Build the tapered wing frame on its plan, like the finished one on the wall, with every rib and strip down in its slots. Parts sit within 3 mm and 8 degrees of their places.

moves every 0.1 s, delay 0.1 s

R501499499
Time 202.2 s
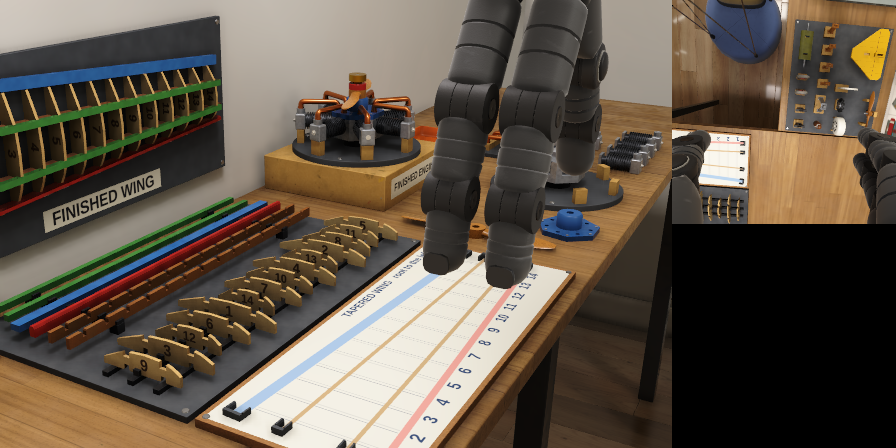C521 R522537360500600500452500412152t500408677i515590678m485590678e555418458

B504499500
B511498500
B517497500
B517497500
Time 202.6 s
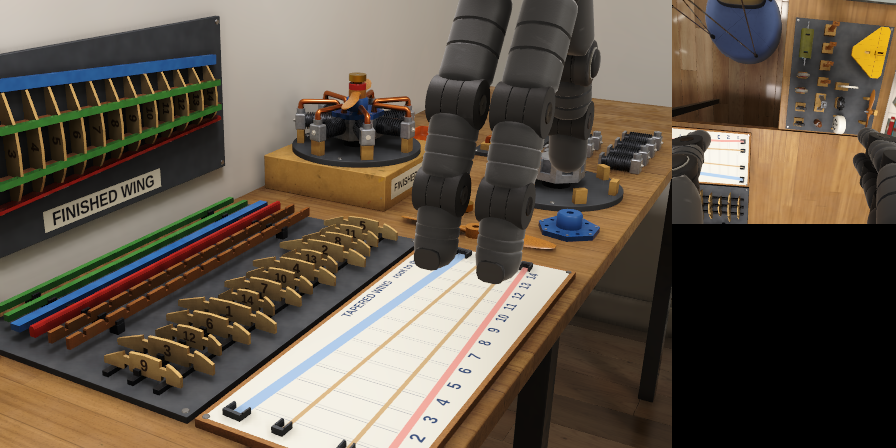C521 R521537361500600501452500412152t500408677i515590678m485590678e553418459

hold
hold
hold
hold
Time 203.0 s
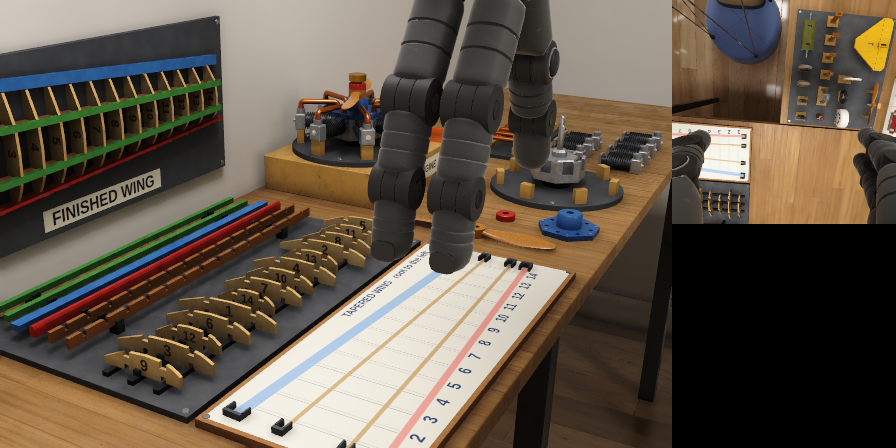C521 R517537364500600500452500412152t500408677i515590678m485590678e550418462

hold
hold
hold
hold
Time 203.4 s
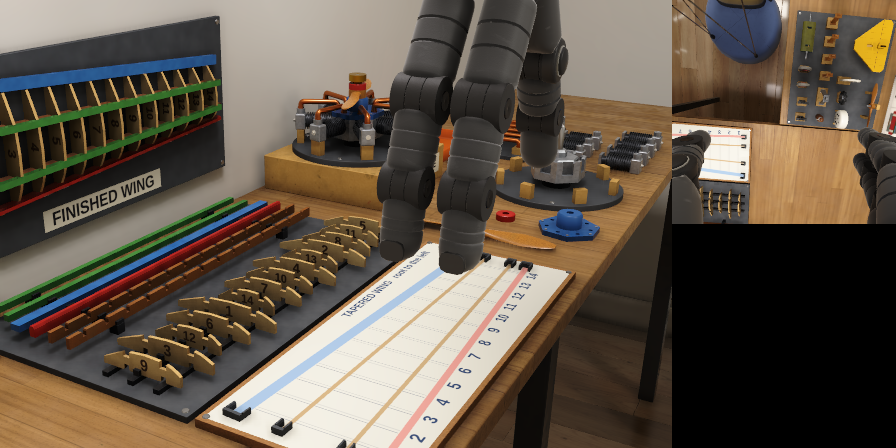C521 R517537364500600500452500412152t500408677i515590678m485590678e550418462

hold
hold
hold
hold
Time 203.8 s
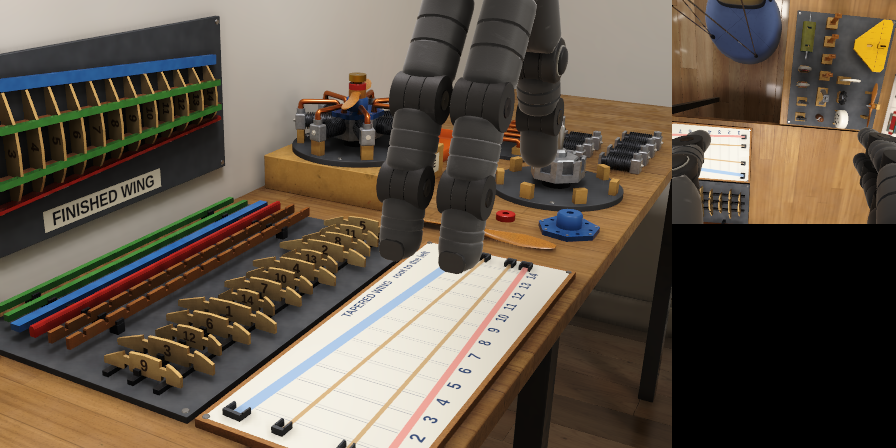C521 R517537364500600500452500412152t500408677i515590678m485590678e550418462

hold
hold
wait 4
R500500500t500501500i500499500m500499500
R499501504500499500500t500509500i500491500m500491500
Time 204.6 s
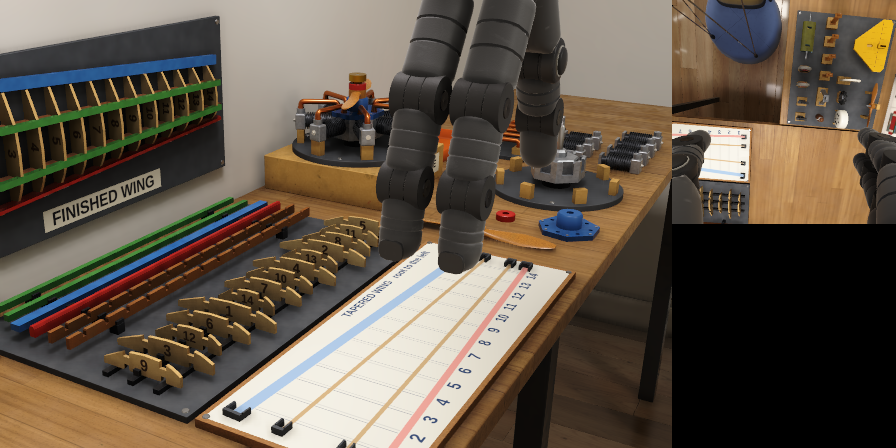C521 R517537364500600500452500412152t500408677i515590678m485590678e550418462

R497503510500497500500t500512500i500488500m500488500
R492507519500494500500t500511499i500489499m500489499
R488511528501491500500t500508499i500490499m500490499
R485514536501488501500t500506500i500489500m500489500
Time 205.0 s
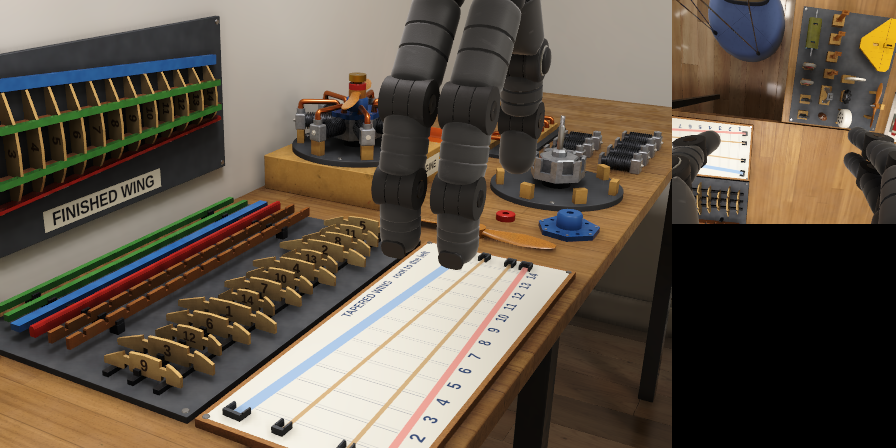C521 R515539368500600500456500410135t500420677i515578678m485578678e550419465

R483516541501487501500t500506500i500488500m500488500e506502524
R482516543501486501500t500506500i500488500m500488500
R481516542501486501500t500507500i500488500m500488500
R481516542501487500500t500508500i500488500m500488500
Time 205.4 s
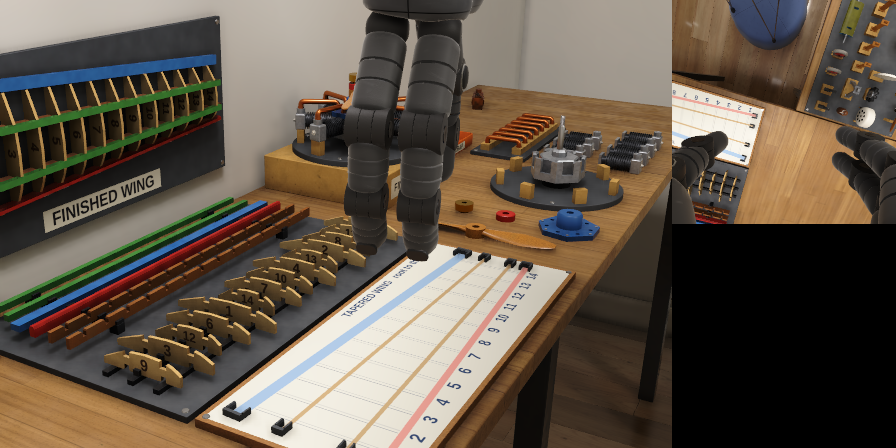C521 R508546385499600502473501404113t500428677i515564678m485564678e553420475

R481517542502487500500t500509500i500488500m500488500e505504520
R482517542502486501500t500509500i500488497m500488497e505503518
R482516541501486501500t500509500i500488491m500488491e505504518
R481516542501487501500t500510500i500487485m500487485e505505518
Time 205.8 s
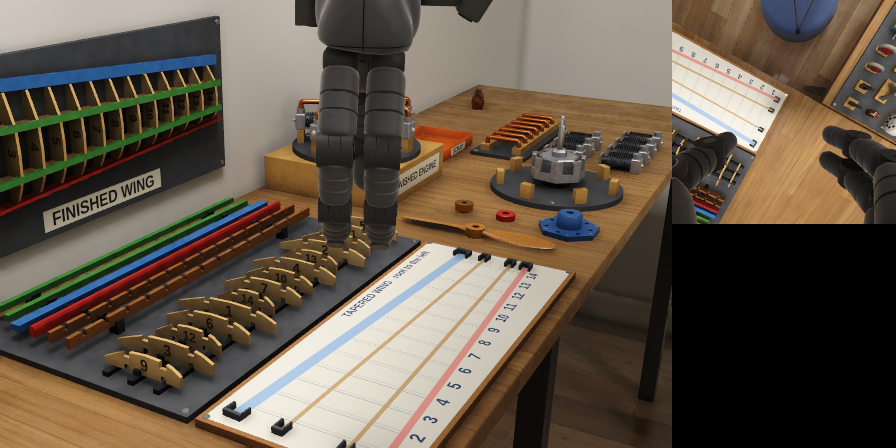C521 R500553403499600503493503400087t500439677i515549677m485549677e555421484

R481516543501487501500t500510500i500488486m500488486
R481517542502486501500t500511494i500489491m500489491
R481516542502486501500t500512489i500490497m500490497
R482516541502487501500t500512484i500490499m500490499
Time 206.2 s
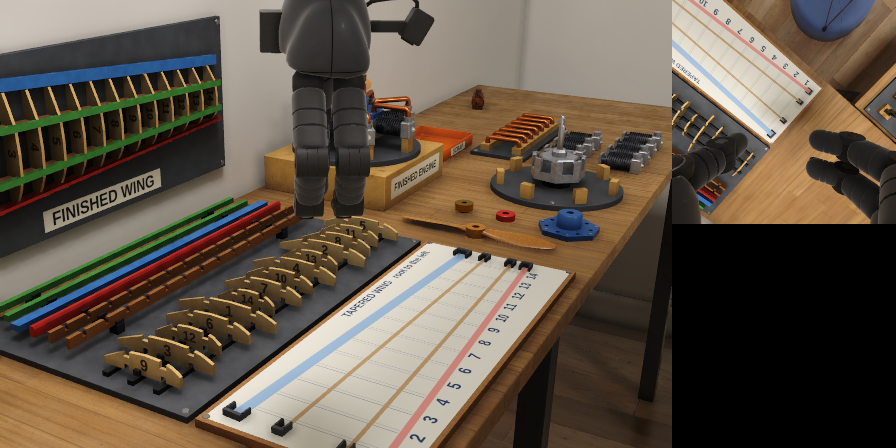C521 R493560420498600504511504401061t500449677i515533662m485533662e557423491

R482517542501487501500t500512488i500488500m500488500e504507513
R481517541501486501500t500509493i500488500m500488500e503507511
R481516541501486501500t500507498i500495500m500495500e502508510
R481516541502487501500t500505499i500495499m500495499e501512511
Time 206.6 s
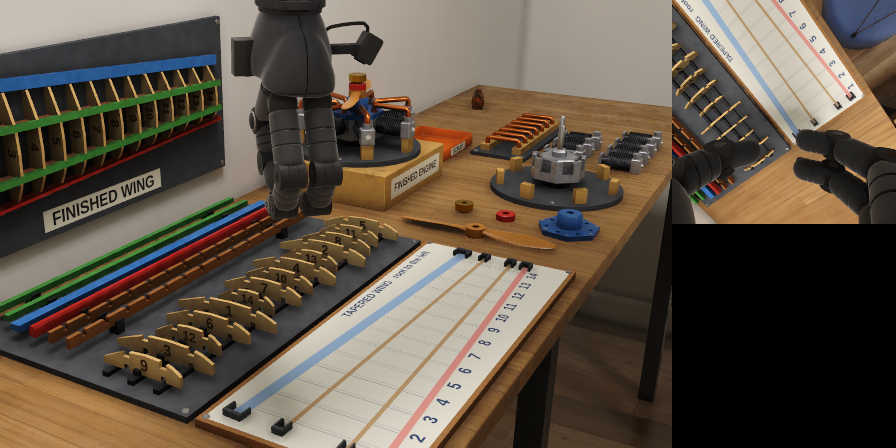C521 R484568441496600505533506406028t500467659i515518661m485518661e559426497

R481516542502487501500t500505500e502524520
R481516542501487501500t500509500e502528522
R482517542501486501500t500503500i500499500m500499500e503530522
R481516542502486502500t500505498i500496499m500496499e502529518
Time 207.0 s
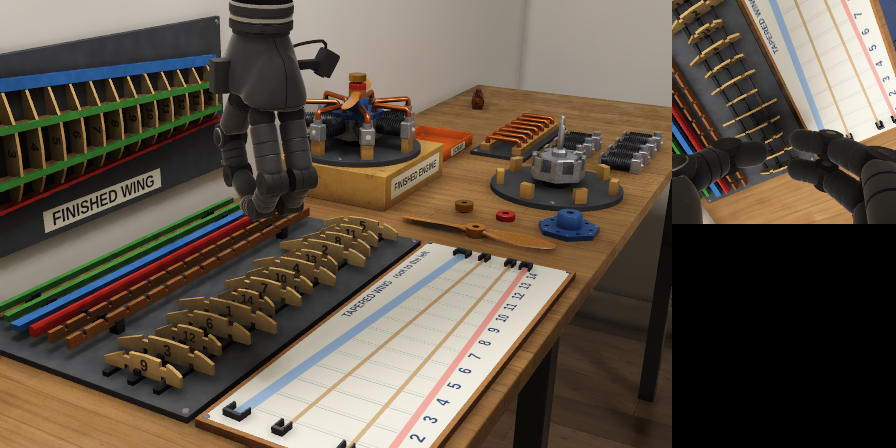C521 R476575457495600505549507413019t500473659i515514660m485514660e560433504

R481517541502486502500t500504500i500500501m500500501e502533518
R481516542502487501500t500506500i500501500m500501500e501528513
R482517542502487501500t500505501e501529512
R481516542501486501500t500503499i500498499m500498499e500527509
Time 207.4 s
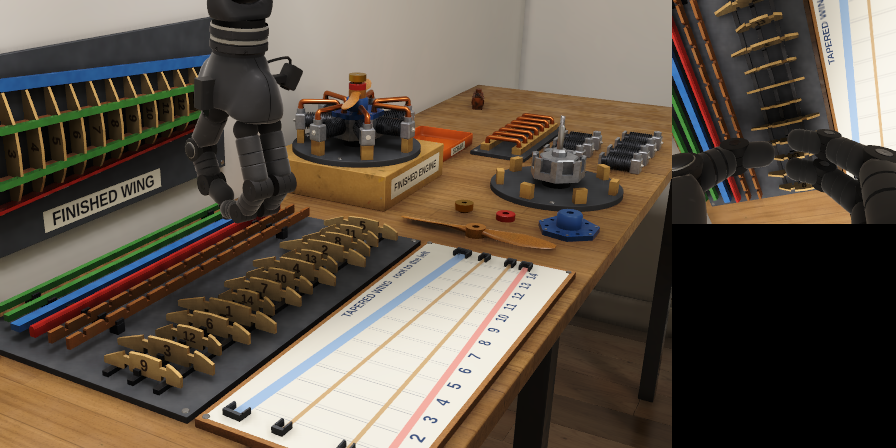C521 R467583478493600505567509427010t500481658i515513660m485513660e562445511

R481517542501486501500t500506496i500493497m500493497e500532509
R482518541502487501500t500502500i500499500m500499500e499533506
R484523537502488501500i500503501m500503501e497533502
R487528527501491501500i500504502m500504502e496537500
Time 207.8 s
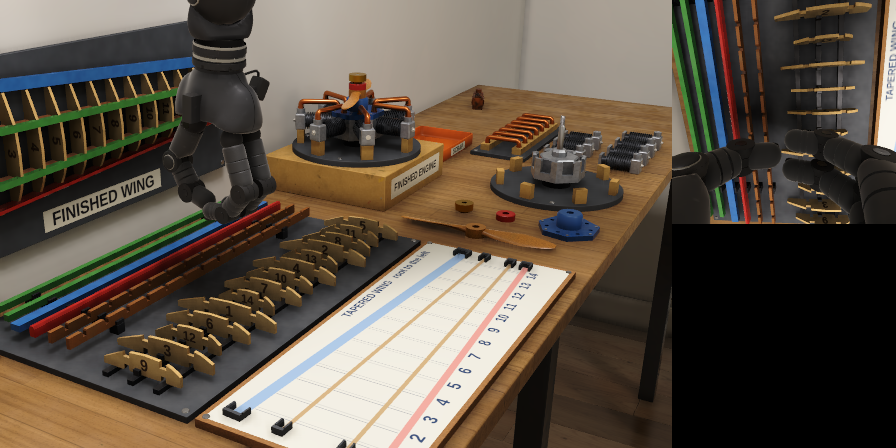C521 R459591496492600505581509442001t500486656i515510658m485510658e562456515

R492532516501494501500t500499501e496540499
R497530506e495532495
R499521500
R500510498
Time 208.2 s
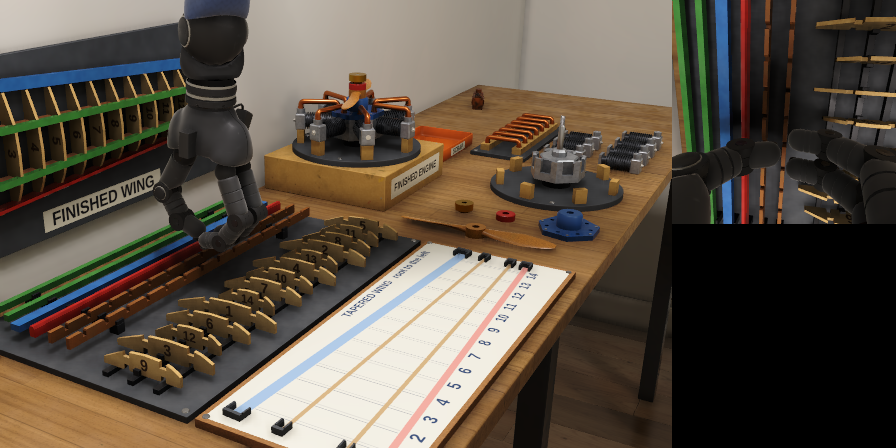C521 R456604505492600505586510450006t500485658i515513660m485513660e561470515

R502506497
R501501498
hold
hold
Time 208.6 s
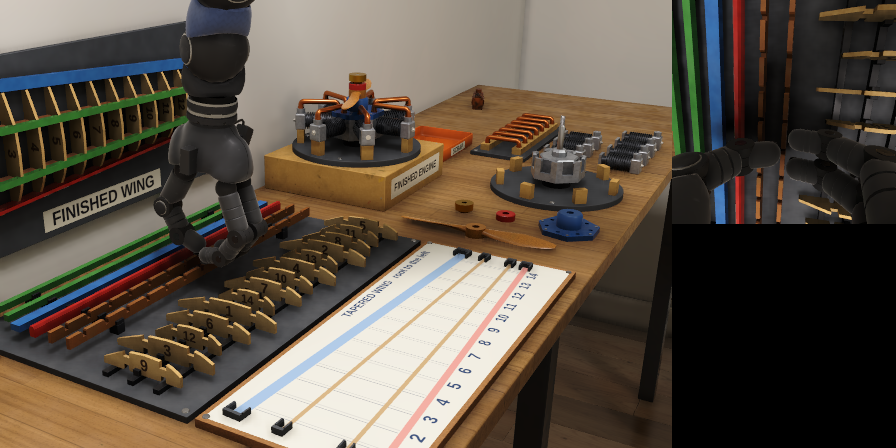C521 R456608505491599505586510450006t500485659i515513660m485513660e561472515

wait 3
R501497498
hold
R501497498
hold
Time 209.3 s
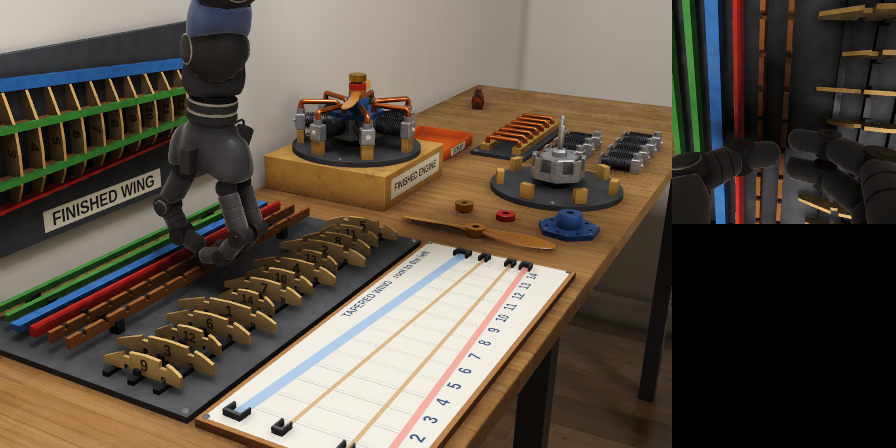C521 R456608504491599505586511450006t500485659i515513660m485513660e561472515

hold
R500502499
R499506499501500500500
R499508499
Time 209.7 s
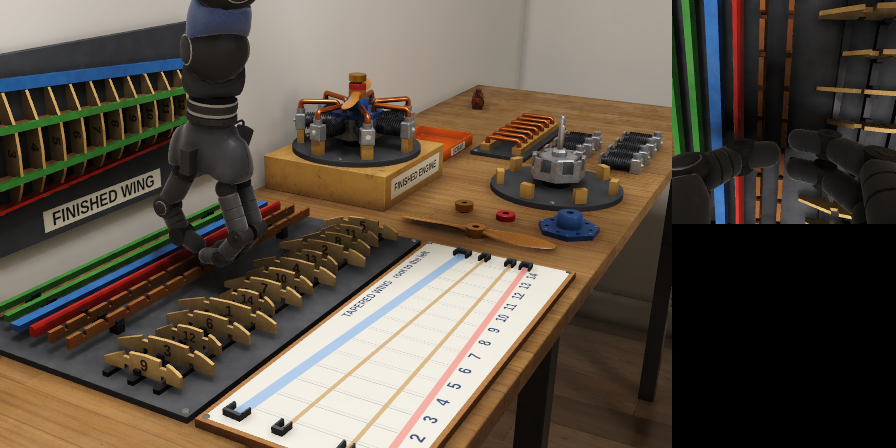C521 R456608504491599505586511450006t500485659i515513660m485513660e561472515

R499507499
R500504500
hold
R501498499
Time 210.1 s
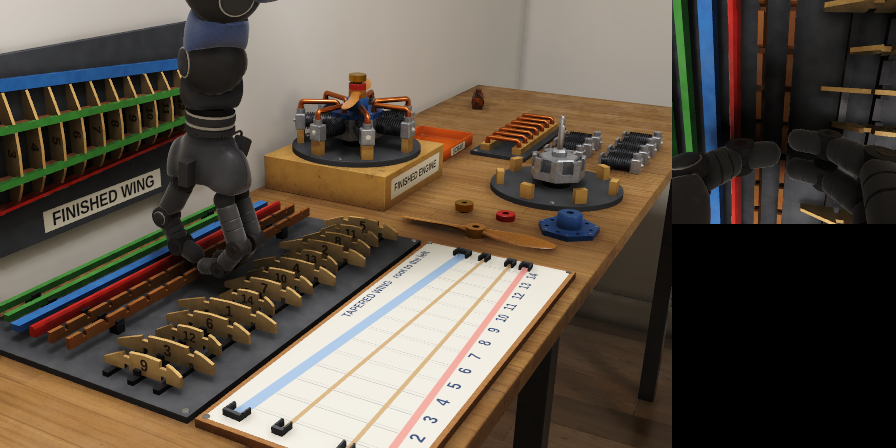C521 R455611504491599506586511450006t500485659i515513660m485513660e560474513

Rt500505500i500495500m500495500
hold
Rt500505500i500495500m500495500
Rt500500499i500499500m500499500
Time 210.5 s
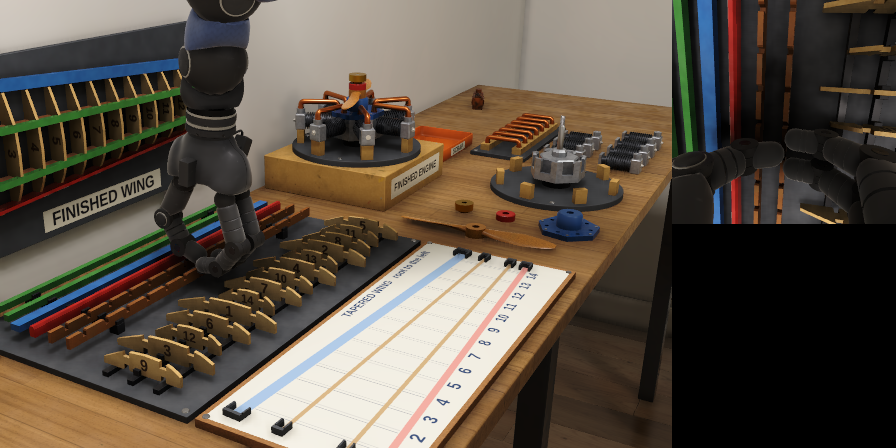C521 R455611504491599506586511450000t500489659i515510660m485510660e560474513

R501495499t500502498i500498499m500498499
R501489499t500505496i500496497m500496497
R508483495
R520482487
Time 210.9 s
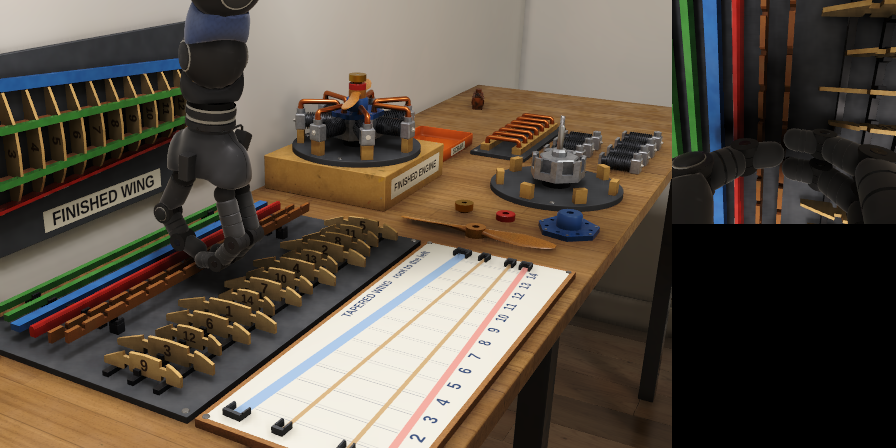C521 R455609505491599506586511450000t500488658i515509660m485509660e560473514

R534485480500500501500t500506496i500495497m500495497
R544491475500501501500t500506497
R549497471e517491521
R549499470
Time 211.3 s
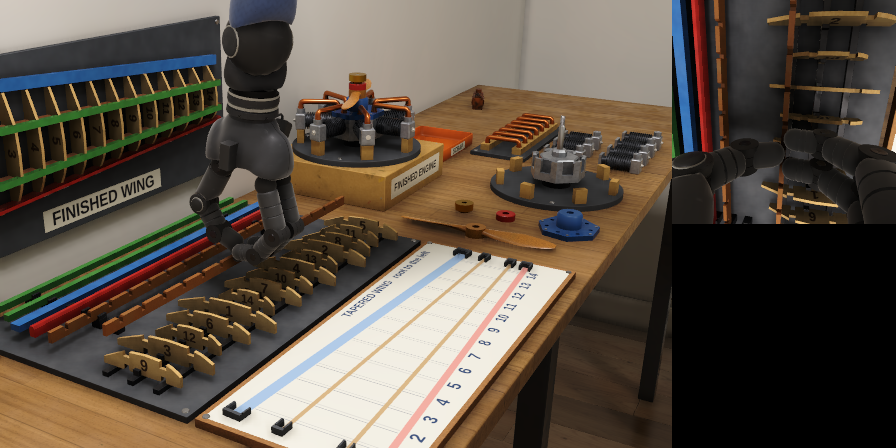C521 R470604496489599507585513449000t500489659i515509660m485509660e568466524

R550499470500501499500
R551500471
R550500470500501500500e512499513
R550499470e510497510
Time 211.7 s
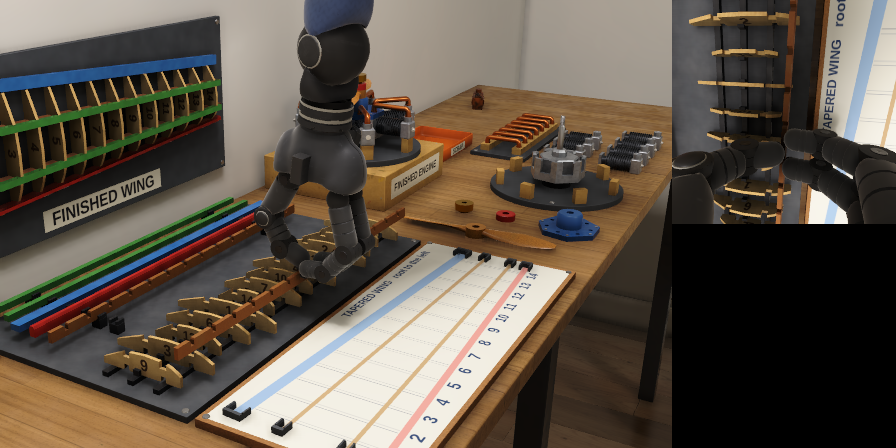C521 R491604484489599507585513448000t500489659i515509660m485509660e575463532

R549499471
R547501472500501499500
R538506477
R524513485
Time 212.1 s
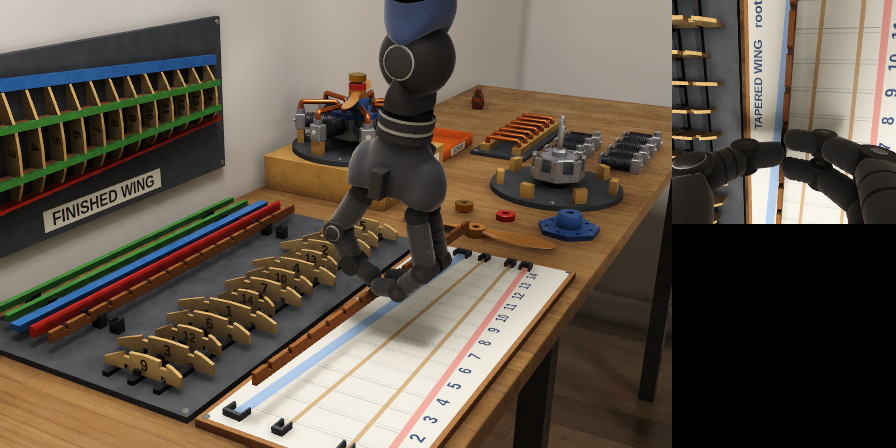C521 R509604474488599508584514448000t500489659i515509660m485509660e579462536

R511515493
R504511497
R501505498
hold
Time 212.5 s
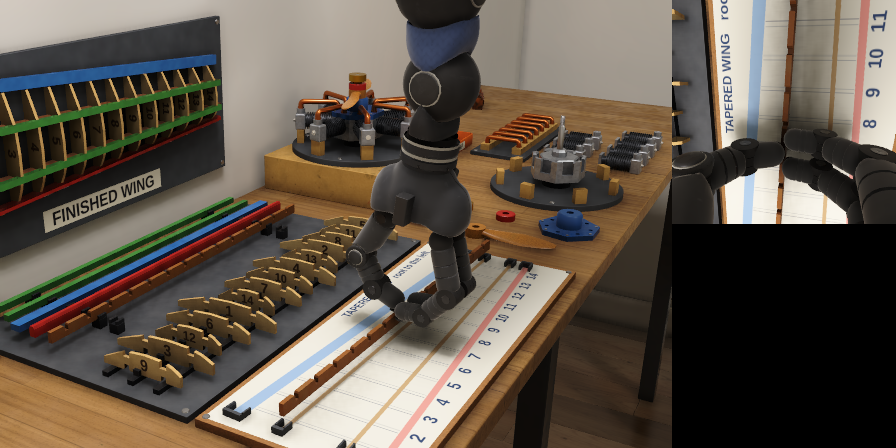C521 R515610470489599508584513447000t500489659i515509660m485509660e579466536

hold
hold
R500502499e499499499
R499504499501500501500e498501498
R499505499
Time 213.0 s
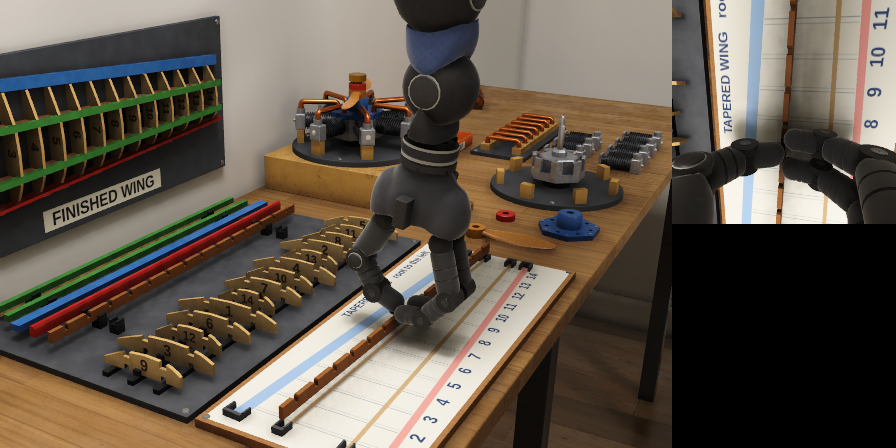C521 R515611470489599508584514447000t500489659i515509660m485509660e578466536

R500505499
R500504499
R501503499
hold
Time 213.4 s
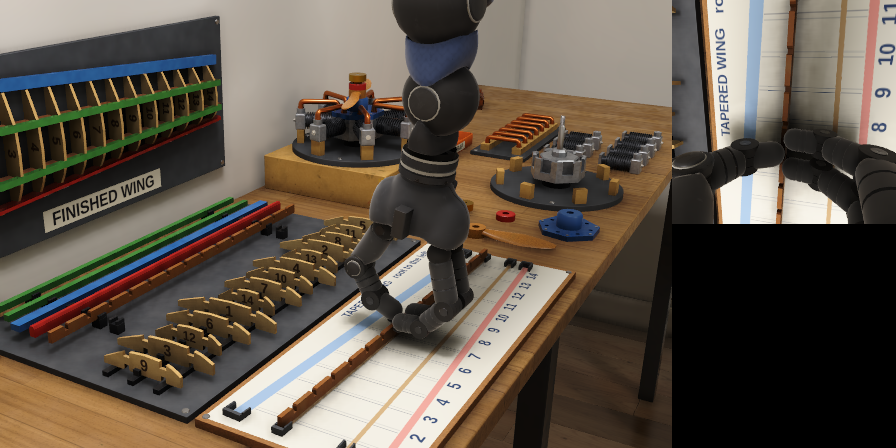C521 R515614470488599508584514447000t500489659i515509660m485509660e578468535

hold
R500499498
hold
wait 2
Rt500503498i500498499m500498499
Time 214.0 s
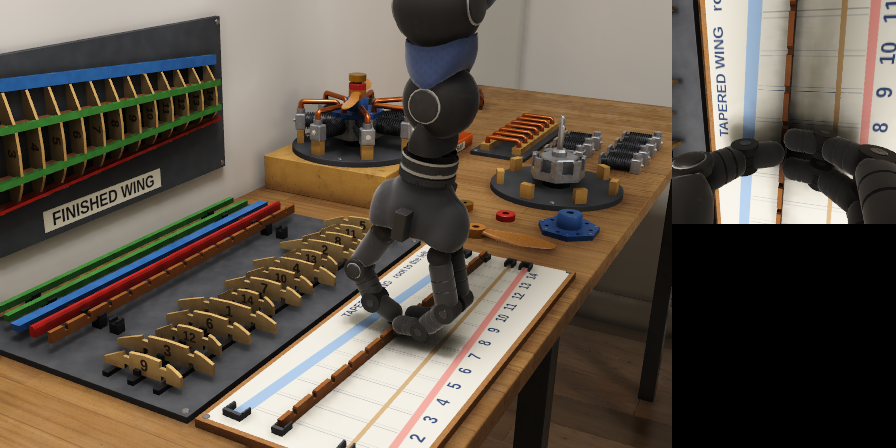C521 R515614470488599508584515448000t500489659i515509660m485509660e578468535

Rt500500499i500499500m500499500
Rt500498500i500502500m500502500
Rt500497500i500503500m500503500
Rt500497500i500504500m500504500
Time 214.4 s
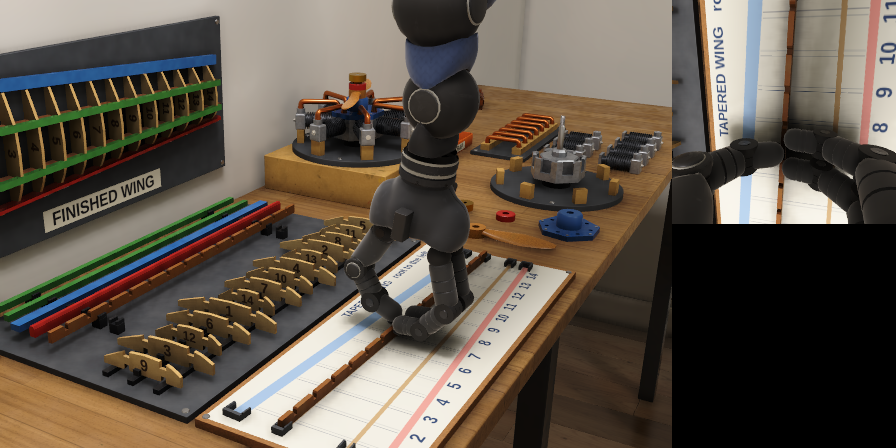C521 R515614470488599508584515447000t500488659i515510660m485510660e578468535

Ri500503500m500503500
hold
hold
R501496499
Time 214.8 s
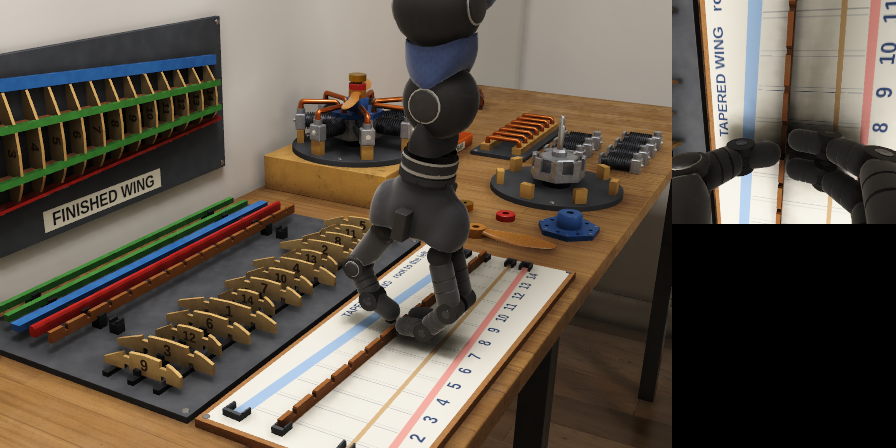C521 R515614470488599508584515447005t500485659i515513660m485513660e578468535

R501490499
R495485502
R485482508500499500500
R473485515
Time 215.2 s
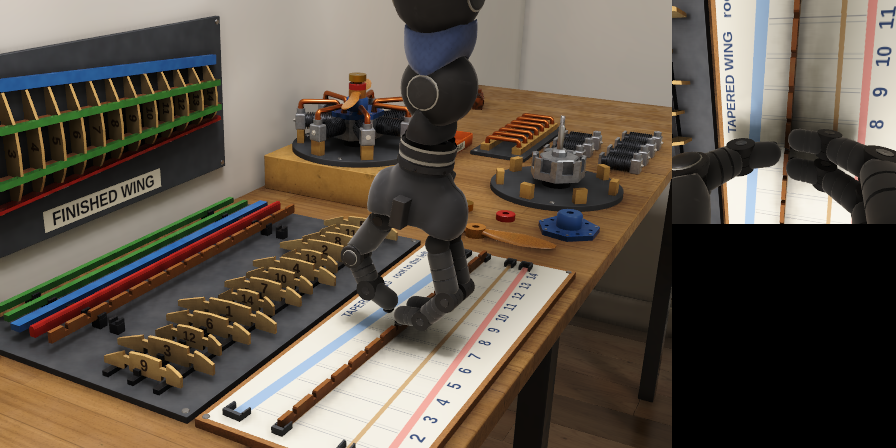C521 R513610471488599508584515448006t500485659i515513660m485513660e578466536

R462492521e495497495
R455497524500500499500e491499491
R453498525
R454499526500499500500
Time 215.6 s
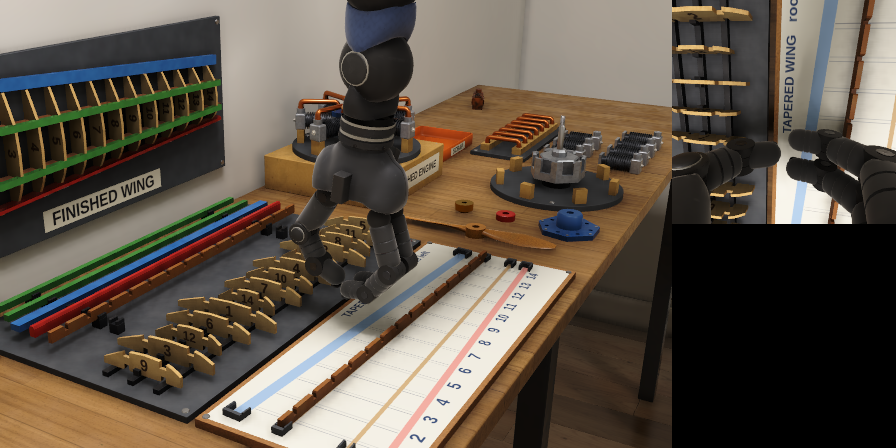C521 R497607480489599508584513448006t500485659i515513660m485513660e576464534

R455498526
R455498525500499500500e486508485
R454498525e483507481
R453498525e481508478
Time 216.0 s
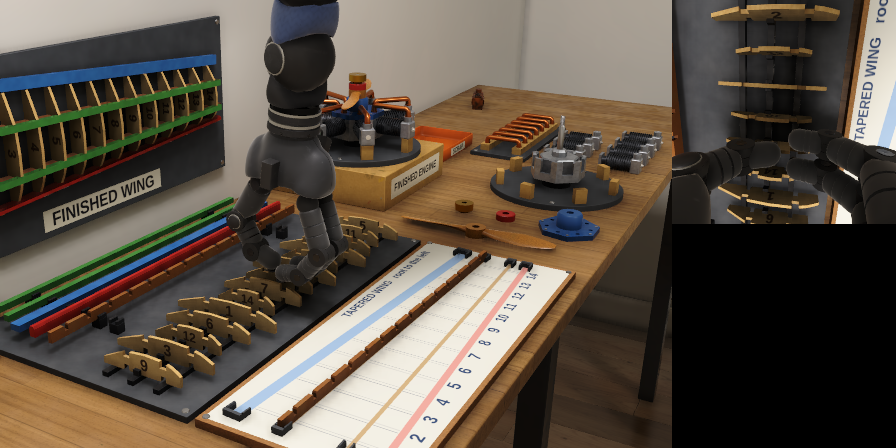C521 R478607491491599506585511449006t500485659i515513660m485513660e571466528

R455499525e480511475
R457498524500499501500
R460498522
R468499518
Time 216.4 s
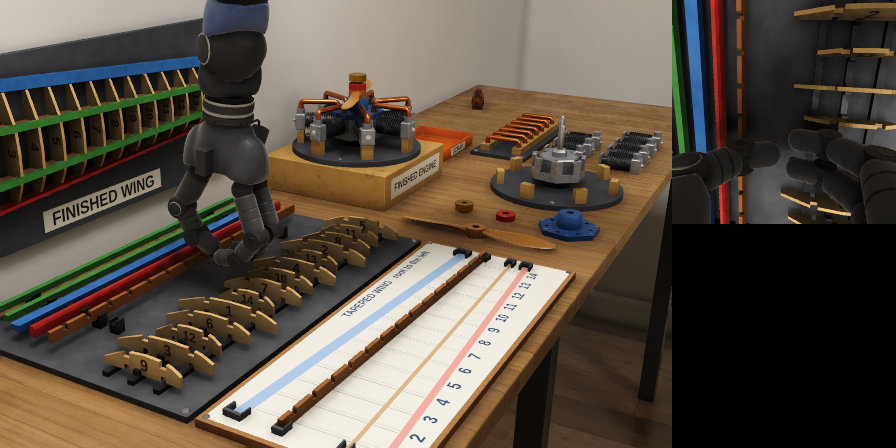C521 R461607501491599506586511450006t500485659i515513660m485513660e563469518

R477499512501500500500
R487499507
R493499503
R498499501
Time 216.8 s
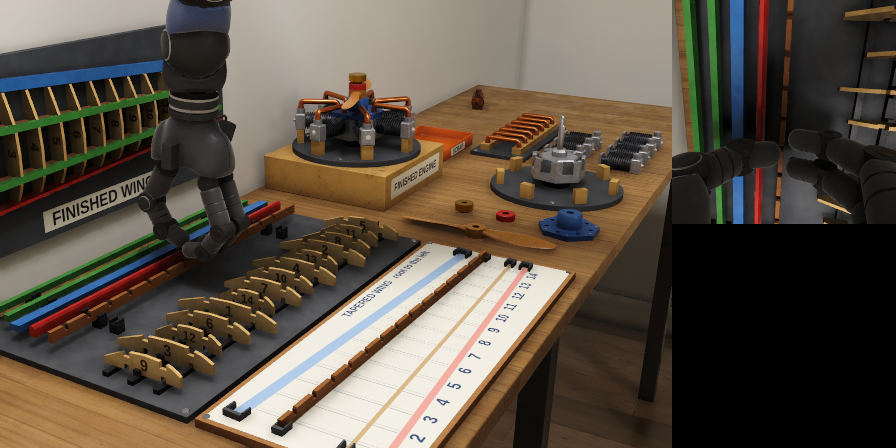C521 R450607508491599505586510450006t500485659i515513660m485513660e557474510

hold
hold
R501503499
R501507499
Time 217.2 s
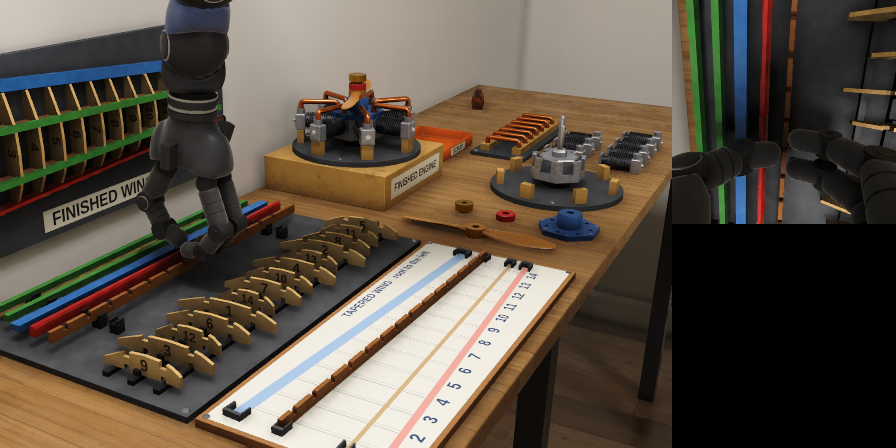C521 R449607508491599506586511450006t500485659i515513660m485513660e557474509

R501509499
R500507499
R501504499
hold
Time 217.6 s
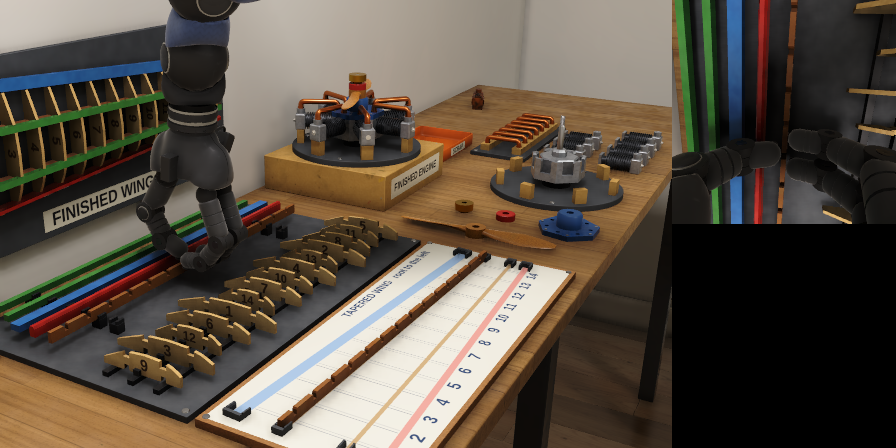C521 R449611508491599506586511450006t500485659i515513660m485513660e557477509

hold
hold
Rt500505500i500495500m500495500
R500499499
Rt500505500i500495500m500495500
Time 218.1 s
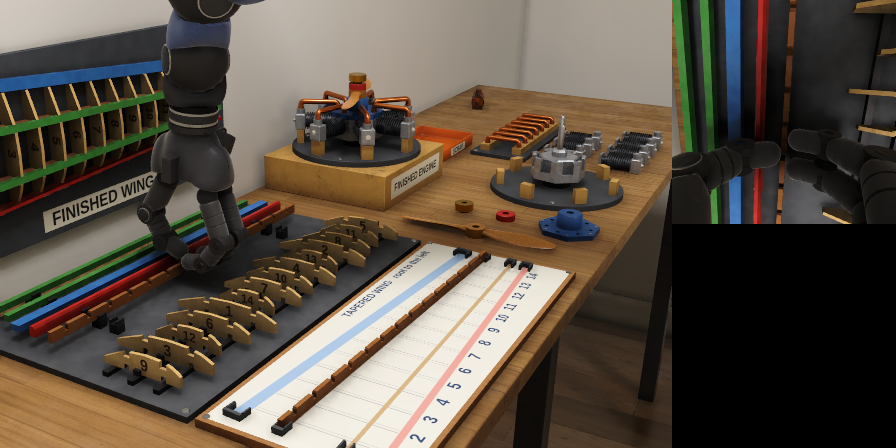C521 R449611508491599506586511450004t500486659i515512660m485512660e557477509

Rt500500499i500499499m500499499
R501496498t500502498i500498498m500498498
R501490498
R507484495t500504498i500497499m500498499
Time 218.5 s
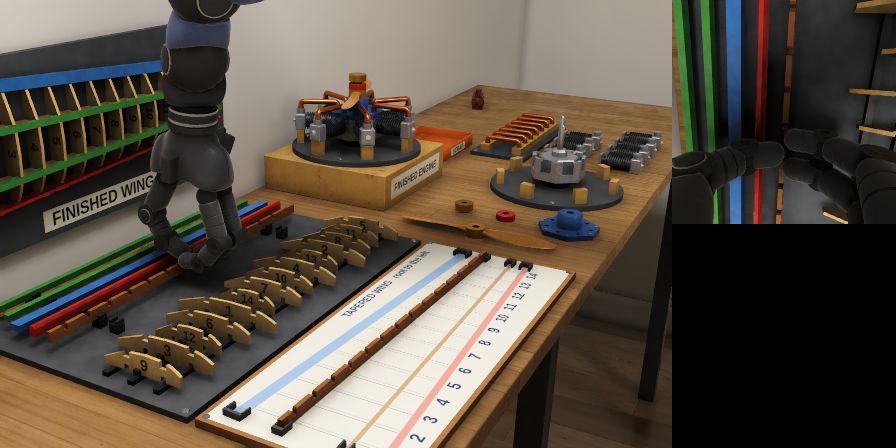C521 R449611508491599506586511450000t500488658i515509660m485509660e557477509

R518481489m500497499
R531484482
R542490476500499501500t500505497i500496498m500496498e519484528
R547497473e521488527
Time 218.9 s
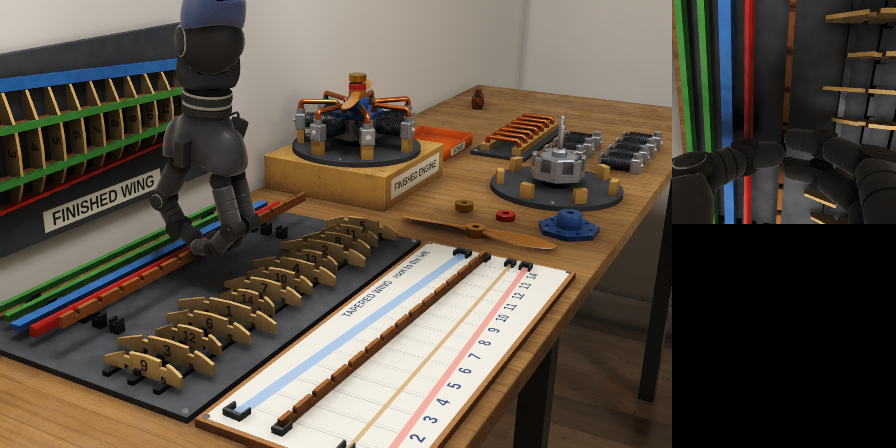C521 R456605504490599506586511450000t500489659i515509660m485509660e562470516

R548499471e519492524
R549502471t500506496i500495497m500495497e517498520
R547497472500499499500e516494518
R549499471500499499500e514496515
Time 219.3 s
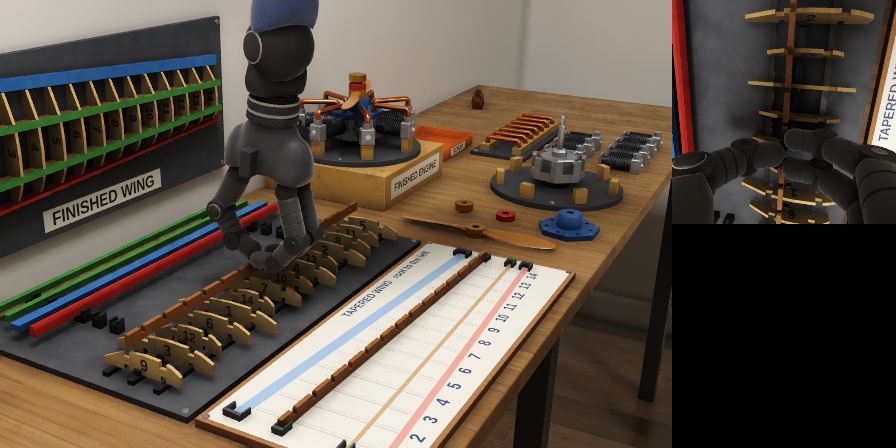C521 R473605494489599506586513451000t500489659i515509660m485509660e571464527

R549499471e513497514
R549499472e512499513
R548499472500499500500e510501511
R548500471e509502509
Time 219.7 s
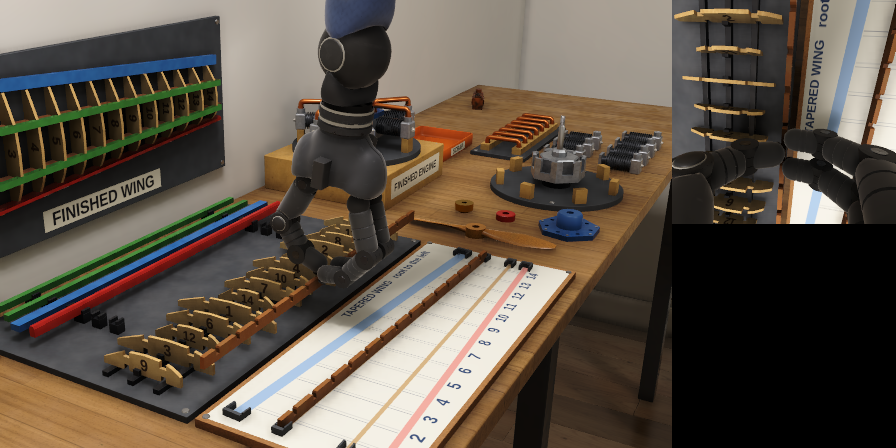C521 R493604482488599507586514452000t500489659i515509660m485509660e577462534

R547499471e507501507
R546500472e504503504
R544501474500499499500e502503502
R536508479
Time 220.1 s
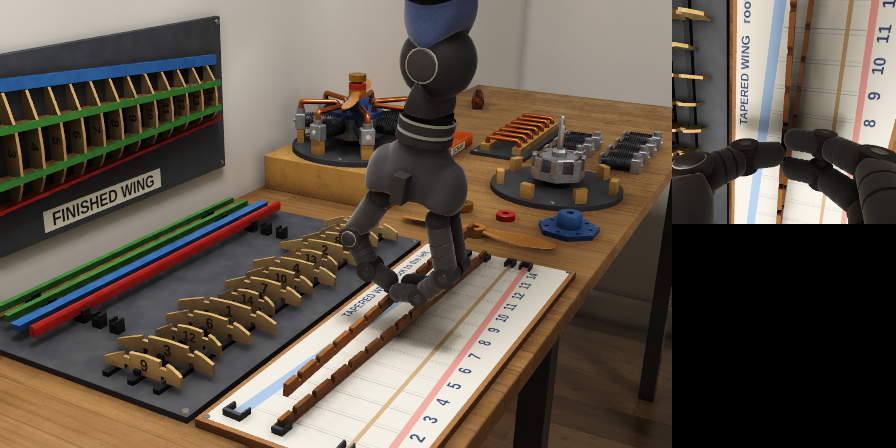C521 R515605469487599507587515452000t500489659i515509660m485509660e580462537

R522513487
R509514494
R503510497
R501504498
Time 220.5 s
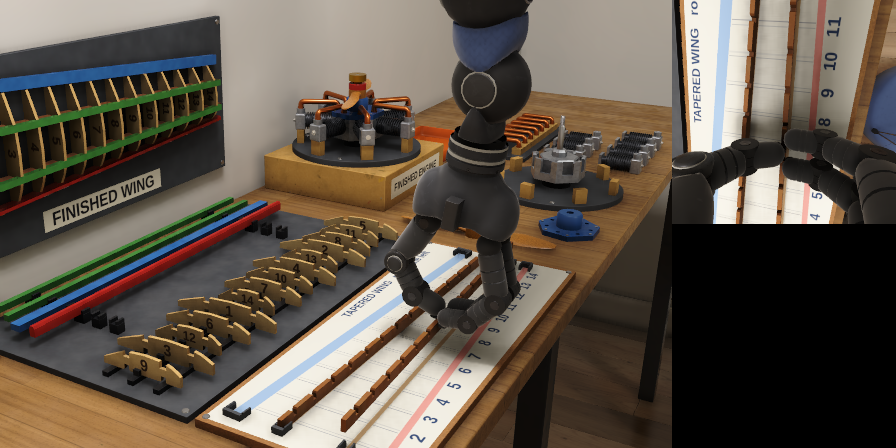C521 R526609463488599507587514453000t500489659i515509660m485509660e579466537

hold
hold
hold
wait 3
R500499500
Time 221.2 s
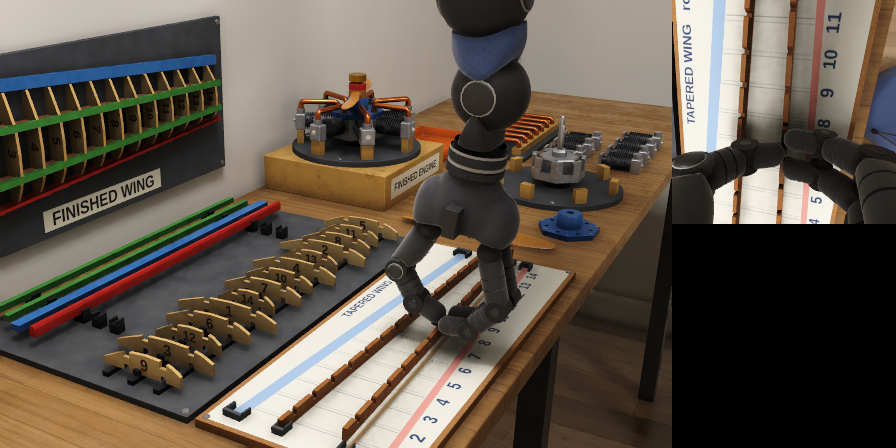C521 R526611463488599507587514453000t500489659i515509660m485509660e579467537

hold
hold
hold
R500501499
R500503499
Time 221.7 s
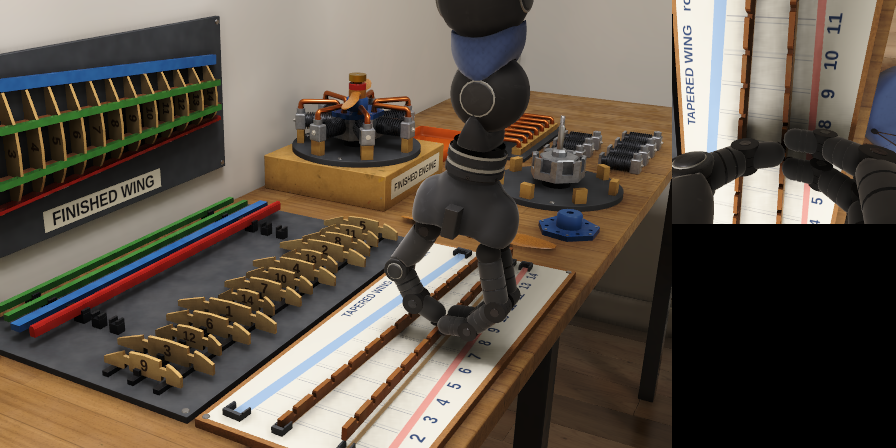C521 R526611463488599507587514453000t500489659i515509660m485509660e579467537

R500505499
R500504499
R501504499
R501504499
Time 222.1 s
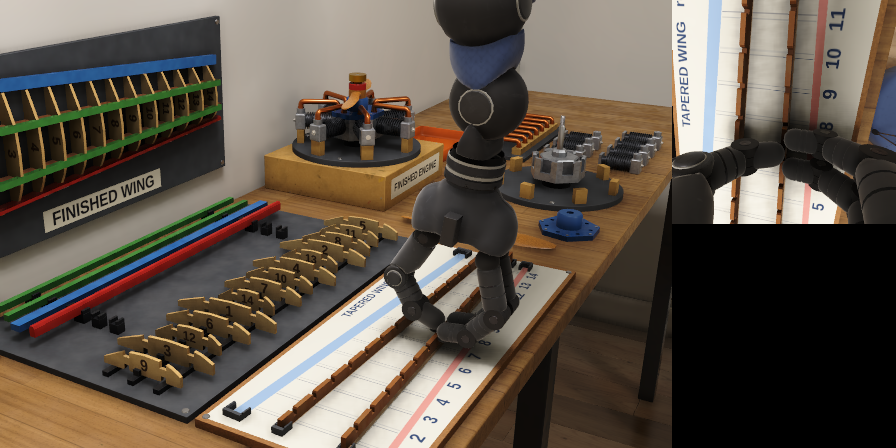C521 R526613463488599507587514453000t500489659i515509660m485509660e579468537

hold
R500500499
hold
hold
Rt500503498i500498499m500498499
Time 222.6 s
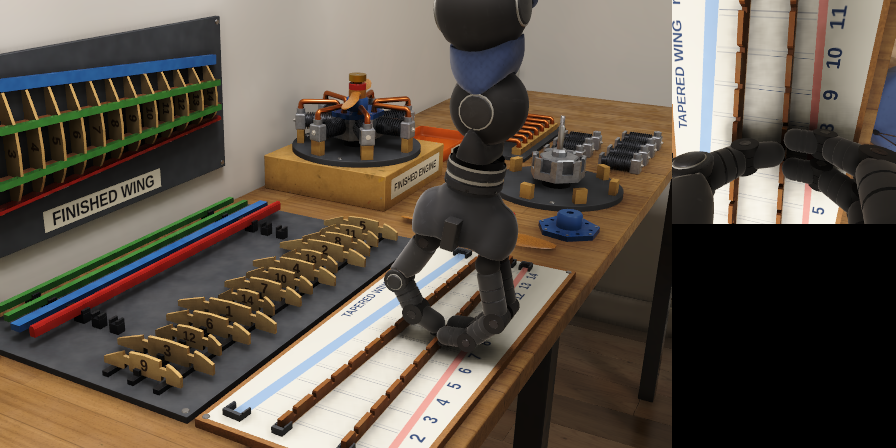C521 R526614463488599507587514453000t500489659i515509660m485509660e579469537

Rt500500499i500499500m500499500
Rt500498500i500502500m500502500
Rt500497500i500503500m500503500
Rt500497500i500504500m500504500
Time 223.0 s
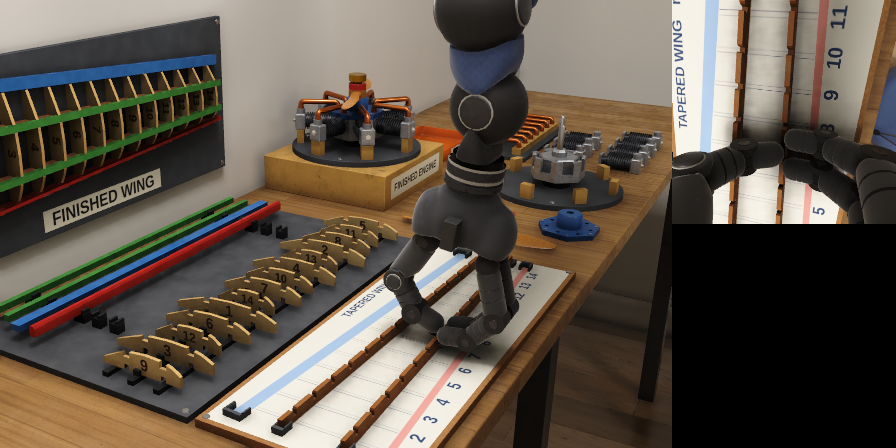C521 R526615464488599507587514453000t500488658i515510660m485509660e579469537

Rt500498500
hold
hold
R500495498
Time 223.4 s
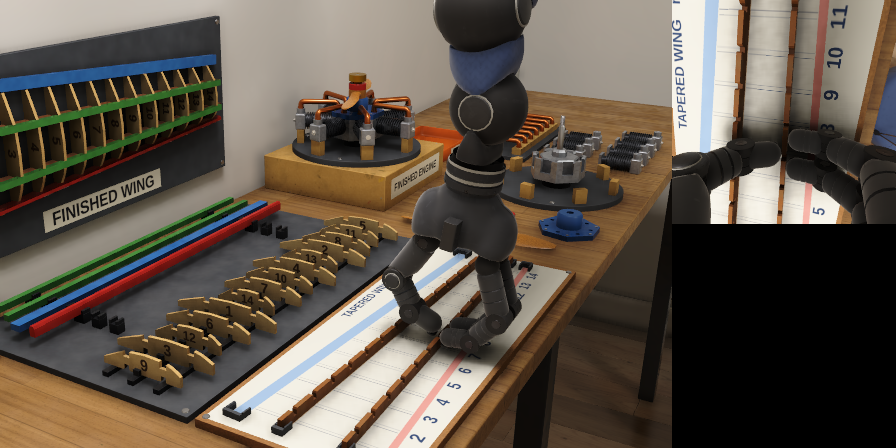C521 R526615464488599507587514453005t500485658i515513660m485513660e579469537

R500489499
R494484503
R482482510500500499500e501486500
R468486518e499488498
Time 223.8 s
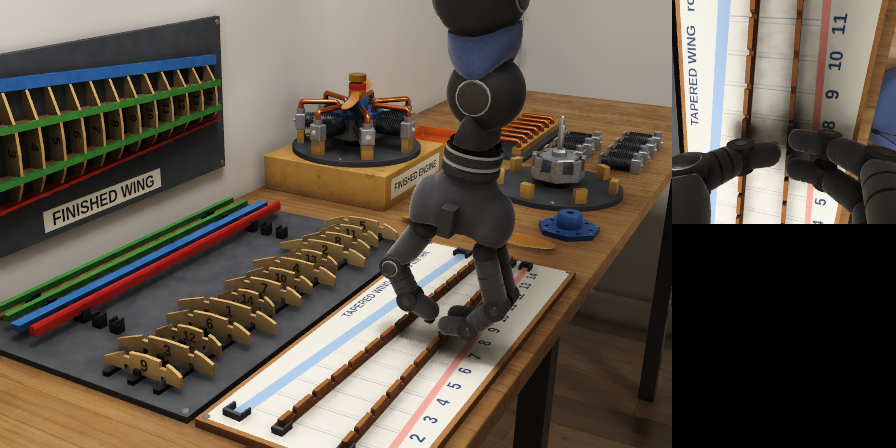C521 R524610465488599507587514453006t500485658i515513660m485513660e580467537

R458492524e499495499
R453498527500501500500e496502496
R451498529500501500500e493503493
R452499528e492504492
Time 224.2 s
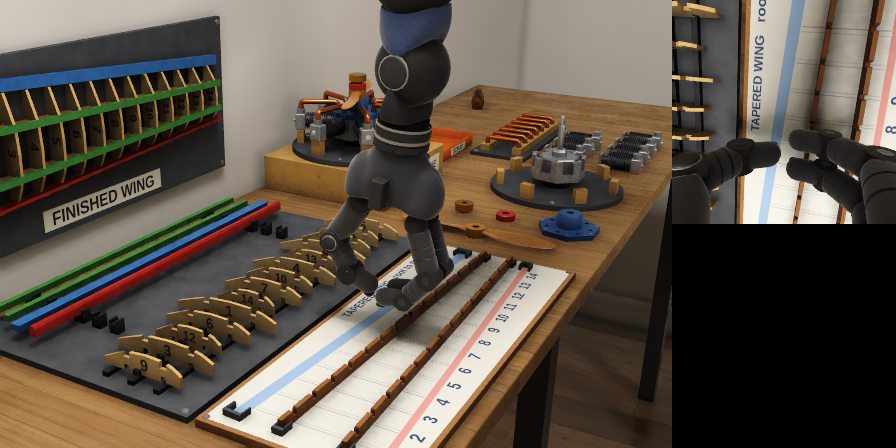C521 R509607474490599506587512453006t500485658i515513660m485513660e579463536

R451497528500501500500e490503490
R452499528e487507487
R452499528e485509484
R452499527e483510482
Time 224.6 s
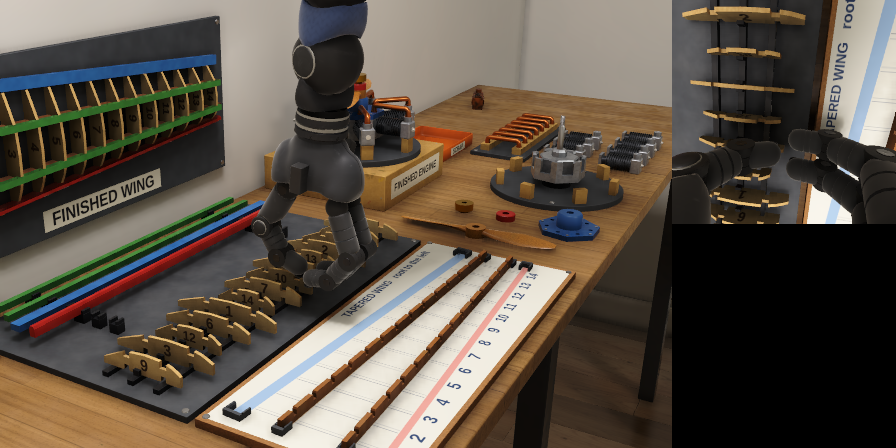C521 R488607486491599506587510451006t500485658i515513660m485513660e574465531

R452499527500501501500e482512479
R451497528500501501500e480512476
R453500528
R452496528
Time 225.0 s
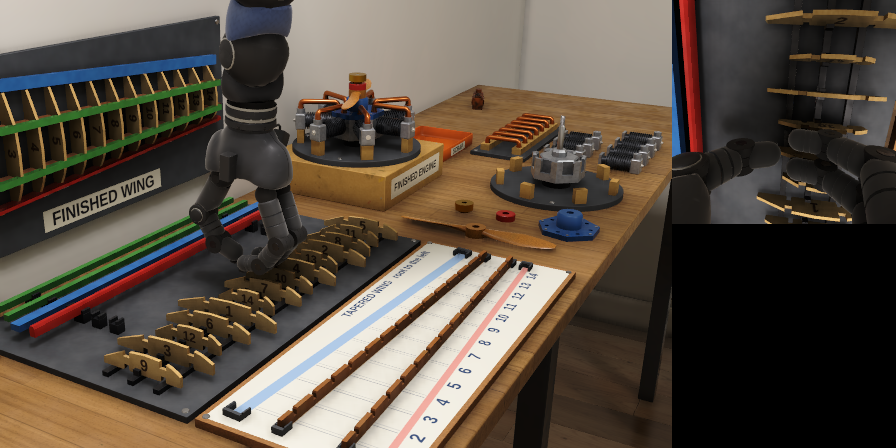C521 R468608499492600505586509451006t500485658i515513660m485513660e567469523

R456500525500501500500
R462499521
R472500515
R484501508
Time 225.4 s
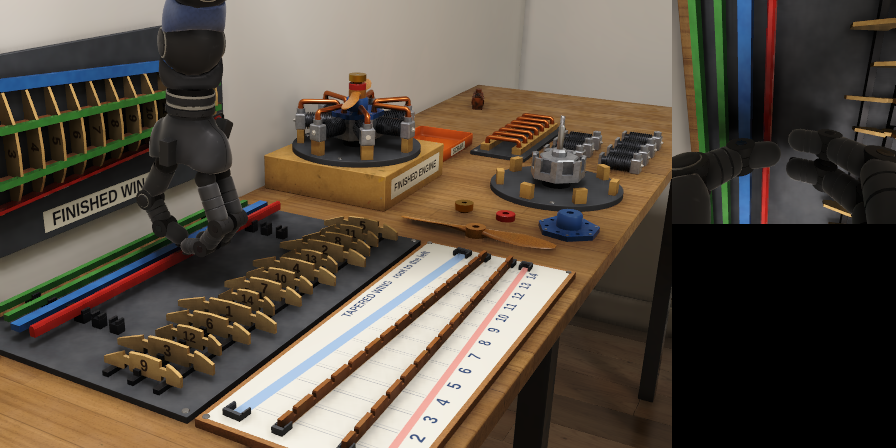C521 R449607510493600504586508450006t500485658i515513660m485513660e557476509

R493501504e493517486
R498501501e497516492
hold
hold
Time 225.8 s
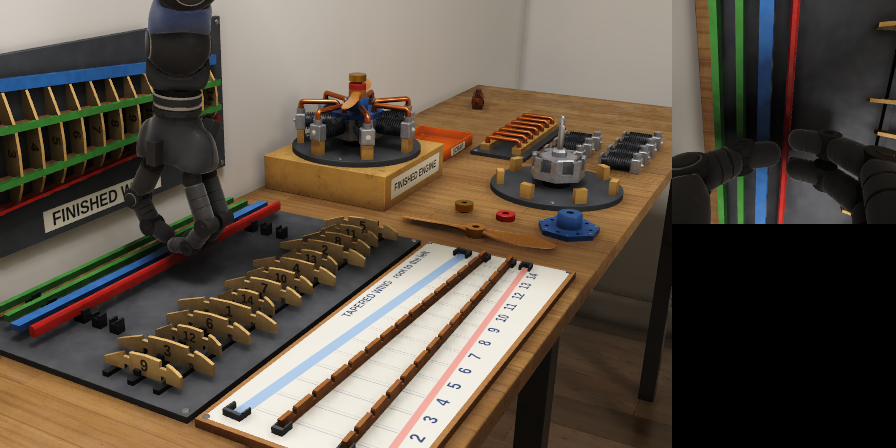C521 R444608513492600504586509450006t500485658i515513660m485513660e554480504

hold
hold
hold
R502499499
hold
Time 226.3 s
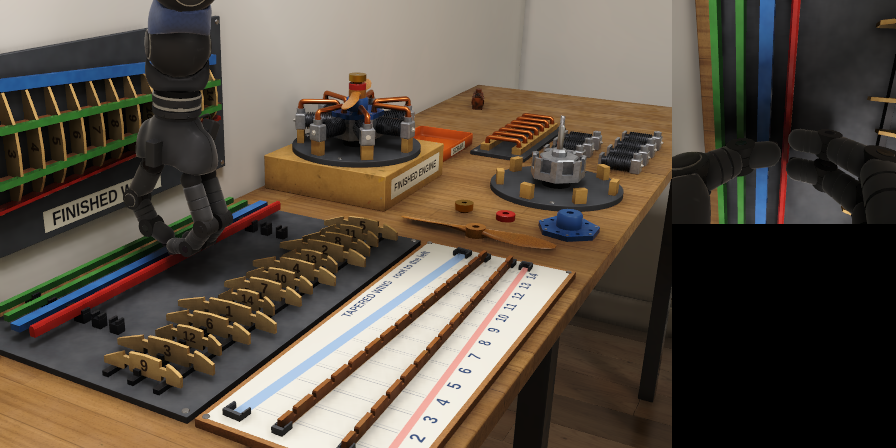C521 R444608513492600504586509450006t500485658i515513660m485513660e554481504

hold
hold
R502502498
R502506498
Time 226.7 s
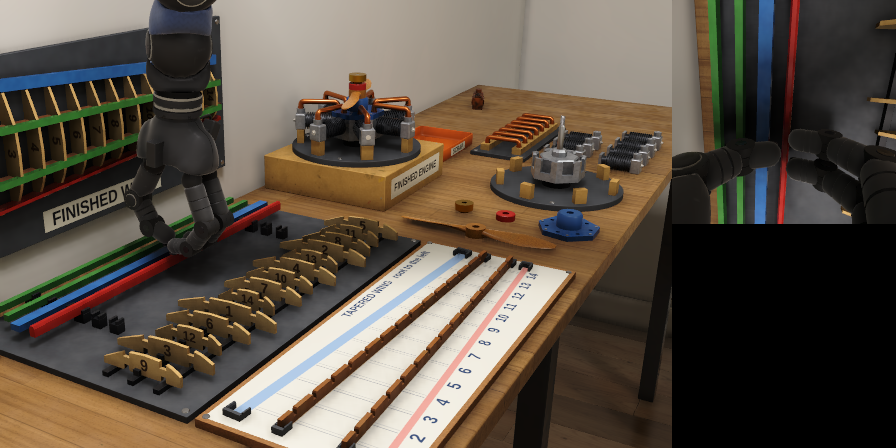C521 R444608513492600505586509450006t500485658i515513660m485513660e554481504

R502508499
R501507499
R501504499
hold
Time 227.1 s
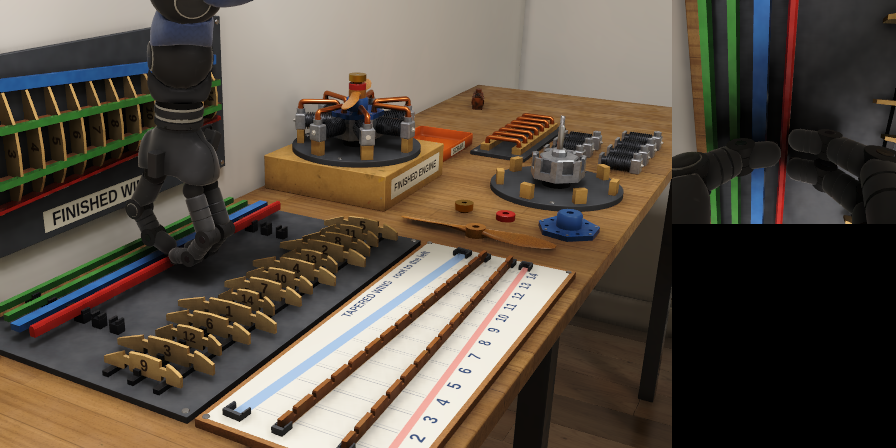C521 R444612513492600504586509450006t500485658i515513660m485513660e554483504

hold
Rt500505500i500495500m500495500
hold
Rt500505500i500495500m500495500
Rt500501499i500499499m500499499
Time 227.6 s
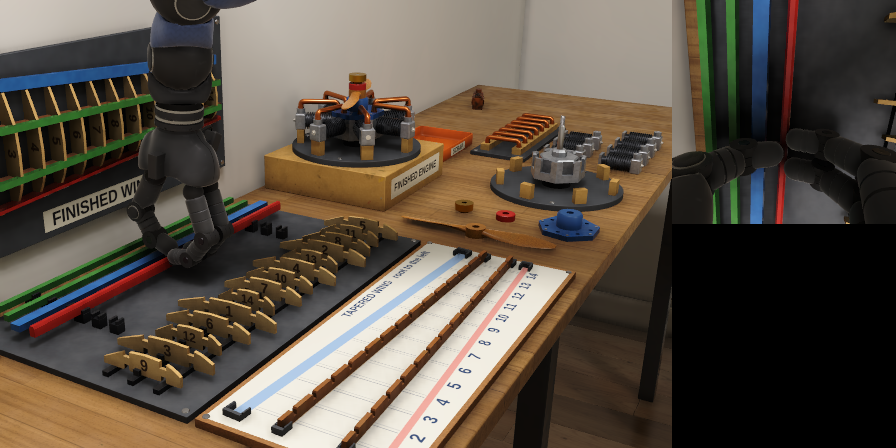C521 R445612513492600505586509450001t500488659i515511661m485511661e554483504

Rt500503497i500497498m500497498
Rt500505496i500496497m500496497
R501496499t500506496i500495497m500495497
R501490499t500507496
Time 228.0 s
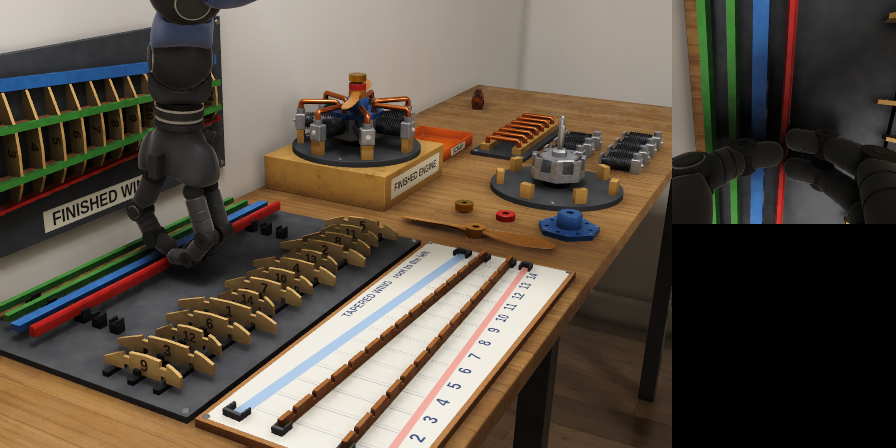C521 R445612513492600504586509450001t500487659i515511660m485511660e554483504

R507484495
R519481488
R533484481500499500500
R543490476500499500500
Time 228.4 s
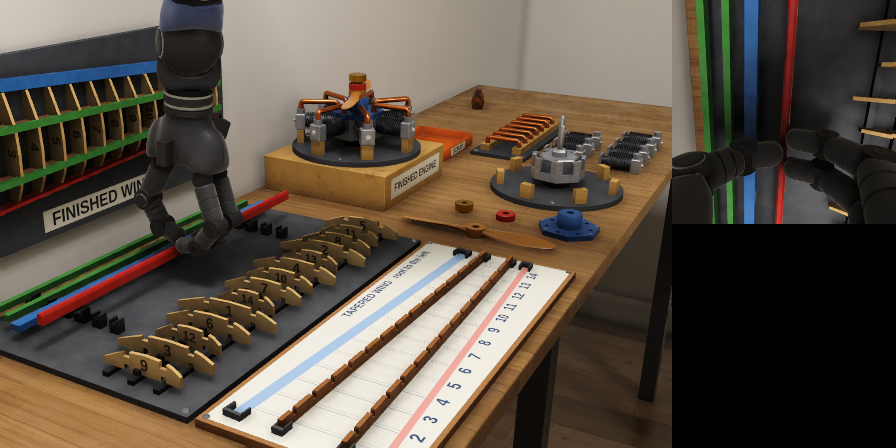C521 R449606510491599505586510450001t500487659i515511660m485511660e557478509

R548497472500499500500
R549499471
R549500470500499499500e519494525
R549499471500499499500
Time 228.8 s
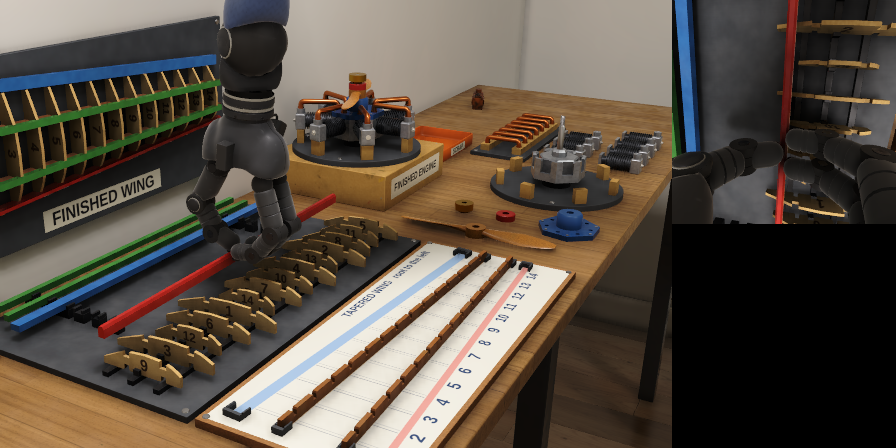C521 R469605499490599506586511451001t500487659i515511660m485511660e568471525

R549499471
R550500471499499500500e517497518
R550500471
R550499471500499499500
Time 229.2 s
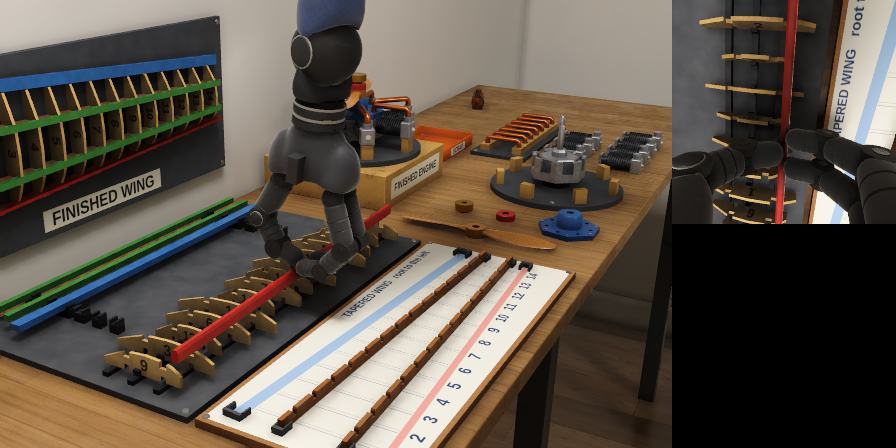C521 R489605487489599506587512452001t500487659i515511660m485511660e577468534

R549499470500498499500
R548500471e509502509
R549500471e508500507
R549499471500499500500e506501506
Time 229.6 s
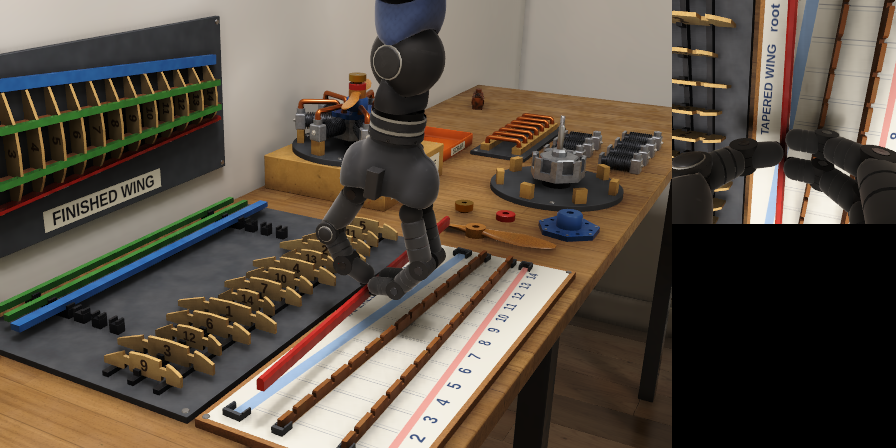C521 R510605475489599506588513454001t500487659i515511660m485511660e582467539

R549501472e505506505
R544499474500499500500e503504503
R538508478e499510501
R523512486
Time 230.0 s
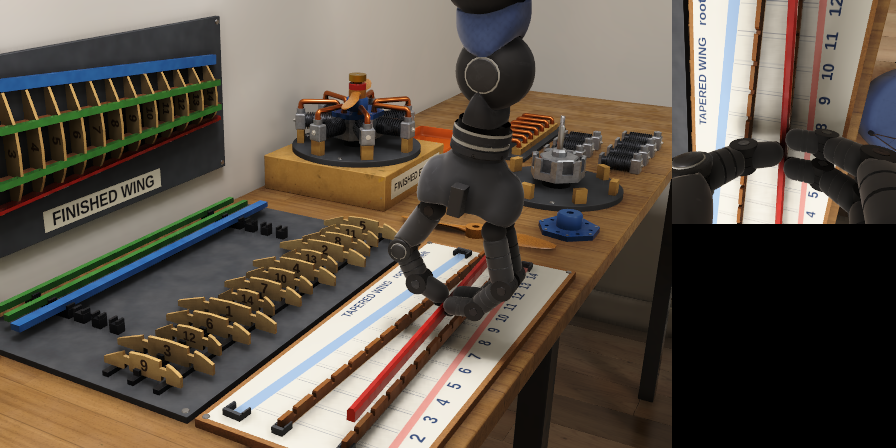C521 R529607464488599506588514455001t500487659i515511660m485511660e584468541

R511513492
R504510497
R501504499
hold
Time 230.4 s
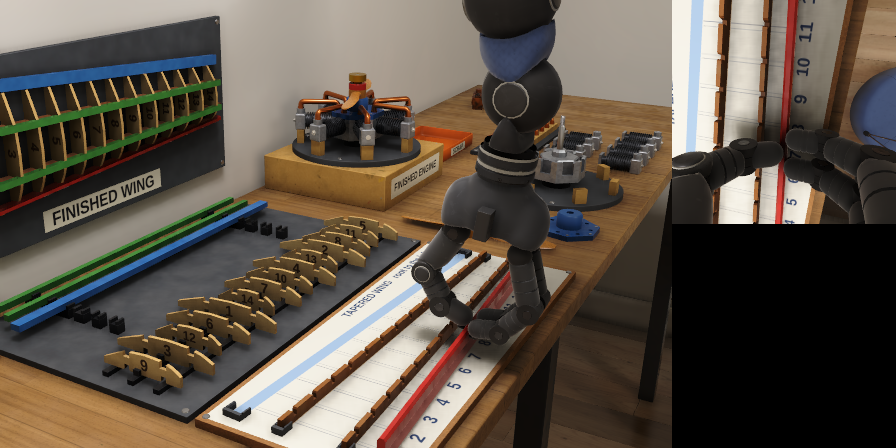C521 R533611462488599506589513455001t500487659i515511660m485511660e583472541

hold
hold
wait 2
R499499499
hold
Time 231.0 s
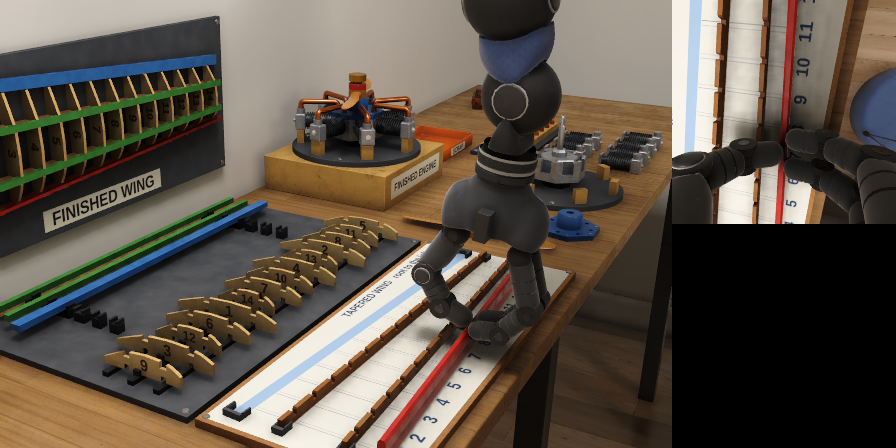C521 R533612462489599506589513455001t500487659i515511660m485511660e583472541

hold
hold
R500501498
R500504498
R500505499
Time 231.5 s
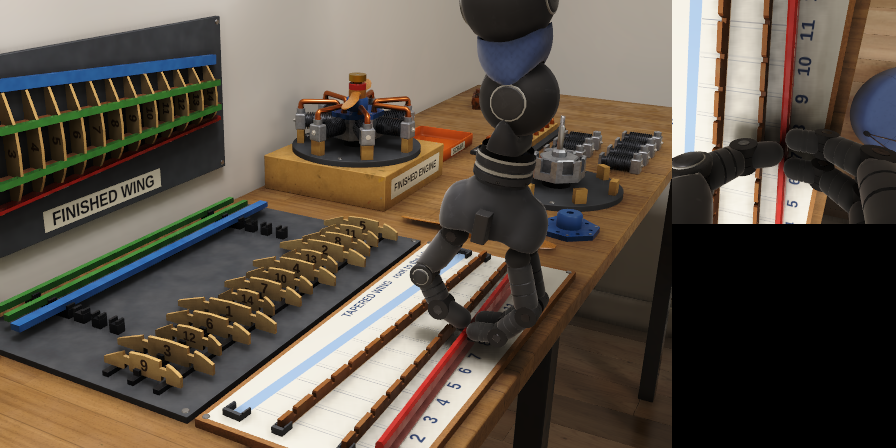C521 R533612462489599506589513455001t500487659i515511660m485511660e583473540

R501504499
R501503499
R501503499
hold
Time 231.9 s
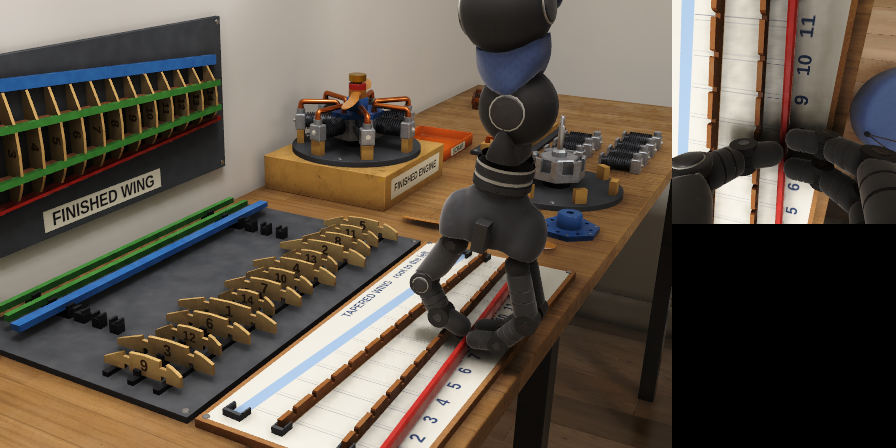C521 R533615462489599506589513455001t500487659i515511660m485511660e583474540

R500500499
hold
hold
Rt500505496i500496498m500496498
Rt500502499i500499499m500499499
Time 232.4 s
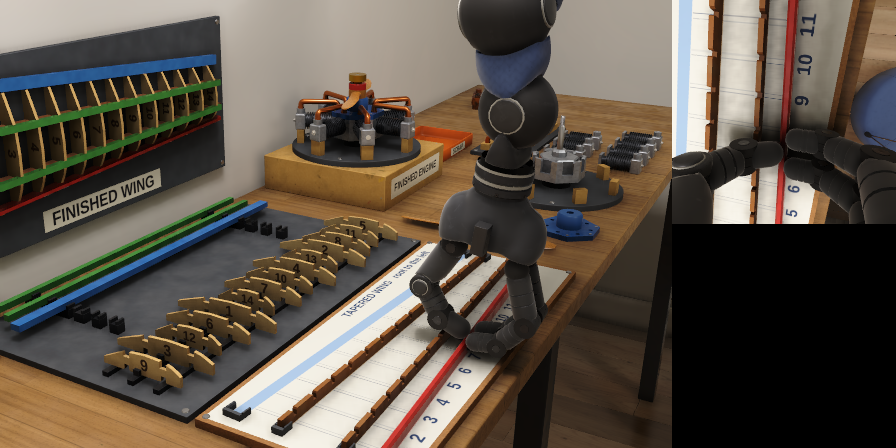C521 R533615462489599506589513455001t500487659i515511660m485511660e583475540

Rt500499500i500501500m500501500
Rt500498500i500502500m500502500
Rt500496500i500504500m500504500
Rt500495500i500505500m500505500
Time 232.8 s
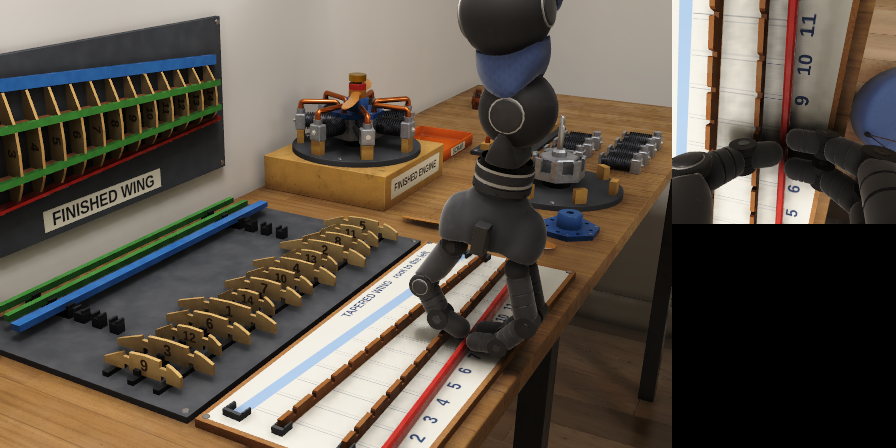C521 R533615462489599506589513455002t500487659i515512660m485512660e583475540

Rt500497500m500503500
Ri500502500
R500498498t500499500
R500492498
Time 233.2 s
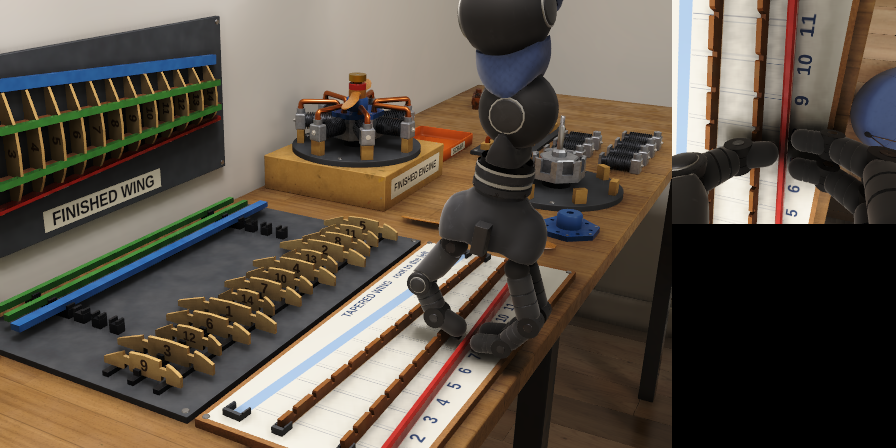C521 R533615462489599506589513455010t500483659i515516660m485516660e583475540

R498486500
R488481506
R476482513e504486503
R463488521e500489500
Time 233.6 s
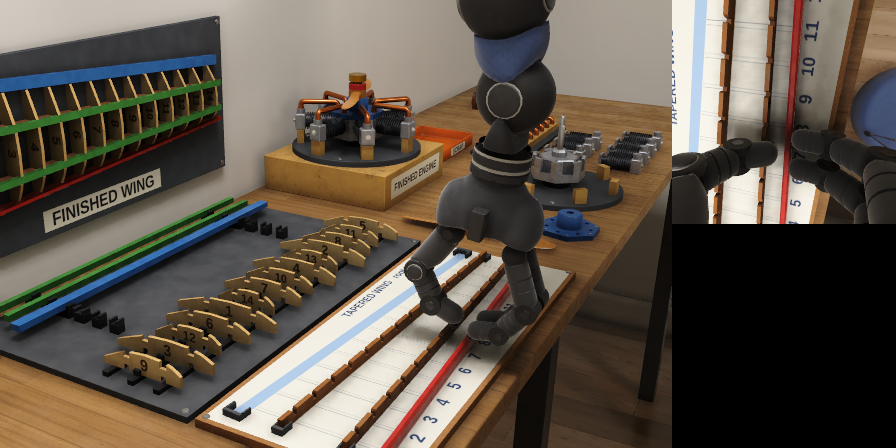C521 R531610463488599506589513455011t500482659i515516660m485516660e584472541

R454495526500501499500e498495498
R450499527e496499496
R450499527499501500500e493502494
R450498527500501500500
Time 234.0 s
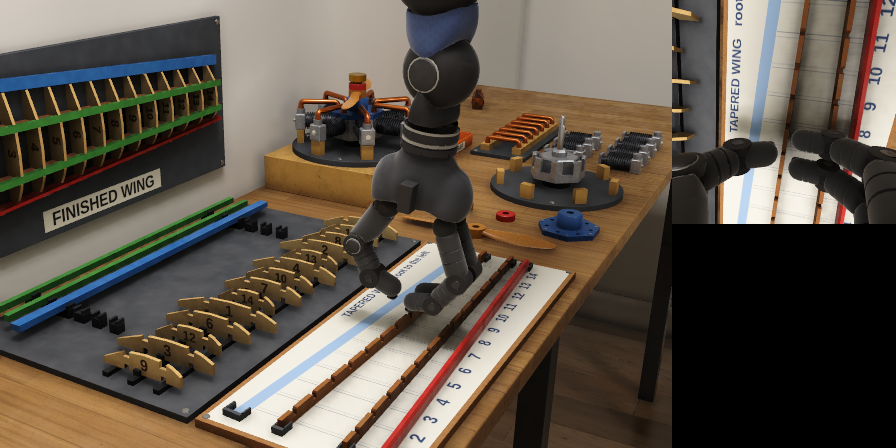C521 R513608473490599506588511454011t500482659i515516660m485516660e582468540

R450497528500501500500
R452501527500501500500
R450498528e485504485
R450498527500501501500t500501500
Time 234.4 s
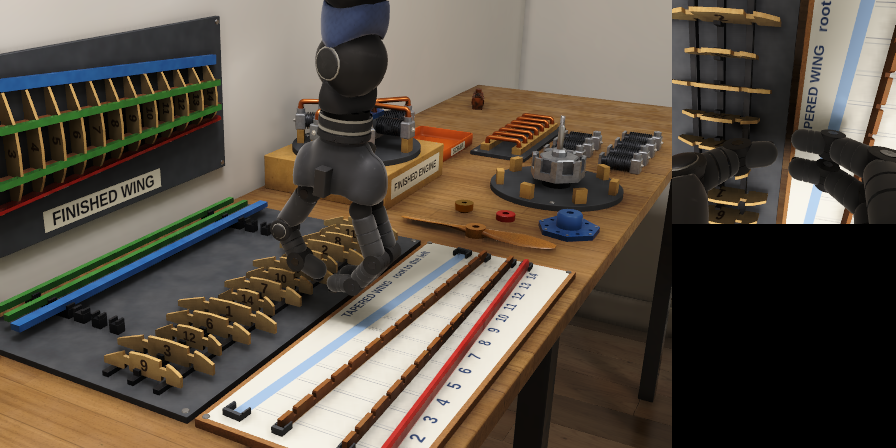C521 R495608484492600505588510453011t500482659i515516660m485516660e578470535

R450498527501501500500
R451499527501501500500
R451499527
R451499528500501500500
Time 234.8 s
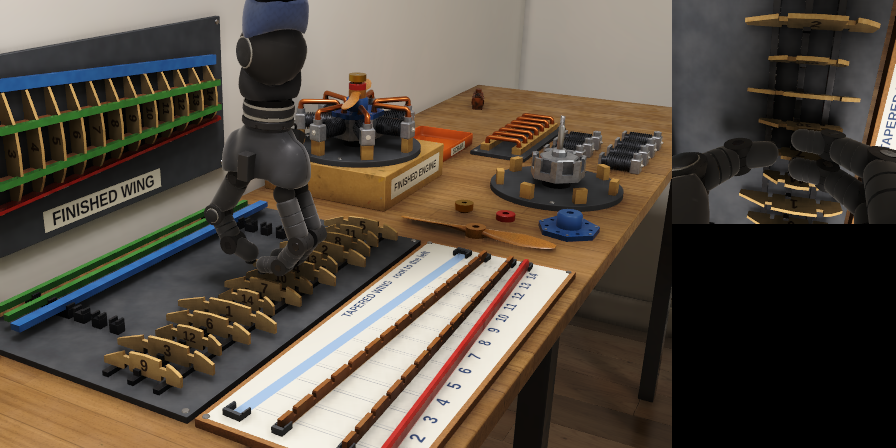C521 R471607498493600504587508452010t500483659i515516660m485516660e569472526

R451499527
R453499526501501500500e468520449
R458500523e467519443
R465499518501501501500
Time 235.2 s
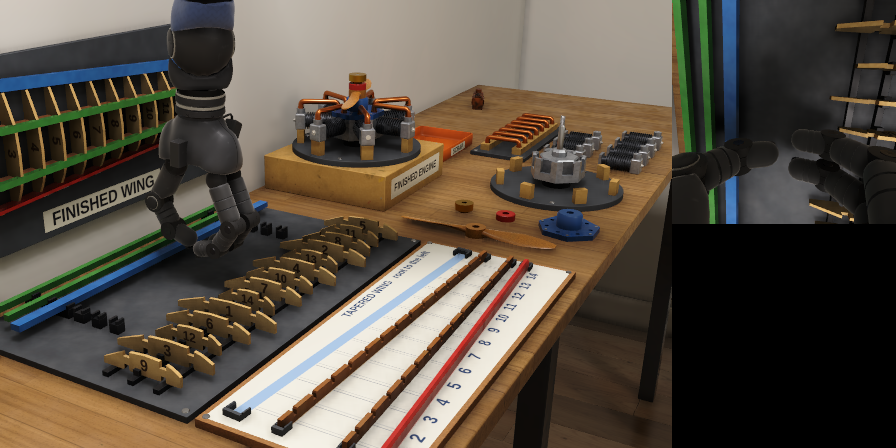C521 R451607510494600503587506451010t500483659i515516660m485516660e557478510

R475499513
R487502506
R495503501
R500501500
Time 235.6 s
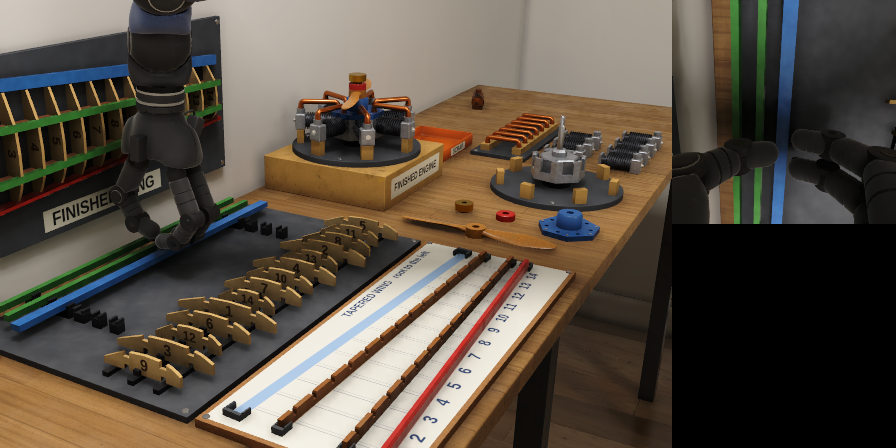C521 R439608516494600503586506450010t500483659i515516660m485516660e549486493

hold
hold
hold
R502499498
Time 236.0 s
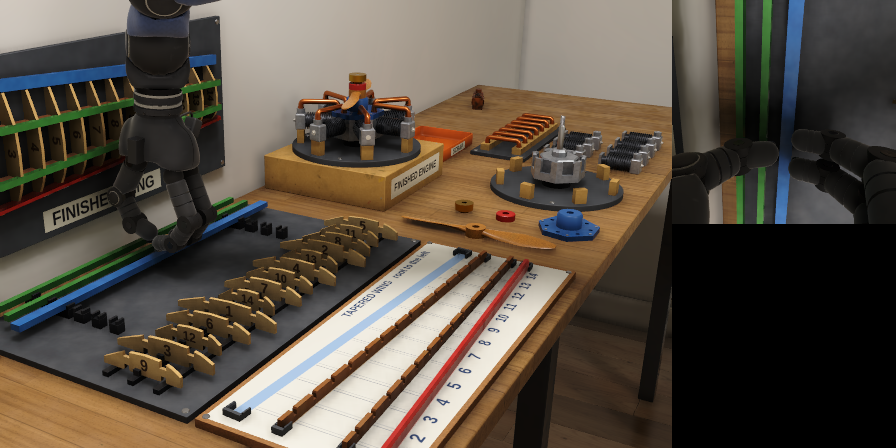C521 R438608517493600503586507450010t500483659i515516660m485516660e549487492

hold
R502502498
R503506498
R503509498
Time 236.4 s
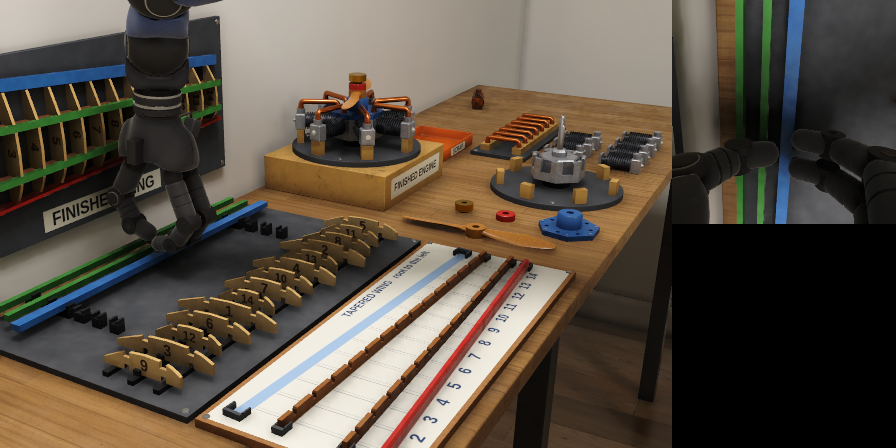C521 R438609517493600503586508450010t500483659i515516660m485516660e548487491

R503508499
R502504499
hold
Rt500499501
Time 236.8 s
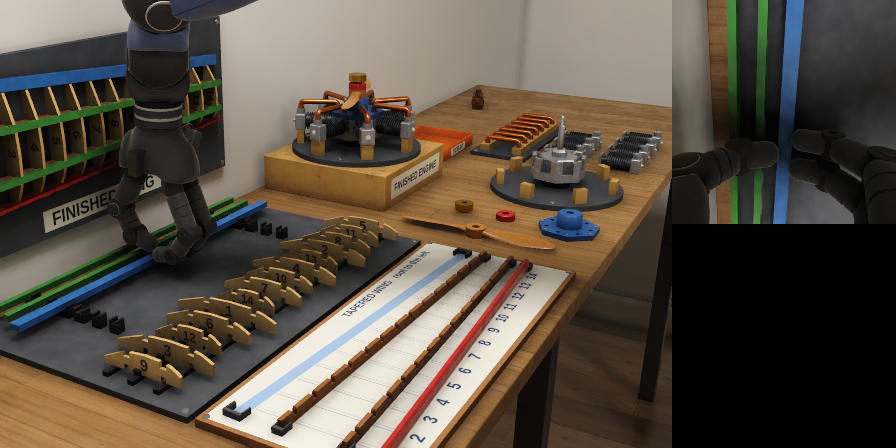C521 R438612516493600503586508450010t500484658i515516660m485516660e548490489

Rt500502501i500496500
Rt500504501i500495500
Ri500499500
Rt500499500i500499499m500499500
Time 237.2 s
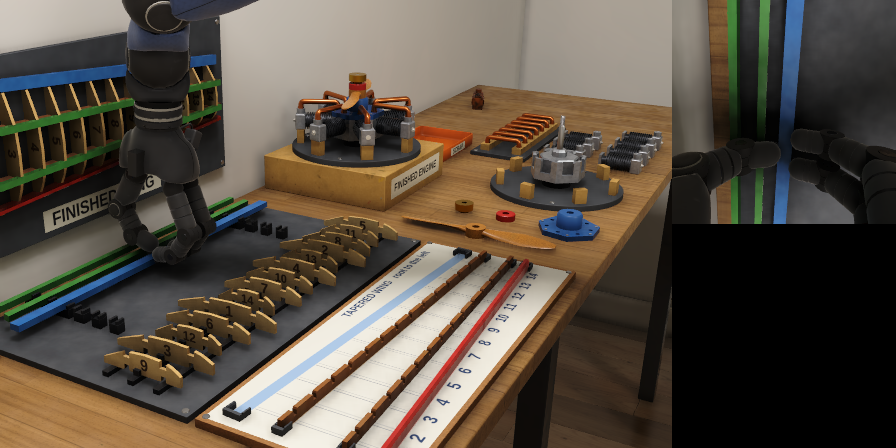C521 R438612516493600503586508450007t500486659i515515661m485516660e548490489

Rt500501498i500496498m500497499
Rt500502498i500495498
R503499499
R503494499i500497499
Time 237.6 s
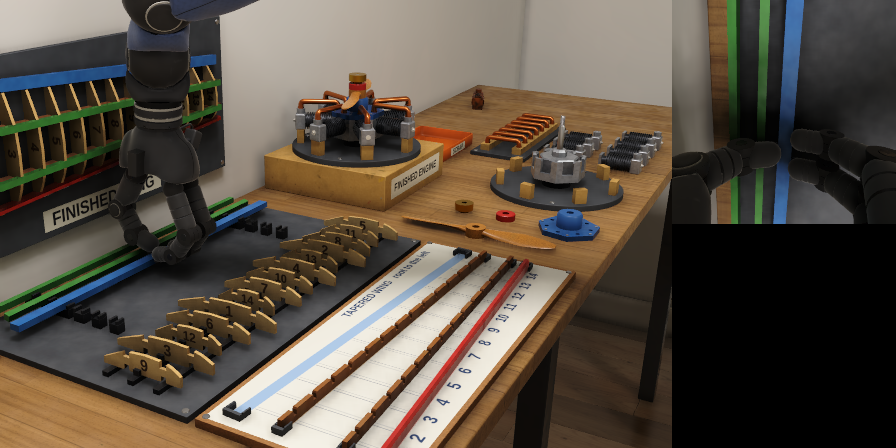C521 R438612516493600503586508450007t500485658i515515660m485515660e548490489

R504488498
R514483493500501499500t500503498i500496498m500498499e507489517
R525481487e517485537
R537486480499501499500t500505497i500495498m500497498e523486549
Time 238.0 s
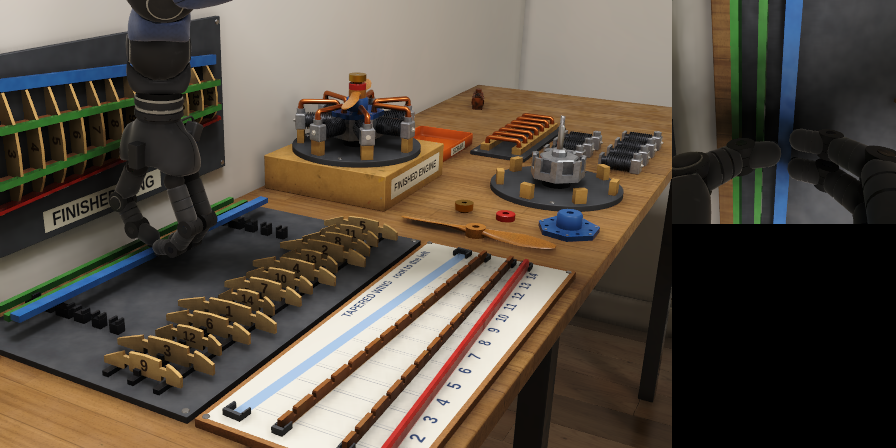C521 R440609515494600504586507449007t500485659i515515660m485515660e550486495

R544493475499501498500
R548498471499501498500
R548499470498501498500t500506496i500494497m500495498
R549499470498502497500
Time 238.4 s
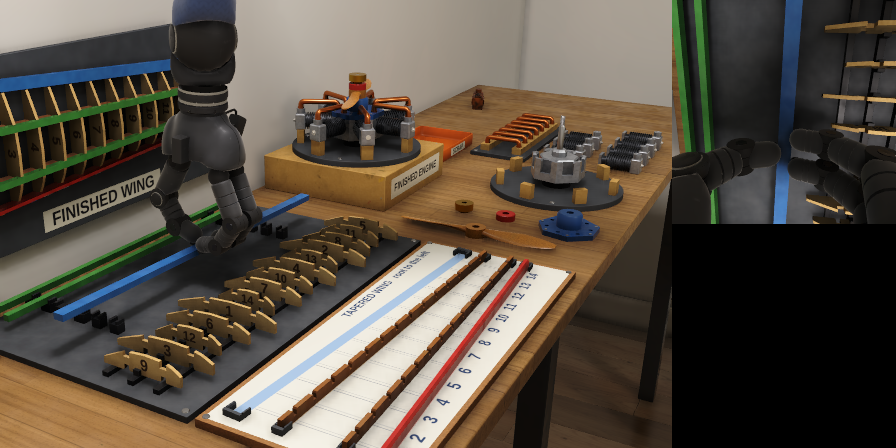C521 R454606508495600504585507448007t500485659i515515661m485515660e562478517

R549500471498502497500
R549500471t500507496i500493497
R550500471498501497500e518500520
R550499470498502497500e515501517
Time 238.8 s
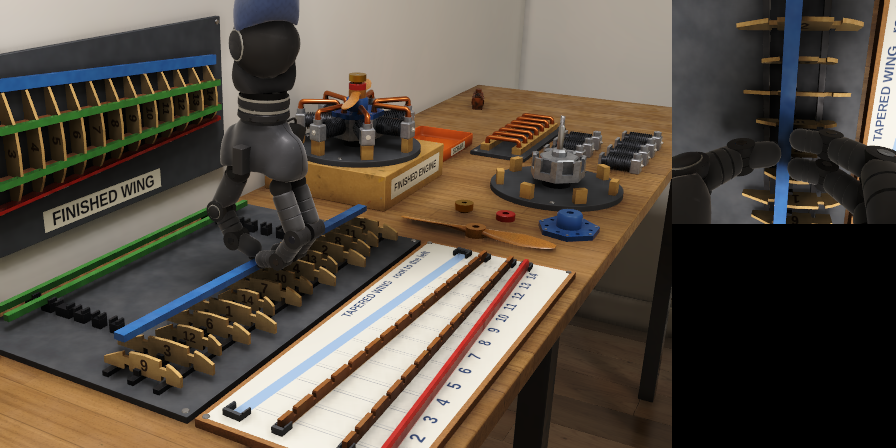C521 R477606495496600503584505446007t500485659i515515661m485515660e573477530

R549499470498502497500e514501515
R548501472
R545503473499501497500
R534508480
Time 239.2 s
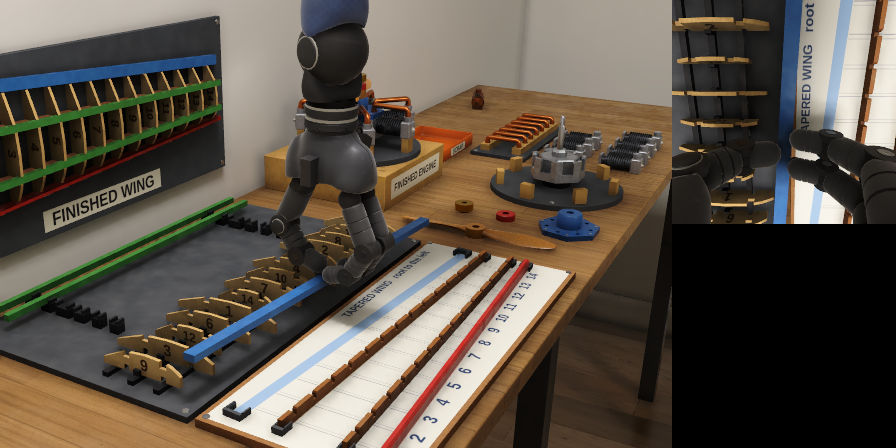C521 R497606483498600501583502444007t500485659i515515661m485515660e580476537

R520514487499501498500
R509514494
R503509497499500499500
R501503499
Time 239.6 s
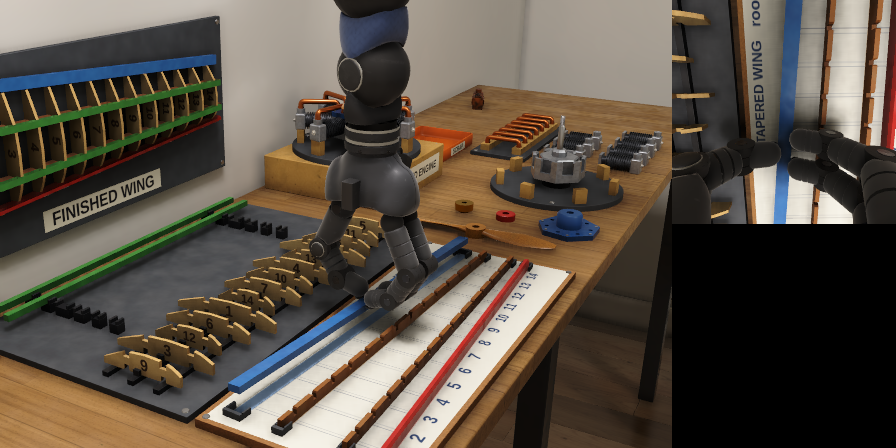C521 R506611477500600500582500443007t500485659i515515661m485515660e582480539

R501500499
hold
hold
R500502499501500499500
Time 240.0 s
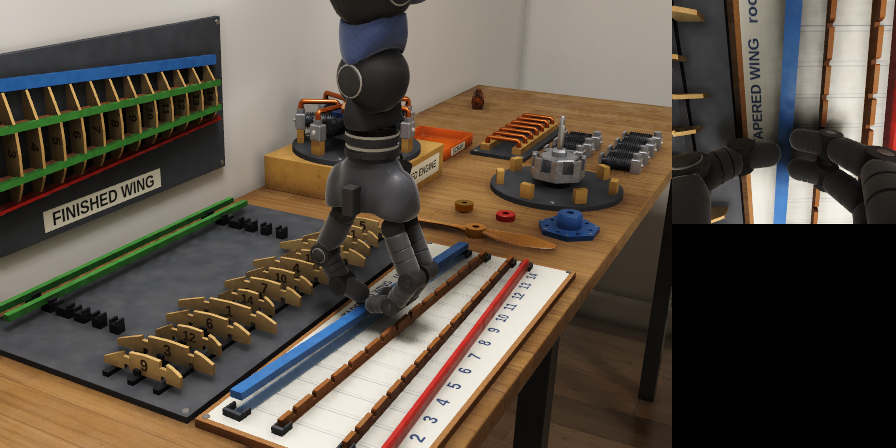C521 R507612477501600500583499444007t500485659i515515661m485515660e582480539

R500504499
R500505499
R500503499501500500500
R500503498
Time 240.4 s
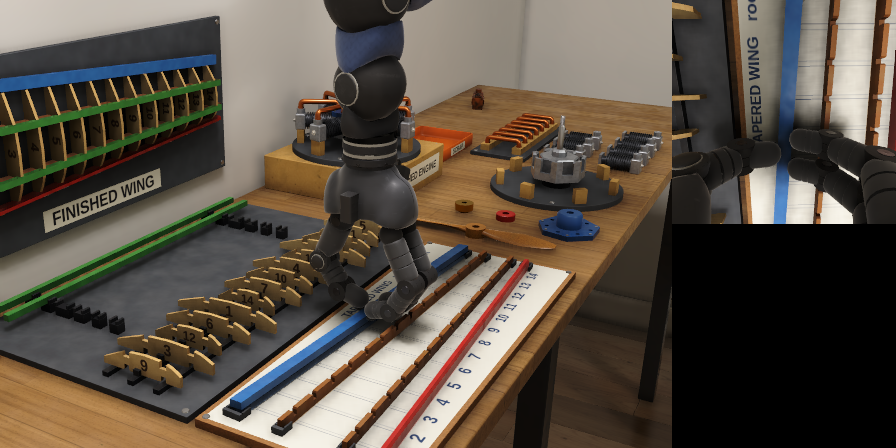C521 R506614477502600500582498443007t500485659i515515661m485515660e581481538

R500502498
hold
hold
R501499499
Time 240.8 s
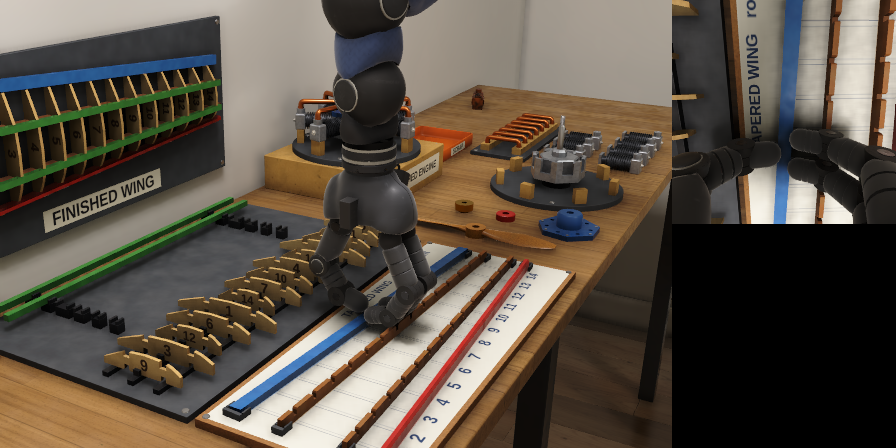C521 R506615477502600501582499443007t500485659i515515661m485515660e580482538

hold
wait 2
Rt500504498i500497499m500497499
Rt500501500i500499500m500499500
Rt500498500i500502500m500502500
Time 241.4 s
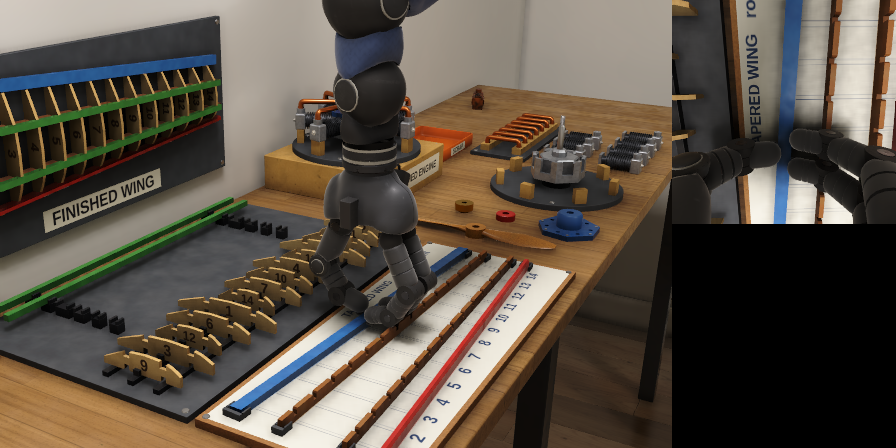C521 R506615477502600501582499443007t500485659i515515661m485515660e580482538

hold
Rt500498500
hold
R500495499i500501500m500501500
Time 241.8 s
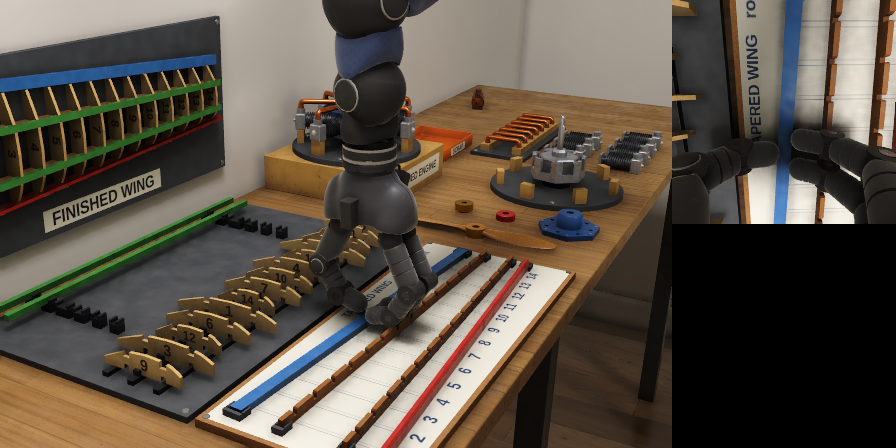C521 R506615477502600501582499443010t500484659i515516661m485516660e581482538

R500489499
R498484498500502500500t500501500i500498499m500499500
R494481498500506500500t500504498i500496498m500497498
R490484498500512500500t500501499i500498499m500499499e495495496
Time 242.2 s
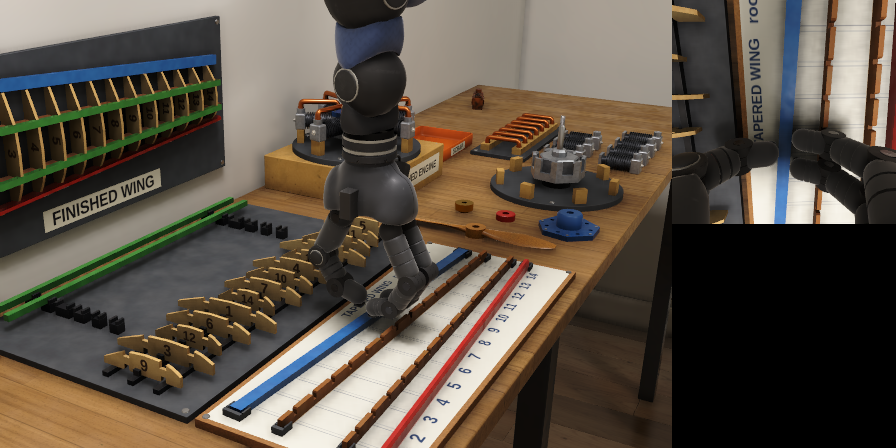C521 R506611477502600501582499443011t500483659i515516661m485517660e581480538

R486491498500516500500t500503499i500497499m500497499
R484497497500518500500t500500501i500499501m500498501
R483499498501518500500t500501500i500499500m500499500
R484499498501518500500t500499501m500499501
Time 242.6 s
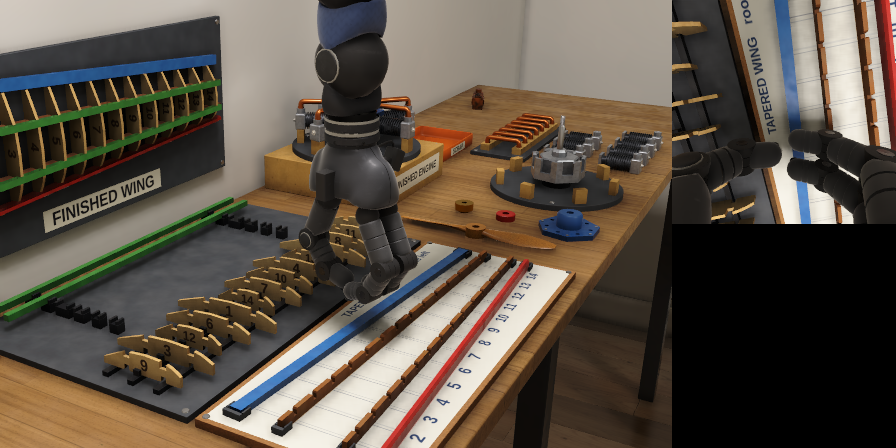C521 R502607477502600500571499429005t500486658i515513659m485514659e579480536

R483498498501518501500
R483498498501519501500
R484499497500519501500
R483499497500518501500
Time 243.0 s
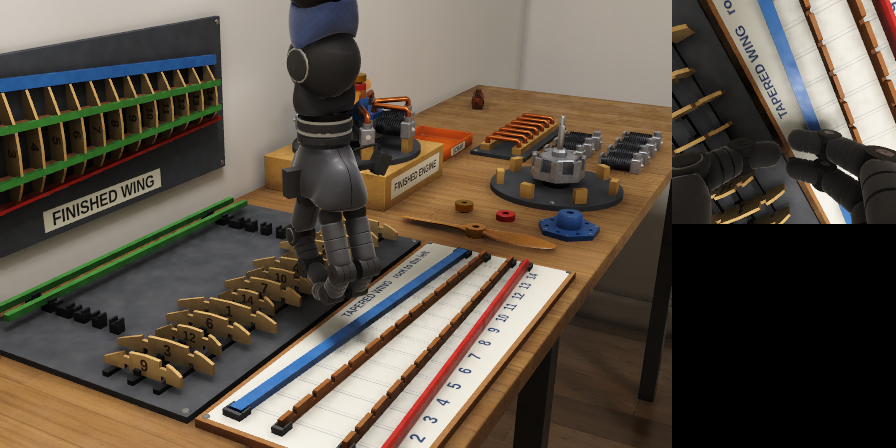C521 R493607476502600501546500411005t500486659i515513660m485513660e575483532

R483499497500518500500
R483499497501518500500e491505488
R484499498501518501500e488500487
R483498498501518501500e489493487
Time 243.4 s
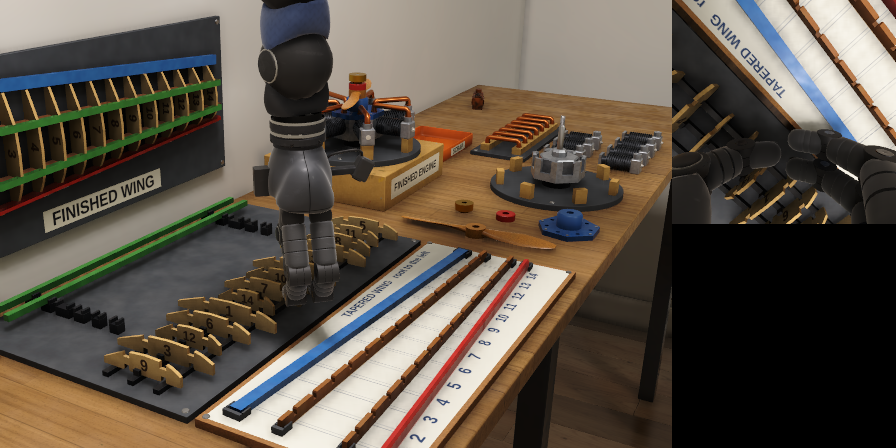C521 R486608475502600500520499402005t500486659i515513660m485513660e572486528

R484498498500519501500e488494487
R484498498500519500500e490498487
R484499497500518500500e487496484
R484499497501518500500e487498483
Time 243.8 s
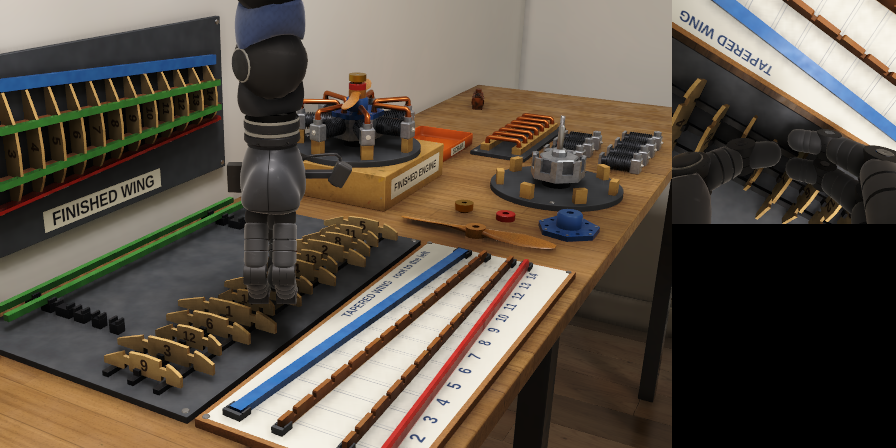C521 R479607475501600500493500400005t500486659i515513660m485513660e567483523

R483498498501518501500e490502486
R483498497500518501500
R484498498500517501500
R487499497501515501500
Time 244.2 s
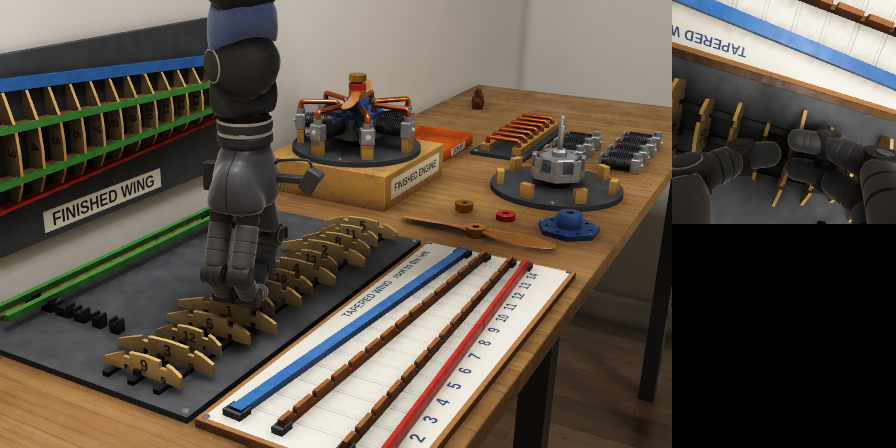C521 R472607475501600500467500406005t500486659i515513660m485513660e563483518

R491499498501511500500
R494499498500507500500
R497498498500504501500
R499499499
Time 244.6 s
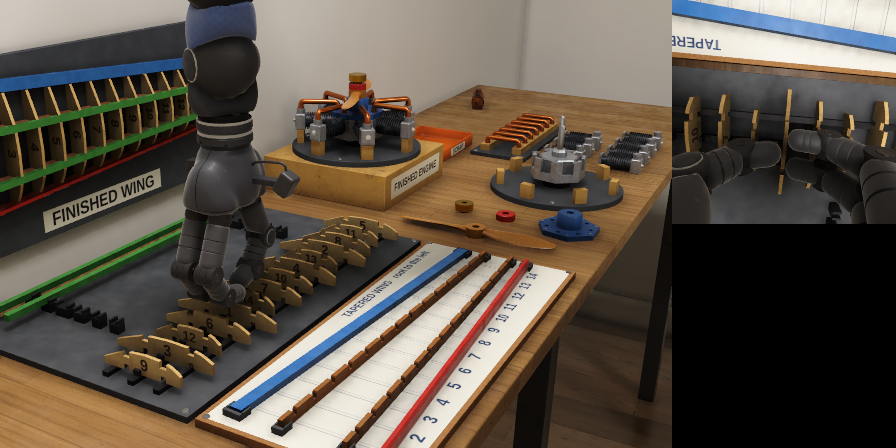C521 R467607474501600500451500413005t500486659i515513660m485513660e561485514

hold
hold
hold
R500501499
R500505499
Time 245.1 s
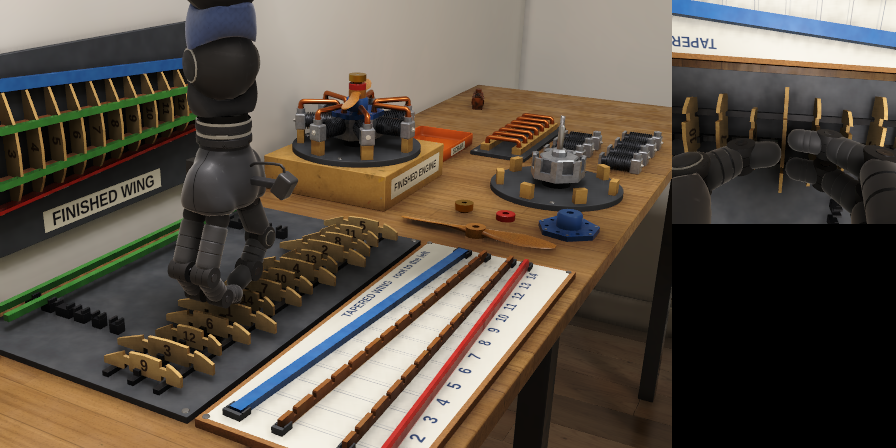C521 R467607474500600500450500413005t500486659i515513660m485513660e561485514

R500507499
R500506499
R501503499
hold
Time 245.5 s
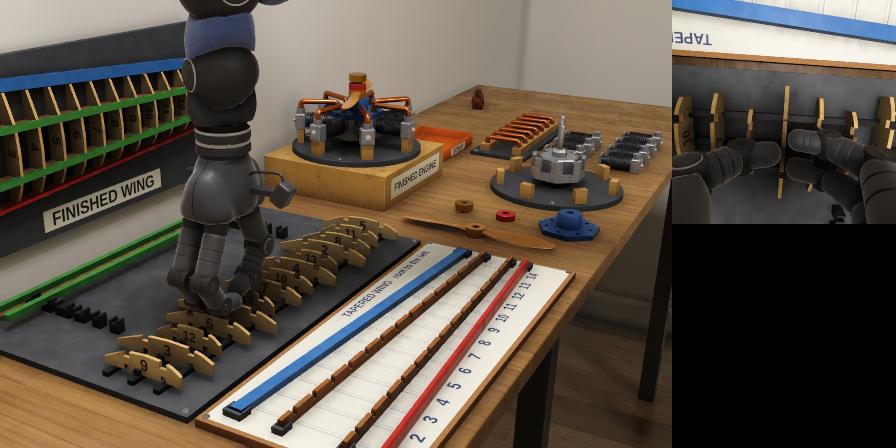C521 R466610474500600500450500413005t500486659i515513660m485513660e561487514

R501499499
hold
Rt500505500i500496500m500495500
hold
Rt500505500i500495501m500495500
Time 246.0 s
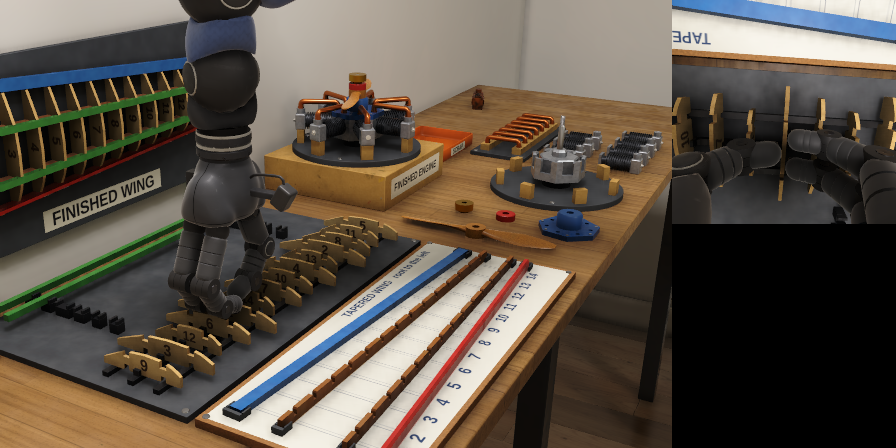C521 R466611475500600500450500413004t500486659i515513660m485513660e561488514

Rt500500499i500500499m500499499
Rt500502498i500499499m500498498
Ri500499498
R500495499t500503498i500498499m500497498
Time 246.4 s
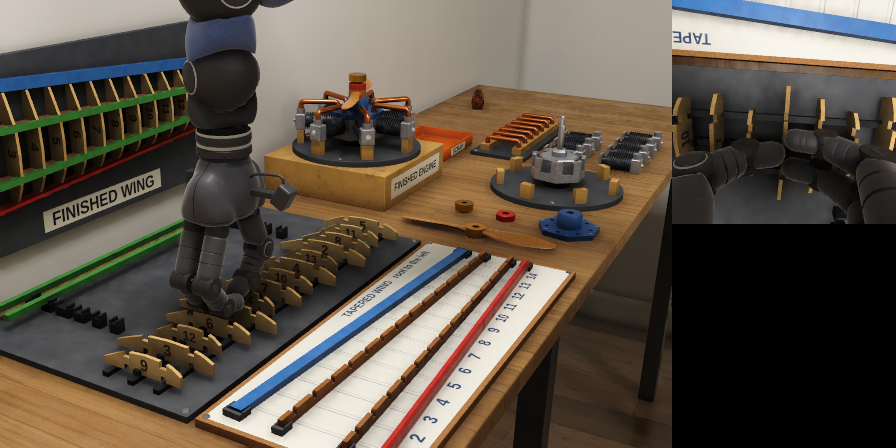C521 R466611474500600500450500413000t500489658i515510659m485509660e561488514

R500489499
R504482491t500504498i500497499m500496498e497484498
R511479478e497476498
R518482465e496483497
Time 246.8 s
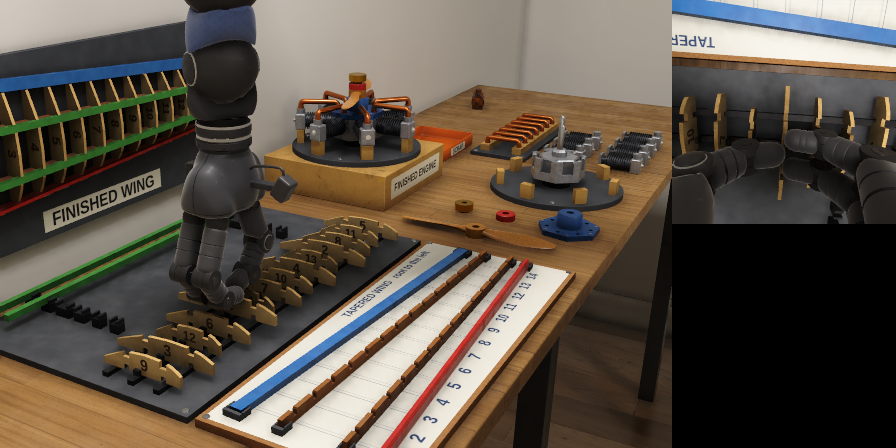C521 R467607473500600500450500413000t500489658i515509659m485509660e561484514

R524491454t500505497i500496498m500495498e496496495
R526497449e496503493
R527499447e491495487
R528500447e490489484
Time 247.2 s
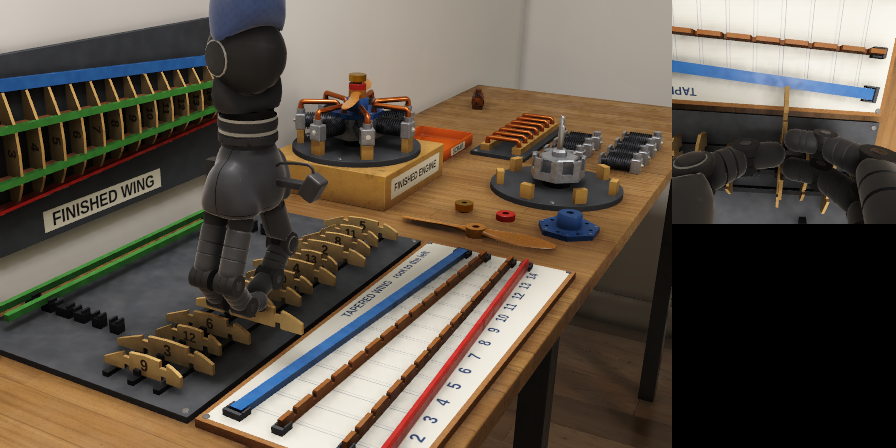C521 R475603456499600501450500413000t500489658i515509660m485509660e560479513

R527499448499501499500e490495484
R527499449e490505484
R526499451e491507484
R522502458
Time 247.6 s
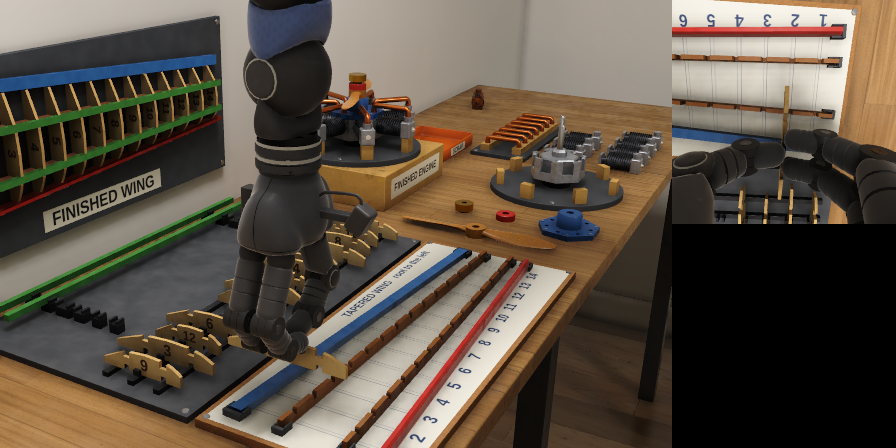C521 R485603437500600500449500414000t500489658i515509660m485509660e556477507

R515507469
R509510482
R504507492
R501504498
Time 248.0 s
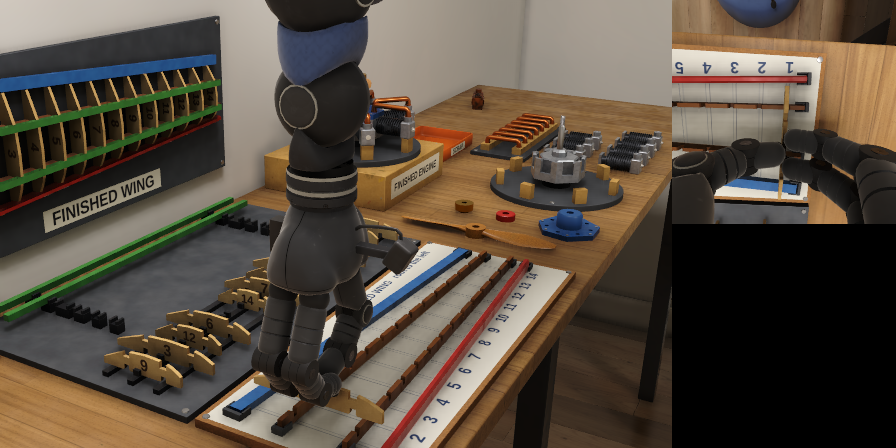C521 R493606421500600500449500414000t500489658i515509660m485509660e553480502

hold
hold
R501499499
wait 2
R500502499499499501500
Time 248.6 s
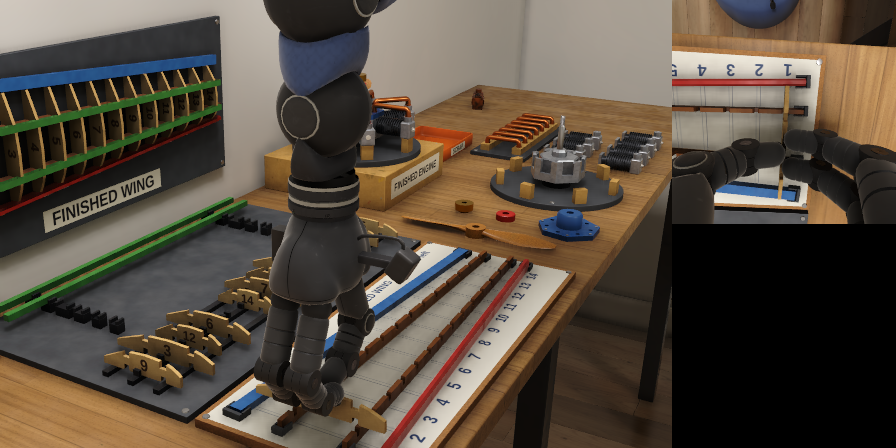C521 R493607421500600500449500414000t500489658i515509660m485509660e553481501

R500504499499499502500
R501506499499500502500
R500507499
R500508499
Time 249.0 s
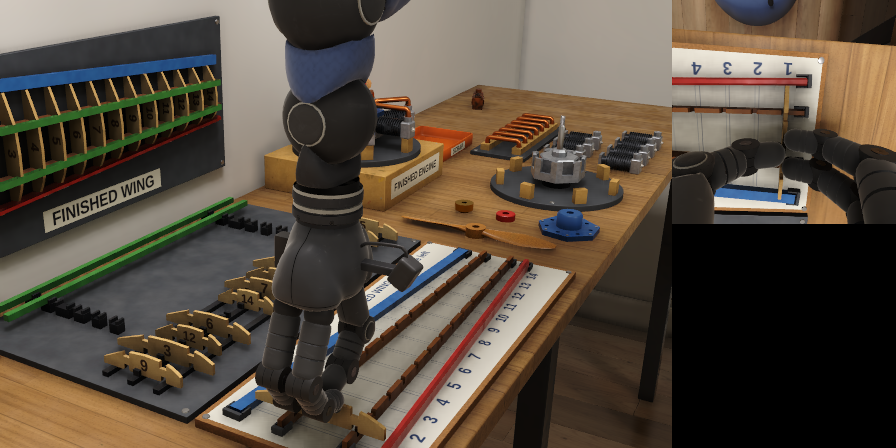C521 R493609421498600498450498414000t500489658i515509660m485509660e554482503

R500507498
hold
R501500499
hold
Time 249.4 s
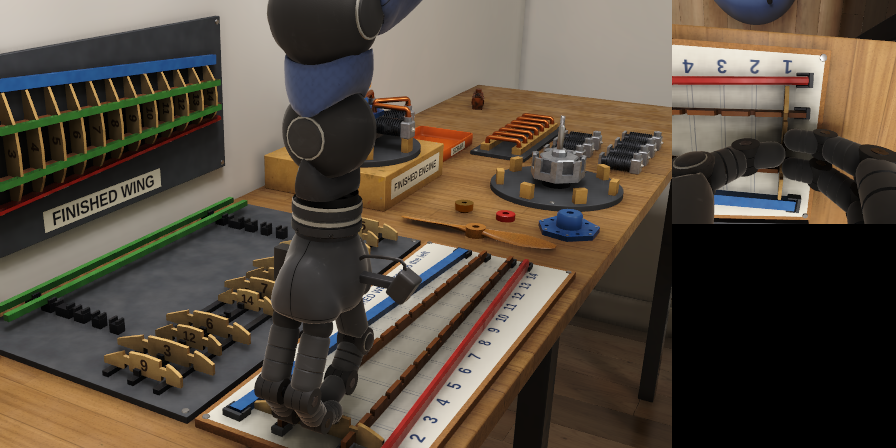C521 R493612421498600498450497414000t500489658i515509660m485509660e554485503

hold
Rt500504498m500496498
Rt500501499i500499499m500499499
Rt500499500i500501500m500501500
Rt500498500i500502500m500502500
Rt500497500i500503500m500503500
Rm500504500
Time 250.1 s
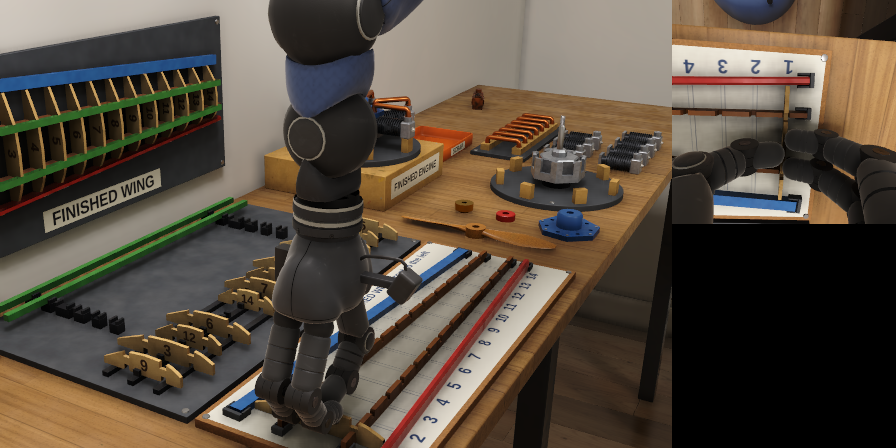C521 R493612421498600498450497414000t500489658i515510659m485510660e554485503

Rt500498500
Rm500501500
R501498499i500501501
R501493499
R500487503
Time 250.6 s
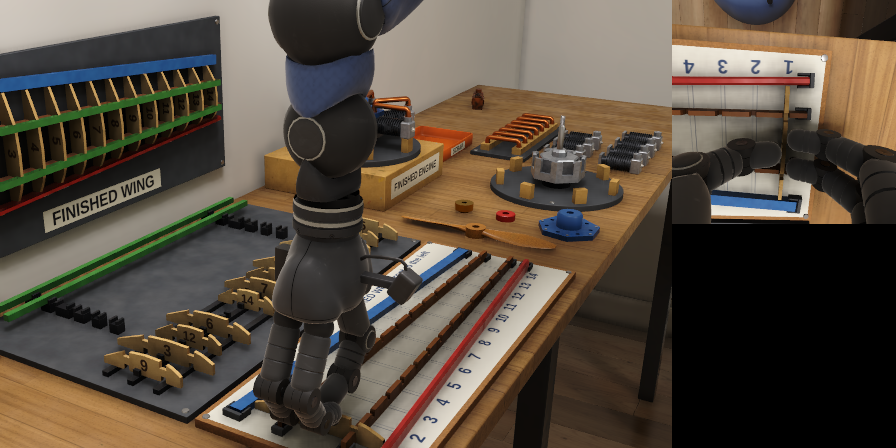C521 R493612421498600498450497414004t500486658i515512659m485513660e554485503

R500487519
R500491536e512490523
R500496550e517491530
R500498554501500500500
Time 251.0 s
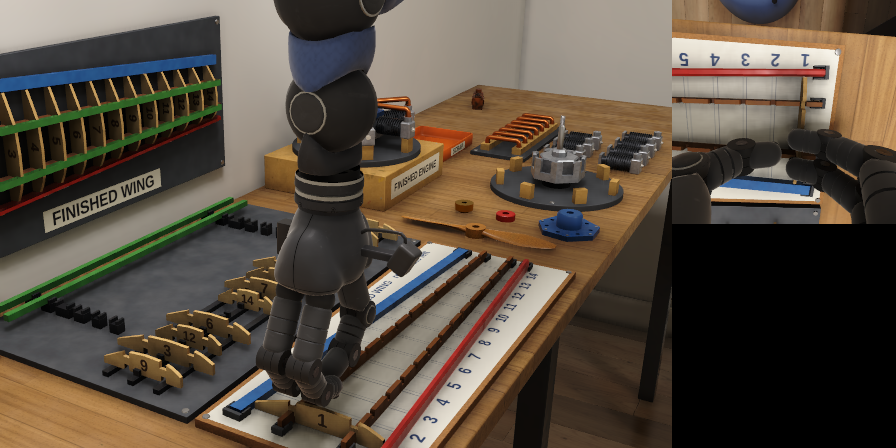C521 R493608429498600498450498414005t500486658i515513660m485513660e557481509

R500499556
R499498555
R500498556501500499500e521494527
R500499555e520493524
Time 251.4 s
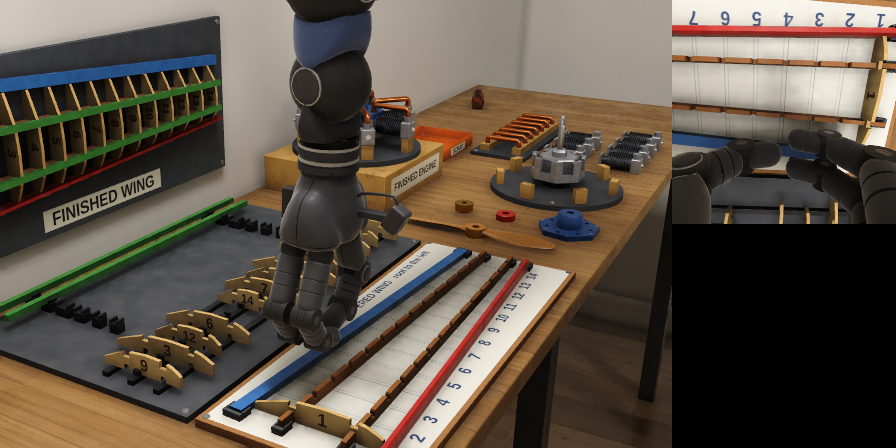C521 R493607452498600499450498414005t500486658i515513660m485513660e566478522

R499499555e520495523
R500499556e520497523
R500499556e519497521
R500499556e517498519
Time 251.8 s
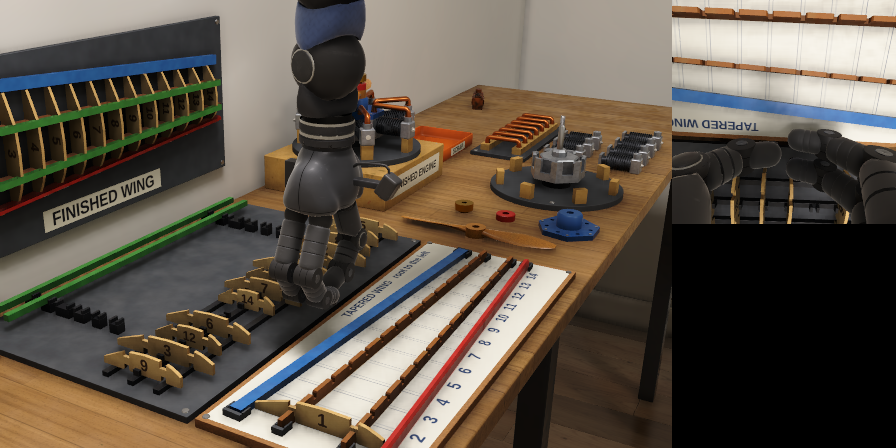C521 R493607476499600499450499414005t500486658i515513660m485513660e575475533

R499497556501500500500
R500498555
R500499553501500499500
R500498551e509497509
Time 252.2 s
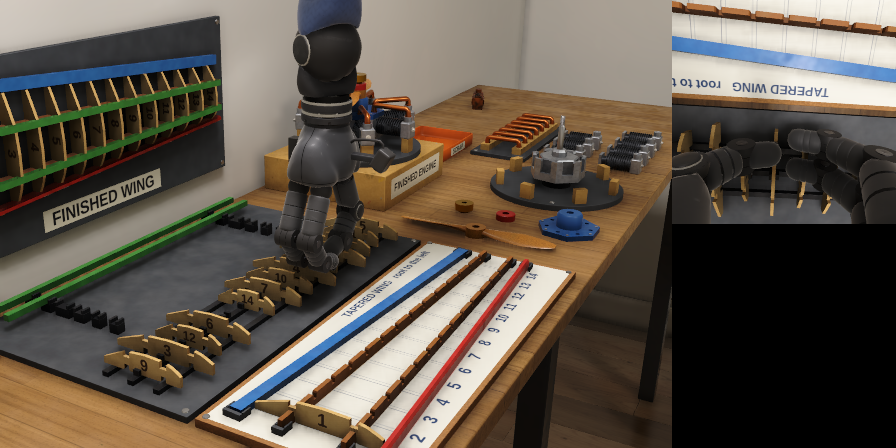C521 R493607498499600499450499414005t500486658i515513660m485513660e584474541

R500498541
R500498529
R501499516
R501499507
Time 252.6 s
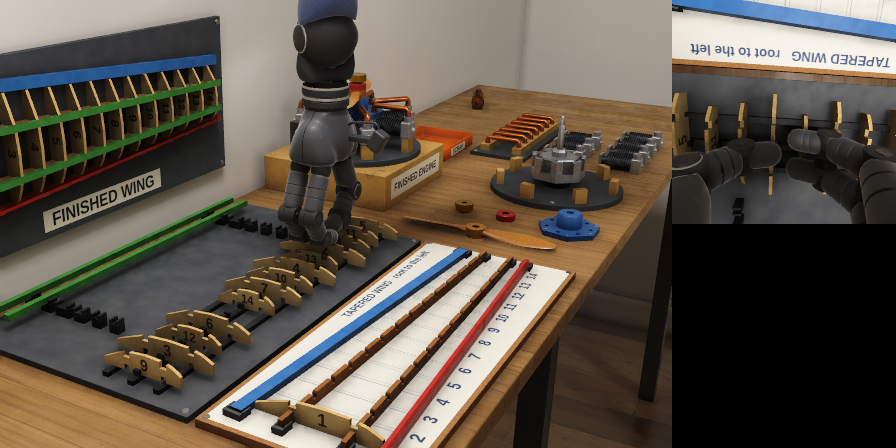C521 R493607519500600500450500414005t500486658i515513660m485513660e588472544

hold
R500498500
hold
hold
R501502499
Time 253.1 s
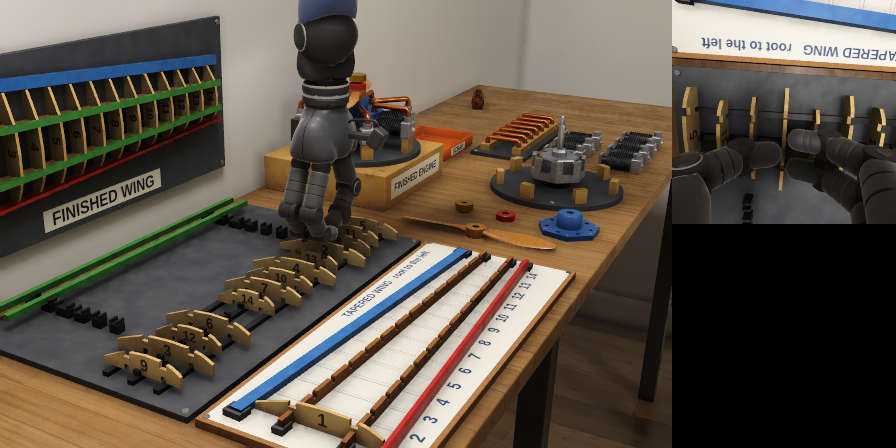C521 R493607521500600500450500414005t500486658i515513660m485513660e588472545

R501505499501500500500
R500507499
R500506499
R500503499
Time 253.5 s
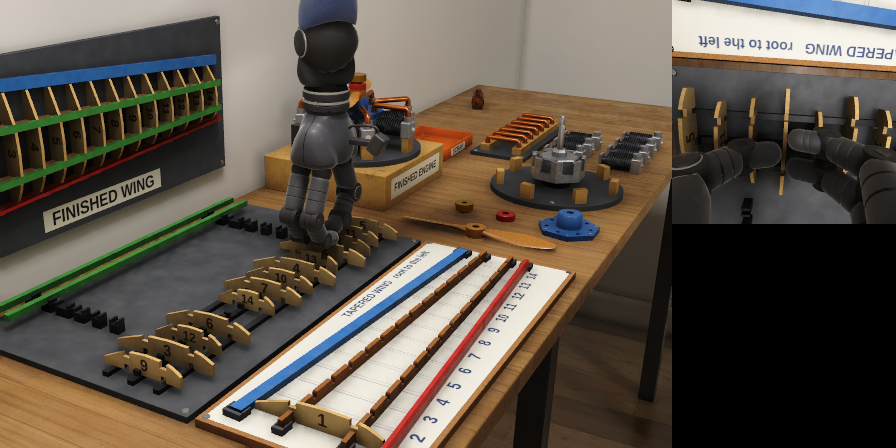C521 R494609521500600501450501414005t500486658i515513660m485513660e588474544

hold
R500498498
Rt500505500i500495500m500495500
hold
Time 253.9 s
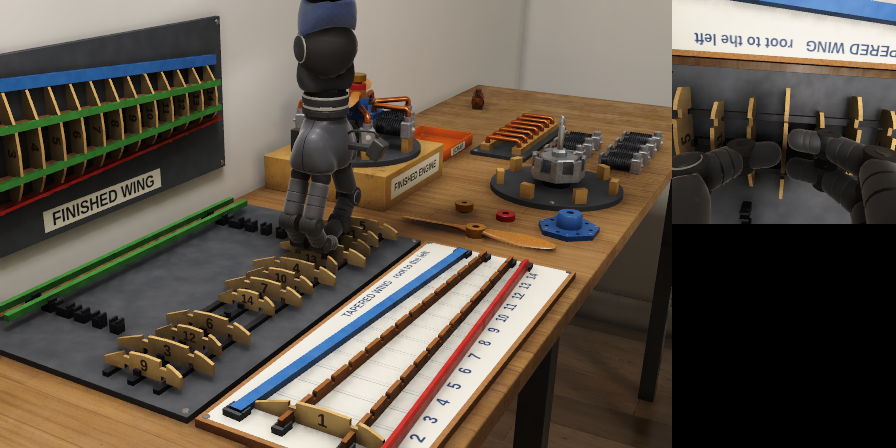C521 R493611521500600501450501414005t500486658i515513660m485513660e588475544

Ri500495500m500495500
Rt500500499i500499499m500499499
Rt500502498i500498498m500498498
hold
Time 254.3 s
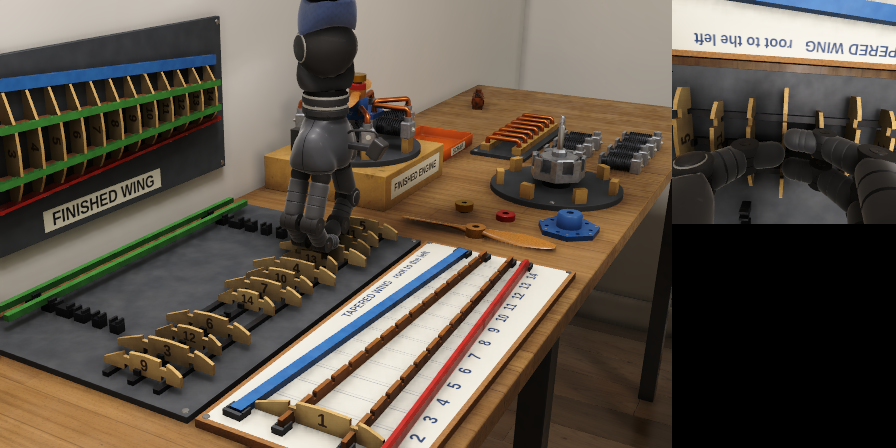C521 R493611521500600501450501414000t500489658i515509660m485509660e588474544

R501495499t500503499i500497499m500498499
R501489499m500497499
R501483492t500504498
R502479478t500505497i500496498m500496498
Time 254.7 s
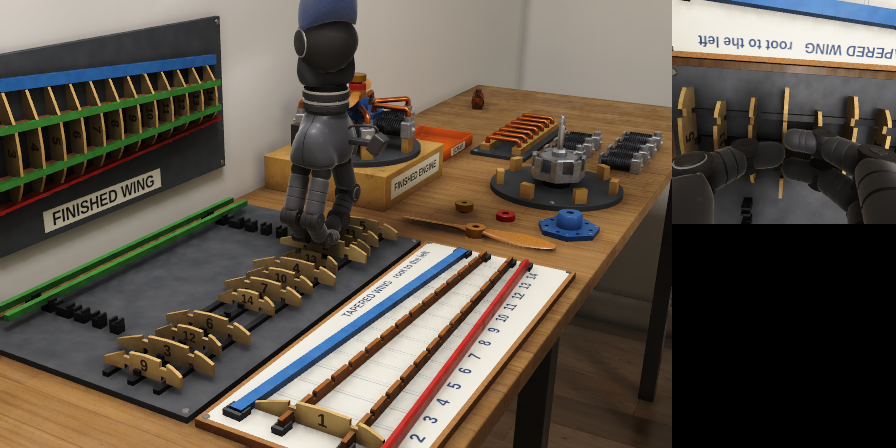C521 R493608521500600501450501414000t500489658i515509660m485509660e588474545

R502482463500500500500
R502490450e487498489
R503497444e483501486
R504499442e482504485
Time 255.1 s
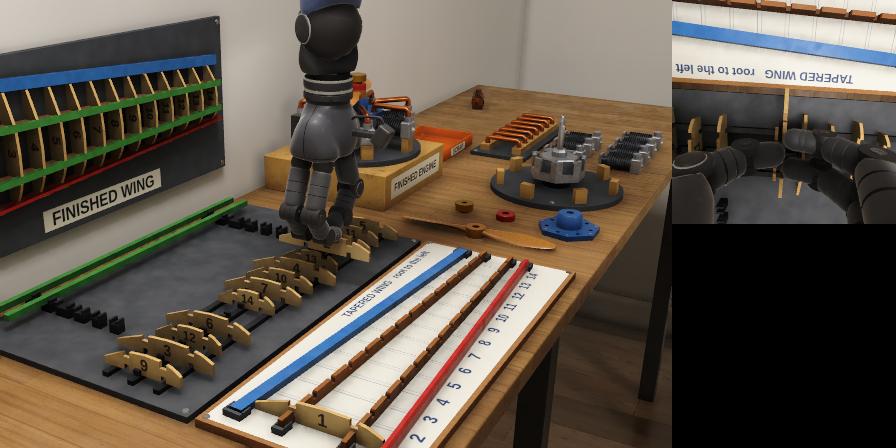C521 R494603505500600501450500414000t500489658i515509660m485509660e586470543

R504499443e481505484
R504499443e480506482
R504499443499500500500e481508482
R504499442e480509480
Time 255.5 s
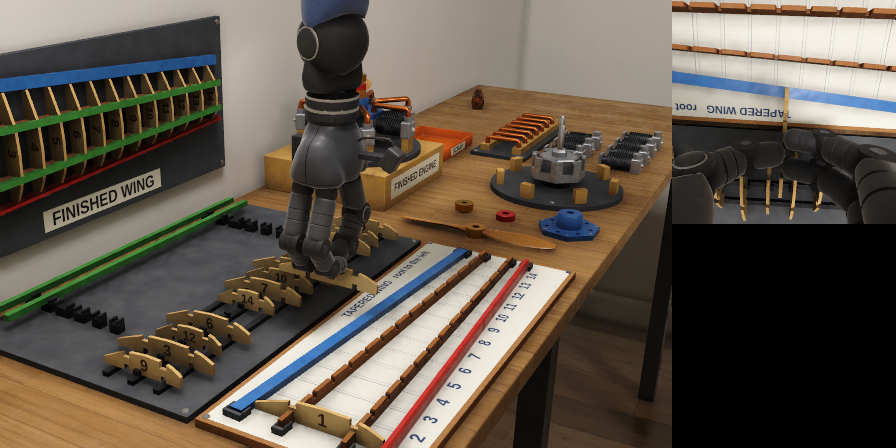C521 R495603484500600501450501414000t500489658i515509660m485509660e578471536

R504500442e478509477
R503498443e478508475
R504499443e477508473
R503498443499500500500e478505472
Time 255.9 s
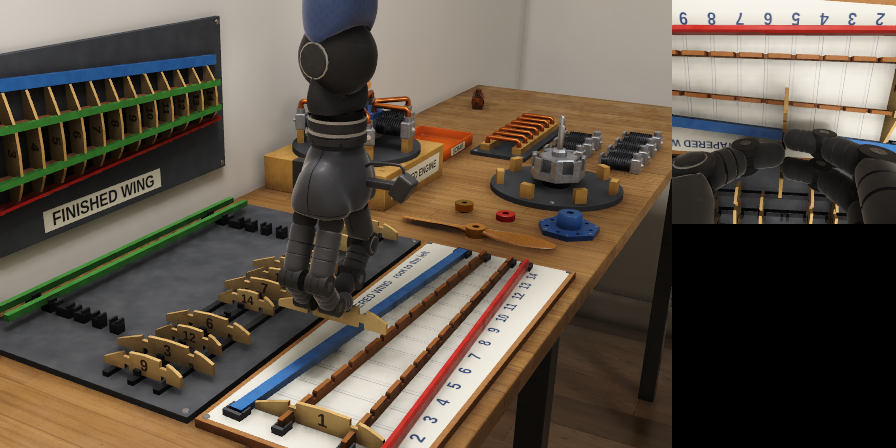C521 R496603457500600500450500414000t500489658i515509660m485509660e570474526

R503499444
R503499446
R503503455t500506496i500495497
R503508469
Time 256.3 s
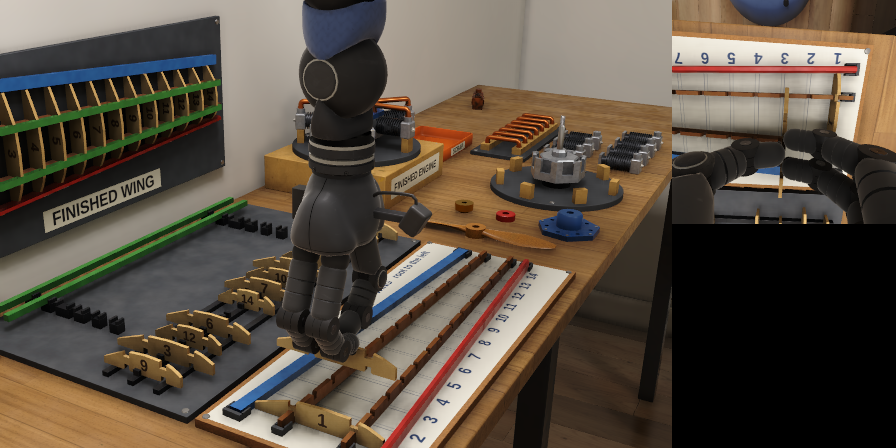C521 R497603434500600500450500414000t500489658i515509660m485509660e560476514

R502509483
R501507492
R501504498
hold
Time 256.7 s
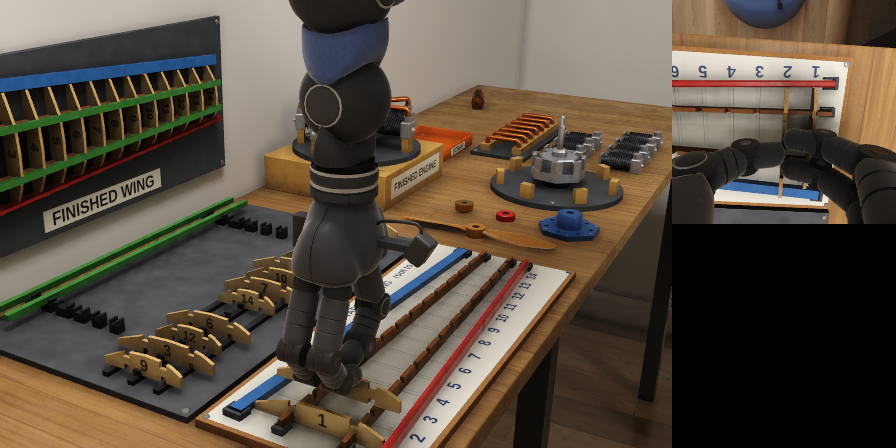C521 R498607428500600500450500414000t500489658i515509660m485509660e557480509

hold
hold
R499502499501500500500
R499504499
R500506499
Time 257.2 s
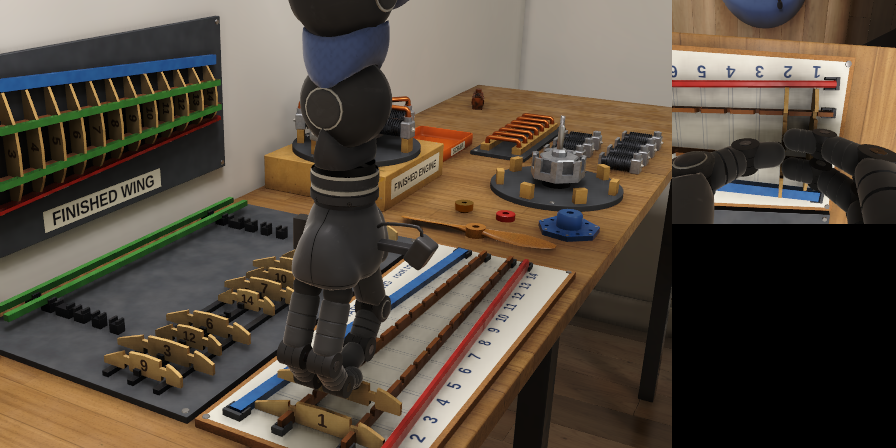C521 R498608428500600500450500414000t500489658i515509660m485509660e557480508

R500507499
R500507499
R500506498
R501503498
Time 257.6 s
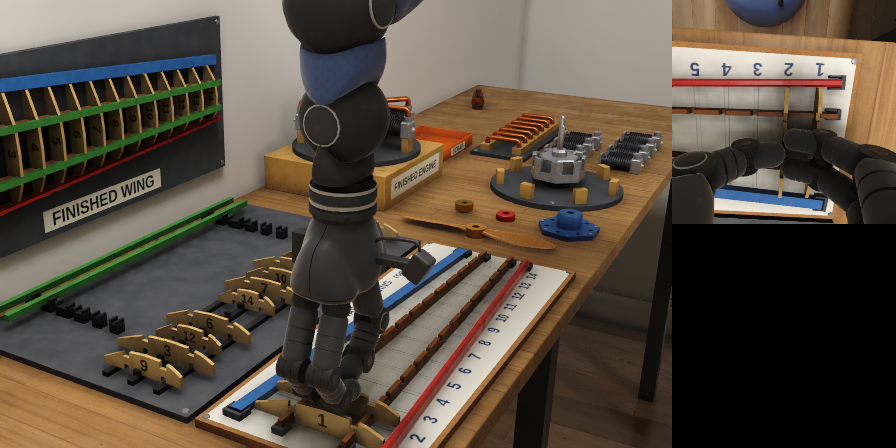C521 R497611428500600500450500414000t500489658i515509660m485509660e556483508

hold
hold
R500500499
Rt500505497i500496498
Rt500502499i500499499m500499499
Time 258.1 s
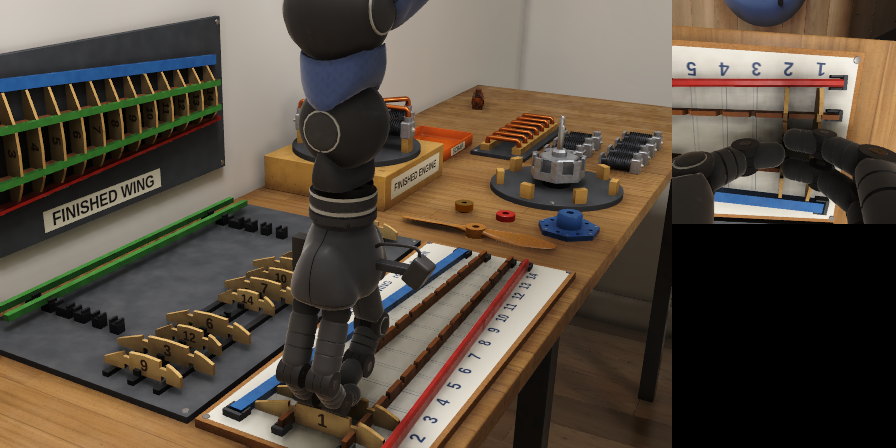C521 R497612428500600500450500414000t500489658i515509660m485509660e556483508

Rt500499500i500501500m500501500
Rt500497500i500502500m500502500
Rt500496500i500503500m500503500
Ri500503500m500503500
Rt500499500
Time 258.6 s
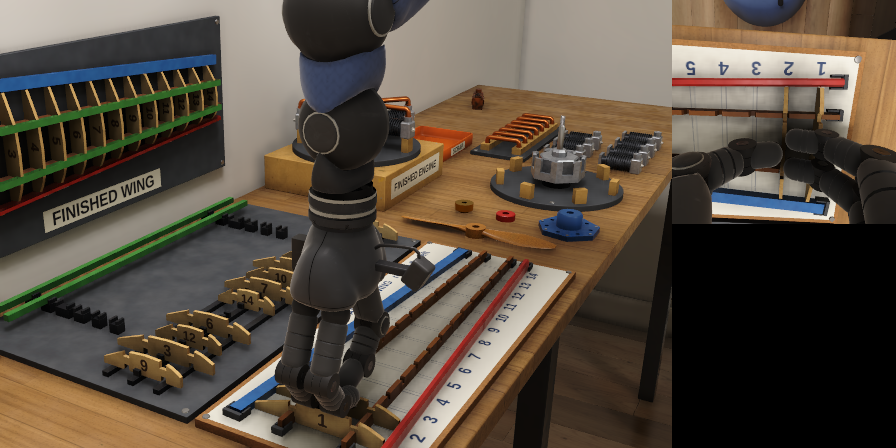C521 R497612428500600500450500414002t500486658i515511660m485511660e556484508

hold
R501498499i500501500m500501500
R500492499e498494498
R496487501
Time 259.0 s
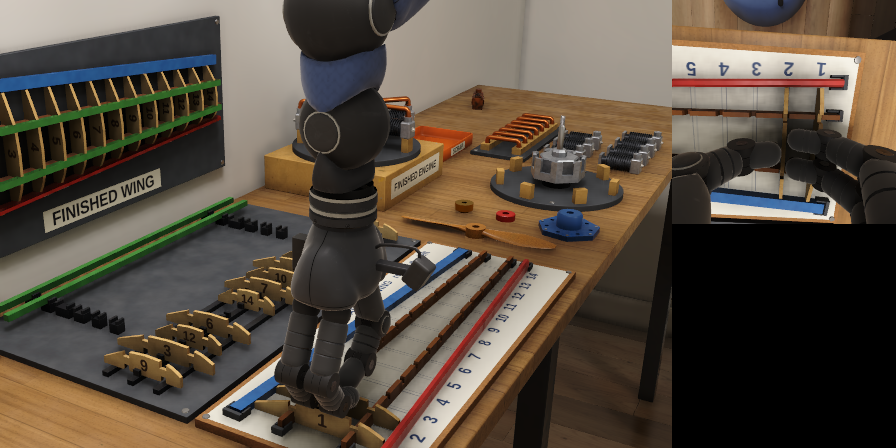C521 R498612428500600500450500414004t500486658i515513660m485513660e557483508

R483487507
R469492515
R458495520
R452498523e490499484
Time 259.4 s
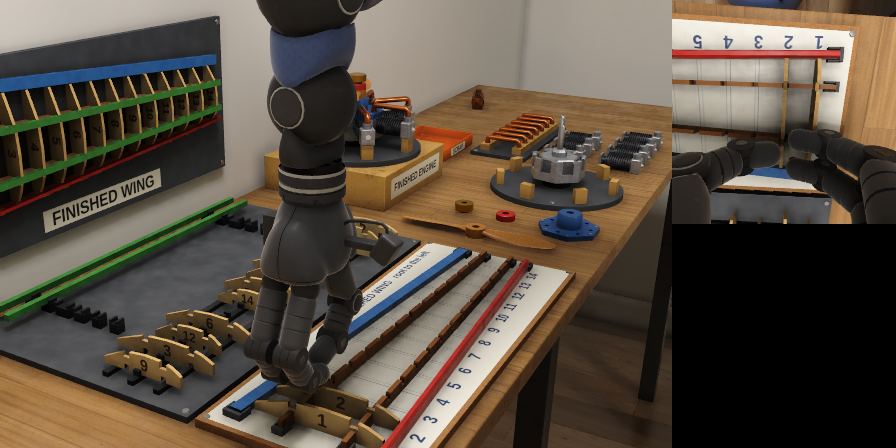C521 R489608433500600500450500414005t500486658i515513660m485513660e556480507

R450499524e490498481
R451498524e489501479
R453498523e488503476
R456499522e488507474
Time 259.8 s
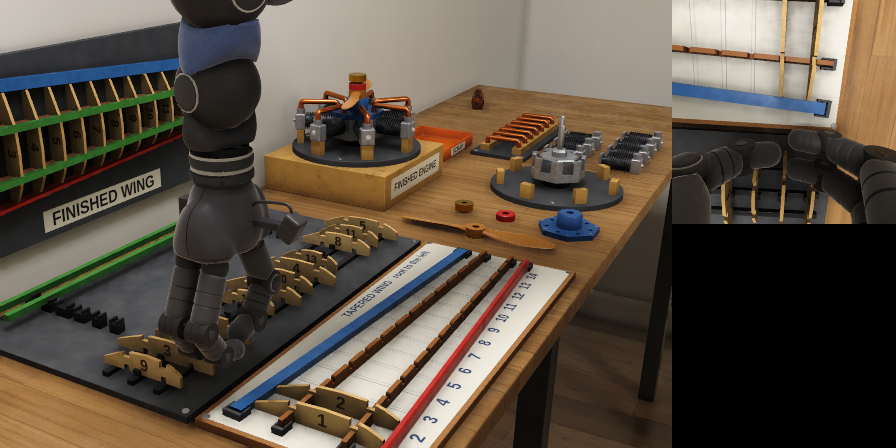C521 R468607443501600500450500414005t500486658i515513660m485513660e552479500

R465498517501500501500e489505475
R475499512
R486500507
R493499503
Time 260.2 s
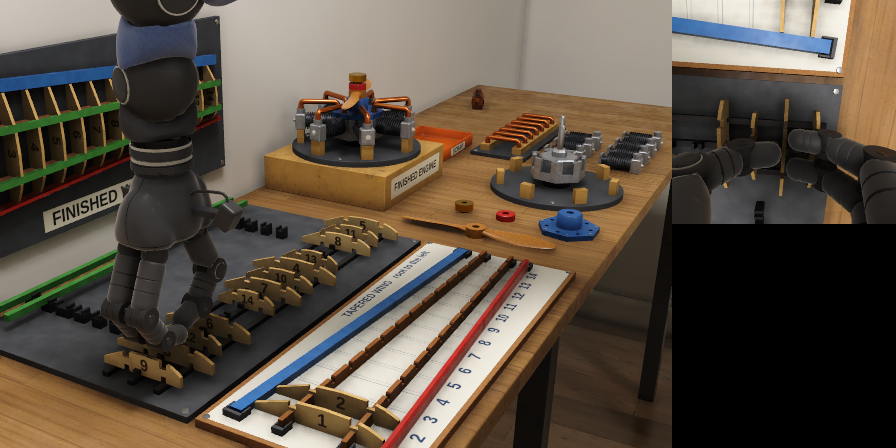C521 R454607450501600500450500414005t500486658i515513660m485513660e547480490

R498499501
hold
hold
R500502499
R500505499
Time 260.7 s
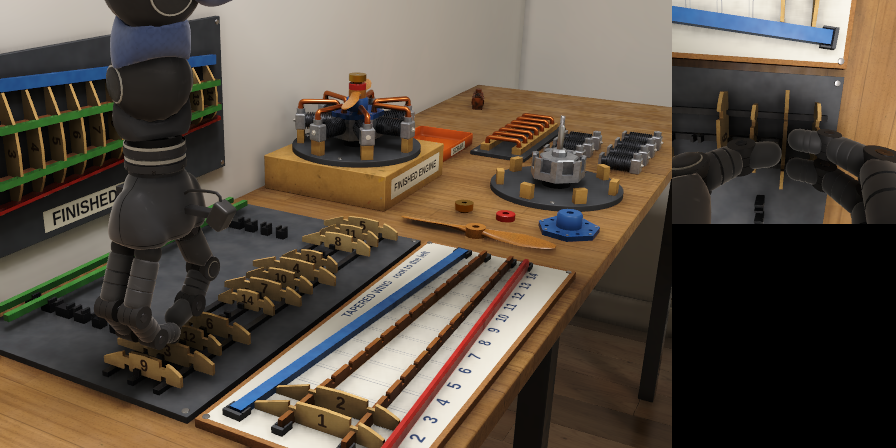C521 R453607451500600500450500414005t500486658i515513660m485513660e547481489

R501507499
R501506498
R501503498
hold
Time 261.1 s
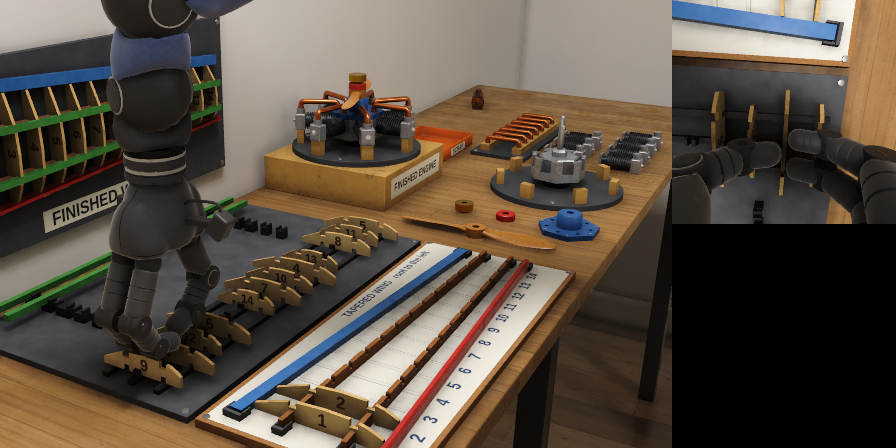C521 R453610451500600500450500414005t500486658i515513660m485513660e547483488

Rt500504500i500496500m500496500
Rt500505500i500495500m500495500
Ri500495500m500495500
Rt500499500i500499500m500499500
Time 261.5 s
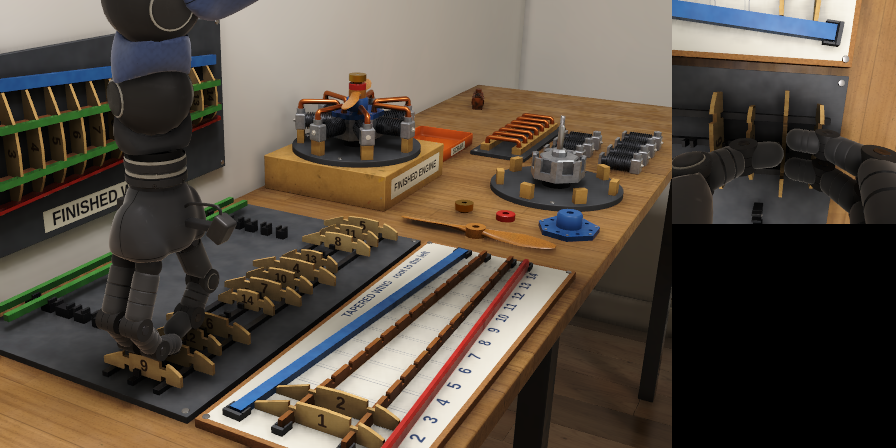C521 R453611451500600500450500414001t500488658i515511660m485511660e547483488

Rt500501499i500498499m500498499
Rt500502498
Rt500503499
R501494499i500498499m500498499
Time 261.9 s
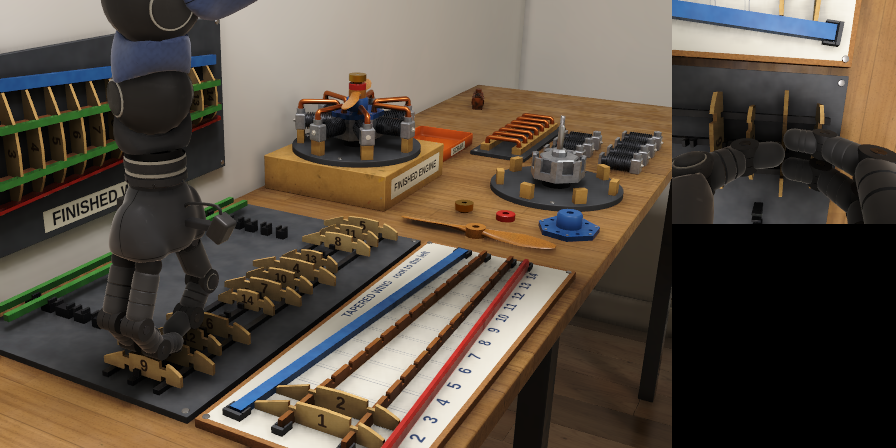C521 R453611451500600500450500414000t500489658i515509660m485509660e547483488

R502487499m500497498
R511481496t500504498i500497498
R522479492i500496498m500496498
R536485488e511488525
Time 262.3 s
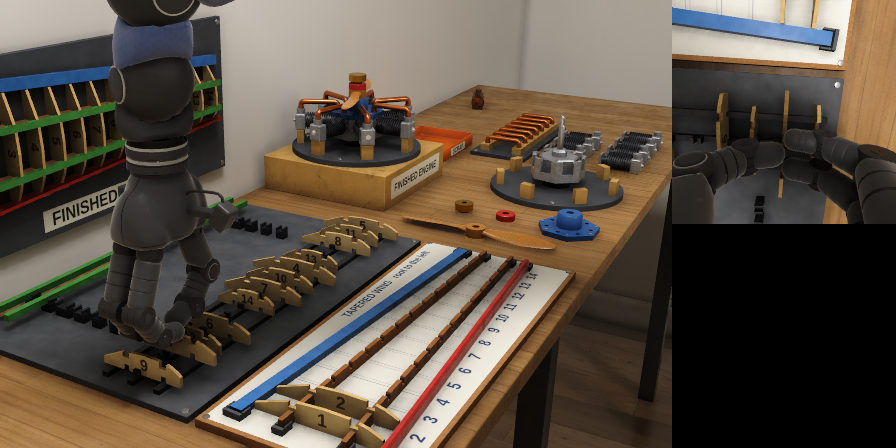C521 R454606451500600501450500414000t500489658i515509660m485509660e548480491

R546493485t500505497
R551498483i500495497m500495497
R551500483
R551501483499500499500e512502522
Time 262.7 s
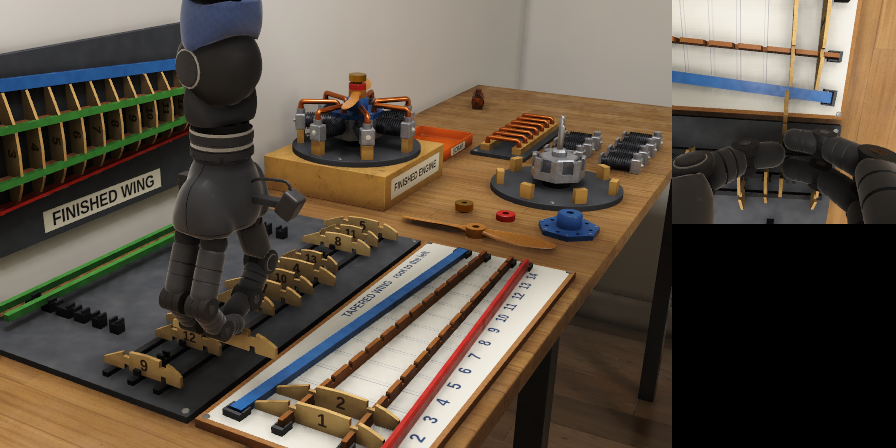C521 R472603445499600501450500414000t500489658i515509660m485509660e554476504

R551500483
R548500483
R543502485
R531506489
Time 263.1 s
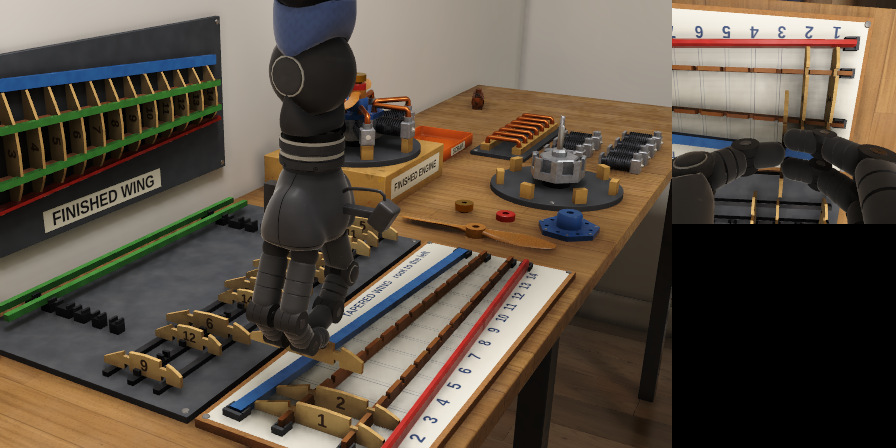C521 R492603438499600500450500414000t500489658i515509660m485509660e559476513

R520509493
R509509496e501507501
R503506498e499503498
hold
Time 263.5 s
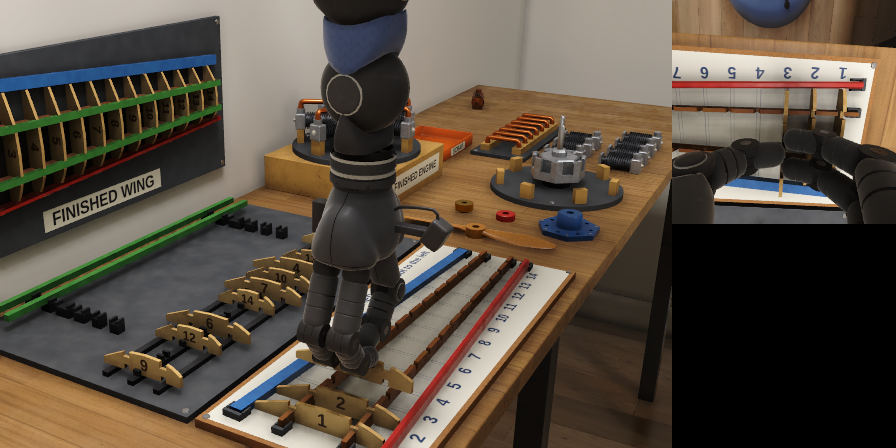C521 R502606435499600500450500414000t500489658i515509660m485509660e561479515

hold
hold
hold
R500501499500500499500
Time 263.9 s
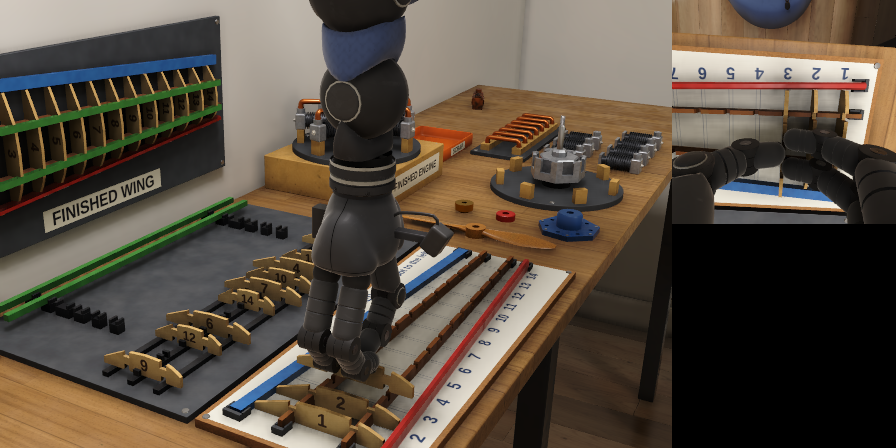C521 R502607435500600500450500414000t500489658i515509660m485509660e561479515

R501504499
R501506498
R501507498501500500500
R500507499
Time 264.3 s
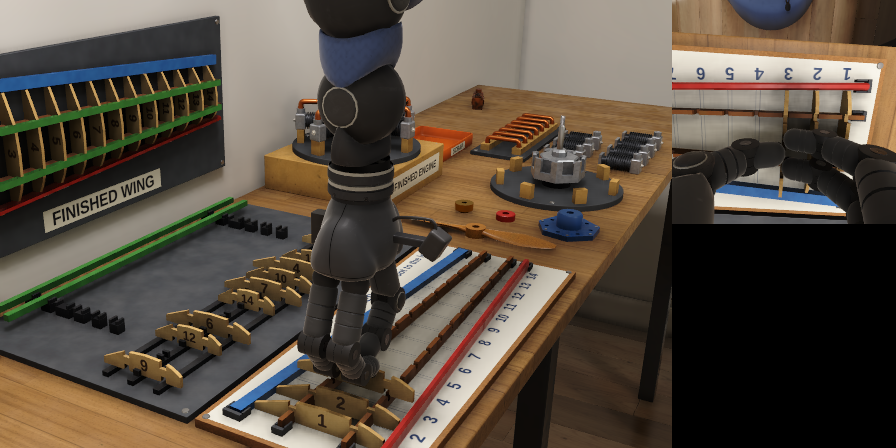C521 R502609435501600500450500414000t500489658i515509660m485509660e561480514

R500507499
hold
hold
hold
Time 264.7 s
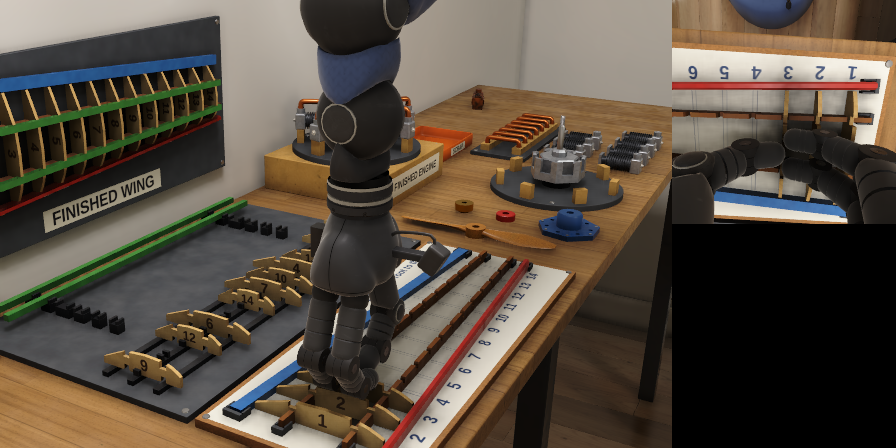C521 R502612435501600501450501414000t500489658i515509660m485509660e560482513

Ri500496498m500496498
Rt500502499i500499499m500499499
Rt500499500i500501500m500501500
Rt500497500i500502500m500502500
Rt500496500i500503500m500503500
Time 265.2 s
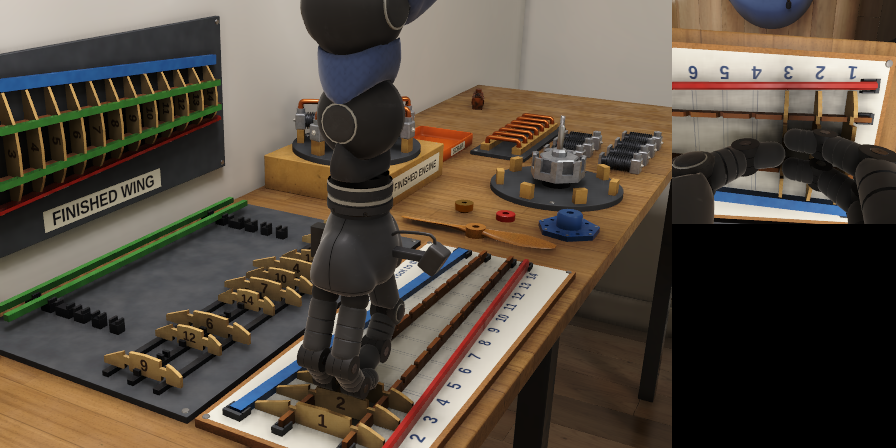C521 R502612435501600501450501414000t500489658i515509660m485509660e560482514

Ri500503500m500503500
Rt500499500
hold
Ri500501500m500501500
R500493500
R499488503
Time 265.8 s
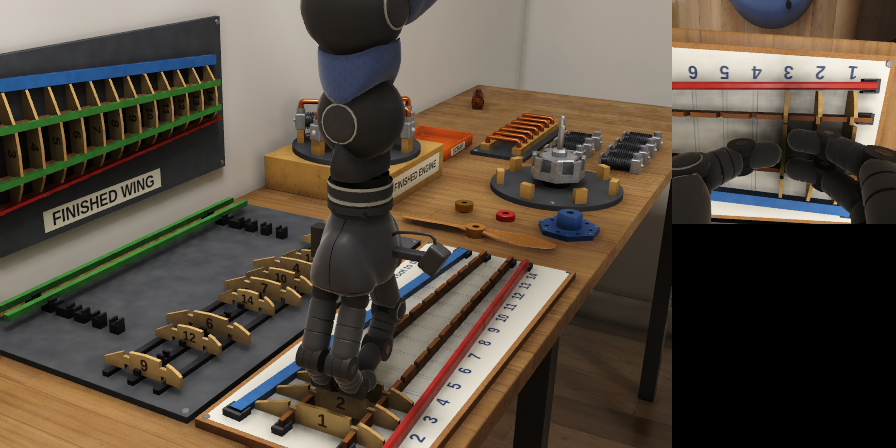C521 R502612435501600501450501414004t500486658i515513660m485513660e560482514

R496487516
R492491532
R489495545e514492521
R487498551e515493521
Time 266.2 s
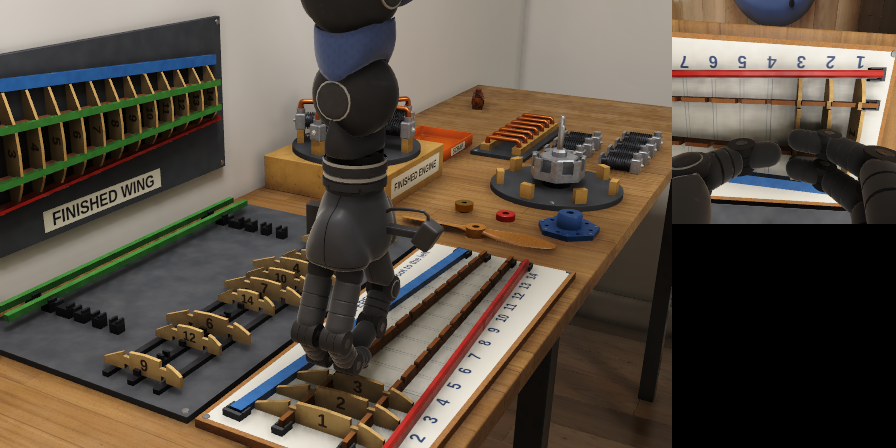C521 R500608442501600501450501414005t500486658i515513660m485513660e563479518

R487498552e515495520
R486497551500500501500e516497520
R487500551e515500518
R487499552e512497515
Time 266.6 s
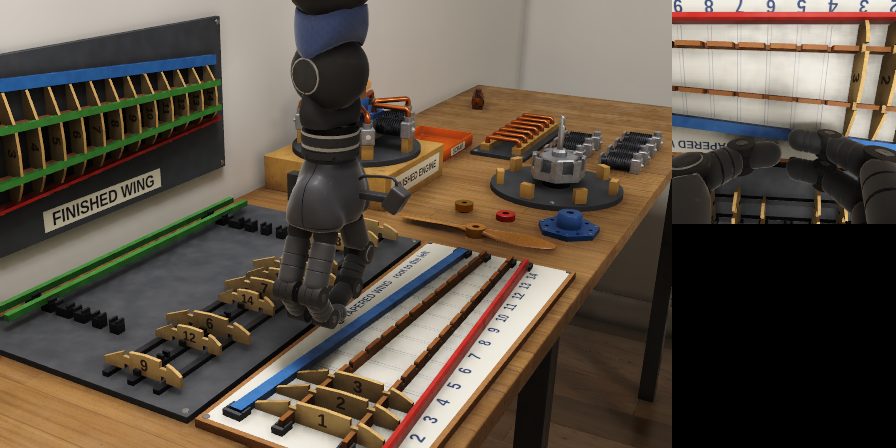C521 R495607464501600500450501414005t500486658i515513660m485513660e570476527

R486498553
R487499552
R487498550
R488498546501500501500
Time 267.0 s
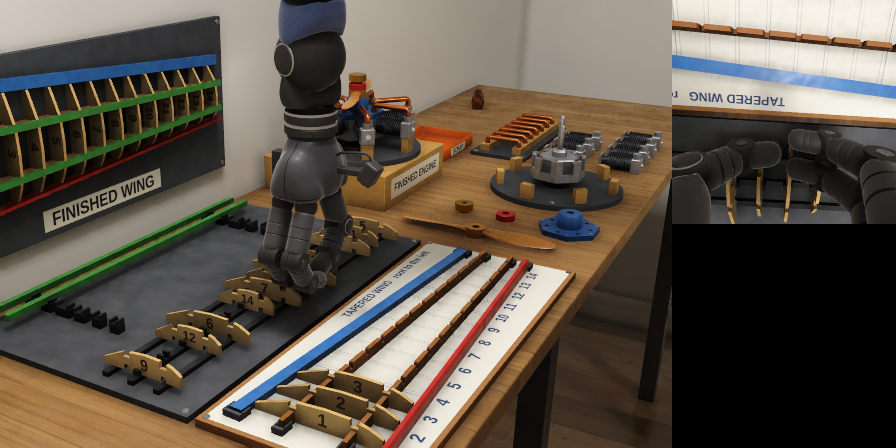C521 R489607487501600500450500414005t500486658i515513660m485513660e575475533

R491498537
R494498525
R496499514
R498499507
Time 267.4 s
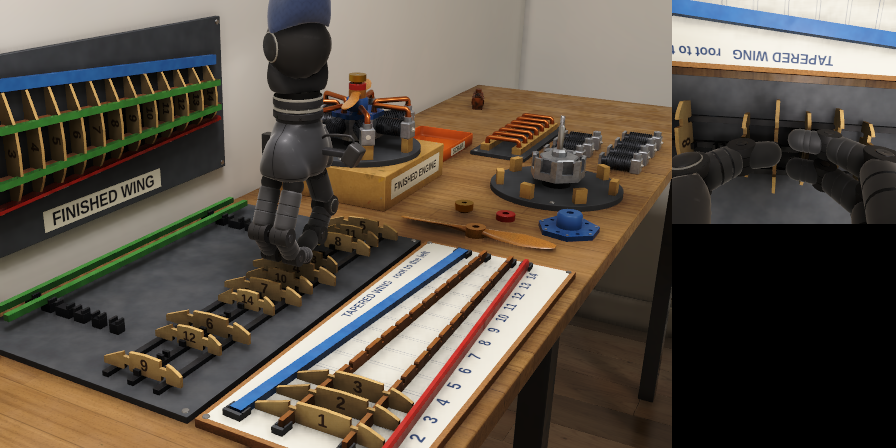C521 R485607503500600500450500414005t500486658i515513660m485513660e578474536

hold
R500498500
hold
hold
R500502498e496502496
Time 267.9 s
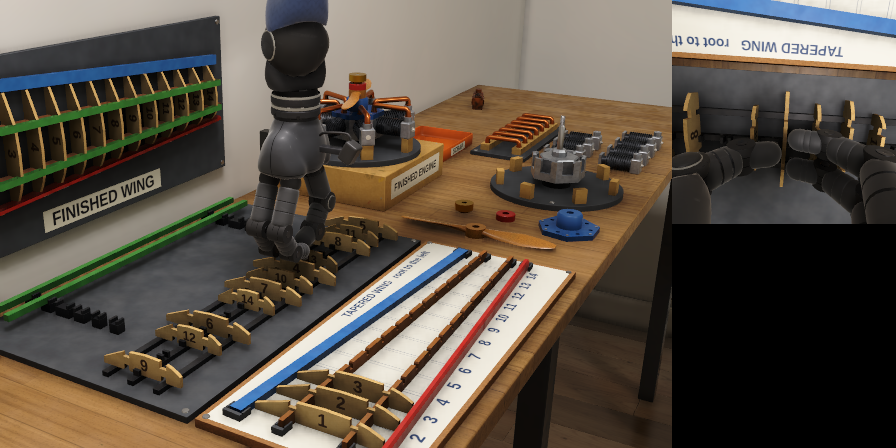C521 R484607506500600500450500414005t500486658i515513660m485513660e578475536

R500505499
R500507499
R501507498
R501503498
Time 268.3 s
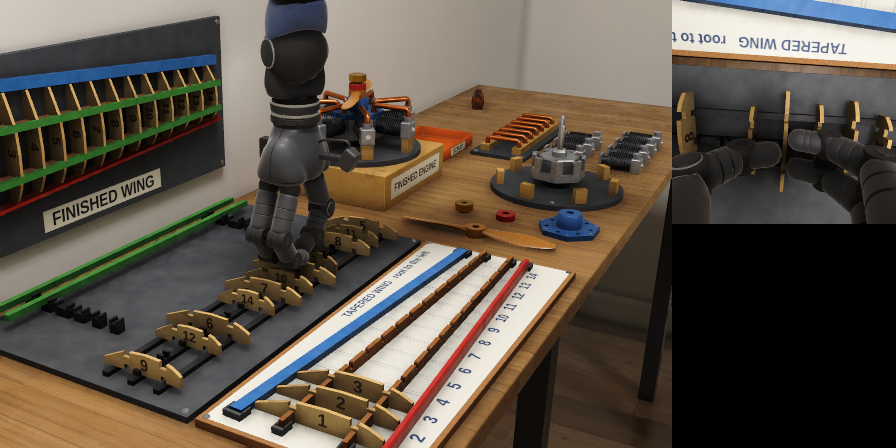C521 R484609506500600501450500414005t500486658i515513660m485513660e578475535

hold
Rt500504500i500496500m500496500
Rt500505500i500495500m500495500
Ri500495500m500495500
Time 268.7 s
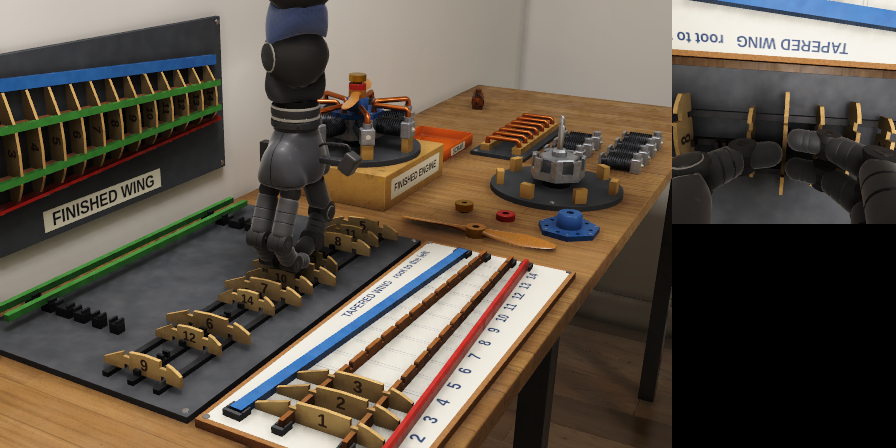C521 R484611506500600501450500414001t500488658i515511660m485511660e578476535

Rt500500499i500499500m500499500
Rt500502498i500498498m500498498
hold
Rt500503499i500498499m500497499
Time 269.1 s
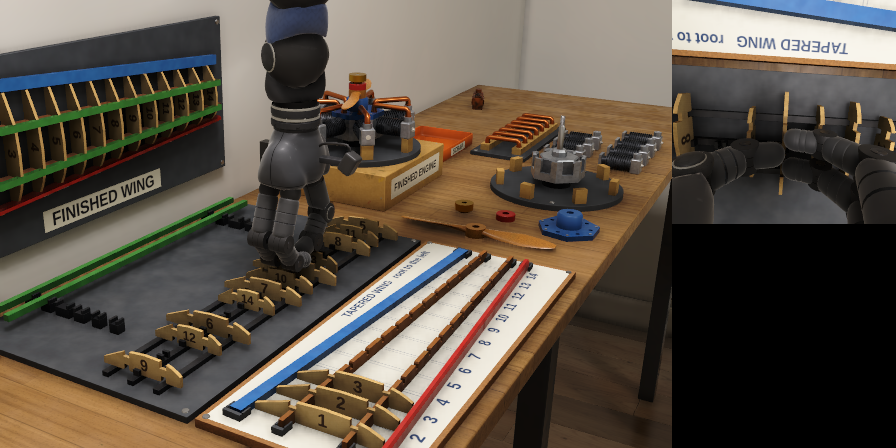C521 R484611506500600501450500414000t500489658i515509660m485509660e578476535

R501493499t500504499i500497499m500497499
R501486497t500504498m500497498
R504480487t500505497i500496498m500496497
R509479474
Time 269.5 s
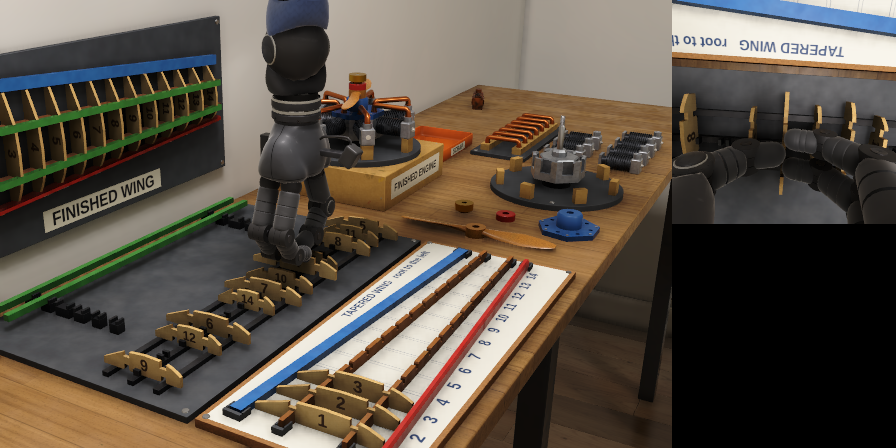C521 R485607505500600501450500414000t500490658i515509660m485509660e578475536

R514485461e497494498
R518494452t500506497i500495497m500495497e494499495
R519499447e491503492
R518499447
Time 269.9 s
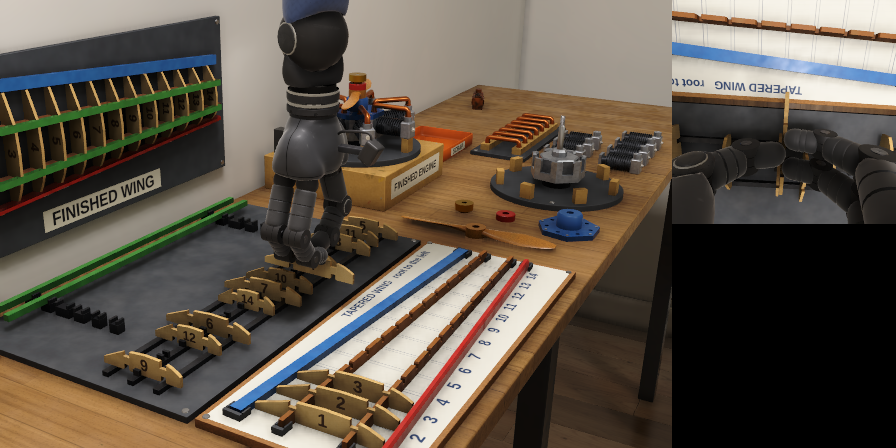C521 R491603488499600501450501414000t500490658i515509660m485509660e578471535

R518499447499500500500
R520500447
R520499448e488506487
R519498447499500499500e484504483
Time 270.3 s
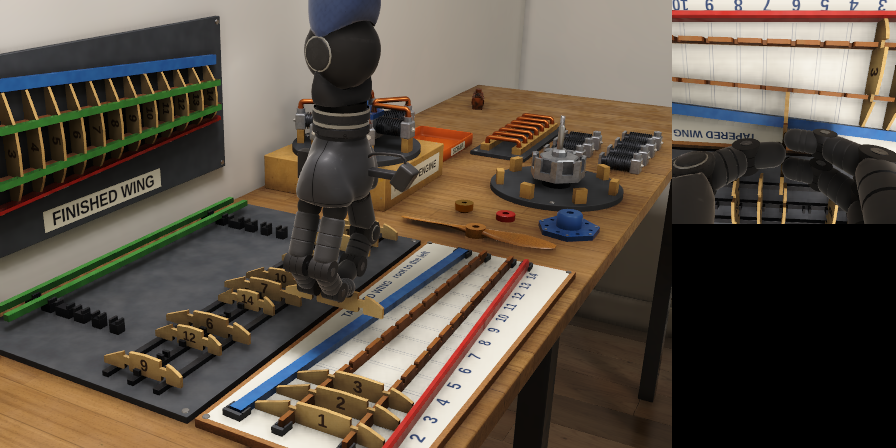C521 R498603466499600500450500414000t500490659i515509660m485509660e574473532

R517499450
R516500454
R513505466
R508509478
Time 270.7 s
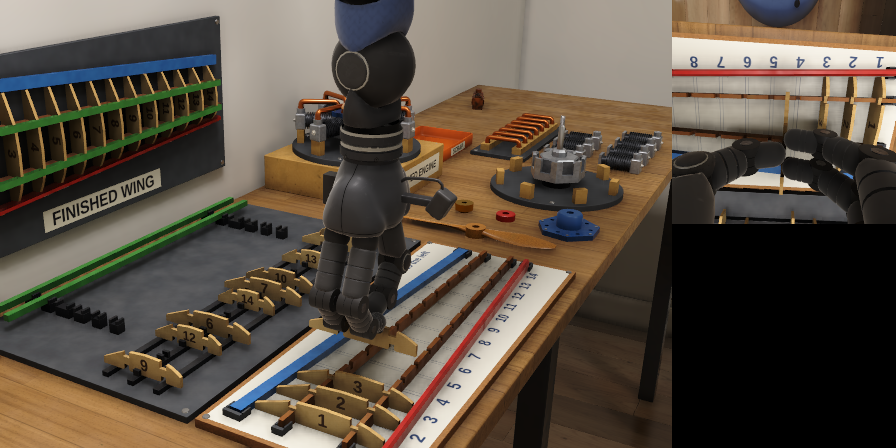C521 R505604446500600500450500414000t500490659i515509660m485509660e568475525

R504509490
R501506496
hold
hold
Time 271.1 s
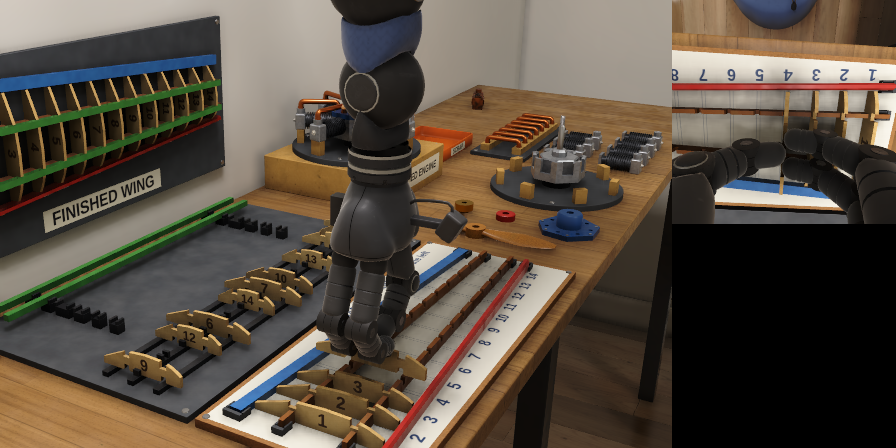C521 R506607443500600500450500414000t500490659i515509660m485509660e566478522

hold
R501501499501500500500
R501504499502500499500
R501506499
R500507499501500500500
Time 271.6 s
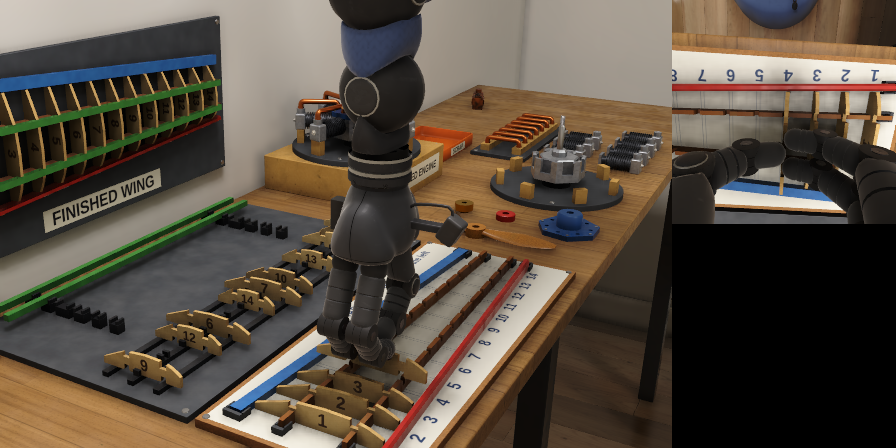C521 R506608443501600501450501414000t500490659i515509660m485509660e565479521

R500508499
R501507499e498504497
hold
R500500499
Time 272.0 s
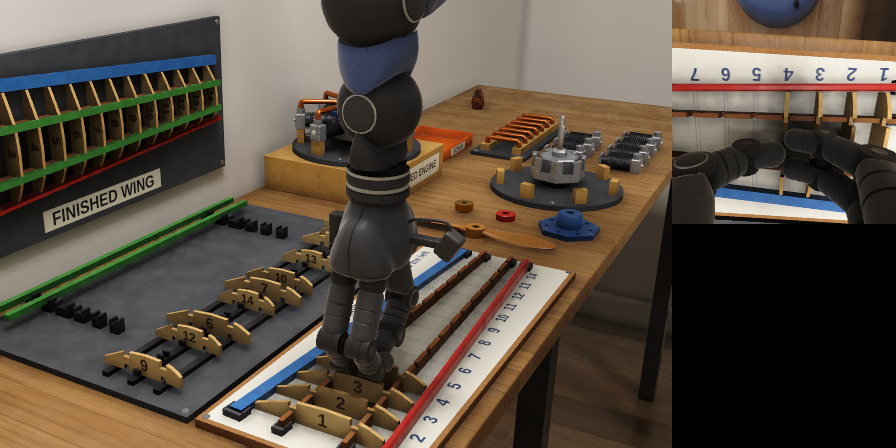C521 R506612443501600502450502414000t500490659i515509660m485509660e564481520

hold
hold
R500499499
hold
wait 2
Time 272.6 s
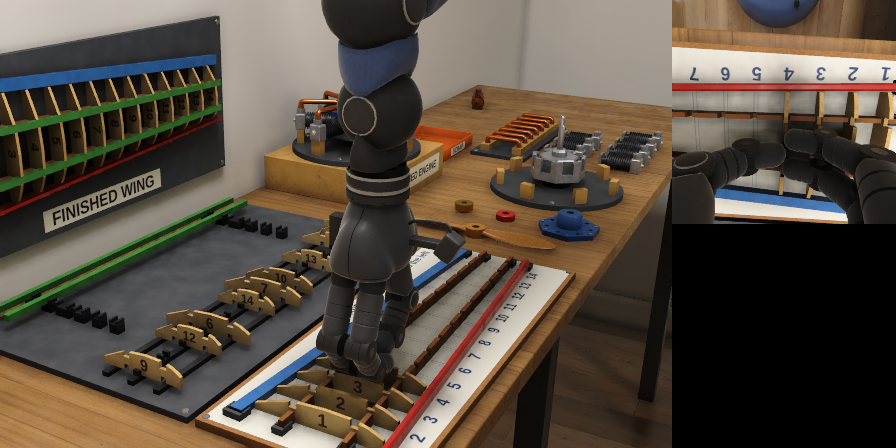C521 R506612443501600502450502414000t500490659i515509660m485509660e564481520

Rt500505497i500495498m500495498
Rt500502499i500498499m500498499
Rt500499500i500501500m500501500
Rt500498500i500502500m500502500
Rt500496500i500504500m500504500
Ri500503500
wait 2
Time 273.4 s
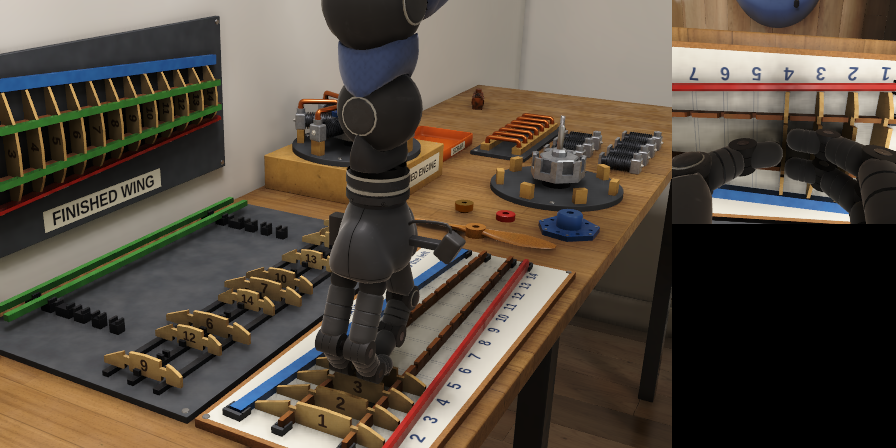C521 R506612443501600502450502414002t500487659i515512660m485512660e564481520

hold
R501494500
R501488501
R500487514
R500491532
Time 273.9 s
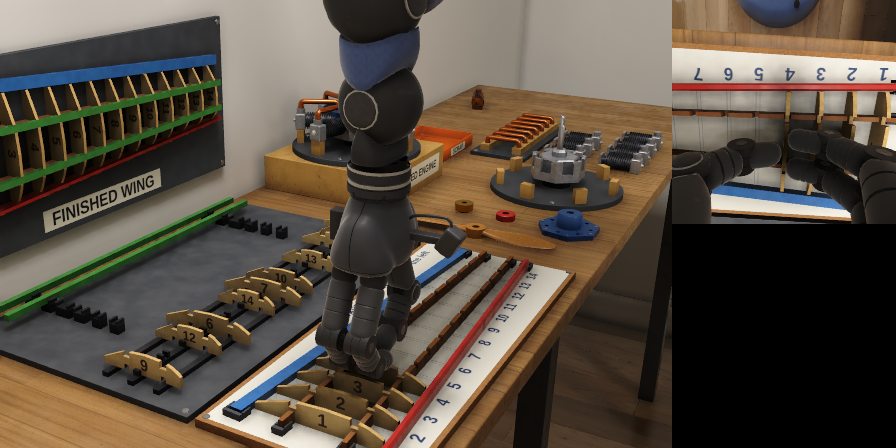C521 R506610443500600502450502414005t500486659i515513660m485513661e565479520

R500495547e523492528
R500497554e526493530
R500498556e525494528
R501500556500500500500e526498528
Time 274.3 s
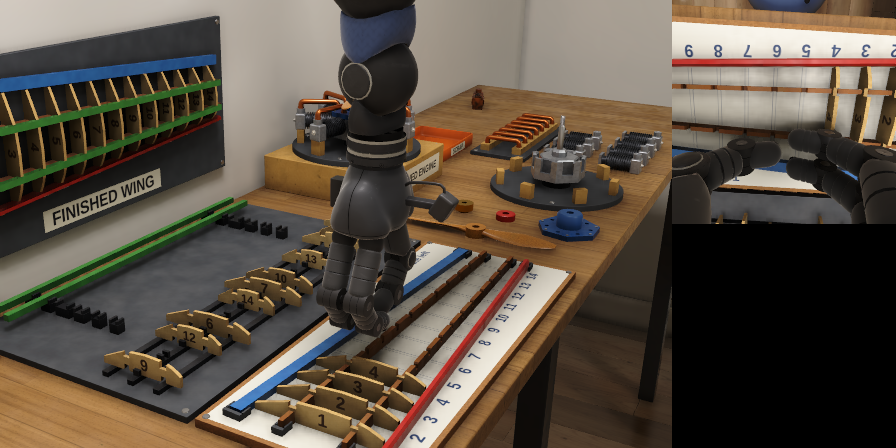C521 R506607458500600501450501414005t500486659i515513660m485513661e573475531

R500497556e526495526
R501499556e525496523
R500498556e523496521
R501499556e522498520
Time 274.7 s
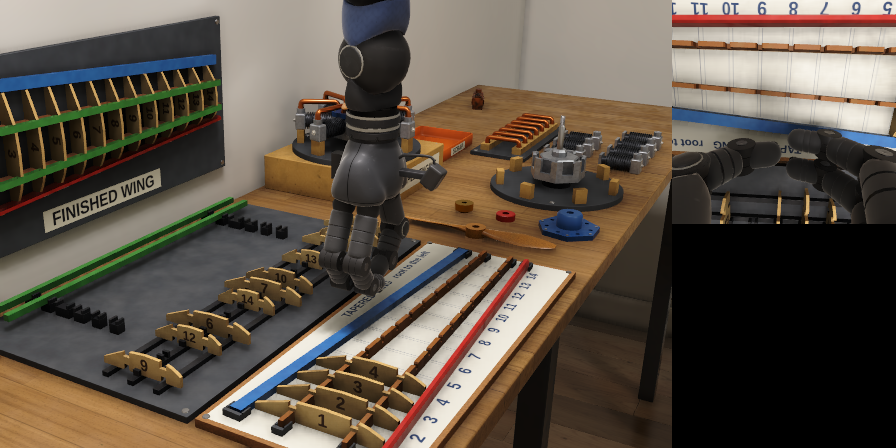C521 R506607485500600501450501414005t500486659i515513660m485513661e585473542

R500499556e521499518
R500498557e520498516
R500499556e518500514
R500497556500500501500e518498513
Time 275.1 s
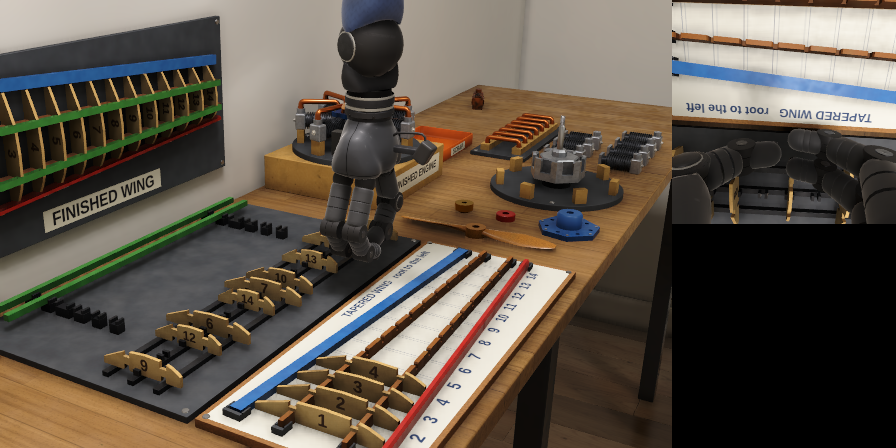C521 R507608510501600501450501414005t500486659i515513660m485513661e594472550

R500499556
R500498554
R501500544
R500498533
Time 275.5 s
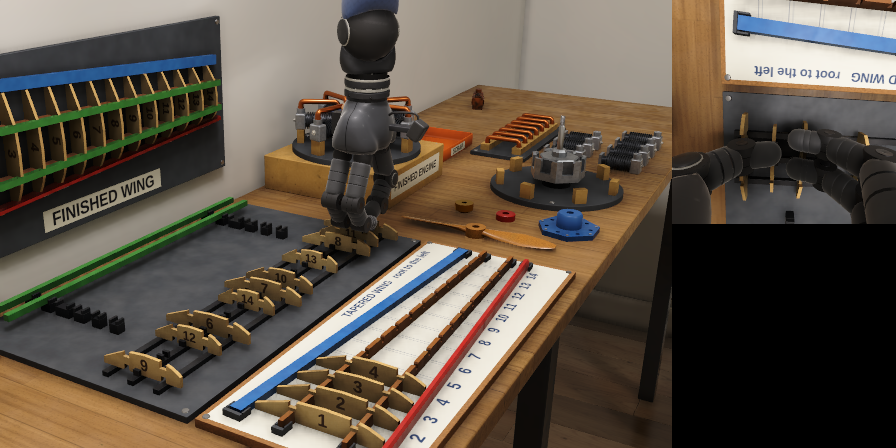C521 R507607534500600500450500414005t500486659i515513660m485513661e602471554

R500498520
R500498510
R500498503
hold
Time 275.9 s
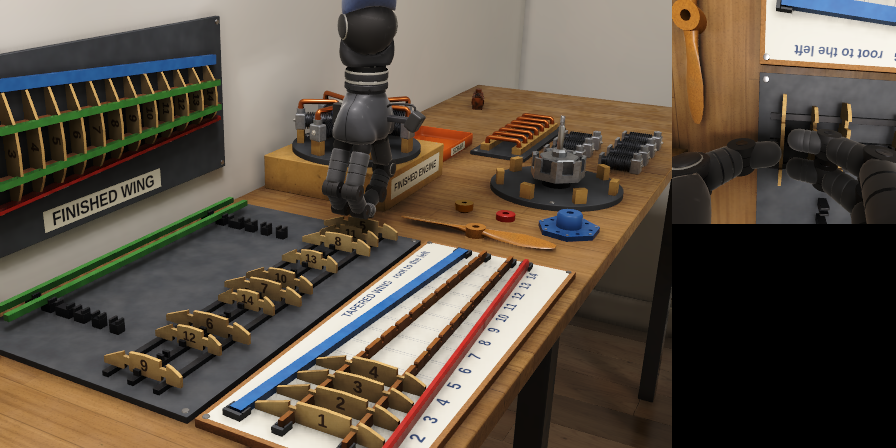C521 R507607544500600500450500414005t500486659i515513660m485513661e604471556

R501498499
hold
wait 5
R501501498
R501505498
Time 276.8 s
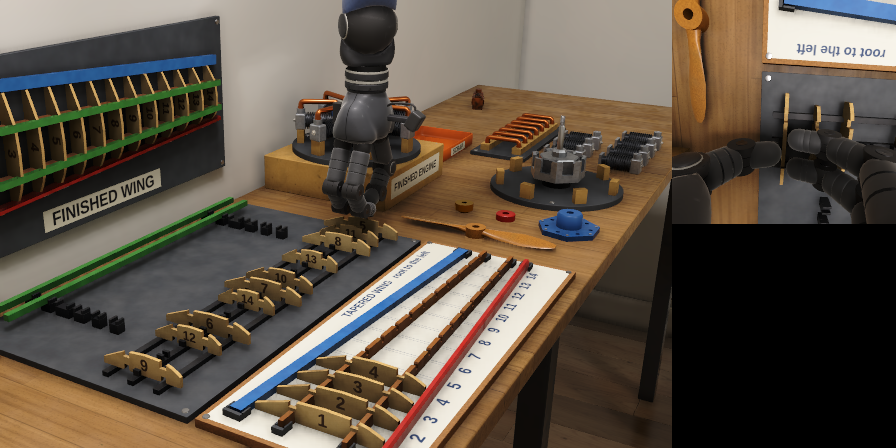C521 R507607545500600500450500414005t500486659i515513660m485513661e604471556

R500507498
R500506499
R500503499
hold
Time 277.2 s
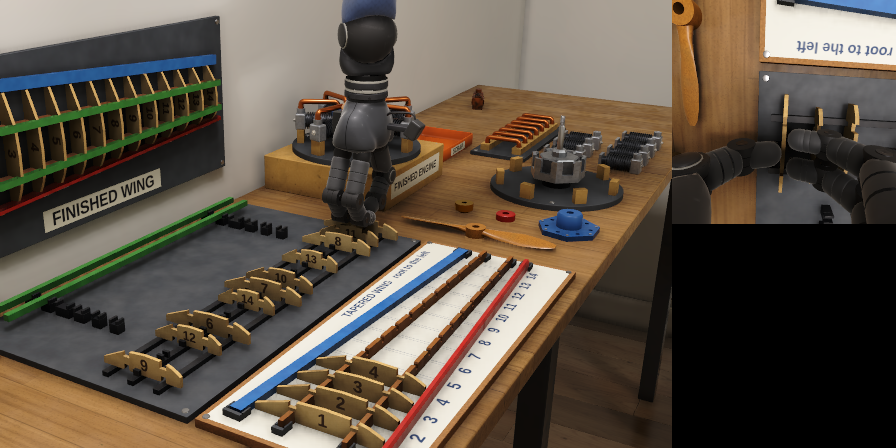C521 R507611544500600500450500414005t500486659i515513660m485513661e603473556

hold
Rt500505500i500496500m500495500
Ri500495500
R501497499t500505500i500495500m500494500
R501492499t500501499i500499499m500499499
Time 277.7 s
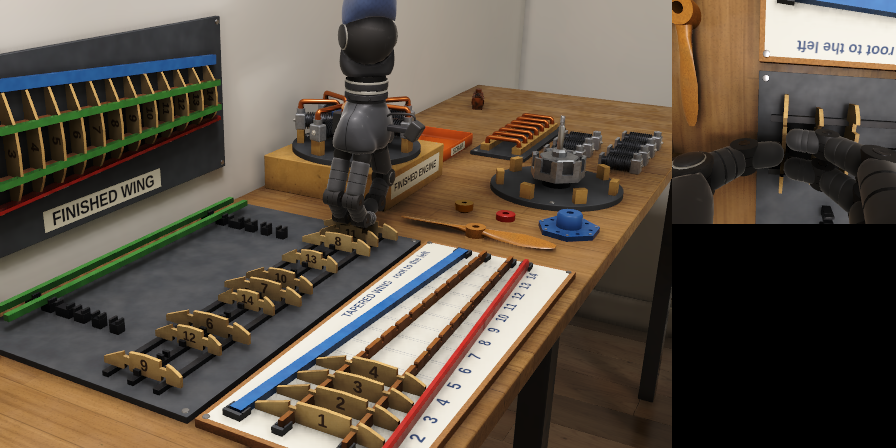C521 R507611544500600500450500414000t500489659i515510660m485510661e603473556

R501486496t500502498i500498498m500498498
R501480484t500503497
R501479469t500504498i500497499m500496498
R502486455t500505498e491494494
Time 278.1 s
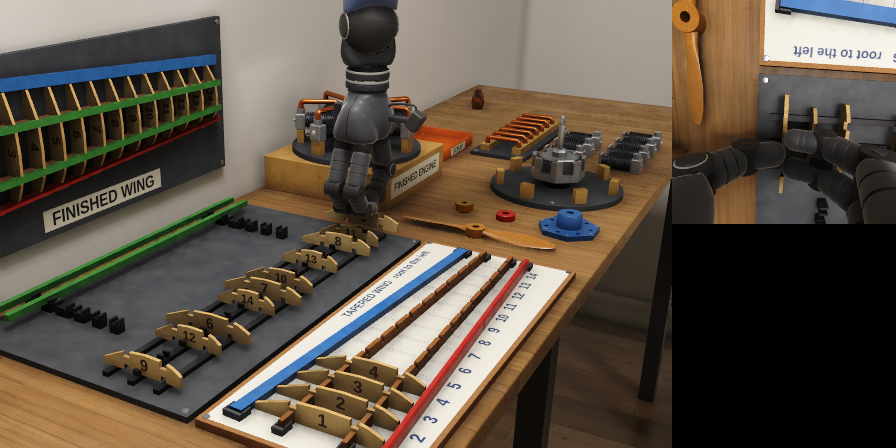C521 R507607544500600500449500414000t500490658i515509660m485509660e605471556

R503494446t500505497i500496498
R503499443i500495497m500495497
R503500442t500506496m500494497
R503499442e482505488
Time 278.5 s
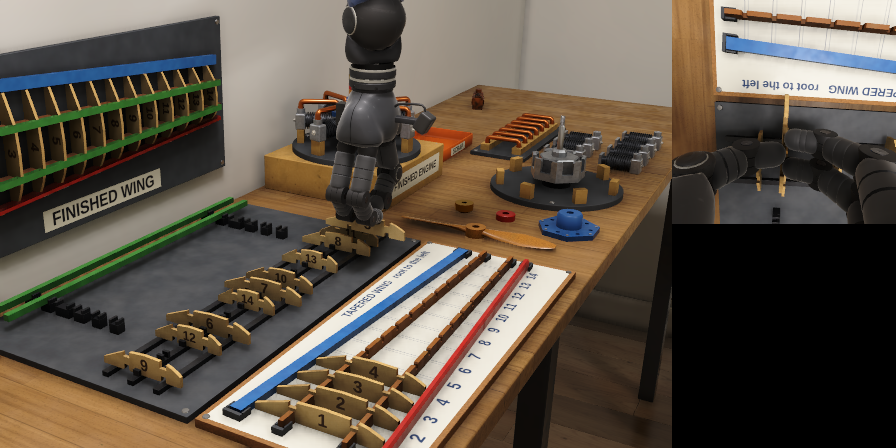C521 R508603522499600501450501414000t500490659i515509660m485509661e601469554

R504499442e480504487
R503498442e479506485
R503498442e478506483
R503500442499500500500e477507482
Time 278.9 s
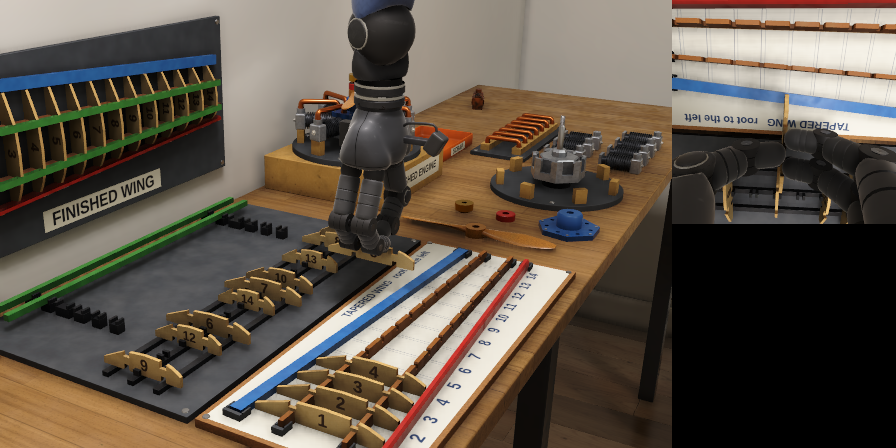C521 R509603501499600501450501414000t500490659i515509660m485509661e593471548

R503499442e477508481
R504499442499500499500e476510479
R503498443e476507477
R502498444e476508476
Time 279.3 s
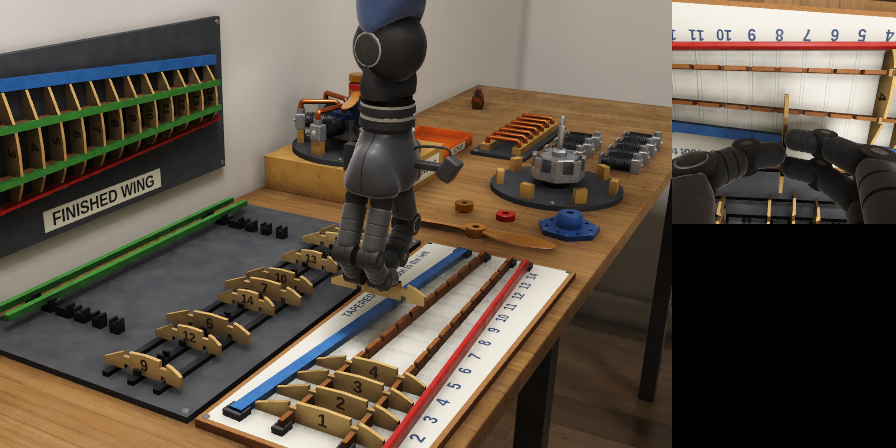C521 R510603473500600500449500414000t500490659i515509660m485509661e583473540

R502500448e476507475
R504508460
R502507475
R501508488
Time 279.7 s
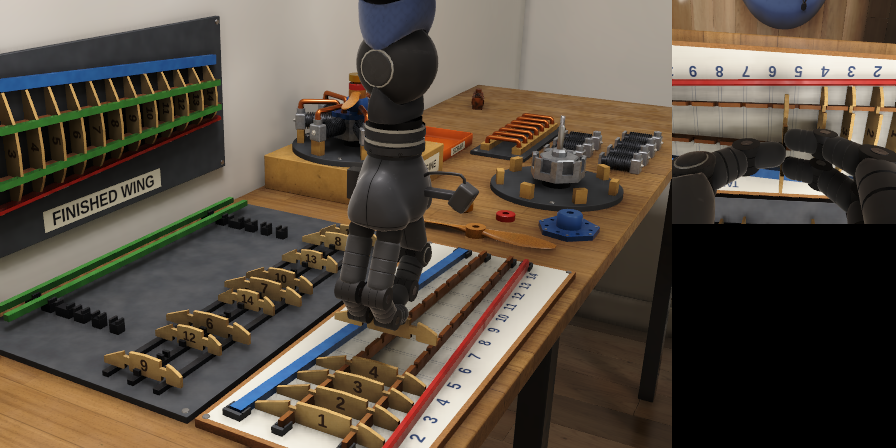C521 R510604453500600500450500414000t500490659i515509660m485509661e572476530

R500506496
hold
R501500499
hold
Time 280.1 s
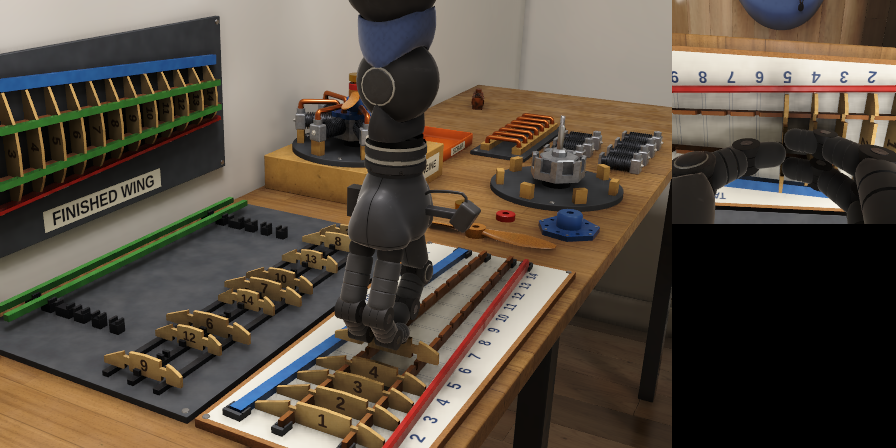C521 R511607450500600500450500414000t500490659i515509660m485509661e571478528

hold
R501501498499500502500
R501503499498500503500
R501506499
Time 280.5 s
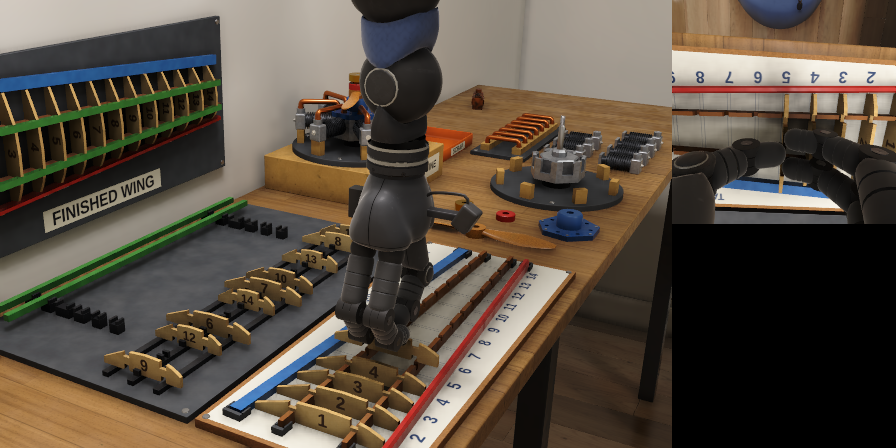C521 R511608450499600499450498414000t500490659i515509660m485509661e572479529

R500507500
R500507499
R500506499
hold
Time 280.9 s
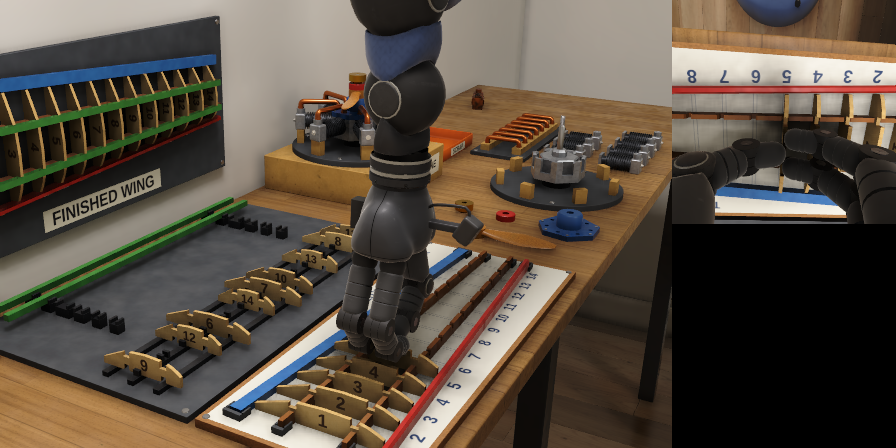C521 R511611450498600498450497414000t500490659i515509660m485509661e573481530

hold
R501499499
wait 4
R501500499
hold
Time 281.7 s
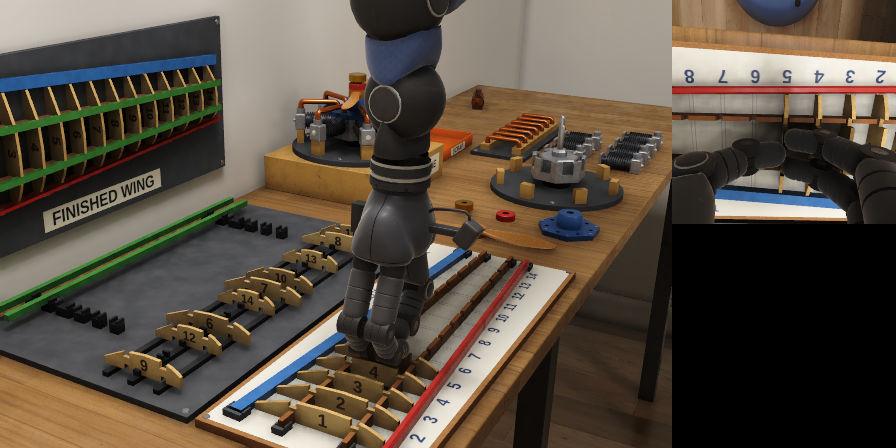C521 R511612450498600498450497414000t500490659i515509660m485509661e573482530

hold
Rt500503498i500497499m500497498
Rt500500499i500499500m500499500
Rt500498500i500502500m500502500
Rt500497500i500503500m500503500
Rt500497500i500504500m500504500
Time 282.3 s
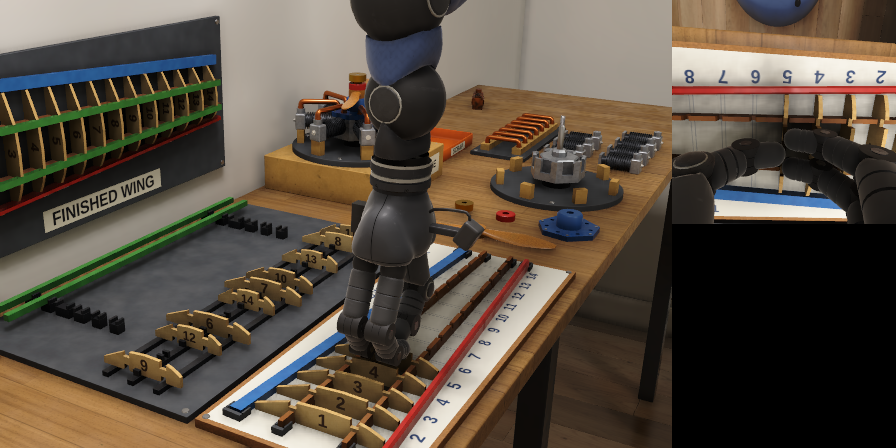C521 R511612450498600498450497414000t500489658i515509660m485509661e573482530

hold
Ri500501500
Rt500499500
R500495499
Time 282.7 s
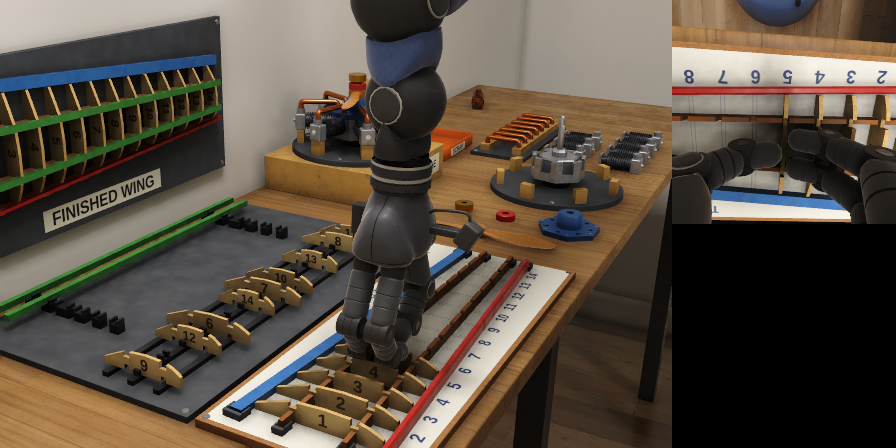C521 R511612450498600498450497414004t500486658i515513660m485513661e573482530

R499489499m500500499
R489487502e497491497
R473489508e492490492
R458493513501500499500
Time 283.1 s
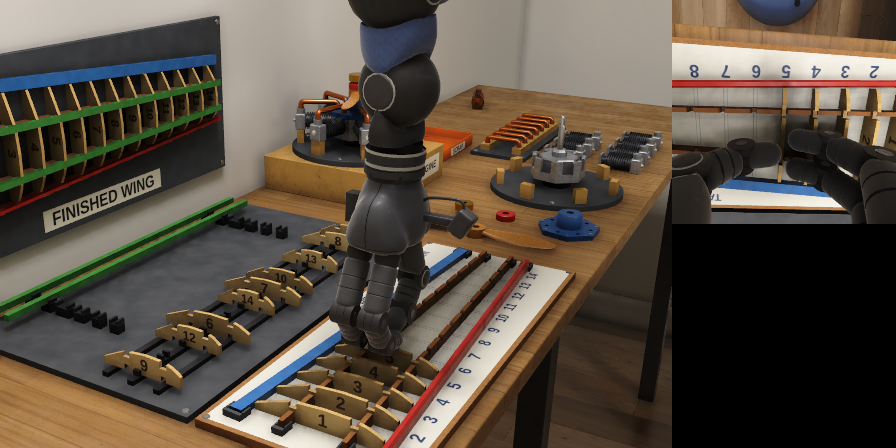C521 R508608451498600498450497414005t500486658i515513660m485513660e573480530

R451498515
R446497516
R446499516501500500500e481500474
R448499517e479499471
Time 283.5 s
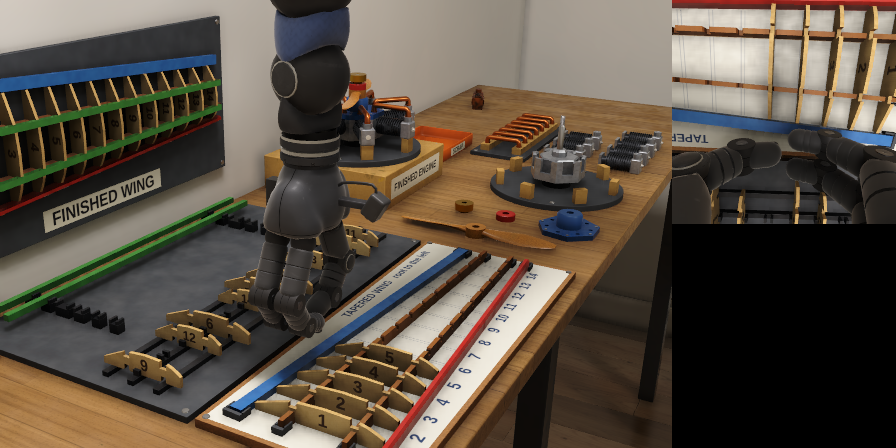C521 R487608458499600498450498414005t500486658i515513660m485513660e566479522

R449498516502500500500
R457499513
R467499509
R478499507
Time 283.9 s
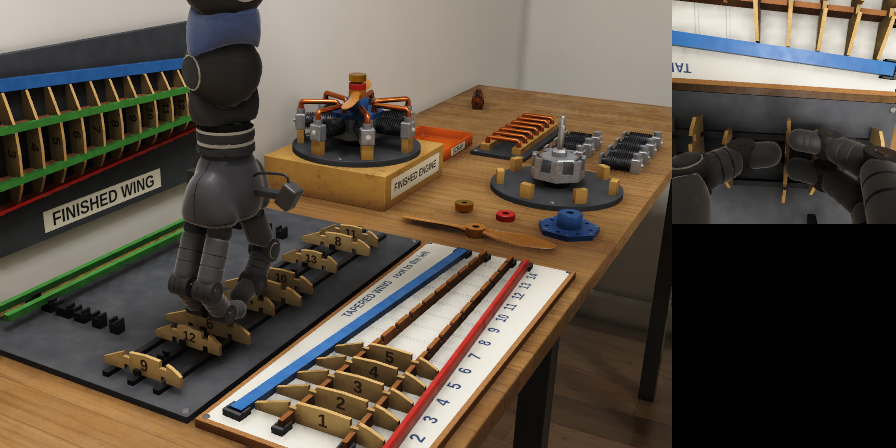C521 R467607465501600499449500414005t500486658i515513660m485513660e558478510

R488499504
R495499501
R499499500501500501500
hold
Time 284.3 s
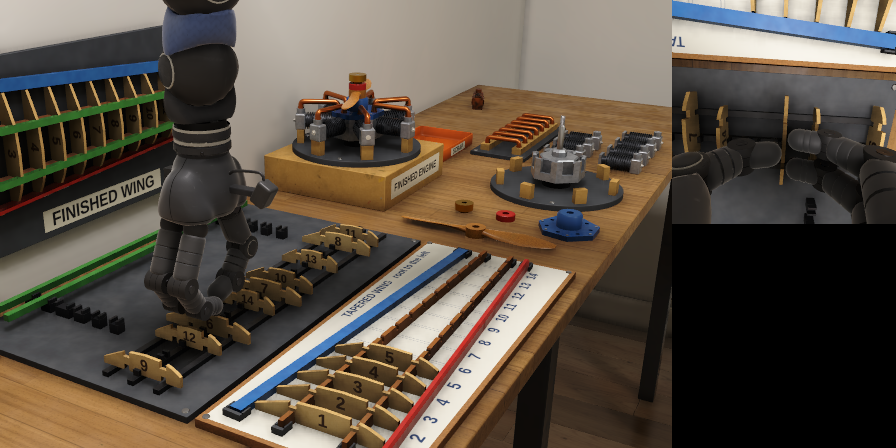C521 R462607467500600500450500414005t500486658i515513660m485513660e555479505

hold
R501502499
R500505499
R500507498
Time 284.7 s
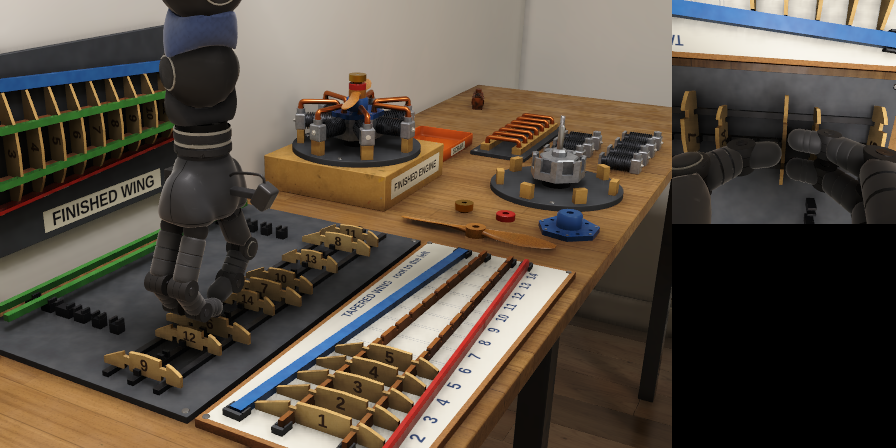C521 R462608467500600500450500414005t500486658i515513660m485513660e555479505

R500506498
R501503499
hold
R501499499t500504500i500496500m500496500
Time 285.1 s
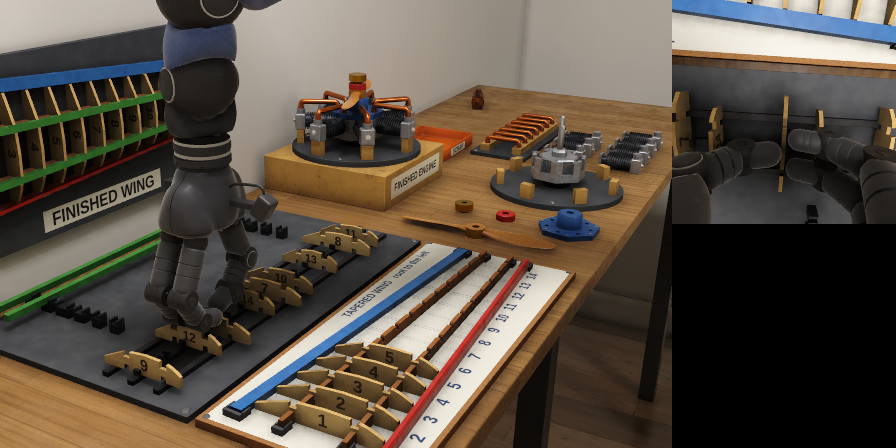C521 R462611467500600500450500414005t500486658i515513660m485513660e555482505

Rt500505500i500495500m500495500
Ri500495500
Rt500499500i500500499m500500499
Rt500501498i500499498m500499498
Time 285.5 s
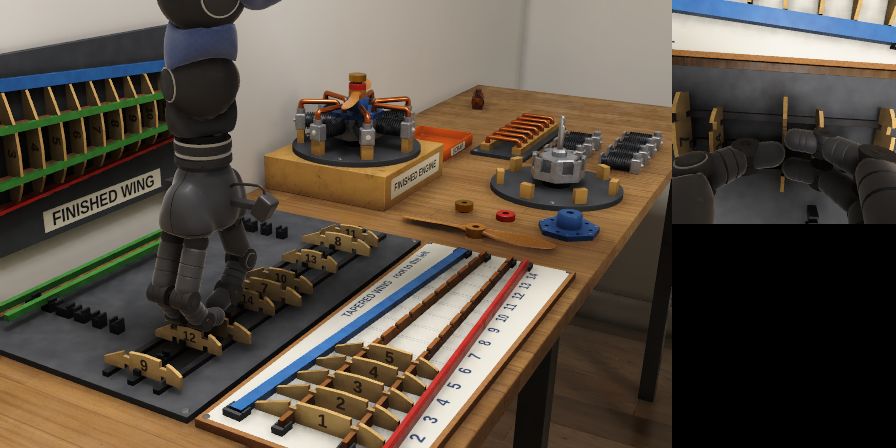C521 R462611467500600500450500414000t500489659i515509661m485510660e555482505

Rt500502498m500499499
R500498499i500498500m500498500
R501493499i500498500
R503487498t500502499i500497499m500498499
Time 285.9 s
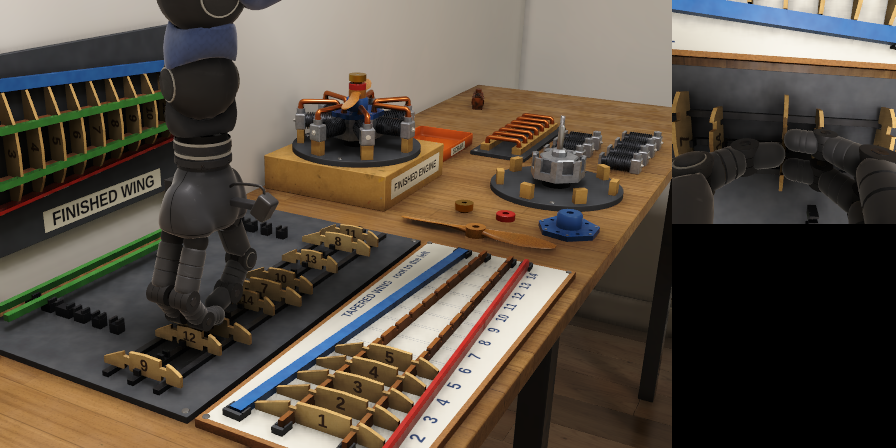C521 R462611467500600500450500414000t500489658i515509660m485509660e555482505

R512480497t500503499m500497499
R525478495t500504498i500496498m500497498e510485519
R539485492e515489526
R549494491t500505498m500496498e518496529
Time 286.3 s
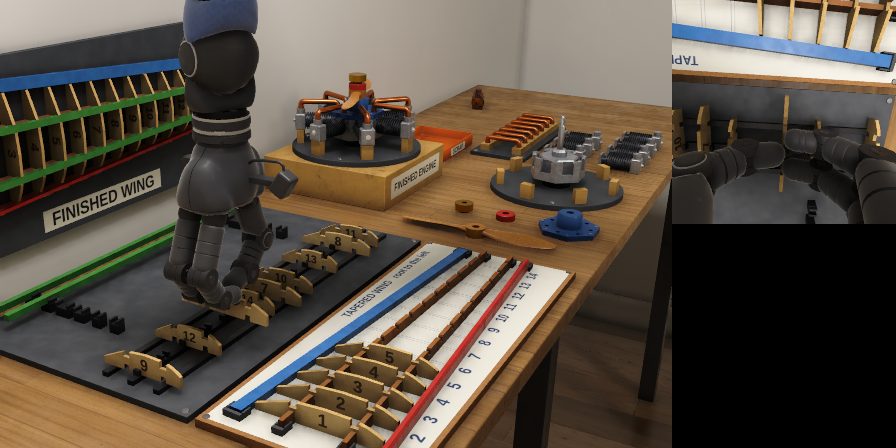C521 R469603466499600501450500414000t500489658i515509660m485509660e558476510

R554499490t500505497i500495497e521501530
R554500490e520501527
R555500489m500495497e521502526
R554499489499500499500e521503525
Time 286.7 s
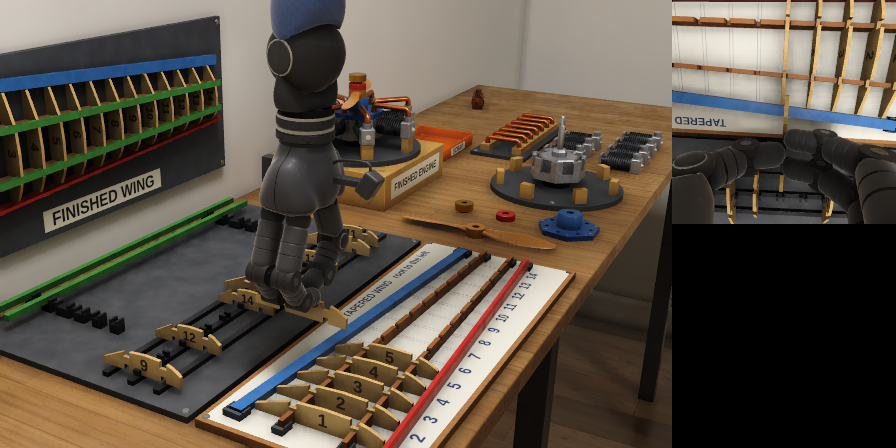C521 R491603462499600501450500414000t500489658i515509660m485509660e567474523

R552501490e518506521
R546501491e516505517
R534506492e510507511
R521510495e506508506
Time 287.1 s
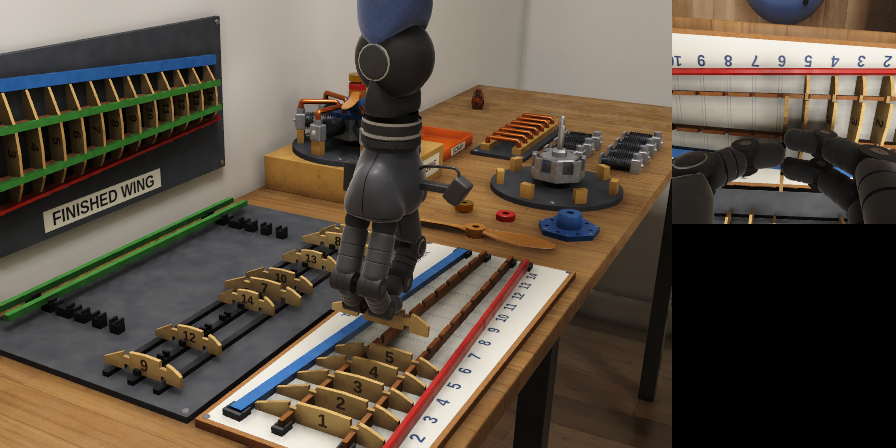C521 R509603458499600500450499414000t500489658i515509660m485509660e575475533

R510510497
R503503499
R501503499500500499500
hold
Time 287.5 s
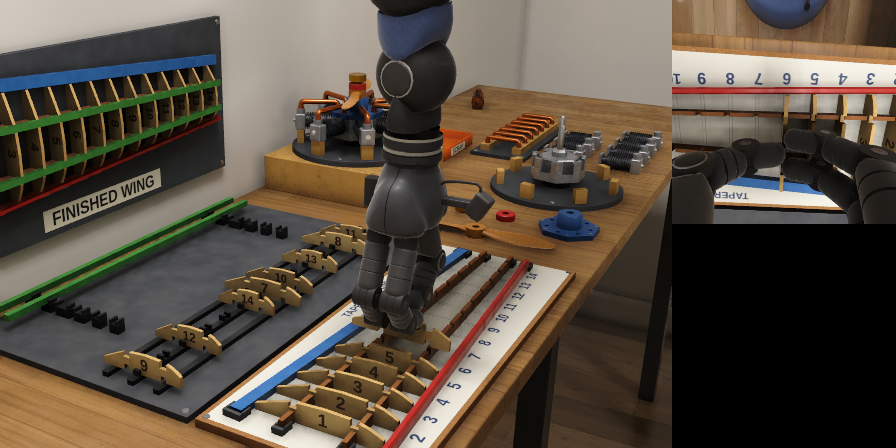C521 R515607457499600500450500414000t500489658i515509660m485509660e577477534

hold
hold
R500501499501500499500
R500504499501500498500
R500506498
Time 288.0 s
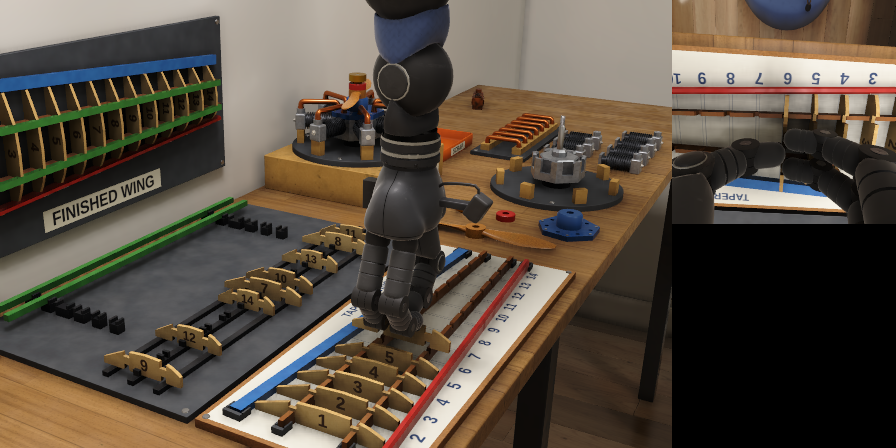C521 R515608457501600500450501414000t500489658i515509660m485509660e576478534

R500506499
R501507499
R501506499
R500503499
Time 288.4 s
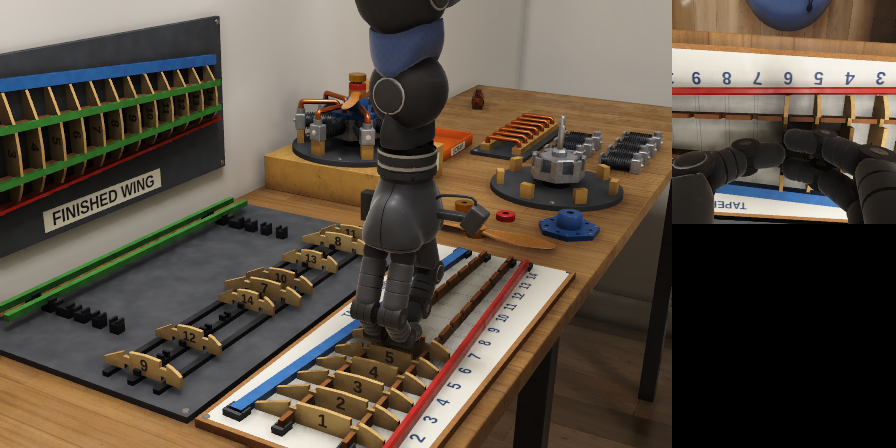C521 R515611457502600500450501414000t500489658i515509660m485509660e575480533

R500500499
hold
hold
Rt500502499i500497499m500497499
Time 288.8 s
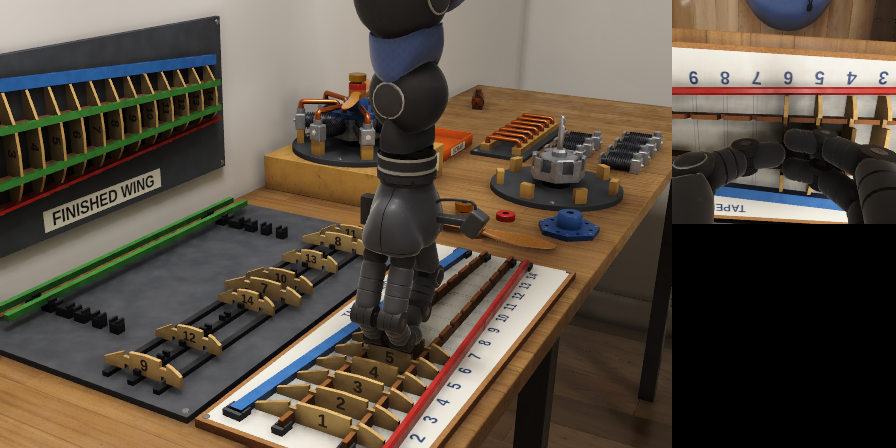C521 R515612457502600500450501414000t500489658i515509660m485509660e575480533

Rt500501500i500499500m500499500
Rt500498500i500502500m500502500
Rt500497500i500503500m500503500
Ri500503500m500503500
Rt500498500i500503500m500502500
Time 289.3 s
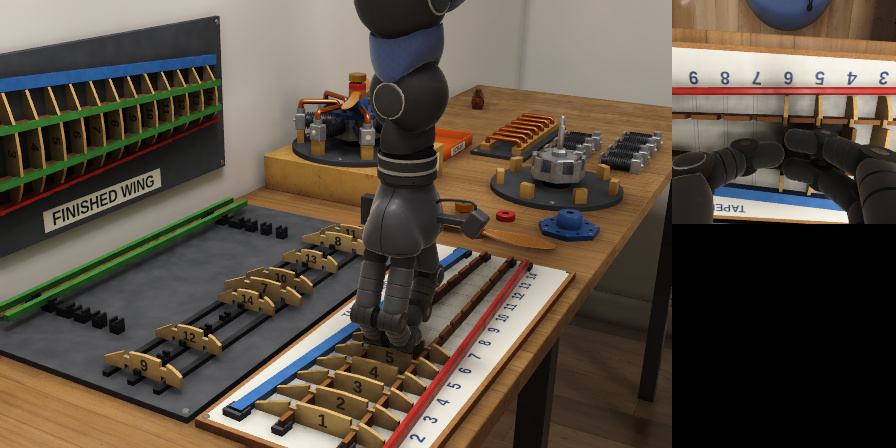C521 R515612457502600500450501414000t500488658i515510660m485510660e575481533

hold
Ri500501500m500501500
R500495499
R499489499
R492487505
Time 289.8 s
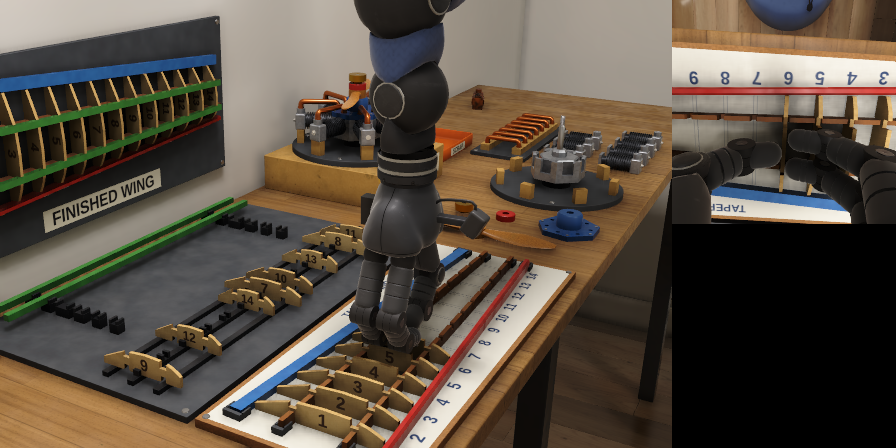C521 R515612458502600500450501414004t500486658i515513660m485513660e575480533

R479490516
R467494527e499493499
R459497533e495494495
R457498534501500501500e495497494
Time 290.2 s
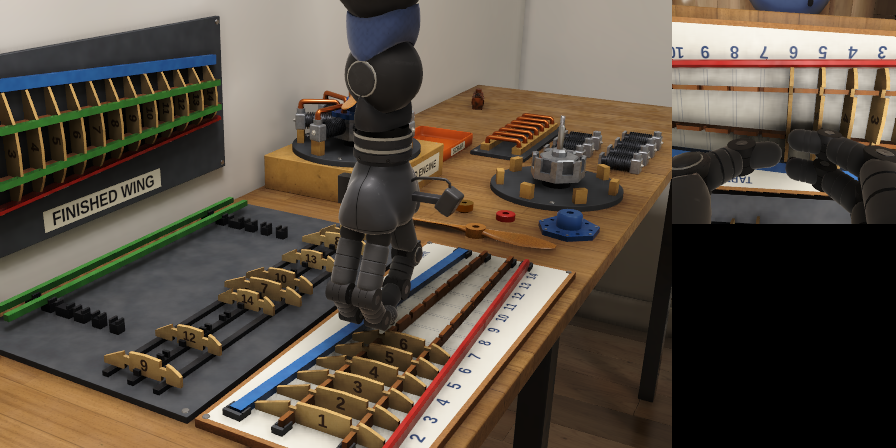C521 R507608464502600500450501414004t500486658i515513660m485513660e575477533

R457498534e493501492
R457497534500500502500e491501491
R459498533e490501489
R465498529501500502500
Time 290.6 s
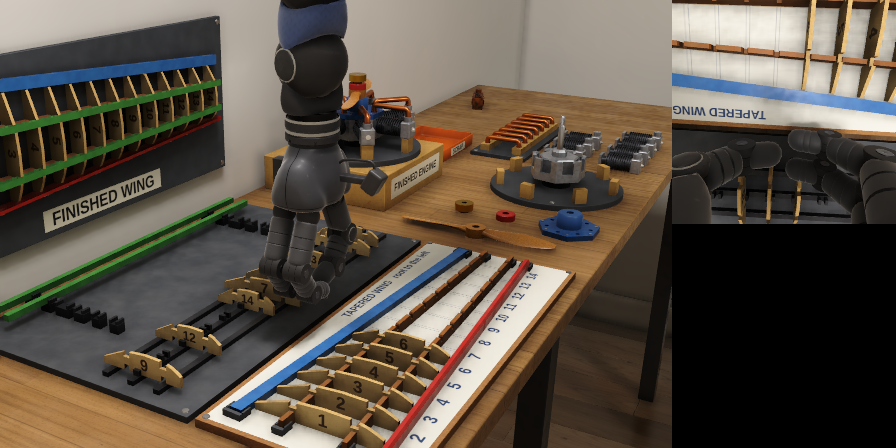C521 R491607477502600500450501414004t500486658i515513660m485513660e572476530

R474499520
R483499513
R490499507
R496499502
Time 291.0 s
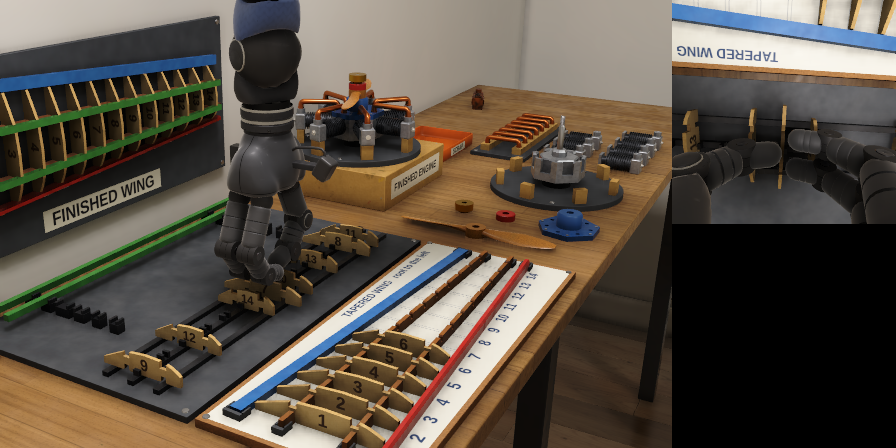C521 R477607489500600500450500414004t500486658i515513660m485513660e569476526

R499498500
R500498499
hold
hold
R500502499
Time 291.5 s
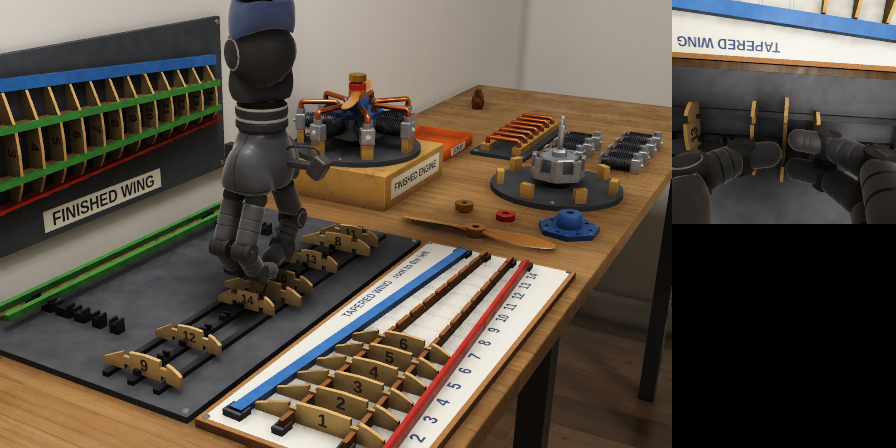C521 R475607490500600501450500414004t500486658i515513660m485513660e569476525

R501506499
R501507499
R500506499
R500503498
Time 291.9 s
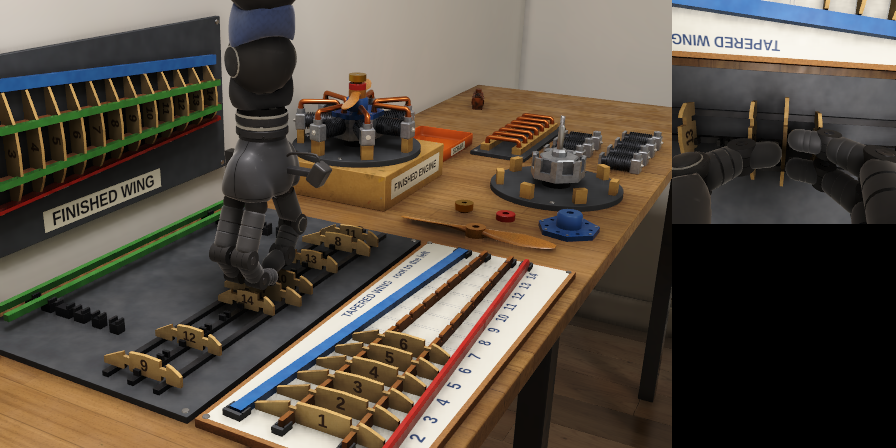C521 R475609490500600501450500414004t500486658i515513660m485513660e568478525

hold
hold
Rt500504500i500496500m500496500
R501499499t500505500i500495500m500495500
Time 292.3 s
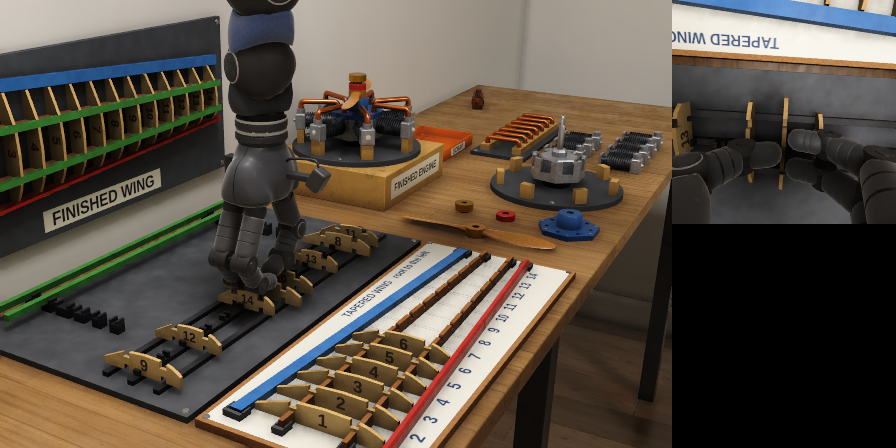C521 R475611490500600501450500414004t500486658i515513660m485513660e568479524

Ri500495500m500495500
Rt500499500i500499500m500499500
Rt500502498i500498498m500498498
hold
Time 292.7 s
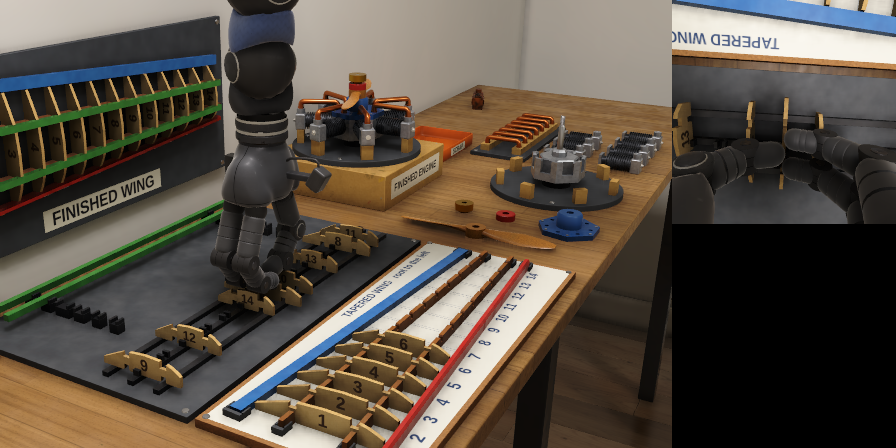C521 R475611490500600501450500414000t500489658i515509660m485509660e568479525

R501498499t500503499i500498499m500498499
R501493499t500503499
R502487498t500504498m500497498
R509481493i500497499m500496498
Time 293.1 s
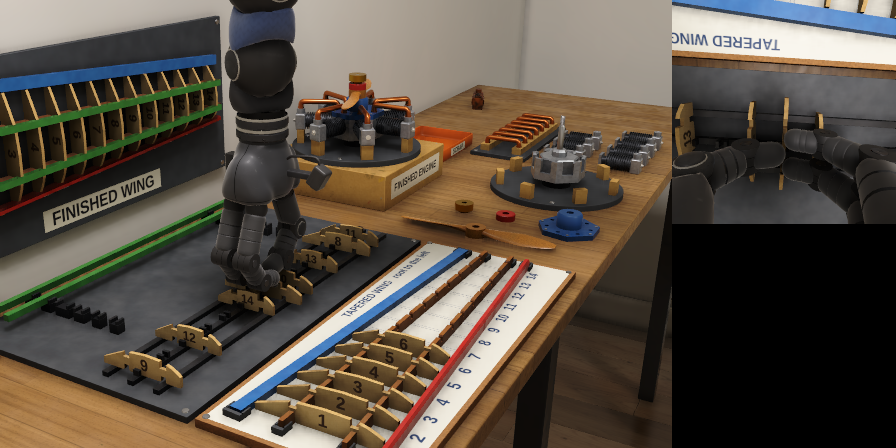C521 R475609490500600501450500414000t500490658i515509660m485509660e568478525

R519478488e507487510
R532484481t500505497i500496498e513490515
R541493476e515498517
R546499473e516502516
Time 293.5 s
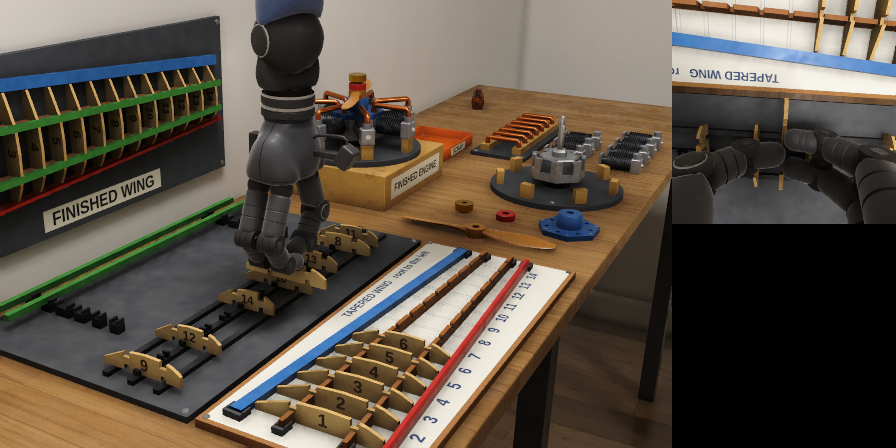C521 R485603484499600501450500414000t500490658i515509660m485509660e572473530

R546499473499500499500e515501515
R545498473
R546502473
R542498475
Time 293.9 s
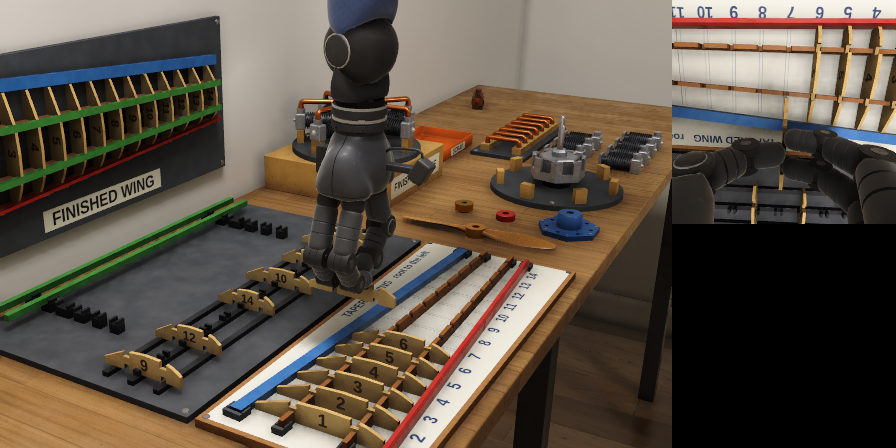C521 R504603473499600500450500414000t500490658i515509660m485509660e579473537

R538501477e509503508
R528506483
R516510490
R508510495
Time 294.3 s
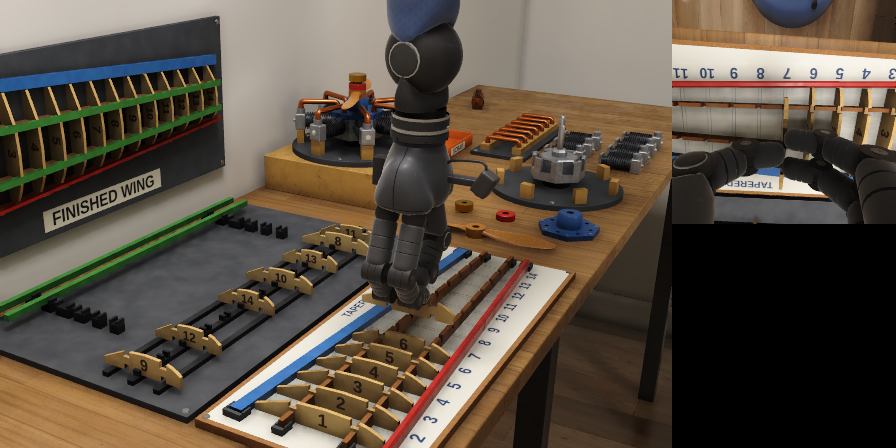C521 R518605465499600500450500414000t500490658i515509660m485509660e582474540

R502504498499500500500
hold
R501499499
hold
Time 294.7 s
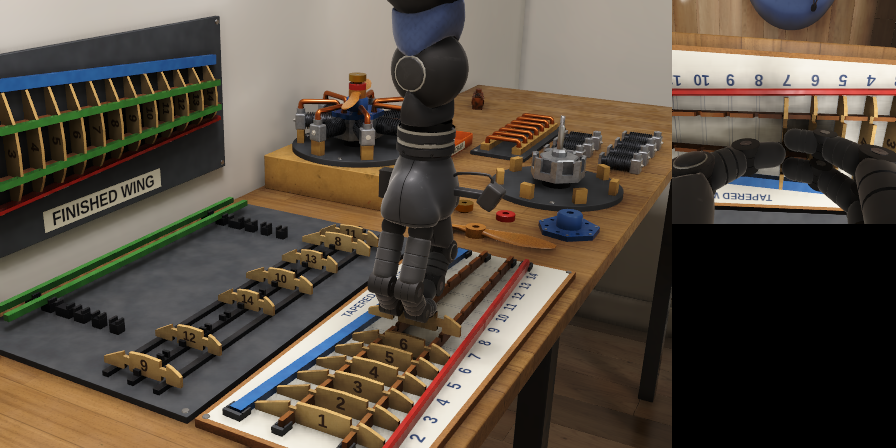C521 R519607465500600499450499414000t500490658i515509660m485509660e583477540

hold
R500502499499500501500
R501504499498500501500
R501506499
R500506498
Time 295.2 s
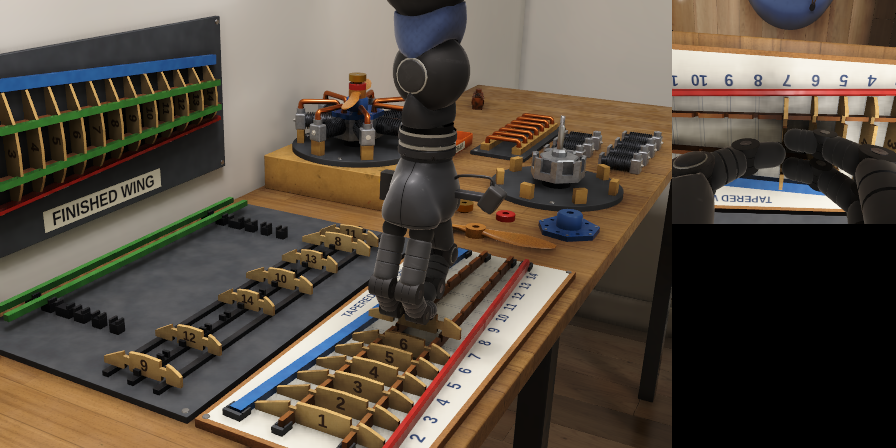C521 R519608465499600498450498414000t500490658i515509660m485509660e584478541

R500507498
R500506499
R501503499
hold
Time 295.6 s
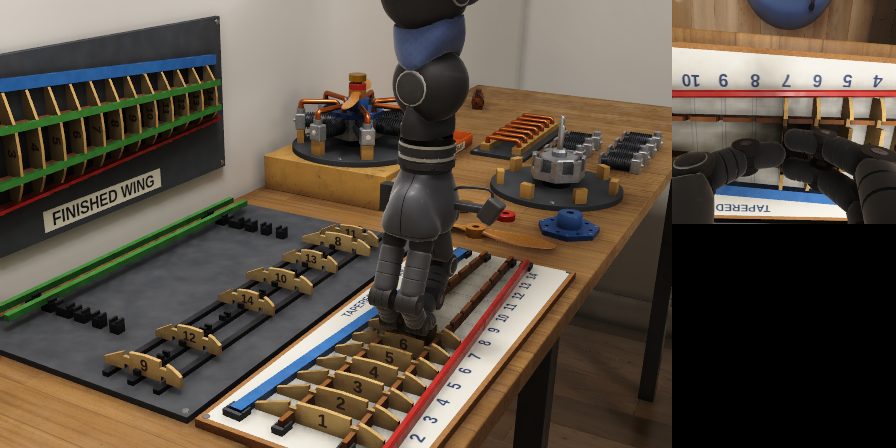C521 R519612465499600497450497414000t500490658i515509660m485509660e584480541

R501499499
hold
hold
Rt500501499i500499499m500499499
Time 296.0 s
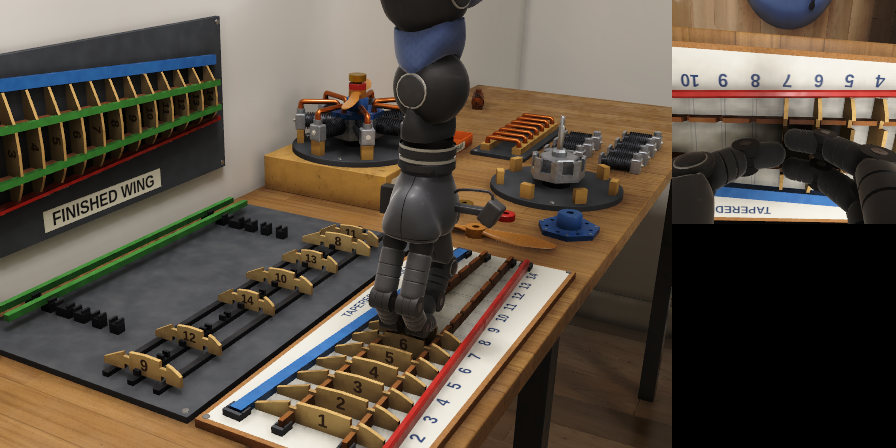C521 R519612465499600497450497414000t500490658i515509660m485509660e584481541

Rt500499500i500501500m500501500
Rt500498500i500502500m500502500
Rt500497500i500503500m500504500
Ri500503500
Rt500498500
hold
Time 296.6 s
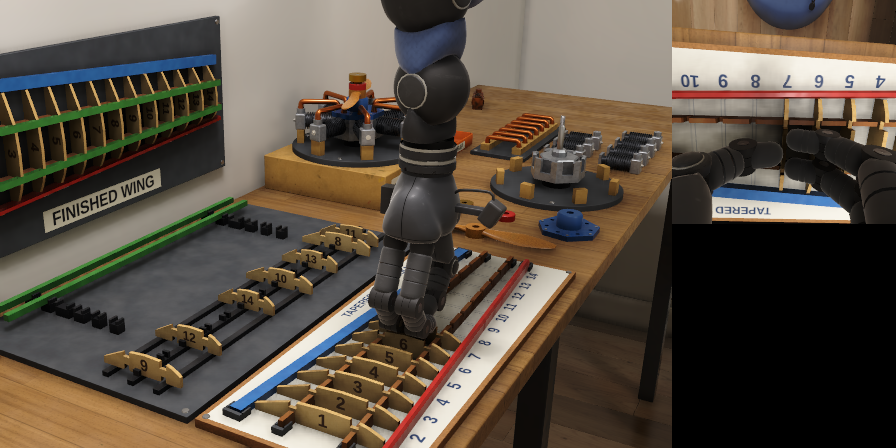C521 R519612465499600497450497414003t500487658i515512660m485512660e584481541

R500498499
R500493499
R499488502
R495487514
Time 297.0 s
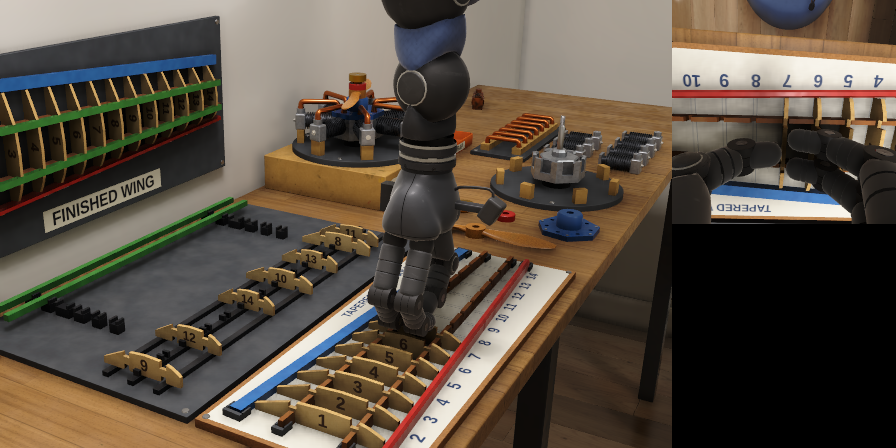C521 R519611465499600497450497414005t500486658i515513660m485513660e584480541

R491490528e509490509
R486495540e512491511
R484498546501500500500
R483497549
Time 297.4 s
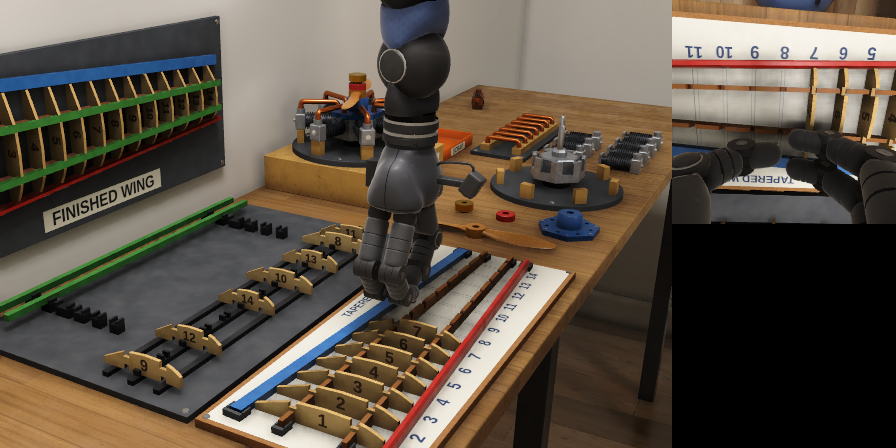C521 R515607478499600497450497414005t500486658i515513660m485513660e588476545

R484499549
R483498548501500500500
R484499548502500500500e503495503
R484499549502500500500
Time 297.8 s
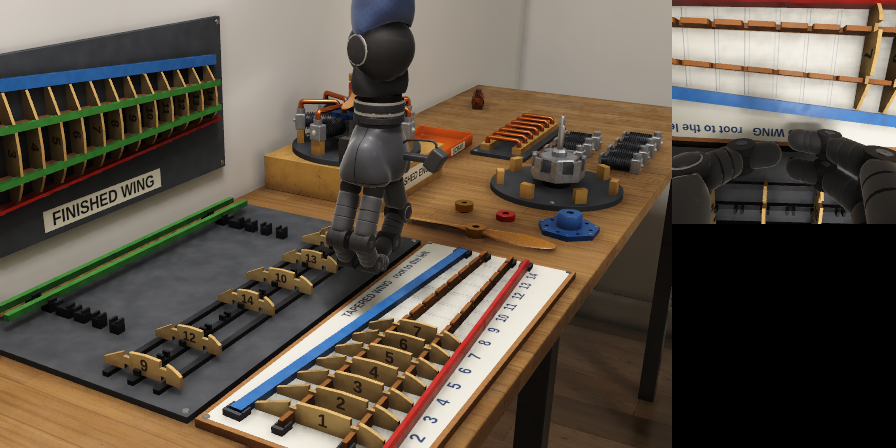C521 R508607499499600498450498414005t500486658i515513660m485513660e593475549

R483498547
R485499545
R486498541502500500500
R489498532
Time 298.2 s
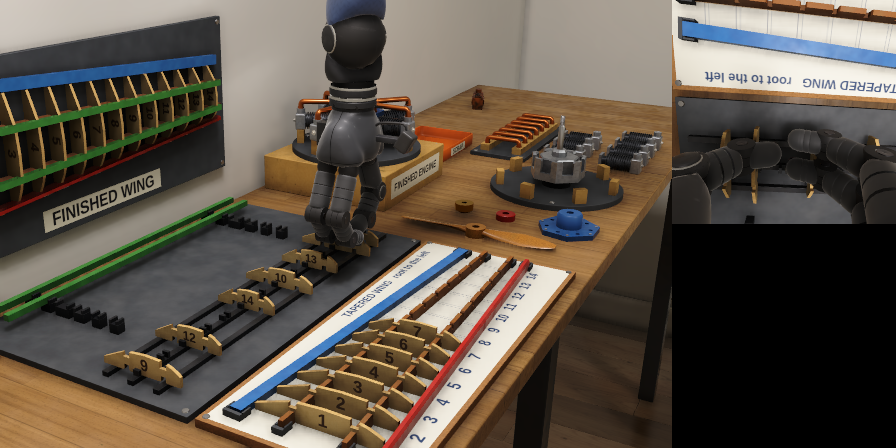C521 R501607520500600499450499414005t500486658i515513660m485513660e595473550

R492498522
R496498512
R498498506
hold
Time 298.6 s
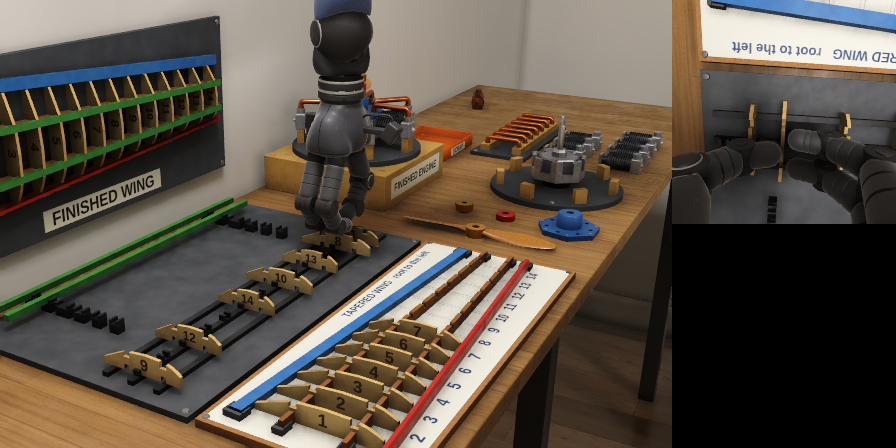C521 R498607529500600500450500414005t500486658i515513660m485513660e594473549

hold
hold
R500502499
R500505499
R501507499
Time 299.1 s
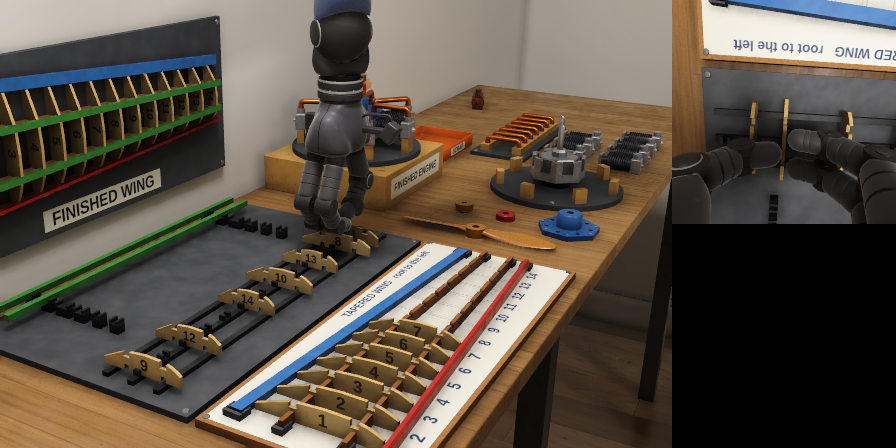C521 R498607529500600500450500414005t500486658i515513660m485513660e594473549

R501506499e495504497
R501504499
hold
hold
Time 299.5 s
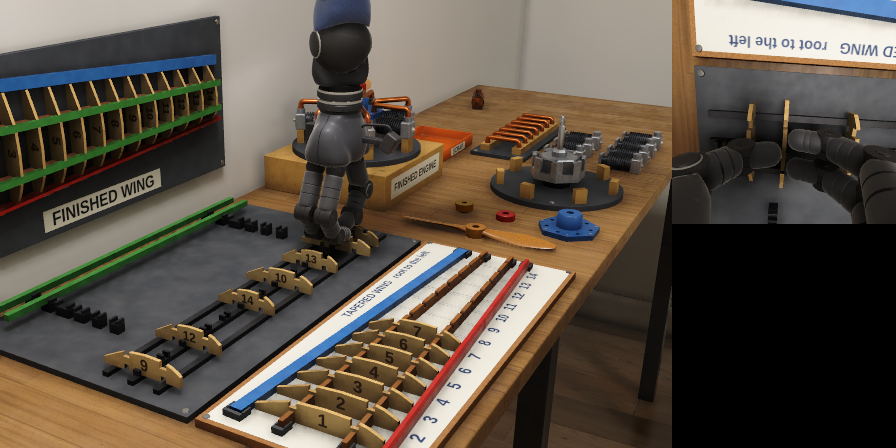C521 R498611529500600500450500413005t500486658i515513660m485513660e593474549

Rt500505500i500495500m500495500
hold
Rt500505500i500495500m500495500
Rt500500499i500499499m500499499
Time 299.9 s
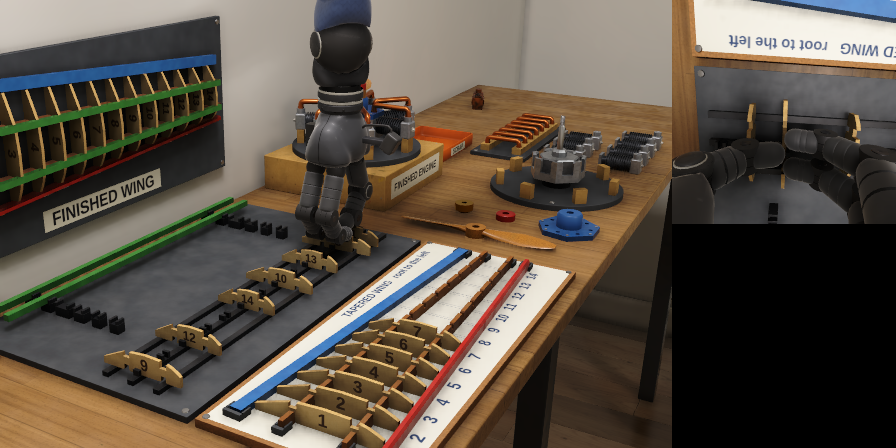C521 R498611529500600500450500414000t500489659i515510660m485510661e593474549

Rt500502498i500498498m500498498
hold
R500496499t500503499i500497499m500497499
R500490498
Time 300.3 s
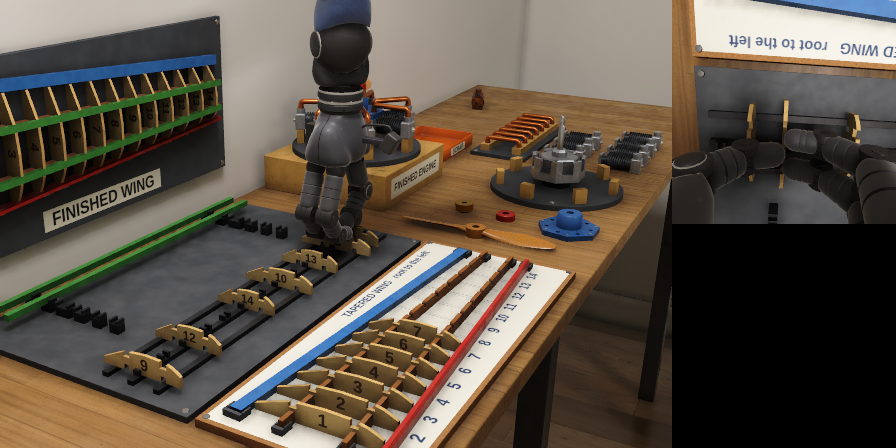C521 R498611529500600500450500414000t500489658i515509660m485509660e593474549

R503483493t500504498
R508478484t500505497i500496498m500496498
R513480472
R518489459
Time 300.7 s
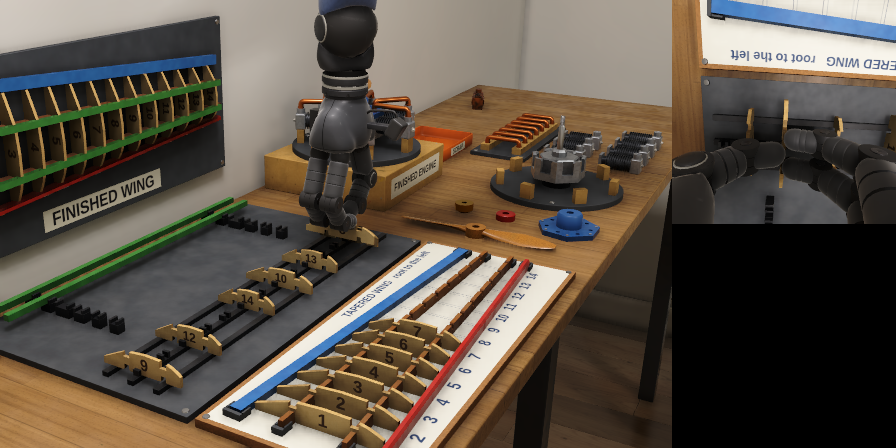C521 R500604525499600501450500414000t500490658i515509660m485509660e595471550

R521497453e499501500
R522500451e497503499
R522499451e496504498
R523499451e495506497
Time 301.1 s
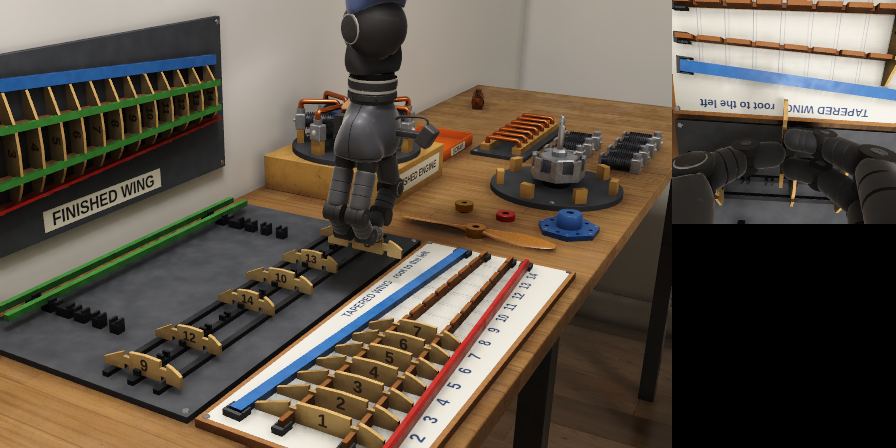C521 R508603506499600501450501414000t500490658i515509660m485509660e596470550

R522498451
R522499450
R522500452499500499500
R521500456
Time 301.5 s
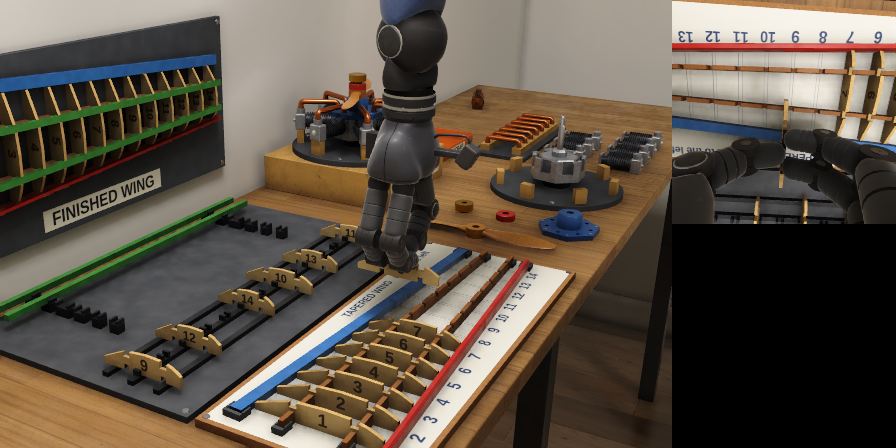C521 R517603485499600501450501414000t500490658i515509660m485509660e593472549

R516503465499500500500e490504492
R511507475
R506509486
R503508495
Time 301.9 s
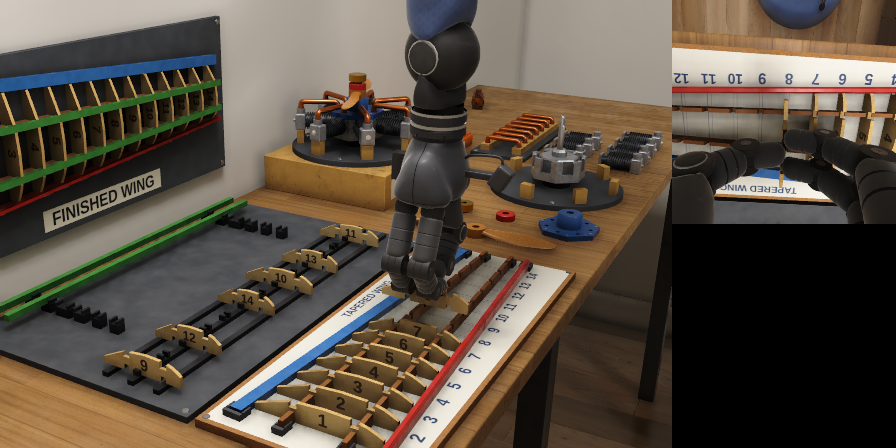C521 R523605472499600500450500414000t500490658i515509660m485509660e589474545

R501503499
R500500499
hold
hold
hold
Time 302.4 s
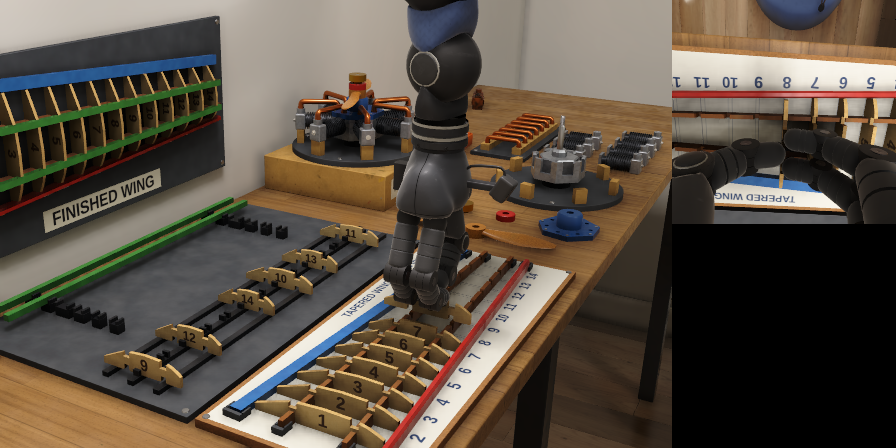C521 R523607472500600500450500414000t500490658i515509660m485509660e589476545

R501501499499500501500
R501503499498500502500
R501505499498500502500
R501506499
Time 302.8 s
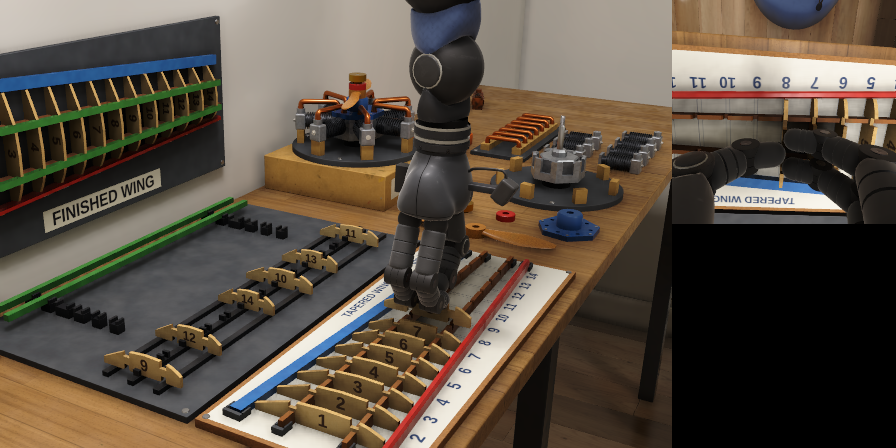C521 R523608472498600498450498414000t500490658i515509660m485509660e590477546

R500507499
R500507498
R500504498
hold
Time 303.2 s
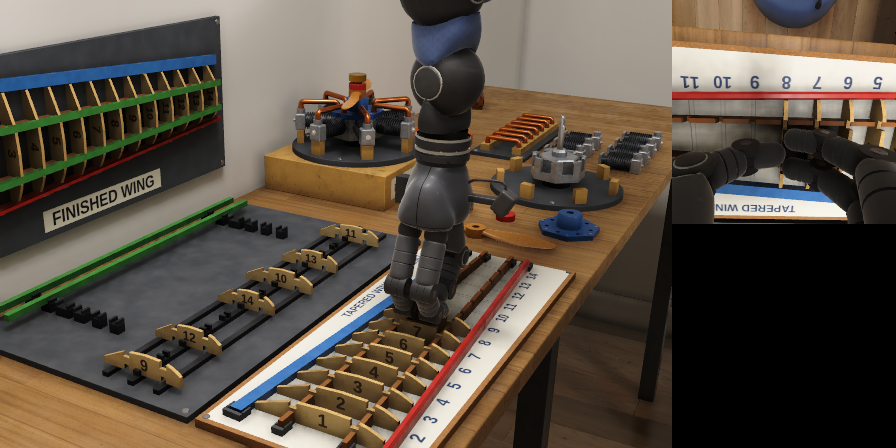C521 R523612472498600497450497414000t500490658i515509660m485509660e591479546

hold
Rt500503499i500497499m500498499
Rt500500499i500499500m500499500
Rt500498500i500502500m500502500
Rt500497500i500503500m500503500
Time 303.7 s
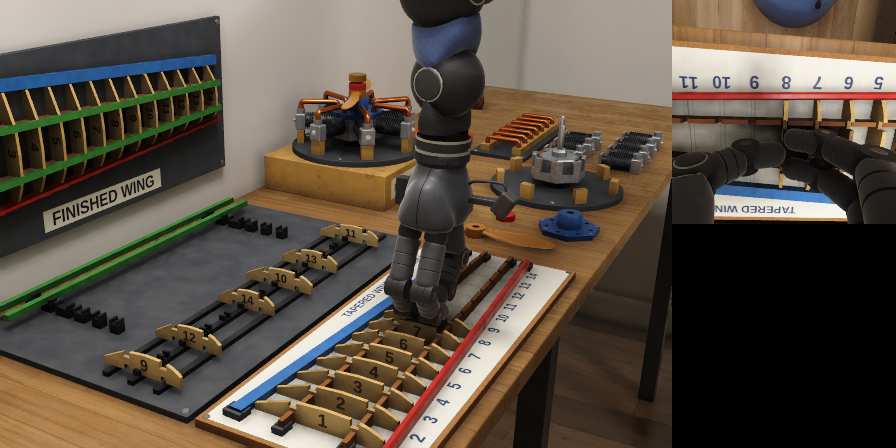C521 R523612472498600497450497414000t500489658i515509660m485509660e591480546

Rt500497500i500504500m500504500
Rt500498500
hold
hold
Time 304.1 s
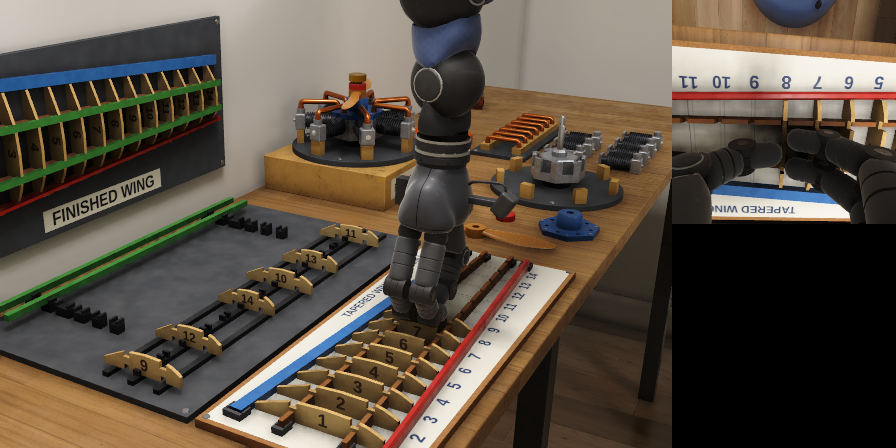C521 R523612472497600498450497414004t500486658i515513660m485513660e591480546

R500496499
R500490499
R492487495
R478488489
R464493484e471496476
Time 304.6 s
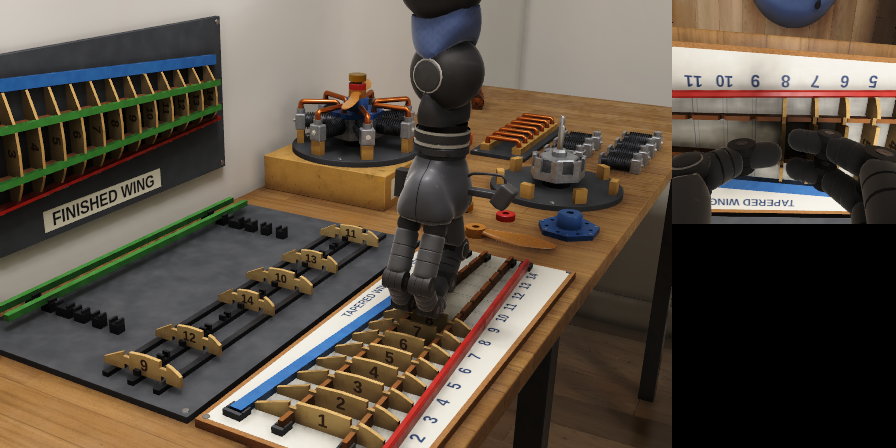C521 R522609472497600497450496414004t500486658i515513660m485513660e590478546

R455497482501500499500
R451498480
R450497480501500500500
R451499480
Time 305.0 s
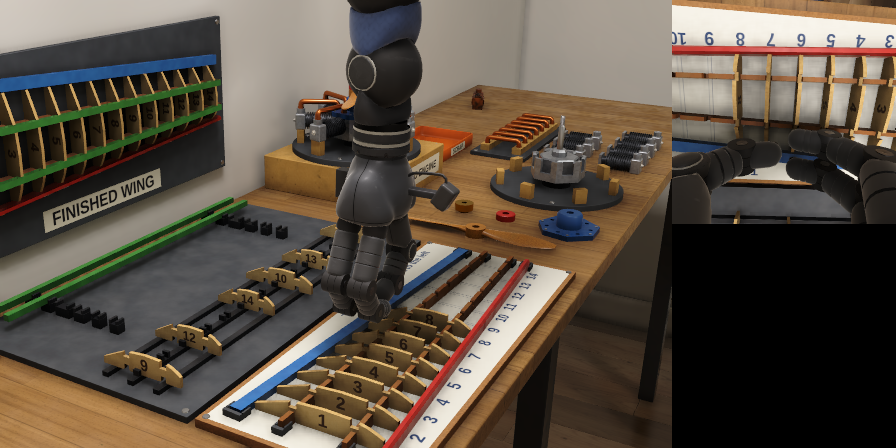C521 R504607465499600498450497414004t500486658i515513660m485513660e577477535

R451499479e467502460
R451499479501500501500e468502458
R451498479
R452500480501500500500
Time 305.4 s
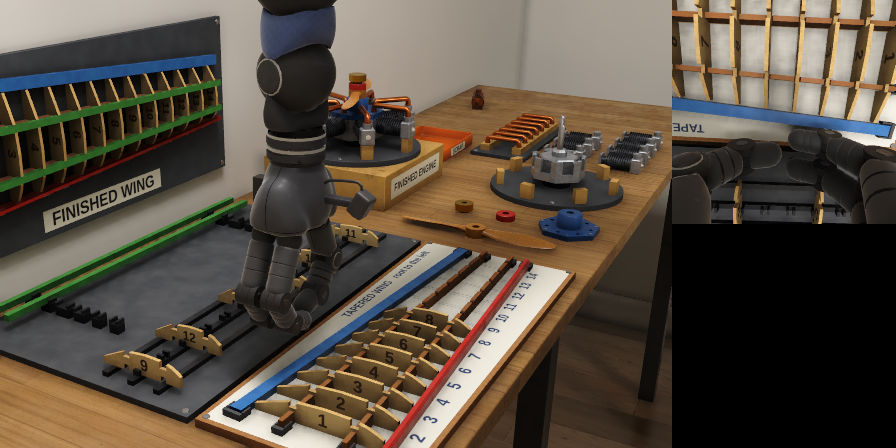C521 R483607457499600498450498413004t500486658i515513660m485513660e563478518

R451499480
R452499480502500500500
R455499481
R462498484
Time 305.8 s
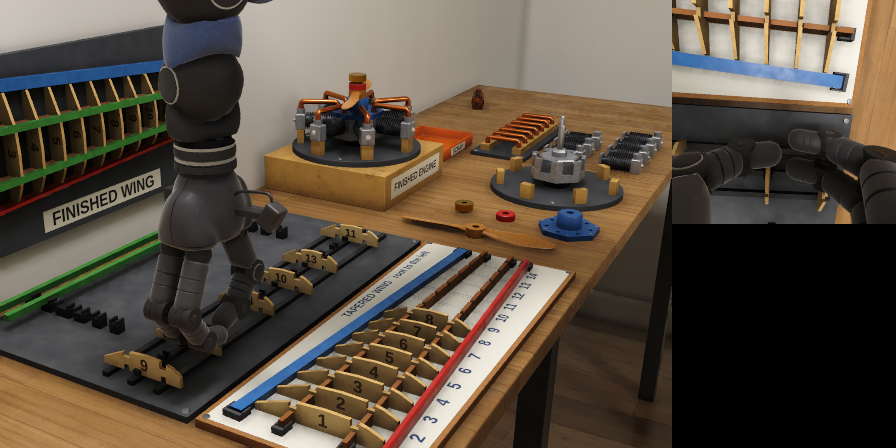C521 R462607449501600499450500413005t500486658i515513660m485513660e551481497

R472499489
R482499493
R490499496
R496499497
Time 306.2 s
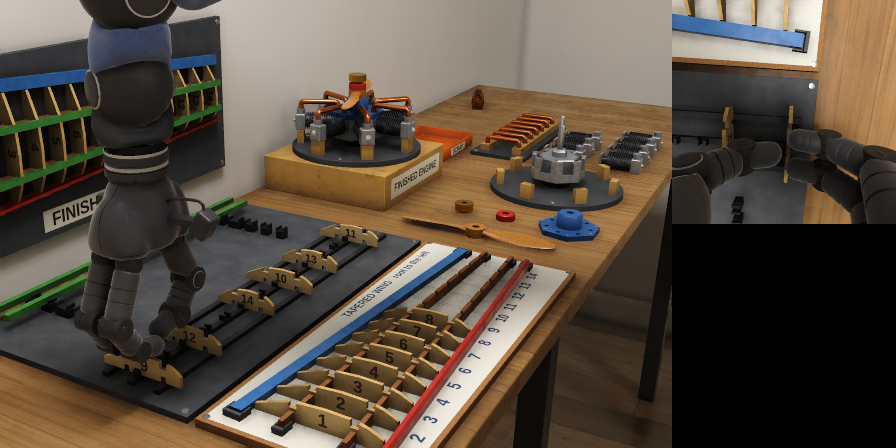C521 R450607444501600500450500414005t500486658i515513660m485513660e544483481

hold
hold
hold
R501502499
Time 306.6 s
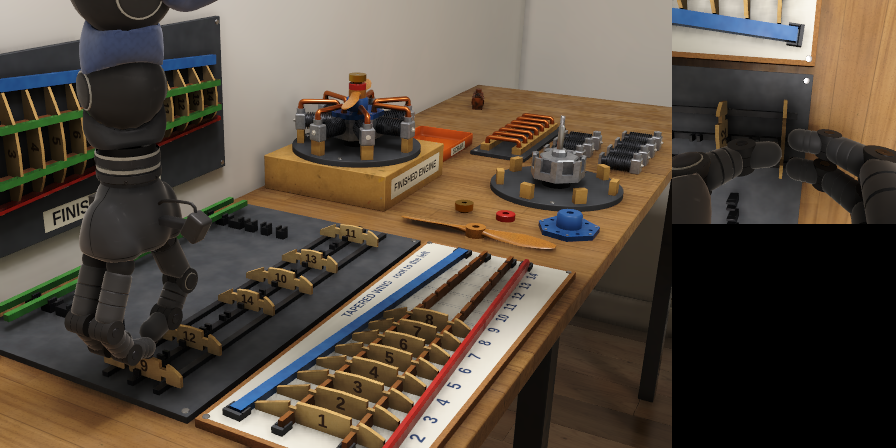C521 R448607443500600500450500414005t500486658i515513660m485513660e544483480

R501505499
R501508499e497506491
R501507499
hold
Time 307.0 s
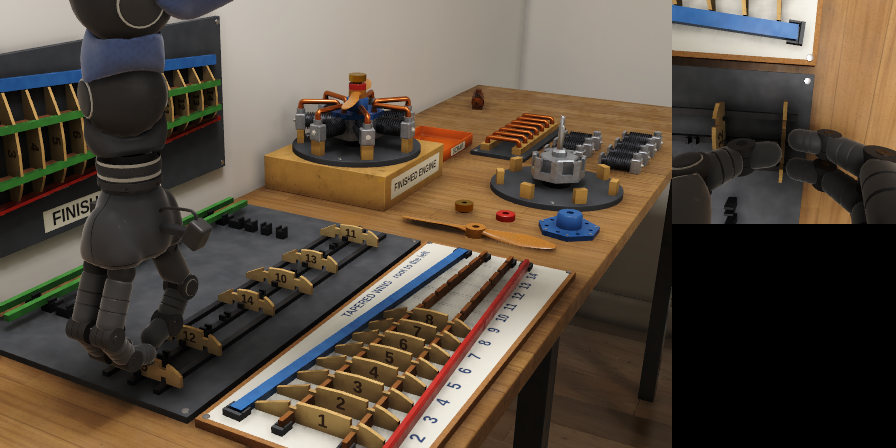C521 R448610443500600500450500414005t500486658i515513660m485513660e544484479

R501500499
Rt500504501i500496500m500495500
Rt500505501i500495500
R501498499t500505500i500495500m500494500
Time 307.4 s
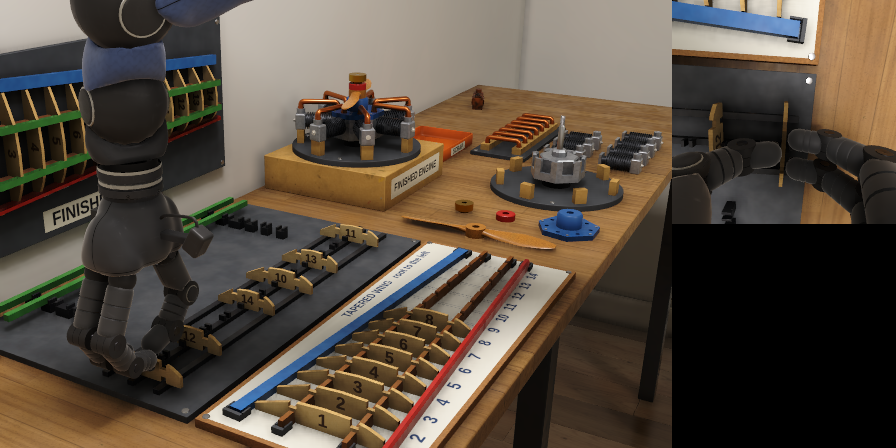C521 R448611443500600500450500414003t500487659i515512660m485512661e544485479

R501493499t500501499i500499499m500499499
R503487499t500502497i500499498m500498498
R511481504i500499498
R522479510t500504498i500497499m500496498
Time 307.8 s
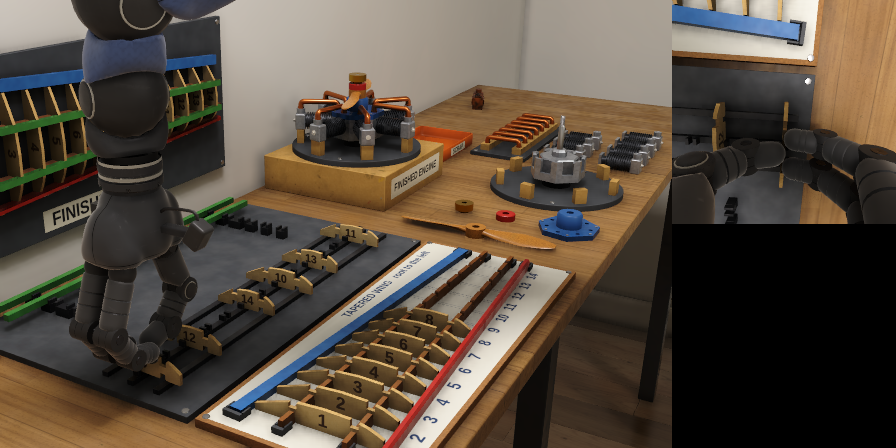C521 R448608443500600500450500413000t500489659i515509660m485509660e544483480

R536485517
R545493520t500505498i500496499
R550499522t500505497i500496498m500495497e525497550
R550500522t500506497e525495546
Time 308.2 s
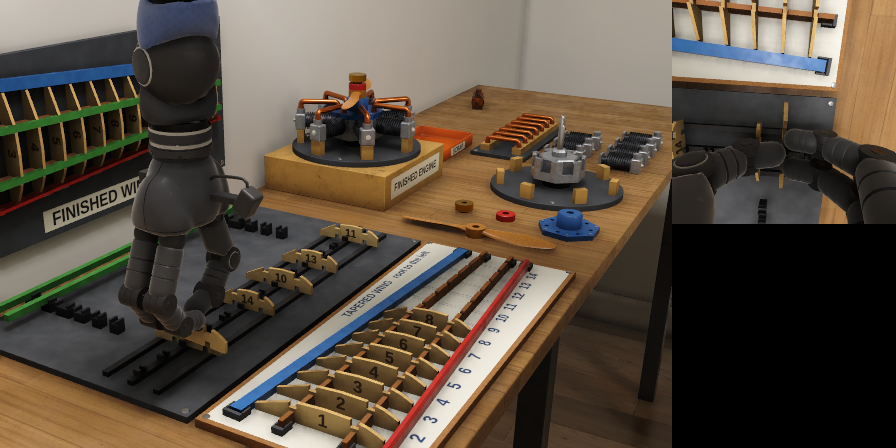C521 R462603449499600501450500413000t500490659i515509660m485509660e551478499

R550500521t500506496i500495497m500494497
R549499521
R549499522
R549499522
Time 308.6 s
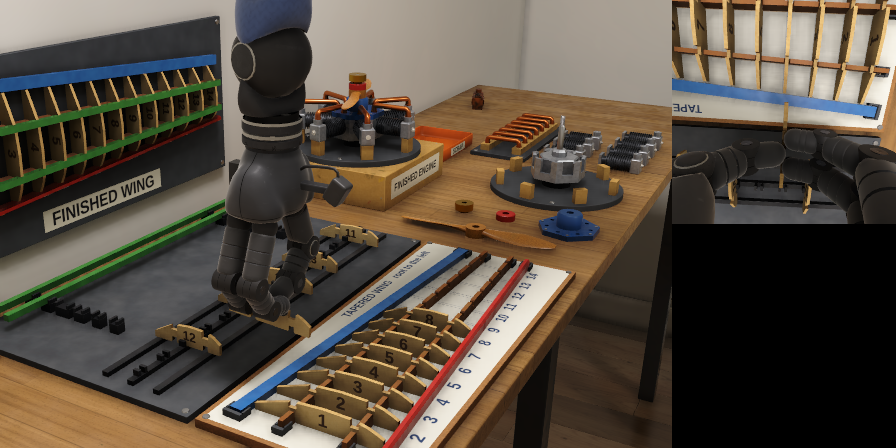C521 R482603459499600501450500413000t500490659i515509660m485509660e563475518

R550499521e532498537
R549499521499500499500e532497535
R549499521e532498533
R549500522e535500533
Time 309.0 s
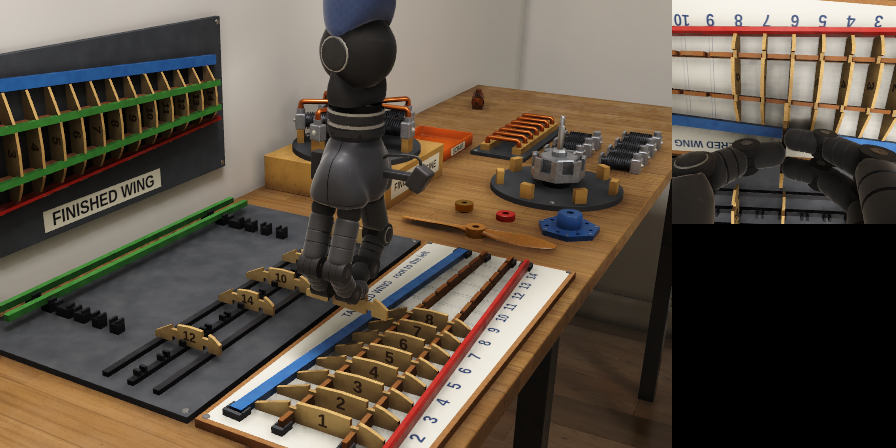C521 R503603468499600500450499413000t500490659i515509660m485509661e577474535

R547501520e533501529
R542500518
R530504513
R519510507
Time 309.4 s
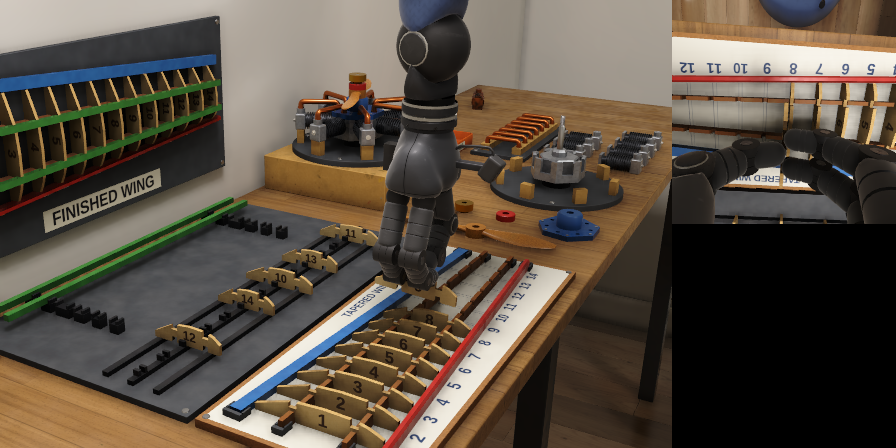C521 R522603477499600500450499413000t500490659i515509660m485509661e592473548

R508508503
R503505500
R501502499
hold
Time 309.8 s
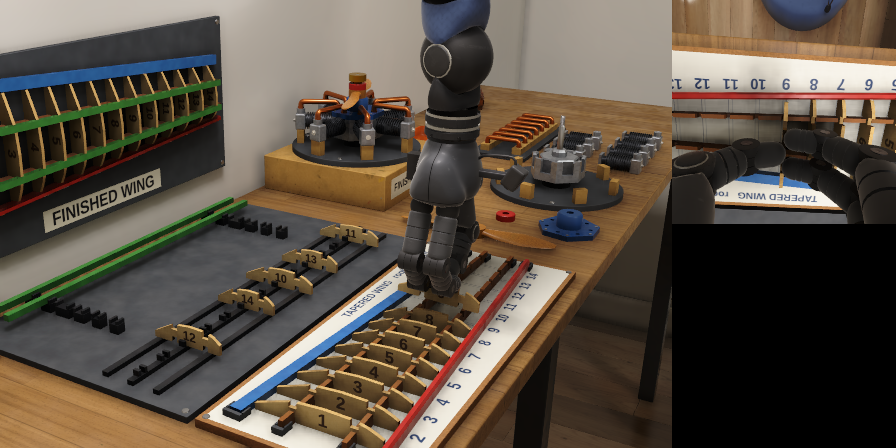C521 R528607479500600500450499413000t500490659i515509660m485509661e595475550

hold
R500501499499500499500
R500504499499500498500
R500506499499500498500
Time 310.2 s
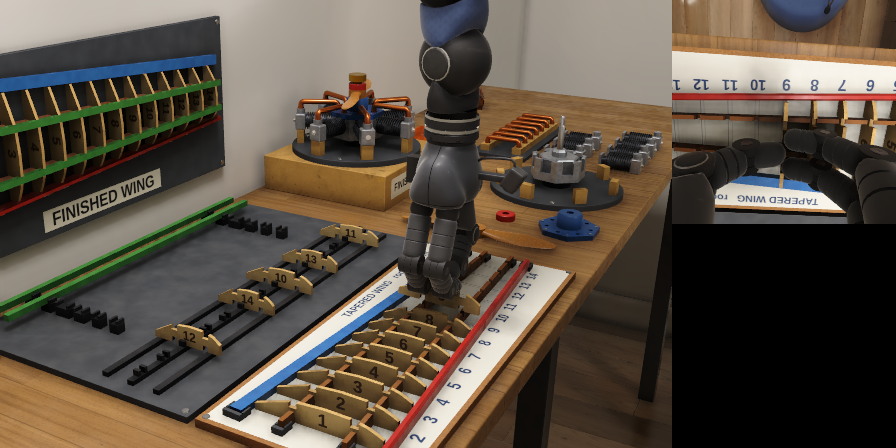C521 R528608479501600499450499413000t500490659i515509660m485509661e595476550

R500506499
R501507498
R501506498
R501504499
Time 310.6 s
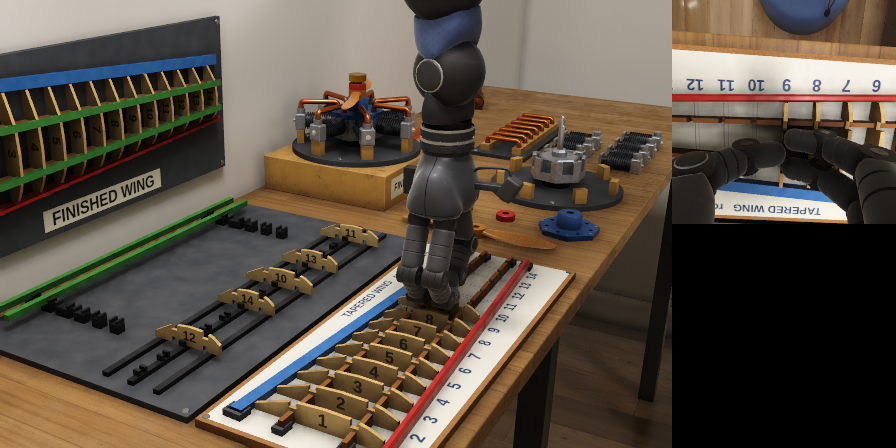C521 R528611479502600498450499413000t500490659i515509660m485509660e595478550

hold
hold
Rt500505497i500497498m500496497
Rt500502499i500499499m500498499
Rt500499500i500501500m500501500
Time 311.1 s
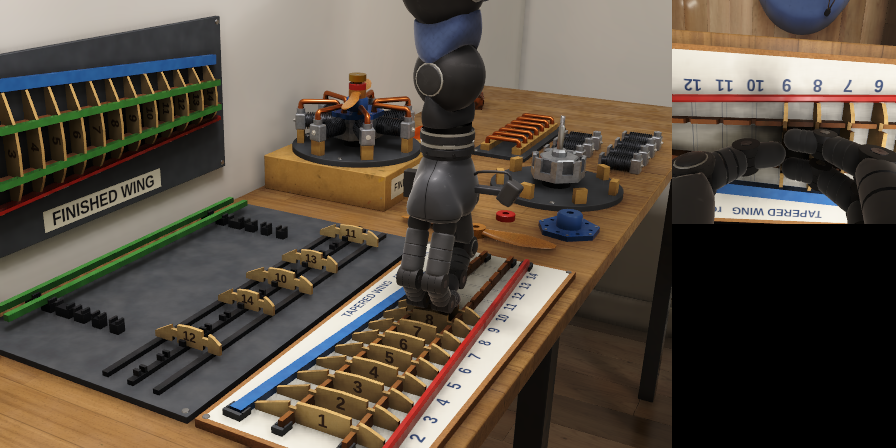C521 R528612479502600498450499413000t500490659i515509660m485509660e595479550

Rt500497500i500502500m500502500
Rt500496500i500504500m500504500
Ri500503500
hold
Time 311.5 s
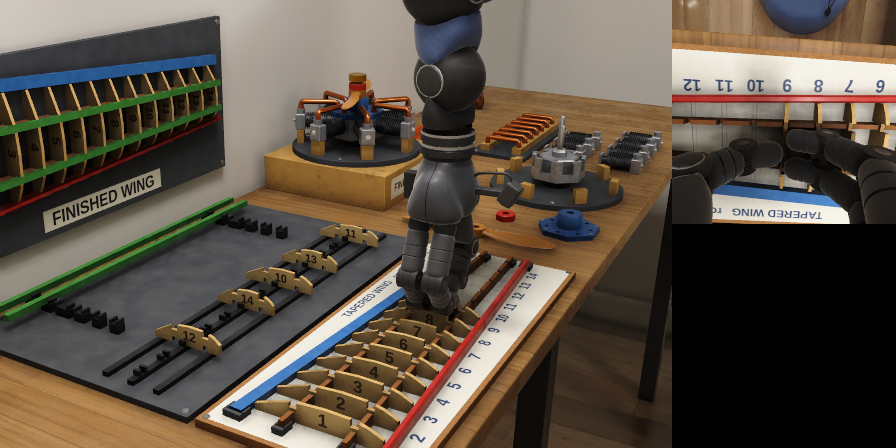C521 R528612479502600498450499413003t500487659i515512660m485512660e595479550

hold
R500497499
R499492499
R496487500e499491500
R482487505e492489495
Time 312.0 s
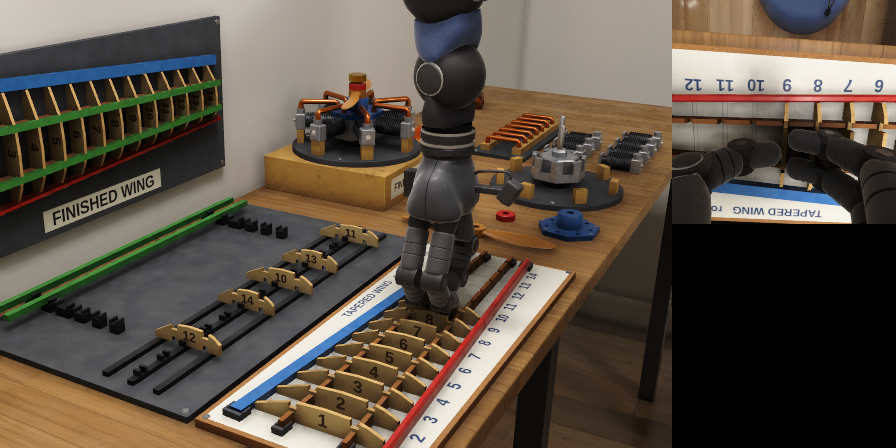C521 R528611479502600498450499413005t500486659i515513660m485513661e595478550

R467491511501500500500
R454495516
R449498518501500501500
R448499519e477500481
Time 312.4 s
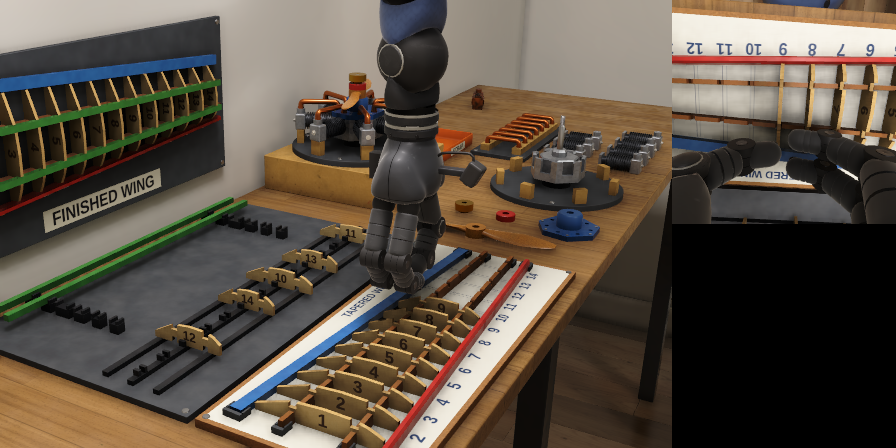C521 R515607484502600499450500413005t500486659i515513660m485513661e590475546

R448499519
R449498518502501502500
R453499517
R463498514
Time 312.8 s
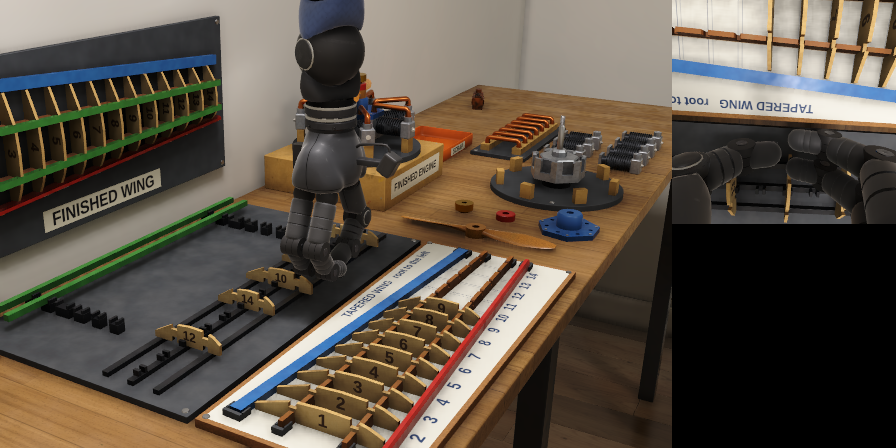C521 R496607492502600499450500414005t500486659i515513660m485513661e580475537

R473499510
R484499505e491501489
R492498502
R497498500
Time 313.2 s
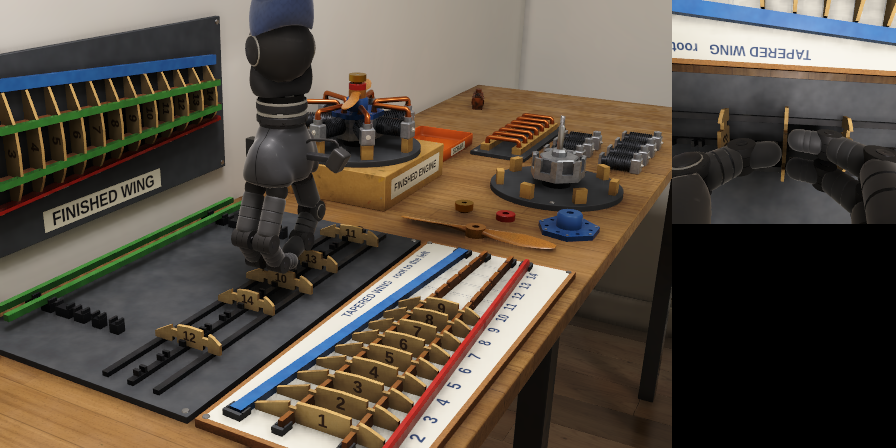C521 R481607498501600500449500414005t500486659i515513660m485513661e574476531

R500499499501500501500
hold
hold
R500502499
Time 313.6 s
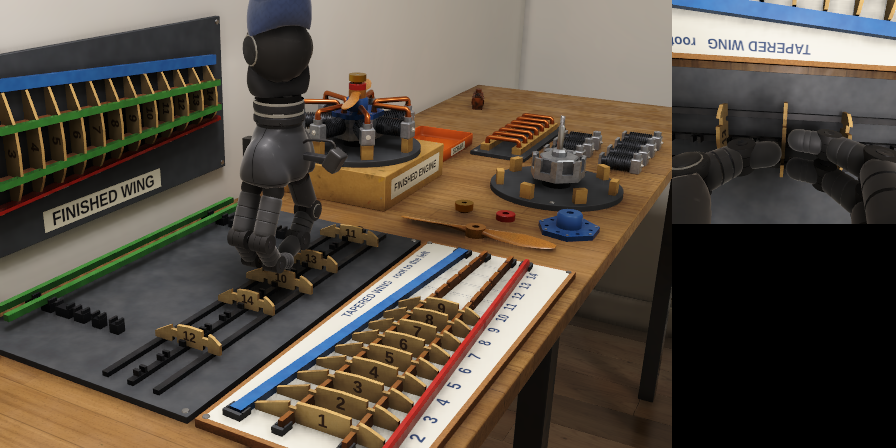C521 R480607498500600501449501414005t500486659i515513660m485513661e573476531

R501505499
R501507499
R501506499
hold
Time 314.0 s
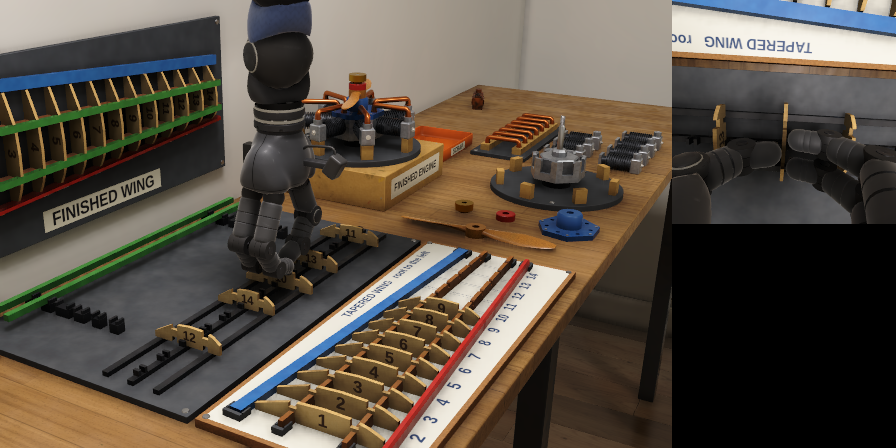C521 R480610498500600501449501414005t500486659i515513660m485513661e573477530

R501500498
Rt500505500i500496501m500495500
hold
R500498499t500505500i500495500m500494499
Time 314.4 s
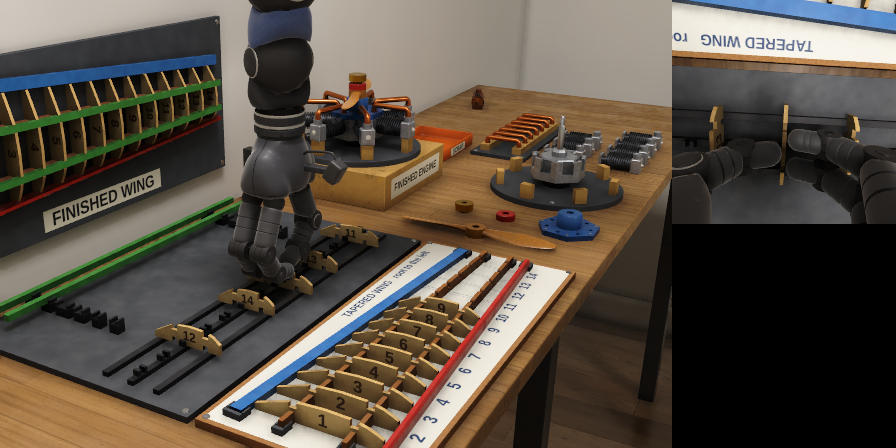C521 R480611498500600501449501414003t500487659i515512660m485512661e573478530

R500493499t500500499i500499499m500499499
R502487499t500502498i500498498m500498498
R512481497m500498498
R524478494t500504498i500498499m500497499
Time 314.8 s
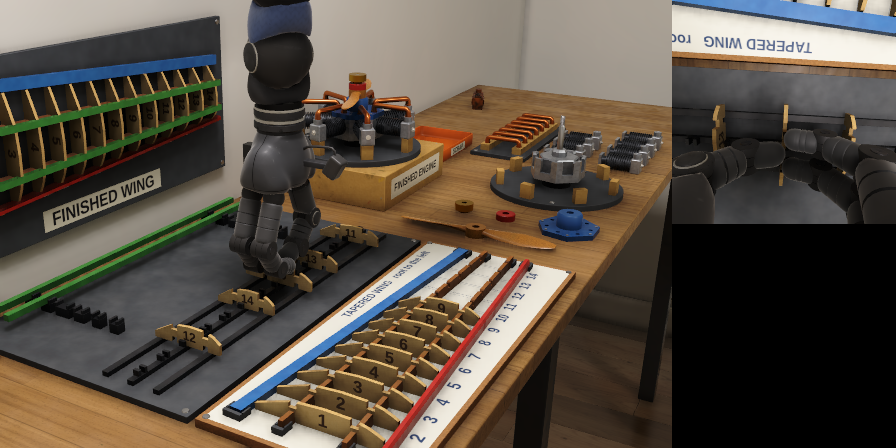C521 R480608498500600501449500414000t500489658i515509660m485509660e574477531

R538485491i500497499
R549494489t500505497m500496498e525494524
R553499488499500499500i500496498e527497524
R553499487t500506496m500495497
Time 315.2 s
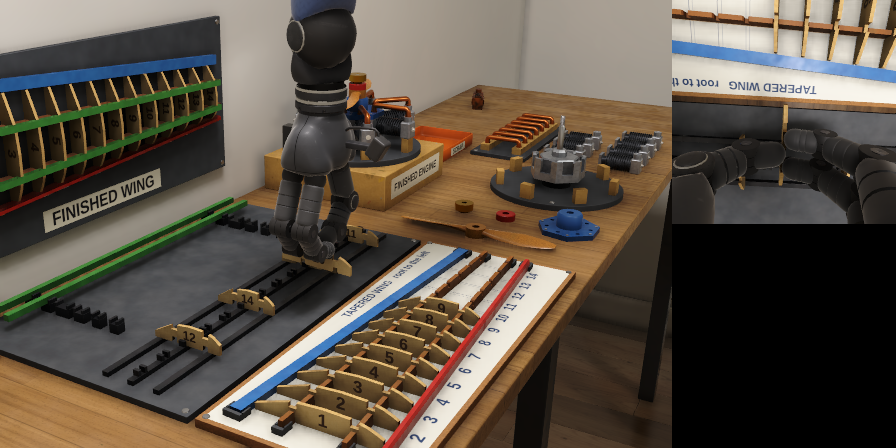C521 R495603495499600501449501414000t500490659i515509660m485509660e583472540

R553500488
R553499488
R550499488e525501518
R545501489e522500515
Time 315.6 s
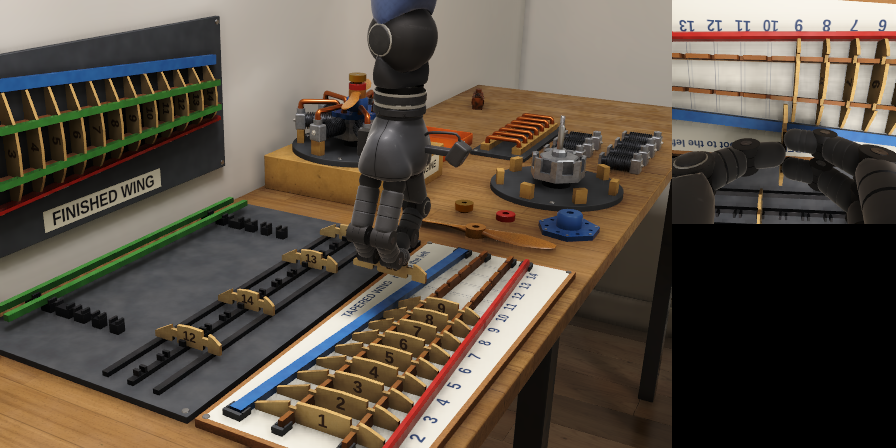C521 R517603490499600501449500414000t500490658i515509660m485509660e595472550

R533505492e514504510
R520510495499500499500e509508506
R510511497
R502503498
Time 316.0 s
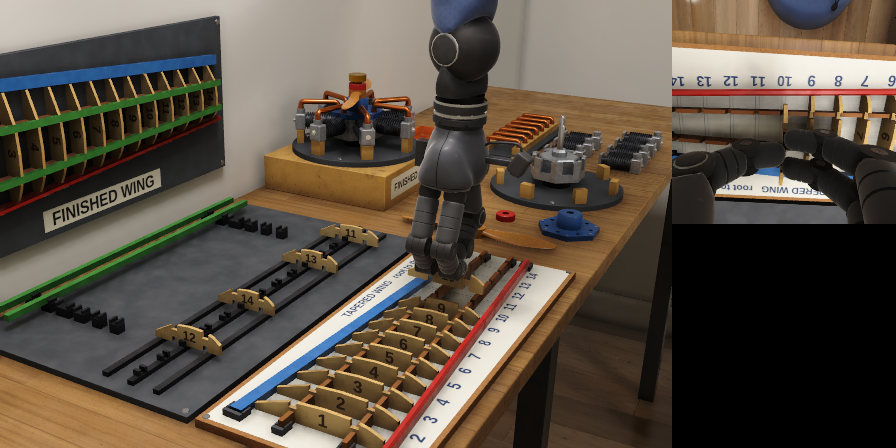C521 R531606487500600500449500414000t500490658i515509660m485509660e601474554

hold
hold
hold
R501501499498500501500
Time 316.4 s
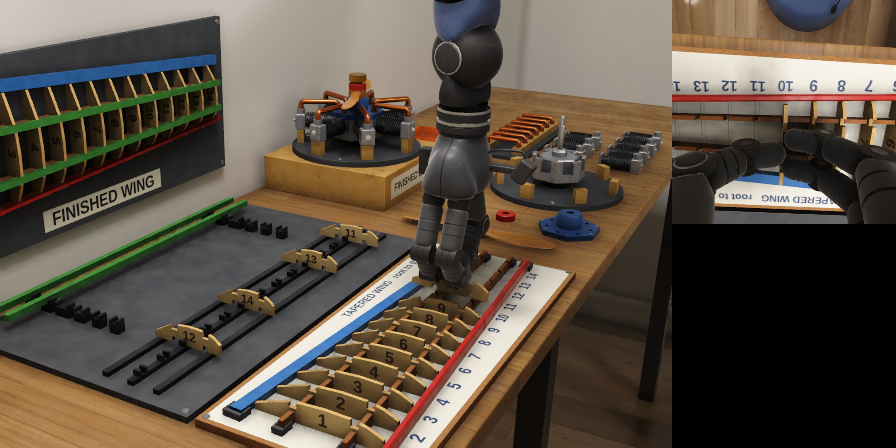C521 R532607487500600499449500414000t500490658i515509660m485509660e602474554

R501504499496499501500
R502506500
R501506499
R500507498
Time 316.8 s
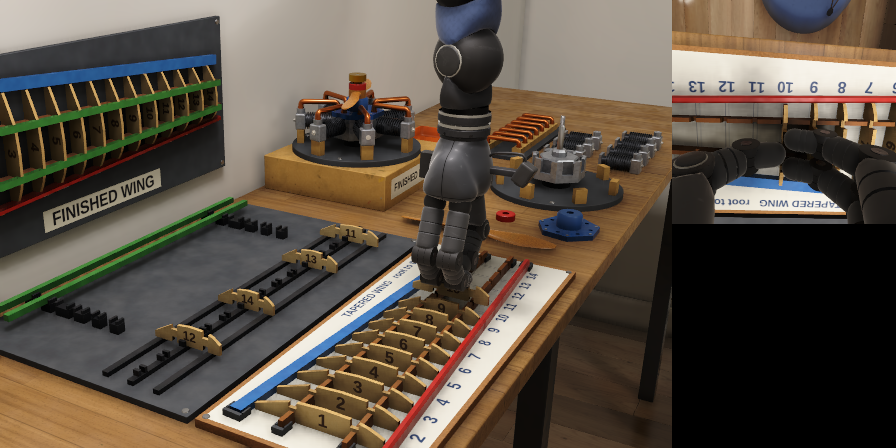C521 R532609487499600496450496413000t500490658i515509660m485509660e604476556

R500506498
R501503499
hold
hold
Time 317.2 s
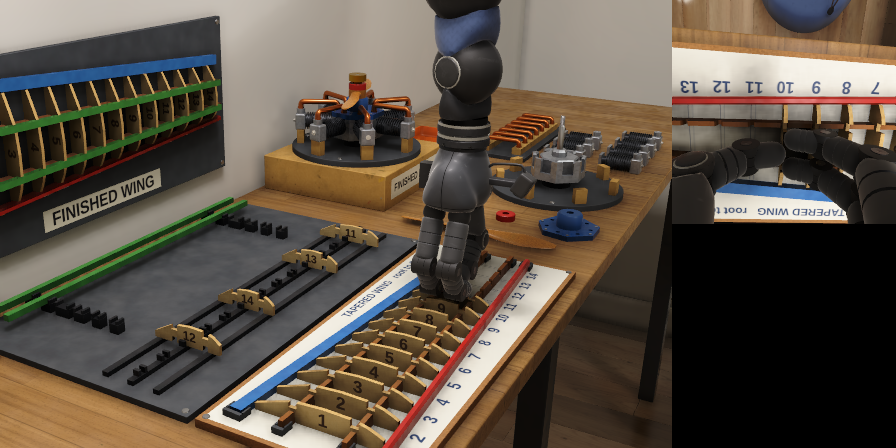C521 R532612486499600496450496413000t500490658i515509660m485509660e604478556

hold
Rt500503498i500498499m500497499
Rt500500501i500499500m500499500
Rt500498500i500502500m500502500
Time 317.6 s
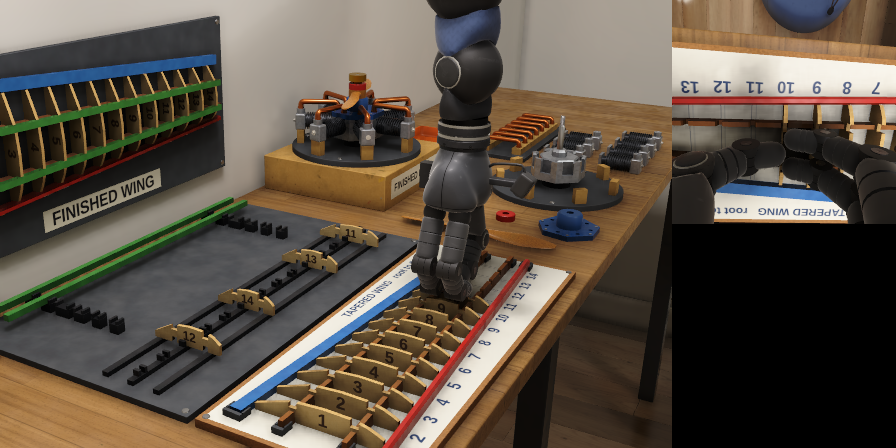C521 R532612487499600496450496413000t500490658i515509660m485509660e604478556

Rt500497500i500503500m500503500
R500499499t500497500i500504500m500504500
Rt500498500
Ri500501500
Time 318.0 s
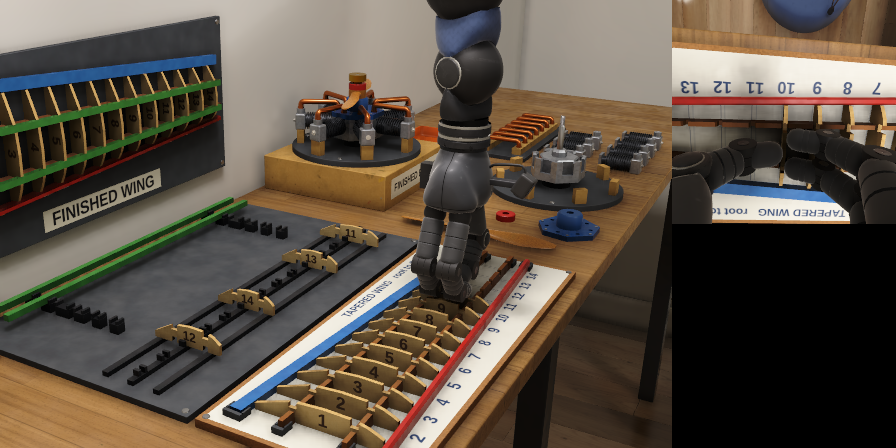C521 R532612487499600496450496413003t500487659i515512660m485512661e604478556

Rt500499500
R500496499
R500490499
R495487507
R487488520
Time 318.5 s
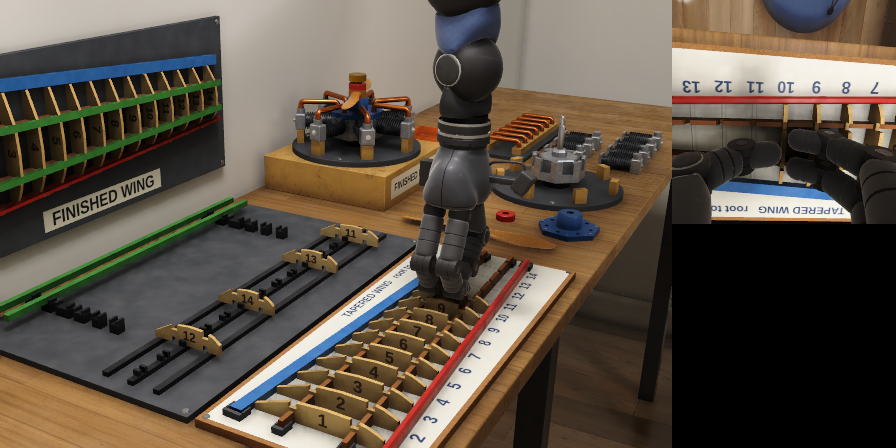C521 R532610487499600496450496413005t500486659i515513660m485513661e604478556

R480492532501501500500e503493502
R476497540e501494501
R473499544502500500500e498496499
R473499545e497499499
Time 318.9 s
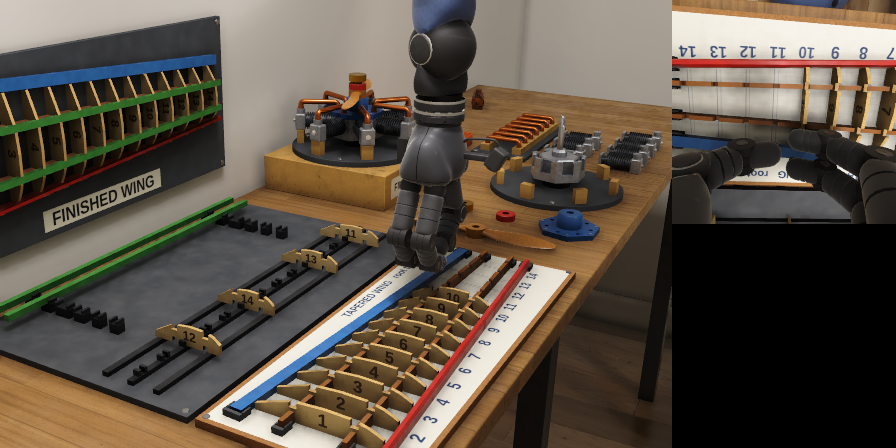C521 R525607499499600496449497414005t500486659i515513660m485513661e606474557

R472497545502500500500
R473499545
R473497543502500501500e490499495
R475498541503500501500e488498493
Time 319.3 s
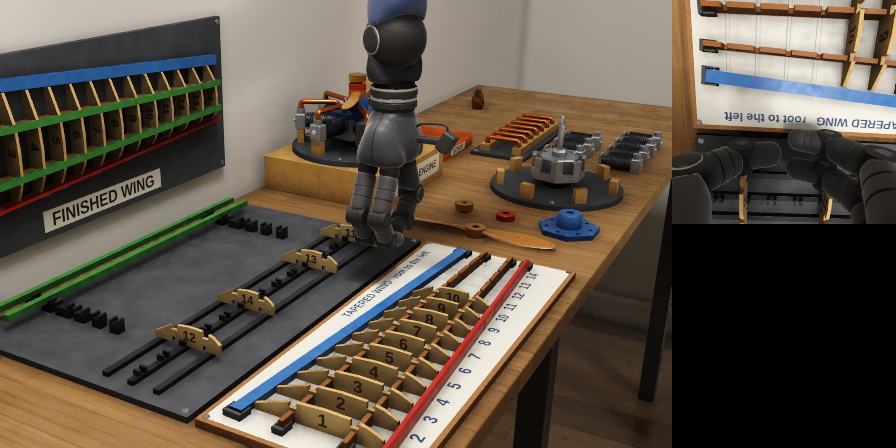C521 R515608516500600498450498414005t500486659i515513660m485513661e604473556

R478498535e487499493
R484499525
R490498516
R496498509501500500500
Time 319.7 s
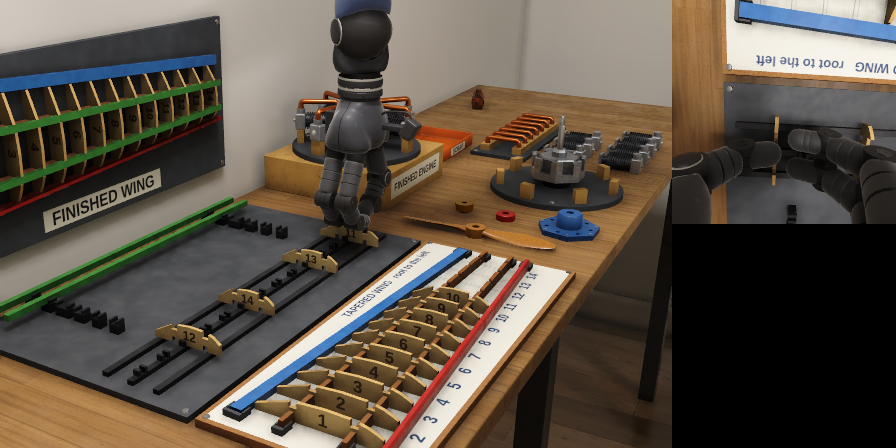C521 R504607534500600500450499414005t500486659i515513660m485513661e600472553

R499499503
hold
R500499499
hold
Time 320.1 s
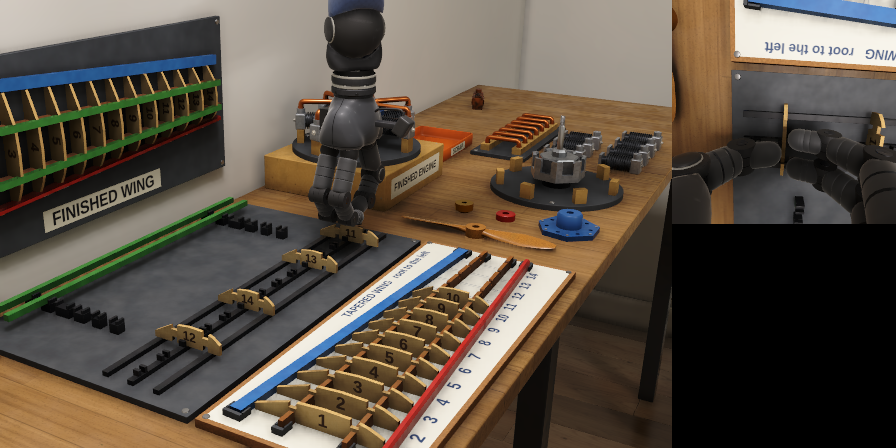C521 R503607537500600500450500414005t500486659i515513660m485513661e599472553

hold
R501502498
R501505498
R501507499
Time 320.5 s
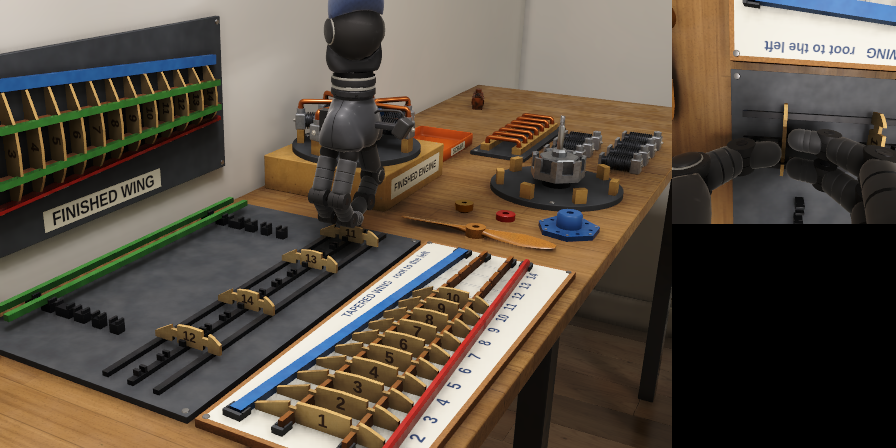C521 R503608537500600500450500414005t500486659i515513660m485513661e599473553

R500505499
R500503499
hold
hold
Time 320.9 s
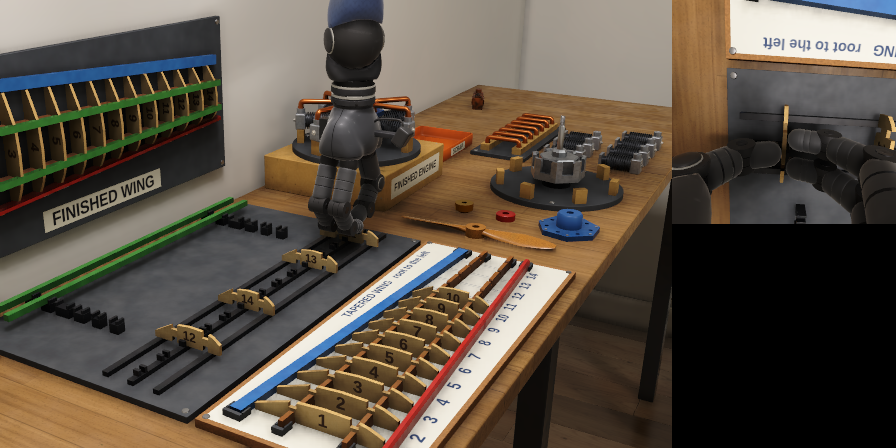C521 R502611537500600500450500414005t500486659i515513660m485513661e599475552

Rt500504500i500496500m500495500
Rt500505500i500495500m500494500
R501497499t500505500i500495500
R501492499t500500499i500499499m500499499
R502487497t500502498i500498499m500498498
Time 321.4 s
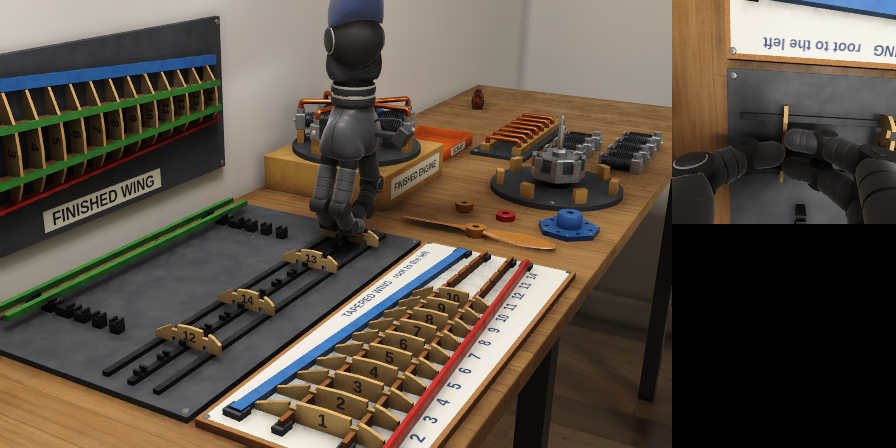C521 R502610537500600500450500414000t500489659i515509660m485509661e599474553

R508481489i500498498
R516479479t500504498i500497499m500496498
R525484468e512492508
R531493459t500505497i500496498e511496507
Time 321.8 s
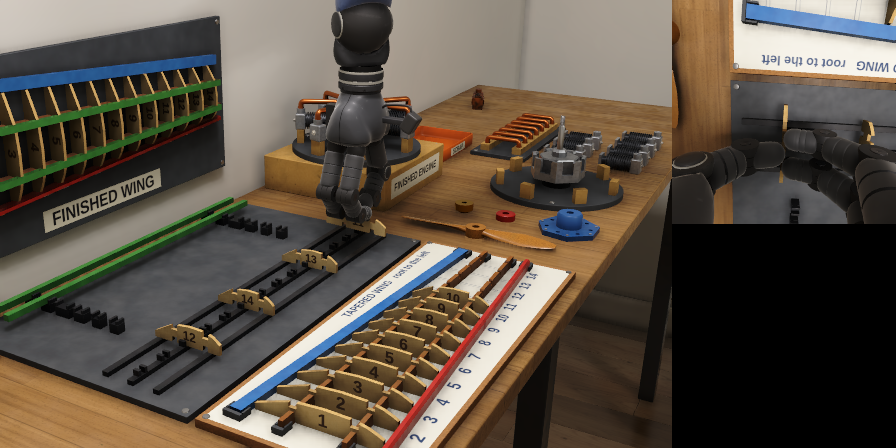C521 R506604533500600500450500414000t500489658i515509660m485509660e602471555

R534499456m500495498e510500507
R535500456t500506496m500495497
R534498456i500495497
R535500457499500499500
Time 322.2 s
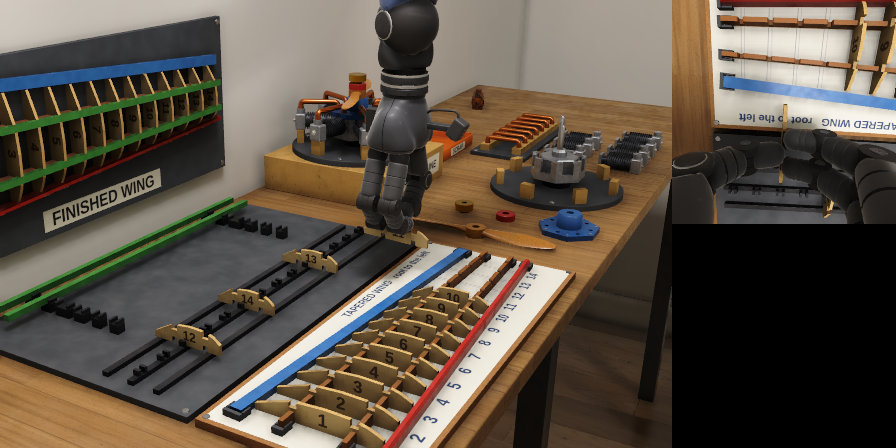C521 R519603516499600501450500414000t500489658i515509660m485509661e607469558

R533500458
R529501462
R522505471e498503499
R514509482
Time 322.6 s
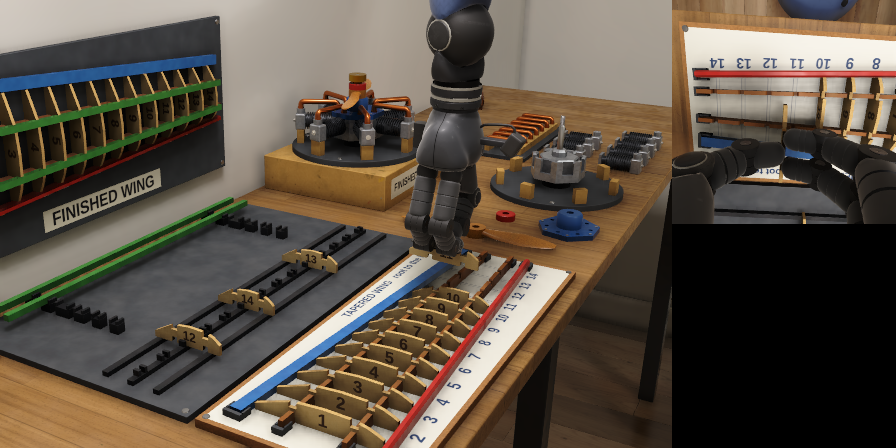C521 R531603500499600501450500414000t500489658i515509660m485509661e609472559

R506508491
R503505496
R501502499
hold
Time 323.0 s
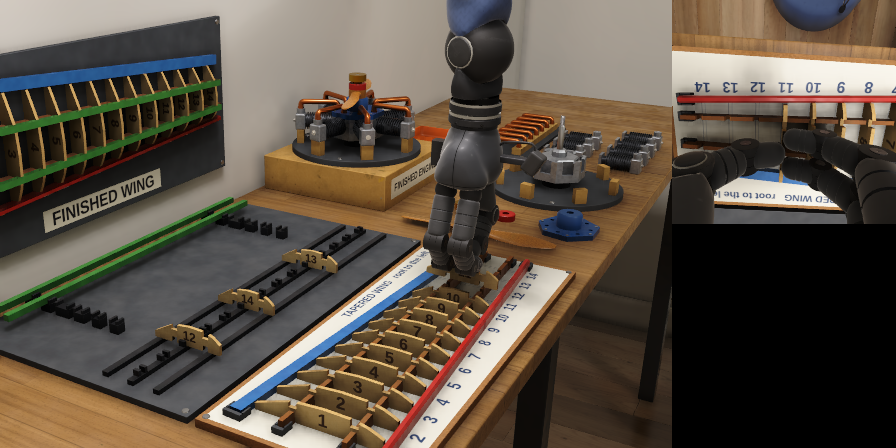C521 R536607494500600500450500414000t500489658i515509660m485509661e608473558

hold
hold
R500501499499500500500
R500503499
R500505499499500500500
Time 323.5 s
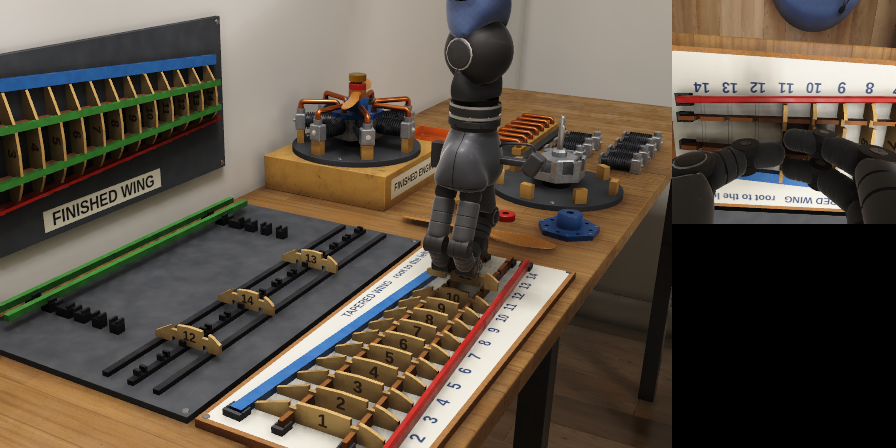C521 R536607494500600500450500414000t500489658i515509660m485509661e609474558

R500506499
R500507499
R500507499
hold
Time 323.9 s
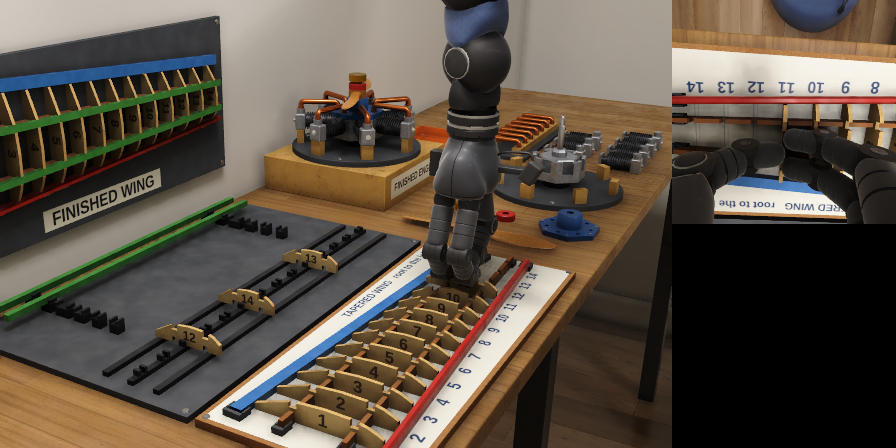C521 R536611494500600498450499414000t500489658i515509660m485509661e609476559

R501500498
hold
hold
Rt500505498i500496498m500496498
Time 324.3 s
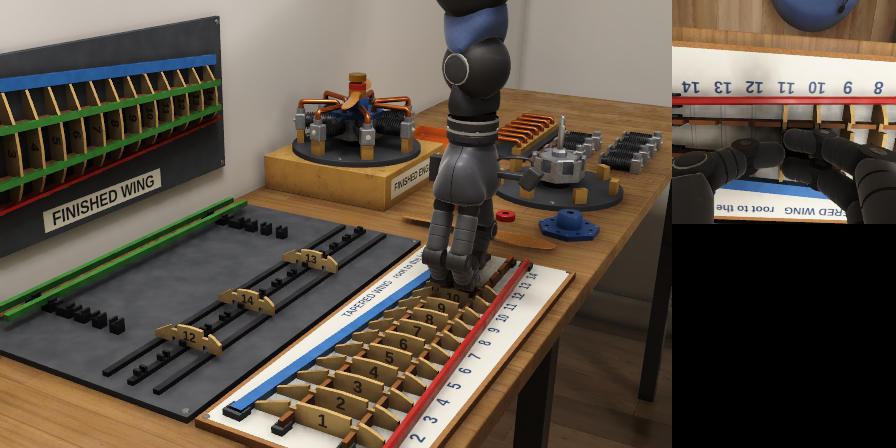C521 R536612494500600498450499414000t500489658i515509660m485509660e609477558

Rt500502499i500499499m500499499
Rt500499500i500501500m500501500
Rt500497500i500502500m500502500
Rt500496500i500504500m500504500
Rm500504500
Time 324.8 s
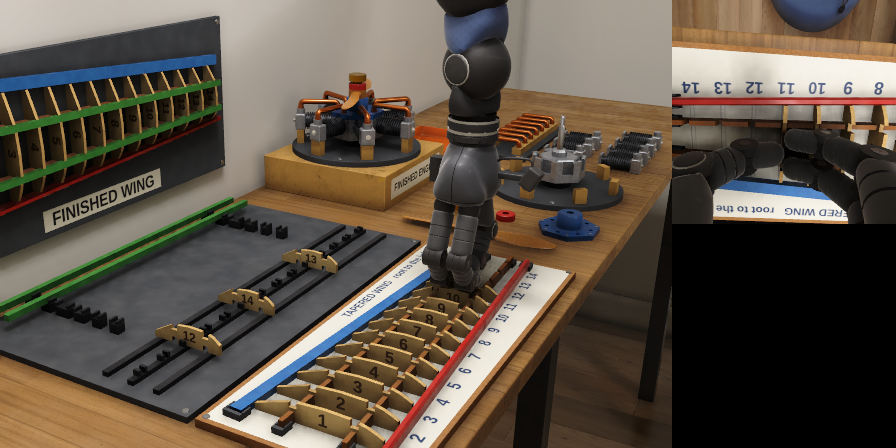C521 R536612494500600498450499414000t500487658i515510660m485510660e609477558

Rt500499500
hold
R500498499
R500492499
R496487497
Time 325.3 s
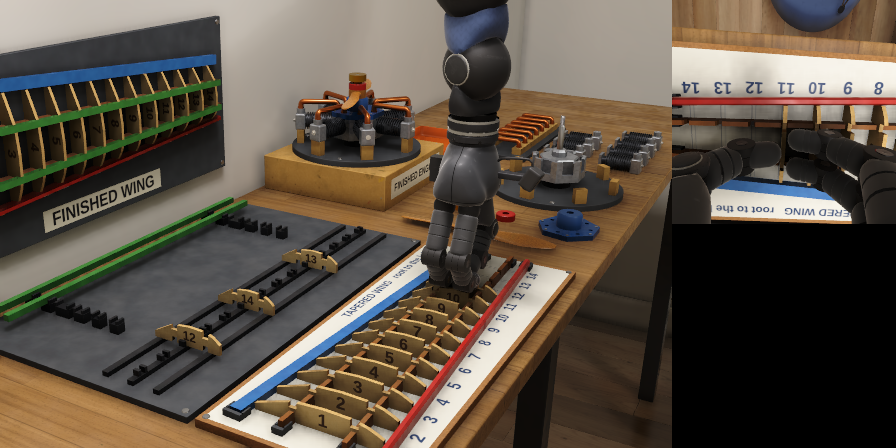C521 R536612494500600498450499414005t500486658i515513660m485513661e609477558

R483487491
R468492484e472497483
R456495479501500500500e461498475
R450497476
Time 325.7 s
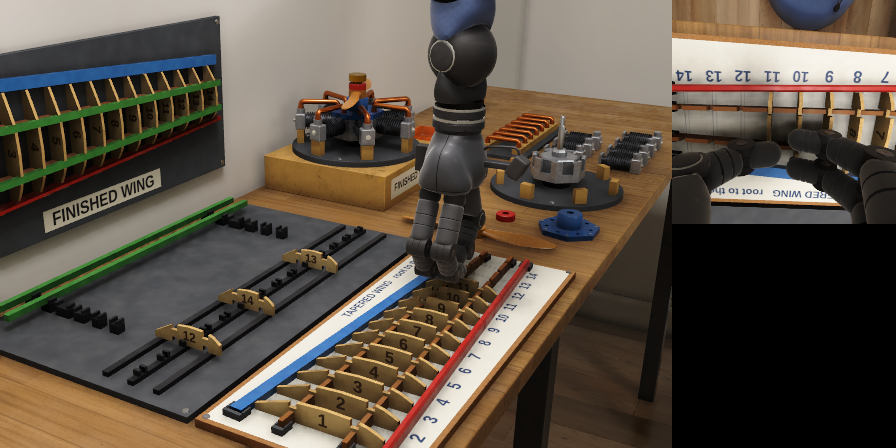C521 R531608492500600498450498413005t500486658i515513660m485513661e603475555

R450499475
R450498476
R450499476e461503465
R450498475501500501500
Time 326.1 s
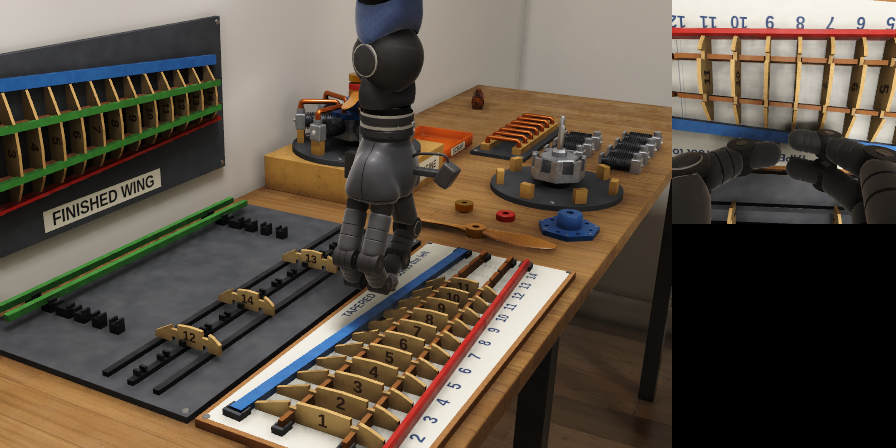C521 R508607482501600499450499414005t500486658i515513660m485513661e585476542

R449498475
R450499475
R449498476501500501500
R450499476
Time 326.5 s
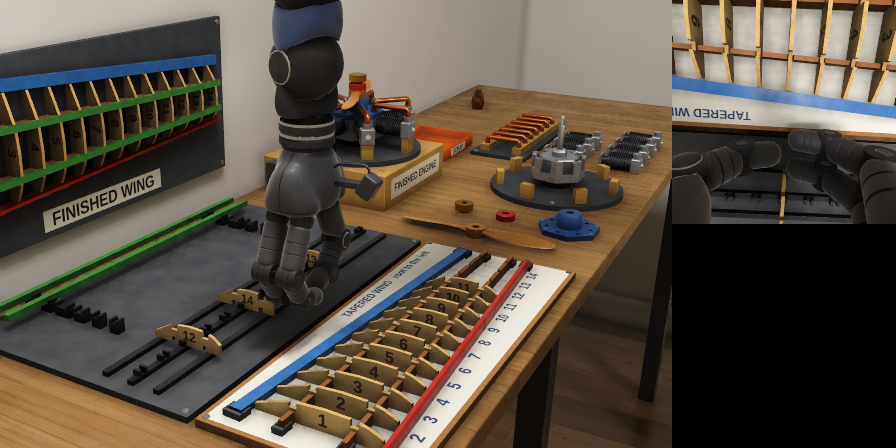C521 R489607473501600499450500414005t500486658i515513660m485513661e569477526

R452499477e467506452
R455499479e471505453
R464498483
R475498487
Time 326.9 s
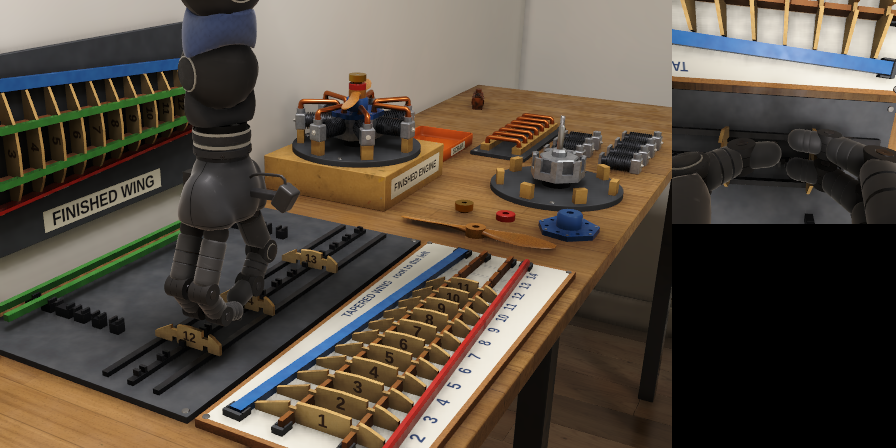C521 R465607463501600500450500414005t500486658i515513660m485513661e556479506

R485498492
R492499496501500501500
hold
hold
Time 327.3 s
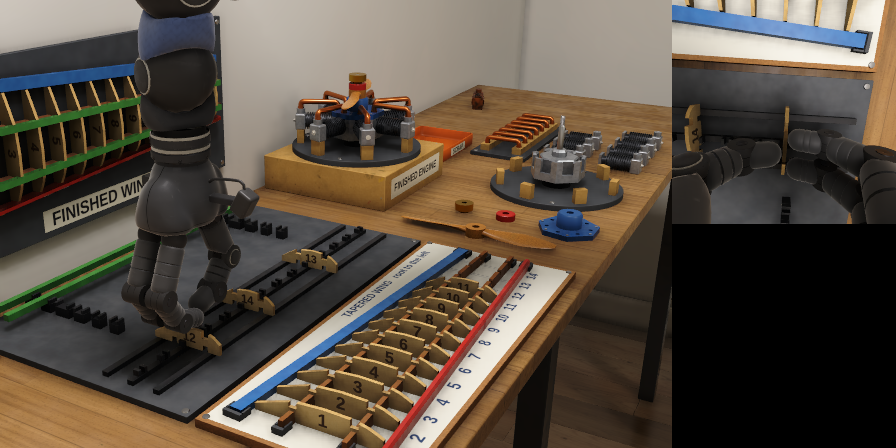C521 R457607459500600500450500414005t500486658i515513660m485513661e551480498

hold
R500502498
R500505498
R500507499
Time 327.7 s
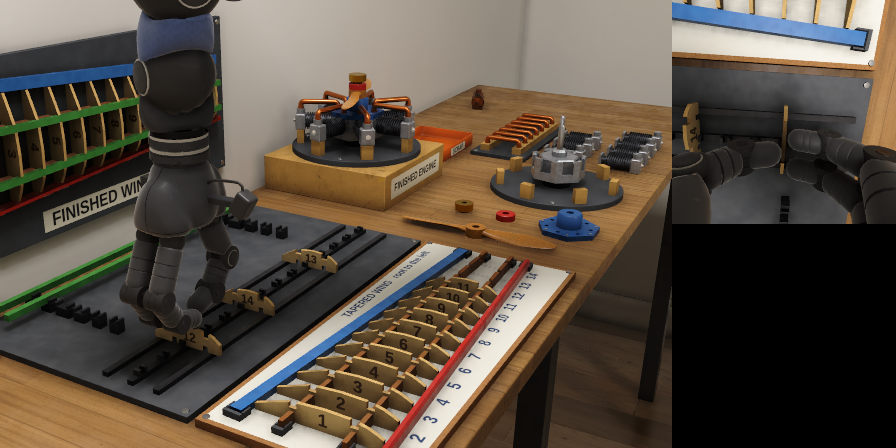C521 R457607459500600500450500414005t500486658i515513660m485513661e551481497

R500506499
R501504499
hold
hold
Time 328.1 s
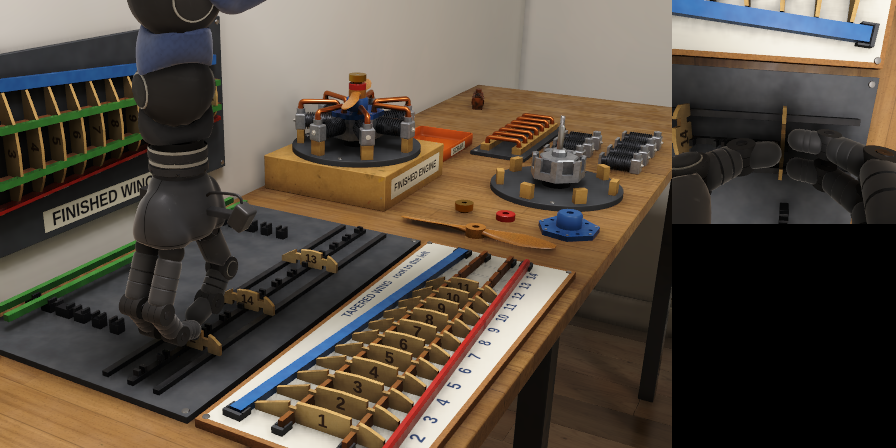C521 R457610459500600500450500414005t500486658i515513660m485513661e551483497

Rt500504500i500496500m500495499
Rt500505500i500495500
Rt500505500i500495500m500495500
Rt500500499i500499500m500499500
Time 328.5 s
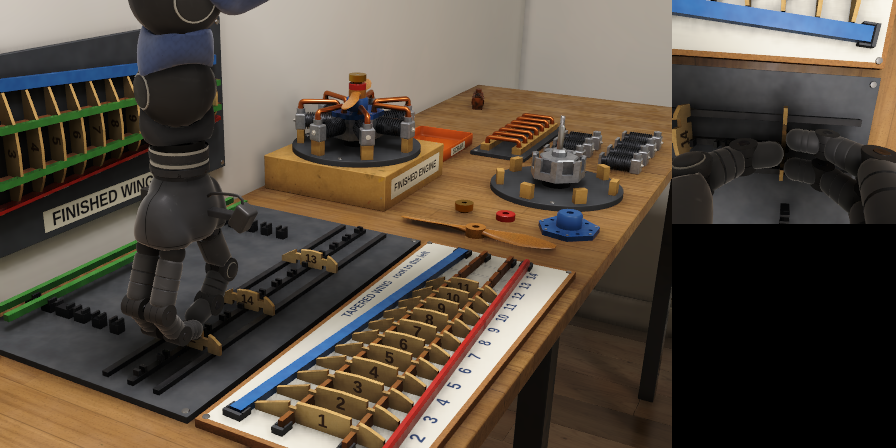C521 R457611459500600500450500414000t500489658i515510660m485510660e551483497

Rt500502498i500498498m500498498
Rm500498498
R501498499t500503499i500498499m500498499
R501492499m500497499
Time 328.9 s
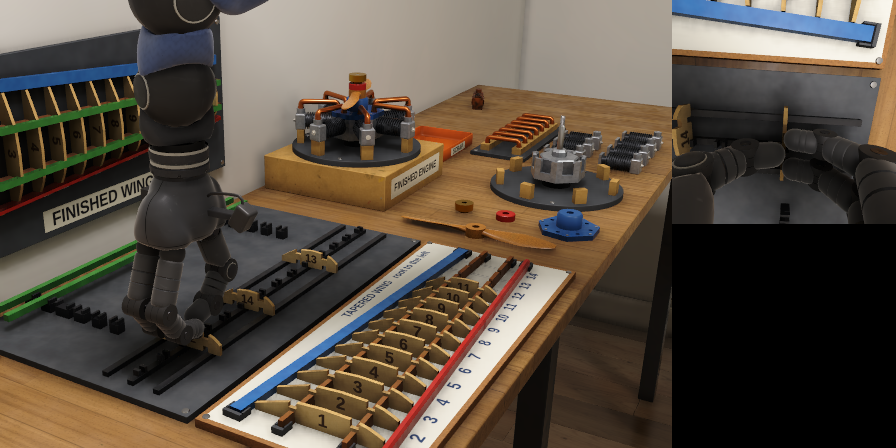C521 R457611459500600500450500414000t500489658i515509660m485509660e551483497

R502486500t500504499i500497499
R512480505t500504498i500496498m500496498
R525479511
R539485519t500505497i500495497m500495497e523487541
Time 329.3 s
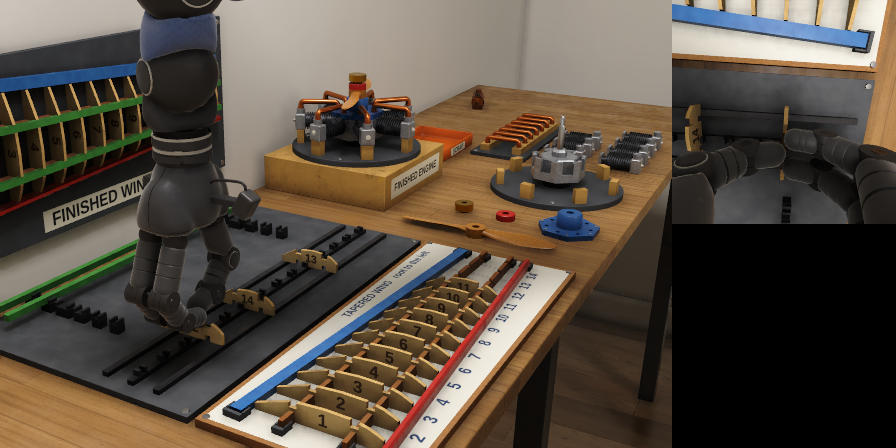C521 R459606460500600501450501414000t500490659i515509660m485509660e552480500

R548495523e528492545
R550499525e531495545
R551500525
R551499525
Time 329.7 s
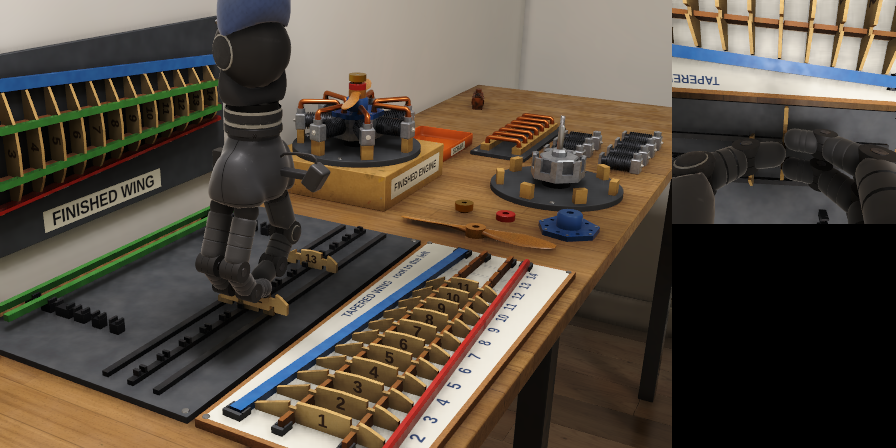C521 R475603468499600501450500414000t500490658i515509660m485509660e564475520

R551499525499500499500
R551499525e536498538
R550499525
R550499524
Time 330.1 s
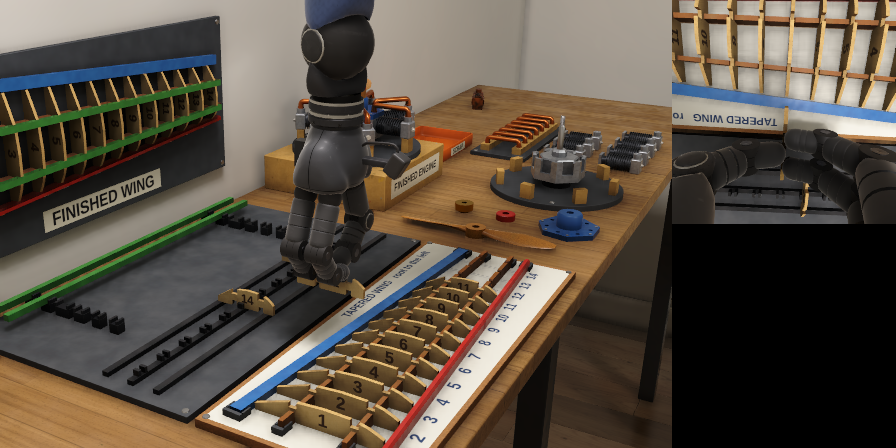C521 R499603480499600500450500414000t500490658i515509660m485509660e580473538

R551500524e539499532
R550499525
R549498525
R548499524e542499527
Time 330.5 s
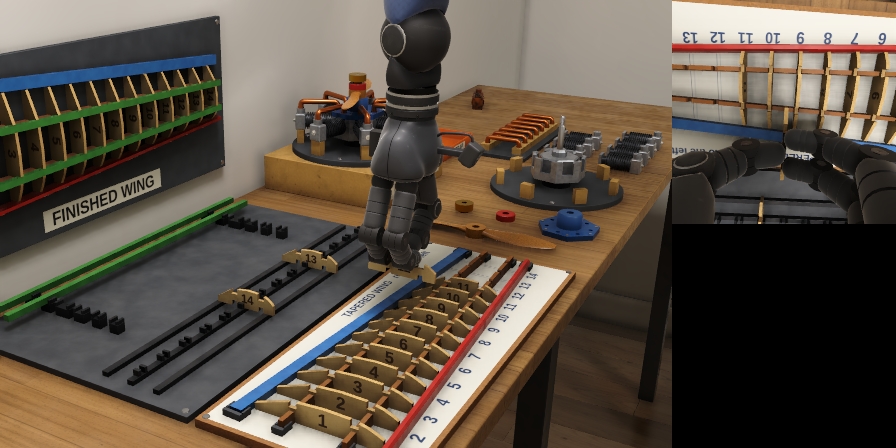C521 R520603491499600500450500414000t500490658i515509660m485509660e597472552

R544500522e539499523
R533505515e530502516
R521508509
R510509504
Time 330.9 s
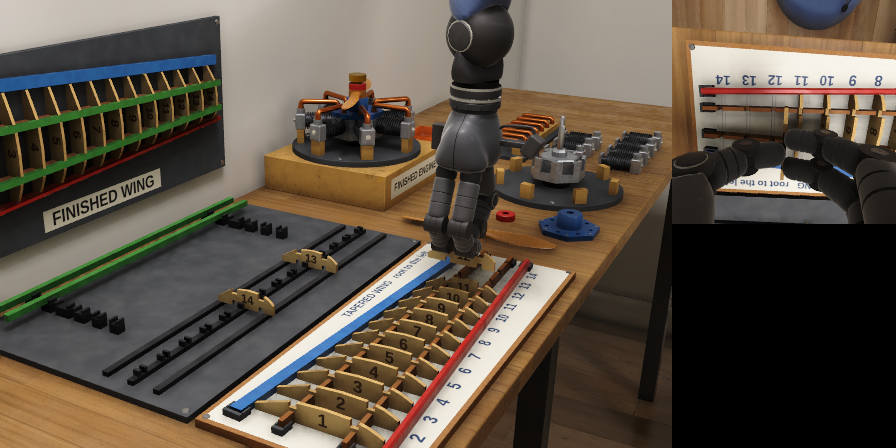C521 R538604500499600500450499413000t500490658i515509660m485509660e614471561

R504505501
R501502499
hold
hold
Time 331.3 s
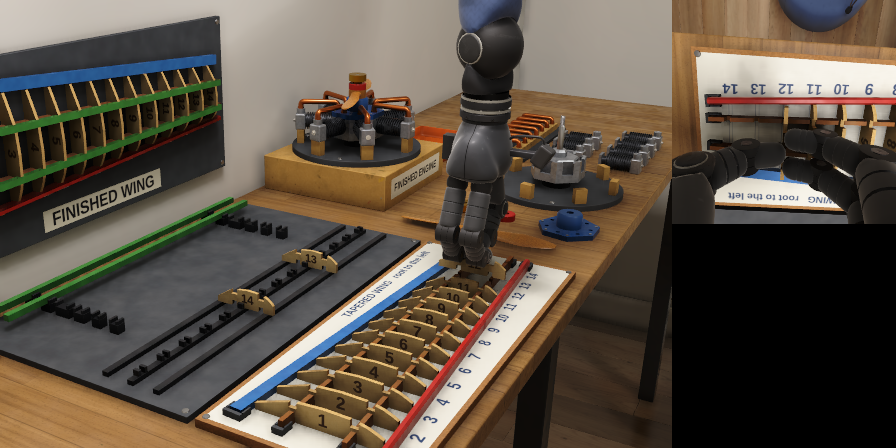C521 R540607501500600500450500414000t500490658i515509660m485509660e616473562

hold
R500501499
R500504499
R501506499501500500500
R501506499
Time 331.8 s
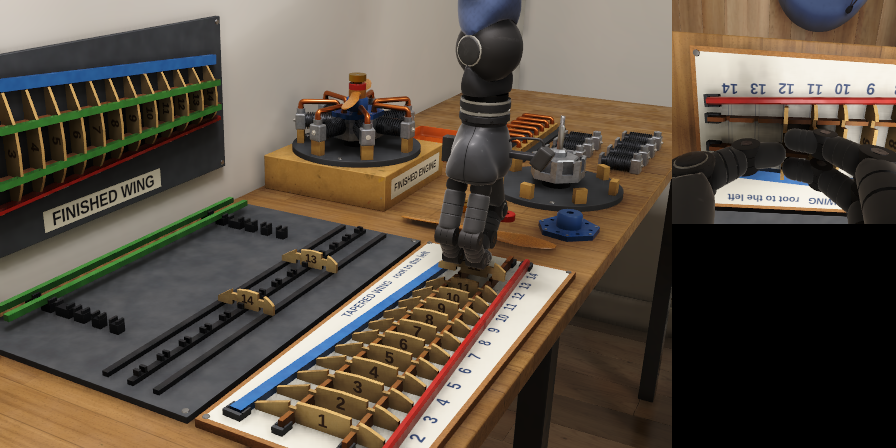C521 R540608502500600500450500414000t500490658i515509660m485509660e616474562

R500506499
R500506499
R500504499
hold
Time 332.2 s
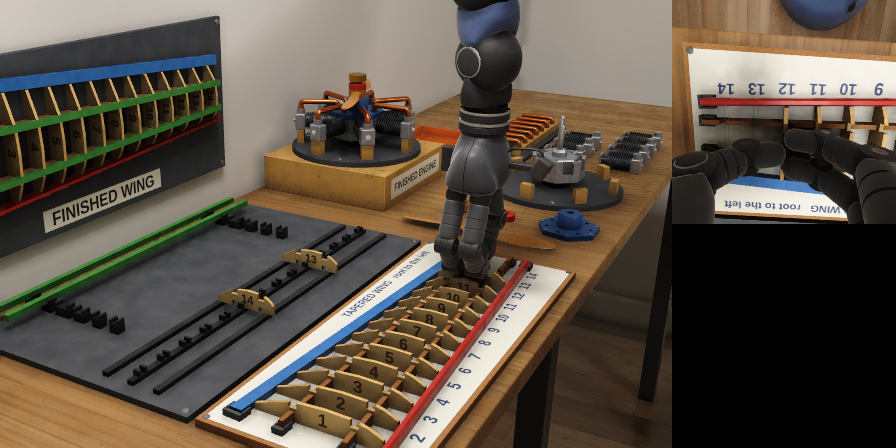C521 R540611502500600501450501414000t500490658i515509660m485509660e615476562

hold
Rt500504497i500496498m500496498
Rt500501499i500499499m500499499
Rt500499500i500501500m500501500
Rt500498500i500502500m500502500
Rt500496500i500504500m500504500
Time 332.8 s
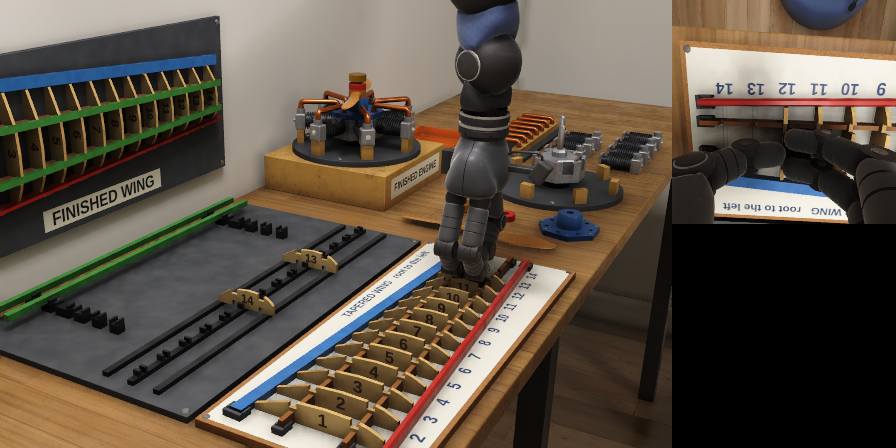C521 R540612502500600501450500414000t500489658i515510660m485510660e615476562

Ri500503500m500503500
hold
hold
R500497499
R500492499
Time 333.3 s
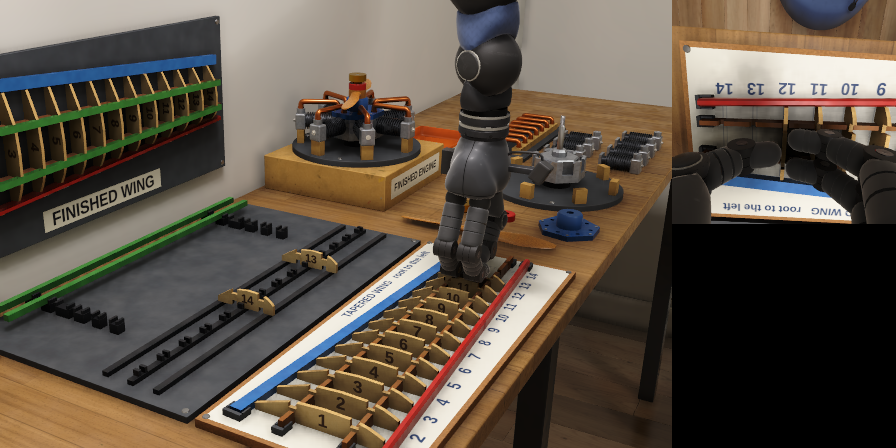C521 R540612502500600501450500414005t500486658i515513660m485513660e615476562

R496487499
R481487503e490491495
R463491507
R450495510
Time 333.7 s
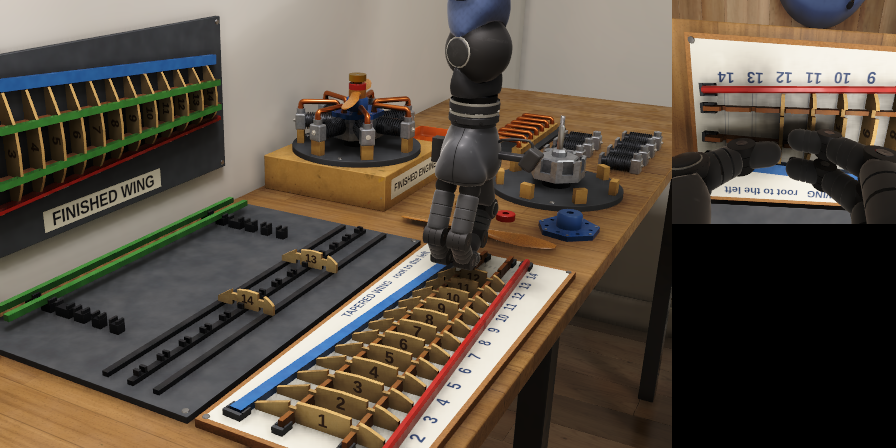C521 R537608502500600501450500414005t500486658i515513660m485513660e613474561

R446499511
R444498512e467501479
R445498511e466502477
R446498510e466503475
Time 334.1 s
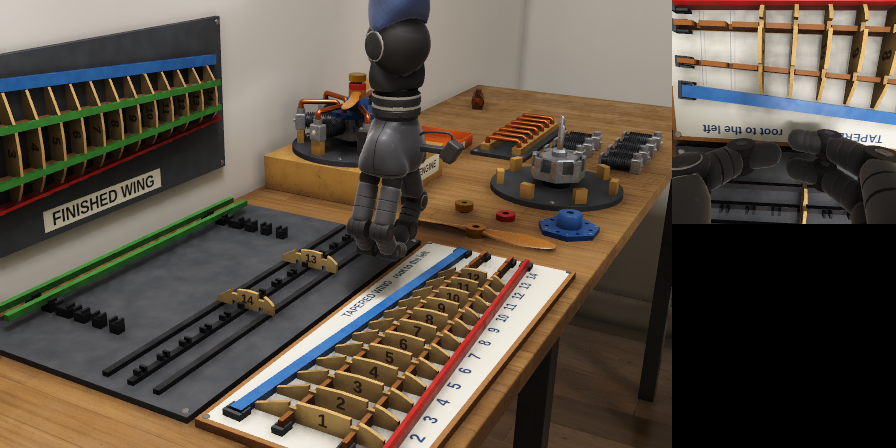C521 R515608508501600500450500414005t500486658i515513660m485513660e600474553

R450499510e467505475
R459498508
R471500505
R482496503
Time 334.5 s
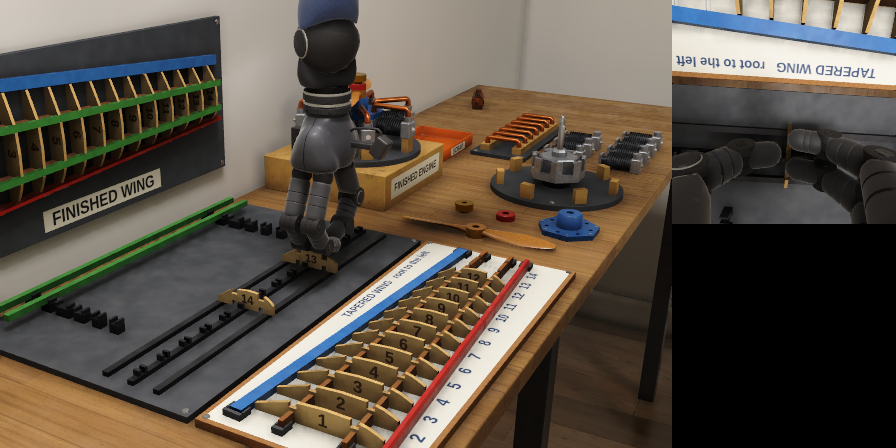C521 R493608513501600500450500414005t500486658i515513660m485513660e587475544

R492499501
hold
hold
R500498499
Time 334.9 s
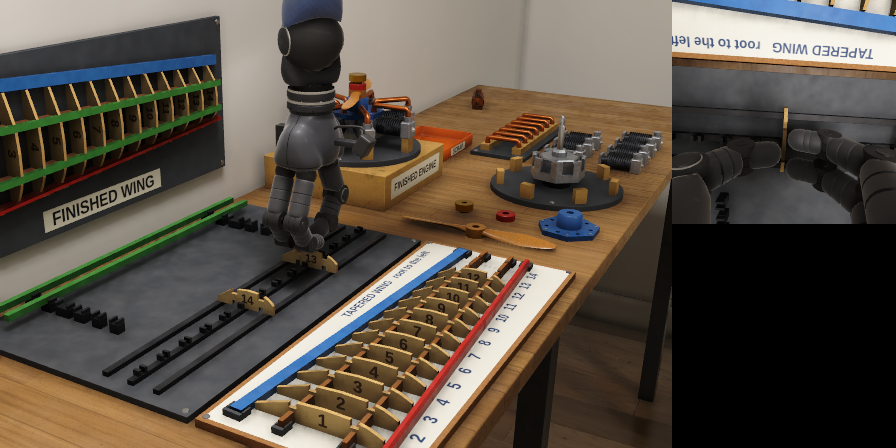C521 R489607513500600500450500414005t500486658i515513660m485513660e584475541

hold
hold
hold
R501502498
R501505498
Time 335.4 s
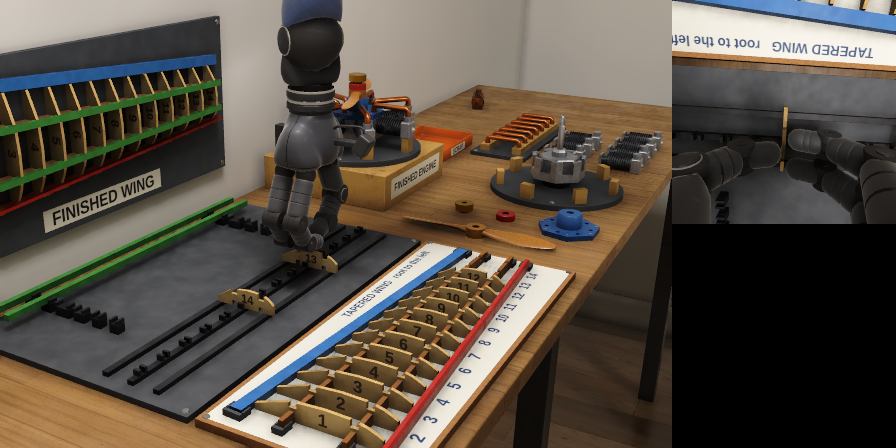C521 R489607514500600501450500414005t500486658i515513660m485513660e584475541

R501507499
R500506499
R500503499
R500500499
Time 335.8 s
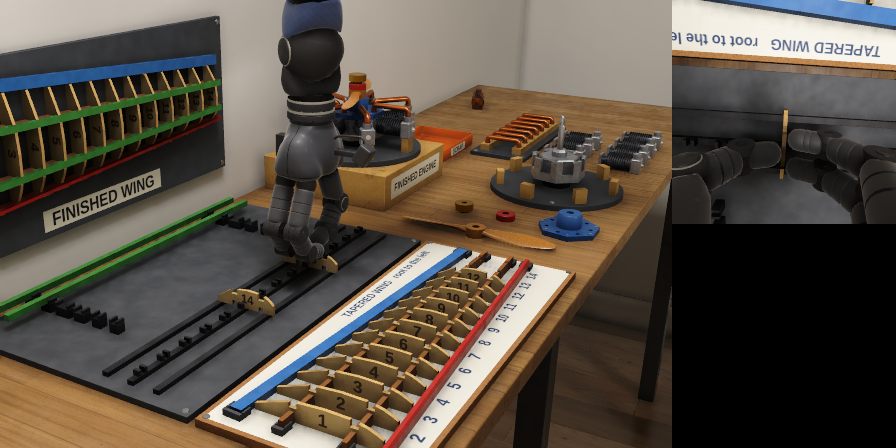C521 R489611513500600500450500414005t500486658i515513660m485513660e583477541

Rt500505500i500496500m500496500
Ri500495500m500495500
Rt500505500i500495500m500495500
Rt500500499i500499499m500499499
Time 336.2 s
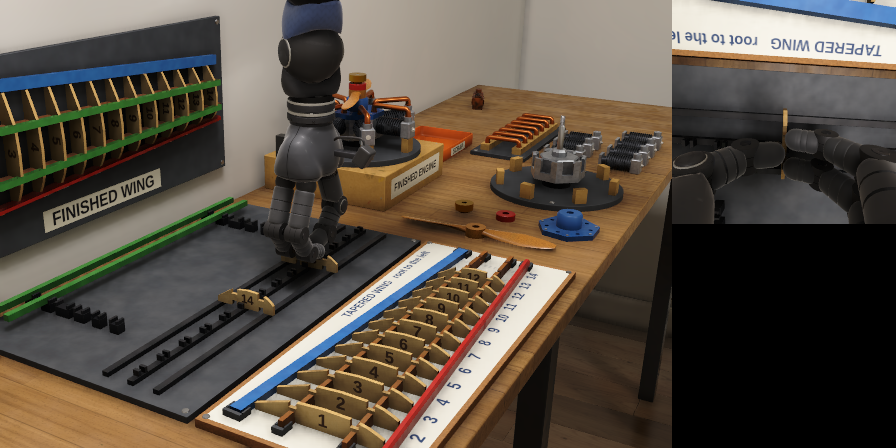C521 R489611513500600500450500414000t500490658i515510660m485510661e583477540

Rt500502498i500498498m500498498
hold
R500498499t500503499i500498499m500498499
R500492499i500497499m500497499
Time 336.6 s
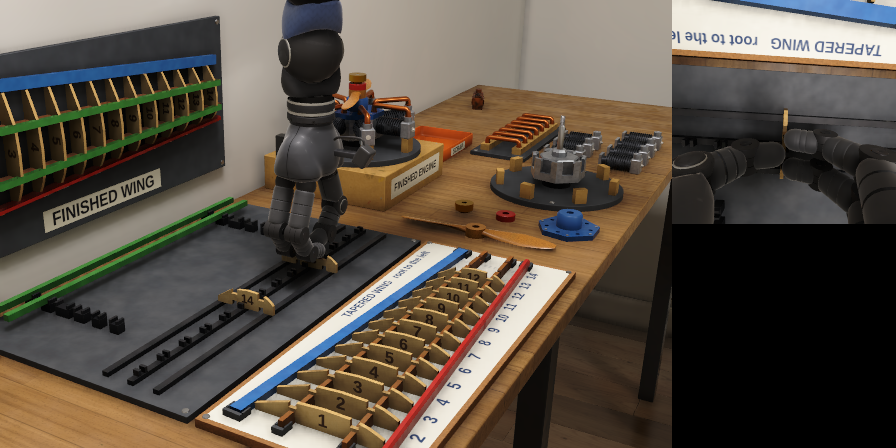C521 R489611513500600500450500414000t500489658i515509660m485509660e583477540

R503486499t500504498
R514480498i500496498m500496498
R528479496t500505497
R542485496t500506497i500495498m500495498e528490523
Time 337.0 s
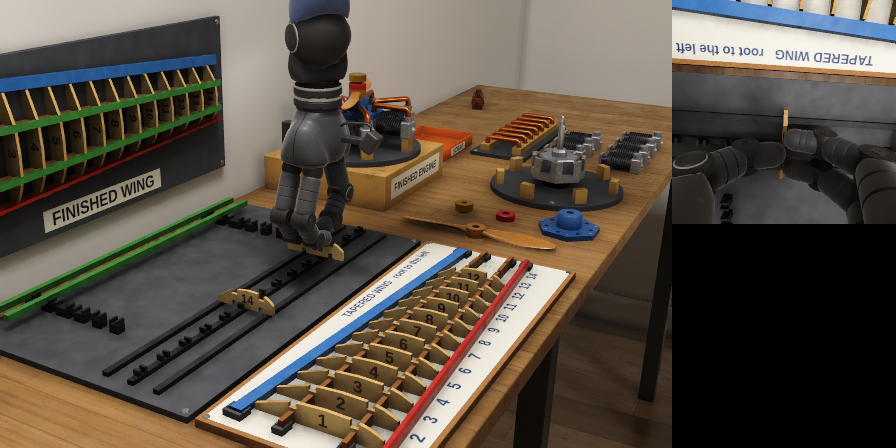C521 R492605513500600501450500414000t500490658i515509660m485509660e586474543

R551494495e532494525
R555499495
R556499494499500499500e536500525
R556500494
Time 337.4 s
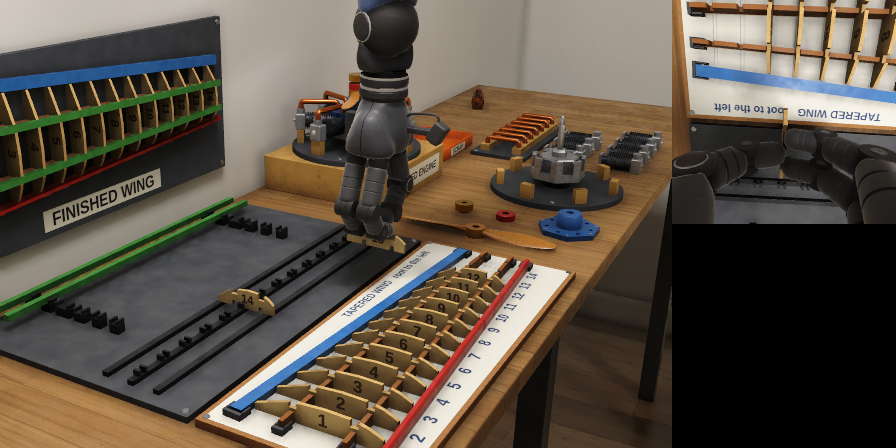C521 R514603512499600501450500414000t500490659i515509661m485509661e600471553

R555499494e536500521
R554500494499500499500e536502520
R548500495e533501517
R537506496e523505511
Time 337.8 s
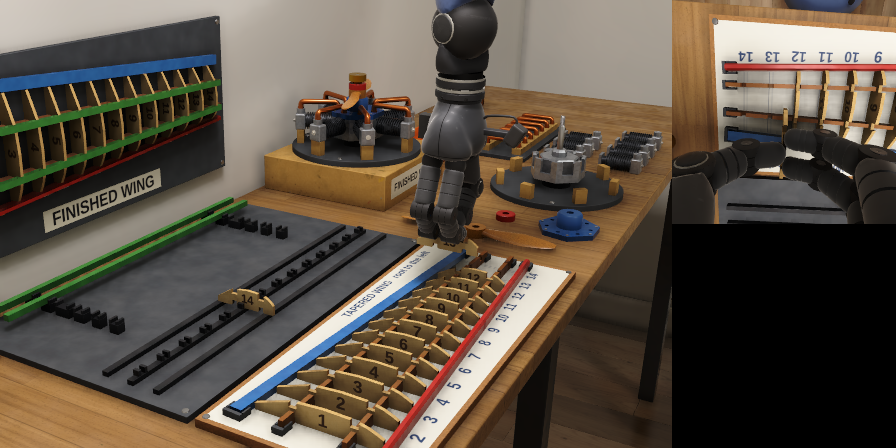C521 R536603509499600500450500414000t500490659i515509661m485509661e616470562

R523509497
R510508498
R503505499
R501502499
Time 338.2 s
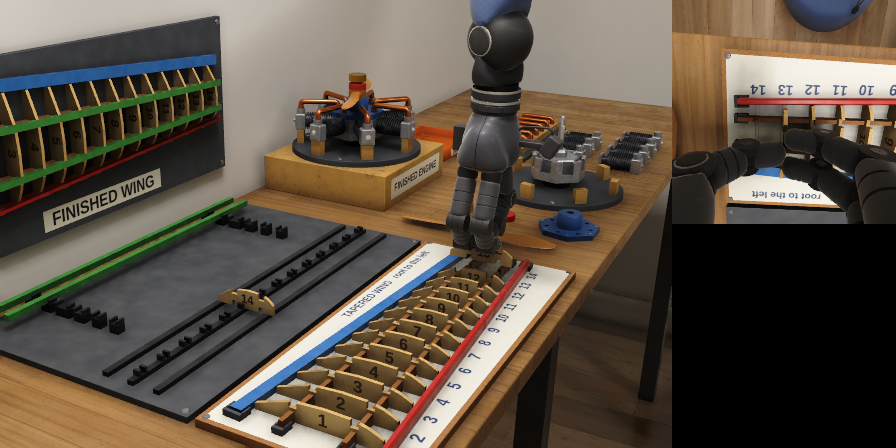C521 R545607509500600500450500414000t500490659i515509661m485509661e623472565

hold
hold
hold
R500501499499500501500
R500504499498500502500
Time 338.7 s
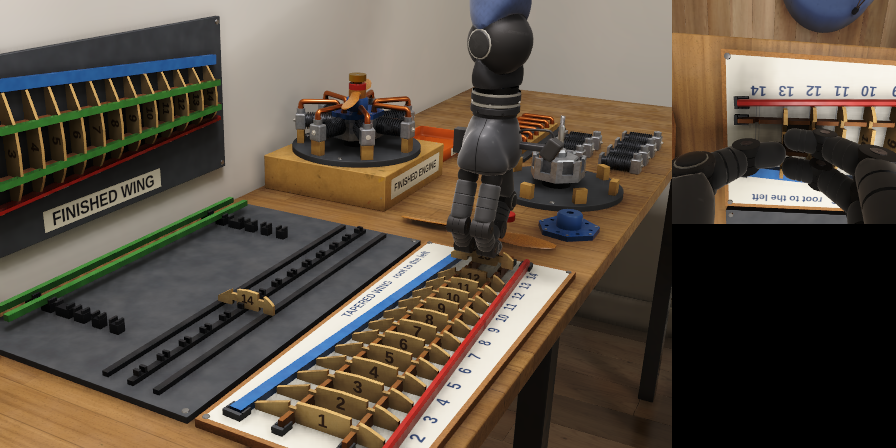C521 R545607509500600500450500414000t500490659i515509661m485509661e623472565

R501506499
R501506499
R500506498
R500506498
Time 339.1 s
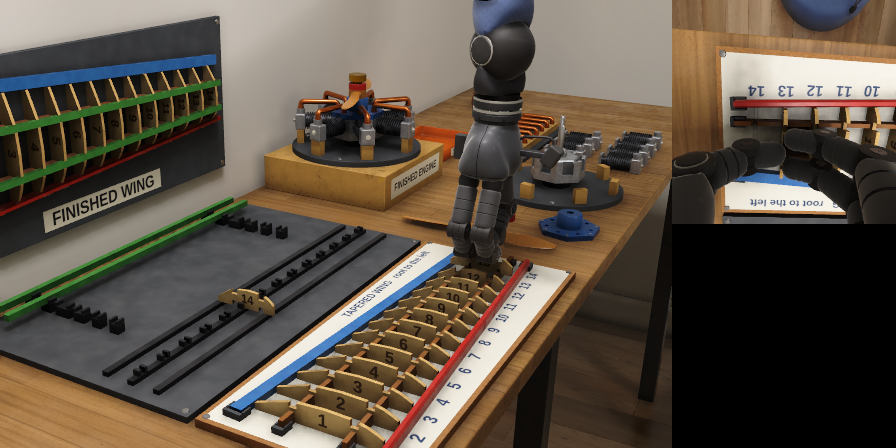C521 R545609509498600498450497414000t500490659i515509661m485509661e625475566

hold
R501500499
hold
hold
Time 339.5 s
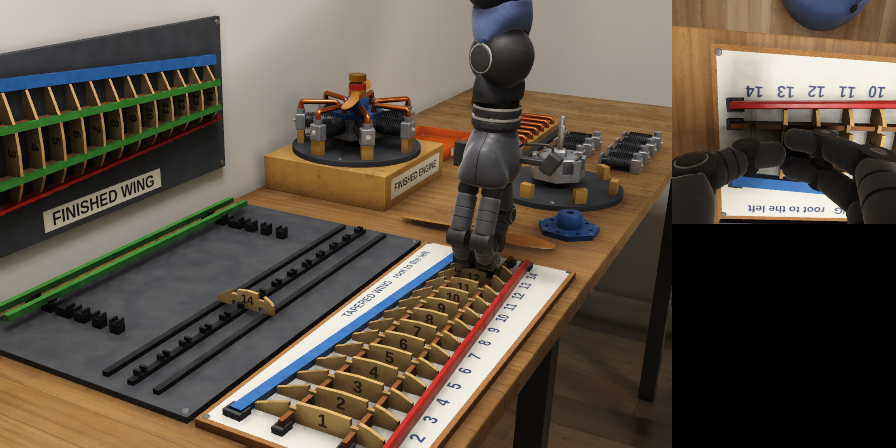C521 R545612509498600498450497414000t500490659i515509661m485509661e625476566

R500499499t500504497i500496497m500496497
Rt500501499i500499499m500499499
Rt500499500i500501500m500501500
Rt500498500i500502500m500502500
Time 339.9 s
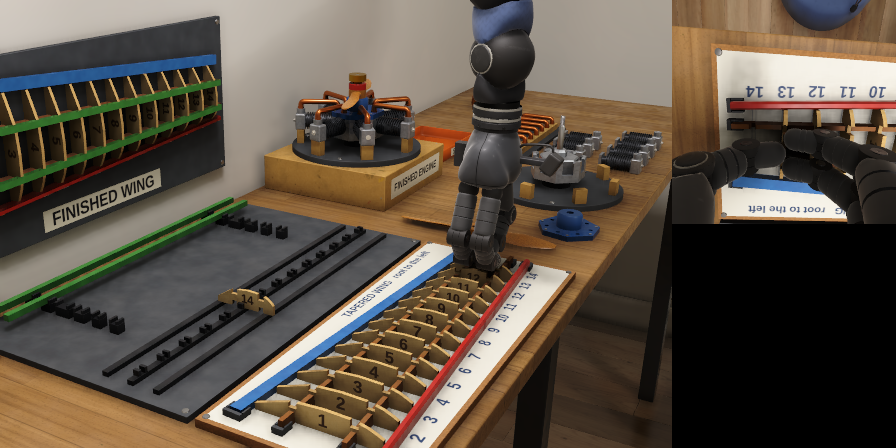C521 R545612509498600498450497414000t500490659i515509660m485509661e625476566

Rt500496500i500504500m500504500
hold
hold
hold
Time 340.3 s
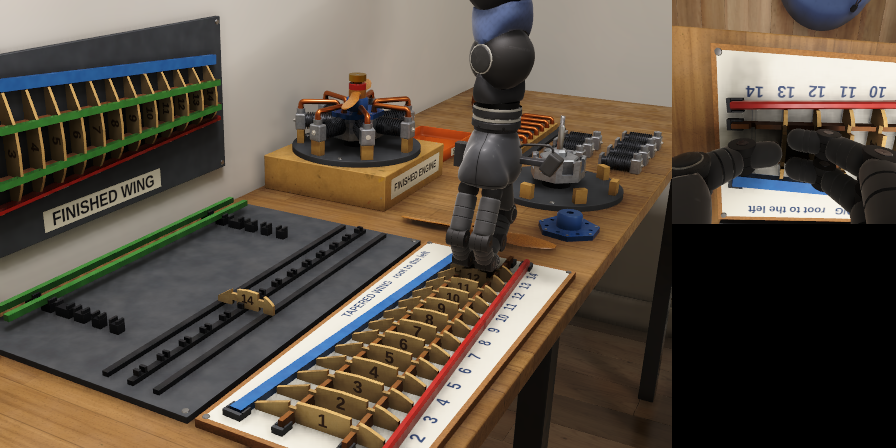C521 R545612509498600498450497414003t500486659i515512660m485512661e625476566

R500497499
R500493499
R497488498
R485488493e486494494
R472490487e472495488
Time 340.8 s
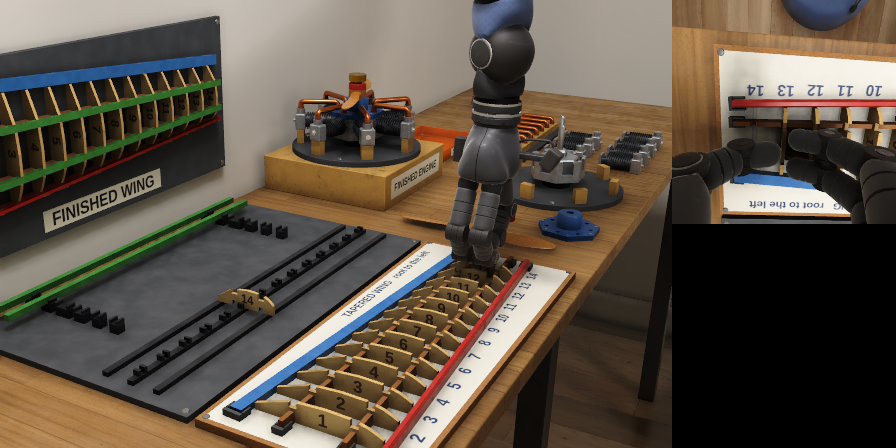C521 R544610509498600498450497414005t500486659i515513660m485513661e625475566

R460494483501500499500
R454498482
R450497481
R452499481501500500500
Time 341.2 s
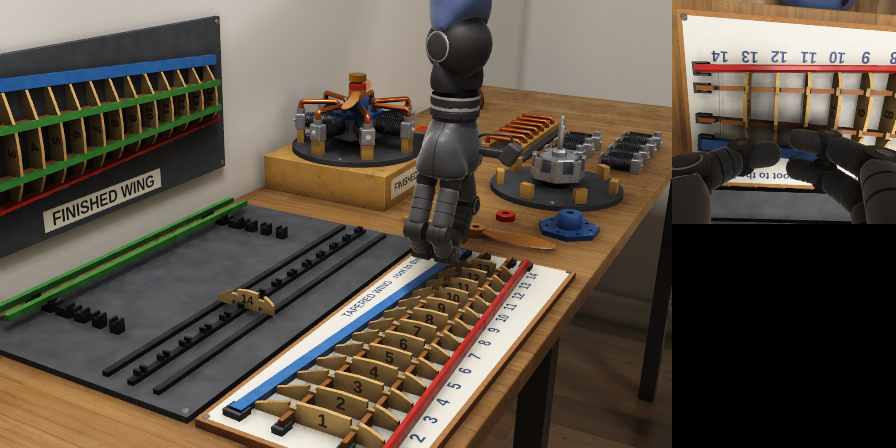C521 R529607503499600498450498414005t500486659i515513660m485513661e610474559

R452498481e458503472
R452499481e458503470
R452499480e460505469
R452499481501500501500e462506468
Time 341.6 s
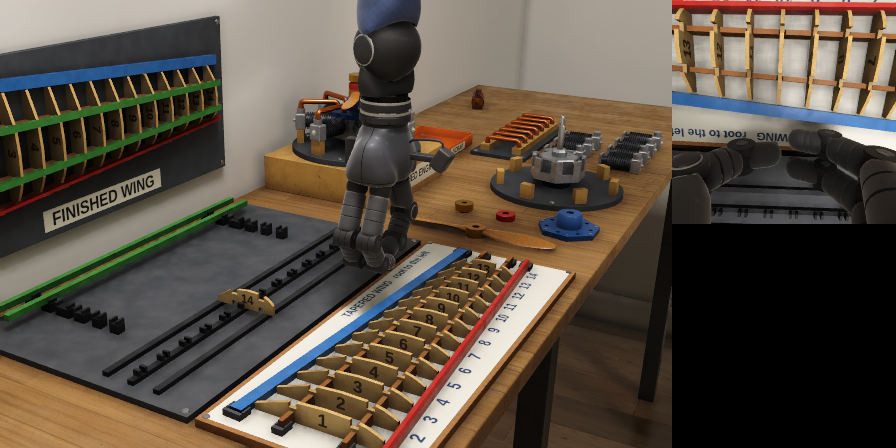C521 R508607496500600499450499414005t500486659i515513660m485513661e592474547

R451498481e461504465
R451498481501500501500e462507463
R454498482e466508464
R459499484501500501500e469508465
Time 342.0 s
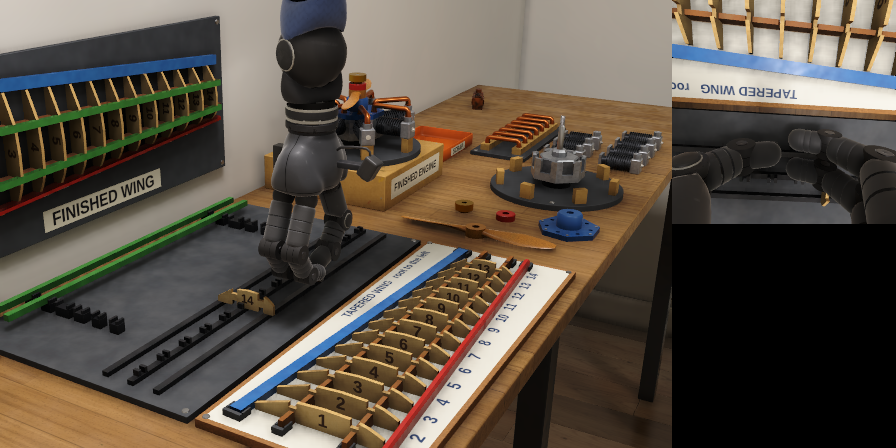C521 R487607488500600499450499414005t500486659i515513660m485513661e575476533

R468498487e476505471
R477498490
R488499494
R494499496
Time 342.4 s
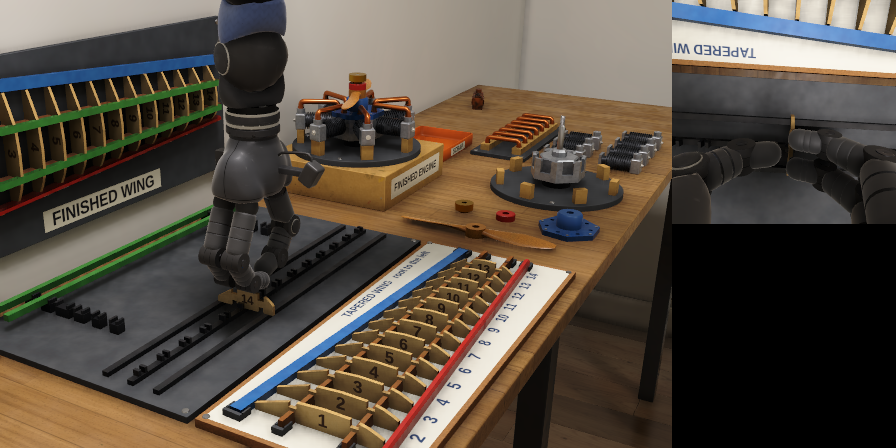C521 R473607483500600500450500414005t500486659i515513660m485513661e565478521

hold
hold
R500498499
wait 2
R501499499
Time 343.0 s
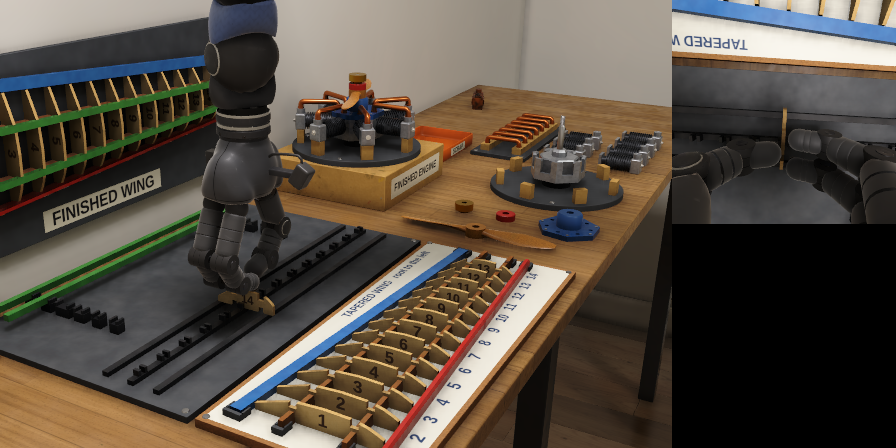C521 R471607482499600500450500414005t500486659i515513660m485513661e564478520

hold
hold
R501499499
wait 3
R501502499
R501505499
R501507499
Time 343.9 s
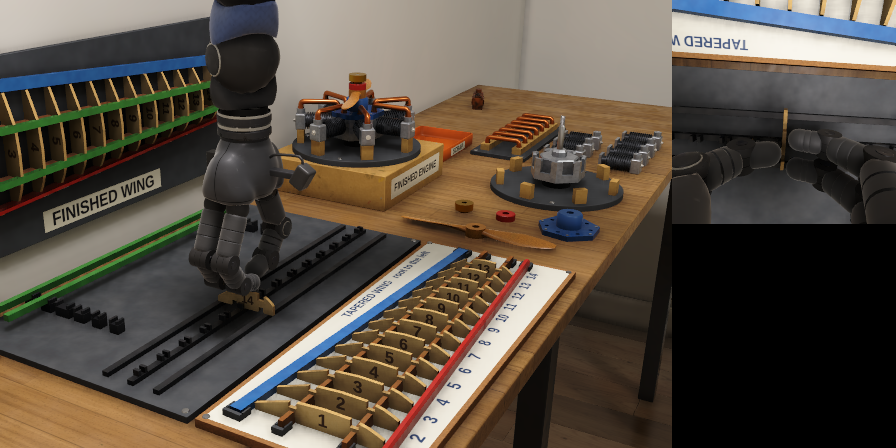C521 R471608482499600500450500414005t500486659i515513660m485513661e564478520

R500506499
R501504499
hold
hold
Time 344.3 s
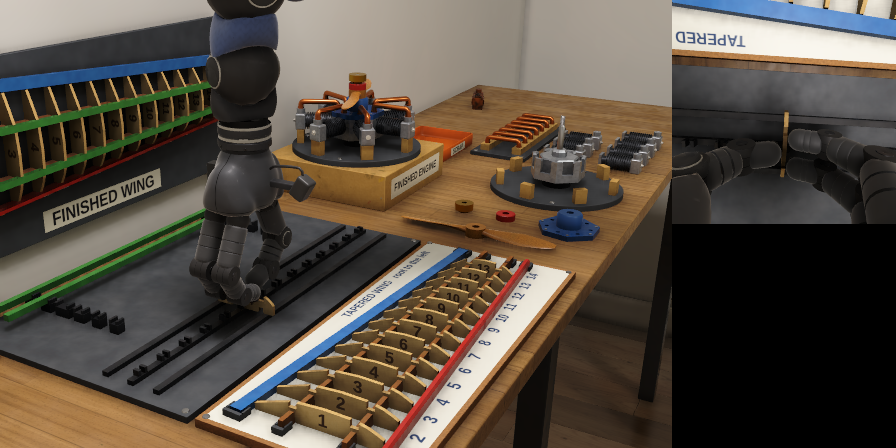C521 R471611482499600500450500414005t500486659i515513660m485513661e564480519

hold
Rt500506500i500495500m500494500
R500498499501500499500
Ri500495500
R500499498500500500500t500500499i500499499m500499499
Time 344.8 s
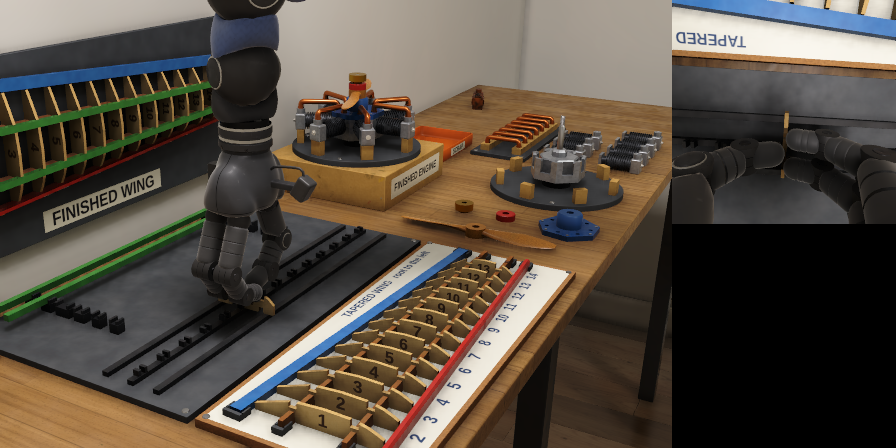C521 R471611483499600500450500414000t500489659i515511660m485511661e564480519

Rt500502498i500498498m500498497
hold
R501496499t500503498i500497499m500496498
R501490499t500504498
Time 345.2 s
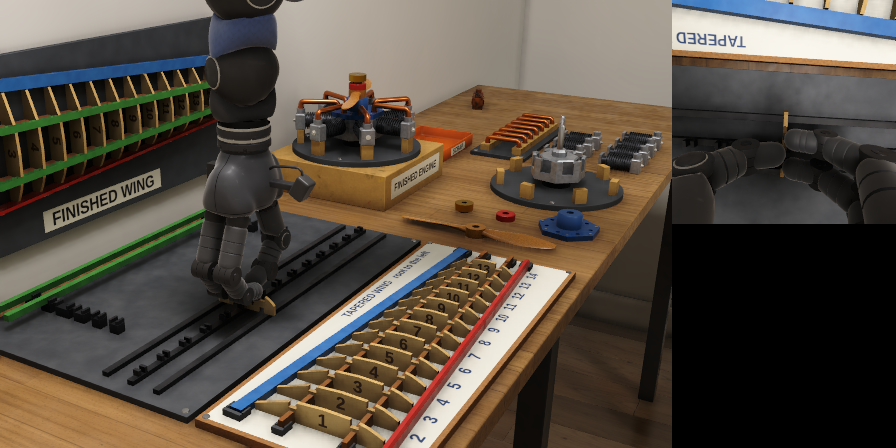C521 R471611482500600500450500414000t500490658i515510660m485510660e564480519

R506483501
R515478505t500505497i500496498
R528481511
R540489516t500506497m500495497e526491532
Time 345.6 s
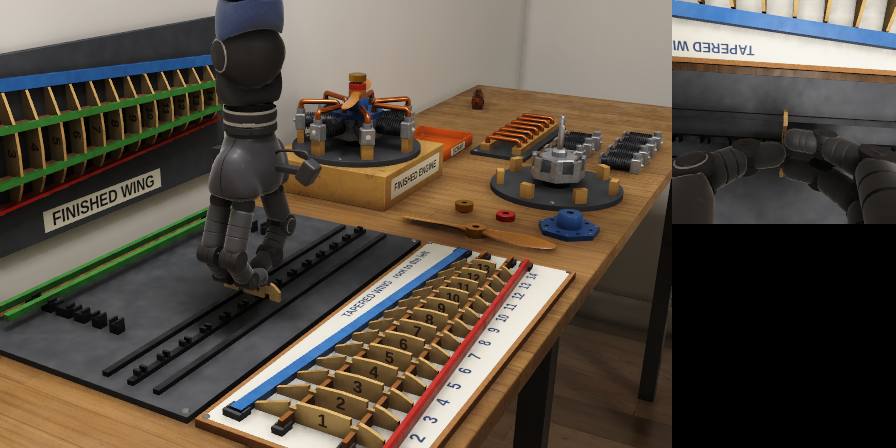C521 R474605484499600501449500414000t500490658i515509660m485509660e567477523

R547497520e531494535
R549500521e533498535
R548499520
R549498520
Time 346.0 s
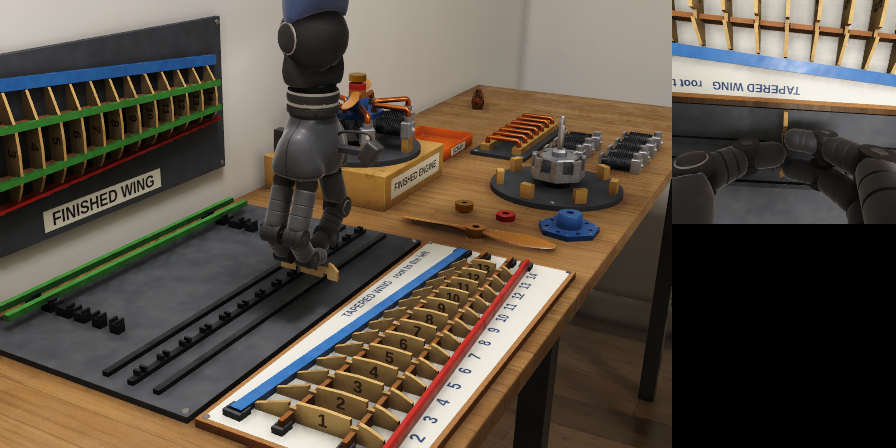C521 R492603492499600501450500414000t500490659i515509660m485509660e580473538

R549499520
R549499520e537498529
R548499520499500499500e538495527
R548498520
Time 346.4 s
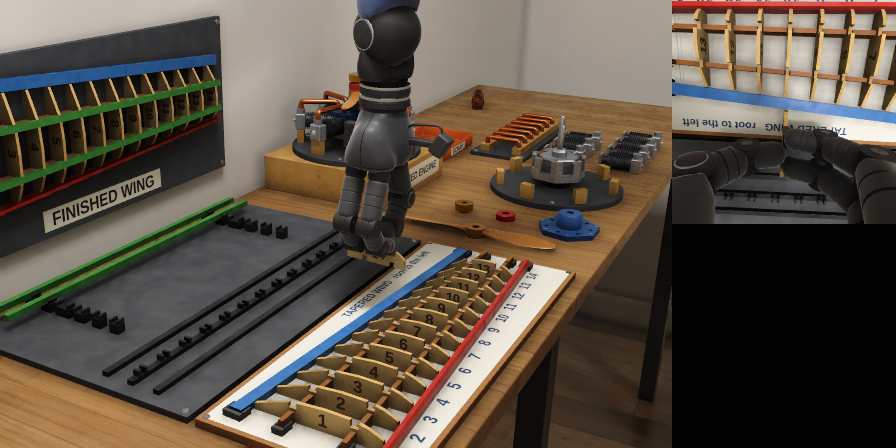C521 R513603500499600501450500414000t500490659i515509660m485509661e597472552

R548499520
R549499520
R547499519
R544500518
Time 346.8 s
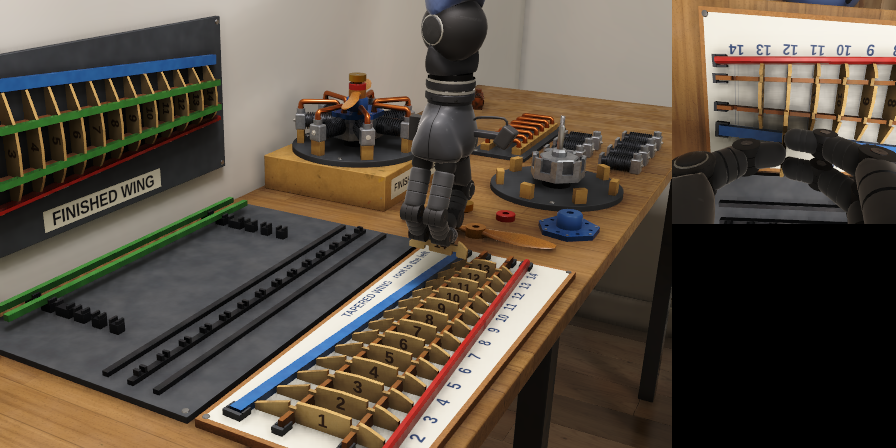C521 R533603509499600500450499414000t500490659i515509660m485509661e616471562

R535503514e532500513
R524508509e519501508
R512508504e508505503
R505507501e503507501
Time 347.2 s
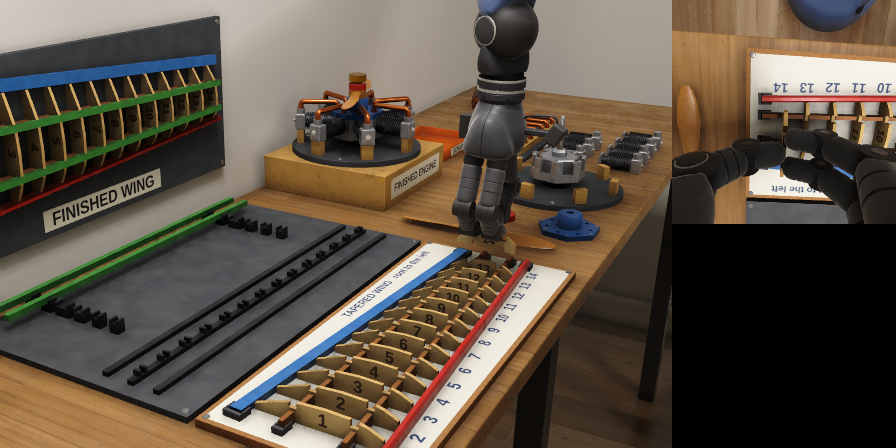C521 R548605516499600500450499414000t500490659i515509660m485509661e630470568

Re500503500
hold
R500499498
hold
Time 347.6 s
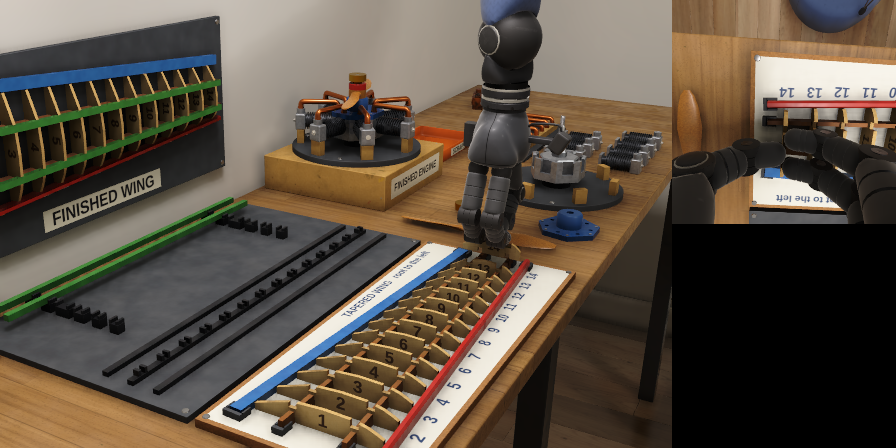C521 R549607516500600500450500414000t500490659i515509660m485509661e630471568

hold
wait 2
R500498498
hold
hold
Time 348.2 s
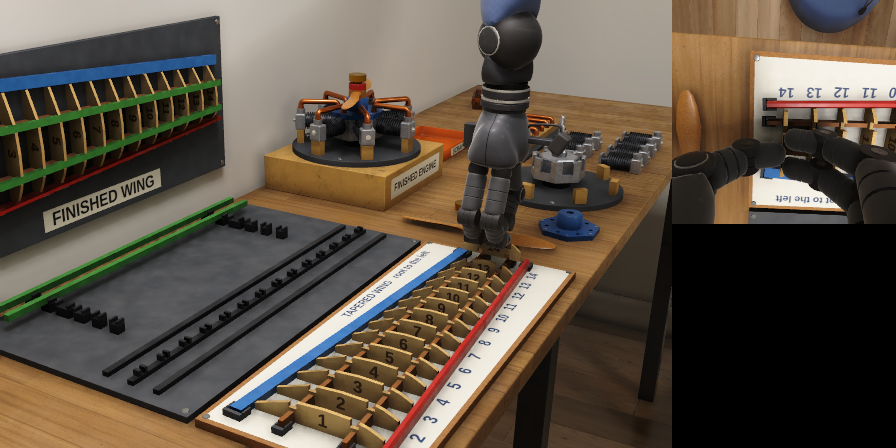C521 R549607516500600500450500414000t500490659i515509660m485509661e630472568

R500498499
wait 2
R500501499499500500500
R500503499498500500500
R501505499
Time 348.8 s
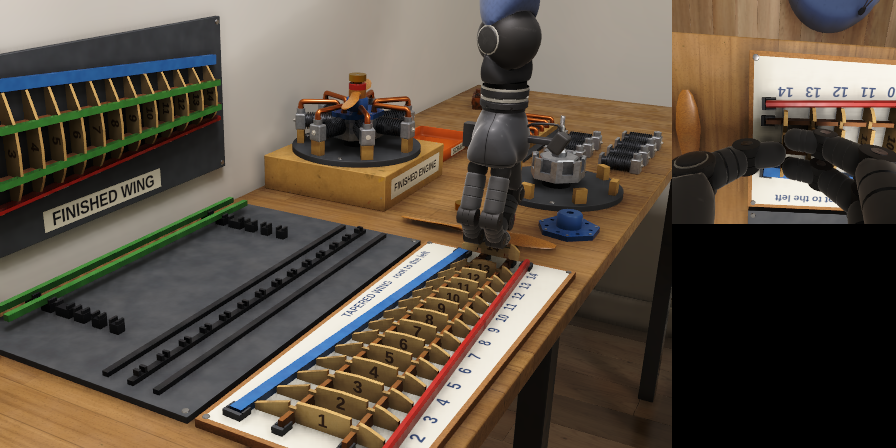C521 R549607516500600500450500414000t500490659i515509660m485509661e630472568

R501506499
R500507499
R500506499
R500503499
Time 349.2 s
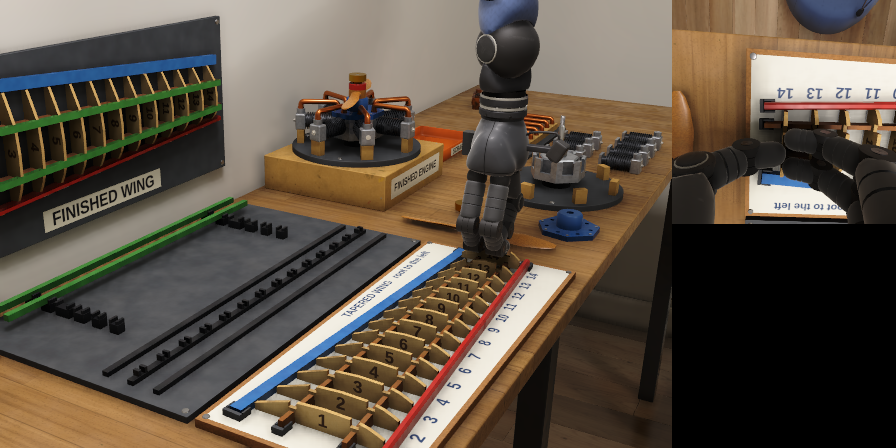C521 R549611516500600498450498414000t500490659i515509660m485509661e630474568

hold
R501499499
hold
hold
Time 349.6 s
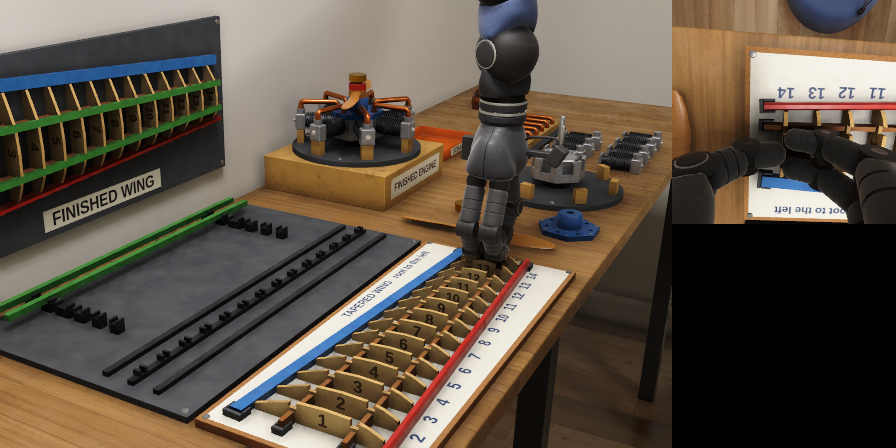C521 R549612516500600498450498414000t500490659i515509660m485509661e630475568

hold
Rt500503498i500497498m500497498
Rt500500499i500499500m500499500
Rt500498500i500502500m500502500
Rt500497500i500503500m500503500
Rt500496500i500505500m500505500
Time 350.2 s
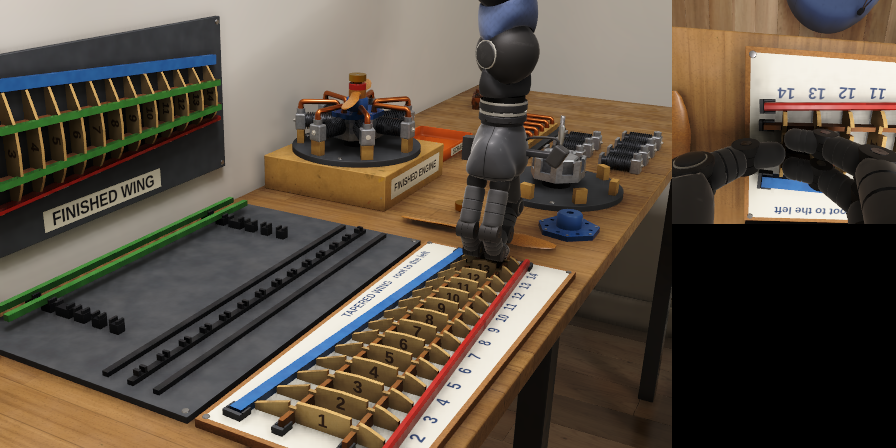C521 R549612516500600498450498414000t500489658i515510660m485510661e630475568

Ri500503500m500503500
Rt500498500
hold
R500495499
R499489499
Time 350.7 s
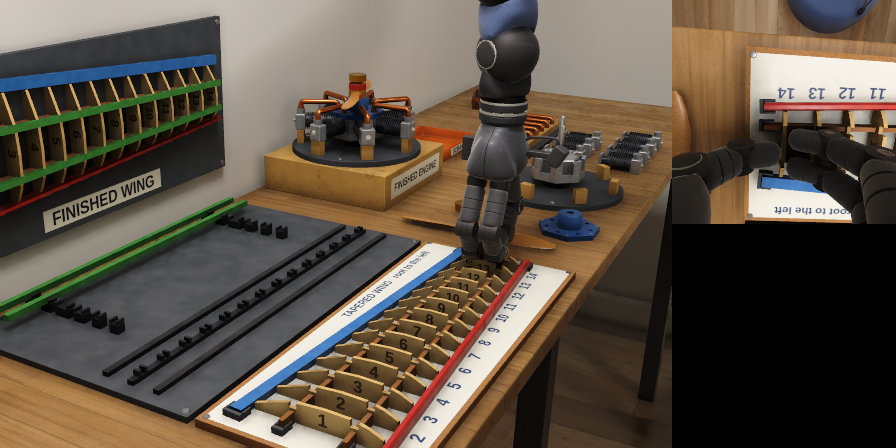C521 R549612516500600498450498414006t500485658i515514660m485514661e630475568

R493486497501496500500
R483488495502490501500
R473491493504486501500
R469494492505484501500e468494487
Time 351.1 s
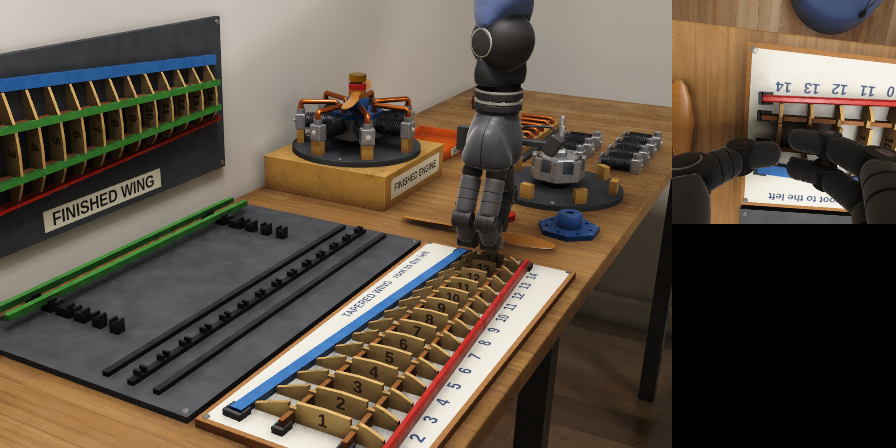C521 R546608516499600499456499410006t500485658i515514660m485514661e628472567

R467496491505482502500e467494485
R467497492505481502500e469494485
R467496492505482502500e469496484
R467495492505482502500e471495484
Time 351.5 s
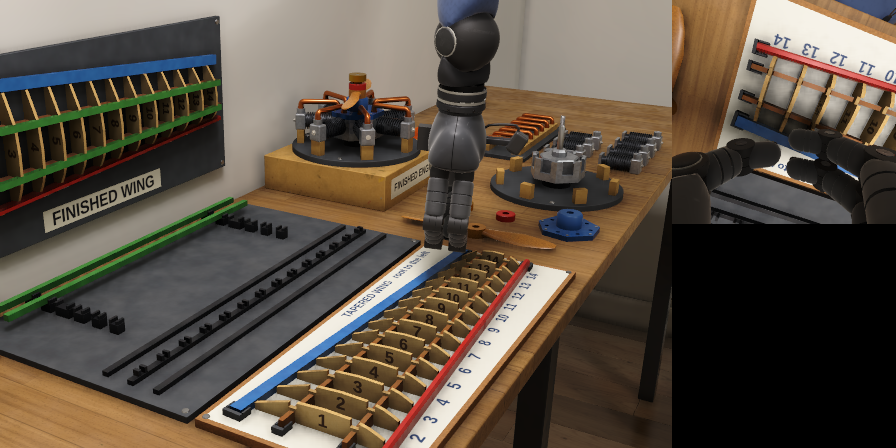C521 R534607513498600504476504403006t500485658i515514660m485514661e614469561

R468496491505482502500
R468496491505482502500
R467496492505482502500
R467497492505482502500
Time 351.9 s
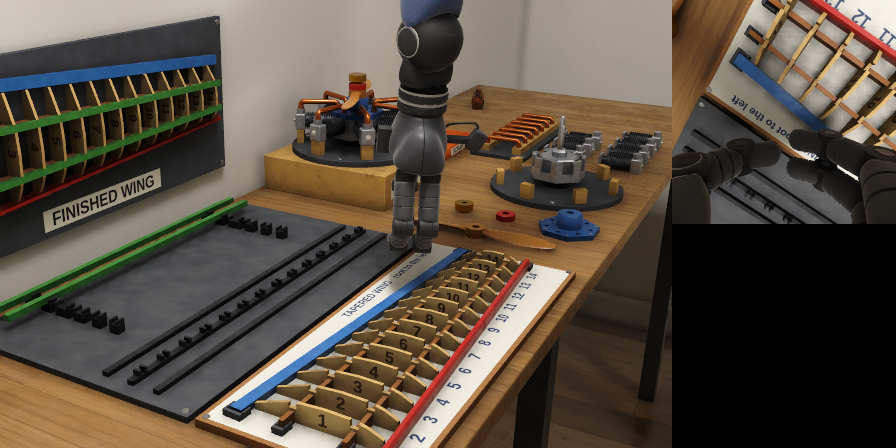C521 R519605510494599510503510401006t500485658i515514660m485514661e602467554

R467496492505482502500
R467496491505482502500e478495483
R467496491505482502500e478493482
R467496492505482502500
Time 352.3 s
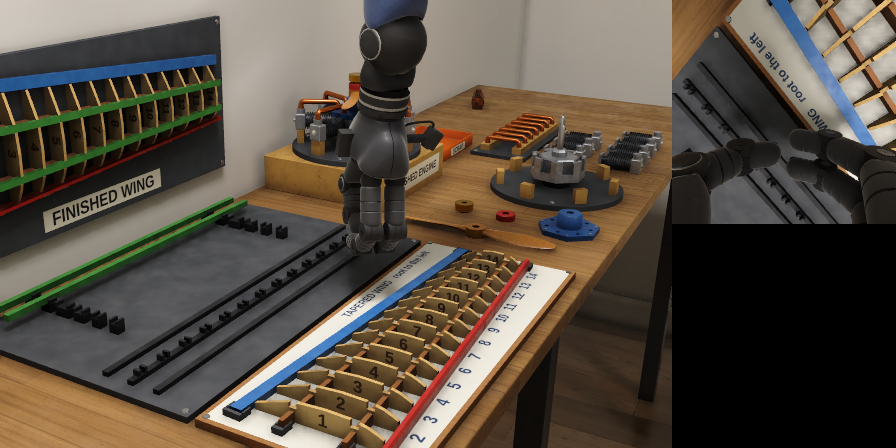C521 R505604508489598514529517406006t500485658i515514660m485514661e591465547

R468496492505481502500
R467496492505481502500
R467496492505482502500
R468497492505482503500
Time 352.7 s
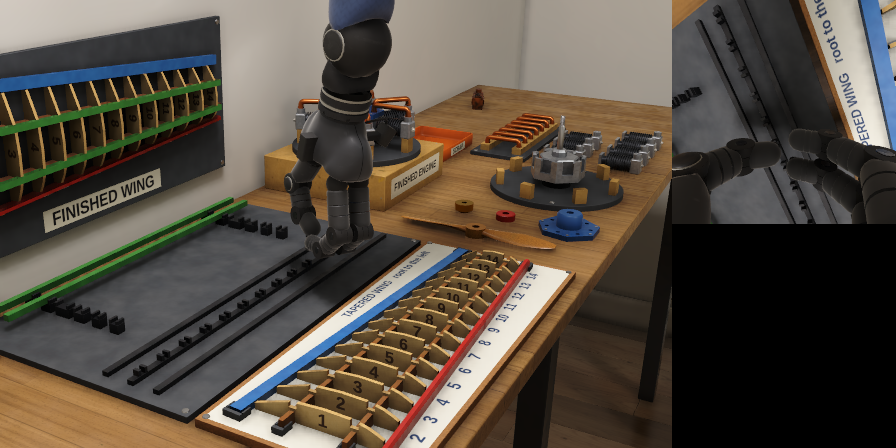C521 R489603505482597517555525420006t500485658i515514660m485514661e582463539

R467497493505482503500
R465496494505482502500e487508487
R459497498504483502500e486516487
R453501506504486502500
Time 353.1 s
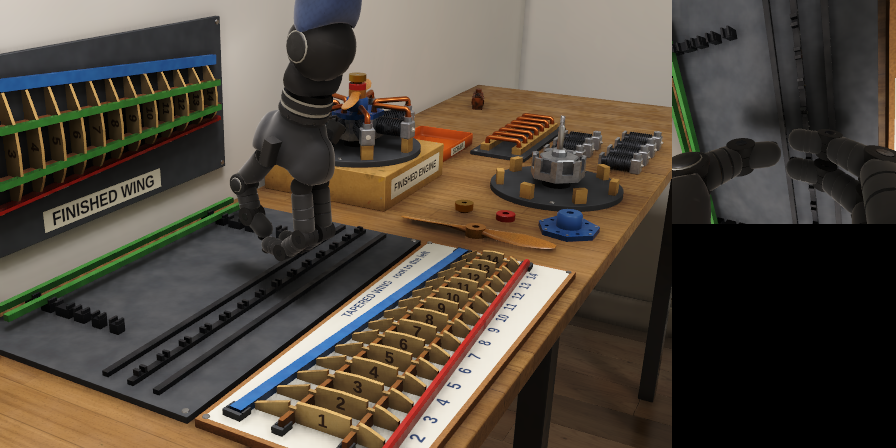C521 R474602502475595518573531440006t500485658i515514660m485514661e576463533

R450505515503490502500
R450506521
R452507525
R455507525e477523469
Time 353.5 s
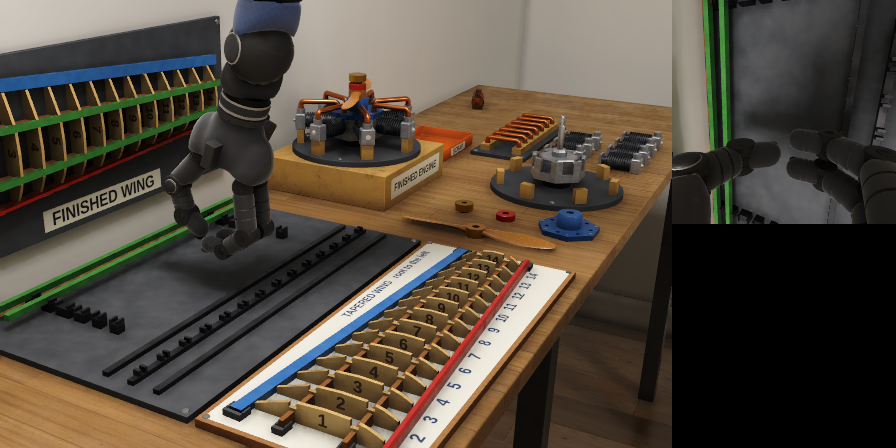C521 R453604508471594517581534452006t500485658i515514660m485514661e568469525

R462507522
R471506516
R482505510501500501500
R491502505
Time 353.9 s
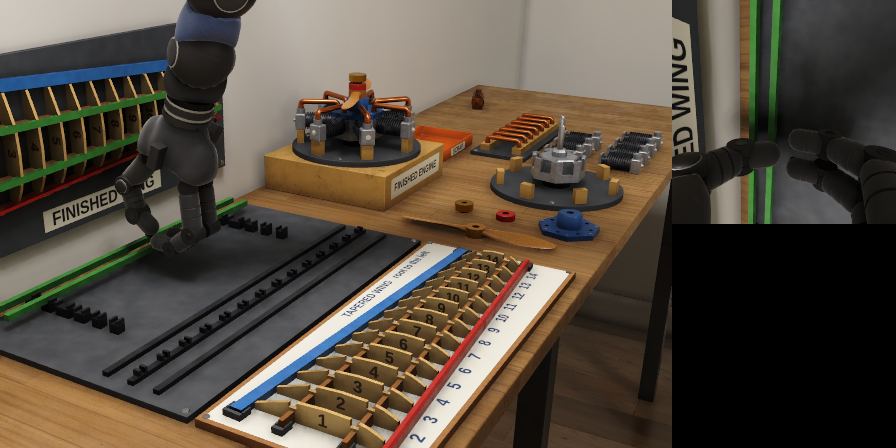C521 R437608517471594517581534452006t500485658i515514660m485514661e560477513

R496499502
hold
hold
R501499499
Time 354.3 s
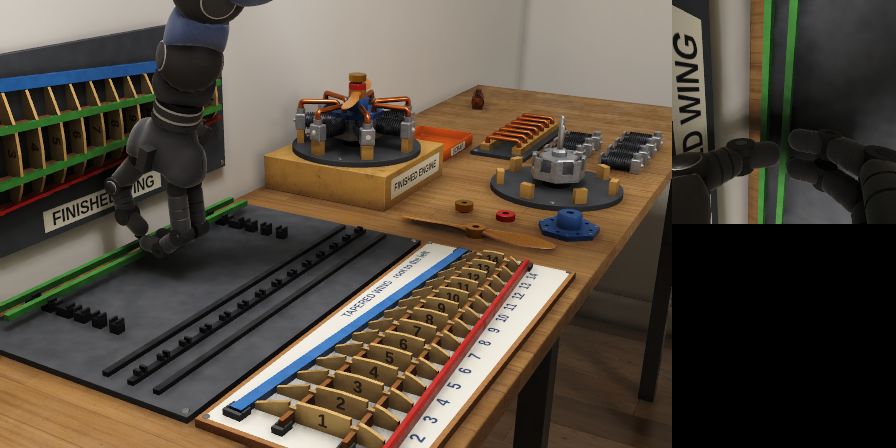C521 R434608519470594518581534453006t500485658i515514660m485514661e558479511

hold
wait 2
R502498499
hold
hold
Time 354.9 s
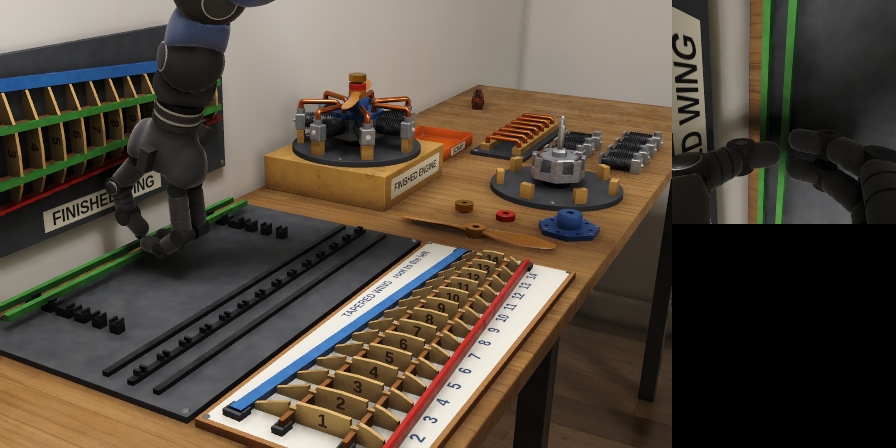C521 R434608519470594518581535453006t500485658i515514660m485514661e558479511

hold
R498503500
R497506501
R498509501
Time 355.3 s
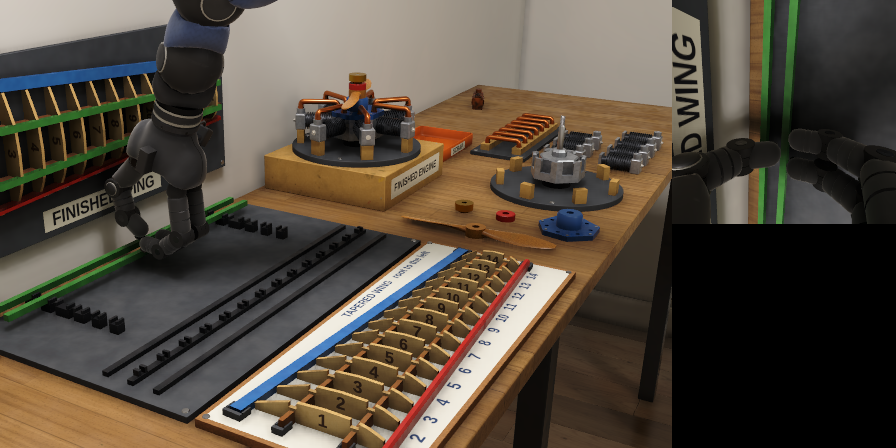C521 R433610520470594518581534453006t500485658i515514660m485514661e558480510

R499507500
R500504500
hold
hold
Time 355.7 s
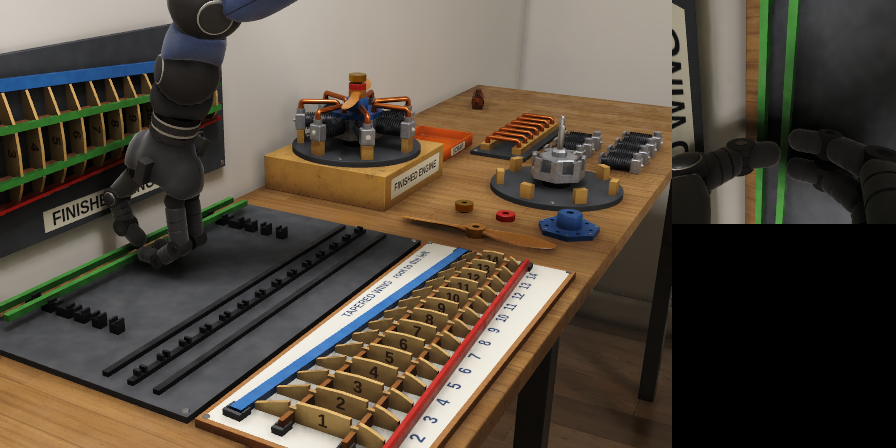C521 R433613520470594518581534453006t500485658i515514660m485514661e557483509

Rt500504500i500495499m500495499
Rt500505500m500494499
Rt500505500i500495500
Rt500501499i500499499m500499499
Rt500505496i500496497m500496497
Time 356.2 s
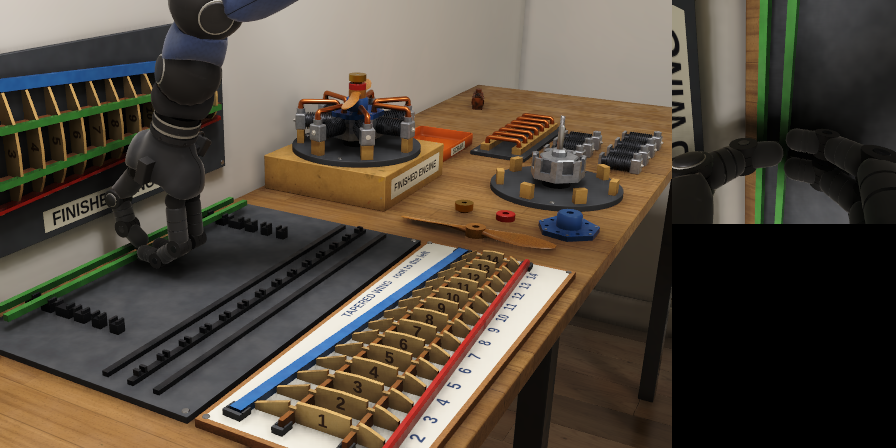C521 R433612520470594518581535453001t500488660i515511661m485511661e557483509

Rt500508493i500493495m500493495
R500497499t500509494i500492496m500492496
R500492499
R503485497
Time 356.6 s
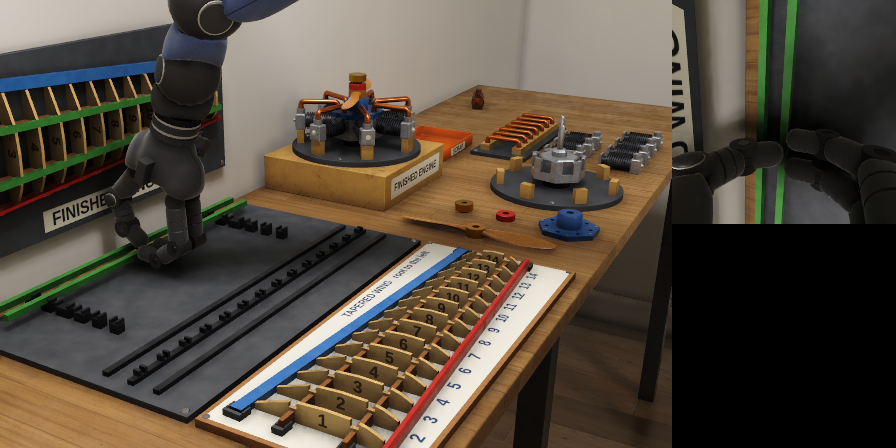C521 R433613520470594518581534453001t500488659i515511660m485511660e557483509

R514480491
R528479484t500510494
R540486477499500499500e517480527
R546493473499499498500e517484525
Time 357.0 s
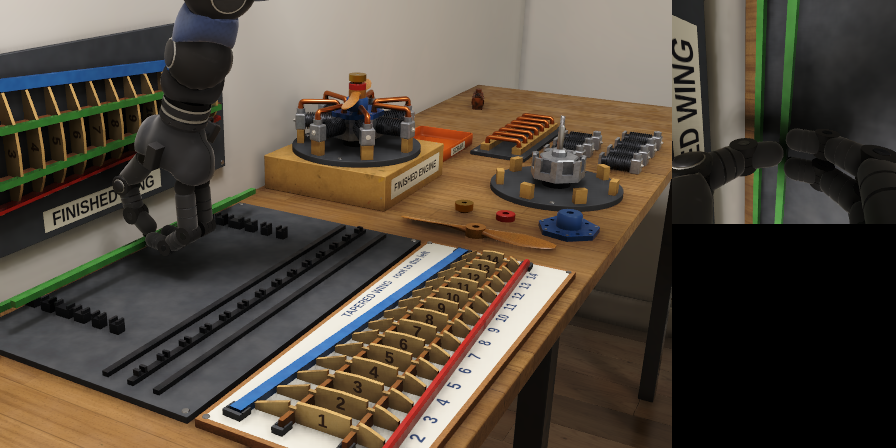C521 R438606517470594518581535453001t500488659i515511660m485511660e561475516

R549499471499499497500e517489522
R549499471498500497500
R549499470498500497500
R550500470498499497500e514494516
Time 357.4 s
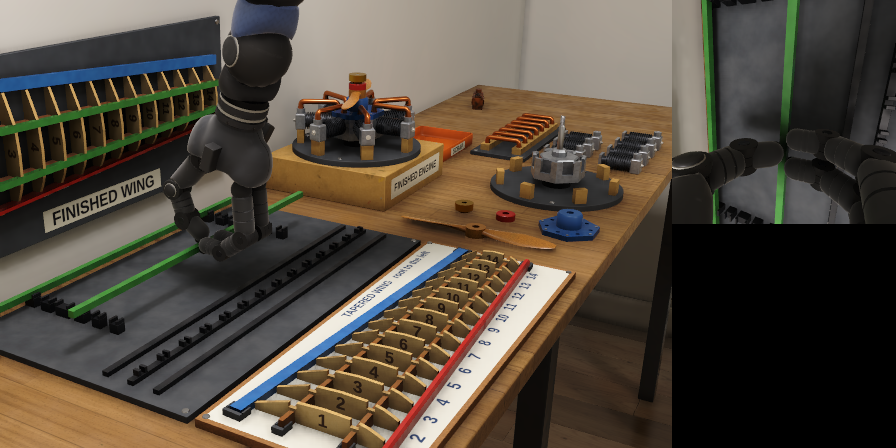C521 R458605506472594517582533453001t500488659i515511660m485511661e570468527

R550500470498499497500
R550500471
R549500471499500497500
R549500471499499496500e508498508
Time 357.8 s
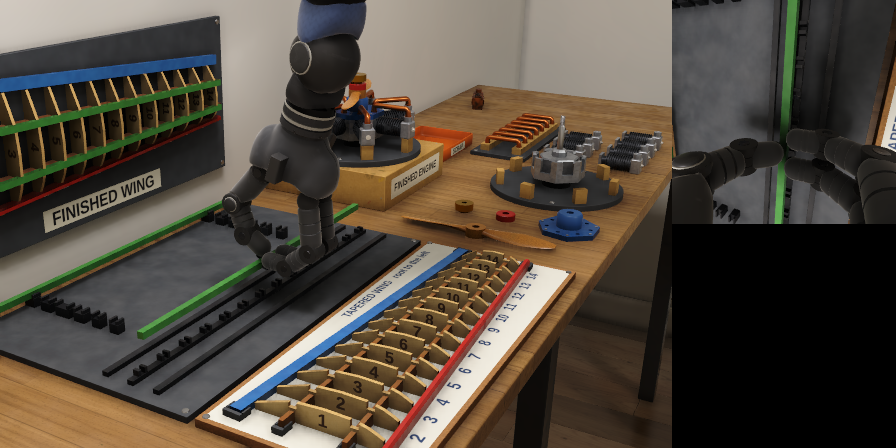C521 R478605493474595515583530453001t500488659i515511660m485511661e577465534

R549500470498499496500e507498507
R550500470e507500507
R550501471499500497500e506503506
R549500471499500497500e504502504
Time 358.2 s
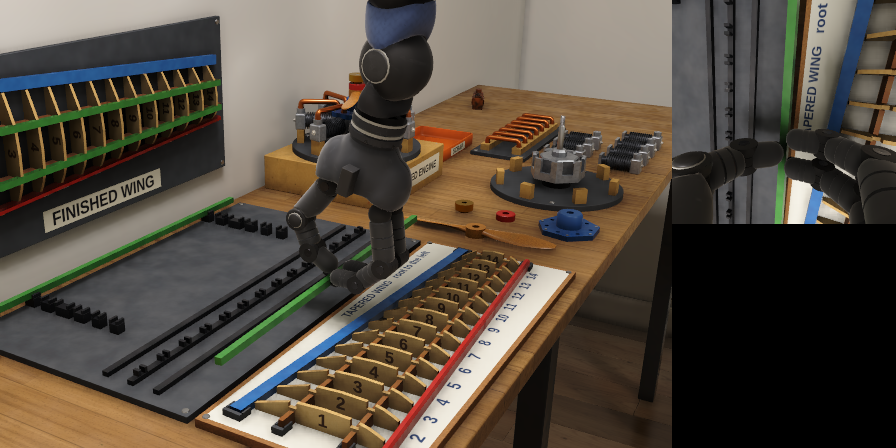C521 R496605483477596513584527453001t500488659i515511660m485511661e581463538

R547500472499499497500e503502503
R544501474499499497500e502503502
R534503480499500497500e502506502
R523505486e501506501
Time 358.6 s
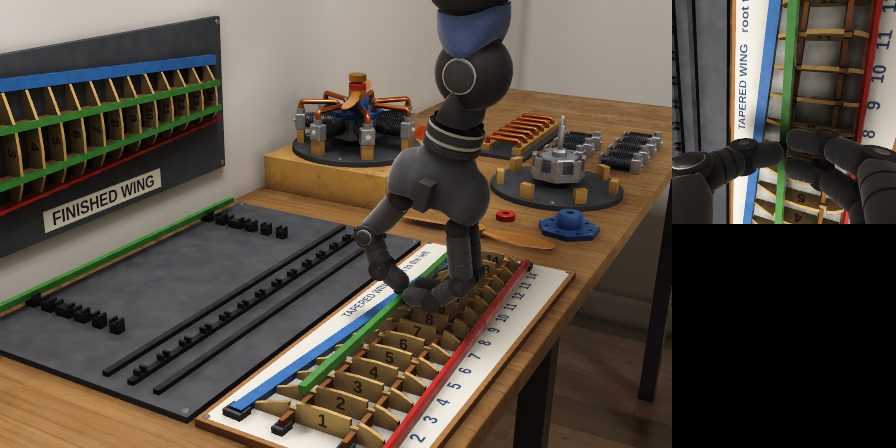C521 R519606470479597512585524454001t500488659i515511660m485511661e582464539

R512505492
R505504496
R501502498
R500500498
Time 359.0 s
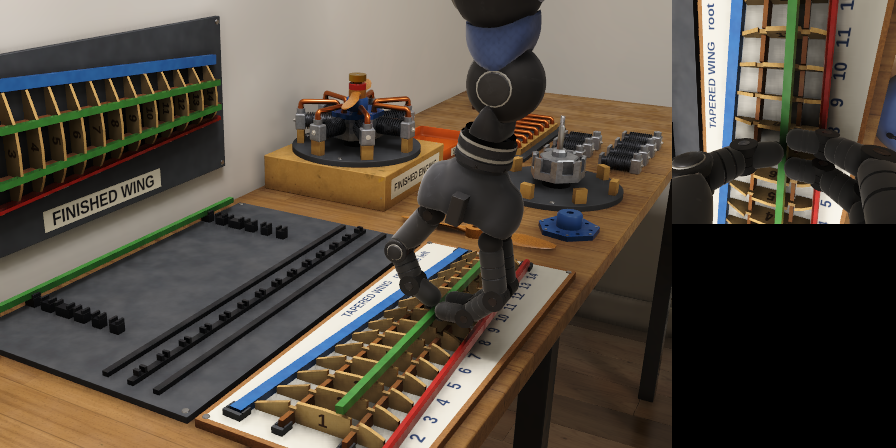C521 R525608467481598511586522453001t500488659i515511660m485511661e581465539

hold
hold
R504500496501499502500
R508501494502499504500
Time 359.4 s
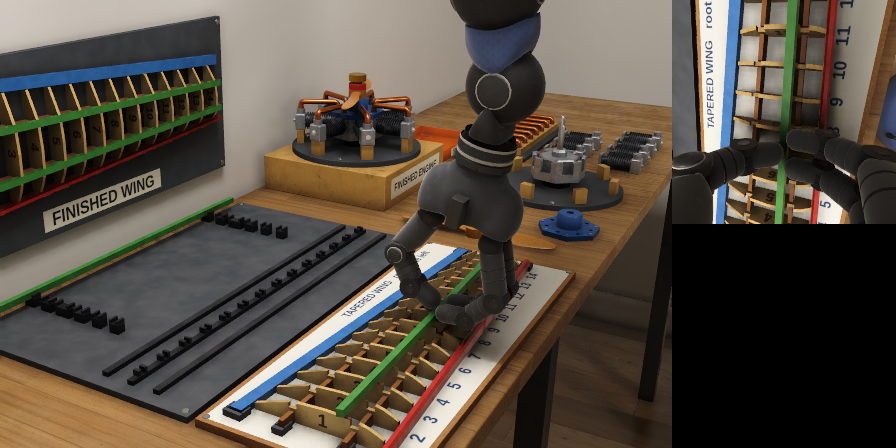C521 R525609466481598511586522453001t500488659i515511660m485511661e581466539

R509502494502500504500
R505502496
R502503498
R500502499
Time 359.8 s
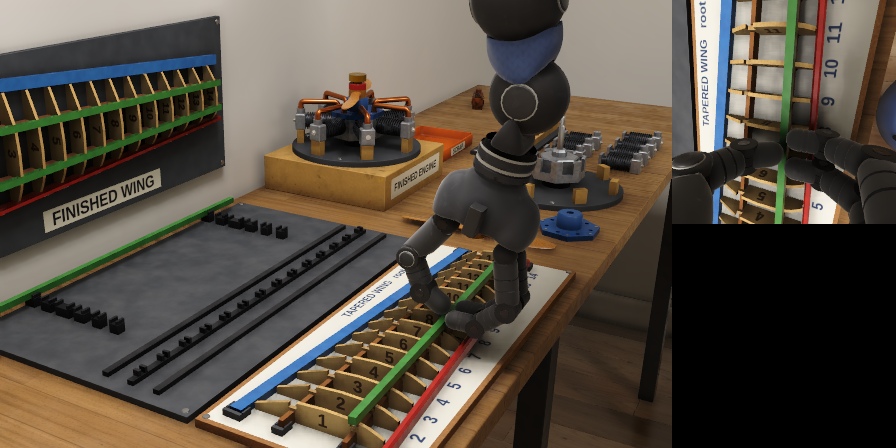C521 R527610465477596513585527454001t500488659i515511660m485511661e581467538

R499501499
R499500500
R499499500
R498499500
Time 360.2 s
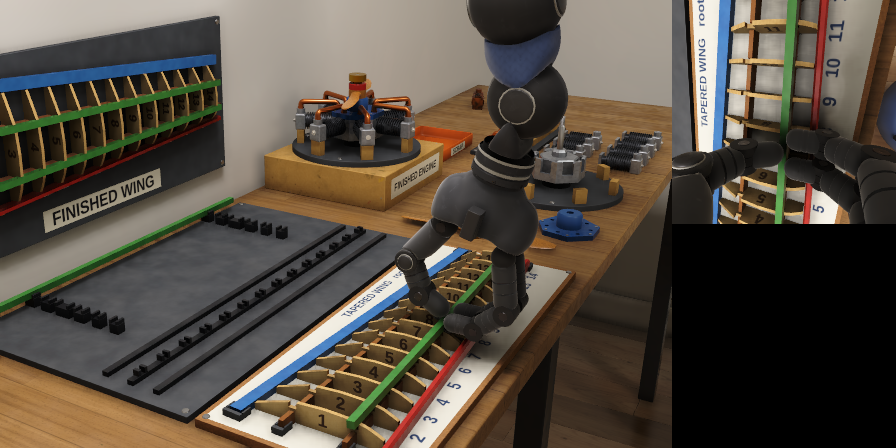C521 R527611465477596513585526454001t500488659i515511660m485511661e581468538

R498500500
hold
R500500499
R501501499
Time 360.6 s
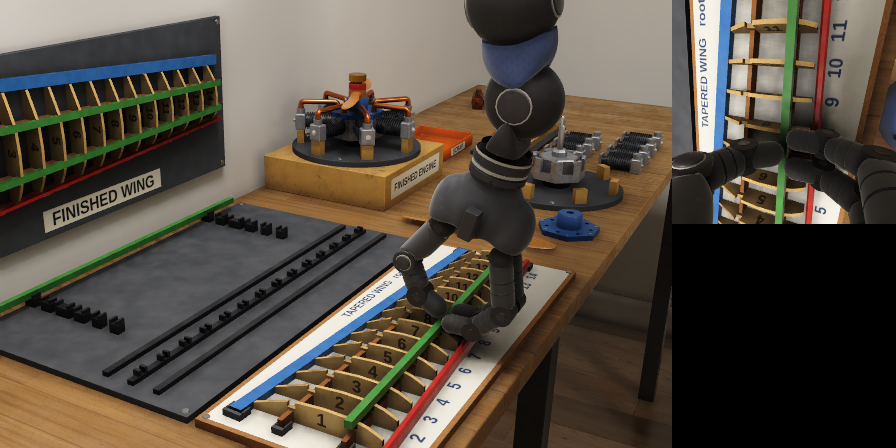C521 R527611465477596513585526454001t500488659i515511661m485511661e581468538

hold
hold
hold
Rt500505497i500496498m500496498
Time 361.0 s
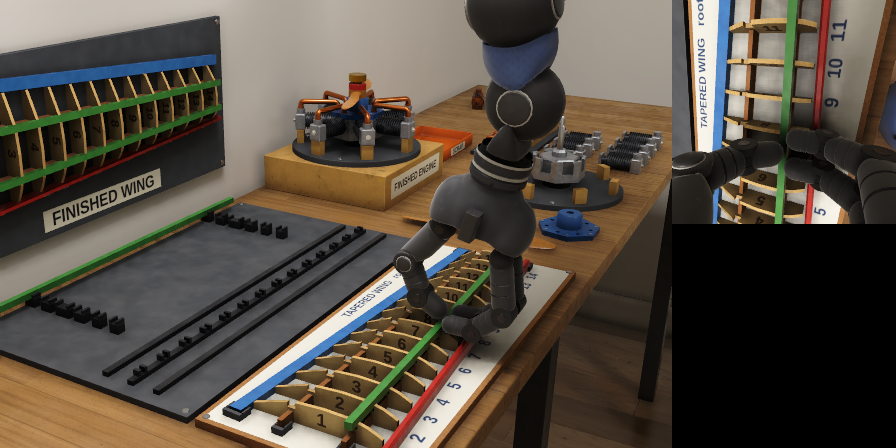C521 R527611465477596513585526454001t500488659i515511660m485511660e581469538

Rt500500499i500499500m500499500
Rt500498500i500502500m500502500
Rt500497500i500503500m500503500
hold
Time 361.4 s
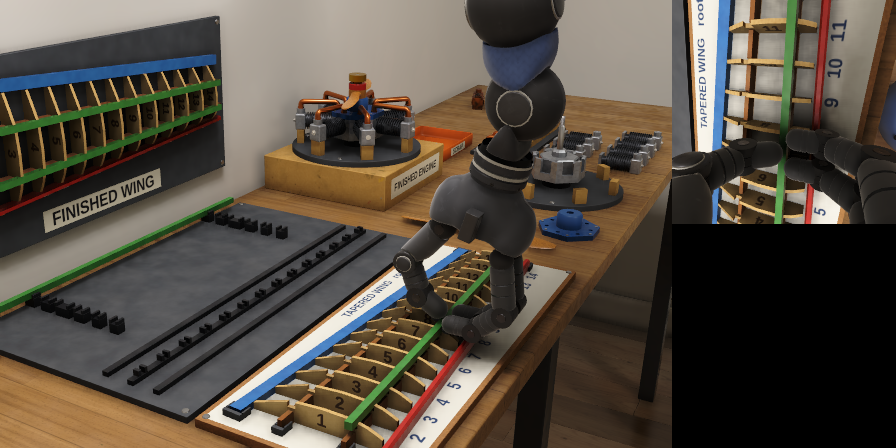C521 R527611465477596513585526454002t500487659i515512660m485512660e581469538

hold
Ri500502501m500502501
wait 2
R500498498
R500496499i500502500
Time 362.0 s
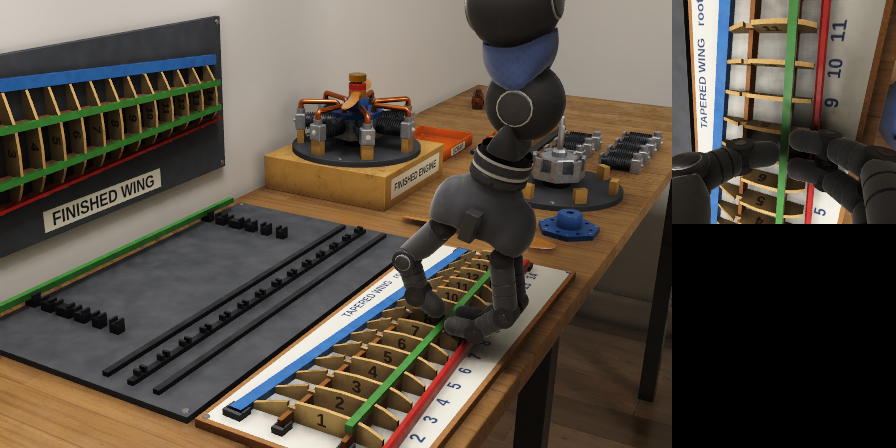C521 R527611465477596513585526454007t500485659i515514660m485514660e581469538

R500493499i500501500
R500491499i500499500m500500499
R500488499m500499499
R494484502e503487502
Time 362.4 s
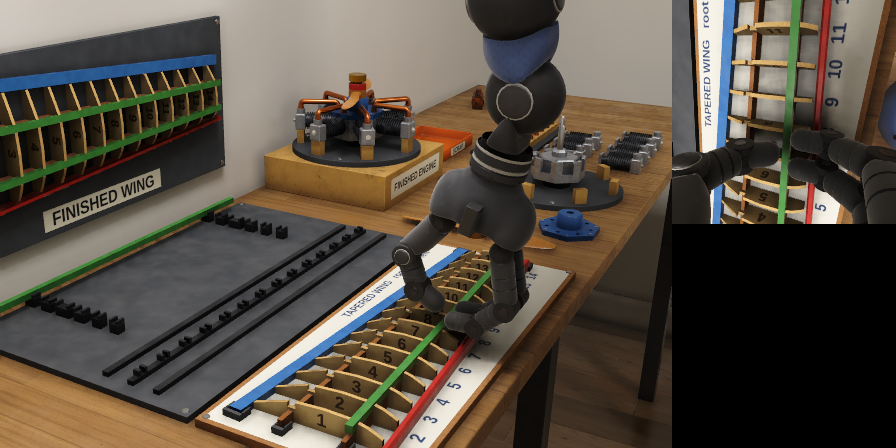C521 R527609466477596513585527454008t500484659i515515661m485515661e581467539

R485478507i500499499
R477475512t500500499
R473475514
R475478514
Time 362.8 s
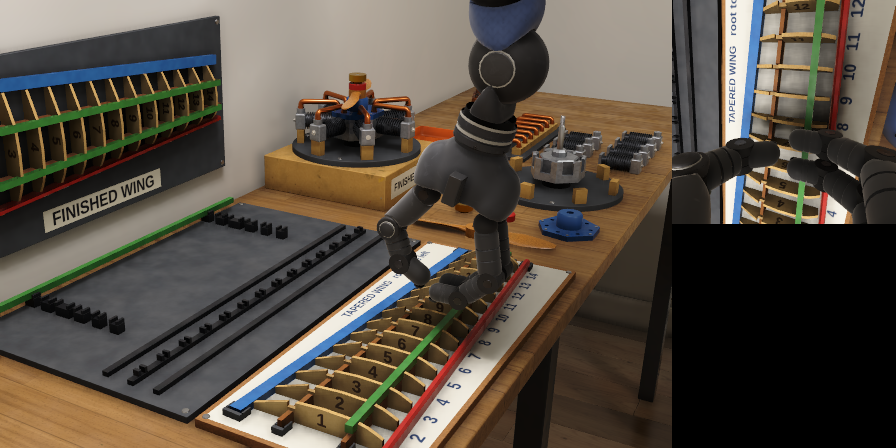C521 R521601469477596513585526454007t500485659i515514660m485514660e582461539

R480482510
R488488506
R493493503
R497496501
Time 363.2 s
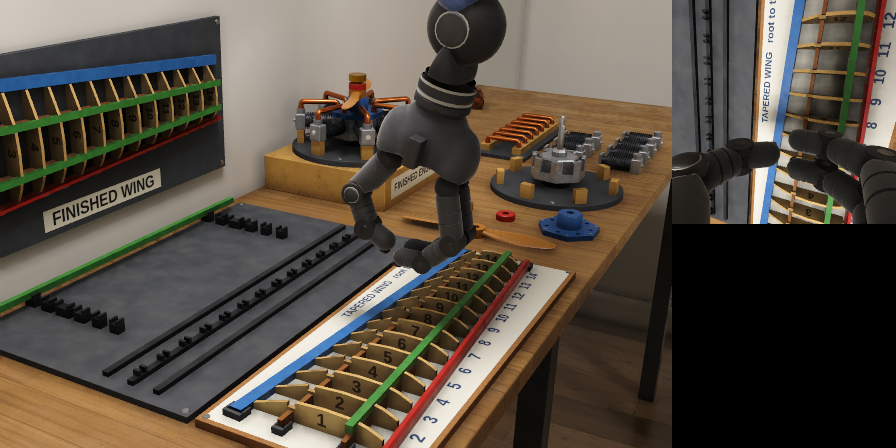C521 R512594473477597513585526454007t500485658i515514660m485514660e584456540

hold
hold
hold
Rt500497503i500503503m500503503
Rt500482515i500518514m500518514
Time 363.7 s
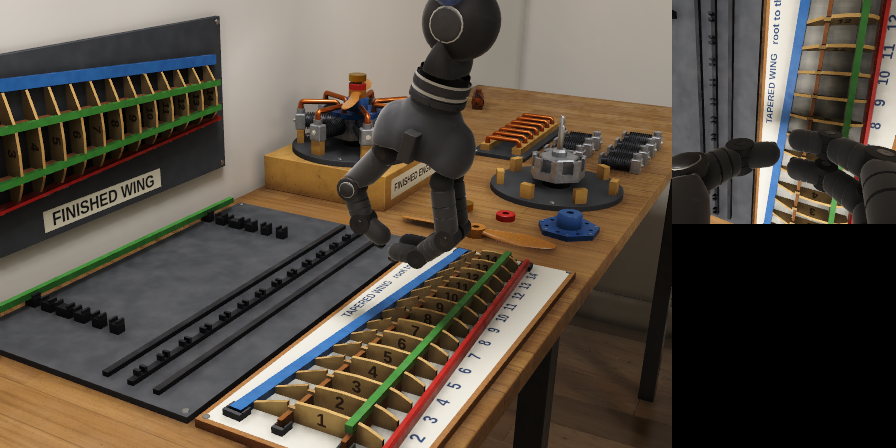C521 R512593474477596513585526454007t500485658i515514660m485514660e584456540

Rt500455522i500547521m500546521
Rt500440516i500562515m500562515
Rt500446503i500555503m500555503
Rt500468496
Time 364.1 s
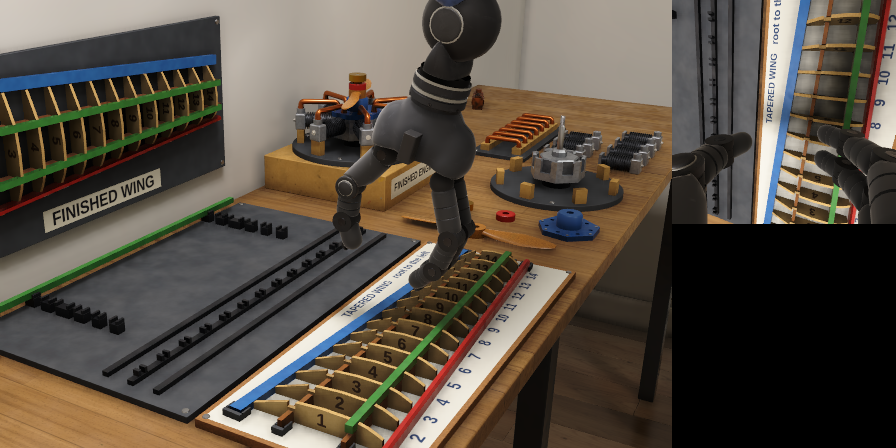C521 R512593474477596513585526454093t500442681i515557682m485557682e584456540

Rt500485496i500514497m500514497
Rm500505498
Rm500502499
R500499499t500508500i500492500m500492500
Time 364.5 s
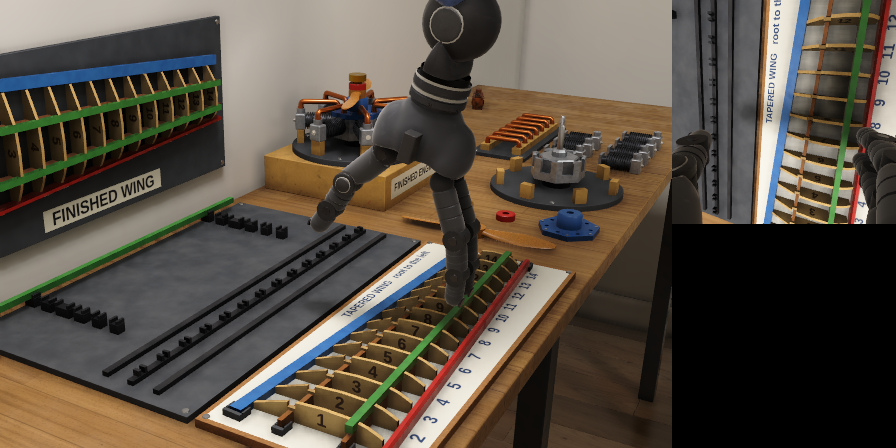C521 R512593474477596513585526454152t500409677i515590678m485590679e584456540

R498499500t500512500i500488500m500488500e499500499
R494499502501500501500t500511499i500490499m500489499e499499499
R490500504t500508499i500490499m500490499
R487501506501500502500t500506500i500489500m500489500
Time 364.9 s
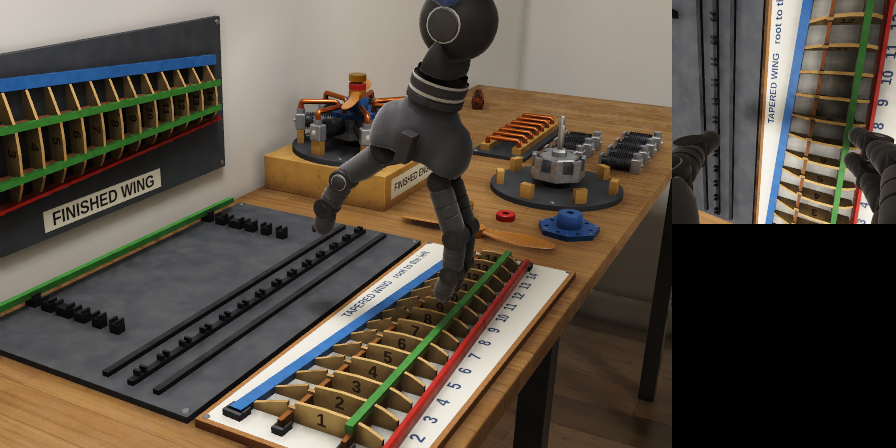C521 R510593475476596513585527454136t500420677i515579679m485578678e583455539

R482501508501500502500t500506500i500488500m500488500
R478501510501500503500t500506500i500488500m500488500
R474501511502501503500t500507500i500489500m500488500
R473501512502501503500t500508500i500488500m500488500e494504495
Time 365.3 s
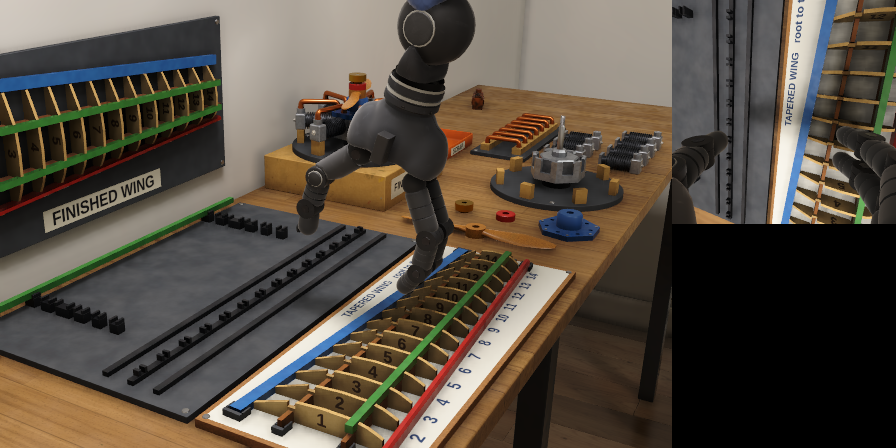C521 R504594478475596514584529455117t500427677i515566678m485566678e583456539

R473502511502501504500t500508500i500488500m500488500e494504495
R473502512502500504500t500509500i500488500m500488500e494505495
R473502512502500504500t500509500i500488500m500488500
R473501513502500504500t500509500i500488500m500488500
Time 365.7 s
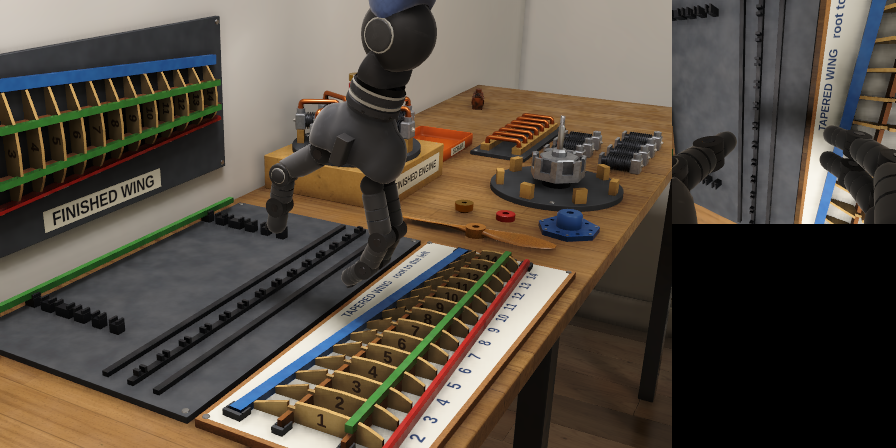C521 R493596484471594517582534454093t500437677i515552678m485551678e580457537

R473501512502501504500t500509500i500488500m500488500
R472501512502501504500t500509500i500488500m500488500
R472502512502500504500t500511500i500488500m500488500
R472502512502500504500t500512500i500488500m500488500e492508493
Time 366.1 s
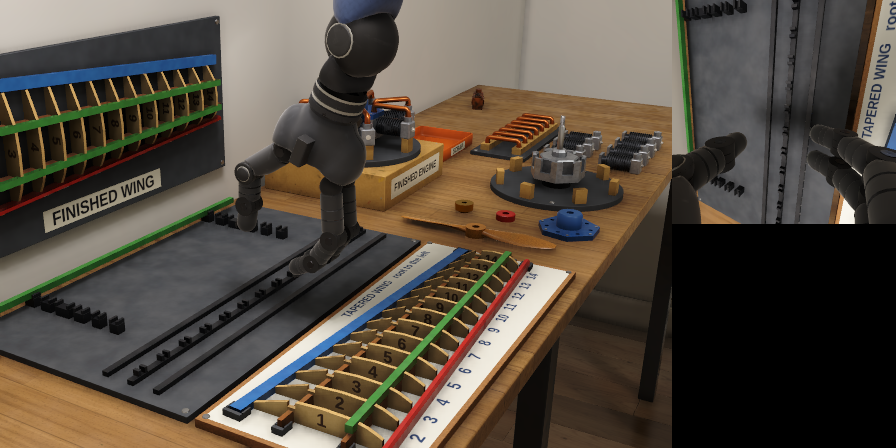C521 R479597490466592520580539455064t500449677i515536678m485535678e578460535

R473501512502500504500t500512500i500488500m500488500e491506492
R473501513502501504500t500513500i500487500m500488500
R473502513502501504500t500513500i500494500m500495500
R473503512502500503500t500513500i500495500m500495500
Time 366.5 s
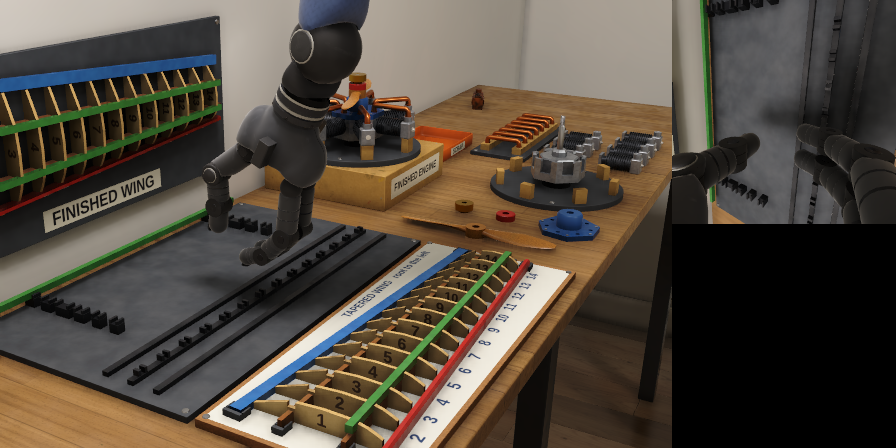C521 R467598496462590522578544455034t500464677i515521678m485521678e575462532

R473503512502500503500t500513500
R473503513502500503500t500503499i500496499m500497499
R474504513t500506497i500493498m500493498e490511489
R477505512501500502500t500503499i500498499m500499499e490510489
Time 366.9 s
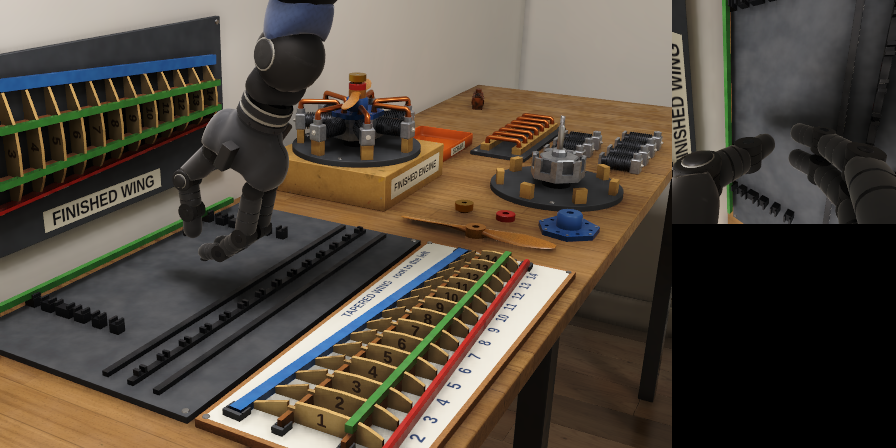C521 R455600502459588525576548456015t500479677i515516678m485516678e571466528

R480506510t500508498i500496499m500496499
R484505508t500511497i500494498m500494498
R486503507t500512496i500492497m500491497
R488503507t500497503i500505502m500505502
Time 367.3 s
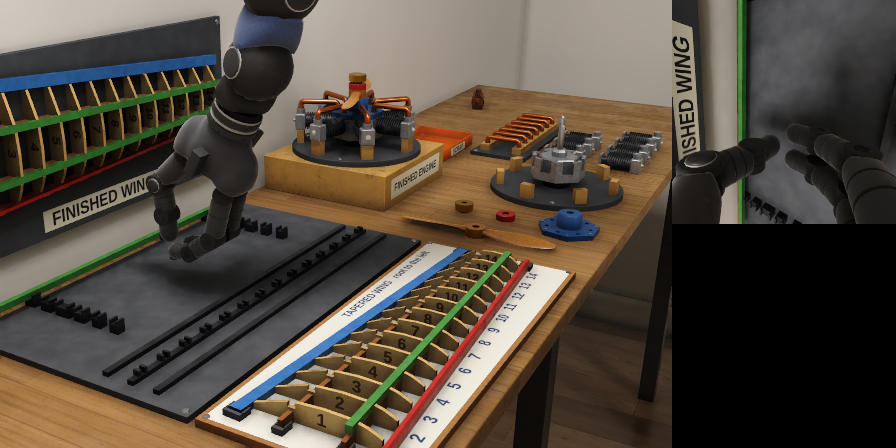C521 R446603507458587525576549457002t500486674i515510677m485511676e568470524

R488504506
R488504505
R488504505t500497501
R488502505m500501500
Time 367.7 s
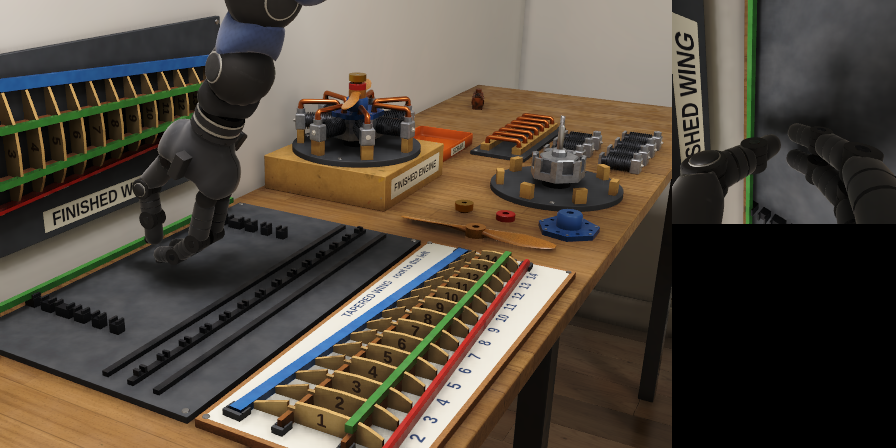C521 R441605511458587525575549457008t500484677i515514678m485515678e566473522

R489502506i500501500
R492502504
R495502502
R496500501
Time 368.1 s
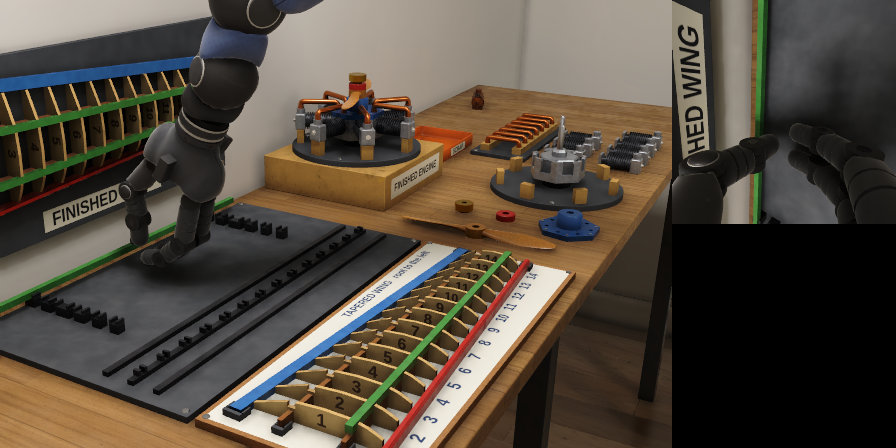C521 R436607513458587525575549456010t500483677i515515678m485515678e564476519

hold
R499498500
hold
hold
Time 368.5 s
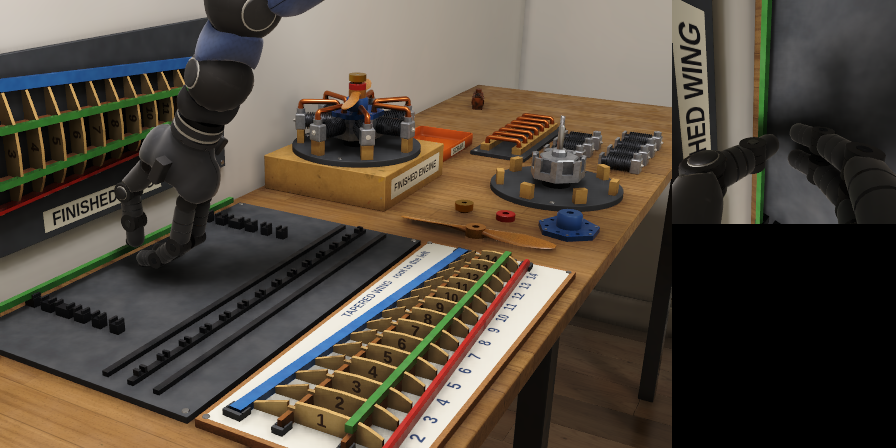C521 R435607514457587525575549457010t500483677i515516678m485515678e563477518

hold
R496500501
R492501504e496514493
R487502506e496523492
R485502508
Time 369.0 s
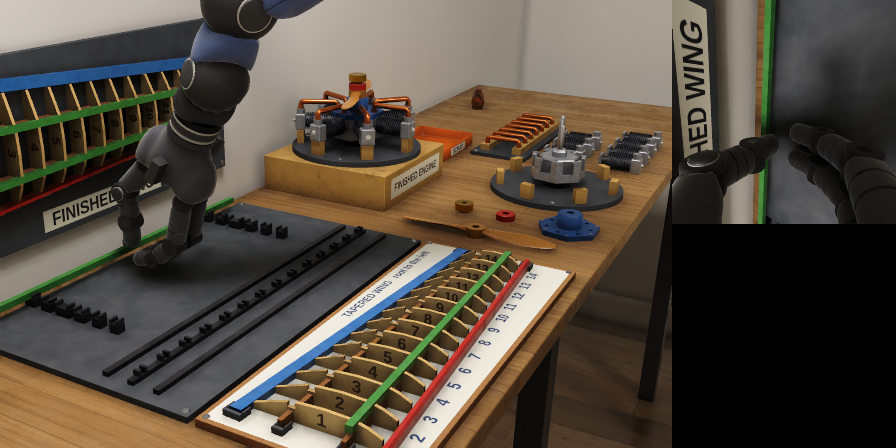C521 R433608515457587525575549457010t500483677i515516678m485515678e562478517

R487502507
R490499505
R494500503
R497502501
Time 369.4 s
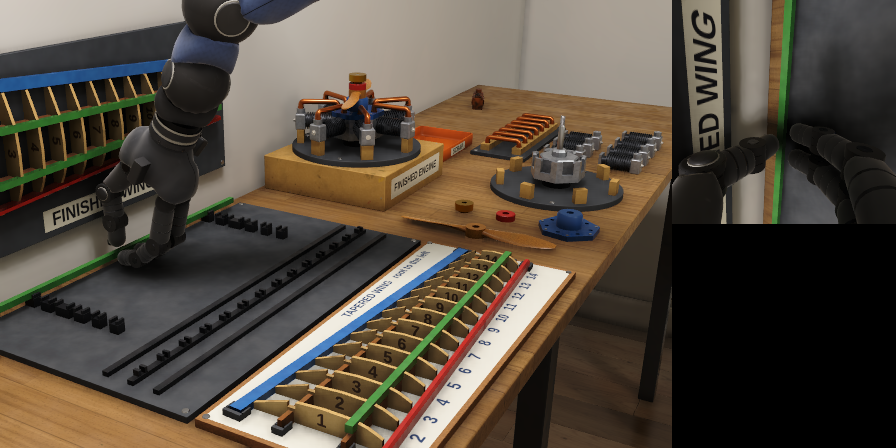C521 R427609518458587525575549457010t500483677i515516678m485515678e560484514

R499502500
R500502500
hold
hold
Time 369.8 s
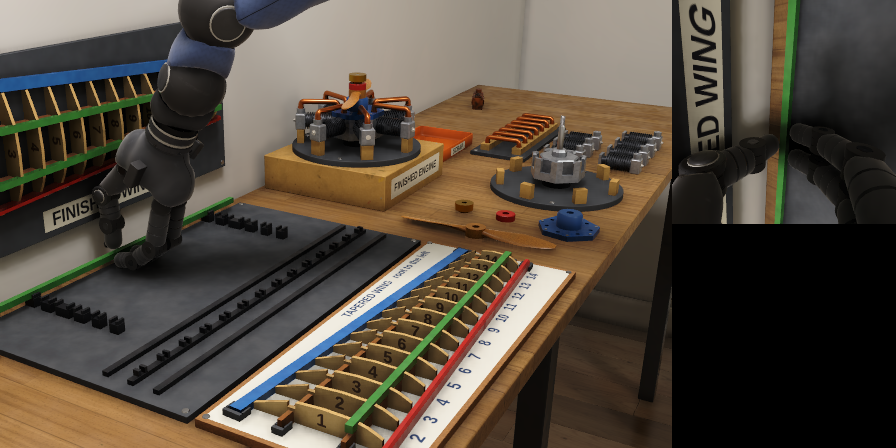C521 R426610519457587525575549457010t500483677i515516678m485515678e560485512

R500499499
R500501499t500505500i500495500m500496500
Rt500506500m500495500
Rt500501499i500500499m500499500
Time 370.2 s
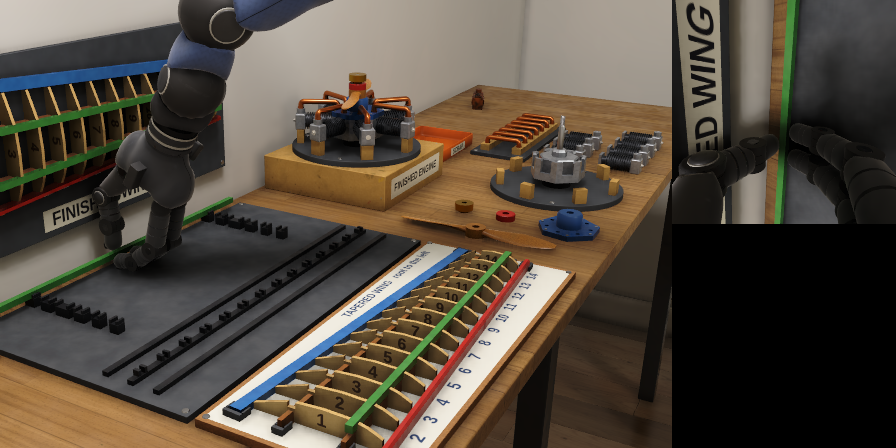C521 R426611519457587525575549457009t500483677i515515678m485515678e560485512

Rt500505498i500498499m500498499
Rt500508496i500495498m500496498
Rt500511495i500493497m500494497
hold
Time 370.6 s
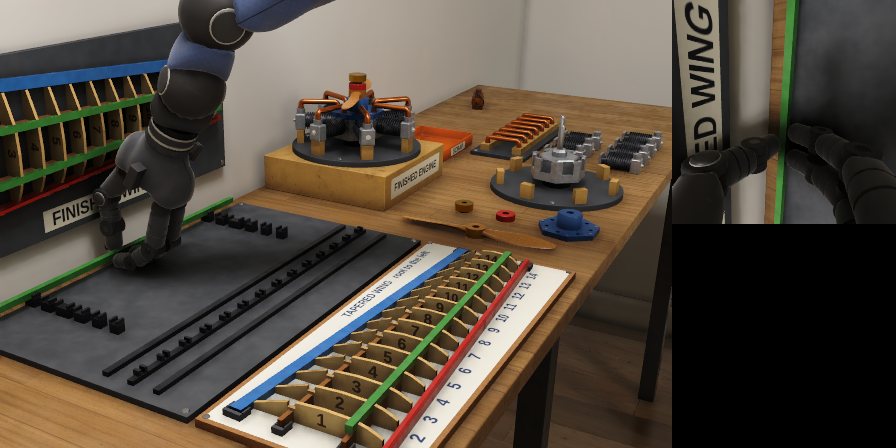C521 R426611519457587525575549457006t500485677i515513678m485513678e560486512

R501498498
R501497498500501501500m500494498
R502494498502501504500t500508497i500493498
R504492497504500506500
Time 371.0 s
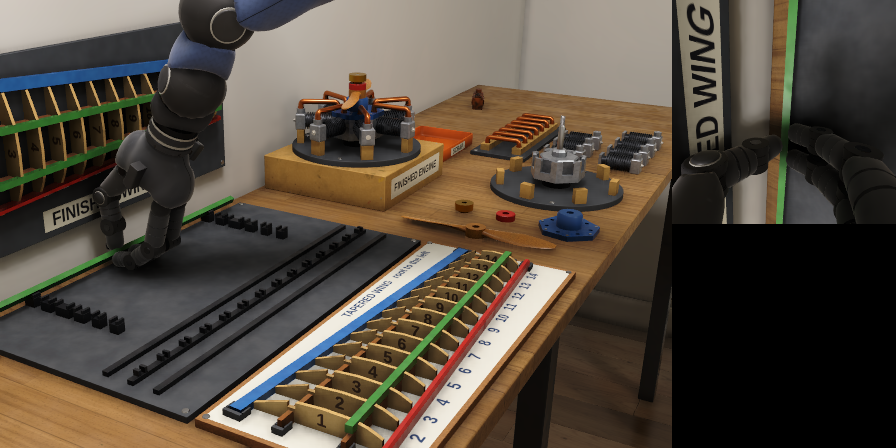C521 R426610519457586526574550456004t500487676i515513677m485513678e560485512

R506491496505500508500
R509492494504500508500m500493497
R511493493
R514492491
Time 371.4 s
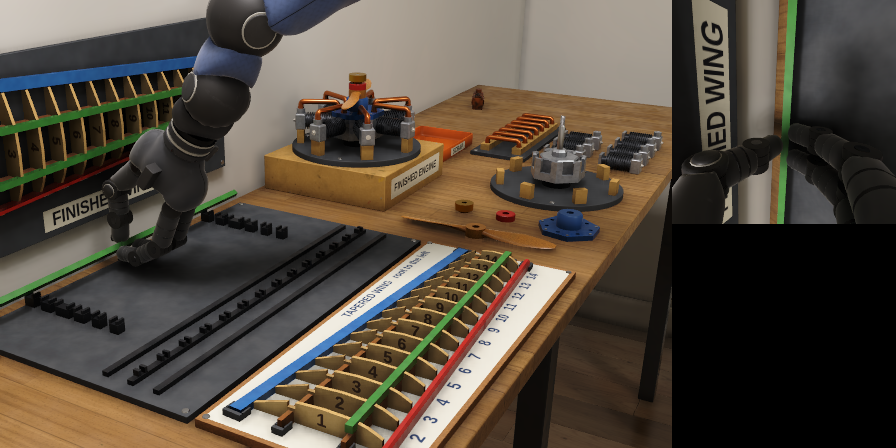C521 R429608518448580531569560459003t500487675i515513678m485513678e564483519

R523490485499499498500
R533487480498500496500e509485513
R541488475497500494500e509482513
R545489473496500493500
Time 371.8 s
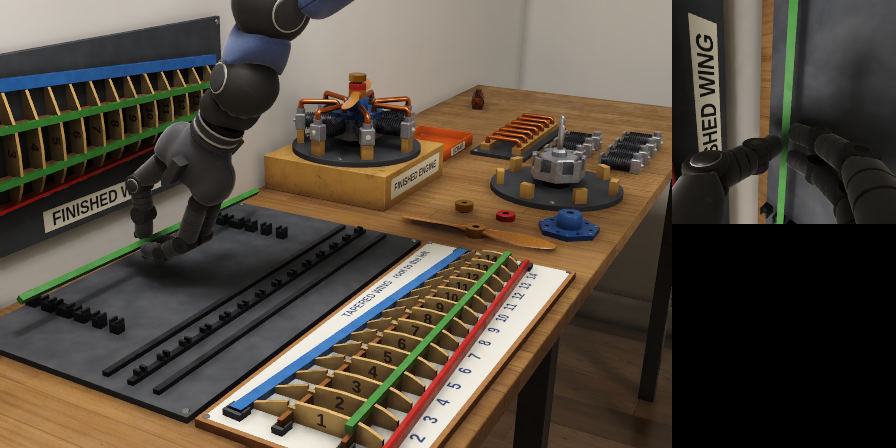C521 R439604511450582529570558459003t500487675i515513678m485513678e568478525

R548493472496500492500
R548495473496501492500i500492497m500493497
R547497471496501492500e507495509
R548498471496501492500
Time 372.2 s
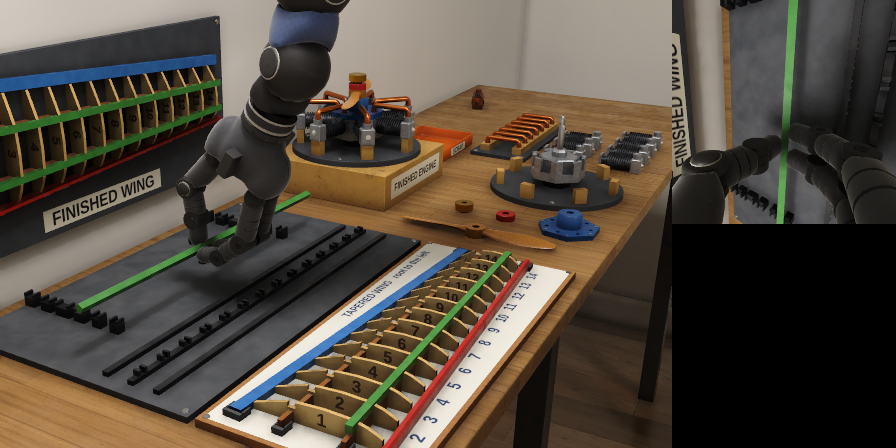C521 R459601500458587525575549455003t500487675i515513678m485513677e574472531

R548499471496501492500
R549500472496501492500e506498507
R548500471496500492500e505497505
R548500471496500492500e504499505
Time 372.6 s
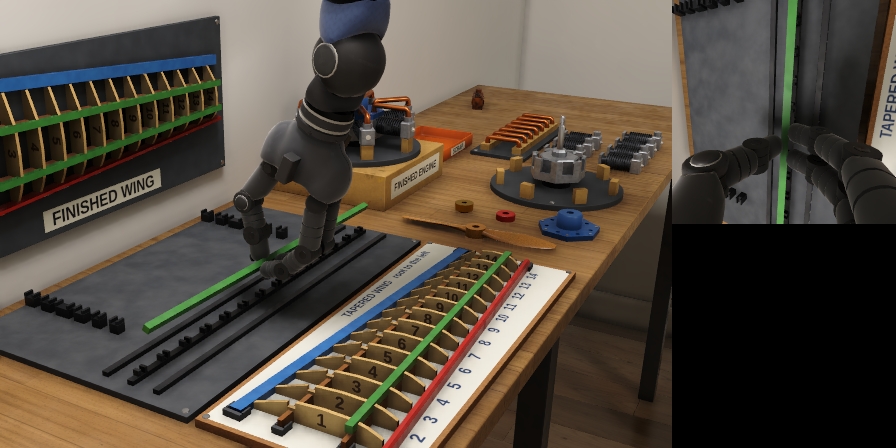C521 R479601488467592520579539452003t500487676i515513678m485513677e578469535

R549500471495501492500
R548500472496501492500
R546501473496501492500e502500502
R542502474496501493500t500506498i500492496
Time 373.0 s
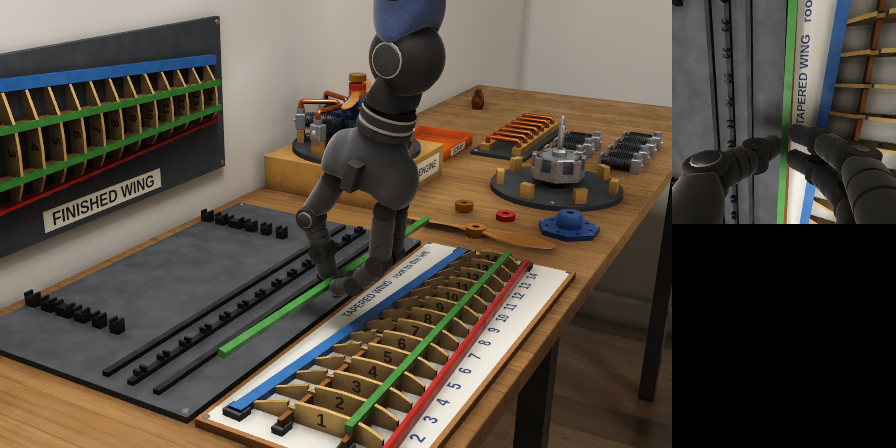C521 R499602476476596515582528450003t500487676i515513678m485513677e581469538

R532505480497501494500
R521508487
R510509493499500497500
R504506496
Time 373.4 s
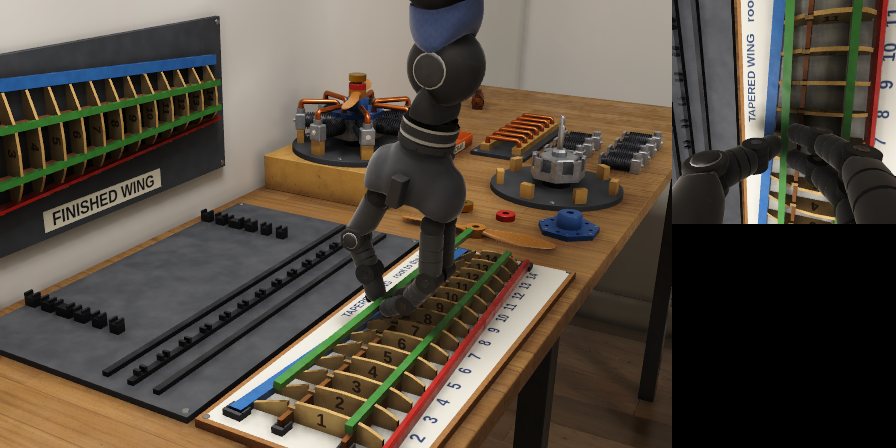C521 R511604470481598512583522448003t500487676i515512677m485513677e581470538

hold
hold
hold
R502499498500501500500
R504500498
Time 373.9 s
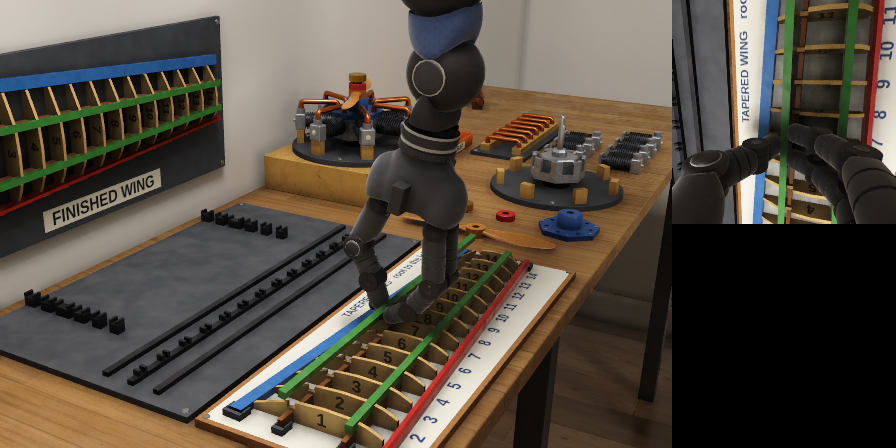C521 R512606469483598511583520448003t500487676i515512677m485513677e581471538

R505500497500501500500
R504500497500501499500
R503502497
R501504498500501500500
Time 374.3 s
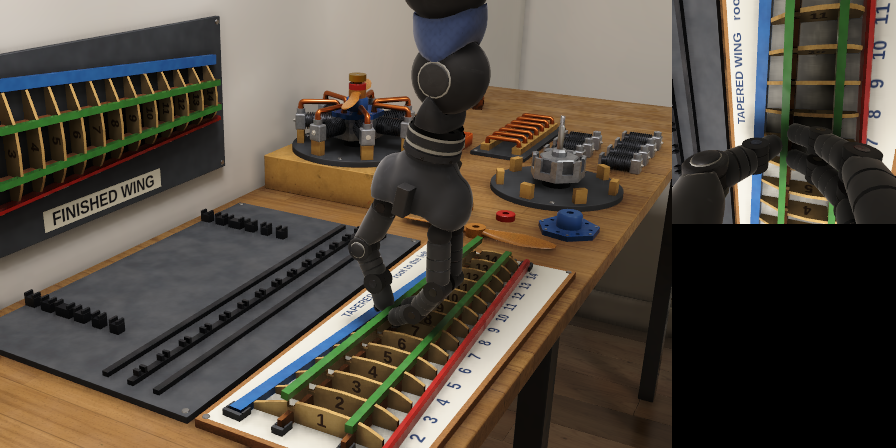C521 R513607469483598511582520447003t500487676i515512677m485513677e581472538

R500504499
R501503499
R502501498
hold
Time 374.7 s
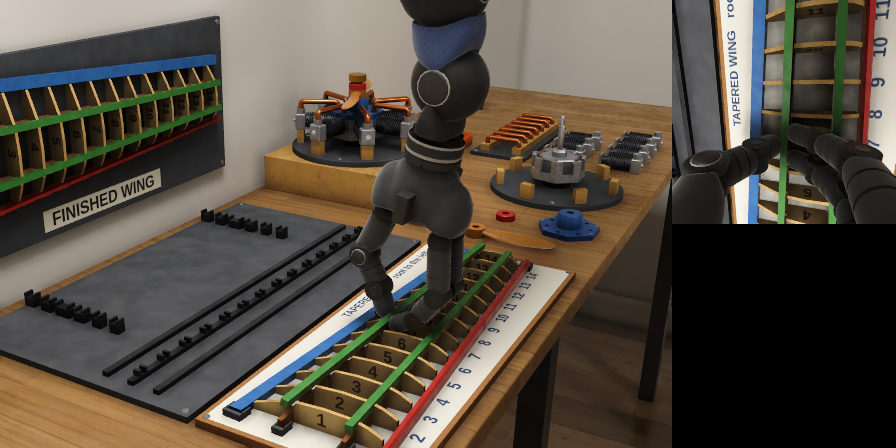C521 R513609468484598511582520446003t500487676i515512677m485513677e580474538

R503499497
hold
R502499498501500501500
R501499498501500502500
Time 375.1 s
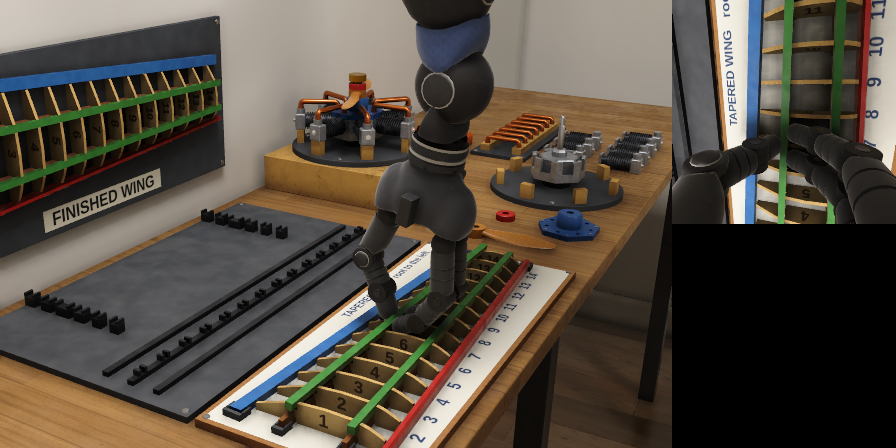C521 R514609468484598511582520446004t500486676i515512677m485513677e580474538

R501499498502500503500
R501499499502500503500
hold
hold
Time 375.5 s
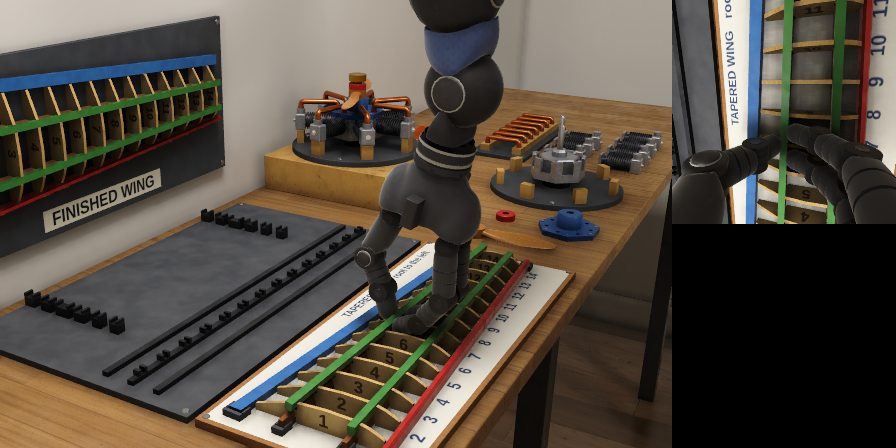C521 R514609468480597513581524446003t500486676i515512677m485513677e580474538

hold
Rt500503499i500497499m500496499
Rt500499500i500499500m500499500
Rt500498500i500501500m500501500
Ri500502500m500502500
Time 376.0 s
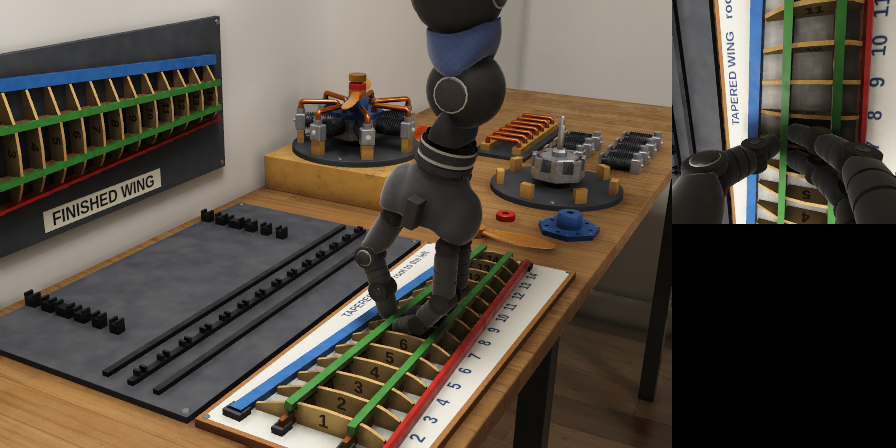C521 R514609468480597513581524446006t500485676i515513677m485513678e580474538

hold
hold
Rm500499500
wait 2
R501498498
R502495498499499499500
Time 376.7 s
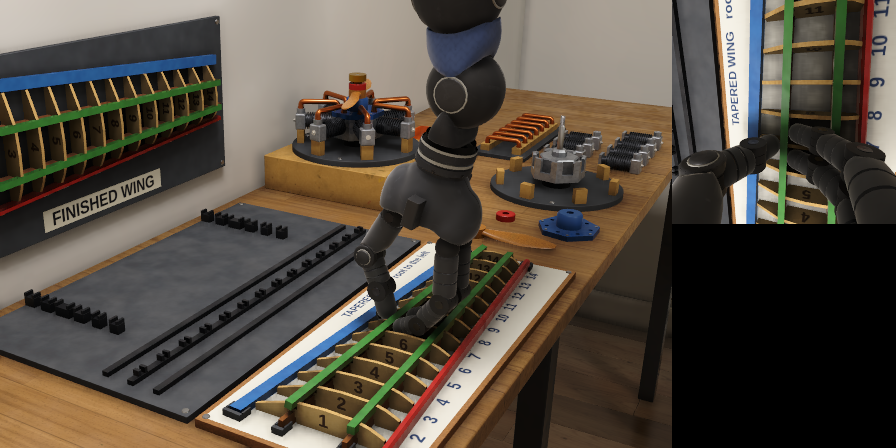C521 R514609468480597513581524446008t500484676i515514677m485514678e580474538

R504490497498499497500
R505489496496499493500
R505493495495498490500e499494500
R503497495495498491500t500499500m500501500e500499501
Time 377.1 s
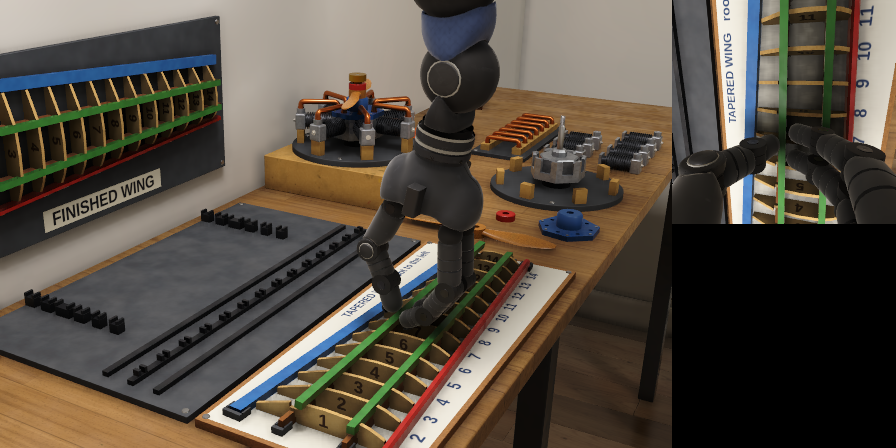C521 R516606467486599509583516447008t500484676i515514677m485514678e581472539

R502500497i500501500e500501501
R502503499m500502500e501504502
R501503499
R501503498
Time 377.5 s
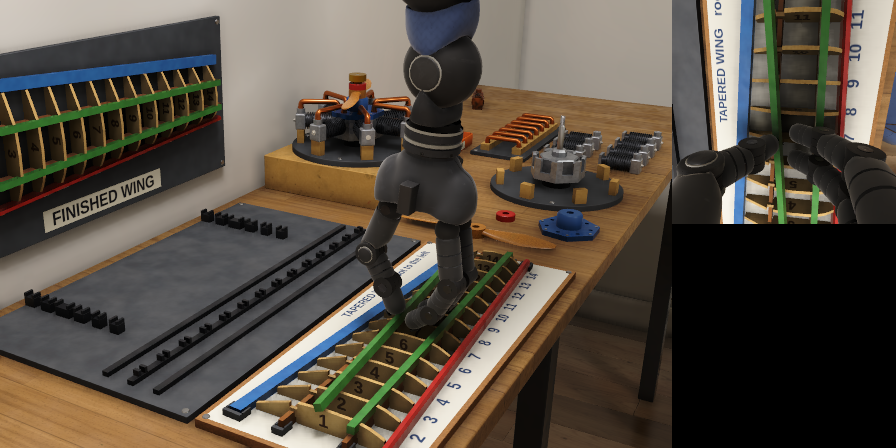C521 R517606466492600505584510447010t500483676i515515677m485515678e581471538

R501503498
R501500499
R501494499
R505486503500500499500t500490500i500510500m500509500
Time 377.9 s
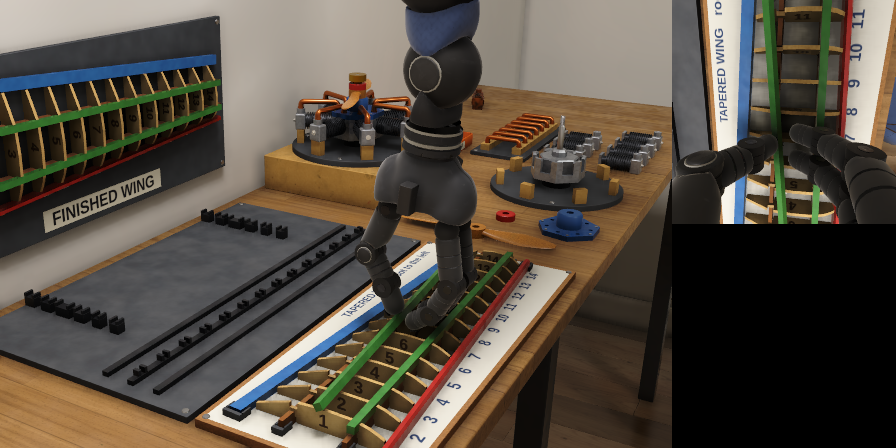C521 R517606466492600505584510447011t500482676i515515678m485516678e581472538

R510477511t500486500i500512500m500512500
R517473522499500498500t500490500
R523474531498499497500
R527476535498499497500e538483529
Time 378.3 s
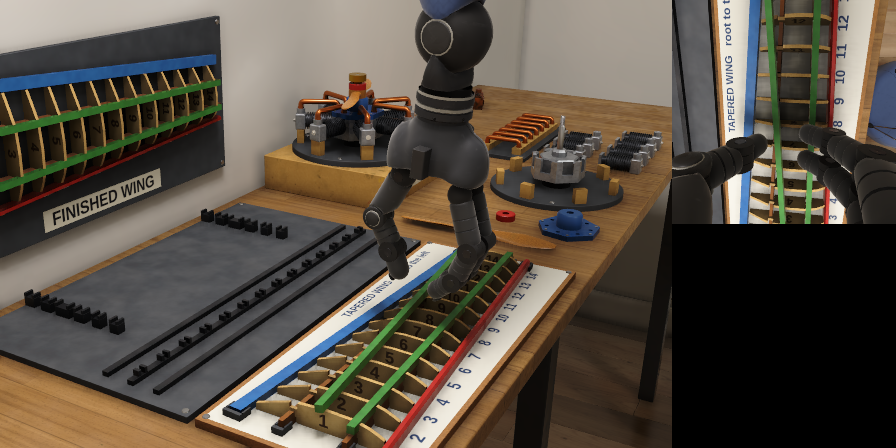C521 R522597473494600504585508447033t500470676i515526678m485527678e587466543

R527476537499499497500e539482527
R526477535499499497500e538484524
R525480533499499497500e539488523
R520481528499499497500e531488517
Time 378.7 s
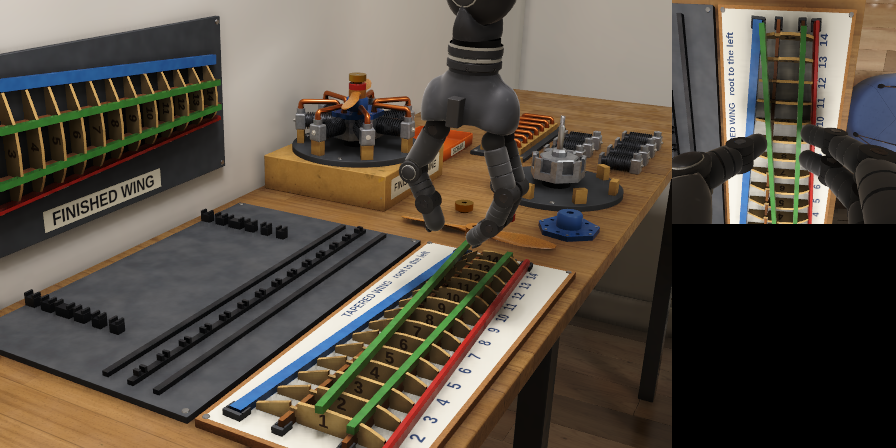C521 R533588488497600502586503449035t500470676i515527678m485528678e603459555

R515486520
R509490512
R506495506500500499500
R503497502
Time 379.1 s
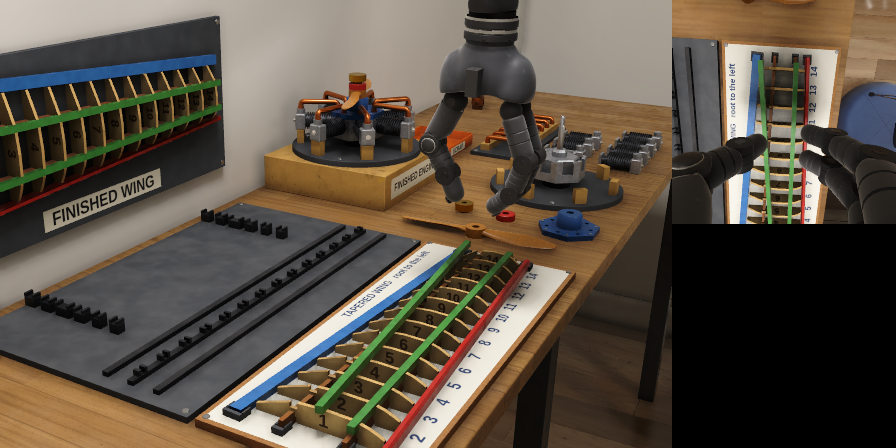C521 R539583496499600501586501449035t500470676i515527678m485528678e614455560

hold
R500498499
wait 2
Rt500497501i500504501m500503501
Rt500484505i500519505m500518505
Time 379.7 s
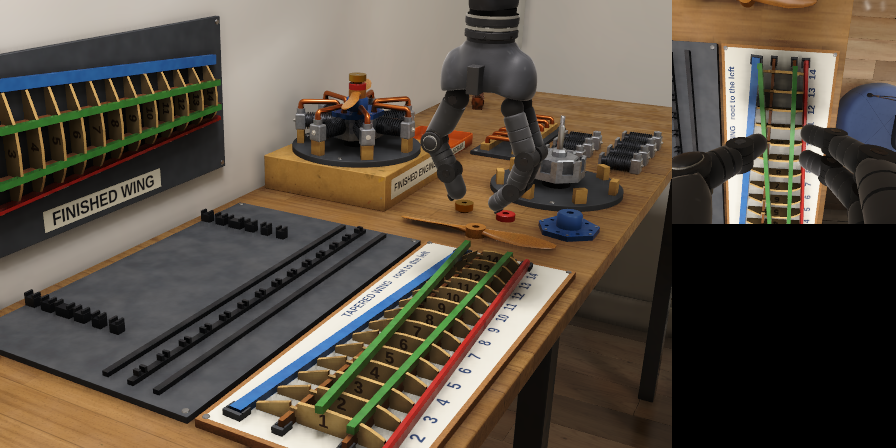C521 R540583497500600501586501449035t500470676i515527678m485528678e615455561

Rt500460506i500535505m500534505
Rt500447500i500551500m500551500
Rt500457495i500545495m500545495
Rt500478495i500528495
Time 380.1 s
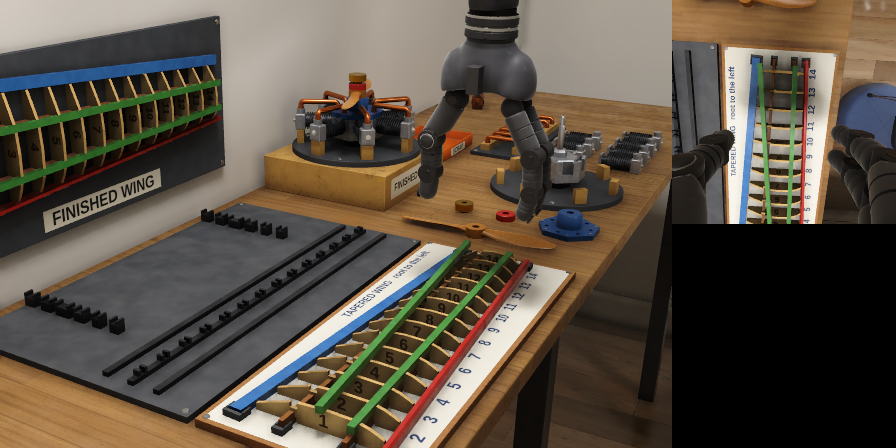C521 R540583497500600501586501449126t500423681i515572683m485572683e615455561

Rt500489496
hold
hold
R500499498t500509500i500492500m500491500
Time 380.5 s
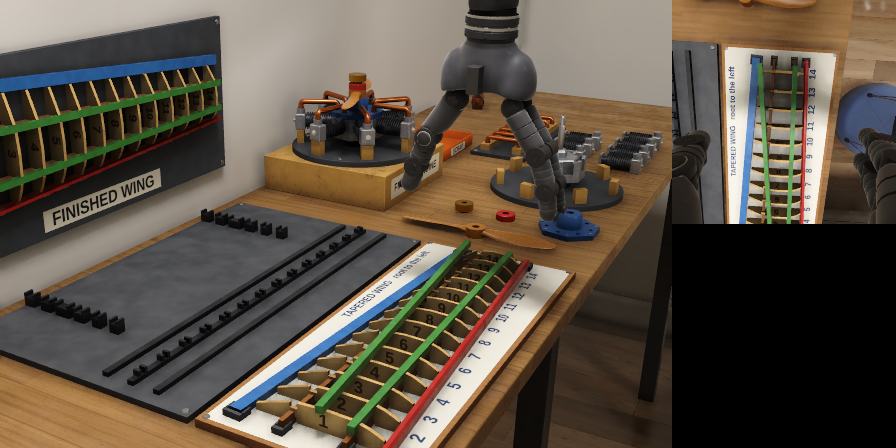C521 R540583497500600501586501449152t500407676i515591678m485590678e615455561

R500499497t500513500i500488500m500488500
R498499496t500512500i500489500m500488500
R497500494500499500500t500509499i500490499m500489499
R496501493501499501500t500507500i500490500m500489500
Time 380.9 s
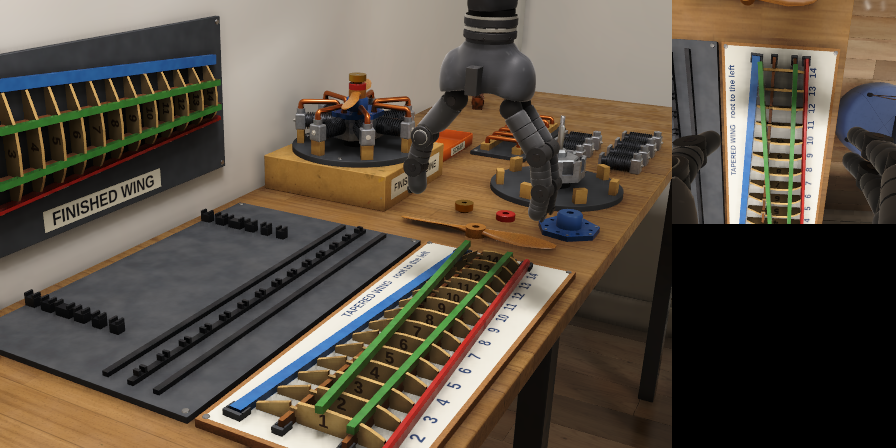C521 R539583496500600501586501449136t500419677i515579679m485578678e614455561

R495501492t500506500i500489500m500488500
R494501490500499501500t500506500i500489500m500488500
R493502489500499501500t500507500i500489500m500488500
R492503487501499501500t500508500i500489500m500488500
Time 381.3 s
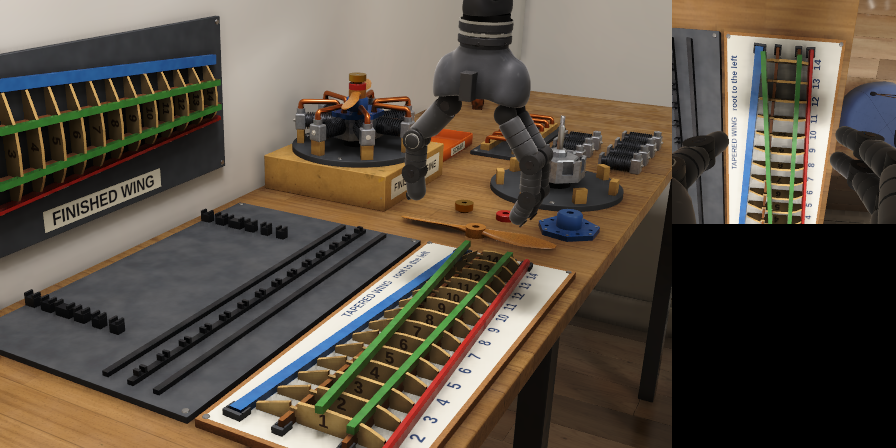C521 R537584493498600501587502451111t500429677i515564678m485561678e611455559

R490503486501499501500t500508500i500489500m500488500
R489503485501499501500t500509500i500489500m500488496
R488503484501499502500t500509500i500488496m500488491e485503491
R488503483t500510500i500488490m500487483e485502491
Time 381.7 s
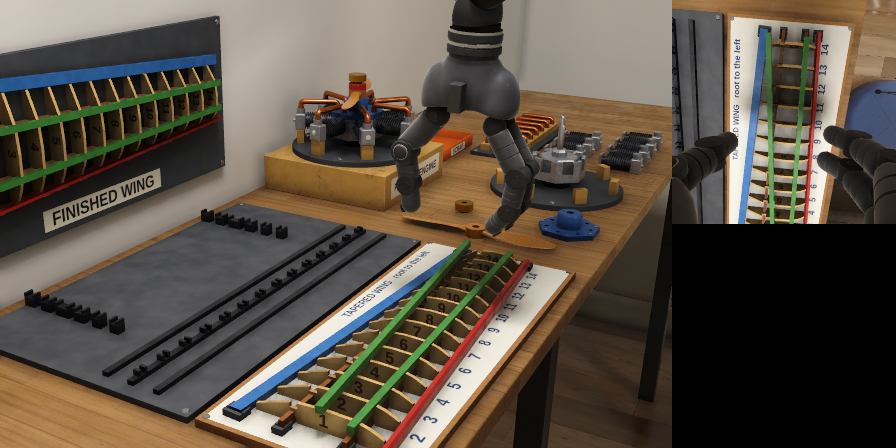C521 R532586488497600502588504452086t500440677i515550678m485546676e605457556

R489503484500499502500t500509500i500488485m500488487
R489504484501498502500t500510497i500489486m500489492
R489504484t500512490i500489492m500490498
R488504484501499501500t500512485i500490496m500489499
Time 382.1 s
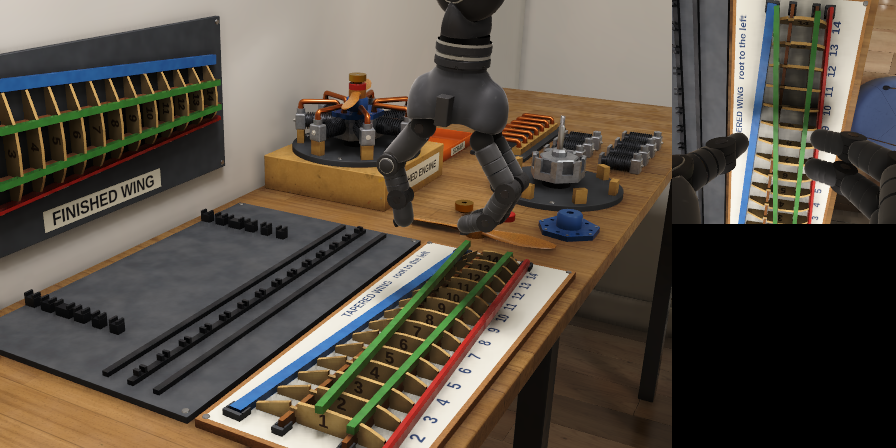C521 R527588481495600503589506454057t500452675i515533662m485530661e598458552

R488504484501499501500t500512486i500489499m500487500
R489504484501498502500t500510492i500488500m500489500
R489504484t500508496i500489500m500495499
R489505484500499502500t500506499i500495500m500497500e488505491
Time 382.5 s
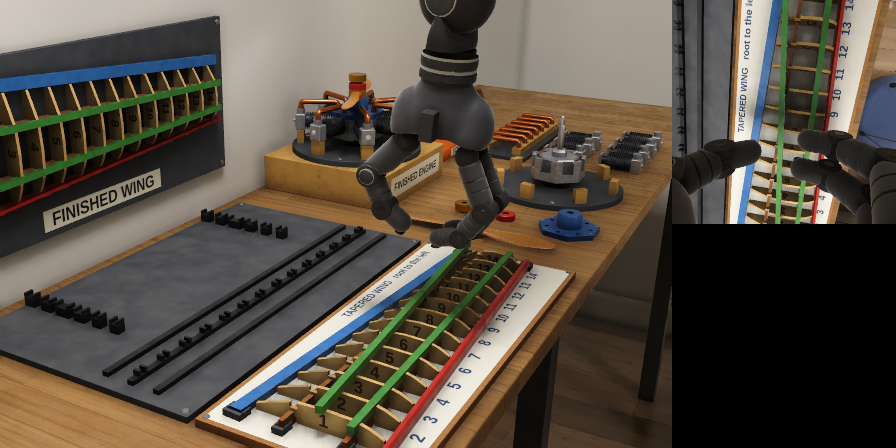C521 R522590475493600504589508456028t500468659i515520660m485516661e591460547

R489507485500499502500t500505500i500496500m500498500
R491510487t500507500
R493513488501499501500t500509500i500499500
R494513491501499501500t500503499i500498499m500498499
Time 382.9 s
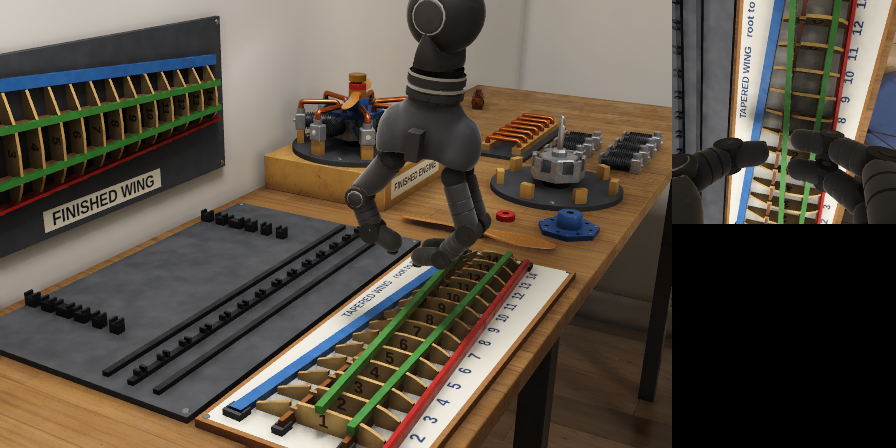C521 R517594470492600504590510457018t500474659i515515660m485514660e586462542

R496513493t500503500i500499500m500500499
R498513495t500505500m500501500
R500512497
R500510499t500502499i500498499m500499500
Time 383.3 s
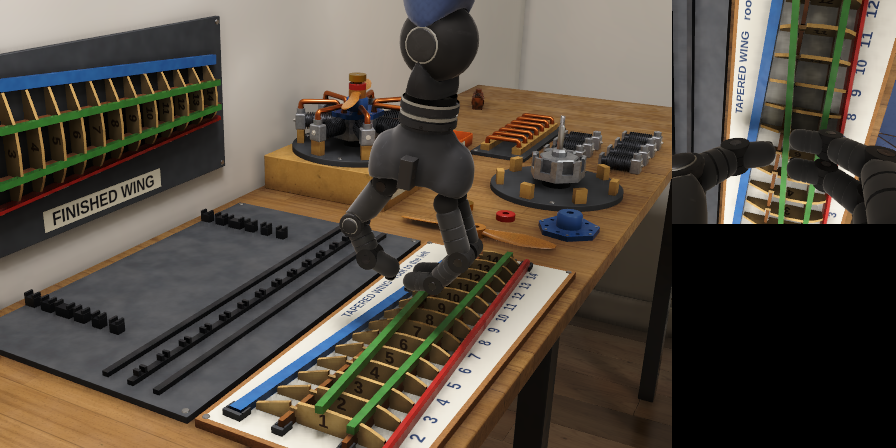C521 R515600467491599505590510458011t500480659i515514660m485514660e582467540

R500508499t500502500i500501500m500500501
R500507499i500501500
R500506498i500501500
R501504498m500500499
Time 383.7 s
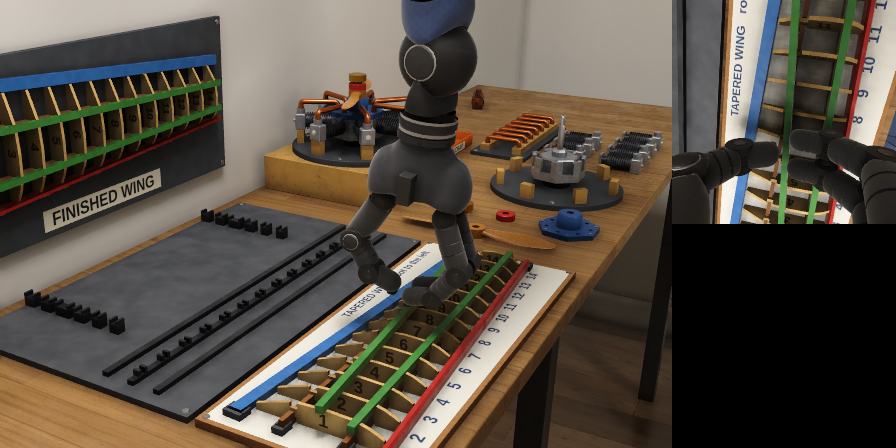C521 R515604467491599505590510458008t500484658i515514660m485514661e582470539

R501503499m500500499
hold
R500501499
hold
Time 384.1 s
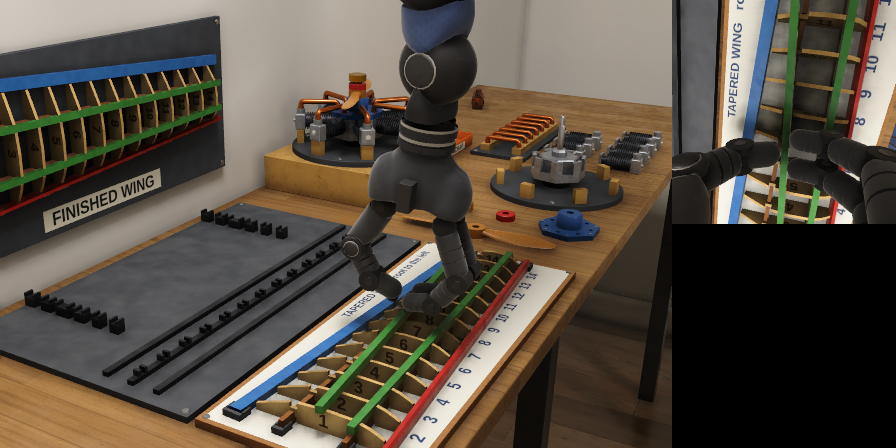C521 R515606467491599505590510458007t500485658i515514660m485514660e582471539

hold
R500499499
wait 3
R501503499e499500500
R501506499e499503499
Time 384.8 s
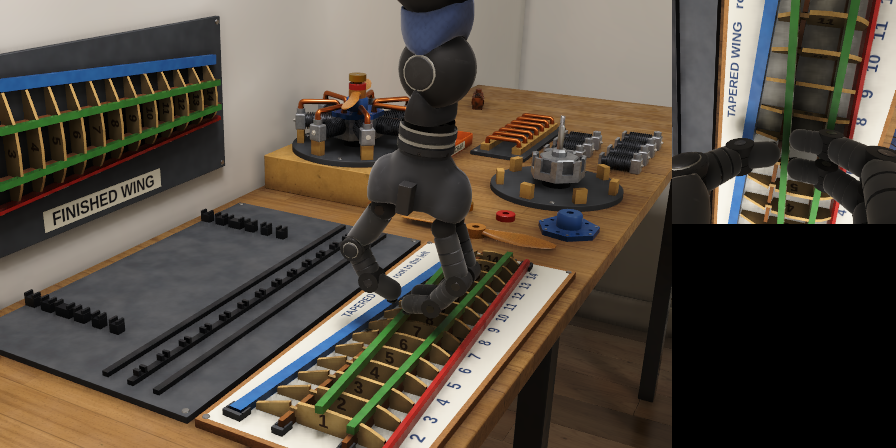C521 R515607467491599505590511458007t500485658i515514660m485514660e582472539

R501508498
R500507498
R500505499500500501500
hold
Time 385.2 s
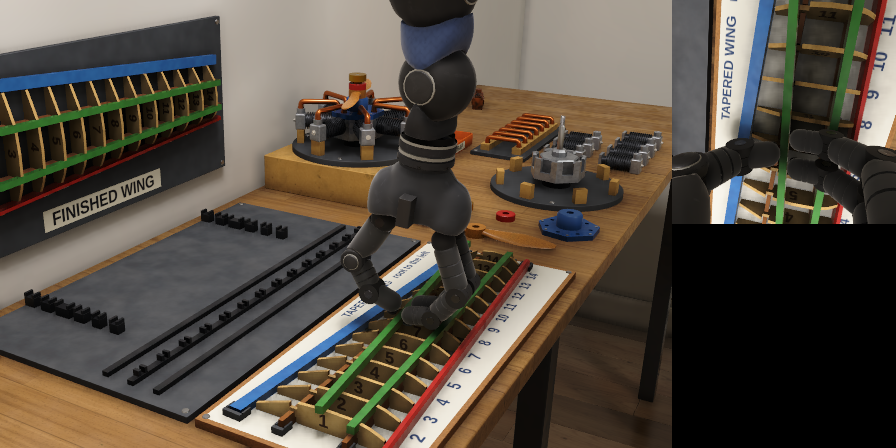C521 R515610467491599505590511458007t500485658i515514660m485514660e581473538

R501499499
hold
Rt500505500i500495500m500495500
hold
Ri500495500m500495500
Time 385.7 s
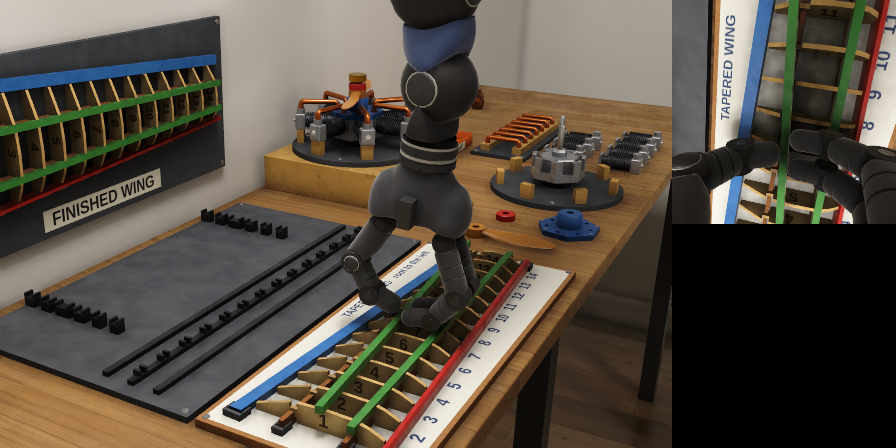C521 R515611467490599505590511458005t500486658i515513660m485513660e581474539

Rt500501499i500499499m500499499
Rt500502498i500498498m500498498
hold
R501497499t500503499i500497499m500497499
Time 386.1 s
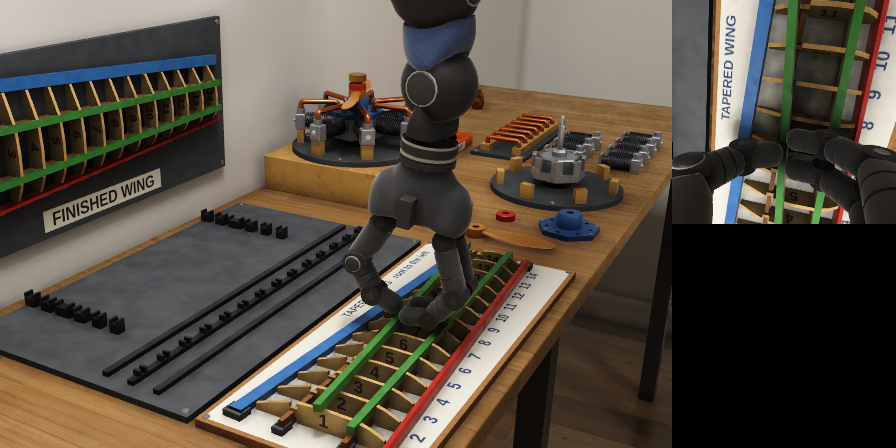C521 R515610467490599505590511458001t500487659i515511660m485511660e581474539

R501492499t500504499
R499489499501501500500t500504498i500497499m500497499
R496490500501503501500t500505497i500496498m500496498
R494493501501505501500
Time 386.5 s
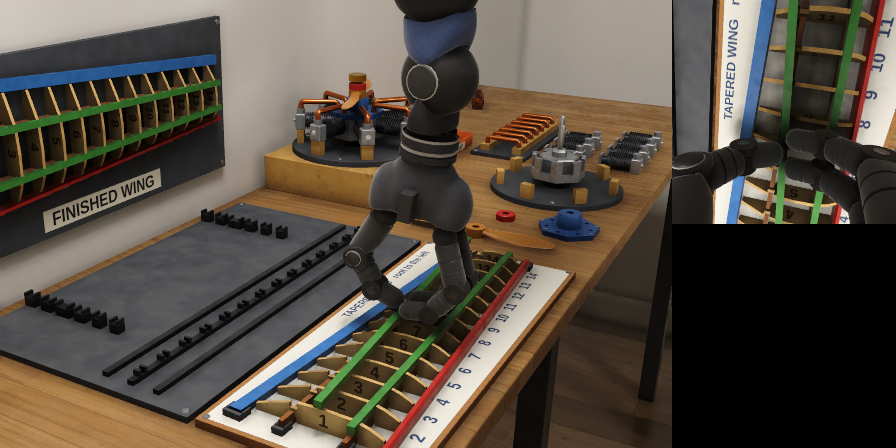C521 R515608468490599505590511457001t500488659i515511660m485511660e581472539

R494497502501506501500t500506497m500495498
R494500502501506501500
R495502502501505501500t500507496i500495497m500495497
R497502501500503501500
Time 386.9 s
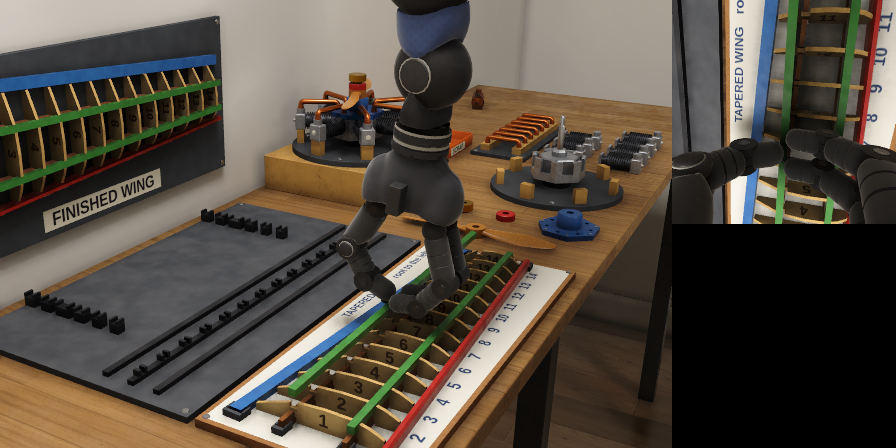C521 R512607469489599507586513450001t500488659i515511660m485511660e581472538

R499502499500502501500t500508495i500493497m500493497
R500501499
hold
Rt500509494i500493496m500492496
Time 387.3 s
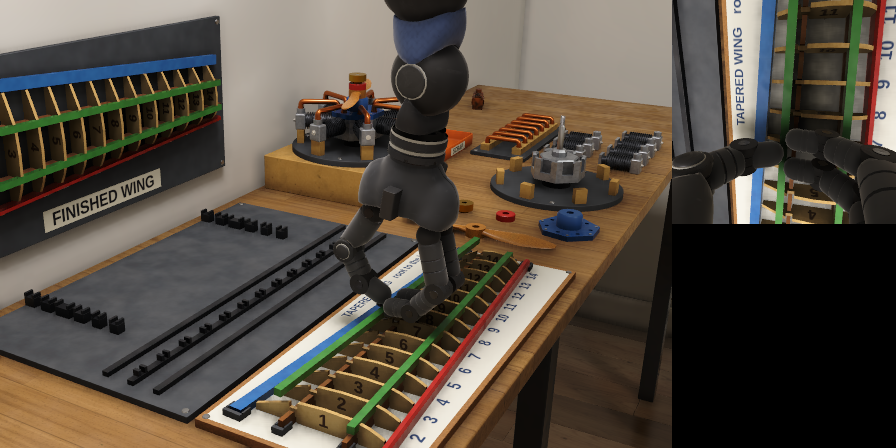C521 R512608469488599508584514447001t500488659i515511660m485511660e581473538

hold
Rt500510493i500492495m500492495
R502500498500500499500
R505503496499500497500
R505505496498499496500
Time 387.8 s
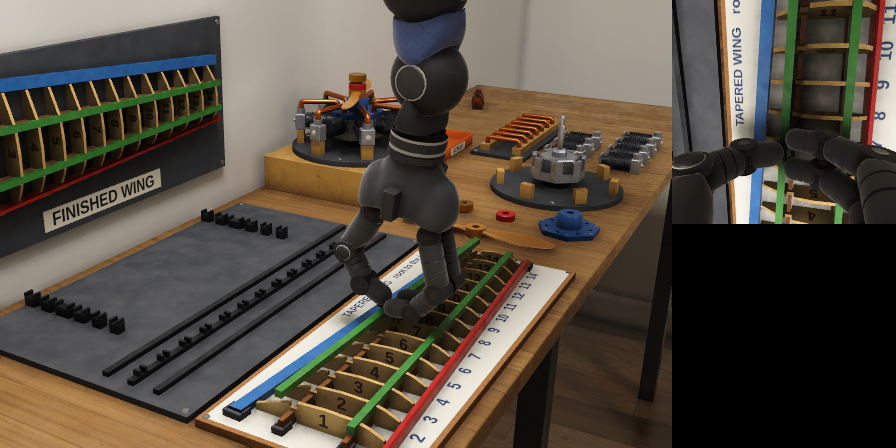C521 R512609469489599508584513447001t500488659i515511660m485511660e580474538

R503504497
R502502498
R503501498
R503501497
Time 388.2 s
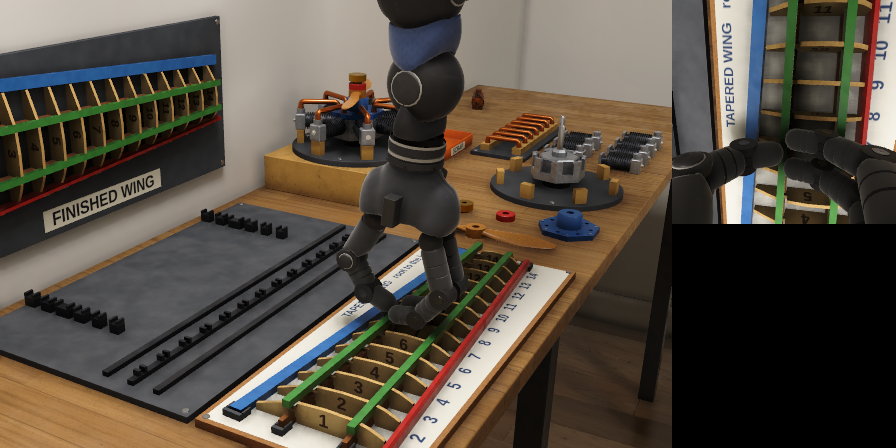C521 R513610468492600506585510448001t500488659i515511660m485511660e580475538

R503501497
R503501498
hold
hold
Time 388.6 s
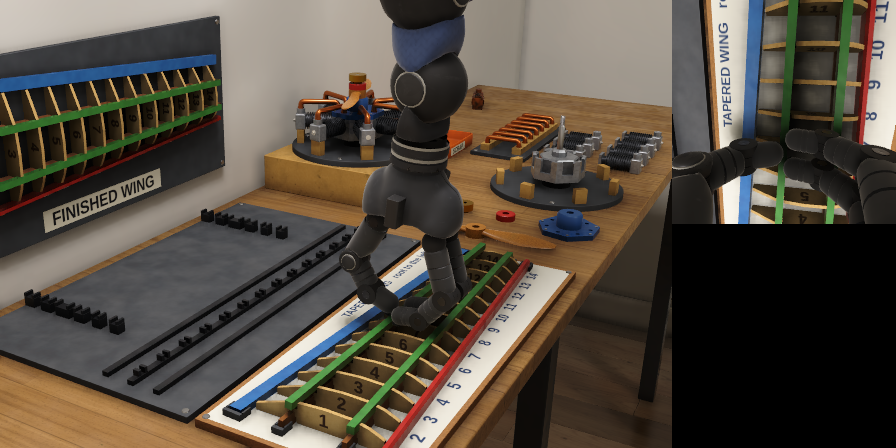C521 R514611468492599506585510448001t500488659i515511660m485511660e580475538

R500501499
hold
hold
hold
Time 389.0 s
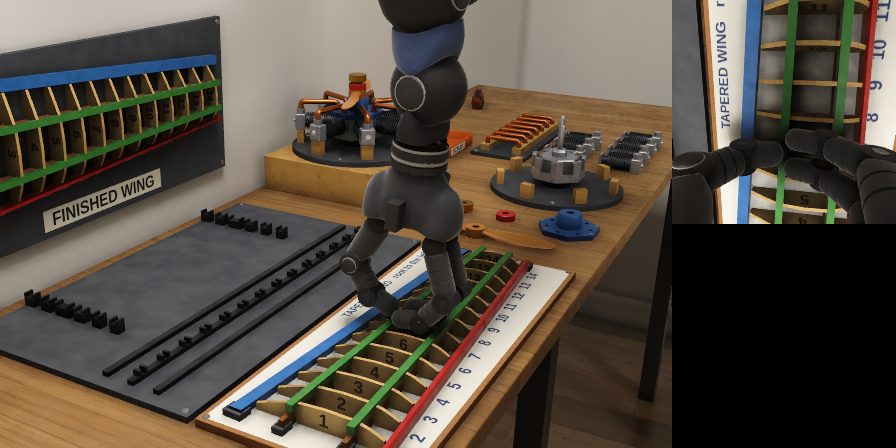C521 R514611468492600506585510448001t500488659i515511660m485511660e580476538

Rt500506497i500496498m500496498
Rt500499500i500499500m500499500
Rt500498500i500502500m500502500
Rt500497500i500503500m500503500
Rt500497500i500504500m500504500
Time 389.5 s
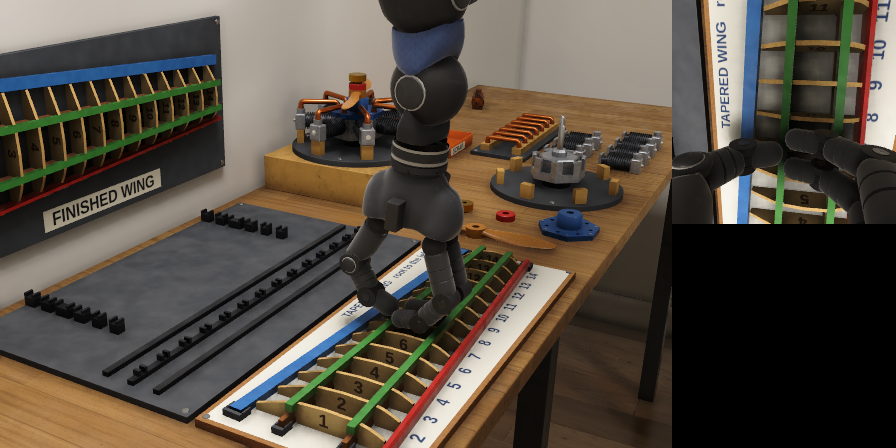C521 R514611468492600506585510448001t500487659i515511660m485511660e580476538

hold
hold
hold
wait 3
R500497499
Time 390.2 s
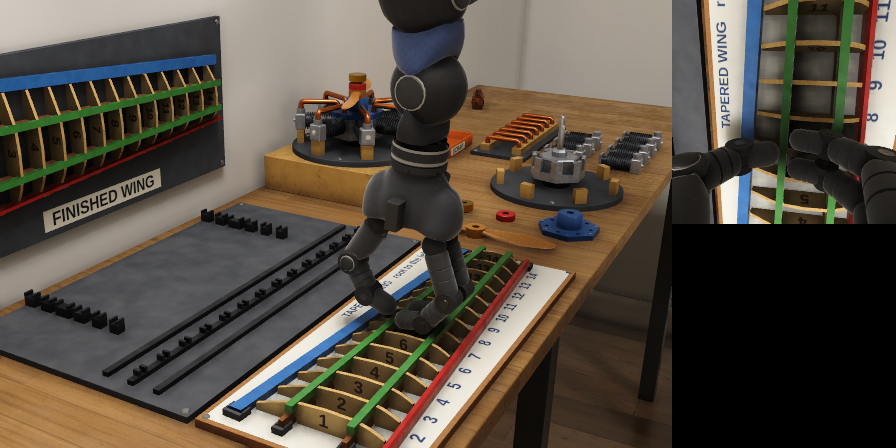C521 R514611468492600506585510448008t500484659i515514660m485514660e580476538

R500495499
R500493499
R501491498
R501488498
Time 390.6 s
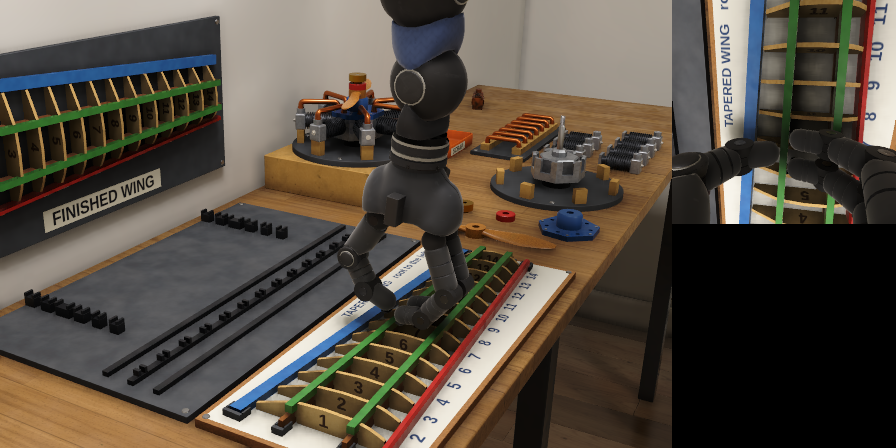C521 R514610468492600506585510448008t500484659i515514660m485514660e581475538

R504482503500500499500t500493500i500508500m500508500e504488505
R511476511t500487500i500513500m500513500
R519472521499500498500
R527473529498499497500
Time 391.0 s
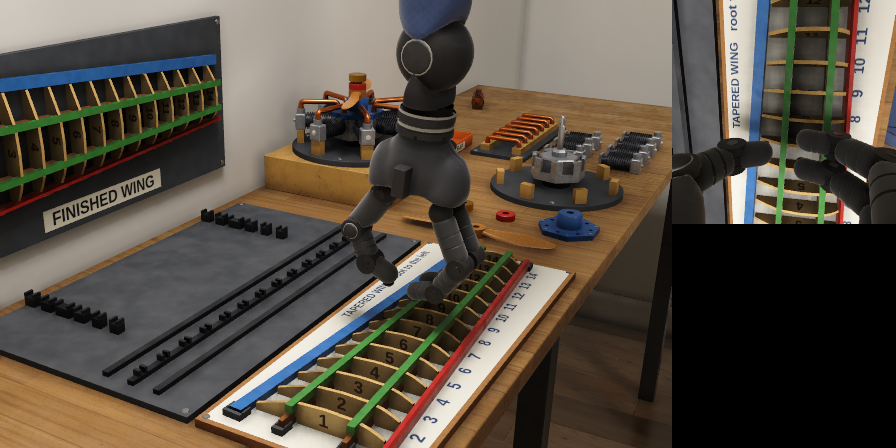C521 R517602471493600506585509448026t500475659i515523660m485523660e583470540

R529473534498499497500e538480529
R530474534498499497500e539480527
R529474532499499497500
R529477531499499497500
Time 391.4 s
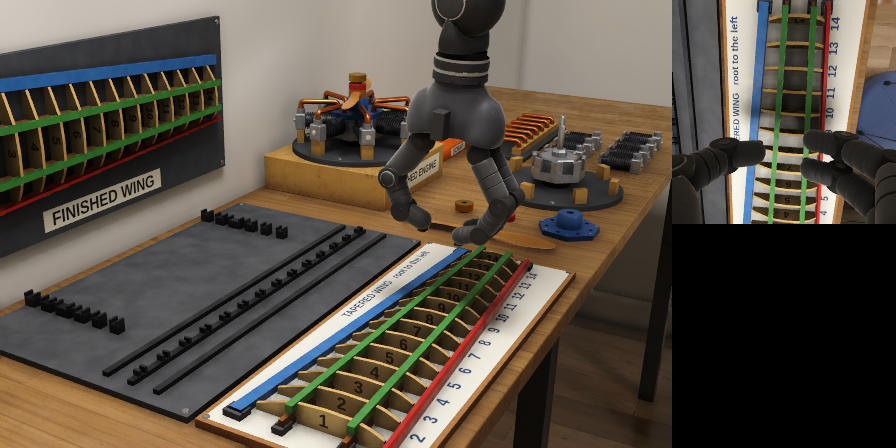C521 R529591485496600502586505449034t500471659i515527660m485527660e599461552

R524480526499499497500
R518485519
R510489511t500500499
R506494506500500499500
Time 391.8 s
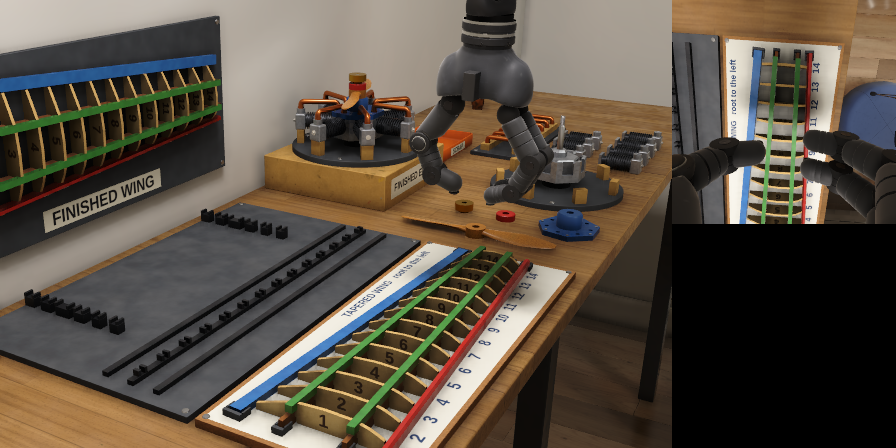C521 R538584495498600501586502450034t500471659i515527660m485527660e613456560

R503496502
hold
hold
hold
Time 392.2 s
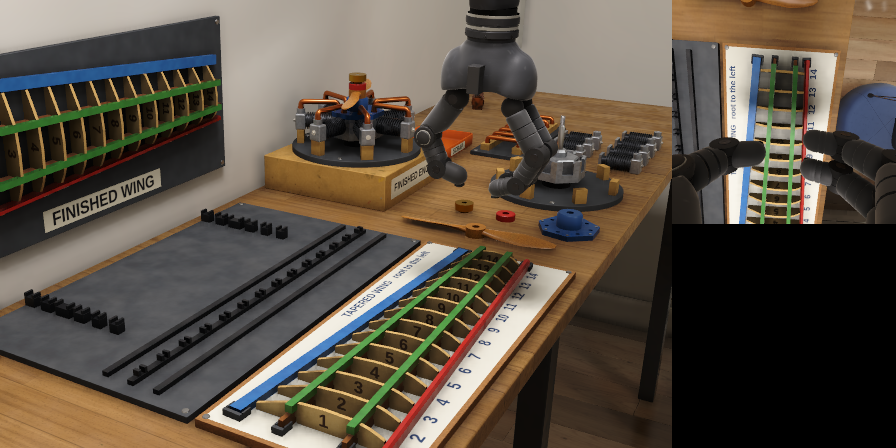C521 R540583497499600501586501450034t500471658i515527660m485527660e616455561

hold
hold
hold
hold
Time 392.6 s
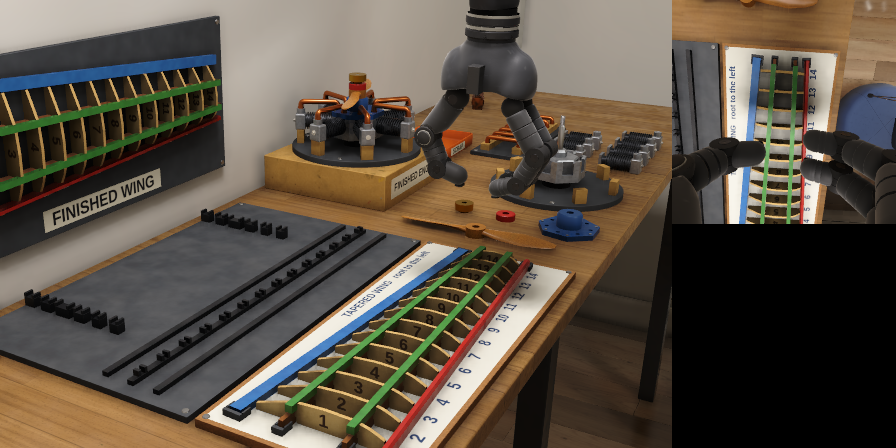C521 R540583497499600501586501450034t500471658i515527660m485527660e616455561

hold
hold
hold
hold
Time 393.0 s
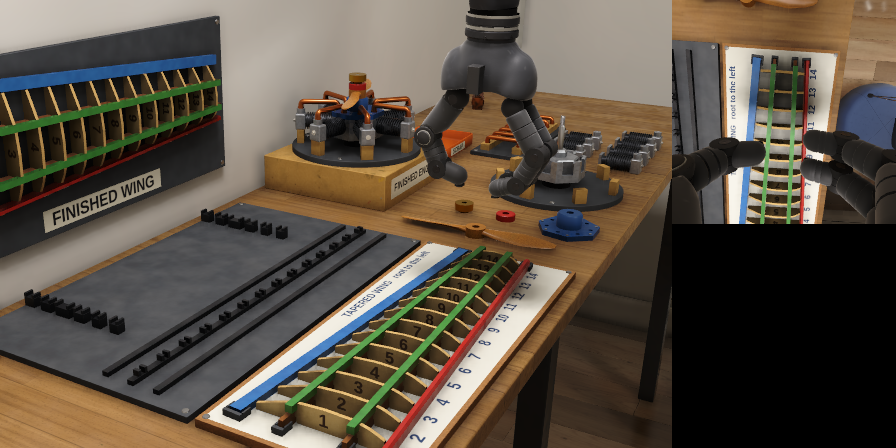C521 R540583497499600501586501450034t500471658i515527660m485527660e615455561

done
